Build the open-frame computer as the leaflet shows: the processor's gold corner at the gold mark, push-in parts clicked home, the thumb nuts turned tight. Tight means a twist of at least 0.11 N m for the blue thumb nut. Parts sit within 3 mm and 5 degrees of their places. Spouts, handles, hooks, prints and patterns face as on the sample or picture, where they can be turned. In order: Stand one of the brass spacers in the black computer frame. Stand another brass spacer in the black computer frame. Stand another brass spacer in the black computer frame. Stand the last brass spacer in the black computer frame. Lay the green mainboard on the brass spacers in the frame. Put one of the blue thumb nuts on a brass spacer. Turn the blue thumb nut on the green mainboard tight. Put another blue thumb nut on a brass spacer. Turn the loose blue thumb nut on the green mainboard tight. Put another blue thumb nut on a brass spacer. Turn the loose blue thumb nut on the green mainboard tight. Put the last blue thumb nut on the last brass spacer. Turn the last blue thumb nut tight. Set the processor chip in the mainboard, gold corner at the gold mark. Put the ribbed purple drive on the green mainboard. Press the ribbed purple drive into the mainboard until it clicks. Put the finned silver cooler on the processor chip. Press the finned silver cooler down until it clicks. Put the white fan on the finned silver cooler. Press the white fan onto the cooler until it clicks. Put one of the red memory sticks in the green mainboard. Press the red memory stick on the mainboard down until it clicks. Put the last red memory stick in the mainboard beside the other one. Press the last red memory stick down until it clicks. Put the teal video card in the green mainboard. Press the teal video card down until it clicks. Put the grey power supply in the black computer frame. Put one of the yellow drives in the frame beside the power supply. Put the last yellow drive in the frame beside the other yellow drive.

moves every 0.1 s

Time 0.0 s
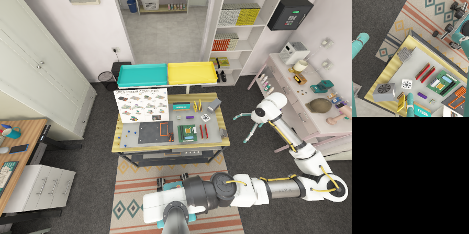C560 R613700341500600500402500483175t500404700i583548700m417548700e638645254

R499499499
R498499499
R496500501
R493501504500499501500
R489503509
R484506514500498502500
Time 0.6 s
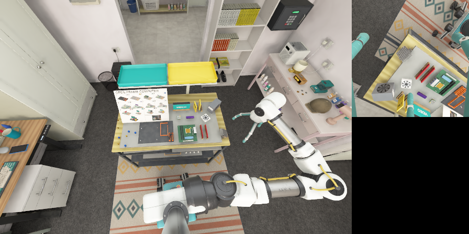C560 R612700342499600500402499482175t500404700i583548700m417548700e638646256

R478509518500497502500
R472511523499496502500
R466513526499495503500
R460514530499495503500
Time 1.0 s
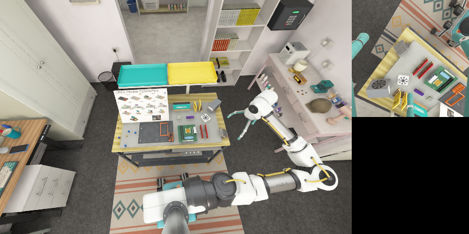C560 R604704348497600499402497479175t500404700i583548700m417548700e637649265

R453516533499494503500
R446517535499493503500
R439518536499492503500e484520556
R433518536499492503500e479518559
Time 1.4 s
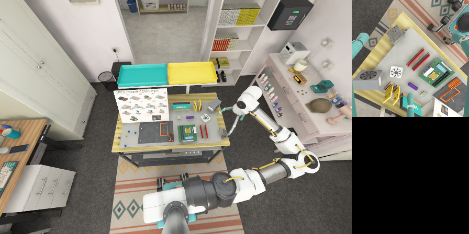C560 R589709359494600497404493472175t500404700i583548700m417548700e634655281

R426518535499491503500
R420518533499491503500
R414517531499490503500
R408516527499490502500e457518563
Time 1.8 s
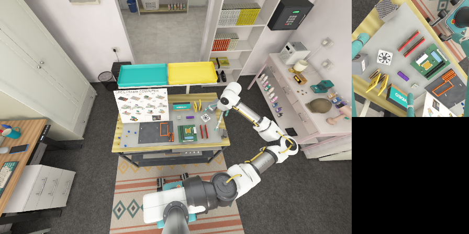C560 R566715369491599494408490463175t500404700i583548700m417548700e625661300

R404515523499489502500e452514562
R400513518499489501500e447511560
R397512513500489501500
R395510508500488500500
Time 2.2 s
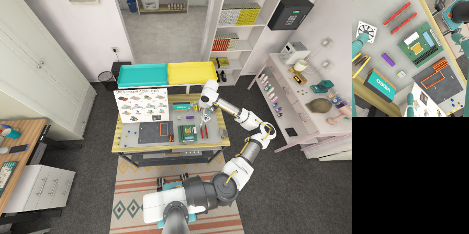C560 R537720376491599492413488453175t500404700i583548700m417548700e609665320

R394509502501488500500
R394507496501488499500e430506545
R396506490502489499500
R399504484502489499500
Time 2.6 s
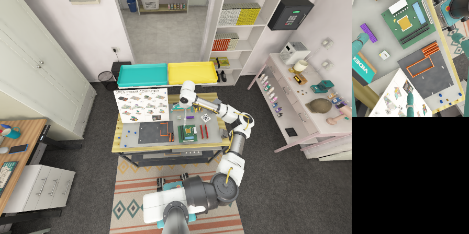C560 R506723376493599491419489442175t500404700i583548700m417548700e587668335

R403503479503489499500
R408502476503489498500e429500523
R413502473503490498500e432498518
R418501470503490498500
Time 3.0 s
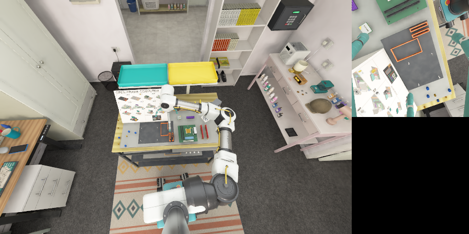C560 R478724370496600493426492433175t500404700i583548700m417548700e565668343

R424500468503491499500
R431500468504491499500
R439499469504492499500
R447500470504493499500
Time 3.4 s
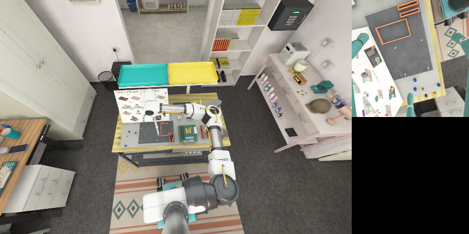C560 R457725361498600496433496426175t500404700i583548700m417548700e546667345

R454499472503494499500e460496499
R461499475503495499500e466496498
R468499478502496500500e471496498
R475499483502497500500
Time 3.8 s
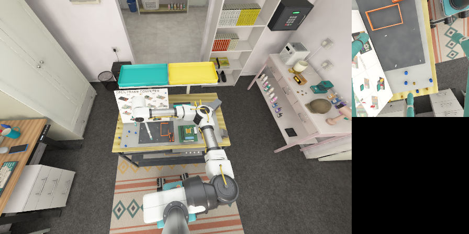C560 R444725354500600499437499422175t500404700i583548700m417548700e535666345

R482499488501498500500
R489499492
hold
R498499497
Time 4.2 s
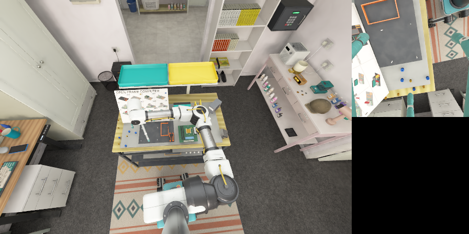C560 R440725351500600500439500421175t500404700i583548700m417548700e531666345

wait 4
R499499498
R498498498
hold
hold
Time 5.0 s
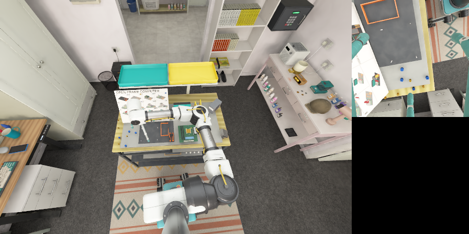C560 R440725351500600500439500421175t500404700i583548700m417548700e530666345

hold
hold
R507503500t500505500i495497500m505497500
R515509502t500511500i491495500m509495500
R530517505t500512500i490494500m510494500
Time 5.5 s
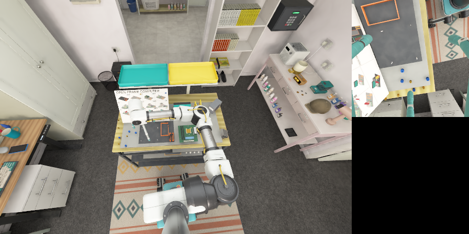C560 R442726351500600500439500421162t500413700i576544700m424544700e532667345

R543525508t500511500i491495500m509495500
R556532510500501500500t500511500i490495500m510495500
R565538511t500511500i491495500m509495500
R570540512t500511500i491494500m509494500
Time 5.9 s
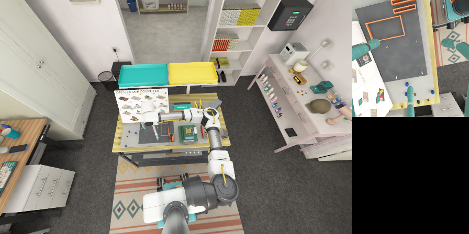C560 R459736355500600500438500422133t500428700i563537700m437537700e547672345

R572542512500501499500t500511500i491494500m509494500
R572542513500502499500t500511500i491494500m510494500e569516484
R572542513t500511500i490495500m510495500
R572542513t500511500i490495500m510495500
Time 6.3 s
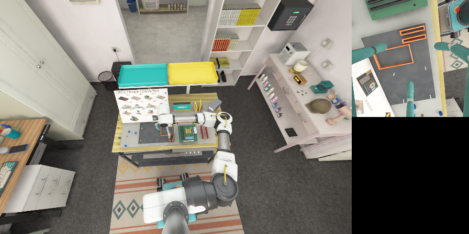C560 R480749359500600500437500423104t500443700i551529700m449529700e568678341

R570540513500501500500t500511500i490495500m510494500
R563537511t500512500i490494500m510494500
R554531510t500512500i490494500m510494500
R541524507t500512500i490494500m510494500
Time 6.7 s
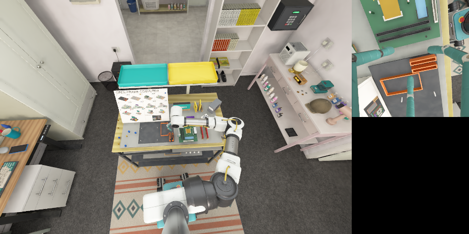C560 R499760363499600499436499423073t500459700i538522700m462522700e584681333

R529517504t500512500i490494500m511494500
R516510502501501499500t500512500i489494500m511494500
Rt500513500i489494500m511494500
Rt500513500i489494500m511494500
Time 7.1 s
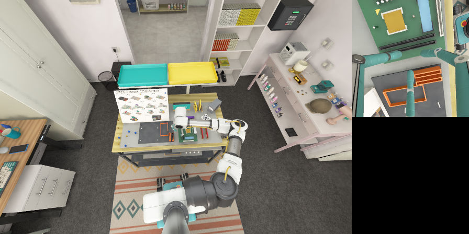C560 R505764364500600500436500423041t500476700i524514700m476514700e589683330

Rt500511500i489493500m511493500
R500499499500500500500i495497500m505497500
Ri495497500m505497500
Rt500504499i495497499m505497499
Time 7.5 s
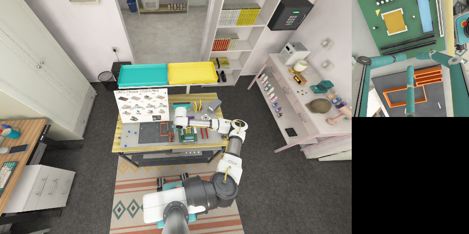C560 R505764364500600500436500423021t500484700i516509700m485509700e589683330

Rt500501500i498499500m502499500
Ri499499500 B501505500
Rt500498500 B502513500
Rt500499500 B503523500
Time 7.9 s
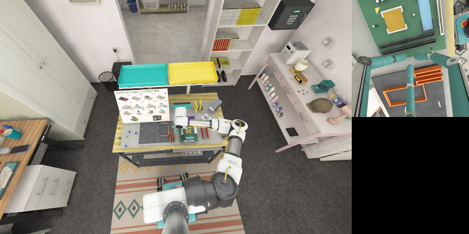C560 R503764364499600500436500423019t500485700i514508700m486508700e587683330

B504533500
B505542500
B506550500
B507556501
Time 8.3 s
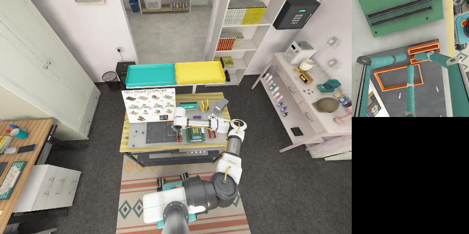C560 R502764364500600500436500423019t500484700i514508700m486508700e588683330

B507561501
B508566501
B508570500
B509572500
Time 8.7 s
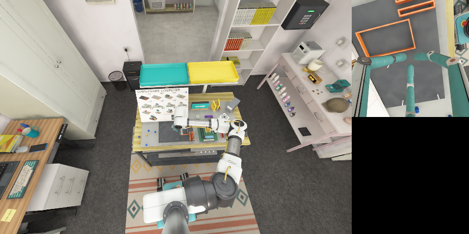C560 R503764364500600500436500423019t500484700i514507700m486508700e590683331

B509573500
B509572501
B509571501
B509568501
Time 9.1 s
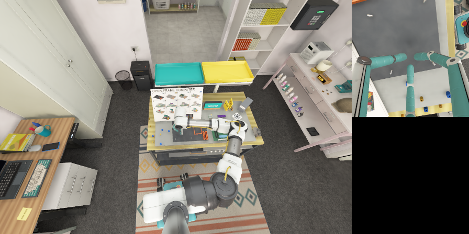C560 R505764364500600500436500423019t500484700i514507700m486508700e593683330

B508564500
B507557500
B506551500
B505543501
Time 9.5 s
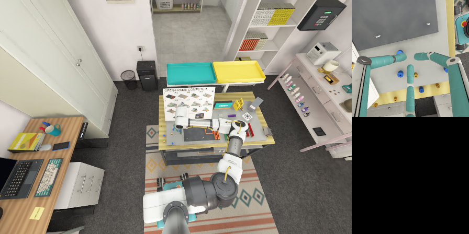C560 R507764365500600500436500423019t500484700i514507700m486508700e594683330

B504535501
B503526500
B502517500
hold
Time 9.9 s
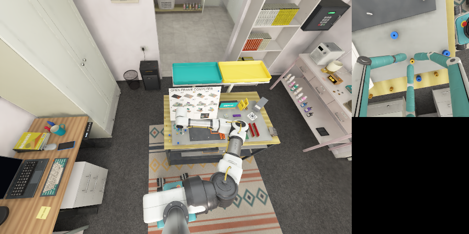C560 R508764365500600500436500423019t500484700i514507700m486508700e594683330

hold
hold
hold
hold
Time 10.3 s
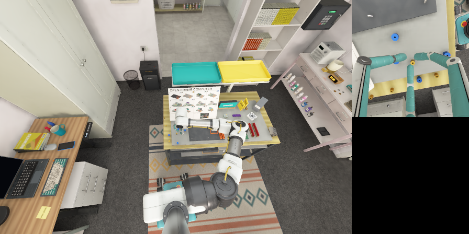C560 R506764364500600500436500423019t500484700i514507700m486508700e590683330

hold
hold
R492505498 B500500500
R488512498
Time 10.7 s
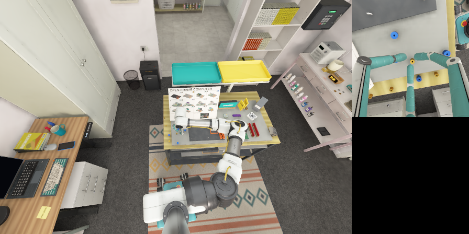C560 R505765364500600500436500423019t500484700i514507700m486508700e589683330

R482522497
R479527498
R482528498
R489525498
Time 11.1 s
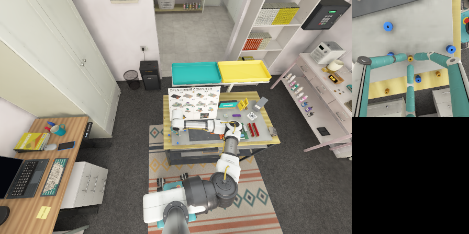C560 R499773364500600500436500423019t500484700i514507700m486508700e584687331

R495516498
R498508498
hold
hold
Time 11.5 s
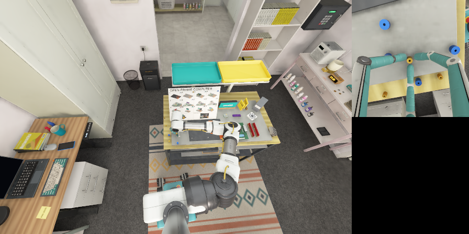C560 R499776364500600500436500423019t500484700i514507700m486508700e583689331

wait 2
Rt500505500i495498500m505497500
hold
R499499499500501500500t500505500i495497500m505497500
Rt500506500i495497500m501499500
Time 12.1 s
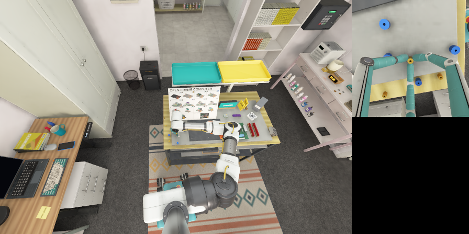C560 R499776364500600500436500423010t500489700i510506700m490506700e583689331

Rt500504499i495497498m506497498
Rt500507497i490494495m512493495
Rt500510495i486491493m516490493
Rm515491493
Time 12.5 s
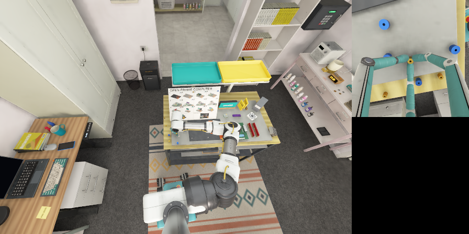C560 R499776364500600500435500424007t500490699i509505699m491505700e583689331

hold
Rm514492494
hold
hold
R500492499
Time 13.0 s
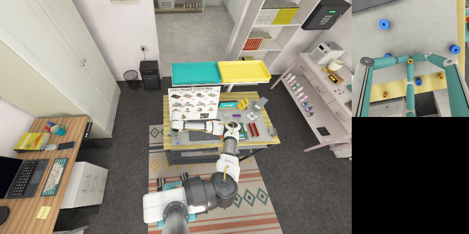C560 R498776364500600500435500424007t500490699i509505699m491505699e583689331

R502485500
R512480506
R525480513
R541483521
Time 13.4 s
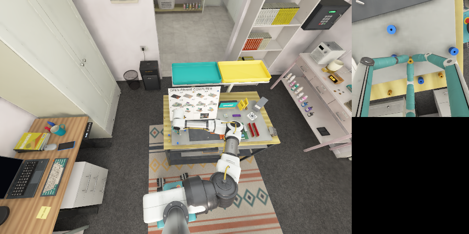C560 R503771366500600500435500424007t500490699i509505699m491505699e586687331

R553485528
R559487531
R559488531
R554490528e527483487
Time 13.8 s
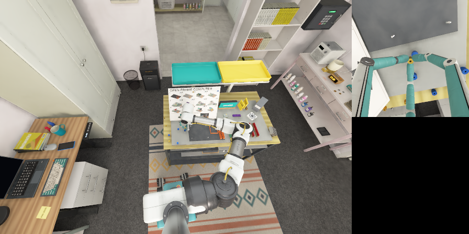C560 R520767375500600500435500424007t500490699i509505699m491505699e595682327

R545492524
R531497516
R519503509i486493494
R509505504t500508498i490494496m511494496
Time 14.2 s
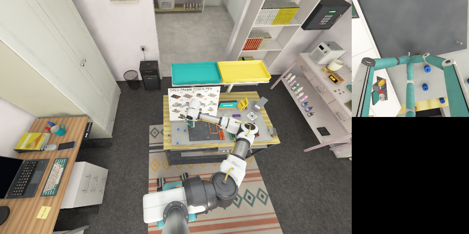C560 R530767381500600500435499424000t500494698i504502698m495502698e600679324

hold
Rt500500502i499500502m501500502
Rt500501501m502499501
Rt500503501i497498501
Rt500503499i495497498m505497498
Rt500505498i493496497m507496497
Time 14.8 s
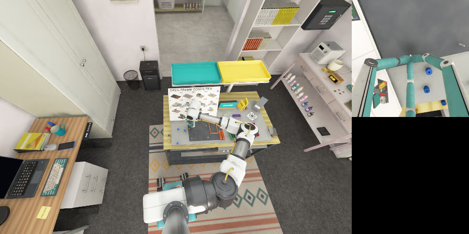C560 R530768381500600500435500424000t500494700i505503700m495503700e600679324

Rt500506498i493496497m508495497
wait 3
R499495497502498500500t500505498m507496497
R499492496504496501500t500500499i499499498m502499498
R500491492509492501500t500492499i506504499m494504499
R500494489514489501500t500489500i510506500m490506500
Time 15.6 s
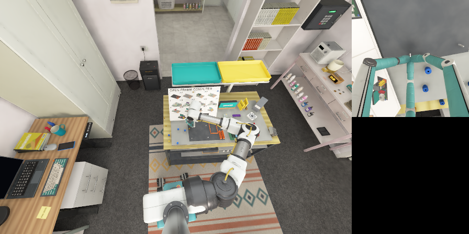C560 R530767381499600503438502422002t500492699i506504699m494503699e602679322

R500498485518485500500t500490500
R498500483521482500500
R498502482523481499500t500499500
R498502482524480498500
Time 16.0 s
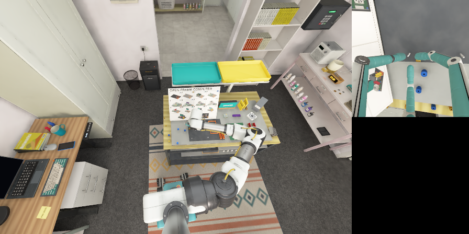C560 R530766378497597523452519415022t500482699i515509700m485509700e609680315

R498503481525481497500
R497503481525481496500
R496504482525481495500
R497504482525482494500
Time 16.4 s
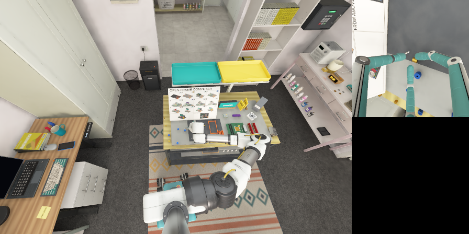C560 R530767375494588546470543415022t500482699i515509700m485509700e615683307

R497504482526483493500
R497504482526483492500
R497504482526484491500
R498504484525485490500
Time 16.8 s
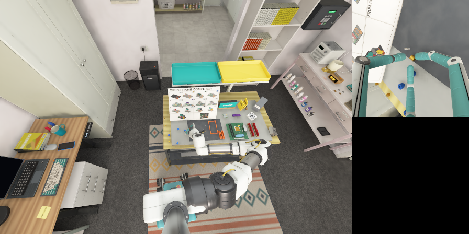C560 R529768372491574567489566425022t500482699i515509700m485509700e618688300

R497505486523487490500
R497504489520490491500
R497505493516493493500
R497504498511495495500
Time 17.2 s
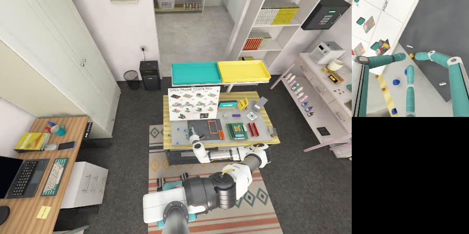C560 R528769369489559580504581441022t500482699i515509700m485509700e618693297

R497503500
hold
hold
hold
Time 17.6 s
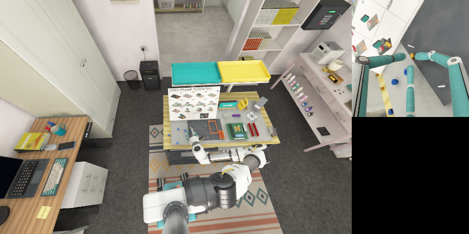C560 R528770370488555583508584446022t500482699i515509700m485509700e618695297

hold
R499499499
Rt500495500
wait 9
R498503505501502500500
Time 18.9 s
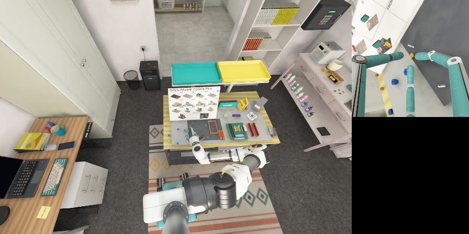C560 R528770370488555583508584446025t500478699i515509700m485509700e618695297

R497508512501503500500e492504509
R496511516e489506511
R496511517500503500500e491505510
R497507512
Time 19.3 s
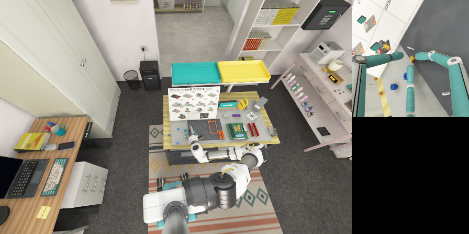C560 R527773374490554583506584446025t500478699i515509700m485509700e615696300

hold
hold
Ri500501500
Ri501503499
hold
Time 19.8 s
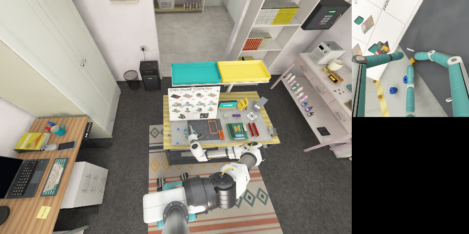C560 R527774376491554583506584446025t500478699i515508699m485509700e614697301

Ri497501500m505497500
Ri490497501
Ri489497502
Ri489496502m502499499
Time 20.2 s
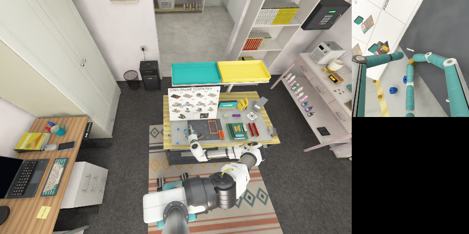C560 R527774376491555583506584446019t500478699i509506701m487506700e614697301

Ri490495500m505498498
Ri491495497m509498497
Ri496498495m513497496
Ri504505497m517497496
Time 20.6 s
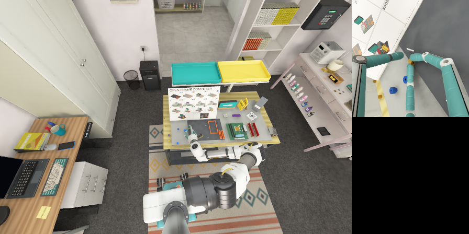C560 R527774376491555583506584446017t500478699i509502700m489506700e614697301

Ri507510497m518496495
Ri503512497m516495495
hold
hold
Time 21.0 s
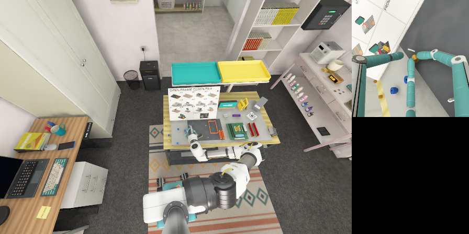C560 R527773376491554583506584446018t500478699i519511698m501501696e614697301

Ri488494502m482507505
Rm478509506
Rm477509505
Ri502502500m487506501
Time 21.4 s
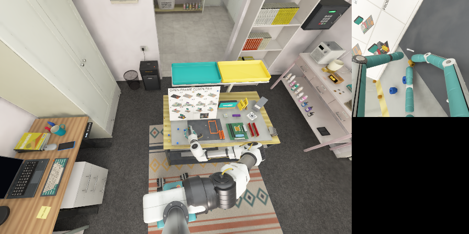C560 R527774376491555583506584446025t500478699i508505700m478510702e614697301

Ri507504500m501500499
Rm508498498
Ri506503500m509497498
Ri506504500
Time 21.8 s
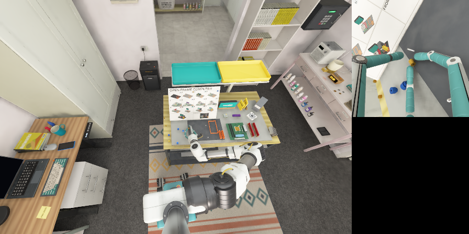C560 R527774376491555583506584446026t500478699i515508699m484508700e614697301

Ri507505499
Ri506506500
Ri503506501
Ri500505503
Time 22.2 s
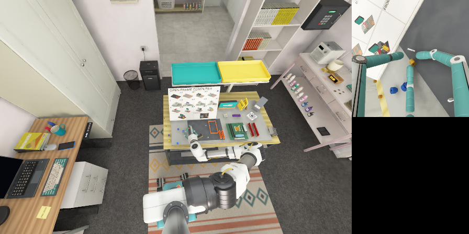C560 R527773376491554583506584446028t500478699i518509698m484508700e614697301

Ri497505504
Ri493504504m501500500
Ri492504502
Ri492505500
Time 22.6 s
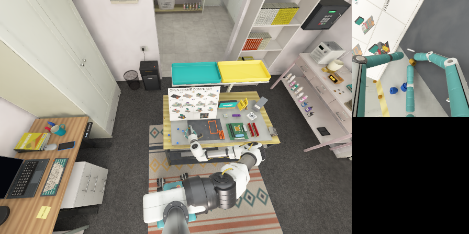C560 R527773376491554583506584446023t500478699i512508702m485508700e614697301

Ri496506498
Ri502507497
Ri508508497
R499499497i510505497
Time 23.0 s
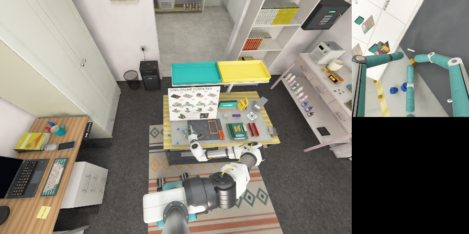C560 R527773376491554583506584446024t500478699i512510697m485508700e614697301

R500496492i514505500
R501492485i514503503
R501488481i506499505
R501487481i493493503
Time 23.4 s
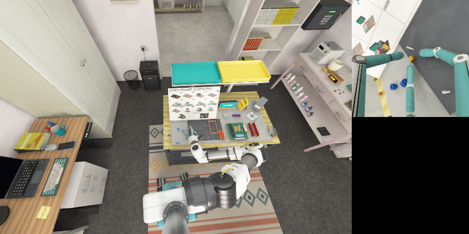C560 R528772372491555583506584446032t500478699i525511700m485508700e615697299

R500489486i491496501
Ri493499499
Ri497501499m500501500
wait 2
R499497500498500500500t500505500
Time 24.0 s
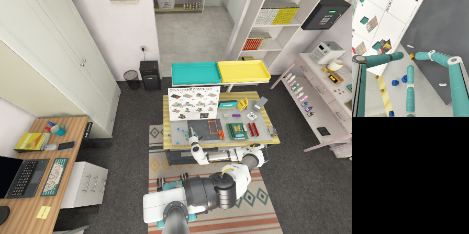C560 R528770369491555583506584446026t500478699i516508700m485509700e616696298

R499496501495501500500t500505499i494497498m505496498
R499493503491501500500t500501500i499500500m499500500
R498492505486502500500t500501500i501501500m498501500
R498491507482503500500
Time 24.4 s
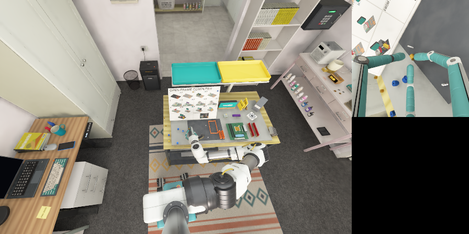C560 R528769370492561579505579440022t500481699i514508699m486508700e616694299

R497491508478503500500
R498491509476504500500
R497491509475504500500
R497491509475504500500
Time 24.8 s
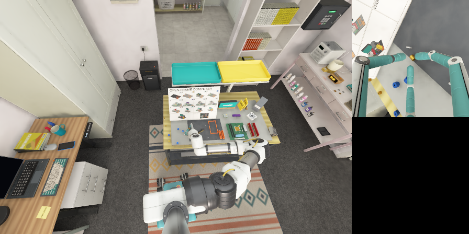C560 R528768372494577563502563423023t500483699i515509699m484509700e616688304

R497491509475504500500
R497491509475504499500
R497492509475505499500e486478526
R497492509475505499500
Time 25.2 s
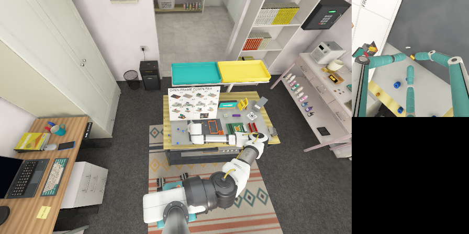C560 R527767374497591541499541409023t500483699i515509699m484509700e612682312

R497493509476505499500
R497494508478505499500
R497497506482504499500
R497499505486503499500
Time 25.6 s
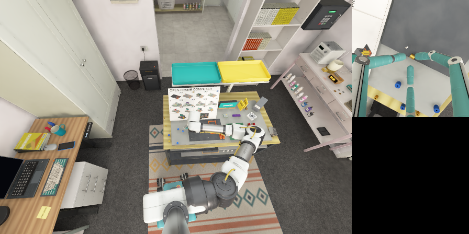C560 R527766375499598519494519402023t500483699i515509699m484509700e607678319

R498502503490502499500
hold
R499501500
hold
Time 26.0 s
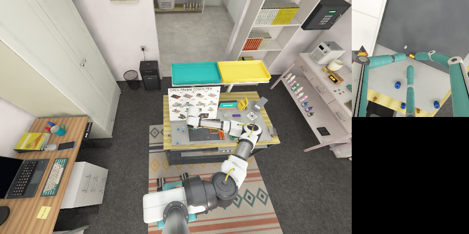C560 R527767376500599510493510401023t500483699i515509699m484509700e604678322

hold
hold
Rt500495500
R499499499
hold
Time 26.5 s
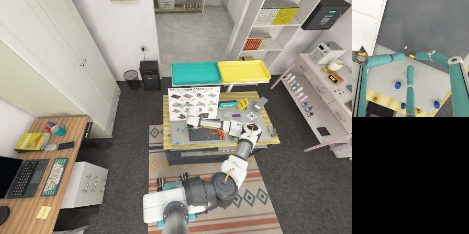C560 R527767376501599510492510401025t500478699i515509699m484509700e604678322

hold
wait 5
R499507500
R499515501
R499521502
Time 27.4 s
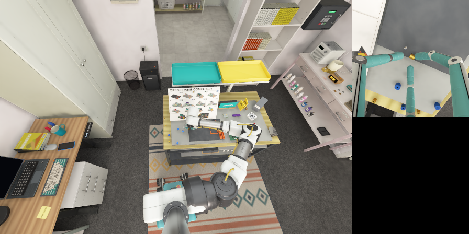C560 R527769376501599510492510401026t500478699i515509699m484509700e603678322

R499521502
R499515501
hold
hold
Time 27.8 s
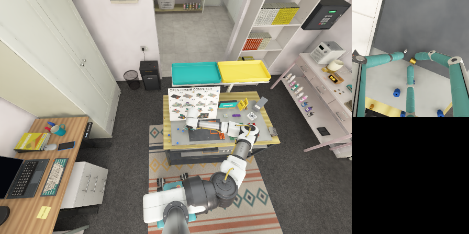C560 R527774377501599510492510401026t500478699i515509699m484509700e602681322

hold
hold
Ri494497500m506496500
hold
Rm505497500
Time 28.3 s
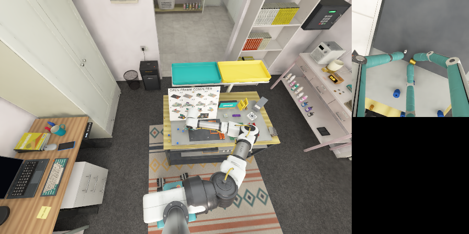C560 R527775377501599510492510401020t500478699i511507700m488506700e602681322

Ri497498500
Ri496498500m505499499
Ri494497499m507499498
Ri493498499m508499498
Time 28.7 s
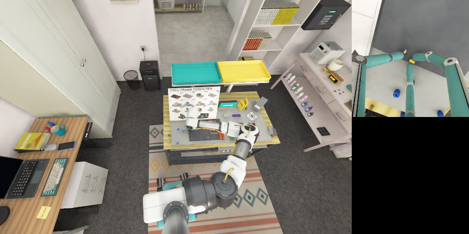C560 R527775377501599510492510401018t500478699i511505700m489505700e602681322

Ri492498498m509499497
Ri491499497m510499496
Ri491500496m511499496
Ri490501495m511499496
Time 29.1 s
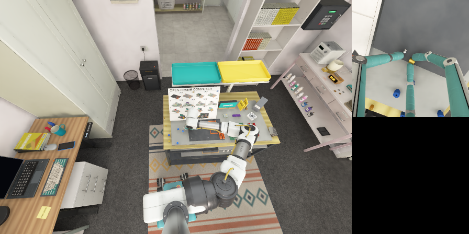C560 R527775377501599510492510401017t500478699i511505700m490505699e602681322

Ri489501495
Ri488501496m511499497
Ri487500496
R499497498i486498498m512499498
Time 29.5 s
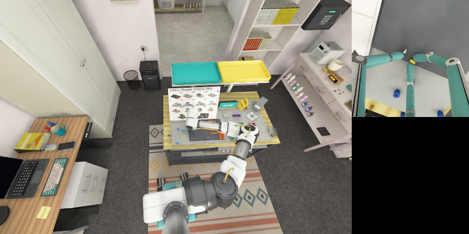C560 R527775377501599510492510401018t500478699i510508699m490506699e602681322

R500490498501500500500
R501483498503500499500
R504480497508500499500
R506482496514500498500
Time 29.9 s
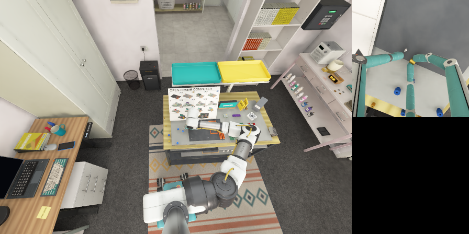C560 R527771377501599513492513401018t500478699i509507700m489506701e603680321

R509488494520500497500
R511494493523500497500
R511500492525500497500
R511503492526500497500
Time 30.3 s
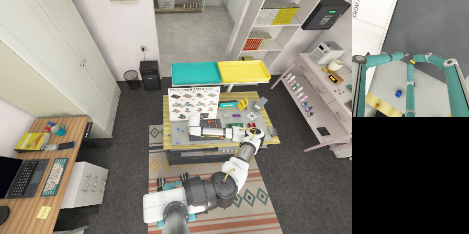C560 R531769377504594534493534406018t500478699i509507700m489506701e609681315

R512505492527500497500
R511506492527499497500
R512506493528499497500
R512506494528500497500
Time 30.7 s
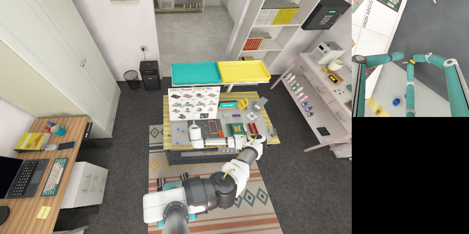C560 R535770377507581558495559419018t500478699i509507700m489506701e613687308

R512507494527500497500e506518481
R511507494526500497500
R509507494524499497500
R508508495521499498500
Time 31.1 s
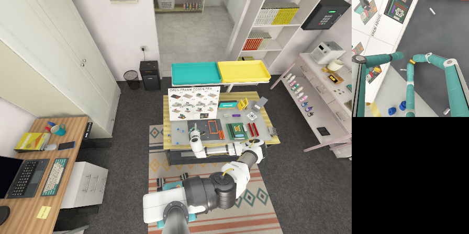C560 R539771377509562578497579438018t500478699i509507700m489506701e614693303

R506509496516499498500
R503509497511500499500
R501507498507500499500
hold
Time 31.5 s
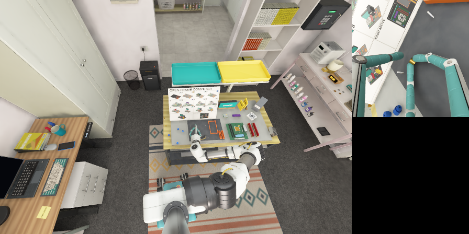C560 R541773377510550586498587450018t500478699i509507700m489506701e613698301

hold
hold
hold
Ri505503500m495503500
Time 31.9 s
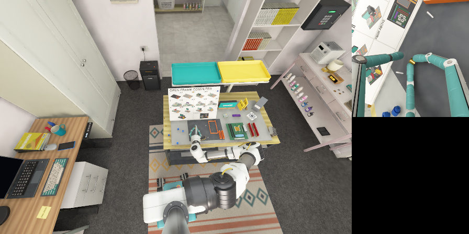C560 R541774377510548587498587452018t500478699i509507700m489506701e612698301

Ri509505500m491505500
Ri511507500m489507500
Ri510507500m489507500
Ri505506501m493507501
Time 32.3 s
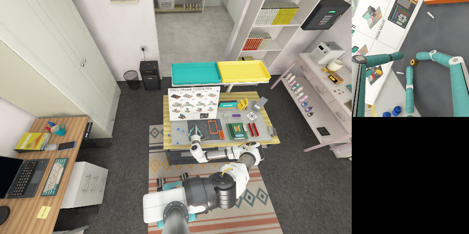C560 R541773377510548587498588452030t500478699i518511700m481509700e613698302

Ri499504502m499506502
hold
hold
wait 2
R500494499499500500500i497499500m503499500
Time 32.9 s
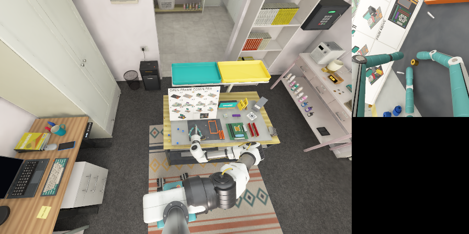C560 R541773377510548587498588452031t500478699i518511701m480509701e613698302

R500487499497500500500i501500500m500501500
R500482500493500501500t500499500i502501500m499501500
R500481501487500502500t500498500i505502499m496502499
R500484502482500502500t500499500i503501499m499502499
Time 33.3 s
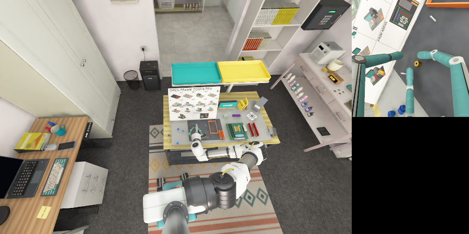C560 R541770377509555583497583445035t500476699i520512701m479511700e615695301

R499487502478500503500t500501500i501500499m500501499
R499489503475500503500m501500499
R498490503474500503500
R499491503474500503500m501500500
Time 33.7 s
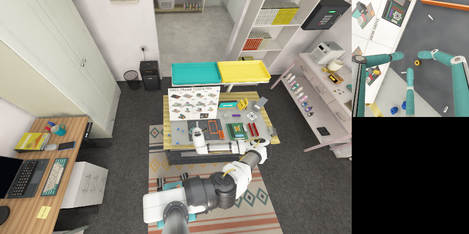C560 R541768377508575566495567426034t500477699i520512700m480511699e617687303

R498492503474500503500i499499499
R499493502474501503500
R499493503474501503500e497475516
R499494503474501504500
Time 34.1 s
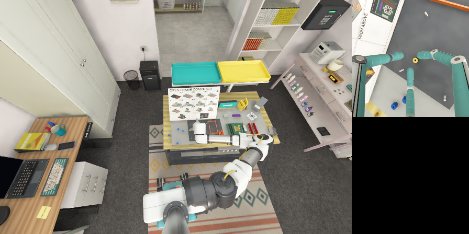C560 R541767377506590544493544411032t500478699i519511699m480511700e617680307

R499494503473500504500
R499495503474500503500
R498496503474500503500
R498497503477500503500
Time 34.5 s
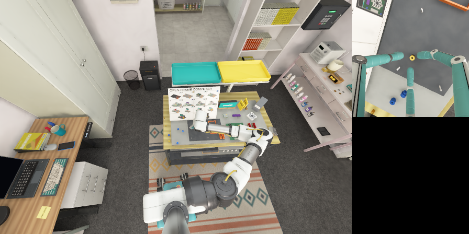C560 R541767377502598518492518402032t500478699i519511699m480511700e614675313

R498498503480501503500
R499500501485501502500
R499502500489500501500
hold
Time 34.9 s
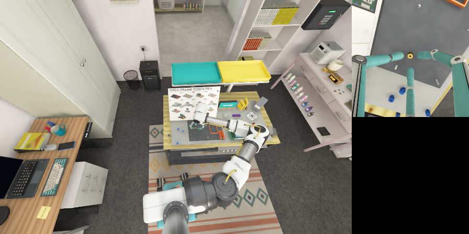C560 R541767376500600502491502400032t500478699i519511699m480511700e610673317

hold
R499499499499500500500
hold
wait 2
R499507499
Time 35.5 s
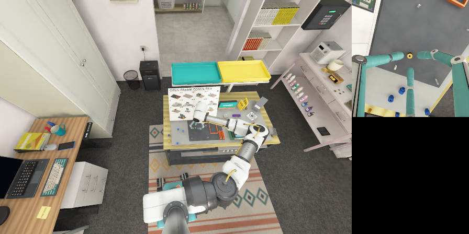C560 R541768376500600500491500400032t500478699i519511699m480511700e609673318

R499513499
R499519499
R499518500
R499513499
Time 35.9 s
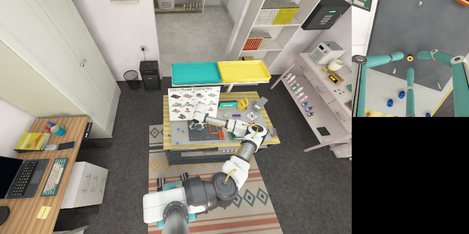C560 R541772376500600500491500400032t500478699i519511699m480511700e608675318

hold
hold
hold
hold
Rt500502500i498499500m503498500
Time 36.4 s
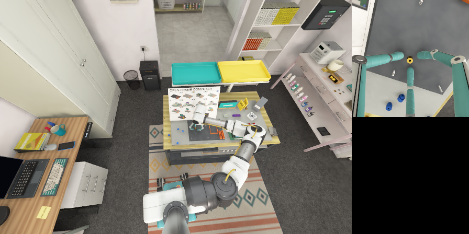C560 R541774376500600500491500400032t500478699i519511699m480511700e607676318

Rt500504500i496498500m505497500
hold
Rt500504501i496498501m505497500
Rt500504501i496498501m505497500
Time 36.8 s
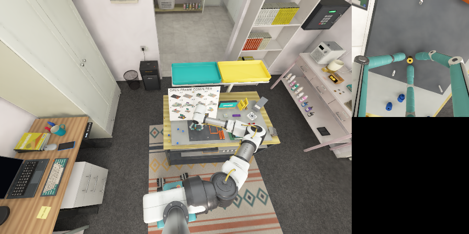C560 R541774376500600500491500400022t500482699i515509699m486508700e607676319

Rt500505500i496497500m505497500
Rt500506500i495497500m505497500
Rt500506500i495497500m505497500
Rt500506500i495497500m505497500
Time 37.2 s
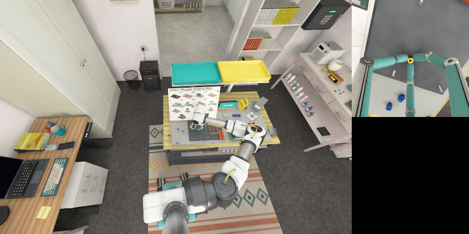C560 R541774376500600500491500400010t500488700i511506700m491505700e608676319

Rt500503498i496498498m504498498
Rt500507496i490494495m509495495
Rt500511495i485492493m514491493
Rm515491493
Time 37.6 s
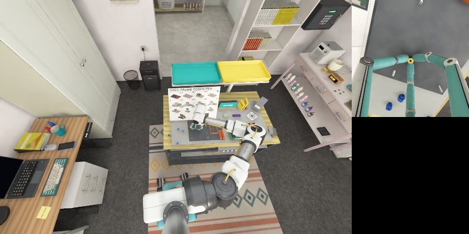C560 R541774376500600500491500400007t500490699i509505699m492505699e607676318

Ri486492494
Rm514492494
hold
hold
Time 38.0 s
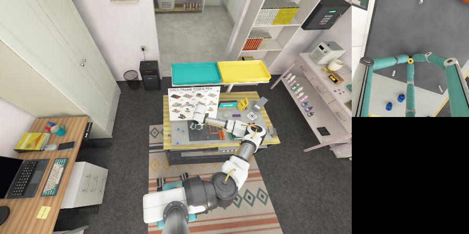C560 R541774376500600500491500400007t500490699i509505699m492505699e608676319

R499492499
R498486500
R490480504
R480478507
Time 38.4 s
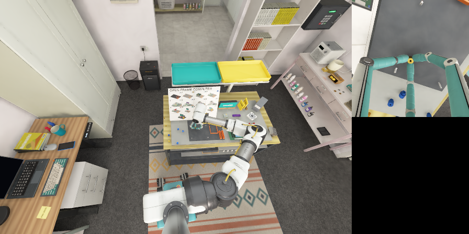C560 R540771377500600500491500400007t500490699i509505699m492505699e607675319

R471480511
R468485512
R474493510
R483501506e487501510
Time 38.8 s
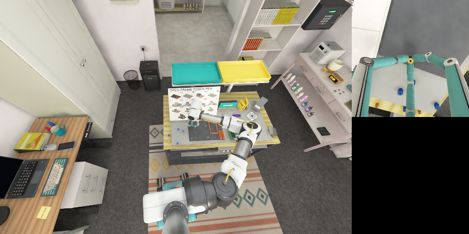C560 R531767381500600500491500400007t500490699i509505699m492505699e602675324

R491504502
hold
hold
hold
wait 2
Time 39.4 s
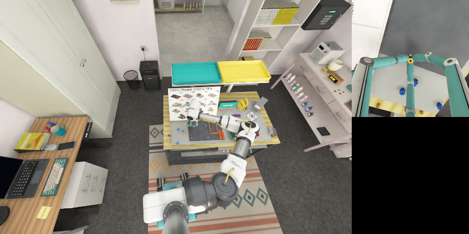C560 R530768381500600500491500400007t500490699i509505699m492505699e600675325

R499500499
R499501500
R499503500
R499505499
R499506499
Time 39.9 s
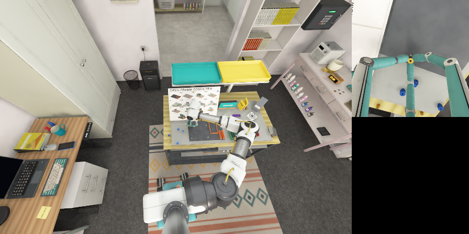C560 R530769381500600500491500400007t500490699i509505699m492505699e600676325

R499507498
R499507499
R499507499
R499506499
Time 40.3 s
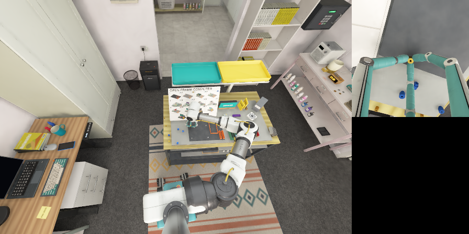C560 R530772381500600500491500400007t500490699i509505699m492505699e599677325

R500506499
R500506499
R500506499t500510497i485492494m514491494
R499504499
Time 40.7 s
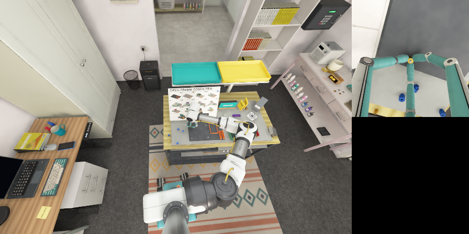C560 R530774381500600500491500400007t500490699i509505699m492505699e599678325

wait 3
Rt500507498i490494496m510494496
Rt500502499i497498499m503498499
Rt500499500i501500500m499500500
Rt500499500i501501500m499501500
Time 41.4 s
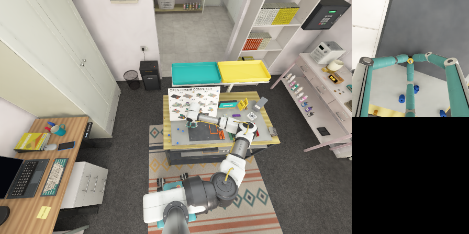C560 R530775382500600500491500400009t500488699i510506700m491505699e599678325

Rt500498500i501501500m498501500
Rt500498500i502501500m498501500
Rt500497500i503502500m498501500
Rt500499500
hold
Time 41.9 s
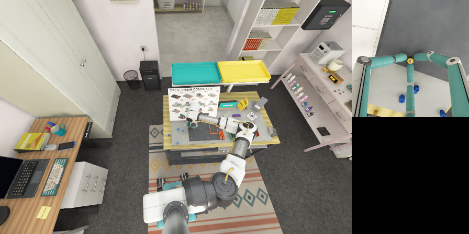C560 R530775382500600500491500400016t500485699i513508699m489506699e599678325

Ri502501500
R499497499i501501500
R499489499
R496481496500501500500i499500500
R483476487500503500500m498501500
R467477476500507500500t500499500
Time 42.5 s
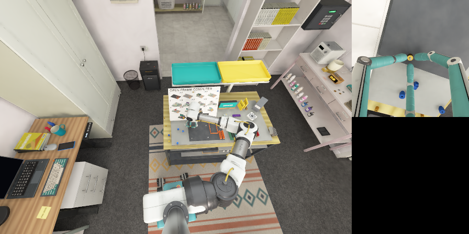C560 R529771381500600500490500400017t500485699i513508699m488507699e599677325

R449484464500510500500
R436492455500513500500e476508514
R429497449500514500500e468512517
R426500447500515500500e462515518
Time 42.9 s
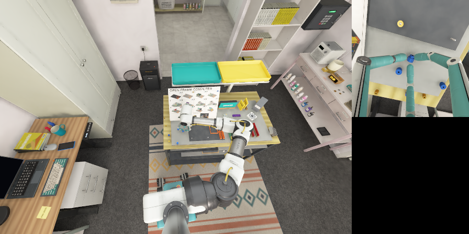C560 R512768369500600500479500402018t500484699i513508699m487507699e593679329

R426500447500515500500e457518518
R428502448500515500500e453519517
R435505453500514500500e455521513
R447510461499511500500
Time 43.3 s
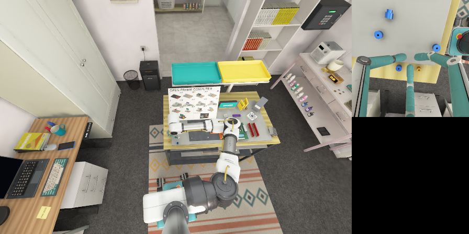C560 R491768354500600500464500407018t500484699i513508699m487507699e579684335

R464515474500508500500
R480517485
R492514492
hold
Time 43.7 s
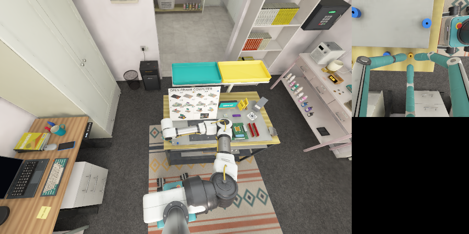C560 R483773348501600500457501410018t500484699i513508699m487507699e572689336

R499503498
hold
hold
hold
R499506499
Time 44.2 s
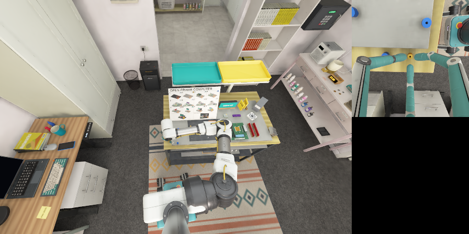C560 R482774347500600500457500410018t500484699i513508699m487507699e572690335

R499512499
R499518498
R499517499
R499513499
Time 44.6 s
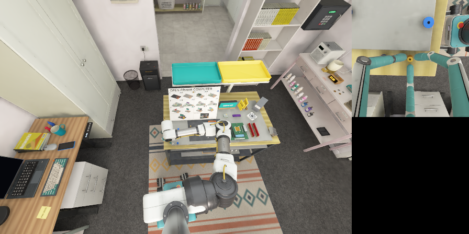C560 R482779347500600500457500410018t500484699i513508699m487507699e571692335

hold
hold
hold
hold
Rt500502500i498498500m503499500
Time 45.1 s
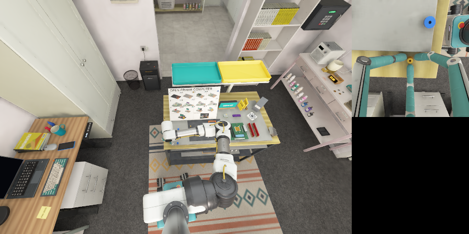C560 R482781347500600500457500410018t500485699i513508699m487507699e571693334

Rt500504500i496497500m504498500
Rt500504500m504498500
Rt500504500i496498500m504498500
Rt500499500i500499500m505497500
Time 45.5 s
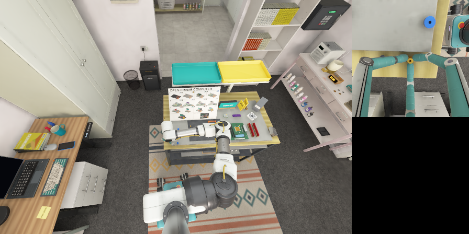C560 R482781347500600500457500410010t500488700i510506700m490506700e571693334

Rt500503499i495497498m505497498
Rt500508497i490494496m509495496
Rt500511496i488494495m510494495
Rt500508497i491495496m508496496
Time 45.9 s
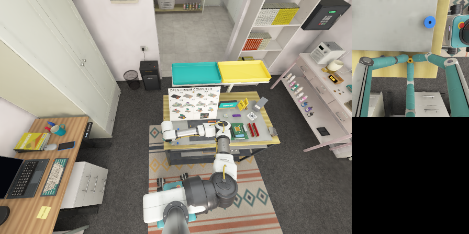C560 R482781347500600500457500410008t500489699i509506699m492505699e571693334

Rt500507498i491494496m508495496
Ri491493496m509495496
hold
hold
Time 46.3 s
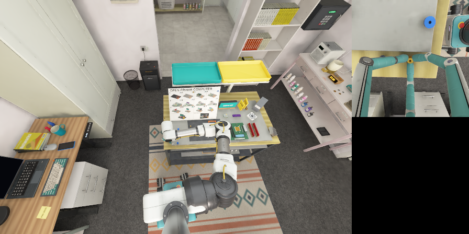C560 R482781347500600500457500410008t500489699i509505699m492505699e571693334

R499491499t500508497i490494496m510494496
R501483499
R511474500i489493496
R524469501m511494495
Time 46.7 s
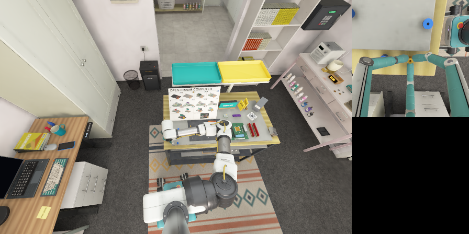C560 R484776347500600500457500410008t500490699i509505699m492505699e573691335

R544472503i489492495
R560478505t500508497
R572485505
R577488505t500509497i488493495
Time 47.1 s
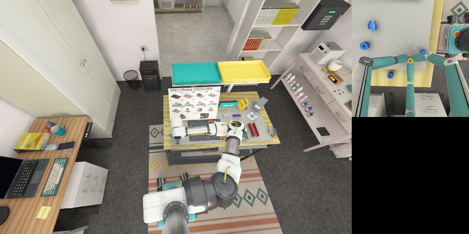C560 R501770349500600501457500410007t500489698i509505699m492505699e587686331

R577489506m512493495e565475465
R574489506i487492494
R566490505
R556492504
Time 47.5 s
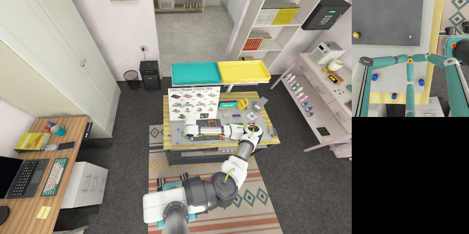C560 R523767352500600500457500410007t500489699i509505699m492504699e605679320

R540499502
R525504501
R512506500
hold
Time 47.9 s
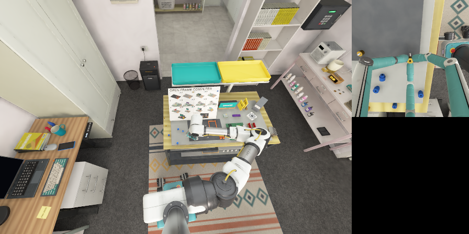C560 R531768352500600500457500410007t500489699i509505699m492504699e612676314

hold
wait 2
R499500499
hold
R499502499
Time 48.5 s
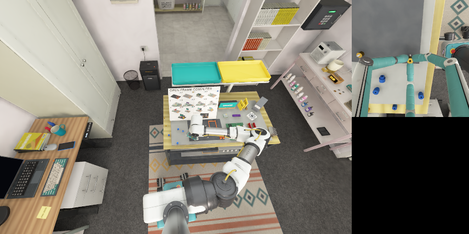C560 R532768352500600500457500410007t500489699i509505699m492504699e612676314

R499503499
R499505499
R499506499
R499507499
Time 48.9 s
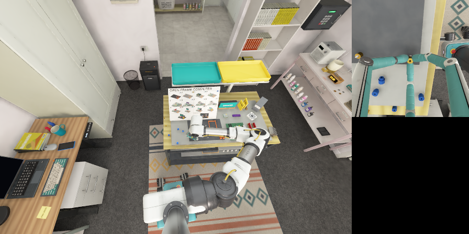C560 R532770352500600500457500410007t500489699i509505699m492504699e612677314

R499507498
R499507498
R500507498
R500507499
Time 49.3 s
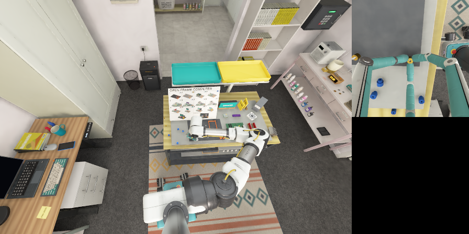C560 R532773352500600500457500410007t500489699i509505699m492504699e612678314

R500507499
R499507499
hold
hold
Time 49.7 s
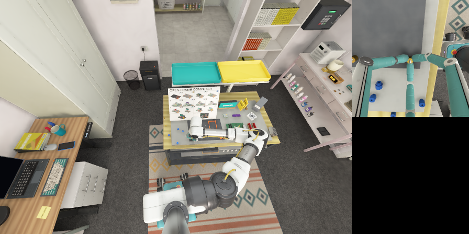C560 R532775352500600500457500410007t500489699i508505699m492504699e611679314

hold
Ri489492495
Rt500504499i494496498m506497498
Rt500499500i500500501m500501500
Ri501501500m499501500
Rt500499500i501501500m499501500
Rt500498500i502501499m498501500
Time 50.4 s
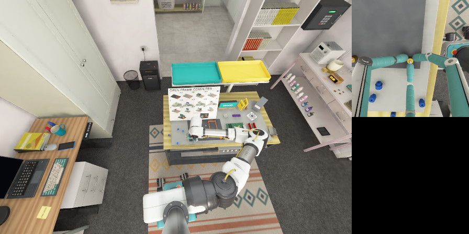C560 R532775352500600500457500410011t500488699i510506699m490505699e611679314

hold
Rm498501500
Ri502501500m498501500
R499493499t500499500
R499485499i501501501
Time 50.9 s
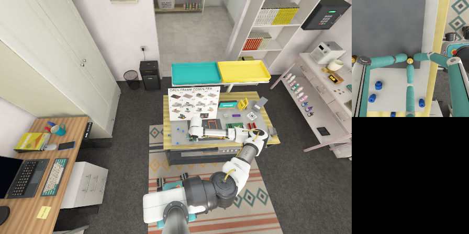C560 R532774352500600500457500410017t500485699i513507699m487507699e611679314

R493474503t500499501
R484466508
R467470518m500501500
R450483528e461500536
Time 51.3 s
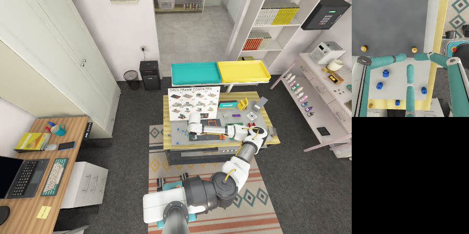C560 R526766356500600500457500410018t500484700i513508700m487508699e609677317

R436497536
R428505540
R425508542
R424509541
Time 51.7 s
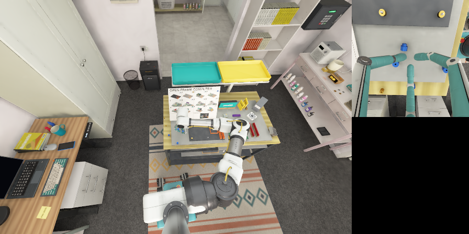C560 R506767367501600500457500410018t500484700i513508700m487508699e591680330

R425509541
R426509541
R431509538
R439508533
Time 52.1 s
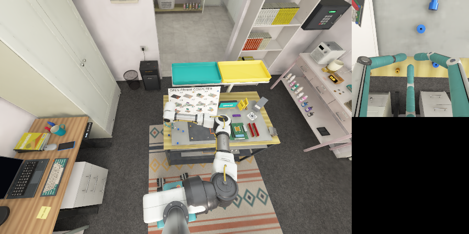C560 R484771380501600499457500410018t500484700i513508700m487508699e568683339

R452508525501500501500
R467509517e463502505
R481508510
Ri501500500
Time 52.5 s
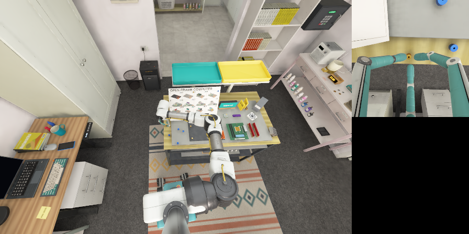C560 R475773386500600500457500410018t500484700i513508700m487508699e554684341

hold
hold
hold
R499507498
R499514498
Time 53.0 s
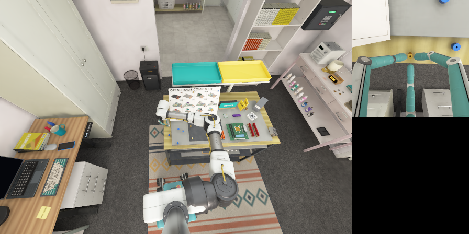C560 R474774386500600500457500410018t500484700i514508700m487508699e553684341

R499519498
R499518499
R499512499
hold
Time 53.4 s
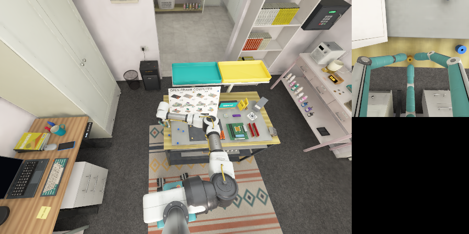C560 R474780386500600500457500410018t500484700i514508700m487508699e551687340

R500502499
hold
hold
hold
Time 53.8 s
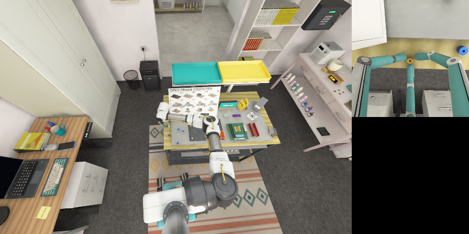C560 R474781386500600500457500410018t500484700i514508700m487508699e551688340

Rt500504500i497499500m501499501
Rt500506500i495497500m503498501
Rt500506500m504497500
Rt500506500i495497500m505497500
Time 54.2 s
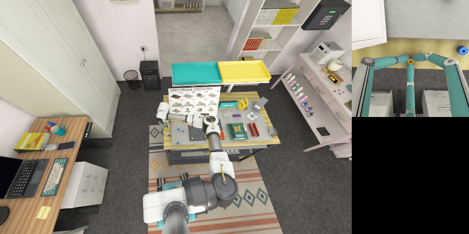C560 R474781386500600500457500410010t500490700i510506700m489506700e551688340

Rt500502499i498499499m503498499
Rt500505498i492496497m508495497
Rt500509496i487493494m513492494
Rt500511495i485492493m515491493
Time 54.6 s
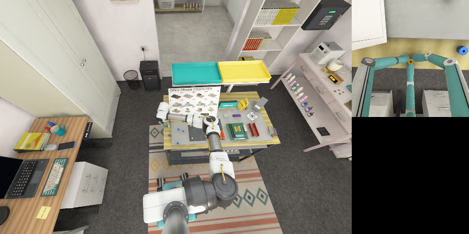C560 R474781386500600500457500410007t500491699i509505699m490506700e551688340

Ri486492494
Rt500510496
Rt500509497
hold
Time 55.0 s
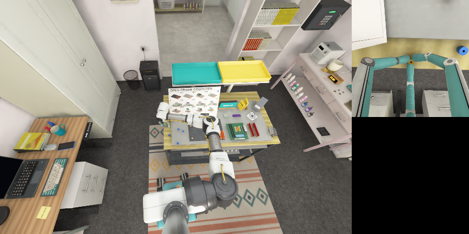C560 R474781386500600500457500410007t500492698i509504699m490506700e551688340

hold
R499490499
R502481499
R514472499i485494494m515492493
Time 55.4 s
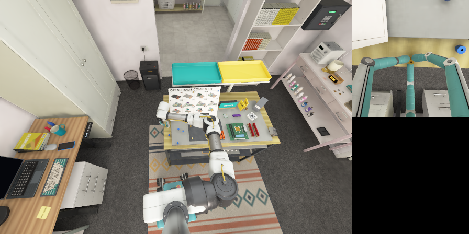C560 R474778386500600500457500410007t500492698i509504699m490506700e552687340

R531470498
R552474497
R569479496
R579485496e570486485
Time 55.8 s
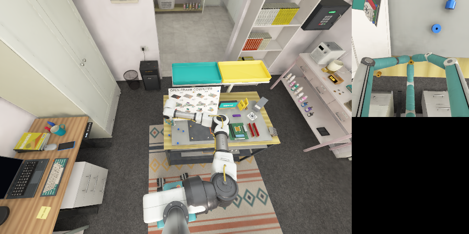C560 R490770386500600501457500410007t500492698i509505699m490506699e566683340

R584488496
R585489496
R585490496
R585490495m516493494
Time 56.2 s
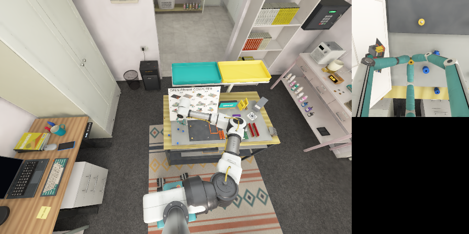C560 R515767385499600501457500410007t500492698i509505699m490506699e587679333

R586490495
R586489496e556484464
R586489496e552482463
R584489496i485495494e547482463
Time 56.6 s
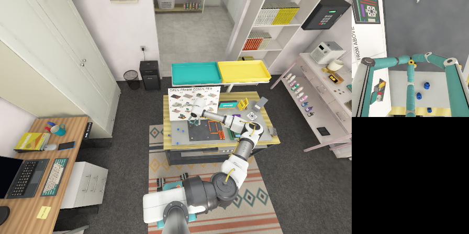C560 R541765384499600500457500409007t500492698i509505699m490506699e604674322

R581491496e542484463
R572497496
R559503497
R539511497
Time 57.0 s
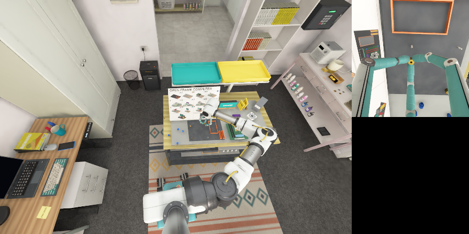C560 R563764384499600500457500409007t500493698i509506699m490506700e615670312

R521515498t500508497
R508512499500500499500
R502507499
hold
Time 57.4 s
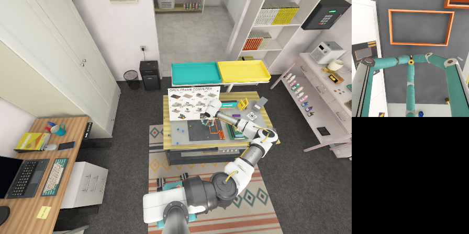C560 R566768384500600500457500409007t500492698i508507699m490506699e616671310

hold
hold
hold
Rt500508498i486492494m516492493
R498499499
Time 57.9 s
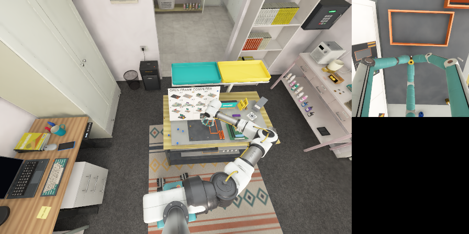C560 R566768384500600500457500410007t500492699i508506699m491506699e616671310

R498501499
R499503499
R499505499
R499505499
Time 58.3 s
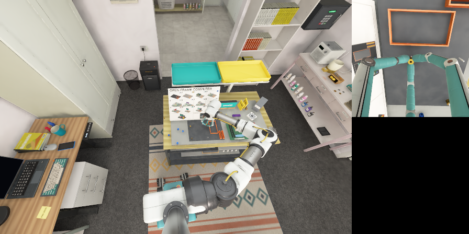C560 R566770384500600500457500410007t500491699i508506699m491506699e616672310

R499506499
R499506499
R500507499
R500507499
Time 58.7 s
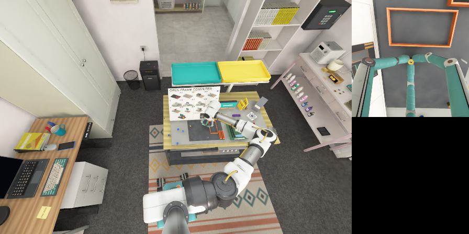C560 R566772384500600500457500410007t500492699i508506699m491506699e616673311

R500507498
R499507498
R499506499
R499504499
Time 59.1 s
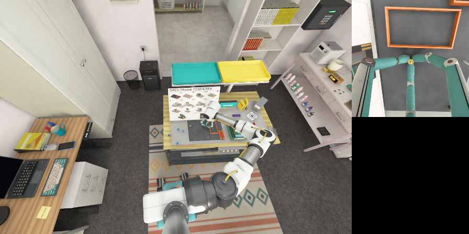C560 R566774384500600500457500410007t500492699i508506699m491506699e615674311

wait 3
Rt500506498i490494496m511494496
Rt500502499i497498499m503498499
Rt500499500i500501500m499500500
Rt500499500i501501500m499501500
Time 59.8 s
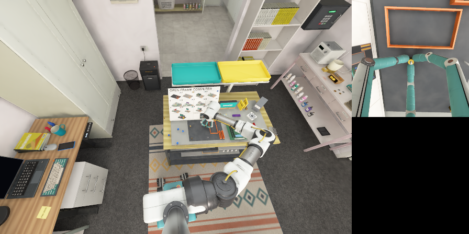C560 R566775384500600500457500410010t500490699i510507699m489507699e615674311

Rt500498500i501501500m499501500
Rt500497500i502501500m499501500
Rt500493500i505503500m495502500
Ri504502500
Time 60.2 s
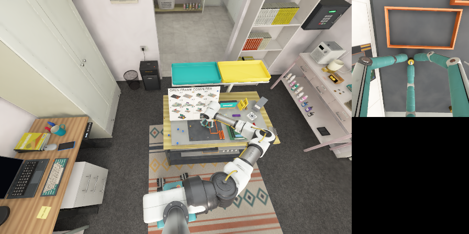C560 R566775384500600500457500410019t500485699i514509699m486509699e615674311

hold
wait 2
R499495499
R499492499
R500489499
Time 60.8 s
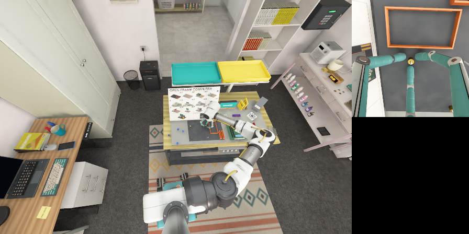C560 R566774384500600500457500410023t500483699i515509699m484510699e615674311

R500490498m501499500
R499492498
hold
hold
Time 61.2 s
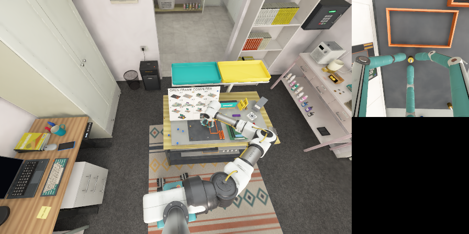C560 R566772384500600500457500410022t500483699i515509699m485509699e616673310

hold
R499498499i500499500
R496492499t500502499i497498499m503498499
R490486500t500508498i490494497m510494497
R474483501t500502500i497498499m503499499
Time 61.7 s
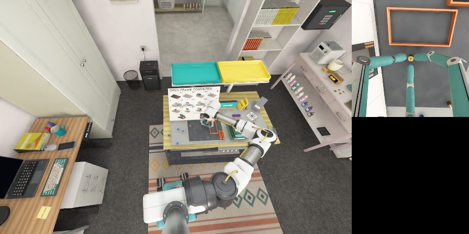C560 R565770384500600500457500410014t500486698i511506698m489506698e616673311

R456484502t500506498i492495497m508495497e484500518
R437487503t500496501i505503502m495503502e474503527
R425488504500500500500e466504533
R418489504
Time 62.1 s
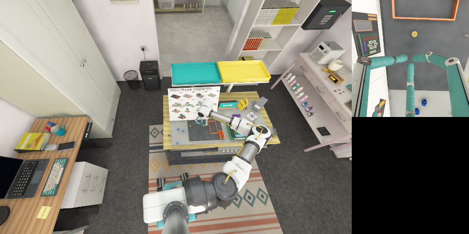C560 R550767385500600500457500410015t500485699i511507699m489507699e609673318

R415488504t500499501
R415489503
R414489504
R415489504e444504533
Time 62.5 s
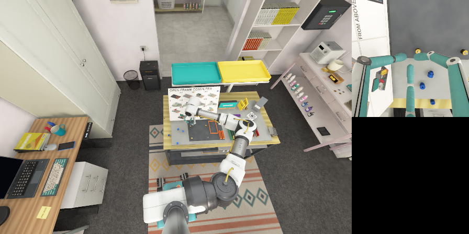C560 R525763386500600500457500410018t500484700i513508699m487508699e594676329

R414489504
R415489504
R415489504
R417489506
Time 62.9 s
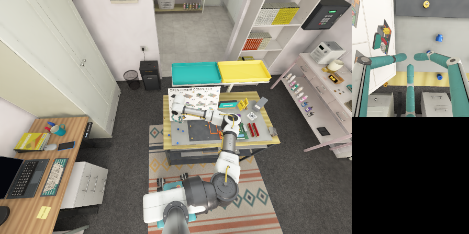C560 R499761388500600500457500410018t500484700i513508699m487508699e575676338

R421489509
R428490518
R437494529
R453506540e428499506
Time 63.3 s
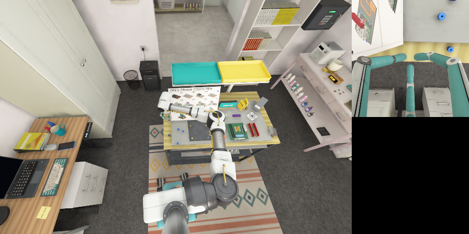C560 R477758393500600500457500410018t500484700i513508699m487508699e554677343

R469519546e433502501
R484533538
R493540526
R498539512
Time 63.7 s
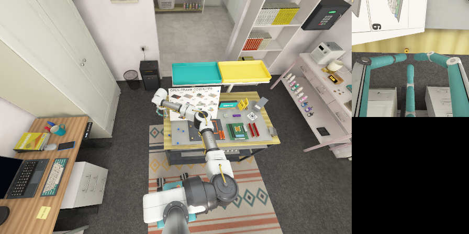C560 R470766405500600499457499410018t500484700i513508699m487508699e536678343

R500531505
R500519501
hold
hold
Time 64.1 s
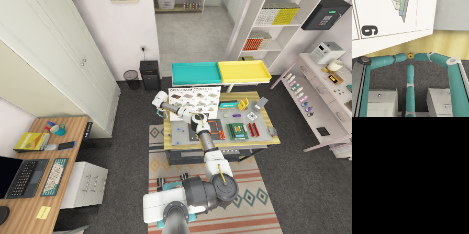C560 R470774407500600500457500410018t500484700i513508699m487508699e533682341

hold
hold
R499506498
R499513498
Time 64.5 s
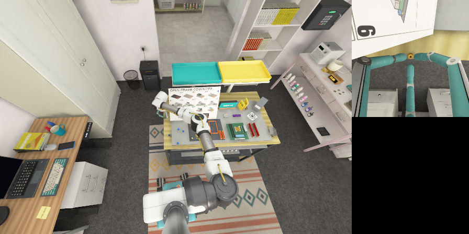C560 R470775407500600500457500410018t500484700i513508699m487508699e533682341

R498518497
R499517498
R499512498
hold
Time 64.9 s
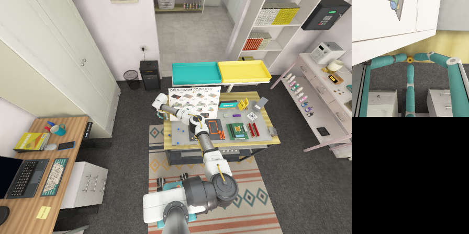C560 R469780407500600500457500410018t500484700i513508699m487508699e530685340

hold
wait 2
Rt500503500i498499500m502499500
Rt500505500i496498500m504498500
Rt500505500i496497500m504498500
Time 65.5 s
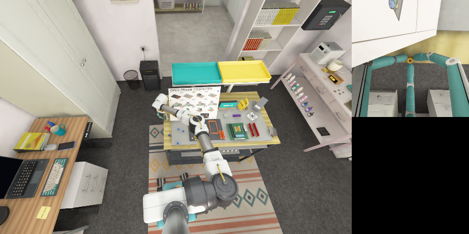C560 R469781407500600500457500410013t500487700i511507699m489507699e530686340

Rt500505500i496497500m504498500
Rt500501500i500499500m504497500
Rt500504498i495497498m505497498
Rt500508496i489494495m509494495
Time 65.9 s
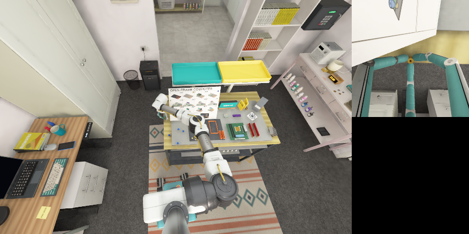C560 R469781407500600500457500410009t500489700i510506700m491505700e530686340

Rt500512495i485492493m513493493
Rt500511496m513493494
Rt500510497i487491495
hold
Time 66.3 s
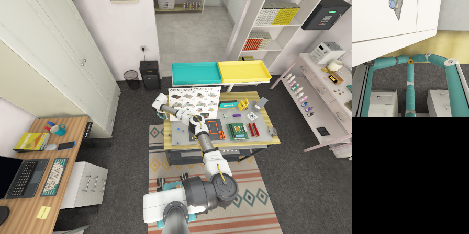C560 R469781407500600500457500410007t500491699i509506699m491505699e530686340

hold
R500490499
R500480497
R501466490
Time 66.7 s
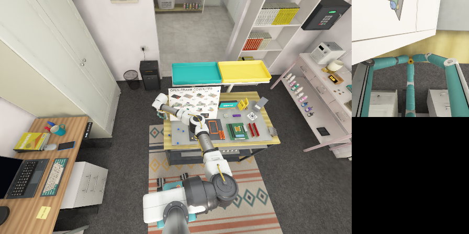C560 R469779406500600500457500410007t500491699i509506699m491505699e531685340

R504458479e535481509
R512463461
R521473447
R537487443
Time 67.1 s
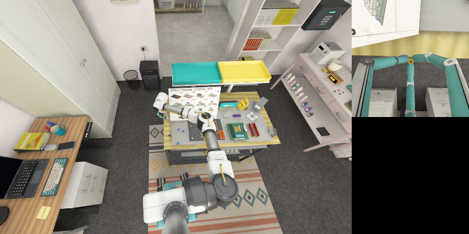C560 R472768398500600501457501410007t500491699i509506699m491505699e545681343

R551493447
R563497456
R571497462e578496482
R576497466e578493477
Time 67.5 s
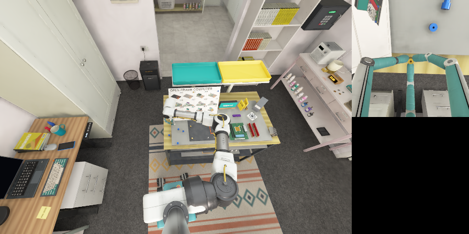C560 R489767384500600501457501410007t500491699i509506699m491505699e569681339

R579497467e577490472
R581498467
R581498467
R581498468
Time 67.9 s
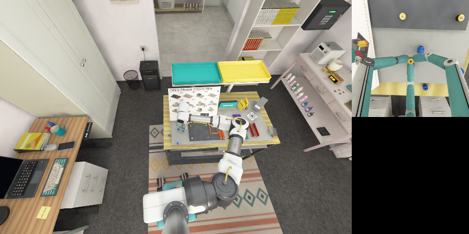C560 R513766375500600501457501410007t500491699i509506699m491505699e592678330

R581497468
R581497468
R581497468
R580497468i486491494
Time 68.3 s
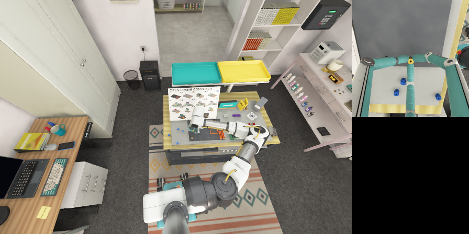C560 R538766365499600500457500410007t500491699i509506699m491505699e612674314

R578497470
R571497472
R561499476499500499500
R543503482
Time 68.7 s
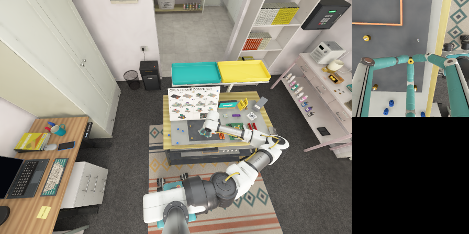C560 R560766357499600500457500410007t500491699i509506699m491505699e626668298

R527507488
R513507493
hold
hold
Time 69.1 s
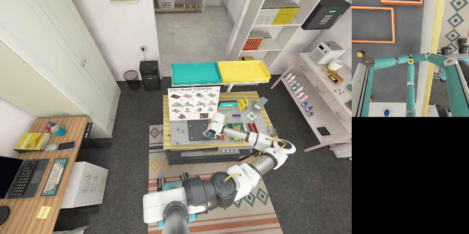C560 R567768354500600500457500410007t500491699i509505699m491506699e628667293

R500500499
hold
hold
Rt500509497i485493493m513493495
hold
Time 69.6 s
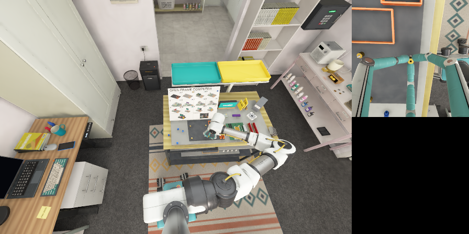C560 R567768355500600499457500410007t500491699i509505699m492506699e628667293

R498500499501500501500
R498502499
R499504499
R499506499
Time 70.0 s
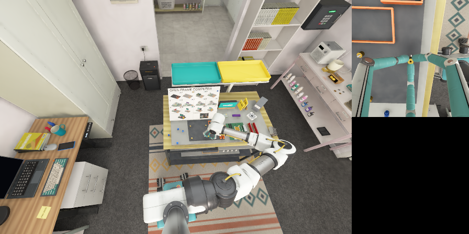C560 R567769355499600500457500410007t500491699i509505699m491506699e629667292

R499506499
R499507499
R499507499
R499507499
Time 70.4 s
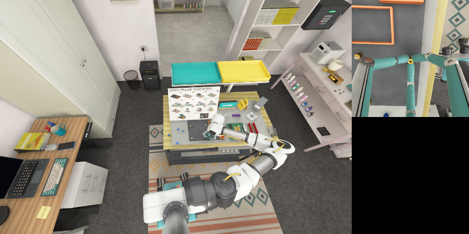C560 R567771355499600500457500410007t500491699i509505699m491506699e628668293

R499507499i485494494m513492495
R499506499
R499506498
R499505498
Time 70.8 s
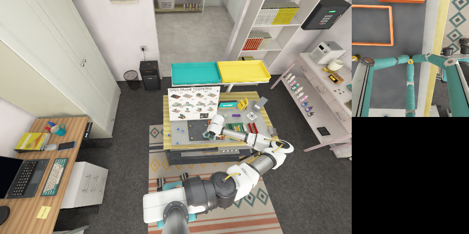C560 R567774355499600500457500410007t500491699i508506699m491505699e628669293

hold
Ri486492494
R499500499
hold
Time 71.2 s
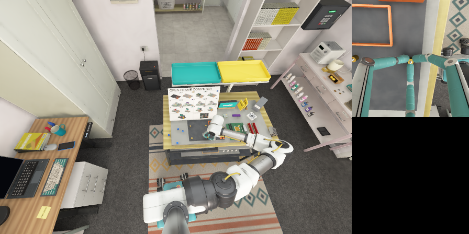C560 R567775355499600500457500410007t500491699i508506699m491505699e628669293

hold
Rt500506498i491494496m510495496
Rt500502499i497498499m503499499
Rt500499500i500501500m499500500
Rt500499500i501501500m499501500
Rt500498500i501501500m498501500
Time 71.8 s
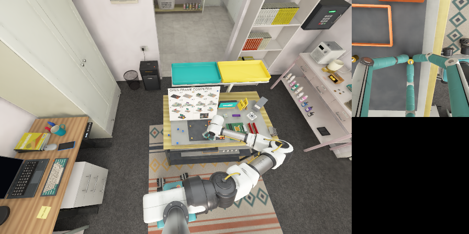C560 R567775355499600500457500410011t500489699i510507699m489506699e628669293

Rt500498500i502501500m498501500
Rt500493500i505503500m495503500
Rt500488500i511505500m491506500
Rt500487500i511506500m489506500
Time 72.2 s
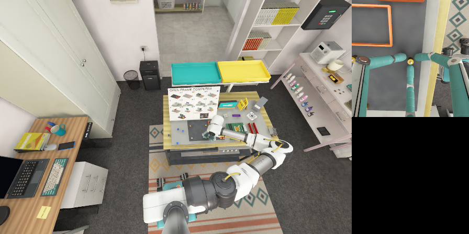C560 R567775355499600500457500410025t500481699i515510699m484509699e628669293

Ri508504500m493504500
hold
hold
R499496499
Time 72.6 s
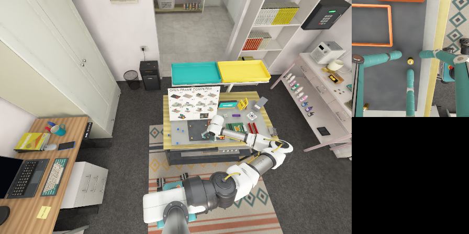C560 R567775355499600500457500410041t500473699i523514699m477513699e628669293

R499489499
R502479500500501500500
R512468502500505500500
R526462504500510501500
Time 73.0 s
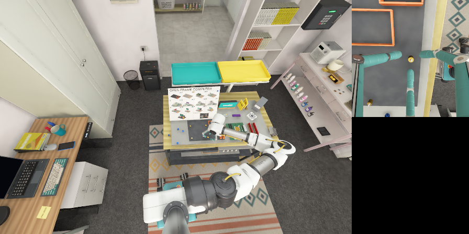C560 R569769355499600500455500411041t500473699i523514699m477513699e629668292

R547468509500517501500
R565480512499524502500
R578490515499529503500
R584494517499531503500
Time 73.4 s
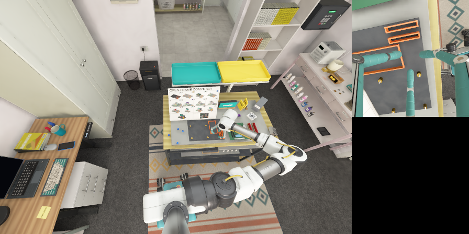C560 R588763359497600500435498424041t500473699i523514699m477513699e633662284

R586496518499532503500
R587496518498532502500
R587496518498532502500
R586496517498532502500
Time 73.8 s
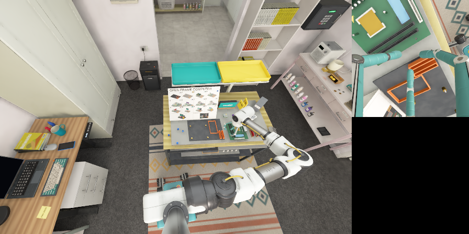C560 R614762365493600499414494450041t500473699i523514699m477513699e634660279

R585496517498532502500
R582496516498531502500e495504517
R574497515498528502500e492505523
R563497512498524501500
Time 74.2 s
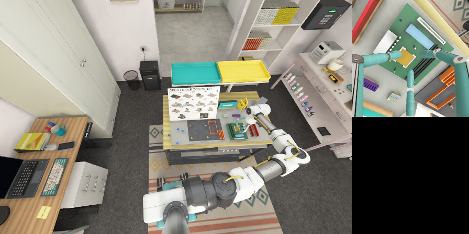C560 R638762370490599499403490480041t500473699i523514699m477513699e633660282

R546501508499517501500
R530504504499511500500
R515504501
R506502500500503499500
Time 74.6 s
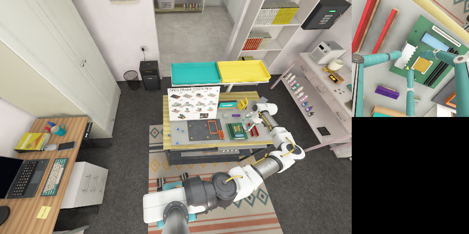C560 R648763372489599499401489492041t500473699i523514699m477513699e631662287

hold
hold
hold
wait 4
R498505499
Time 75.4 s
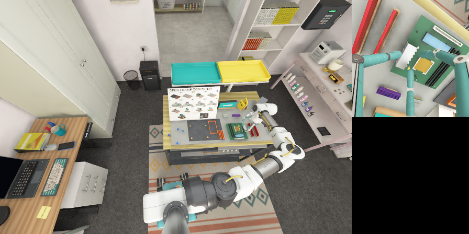C560 R648763373490599499401490493041t500473699i523514699m477513699e631662287

R499512499
R499517499
R499517499
hold
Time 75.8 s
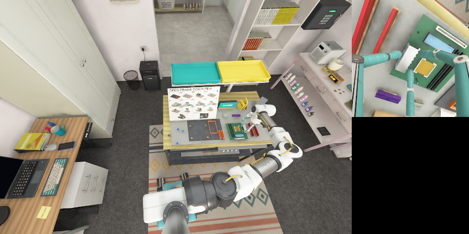C560 R648768373490599499401490493041t500473699i523514699m477513699e630663289

R499505498
hold
hold
R498499499
hold
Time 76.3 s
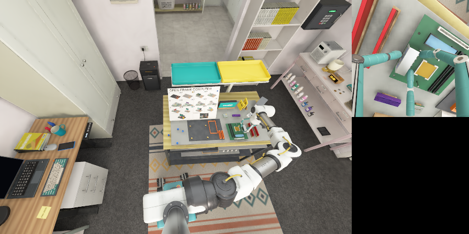C560 R648770373490599500401490493041t500473699i523514699m477513699e630664289

Rt500511500i492495500m508495500
hold
Rt500509500
Rt500512499i494496500m507496499
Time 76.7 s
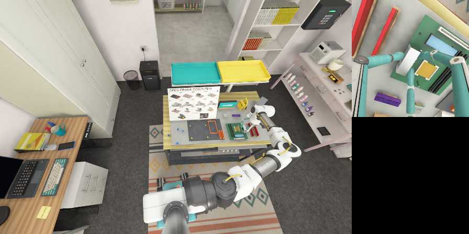C560 R648770373490599500401490493030t500480700i518512700m481512700e630664289

Rt500516498i492493499m510493498
Rt500517497i489490498m512490497
Rt500519495i488486496m514486495
Rt500521493i486482494m516482493
Rt500522492i485479492m517478492
R499499498
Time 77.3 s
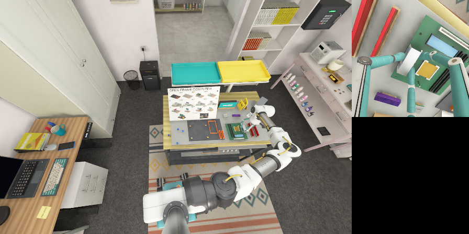C560 R648770373490599500401490493027t500482701i517512701m484512701e630664289

hold
hold
R499491498
R497483498500501500500
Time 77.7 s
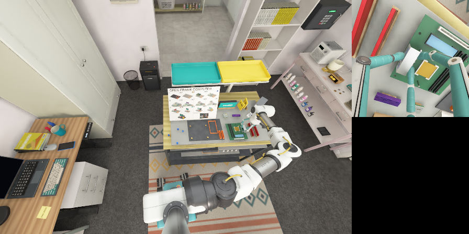C560 R648769373490599499401490493026t500480701i517510701m484511701e630664289

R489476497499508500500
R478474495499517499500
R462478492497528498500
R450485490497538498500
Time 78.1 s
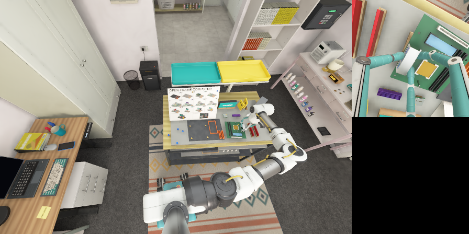C560 R642763371491600499401491511024t500480701i515510700m486510700e631661285

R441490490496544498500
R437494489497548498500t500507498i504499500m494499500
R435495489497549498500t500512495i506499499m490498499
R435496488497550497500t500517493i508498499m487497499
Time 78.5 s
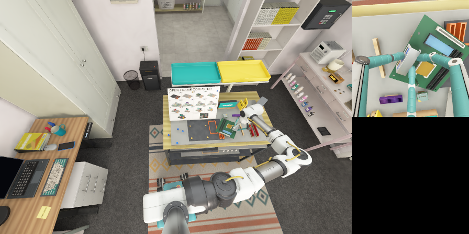C560 R623761369494600500418495557025t500481700i514513699m485512699e633660281

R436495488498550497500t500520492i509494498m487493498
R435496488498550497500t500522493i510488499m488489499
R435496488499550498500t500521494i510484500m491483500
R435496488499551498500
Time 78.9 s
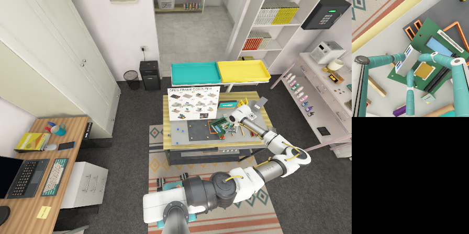C560 R605761366498600500457499590029t500482699i515514699m479510699e633660281

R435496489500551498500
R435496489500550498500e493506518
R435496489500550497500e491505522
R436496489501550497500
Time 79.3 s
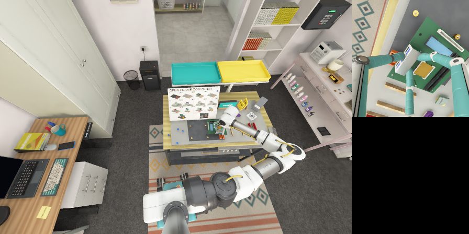C560 R586760363501600500508500600029t500481700i515513699m479510700e631662286

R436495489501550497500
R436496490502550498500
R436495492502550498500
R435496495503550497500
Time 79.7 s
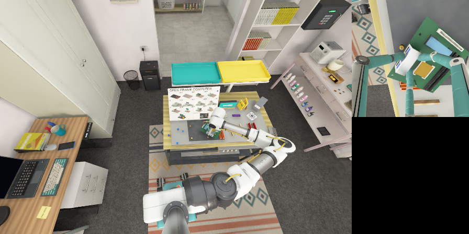C560 R567760360504600500557498582029t500481700i515513699m479510700e627665295

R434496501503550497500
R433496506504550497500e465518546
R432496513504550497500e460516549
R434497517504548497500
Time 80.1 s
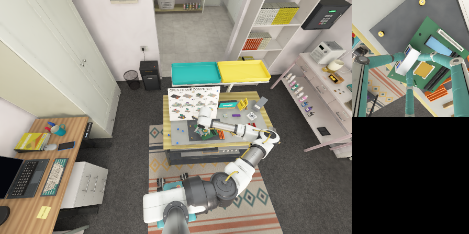C560 R547759362507600500590494543029t500481700i515513699m479510700e617671309

R440501518504543497500
R451508516504535497500
R467513510503524498500
R481516505
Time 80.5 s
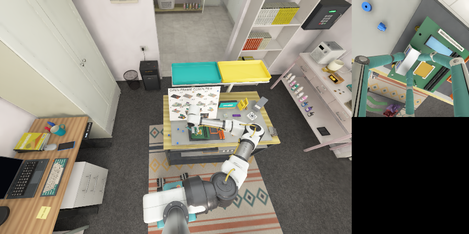C560 R534762367510600500599490508029t500481700i515513699m479510700e605676320

R492512501
R497507499501502500500
R499502499
hold
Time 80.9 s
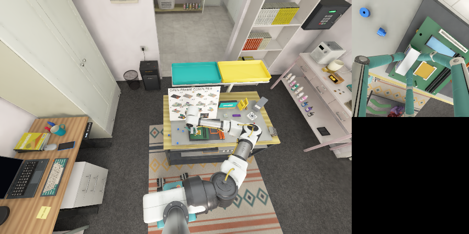C560 R532764368510600501599490505029t500481700i515512699m479510700e603678322

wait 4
R500499499
hold
hold
R499499499500498499500
R499498499500497498500
R498498500500495497500
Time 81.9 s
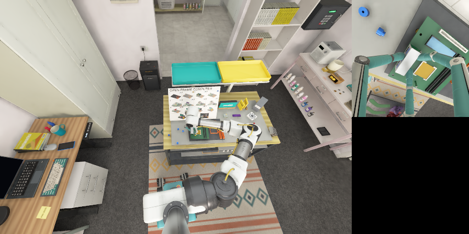C560 R533765368511599501599489506029t500481700i515512699m479510700e603678322

R498498500500495497500
R498498500500496497500
hold
R499498499
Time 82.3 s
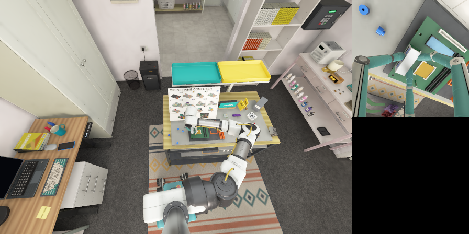C560 R533765368514599501599486510029t500481700i515512699m479510700e602678323

hold
hold
R498497498502500498500
R498496498503501497500
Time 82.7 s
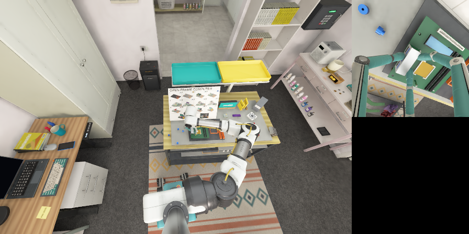C560 R533765368514599501598486510029t500481700i516512699m479510700e601678323

R497497498504501496500
R497498498504501495500
hold
hold
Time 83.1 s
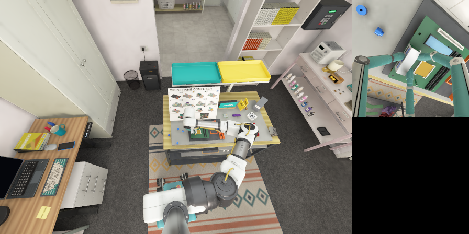C560 R532765368518598505598482509029t500481700i516512699m479510700e600679324

hold
hold
hold
R499499498500499498500
R499499498500499496500
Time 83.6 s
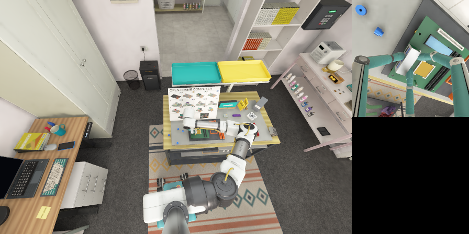C560 R533765368519598505598481509029t500481700i516512699m479510700e600679324

hold
R500499498
R500500499
R500502498500500499500
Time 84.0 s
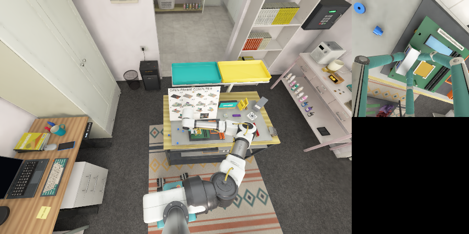C560 R533765368522597505597478510029t500481700i516512699m479510700e599680325

R499504499
R499505499
R499506499
R499507498
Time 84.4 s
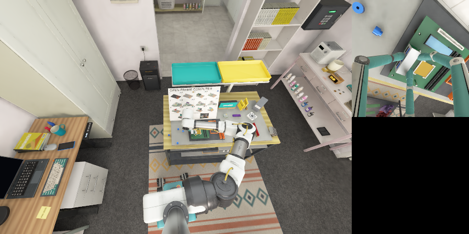C560 R533767368522597505597478510029t500481700i516512699m479510700e598681325

hold
hold
hold
R500500499t500491500i511506500m495503500
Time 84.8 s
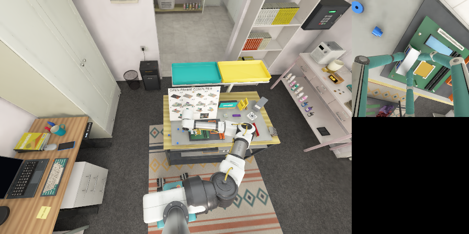C560 R533768368522597505597478510029t500481700i516513699m479510700e598681325

Rt500485500i515509500m491505500
Rt500485500i515509500m488506500
R499500499t500494500i508505500m495504500
Rt500505500i500498500m502500500
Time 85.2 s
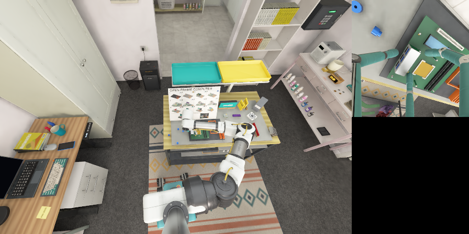C560 R533768368522597505597477510059t500467700i532521699m469516700e598681325

Rt500508500i497496500m506498500
Rt500507500i497496500
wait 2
Rt500501500
hold
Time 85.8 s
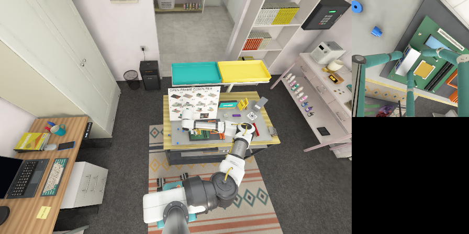C560 R533769368522597505597477510046t500476700i529517699m474514700e598681325

hold
R499493499e503493500
R499487499
R499484499
R499484498
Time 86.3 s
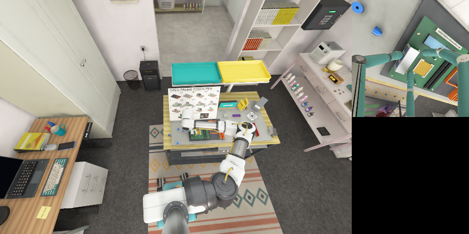C560 R533766368522597505597477510046t500476700i529517699m474514700e598680325

hold
R500492499
hold
hold
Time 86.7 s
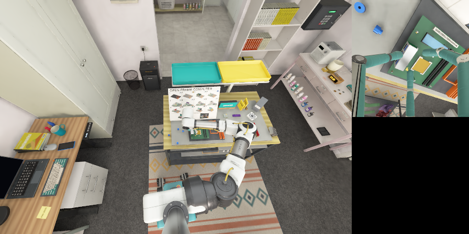C560 R533764368522597505597477510046t500476700i529517699m474514700e599679325

hold
R499499499
R499499499500499500500t500503500i498499500m503499500
R498496502499496501500t500506500i493496500m508496500
R498493505498491502500t500506500i490494500m510495500
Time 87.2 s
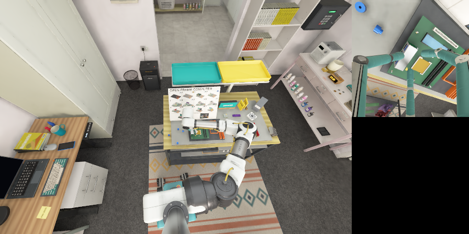C560 R533763368522597505597478512035t500480700i525515699m480512700e599678325

R498488512496484503500i490494500m505497500
R497484518494476504500t500505499i496498499m505497498
R497481523493468505500t500512496i488493495m515491494
R496482527492463506500t500499500i497498500m501500500
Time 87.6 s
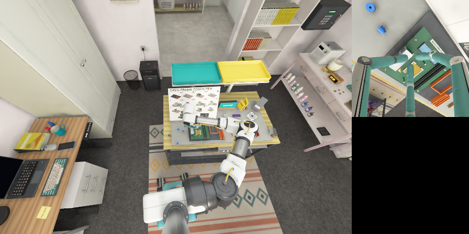C560 R532759374516599504592483537009t500490697i513507697m492504696e599676326

R496489530493459507500e499488504
R496499531493458507500e496492505
R495511531494457507500m497501501e494497505
R496521529495459507500
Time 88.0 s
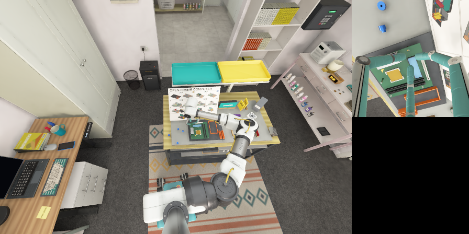C560 R530759383508600501568494573022t500483699i515509699m485509699e598673328

R496525526497463507500
R497524522498468506500
R498520517499475505500
R498515511500482503500
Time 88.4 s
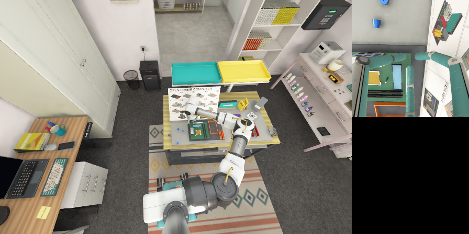C560 R529767390501600500541500591022t500483699i515509699m485508700e595675329

R498509506500489502500
hold
hold
hold
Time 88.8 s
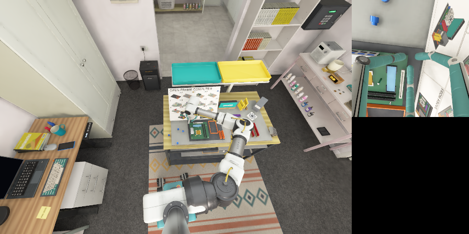C560 R529769391500600500534500594022t500483699i515509699m485508700e594676329

R499499499
hold
B500501500
B496508500
B491522500
B484537500
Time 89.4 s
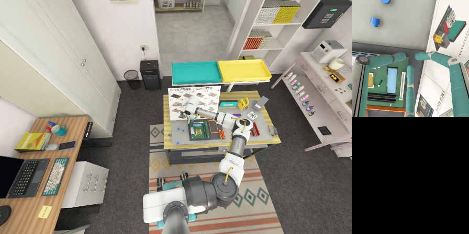C560 R526770390499600500534501594022t500483699i515509699m485508700e590676328

B481548500
B479552501
B480549501
B483538501
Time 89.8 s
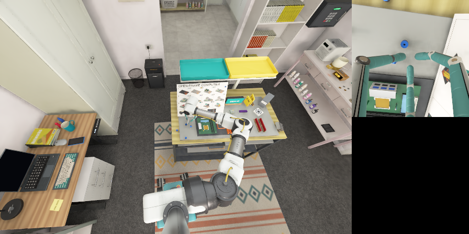C560 R527768391501600500534500594022t500483699i515509699m485508700e592676330

B490522500
hold
hold
hold
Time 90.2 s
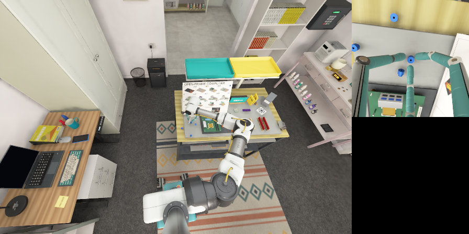C560 R533769392501600500534500594022t500483699i515509699m485508700e600676330

hold
hold
hold
hold
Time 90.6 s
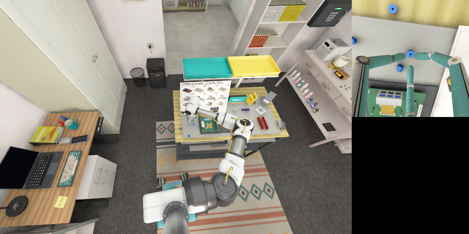C560 R528769391500600500534500594022t500483699i515509699m485508700e593676329

hold
hold
hold
hold
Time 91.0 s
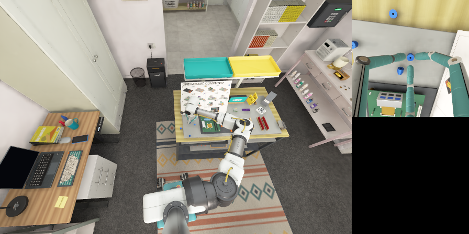C560 R529769391500600500534500594022t500483699i515509699m485508700e594676329

hold
hold
hold
R499506499
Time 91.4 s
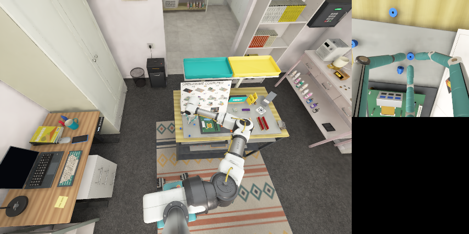C560 R529769391500600500534500594022t500483699i515509699m485508700e594676329

R500513498
R500518498
R500518498
R500512499
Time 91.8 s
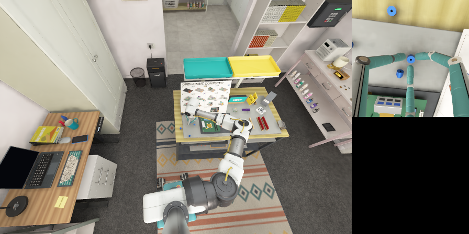C560 R529774391500600500534500594022t500483699i515509699m485508700e593678329

hold
hold
hold
hold
Rt500503500i498499500m503499500
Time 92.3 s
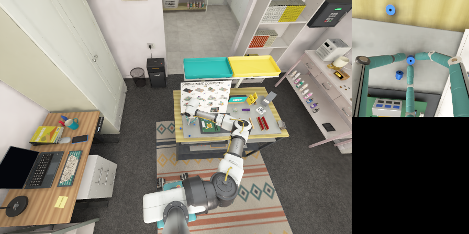C560 R529775391500600500534500594022t500483699i515509699m485508700e593679329

Rt500505500i496498500m504498500
Rt500505500m505498500
Rt500505500i496498500m504497500
Rt500501500i499499500m501499500
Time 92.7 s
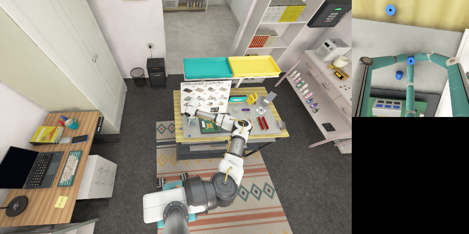C560 R529775391500600500534500594015t500487700i513508700m489507700e593679329

Rt500505498i494496497m506496497
Rt500509496i488492495m512493495
Rt500511496i486491494m514492494
hold
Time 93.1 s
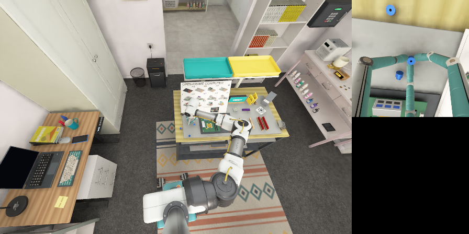C560 R529775391500600500534500594012t500489699i512508699m490505699e593679329

Rm513494495
Ri486491494
hold
hold
R499491498
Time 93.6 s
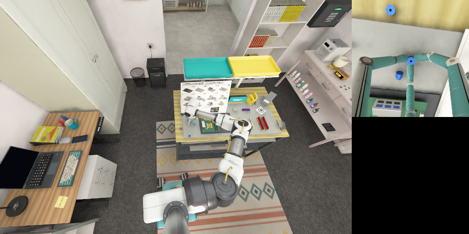C560 R529775391500600500534500594012t500489699i512508699m490506699e593679329

R500483498500498500500
R504478495500488500500
R509478492500477500500
R515480488500466500500
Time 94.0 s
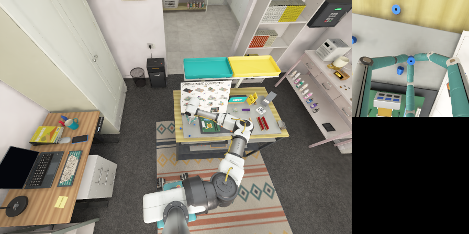C560 R530770390500600500526500597012t500489699i512508699m490506699e595677328

R518482485500459500500e521485489
R519484484500454500500e522484488
R519484484500452500500m514495495
R520484484500451500500
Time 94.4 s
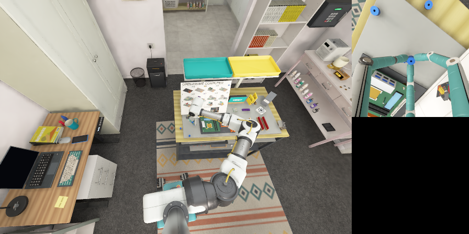C560 R536766386500600500481500598012t500489699i512508699m490506699e601673325

R520484483499451500500
R520484483499451500500
R520485483499451500500
R520485484500451500500
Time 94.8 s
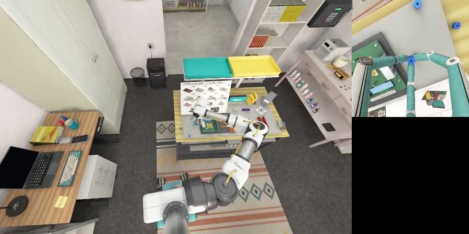C560 R542761382500600500435500576012t500489699i512507699m491507699e608669320

R520486484500451500500m512493495e519489483
R520488484500451500500e519487483
R520490484500451499500
R519493483500451499500
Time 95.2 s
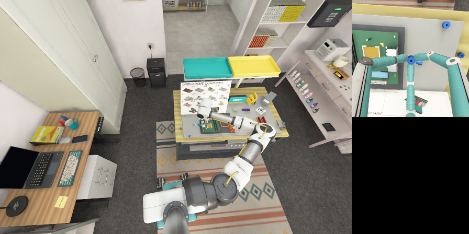C560 R548758377500600500406500534012t500489699i512507699m491506699e613666315

R519496483500452500500
R520504483500452500500
R519511484500454500500t500508497i488492495m510495496
R517518486500458500500t500506498i490493496m507497497
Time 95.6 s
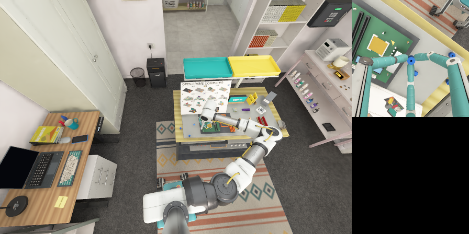C560 R554758373500600500401500484012t500489699i512507699m491506699e618665310

R514521488500464500500i489492496m508496497
R510522491500474500500i488492495
R506520493500483500500
R503514496
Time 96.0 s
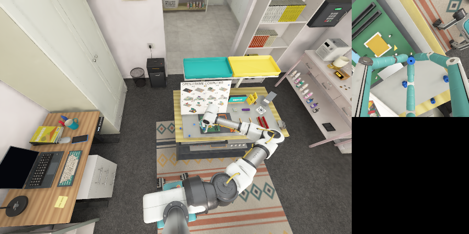C560 R558765370500600500412500453012t500488699i512507699m490506699e620666307

hold
hold
hold
hold
hold
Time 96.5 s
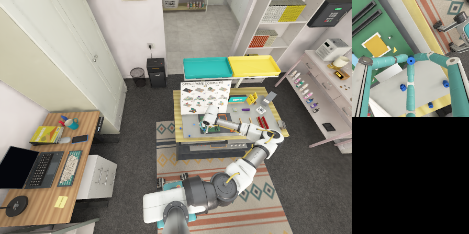C560 R559767369500600500413500451012t500488699i512507699m490506699e620667307

R498499500500499499500
R497500500
hold
hold
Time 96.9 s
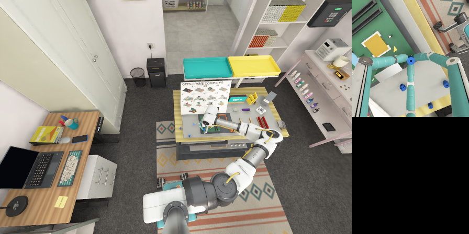C560 R558767370500600500414500450012t500488699i512507699m490506699e620667307

R499501499
R499503499
R499505499
R499506499
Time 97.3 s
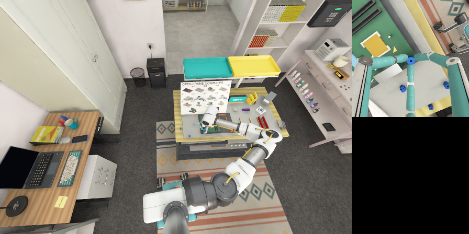C560 R558769370501600499414500450012t500488699i512507699m490506699e619667308

R499504499
R499502499
Rt501507498i487492495m508495497
Rt501508497i486492494m509494496
Rt501509497i484491494m511493496
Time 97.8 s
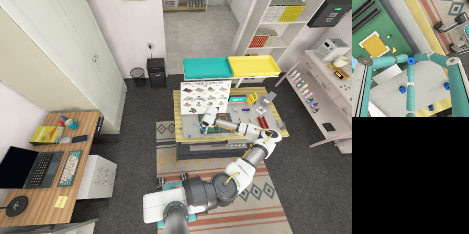C560 R558769370501600500414500450012t500489699i512508699m490506699e619668308

Rt501509497i485491494
Rt501508498i487492495m510494496
Rt500504499i494496498m504497498
Rt500499500i501500500m500501500
Rm499501500
Rt500498500i501501500m499501500
Rt500498500i501501500m498501500
Rt500496500i502502500m497501500
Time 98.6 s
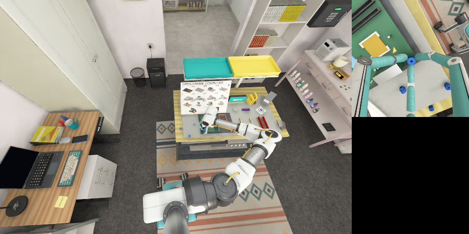C560 R558770370501600500414500450017t500486699i514509699m489508699e619668308

Rt500497500i502501500
Rt500497500i501500500m497501500
hold
Rm498501500
R499499497503500500500t500499500
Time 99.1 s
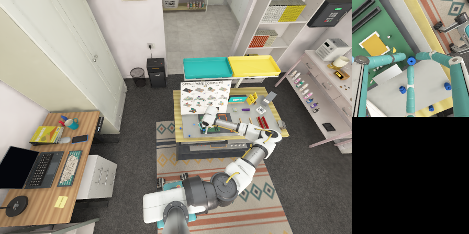C560 R558770370501600500414500450024t500482699i516510699m484510699e619668308

R500498495506500501500e508497489
R500498493511500501500e514496481
R500499492516500501500
R500500492520500501500
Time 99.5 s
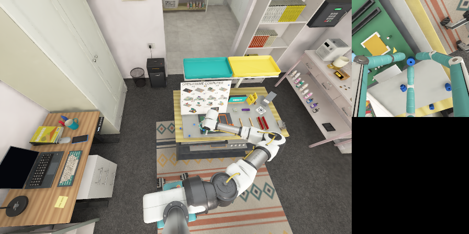C560 R559770369500599511413505450025t500481699i516510699m484510699e622667304

R499501492522500501500
R498500494518500501500
R498499495
hold
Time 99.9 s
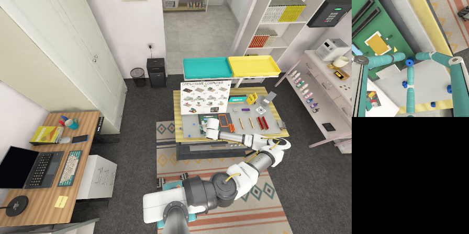C560 R558770369499596528413513452025t500481699i516510699m484510699e626668297

hold
hold
R499499498
hold
R498499499
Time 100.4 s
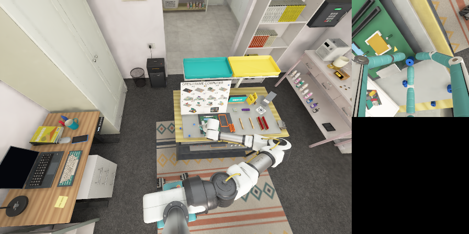C560 R558770369499596529413514452025t500481699i516510699m484510699e627668296

hold
R497499500
hold
hold
hold
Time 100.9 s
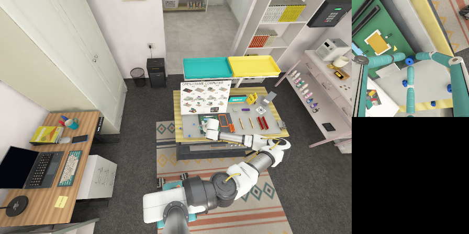C560 R558770369499596529413514452025t500481699i516510699m484510699e626669296

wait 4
R499498499
hold
hold
R499499499t500502500i497498500m502498500
Rt500503500i496497500m503497500
R499500499t500503500i496497500m503497500
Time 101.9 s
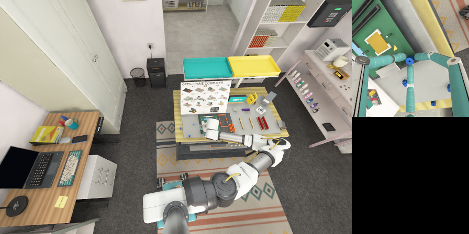C560 R558770369499596529413514452019t500484699i513508699m486508699e626669296

Rt500503500i496497500m504498500
Rt500503501i501500500
R499499499500501501500t500501500i497498499
R499499499500508502500t500505498i491494496m507496497
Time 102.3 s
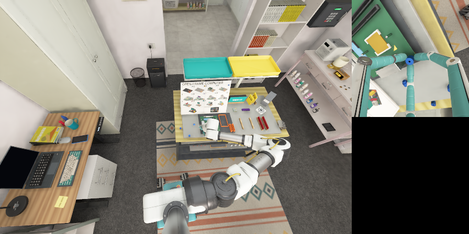C560 R558770369499596529413513452016t500485700i513507700m489506699e626669296

R499499499500517505500t500506497i488493496m508495497
R499499499500535510500t500507497m509495496
R499498499500552516500t500509497i487493495m511494496
R499498499500565520500t500511496i485492494m513492494
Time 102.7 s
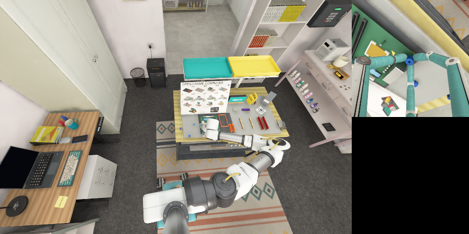C560 R558770369499596529401503487013t500486698i511506699m491506699e626670296

R499498499499571522500m512492495e502501496
R498499499499574522500t500510497
R498498499499574523500i485493494m512491494
R498499499499575523500
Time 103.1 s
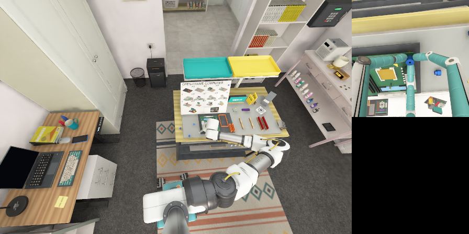C560 R558770369499596529421481559012t500486698i511505699m490506699e626671295

R498498498500575523500t500511496i483493493m515489493
R497498498500575523500t500513496i481492492m517488492
R497498499500575523500t500514495i478490491m519487490
R497498499500574523500m520486490e501502497
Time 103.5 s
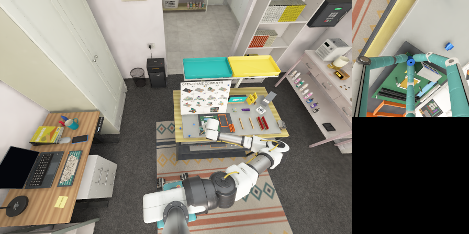C560 R558770369499596529492471595011t500487697i510506699m490506699e626673294

R497498499500574523500
R497498499500574523500t500513496i479489490
R497498500500575523500
R497498500500575523500
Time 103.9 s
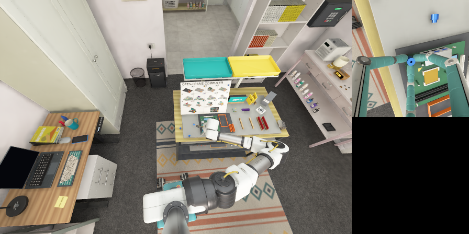C560 R558770369499596529567479571011t500488697i510507700m491507698e626674294

R497498500500573523500i478489489m518486491
R496498500500560519500
R496498500500545514500
R496498500500527509500
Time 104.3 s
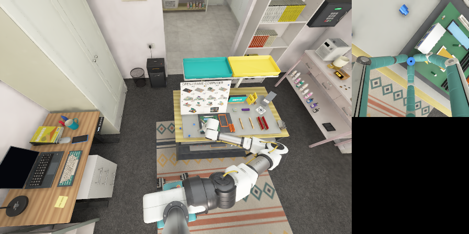C560 R558770369499596528598495518011t500488697i510507700m491507698e626676293

hold
R497498500501505502500
hold
hold
hold
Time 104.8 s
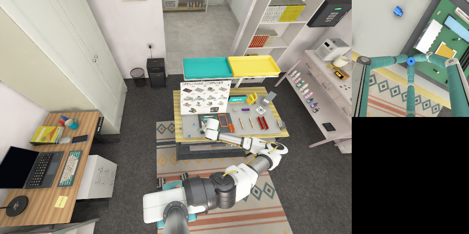C560 R558771369499596529599498510011t500488697i510507700m491507697e626676293

R497496500t500509497i482491492m513489495
R497494499501498500500t500503499i494497498m505496499
R497491498501492498500t500499500i501500500m499500500e503491498
R497489498501482495500t500499500i501500500m499500500
R498490498501465490500t500498500i501500499m499500499
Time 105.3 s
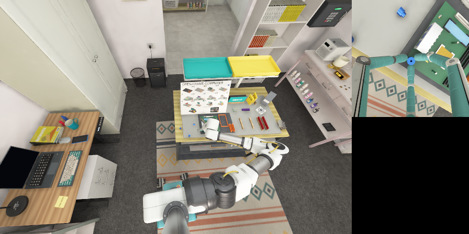C560 R557769369499596529598495519016t500487698i513508700m488508698e626675293

R498494498501449485500t500498500i501500499m500500499
R499497498501438481500t500499500
R500498499501432479500t500501500
R500498499501430478500
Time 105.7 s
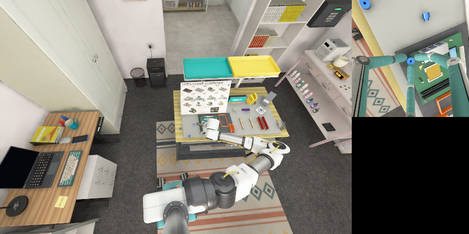C560 R557768369499596529565479573017t500486698i513509699m487508698e627674293

R500499498501429478500m501500500
R499499498501429478500t500499500i502501500m500500501e501493501
R499499499501429478500t500497501i503501500m498501501
R499499499501429478500t500496501m497501501
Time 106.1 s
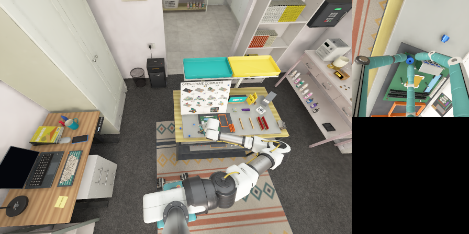C560 R557768369499596529493471595021t500484698i515509699m487509698e627672294

R500499499501429478500t500497501m497501501
R500498499501428478500t500498501
R500498499501428478500
R499498499501428478500m499500500e501492501
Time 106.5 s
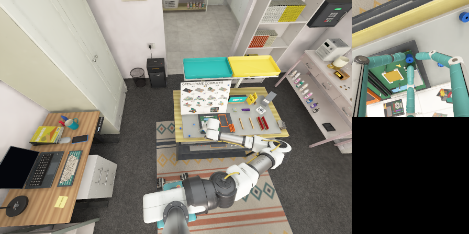C560 R558768369499596529425480563024t500481699i516510699m485510699e627671294

R499499499501429478500
R499499499501429478500
R499499499501429478500
R499498499501429478500
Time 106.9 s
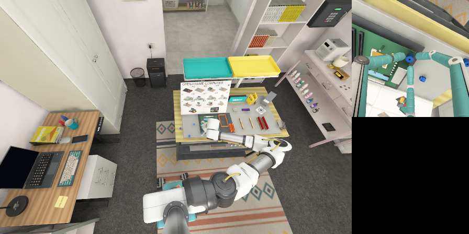C560 R558768369498596529400500494025t500481699i516510699m484510699e627669295

R499499498501429478500
R499498498501429478500
R499498498501428478500e500494501
R499499498501428478500
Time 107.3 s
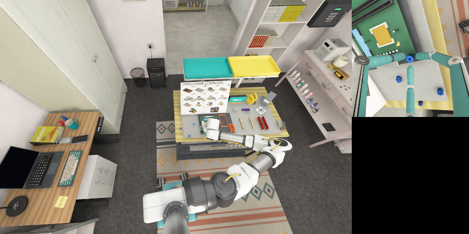C560 R558768369499596529434521428025t500481699i516510699m484510699e627668295

R499498499501428478500
R499499499501429478500
R499498499501429478500
R499499499501429478500e500493502
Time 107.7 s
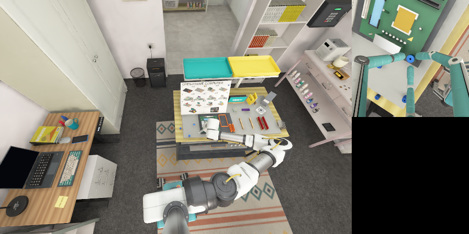C560 R558768369499596529506529404025t500481699i516510699m484510699e627667296

R499498499501429478500
R499499499501428478500
R499499499501432479500
R499503500501449485500
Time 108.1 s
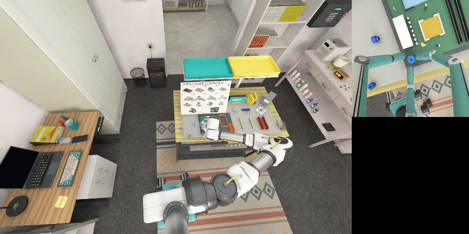C560 R558768369499596529574520435025t500481699i516510699m484510699e627665297

R499507501
R499507501
R499505500500495499500
R499501500
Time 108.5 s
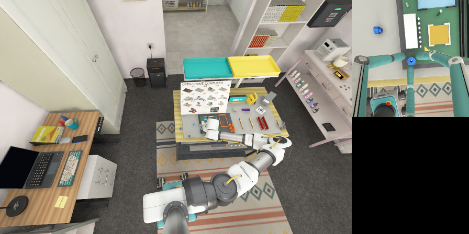C560 R558770369498596529585517450025t500481699i516510699m484510699e626665297

hold
hold
hold
R501498498
R502498497
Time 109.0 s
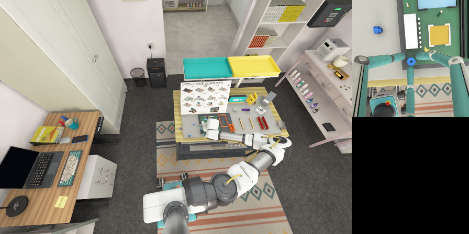C560 R558770369498596529585517450025t500481699i516510699m484510699e626666297

hold
hold
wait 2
R499500499t500505500i496497500m504498500
R499501498
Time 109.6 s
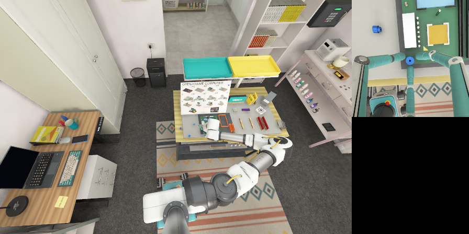C560 R558770369498596529585517450023t500483699i515509699m485509699e627665297

Rt500505500i496497500m503498500
Rt500500501i497498500m503498500
Rt500505498i494497498m505497498
R499499499500501500500t500511496i487493495m511493496
R499499499500508502500t500513495i485492493m513492494
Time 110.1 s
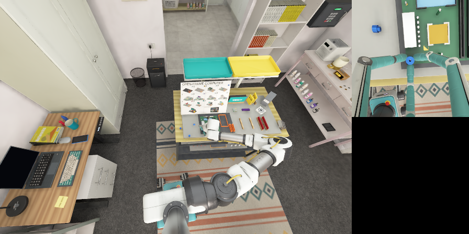C560 R558771369498596529585517450013t500487699i511506699m489506699e627666297

R499499499500517505500
R500499498500535510500
R500498498499552515500
R500498498499565519500e502503496
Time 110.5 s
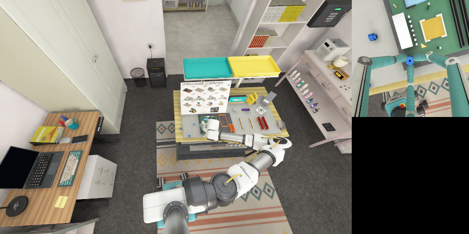C560 R558771369499596529566523428012t500487699i511505699m490506698e627666297

R500498499499571522500t500513495i485492494m512492495
R499498499500574522500t500515494i483491493m515491494
R500498498500575523500t500517494i482490493m517490493
R499498498499575523500t500515495i484492494m515490494
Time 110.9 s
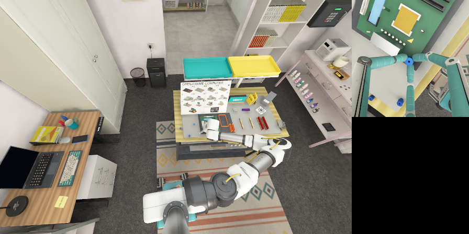C560 R558770369499596529493529405012t500487699i510505698m490506698e627668296

R500498498499575523500t500516494i482490493m518489492e502501496
R499498499499575523500t500514495i485491495m516490493
R499498499499575522500t500515494i485490494m518490492
R499498499499575522500t500517493i483489493m521488490
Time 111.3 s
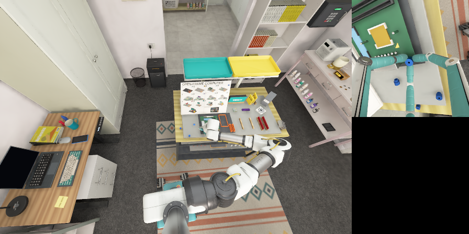C560 R558771369499596529422517439012t500487699i509506698m489506699e627669295

R500499499499575523500t500516494
R500499499500575523500i483488493
R500498498500575523500
R500498498500575522500e502502496
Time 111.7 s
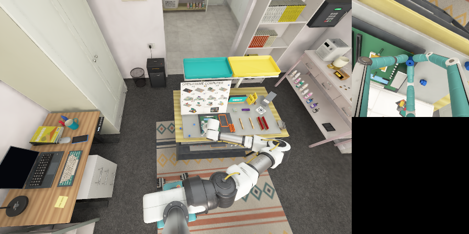C560 R558771369499596529401495513011t500489698i509506698m489507699e627671295

R499498499499575523500t500514495m521486489
R499499499499575523500
R499499498499575523500
R499499498500575523500i481487492m521485489
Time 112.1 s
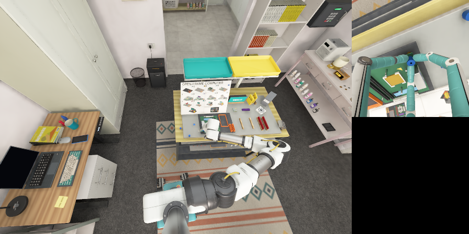C560 R558770369499596529443476578011t500490697i511506699m489508699e627672294

R499499498500575522500
R499498499500575522500t500512497i479487491e501502497
R499498499499574523500
R499499499499575523500
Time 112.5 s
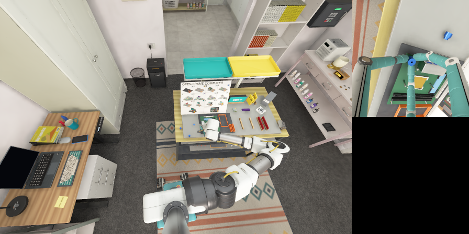C560 R558770369499596529521472594011t500489698i512506700m491508699e627673293

R500499499499575523500t500513496i477488490m519485490
R499499499500575522500
R499499499500573522500
R499499499500565519500
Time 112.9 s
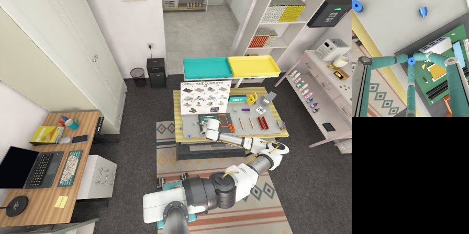C560 R558771369499596529586486550011t500489698i512506700m492507698e627675293

R500498499500554516500i476489489m517485491
R499498499500536511500
Rt500509497i482494492m509489495
hold
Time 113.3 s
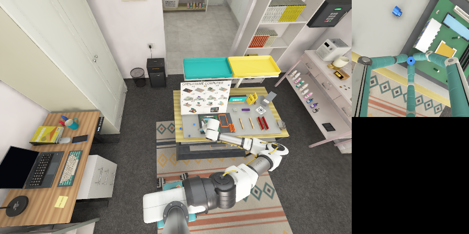C560 R558771369499596529600500506011t500488698i512505700m491506698e627677292

hold
Ri484493493
R499499498
R499498498t500507498i488495495m509493497
R499497497t500502499i496498498m503498499
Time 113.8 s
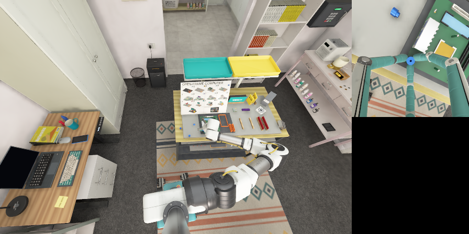C560 R558770369499596529600501503012t500487699i511506700m490506698e627677292

R499495497500499499500t500499500i501500500m499500500
R499492496500493498500t500499500i501501500m499500500e503492498
R499490496500483495500t500499500m498501500e504489498
R499491497501466490500t500498500i501501500m498501500
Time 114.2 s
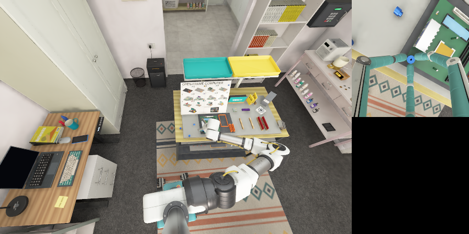C560 R558769368498596529599498512017t500485699i514508700m488506698e627675292

R499495497501450484500t500498500i501500499
R499497499501437481500i502501499
R499498499501431479500t500499500i502501500m498501501
R499498499501429478500t500498500m497502501
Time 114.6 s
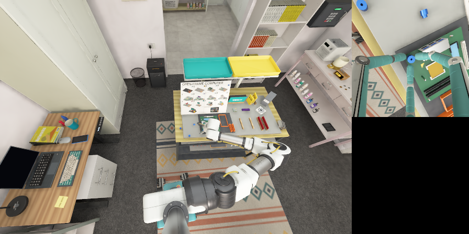C560 R558768368499596529571480568021t500483699i516509699m486508698e628674292

R500499498501428478500m497502501
R499499499501428478500t500499501
R499498500501428478500e501491502
R499499499501428478500
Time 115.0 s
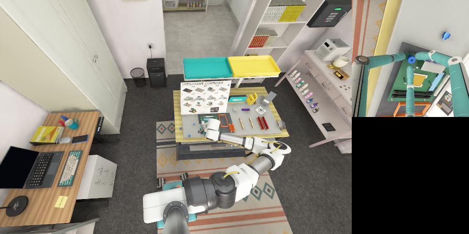C560 R558768368499596529500471596024t500481700i516509700m484509699e628673292

R499498499501428478500
R499498498501428478500
R499498499501428478500
R499498499501428478500
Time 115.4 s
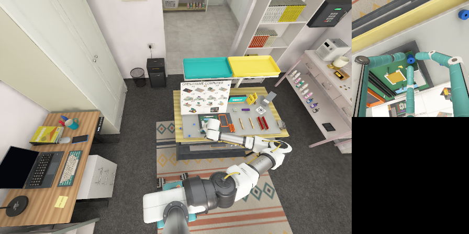C560 R558768368499596529429479567024t500481700i516509700m484509699e628671293

R499499499501428478500
R499499499501428478500
R499499499501427478500
R499499499501427478500e501492501
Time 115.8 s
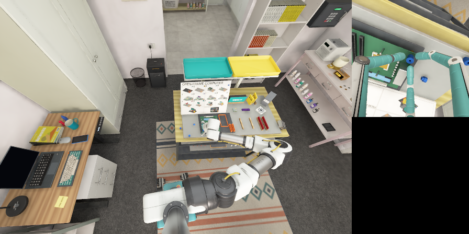C560 R558768368498596529400499498024t500481700i516509700m484509699e628670294

R499498499501427478500
R499498499501428478500
R499498498501428478500
R499498498502428478500
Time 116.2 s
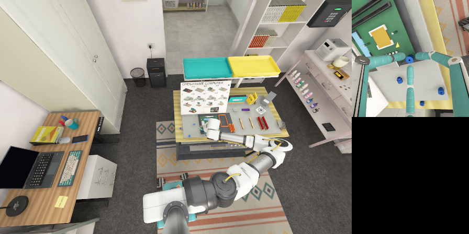C560 R558768368498596529431520430024t500481700i516509700m484509699e627668294

R499499498502428478500
R499498499502428478500
R499498499501428478500
R498499499501428478500e500494502
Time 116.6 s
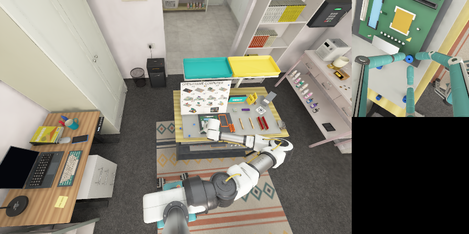C560 R558768368498596529503529404024t500481700i516509700m484509699e627668295

R498499499501428478500
R499498499501427478500
R499499499501431479500
R499503500501448484500
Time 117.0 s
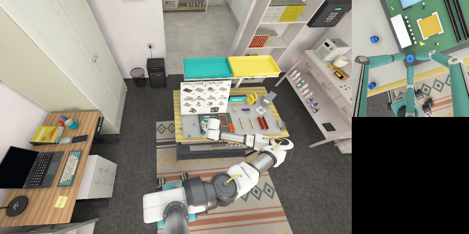C560 R558767368498596529572521434024t500481700i516509700m484509699e627666296

R499507501
R499507502
hold
hold
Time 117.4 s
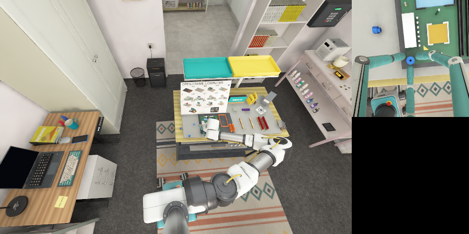C560 R558770369499596529584517448024t500481700i516509700m484509699e627666297

hold
hold
R500500498t500506500i495497500m503498501
hold
Rt500506500i495497500m504498500
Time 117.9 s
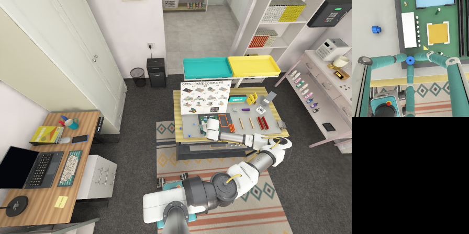C560 R558770369499596529584517448017t500486700i513507700m487507700e627666297

R500500499t500503499i497498499m503498499
Rt500508497i491495496m508496497
R500500499500501500500t500510496i488493495m510494496
R500499498500507502500t500511496i487493495m512494495
R500499498500517505500t500512496i486492494m513493495
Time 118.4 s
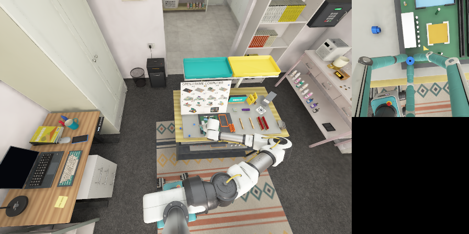C560 R558770369499596529583517447012t500487699i511506699m489506699e627666297

R500499498500535511500t500514495i483490493m515491494
R500499498499552516500t500516494i480489491m516490493
R500499499499565520500t500518493i478489490m518489492e501502497
R500499499499572521500
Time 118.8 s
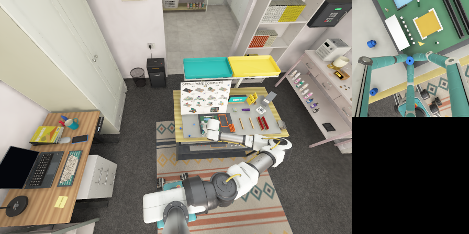C560 R558770369498596529550526418011t500487699i511505699m490506698e627667296

R499498499499575522500i479490491
R499498498499575522500i480490492m518489492
R500498498499575523500
R500499498499575523500t500515494i484491494m515490493
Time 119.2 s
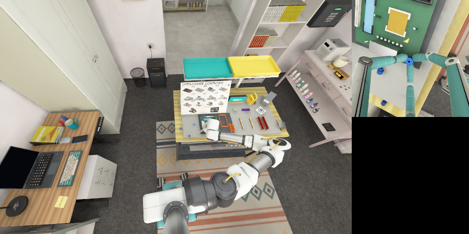C560 R558770369499596529472527408011t500487699i510505698m489506699e627669295

R500499498499575523500t500517493i482490493m518489492e502501496
R499499498499575523500t500518493i482489493m520488491
R499498499499575523500i483489493m521488490
R499498499499575523500i484487493m522488489
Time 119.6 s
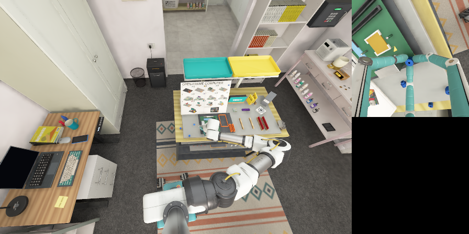C560 R558771369498596529410511457011t500488698i508507698m488506700e627670295

R499498499499575522500t500511496i491491497m516491493
R499498499500575522500
R499499498500575522500
R499499498500575523500i488490495
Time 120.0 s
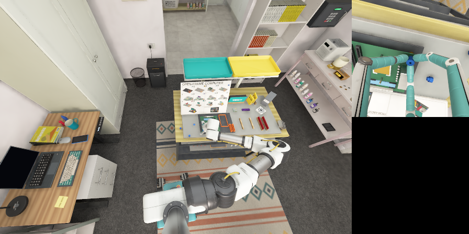C560 R558770369499596529406489533012t500489698i510507699m488507700e627672294

R499499498499575523500t500512496i485489494m518488491e502501496
R499499499499575523500t500513496i483488493m520486490
R499499499499575523500t500514495i481486491m522485488
R499499499500575523500
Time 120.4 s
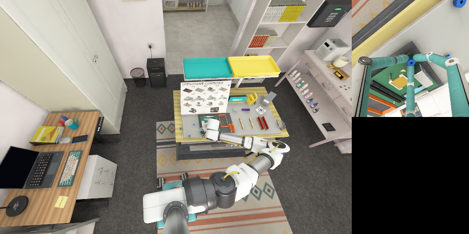C560 R558771369499596529462473588011t500490698i511507699m489507699e627673294

R499499499500575523500i480486491
R499499499500575522500i479487490
R499499499499575522500
R499499499499575522500t500513496i477488490m519484490e501503497
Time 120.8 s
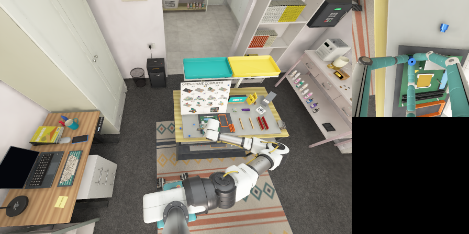C560 R558771369499596529542474587011t500490697i512506700m491508698e627675293

R499498499499575523500
R500498499500573522500
R500498499500564519500i475488489m517484491
R500498499500552516500
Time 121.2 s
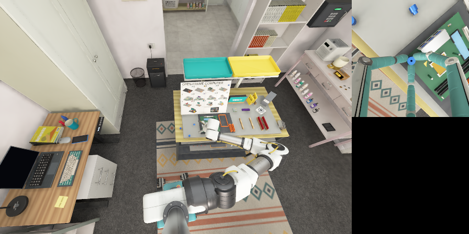C560 R558771369499596529594492533011t500488698i512505700m492507698e627677292

R499499499500534510500
Rt500510497i482494493m510489495
hold
hold
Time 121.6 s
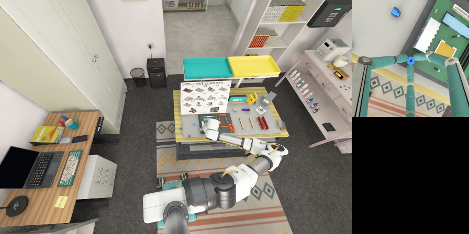C560 R558771369499596529600500504012t500488699i512506700m490506698e627677292

hold
hold
R500497498t500508498i487494495m508493497
R500495497t500503499i496498498m503498499
R500492496501493498500t500499500i501500500m499500500
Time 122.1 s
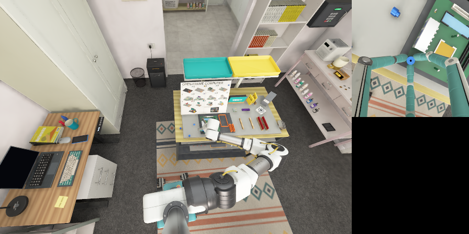C560 R558770369499596529600500504013t500487699i512506700m490506698e627677291

R499490496501483495500i501501500m499501500
R499491496501466490500t500499500i501501500m498501500
R499494497501449485500t500498499i501501499m497501500e502489501
R499497499501437481500i503502499m497501500e501491502
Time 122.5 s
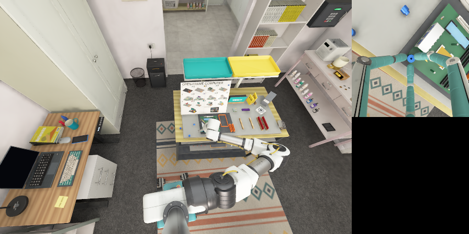C560 R558768368498596529595492531017t500485699i514507700m488507698e628676291

R499498499501431479500t500497500i503502500m497502501
R499498499501429478500t500498501m497502501
R499499498501428478500t500498501
R499498499501428478500
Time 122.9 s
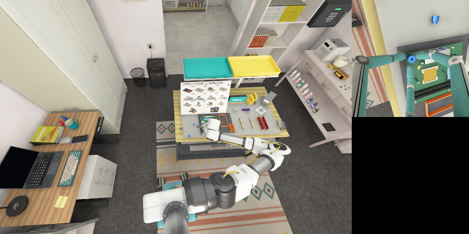C560 R558768368498596529547475585024t500482699i517509700m484509699e628674292

R499499499501428478500
R499499499501428478500
R499498499501428478500e501493501
R499498499501428478500
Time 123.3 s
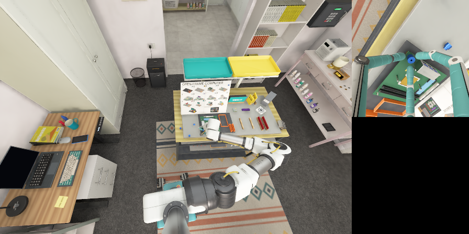C560 R558768368498596529470472591025t500481699i517509700m484509699e628673292

R499498499501428478500m499501501
R499499499501428478500
R499499499501428478500
R499499498501428478500
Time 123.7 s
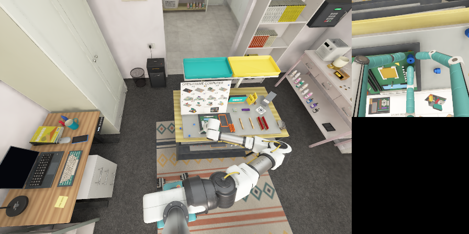C560 R558768368498596529411485544026t500481699i517509700m483510700e628671293

R499498499501428478500e501493501
R499498498501427478500
R499498499501427478500
R499498499501427478500
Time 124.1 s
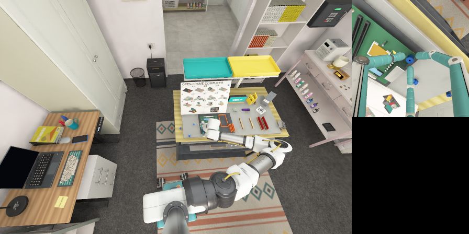C560 R558768368498596529405508470026t500481699i517509700m483510700e628670294

R499498499502428478500
R499499499502428478500
R499499499502428478500e501494500
R499498499501428478500
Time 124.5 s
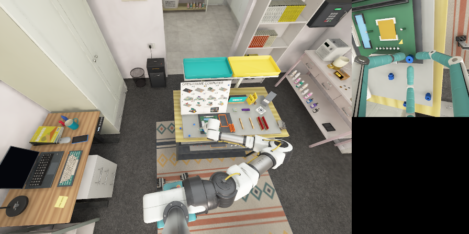C560 R558768368498596529455526414026t500481699i517509700m483510700e628669294

R499499499501428478500
R498498499501428478500
R498498499501428478500
R499498498501428478500
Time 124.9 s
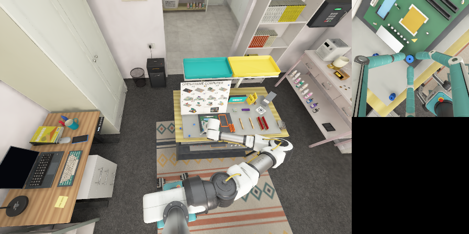C560 R558768368499596529532528409026t500481699i517509700m483510700e627668295

R499499499501431479500e500493502
R499503500501448484500
R499507501
R499507501
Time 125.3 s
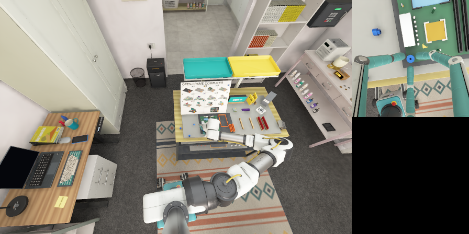C560 R558768368499596529582518445026t500481699i517509700m483510700e627666296

hold
hold
hold
hold
R499500499t500505500i495497500m505497500
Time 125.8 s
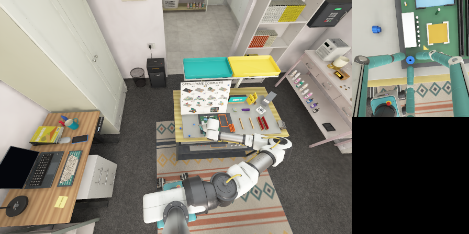C560 R558770369499596529584517449026t500481699i517509700m483510700e627666297

R500501500
Rt500505500i495497500m505497500
Ri497498499m503498499
Rt500507497i490495496m509495496
R499500499500501500500t500513495i484491493m516491493
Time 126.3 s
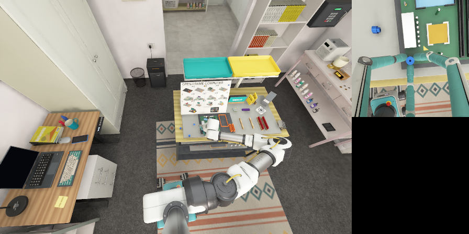C560 R558770369499596529584517448014t500486699i512506699m489506699e627667297

R499499499500507502500t500515494i481489491m519489491
R499499499500517505500i481489492
R499499499500535511500t500515494i480489491
R500499499500552516500m518489492
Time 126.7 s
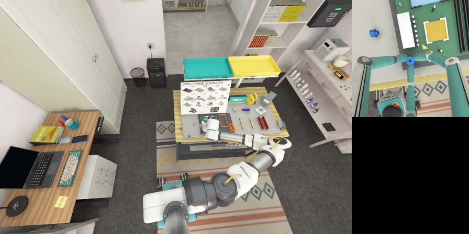C560 R558770369499596529575520437012t500488698i511505699m490506698e627667297

R500498499499565520500t500516494i479489491m518488492
R500498499499571521500
R500498499499574522500m518487492
R500499498499575522500i479490491
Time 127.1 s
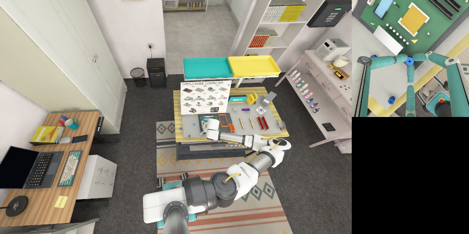C560 R558770369499596529512529405012t500487698i511505698m490506698e627669296

R499498498499575523500
R499498498500575523500e501503496
R499498499500575523500i482489493m521488490
R499498499500575523500
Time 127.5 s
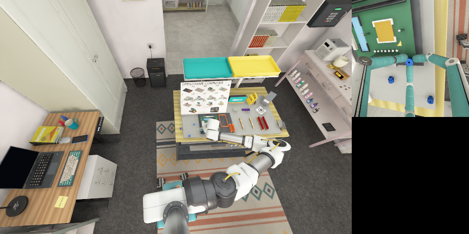C560 R558771369499596529436521427011t500488698i508506697m488505699e627670295

R499498499499575523500
R499499499499575523500
R499499499499575523500t500513496i486489495m519489492e501502497
R499499499499575522500m519489491
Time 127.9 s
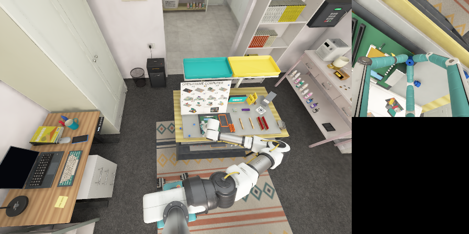C560 R558771369499596529400500495011t500488698i509506698m488506700e627672294

R499499499499574522500
R499499499499574523500i485489494m520488491
R499499499500575523500i484489493m520487490
R499499498500575523500
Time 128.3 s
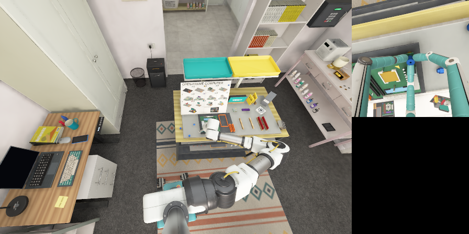C560 R558771369499596529428479566011t500489698i511506699m490507700e627674293

R499499498500575523500t500514495i481488492m520486489
R499499498499575523500i479488491m521485489e502501496
R499499499499575523500
R499499499499575523500
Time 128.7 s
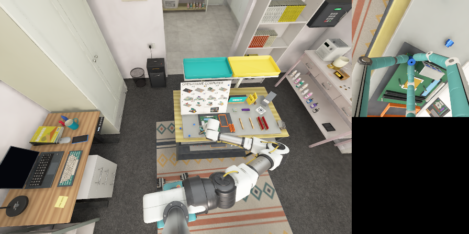C560 R558771369498596529502471596011t500490697i511506699m490507699e627675293

R499499499499575522500
R499499499499575522500
R499499499500575522500i476488489
R499498499500573522500
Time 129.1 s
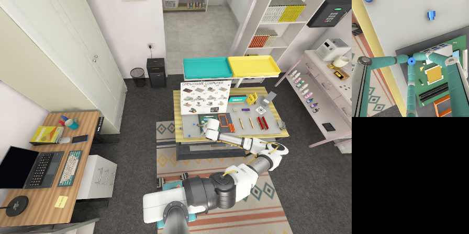C560 R558771369499596528574482564011t500489697i513505700m492508699e627677292

R499498499500565520500t500513496i475489489m518484490e502500496
R499498499500553516500
R499499499500535511500i475490489m517484491
R499498499500520506500
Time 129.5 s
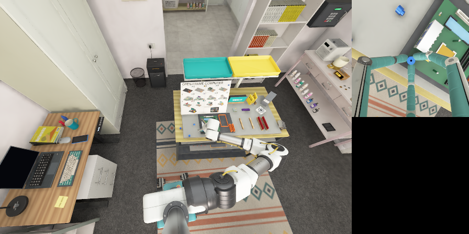C560 R558771369499596529600499510011t500488698i512505700m492507698e627677291

hold
hold
Rm516485492
hold
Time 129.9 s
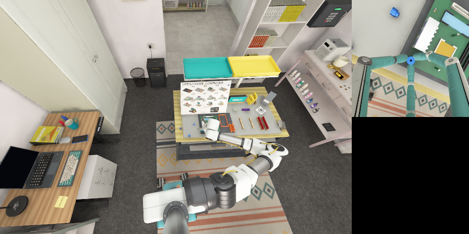C560 R558770369498596529600501502011t500488698i512505700m491506698e627678291

Rt500511496i481493492m512488494
R499497499t500504499i494497498m504496499
R499495498501498499500t500499500i501500500m500501500
R499492497501492497500t500499500i501500500m500501500
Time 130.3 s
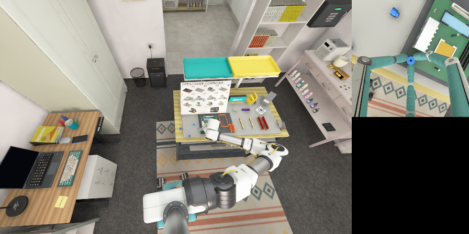C560 R558770369498596529600501502014t500487699i513506700m490507698e627677291

R499491496501483495500t500498500i501501500m499501500
R499492497501466490500t500498500i502501500m499501500
R499495497500450485500t500498500m498501500
R500497499501437481500i503502499m497501500
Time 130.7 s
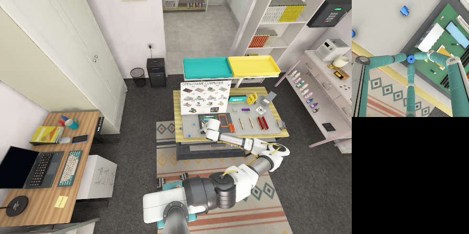C560 R558768368498596529595493530019t500484699i515507700m489508699e628676291

R500498499501431479500t500498500i501502499m496501500
R500498499501429478500t500498501m497501501
R499498498501428478500i500501500m498501501
R499498499501428478500e501492502
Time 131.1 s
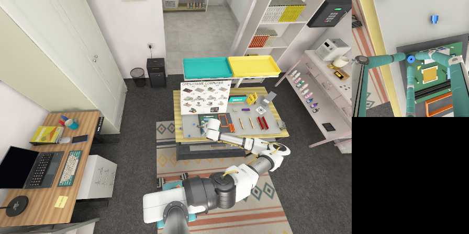C560 R558768368498596529548475584024t500482699i516509699m485510699e628675291

R499499498501428478500m499500500
R499498499501428478500
R499498499501427478500
R498498499501427478500
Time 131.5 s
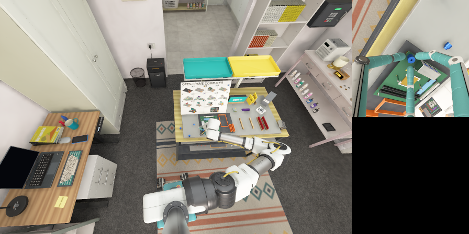C560 R558768368498596529471472592025t500481700i516509699m484510699e628673292

R499499499501427478500
R499499498501428478500
R499498499502428478500e501494500
R499498499502428478500
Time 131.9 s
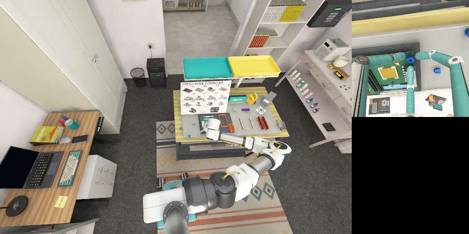C560 R558768368498596529412485544025t500481700i516509699m484510699e628672293

R499499499501427478500
R499499499501427477500
R499499499501428477500
R499498498501428478500e501492501
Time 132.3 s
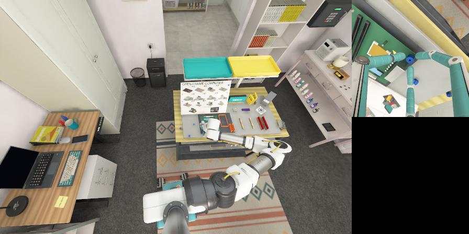C560 R558768368499596529405508470025t500481700i516509699m484510699e628671293

R499498498501428478500
R499498498501428478500
R499499499501427478500
R499499499501427478500
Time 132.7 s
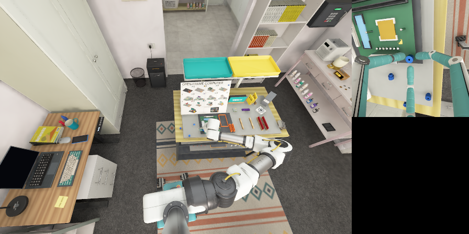C560 R558768368499596529455525414025t500481700i516509699m484510699e628669294

R499498499501427478500
R499498498501428478500
R499498498501428478500
R499498499502428478500e501493500
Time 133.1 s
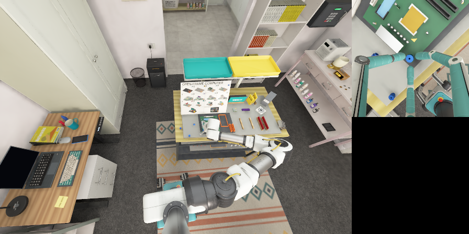C560 R558768368499596529532528409025t500481700i516509699m484510699e627668294

R499500499501431479500
R499503501501448485500
R498507501
R499507501
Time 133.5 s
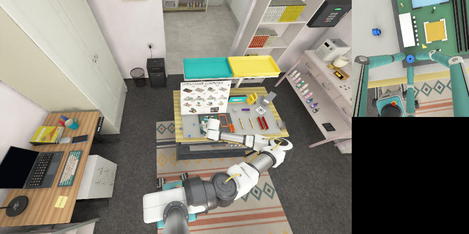C560 R558769368498596529582518445025t500481700i516509699m484510699e627667295

hold
hold
hold
R499499499500500499500
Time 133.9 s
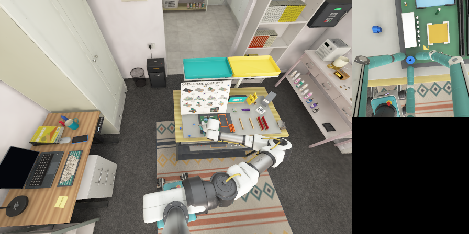C560 R558770369498596529584517449025t500481700i516509699m484510699e627668296

hold
hold
hold
R500500499t500503500i498499500m502498500
Rt500505500i496498500m504497500
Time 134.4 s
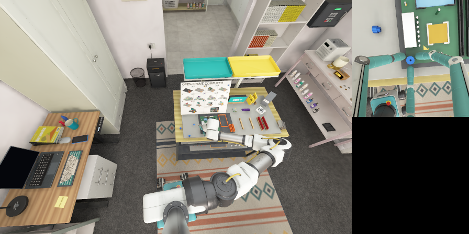C560 R558770369499596529584516449024t500482700i516509699m484509699e627668296

Rt500505500i496498500
Rt500504500i496498500m504498500
Rt500503499i498499499m503499499
R500499499500501501500t500509497i490494496m510494496
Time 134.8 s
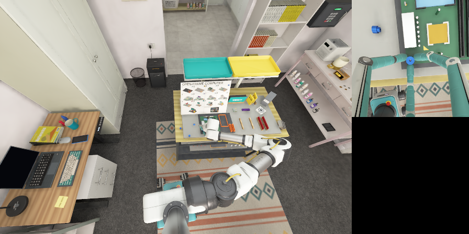C560 R558770369499596529584517449015t500486700i512507699m489507699e627668296

R500499499500507502500t500515494i482490492m518490492
R500499499500517505500t500518493i479488491m520488491
R499499499500535510500
R499499499500552516500m518489492
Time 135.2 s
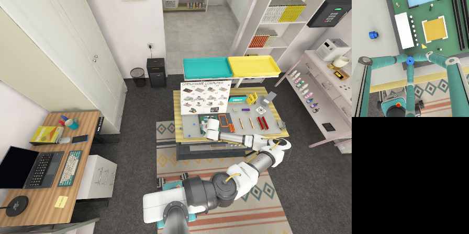C560 R558771369499596529571521433012t500488699i511506699m490506698e627668296

R500499499500565520500
R500498499499571522500
R500498499499574522500
R500498499499575522500e501501498
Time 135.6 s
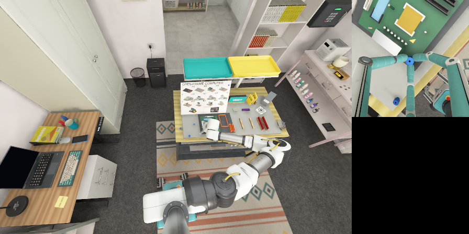C560 R558771369498596529502529404011t500487699i510505698m490506698e627670295

R499498498499575522500
R499498498499575523500i482490492m519487491
R499499498499575523500
R499499499500575523500
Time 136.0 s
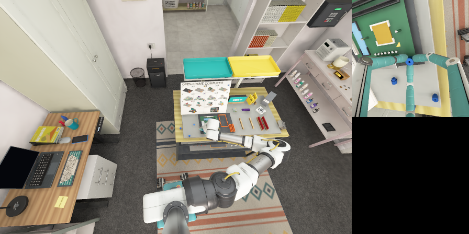C560 R558771369499596529428519433011t500488699i509506697m489505699e627671295

R499498499500575523500i484489494
R499498499500575523500
R499498499499575523500t500516494i485488494m522488490
R499499499499575523500
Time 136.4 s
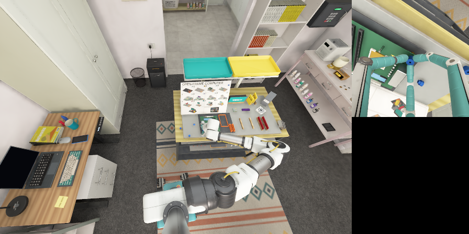C560 R558770369499596529400497505011t500489698i510507698m489507699e627673294

R499499499499575523500e501502497
R499499498499575523500i483488493m521486489
R499499499499575523500
R499499499499573522500
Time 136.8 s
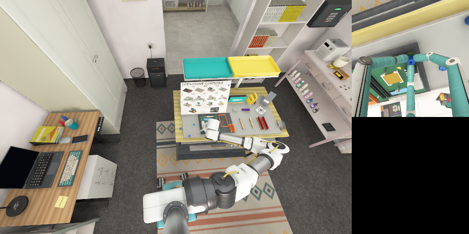C560 R558771369499596529436477573011t500490698i511507698m489507699e627674293

R499499499500563519500
R499499499500551515500t500513496i481487492m520484489
R499498499500541512500
R499499499500536511500
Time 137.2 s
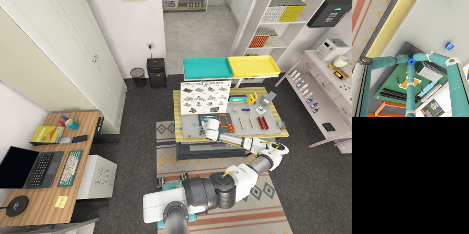C560 R558771369499596529488471595011t500490698i511507699m490507699e627676292

R499499499500534510500i479488491
R499499499500533510500e502498498
R499499499500533510500
R499499499500533510500
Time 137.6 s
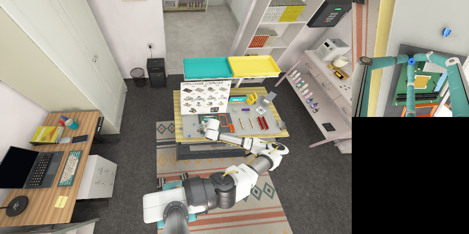C560 R558770369499596529525473593011t500490698i512507699m490507699e627676292

R499499499500533510500
R499499499500533510500
R499499499500533510500i478488490
R499499499500532509500
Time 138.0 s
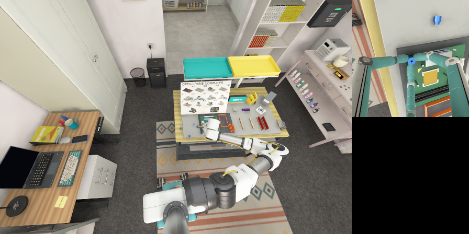C560 R558770369498596528558478579011t500489698i512507699m491507699e627676292

R499499499500524507500
hold
hold
Rt500513496i477489489m518485490
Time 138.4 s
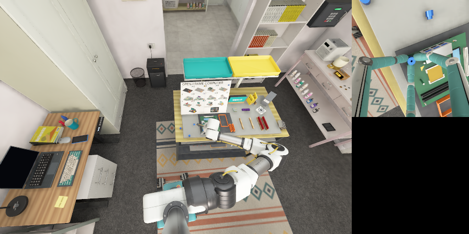C560 R558770369498596528571481568011t500489698i512507699m491507698e627677292

hold
hold
R499497499t500510497i482491492m513488493
R499495498501499499500t500503499i494497498m505496498
R500492497501493497500t500499500i501500500m499500500
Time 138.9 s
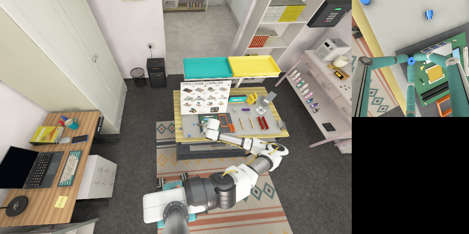C560 R558770369499596529571481568013t500488698i513507700m490507698e627677291

R500490497501484495500t500499500i501501500m499500500
R499491497501468490500t500498500i501501499m499501500
R499494497501453486500t500498500i502501500m498501500
R499497498501443483500t500497500i503502500m497502500
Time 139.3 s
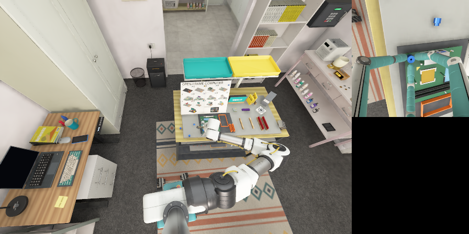C560 R558768368499596529542474587018t500485698i515508700m488508699e628676291

R499498499501438481500t500497500m496501500
R499498499501436481500t500497501m497501501e501492501
R499498498501435480500
R499499498501435480500t500498501m499500501
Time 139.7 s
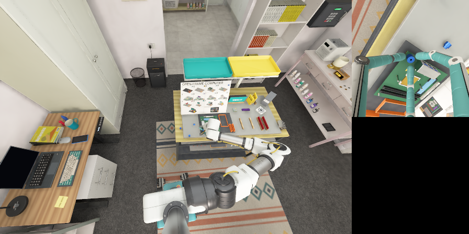C560 R558768368498596529474471592024t500482699i516510700m484510699e628674292

R499499498501435480500m499500500
R499498499501435480500
R499498499501435480500
R498498499501435480500
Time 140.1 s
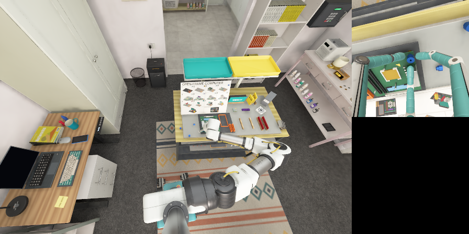C560 R558768368498596529417482553025t500481700i516510700m484510699e628673292

R498499499501439481500
R498504500501454486500e500496502
R499507501
R499507502
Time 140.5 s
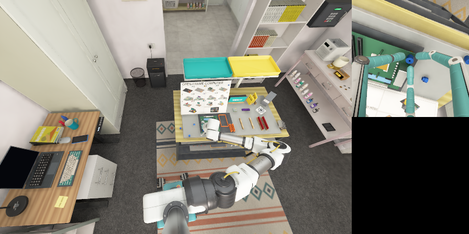C560 R558769369498596529401495509025t500481700i516510700m484510699e627672293

hold
hold
R499499499
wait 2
Rt500505500i496497500m504498500
R499499499
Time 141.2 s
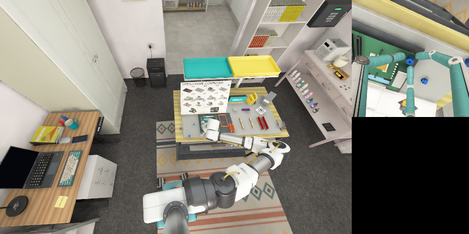C560 R558770369498596529400496508023t500482700i515509700m485509699e627673293

Rt500505500i495497500m504498500
Rt500501500i499500500m501499500
Rt500510496i488493495m512492495
R499499499500501500500t500519492i477487489m523486489
R499499499500507500500t500522491i473485487m528484487
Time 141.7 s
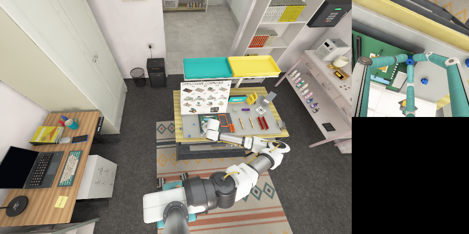C560 R558770369498596529400496508012t500488699i510506698m488507699e627673294

R498499499500513500500t500523490i473484486m529483485
R497498500500520499500i473482486m529480485
R497498500500523499500t500523490m528479484
R497498500500521500500t500517494i479487490m521482489
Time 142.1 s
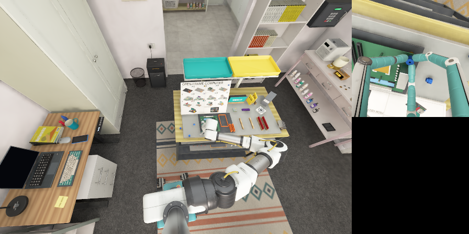C560 R558770369503596529403496524011t500488698i510505698m491509698e625675296

R498498499500517500500m519482489
R498499499500514500500i478489490
R499499499500513500500
R499499499500512499500
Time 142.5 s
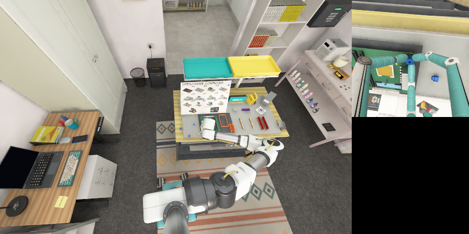C560 R558770369508596528409496540011t500488698i510505698m491508698e624677298

R499499499501512500500m519481489
R499499499501511499500
R499499499501511500500
R499498499500511500500m519480489
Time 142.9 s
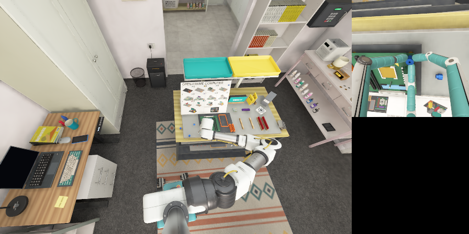C560 R558770369512596527414496551011t500488698i510505698m491508699e622678300

R499498499500512500500
R499498499500512500500t500520493i476488490m520479488
R498499499500512500500t500523491i473486487m524477485
R498499499500512500500t500524490i471485486m528478484
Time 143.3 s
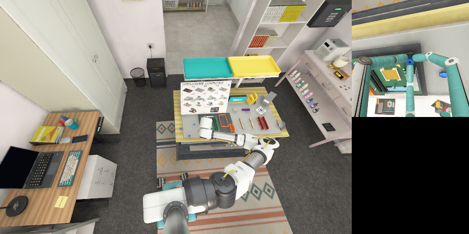C560 R558770369515596525421496561011t500488698i509505698m489506699e621680301

R498498499500512499500t500525489i470483484m530478482
R499498499500511499500t500526489i469483484m531478482
R498498499500511500500i469482484m532478482
R499498499501511500500
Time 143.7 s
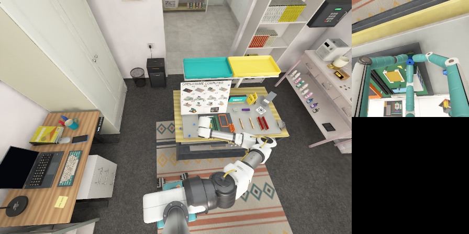C560 R558770369518596523429497570011t500488698i509506698m489506699e619681303

R499498499501512500500e496500505
R499498499500512500500
R498498499500512500500
R498498499500512500500
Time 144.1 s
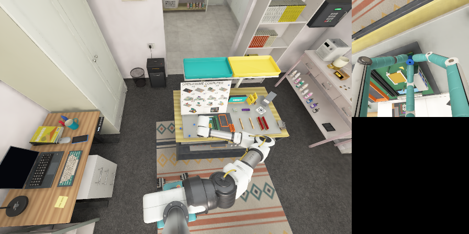C560 R558771369520596520438496579011t500488698i509505698m489506699e618681305

R498498499500511499500
R499498499500509499500
R499498499500507499500
R499498499501505500500
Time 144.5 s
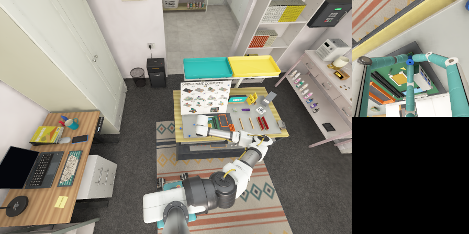C560 R558771369523596518447497585011t500488698i510505698m489506699e616683306

R499498499501504500500
R499498498501504500500
R499498499500505500500
R499498499500507500500m532477481
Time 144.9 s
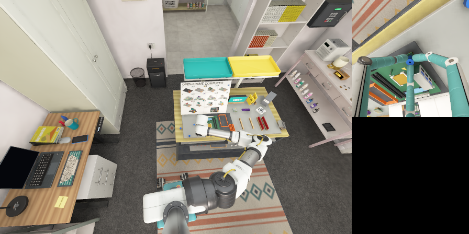C560 R558771369523596518451496587011t500489698i510505698m489506699e616683307

R499498499500508500500
R499498499500508499500
R499498499500507499500
R499498499500505499500
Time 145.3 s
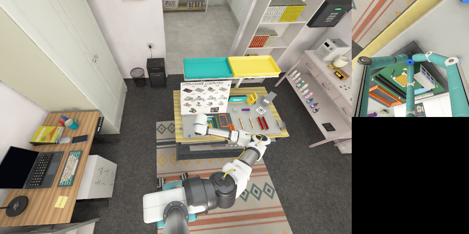C560 R558770369525596515458496591011t500488698i510505698m489507699e615684308

R499498499500504500500
R499498498500504500500
R499498498500504500500
R499498498500504500500
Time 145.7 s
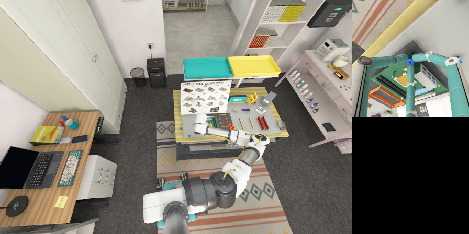C560 R558770369525596514462497592011t500489698i510505698m490507699e614684308

R499498498500504500500
R499498498501504499500
R499498499501504499500
R499498499500504499500t500525490i468484485m532475480
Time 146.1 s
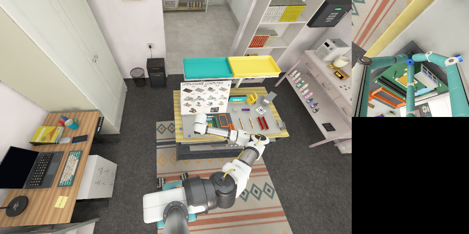C560 R558770369526596513465496594011t500489698i510505698m490507699e614684309

R499498499500504500500
R499498499500504500500
R499498498500504500500
R499498498500504500500
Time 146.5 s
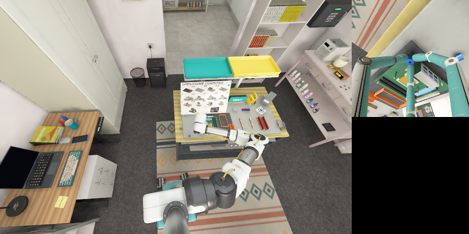C560 R558770369526596512469496595011t500488698i510505698m490507699e613685309

R499498498500504500500
R499498499500504500500
R499498499500505499500
R499498499500506499500
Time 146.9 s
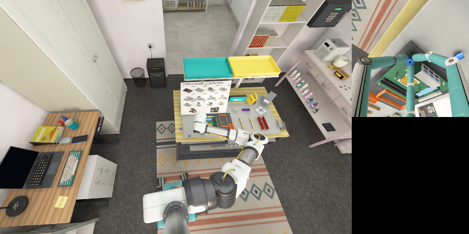C560 R558770369526596511473497596011t500488698i510505698m490507699e613685309

R498498499501508499500
R498498499501508500500
R499498498500498500500
hold
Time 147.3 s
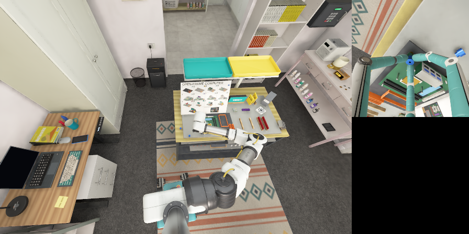C560 R558770369527596509479496598011t500488698i510505698m489507699e612686310

hold
hold
hold
R499498499500498500500t500515495i481490492m520485490
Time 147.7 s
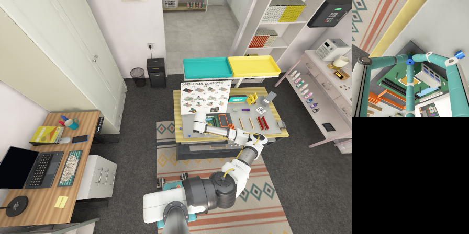C560 R558770369527596510475497597011t500489698i509506698m489506699e612685310

R499498498500497500500t500503499i497498499m504497499
R500498498500495500500t500499500i501500500m499500500
R500499498500494499500t500499500i501501500m499500500
Rt500498500i501501500m499500500
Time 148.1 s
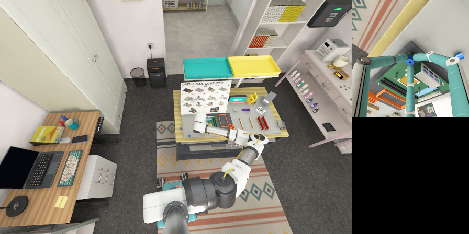C560 R558770369526596511471497596016t500486698i512507699m487508699e613685309

hold
Rm499500499
Rt500500499
hold
Ri500500499
Ri501500499
hold
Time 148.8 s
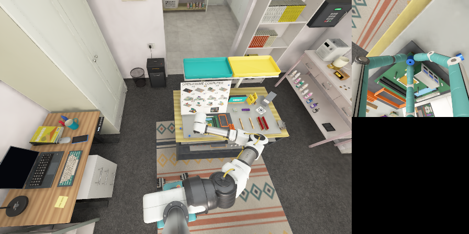C560 R558771369527596512469497595018t500485697i513508698m486508699e613685309

R499498499501499501500i501500500
R501498498504492507500t500500501m499501501
R503498496507484513500t500498501i502501501m498501500
R506498494511477518500t500497501m498501500
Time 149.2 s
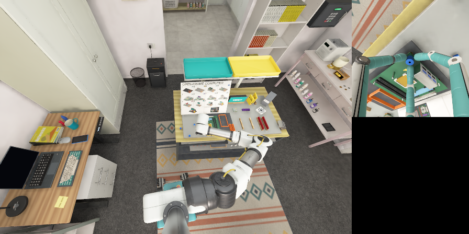C560 R559771369518597517461491592021t500484698i514508698m485509699e617684306

R506497493512475519500i502501501m499501500
R504497495510480514500t500498501
Ri501501501
R499498499503495504500
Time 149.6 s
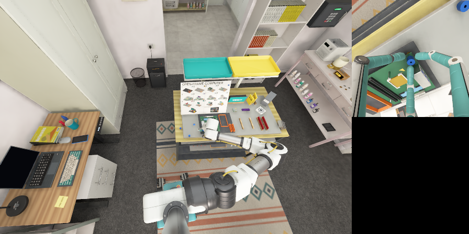C560 R558770369500596529446476581024t500481699i516509699m484509699e626677294

hold
hold
hold
Rt500503500i497498500m501499501
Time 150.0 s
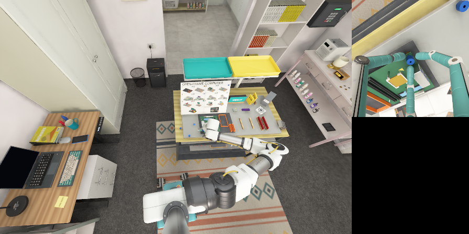C560 R558770369499596529446475580024t500482699i516509700m484509699e627676292

Rt500505500i495497500m503498501
Rt500505500i495497500m504498500
Rt500504500i496498500m505497500
R499499499t500507497i491495496m509494496
Rt500517493i478487490m522487490
Rt500523490i471483485m529483485
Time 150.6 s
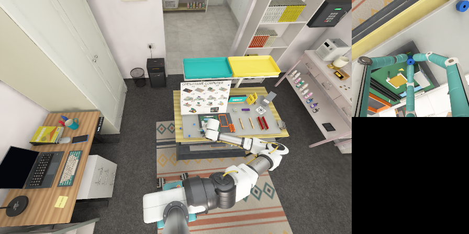C560 R558770369499596529446475580012t500488698i511506699m489507699e627676292

hold
Rt500522491i470483484m529482484
Rt500522491i468482483m530481483
R498498499500501500500t500523491i467482483m531480483
R498498499500506500500t500524490i466482482m532480482
R497498499501513500500
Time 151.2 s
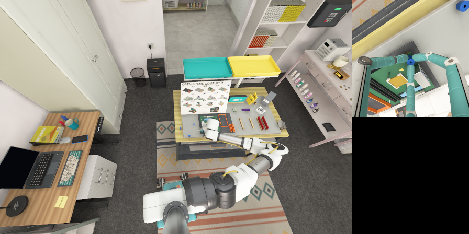C560 R558770369499596529447475581011t500489698i510505699m490507699e627676293

R497498499501520500500
R496498499501523500500m532479482
R497498500500519500500
R498498500500513499500t500521492i470487485m528478484
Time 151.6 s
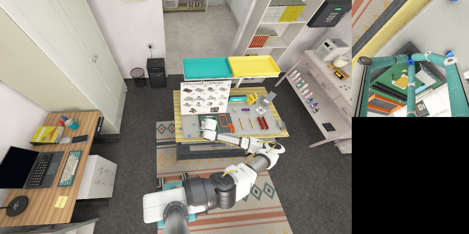C560 R558770369505596529465475590010t500489698i510503698m490509699e625679295

R499498499500508500500t500523491i467488484m529476483
R499498499501505500500t500524490i465488483m530475481
R499498499501504500500t500521492i468490486m527476484
R499498499501504499500t500524490i465489483m530474481
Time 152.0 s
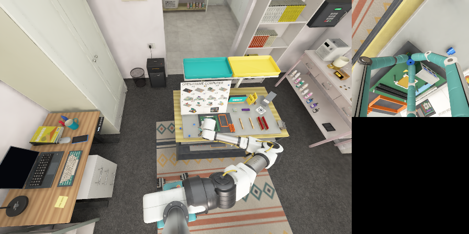C560 R558770369507596528471475592011t500489698i510503698m490509699e624680296

R499498499500504499500m530473481
R499498499500504500500i464489483
R499498499500504500500m530472481
R499498499500504500500
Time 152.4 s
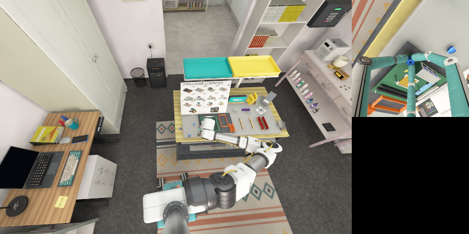C560 R558770369508596528475475594010t500489698i510503698m490509699e624681296

R499498499501504500500
R499498499501505500500i464490483m529472481
R499498499501507500500
R499498499500509499500
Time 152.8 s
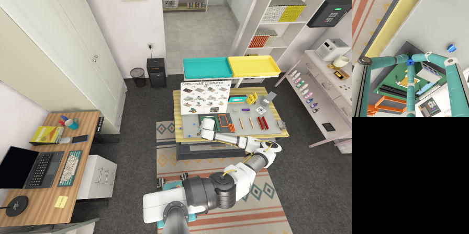C560 R558770369509596528479475595010t500489698i509505698m489508699e623681297

R499498500500511499500
R499498500500511500500e497500505
R499498499500509500500
R500498499501507500500m530472480
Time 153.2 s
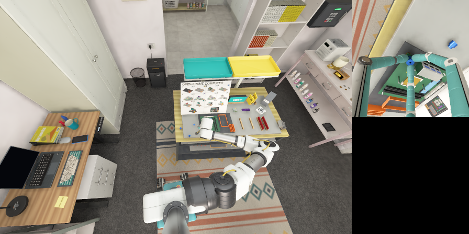C560 R558770369512596526490475596011t500489698i509505698m489508699e622682299

R500498499501505500500
R500498499501505500500
R500498499500504499500i464490483m530471480
R500498499500504499500
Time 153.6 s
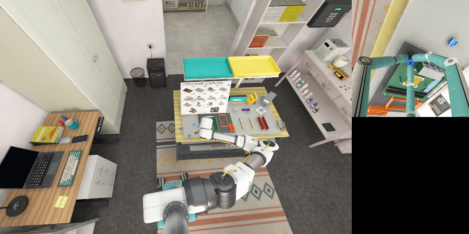C560 R558770369513596526495475597010t500489698i509505698m488505699e621683299

R499498499500504499500t500523491m533475480
R500498499500499500500i465487482m536481480
Rt500522491i471482484m529498488
Rt500519492i477478485m530499489
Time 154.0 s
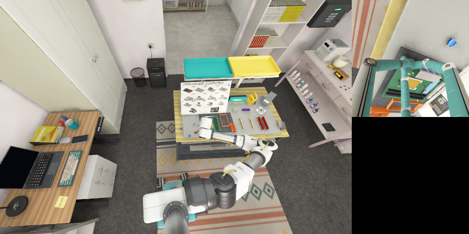C560 R558770369514596525495475597007t500505692i492508693m501486690e622683299

Rt500511496i483478488m522501492
Rt500511495i483477487m523500491
R503497498t500483507i515504506m486513508
R503491498i516504506
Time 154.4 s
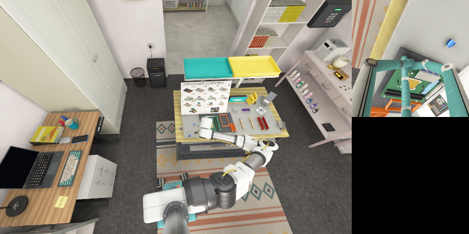C560 R558770369513596526494475597006t500503694i492508694m499486693e622683299

R503486498m487514507
R501484498i510501503
R500485500i505496501m496513504
Ri503495500m502510501
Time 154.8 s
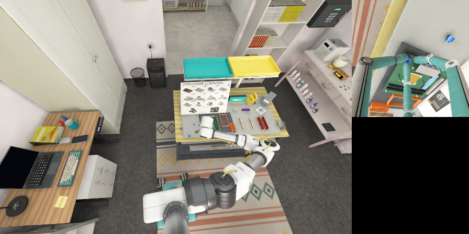C560 R558766369514596525495475597013t500488700i508510700m487500700e622681299

R498494498m503506500
hold
Rt500501500i500499500m501500500
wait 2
Rt500494500i505503500m495503500
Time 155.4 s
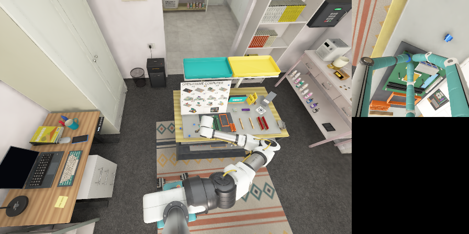C560 R558765369514596525494475597010t500489700i510506699m490506700e622681299

Rt500488500i510506500m490505500
Ri510506500m491505500
Ri506503500
hold
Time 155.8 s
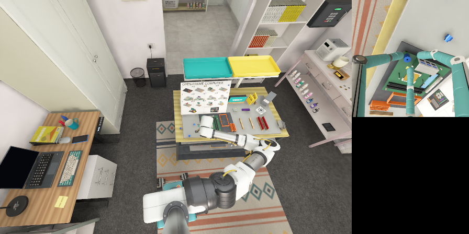C560 R558765369514596525494475597033t500477700i520512700m480511700e622681299

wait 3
R499495499500497499500
R500492499498492499500
R500490500496483497500
R501491500494474495500
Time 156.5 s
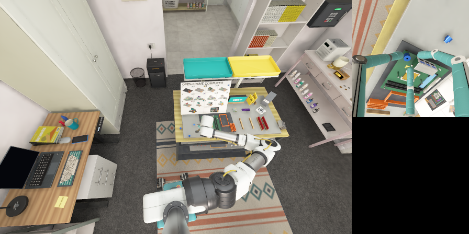C560 R558764369513596525488477597034t500477700i520511700m480511700e622680299

R501493501492465494500
R502495500490459493500
R502497500490455493500
R502497501490453494500
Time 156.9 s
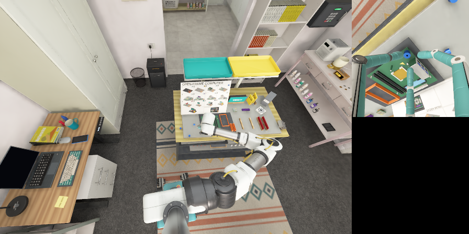C560 R558762369510597520450487586034t500477700i520511700m480511700e623678300

R502498501490453494500
R502497501490452495500e501489503
R502498500491452495500
R502498501491452496500
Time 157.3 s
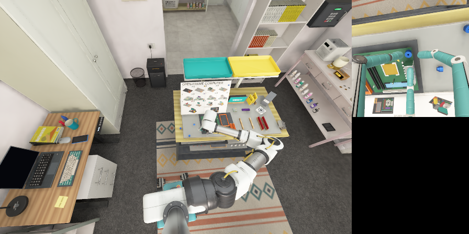C560 R559762369507599515415499552034t500477700i520511700m480511700e623675301

R502499500491452497500
R502499501492452498500
R502501501492451499500
R502501500493451499500
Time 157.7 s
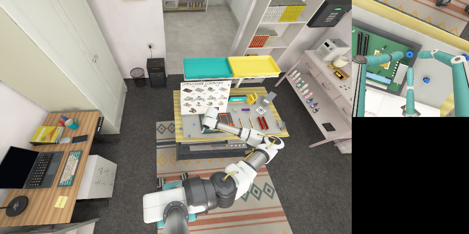C560 R560762369504600508400504504034t500477700i520511700m480511700e622673301

R502503500493452500500
R502505500494453500500
R501507500495458501500
R501510500496464501500
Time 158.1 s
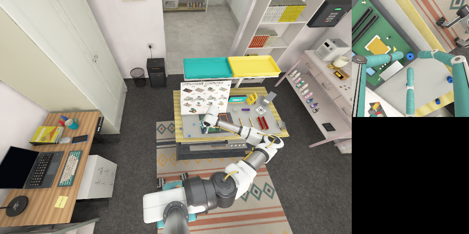C560 R560764369501600503410502456034t500477700i520511700m480511700e622673302

R500513500497474501500
R500516499498484501500
R499513499
hold
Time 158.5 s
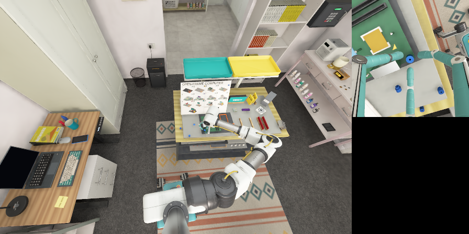C560 R561769369500600500423500437034t500477700i520511700m480511700e621675303

hold
hold
hold
R499496499t500503500i497499500m503498500
R499494499501499500500t500504499i495497499m506497498
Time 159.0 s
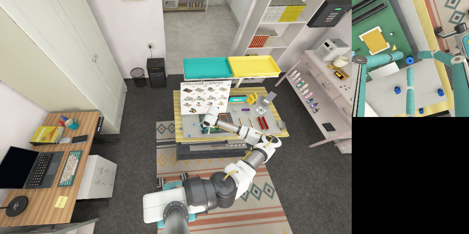C560 R561770369500600500423499436032t500478700i520511699m481511700e621675303

R499492498505492499500t500514496i482490494m519490494e506492494
R499492496510483499500t500502499i498499499m503499499
R500495493520466496500t500509498i490494497m510494497
R500499490527454494500t500494502i508505503m491505503
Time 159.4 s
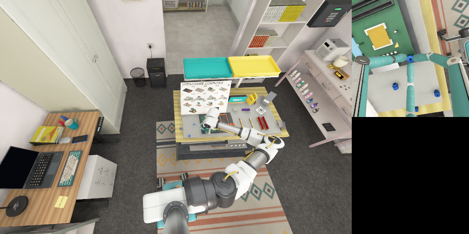C560 R561768369500600508433506426011t500486697i510506697m491505697e623673300

R499504490524459495500t500495502
R498507493i509505503m491505503
R498508496507488499500
hold
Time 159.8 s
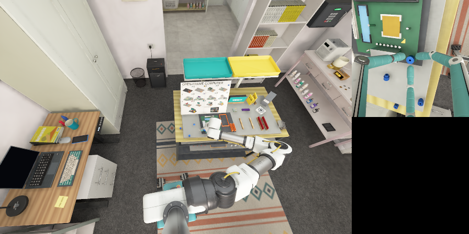C560 R561769369498596528463525411025t500481699i516510699m484509699e628672293

hold
hold
hold
R499499499
Rt500502500i498499500m502499500
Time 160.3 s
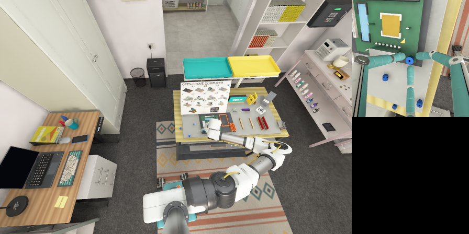C560 R561770369498596529464526411025t500481699i517510699m484509699e628672292

R499500499t500504500i496498500m504497500
R499501500t500504500
Rt500504500i496498500m504497500
Rt500501500i500499500m501500500
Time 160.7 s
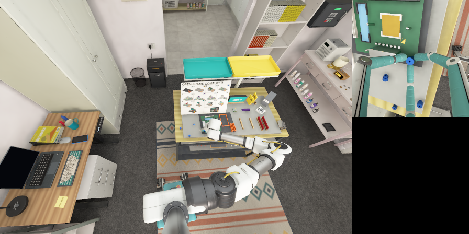C560 R561770369498596529463526411015t500486699i513507699m488507700e628672292

Rt500509496i488493495m512493495
R499499499500501500500t500517493i479488490m521488490
R498499499500507500500t500519492i476486489m524486488
R498498498500514500500t500519493i476487489m525485488
R497498498501520499500
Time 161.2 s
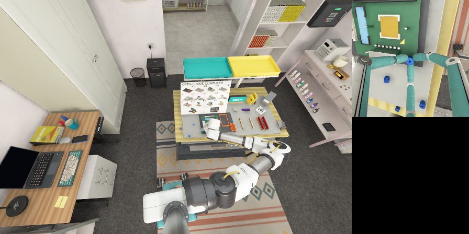C560 R560771369500596529457526414011t500488698i511505698m491506698e627673293

R497498498501523499500i475488489
R498498498501521499500m523484489
R498498498500518500500t500521492i472489488m523482488
R499498498500514500500t500524490i468488485m526479485
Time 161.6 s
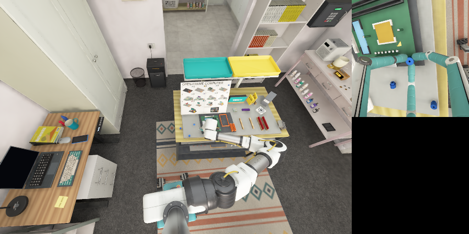C560 R561771369507596528439526425011t500487698i511503698m492508698e625675295

R499498499500512500500t500526489i466487484m529477483
R499498499500510500500t500519493i475494490m520480489
R499498499500507500500t500521492i472494489m521478488
R499498499500506500500t500519493i473495490m519478489
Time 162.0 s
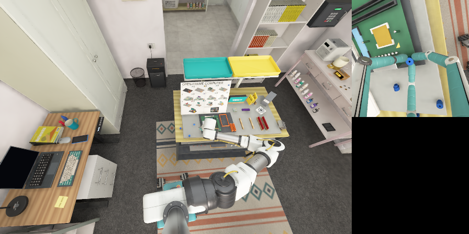C560 R561771369509596527432526431011t500487698i512503698m492508698e624676297

Rt500522491i470493487m522476486
R499498499501504500500t500525489i466492485m525473484
R499498499501504499500t500526489i464492484m526472483
R499498498501504499500m526471483
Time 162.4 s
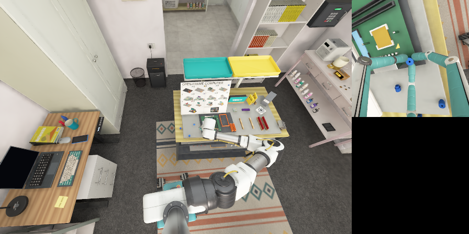C560 R561771369510596527430526434011t500488698i511503698m492508698e624677297

R499498499500504499500i464493484
R499498499500504500500
R499498499500505500500i463494484m525470483
R499498498500499500500
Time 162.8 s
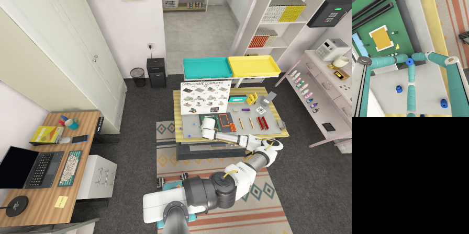C560 R561771369511596527427526437011t500488698i511503698m492508698e624677298

Rm525468482
hold
Ri468488484
Ri471486486m527471482
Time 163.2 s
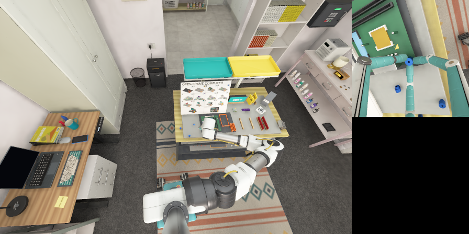C560 R561771369511596526429526435011t500487698i505509697m489505698e624677298

R499498500501499500500t500514495i486493494m515486492
R499498500501498500500t500501500i501500500m501501500
R499498500501496500500t500499500m500501500
R499499499501495500500t500499500i501501500m499500500
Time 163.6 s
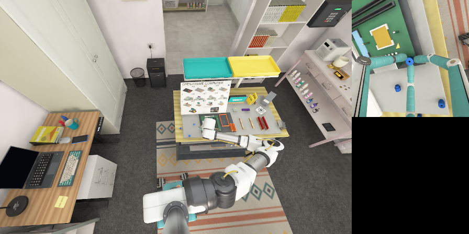C560 R560771369510596527431526433015t500485699i509510698m489508699e624677297

R500499499500495500500t500498500i500501500m498500500
hold
hold
R499499499t500501500
hold
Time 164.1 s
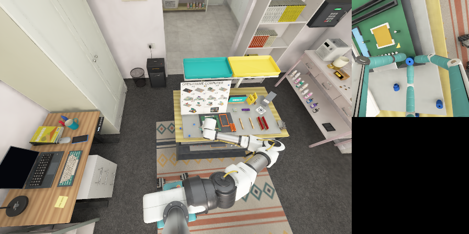C560 R561771369509596528433526430017t500484699i509511698m487507699e625676297

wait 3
R499496499i499499499
R499492499
R499490499
R499489499
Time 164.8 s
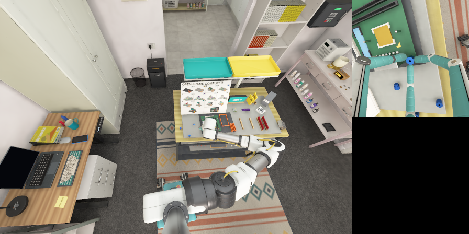C560 R561769369509596528433526430017t500484699i509510697m487507699e625676297

hold
Ri499499500
Ri501500501m499500500
Rt500499500i505500501m498501500
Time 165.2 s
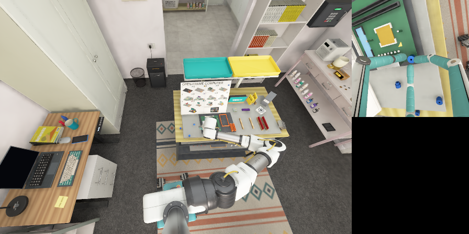C560 R561768369509596528433526430017t500484699i509510697m487507699e625675297

Rt500498500i506500501
Ri505500501
R499497498i502499501
R495492498499499500500t500500501m500500501
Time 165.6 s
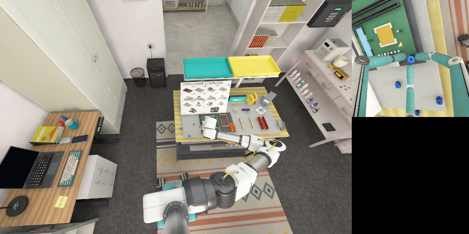C560 R561768369509596528433526430022t500483699i515509699m485508699e625675297

R489487496498499500500
R473488492494498501500
R456493487490497502500
R440498484485496504500
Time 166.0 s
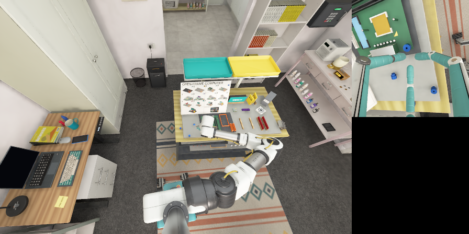C560 R552765367507597522434521427022t500483700i515509699m485508700e623676300

R430502482483495505500
R431503482483496505500e464515540
R439504483485496504500
R455506486489497503500
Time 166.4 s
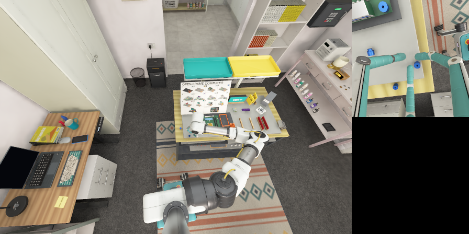C560 R532766360502600505437505422022t500483700i515509699m485508700e612681312

R470508490493498502500
R484507494
R492504496
hold
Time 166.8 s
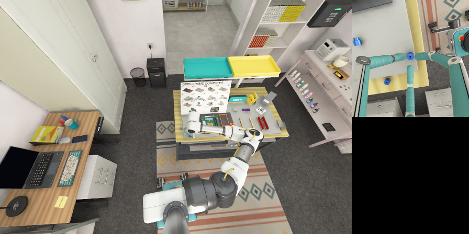C560 R527769358500600500438500422022t500483700i515509699m485508700e607684316

hold
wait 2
R499506499
R499513499
R499518499
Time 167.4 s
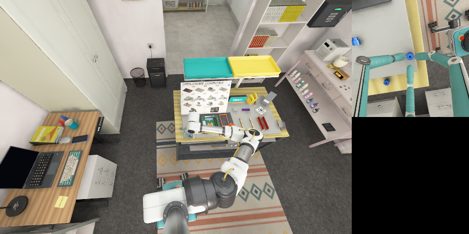C560 R527770358500600500438500422022t500483700i515509699m485508700e607684316

R499518499
hold
R499507498
hold
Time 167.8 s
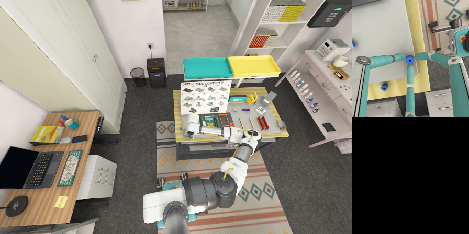C560 R527775358500600500438500422022t500483700i515509699m485508700e606686316

hold
hold
hold
Rt500506500i497498501m505497500
hold
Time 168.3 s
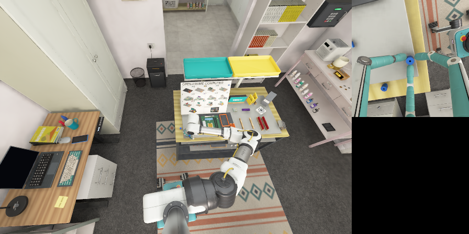C560 R527775358500600500438500422016t500486700i513508700m487507700e606687316

Rt500506500i496497500m505497500
Rt500502499i498499499m503499499
Rt500506498i492496497m508496497
Rt500510496i487493495m513493494
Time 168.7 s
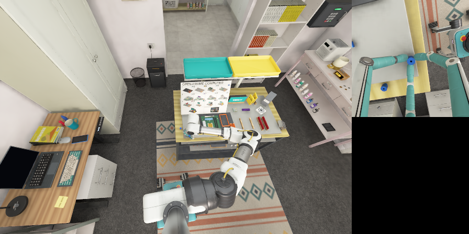C560 R527775358500600500438500422013t500488700i512507700m489506700e606687316

Rt500512496i484491494m515491494
hold
Rt500510496
Rt500506498i489493496m511495496
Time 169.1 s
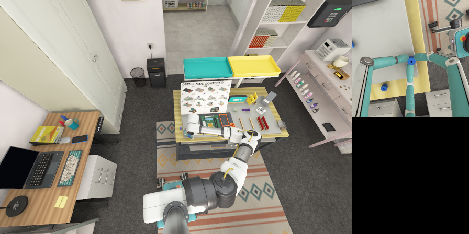C560 R527775358500600500438500422012t500490699i512507700m489505700e606687316

Rm511496496
hold
hold
R500490500500499500500
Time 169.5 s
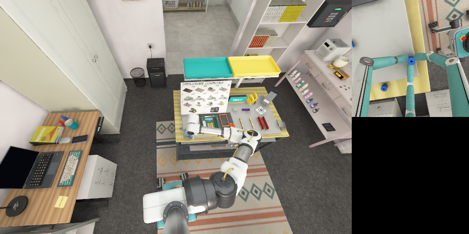C560 R527775358500600500438500422012t500489699i513507700m489506700e606687316

R501483503500498500500
R509479518500490500500
R518482535500481500500i488494495
R528486554500472500500
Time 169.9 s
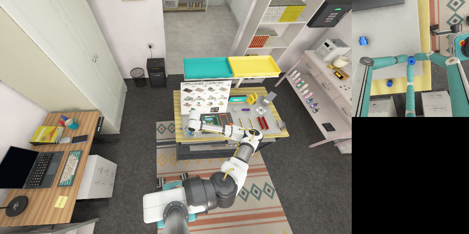C560 R530770365500600500447500415012t500489699i512507700m489506700e607684317

R534488566500466500500
R537490572500463500500
R538490572500461500500
R540490569501460500500t500508497i485493495m513494495e486486517
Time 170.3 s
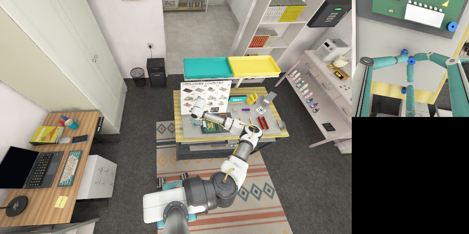C560 R541768386500600499483499402012t500489699i512507699m489506700e604680320

R542490562501460500500t500509497i484493494m515494494
R543490543501461500500i483492494m515493494
R541492522501465500500t500509497i484492494
R533497506501473500500m516493494
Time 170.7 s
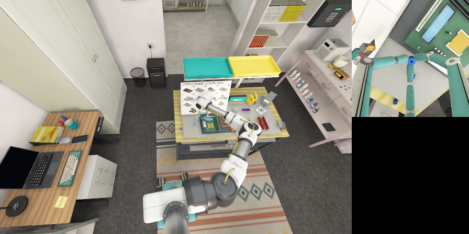C560 R554765399499600499522499402012t500490699i512508700m489506699e602676323

R523503498502482500500t500506498i489494496m512496496
R512505496
Ri488494496
Ri487494495
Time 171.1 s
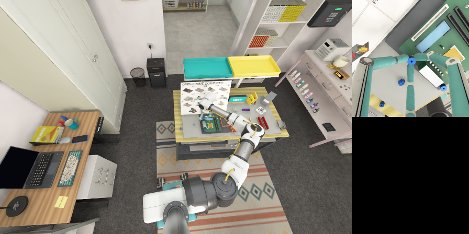C560 R558767399499600500533501406012t500490699i512508700m490506700e605676321

hold
R499499499500500499500
hold
hold
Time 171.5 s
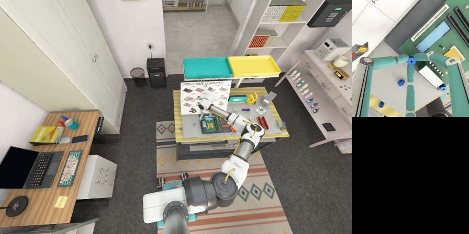C560 R558767399500600500533500406012t500490699i512508700m490506700e605676321

R499498499500500500500
R499499498
R500500498
R500502498
R499503499
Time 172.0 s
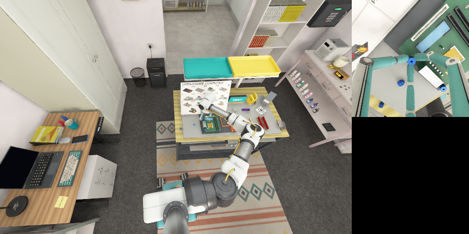C560 R558767399500600500533500406012t500490699i512508700m490506700e605676321

R499505499t500505499
R499506499
R499505499
hold
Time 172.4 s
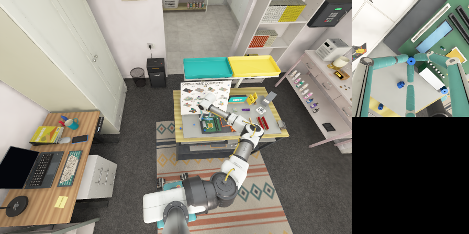C560 R558769399500600500533500406012t500489700i512507699m490506700e605677321

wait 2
Rt500504499i491496497m508497497
Rt500501500i498499500m502499500
Rt500499500i501500500m499500500
Rt500498500i501500500m499501500
Rt500498500i501501500m498501500
Rt500497500i502501500m498501500
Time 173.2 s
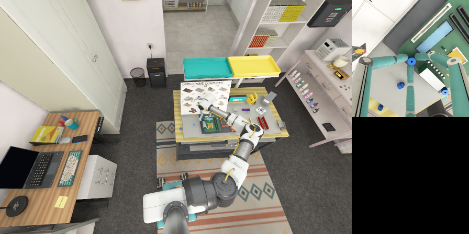C560 R558770399500600500533500406017t500487700i514509700m487508700e604677321

Rt500494500i504502500m496502500
hold
Ri501500500
Ri499499500
R500498498499500500500
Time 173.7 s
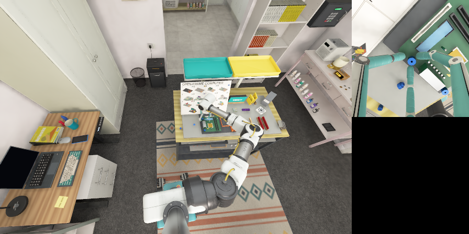C560 R558770399500600500533500406025t500481700i517510700m484509700e604677321

R500498498496500499500
R501498499492500499500
R500498501488500499500
R500499503484500499500
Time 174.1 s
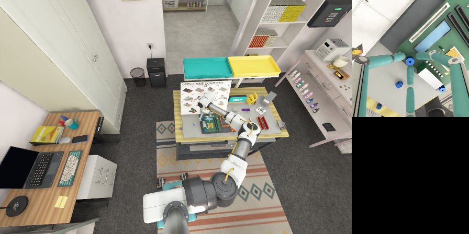C560 R559770398500600492533492406025t500481700i517510700m484509700e601677323

R498499504481500499500
R498499503482500499500
R498499501487500499500
hold
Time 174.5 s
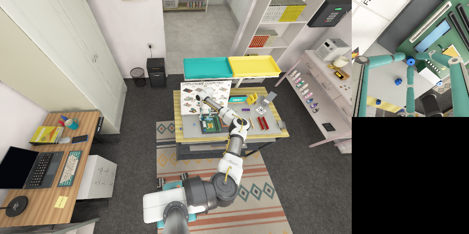C560 R559770398501597475533476409025t500481700i517510700m484509700e589678331

hold
R500498498
hold
hold
R498499499t500504500i496497500m504498500
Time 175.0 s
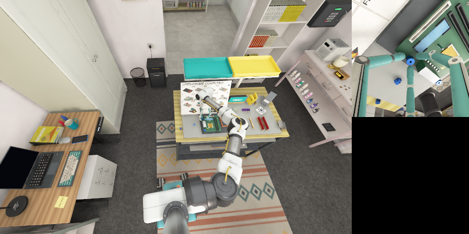C560 R559770398502596473533474409025t500481700i516510700m484509700e588678332

R498500498t500505500i495497500m505497500
Rt500505500i495497500m505497500
Rt500503499i496498498m504498498
Rt500508497i490494496m509495496
R499499498500501500500t500512495i484491493m514492494
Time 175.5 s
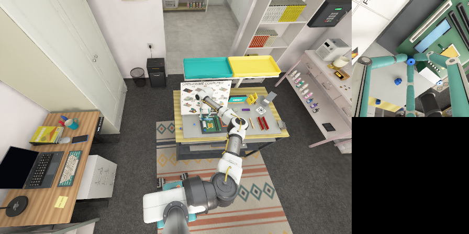C560 R559770398502596473533474409013t500487699i512507699m490506699e587678332

R499499498500507498500i483490493m514492494
R499499498500517495500t500511496
R499498498500535490500e496499502
R499498498501552485500m512492495
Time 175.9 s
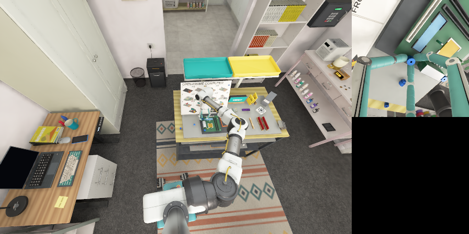C560 R559770398502596473512473404012t500487698i511507699m491506698e587678332

R499498498501565482500
R499498498501572480500
R500498498501574479500e497501500
R500498498501575479500t500514495i482489492m514491494
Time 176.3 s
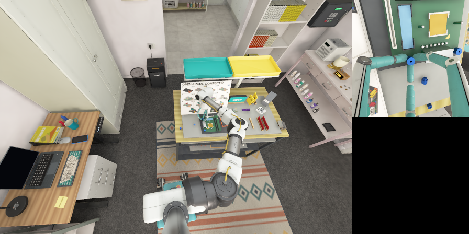C560 R559770398501596473440479422012t500487698i511506699m491505698e587679332

R499498498501575479500t500516495i480489491m516490493
R499498497501576479500t500517494i478488490m519489492e497500502
R499498497501576479500
R499498497501576479500
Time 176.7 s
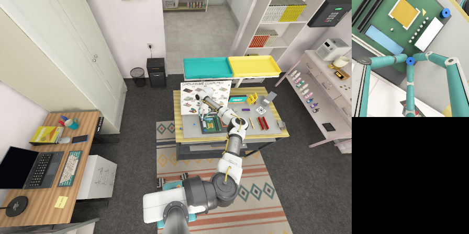C560 R559771398501596474401498489011t500487699i511505699m491505698e587678332

R499498497501575479500
R499498497501575479500e496500503
R499498496501575479500
R499498496500576479500
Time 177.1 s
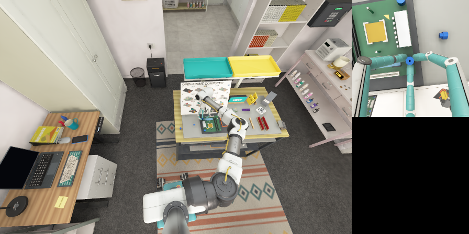C560 R559771398501597474424518563011t500487699i510505699m490505698e587678331

R499498496500576479500
R499498497500576479500
R498498497501575479500
R498498497501575479500e496501502
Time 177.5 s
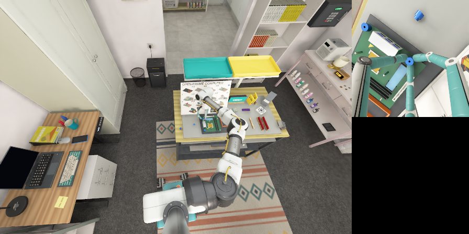C560 R559770398502596474496526596011t500487699i510506698m490505698e587679331

R498498497501575479500
R498498497501576479500i481487491
R498499497501576479500
R498499497501576479500i482486492m521488491e496502502
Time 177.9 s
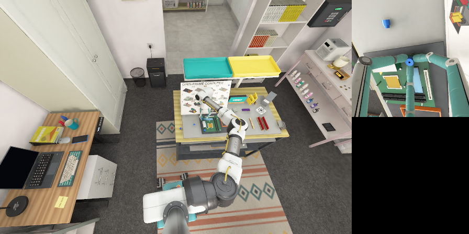C560 R559771398502597474571517569011t500488698i509507698m489506699e587680331

R498498497501575479500
R498498497501575479500
R498498497501575480500
R498499497501574480500e497502500
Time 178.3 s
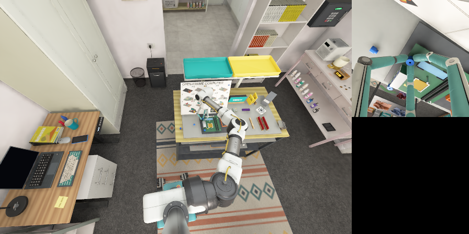C560 R559770398502596474600497498011t500488698i510506698m490506699e587680331

R498499497501564483500
R498499498500550486500
R498499498500532491500
Ri479487491m520486490
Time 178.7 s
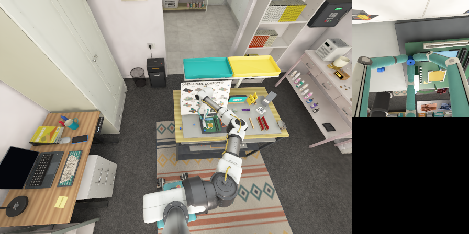C560 R559770398502596473584484449011t500488698i511506699m491507699e587680332

hold
hold
hold
hold
R499496498t500511497i484491494m515489493
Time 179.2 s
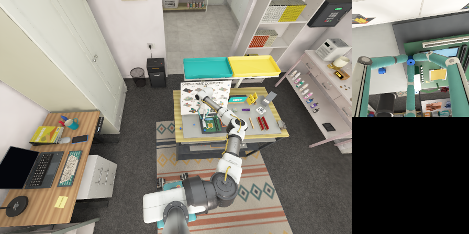C560 R559770398502596473582483445011t500488698i511506699m490507699e587680332

R499494499500499500500t500504499i494497498m505496498
R499492499500492502500t500499500i501500500m499500500
R498490500500483505500t500499500i501500500m499501500
R499491500499466510500t500499500i501500500m499501500
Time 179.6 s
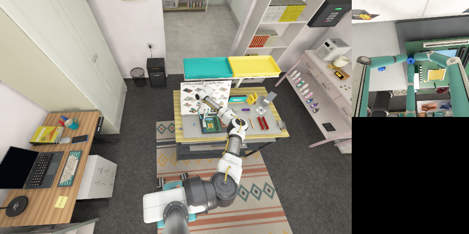C560 R559769398502596473587486453016t500486698i513507699m489508700e587680331

R499493500499450514500t500498499i501501499m499501499e497496502
R499497499499438517500i502501500m498501500e496498504
R499498499499432519500t500499500i502501500m497501500
R499498498499430519500t500498501m496501500
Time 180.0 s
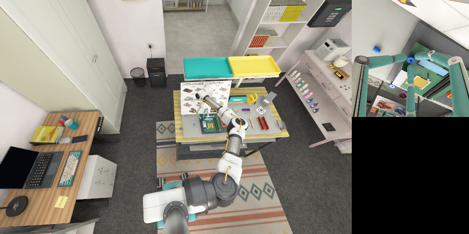C560 R559768399502596473599502514020t500485698i515508699m486509700e587679332

R499498498499429520500t500498501i501501500m497501500
R499498498499428520500t500497501e498498502
R499498499499428520500
R499498499499428520500
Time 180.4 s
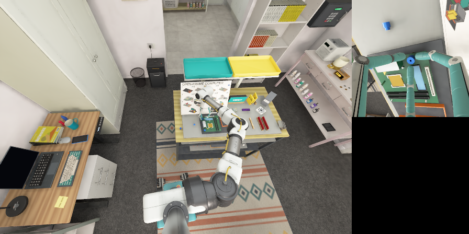C560 R559768399502596473561520577024t500481699i516509699m484509699e587679332

R499498499499429520500
R499498498499429520500e497499503
R499499498499429519500
R499498498499429519500
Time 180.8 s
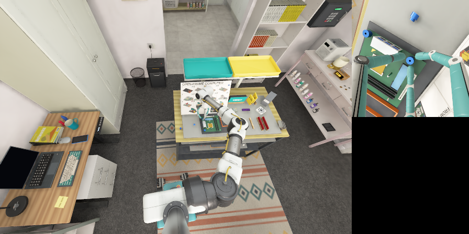C560 R558768399501596473488527596024t500481699i516509699m484509699e587678332

R500498499499428519500
R500498498499428520500
R500499498499428520500e498499502
R499498498499429520500
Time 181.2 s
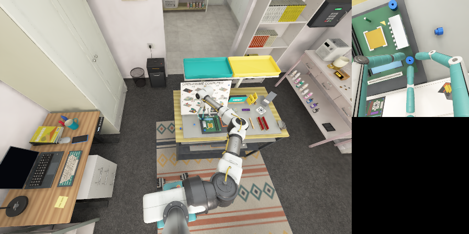C560 R559768399501596473421518559024t500481699i516509699m484509699e588678332

R499498499499429519500
R499498499499429519500
R499499498499428519500e497499502
R499499498499428520500
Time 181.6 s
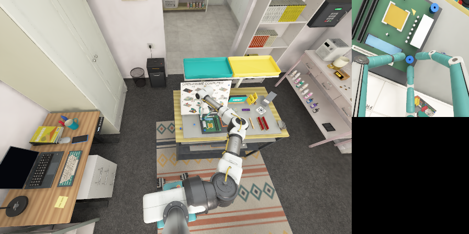C560 R559768399502596473401499489024t500481699i516509699m484509699e587678332

R499498498499428520500
R499498498499429520500
R499498498499429519500
R499498499499429519500e497499502
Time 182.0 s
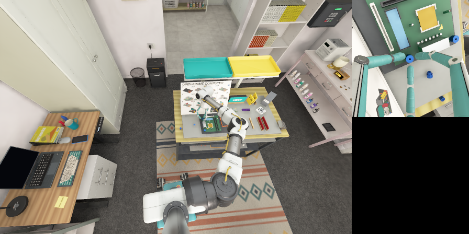C560 R559768399501596473437480425024t500481699i516509699m484509699e588678332

R499498499499428519500
R499498499499428520500
R499499498499432519500
R499503497499449514500
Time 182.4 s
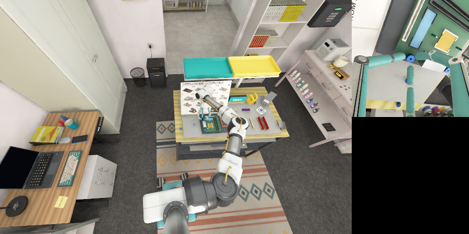C560 R559767399502596473508473404024t500481699i516509699m484509699e587677332

R500507496
R499507496
hold
hold
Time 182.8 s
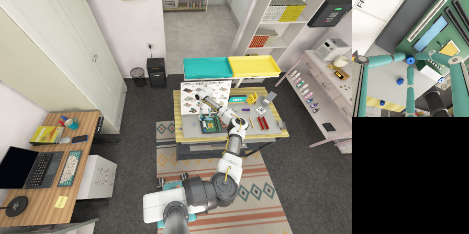C560 R559770398502596473526474407024t500481699i516509699m484509699e587678332

hold
hold
R500499499t500504500i497498500m504497500
R501500499
Rt500504500i497498500m504497500
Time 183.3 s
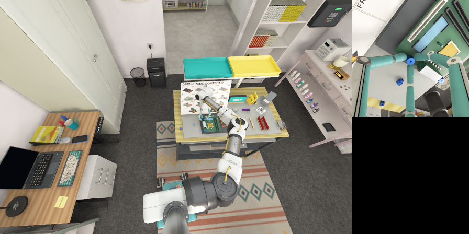C560 R559770398502596473526474407017t500485699i513507699m488507699e587679332

Rt500499500i496498500m503498500
Rt500503499i497498499m504498498
R499499498500501500500t500510497i489494496m512493495
R499498498500507498500t500517494i482489492m519489491
R499498498500517495500t500517494i480488491m520488491e497497502
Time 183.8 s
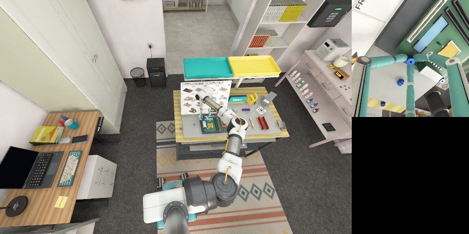C560 R559770398502596473523473406012t500487698i511507699m491506699e587679332

R499498498501535490500
R500498498501552485500t500513495i484489492m515490493
R500498498501565482500t500511496i486490493m513491494
R500498498501572480500i486490494
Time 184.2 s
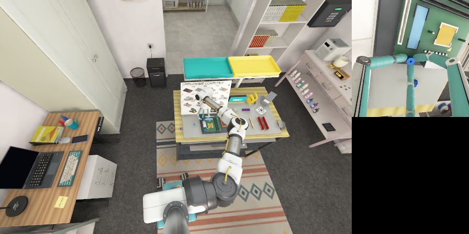C560 R559770398502596473470475408012t500486698i511507699m491506698e588678332

R500498498501575479500t500513496i486490493m514490494e497501501
R500498498501575479500t500515495i483488492m516489493
R500498498501575479500t500516495i481487491m517488492
R500498497501575479500
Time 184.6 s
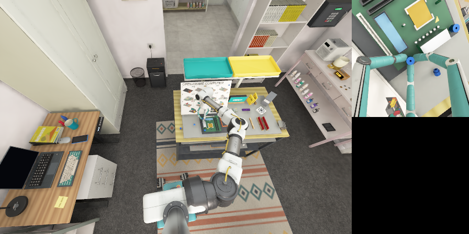C560 R559770398501596473410489458011t500486698i511506699m491505698e588679332

R500498497501576479500t500516494e497500502
R501498497501576478500t500517494
R501497497501576479500
R500497496501575479500
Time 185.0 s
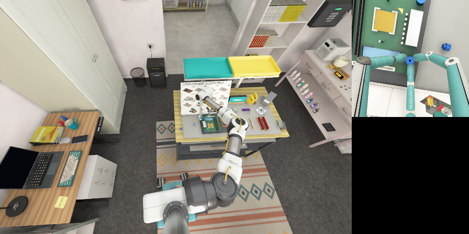C560 R559771398501597474407511535011t500486698i510506699m492506698e588679331

R500498496501575479500m516487493
R500498496500575479500e496501501
R499498496500576479500e495500502
R499498496500576479500e496500501
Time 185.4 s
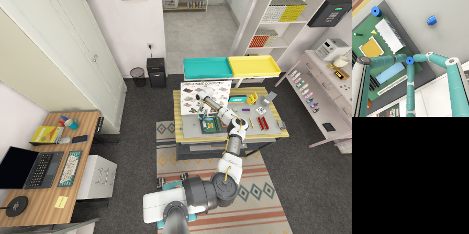C560 R559771398501597474463525590011t500486699i510506698m491506698e588679331

R498498496500576479500i482486491m515486493e495501502
R498498496501575479500e496502502
R498498496501575479500e497502501
R498498496501575479500t500516494i483487492m518487492e497502501
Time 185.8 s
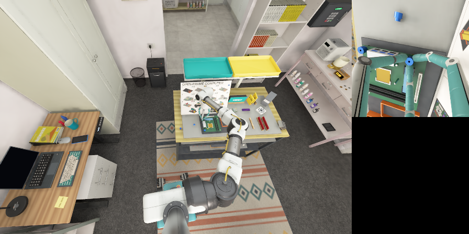C560 R559770398502597474543523587011t500487698i510506698m489504699e587679331

R498498496501576479500
R498498496501576479500
R498498497501576480500
R498498497501575480500e496502502
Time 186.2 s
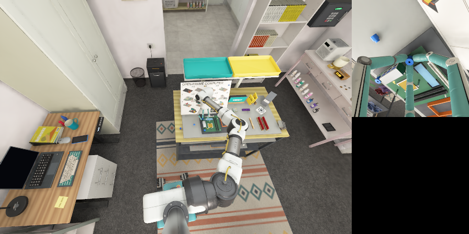C560 R559770398502597474595506529011t500487698i510506698m489504699e587680331

R498498497501575480500m520488491
R498498497501573480500
R498498497500560484500
R498498498500543488500
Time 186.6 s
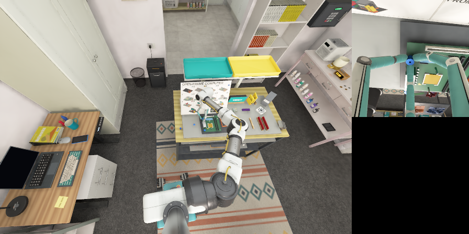C560 R559770398501596474590487459011t500487698i511505698m491505699e587680331

R498498498500525493500
hold
Rt500515495m518486491
hold
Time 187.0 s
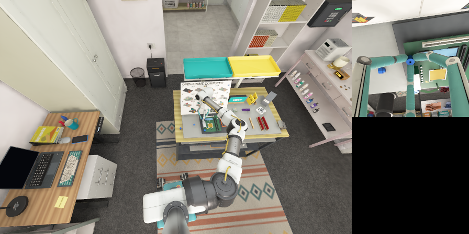C560 R559770398502596473582484446011t500487698i511505698m491506699e587681331

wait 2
R499496499t500507498i490494497m509492496
R499494499500499500500t500499500i500500501m500500501
R498492500500493502500i501500500m499500500
R498490501500483505500t500499500i501500499m499501499
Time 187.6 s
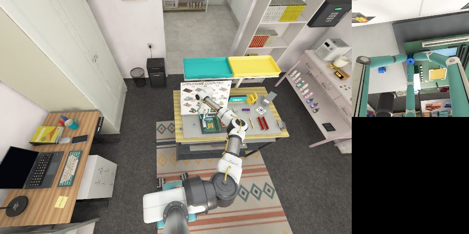C560 R559770398502596473583484447015t500486698i513507699m489506700e587681331

R499491501499466510500t500498500i501500499m499501499e496495503
R499494500499449514500i501501499m499501499e496495504
R499497499499438517500t500499500e497496503
R499498498499432518500t500499500i501501500m496502500
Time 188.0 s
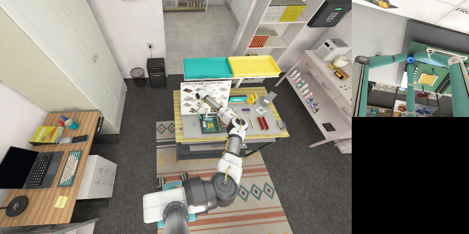C560 R559768399501596473599495487018t500484698i514507698m488508699e587679332

R499498498499430519500t500498501i502501501
R500498498499429520500i502502501
R499498499499429520500t500498501
R500499499499428520500i501501501m499500500e497499502
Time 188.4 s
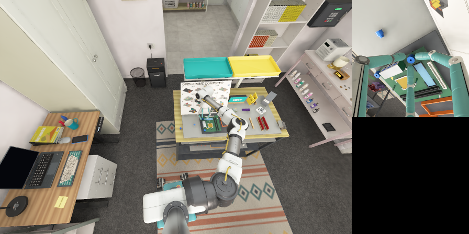C560 R559768399501596473581514557024t500482699i516509699m484509699e587679332

R499499498499428520500
R499498498499428520500
R499498498499429520500
R499498499499429519500e497498502
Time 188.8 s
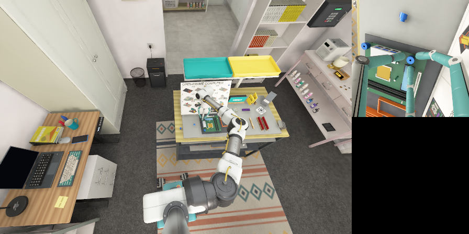C560 R559768399501596473516526595025t500481700i517509700m484509699e587679332

R499498499499429519500
R499498499499428519500
R499498499499428520500
R499498498499428520500
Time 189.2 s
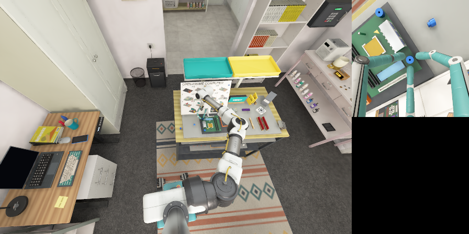C560 R559768399502596473443523579025t500481700i517509700m484509699e587678332

R499499498499429520500e497499503
R499498498499429520500
R499498499499429519500
R499498498499428519500
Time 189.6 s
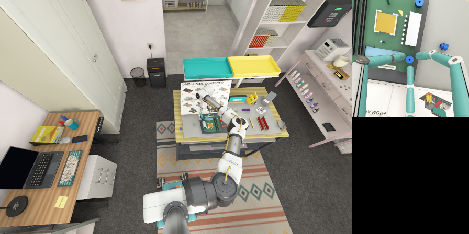C560 R559768399501596473402506517025t500481700i517509700m484509699e587678332

R499499498499428519500
R499499498499428520500e497499502
R499498499499428520500
R499498499499429520500
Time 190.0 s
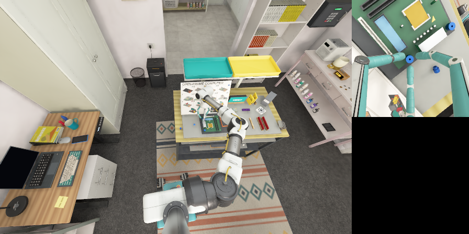C560 R559768399501596473417486445025t500481700i517509700m484509699e587678332

R499498498499429520500
R499498498499429519500
R499498498499428519500e498499501
R499499498499431519500
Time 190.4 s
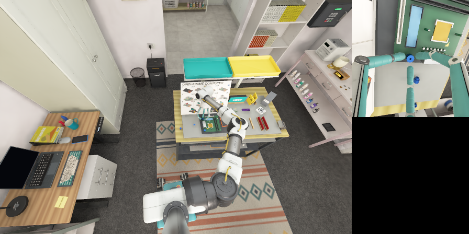C560 R559768399502596473480474405025t500481700i517509700m484509699e587678332

R499503497499449514500
R500507496
R499507496500487504500
hold
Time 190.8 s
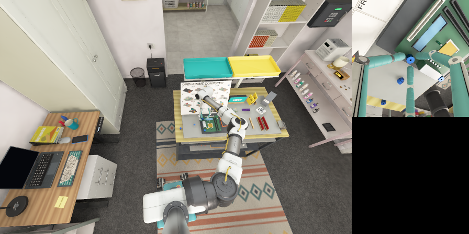C560 R559769398502596473525473407025t500481700i517509700m484509699e587678332

hold
hold
hold
R500499499t500503500i497499500m502499500
R501500499t500505500i495497500m504498500
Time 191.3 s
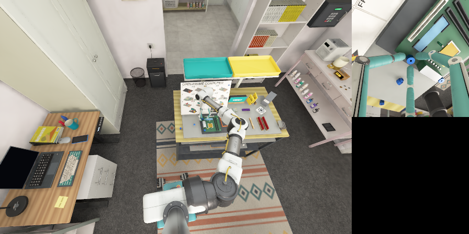C560 R559770398501596473527474407022t500483700i515509700m485509699e587678332

Rt500505500m504498500
Rt500505500i496497500m504498500
Rt500504499i496497499m504498499
R499499498500501499500t500510496i487493494m511494495
R499499498500507498500t500516493i479488490m519489491
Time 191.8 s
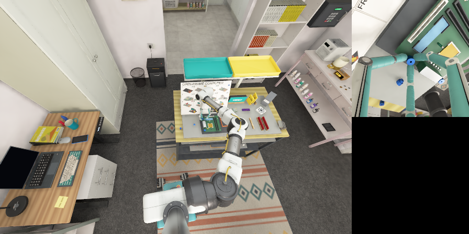C560 R559770398501596473527474407014t500486699i511507700m489506699e587679332

R499499498500517495500t500517493i479487490m519489491
R500498498501535490500
R500498498501553485500i480485490m518488492e498499501
R500498498501565481500
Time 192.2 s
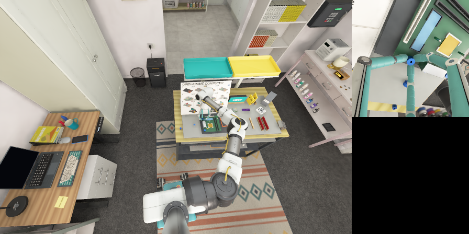C560 R559771398501596473498473404012t500487698i510507699m491506698e587679332

R500498498501572480500
R500498498501574479500
R500498498501575479500e497501501
R500498498501575479500
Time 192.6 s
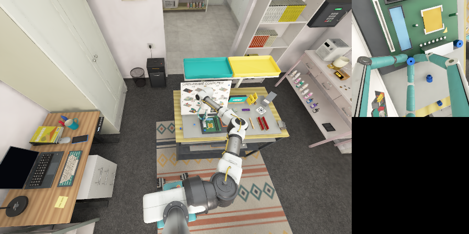C560 R559771398501596473428483433011t500487698i510507699m491506698e587679332

R500497498501575479500
R500497498501576479500i480485490m516489493
R500497497501576479500e497502502
R500497497501576479500
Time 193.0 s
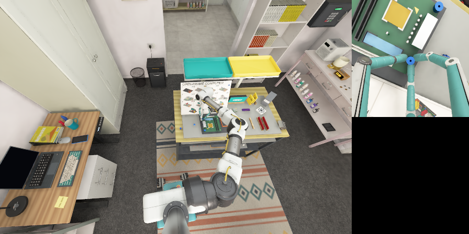C560 R559771398501596474400503505011t500487698i511506699m492506697e588679331

R500497497501575479500
R500498497501575479500i480485490m514488494e496500503
R499498497500576479500
R499498496500576479500
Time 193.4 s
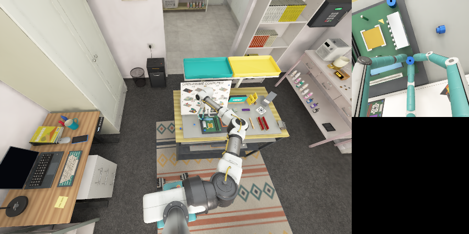C560 R559771398501597474436521574011t500487699i511506699m492506697e588679331

R499498496501576479500
R499498497501575479500e497501501
R498498497501575479500
R498498497501575479500i479488490m515488493
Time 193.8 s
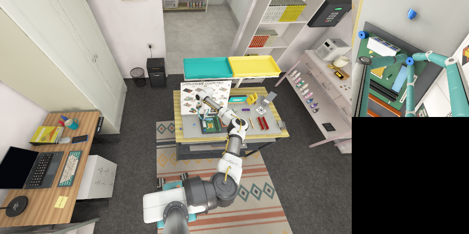C560 R559770398502597474513526596011t500487699i511504698m491506698e588680331

R498498497501576479500
R499498497501576479500e496502502
R499498497501576479500
R499498497501575479500
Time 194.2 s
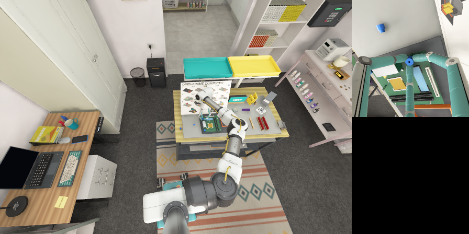C560 R559770398502597474582514556011t500487699i510505697m489505698e587680331

R498498497501575480500i482487492m518489492
R498498497501575480500e496501502
R498498497501573480500
R498498498501561483500
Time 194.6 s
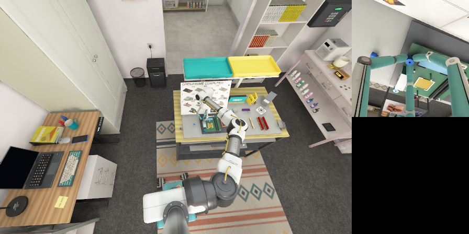C560 R559771398502596474598493482011t500487698i510506698m489505699e587681331

R498498498500545488500
R499498498500527493500
R499498498
hold
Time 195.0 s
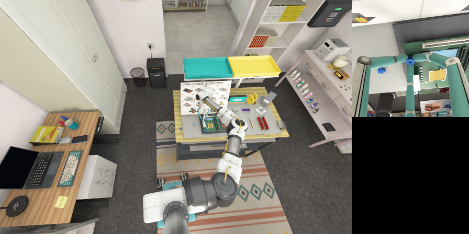C560 R559771398501596473582484446011t500488698i510506698m489506699e587681331

hold
hold
Rm519488491
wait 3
R499497497
hold
hold
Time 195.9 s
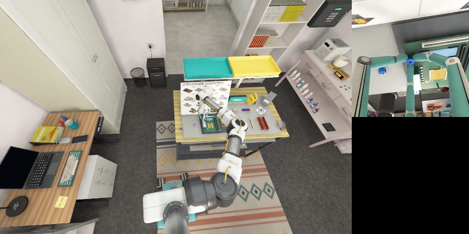C560 R559771398501596473582484445011t500488698i511506698m490506699e587681331

hold
R499496498t500512496i485490494m514491493
R499494499500499500500t500504499i495497498m505497498
R499491499500492502500t500499500i501500500m499500500
R499489500500483504500t500499500i501501500m499501500
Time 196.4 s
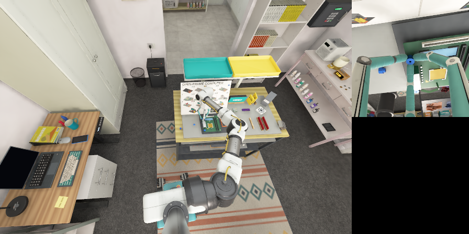C560 R559770398501596473583484446014t500486698i512506699m489506699e587681331

R499490500499466509500t500499500i501501500m498501500
R499493500499450514500t500498500i501501500e496496504
R499497499499438517500i502501500m497502500e497498503
R499498499499432519500t500498500i502501500m497502500
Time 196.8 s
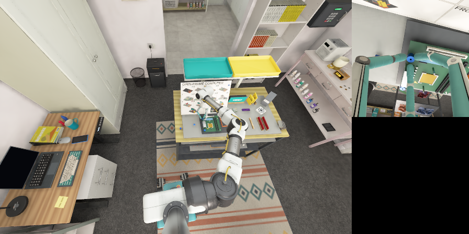C560 R559768399501596473599495486019t500484698i514508699m487507699e587679332

R499498498499430519500t500498500i502501500m497502500
R499498499499429520500t500498501i502501501
R499499499499428520500e497498502
R499499499499428520500
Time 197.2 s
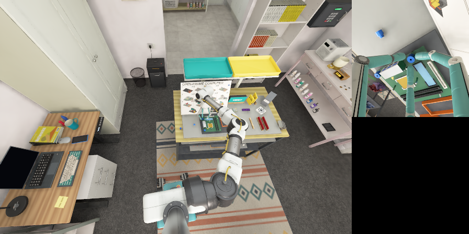C560 R559768399501596473582514556024t500482699i516509700m484509699e587679332

R499498498499428520500
R499498498499429520500
R499498498499429520500
R499498498499429519500e498497502
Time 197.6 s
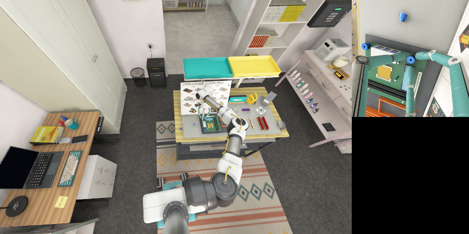C560 R559768399501596473518526595025t500481699i516509700m484509699e588679332

R499498499499428519500
R499498499499428520500
R499498499499428520500
R499498499499428520500
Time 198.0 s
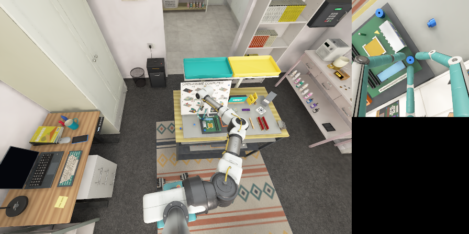C560 R559768399501596473443523579025t500481699i516509700m484509699e588678332

R499498498499428520500e497498503
R499498498499429519500
R499498498499429519500
R499499498499429519500
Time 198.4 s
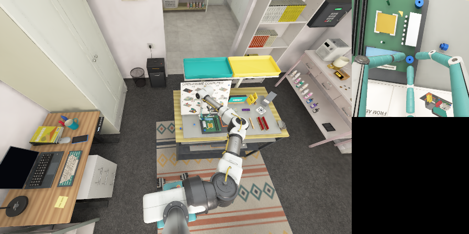C560 R559767399501596473402506518025t500481699i516509700m484509699e588678332

R500499498499428520500
R499499498499428520500
R499498499499428520500e497499502
R499498499499429520500
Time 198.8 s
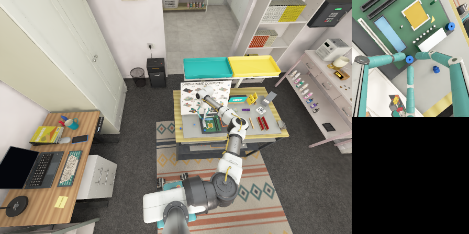C560 R559768399501596473417486446025t500481699i516509700m484509699e588678332

R499498499499429520500
R499498498499429519500
R499498498499428519500e498499501
R499499498499431519500
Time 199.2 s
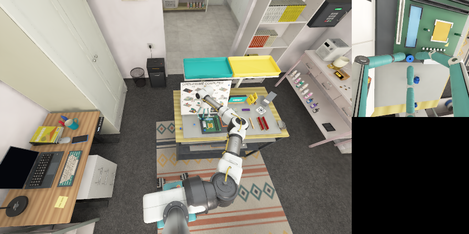C560 R559768399502596473480474406025t500481699i516509700m484509699e587678332

R499503497499449514500
R499507496
R499507496500487504500
hold
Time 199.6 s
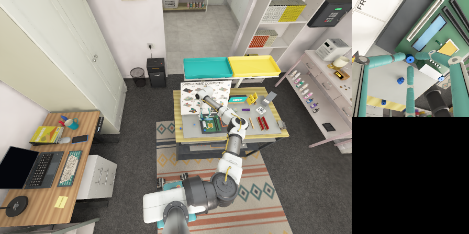C560 R559769398502596473525473407025t500481699i516509700m484509699e587678332

hold
hold
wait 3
R500499499t500505500i495498500m503498500
R500500499
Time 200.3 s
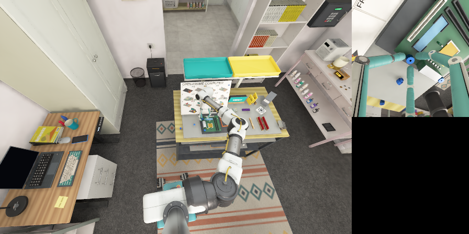C560 R559770398501596473526474407022t500483699i515509700m484509699e588678332

Rt500505500i495497500m503498501
R500500499t500499500i497498500m503498501
Rt500502499i498498499m501500500
R499499498500501499500t500509497i490494496m508495496
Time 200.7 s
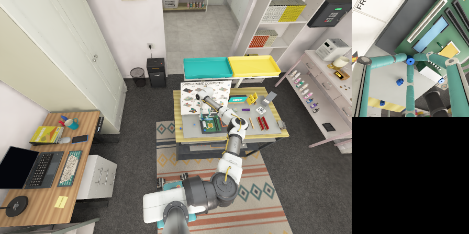C560 R559770398501596473526474407016t500485700i512507700m488507700e587679332

R499499499500507498500t500516494i483489492m516491492
R499499498500517495500t500519493i478487490m520488491
R499499498501535490500i478486490
R499498498501553485500t500511497i485489494m512492495e498501500
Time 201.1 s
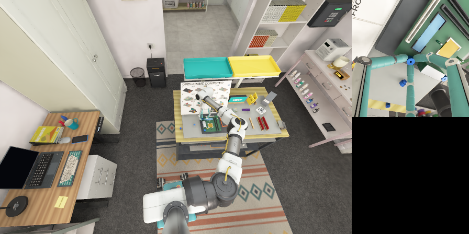C560 R559770398501596473512473404012t500488698i510508699m490506698e587679332

R500498498501565481500i486488493
R500498498501572480500
R500499498501574479500e497500501
R500499498501575479500
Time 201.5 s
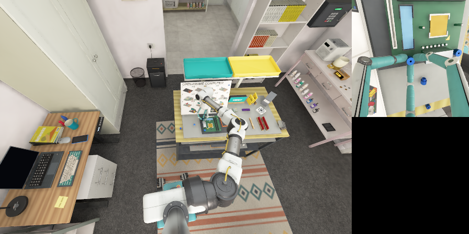C560 R559770398501596473442479421012t500487699i511506699m490506698e587679332

R499498498501575479500
R500498498501575479500t500514495i483489492m513492494
R500498498501575479500t500516495i480488491m515490494e497501501
R500498498501576479500t500517494i478487489m517489493
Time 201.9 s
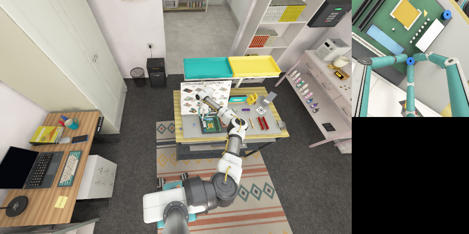C560 R559770398501596473401498486012t500487699i511506699m490506697e587679332

R500498498501576479500
R499498498501576479500i478486489e497501501
R499498497501575479500
R499498497501575479500
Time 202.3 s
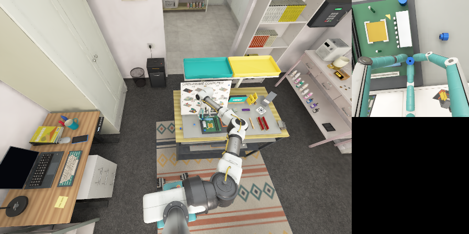C560 R559770398501596474422518561011t500487699i510506699m490506697e588679331

R499498497501575479500
R499498497501576479500e496501503
R499498497501576479500
R499498497501576479500
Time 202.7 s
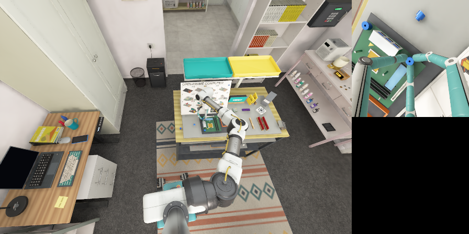C560 R559770398501597474493526596011t500487699i510506698m490506698e588680331

R499498497501576479500t500518493i479488490m517489493
R500498497500576479500e495502502
R499498497500575479500
R500498498500575479500t500517493i481486492m519489492
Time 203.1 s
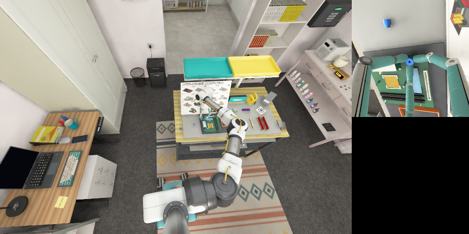C560 R559770398501596474569518570011t500488699i509507697m488505698e587680331

R499498497501575479500
R499498497501575479500e497501500
R499498497501576479500
R499498497501573480500i482485492m520490492
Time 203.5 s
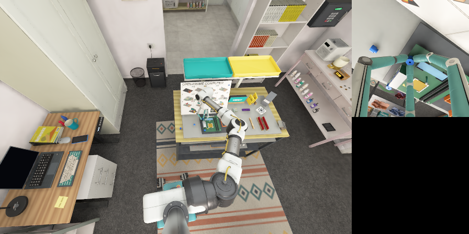C560 R559770398502596473600498500011t500488698i509507698m489506699e587681331

R499498497501560483500
R499498497501543488500
R499498498500525493500
Rt500516494i479487491m518488491
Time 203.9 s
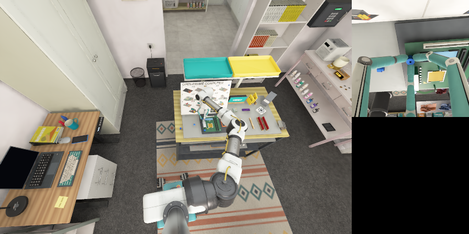C560 R559770398502596474585485449011t500488698i511506698m490507699e587682331

hold
hold
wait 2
R499496498t500508497i489493496m509493496
R499494499500499500500t500501500i500500501m500500501
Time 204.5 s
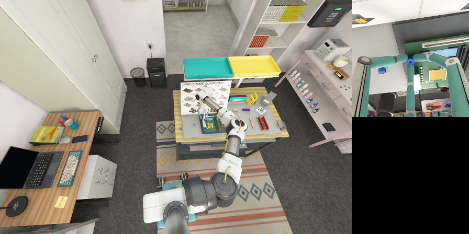C560 R559770398502596473582483445012t500488698i510506698m490507699e587682331

R499492500500493502500t500499500i501500500m499501500
R499490500500483504500t500499500i501501500m499501500
R499491500500466509500t500498500i501501499m499501499e498494503
R499494499499450514500t500498500i502501500m498501500e498494503
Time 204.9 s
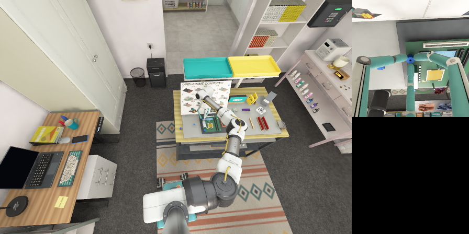C560 R559768399502596473590487458016t500486698i512507699m488508700e587681331

R499497499499438517500t500498500m496502500e498496502
R499498499499432519500t500498500i503501500
R499498499499430520500t500498501
R499498498499429520500t500498501
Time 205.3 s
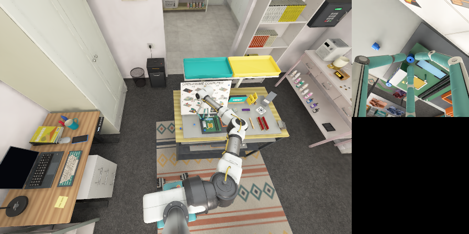C560 R559768399502596473597505523023t500483699i515509699m484510700e587680332

R499498498499429520500i501501501e498498502
R499498498499428520500t500499500
R499498499499428520500
R499498499499428520500
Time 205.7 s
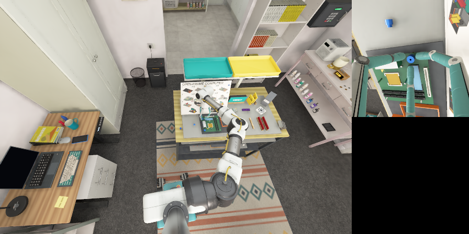C560 R559768399501596473553522582025t500481699i516510700m484510700e587679332

R499499499499429519500
R499498498499429519500e497498503
R499498498499429519500
R499498498499428520500
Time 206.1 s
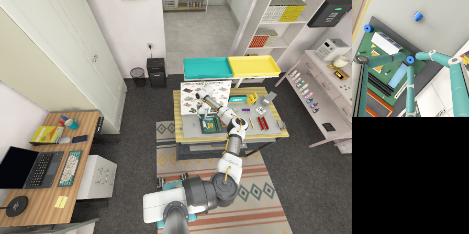C560 R559768399502596473479526594025t500481699i516510700m484510700e587679332

R499498498499428520500
R499498499499428520500
R499498499499429520500e497498502
R499498499499429519500
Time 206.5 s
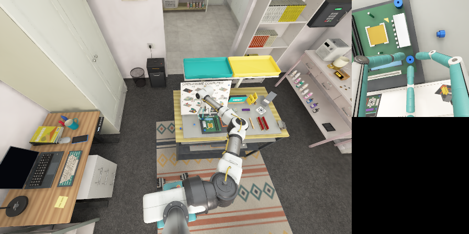C560 R559768399501596473416516552025t500481699i516510700m484510700e587679332

R499498498499429519500
R499498498499428519500
R499498498499428520500
R499498498499428520500e498499502
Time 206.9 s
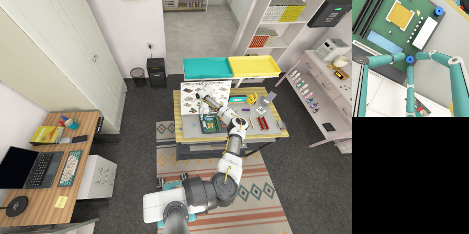C560 R559768399502596473402496480025t500481699i516510700m484510700e587678332

R499498499499428520500
R499498499499429520500
R499498499499429519500
R499499498499429519500e497499502
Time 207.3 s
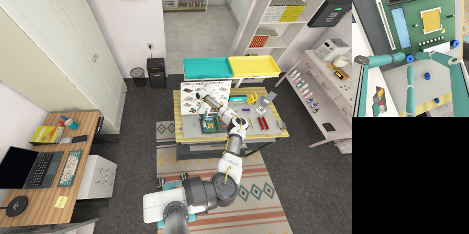C560 R559767399501596473444478420025t500481699i516510700m484510700e587678332

R499499498499428519500
R499499498499432519500
R500503497499449514500
R500507496
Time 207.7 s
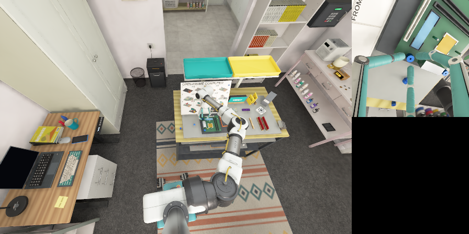C560 R559768399502596473514473405025t500481699i516510700m484510700e587678332

R499507496500486504500
hold
hold
hold
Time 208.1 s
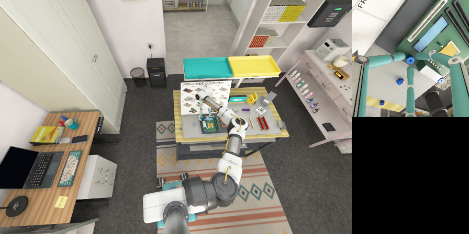C560 R559770398502596473527474407025t500481699i516510700m484510700e587679332

hold
R500499499t500502500i497498500m503498500
R501500499t500505500i495497500m505497500
Ri495497500
Rt500505500i496498500m503497500
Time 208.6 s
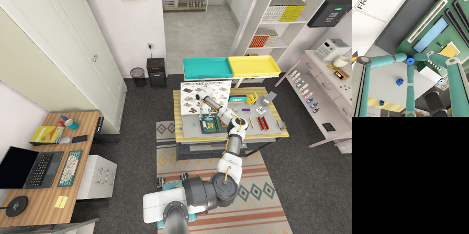C560 R559770398501596473527474407016t500485699i512507700m488507700e587679332

Rt500503499i495497498m505497498
R499499498500502499500t500510496i487492494m513492494
R499499498500508498500t500516493i480488490m521488490
R499499498500517495500t500517494i479488490m521487490
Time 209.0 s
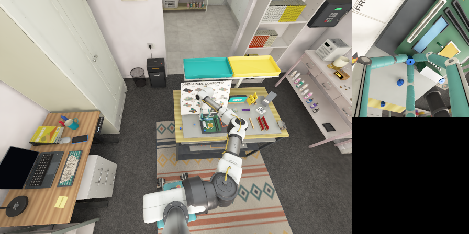C560 R559770398501596473523474406012t500487698i510506699m490506699e587679332

R499498498501535490500t500515494e497500503
R499498498501552485500m521487490
R499498498501565482500
R499498498501572480500t500515495e497500501
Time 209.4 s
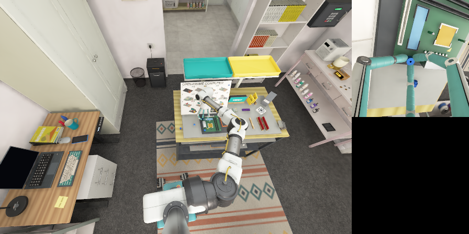C560 R559770398501596473470475408011t500487698i510506699m490506699e587679332

R500498498501574479500
R500498498501575479500
R500498498501575479500
R500498498501576479500e497501502
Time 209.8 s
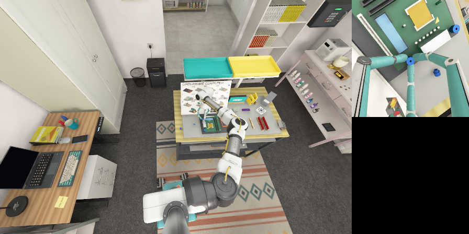C560 R559771398501596473410489458011t500487698i511505699m491507698e588679332

R500498498501576479500i477489490m519487492
R500498498501574479500
R500498498501563482500
R500498497500551485500
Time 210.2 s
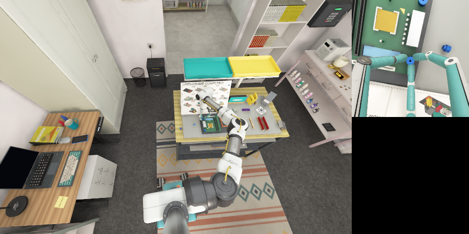C560 R559770398501596474405509530011t500487698i511505699m492507698e588679331

R500498497500542488500i476490489m517486492
R500498497500537489500
R500498497500535490500e497499502
R500498497500534490500
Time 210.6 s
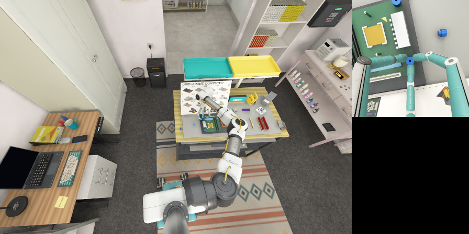C560 R559770398501596474426519564011t500487698i510506699m491506698e588680331

R500498497500533491500
R500498497500533491500
R500498497500533491500
R500498497500533491500
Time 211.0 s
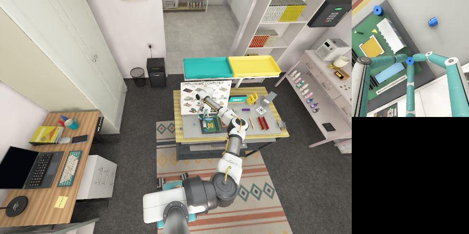C560 R559770398501596474454524586011t500487698i510506699m491506698e588679331

R499498497500529491500
R499498497500524493500
R499498497500515495500
hold
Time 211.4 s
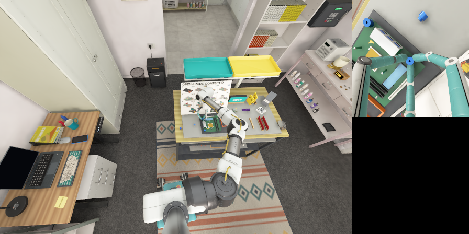C560 R559770398502597474478526594011t500487698i510505699m490506698e588680331

hold
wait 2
R500498497499500500500
hold
hold
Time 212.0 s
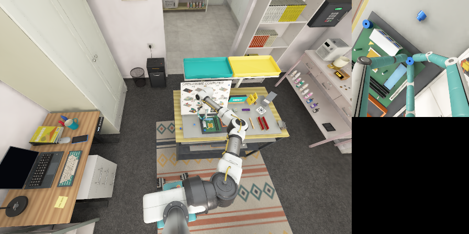C560 R559770398502596474480526594011t500487698i510506699m490506698e588680331

Rt500512496i483492493m513490495
Rt500504499i494497498m505497499
Rt500499500i501500500m499500500
Rt500499500i501500500m499500500
Rt500498500i501501500m498500500
Rt500497500i501501500m498500500
Rt500498500
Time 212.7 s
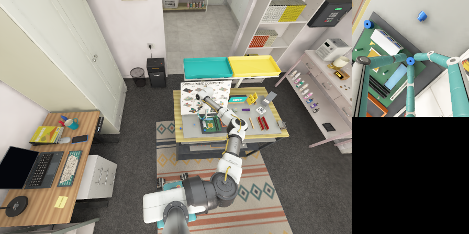C560 R559770398502596473480527594018t500484699i513508699m488508698e587680331

hold
R499499499500499500500t500501500
R498498499500493502500
R498498498500486504500
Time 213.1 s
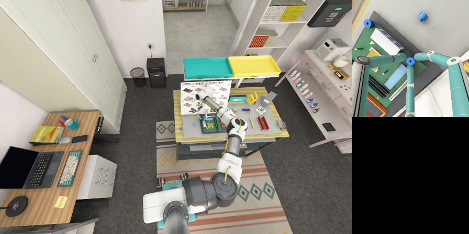C560 R559770398502596473477527594018t500484699i514508699m487507698e587680332

R498497498500480506500i501500500m499501500
R499497498500479506500t500499500e498498502
R499497498500484504500
R499498499500490502500
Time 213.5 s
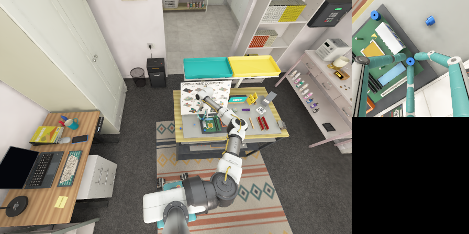C560 R559770398502596473457525587020t500483699i514508699m486508698e587680332

Rt500499500i501501500m499500500
Ri502501500m498501500
Rt500499501m498501501
Ri501501500
Rt500501500i498499500m501500500
R499499499t500505500i496498500m504498500
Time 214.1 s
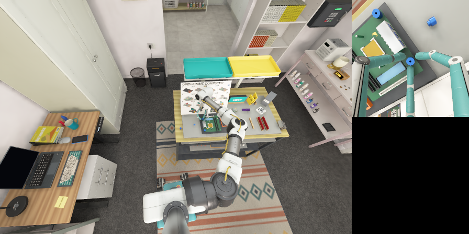C560 R559770398502596473455525586024t500482700i516509699m484509699e587680332

R499499500t500505500
Rt500505500i496498500m503498500
Rt500501500i499500500m500499500
R499499499t500511496i487493495m513493495
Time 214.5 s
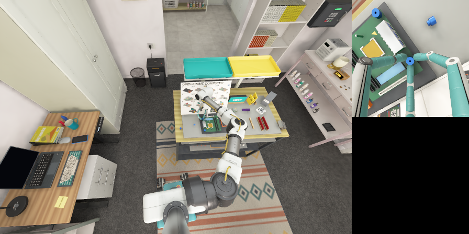C560 R559770399502596473455525586016t500486700i512507699m487507699e587680332

R499499499500501500500t500521491i476486488m525486488
R499499499500507500500t500526489i471483485m530483485
R500498499500514500500m528485486
R501498499500520500500t500526489i471482485m530484485
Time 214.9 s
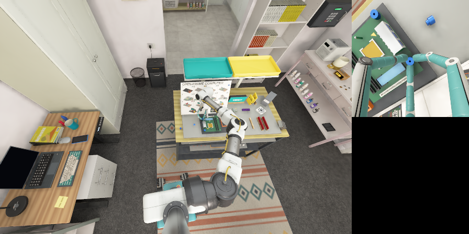C560 R559770399501596473459525588011t500488699i510506698m489506698e587680332

R501498499500523500500
R501498499500521500500i469483484
R500498499501518500500t500526488m529481485
R500498499501514500500i467484483
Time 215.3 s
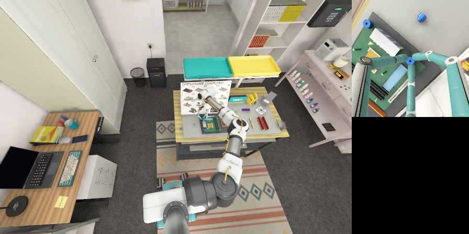C560 R559770399495596473480525595011t500488699i512504698m492507697e589680331

R499498499501513500500
R499497499500512500500i465485482m527479485
R499497499500511500500t500527489i464486483m526478486
R499497499500509500500i464487483
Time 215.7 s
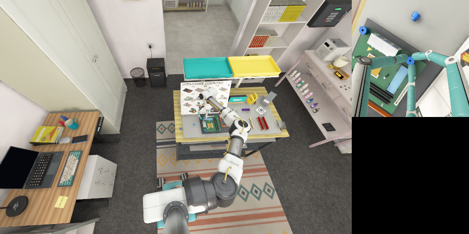C560 R559770399491596475492525597011t500488698i512503698m492507697e591681329

R499498499500507501500m525478485
R499498499500505501500
R499498499500504500500
R499497499500504500500
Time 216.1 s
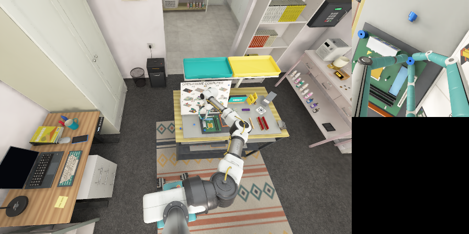C560 R559770399489596475499525597011t500488698i512504698m492507697e591681329

R499497499500504500500i464487482m526477485e499497502
R499498499500506500500
R499498499500508500500
R499498499500510500500
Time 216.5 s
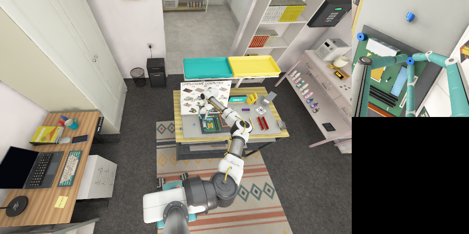C560 R559770399488596476504525597011t500488698i511505698m491506697e592680329

R499498499500511500500
R499498499500510500500
R499498499500508500500
R499498499500506500500
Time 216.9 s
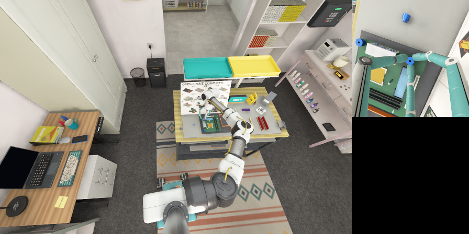C560 R559770399486596477514525596011t500488698i511505698m491506698e594680328

R499498499500504500500
R499498499500504500500t501527488m526477485
R499497499500504500500
R499497499500504500500
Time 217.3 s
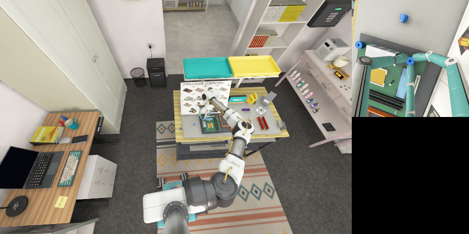C560 R559770399485596478518525595011t500488698i511505698m490505698e595680327

R499498499500504500500
R499498499500504500500
R499498499500504500500
R499498499500504500500
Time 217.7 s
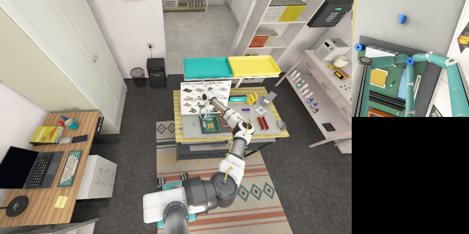C560 R559770399484596479522525594011t500488698i510505698m490505698e595680327

R499498499500504500500
R500498499500504500500
R500498499500504500500
R500498499500504500500t501527488i467484483m528480485
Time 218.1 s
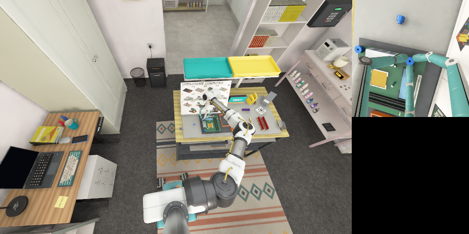C560 R559770399483596479526525593011t500488698i510506698m489504698e596680326

R500498499500504500500
R500498499500504500500
R500498498500504500500
R500498498500506500500
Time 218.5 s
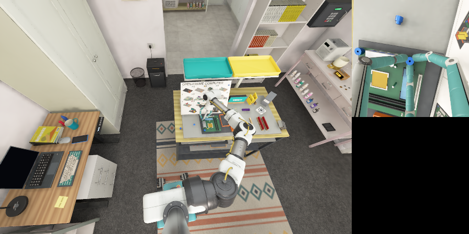C560 R559770399482596480530525592011t500488698i510505698m490505698e597680326

R500498498500508500500
R500498498500508500500
R500498498500507500500
R499498499500506500500
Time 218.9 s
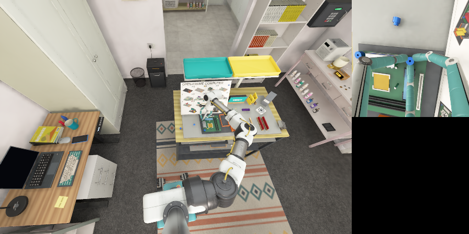C560 R559770399481596482537524590011t500488698i510505698m490505698e598681324

R499498499500505500500
R499498499500504500500
R499497499500504500500
R500497499500506500500
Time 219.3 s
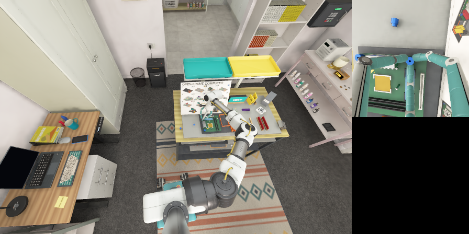C560 R559770399480596482541524588011t500488698i510505698m490505698e599681324

R500498498500509500500
R500498498500511500500
R500498498500511500500
R500498498500509500500
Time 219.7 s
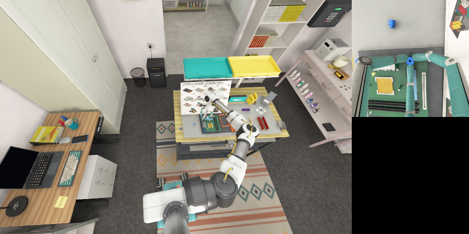C560 R559770398479596484549524584011t500488698i511505698m490506698e601681323

R500498498500507500500
R500498499500506500500
R499498499500499500500
Rt501527488i465485482m526478485
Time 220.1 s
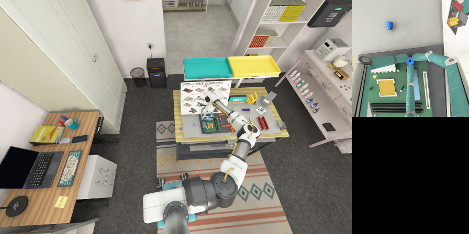C560 R559770399478596486554524581011t500488698i511504698m491506698e602681322

hold
hold
hold
R499498498500502500500
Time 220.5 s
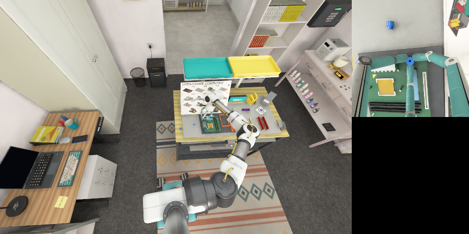C560 R559770399478596485551524582011t500488698i511505698m490506698e601681322

R499498498500505500500
R500498498500507500500
R500498498500507500500
hold
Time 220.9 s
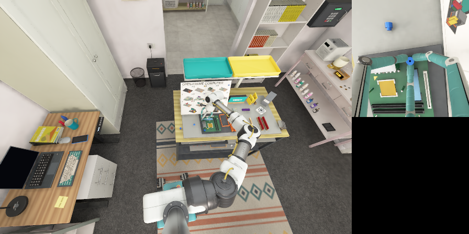C560 R559770398477596487556524579011t500488698i511504698m490506698e602681321

R499498498500503500500
hold
hold
Rt501527489m526477486
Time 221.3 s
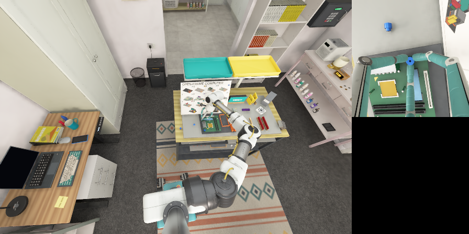C560 R559770398477597487558524578011t500488698i511505698m490506698e603681321

hold
Rt501521492i473489488m520483490
R499498499500499500500t500507498i490496497m507494497
R499498499500497500500t500499500i501500500m499500500
R499499499500495500500t500499500i501500500m499500500
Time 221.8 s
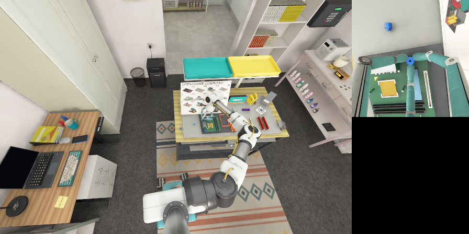C560 R559770398477597487557524579013t500487699i512505699m490507698e602681321

R499499499500494500500t500499500i501501500m499500500
Rt500499500m499500500
Rt500499499i500501499
hold
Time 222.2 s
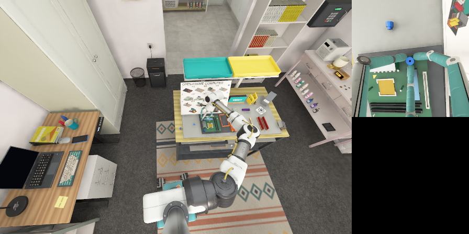C560 R559770399478596486553524581016t500485699i513506699m488508698e601681322

Rm499500500
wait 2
R499497499i501500500m498500499
R500495499500498500500
R500492500501492499500i501501500m498501500
R500490500501483499500t500498501i501502501m498501502
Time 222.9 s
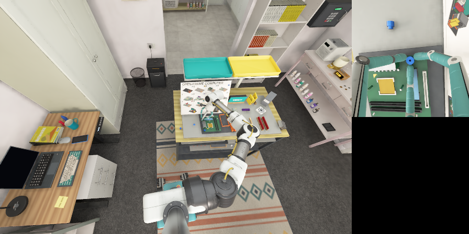C560 R559770399478596485551524583019t500484698i514506698m486508697e601681322

R498491501502470498500i502502501m498501502
R497493500502459498500t500497501i502502501
R495496501501452498500m499501501e474497520
R495497500500448498500m499501500
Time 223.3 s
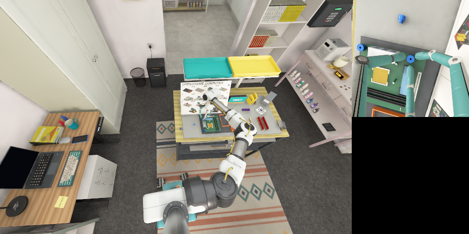C560 R559768399486597481519522596024t500481699i516509699m484509699e597680326

R495497500498447499500
R495498500496448499500
R496502499496462500500
R496506498498477500500
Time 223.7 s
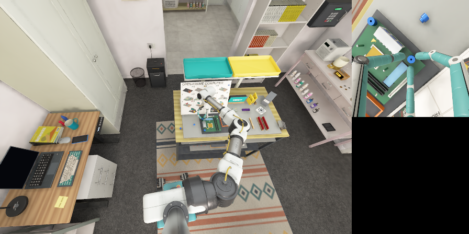C560 R559768399499597474468524592025t500481699i516509699m484510699e589680331

R497507497
hold
hold
hold
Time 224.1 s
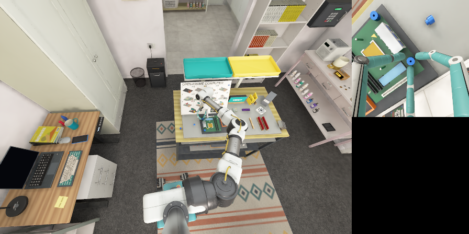C560 R559770398501596473460525588025t500481699i516509699m484510699e587681331

hold
hold
R499498499t500502500i498500500m502499500
R499499500t500504500i496498500m504498500
hold
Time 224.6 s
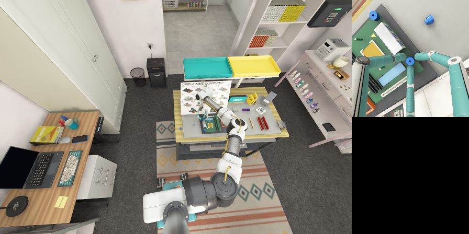C560 R559770398501596473460525588019t500484699i513508699m486508699e587681331

Rt500504500i497498500m504498500
Rt500501500i501500500m499500500
R499498499500501500500t500507498i491495497m509495497
R500498499500507500500t500518493i478487490m522487490
R500498499500514500500t500527488i467481483m533481483
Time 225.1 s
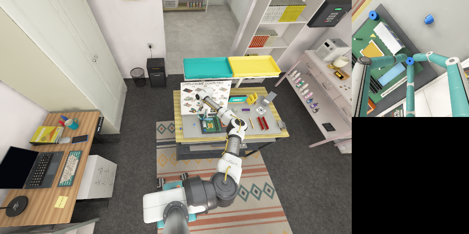C560 R559770399501596473461525589012t500487699i510506698m490506698e587681332

R501498499500520500500t500527488
R501498499500523500500m530481484
R501498499500521500500i466484483m528480484
R500498498500517500500e504497499
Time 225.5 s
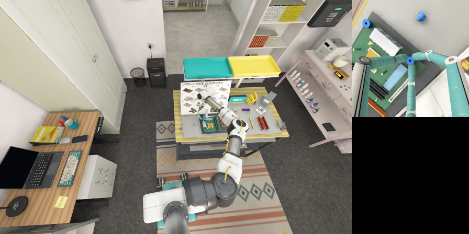C560 R559770399495596474481525595011t500487698i512503698m493507697e588681330

R500498498500514500500t500525489i464486482m526478485
R499497499500513500500
R499497499500512500500i463488482m524477486
R500497499500512500500t500526489m524476486
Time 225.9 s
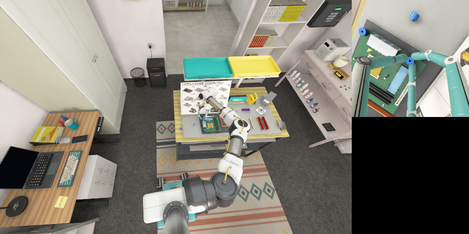C560 R559770399492596475495525597011t500487698i512502698m493508697e590680330

R500497498500509500500i464490483m523475486
R500497499500507500500m523474486
R500498499500505500500i463491482m522473485
R500498499500505500500
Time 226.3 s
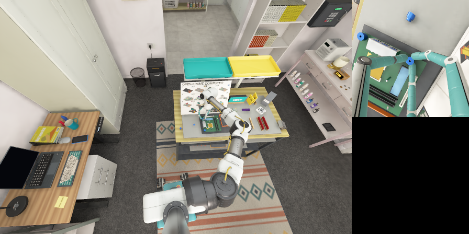C560 R559770399490596475503525597011t500487698i512502698m493508697e591680329

R500497499500505500500i462492482m522472485
R500497499500504500500
R500497499500504500500t501526489i462492482m521471485
R500498498500504500500
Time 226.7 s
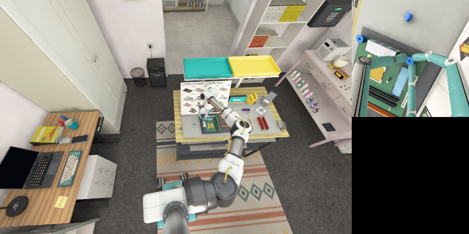C560 R559770399488596476507525597011t500487698i510504698m493508697e592680328

R500498498500504500500
R500498498500504500500t501526489i464489482m521470485
R500498498499504499500
R500498498499505500500
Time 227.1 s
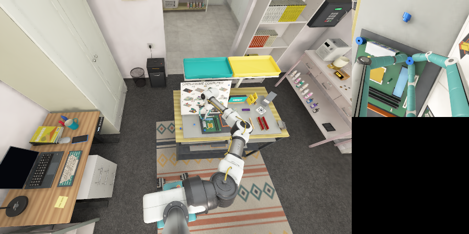C560 R559770399487596477511525596011t500487698i510505698m492507697e593681328

R500498498499507500500
R500498498500509500500t501526489m520469485
R500497497500510500500
R500497497500511500500
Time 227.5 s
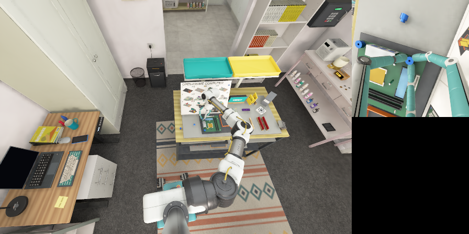C560 R559770399486596477519525595011t500486698i510505698m492507697e594681327

R500498497500509500500
R500498497500508500500t501527489m520469485
hold
R500498498500505500500
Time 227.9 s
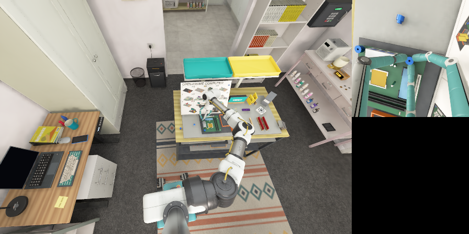C560 R559770399484596479527525593011t500487698i510505698m492507698e596681326

R499498498500499500500t501527489i465489483m520468485
hold
hold
Rt501526488i465487482m525481486
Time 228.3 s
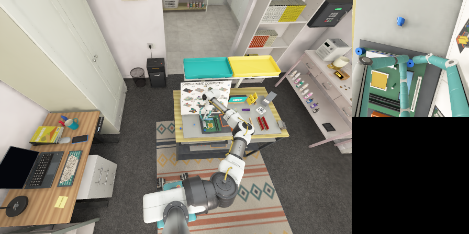C560 R558770399483596479526525593009t500493696i503508697m492484693e596681326

Rt500522491i470481483m531503489
Rt500484508i513501506m483520512
Rt500484509
R502494498t500485507i514500505
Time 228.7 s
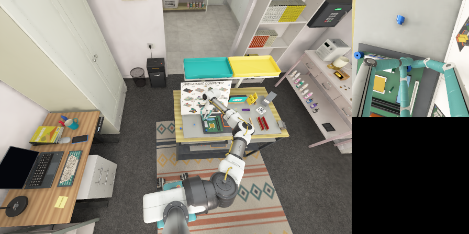C560 R560770399484596479526525593006t500497696i501509698m492486695e596681326

R500489499i509496502m494513504
R500484500m495514503
R499482501m497515503
R498484501m499514503
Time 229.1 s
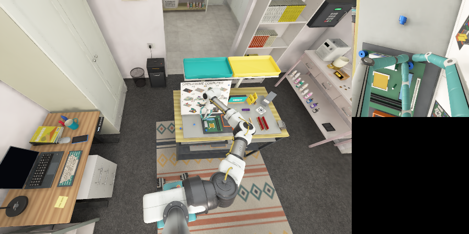C560 R560767399484596479526525593011t500489700i510505700m486500699e596680326

Rm504511501
Rm504503500
R499497498m503499499
hold
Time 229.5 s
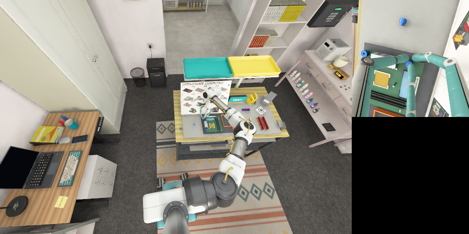C560 R559765399484596479526525593011t500489700i510505700m489508700e597679326

hold
Rt500495500i504502500m497501500
Rt500490500i508505500m492504500
Rt500489500i510506500m491505500
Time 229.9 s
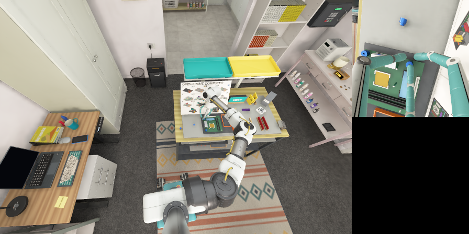C560 R559765399484596479526525593023t500482700i515509700m484509700e596679326

hold
hold
hold
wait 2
R499495498501496500500
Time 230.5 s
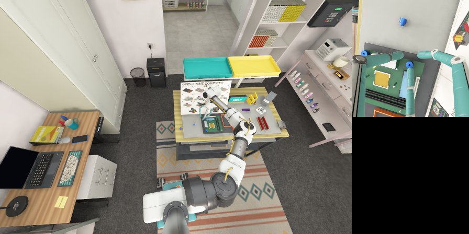C560 R559765399484596479526525593034t500477700i520512700m480512700e597679326

R500492498502491501500
R500491498504481503500
R500492498507471505500
R500494498508461506500
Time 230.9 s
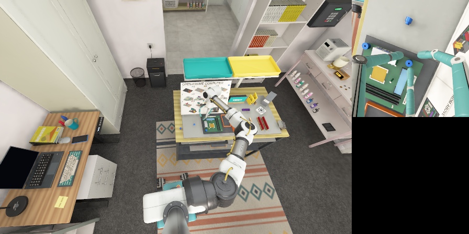C560 R559763399485597480506521598034t500477700i520512700m480512700e598678326

R500495498509455507500
R500496497510452507500e505497498
R500497498510451507500
R500497497510450507500
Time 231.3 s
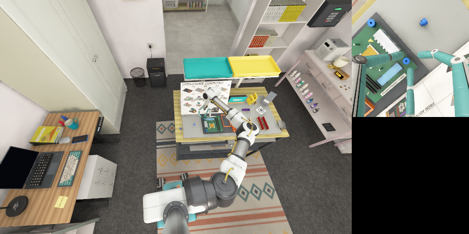C560 R560762399487598483457510590034t500477700i520512700m480512700e600678324

R500497497509449506500
R500498497509449506500
R500498498508449505500
R501498498508449505500e504497497
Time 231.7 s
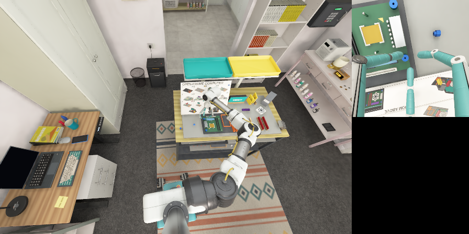C560 R560762398489598486417499555034t500477700i520512700m480512700e601678323

R500498498508449505500
R500498498508449505500
R500499497508449504500
R500499497507448503500
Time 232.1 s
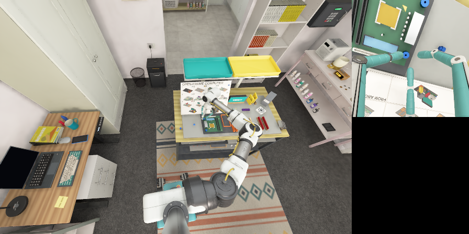C560 R561762398491599489400492504034t500477700i520512700m480512700e603677322

R500499497507448503500
R500499497507448503500
R501499498506449502500e504497497
R501499498506449502500
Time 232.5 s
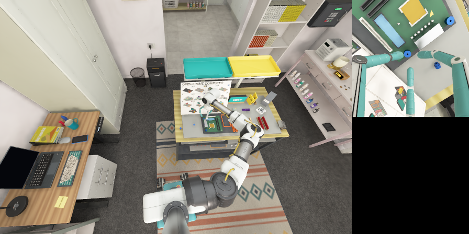C560 R561762398494599492413491452034t500477700i520512700m480512700e604677321

R501499498506449501500
R500500498506448501500
R500500497505448501500
R500501497505448500500
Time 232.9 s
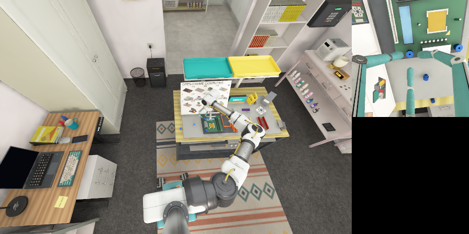C560 R562762398496600495451494413034t500477700i520512700m480512700e605676320

R500502497504448500500
R500503497504449500500e503497498
R501504498504450499500
R501506498504454499500
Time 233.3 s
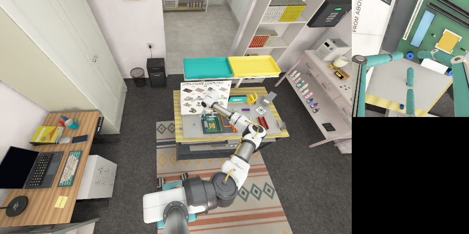C560 R562764398499600498502498400034t500477700i520512700m480512700e606675319

R500508498503460499500
R499512498502472499500
R499514499501482499500
R499512498
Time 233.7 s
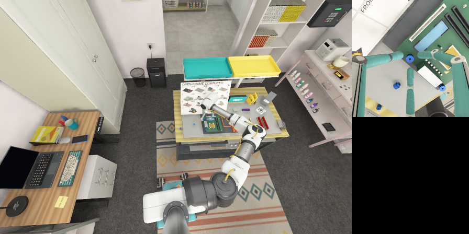C560 R563768398500600500532500405034t500477700i520512700m480512700e607676319

hold
hold
hold
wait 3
R499499500
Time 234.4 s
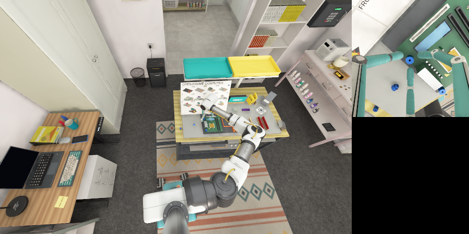C560 R563769398500600500534500406034t500477700i520512700m480512700e606677319

hold
hold
hold
hold
Rt500503500i497499500m503498500
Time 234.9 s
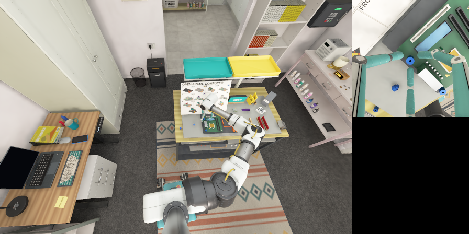C560 R563770398500600500534500406034t500477700i520512700m480511700e606677319

Rt500509500i492496500m507496500
Rt500502499i498499499m502499499
Rt500509497i489493496m511494496
Rt500503500i498499500m502499500
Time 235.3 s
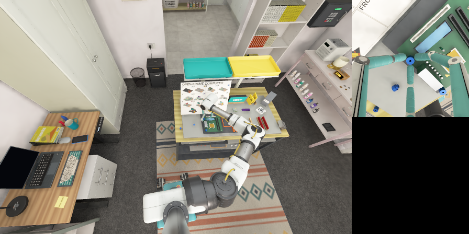C560 R563770398500600500534500406015t500486698i512507698m488507698e606677319

Rt500502501i498499501m501499501
Rt500502500i495497499m505497499
Rt500513494i481489492m518489492
Rt500526489i468481484m532481484
Rt500527489i467481483m533481483
Rt500525490i469480483
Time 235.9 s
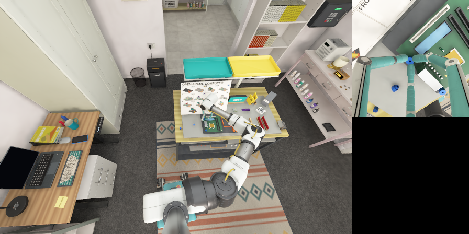C560 R563770398500600500534500406010t500488698i508506698m490507698e606677319

Rm532480483
R499499498
Rm532479483
R499500498
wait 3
R498499499500501500500i471480484m531479483
R498499499500507500500
R498499499500513500500
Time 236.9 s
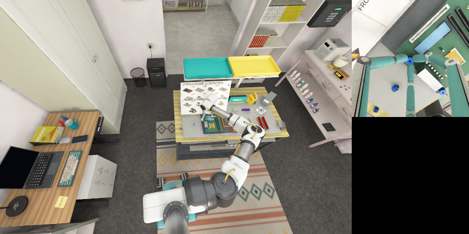C560 R563770398500600500533500405010t500488698i509506698m490507698e606677319

R499499499500519500500
R499499499500520500500
R499499499500516500500i470481483m529477483
hold
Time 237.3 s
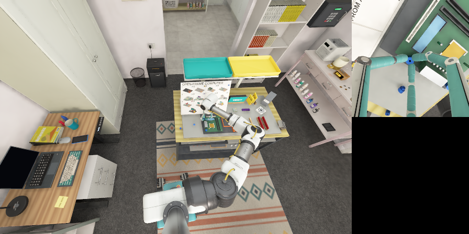C560 R563770398500600499514499401010t500488698i510504698m492508698e606678319

hold
Ri468484483m527475483
hold
Ri467484483m526474483
R499499499501502500500
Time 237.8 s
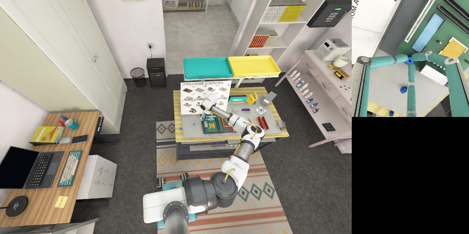C560 R563770398500600499511499401010t500488698i510504698m492508698e606678319

R499499499501508500500i467485483m526473483
R499499499500514500500
R500499499500514500500
hold
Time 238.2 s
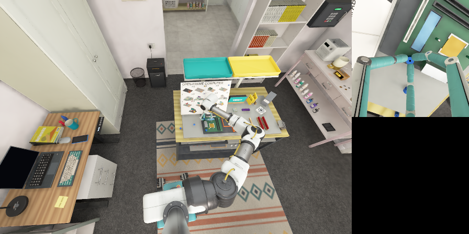C560 R563770398500600500500500400010t500488698i511503698m491506698e606678319

hold
Ri465487483
hold
Rm526473483
R500499499500502500500
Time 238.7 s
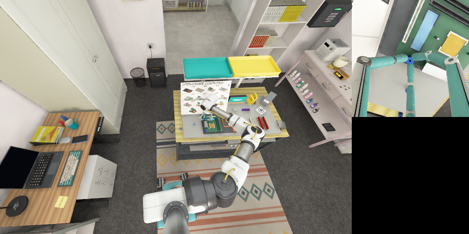C560 R563770398500600500497500400010t500488698i511503698m491506698e606678319

R500499499500508500500
R500499499500515500500i465488483
R500499499500514500500
R500499499500510500500i464489483m526472483
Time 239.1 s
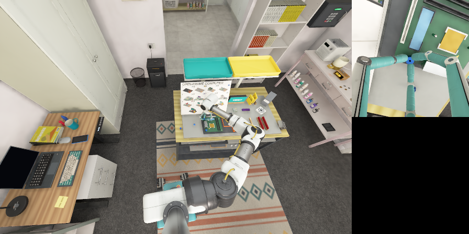C560 R563770398500600500486500401010t500488698i511503698m491506698e607679319

hold
hold
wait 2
Rt500513496i481495493m514486493
Rt500501500i500500501m500500501
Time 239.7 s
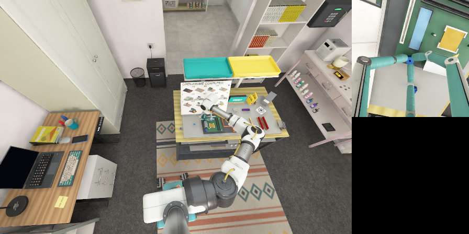C560 R563770398499600500483500401011t500487698i511503698m491506698e607679319

Rt500499500i501500500m499500500
Rt500498500i501501500m498500500
hold
hold
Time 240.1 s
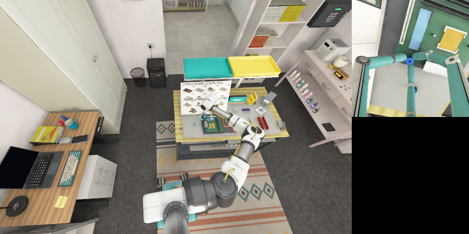C560 R563770398500600500483500402016t500485698i513504699m488508699e606679319

R498497499
R498494499m500498499e500495502
R498491499
R499489499
R499491498
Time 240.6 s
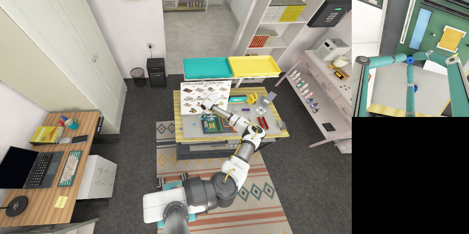C560 R563768398500600500483500402016t500485698i513504699m488507698e607677319

Ri502502500m498501501
Rt500498500i503503500m497502501
Rt500498501i502504500m497502501
Rt500498501i501503501
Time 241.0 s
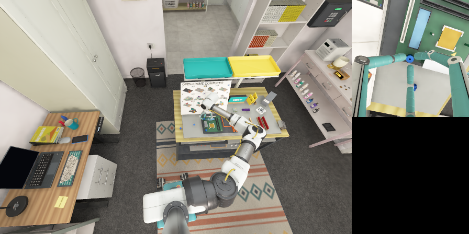C560 R563767398500600500483500402021t500483698i515507699m486508699e607677319

Rm499501501
R499498499m499501501
R498493499
R498485498
R488480495500502500500m501499500
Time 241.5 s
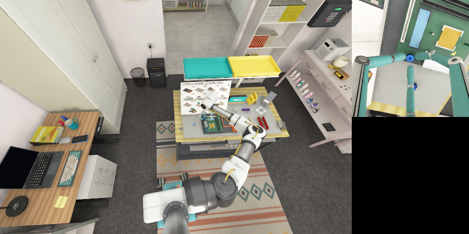C560 R562766398499600500483500402023t500482699i516509700m484509700e607676319

R473479489500504500500
R453486482500507500500
R437497477500509499500
R426507473500511499500
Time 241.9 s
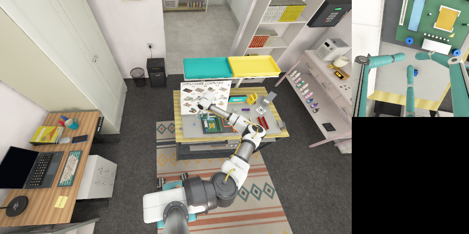C560 R552761394500600500477500403023t500482699i516509700m485509700e605676320

R421514471500511500500e473516517
R419517470500511500500
R420517470500511500500
R425516471500511500500
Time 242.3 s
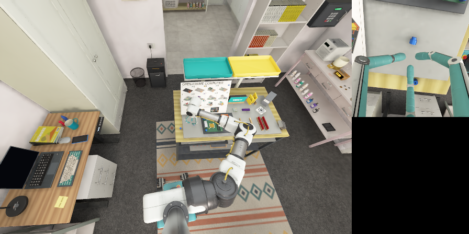C560 R528766386500600500466500406023t500482699i516509700m485509700e596681326

R433514474500510500500
R447513479500508501500
R463513485
R478511491500503501500
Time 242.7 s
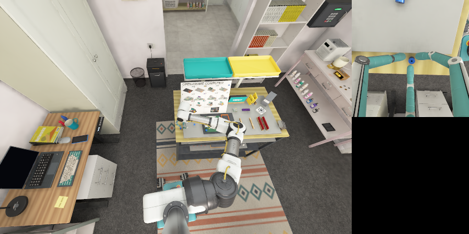C560 R511771379500600500457500410023t500482699i516509700m485509700e587687330

hold
R495503498500501500500
hold
hold
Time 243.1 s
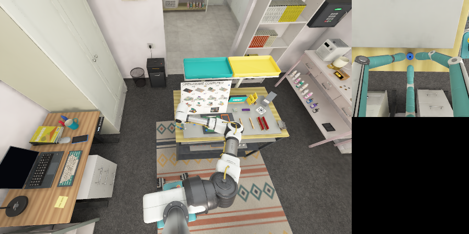C560 R508773378500600500456500410023t500482699i516509700m485509700e585689330

hold
R499506499
R499513498
R499518498
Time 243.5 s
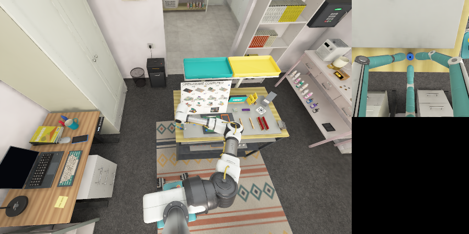C560 R508774378500600500456500410023t500482699i516509700m485509700e585689330

R499517498
R499512499
hold
hold
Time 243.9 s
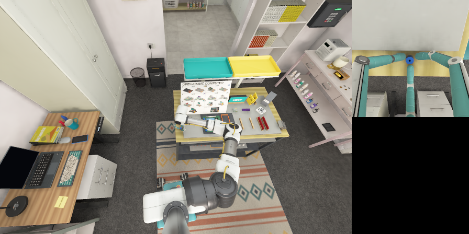C560 R508779378500600500456500410023t500482699i516509700m485509700e584691329

hold
hold
Rt500502501i497498500m503498500
Rt500504501i495497500m505497500
Rt500505500m505497500
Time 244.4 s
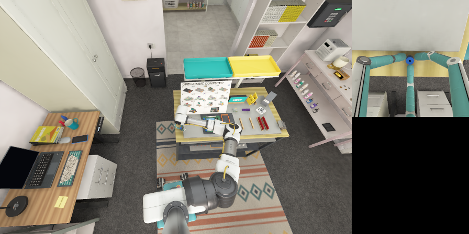C560 R508779378500600500456500410017t500484700i513508700m488507700e584691329

Rt500506500i495497500m505497500
Rt500503499i497498499m503498499
Rt500507497i491495496m509495496
Rt500511496i486492494m514492494
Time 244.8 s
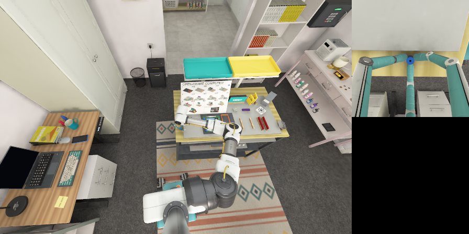C560 R508779378500600500456500410013t500487700i511507700m489506700e584691329

Rt500512496i486491494m515492494
Rt500511496
Rm515491493
Ri486492494
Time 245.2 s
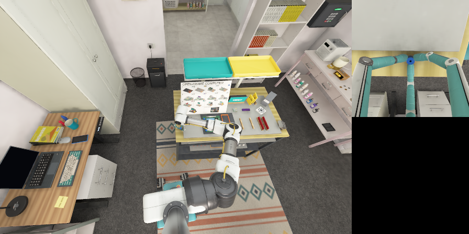C560 R508779378500600500456500410012t500488699i511507700m490506700e584691329

hold
Rm514492494
hold
hold
R500490499
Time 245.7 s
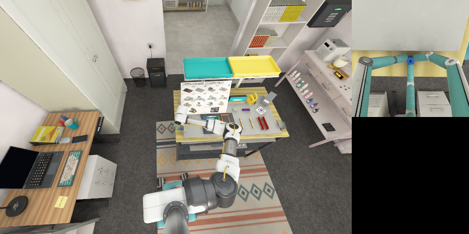C560 R508779378500600500456500410012t500488699i511507699m490506699e584691329

R502481499
R514469503500498500500
R529462506500496500500e525476496
R550462511500493500500
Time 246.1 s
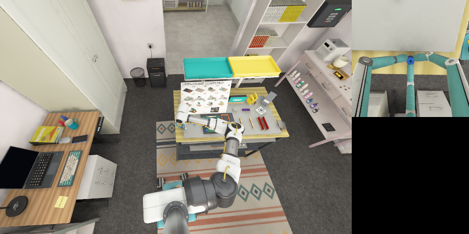C560 R511772379500600500457500410012t500488699i511507699m490506699e588688329

R566464514500490500500
R575468516500489500500
R578470518500488500500
R578474518500489500500
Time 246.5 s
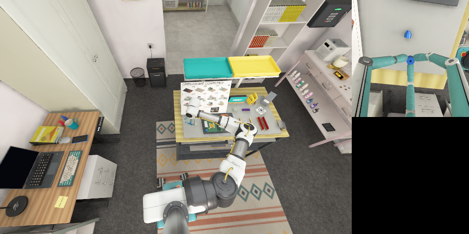C560 R532762384499600500467500406012t500488699i511507699m490506699e601680324

R577479518500489499500
R577486517500489499500
R576493517500489499500e525485480
R578501517500489499500
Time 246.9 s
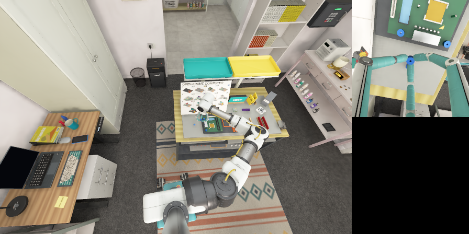C560 R555758390500600500478500402012t500488699i511507699m490506699e610674317

R578506517500489500500
R580510518500488500500
R580512518500488500500
R574513516500489499500
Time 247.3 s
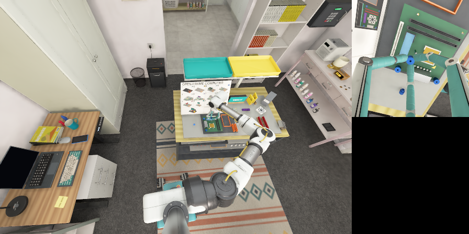C560 R579760396499600499490499400012t500488699i511507699m490506699e615672312

R565513514501491499500
R546513509501493499500
R529513505
R514510502t500509497i485492494
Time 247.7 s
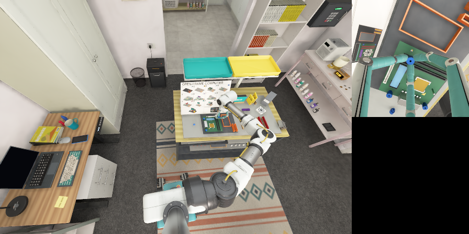C560 R596765400500600499499499400012t500488699i511507699m490506699e615673311

hold
hold
hold
hold
R499498498500500500500
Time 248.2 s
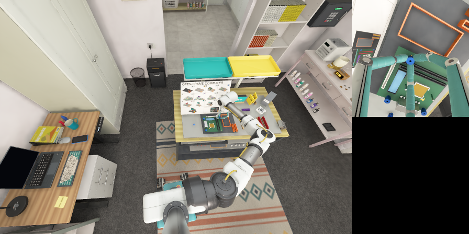C560 R598767400500600500500500400012t500487699i511507699m490506699e615674311

R499499498
R499500498
R499502498
R499503499
R499505499
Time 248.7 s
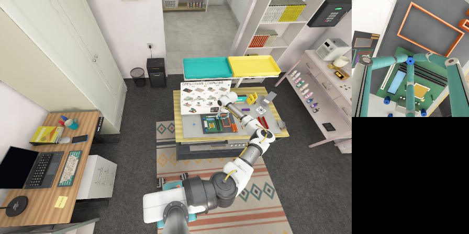C560 R598768400500600499500499400012t500487699i511507699m490506699e614674311

R499505499
R499504499
hold
hold
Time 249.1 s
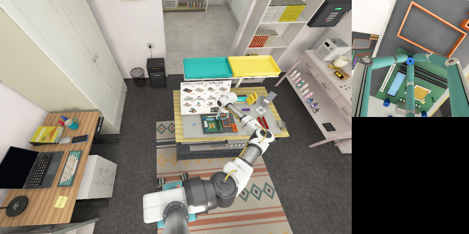C560 R598769400500600499500499400012t500487699i511507699m490506699e614675312

R499499498
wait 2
R499499498500508500500e498498503
R499499498500518500500
R499499499500537500500
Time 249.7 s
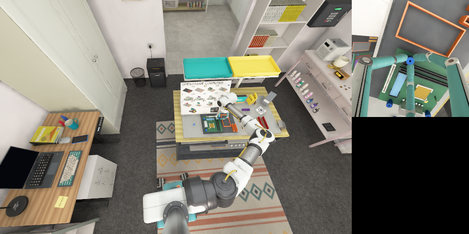C560 R598770400500600500490500401012t500487699i511506699m490506699e614674312

R499499499500555500500
R499499498500568500500
R499499498500574500500
R499499498500577499500e498502502
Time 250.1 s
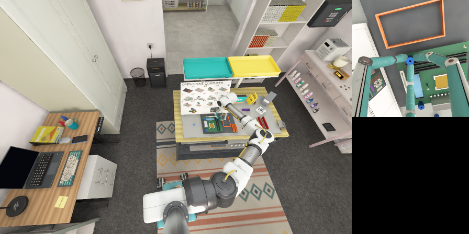C560 R598770400500600500430499429012t500487699i511506699m490506699e614675311

R500499498500578499500
R500499498500578499500
R499499498500578500500
R499499498500578500500
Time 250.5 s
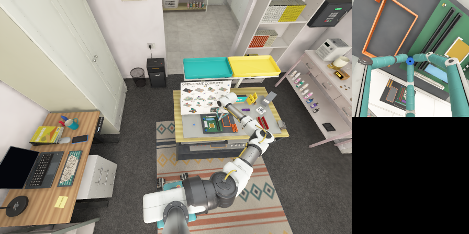C560 R598770400500600500400500503012t500487699i510506699m490506699e614676311

R499499498500578500500e498502502
R499499498500578500500
R499499498499578500500
R499499498500579500500
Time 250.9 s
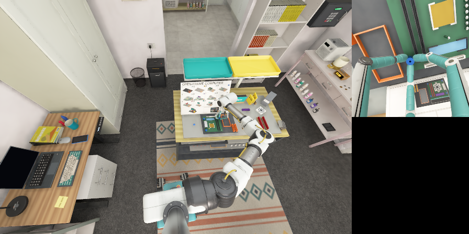C560 R598770400500600500434500575012t500487699i510507699m490506699e614676311

R499499498499579500500
R499499498500579499500
R499499498500578500500e498503502
R499499498500578499500
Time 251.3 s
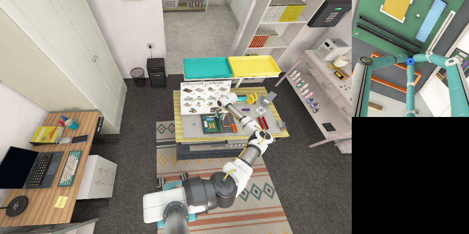C560 R598770400500600500510500600012t500488699i510507699m490506699e614678311

R499498498500578500500
R499499498500578500500
R499499498500578500500
R498499498500578500500t500508498i485491494m516491493e498504501
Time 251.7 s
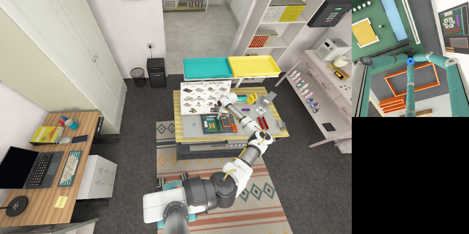C560 R598770400500600500579500561012t500488699i511507699m490506699e614679310

R498498498500579499500
R498498498500579499500
R498498499500578500500
R498499499500577500500e497504502
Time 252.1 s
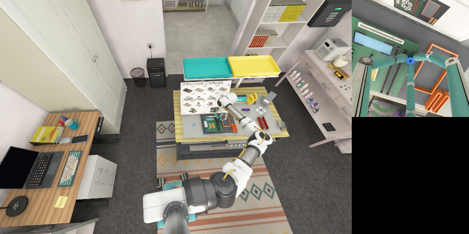C560 R598770400500600500599500483012t500487699i511506699m491506699e614680310

R499499499500572500500t500509497i484493493m514491494
R499498499500553500500
R499498499500532500500
Rt500506498i489495496m510494496
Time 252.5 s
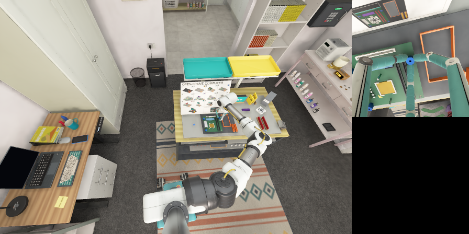C560 R598770400499600499575500434012t500487699i511507699m490506699e613680310

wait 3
Rt500505499i492496497m508495497
Rt500502500i497499499m503498499
Rt500499500i501500500m499500500
Rt500499500i501501500m499501500
Rt500498500i501501500m499501500
Rt500497500i502501500m498501500
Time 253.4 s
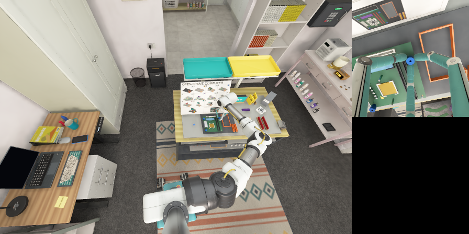C560 R598770400499600500574500432017t500485700i513508699m488507699e613680310

Rt500494500i505502500m495503500
Ri505502500m494503500
hold
hold
R499499498500499500500
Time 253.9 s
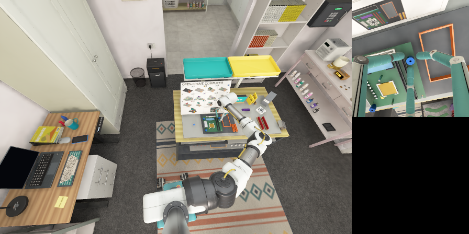C560 R598770400499600500574500432029t500479700i518510699m482511699e613680310

R499499498500492500500
R499499498500482500500
R499498498500465500500
R499498499500448500500t500499500
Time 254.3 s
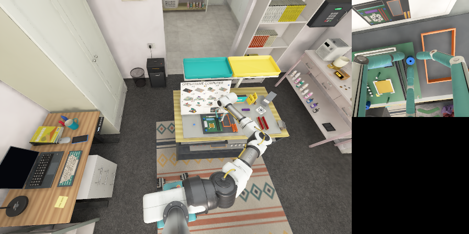C560 R598770400499600499583500444029t500479700i518510699m482511699e613680310

R499498499500436500500e498497503
R499499499501429500500
R499499499501427500500
R499499498501426500500
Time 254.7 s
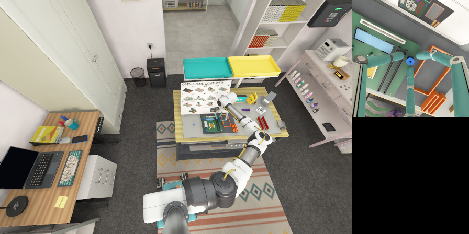C560 R598770400500600500599500510029t500479700i518510699m482511699e614679310

R499498498500426500500
R499498498500426500500e499496503
R499498498500426500500
R501498498500426500500t500503499
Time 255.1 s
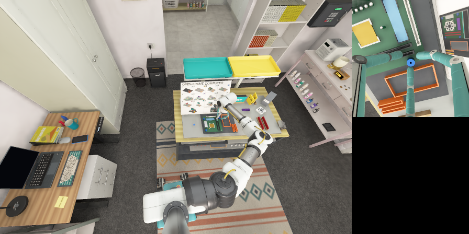C560 R597770400500600500564500577032t500474701i518510699m482511699e614678311

R503499498500426500500t500506498
R506499497500426499500
R500499499500425500500t500501500
R498498499500425500500t500499501e498497503
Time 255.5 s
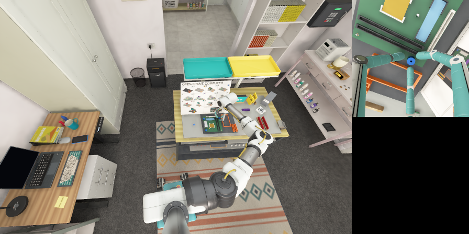C560 R598770400500600500492500600029t500480699i518510699m481511699e614678311

R498498499500425500500
R498498498500426500500i501501501
R499498498500426500500
R499499498500426500500
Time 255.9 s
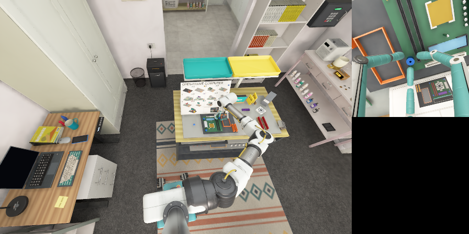C560 R598770400500600500424500565030t500479700i518511700m481511699e614677311

R499499498500426500500e499497503
R499499499500426500500i500499500
R499499499500426500500
R500499499500426500500
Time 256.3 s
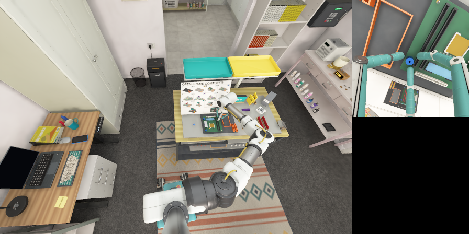C560 R598769400500600500400500493030t500479700i518511700m481511699e614675311

R500499498500426500500i501499500
R499499498500426500500e498498503
R499499498500426500500m503503500
R498499497500425500500m505505500
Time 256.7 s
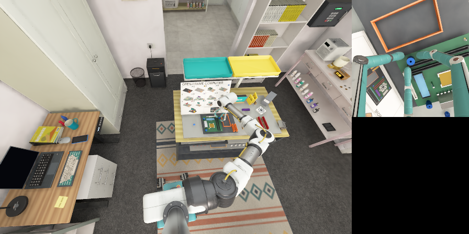C560 R598770400500600499433500425030t500479700i519510700m480508699e614675311

R499499498500425500500m503504501
R499499498500429500500
R499498499500447500500m501501500
hold
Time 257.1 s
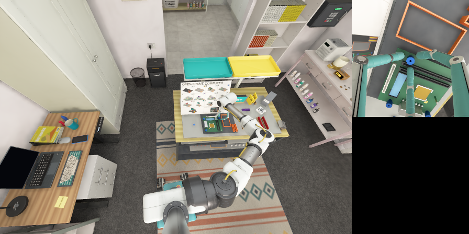C560 R598770400500600500501500400031t500479700i519510700m480511700e614675311

hold
Rm504500499
Rm505500499
Rm506500498
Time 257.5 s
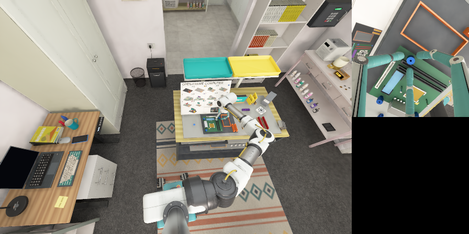C560 R598770400500600500513500401032t500479700i519510700m478511700e614675312

R501499498t500503500i497499500m505500499
Rt500506500i495498500m503500499
R502499498i495498500
Rt500506500i495497500
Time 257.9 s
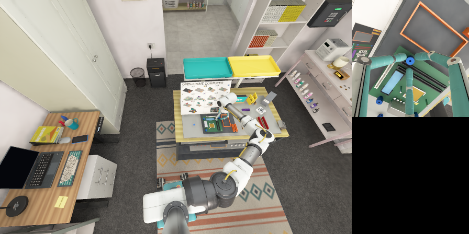C560 R598770400500600500513500401025t500485700i514508700m477510700e614675312

Rt500501500i499499500
R501499498500500500500t500506498i493496497m512496497
R500499498500501500500t500515494i482490492m523489492
R501499498500508500500t500523490i472484486m534483486
R501498498500518500500t500523490i472483486m535483485e499498502
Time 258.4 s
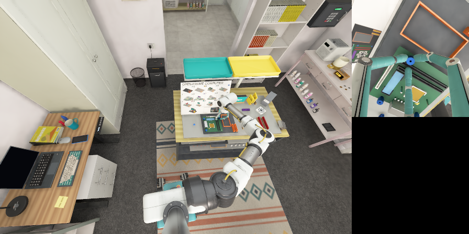C560 R598770400499600500510500401019t500488698i510508699m479506699e614675311

R501498497500537500500m534487487
R501498497500555499500i473481485m533489487
R501498497500569499500i473480486
R501498497500575499500i474481486m530485487
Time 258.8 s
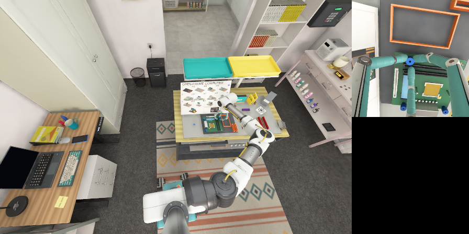C560 R598770400499600500457499409017t500487698i508507698m484513699e615675311

R500498498500578499500i476481486m527480487
R500497498500578499500i478480487m524476487e498503502
R500497500500579499500i482480488m521471487
R500497501500579499500i485481490m517467488
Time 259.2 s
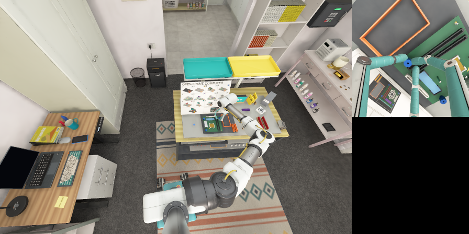C560 R598770399499600499405499469015t500487698i501506696m492519698e615676311

R501497503501579499500i488483492m513465489e498501502
R502496503501579499500i492484494m508463490
R503496503501579499500i498485496m505464490
R503497500500579499500t500517494i489491493m520484489
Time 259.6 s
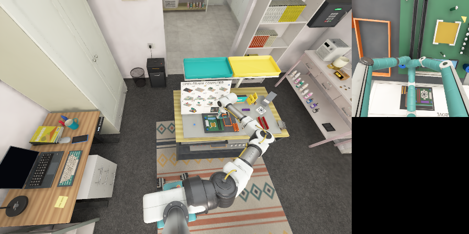C560 R598770400500600500412500548002t500495695i493499692m493507696e615676311

R502498499500579500500t500515496i492493496m517487492
R502500499500579500500t500493504i514506508m494499503e498503501
R502500498500577500500t500493503i511503506m494497502
R503501497499558500500t500494503i517505507m497496503
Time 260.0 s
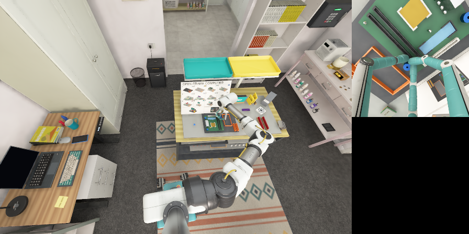C560 R598769401500600500474499597005t500489699i502503697m495512697e615677311

Ri511504504
R502501497499516500500m495495503
Ri501501500m492495502
Rm490493502
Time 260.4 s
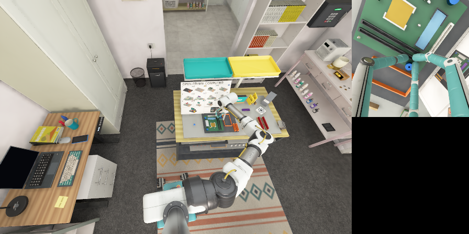C560 R599769401499600500495500600011t500489700i510506700m499513698e615677311

Rm489492503
Rm487492503
R500498498500500500500m486491503
Rm485490503
R500499498m484489503
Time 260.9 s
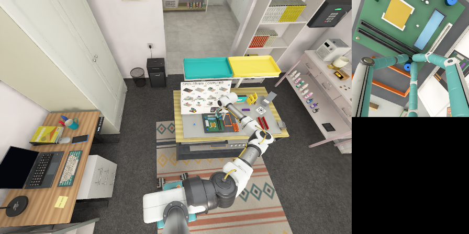C560 R598769401499600501495499600010t500489700i510506700m496511699e615677311

Rm483488503
Rm483487502
R502499496500499499500t500497500i503501500m479488502
R502496497500495499500t500491500i507504500m473491501
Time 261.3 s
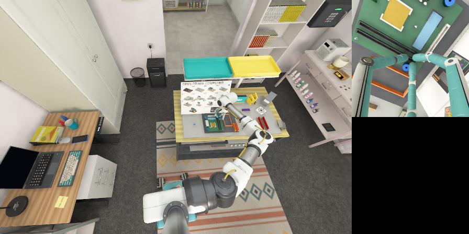C560 R597769401499600501494499600013t500487700i511506700m492509700e615677311

R502493497500488499500t500490500i509505500m469492500
R502490498499478499500i506504500m470492500
R501489498499469500500m482491498
R497489501500460500500m507504500
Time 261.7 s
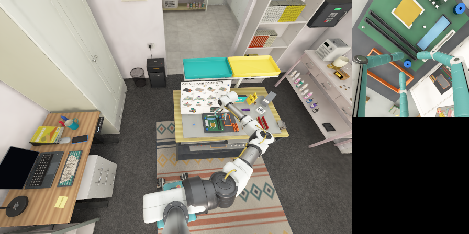C560 R598767401499600500472500596042t500478700i519511700m462502699e614676311

R498492501500455500500m515506500
R499495500500452499500m516507500
R500496499500451499500m510505500
R501497499501450500500m505503500e499497503
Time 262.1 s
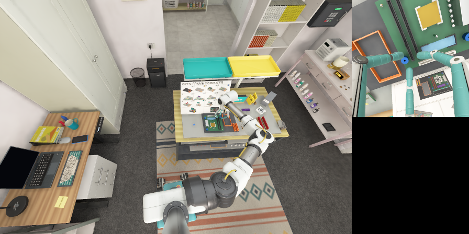C560 R598765402500600500430500571032t500478700i519511700m480511700e614676312

R501498499501450500500
R502498499500449500500
R502498499500449500500
R502498499500449499500
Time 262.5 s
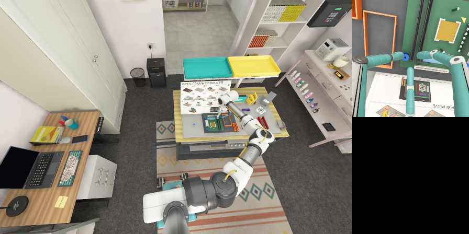C560 R598765402499600500403499525031t500478700i519511700m481511700e614675312

R502498499500450500500
R502498499501450500500
R502498499501450500500e499497503
R502498499501450500500
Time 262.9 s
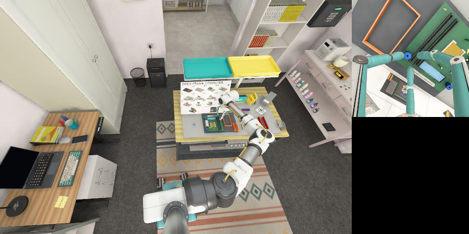C560 R599765402499600500404499473031t500478700i519511700m481511700e614675312

R502498499500449499500
R502498499500449499500
R502499498500449499500
R502499498500450500500
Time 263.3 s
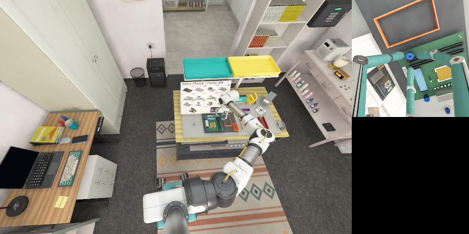C560 R600765402500600500431500428031t500478700i519511700m481511700e614674312

R502500498500450500500
R502500499500451500500
R501502499500452500500
R501504499500457500500e497500503
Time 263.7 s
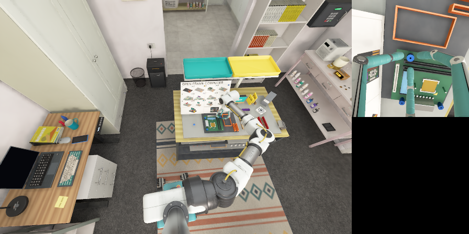C560 R601766402500600500475500403031t500478700i519511700m481511700e614674312

R500507499500464500500
R500508499500472500500
R499507499501481500500
R499505498501489500500
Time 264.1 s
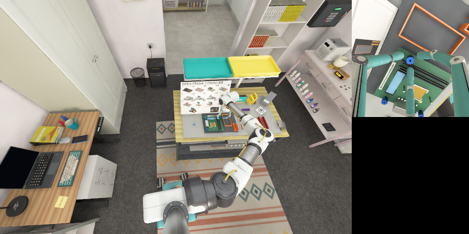C560 R601769402500600500505500400031t500478700i519511700m481511700e613674312

hold
R499500498500498500500
hold
R499498499
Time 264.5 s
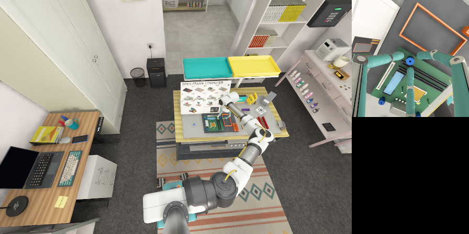C560 R601769402500600500508500400031t500478700i519511700m481511700e613675312

hold
Rt500505500i496498500m504498500
R498498498t500506500i492495500m509495500
Rt500506500i496497500m505497500
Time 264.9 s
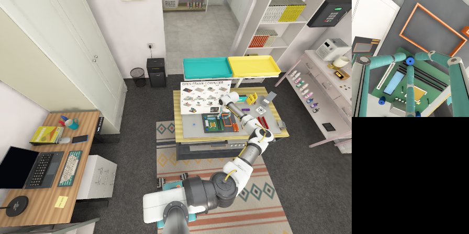C560 R601769402500600500508500400019t500483700i513508700m487508700e613674312

R498499497t500506500i495497500m505497500
Rt500504498i496498498m505497498
Rt500509496i488493495m512493495
R499499498500502500500t500516494i481489492m519489492
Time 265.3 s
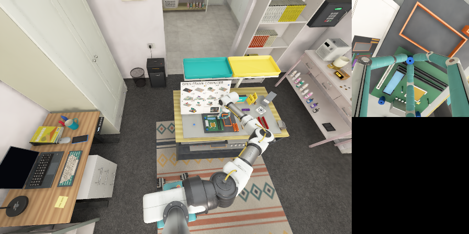C560 R601769402500600500508500400013t500487699i511506699m489506699e613675312

R499499499500509500500t500518494i479488491m521488491
R499499498500521500500i479487491m521488491
R499499498500540500500t500517494
R499499498500557499500
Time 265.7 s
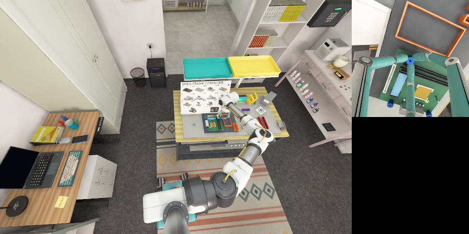C560 R601770402500600500483500401011t500488699i511505699m491507699e613675312

R499499498500570499500i478489491m520487491e498501501
R499499498500575500500
R499498498500577500500
R499498498500578500500
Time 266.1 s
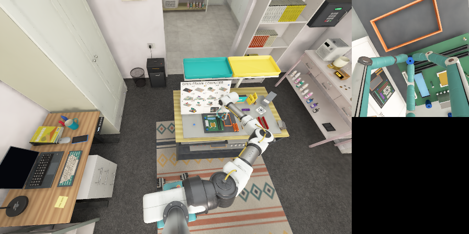C560 R601770402500600500419500441011t500488699i511505699m491506699e613675312

R499499498500578500500i478490491m519486491
R499499498500579500500
R499499498500578500500e497503502
R499498498500578500500
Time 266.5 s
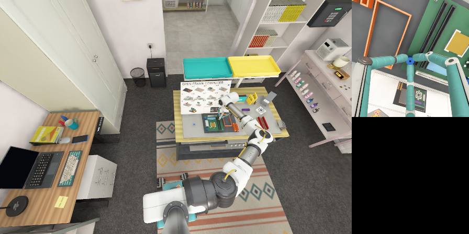C560 R601770402500600500402500519011t500488699i510505699m490506699e613677312

R499498498500578500500
R499499498500579500500
R499499498500579500500
R499498498500579500500e498503501
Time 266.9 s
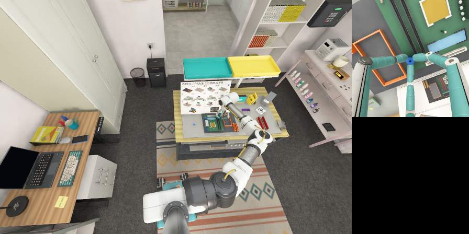C560 R601770402500600500447500585011t500488699i510506699m490506699e613678311

R499498498500578500500
R499498498500578500500i479488491m520485490
R499498498500578500500
R498498498500578500500
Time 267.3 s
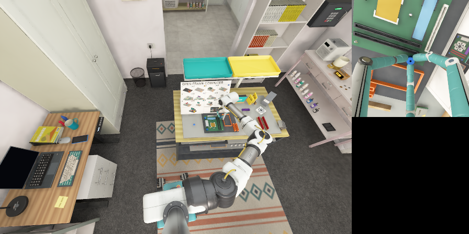C560 R601770402500600500526500597011t500488699i511506699m490506699e613678311

R498498498500578500500e497503502
R498498498500578500500
R498498498500578500500
R498498498500579500500
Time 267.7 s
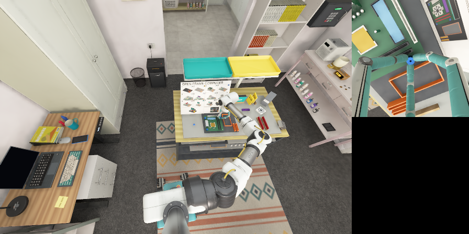C560 R601770402500600500588500547011t500488699i511506699m490506699e613679311

R499498498500579500500
R499498498500579500500e498504501
R499498498500578500500
R498498498500574500500
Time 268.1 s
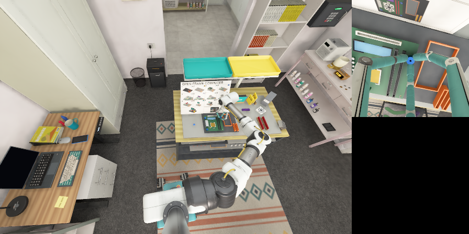C560 R601770402500600500595500467011t500488699i511505699m491506699e613680311

R498498498500560500500i477489490
R499498499500544499500
R499498499500526499500
hold
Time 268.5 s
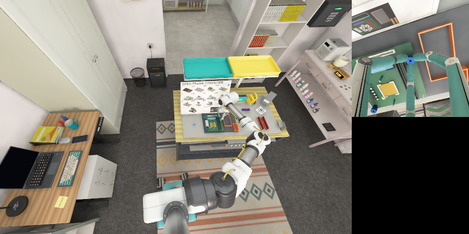C560 R601769402500600500570500428011t500488699i511506699m490506699e612681311

hold
R499498498
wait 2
Rt500510497i485492494m513490495
Rt500502499i496498499m503498499
Rt500499500i501500500m499500500
Rt500499500i501501500m499501500
Rt500499500i501501500m498501500
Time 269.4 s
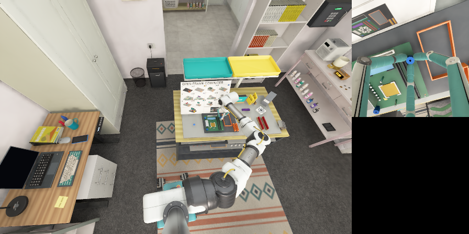C560 R601769402500600500568500427016t500485699i513506699m488507699e612681311

Rt500498500i501502500m498501500
Rt500494500i505504500m494503500
hold
Rm496502500
Rm498501500
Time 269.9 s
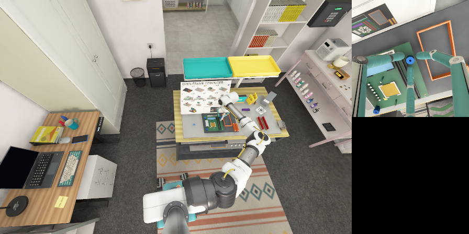C560 R601769402500600500568500427028t500479699i518510699m483510699e612681311

R499498499501497500500
R499498499501491500500
R499498499500479500500e498497503
R499498498500461500500
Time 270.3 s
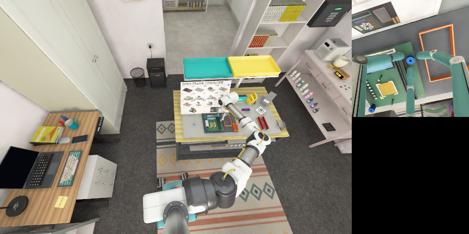C560 R601769402500600500576500435029t500479699i518510699m482511699e613681311

R499498499500445500500
R499499498500433500500
R499498499500428500500
R499498499500426500500e499495502
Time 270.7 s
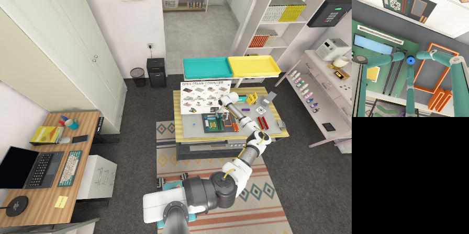C560 R601770402500600500600500497029t500479699i518510699m482511699e613680311

R499498499500426500500
R499498498500426500500
R499498498500426500500
R499498498500425500500
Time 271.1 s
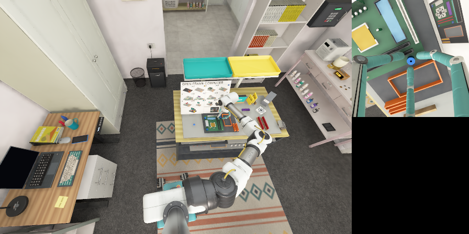C560 R601770402500600500574500568029t500479699i518510699m482511699e613679311

R499498499500425500500
R499498499500425500500
R499498499500426500500e498496504
R499498499500426500500
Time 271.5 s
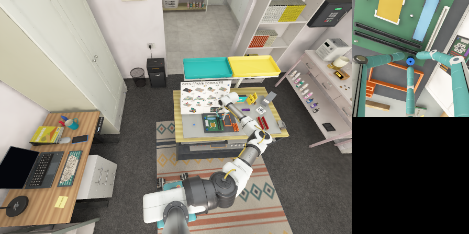C560 R601770402500600500504500600029t500479699i518510699m482511699e613678311

R499498498500426500500
R499498498500425500500
R499499498500425500500
R499499498500425500500
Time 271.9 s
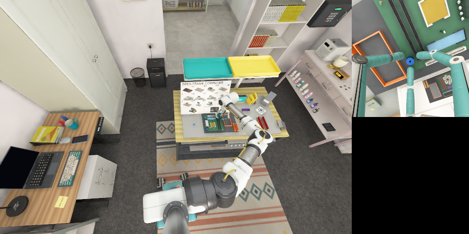C560 R601770402500600500433500574029t500479699i518510699m482511699e613677311

R499499499500425500500e498496503
R499498499500425500500
R499498499500426500500
R499498499500426499500
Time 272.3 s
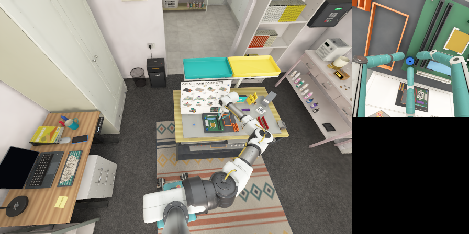C560 R601770402500600500400500505029t500479699i518510699m482511699e613676312

R499498498500426500500
R499498498500425500500
R499498498500425500500
R499498499501425500500e499497502
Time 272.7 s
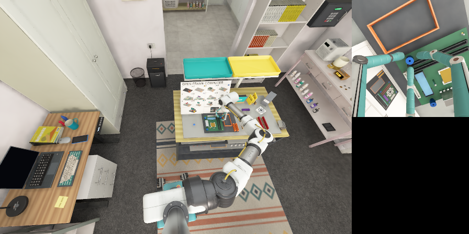C560 R601769402500600500426500433029t500479699i518510699m482511699e613676312

R499498499501425500500
R499498499501425500500
R499498498500432500500
R499498498500452500500
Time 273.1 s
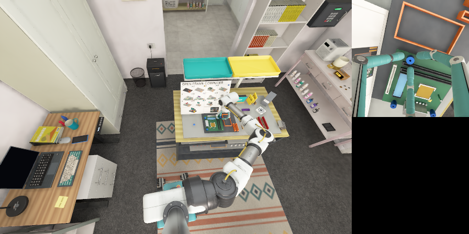C560 R601770402500600500492500400029t500479699i518510699m482511699e613675312

R499498498500473500500
hold
hold
hold
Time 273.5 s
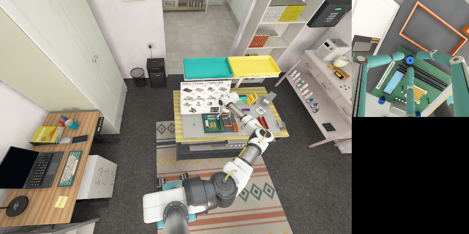C560 R601770402500600500508500400029t500479699i518510699m482511699e613675312

hold
Rt500503500i497498500m503498500
Rt500508500i496498500m508495500
Rt500504500i496498500m504498500
Rt500504500i496498500m504498500
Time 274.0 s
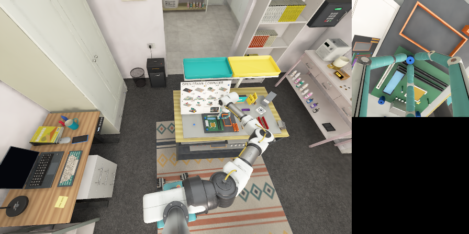C560 R601770402500600500508500400018t500485699i514508699m487507699e614675312

Rt500499500i496498500m503498500
Rt500501500i499499500m501499500
Rt500506498i493496497m507496497
Rt500513495i484491493m515491493
Rt500517493i479488490m521488490
Rt500516494
Rt500515495
Rm519488491
hold
R499498498
R499499498500502500500
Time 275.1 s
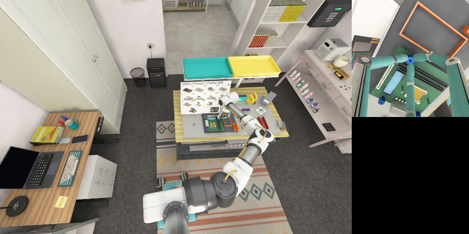C560 R601770402500600500508500400011t500487698i511506698m491506698e613675312

R499499498500509500500
R499499499500521500500
R499499499500540500500
R499499499500557499500e497501503
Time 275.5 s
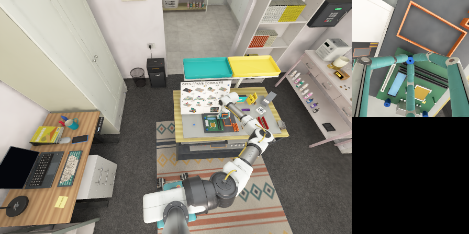C560 R601770402500600500491500400011t500488698i511506698m491506698e613675312

R499499498500569499500
R499499498500575500500
R500499498500577500500i480490492
R500499498500578500500
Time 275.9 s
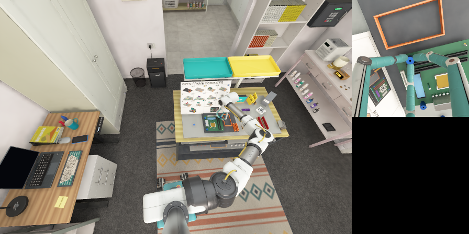C560 R601770402500600500426500433011t500487698i511506698m491506698e613675312

R500499498500578500500e497504503
R499499498500579500500
R499499498500579500500
R499499498500579500500
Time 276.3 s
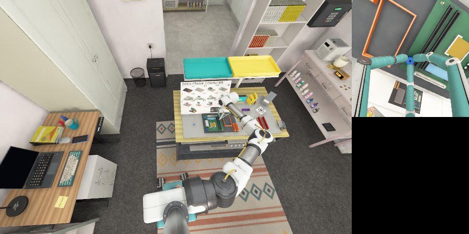C560 R601770402500600500400500509011t500488698i510507698m490506698e613676312

R499499498500578500500e498502501
R499499498500578500500
R499498498500578500500
R499499498500578500500
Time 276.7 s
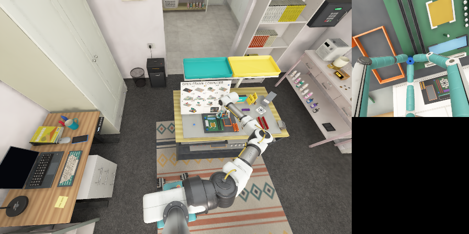C560 R601770402500600500438500579011t500488698i510507698m490506698e613677312

R499499498500578500500
R499499498500578500500e497504502
R499498498500578500500
R499498498500579500500i481488491m521488491
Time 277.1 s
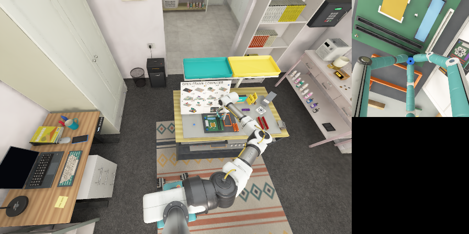C560 R601770402500600500515500599011t500488698i510507698m490506698e613678312

R498498498500579500500
R498499498500579500500e498503500
R498498498500578500500
R498498498500578500500
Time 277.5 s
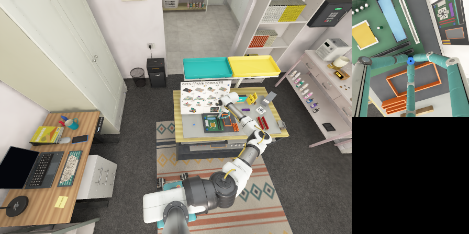C560 R601770402500600500583500556011t500488698i511507698m491507698e613679311

R499498498500578500500
R499499499500578500500
R499498499500578500500e497504501
R499499499500574499500
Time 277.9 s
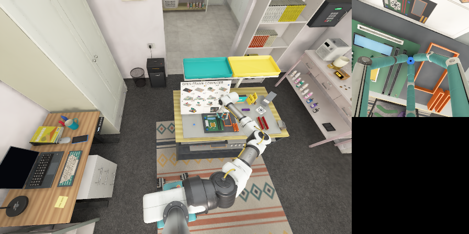C560 R601770402500600500597500478011t500488698i511506698m491507698e612680311

R499498499500559499500i479489491m519487491
R499498499500541499500
R499498498501523500500
hold
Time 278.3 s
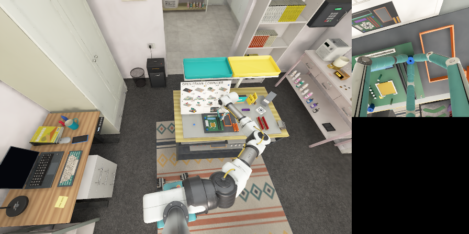C560 R601770402500600500573500431011t500488698i511507698m491506698e612681311

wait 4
Rt500509497i486493495m513492495
Rt500502499i497498499m503498499
Rt500499500i501500500m499500500
Rt500499500i501501500m499501500
R499499499t500499500i501501500m499501500
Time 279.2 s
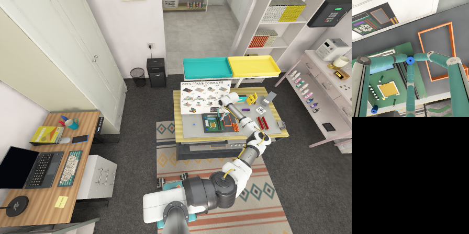C560 R601770402500600500570500429016t500485698i513508699m489507699e613681311

Rt500498500i502501500m498501500
Rt500495500i504502500m495503500
Rt500495500i504502500m494503500
Rt500496501
Rm497501501
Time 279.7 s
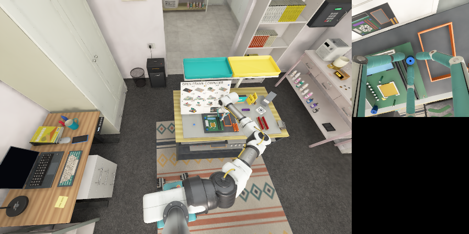C560 R601770402500600500570500429028t500480699i517510699m483510699e613681311

R499498499500498500500i501501501
R499498499500491500500
R499498499500480500500
R499498498500461500500
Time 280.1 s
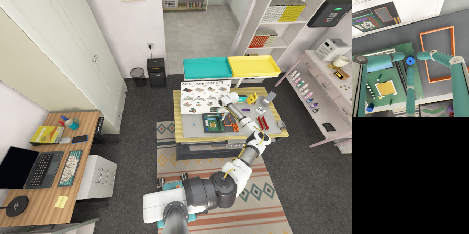C560 R601770402500600500578500437030t500479699i518511700m482511700e613681311

R499498498500445500500
R499498498500434500500e499496503
R499498498500429500500
R499498499500427500500
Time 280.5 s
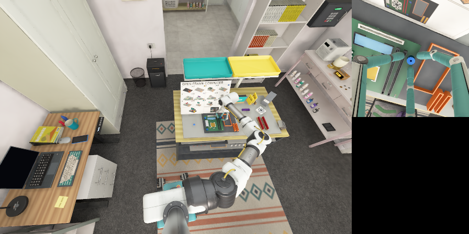C560 R601770402500600500600500499030t500479699i518511700m482511700e613680311

R499498499500426500500
R499498498500426500500
R499498498500425500500e499495502
R499498498500425500500
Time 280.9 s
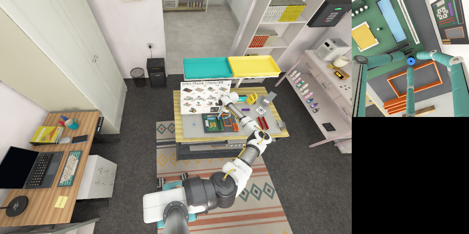C560 R601770402500600500572500570030t500479699i518511700m482511700e613679311

R499498499500425500500
R499498499500426500500
R499498499500426500500
R499498499500426500500
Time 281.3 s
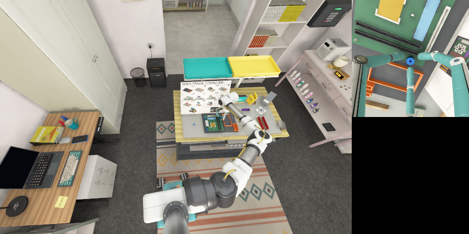C560 R601770402500600500502500600031t500479699i518515700m482511700e613678311

R499498498500426500500i500496499e499497502
R499498497500426500500
R498498496500425500500i502492499
R499498495500425500500i503492499
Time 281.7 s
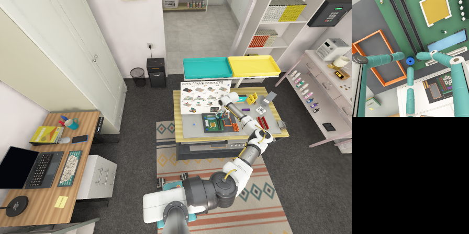C560 R601769402500600500431500573029t500479699i517511699m482511700e613677312

R499498498500425500500i501498500
R499498499500426500500i501500501e497499505
R499498499500426500500
R499498499500426500500i500501500
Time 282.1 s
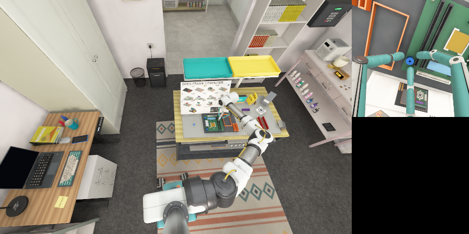C560 R601770402500600500400500504030t500479699i518510700m482511700e613676312

R499498499500425500500
R499498499500425500500e498497503
R498498499500425500500
R499498498500426500500
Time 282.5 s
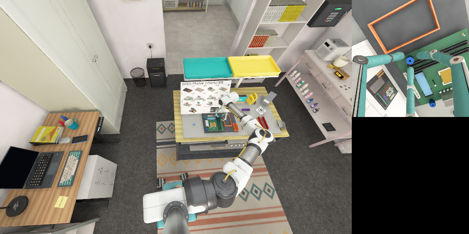C560 R601769402500600500427500432029t500479699i518510699m482511700e613675312

R499498498500426500500
R499498498501426500500
R499498499501432500500
R499498499501451500500
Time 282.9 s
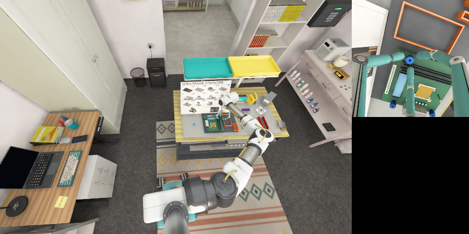C560 R601769402500600500493500400029t500479699i518510699m482511700e614675312

Re498498503
hold
hold
hold
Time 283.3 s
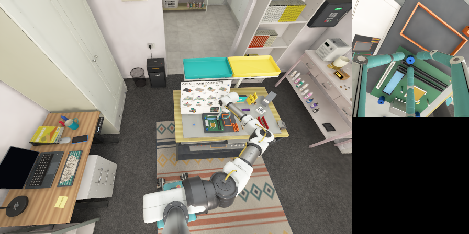C560 R601769402500600500509500400029t500479699i518510699m482511700e614674312

hold
Rt500503500i497498500m504498500
Rt500505500i492495500m505497500
R500498498i496498500m505497500
Rt500505500i496498500m505497500
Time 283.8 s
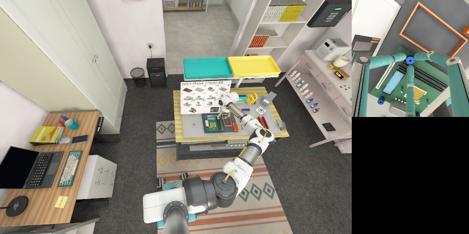C560 R601769402500600500509500400019t500484699i513507700m486508700e614674312

Rt500504500i497498500
Rt500501499i497499499m503498499
Rt500507497i490494496m511494495
Rt500514495i482490492m519489492
Rt500517494i479488490m521487490
Ri480488491
R499498498i481487491
Rm519487491
R499499498500502500500i482487491
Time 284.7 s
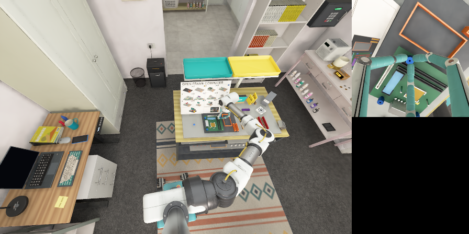C560 R601770402500600500509500400011t500487698i509506698m491506699e614674312

R499499499500509500500
R499499499500521500500
R499499499500541500500
R498499499500558500500
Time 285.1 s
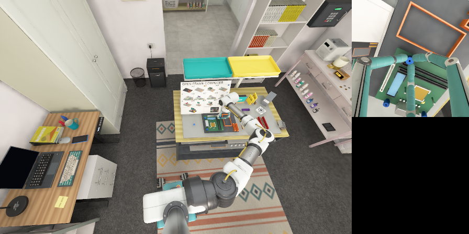C560 R601770402500600500492500400011t500487698i510505698m491507699e614675312

R499499499500570500500m518484491
R499499499500575500500t500512496i485492494m513486493e497502503
R499499499500577500500t500511496i487493495m511487494
R499499498500578500500t500513496i484491494m514486493
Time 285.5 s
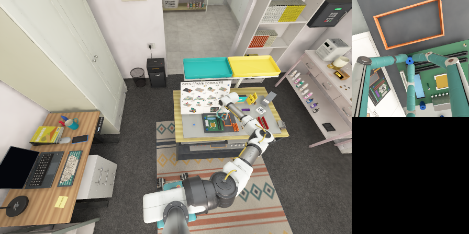C560 R601770402500600500426500433012t500487698i510505698m491507699e614675312

R500499498500578500500t500515494i482489492m516484491
R500499498500578500500t500516494i481489491m518484490
R500499498500578500500e498503502
R500498498500578500500m518483491
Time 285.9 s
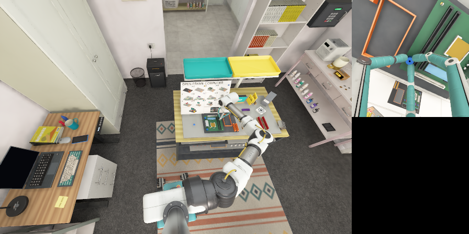C560 R601770402500600500400500508011t500487698i509505698m490507699e614677311

R500499498500578500500i482488492
R500499498500578500500
R500499498499579500500
R500499497499579500500e497503501
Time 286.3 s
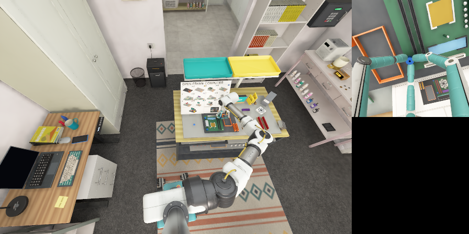C560 R601770402500600500437500578011t500487698i509506698m490507699e614677311

R500499497500579500500m518482490
R500498497500578500500
R500498497500578500500
R500498497500578500500
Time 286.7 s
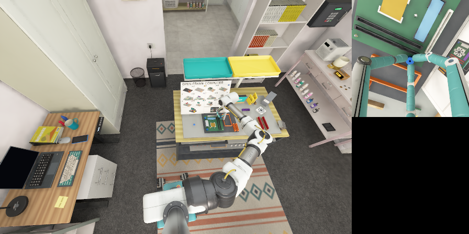C560 R601770402500600500515500599011t500487698i510506699m490507699e613678311

R500499497500578500500e498503501
R499499496500578500500i481488491m517481490
R499498497500579500500
R498498497500575500500t500515495i478490491
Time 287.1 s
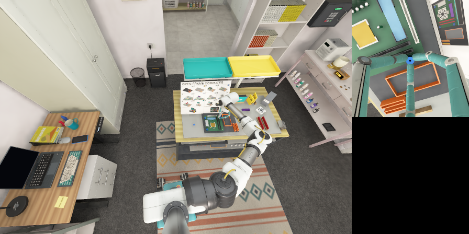C560 R601770402500600500582500557011t500487698i511504699m491506698e613679311

R498498497500564500500m516483491
R498498497500551500500
R498499497500542500500e498501502
R498499498500537500500
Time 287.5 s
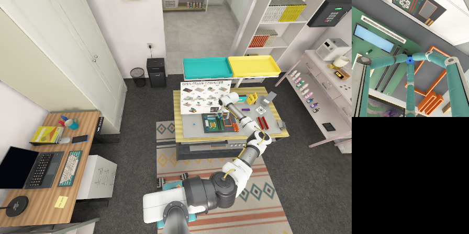C560 R601770402500600500600500499011t500487698i511504699m491506698e613680311

R498498498500535500500
R498498498500533500500i477492490m515482491
R498498498500527500500
R498498498500520500500
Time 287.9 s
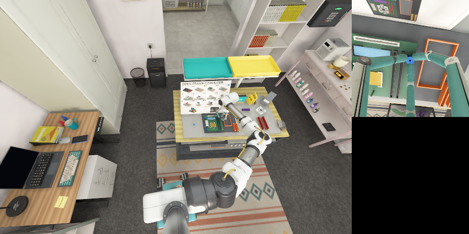C560 R601770402500600500594500465011t500487698i512504699m491506698e613680311

R499498498500492500500
Ri476493491
hold
hold
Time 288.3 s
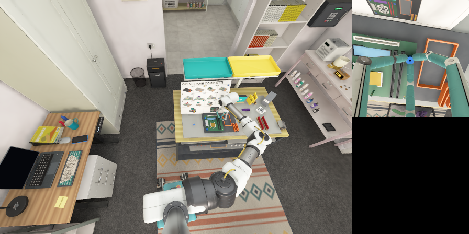C560 R601770402500600500595500469011t500487698i511505699m490505698e613680311

hold
R499498498500506500500t500523491i468486484m525478486
R499498498500513500500t500525490i465485482m528477484
R499498498500519500500t500526489i465484481m528476483
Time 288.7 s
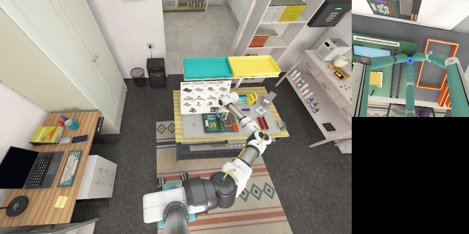C560 R601770402500600500594500466011t500487698i511505698m491505698e613680311

R499498498500522500500
R499498498500523500500
R499498499500523500500i464486482
R499498499500523500500
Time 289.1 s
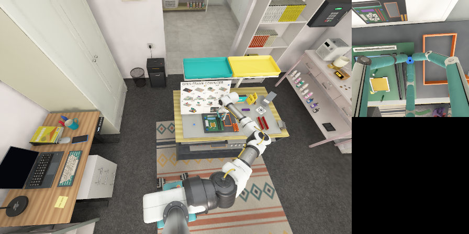C560 R601770402500600500584500446010t500487698i511504698m491505698e612681311

R499498499500522500500
R499498498501517500500
Ri463487482m527474483
hold
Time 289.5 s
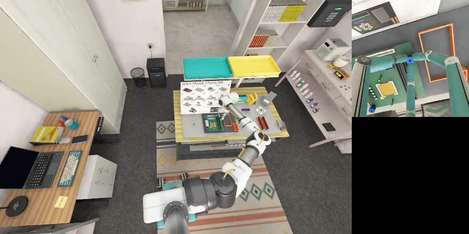C560 R601770402500600500572500431010t500487698i511503698m492506698e613681310

hold
Ri462488482m526474484
hold
hold
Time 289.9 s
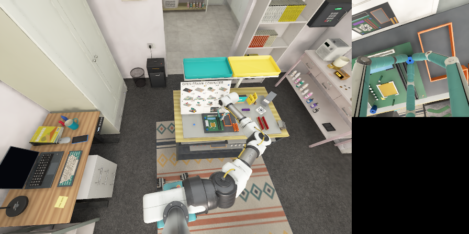C560 R601770402500600500571500430010t500487698i511504698m491506698e613681310

hold
Ri462489481m526473483
hold
hold
Rt500513495i480494492m514486493
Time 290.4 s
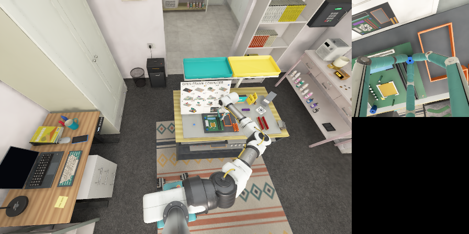C560 R601770402500600500571500430010t500487698i511504698m491505698e613681310

Rt500501500i500499500m501500500
Rt500499500i501500500m499500500
Rt500499500i501501500m498500500
Rt500499500i500502500m498500500
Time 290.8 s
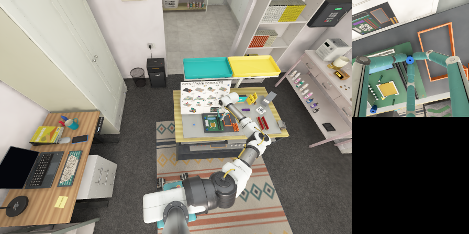C560 R601770402500600500571500430016t500485698i514505699m489507699e613681310

Rt500498500i501502500m498501500
Rt500494500i504504500m494503500
Rt500494500i504504500m494503500
Rt500497501m495502501
Ri502502501
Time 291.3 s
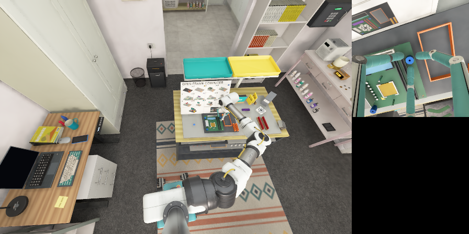C560 R601770402500600500571500429028t500478699i517509699m483510699e613681310

R499498498500496499500e498497505
R499498498500488499500
R499497499500474500500
R499498498500456500500
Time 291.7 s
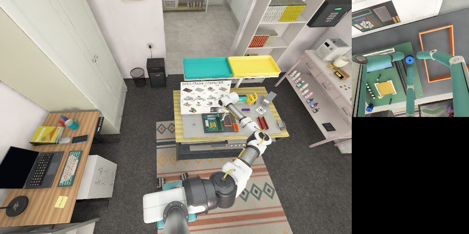C560 R601770402500600500578500437029t500479699i519510700m482511700e613680310

R499498499500441500500
R499498499500432500500
R499497499500429500500
R499497499500427500500e498497505
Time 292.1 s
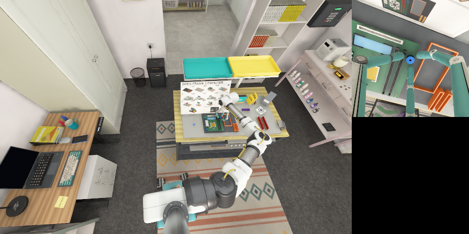C560 R601770402500600500600500496029t500479699i519510700m482511700e613680311

R499498499500427500500
R499498498500426500500
R499498498500427500500
R498498498500426500500e498497504
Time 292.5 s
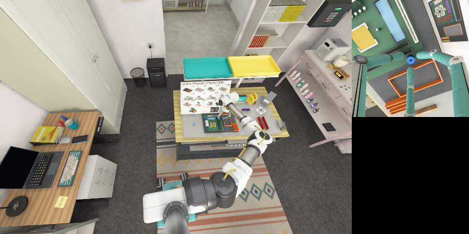C560 R601769402500600500575500567029t500479699i519510700m482511700e613679311

R498498499500438500500
R498498499500458500500
R499498499
hold
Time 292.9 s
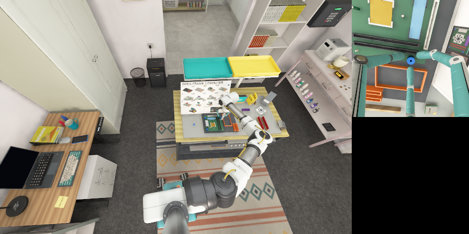C560 R601769402500600500530500595029t500479699i519510700m482511700e613678311

hold
hold
hold
R499498500t500505500i495498500m505497500
R499499500t500510500
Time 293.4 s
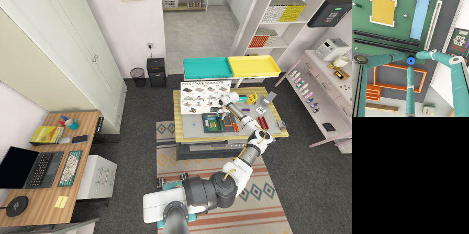C560 R601769402500600500528500596027t500480699i518510700m483510700e613678311

Rt500505500i495497500m505497500
Rt500504500i495497500m504497500
Rt500504499i495497498m505497498
R499499499t500511496i486492494m514492494
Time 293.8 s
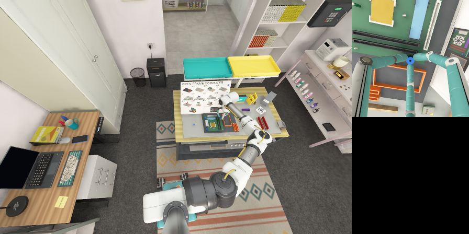C560 R601769402500600500528500596014t500487700i512506699m489507699e613678312

Rt500514494i483491492m517490492
R499499499500501500500t500514494i483491492m517489492
R499499499500507500500t500514495i482491492m518489492
R499499499500514500500t500517494i479489491m520487491
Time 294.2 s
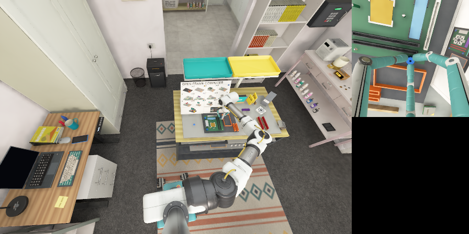C560 R601770402500600500531500595011t500488698i511505698m490507699e613678312

R500498499500519500500t500518493i478488490m522486489
R500498499500522500500
R500498499500522499500i477490490m521484489
R500498499500520499500i477491490
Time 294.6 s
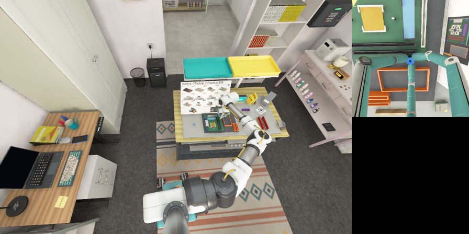C560 R601770402500600500551500586011t500488698i511503698m491508698e613679312

R500498499500514499500t500520493i474491489m521481489
Rt500522491i470491487m524478487
R500498499501504500500t500525489i467490484m526476484
Rt500526488i465490483m527474483
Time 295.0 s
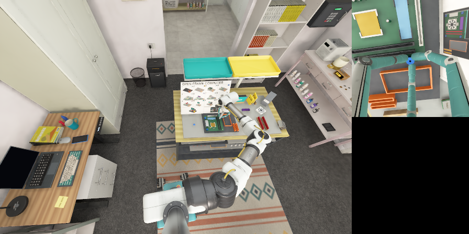C560 R601770402500600500559500581010t500489698i511502698m492509698e613679312

Rt500526489
R500498499i465491484m526472483
R500498499500501500500
R500498499500506500500i464492484m526471483
R500498499500512500500
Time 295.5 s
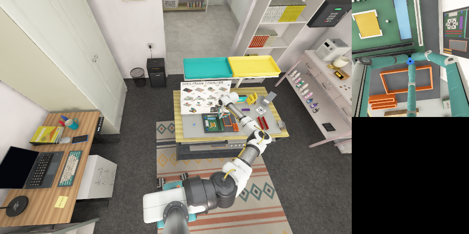C560 R601770402500600500560500580010t500489698i511502698m492509698e613679312

R500498499500516500500i464493484m525470483
R500498499500518500500
R500498499500516500500i463495483m525469482
R500498499500513500500
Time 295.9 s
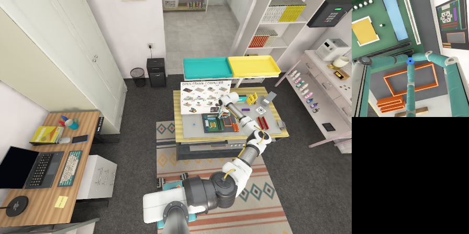C560 R601770402500600500573500569010t500488698i511504698m491507698e613680312

R500498499500510500500
R500498499500508500500
R500498499500507500500e498498503
R499498499500498500500
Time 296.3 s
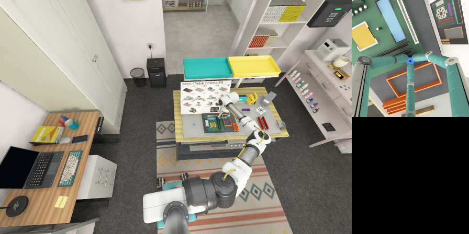C560 R601770402500600500579500562010t500488698i510505698m490506698e613680312

hold
hold
hold
hold
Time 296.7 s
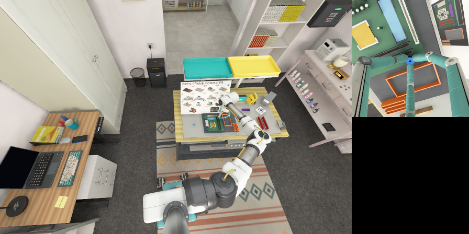C560 R601770402500600500576500565010t500489698i510505698m490506698e613679312

Rt500513495i481495493m515486493
Rt500499500i500500501m501500500
Ri501501500m499500500
Rt500499500m498500500
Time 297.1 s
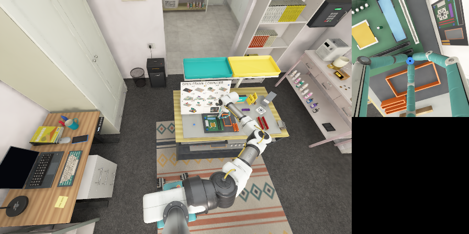C560 R601770402500600500576500565015t500486698i512505699m489508699e613679312

R499499498t500499499i500502499m498500499
Rt500498500i501502500m498500500
Rt500498500i502502500m498500500
Ri503502500m497501500
R499494499t500498501i503502501m497502501
R499485499t500498501
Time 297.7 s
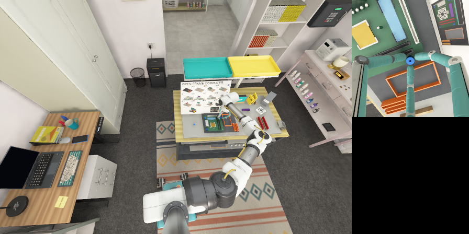C560 R601770402500600500577500564022t500483698i515508699m485509699e613679312

R494477498500496498500t500498501i502501501m498501501
R486471496500488495500
R475473494499479491500t500499500
R465478492497471488500t500499500
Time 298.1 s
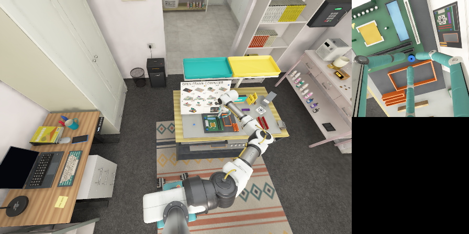C560 R599763402504600500570498571026t500481699i517509700m483510700e613677311

R459483491495466486500
R456487491493463485500
R456488491492462484500
R455489491491462484500
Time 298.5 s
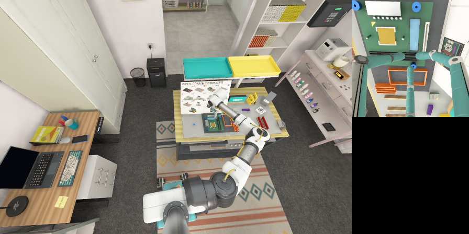C560 R587759399519598498539494592026t500481699i517509700m483510700e609677316

R455491490489462484500
R455493490487463485500
R455495490485463485500
R455498490484464485500
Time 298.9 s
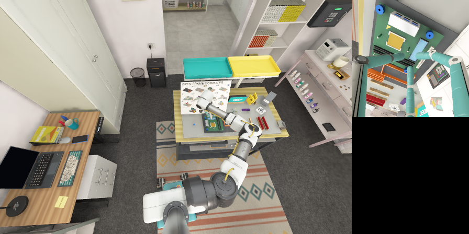C560 R575756396536593497500503600026t500481699i517509700m483510700e601678323

R455500491483464485500
R455504490481465485500e457502527
R455506491479466485500e453494529
R456509490478467485500e449481532
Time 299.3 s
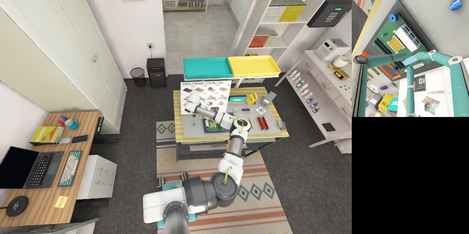C560 R563757394551586497465524591026t500481699i517509700m483510700e589679331

R456512490477468485500e442476533
R457514490476469485500e434475532
R457516490474471485500e429481526
R458517491473472486500e425491521
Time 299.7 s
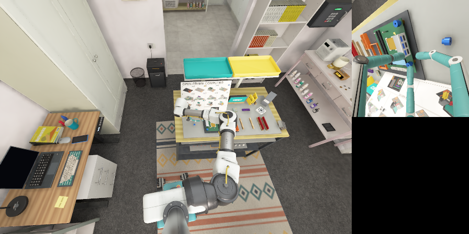C560 R551761391566575496445552565026t500481699i517509700m483510700e570672341

R458518491472473486500e424504514
R458518491471474486500
R460518491472476487500
R464516492474480489500
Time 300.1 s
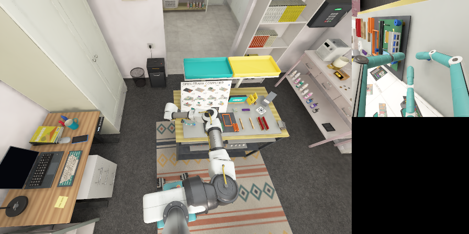C560 R540766388577563494441575529026t500481699i517509700m483510700e548674344

R473514493479484491500
R484512494485489494500
R493509495491493496500
hold
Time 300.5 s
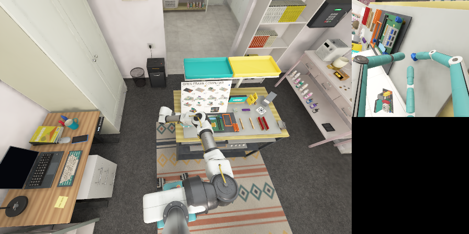C560 R534770387583555494445583506026t500481699i517509700m483510700e536681342

hold
hold
hold
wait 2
R506503498500499500500
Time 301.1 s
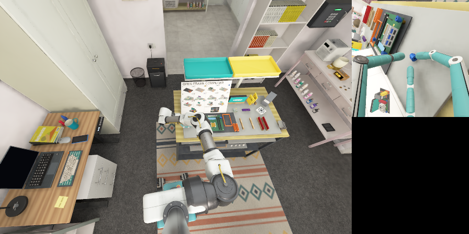C560 R534770387584555495446584504026t500481699i517509700m483510700e535681342

R512508498
R517511497
R517511497500499500500
R512507497
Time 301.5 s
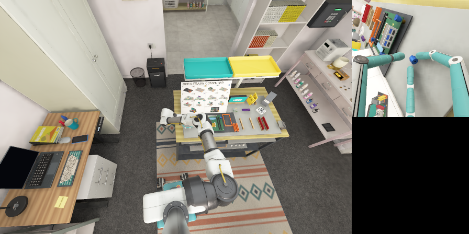C560 R538773387584555495445584503026t500481699i517509700m483510700e538683342

hold
hold
R500499499
hold
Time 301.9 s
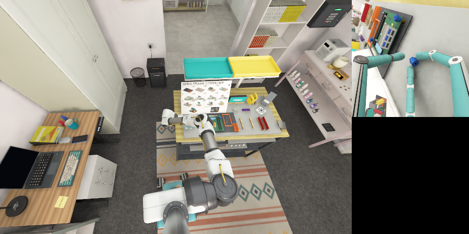C560 R540774386584555496445584503026t500481699i517509700m483510700e540683342

hold
hold
hold
R499499499
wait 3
Ri494497500m505497500
hold
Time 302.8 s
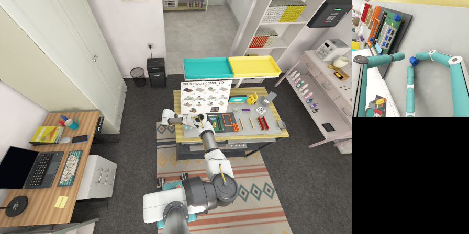C560 R540775386584555496445584503025t500481699i516509700m484509700e539683342

hold
Ri497499499m504498499
Ri495498499m506498499
Ri494498498m508497498
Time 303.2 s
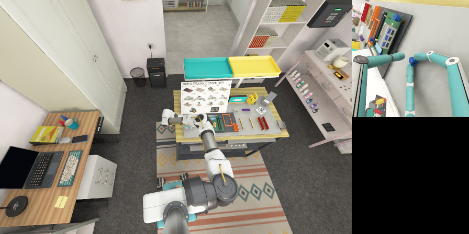C560 R540775386584555496445584503020t500481699i513507700m487507700e539683342

Ri492498498m510497497
Ri491499497m511498497
Ri489499497m511499497
hold
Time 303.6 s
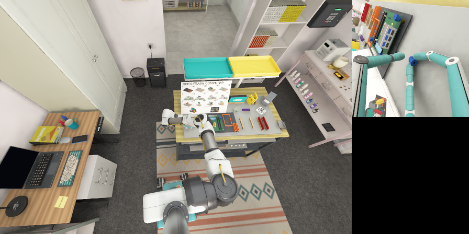C560 R540775386584555496445584503019t500481699i513506700m488506700e539683342

hold
R500489499
R502480499500500501500e509484505
R510469497500500506500
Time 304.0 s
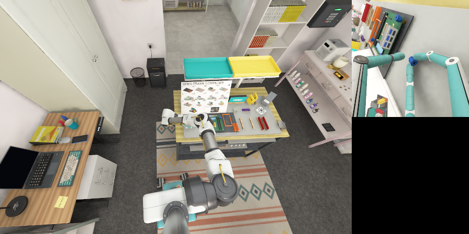C560 R540773386584555496445584503019t500481699i513507700m488506700e541682342

R520463495501500512500
R532464492501500519500
R539469491502501523500
R543474489501501526500
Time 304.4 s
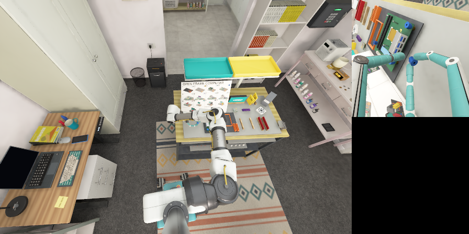C560 R548764385574567497433574503019t500481699i513507700m488506700e561669344

R544477489502501527500
R544479489502500527500e594472464
R545480489502500527500
R545483489502500527500
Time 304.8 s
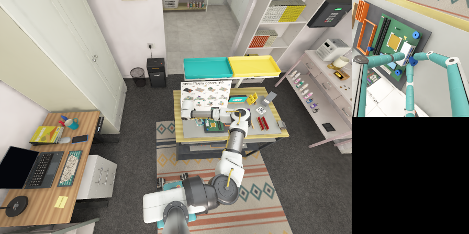C560 R559759383552585498415552505019t500481699i513507700m488506700e590660334

R545486489502500527500
R545489489502500527500
R546493490501500527500
R546496490502501527500
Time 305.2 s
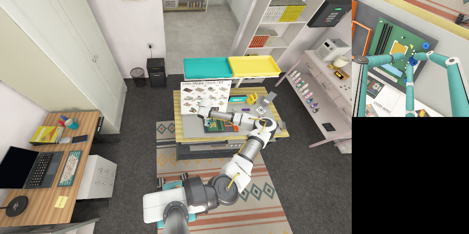C560 R571756380526597500403526505019t500481699i513507700m488506700e613657317

R546500490502501527500
R546504490502500527500
R547507489502500527500
R547510489502500527500
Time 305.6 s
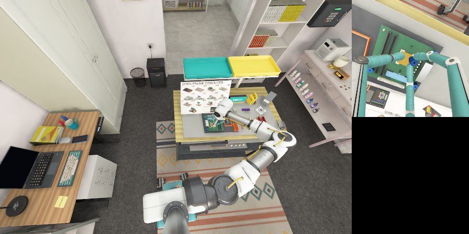C560 R583758377497600501400497506019t500481699i513507700m488506700e626657299

R547512490502500527500
R547513490502500526500
R545514491502500526500
R541513491503500523500
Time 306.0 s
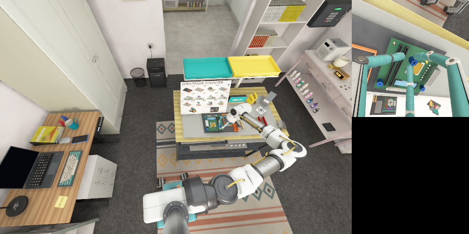C560 R595762375469595502405469506019t500481699i513507700m488506700e631658288

R535512493503501520500
R525511494502500515500e497503507
R516512496502500510500
R508509498501500505500
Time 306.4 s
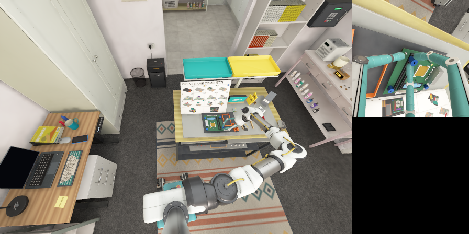C560 R603766373452588504413452505019t500481699i513507700m488506700e631660288

hold
hold
R499499498
hold
hold
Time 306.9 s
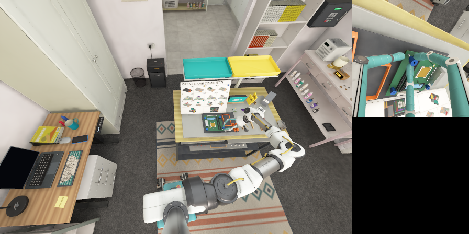C560 R604768373450587505413450505019t500480699i513507700m488506700e631660288

hold
hold
R498498498
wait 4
R499499498
R499500498
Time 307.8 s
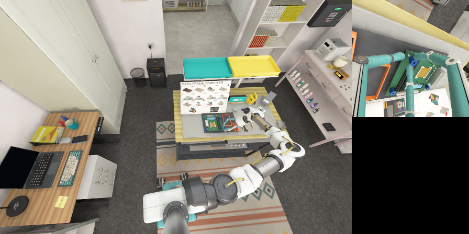C560 R604768373450587505413450505019t500480699i513507700m488506700e631660288

R499502498
R499504498
R499506498
R499506498
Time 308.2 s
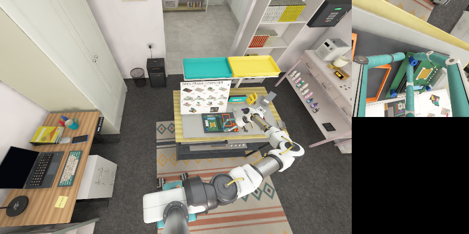C560 R604770373450587505413450505019t500480699i513507700m488506700e630660289

R499505498
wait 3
Ri499500500m501501500
Ri500499500m501500500
Rt500499500i501500500m499500500
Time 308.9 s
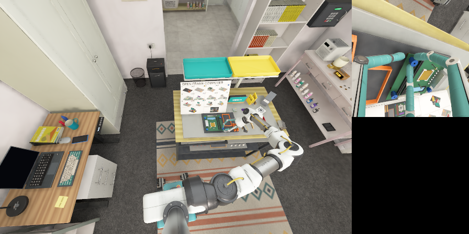C560 R604771373450587505413450505021t500480699i514507700m486506700e630661289

Rt500498500i501501500
Rt500497500i502501500m499501500
Rt500497500i502502500m499502500
Rt500496500i506504499m494505499
Rt500498500
Rt500501501
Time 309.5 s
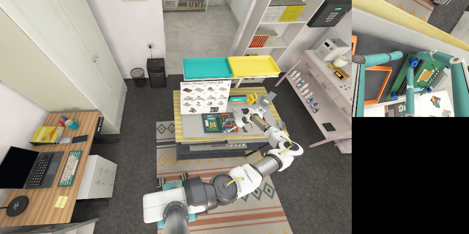C560 R604771373450587505413450505033t500475699i519511699m481510699e630661289

Rt500502500m499501500
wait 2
R498498499500499500500
R498497499502496498500
R497497499504492495500
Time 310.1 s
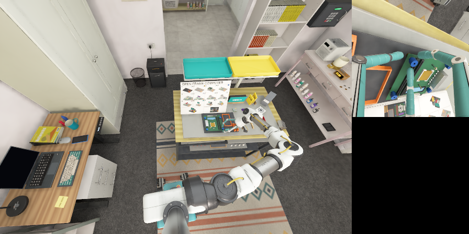C560 R604771373451587504413450504034t500477699i520512699m480511699e630661289

R496496499506486490500
R494495499508480486500
R493494499510474483500
R492494499510470482500
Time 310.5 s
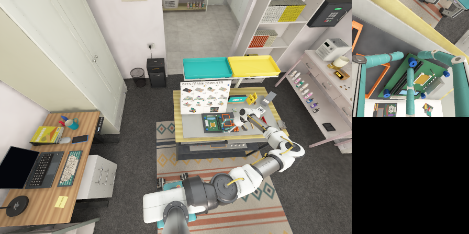C560 R604770373461592503409461485034t500477699i520512699m480511699e631660288

R492494499510466482500
R492495499510463483500
R493496499510459485500
R493496499509457486500
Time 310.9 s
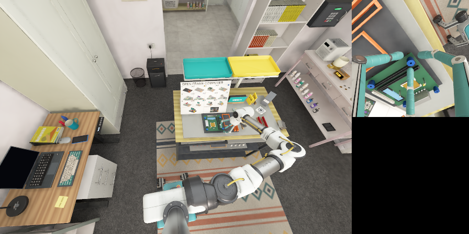C560 R603770373477597501416481448034t500477699i520512699m480511699e631660288

R494497499508455488500e497499509
R495497499506454489500
R495498499505453490500
R495498499504453491500
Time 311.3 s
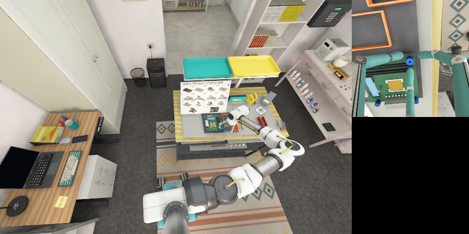C560 R602769373489599501449495414034t500477699i520512699m480511699e630659290

R496499498503453492500
R496498498502454493500
R497498499502459494500
R497499499501465495500
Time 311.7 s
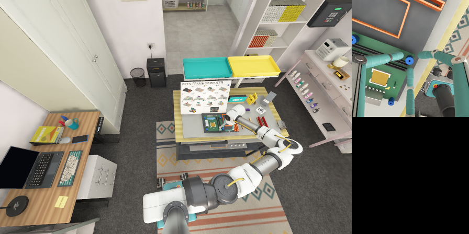C560 R602769373497600500495500400034t500477699i520512699m480511699e629660291

R497499499500474496500
R498499499500482498500
R498498499500490499500
hold
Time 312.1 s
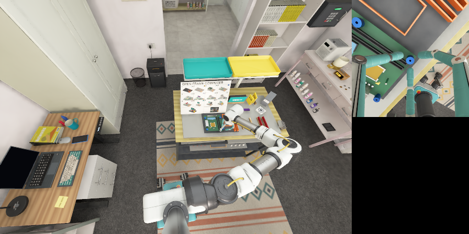C560 R602769373500600500519500402034t500477699i520512699m480511699e629660292

hold
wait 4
R500499499
hold
hold
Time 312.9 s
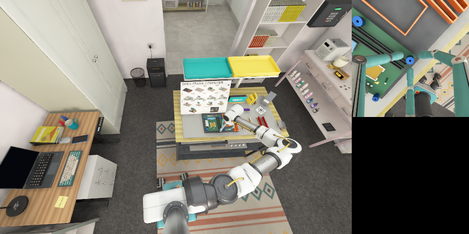C560 R602769373500600500520500402034t500477699i520512699m480511699e629660292

hold
Rt500501500i499499500m501500500
R498499499t500506500i494497500m506497500
Rt500511500i490494500m510494500
Rt500501500i499499500m501499500
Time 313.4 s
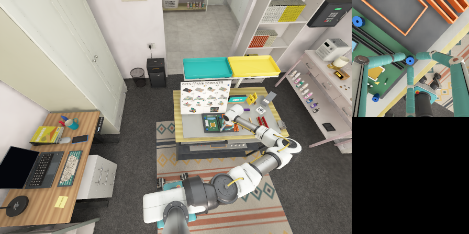C560 R602769373500600500520500402021t500484699i515509699m485508699e629660292

R499499498t500505499i493496498m507496498
R499500498500501500500t500512496i485491494m515491494
R499500498500507500500t500520493i477487490m523487490
R499500499500517500500t500514495i482490493m516491493
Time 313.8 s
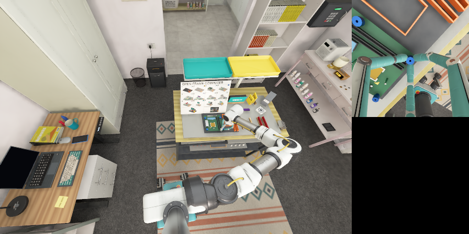C560 R602770373500600500518500402012t500487698i511507698m491506698e629660292

R499499499500536500500t500511497i487491495m512493496e499498503
R499499498500555500500m511492496
R499499498500568499500
R499499498500575499500
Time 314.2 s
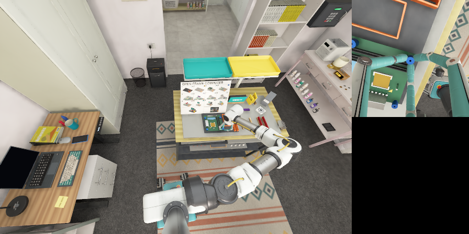C560 R602770373500600500473500404012t500487699i511507698m491506698e629660293

R500499498500577499500
R500499498500578500500t500514495i485490494m514491494
R500499498500578500500t500516494i483489493m516490493e500499500
R500499498500578500500t500517494i481487492m518489492
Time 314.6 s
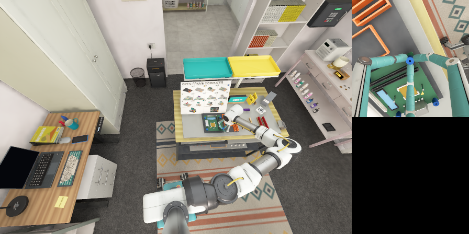C560 R602770373500600500412500453011t500487699i510507698m490506698e629660292

R500499498500578500500i482487492
R499499498500578500500i483486492
R499499497500578500500
R499499497500579500500e500499501
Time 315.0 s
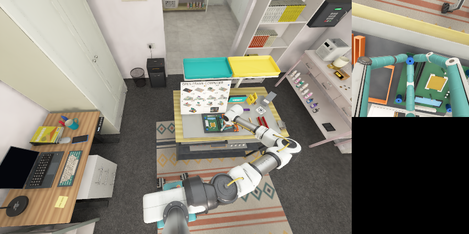C560 R602770373500600500405500533011t500487699i510507698m490506698e629661292

R499499497500579500500
R499499497500579500500i483485491m519488491
R499499497500578500500
R499499497500578500500
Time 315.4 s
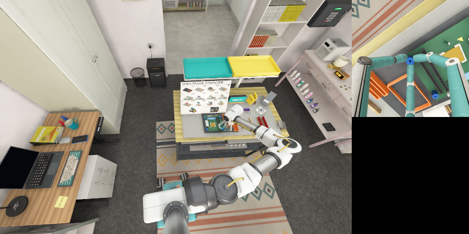C560 R602770373500600500460500592011t500487698i510507698m490506698e629660292

R498499497500578500500
R498499497500578500500
R498499497500578500500e499498503
R498499498500578500500
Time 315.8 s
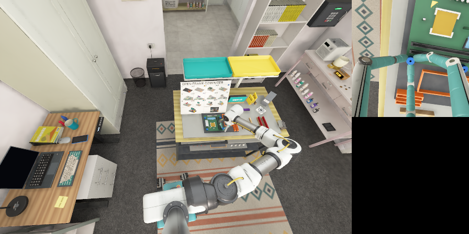C560 R602770373500600500539500592011t500488698i511507698m491507698e629661292

R498499498500578500500
R498499498500578500500i481484491m517486492
R498499498500579500500
R498499498501579500500
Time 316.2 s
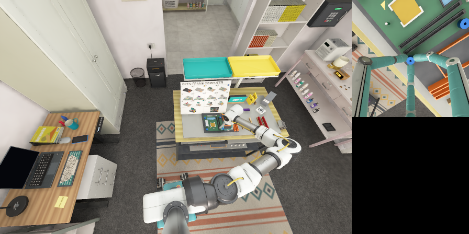C560 R602770373500600500594500534011t500488698i511507698m491506698e629660292

R498499499501579500500
R498499499501574500500
R498499499500555500500
R498499499500533500500i481485491m518489492
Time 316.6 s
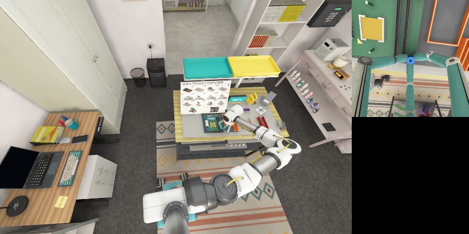C560 R602770373500600500591500459011t500488698i512506699m491504698e629661292

hold
hold
hold
hold
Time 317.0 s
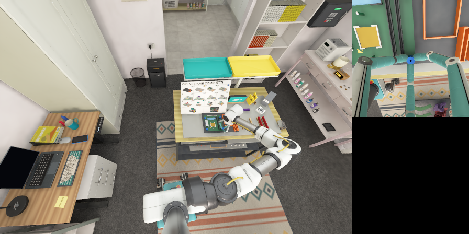C560 R602770373500600500585500447012t500487699i513506699m491506698e629661292

Rt500512496i485489494m513492495
Rt500504499i495496498m504497498
Rt500499500i501500500m499500500
Rt500499500i501500500m499500500
Rt500498500i501501500m499500500
Rt500498500i502501500m498500500
Rt500495500i504502500m494503500
Rt500495500i504502500m494503500
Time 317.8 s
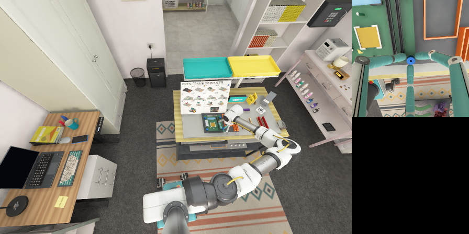C560 R602770373500600500585500447023t500482699i517509699m486508698e629661292

Ri502502500m495503501
Rt500498501
R500498499500499500500i500501500
R499498499500492500500e499497503
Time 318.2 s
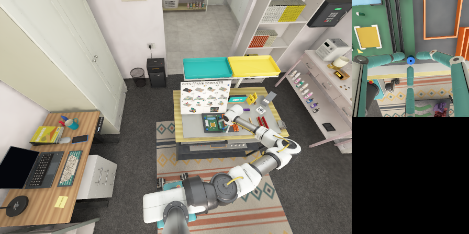C560 R602770373500600500585500448028t500480699i518510699m482510699e629661292

R499499499500483500500t500499500
R499499499500465500500
R499499499500448500500
R499498499500436500500
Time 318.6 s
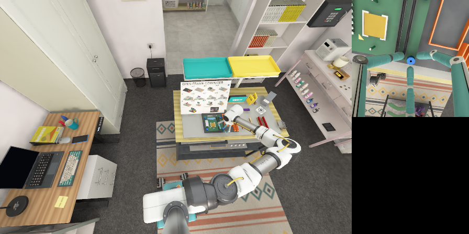C560 R602770373500600500598500482029t500479699i518510699m482510699e629661292

R499498499500430500500
R499498499500427500500
R499498498500426500500e500499500
R499498498500426500500
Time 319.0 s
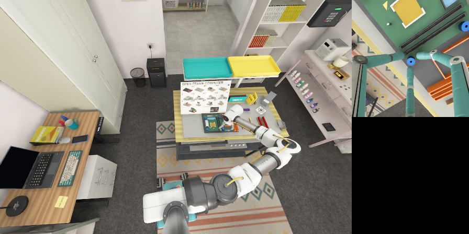C560 R602770373500600500584500554029t500479699i518510699m482510699e629661292

R499498498500426500500
R499498499500426500500
R499499499500426500500e499498503
R499498499500426500500
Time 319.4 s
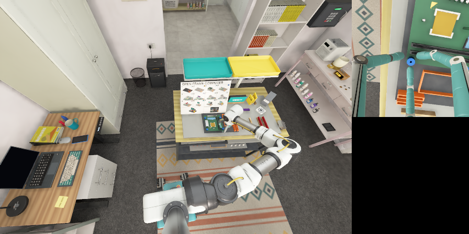C560 R602770373500600500522500598029t500479699i518510699m482510699e629661292

R499498499500427500500
R499498499500427500500
R499499498500426500500
R499499498500426500500
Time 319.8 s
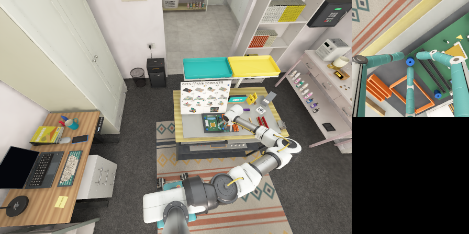C560 R602770373500600500448500585029t500479699i518510699m482510699e629660292

R499498498500426500500
R499498499500426500500e499499503
R499498499500426500500
R499498499500426500500
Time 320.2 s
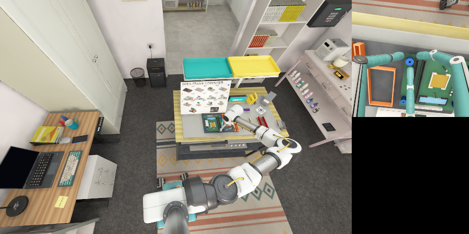C560 R602770373500600500403500524029t500479699i518510699m482510699e629660292

R499498499500426500500
R499498498500426500500
R499498498500426500500e499499503
R499498499500426500500
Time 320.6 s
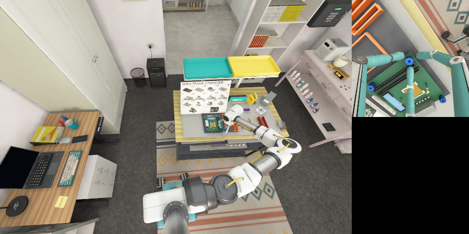C560 R602770373500600500414500449029t500479699i518510699m482510699e629660292

R499498499500426500500
R499498499500427500500
R499499498500427500500
R499499498500426500500e500499500
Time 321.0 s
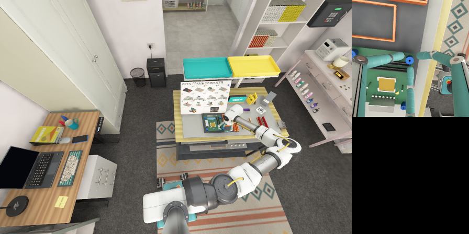C560 R602770373500600499473500404029t500479699i518510699m482510699e629660292

R499499498500429500500
R499498499501447500500
hold
hold
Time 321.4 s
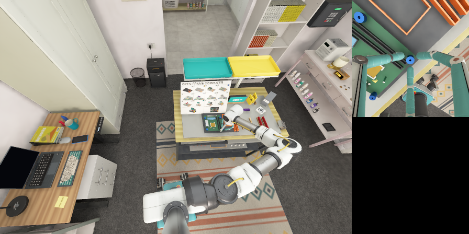C560 R602770373500600500527500404029t500479699i518510699m482510699e629660292

hold
hold
hold
Rt500502500i498499500m502499500
Rt500508500i493496500m504498500
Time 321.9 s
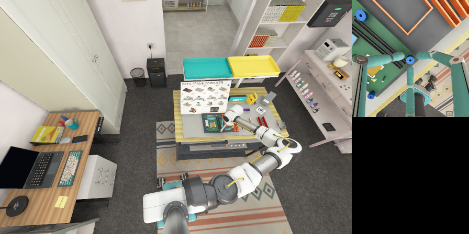C560 R602770373500600500529500404026t500480699i517510699m483510699e629660292

R500499499t500505500i496498500m504498500
Rt500505500i496498500m504498500
Rt500504500i497498500m504498500
Rt500501500i499499500m501499500
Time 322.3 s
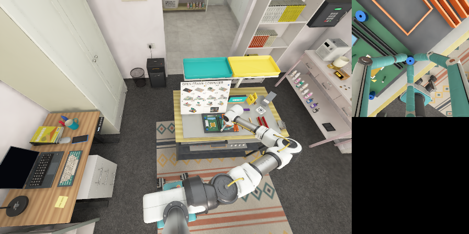C560 R602770373500600500529500404014t500486699i512507699m489506699e629660292

Rt500506498i492495497m507496497
Rt500512495i485491493m514492493
Rt500515494i482489492m517490492
Rt500511496i487492494m512493495
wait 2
R499499498500501500500
R499499498500507500500
R499499498500518500500
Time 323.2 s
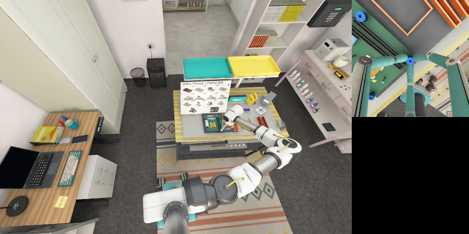C560 R602770373500600500527500404012t500487699i511506698m490506698e629660292

R499499498500537500500
R499499498500555500500
R499499498500568500500e499499503
R499499498500574500500
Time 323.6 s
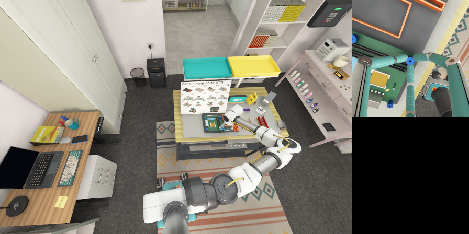C560 R602770373500600500481500402012t500487699i511506698m490506698e629660292

R499499498500577500500t500512496i486492494m512492495
R499499498500578500500t500514495i484491493m514491494
R499499498500578500500t500515494i482490492m517490493
R499499498500578500500t500516494i481489492m518489492
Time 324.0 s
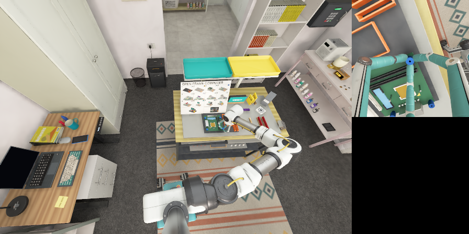C560 R602770373500600500416500446011t500487698i510506698m490505698e629660292

R499499498500578500500e499500503
R499499498500578500500
R499498498500578500500
R499499498500578500500
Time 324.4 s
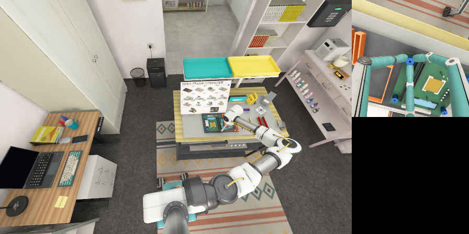C560 R602770373500600500403500524011t500488698i509507698m489505698e629660292

R499498498500578500500
R499499498500579500500i483487492m520489492
R499498498500579500500e500499500
R499499498500579500500
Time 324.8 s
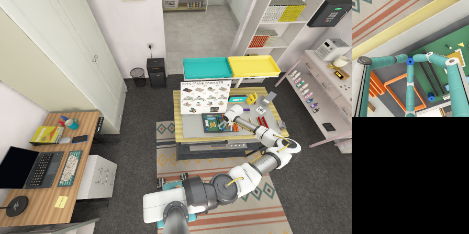C560 R602770373500600500452500587011t500488698i510506698m490506698e629661292

R499498498500578500500
R499499498500578500500
R499499497500578500500
R499499497500578500500t500514495i481487491e500499500
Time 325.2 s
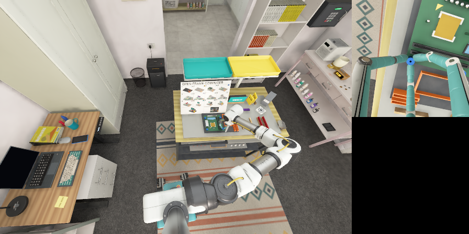C560 R602770373500600500531500595011t500488698i511506698m490507698e629661292

R498498498500578500500
R498498498500578500500i479488491m517487492
R498498498500578500500
R498498498501579500500
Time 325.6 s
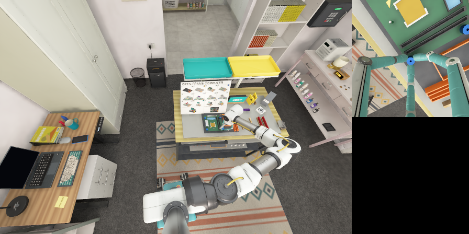C560 R602770373500600499590500543011t500488698i511506698m491506698e629661292

R498498498501579500500
R498499498500576500500e500501500
R499498498500561500500
R499498498500544500500
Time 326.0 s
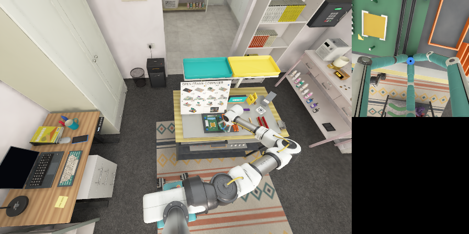C560 R602770373500600500594500466011t500488698i511506698m491506698e629661292

R499498498500525500500
hold
hold
hold
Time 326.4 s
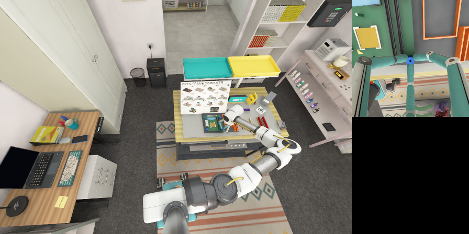C560 R602770372500600500584500446011t500488698i511506698m491506698e629661291

Ri478489491m516487492
hold
Rt500511496i483492493m512491494
Rt500504499i495497498m505497498
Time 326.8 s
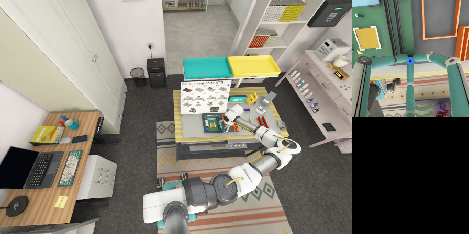C560 R602770372500600500584500446013t500487699i512506699m490506698e629661291

Rt500499500i501500500m500501500
Rt500499500i501500500m499501500
Rt500499500i501501500m498501500
Rt500498500i502501500m498501500
Rt500496500i504503500m495503500
Rt500495500i504503500m495503500
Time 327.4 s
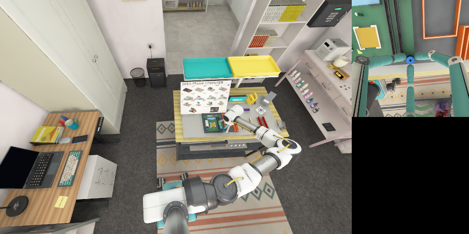C560 R602770372500600500584500446022t500482699i516509699m486508698e629661292

Rm495503501
Rt500498501
R499499499500499499500i501501501
R499499499500492499500
R499499499500482500500m499500500
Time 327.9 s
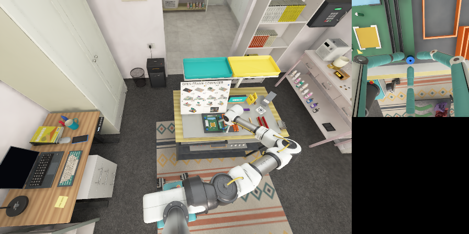C560 R602770373500600500585500447029t500479699i519511700m482510699e629661292

R499499499500465500500
R499499499500448500500e499498503
R499499499500436500500t500499500
R499499499500429500500
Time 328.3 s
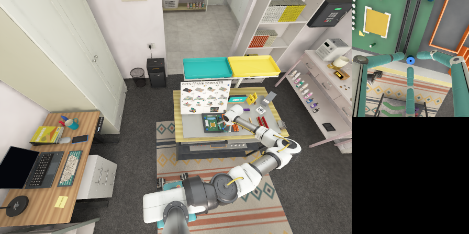C560 R602770373500600500599500489030t500479700i519511700m482510699e629661292

R499498499500427500500
R499498498500426500500
R499498498500426500500
R499498498500426500500e500498500
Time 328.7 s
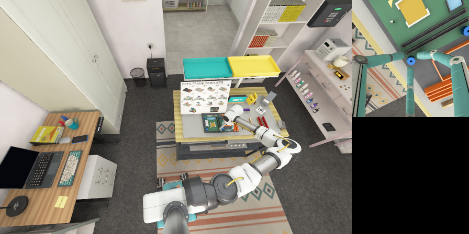C560 R602770373500600500579500561030t500478699i519511700m482510699e629661292

R499498499500426500500
R499498499500426500500
R498498499500426500500
R499499499500426500500i501499500
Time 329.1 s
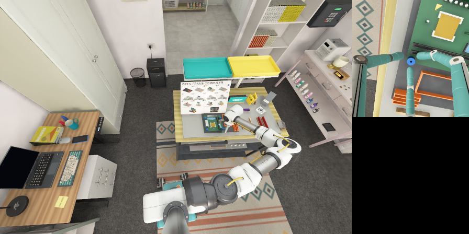C560 R602770373500600500513500599030t500478699i518511700m482510699e629661292

R499498499500426500500
R499498499500426500500e499499503
R499498498500426500500
R499498499500426500500
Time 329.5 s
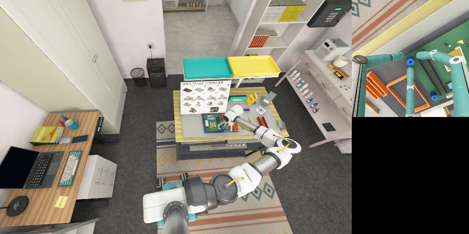C560 R602770373500600500440500580030t500478699i518510700m482510699e629660292

R499498499500426500500
R499498499500426500500
R499499498500425500500e499499503
R499499498500425500500
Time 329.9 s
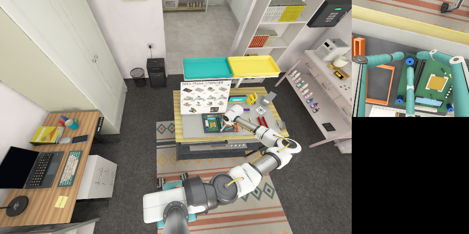C560 R602770373500600500401500515030t500478699i518510700m482510699e629661292

R499498498500426500500
R499498499500426500500
R499498499500426500500
R499498499500426500500
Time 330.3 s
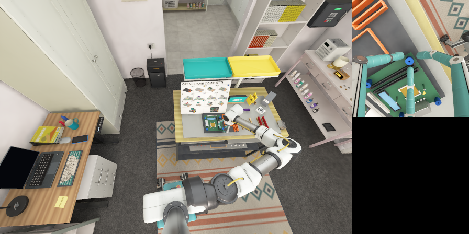C560 R602770373500600500419500441030t500478699i518510700m482510699e629660292

R499498499500426500500e500499500
R499498498501426500500
R499498498501426500500
R499498498500429500500
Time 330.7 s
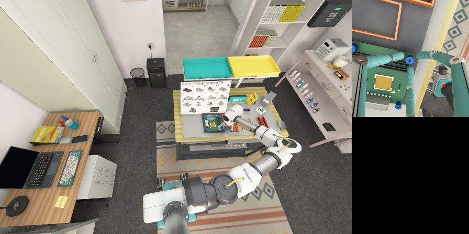C560 R602770373500600500484500401030t500478699i518510700m482510699e629660292

R499499499500447500500
hold
R499499499500486500500
hold
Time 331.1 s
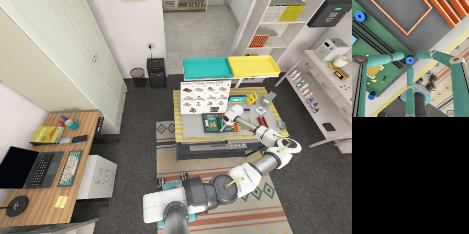C560 R602770373500600500529500404030t500478699i518510700m482510699e629660292

hold
hold
R499498499t500503500i497499500m502499500
Rt500508500i495497500m507496500
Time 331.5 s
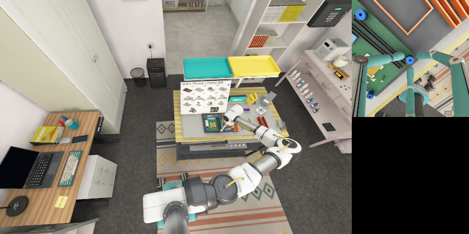C560 R602770373500600500530500405027t500481699i517510700m483510699e629660292

Rt500505500m508495500
Rt500505500i495497500m504498500
Rt500502500i498499500
Rt500507498i493496497m506497497
Rt500512495i485491493m514492494
Rt500512495
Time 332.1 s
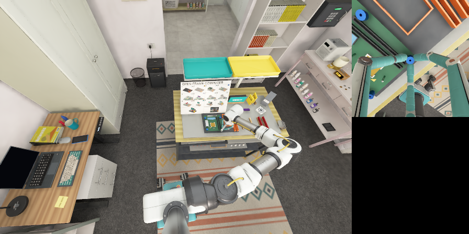C560 R602770373500600500530500405012t500487699i511507699m491506698e629660292

R499498499
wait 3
R500499499500501500500e499496503
R500499499500508500500i488490494m511492495e499497502
R499499499500518500500
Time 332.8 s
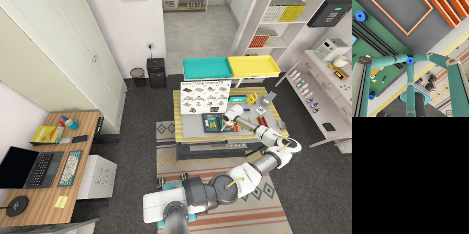C560 R602770373500600500527500404012t500487698i510507698m491506698e629660293

R499499499500537500500
R499499499500554500500
R500499499500568500500
R500499498500574499500
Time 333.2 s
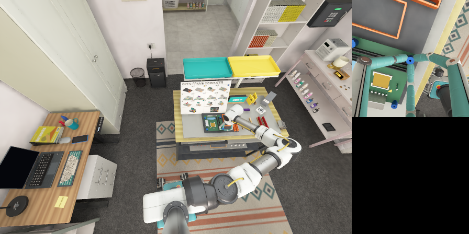C560 R602770373500600500473500404012t500487698i511507698m491506698e629660293

R500499498500577499500e500500500
R500499498500578499500t500512496i488489494m512491494
R500499498500578500500t500514495i486488493m515490493
R500499498500578500500t500516494i484487492m517489492
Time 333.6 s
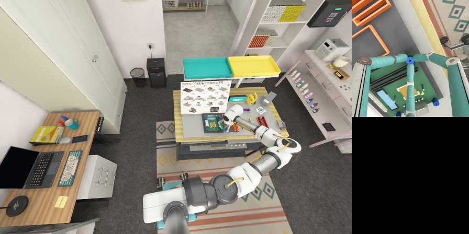C560 R602770373500600500412500453012t500487698i510506698m491506698e629660292

R500499498500578500500i482486492m518488492
R500499497500579500500e500498501
R500499497500579500500
R499498497500579500500
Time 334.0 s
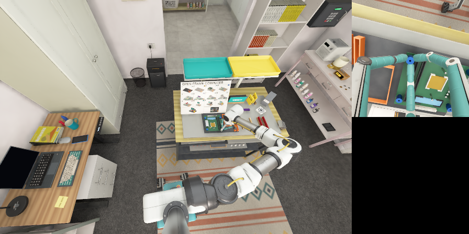C560 R602770373500600500406500533011t500487698i510507698m491506698e629660292

R499499497499578500500
R499499497499578500500
R499499497499578500500
R499498497500578500500
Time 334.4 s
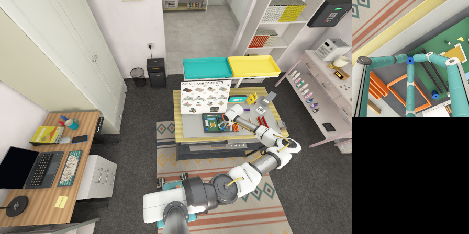C560 R602770373500600500460500592011t500487698i510507698m491506698e629660292

R498498497500578500500e500501500
R498498497500578500500
R498499497500578500500i483485491m517486492
R497499497500578500500
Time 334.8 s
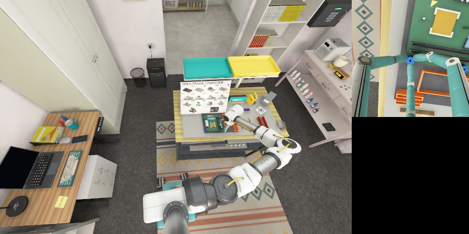C560 R602770373500600500539500592011t500487698i511507698m491506698e629661292

R497498497500579500500e499500503
R497498498500579500500
R497498498500578500500
R497498498500578500500
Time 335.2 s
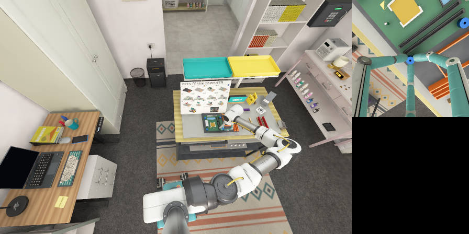C560 R602770373500600500594500534011t500487698i511506698m491506698e629661292

R497498499500578500500
R497498499500576500500e499499503
R498498499500563500500
R498498499500546500500
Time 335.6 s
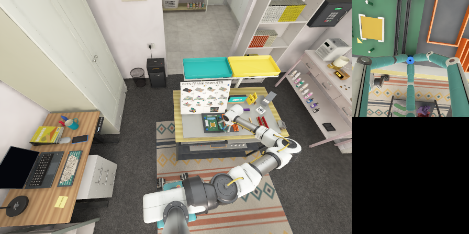C560 R602770373500600500592500460011t500487698i511506698m492506698e629660292

R498498499501528500500
hold
hold
hold
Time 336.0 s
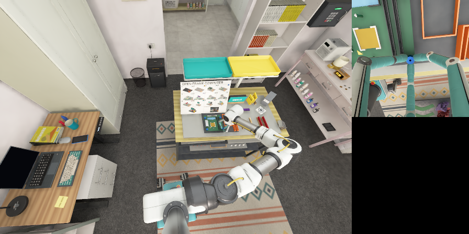C560 R602770373500600500583500444011t500487698i511506699m492506698e629660292

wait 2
Rt500512496i487488494m512489494
Rt500504499i495496498m504496498
Rt500499500i501500500m499500500
Rt500499500i501501500m499501500
Rt500498500i501501500m499501500
Rt500498500i502500500m499500500
Rt500496500i503501500m497501500
Rt500498500
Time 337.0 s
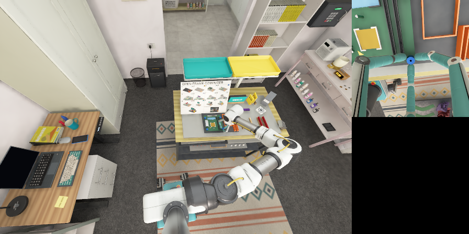C560 R602770373500600500583500444019t500483699i515508699m488508698e629660292

Rt500499500i502501500m497501500
Rt500498500i502501500m496502500
R500499499500499500500t500498501m496502501
R499499499500492500500t500498501
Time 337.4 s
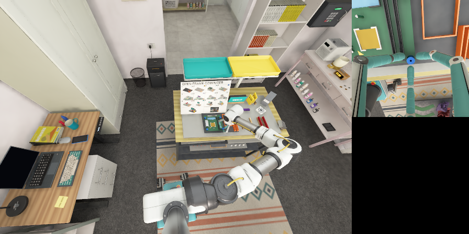C560 R602770373500600500583500445026t500480699i517510699m484510699e629660292

R499499499500482500500
R499498499500464500500t500499500i501501500m499500500
R499498498500448500500
R499498498500436500500
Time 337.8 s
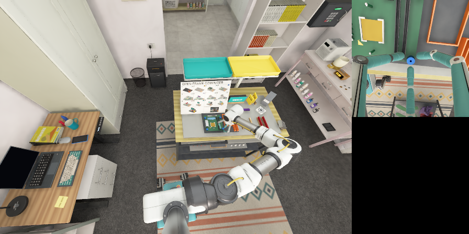C560 R602770373500600500596500471029t500479699i518511699m482511699e629661292

R499499498500430500500
R499498499500427500500
R499498499500426500500e499497503
R499498499500425500500
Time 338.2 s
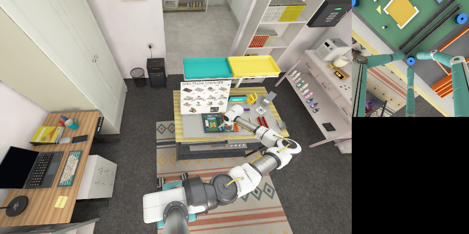C560 R602770373500600500590500543029t500479699i518511699m482511699e629661292

R499498499500425500500
R499498498500426500500
R499499498500426500500
R499499498500426500500
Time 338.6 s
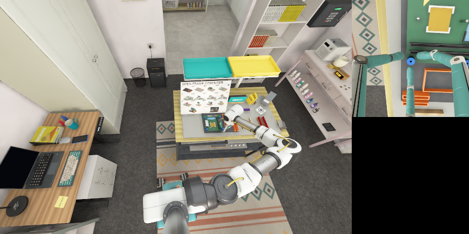C560 R602770373500600500534500594029t500479699i518511699m482511699e629660292

R499499499500425500500
R499498499500425500500e500498500
R499498499500426500500
R499498499500426500500
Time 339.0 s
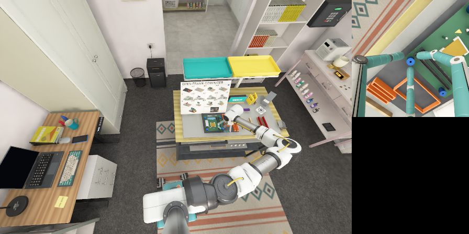C560 R602770373500600500457500590029t500479699i518511699m482511699e629660292

R499498498500426500500
R499498498500426500500
R499498498500426500500e500499500
R499498499500425500500
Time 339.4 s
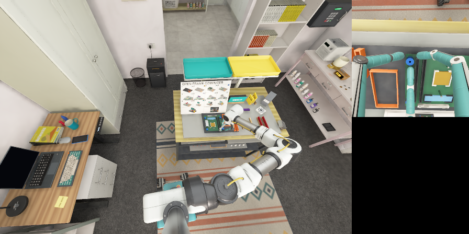C560 R602769373500600500406500535029t500479699i518511699m482511699e629660292

R499499499500425500500
R499499499500425500500
R499499499500426500500e500498500
R499498499500426500500
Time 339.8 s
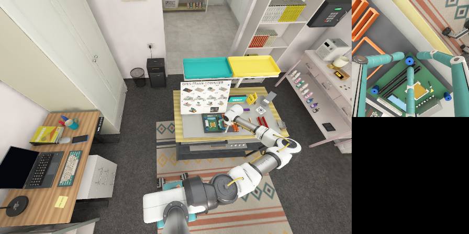C560 R602770373500600500409500458029t500479699i518511699m482511699e629660292

R499498499500426500500
R499498499500426500500
R499498498500426500500
R499498498500425500500e500497501
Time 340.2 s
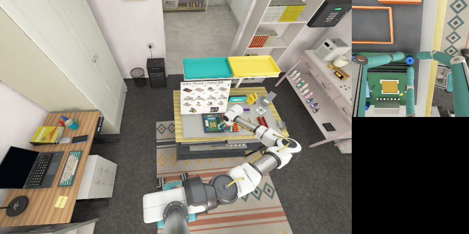C560 R602770373500600500464500407029t500479699i518511699m482511699e629660292

R499498498500429500500
R499498499500447500500
R499498499500468500500
hold
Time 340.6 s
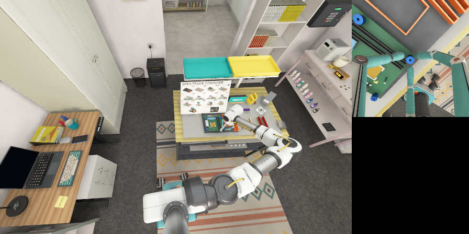C560 R602769373500600500526500403029t500479699i518511699m482511699e629659293

hold
hold
hold
R500499499t500503500i498499500m502499500
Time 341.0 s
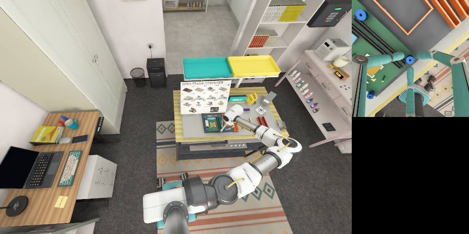C560 R602769373500600500530500405029t500479699i518511699m482511699e629659293

Rt500508500i494496500m506496500
Rt500505500i492495500m508495500
R499499499t500505500i496498500m503498500
Rt500501500i500501500
R499500498500502500500t500506498i494497498m506496498
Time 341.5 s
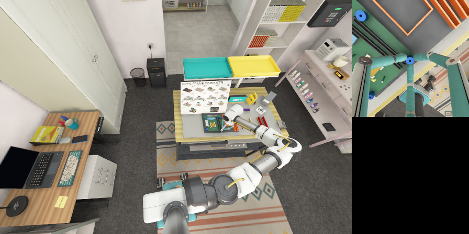C560 R602769373500600500530500405016t500485700i512507699m488507699e629659293

R499500498500508500500t500511496i487492495m514492495
R499500498500518500500t500515494i482489492m518490492
R499500498500537500500t500515494
R499499498500554500500m517490492
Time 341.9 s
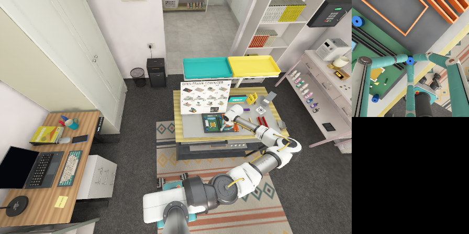C560 R602770373500600500515500401011t500487698i511506698m491506698e629659293

R499499498500568500500i482491492m516489493
R500499498500574500500t500516494i479490491m518488492
R500499498500577500500e500500500
R500499498500578500500
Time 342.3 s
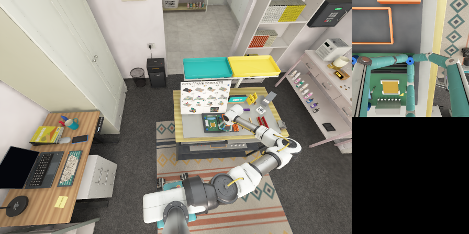C560 R602770373500600500445500416011t500487698i510506698m490506698e629660292

R499499498500578500500i481490491m518488491
R499499498500578499500
R499499498500578499500
R499499498500578500500e499501503
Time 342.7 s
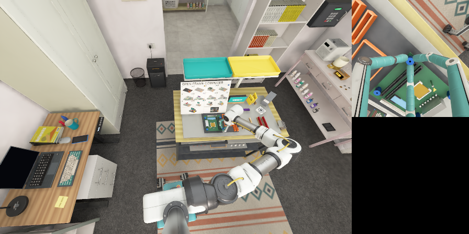C560 R602770373500600500402500483011t500488698i509506698m489506698e629660292

R499499498500579500500t500515495i482489492m520487491
R499498498500579500500
R499498498500579500500
R499499498500578500500
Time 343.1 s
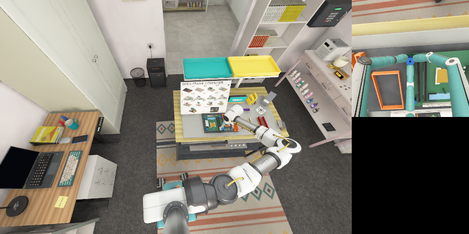C560 R602770373500600500420500561011t500488698i509506698m489506698e629660292

R499499498500578500500e500499500
R499499498500578500500
R499498498500578500500
R499498498500578500500
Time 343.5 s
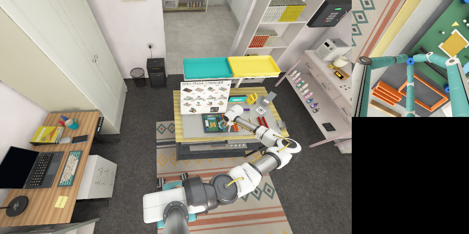C560 R602770373500600500490500599011t500488698i510507698m490506698e629660292

R499498498500578500500
R499499498500578500500e500500500
R499499498500579500500
R499499498500579500500i480488491
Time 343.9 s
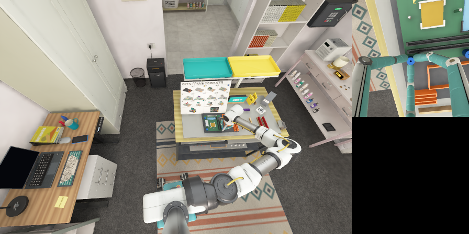C560 R602770373500600500566500575011t500488698i511507698m490507698e629661292

R499498498500579500500
R499498498500578500500
R499498498500578500500e499500503
R499499498500575499500
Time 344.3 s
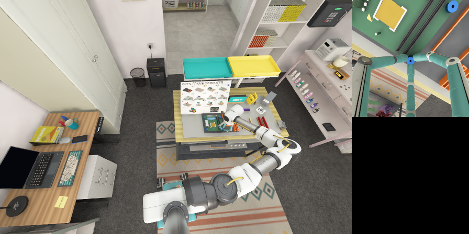C560 R602770373500600500600500503011t500488698i511506698m491506698e629661292

R499498499500562499500
R499499499500545500500
R499498499500526500500i478490491m517486491
hold
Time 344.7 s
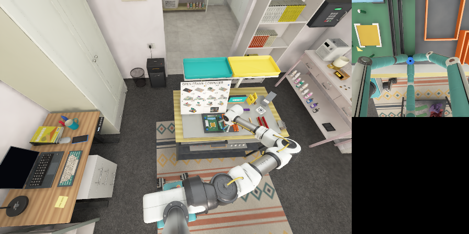C560 R602770373500600500586500449011t500488698i511506698m491506698e629661292

hold
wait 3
Rt500508498i490494496m510494496
Rt500499500i500500501m500500501
Ri501501500m499500500
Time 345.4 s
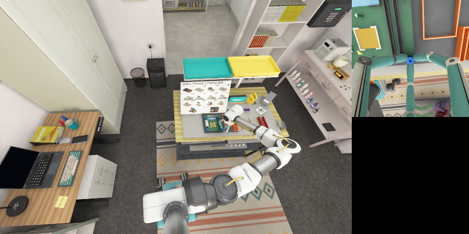C560 R602770373500600500584500446015t500486699i512507699m489506699e629661292

R499499498t500499500i501501500m499500500
Rt500499499i501501499m498500499
Rt500498500i502501500m498501500
Rt500494500i504503500m495503500
Rt500495501i504502501m495503501
Rt500496501i504502501m496503501
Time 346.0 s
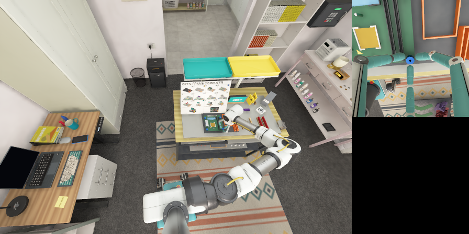C560 R602770373500600500584500446025t500480699i516510699m484509699e629661292

hold
R499498499500496500500t500498501
R499499499500489500500
R499499499500474500500t500498501
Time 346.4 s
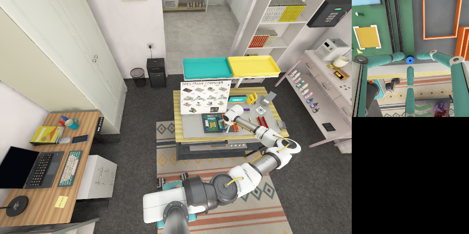C560 R602770373500600500586500449029t500479700i518511700m482510700e629661292

R499499499500456500500
R499499498500441500500
R499499498500432500500t500499500e500498500
R499498499501428500500
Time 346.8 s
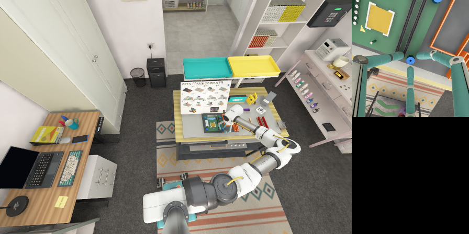C560 R602770373500600499600500498030t500478700i518510700m482510700e629661292

R499498499501426500500
R499498499500425500500t500501500
R499498499500425500500
R499498499500426500500e499498503
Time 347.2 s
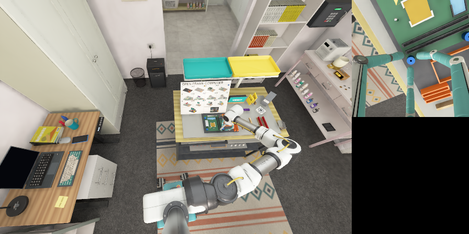C560 R602770373500600500573500569029t500479700i518510700m482510700e629661292

R499498499500426500500
R499498499500426500500
R498498498500425500500
R499498498500425500500
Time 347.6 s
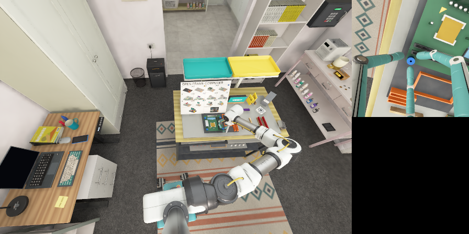C560 R602770373500600500503500600029t500479700i518511700m482510700e629660292

R499498498500425500500
R499498499500426500500
R499498499500426500500e499498503
R499499499500426500500
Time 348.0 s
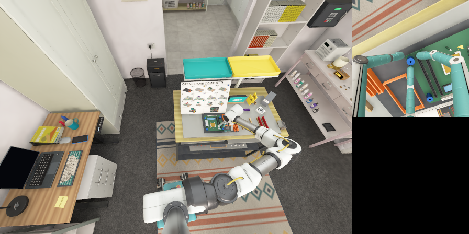C560 R602770373500600500432500573029t500479700i518510700m482510700e629661292

R499498499500426500500
R499498499500425500500
R499498499500425500500
R499499498500425500500
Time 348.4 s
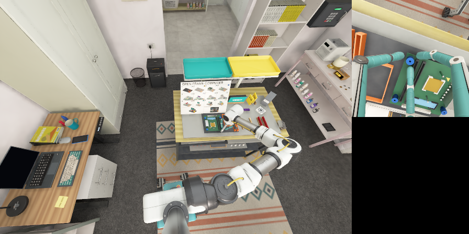C560 R602770373500600500400500504029t500479700i518510700m482510700e629660292

R499499498500426500500e500497501
R499498498500426500500
R499498499500426500500
R498498499500437500500
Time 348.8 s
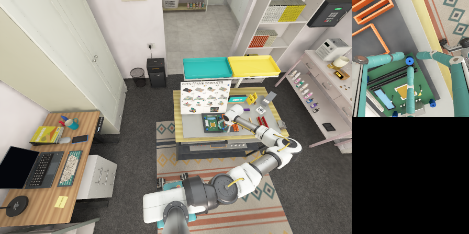C560 R602769373500600500426500433029t500479700i518510700m482510700e629659292

R499498499500458500500
R499498499
hold
hold
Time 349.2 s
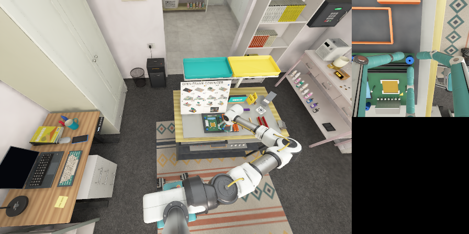C560 R602769373500600499455500411029t500479700i518510700m482510700e629659293

hold
hold
Rt500506500i496497500m505497500
R499499499
Rt500506500i495497500m505497500
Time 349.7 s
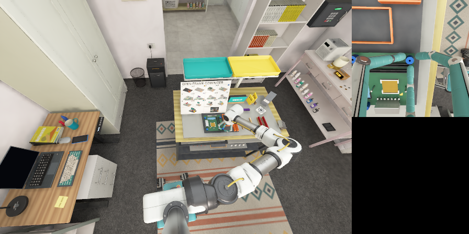C560 R602769373500600500455500411020t500484700i515508700m486508700e629659293

Rt500505500i495498500m504497500
Rt500503499i498499499m502499499
Rt500508497i491495496m510494496
Rt500514494i484491493m517490492
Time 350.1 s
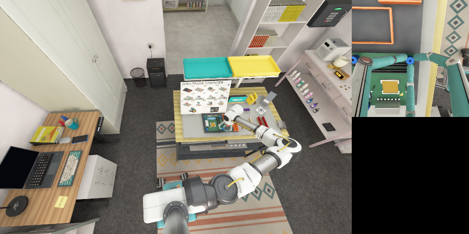C560 R602769373500600500455500411014t500486700i511507699m489507699e629660293

Rt500517493i481489491m521488490
Ri481489492
Rt500516494i481488492
hold
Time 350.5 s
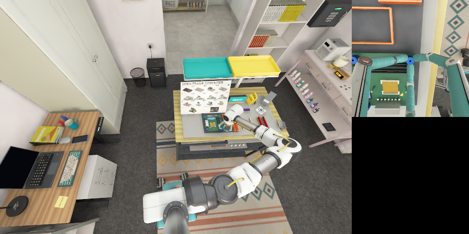C560 R602770373500600500455500411011t500488699i510506698m490506698e629660292

hold
R499499498500504500500
R499499498500511500500
R499499498501526500500
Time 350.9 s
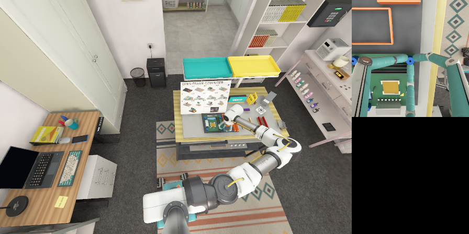C560 R602770373500600500452500412011t500488699i510506698m490506698e629660292

R499499498500546500500
R499499498500562500500
R499499498500572500500i480490491m518487491
R499499498500576500500e499499503
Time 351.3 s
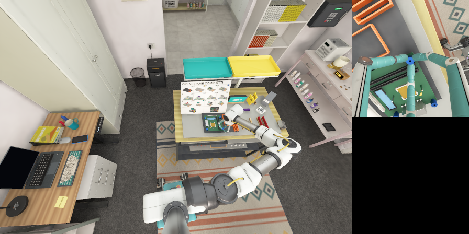C560 R602770373500600500414500449011t500488699i511505698m491507698e629660292

R499499498500577500500
R499499498500578500500
R499499498500578500500
R499499498500578500500
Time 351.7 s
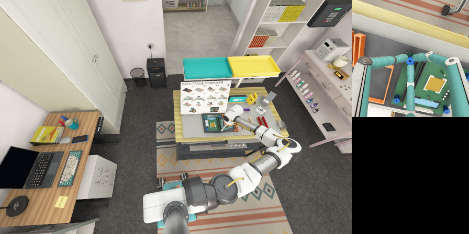C560 R602770373500600500404500528011t500488698i510505698m490507698e629660292

R499499498500578500500i480491492m519486491
R499498498500572500500
R499498498500560500500e499500503
R499498498500548500500
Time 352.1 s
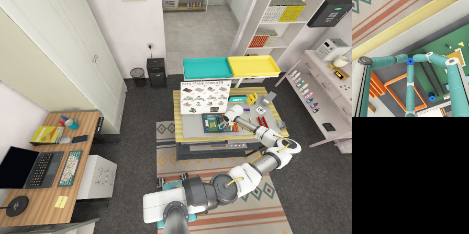C560 R602770373500600500450500587011t500488698i510507698m489506698e629661292

R499499499500540500500i481488492
R499499499500536500500
R499499499500535500500
R499498498500535500500
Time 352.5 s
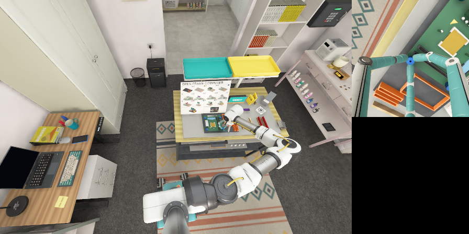C560 R602770373500600500489500599011t500488698i510506698m490506698e629661292

R499498498500535500500
R499498498500535500500
R499499498500535500500
R498499498500531500500
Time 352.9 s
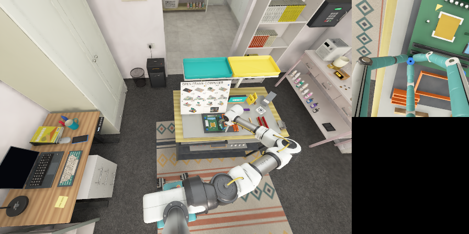C560 R602770373500600500525500597011t500488698i510506699m490507698e629661292

R499499498500524500500
R499499498500516499500t500515495i480489491
hold
hold
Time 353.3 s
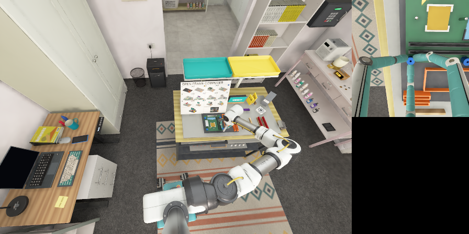C560 R602770373500600500546500589011t500489698i510506698m490507698e629661292

R499498499500501500500
hold
hold
hold
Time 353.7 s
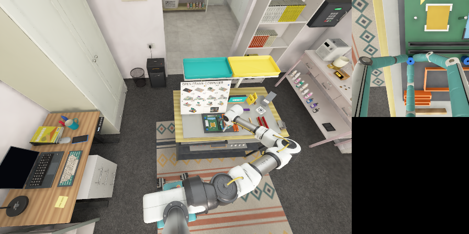C560 R602770373500600500547500588011t500488698i510506698m490506698e629661292

R499499498500507500500t500522491i470484485m528480485
R499499498500514500500t500524490i468483483m531479483
R499499498500521500500e499499503
R499498498500524500500t500524490i468482483
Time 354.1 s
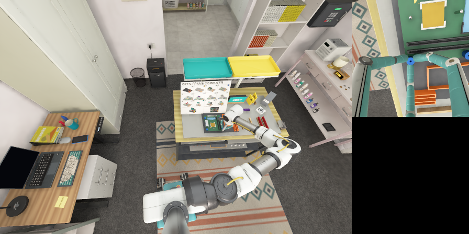C560 R602770373500600500558500581010t500489698i510507698m490506698e629661292

R499498499500525500500i467481482m532479482
R499498498500525500500
R499498498500525500500
R499498498500524500500
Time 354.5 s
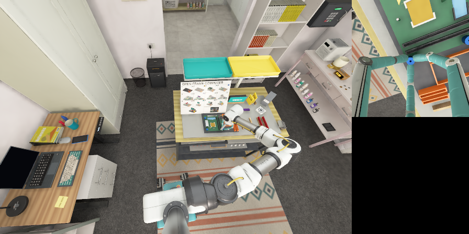C560 R602770373500600500578500563010t500489698i510506698m490506698e629661292

R499498498500524500500
R499498498500524500500
R499498498500525500500
R499498498500524500500
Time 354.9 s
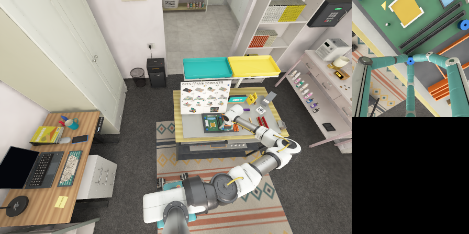C560 R602770373500600500591500541010t500489698i510506698m490506698e629661292

R499498498500518500500
hold
hold
hold
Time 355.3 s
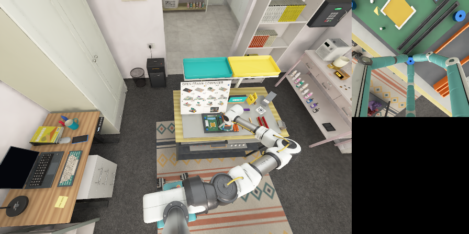C560 R602770373500600500595500530010t500489698i510506698m491506698e629661292

hold
hold
R499498498500507499500
R499498498500514499500
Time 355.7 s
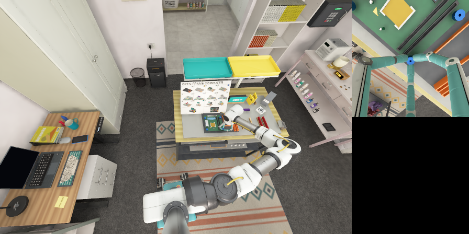C560 R602770373500600500596500527010t500489698i510506698m491506698e629661292

R498498499500521500500
R499498499500524500500e499497503
R499498499500525500500
R499498498500525500500
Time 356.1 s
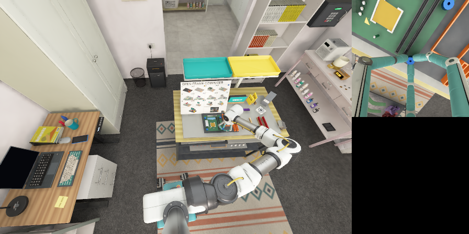C560 R602770373500600500600500503010t500489698i510506698m491506698e629661292

R499498498500524500500
R499498498500524500500
R499498498500524500500
R499498498500525500500i466483482m531478482
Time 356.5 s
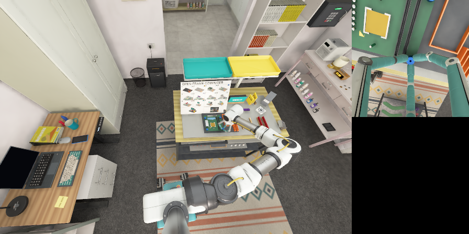C560 R602770373500600500597500477010t500489698i510506698m491506698e629660292

R499498498500525500500
R499498498500524500500
R499498498500518500500
hold
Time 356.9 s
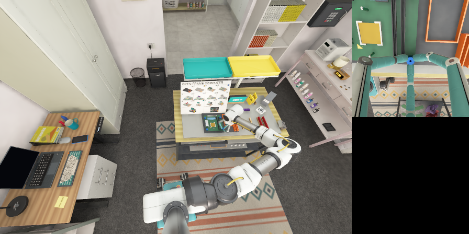C560 R602770373500600500590500455010t500488698i510506698m491506698e629661292

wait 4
Rt500512496i482491493m516488493
Rt500500501i500500501m500500501
Rt500499500i501500500m499500500
Rt500499499i501501499m499501499
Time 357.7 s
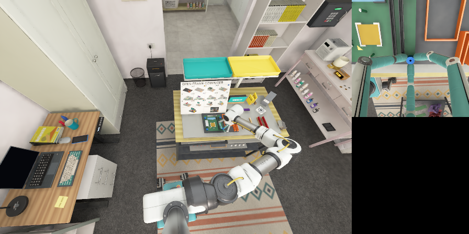C560 R602770373500600500588500453015t500486699i513506699m489507699e629661292

Rt500499499i501501499m498501499
Rt500498500i501502500m498501500
Rt500494501i504503501m495503501
Rm495502501
Ri504502501m495502501
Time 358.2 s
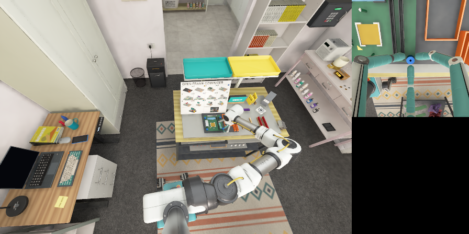C560 R602770373500600500588500453025t500480699i516509699m485510699e629661292

Ri502501500
R499499499500496499500
R499499499501488499500t500499500
R499499499500474500500
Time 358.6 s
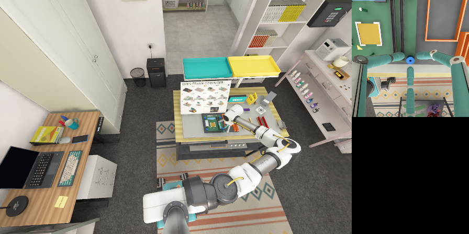C560 R602770373500600500590500456029t500480699i518510699m482510699e629661292

R499498499500457500500
R499498499500443500500
R499498499500435500500e500498500
R499498498500431500500
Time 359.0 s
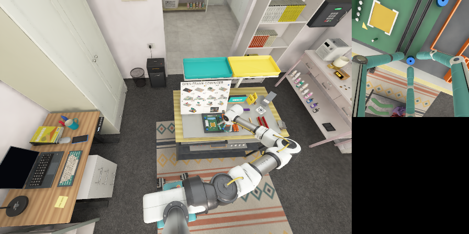C560 R602770373500600500600500505029t500479699i518510699m482510699e629661292

R499498498500430500500
R499498499500430500500
R499498499500430500500
R499497499500430500500
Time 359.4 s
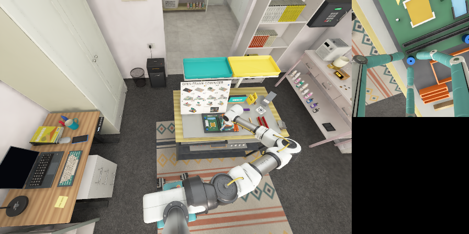C560 R602770373500600500571500571029t500479699i518510699m482510699e629661292

R499497499500429500500e499498503
R499498498500440500500
R499498498500460500500
hold
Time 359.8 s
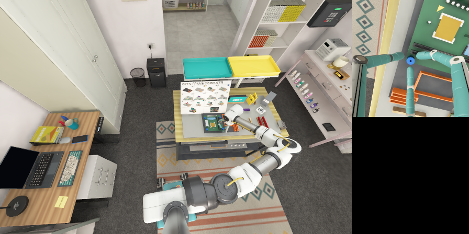C560 R602770373500600500513500599029t500479699i518510699m482510699e629660292

R499499499500492500500
hold
hold
hold
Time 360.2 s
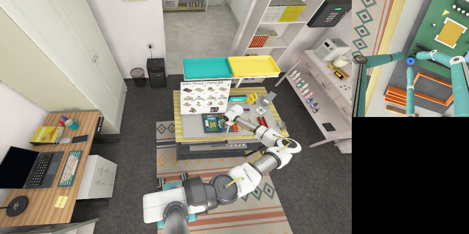C560 R602770373500600500506500600029t500479699i518510699m482510699e629660292

hold
R499498499t500505500i496498500m504497500
R499498500t500510500i492495500
Rt500504500i496498500m504497500
Rt500504500i496498500m505498500
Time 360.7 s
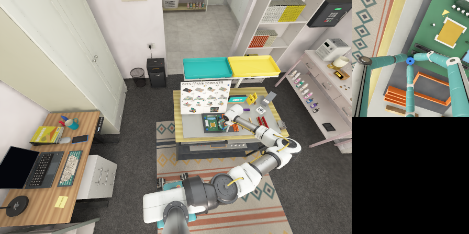C560 R602770373500600500506500600017t500486699i512507699m486508699e629660293

R499499499t500501500i499499500m502500500
Rt500512496i486492494m513493494
Rt500522491i474485487m525485487
R499499499500501500500t500526489i469482484m530482484
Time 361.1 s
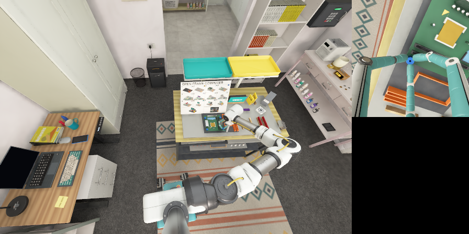C560 R602770373500600500506500600011t500488699i510506698m490506698e629660293

R499499499500507500500i469482484
R499499499500513500500t500526489i467482483m531481484
R499499499500519500500
R499498499500522500500
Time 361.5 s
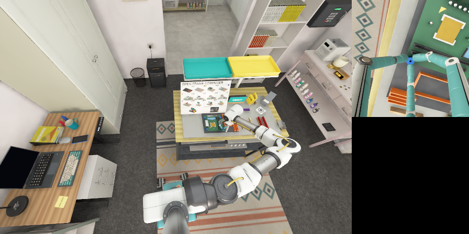C560 R602770373500600500516500599010t500489698i510505698m490507698e629660293

R499498499500522500500
R500498499500520500500
R500499499501515500500m530479483
hold
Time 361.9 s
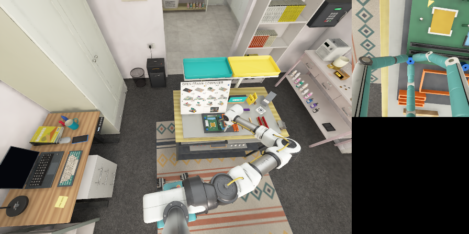C560 R602770373500600500537501593010t500489698i510505698m491507698e629661293

hold
Ri466483482
R499498500
hold
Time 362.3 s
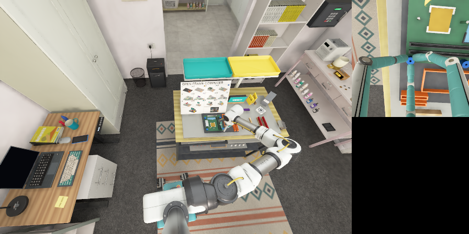C560 R602770373500600500540500592010t500489698i510505698m491507698e629661292

R499498500500501500500
R499498499500507500500
R499498499500514500500i465484483m529479484
R499499499500521500500
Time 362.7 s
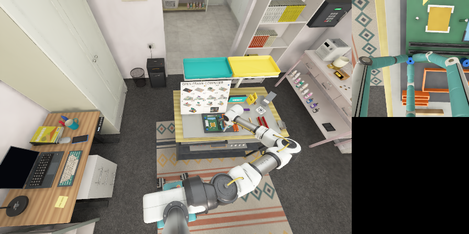C560 R602770373500600500545500589010t500489698i510505698m490506698e629661292

R499499499500524500500
R499499499500525499500
R499498499500525499500
R499498499500525500500
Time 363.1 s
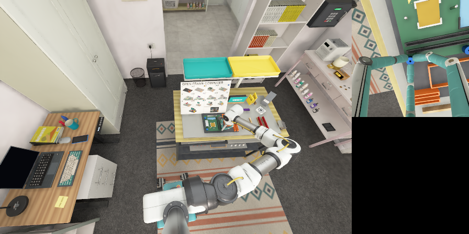C560 R602770373500600500566500575010t500489698i510506698m490506698e629661292

R500498499500525500500
R500499499500526500500
R500499499500525500500i466484482m528478484e499498503
R499498499500518500500
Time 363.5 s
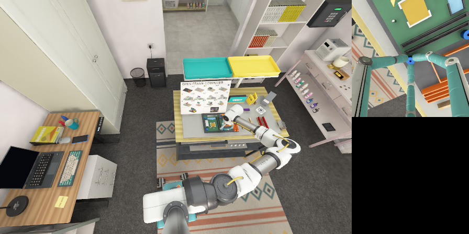C560 R602770373500600500583500556011t500488698i511505698m491507698e629661292

hold
Ri465487483m528475483
Rt500523490i468490485m524476485
Rt500526489i465488483m527474483
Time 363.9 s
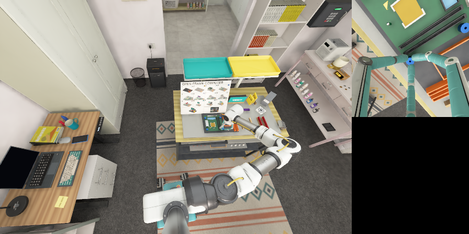C560 R602770373500600500588500548010t500489698i510504698m490508698e629660292

hold
R500498498500502500500
R500498498500509500500i464489483m527473483
R500499499500517500500
R500499498500523499500
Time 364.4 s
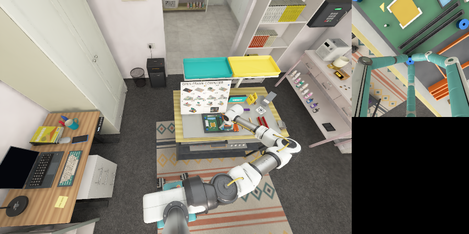C560 R602770373500600500592500540010t500488698i510504698m491508698e629660292

R499498498500526499500
R499498498500527499500i463491483m526472483
R499498498500526500500
R500498498500520500500m525470483
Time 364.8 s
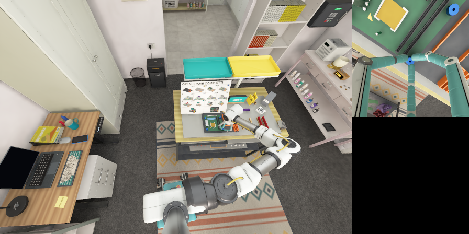C560 R602770373500600500599500513010t500489698i510504698m491508698e629661292

hold
Ri462492483m524470483
hold
hold
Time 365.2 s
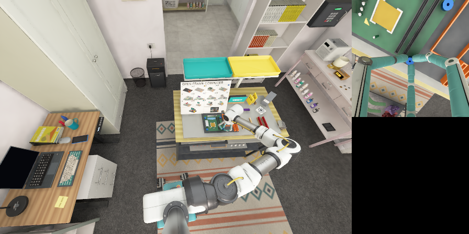C560 R602770373500600500600500506010t500488698i508507698m491507698e629661292

R499498498500500500500i464490483m524469483
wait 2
Ri466487483
hold
Rt500514495i483493493m514486493
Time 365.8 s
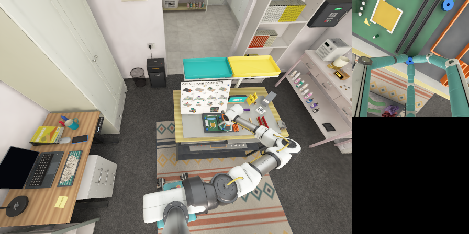C560 R602770373500600499600500507010t500488698i508507698m490507698e629661292

Rt500501500i499500500m500500501
Rt500499500i500501500m499500500
Rt500499500i500501500m498500500
R499499499t500498499i500501499m498500499
Rt500498499i501502499m497500499
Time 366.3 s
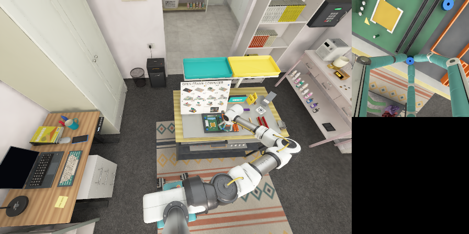C560 R602770373500600499600500506016t500485698i511508699m488509699e629661292

Rt500491500i509505500m492503500
Rt500486501i514507501m487506501
Rt500486501i514506501m487507501
Rt500492501
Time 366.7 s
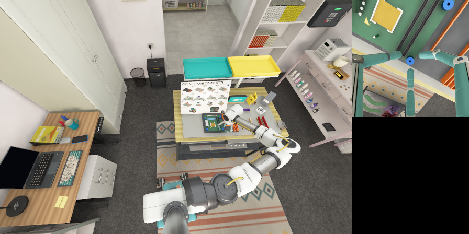C560 R602770373500600499600500506044t500471699i524515699m476514699e629661292

hold
Ri502500500
R499494499
R499487499
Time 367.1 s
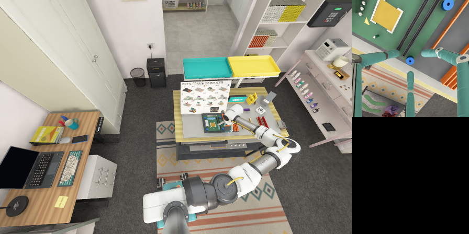C560 R602769373500600499600500506051t500468699i528516699m473516699e629661292

R495480504500499501500
R488475511500498503500
R476478524499497506500
R464485538499496509500
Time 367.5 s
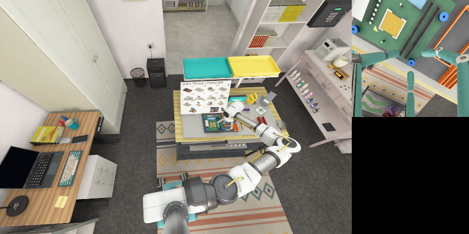C560 R598763378496600499600504508051t500468699i528516699m473516699e628660294

R454494548499496512500
R450499553499495513500
R452500550499496512500e463507550
R457500544499496511500
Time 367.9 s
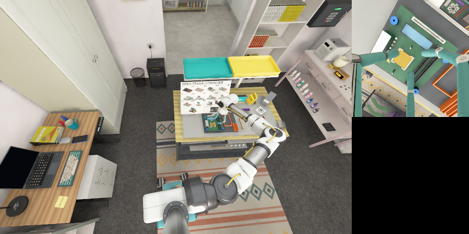C560 R583763393484599497598517513051t500468699i528516699m473516699e619662308

R466500535500497509500
R474500525500497507500
R483500515
R490499508
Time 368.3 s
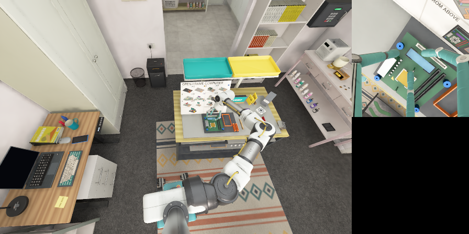C560 R575764401477597496596524516051t500468699i528516699m473516699e611664317

hold
R498499500
hold
hold
B500498500
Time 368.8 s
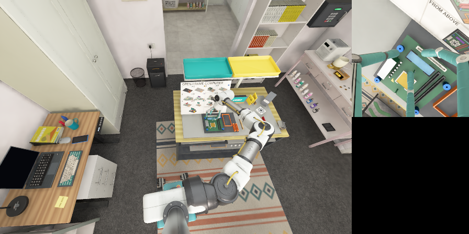C560 R575764401476597496596524516051t500468699i528516699m473516699e610664318

B501490500
B502479500
B503468499
B504458499
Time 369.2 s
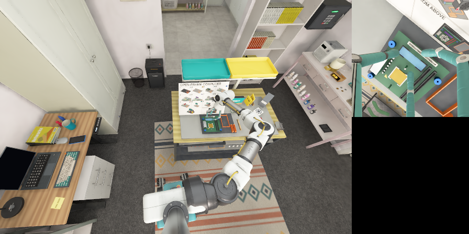C560 R578763402477597496596523516051t500468699i528516699m473516699e613665318

B505450499
B505444499
B505441499
B505439499
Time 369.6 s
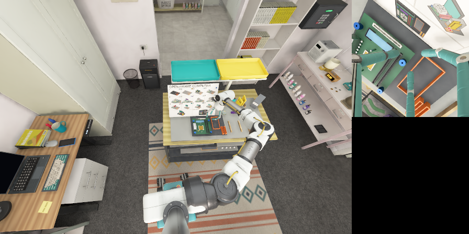C560 R577764402476597496596524516051t500468699i528516699m473516699e609665317

B506439499
B506441499
B505446499
B504452499
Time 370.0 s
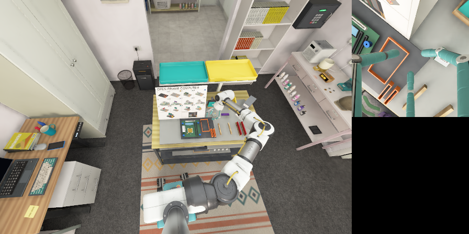C560 R574764401476597496596524516051t500468699i528516699m473516699e607664317

B504460499
B503469499
B502480500
B501491500
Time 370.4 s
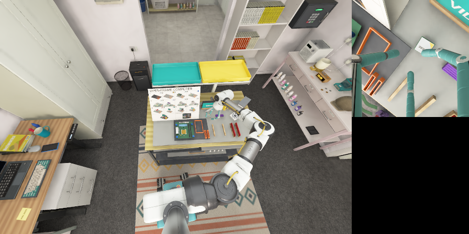C560 R572764401476597496596524516051t500468699i528516699m473516699e606664317

hold
hold
hold
hold
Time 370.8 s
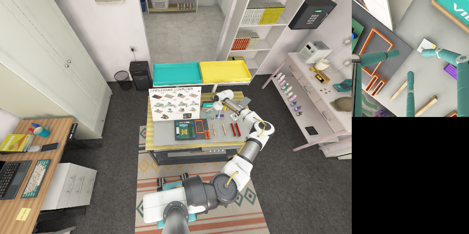C560 R574763401477597496596524516051t500468699i528516699m473516699e610664318

hold
R501502504 B500500500
R497503509
R493506516
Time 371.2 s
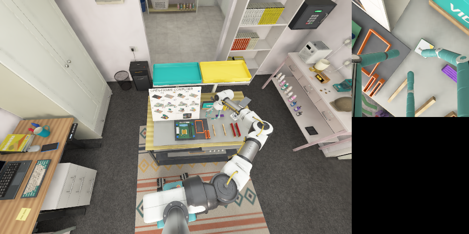C560 R574765403476597496596524516051t500468699i528516699m473516699e609665319

R492508520500499500500
R493510517
R496510512
R498507505
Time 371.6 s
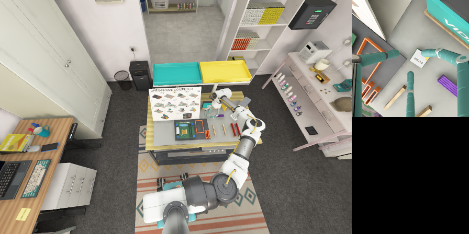C560 R573768408476597495596524517051t500468699i528516699m473516699e603667324

hold
hold
hold
hold
R500506499501501500500
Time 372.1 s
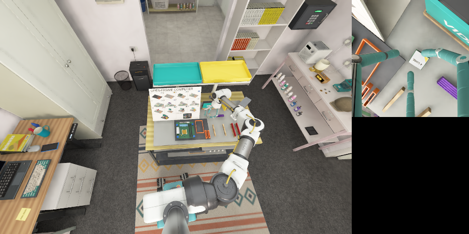C560 R573769409476597495596524517051t500468699i528516699m473516699e602668325

R501512499
R501517499
R500517499
R500513499
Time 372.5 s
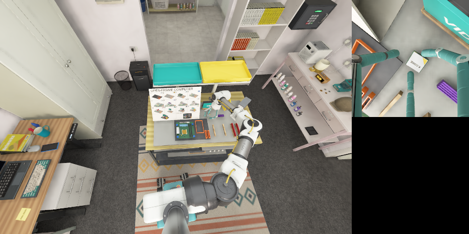C560 R573774409476597496596524516051t500468699i528516699m473516699e601670325

hold
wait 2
R499498498
hold
Ri495497500m504497500
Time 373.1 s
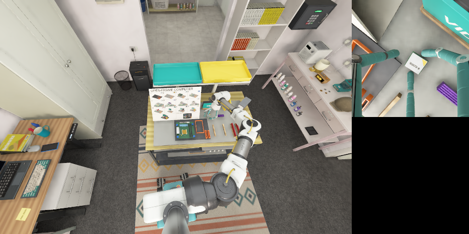C560 R573775409476597496596524516051t500468699i528516699m473516699e600672325

hold
hold
Ri498499501m502499501
Ri497499501m504499501
Ri496499501m505498501
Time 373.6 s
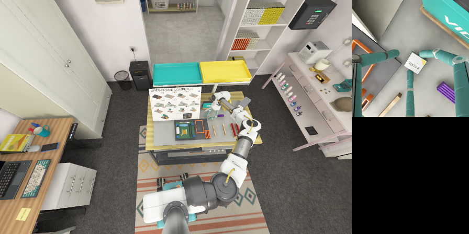C560 R573775409476597496596524516046t500468699i524513700m476514700e601671325

Ri495499499m507498499
Ri494499498m507498498
Ri494499497m507499497
Ri493500496m507499496
hold
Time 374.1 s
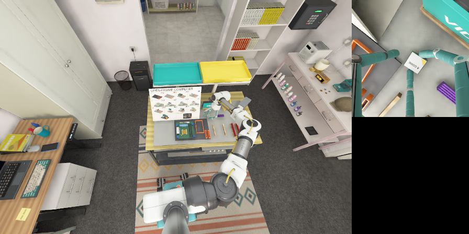C560 R573775409476597496596524516044t500468699i523513698m477512698e601671325

hold
hold
Ri497498502m502500502
Ri495497504m503500504
Ri491495503m506499504
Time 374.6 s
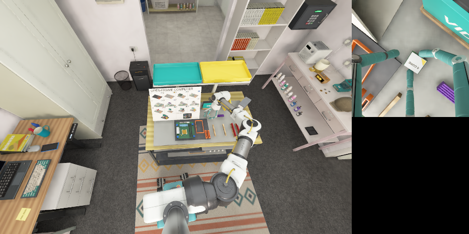C560 R573775409476597496596524516045t500468699i524512702m476513702e601671325

Ri489496502m508499502
Ri488497498m510498498
Ri488501495m511499495
hold
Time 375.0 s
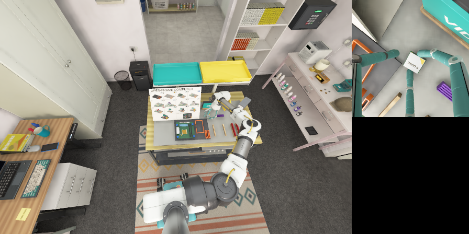C560 R573775409476597496596524516043t500468699i522511701m476513702e601671325

hold
hold
hold
R499490498
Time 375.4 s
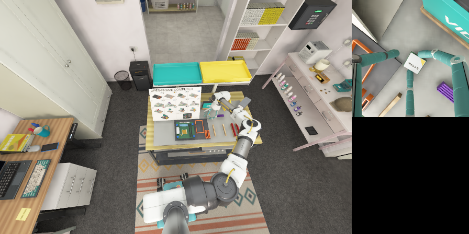C560 R573775409476597496596524516044t500468699i522511701m476513701e601671325

R497482496500497499500
R491480489502488498500e508489495
R483482480505476497500e513488492
R476488471507465497500e516490489
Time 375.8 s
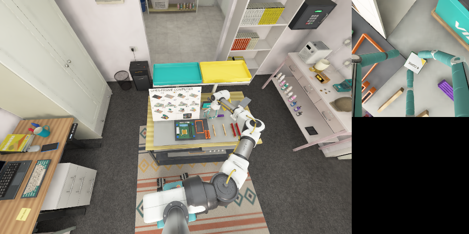C560 R571771406479598496593522530043t500468699i521512700m476513701e603669324

R472491466508458496500e516492488
R469493463507454496500
R468494462507452496500
R468494462506451496500
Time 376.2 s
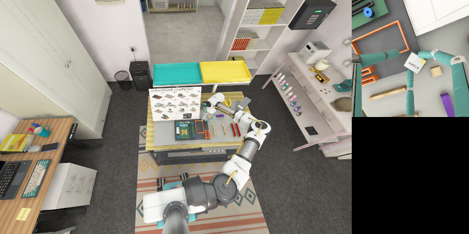C560 R562769395485599495569514571043t500468699i521512700m476513701e608666320

R468494462505451496500
R468494464504451496500e502496499
R468494466503451496500
R467494469502451496500
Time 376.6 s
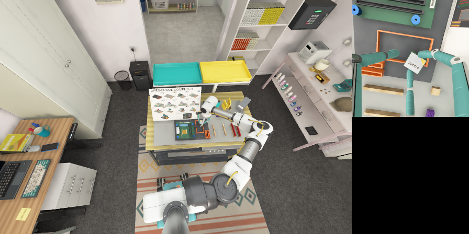C560 R553767385493600494525508596043t500468699i521512700m476513701e610665318

R466494470501451496500
R466494473501451497500
R465494476500451497500e487498512
R465494478499451497500e483498515
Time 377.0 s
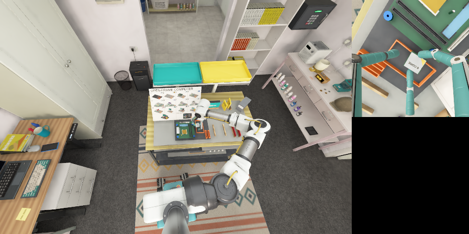C560 R544766377500600493474507596043t500468699i521512700m476513701e607665321

R465494481498451497500e479497518
R464494482497451496500e477497519
R464495484496451497500e475496520
R464495485495451497500
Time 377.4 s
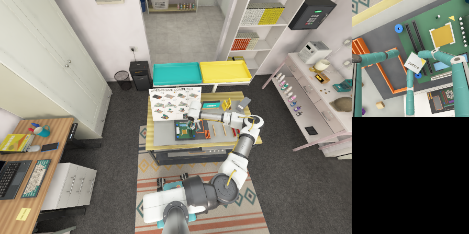C560 R534765372507599492430511571043t500468699i521512700m476513701e601663327

R464494487494451497500
R464494487493451497500
R465496488493452497500
R468501488493457497500
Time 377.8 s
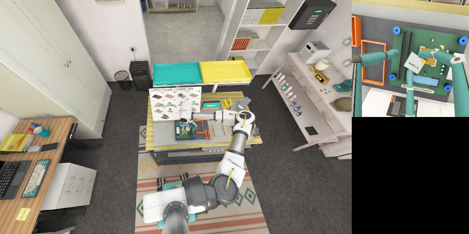C560 R524763368515598491405517526043t500468699i521512700m476513701e591663333

R473507490494464498500
R481513492495475499500e479504510
R488516495497485500500e486506506
R495513497499493500500
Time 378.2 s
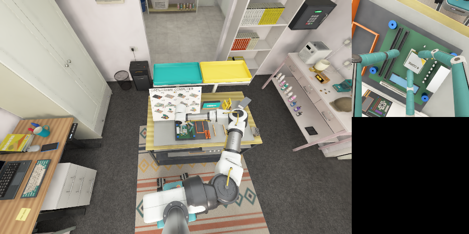C560 R519767366519598490402519499043t500468699i521512700m476513701e584664337

hold
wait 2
R499499499
hold
hold
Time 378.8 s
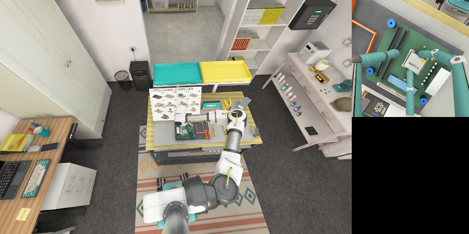C560 R519769366519598491402519497043t500468699i521512700m476513701e583665337

R498499499501500497500
R497499499501499494500
R496500500502499490500
R495500500502498488500
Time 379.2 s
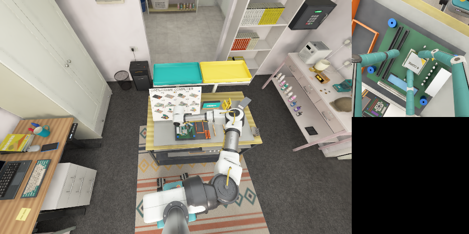C560 R519769367525597492403525497043t500468699i521512700m476513701e580665339

R496501500503499488500
R497500499502499490500
R498500499
R499499499
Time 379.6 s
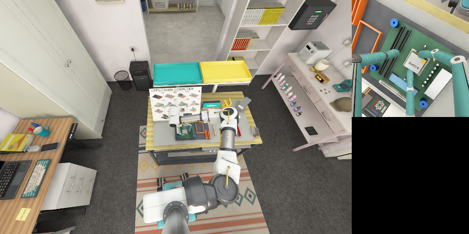C560 R519769367535594494406534497043t500468699i521512700m476513701e573665341

hold
hold
hold
R499499498502499500500
R499500498503499500500
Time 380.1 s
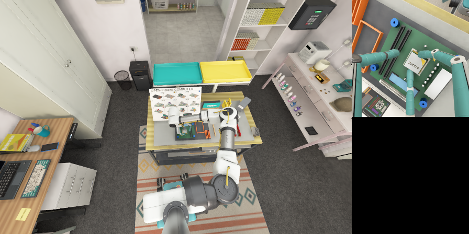C560 R519770367535594495406535496043t500468699i521512700m476513701e573666341

hold
R500501498502500500500
hold
hold
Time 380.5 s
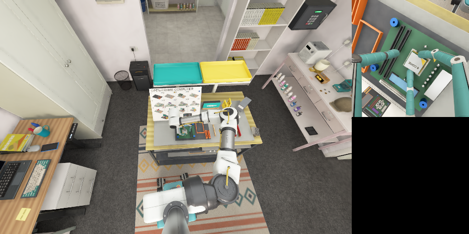C560 R519770367535594497406535497043t500468699i521512700m476513701e573666341

R498499498
hold
R497500498
hold
hold
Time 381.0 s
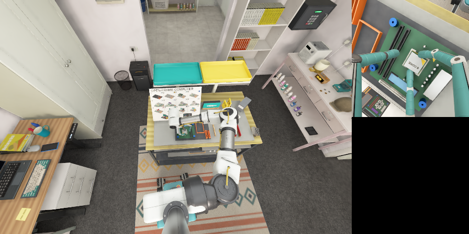C560 R519770367535594497406535497043t500468699i521512700m476513701e573666341

R499500499i500500498m504499498
Rm507499498
Ri498500497m509499497
Ri495500498m510500497
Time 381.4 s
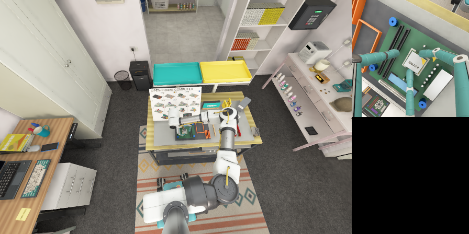C560 R518771367535594497406535497044t500468699i524512699m477512699e573666341

R499499498i492500499m512500497
Ri490500500m512501498
R499499498500498500500
R499499498500497500500
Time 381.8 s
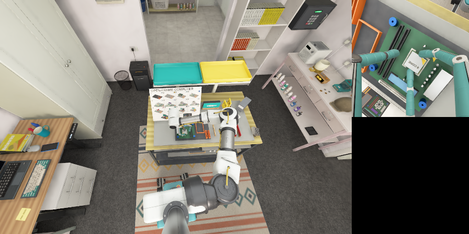C560 R518771367535594497406535497043t500468699i523513700m478512699e573666341

R499499499499496501500
R499499500498498502500
R500500500497499503500
R500500500497500504500
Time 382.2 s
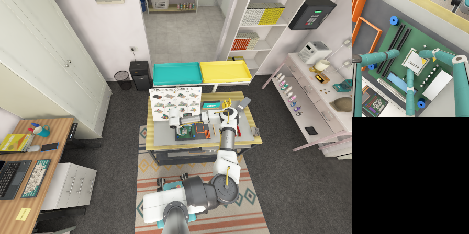C560 R518771367534594497406533494043t500468699i523513700m478512699e573666341

Ri497499499m501500500
Ri495498498m502500501
Ri493498497m503501501
Ri490498497m504502501
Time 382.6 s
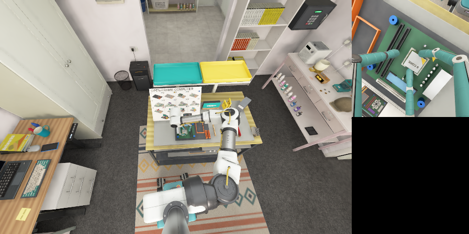C560 R518771367531595495405531493043t500468699i523512699m477511700e575666341

Ri488499497m506504501
Ri487500498m507505501
R500501499i485500498m508506500
Ri484500499m509507499
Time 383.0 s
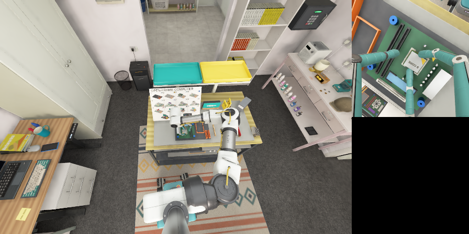C560 R518770367531595495405530493042t500468699i522512699m478511701e575666341

R499499499500500500500i484500498m510508497
Rm511508496
Ri487500497m513507496
Ri488499496m514504496
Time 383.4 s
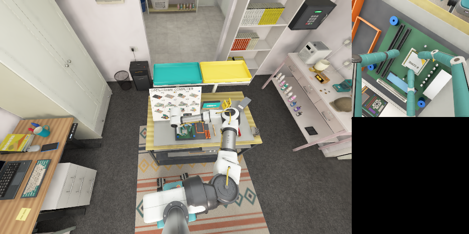C560 R518770367531595495405530493042t500468699i520513700m478515699e575666341

Ri489499495m515501497
Ri494501496m511503497
Ri497503497m509504498
Ri500506500m506506498
Ri504507503m503507499
Ri505507504m500507500
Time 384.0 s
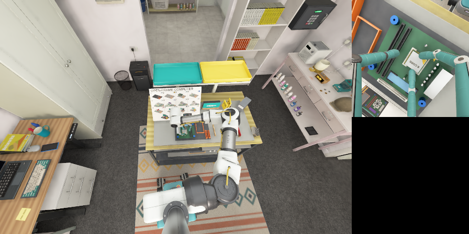C560 R518770367531595495405530493044t500468699i521515698m479517697e575666340

Ri504505504m498504501
Ri505504504m495502502
Ri503499502m493501503
Ri502496500m491500504
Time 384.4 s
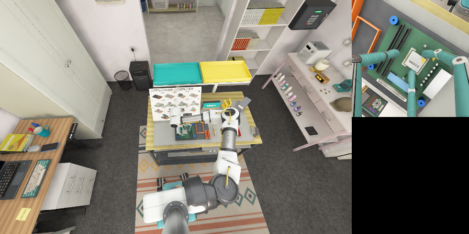C560 R518770367531595496405530493049t500468699i526518703m476516699e575666341

Ri498497497m500499500
Ri496497496m503499498
Ri498500498m505500497
Rm505501497
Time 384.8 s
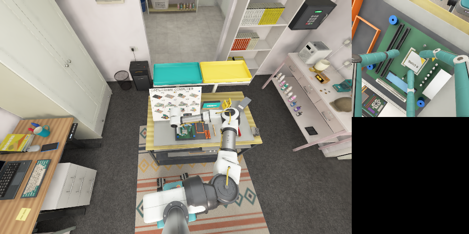C560 R518771367531595495405530493045t500468699i523514699m477515698e575666340

Ri500501501m503502498
Rm501503501
Rm499503503
Rt500501500i498498499m494500503
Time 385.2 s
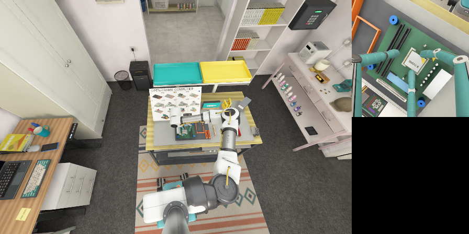C560 R518770367531595495405530493046t500468699i524515700m478516698e575666340

R499493499t500505500
R500485499
R509477504502505501500t500501500i499499500m501499500
R523472510504511502500t500507498i489493497m513492497
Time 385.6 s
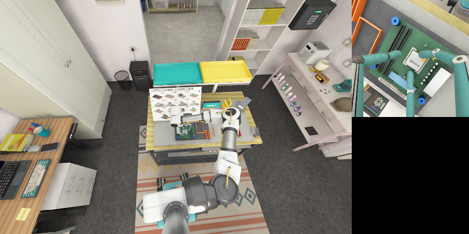C560 R519767367530595495405530494044t500472699i522513699m473516699e577664340

R542477520507521503500t500502500i500500501m503498500
R558486528509529504500t500504500i498499500m503498500e550491477
R570495534510535505500t500498501i506504501m497502501e552496473
R575500537511538506500e550498471
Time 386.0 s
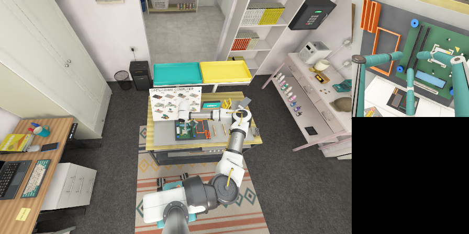C560 R533762375525597496406526520034t500476699i519511699m479512699e590661335

R578502538510539506500
R578503538510539507500t500499500
R578503537509540507500
R578502537508540507500
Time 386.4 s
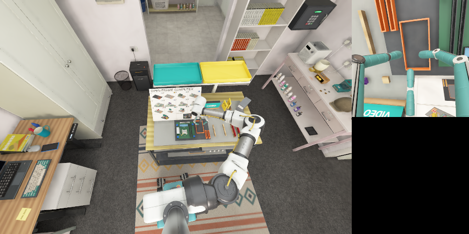C560 R556764387517599497421515559039t500474699i522513699m478513699e603662325

R579502538507540506500e521502482
R579502538507540506500e515502487
R578502538506540506500e508504493
R576502537505539507500e502505497
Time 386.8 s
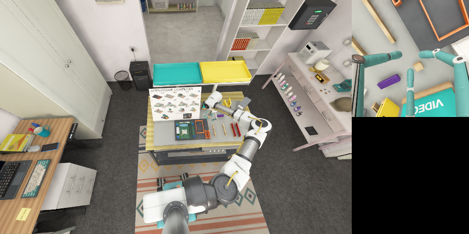C560 R579765399509600498452506588039t500474699i522513699m478513699e608663320

R570502533504536506500
R561501529503532506500
R546503522502525504500
R531507514502517503500
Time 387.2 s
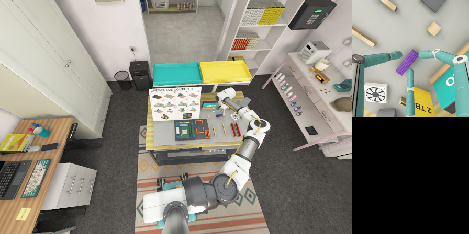C560 R598766409501600499486501599039t500474699i522513699m478513699e606665321

R517506507
R507504502501504500500
hold
hold
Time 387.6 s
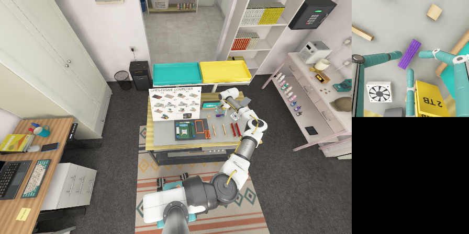C560 R603768411500600500494500600039t500474699i522513699m478513699e605666323

hold
R499506499
R499512499
R499517499
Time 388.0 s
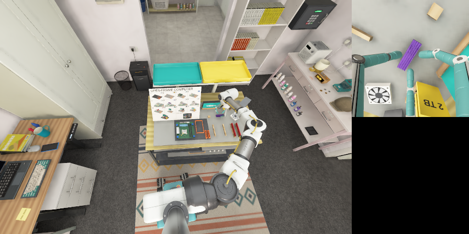C560 R603771411500600500494500600039t500474699i522513699m478513699e604667323

R499517499
R499512498
hold
hold
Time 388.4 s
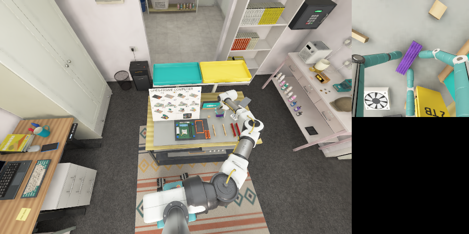C560 R603775411500600500494500600039t500474699i522513699m478513699e603670324

hold
hold
Rt500508500i495497500m505497500
hold
hold
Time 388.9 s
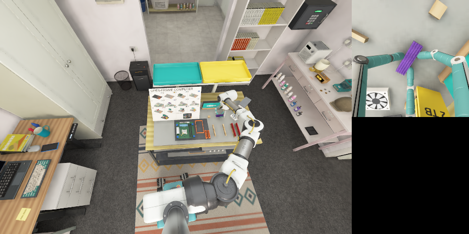C560 R603775411500600500494500600030t500480700i519512699m481511699e603670324

Rt500505500i497498501m503498501
Rt500507500i496496501m504497501
Rt500508499i494495500m505496500
Rt500509498i494493499m505495499
Rt500510496i493492496m506494497
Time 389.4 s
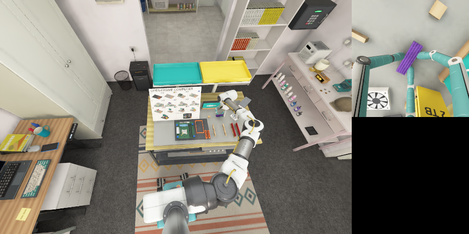C560 R603775412500600500494500600027t500481701i518511701m482511701e603670324

Rt500511495i493492495m506493496
hold
hold
hold
hold
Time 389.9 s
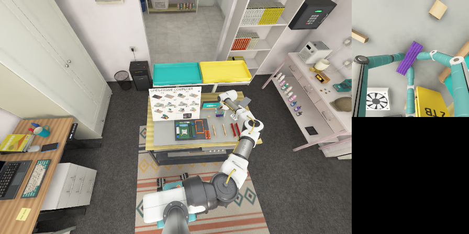C560 R603775411500600500494500600027t500482699i517511699m483511699e603670324

hold
R498489498
R496481498500498500500
R486476495500488500500
R475477490500475500500e508487496
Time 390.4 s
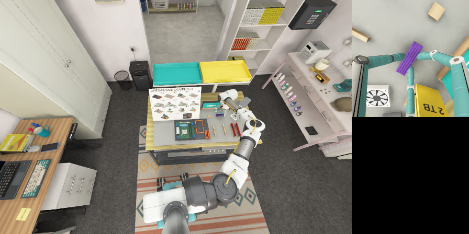C560 R602771411500600500491500600027t500482699i517511699m483511699e604668323

R462479486500463500500
R455481483500455500500
R451481482500452501500
R449481482500450501500
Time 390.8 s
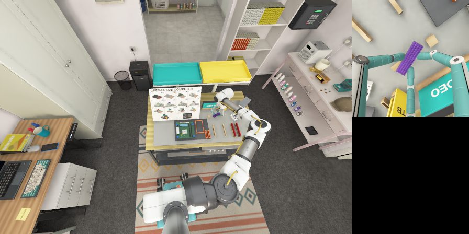C560 R590766407500600500451500587027t500482699i517511699m483511699e608664320

R449482482500449501500
R449482482500449501500e500493501
R449483482500449501500e499493501
R449485482500449501500e497493503
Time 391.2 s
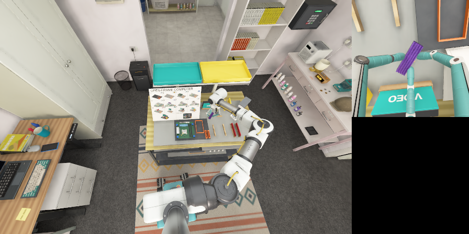C560 R575761402499600500413499550027t500482699i517511699m483511699e609662320

R449488482501449501500e496496504
R449491482501449501500e494496506
R448494482501449501500
R448497482501449501500
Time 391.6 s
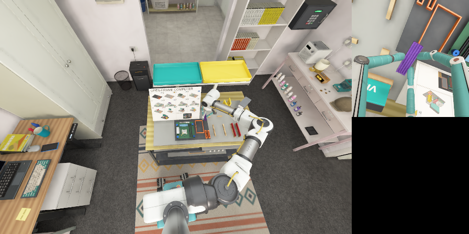C560 R559758397498600500400498498027t500482699i517511699m483511699e607660321

R449501482501449501500
R449504482501449501500
R449507482501449501500
R449508482501449501500e482504514
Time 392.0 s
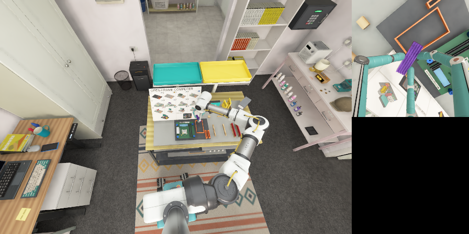C560 R544759392497600500415498447027t500482699i517511699m483511699e604661325

R449509482501449501500e480504515
R449510482502449501500e479504515
R450510482502450501500e478505515
R451510483502451501500
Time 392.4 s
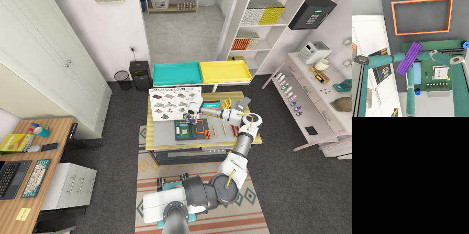C560 R529762387497600500454498411027t500482699i517511699m483511699e597662329

R456509484502455501500
R462509486502462500500
R471510489501472500500
R481512492501481500500
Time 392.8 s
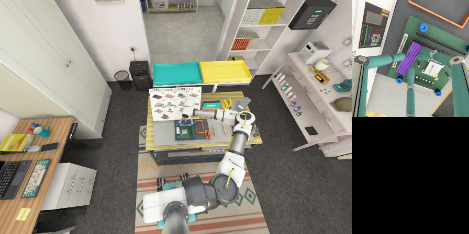C560 R517765383497600500496500400027t500482699i517511699m483511699e591664333

R489509495
hold
R498501499
hold
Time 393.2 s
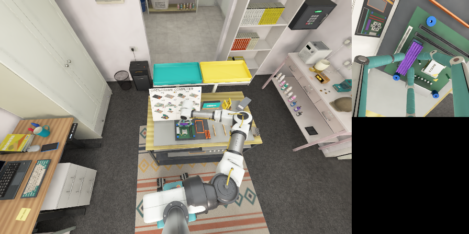C560 R515768382496600500505500400027t500482699i517511699m483511699e590666334

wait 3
R500499498
R500500498
R500502499
R500505499
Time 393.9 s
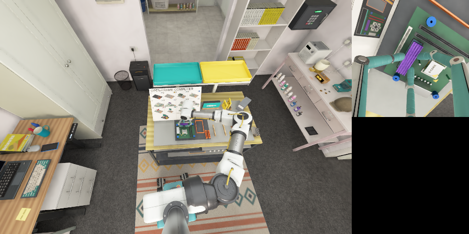C560 R515769382496600500505500400027t500482699i517511699m483511699e590666334

R499505499
hold
R500501499
hold
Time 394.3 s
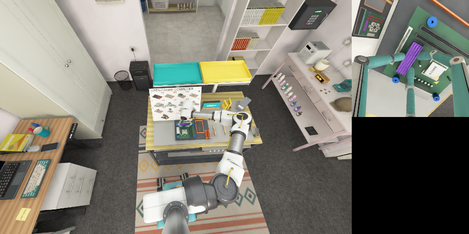C560 R515770382496600500505500400027t500482699i517511699m483511699e589667334

R501499499
R500499499501500498500
R499500498501500497500
R499500498501500496500
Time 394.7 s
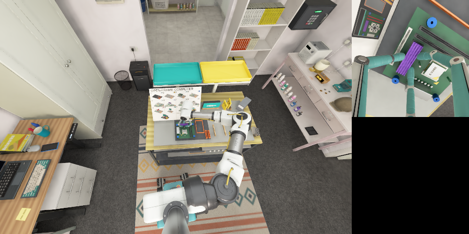C560 R515770382498600501505501400027t500482699i517511699m483511699e589667334

R499501498500500496500
R499501499
R499501499
R499501499
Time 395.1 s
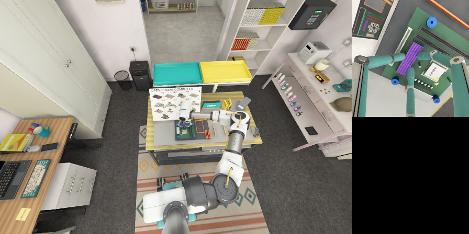C560 R515771382501600501505501400027t500482699i517511699m483511699e588667335

hold
Rt500501501i501498501m500498501
Rt500502501i501498502
R499499499t500503501i501497502m500497501
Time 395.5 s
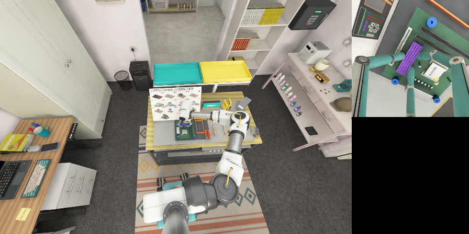C560 R515771383501600501505501400028t500480700i517511700m483511700e587667335

Rt500505500i501496502m500496501
Rt500507499i501495501m500495500
Rt500508497i501494500m500494499
R500501499
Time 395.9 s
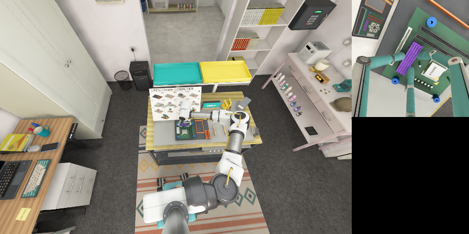C560 R515770383501600501505500400028t500481701i517511701m482511700e587667336

hold
Rt500502498i500498497m501498498
R500498499t500503497i500498496m502498497
R500496499t500505497i499497496m503497497
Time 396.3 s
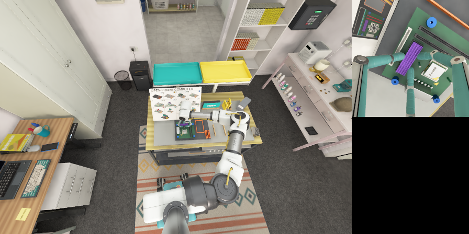C560 R515771382501600500505500400028t500481699i518511698m482511699e587667335

Rt500507498i499496498m504496499
R499495498t500508499i498495500m504495500
Rt500509500i498494502m504494501
hold
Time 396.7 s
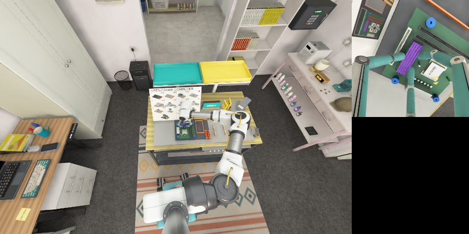C560 R515770382501600500505500400027t500481700i518511700m483511700e588666335

R499498499
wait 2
R499496499501501502500
R499494498501501503500
R499494498501502504500
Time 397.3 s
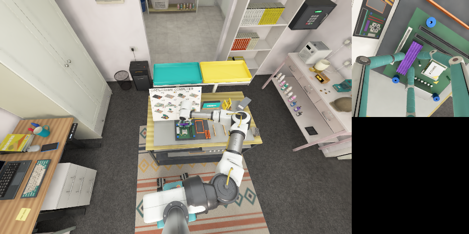C560 R515769382499600501504501400027t500481701i518511700m483511701e589666334

R499495498501502504500
hold
hold
hold
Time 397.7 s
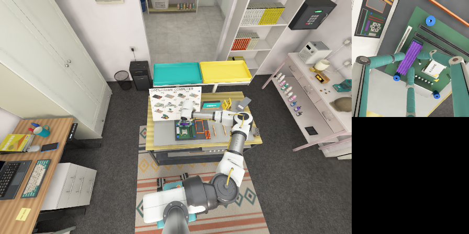C560 R515768382496600502502502400027t500481701i518511700m483511701e590666333

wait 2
R499500498
R500501498
R500503498
R500504499
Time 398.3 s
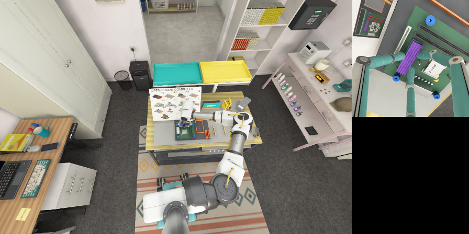C560 R515769382496600502502502400027t500481701i518511700m483511701e591667333

hold
R499502499
R500500499
hold
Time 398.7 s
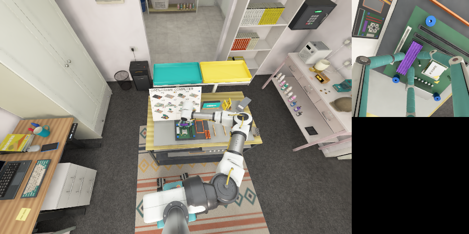C560 R515770382496600502502502400027t500481701i518510700m483511701e590667333

R500499499501500499500
R500499499501500498500
R499500498501500497500
R498500499500500497500
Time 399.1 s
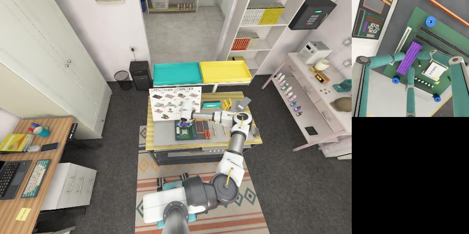C560 R515770382498600503502503400027t500481701i518510700m483511701e590667333

R498501499
R498501499
R499501498500500499500t500502499i499499499m499499499
R499501498t500503497i498499498m499498497
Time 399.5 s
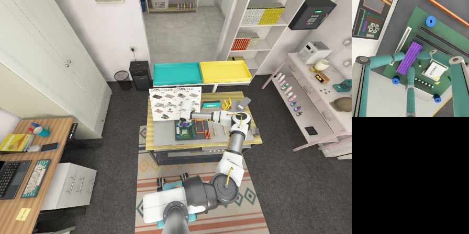C560 R515771382499600502502502400028t500480701i518510700m483511700e589667334

Rt500504496i497498498m498497497
Rt500507496i497498498m499495497
Rt500508497i496497499m500494499
Rt500510499i497496500m501494501
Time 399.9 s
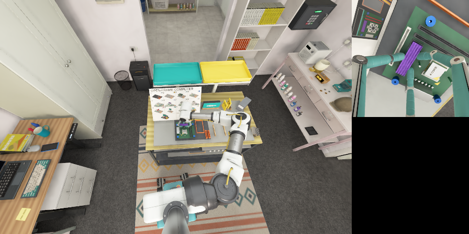C560 R515771382500600502503502400028t500481698i517511699m482511698e588667334

Rt500505499i507503500m493500501
Rt500503498i514507499m488503499
Rt500501497i513506498m487503498
Rt500499497i507504499m488504497
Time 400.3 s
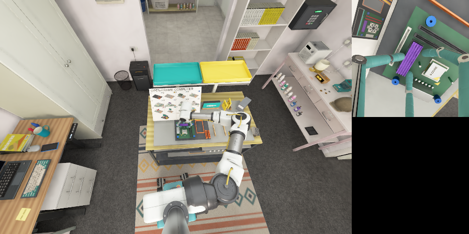C560 R515771382500600502503502400044t500480697i530517697m472513697e588667334

Rt500497499i498500501m494505498
Rt500496501i495498501m499506500
Rt500497502m505506503
Rt500500502m512503504
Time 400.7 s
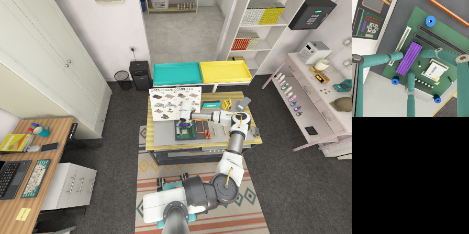C560 R515771382499600502502502400045t500476698i526515698m473519697e588667334

Rt500502501m512499504
Rt500501501m504495502
Rt500499501i500499501m496496500
Rm494498500
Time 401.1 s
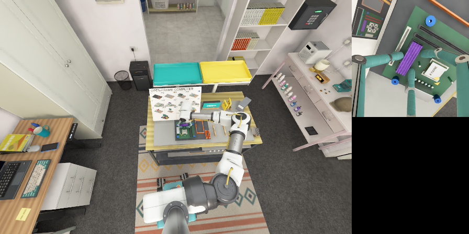C560 R515771382499600502502502400040t500477699i525515699m478515699e588667334

hold
Rt500499500m498500500
hold
R499498499
R499492499
R499486498
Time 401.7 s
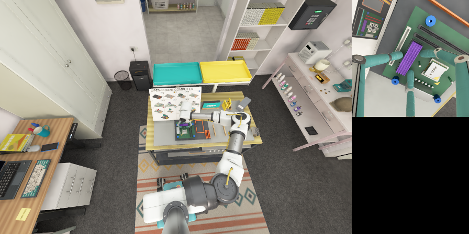C560 R515771382500600502502502400042t500476699i525514699m475515699e588667334

R499482493499500500500
R500483488
R500491486498500499500
R500500487
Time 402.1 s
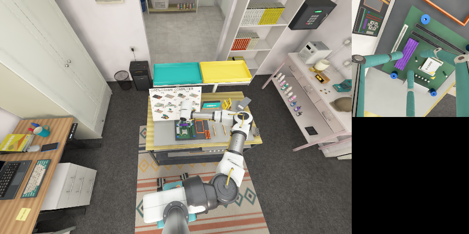C560 R515766380500600501503501400042t500476699i525514699m475515699e590665334

R499506491
R499509494499500500500
R499509497
R499509498
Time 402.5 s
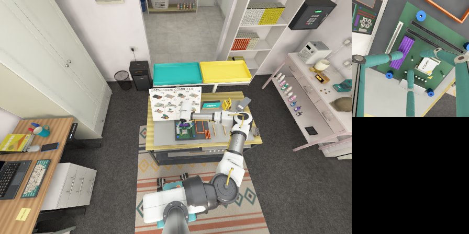C560 R515768378500600500503500400042t500476699i525514699m475515699e590666333

R499509498t500500501
R499510498t500498502
hold
Rt500495503
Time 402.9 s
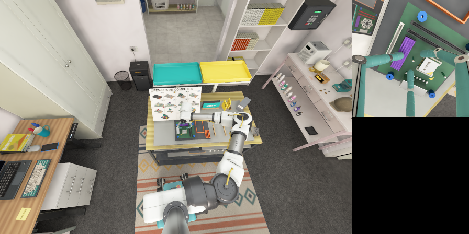C560 R515769379500600502502502400041t500478699i525514699m475515699e590667334

Rt500492504
Rt500490504
Rt500488504
Rt500486504
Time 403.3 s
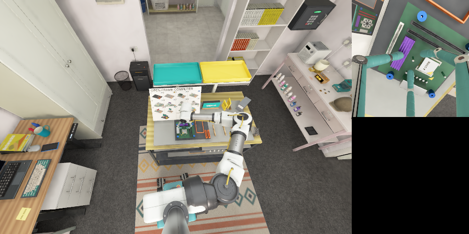C560 R515769380500600502502502400041t500477700i525514699m475515699e590667335

R499509497t500494500i499500500
R499502498t500487499i504503500m495502500
R499491498t500479499i509505500m490505500e502492500
R500471499498500500500t500470500i513508500m487508500
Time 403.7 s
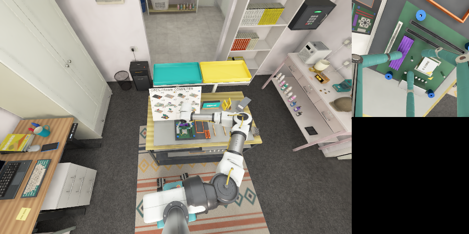C560 R515769378500600501502501400054t500467698i529517699m471517700e590667334

R503451501499502500500t500471500i515508500m485509500
R509436503500506502500t500486500i515509500m485509500
R517433507500512503500t500491501i515509500m485508500
R532450512499523506500t500491501i515509500m485508500e532479480
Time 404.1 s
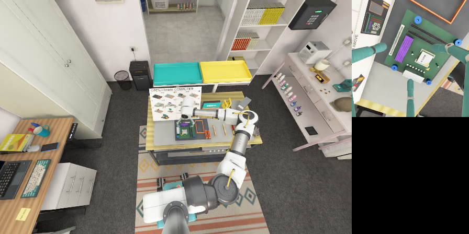C560 R517753379498600501498501400103t500439699i549528700m451528700e595659332

R546471514499532509500
R558491507497539511500
R566502496497543512500
R570507484495544513500
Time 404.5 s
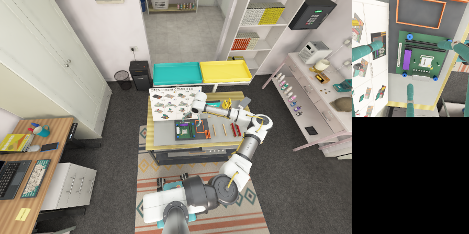C560 R532747382488599501462496408123t500432699i558534699m442533700e608657321

R571509475495544513500
R572509470493544513500e553501431
R572510467491543513500
R572509466490543513500
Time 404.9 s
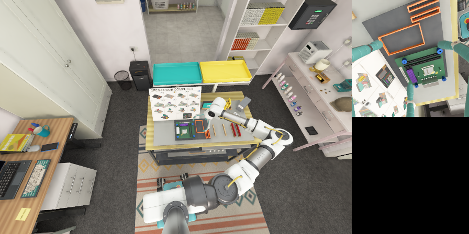C560 R553750375475597503426483435123t500432699i558534699m442533700e625658301

R571510466488542513500
R571509466487542513500
R569509468487540513500
R563508470487536512500
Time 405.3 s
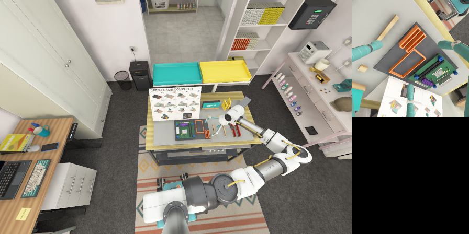C560 R573753365463593504409466476123t500432699i558534699m442534700e634658281

R554507474488531511500
R541506480490523508500
R529504486493517506500
R516502492
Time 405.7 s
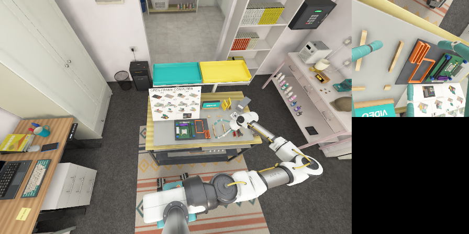C560 R587755359455589506411455506123t500432699i558534699m442533700e637656270

R508500495
hold
R500499498499500500500
hold
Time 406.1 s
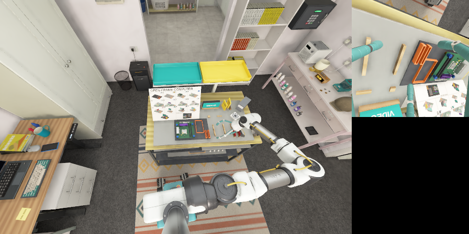C560 R590755358454589506412454511123t500432699i558534699m442533700e637656269

hold
hold
hold
B500496500
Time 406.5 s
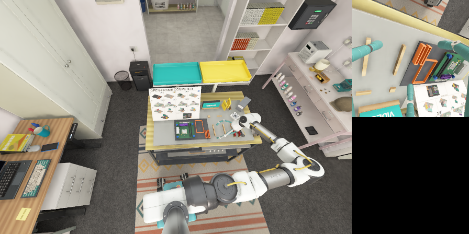C560 R590755358454589506412454511123t500432699i558534699m442534700e637656269

B500488500
B499478500
B499468500
B499460500
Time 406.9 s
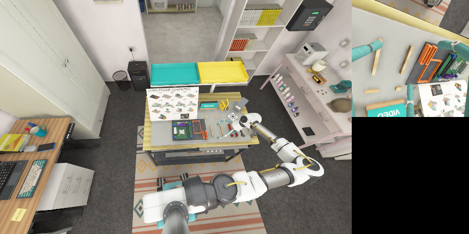C560 R593755359455589506412454511123t500432699i558534699m442534700e639656270

B499453500
B498448500
B498444500
B498441500
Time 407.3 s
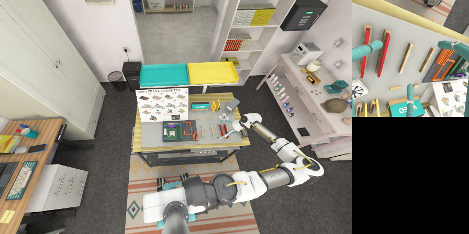C560 R592756358454589506412454511123t500432699i558534699m442533700e636656269

B498439500
B498439500
B498439500
B498441500
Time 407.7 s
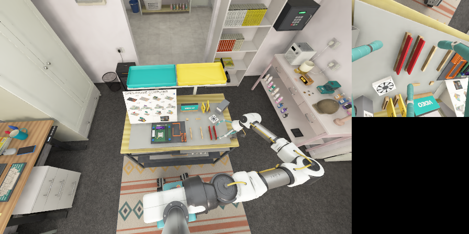C560 R590756358454589506412454511123t500432699i558534699m442533700e634656269

B498445500
B499450500
B499456500
B499464500
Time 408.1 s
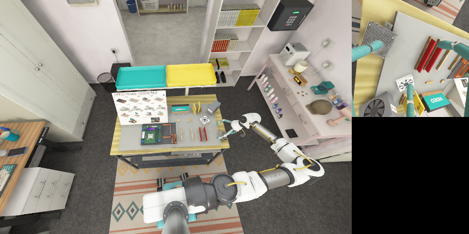C560 R588756358454589506412454511123t500432699i558534699m442533700e633656268

B499472500
B499481500
B500490500
hold
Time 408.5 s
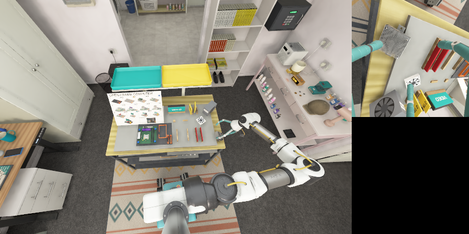C560 R587756358454589506412454511123t500432699i558534699m442533700e633656268

hold
hold
hold
hold
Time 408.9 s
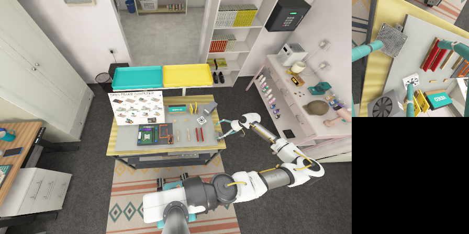C560 R589755358454589506412454511123t500432699i558534699m442534700e637656269

hold
hold
hold
hold
hold
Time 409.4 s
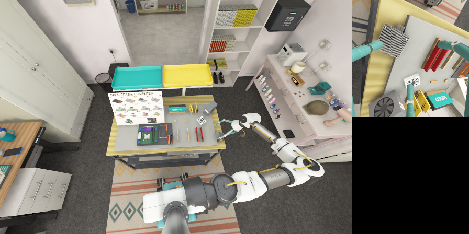C560 R590755358454589506412454511123t500432699i558534699m442534700e637656269

R500504499
R501511499500500501500
R503522498500500502500
R503530498501500503500
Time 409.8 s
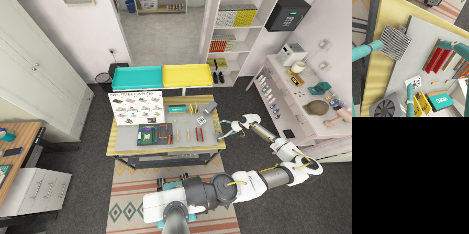C560 R590760358453588505413453511123t500432699i558534699m442534700e637657270

R502534499501500503500
R499533499
R496527500
R494520499
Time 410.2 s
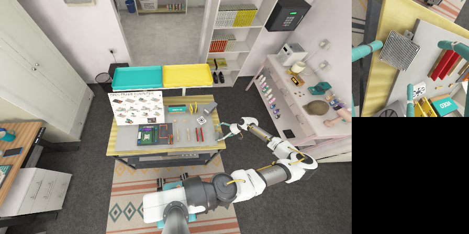C560 R590770358451587506414451511123t500432699i558534699m442533700e635658274

R494511499
hold
R498501498500500500500
hold
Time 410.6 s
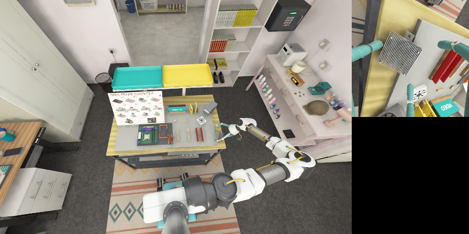C560 R589772358451587506414451510123t500432699i558534699m442533700e635659276

hold
hold
R499498499t500512500i490494500m510494500
Ri476486500m524486500
Rt500510500i477487500m523487500
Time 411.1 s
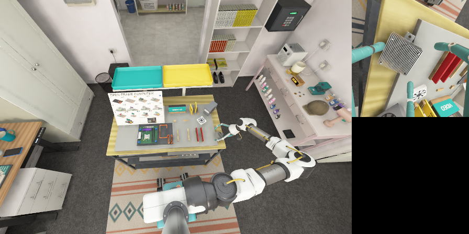C560 R589772358451587506414451510100t500440699i547527700m453527700e635659276

Rt500510500i481489500m520489500
Rt500511500i484490500m517491500
Rt500511500i487492500m516491499
Ri483489499m518488498
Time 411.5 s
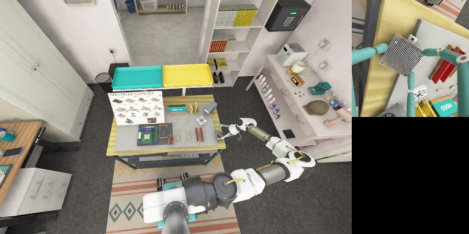C560 R589772358451587506414451510070t500444699i530518701m473518701e635659276

Ri484489498m518486496
Rm514487496
Rt500512501m512487497
Ri486491497m511488497
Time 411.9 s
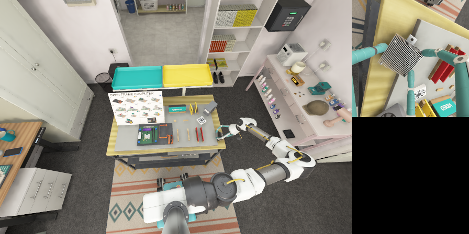C560 R589771358451587506414450510066t500443700i528517702m476515701e635659276

Rt500514500
hold
hold
Rt500482500i511506500m493504500
Rt500478499i516509500m490506500
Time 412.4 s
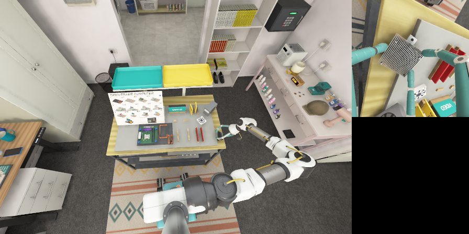C560 R589771359451587506414451510069t500441701i529518702m475516701e635659276

Rt500475497i518510499m487507500
Rt500495499i504502499m496502499
Rt500506501i494496499m502498499
Rt500509501i491494499m505497499
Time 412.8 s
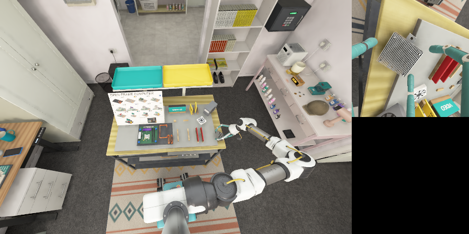C560 R589772358451587506414451510096t500423699i540524701m466520701e635659276

Rm503498499
Rt500502500
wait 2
R499498499500502501500
R499498499500503502500
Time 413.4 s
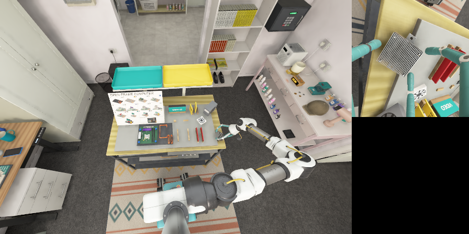C560 R589772358451587506414450511086t500428700i535521700m469518700e635659276

R499498500501506503500
R499498500501508503500
R499498500501508503500
R499498499500506503500
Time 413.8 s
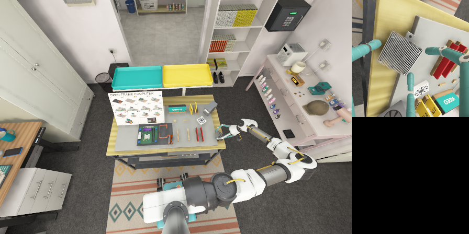C560 R589771359448585511417447517086t500428700i535521700m469518700e636659274

R499498499500504502500
hold
hold
hold
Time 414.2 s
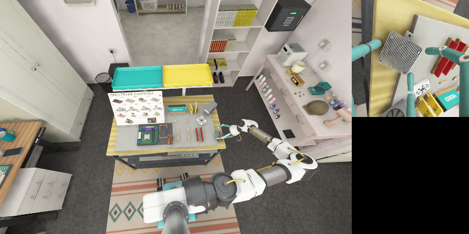C560 R589771359447584512418446519086t500428700i535521700m469518700e636658274

Rt500504500i490494500m508495500
Ri488493500
hold
Rt500501500
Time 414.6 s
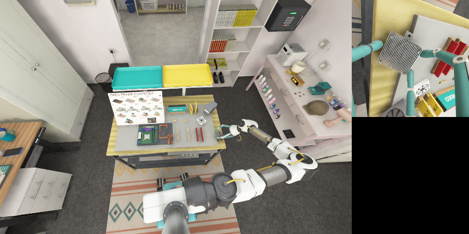C560 R589771359447584512418446519069t500432700i524514700m477514700e636658274

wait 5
Rt500512500i496497500m504497500
hold
Rt500510500i495497499m505496499
Rt500515499i493495497m508494498
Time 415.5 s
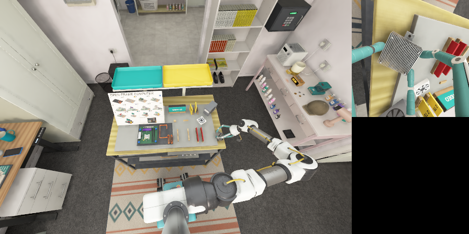C560 R589771359447584512418446519064t500438699i522514701m478514700e636658274

Rt500520499i491492496m510491497
Rt500524499i490489496m512489496
Rt500527498i488485495m514485495
Ri487482495m515481494
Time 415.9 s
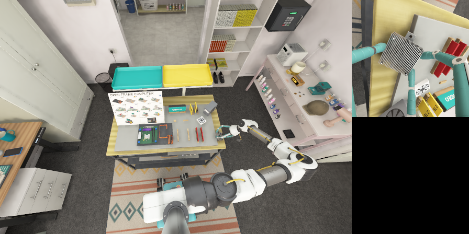C560 R589771359447584512418446519060t500441699i521515700m480515700e636658274

Rt500527498i486479494m516478492
hold
hold
R499489499
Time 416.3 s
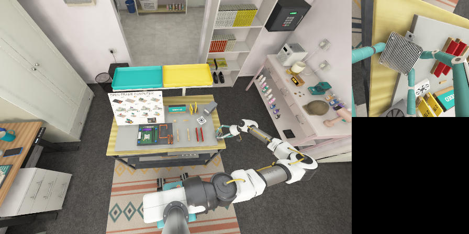C560 R589771359447584512418446519060t500440699i521513700m481514700e636658274

R496480499
R482472498501499498500
R463469497501498496500
R441471497500497494500
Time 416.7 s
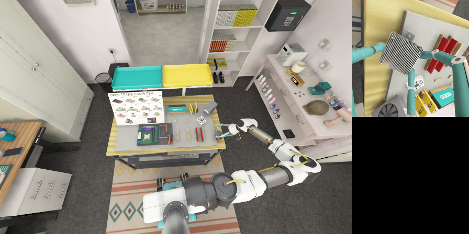C560 R583764359449585512417448518060t500440699i521513700m481514700e636657271

R425475498500497493500
R415479498500497492500
R410480497501497492500
R409480497501497492500
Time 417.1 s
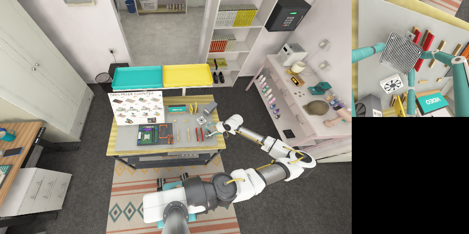C560 R559758358456589510412455515060t500440699i521513700m481514700e635658276

R409480496501497492500e482508550
R409481497500497492500
R410481497500496492500
R412483497500496492500
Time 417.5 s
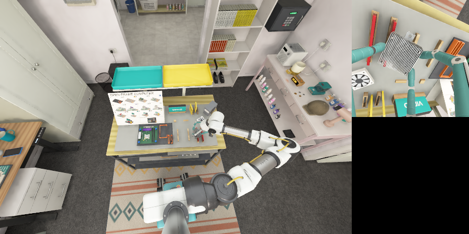C560 R533753358464593508408463512060t500440699i521513700m481514700e629661293

R415485496500496492500
R417488496500497493500
R418491496500497493500e443507565
R418495497500497493500e435505564
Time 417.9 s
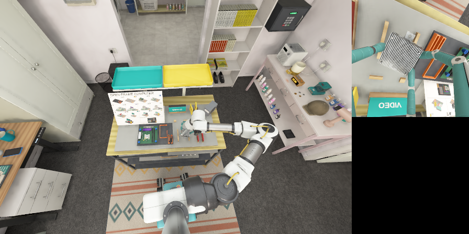C560 R508750357472596507405471508060t500440699i521513700m481514700e614664315

R417500497500497493500
R415504497500496492500
R413506496500496492500
R411507496500496492500e406506546
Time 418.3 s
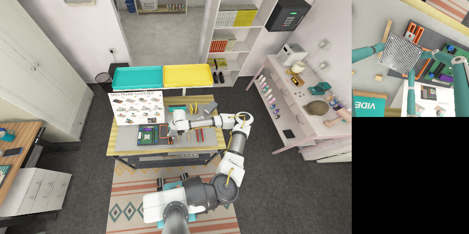C560 R484752356480598505402479505060t500440699i521513700m481514700e590666333

R409508496500496492500e400504539
R409508496500496492500
R409509496499496492500
R410509496499496492500
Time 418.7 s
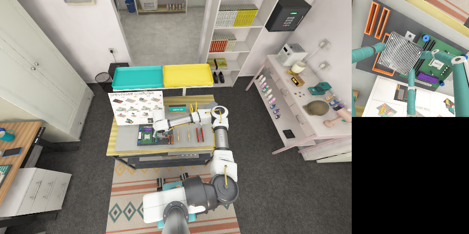C560 R458755355488599503401488501060t500440699i521513700m481514700e560667344

R411508496499496492500
R419507496500497493500
R431507495500497494500e418504490
R450509496500498496500e440502490
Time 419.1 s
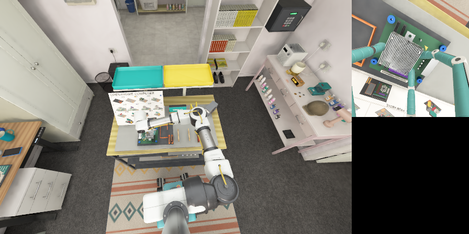C560 R435758354496600502400496497060t500440699i521513700m481514700e530670344

R469511497e461503492
R485509499e481506495
Re491504497
R498501499
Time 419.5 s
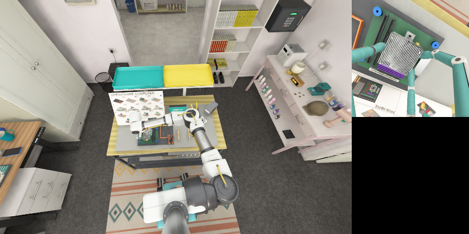C560 R430761354498600502400498497060t500440699i521513700m481514700e522671342

hold
hold
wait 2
R500499499500500499500
hold
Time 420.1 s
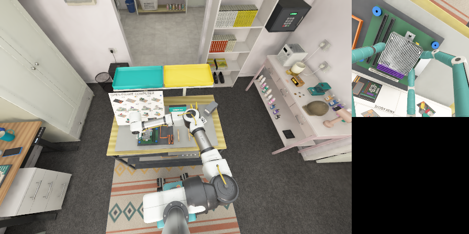C560 R429761354497600502400497497060t500440699i521513700m481514700e521671342

hold
hold
R499499499
R499500499500500499500
R498501499499500499500
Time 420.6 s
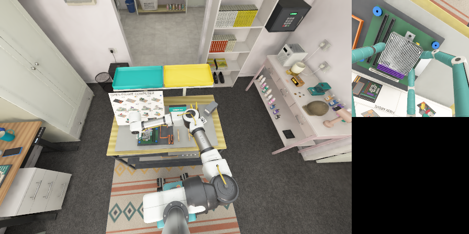C560 R429761354498600502400498497060t500440699i521513700m481514700e521671342

R498503499
R498505499499500499500
R499506499
R499507499
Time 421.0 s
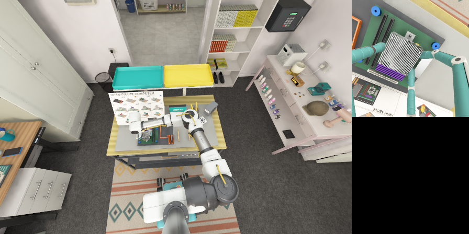C560 R429763354499600500400499496060t500440699i521513700m481514700e519672341

R499507499
R499506499
hold
R499499499
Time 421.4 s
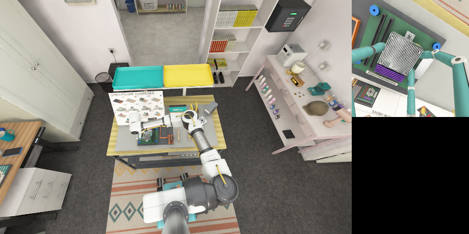C560 R429765355499600500400499497059t500440699i521513700m481514700e519673341

R500499499
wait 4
Rt500497500i502501500m498501500
Rt500485499i513508500m484509500
Rt500479499i516509500
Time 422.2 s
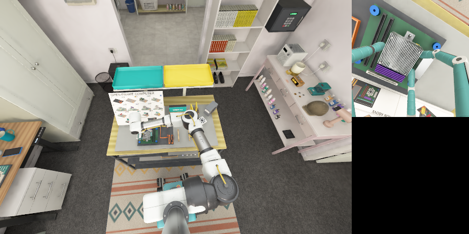C560 R429765355499600500400499496069t500435699i524515700m477516700e519673341

R500499499t500484499i517509499m483509499
Rt500503501i502500500m496501500
Rt500511501i495496500m502497500
Rt500511501i493495500
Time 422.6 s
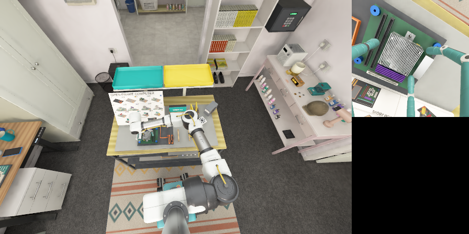C560 R429765355499600500400499497091t500427699i535520700m464522699e519673341

Rm503497500
hold
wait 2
R499493499
R498487499
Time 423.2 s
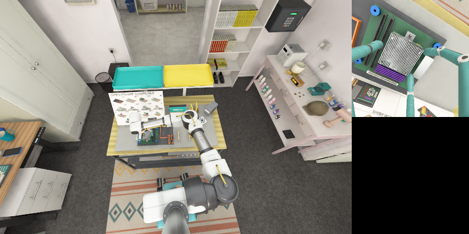C560 R429764355499600500400499496082t500432699i531518700m467519699e519673341

R491479498
R483477498
R474484497
R469495497499500499500
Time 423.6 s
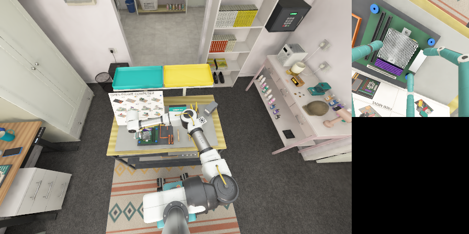C560 R425758355499600500400499497082t500432699i531518700m467519699e516670341

R472503497
R478507498
R487508498
R494509499
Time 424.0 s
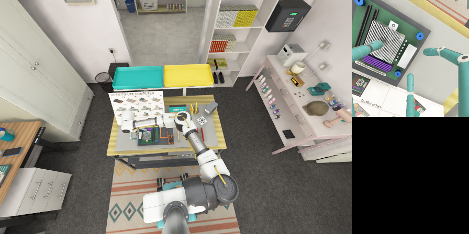C560 R419760354500600499400500497082t500432699i531518700m467519699e508672337

R498509499
R499509499
R500509499
R500510499t500502501
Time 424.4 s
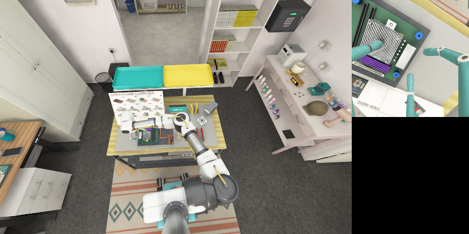C560 R418762355501600500400501497083t500432699i531518700m467519699e506673337

R500510499t500503502
Rt500504502
Rt500505503
Rt500506502
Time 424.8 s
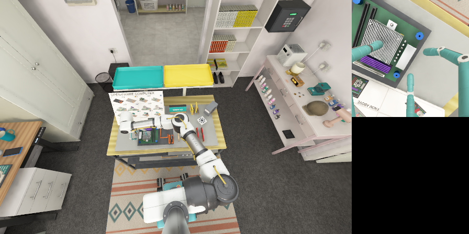C560 R418762355503600500400503497082t500433700i531518700m467519699e505673337

hold
hold
R500500499t500500499i498499500m502499500
R501490499t500505499m503498500e513494507
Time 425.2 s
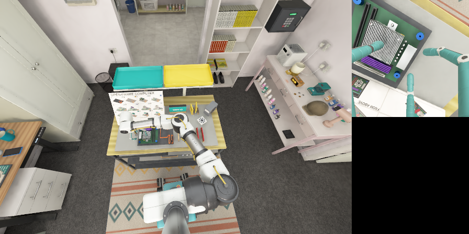C560 R418762355503600500400503497080t500434700i531518700m468519699e504673336

R506473501500499504500t500510499e519483512
R514456503500498503500t500512500
R531453507500496502500t500512500
R548461512500495501500t500512500
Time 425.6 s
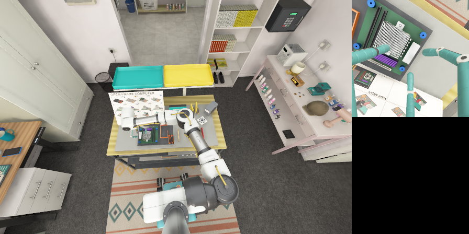C560 R423751356500600500400500494067t500449699i530517700m470517700e512667340

R564479517500493500500t500512500
R573494520500492500500t500512500e570494516
R579506521499491500500t500503500i495497499m505497499e573497512
R581511522499491500500t500514497i479488494m521488494e575501507
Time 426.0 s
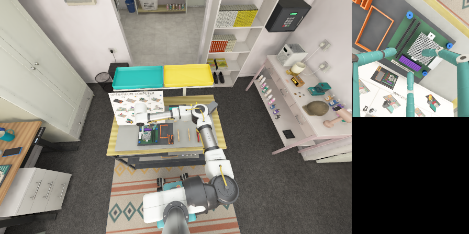C560 R445749362499600500401500486054t500461699i526515699m473515699e532664345

R582513522499490500500t500504500i501501500m499500500e576503502
R583514522500490499500t500502501e573503498
R583514522500490499500m488507503e571502494
R582514521500490499500e569501490
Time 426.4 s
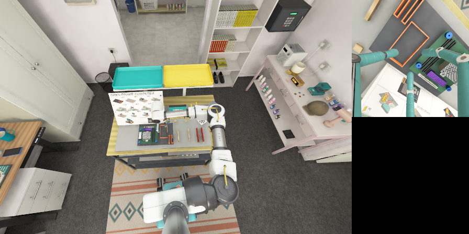C560 R470753369499600500403499476055t500466700i529517699m471517699e555664345

R582513522500491499500
R582513522500491499500
R582513522500491499500
R582513522500490500500e559501478
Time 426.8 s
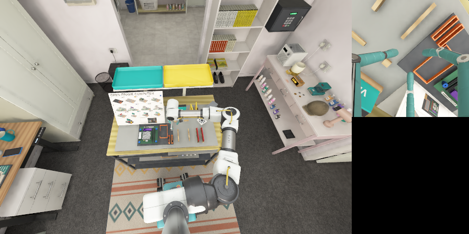C560 R495758376500600500406500466056t500466700i529517699m470517699e574665341

R583513522500490500500e555499477
R583513523500490500500e551498476
R583513522500491499500e547499475
R582513523501491499500e542501475
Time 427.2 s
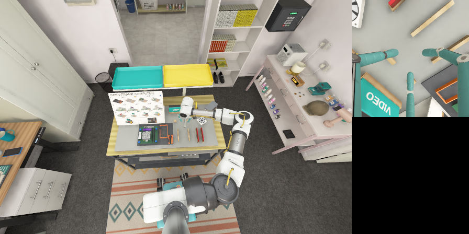C560 R520762384500600499410499457056t500466700i529517699m470517699e590664334

R581513522501491499500e539500475
R579513521501491500500
R572511519500491500500
R562509516500493500500
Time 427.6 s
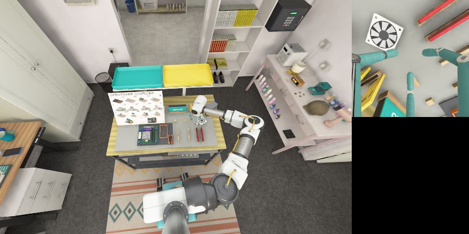C560 R543766391499600500414499448056t500466700i529517699m470517699e601664326

R544510512500494499500
R528511507
R515509503
hold
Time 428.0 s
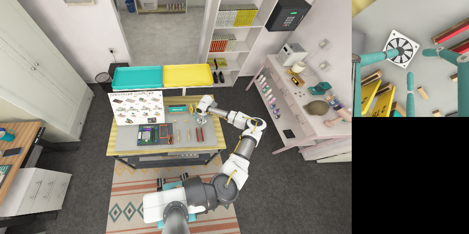C560 R552769393500600499417500445056t500466700i529517699m470517699e604665324

hold
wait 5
R498498499
hold
R498497499
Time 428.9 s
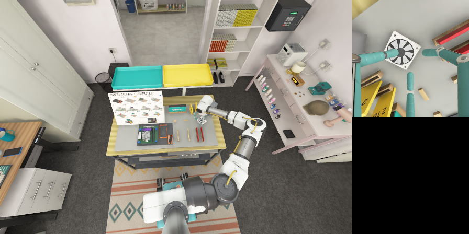C560 R553770393500600500417500445056t500466700i529517699m470517699e604666324

hold
hold
hold
Rt500485500i502501500m499501500
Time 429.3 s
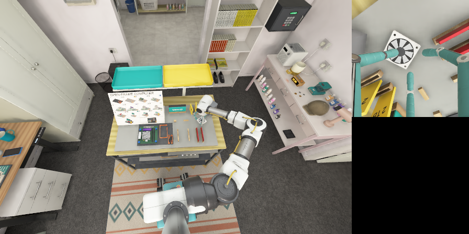C560 R553769393500600500417500445056t500465700i529517699m470517699e604666324

Rt500472501
Rt500472500
Rt500481499
hold
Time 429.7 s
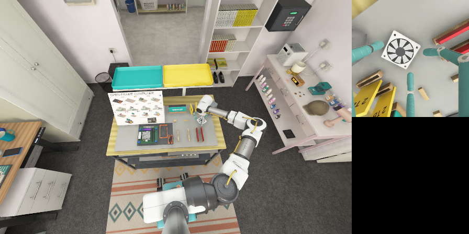C560 R553769393500600500417500445080t500432700i531518699m469518699e604666324

hold
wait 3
R498506499
R498513499
R498518499
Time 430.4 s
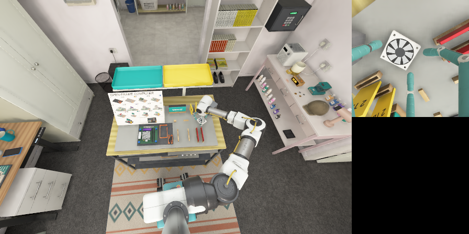C560 R552771394500600500417500445081t500430699i531518699m469518699e604666324

R499518499
R499512499
hold
R499502498
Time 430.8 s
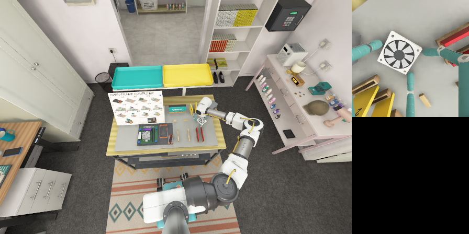C560 R552776394500600500417500445081t500430699i531518699m469518699e603668324

hold
hold
hold
Rt500514500i490494500m509494500
hold
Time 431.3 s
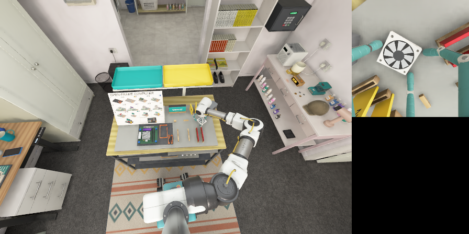C560 R552776393500600500417500445075t500434699i529517699m471517699e603669324

hold
Rt500511500i493495499m508495499
Rt500515500i490492499m511492499
Rt500519500i487489498m514490498
Rt500522500i485486497m516487496
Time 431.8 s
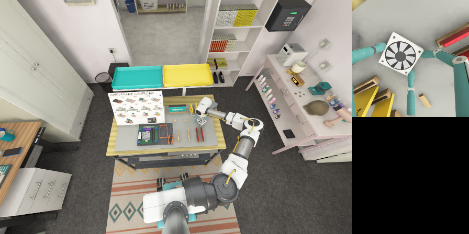C560 R552776394500600500417500445064t500441699i523515701m477515701e603669324

Rt500525499i483484494m517484493
Rt500526499i483482493m516483493
hold
hold
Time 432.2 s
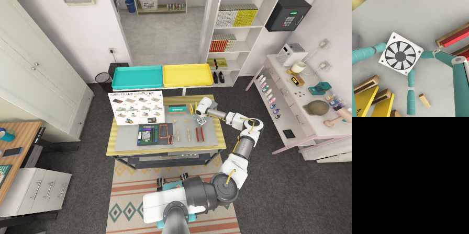C560 R552776394500600500417500445062t500441700i522515701m478515701e603669324

R499490499e500494501
R496481498500501500500
R483473495500508500500
R465471489501517500500
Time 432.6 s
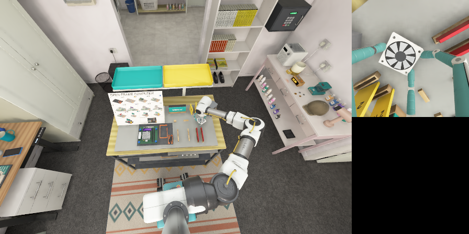C560 R550771393500600500415500448062t500441700i522515701m478515701e603667324

R445474484501528500500
R429479479500535500500e477499517
R419483477500540500500e470500521
R415485476500542500500e463501524
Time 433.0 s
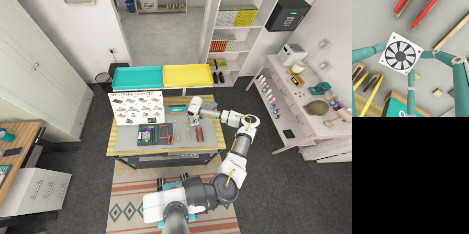C560 R530766387500600500402500481062t500441700i522515701m478515701e597666329

R414486475500543500500e458503525
R414485475500544500500e455504524
R414486474500544500500e452505523
R414486474500544501500e448506522
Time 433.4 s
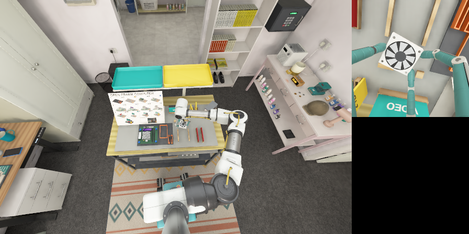C560 R504762380500600500403500526062t500441700i522515701m478515701e584667336

R414486474500544501500e443506521
R414485475500544501500
R414486475500544501500
R415486474500543500500
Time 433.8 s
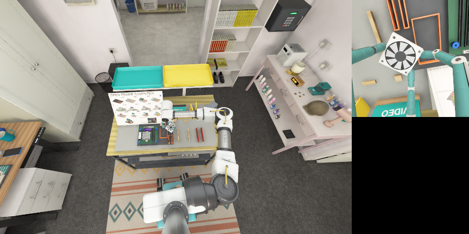C560 R478758373500600500425500566062t500441700i522515701m478515701e566668343

R414486474501543500500e432505509
R415486474501543500500e428503506
R415486475501543501500e427502502
R418487475501542501500e427502498
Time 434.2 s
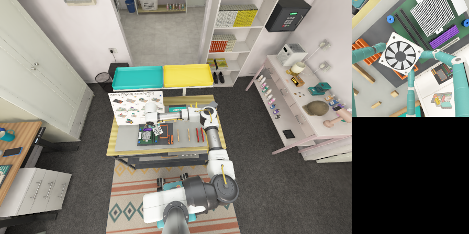C560 R453754366500600501461499592062t500441700i522515701m478515701e544670345

R427493478501538501500
R439501481500531501500
R459509487500521501500
R477514492500512501500
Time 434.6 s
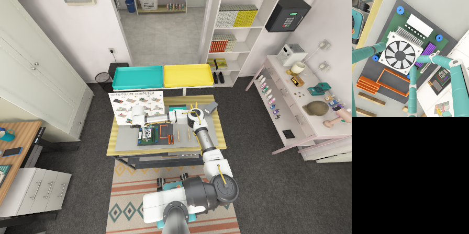C560 R436754361500600501492499600051t500440700i511513698m489514698e527672343

R490512496
R497508498
hold
hold
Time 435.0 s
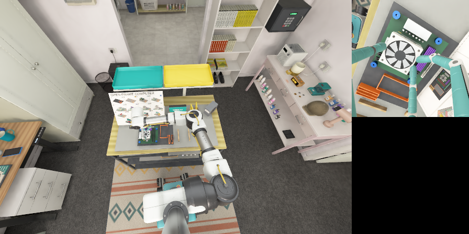C560 R435757360500600501495499600050t500440700i511513698m489514698e525674342

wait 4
R500499499
hold
hold
R500499499500500498500
R499500499499500497500
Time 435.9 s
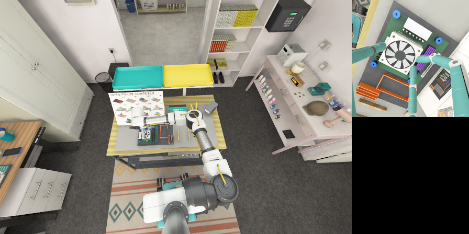C560 R435757360500600501495499600050t500440700i511513698m489514698e525674342

R499500500499500496500
R499500500499500496500
hold
hold
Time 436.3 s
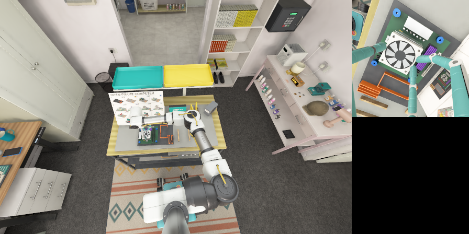C560 R435757360504600500495501600050t500440700i511513698m489514698e522674342

hold
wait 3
R499500499500500501500
R498501499
R499502499
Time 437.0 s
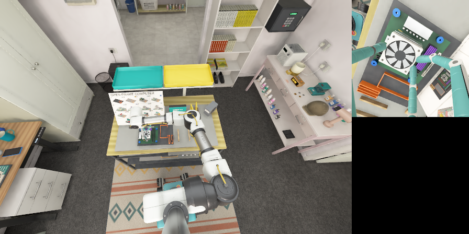C560 R435758361503600499495501600050t500440700i511513698m489514698e522674342

R499504499
R499505499
R499507499
R499506499
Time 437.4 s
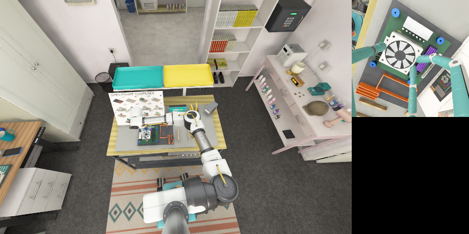C560 R435760361503600499495501600050t500440700i511513698m489514698e522675341

R500504499
hold
R499499499
hold
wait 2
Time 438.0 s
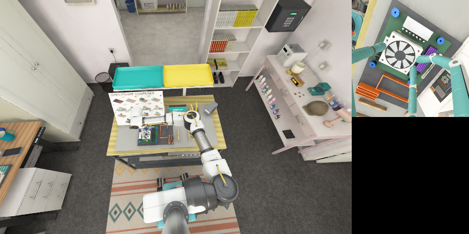C560 R435760361503600499495501600050t500440700i511513698m489513698e522675341

hold
hold
Rt500491500i512507500m488507500
Rt500485500i514508500m486508500
Rt500481499i514508499m485508500
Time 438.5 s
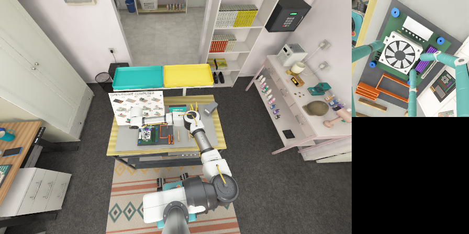C560 R435760361503600499495501600074t500428700i522519698m478520698e522675341

Rt500493499i517508500m483508500
R500499498t500505500i511502501m491501501
Rt500509500i506498502m496498502
Rt500507500i500496501m501496501
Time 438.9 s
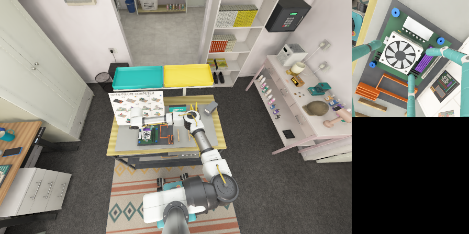C560 R435760361503600499495501600087t500431699i534522699m467521699e522675341

Rm501497501
hold
R499499499i499499500
Ri499499501
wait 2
R499493499
R499487501
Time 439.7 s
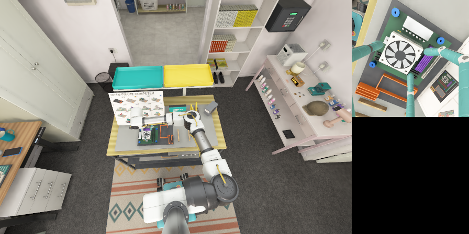C560 R435760361503600499495501600083t500433699i532519700m468519700e522675341

R499482510500500501500
R499481520500500502500
R499486528
R499494529501500502500
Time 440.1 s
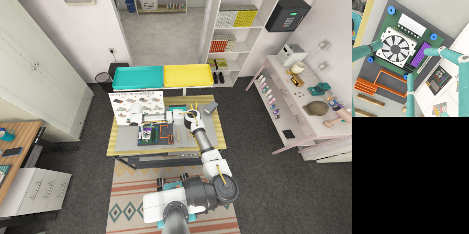C560 R435755366502600499495501600083t500433699i532519700m468519700e522673342

R498502522501499502500
R498508512
R499510505
R499511501
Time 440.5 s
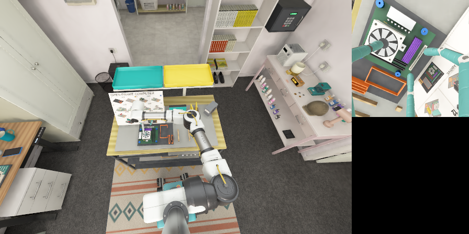C560 R434756371500600500494500600083t500433699i532519700m468519700e521674341

R499510500
R499510499
R499508498
R499509498t500502501
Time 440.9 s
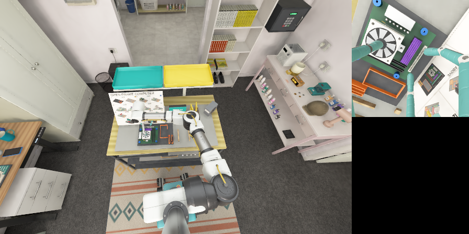C560 R434758372500600499494501600083t500432699i532519700m468519700e520675341

R499509498
Rt500502502
hold
Rt500501503
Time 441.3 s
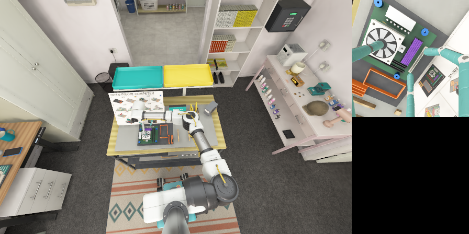C560 R433759372500600497494503600082t500433700i532519700m468519700e519675341

hold
Rt500500501
R499508498t500511498i517509500m483509500
R499501498t500506498i522512500m478512500
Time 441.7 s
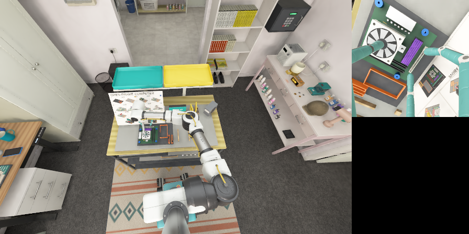C560 R433759372500600496494503600088t500434700i536521700m464521700e518675341

R500490499504501500500t500500499i523513500m477513500e506491504
R505473500504502500500t500491500i517510499m483510499
R512457499503502500500t500484500i515509499m485509499
R529453495502504500500t500483500i514508499m486508499
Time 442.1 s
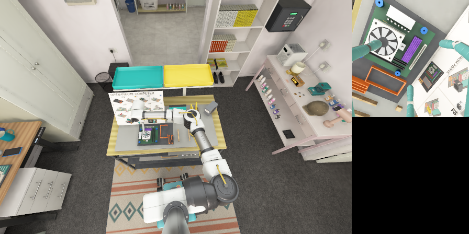C560 R435753371500600499495501600135t500426699i564537700m436537699e522672342

R546461494501506500500i509505500m491505500
R563479493500508500500e568492509
R572494493500509500500e574498505
R578505492499509500500e578503500
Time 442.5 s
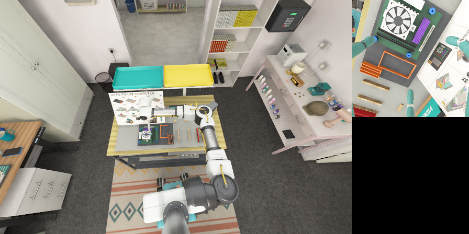C560 R451745370499600501502499600156t500416699i573542700m427542699e541668345

R580511491499510500500e578505495
R581514491499510500500
R582515491499510499500
R582515490500510499500
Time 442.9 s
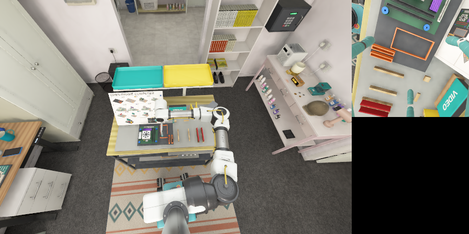C560 R475748368499600500513500599156t500416699i573542700m427542699e565669343

R582514490500510499500
R582514490500510500500e573502470
R582514491499510500500e572501465
R582514491499510500500e568498462
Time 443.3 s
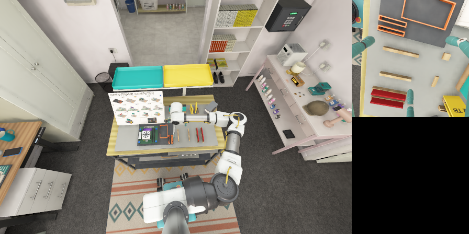C560 R500753366499600500523500597156t500416699i573542700m427542699e587671335

R582515491499510500500e565498458
R582515491500510500500e563496454
R581514491500510500500
R580513491500510500500
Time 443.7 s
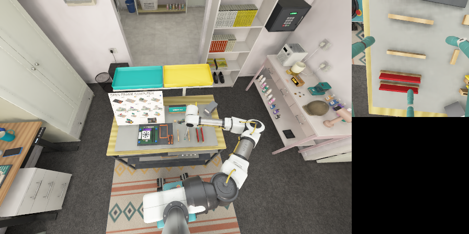C560 R525758364498600500533501594156t500416699i573542700m427542699e606670321

R578513491500510499500
R570512492500509499500
R560511494500507499500
R543511495500505500500
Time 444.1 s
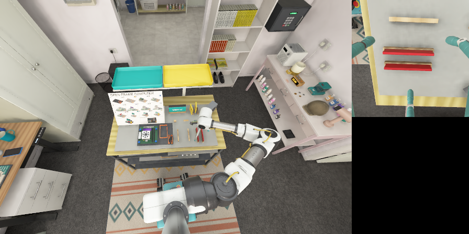C560 R547762362498600500542501591156t500416699i573542700m427542699e619668308

R527511497
R514508497
R506505498500501499500
hold
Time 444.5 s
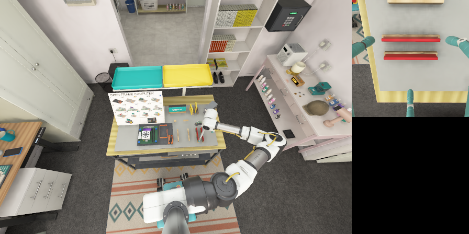C560 R554765361498600500544501590156t500416699i573542700m427542699e622668303

hold
hold
hold
R499505499500500502500
R499512499500500503500
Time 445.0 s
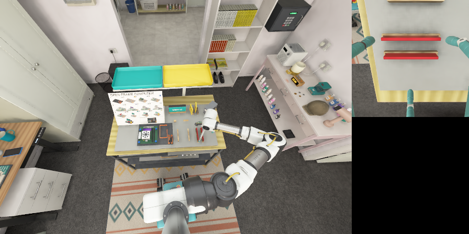C560 R554766361499600500545501589156t500416699i573542700m427542699e622668303

R500518499500500503500
R499519499
R499514499500500501500
hold
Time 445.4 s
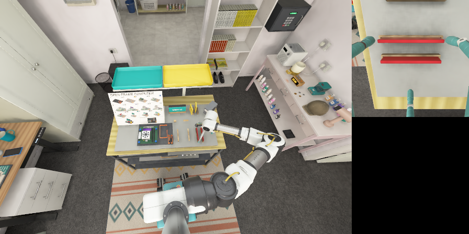C560 R554771361496600500545502589156t500416699i573542700m427542699e622670303

hold
hold
hold
Rt500508500i493496500
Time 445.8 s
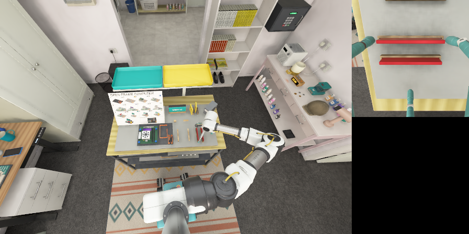C560 R554772361496600500545502589155t500416699i573542700m427542699e622671303

hold
hold
Rt500505501i496497500
Rt500506502i494494501
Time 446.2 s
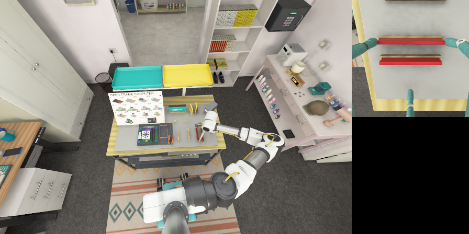C560 R554772361496600500545502589148t500423699i568541699m427542699e622671303

Rt500508502i492492501
Rt500508502i490490501
Rt500509502i488487502
Ri487485502
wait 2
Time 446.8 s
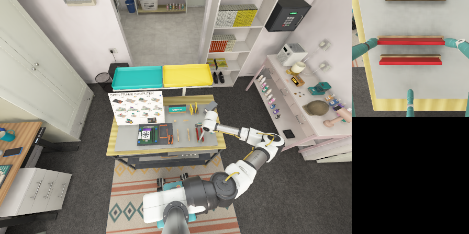C560 R554772361496600500545502589147t500423700i567540699m427542699e622671303

R499492498
R498484498e503491498
R496474499
R491468499
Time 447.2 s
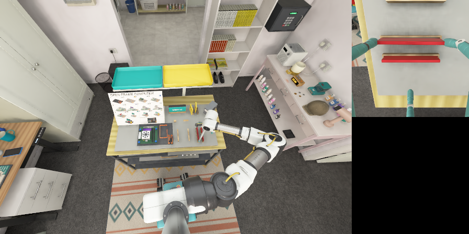C560 R554768361496600500545502589147t500422700i567540699m427542699e622669303

R477467499500500499500
R461469498
R441477497500500498500
R426485497501500497500e460508546
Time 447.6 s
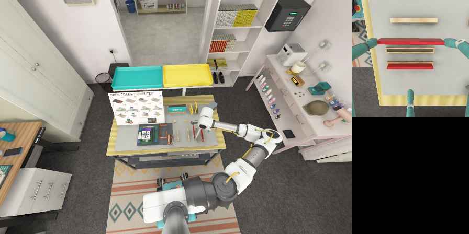C560 R542759361497600500545501589147t500422700i567540699m427542699e619668308

R415491497501500496500
R410495497501500496500
R408495497501500496500
R408496496501500496500e428512550
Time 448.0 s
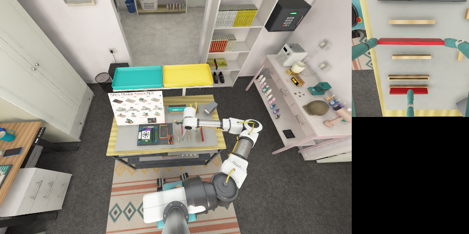C560 R516758360501600501545499589147t500422700i567540699m427542699e602672324

R407495496e422509546
R407496496502500497500e420507540
R408496496502501497500e416506534
R408496496502501497500e412505528
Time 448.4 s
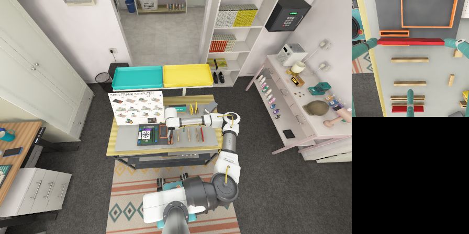C560 R489757360505600502545496589147t500422700i567540699m427542699e577674338

R409496496501500497500
R411497496501500497500
R421501496501500497500
R434507496
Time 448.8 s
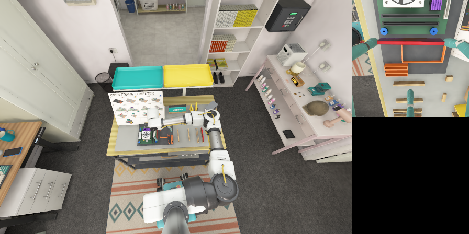C560 R464757359509600502545494589147t500422700i567540699m427542699e550676344

R456513496501500498500
R475517497
R490514499501500500500
hold
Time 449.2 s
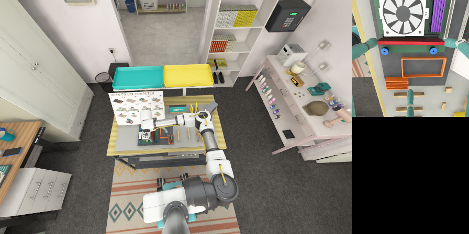C560 R456762359511599503545493589147t500422700i567540699m427542699e539679343

hold
hold
R499499498
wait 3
R499499499
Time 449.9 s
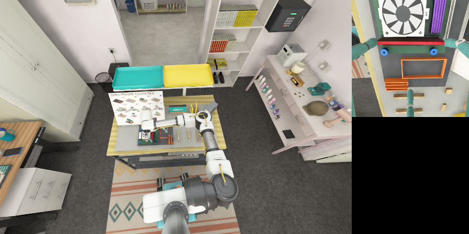C560 R456762359510599503545493589147t500422700i567540699m427542699e539680343

R498500500e498497501
hold
hold
R499501499
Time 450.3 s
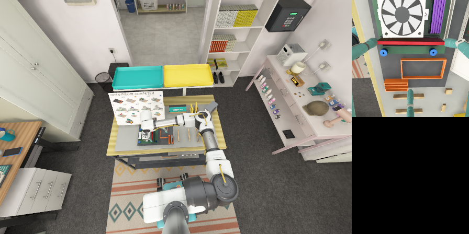C560 R456762359510599503545493589147t500422700i567540699m427542699e538679343

R499503499
R499505499
R499505499
hold
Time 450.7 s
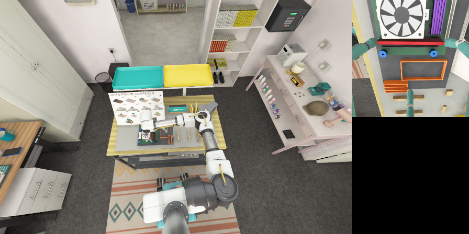C560 R455764359510599503545493589147t500422700i567540699m427542699e538679343

R500501498
R500500496
hold
R500500498499500500500
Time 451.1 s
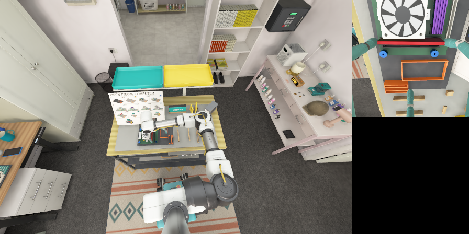C560 R456764359510599503545493589147t500423700i567540699m427542699e538680343

R500501499498499500500
R500501500497499500500
R500502500
R499502500
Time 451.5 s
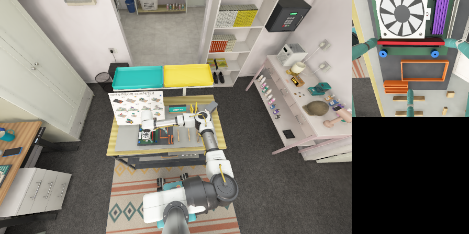C560 R456765359510600501545495589147t500423700i567540699m427542699e538680343

hold
hold
hold
R499500499500500499500t500501499i499499500
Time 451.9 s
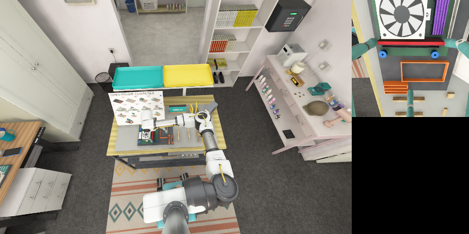C560 R456765359510600501545495589147t500423700i567540699m427542699e538680343

Rt500501500i500499500
Rt500500501i501500500m499500500
Rt500499501m498501500
Rt500498500i501500500
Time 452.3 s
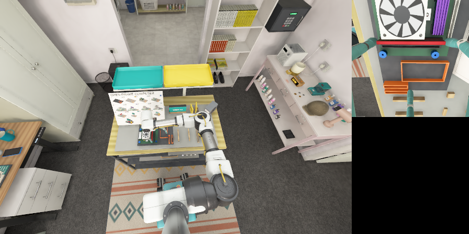C560 R456765359510599500545495589151t500421700i569541699m426543699e538680343

Rt500498500i502500500m498502500
Rt500494500i508503501m495503500
Rt500494500m497502500
Rt500495499m500499500
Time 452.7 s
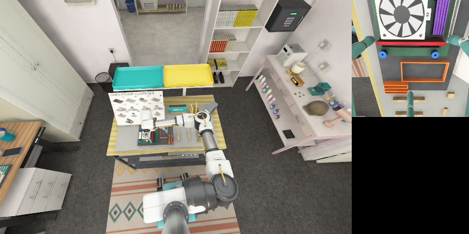C560 R456765359511599500545495589164t500414700i577545699m421546699e538680343

Rm503498500
R500497499i499499500
R500491499
R500485499
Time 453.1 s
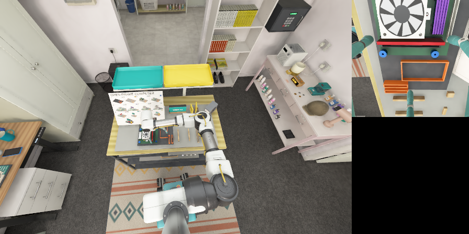C560 R456764359511599500545495589162t500413699i576544699m424544699e538680343

R499481499
R499482498
hold
R499493498
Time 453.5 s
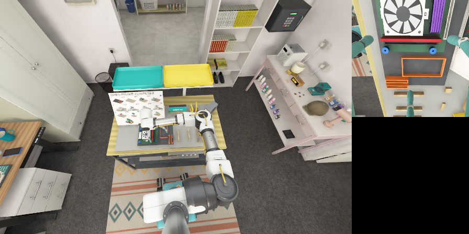C560 R456760359510599500545495589162t500413699i576544699m424544699e538678343

hold
hold
hold
hold
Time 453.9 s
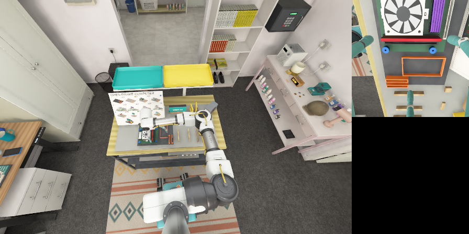C560 R456759359510599500545495589162t500413699i576544699m424544699e538678343

R496499503500495501500t500504500i496498500m504498500
R493499508499490502500t500510500i492495500m509495500
R487500516498480504500t500512500i490494500m511494500
R482500522498473506500t500512500i490494500m511494500
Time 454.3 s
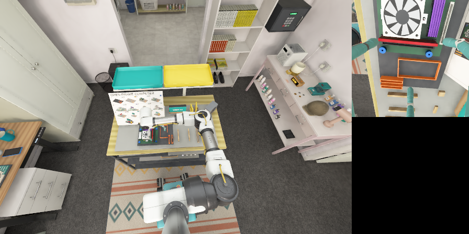C560 R453759362508600500534497594139t500425699i566538699m435538699e537677344

R479501525498469506500t500512500i490494500m511494500e488494500
R480500525499469506500t500512500i489494500m511494500
R483501520499474505500t500512500i489494500m511494500
R487501515500480504500t500512500i489494500m511494500
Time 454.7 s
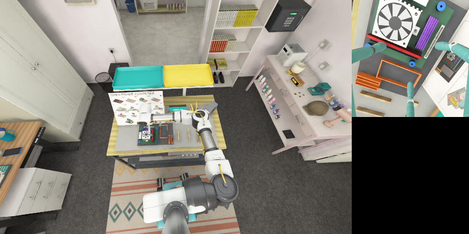C560 R447760369502600500504500600106t500441699i552530699m449530699e534676343

R493501509500488503500t500503500i498499500m501499500
R496500504t500512499i485491499m515491499
Rt500503500i498499500m502498500
Rt500502500i498499500m502499500
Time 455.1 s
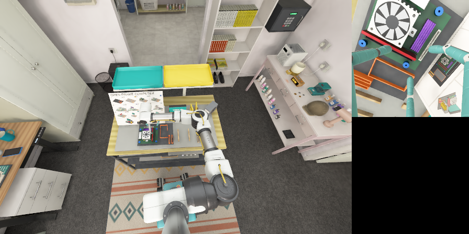C560 R446760371500600500496500600087t500450699i543525699m458524699e533676343

Rt500499501i502501501m497502501
hold
Rt500501500
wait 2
R499503499
R499506499
R499508499
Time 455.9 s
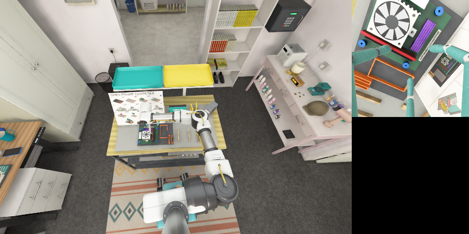C560 R446761371500600500496500600088t500450700i543525700m456525700e533676343

R499508498
R499508498
R499508499
R499509499
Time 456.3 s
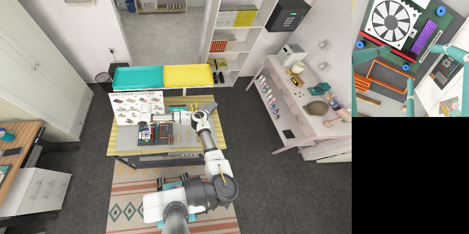C560 R446763371500600500496500600088t500450699i543525700m456525700e532678343

R499510499
R499510499
Rt500499501
hold
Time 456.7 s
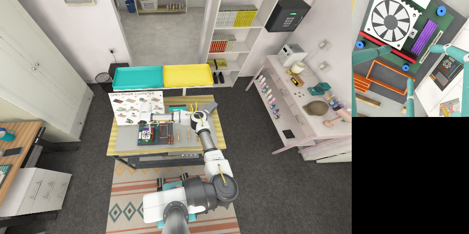C560 R445764372500600498496502600088t500450699i543525700m456525700e531678343

hold
R500500498t500493502i505503500m496502500
R501489498t500485502i509505500m491505500
R506471498t500477501i513508500m487508500
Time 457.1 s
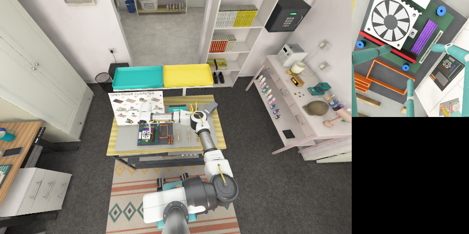C560 R446763371500600498496502600098t500446700i548528700m452528700e531678343

R516455497503502500500t500472499i514508500m485508500e524476508
R534451496502504500500t500484499i515509500m485508500e542474508
R553462494501507500500t500490499i515508499m485508499e557478506
R570480493500508500500t500496500i511506499m490506499
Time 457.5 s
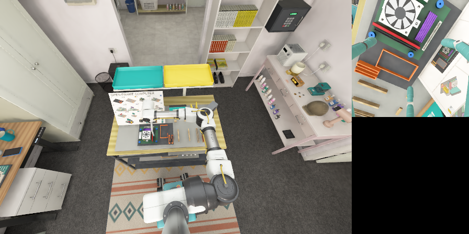C560 R454751371500600500499500600146t500418699i568539700m432539700e543671345

R580495492500510500500
R585504492499510500500
R587509491499511500500
R588511491499511499500e581502476
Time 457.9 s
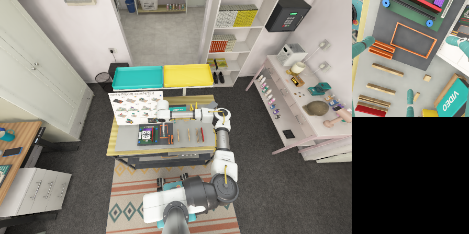C560 R479751369499600500509500600156t500416699i573542699m427542699e567671342

R588512491499511499500e579500471
R588512491500511499500e576499466
R588512491500511499500e574498461
R588512490500511500500e571497456
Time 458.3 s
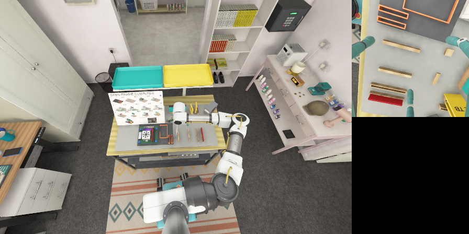C560 R505755367499600500521500598156t500416700i573542699m427542699e590671333

R589512491499511500500e568495452
R589512491499510500500e563495449
R588511491499510500500e559493446
R587511491500510499500e553491446
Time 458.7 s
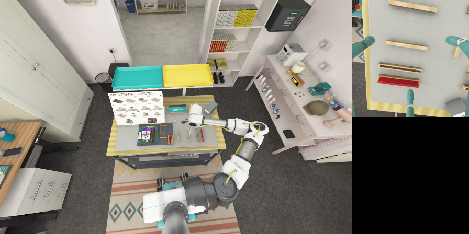C560 R532759364499600500532501595156t500416700i573542699m427542699e610670318

R585511492500511499500e547488447
R578510492500510499500
R567509493500509499500
R549510494
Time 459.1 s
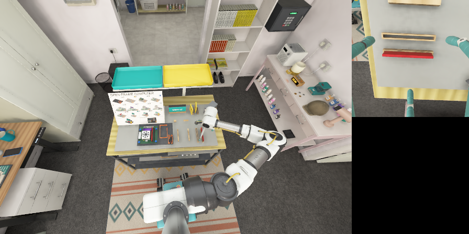C560 R556762363499600500542501591156t500416700i573542699m427542699e623666303

R532510496500504500500
R517508497
hold
hold
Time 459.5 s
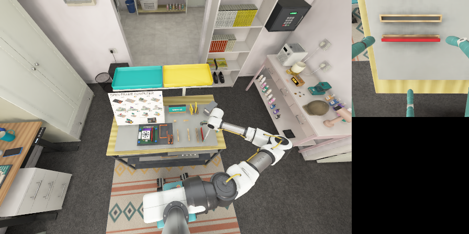C560 R565765362499600500545501589156t500416700i573542699m427542699e626666298

hold
R499499499
hold
R499500499
R499506499500500501500
R500512499500500503500
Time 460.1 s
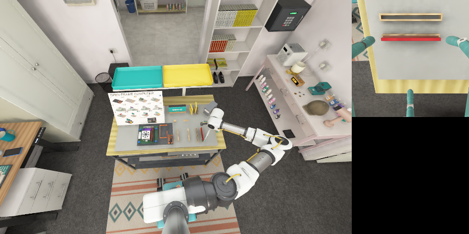C560 R565766362499600500545501589156t500416700i573542699m427542699e626666298

R500518499
R499518499
R499514499
hold
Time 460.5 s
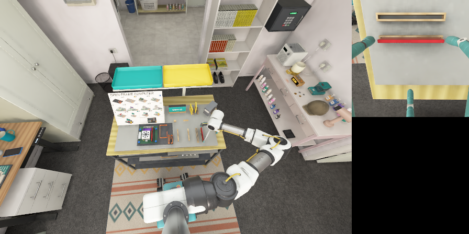C560 R565771362496600499545502589156t500416700i573542699m427542699e625668298

hold
hold
hold
Rt500508500i493496500
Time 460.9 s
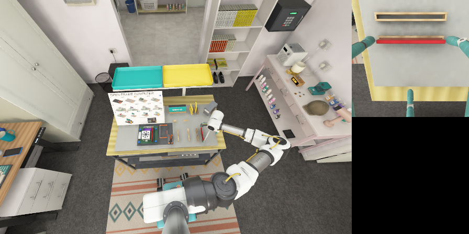C560 R565772362496600499545502589155t500416700i573542699m427542699e625668298

hold
hold
Rt500504500i495497500
Rt500506500i493494501
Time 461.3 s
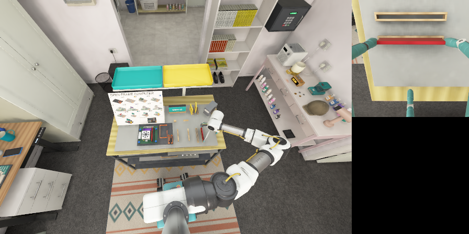C560 R565772362496600499545502589148t500422699i568541699m427542699e625668298

Rt500507500i491492501
Rt500508501i489490502
Rt500509502i488488502
Rt500509503i487486503
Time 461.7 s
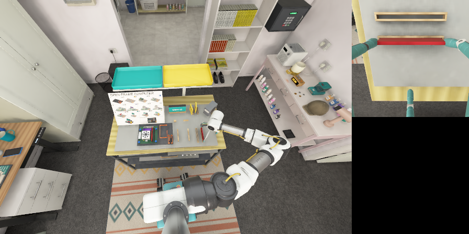C560 R565772362496600499545502589147t500423699i567540699m427542699e625668298

hold
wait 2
R499492499
R498484499
R496475499
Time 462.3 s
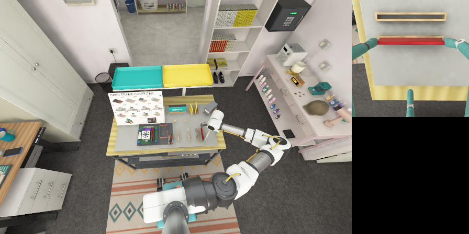C560 R565771362496600499545502589146t500423700i567540700m427542699e626667298

R492469499
R481468498
R467469498500500499500
R448476498500500498500e483502527
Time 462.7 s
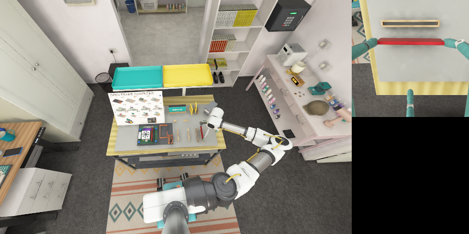C560 R561762362496600500545502589146t500423700i566540700m427542699e625666299

R432484497500500497500e472507540
R421491497501500497500e462510549
R414495496501500497500e455513552
R412496496501500497500e448514553
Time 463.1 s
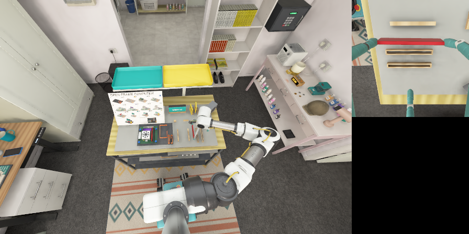C560 R540758361499600500545500589146t500423700i566540700m427542699e615669312

R412496496501501497500e442514552
R412496496501501497500e436513550
R412496496501500497500e431512547
R412496496502500497500e427509543
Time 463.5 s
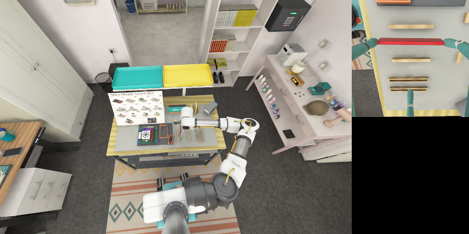C560 R514758360503600501545498589146t500423700i566540700m427542699e596673329

R411496496502500497500
R411496496502500497500
R412496496501500497500
R413496496501500497500
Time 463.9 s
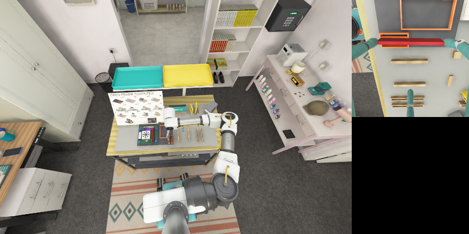C560 R487757360507600502545495589146t500423700i566540700m427542699e571675340

R416497496e418504515
R426503496502500498500e426503509
R440509497
R460515497501500499500
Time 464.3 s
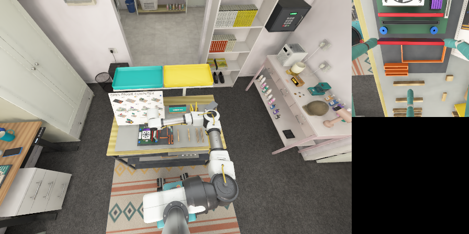C560 R465758359510599503545493589146t500423700i566540700m427542699e548677344

R478517498
R491513499
hold
hold
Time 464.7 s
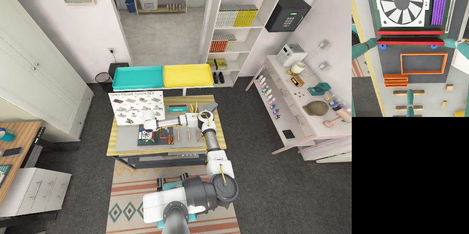C560 R460762359510599503545493589146t500423700i566540700m427542699e543679343

hold
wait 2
R499500499
R499501499
R499503499
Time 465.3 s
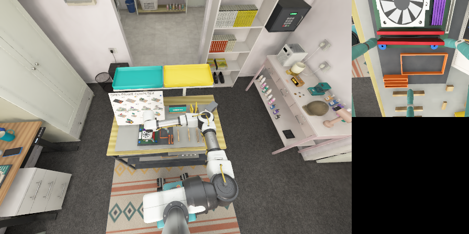C560 R460763359510599503545493589146t500423700i566540700m427542699e543680343

R499505499
R499505499
hold
hold
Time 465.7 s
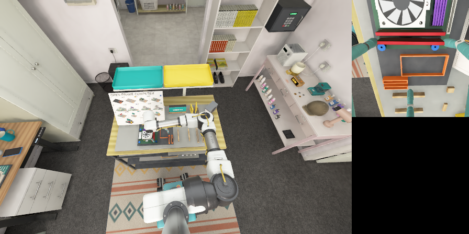C560 R460764359510599503545493589146t500423700i566540700m427542699e542681343

R500500497
hold
R500500497
R499500499499499499500
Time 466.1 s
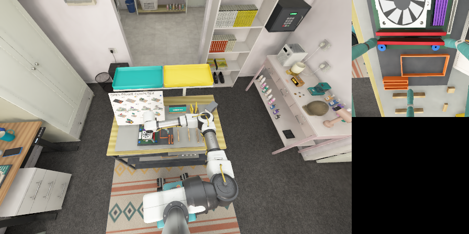C560 R460765359510599503545493589146t500423700i566540700m427542699e543681343

R499501499498499499500
R499501500
R499502500498500500500
hold
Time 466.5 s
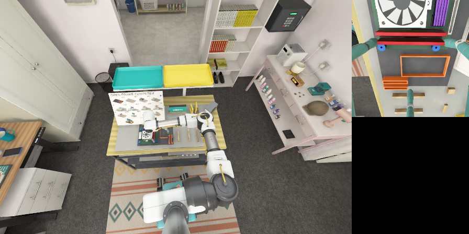C560 R460765359511599501545494589146t500423700i566540700m427542699e542681343

R499501499
hold
hold
Rt500501500i500499500
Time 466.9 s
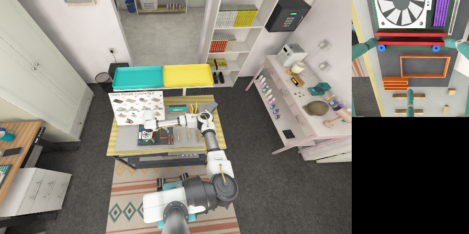C560 R460765359510599501545495589146t500423700i566540700m427542699e542681343

Rt500501500i500499500
Rt500499500i501500500
Rt500499500m498501500
Rt500498500i501500500m497502500
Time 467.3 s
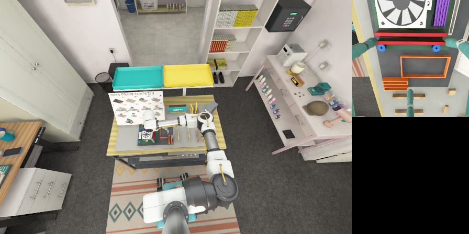C560 R460766359510599501545495589150t500421700i568542699m427542699e542681343

Rt500498500i502501500m497502500
Rt500494500i506503500m497502500
Ri506502500m499500500
Rt500496500m502499500
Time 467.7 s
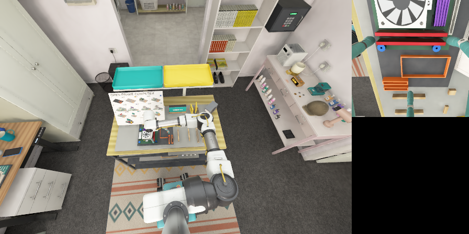C560 R460766359510599501545495589161t500415700i574544699m423544699e542681343

hold
R499496499i500499500
R500490499
R500484499
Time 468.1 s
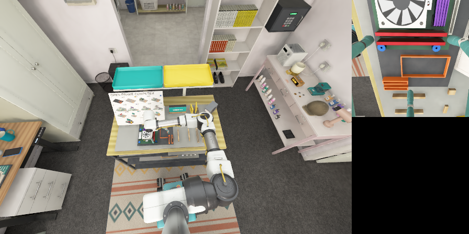C560 R460765359510599501545495589160t500414700i575543699m425543699e542681343

R500481499
R499482499
hold
R499493499
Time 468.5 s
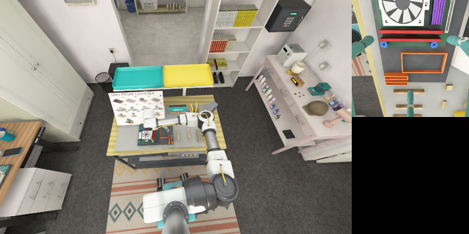C560 R460760359510599501545495589160t500414700i575543699m425543699e542679343

hold
hold
hold
R496499503500495501500t500501499i498499500m502499500
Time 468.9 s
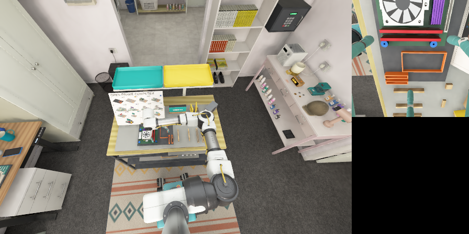C560 R460759359510599501545495589160t500414700i575543699m425543699e542678343

R493499508499490502500t500507499i493496500m507496500
R487500516498480504500t500512500i489494500m511494500
R482500522498473505500t500513500i489494500m511494500e490494501
R479501525498468506500t500513500i489494500m511494500
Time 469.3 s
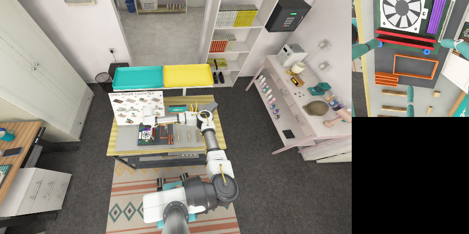C560 R456760364506600500526498597131t500428699i562536699m438536699e541678343

R479500525499469506500t500513500i489493500m511493500
R483501521499474505500t500513500i489493500m511493500
R487501515500480504500t500513500i489493500m511493500
R492500508500488503500t500505500i494497500m506497500
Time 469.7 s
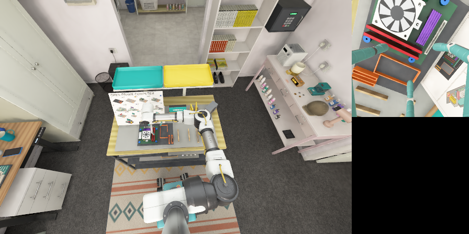C560 R451761371501600500499500600097t500445699i548527699m452527699e537677343

Rt500519499i476486498m524487498
R498499501t500504500i497498500m503498500
Rt500513499i486492499m514492499
Rt500494501i509505501m491505501
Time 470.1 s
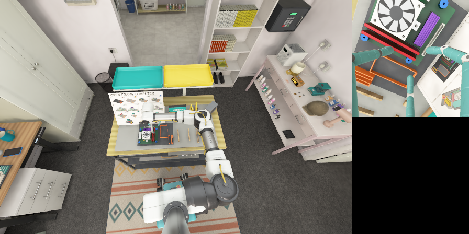C560 R450761371500600500496500600068t500458699i534520699m466520699e537677343

hold
hold
hold
R499503498
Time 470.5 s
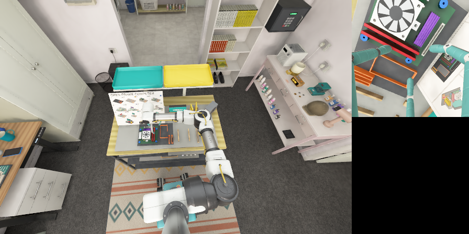C560 R450761371500600500496500600087t500450700i544525699m457525699e537677343

R499506498
R499508498
R499508499
R500508499
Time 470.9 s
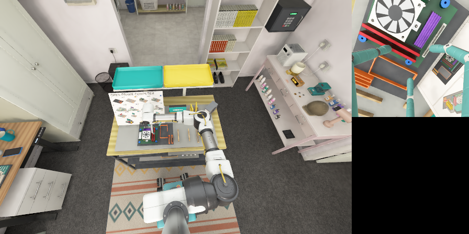C560 R450763371500600500496500600087t500450700i544525699m457525699e537678343

R500509499
R500510499
R500511499
hold
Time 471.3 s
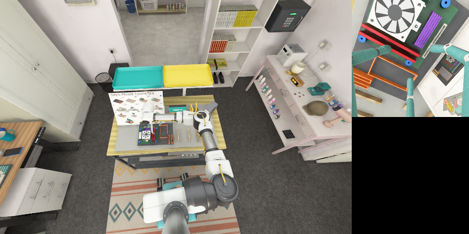C560 R449764372500600499496501600088t500450699i544525699m457525699e536679344

hold
Rt500500501
hold
hold
R500515498
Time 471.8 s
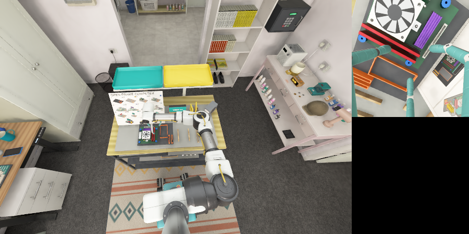C560 R449764372500600498496502600088t500450699i544525699m457525699e535679344

R500520498
R500521498
Rt500499502
hold
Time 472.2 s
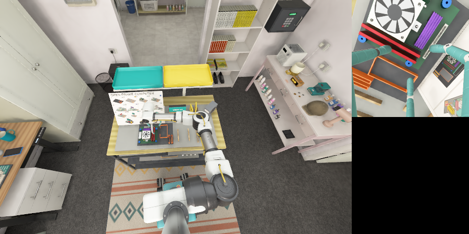C560 R449764373499600496496504600087t500451698i544525699m457525699e534680344

Rt500498503
R500519497505500499500
hold
R500518497t500502502i497499500m502499500
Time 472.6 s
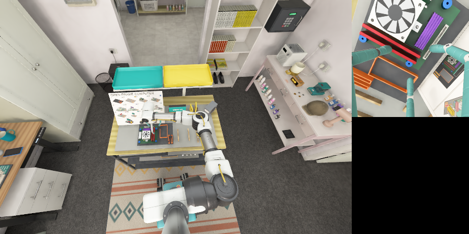C560 R448764373499600495495505600087t500451698i544525699m457525699e533680344

R500510498t500508501i493496500m507496500
R500499498t500512501i489494500m510494500e509496502
R502480500t500512501i490494500m510494500e512486505
R504459503t500512501i496498500m504498500e516476507
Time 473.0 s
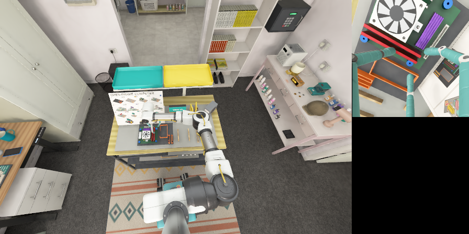C560 R450762372500600497495503600062t500463699i532519700m467519700e535678343

R511440507t500504500i496498500m504498500e521468508
R521431510t500502500i496498500m504498500e526463508
R537443518502500500500t500509498i487493497m513493497
R550460528502500500500t500502500i498498500m503498500
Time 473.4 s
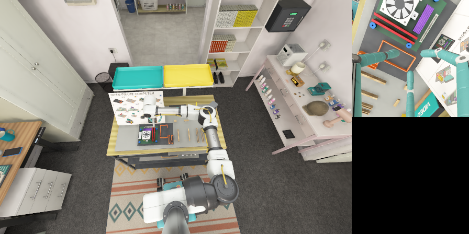C560 R457744376500600500495500600044t500470698i524514698m476514698e543668346

R559480536502499500500i503502501m497501501
R562493542
R560502548502499500500t500498500m497502500
R556505553t500499500e526499497
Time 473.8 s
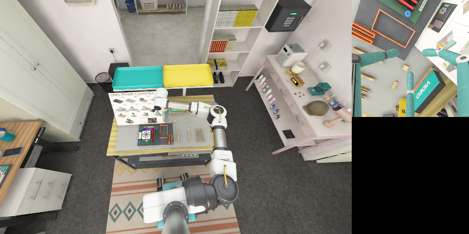C560 R475742389499600502495498600055t500466699i529517700m471517700e556666345

R552506559e515499498
R548505564502500499500e504496500
R546505568
R545506569
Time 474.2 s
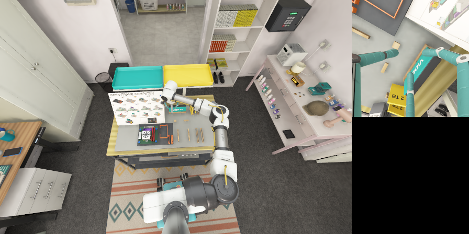C560 R490744409500600503494497600055t500466699i529517700m471517699e559665344

R540509563502500500500
R533513552502499500500
R523517534
R513518519
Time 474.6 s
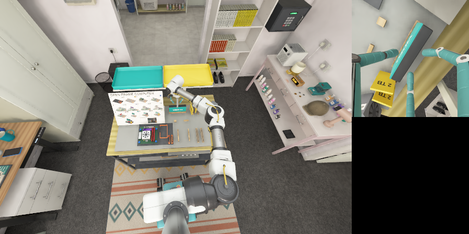C560 R500748424499600504494496600055t500466699i529517700m470517699e553667345

R505514507
hold
hold
hold
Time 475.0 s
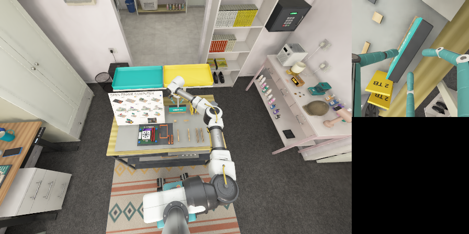C560 R501751426499600505494495600055t500466699i529517700m470517699e551668345

hold
R500506498
R499513498
R499518498
R499518498501501500500
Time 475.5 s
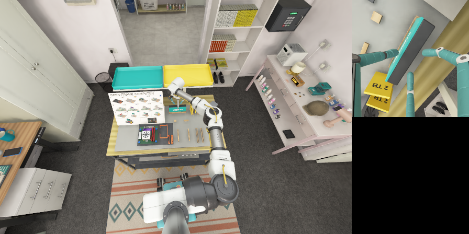C560 R501754426500600505494495600055t500466699i529517700m470517699e550670345

R499512499
hold
R499501498500500500500
hold
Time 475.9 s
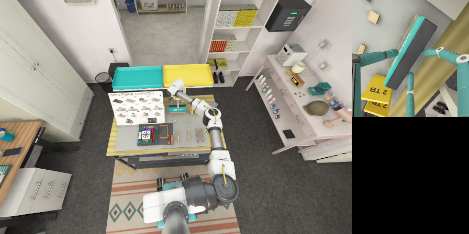C560 R501757426500600505494495600055t500466699i529517700m470517699e550672344

R499499498
hold
Rt500512500i494496500m506496500
hold
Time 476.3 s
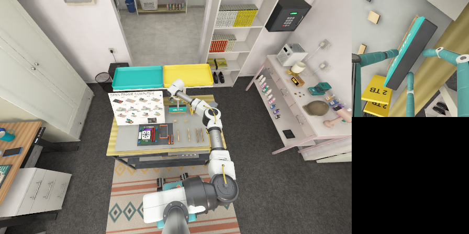C560 R501757426499600505494495600051t500469700i528516700m472516699e550672344

Rm505497500
Rt500510499i496497499m505497500
Rt500514498i494495498m507495499
Rt500518497i493493498m509493499
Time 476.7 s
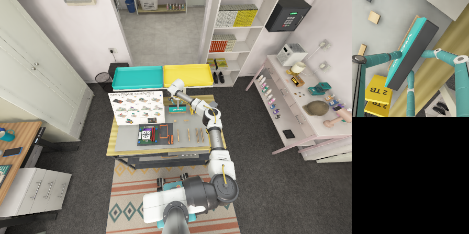C560 R501757426500600505494495600043t500475701i525516700m475516700e550672344

Rt500520496i491491497m510490498
Rt500521494i490488497m511487497
Rt500522493i489485496m512485495
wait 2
R499492499
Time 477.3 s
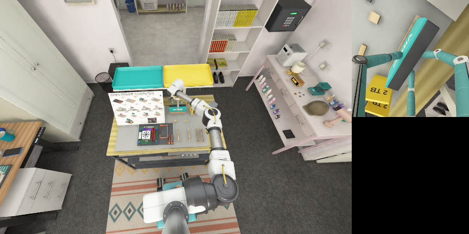C560 R501757426500600505494495600041t500476701i524516700m477516700e550672345

R499485499
R499476499e504487501
R500469497e507483502
R501463492
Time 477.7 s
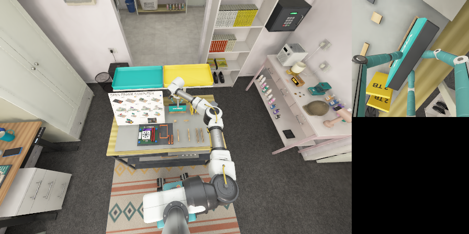C560 R501751426499600505494495600041t500476701i524516700m477516700e551669344

R502461485
R505465471
R507470456
R509480439e558493488
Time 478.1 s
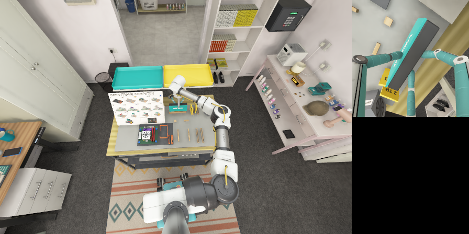C560 R502742417500600505494494600041t500476701i524516700m477516700e561665344

R507488429
R494495426
R477499430
R455501444499500501500
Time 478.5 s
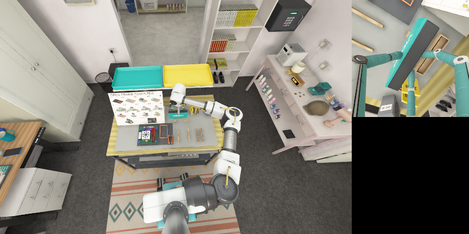C560 R500740397499600506494494600041t500476701i524516700m477516700e575664340

R437502459499500502500e473505508
R424503473500500502500e453505513
R417504481500500502500e440505514
R413504485500500502500e433505512
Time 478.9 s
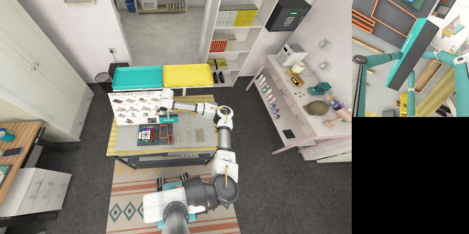C560 R478742388498600506494494600041t500476701i524516700m477516700e564666343

R412504486500500503500
R412503487
R415503487501501503500
R423502488
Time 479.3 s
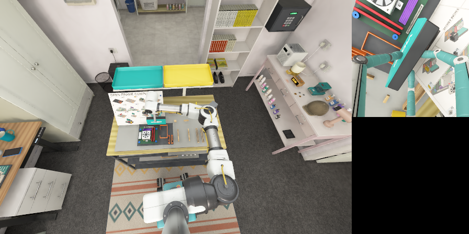C560 R452744385495600505495494600041t500476701i524516700m477516700e543668345

R434503489e442503494
R452505492501500502500
R469508494
R484507497
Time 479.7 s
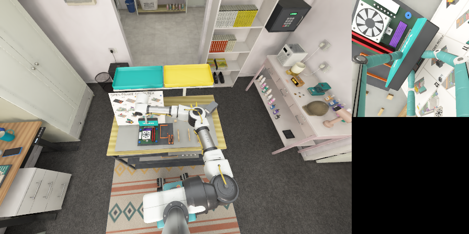C560 R438746383494600506495494600041t500476701i524516700m477516700e529669344

hold
hold
R499499498
hold
hold
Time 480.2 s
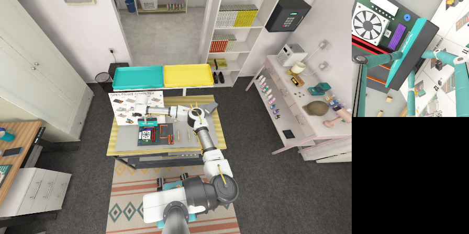C560 R437747383493600506495493600041t500476701i524516700m477516700e527670343

hold
R500498498
R500499498
R500501498
R500503498
R500505498
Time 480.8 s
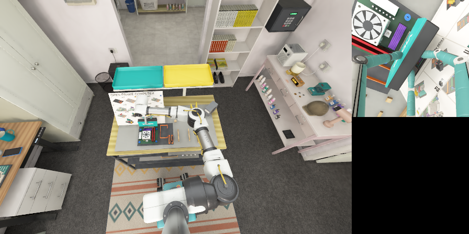C560 R437748382493600506495493600041t500476701i524516700m477516700e527671343

R499506498
R499505498
R499502499
R500500499
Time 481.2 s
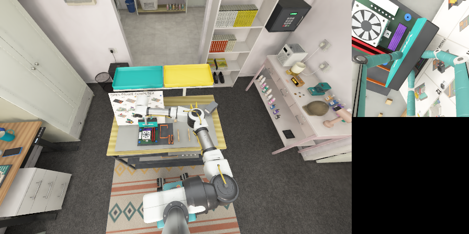C560 R437750382493600506495493600041t500476701i524516700m477516700e527672343

R502498499
R501498499500500499500
R499499499500501497500
R496500499499501495500
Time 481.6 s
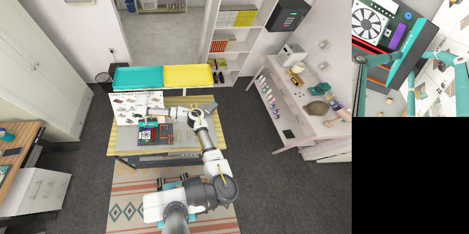C560 R437751383495600506496494600041t500476701i524516700m477516700e527672343

R494500499500501495500
R494501499500500495500
R496502498
hold
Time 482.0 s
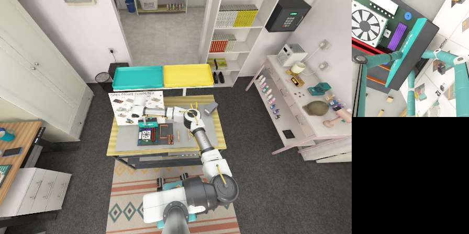C560 R436752383500600506495494600041t500476701i524516700m477516700e522671342

hold
R499500498
hold
hold
R499498499
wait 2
R500498498
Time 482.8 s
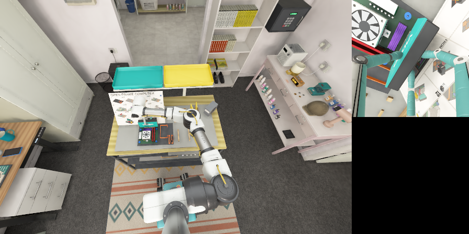C560 R436752383500600506495494600041t500476700i524516700m477516700e521671342

hold
hold
hold
Rt500487500i513507500m487507500
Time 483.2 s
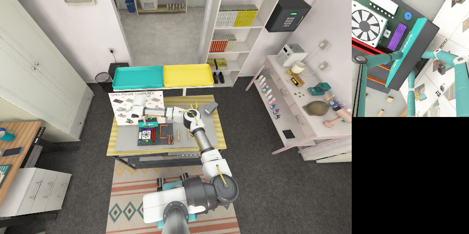C560 R436752383500600506495494600042t500476700i524516700m476516700e521671342

Rt500484500i518510500m482510500
Rt500484499i519511500m481511500
R499500499i510506499m489506499
Rt500502500i499498500m500498500
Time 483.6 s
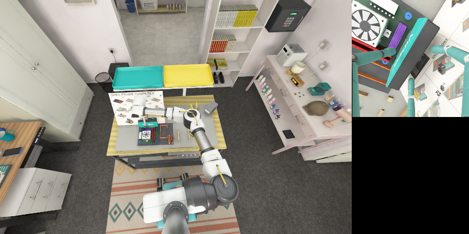C560 R436752383500600506495494600082t500460699i543527700m457527700e521671342

R499500499t500506500i495495500m505495500
Rt500506500i494495500m506495500
hold
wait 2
R499492499
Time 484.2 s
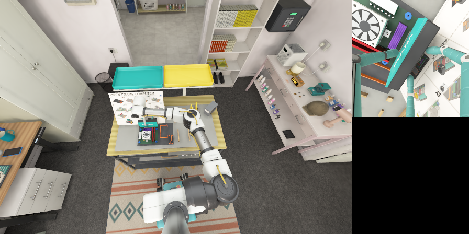C560 R436752383500600506495494600067t500466700i537521700m463522700e521672342

R500486498500499500500
R505481498499492500500
R511481496498484499500
R518485496497474499500
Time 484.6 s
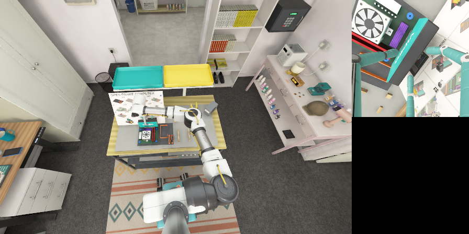C560 R437747383500600505490495599067t500466700i537521700m463522700e523670343

R522491494497469499500
R522495494497468499500
R520498494497471499500
R515499496497478499500
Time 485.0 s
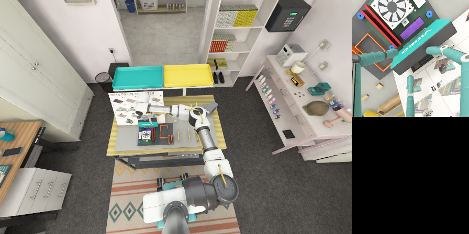C560 R444745381499600502459498591067t500466700i537521700m463522700e530669344

R510501496498484499500e506497502
hold
hold
R501500498500498500500
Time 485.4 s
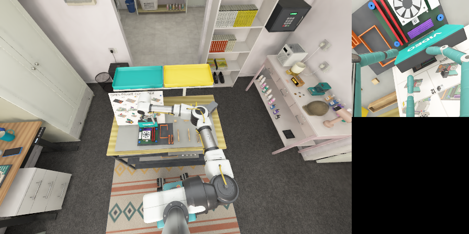C560 R447746380500600500447500585067t500466700i537521700m463522700e532668345

R500499499
hold
R499499499
hold
R499501499
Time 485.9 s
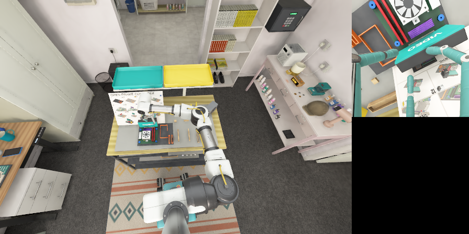C560 R447746380500600500446500584067t500466700i537521700m463522700e532668345

R499504499
R499506499
R499507499
R499507499
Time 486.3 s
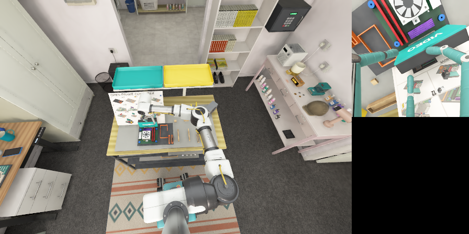C560 R447748380500600500446500584067t500466700i537521700m463522700e532669344

R500508498
R500510498
R500511498i502501502
hold
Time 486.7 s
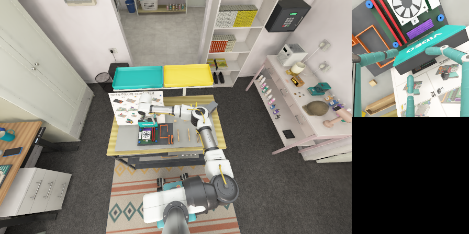C560 R446748381498600501446498584066t500466700i535520698m463522700e532669345

Ri504502504
Ri503502504
R501510498
Ri504503504
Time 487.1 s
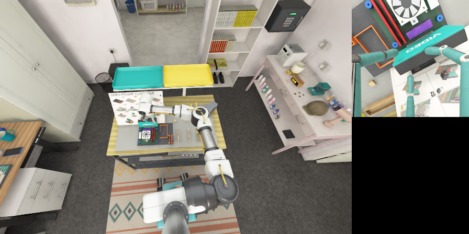C560 R445748382497600501446498584065t500466700i535520699m463522700e532670346

Ri505504504
R501511498i506505504
R501516498i508507503
R501521498i509507502
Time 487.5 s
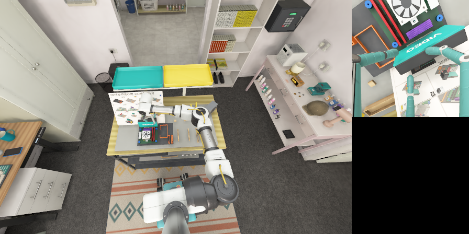C560 R445748382496600501446497584066t500466700i536521699m463522700e532670346

R501522498i510507502
Ri511508503
Ri509508503
Ri507507504
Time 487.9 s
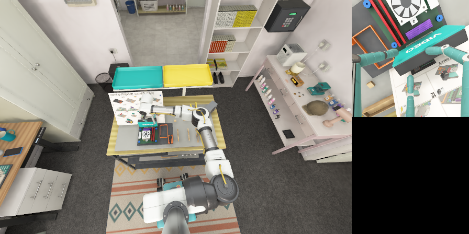C560 R445749383495600501446496584066t500466700i536520696m463522700e532671346

Ri503506504
Ri499504505
R501517497i495502505
R502514493i493501505
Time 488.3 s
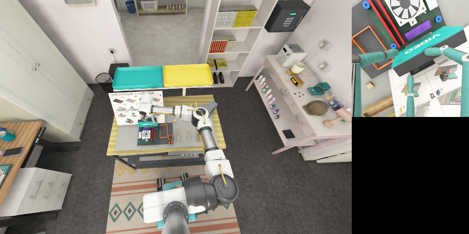C560 R444749382494600501446496584064t500466700i533519696m463522700e532671346

R503511490i492500505
R504509487i493499505
R505507487i497496505
R505508489i504492505
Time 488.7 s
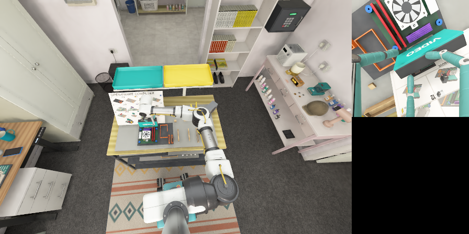C560 R445748379496600501446497584064t500466700i528526699m463522700e534671346

Ri514486504
Ri517488502
Ri519489501
Ri519489499
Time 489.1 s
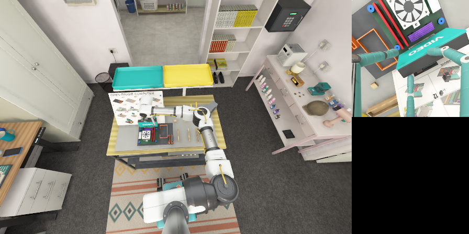C560 R446748378496600501447497585068t500466700i537524700m463522700e534670345

R500510493i518488498
R500508494t500501500i497498500m502498500
R499497495i484504500m499498500
R502486497i484503501m499498501
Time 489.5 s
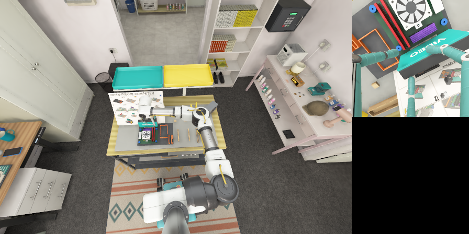C560 R447749377499600501446499584068t500467700i536520699m461526699e533670345

R511471501499500498500i495500500m499497501
R524460508500499498500t500509498i492496498m511491499e519475505
R543463515502498497500t500510498i491495498m514491498
R558475521504497496500t500508498i490494498m514492498
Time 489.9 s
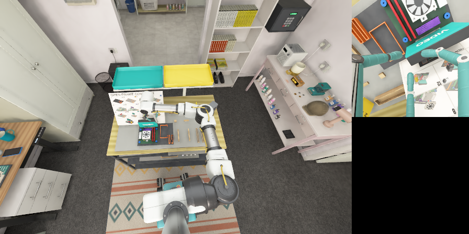C560 R455739380501600502445499583045t500476698i526515698m472516698e539665346

R571490526504497495500t500492501i501500501m499501501
R577499529505497494500t500495501i499499501m502499501
R580504530505497494500t500493502i504503502m497501502e556497495
R581506530505496493500i503502501m499500501e553497493
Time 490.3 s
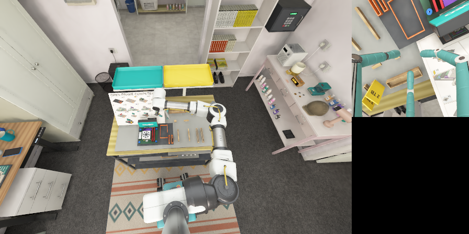C560 R478739389507600507442498581050t500469699i526515699m473516700e555663345

R582507530505496493500e552496491
R582506531505496493500e550497489
R582507531505497494500e549499487
R582506531505497494500e546500486
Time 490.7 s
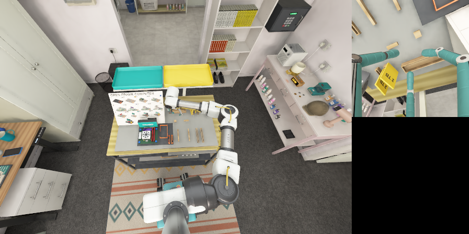C560 R503741399513598513439498579053t500468700i528517699m472516700e570662342

R582506531505497494500e545500484
R582506531505496493500e542500483
R582506531505496493500e539500483
R582506531505496493500e535501483
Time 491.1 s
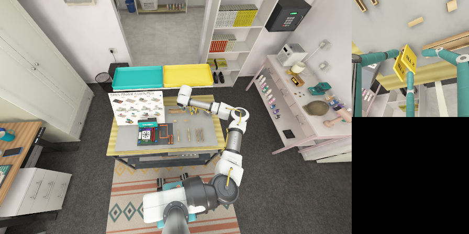C560 R529743410518597518436498576053t500468700i528517699m472516700e583661337

R582506531505497493500e532502483
R582506531505497493500e528502485
R581507530505497493500e525503486
R579507529505496493500e523503486
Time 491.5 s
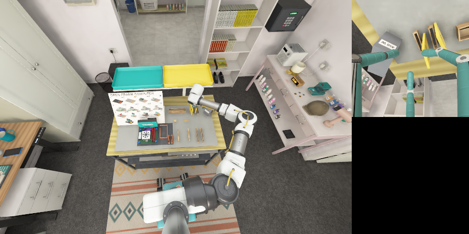C560 R554745420524594523433499574053t500468700i528517699m472516700e592662333

R572505527505497494500
R563505523504497495500
R546506517503498496500
R530508510
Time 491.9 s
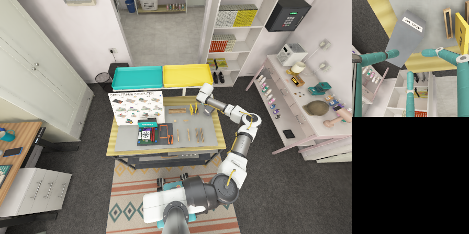C560 R573747428528592527431500572053t500468700i528517699m472516700e597663329

R515507505
hold
R501501500501500499500
hold
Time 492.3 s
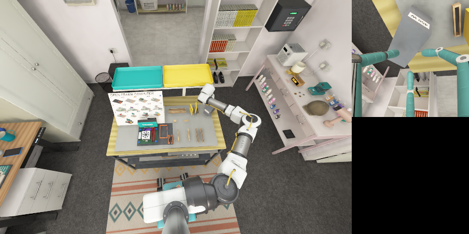C560 R576749429529592528431500572053t500468700i528517699m472516700e598664329

R499499498
hold
R499498498t500485500
Rt500473501
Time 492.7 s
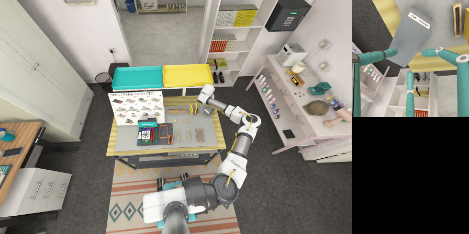C560 R576749429529591528431500572059t500458700i528517699m472516700e598664329

Rt500473501
Rt500481499
hold
hold
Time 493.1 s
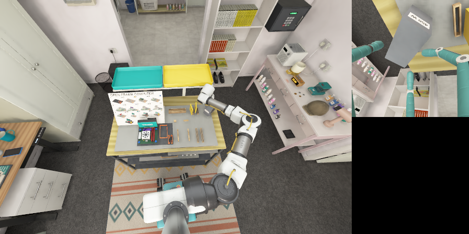C560 R576749429529591528431500572076t500433699i528517699m472516700e598664329

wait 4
R499505499
R499513499
R499523498
R499528498
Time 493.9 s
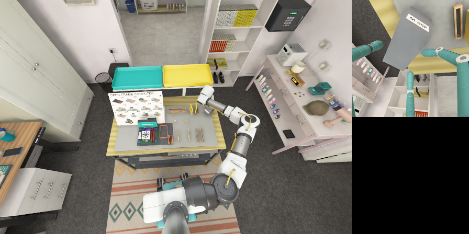C560 R576754429529591528431500572076t500433699i528517699m472516700e597665329

R499527498
R498522499e494509502
R499514498
R499506499
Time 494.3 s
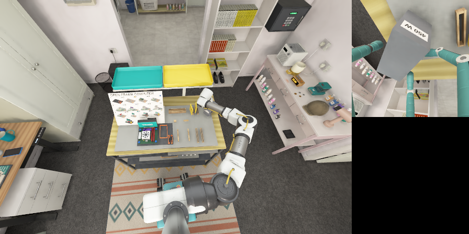C560 R575761429529591528431500572076t500433699i528517699m472516700e596668329

hold
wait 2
Rt500505500i496497500m505497500
hold
Rt500505500i496497500m505497500
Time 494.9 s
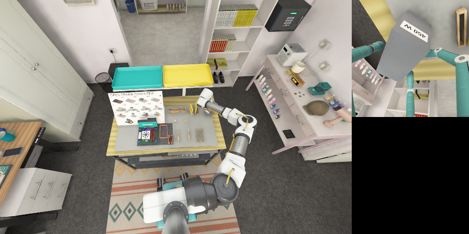C560 R575761429529591528431500572068t500437699i525514699m475514700e595668330

Rt500505500i496498500m505497500
Rt500505500i496498500m505497500
Rt500505500i496498500m505497500
Rt500501500i496498500m505497499
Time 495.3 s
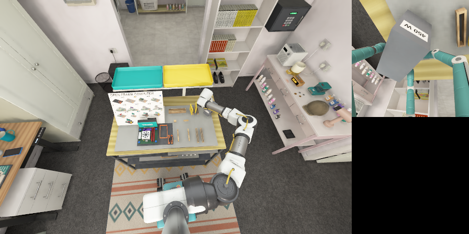C560 R575761429529591528431500572058t500441699i520512700m480512700e595668330

Ri500499500m506496499
Ri501500500
Rm505496499
Rt500501500m505496499
hold
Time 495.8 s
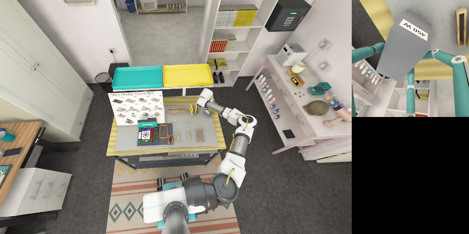C560 R575761429529591528431500572057t500440699i521512700m483511700e595668330

Rm505496499
hold
Rm505496500
hold
Rt500501500m505495499
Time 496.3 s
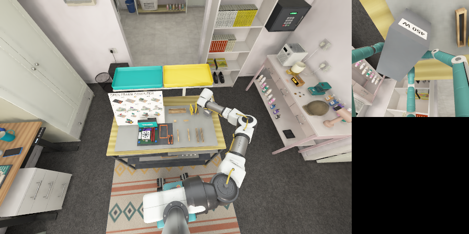C560 R575761429529591528431500572056t500440699i521512700m486510701e596668330

Rm506494499
Rm506494499
Rm506494499
Rt500501501m507494499
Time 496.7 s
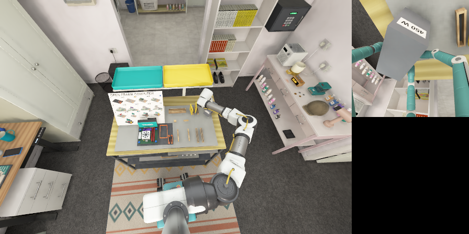C560 R575761429529591528431500572055t500438699i521512700m489509701e596668330

hold
Rt500501500m507494498
Rt500499500m507493498
Rt500517499i480489493m521485489
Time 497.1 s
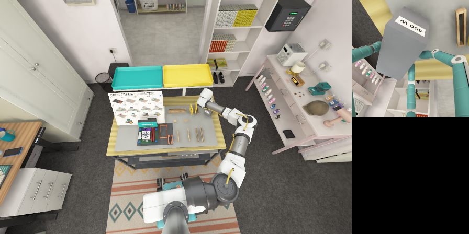C560 R575761429529591528431500572054t500436699i521512700m492507701e596668330

Rt500536497i461478482m539475476
Rt500550492i452472471m548468463
Rt500549492i463476477m543468466
Rt500551491i459475475m545467465
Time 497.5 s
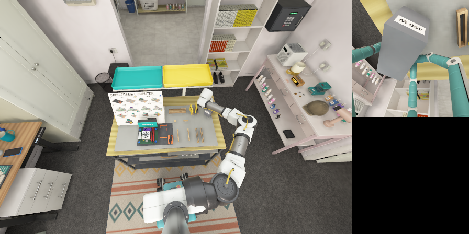C560 R576761429529591528431500572039t500440699i508506695m501507698e595669330

Ri459475474
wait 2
R498495500
R498491500
R498488500
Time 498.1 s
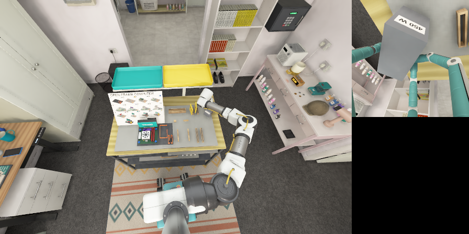C560 R575761428529591528431500572040t500440699i509507696m503507698e595668329

R498485499
hold
R499488498
R498490498
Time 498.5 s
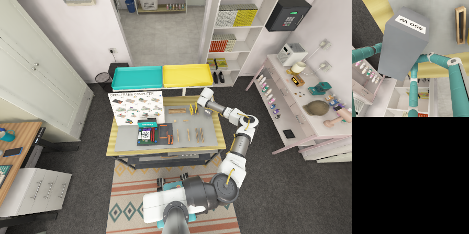C560 R575758428529591529431499572040t500441699i509507696m503508698e596667328

hold
R497493498499500499500
R498494497
hold
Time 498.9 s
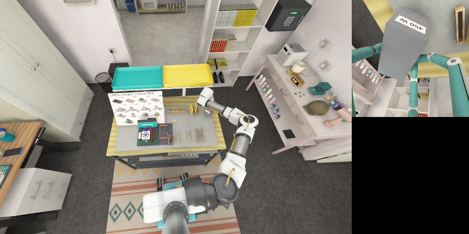C560 R575758428529591528431500572040t500441699i509507696m503508698e596667328

hold
hold
hold
R498494497
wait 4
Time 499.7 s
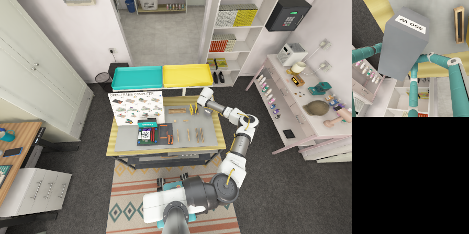C560 R575757428529591528431500572040t500441699i509507696m503508698e596667328

R498489497
R497482495
R490477488499498500500
R481477478499496500500
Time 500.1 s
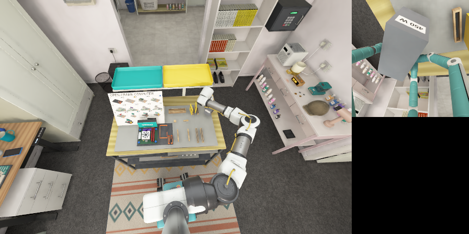C560 R574754426529592528430500571040t500441699i509507696m503508698e597666328

R468481466499493500500
R459486455499492501500e515494490
R453490449499491501500e514495490
R451492445499490501500e513497490
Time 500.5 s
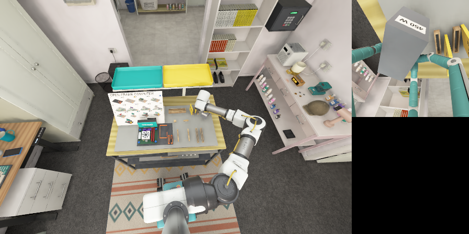C560 R562750414525592530424499565040t500441699i509507696m503508698e602664325

R449493444498490501500e511498491
R449493444498489501500e508501493
R449493444499489501500e506501495
R449493444499489501500e502501498
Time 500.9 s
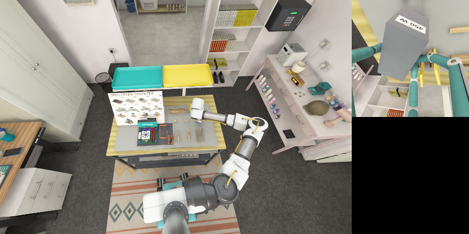C560 R546750398520592533417498556040t500441699i509507696m503508698e605664323

R449493445499490501500e499500501
R448493446499490501500e495502504
R445494449499489501500e490504508
R441494454499488501500e483505513
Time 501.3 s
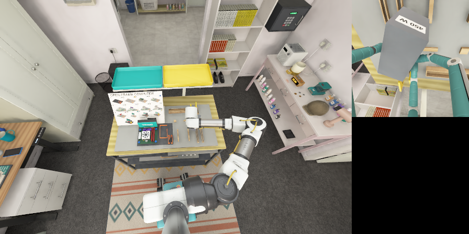C560 R530749383515593534412497547040t500441699i509507696m503508698e603665324

R437493461500488501500e476504518
R434493468500488501500e469503522
R431493476501488501500e461504525
R429493483501487501500e455504526
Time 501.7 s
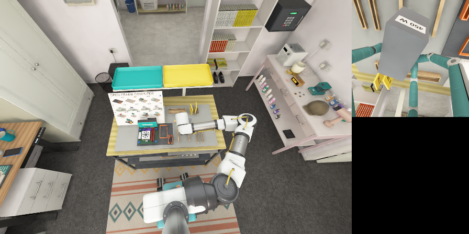C560 R511748374509593537406495535040t500441699i509507696m503508698e594666330

R427493488501487501500e453504525
R427492490501487501500e449502524
R427493491501487501500e447501522
R427493491502487501500e448503519
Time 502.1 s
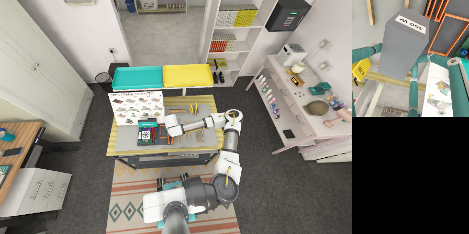C560 R489747372502592538403493522040t500441699i509507696m503508698e579668338

R429493491502487501500e449503516
R432494492503488501500e451503513
R443500493502490500500e456503510
R455507494502492500500e466507506
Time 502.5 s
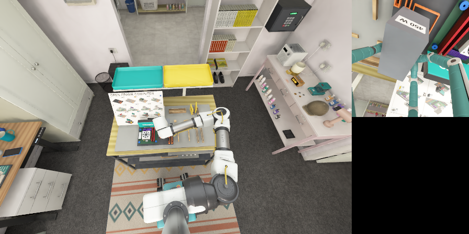C560 R469747370497591541401492510040t500441699i509507696m503508698e563669343

R472513495e480510502
R486514497e490509500
R495509497m543465464e498507499
Re499501500
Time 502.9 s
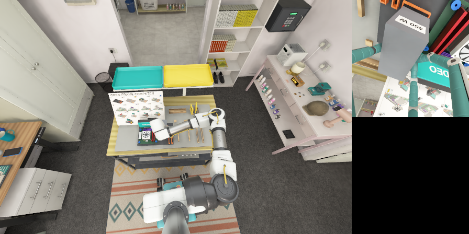C560 R464752370495591541401492507040t500441699i509507696m503508698e558672343

hold
hold
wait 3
R499497499
hold
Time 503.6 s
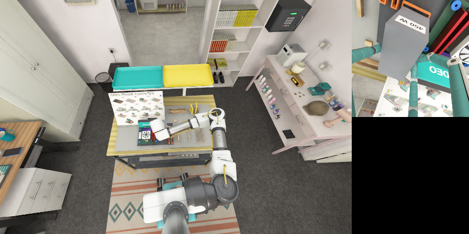C560 R464752370495591541401491507040t500441699i509507696m503508698e558672343

hold
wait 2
R500497498
hold
R500499498
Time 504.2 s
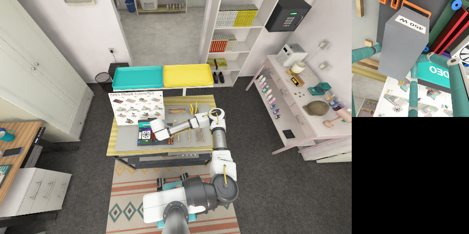C560 R464752370495591541401491507040t500441699i509507696m503508698e558672343

R500501498
R500503498
R499504498
R499504498
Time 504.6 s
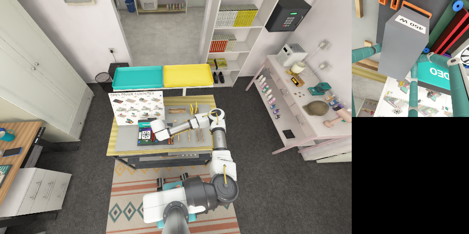C560 R464754370495591541401491507040t500441699i509507696m503508698e558673343

hold
R500499497
R501497496
R502497496
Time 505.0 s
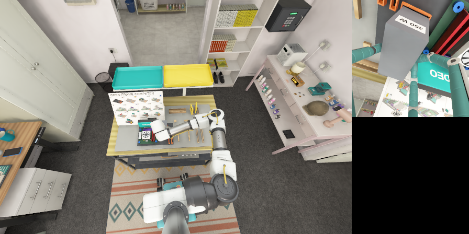C560 R464755370495591541401491507040t500441699i509507696m503508698e558674343

R500498497499500497500
R497499498498500495500
R495500500498500494500
R494501500498500493500
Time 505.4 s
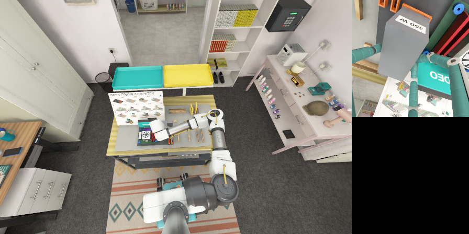C560 R464756370498592540400494507040t500441699i509507696m503508698e556674343

R495502500
R497503499
R498504499
R499504499
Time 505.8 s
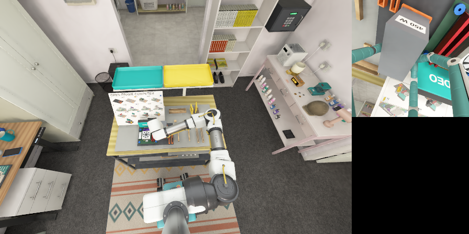C560 R464758370501592539400498507040t500441699i509507696m503508698e553674344

R499502499
hold
hold
R499500498500500500500t500498500i495495498m511484490
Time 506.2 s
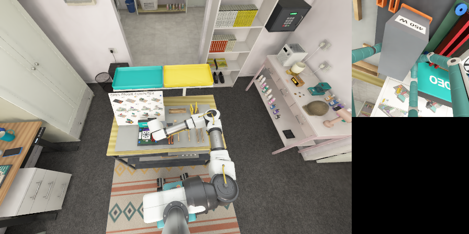C560 R463759370501592539400498507040t500441699i509507696m503508698e552675344

Rt500476498i516507504m484500501
Rt500472496m484501500
R501498498t500475496m482499500
R501500499t500501500m480497499
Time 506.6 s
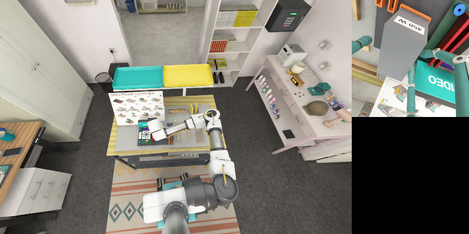C560 R463759370501592539400498507076t500411695i524514700m487509697e552675344

Rt500513503i501501500m478497500
Rt500515503m475500502
Rm474506502
R501500500m478511502
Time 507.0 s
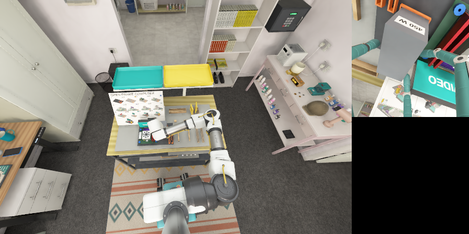C560 R464759371501592539400498507085t500427698i525514700m458514699e553675344

Rt500501500m493513502
Rm512507501
Rt500502501m519497500
Rt500502501m524490498
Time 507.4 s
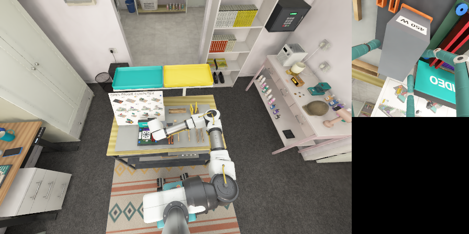C560 R464759371501592539400498507080t500428699i525514700m467520701e552675344

Rm525488495
Rt500501500m509494498
Rm496501500
R499498498m484505503
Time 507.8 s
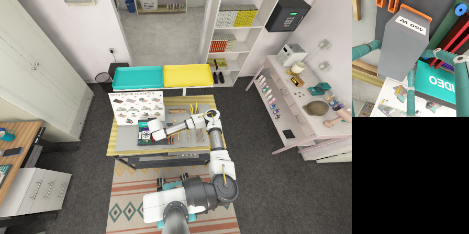C560 R463759371501592539400498507070t500430699i525514700m478513698e552675344

R499493497m484506502
R498486495m495502501
R498477492m503499500e501485503
R498471491t500501501e502483503
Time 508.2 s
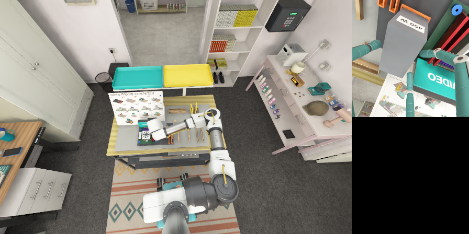C560 R463755369501592539400498507076t500430699i525514700m471516700e552673344

R498472491m503499500
R498477492m502500499
R498485494
hold
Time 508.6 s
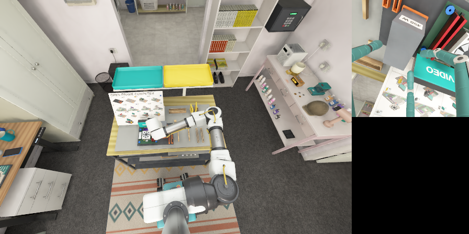C560 R463749367501592539400498507073t500431700i525514700m473516699e552669345

hold
hold
hold
R500491500t500519499i518511499m484509500
R503483502499499500500
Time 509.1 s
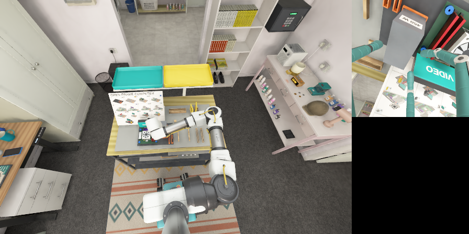C560 R463748367501592539400498507076t500436700i529517700m469518699e552669345

R514476510498498499500
R527476520496497499500t500503500i504502500m496502500
R543483532494496498500
R555493541492494498500e553486491
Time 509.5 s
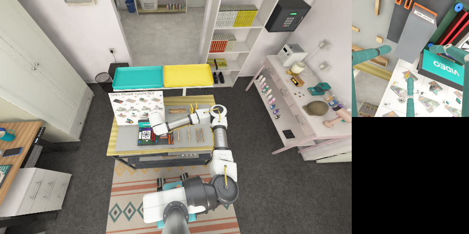C560 R469742372501593536400499504087t500450699i543525699m457525699e560664345

R563501547491493498500e555489488
R567505549490493498500e550491487
R568506550490493498500e545494486
R568506550490493498500e539495486
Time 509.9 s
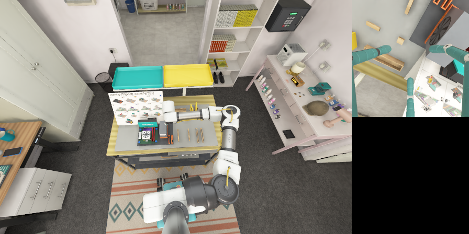C560 R489743386501597526400502497087t500450699i543525699m457525699e575661341

R568507550491492498500e530496489
R568507551491492498500
R568507551491492498500
R568506551491492498500
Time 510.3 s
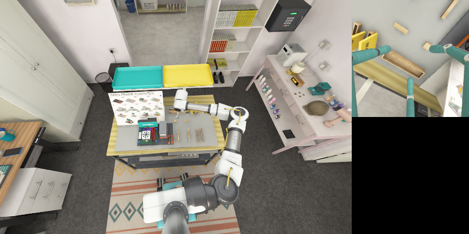C560 R509746402501599516401503488087t500450699i543525699m457525699e583660338

R567506550491492499500
R564506548491492499500
R558506542492493499500e486502506
R549505536493494499500
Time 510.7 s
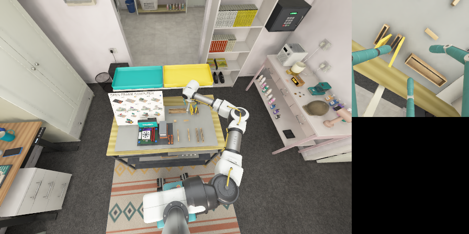C560 R529748416501600506402502480087t500450699i543525699m457525699e582661338

R536506525
R523507516498497500500
R512507507
hold
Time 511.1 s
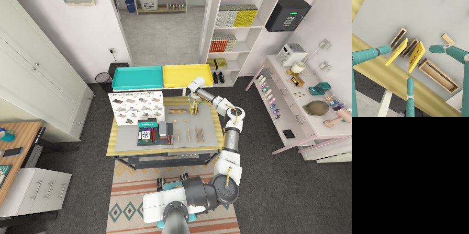C560 R539751423501600501403501476087t500450699i543525699m457525699e578662339

R500501500500500499500
R499499499
hold
hold
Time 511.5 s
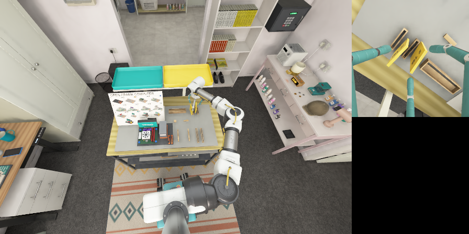C560 R539752423501600501403501476087t500450699i543525699m457525699e577663339

R500505499500500501500
R500512499499500502500
R499518499
R499518499
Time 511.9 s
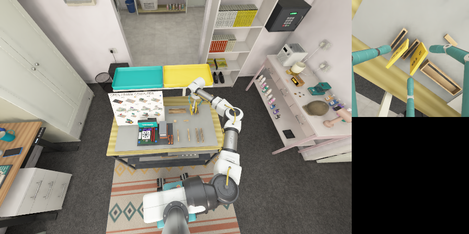C560 R539754423500600500403500476087t500450699i543525699m457525699e577664340

R499513499
hold
hold
hold
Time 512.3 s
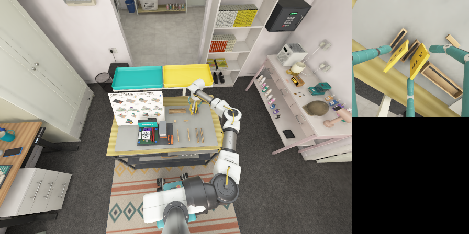C560 R539758423499600500403500476087t500450699i543525699m457525699e576666340

hold
hold
Ri492495500m508495500
hold
hold
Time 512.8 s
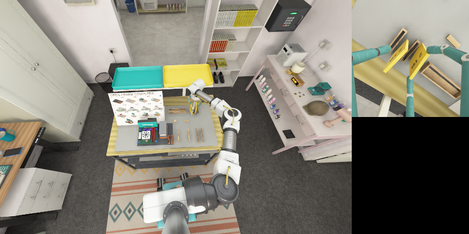C560 R539758423499600500403500476079t500450699i538521699m462521700e576666340

Ri494498500m507498500
Ri491497500m510497500
Ri488497499m513497499
Ri485497499m515497498
Ri483497498m517498497
Ri480498497m519498496
hold
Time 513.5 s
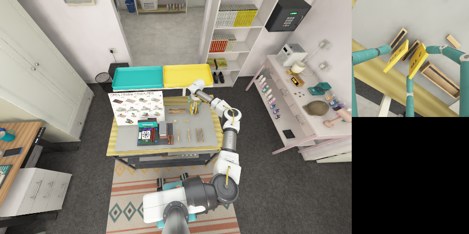C560 R539758423499600500403500476077t500450699i537520700m463520700e576666340

hold
R499491499
R499483498
R498474497
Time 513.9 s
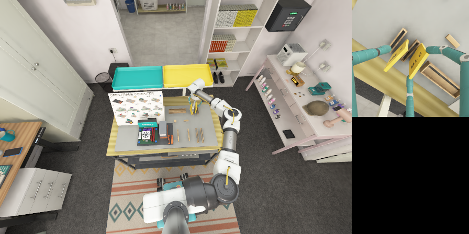C560 R539757423499600500403500476077t500450699i537520700m463520699e576666340

R495471492500501500500
R485474478500502500500e515486495
R474481462500503500500e523487491
R462488445501504499500
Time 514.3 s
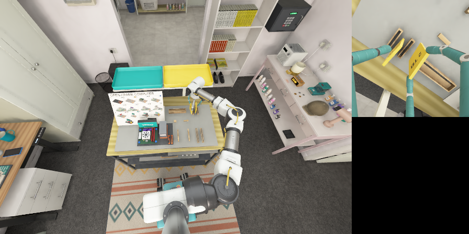C560 R536749419499600500402500478077t500450699i537520700m463520699e580662338

R454492433501504499500
R449494427501505499500
R447496424501505500500
R447496423501505500500e508499496
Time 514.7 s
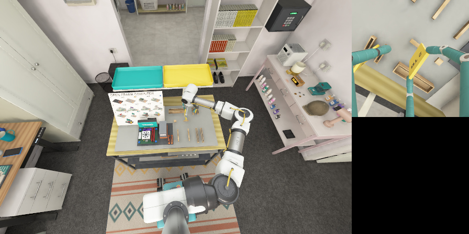C560 R521747399501600502402501483077t500450699i537520700m463520699e587660335

R447496423501505500500e502499499
R447496424501505500500e494500503
R447496424501505500500e488500506
R447496425501505500500
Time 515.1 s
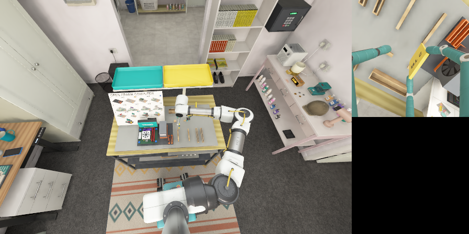C560 R506747376501600504401502488077t500450699i537520700m463520699e587660336

R449496426501505500500
R454496433500505500500
R460498441500504500500
R471502457500503500500
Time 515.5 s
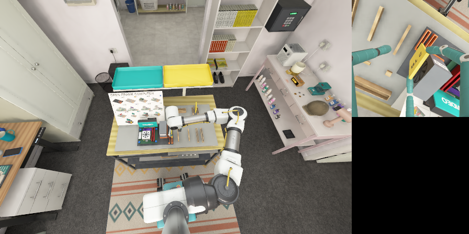C560 R491746356502600505400502493077t500450699i537520700m463520699e580661339

R481507472
R490507485
R495505492
hold
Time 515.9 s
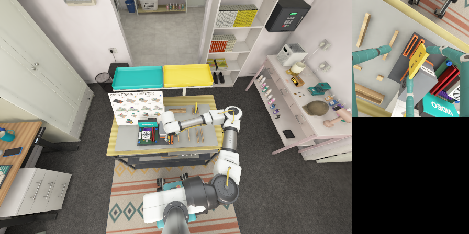C560 R487748349502600505400503494077t500450699i537520700m463520699e576663341

hold
hold
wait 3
R499499500
hold
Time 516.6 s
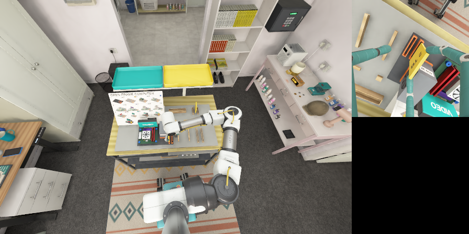C560 R487748349502600505400502494077t500450699i537520700m463520699e576663341

hold
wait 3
R500500498
R500502498
R500504498
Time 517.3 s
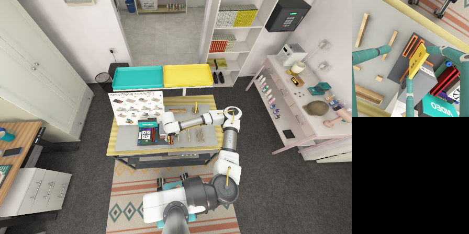C560 R487749349502600505400502494077t500450699i537520700m463520699e576663341

R499506498
R499507499
R499507499
hold
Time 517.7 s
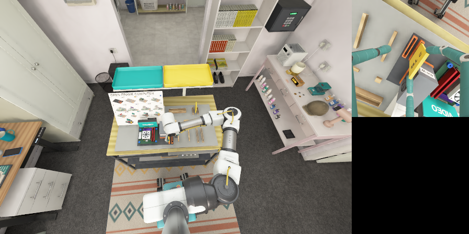C560 R487751349502600505400502494077t500450699i537520700m463520699e576665341

R499502498
R499500497
hold
R499499499498500500500
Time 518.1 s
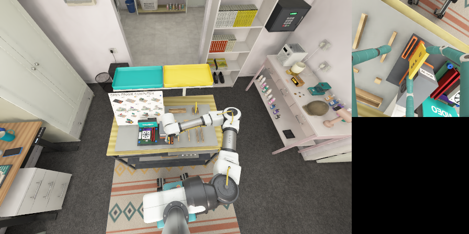C560 R487751349502600505400502494077t500450699i537520700m463520699e576665341

R499499501497500500500
R499500503495500499500
R499501503495500499500
R499503503
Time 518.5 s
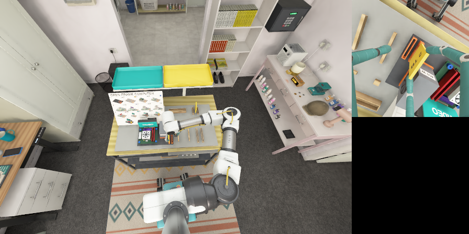C560 R487752349503600501400503494077t500450699i537521700m463520699e575665341

R499505501
R500506500
R499507499
R499507499
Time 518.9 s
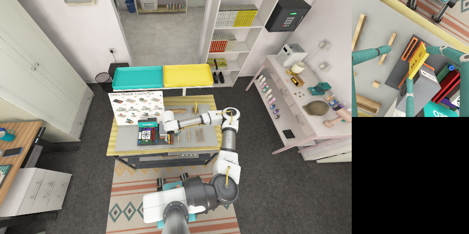C560 R487754350503600499400503494077t500450699i537521700m463520699e575666341

R499507499
R499507499
hold
hold
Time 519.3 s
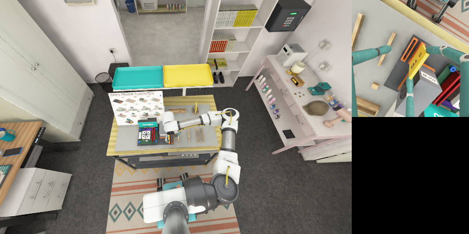C560 R487756350503600500400503494077t500450699i537521700m463520699e574667341

hold
Ri508505500m492505500
Ri513508500m487508500
Ri518510499m483509499
Ri506503500m494503500
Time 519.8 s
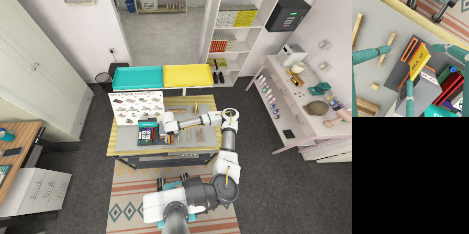C560 R487756350503600499400503494096t500450699i549528700m451526699e574668341

R499499499i496497500m504499500
Ri491495500m513496501
Rm517495500
Rm505498500
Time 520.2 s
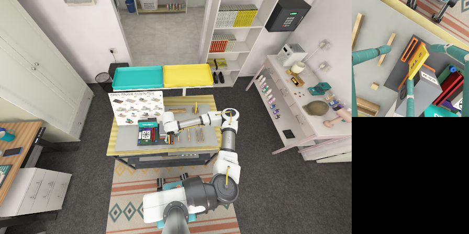C560 R487756350503600500400503494085t500450699i544525700m461523700e574668341

Rm497501500
Rm491503500
Ri499500500m494502500
Rm498501500
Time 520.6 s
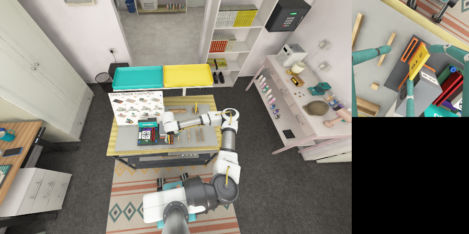C560 R487756350503600500400503494088t500450699i543525700m456525699e574668341

Rm502500500
hold
hold
R499491499
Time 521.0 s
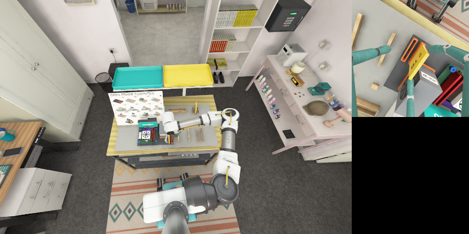C560 R487756350503600500400503494087t500450699i543525700m457525699e574668341

R500482500e505488500
R505470507e510480499
R513464516
R526470532500501500500
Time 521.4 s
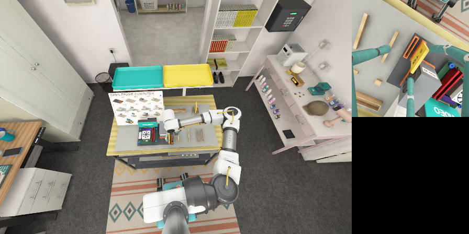C560 R488750352503600500400503494087t500450699i543525700m457525699e576663341

R538481545501501500500
R547491556501502501500
R551497561
R552498563e527495487
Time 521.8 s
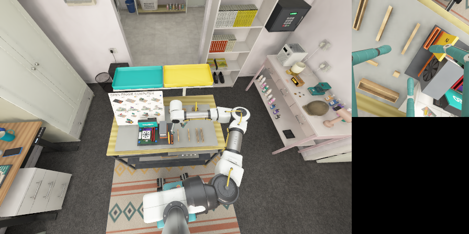C560 R501745367502600500400502496087t500450699i543525700m457525699e585660337

R553499563501501500500
R553499564501502500500
R553499563502502500500
R553499564
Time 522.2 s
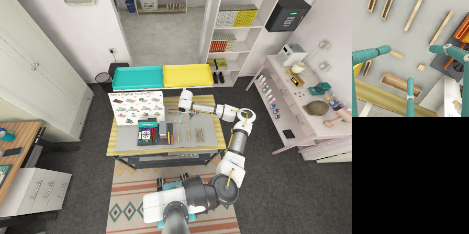C560 R517745387501600500400501497087t500450699i543525700m457525699e590659334

R553499564502502500500
R553499564e496501501
R553499563502502501500e491500505
R552499562
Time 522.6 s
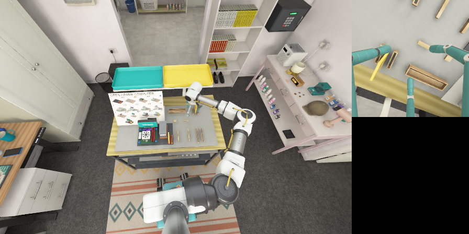C560 R533746407500600501400500499087t500450699i543525700m457525699e589660334

R550501559
R544504552502501500500
R535509542
R523513527
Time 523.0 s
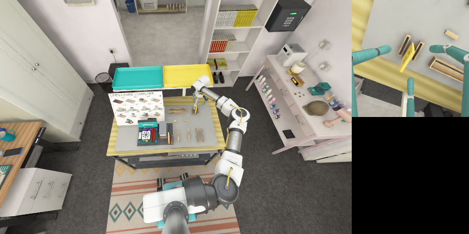C560 R547748424499600502400499500087t500450699i543525700m457525699e582662337

R513515514
R505512504501501499500
R502507500
hold
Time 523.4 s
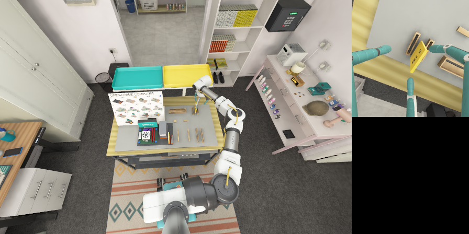C560 R550752428500600502400500501087t500450699i543525700m457525699e579664339

hold
hold
hold
hold
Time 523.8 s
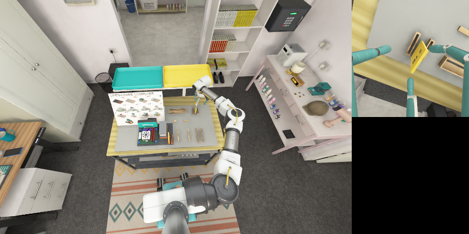C560 R550752428500600503400500501087t500450699i543525700m457525699e579664339

hold
R498497497
hold
hold
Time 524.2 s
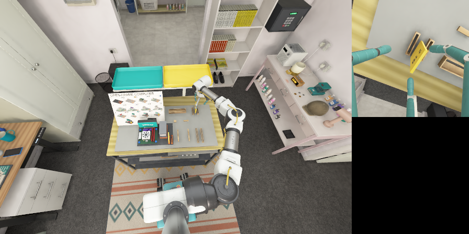C560 R550752428500600503400500501087t500450699i543525700m457525699e579664339

R499498498
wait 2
R499506498
R499512498
R499517498
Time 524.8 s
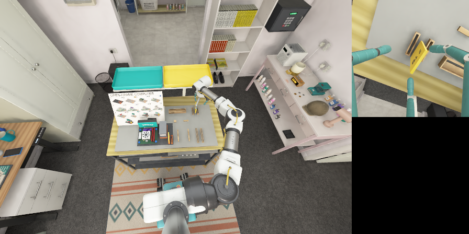C560 R550753428500600503400500501087t500450699i543525700m457525699e579665339

R499517499
R499513498
hold
hold
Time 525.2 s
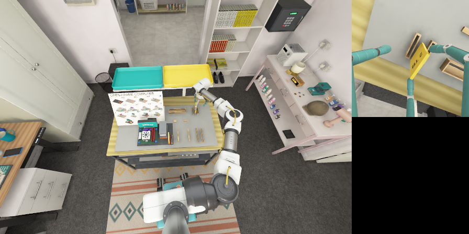C560 R550758428500600503400500501087t500450699i543525700m457525699e578667339

hold
hold
Ri492495500m508495500
hold
hold
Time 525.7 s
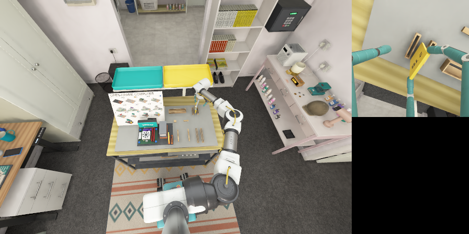C560 R550759428500600503400500501080t500450699i538521700m461522700e578668339

Ri494498499m507497499
Ri491497499m510497499
Ri488497499m513496499
Ri485497499m516496499
Ri483497498m518497498
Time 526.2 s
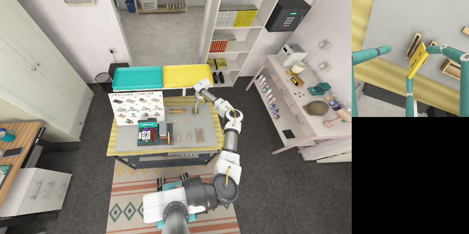C560 R550759428500600503400500501077t500450699i538520700m463520700e578668339

Ri480498497m520498497
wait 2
R499491499
R499484499e500492500
R499475498e503487500
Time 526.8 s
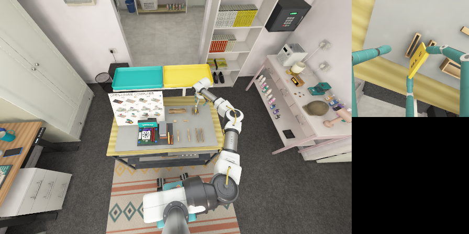C560 R550756428500600503400500501077t500450699i537520700m463520700e578667339

R497471494
R489470483
R479473470500499500500
R467481454
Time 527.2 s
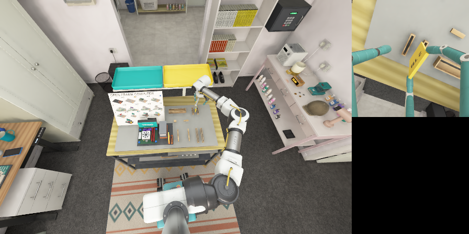C560 R547748423500600503400500501077t500450699i537520700m463520700e583661337

R457488442501498500500
R451494433e528495485
R448497429501498500500e523496487
R447498427501498500500e517497490
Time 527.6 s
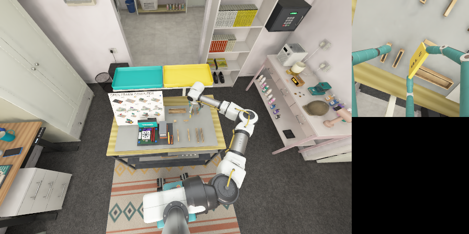C560 R533746404501600505400501499077t500450699i537520700m463520700e592659333

R447498427e510500494
R447498427501499499500e503501498
R448498428500499499500e498503501
R447498428501498499500e493504504
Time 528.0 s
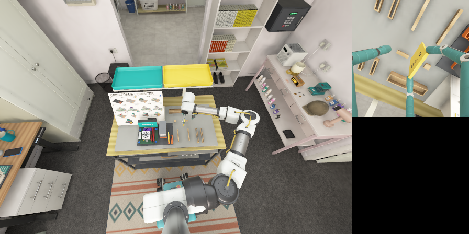C560 R517746383502600506400502498077t500450699i537520700m463520700e594659332

R447499428e488504507
R448499428501498500500e482503510
R450499430
R455498437
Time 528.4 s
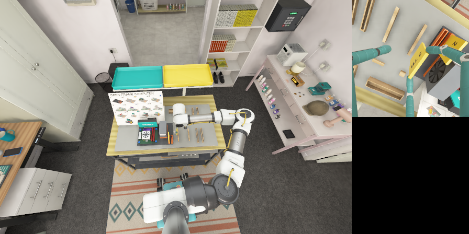C560 R501746362502600508400502496077t500450699i537520700m463520700e589660335

R461499446500499500500
R472503461
R482508474
R490508486
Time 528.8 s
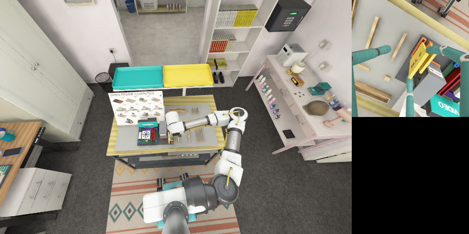C560 R493747350502600508400503495077t500450699i537520700m463520700e582662338

hold
hold
hold
hold
hold
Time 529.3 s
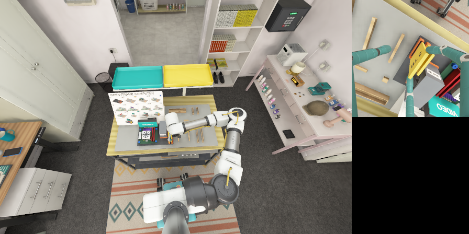C560 R493748349502600508400502495077t500450699i537520700m463520700e581663339

hold
R500499499
hold
R500500500
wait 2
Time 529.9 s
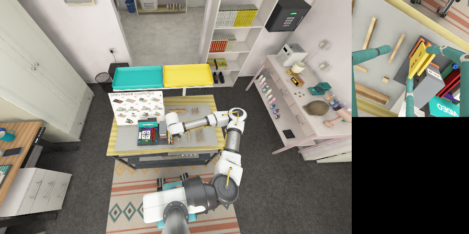C560 R493748349502600508400502495077t500450699i537520700m463520700e582663338

R499499499
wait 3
R500500498
R500501498
R501504498
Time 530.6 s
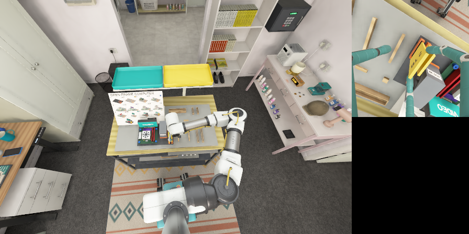C560 R493748349502600508400502495077t500450699i537520700m463520700e582663338

R500505499
R500507499
R499506499
hold
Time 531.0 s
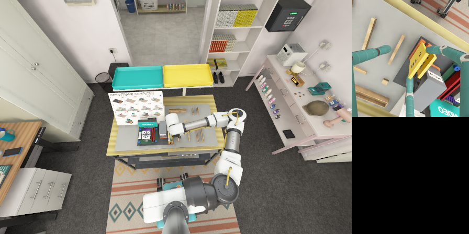C560 R493751349502600507400502495077t500450699i537520700m463520700e582664338

R499501498
R499500497
R499499497500499499500
R499500499499499499500
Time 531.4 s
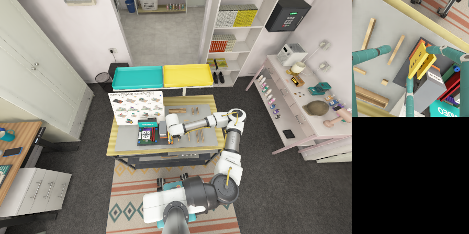C560 R493751349502600508400502495077t500450699i537520700m463520700e582665338

R498500501497499499500
R498500503496499500500
R498501503496500500500
R498503501497500500500
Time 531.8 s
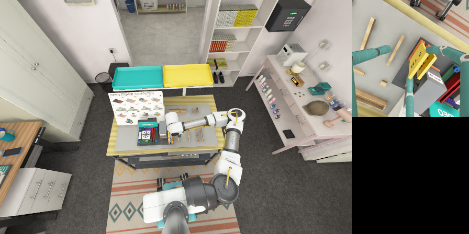C560 R493752350502600504400503494077t500450699i537521700m463520700e581665338

R499505500
R499507499
R499507499
R499507499
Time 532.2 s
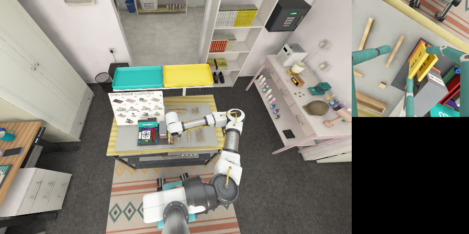C560 R493754350503600503400503494077t500450699i537521700m463520700e580666338

R499507499
R499506499
hold
hold
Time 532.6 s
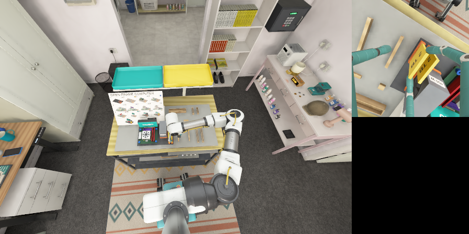C560 R493756350502600503400503494077t500450699i537521700m463520700e580667338

R499500499
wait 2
Ri498500500m501500500
Ri499500500m501500500
Rt500499500i501500500m500501500
Rt500498500i501501500m500501500
Rt500497500i501501500m499501500
Rt500497500i502502500m498502500
Rt500492500i509506500m490507500
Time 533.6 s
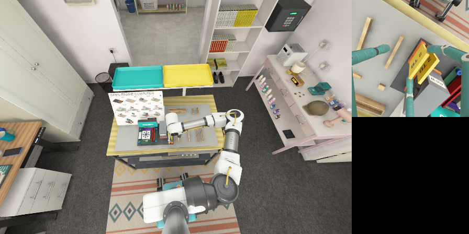C560 R493756350502600503400503494085t500446699i541522700m460522700e580667338

Rt500491500i511507500m488508500
Rt500495500m491506499
Rt500501500
R500496499
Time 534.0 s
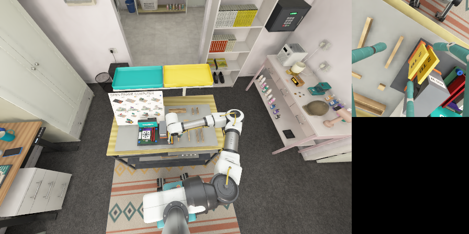C560 R493756350502600503400503494105t500440699i551528700m449529699e580667338

R499489499
R500478498m501500500
R499465496e506479500
R500453492499500501500
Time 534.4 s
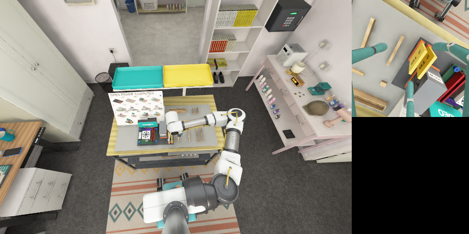C560 R493750350502600503400502494104t500441699i551528700m449529699e581665338

R500443488
R500441485498500501500
R500444485498500501500
R500453487498500501500
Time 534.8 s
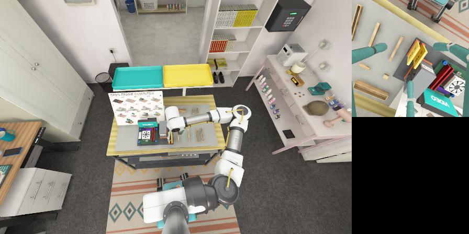C560 R493733346501600501400501494104t500441699i551529700m449529699e583656338

R500464490
R500476493
R499486495
R499493497499500500500
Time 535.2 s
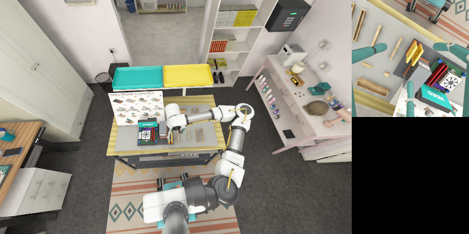C560 R493725344500600500400500494104t500441699i551529700m449529699e584651338

hold
hold
hold
hold
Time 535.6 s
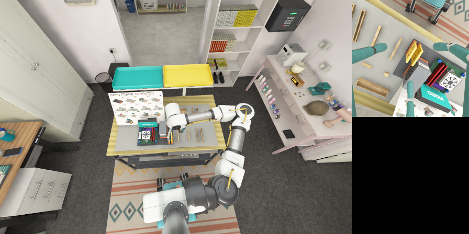C560 R493725344500600500400500494104t500441699i551529700m449529699e584651338

hold
hold
hold
hold
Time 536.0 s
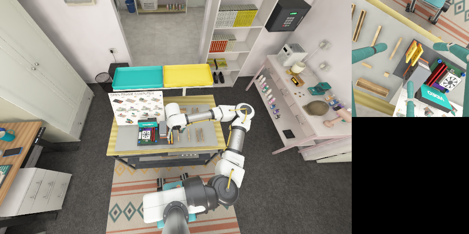C560 R493725344500600500400500494104t500441699i551529700m449529699e584651338

hold
hold
hold
hold
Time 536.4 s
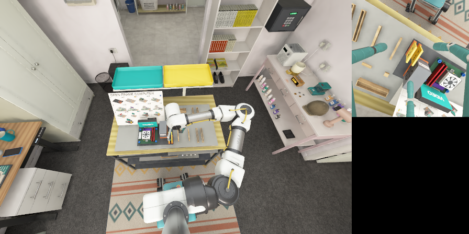C560 R493725344500600500400500494104t500441699i551529700m449529699e584651338

done
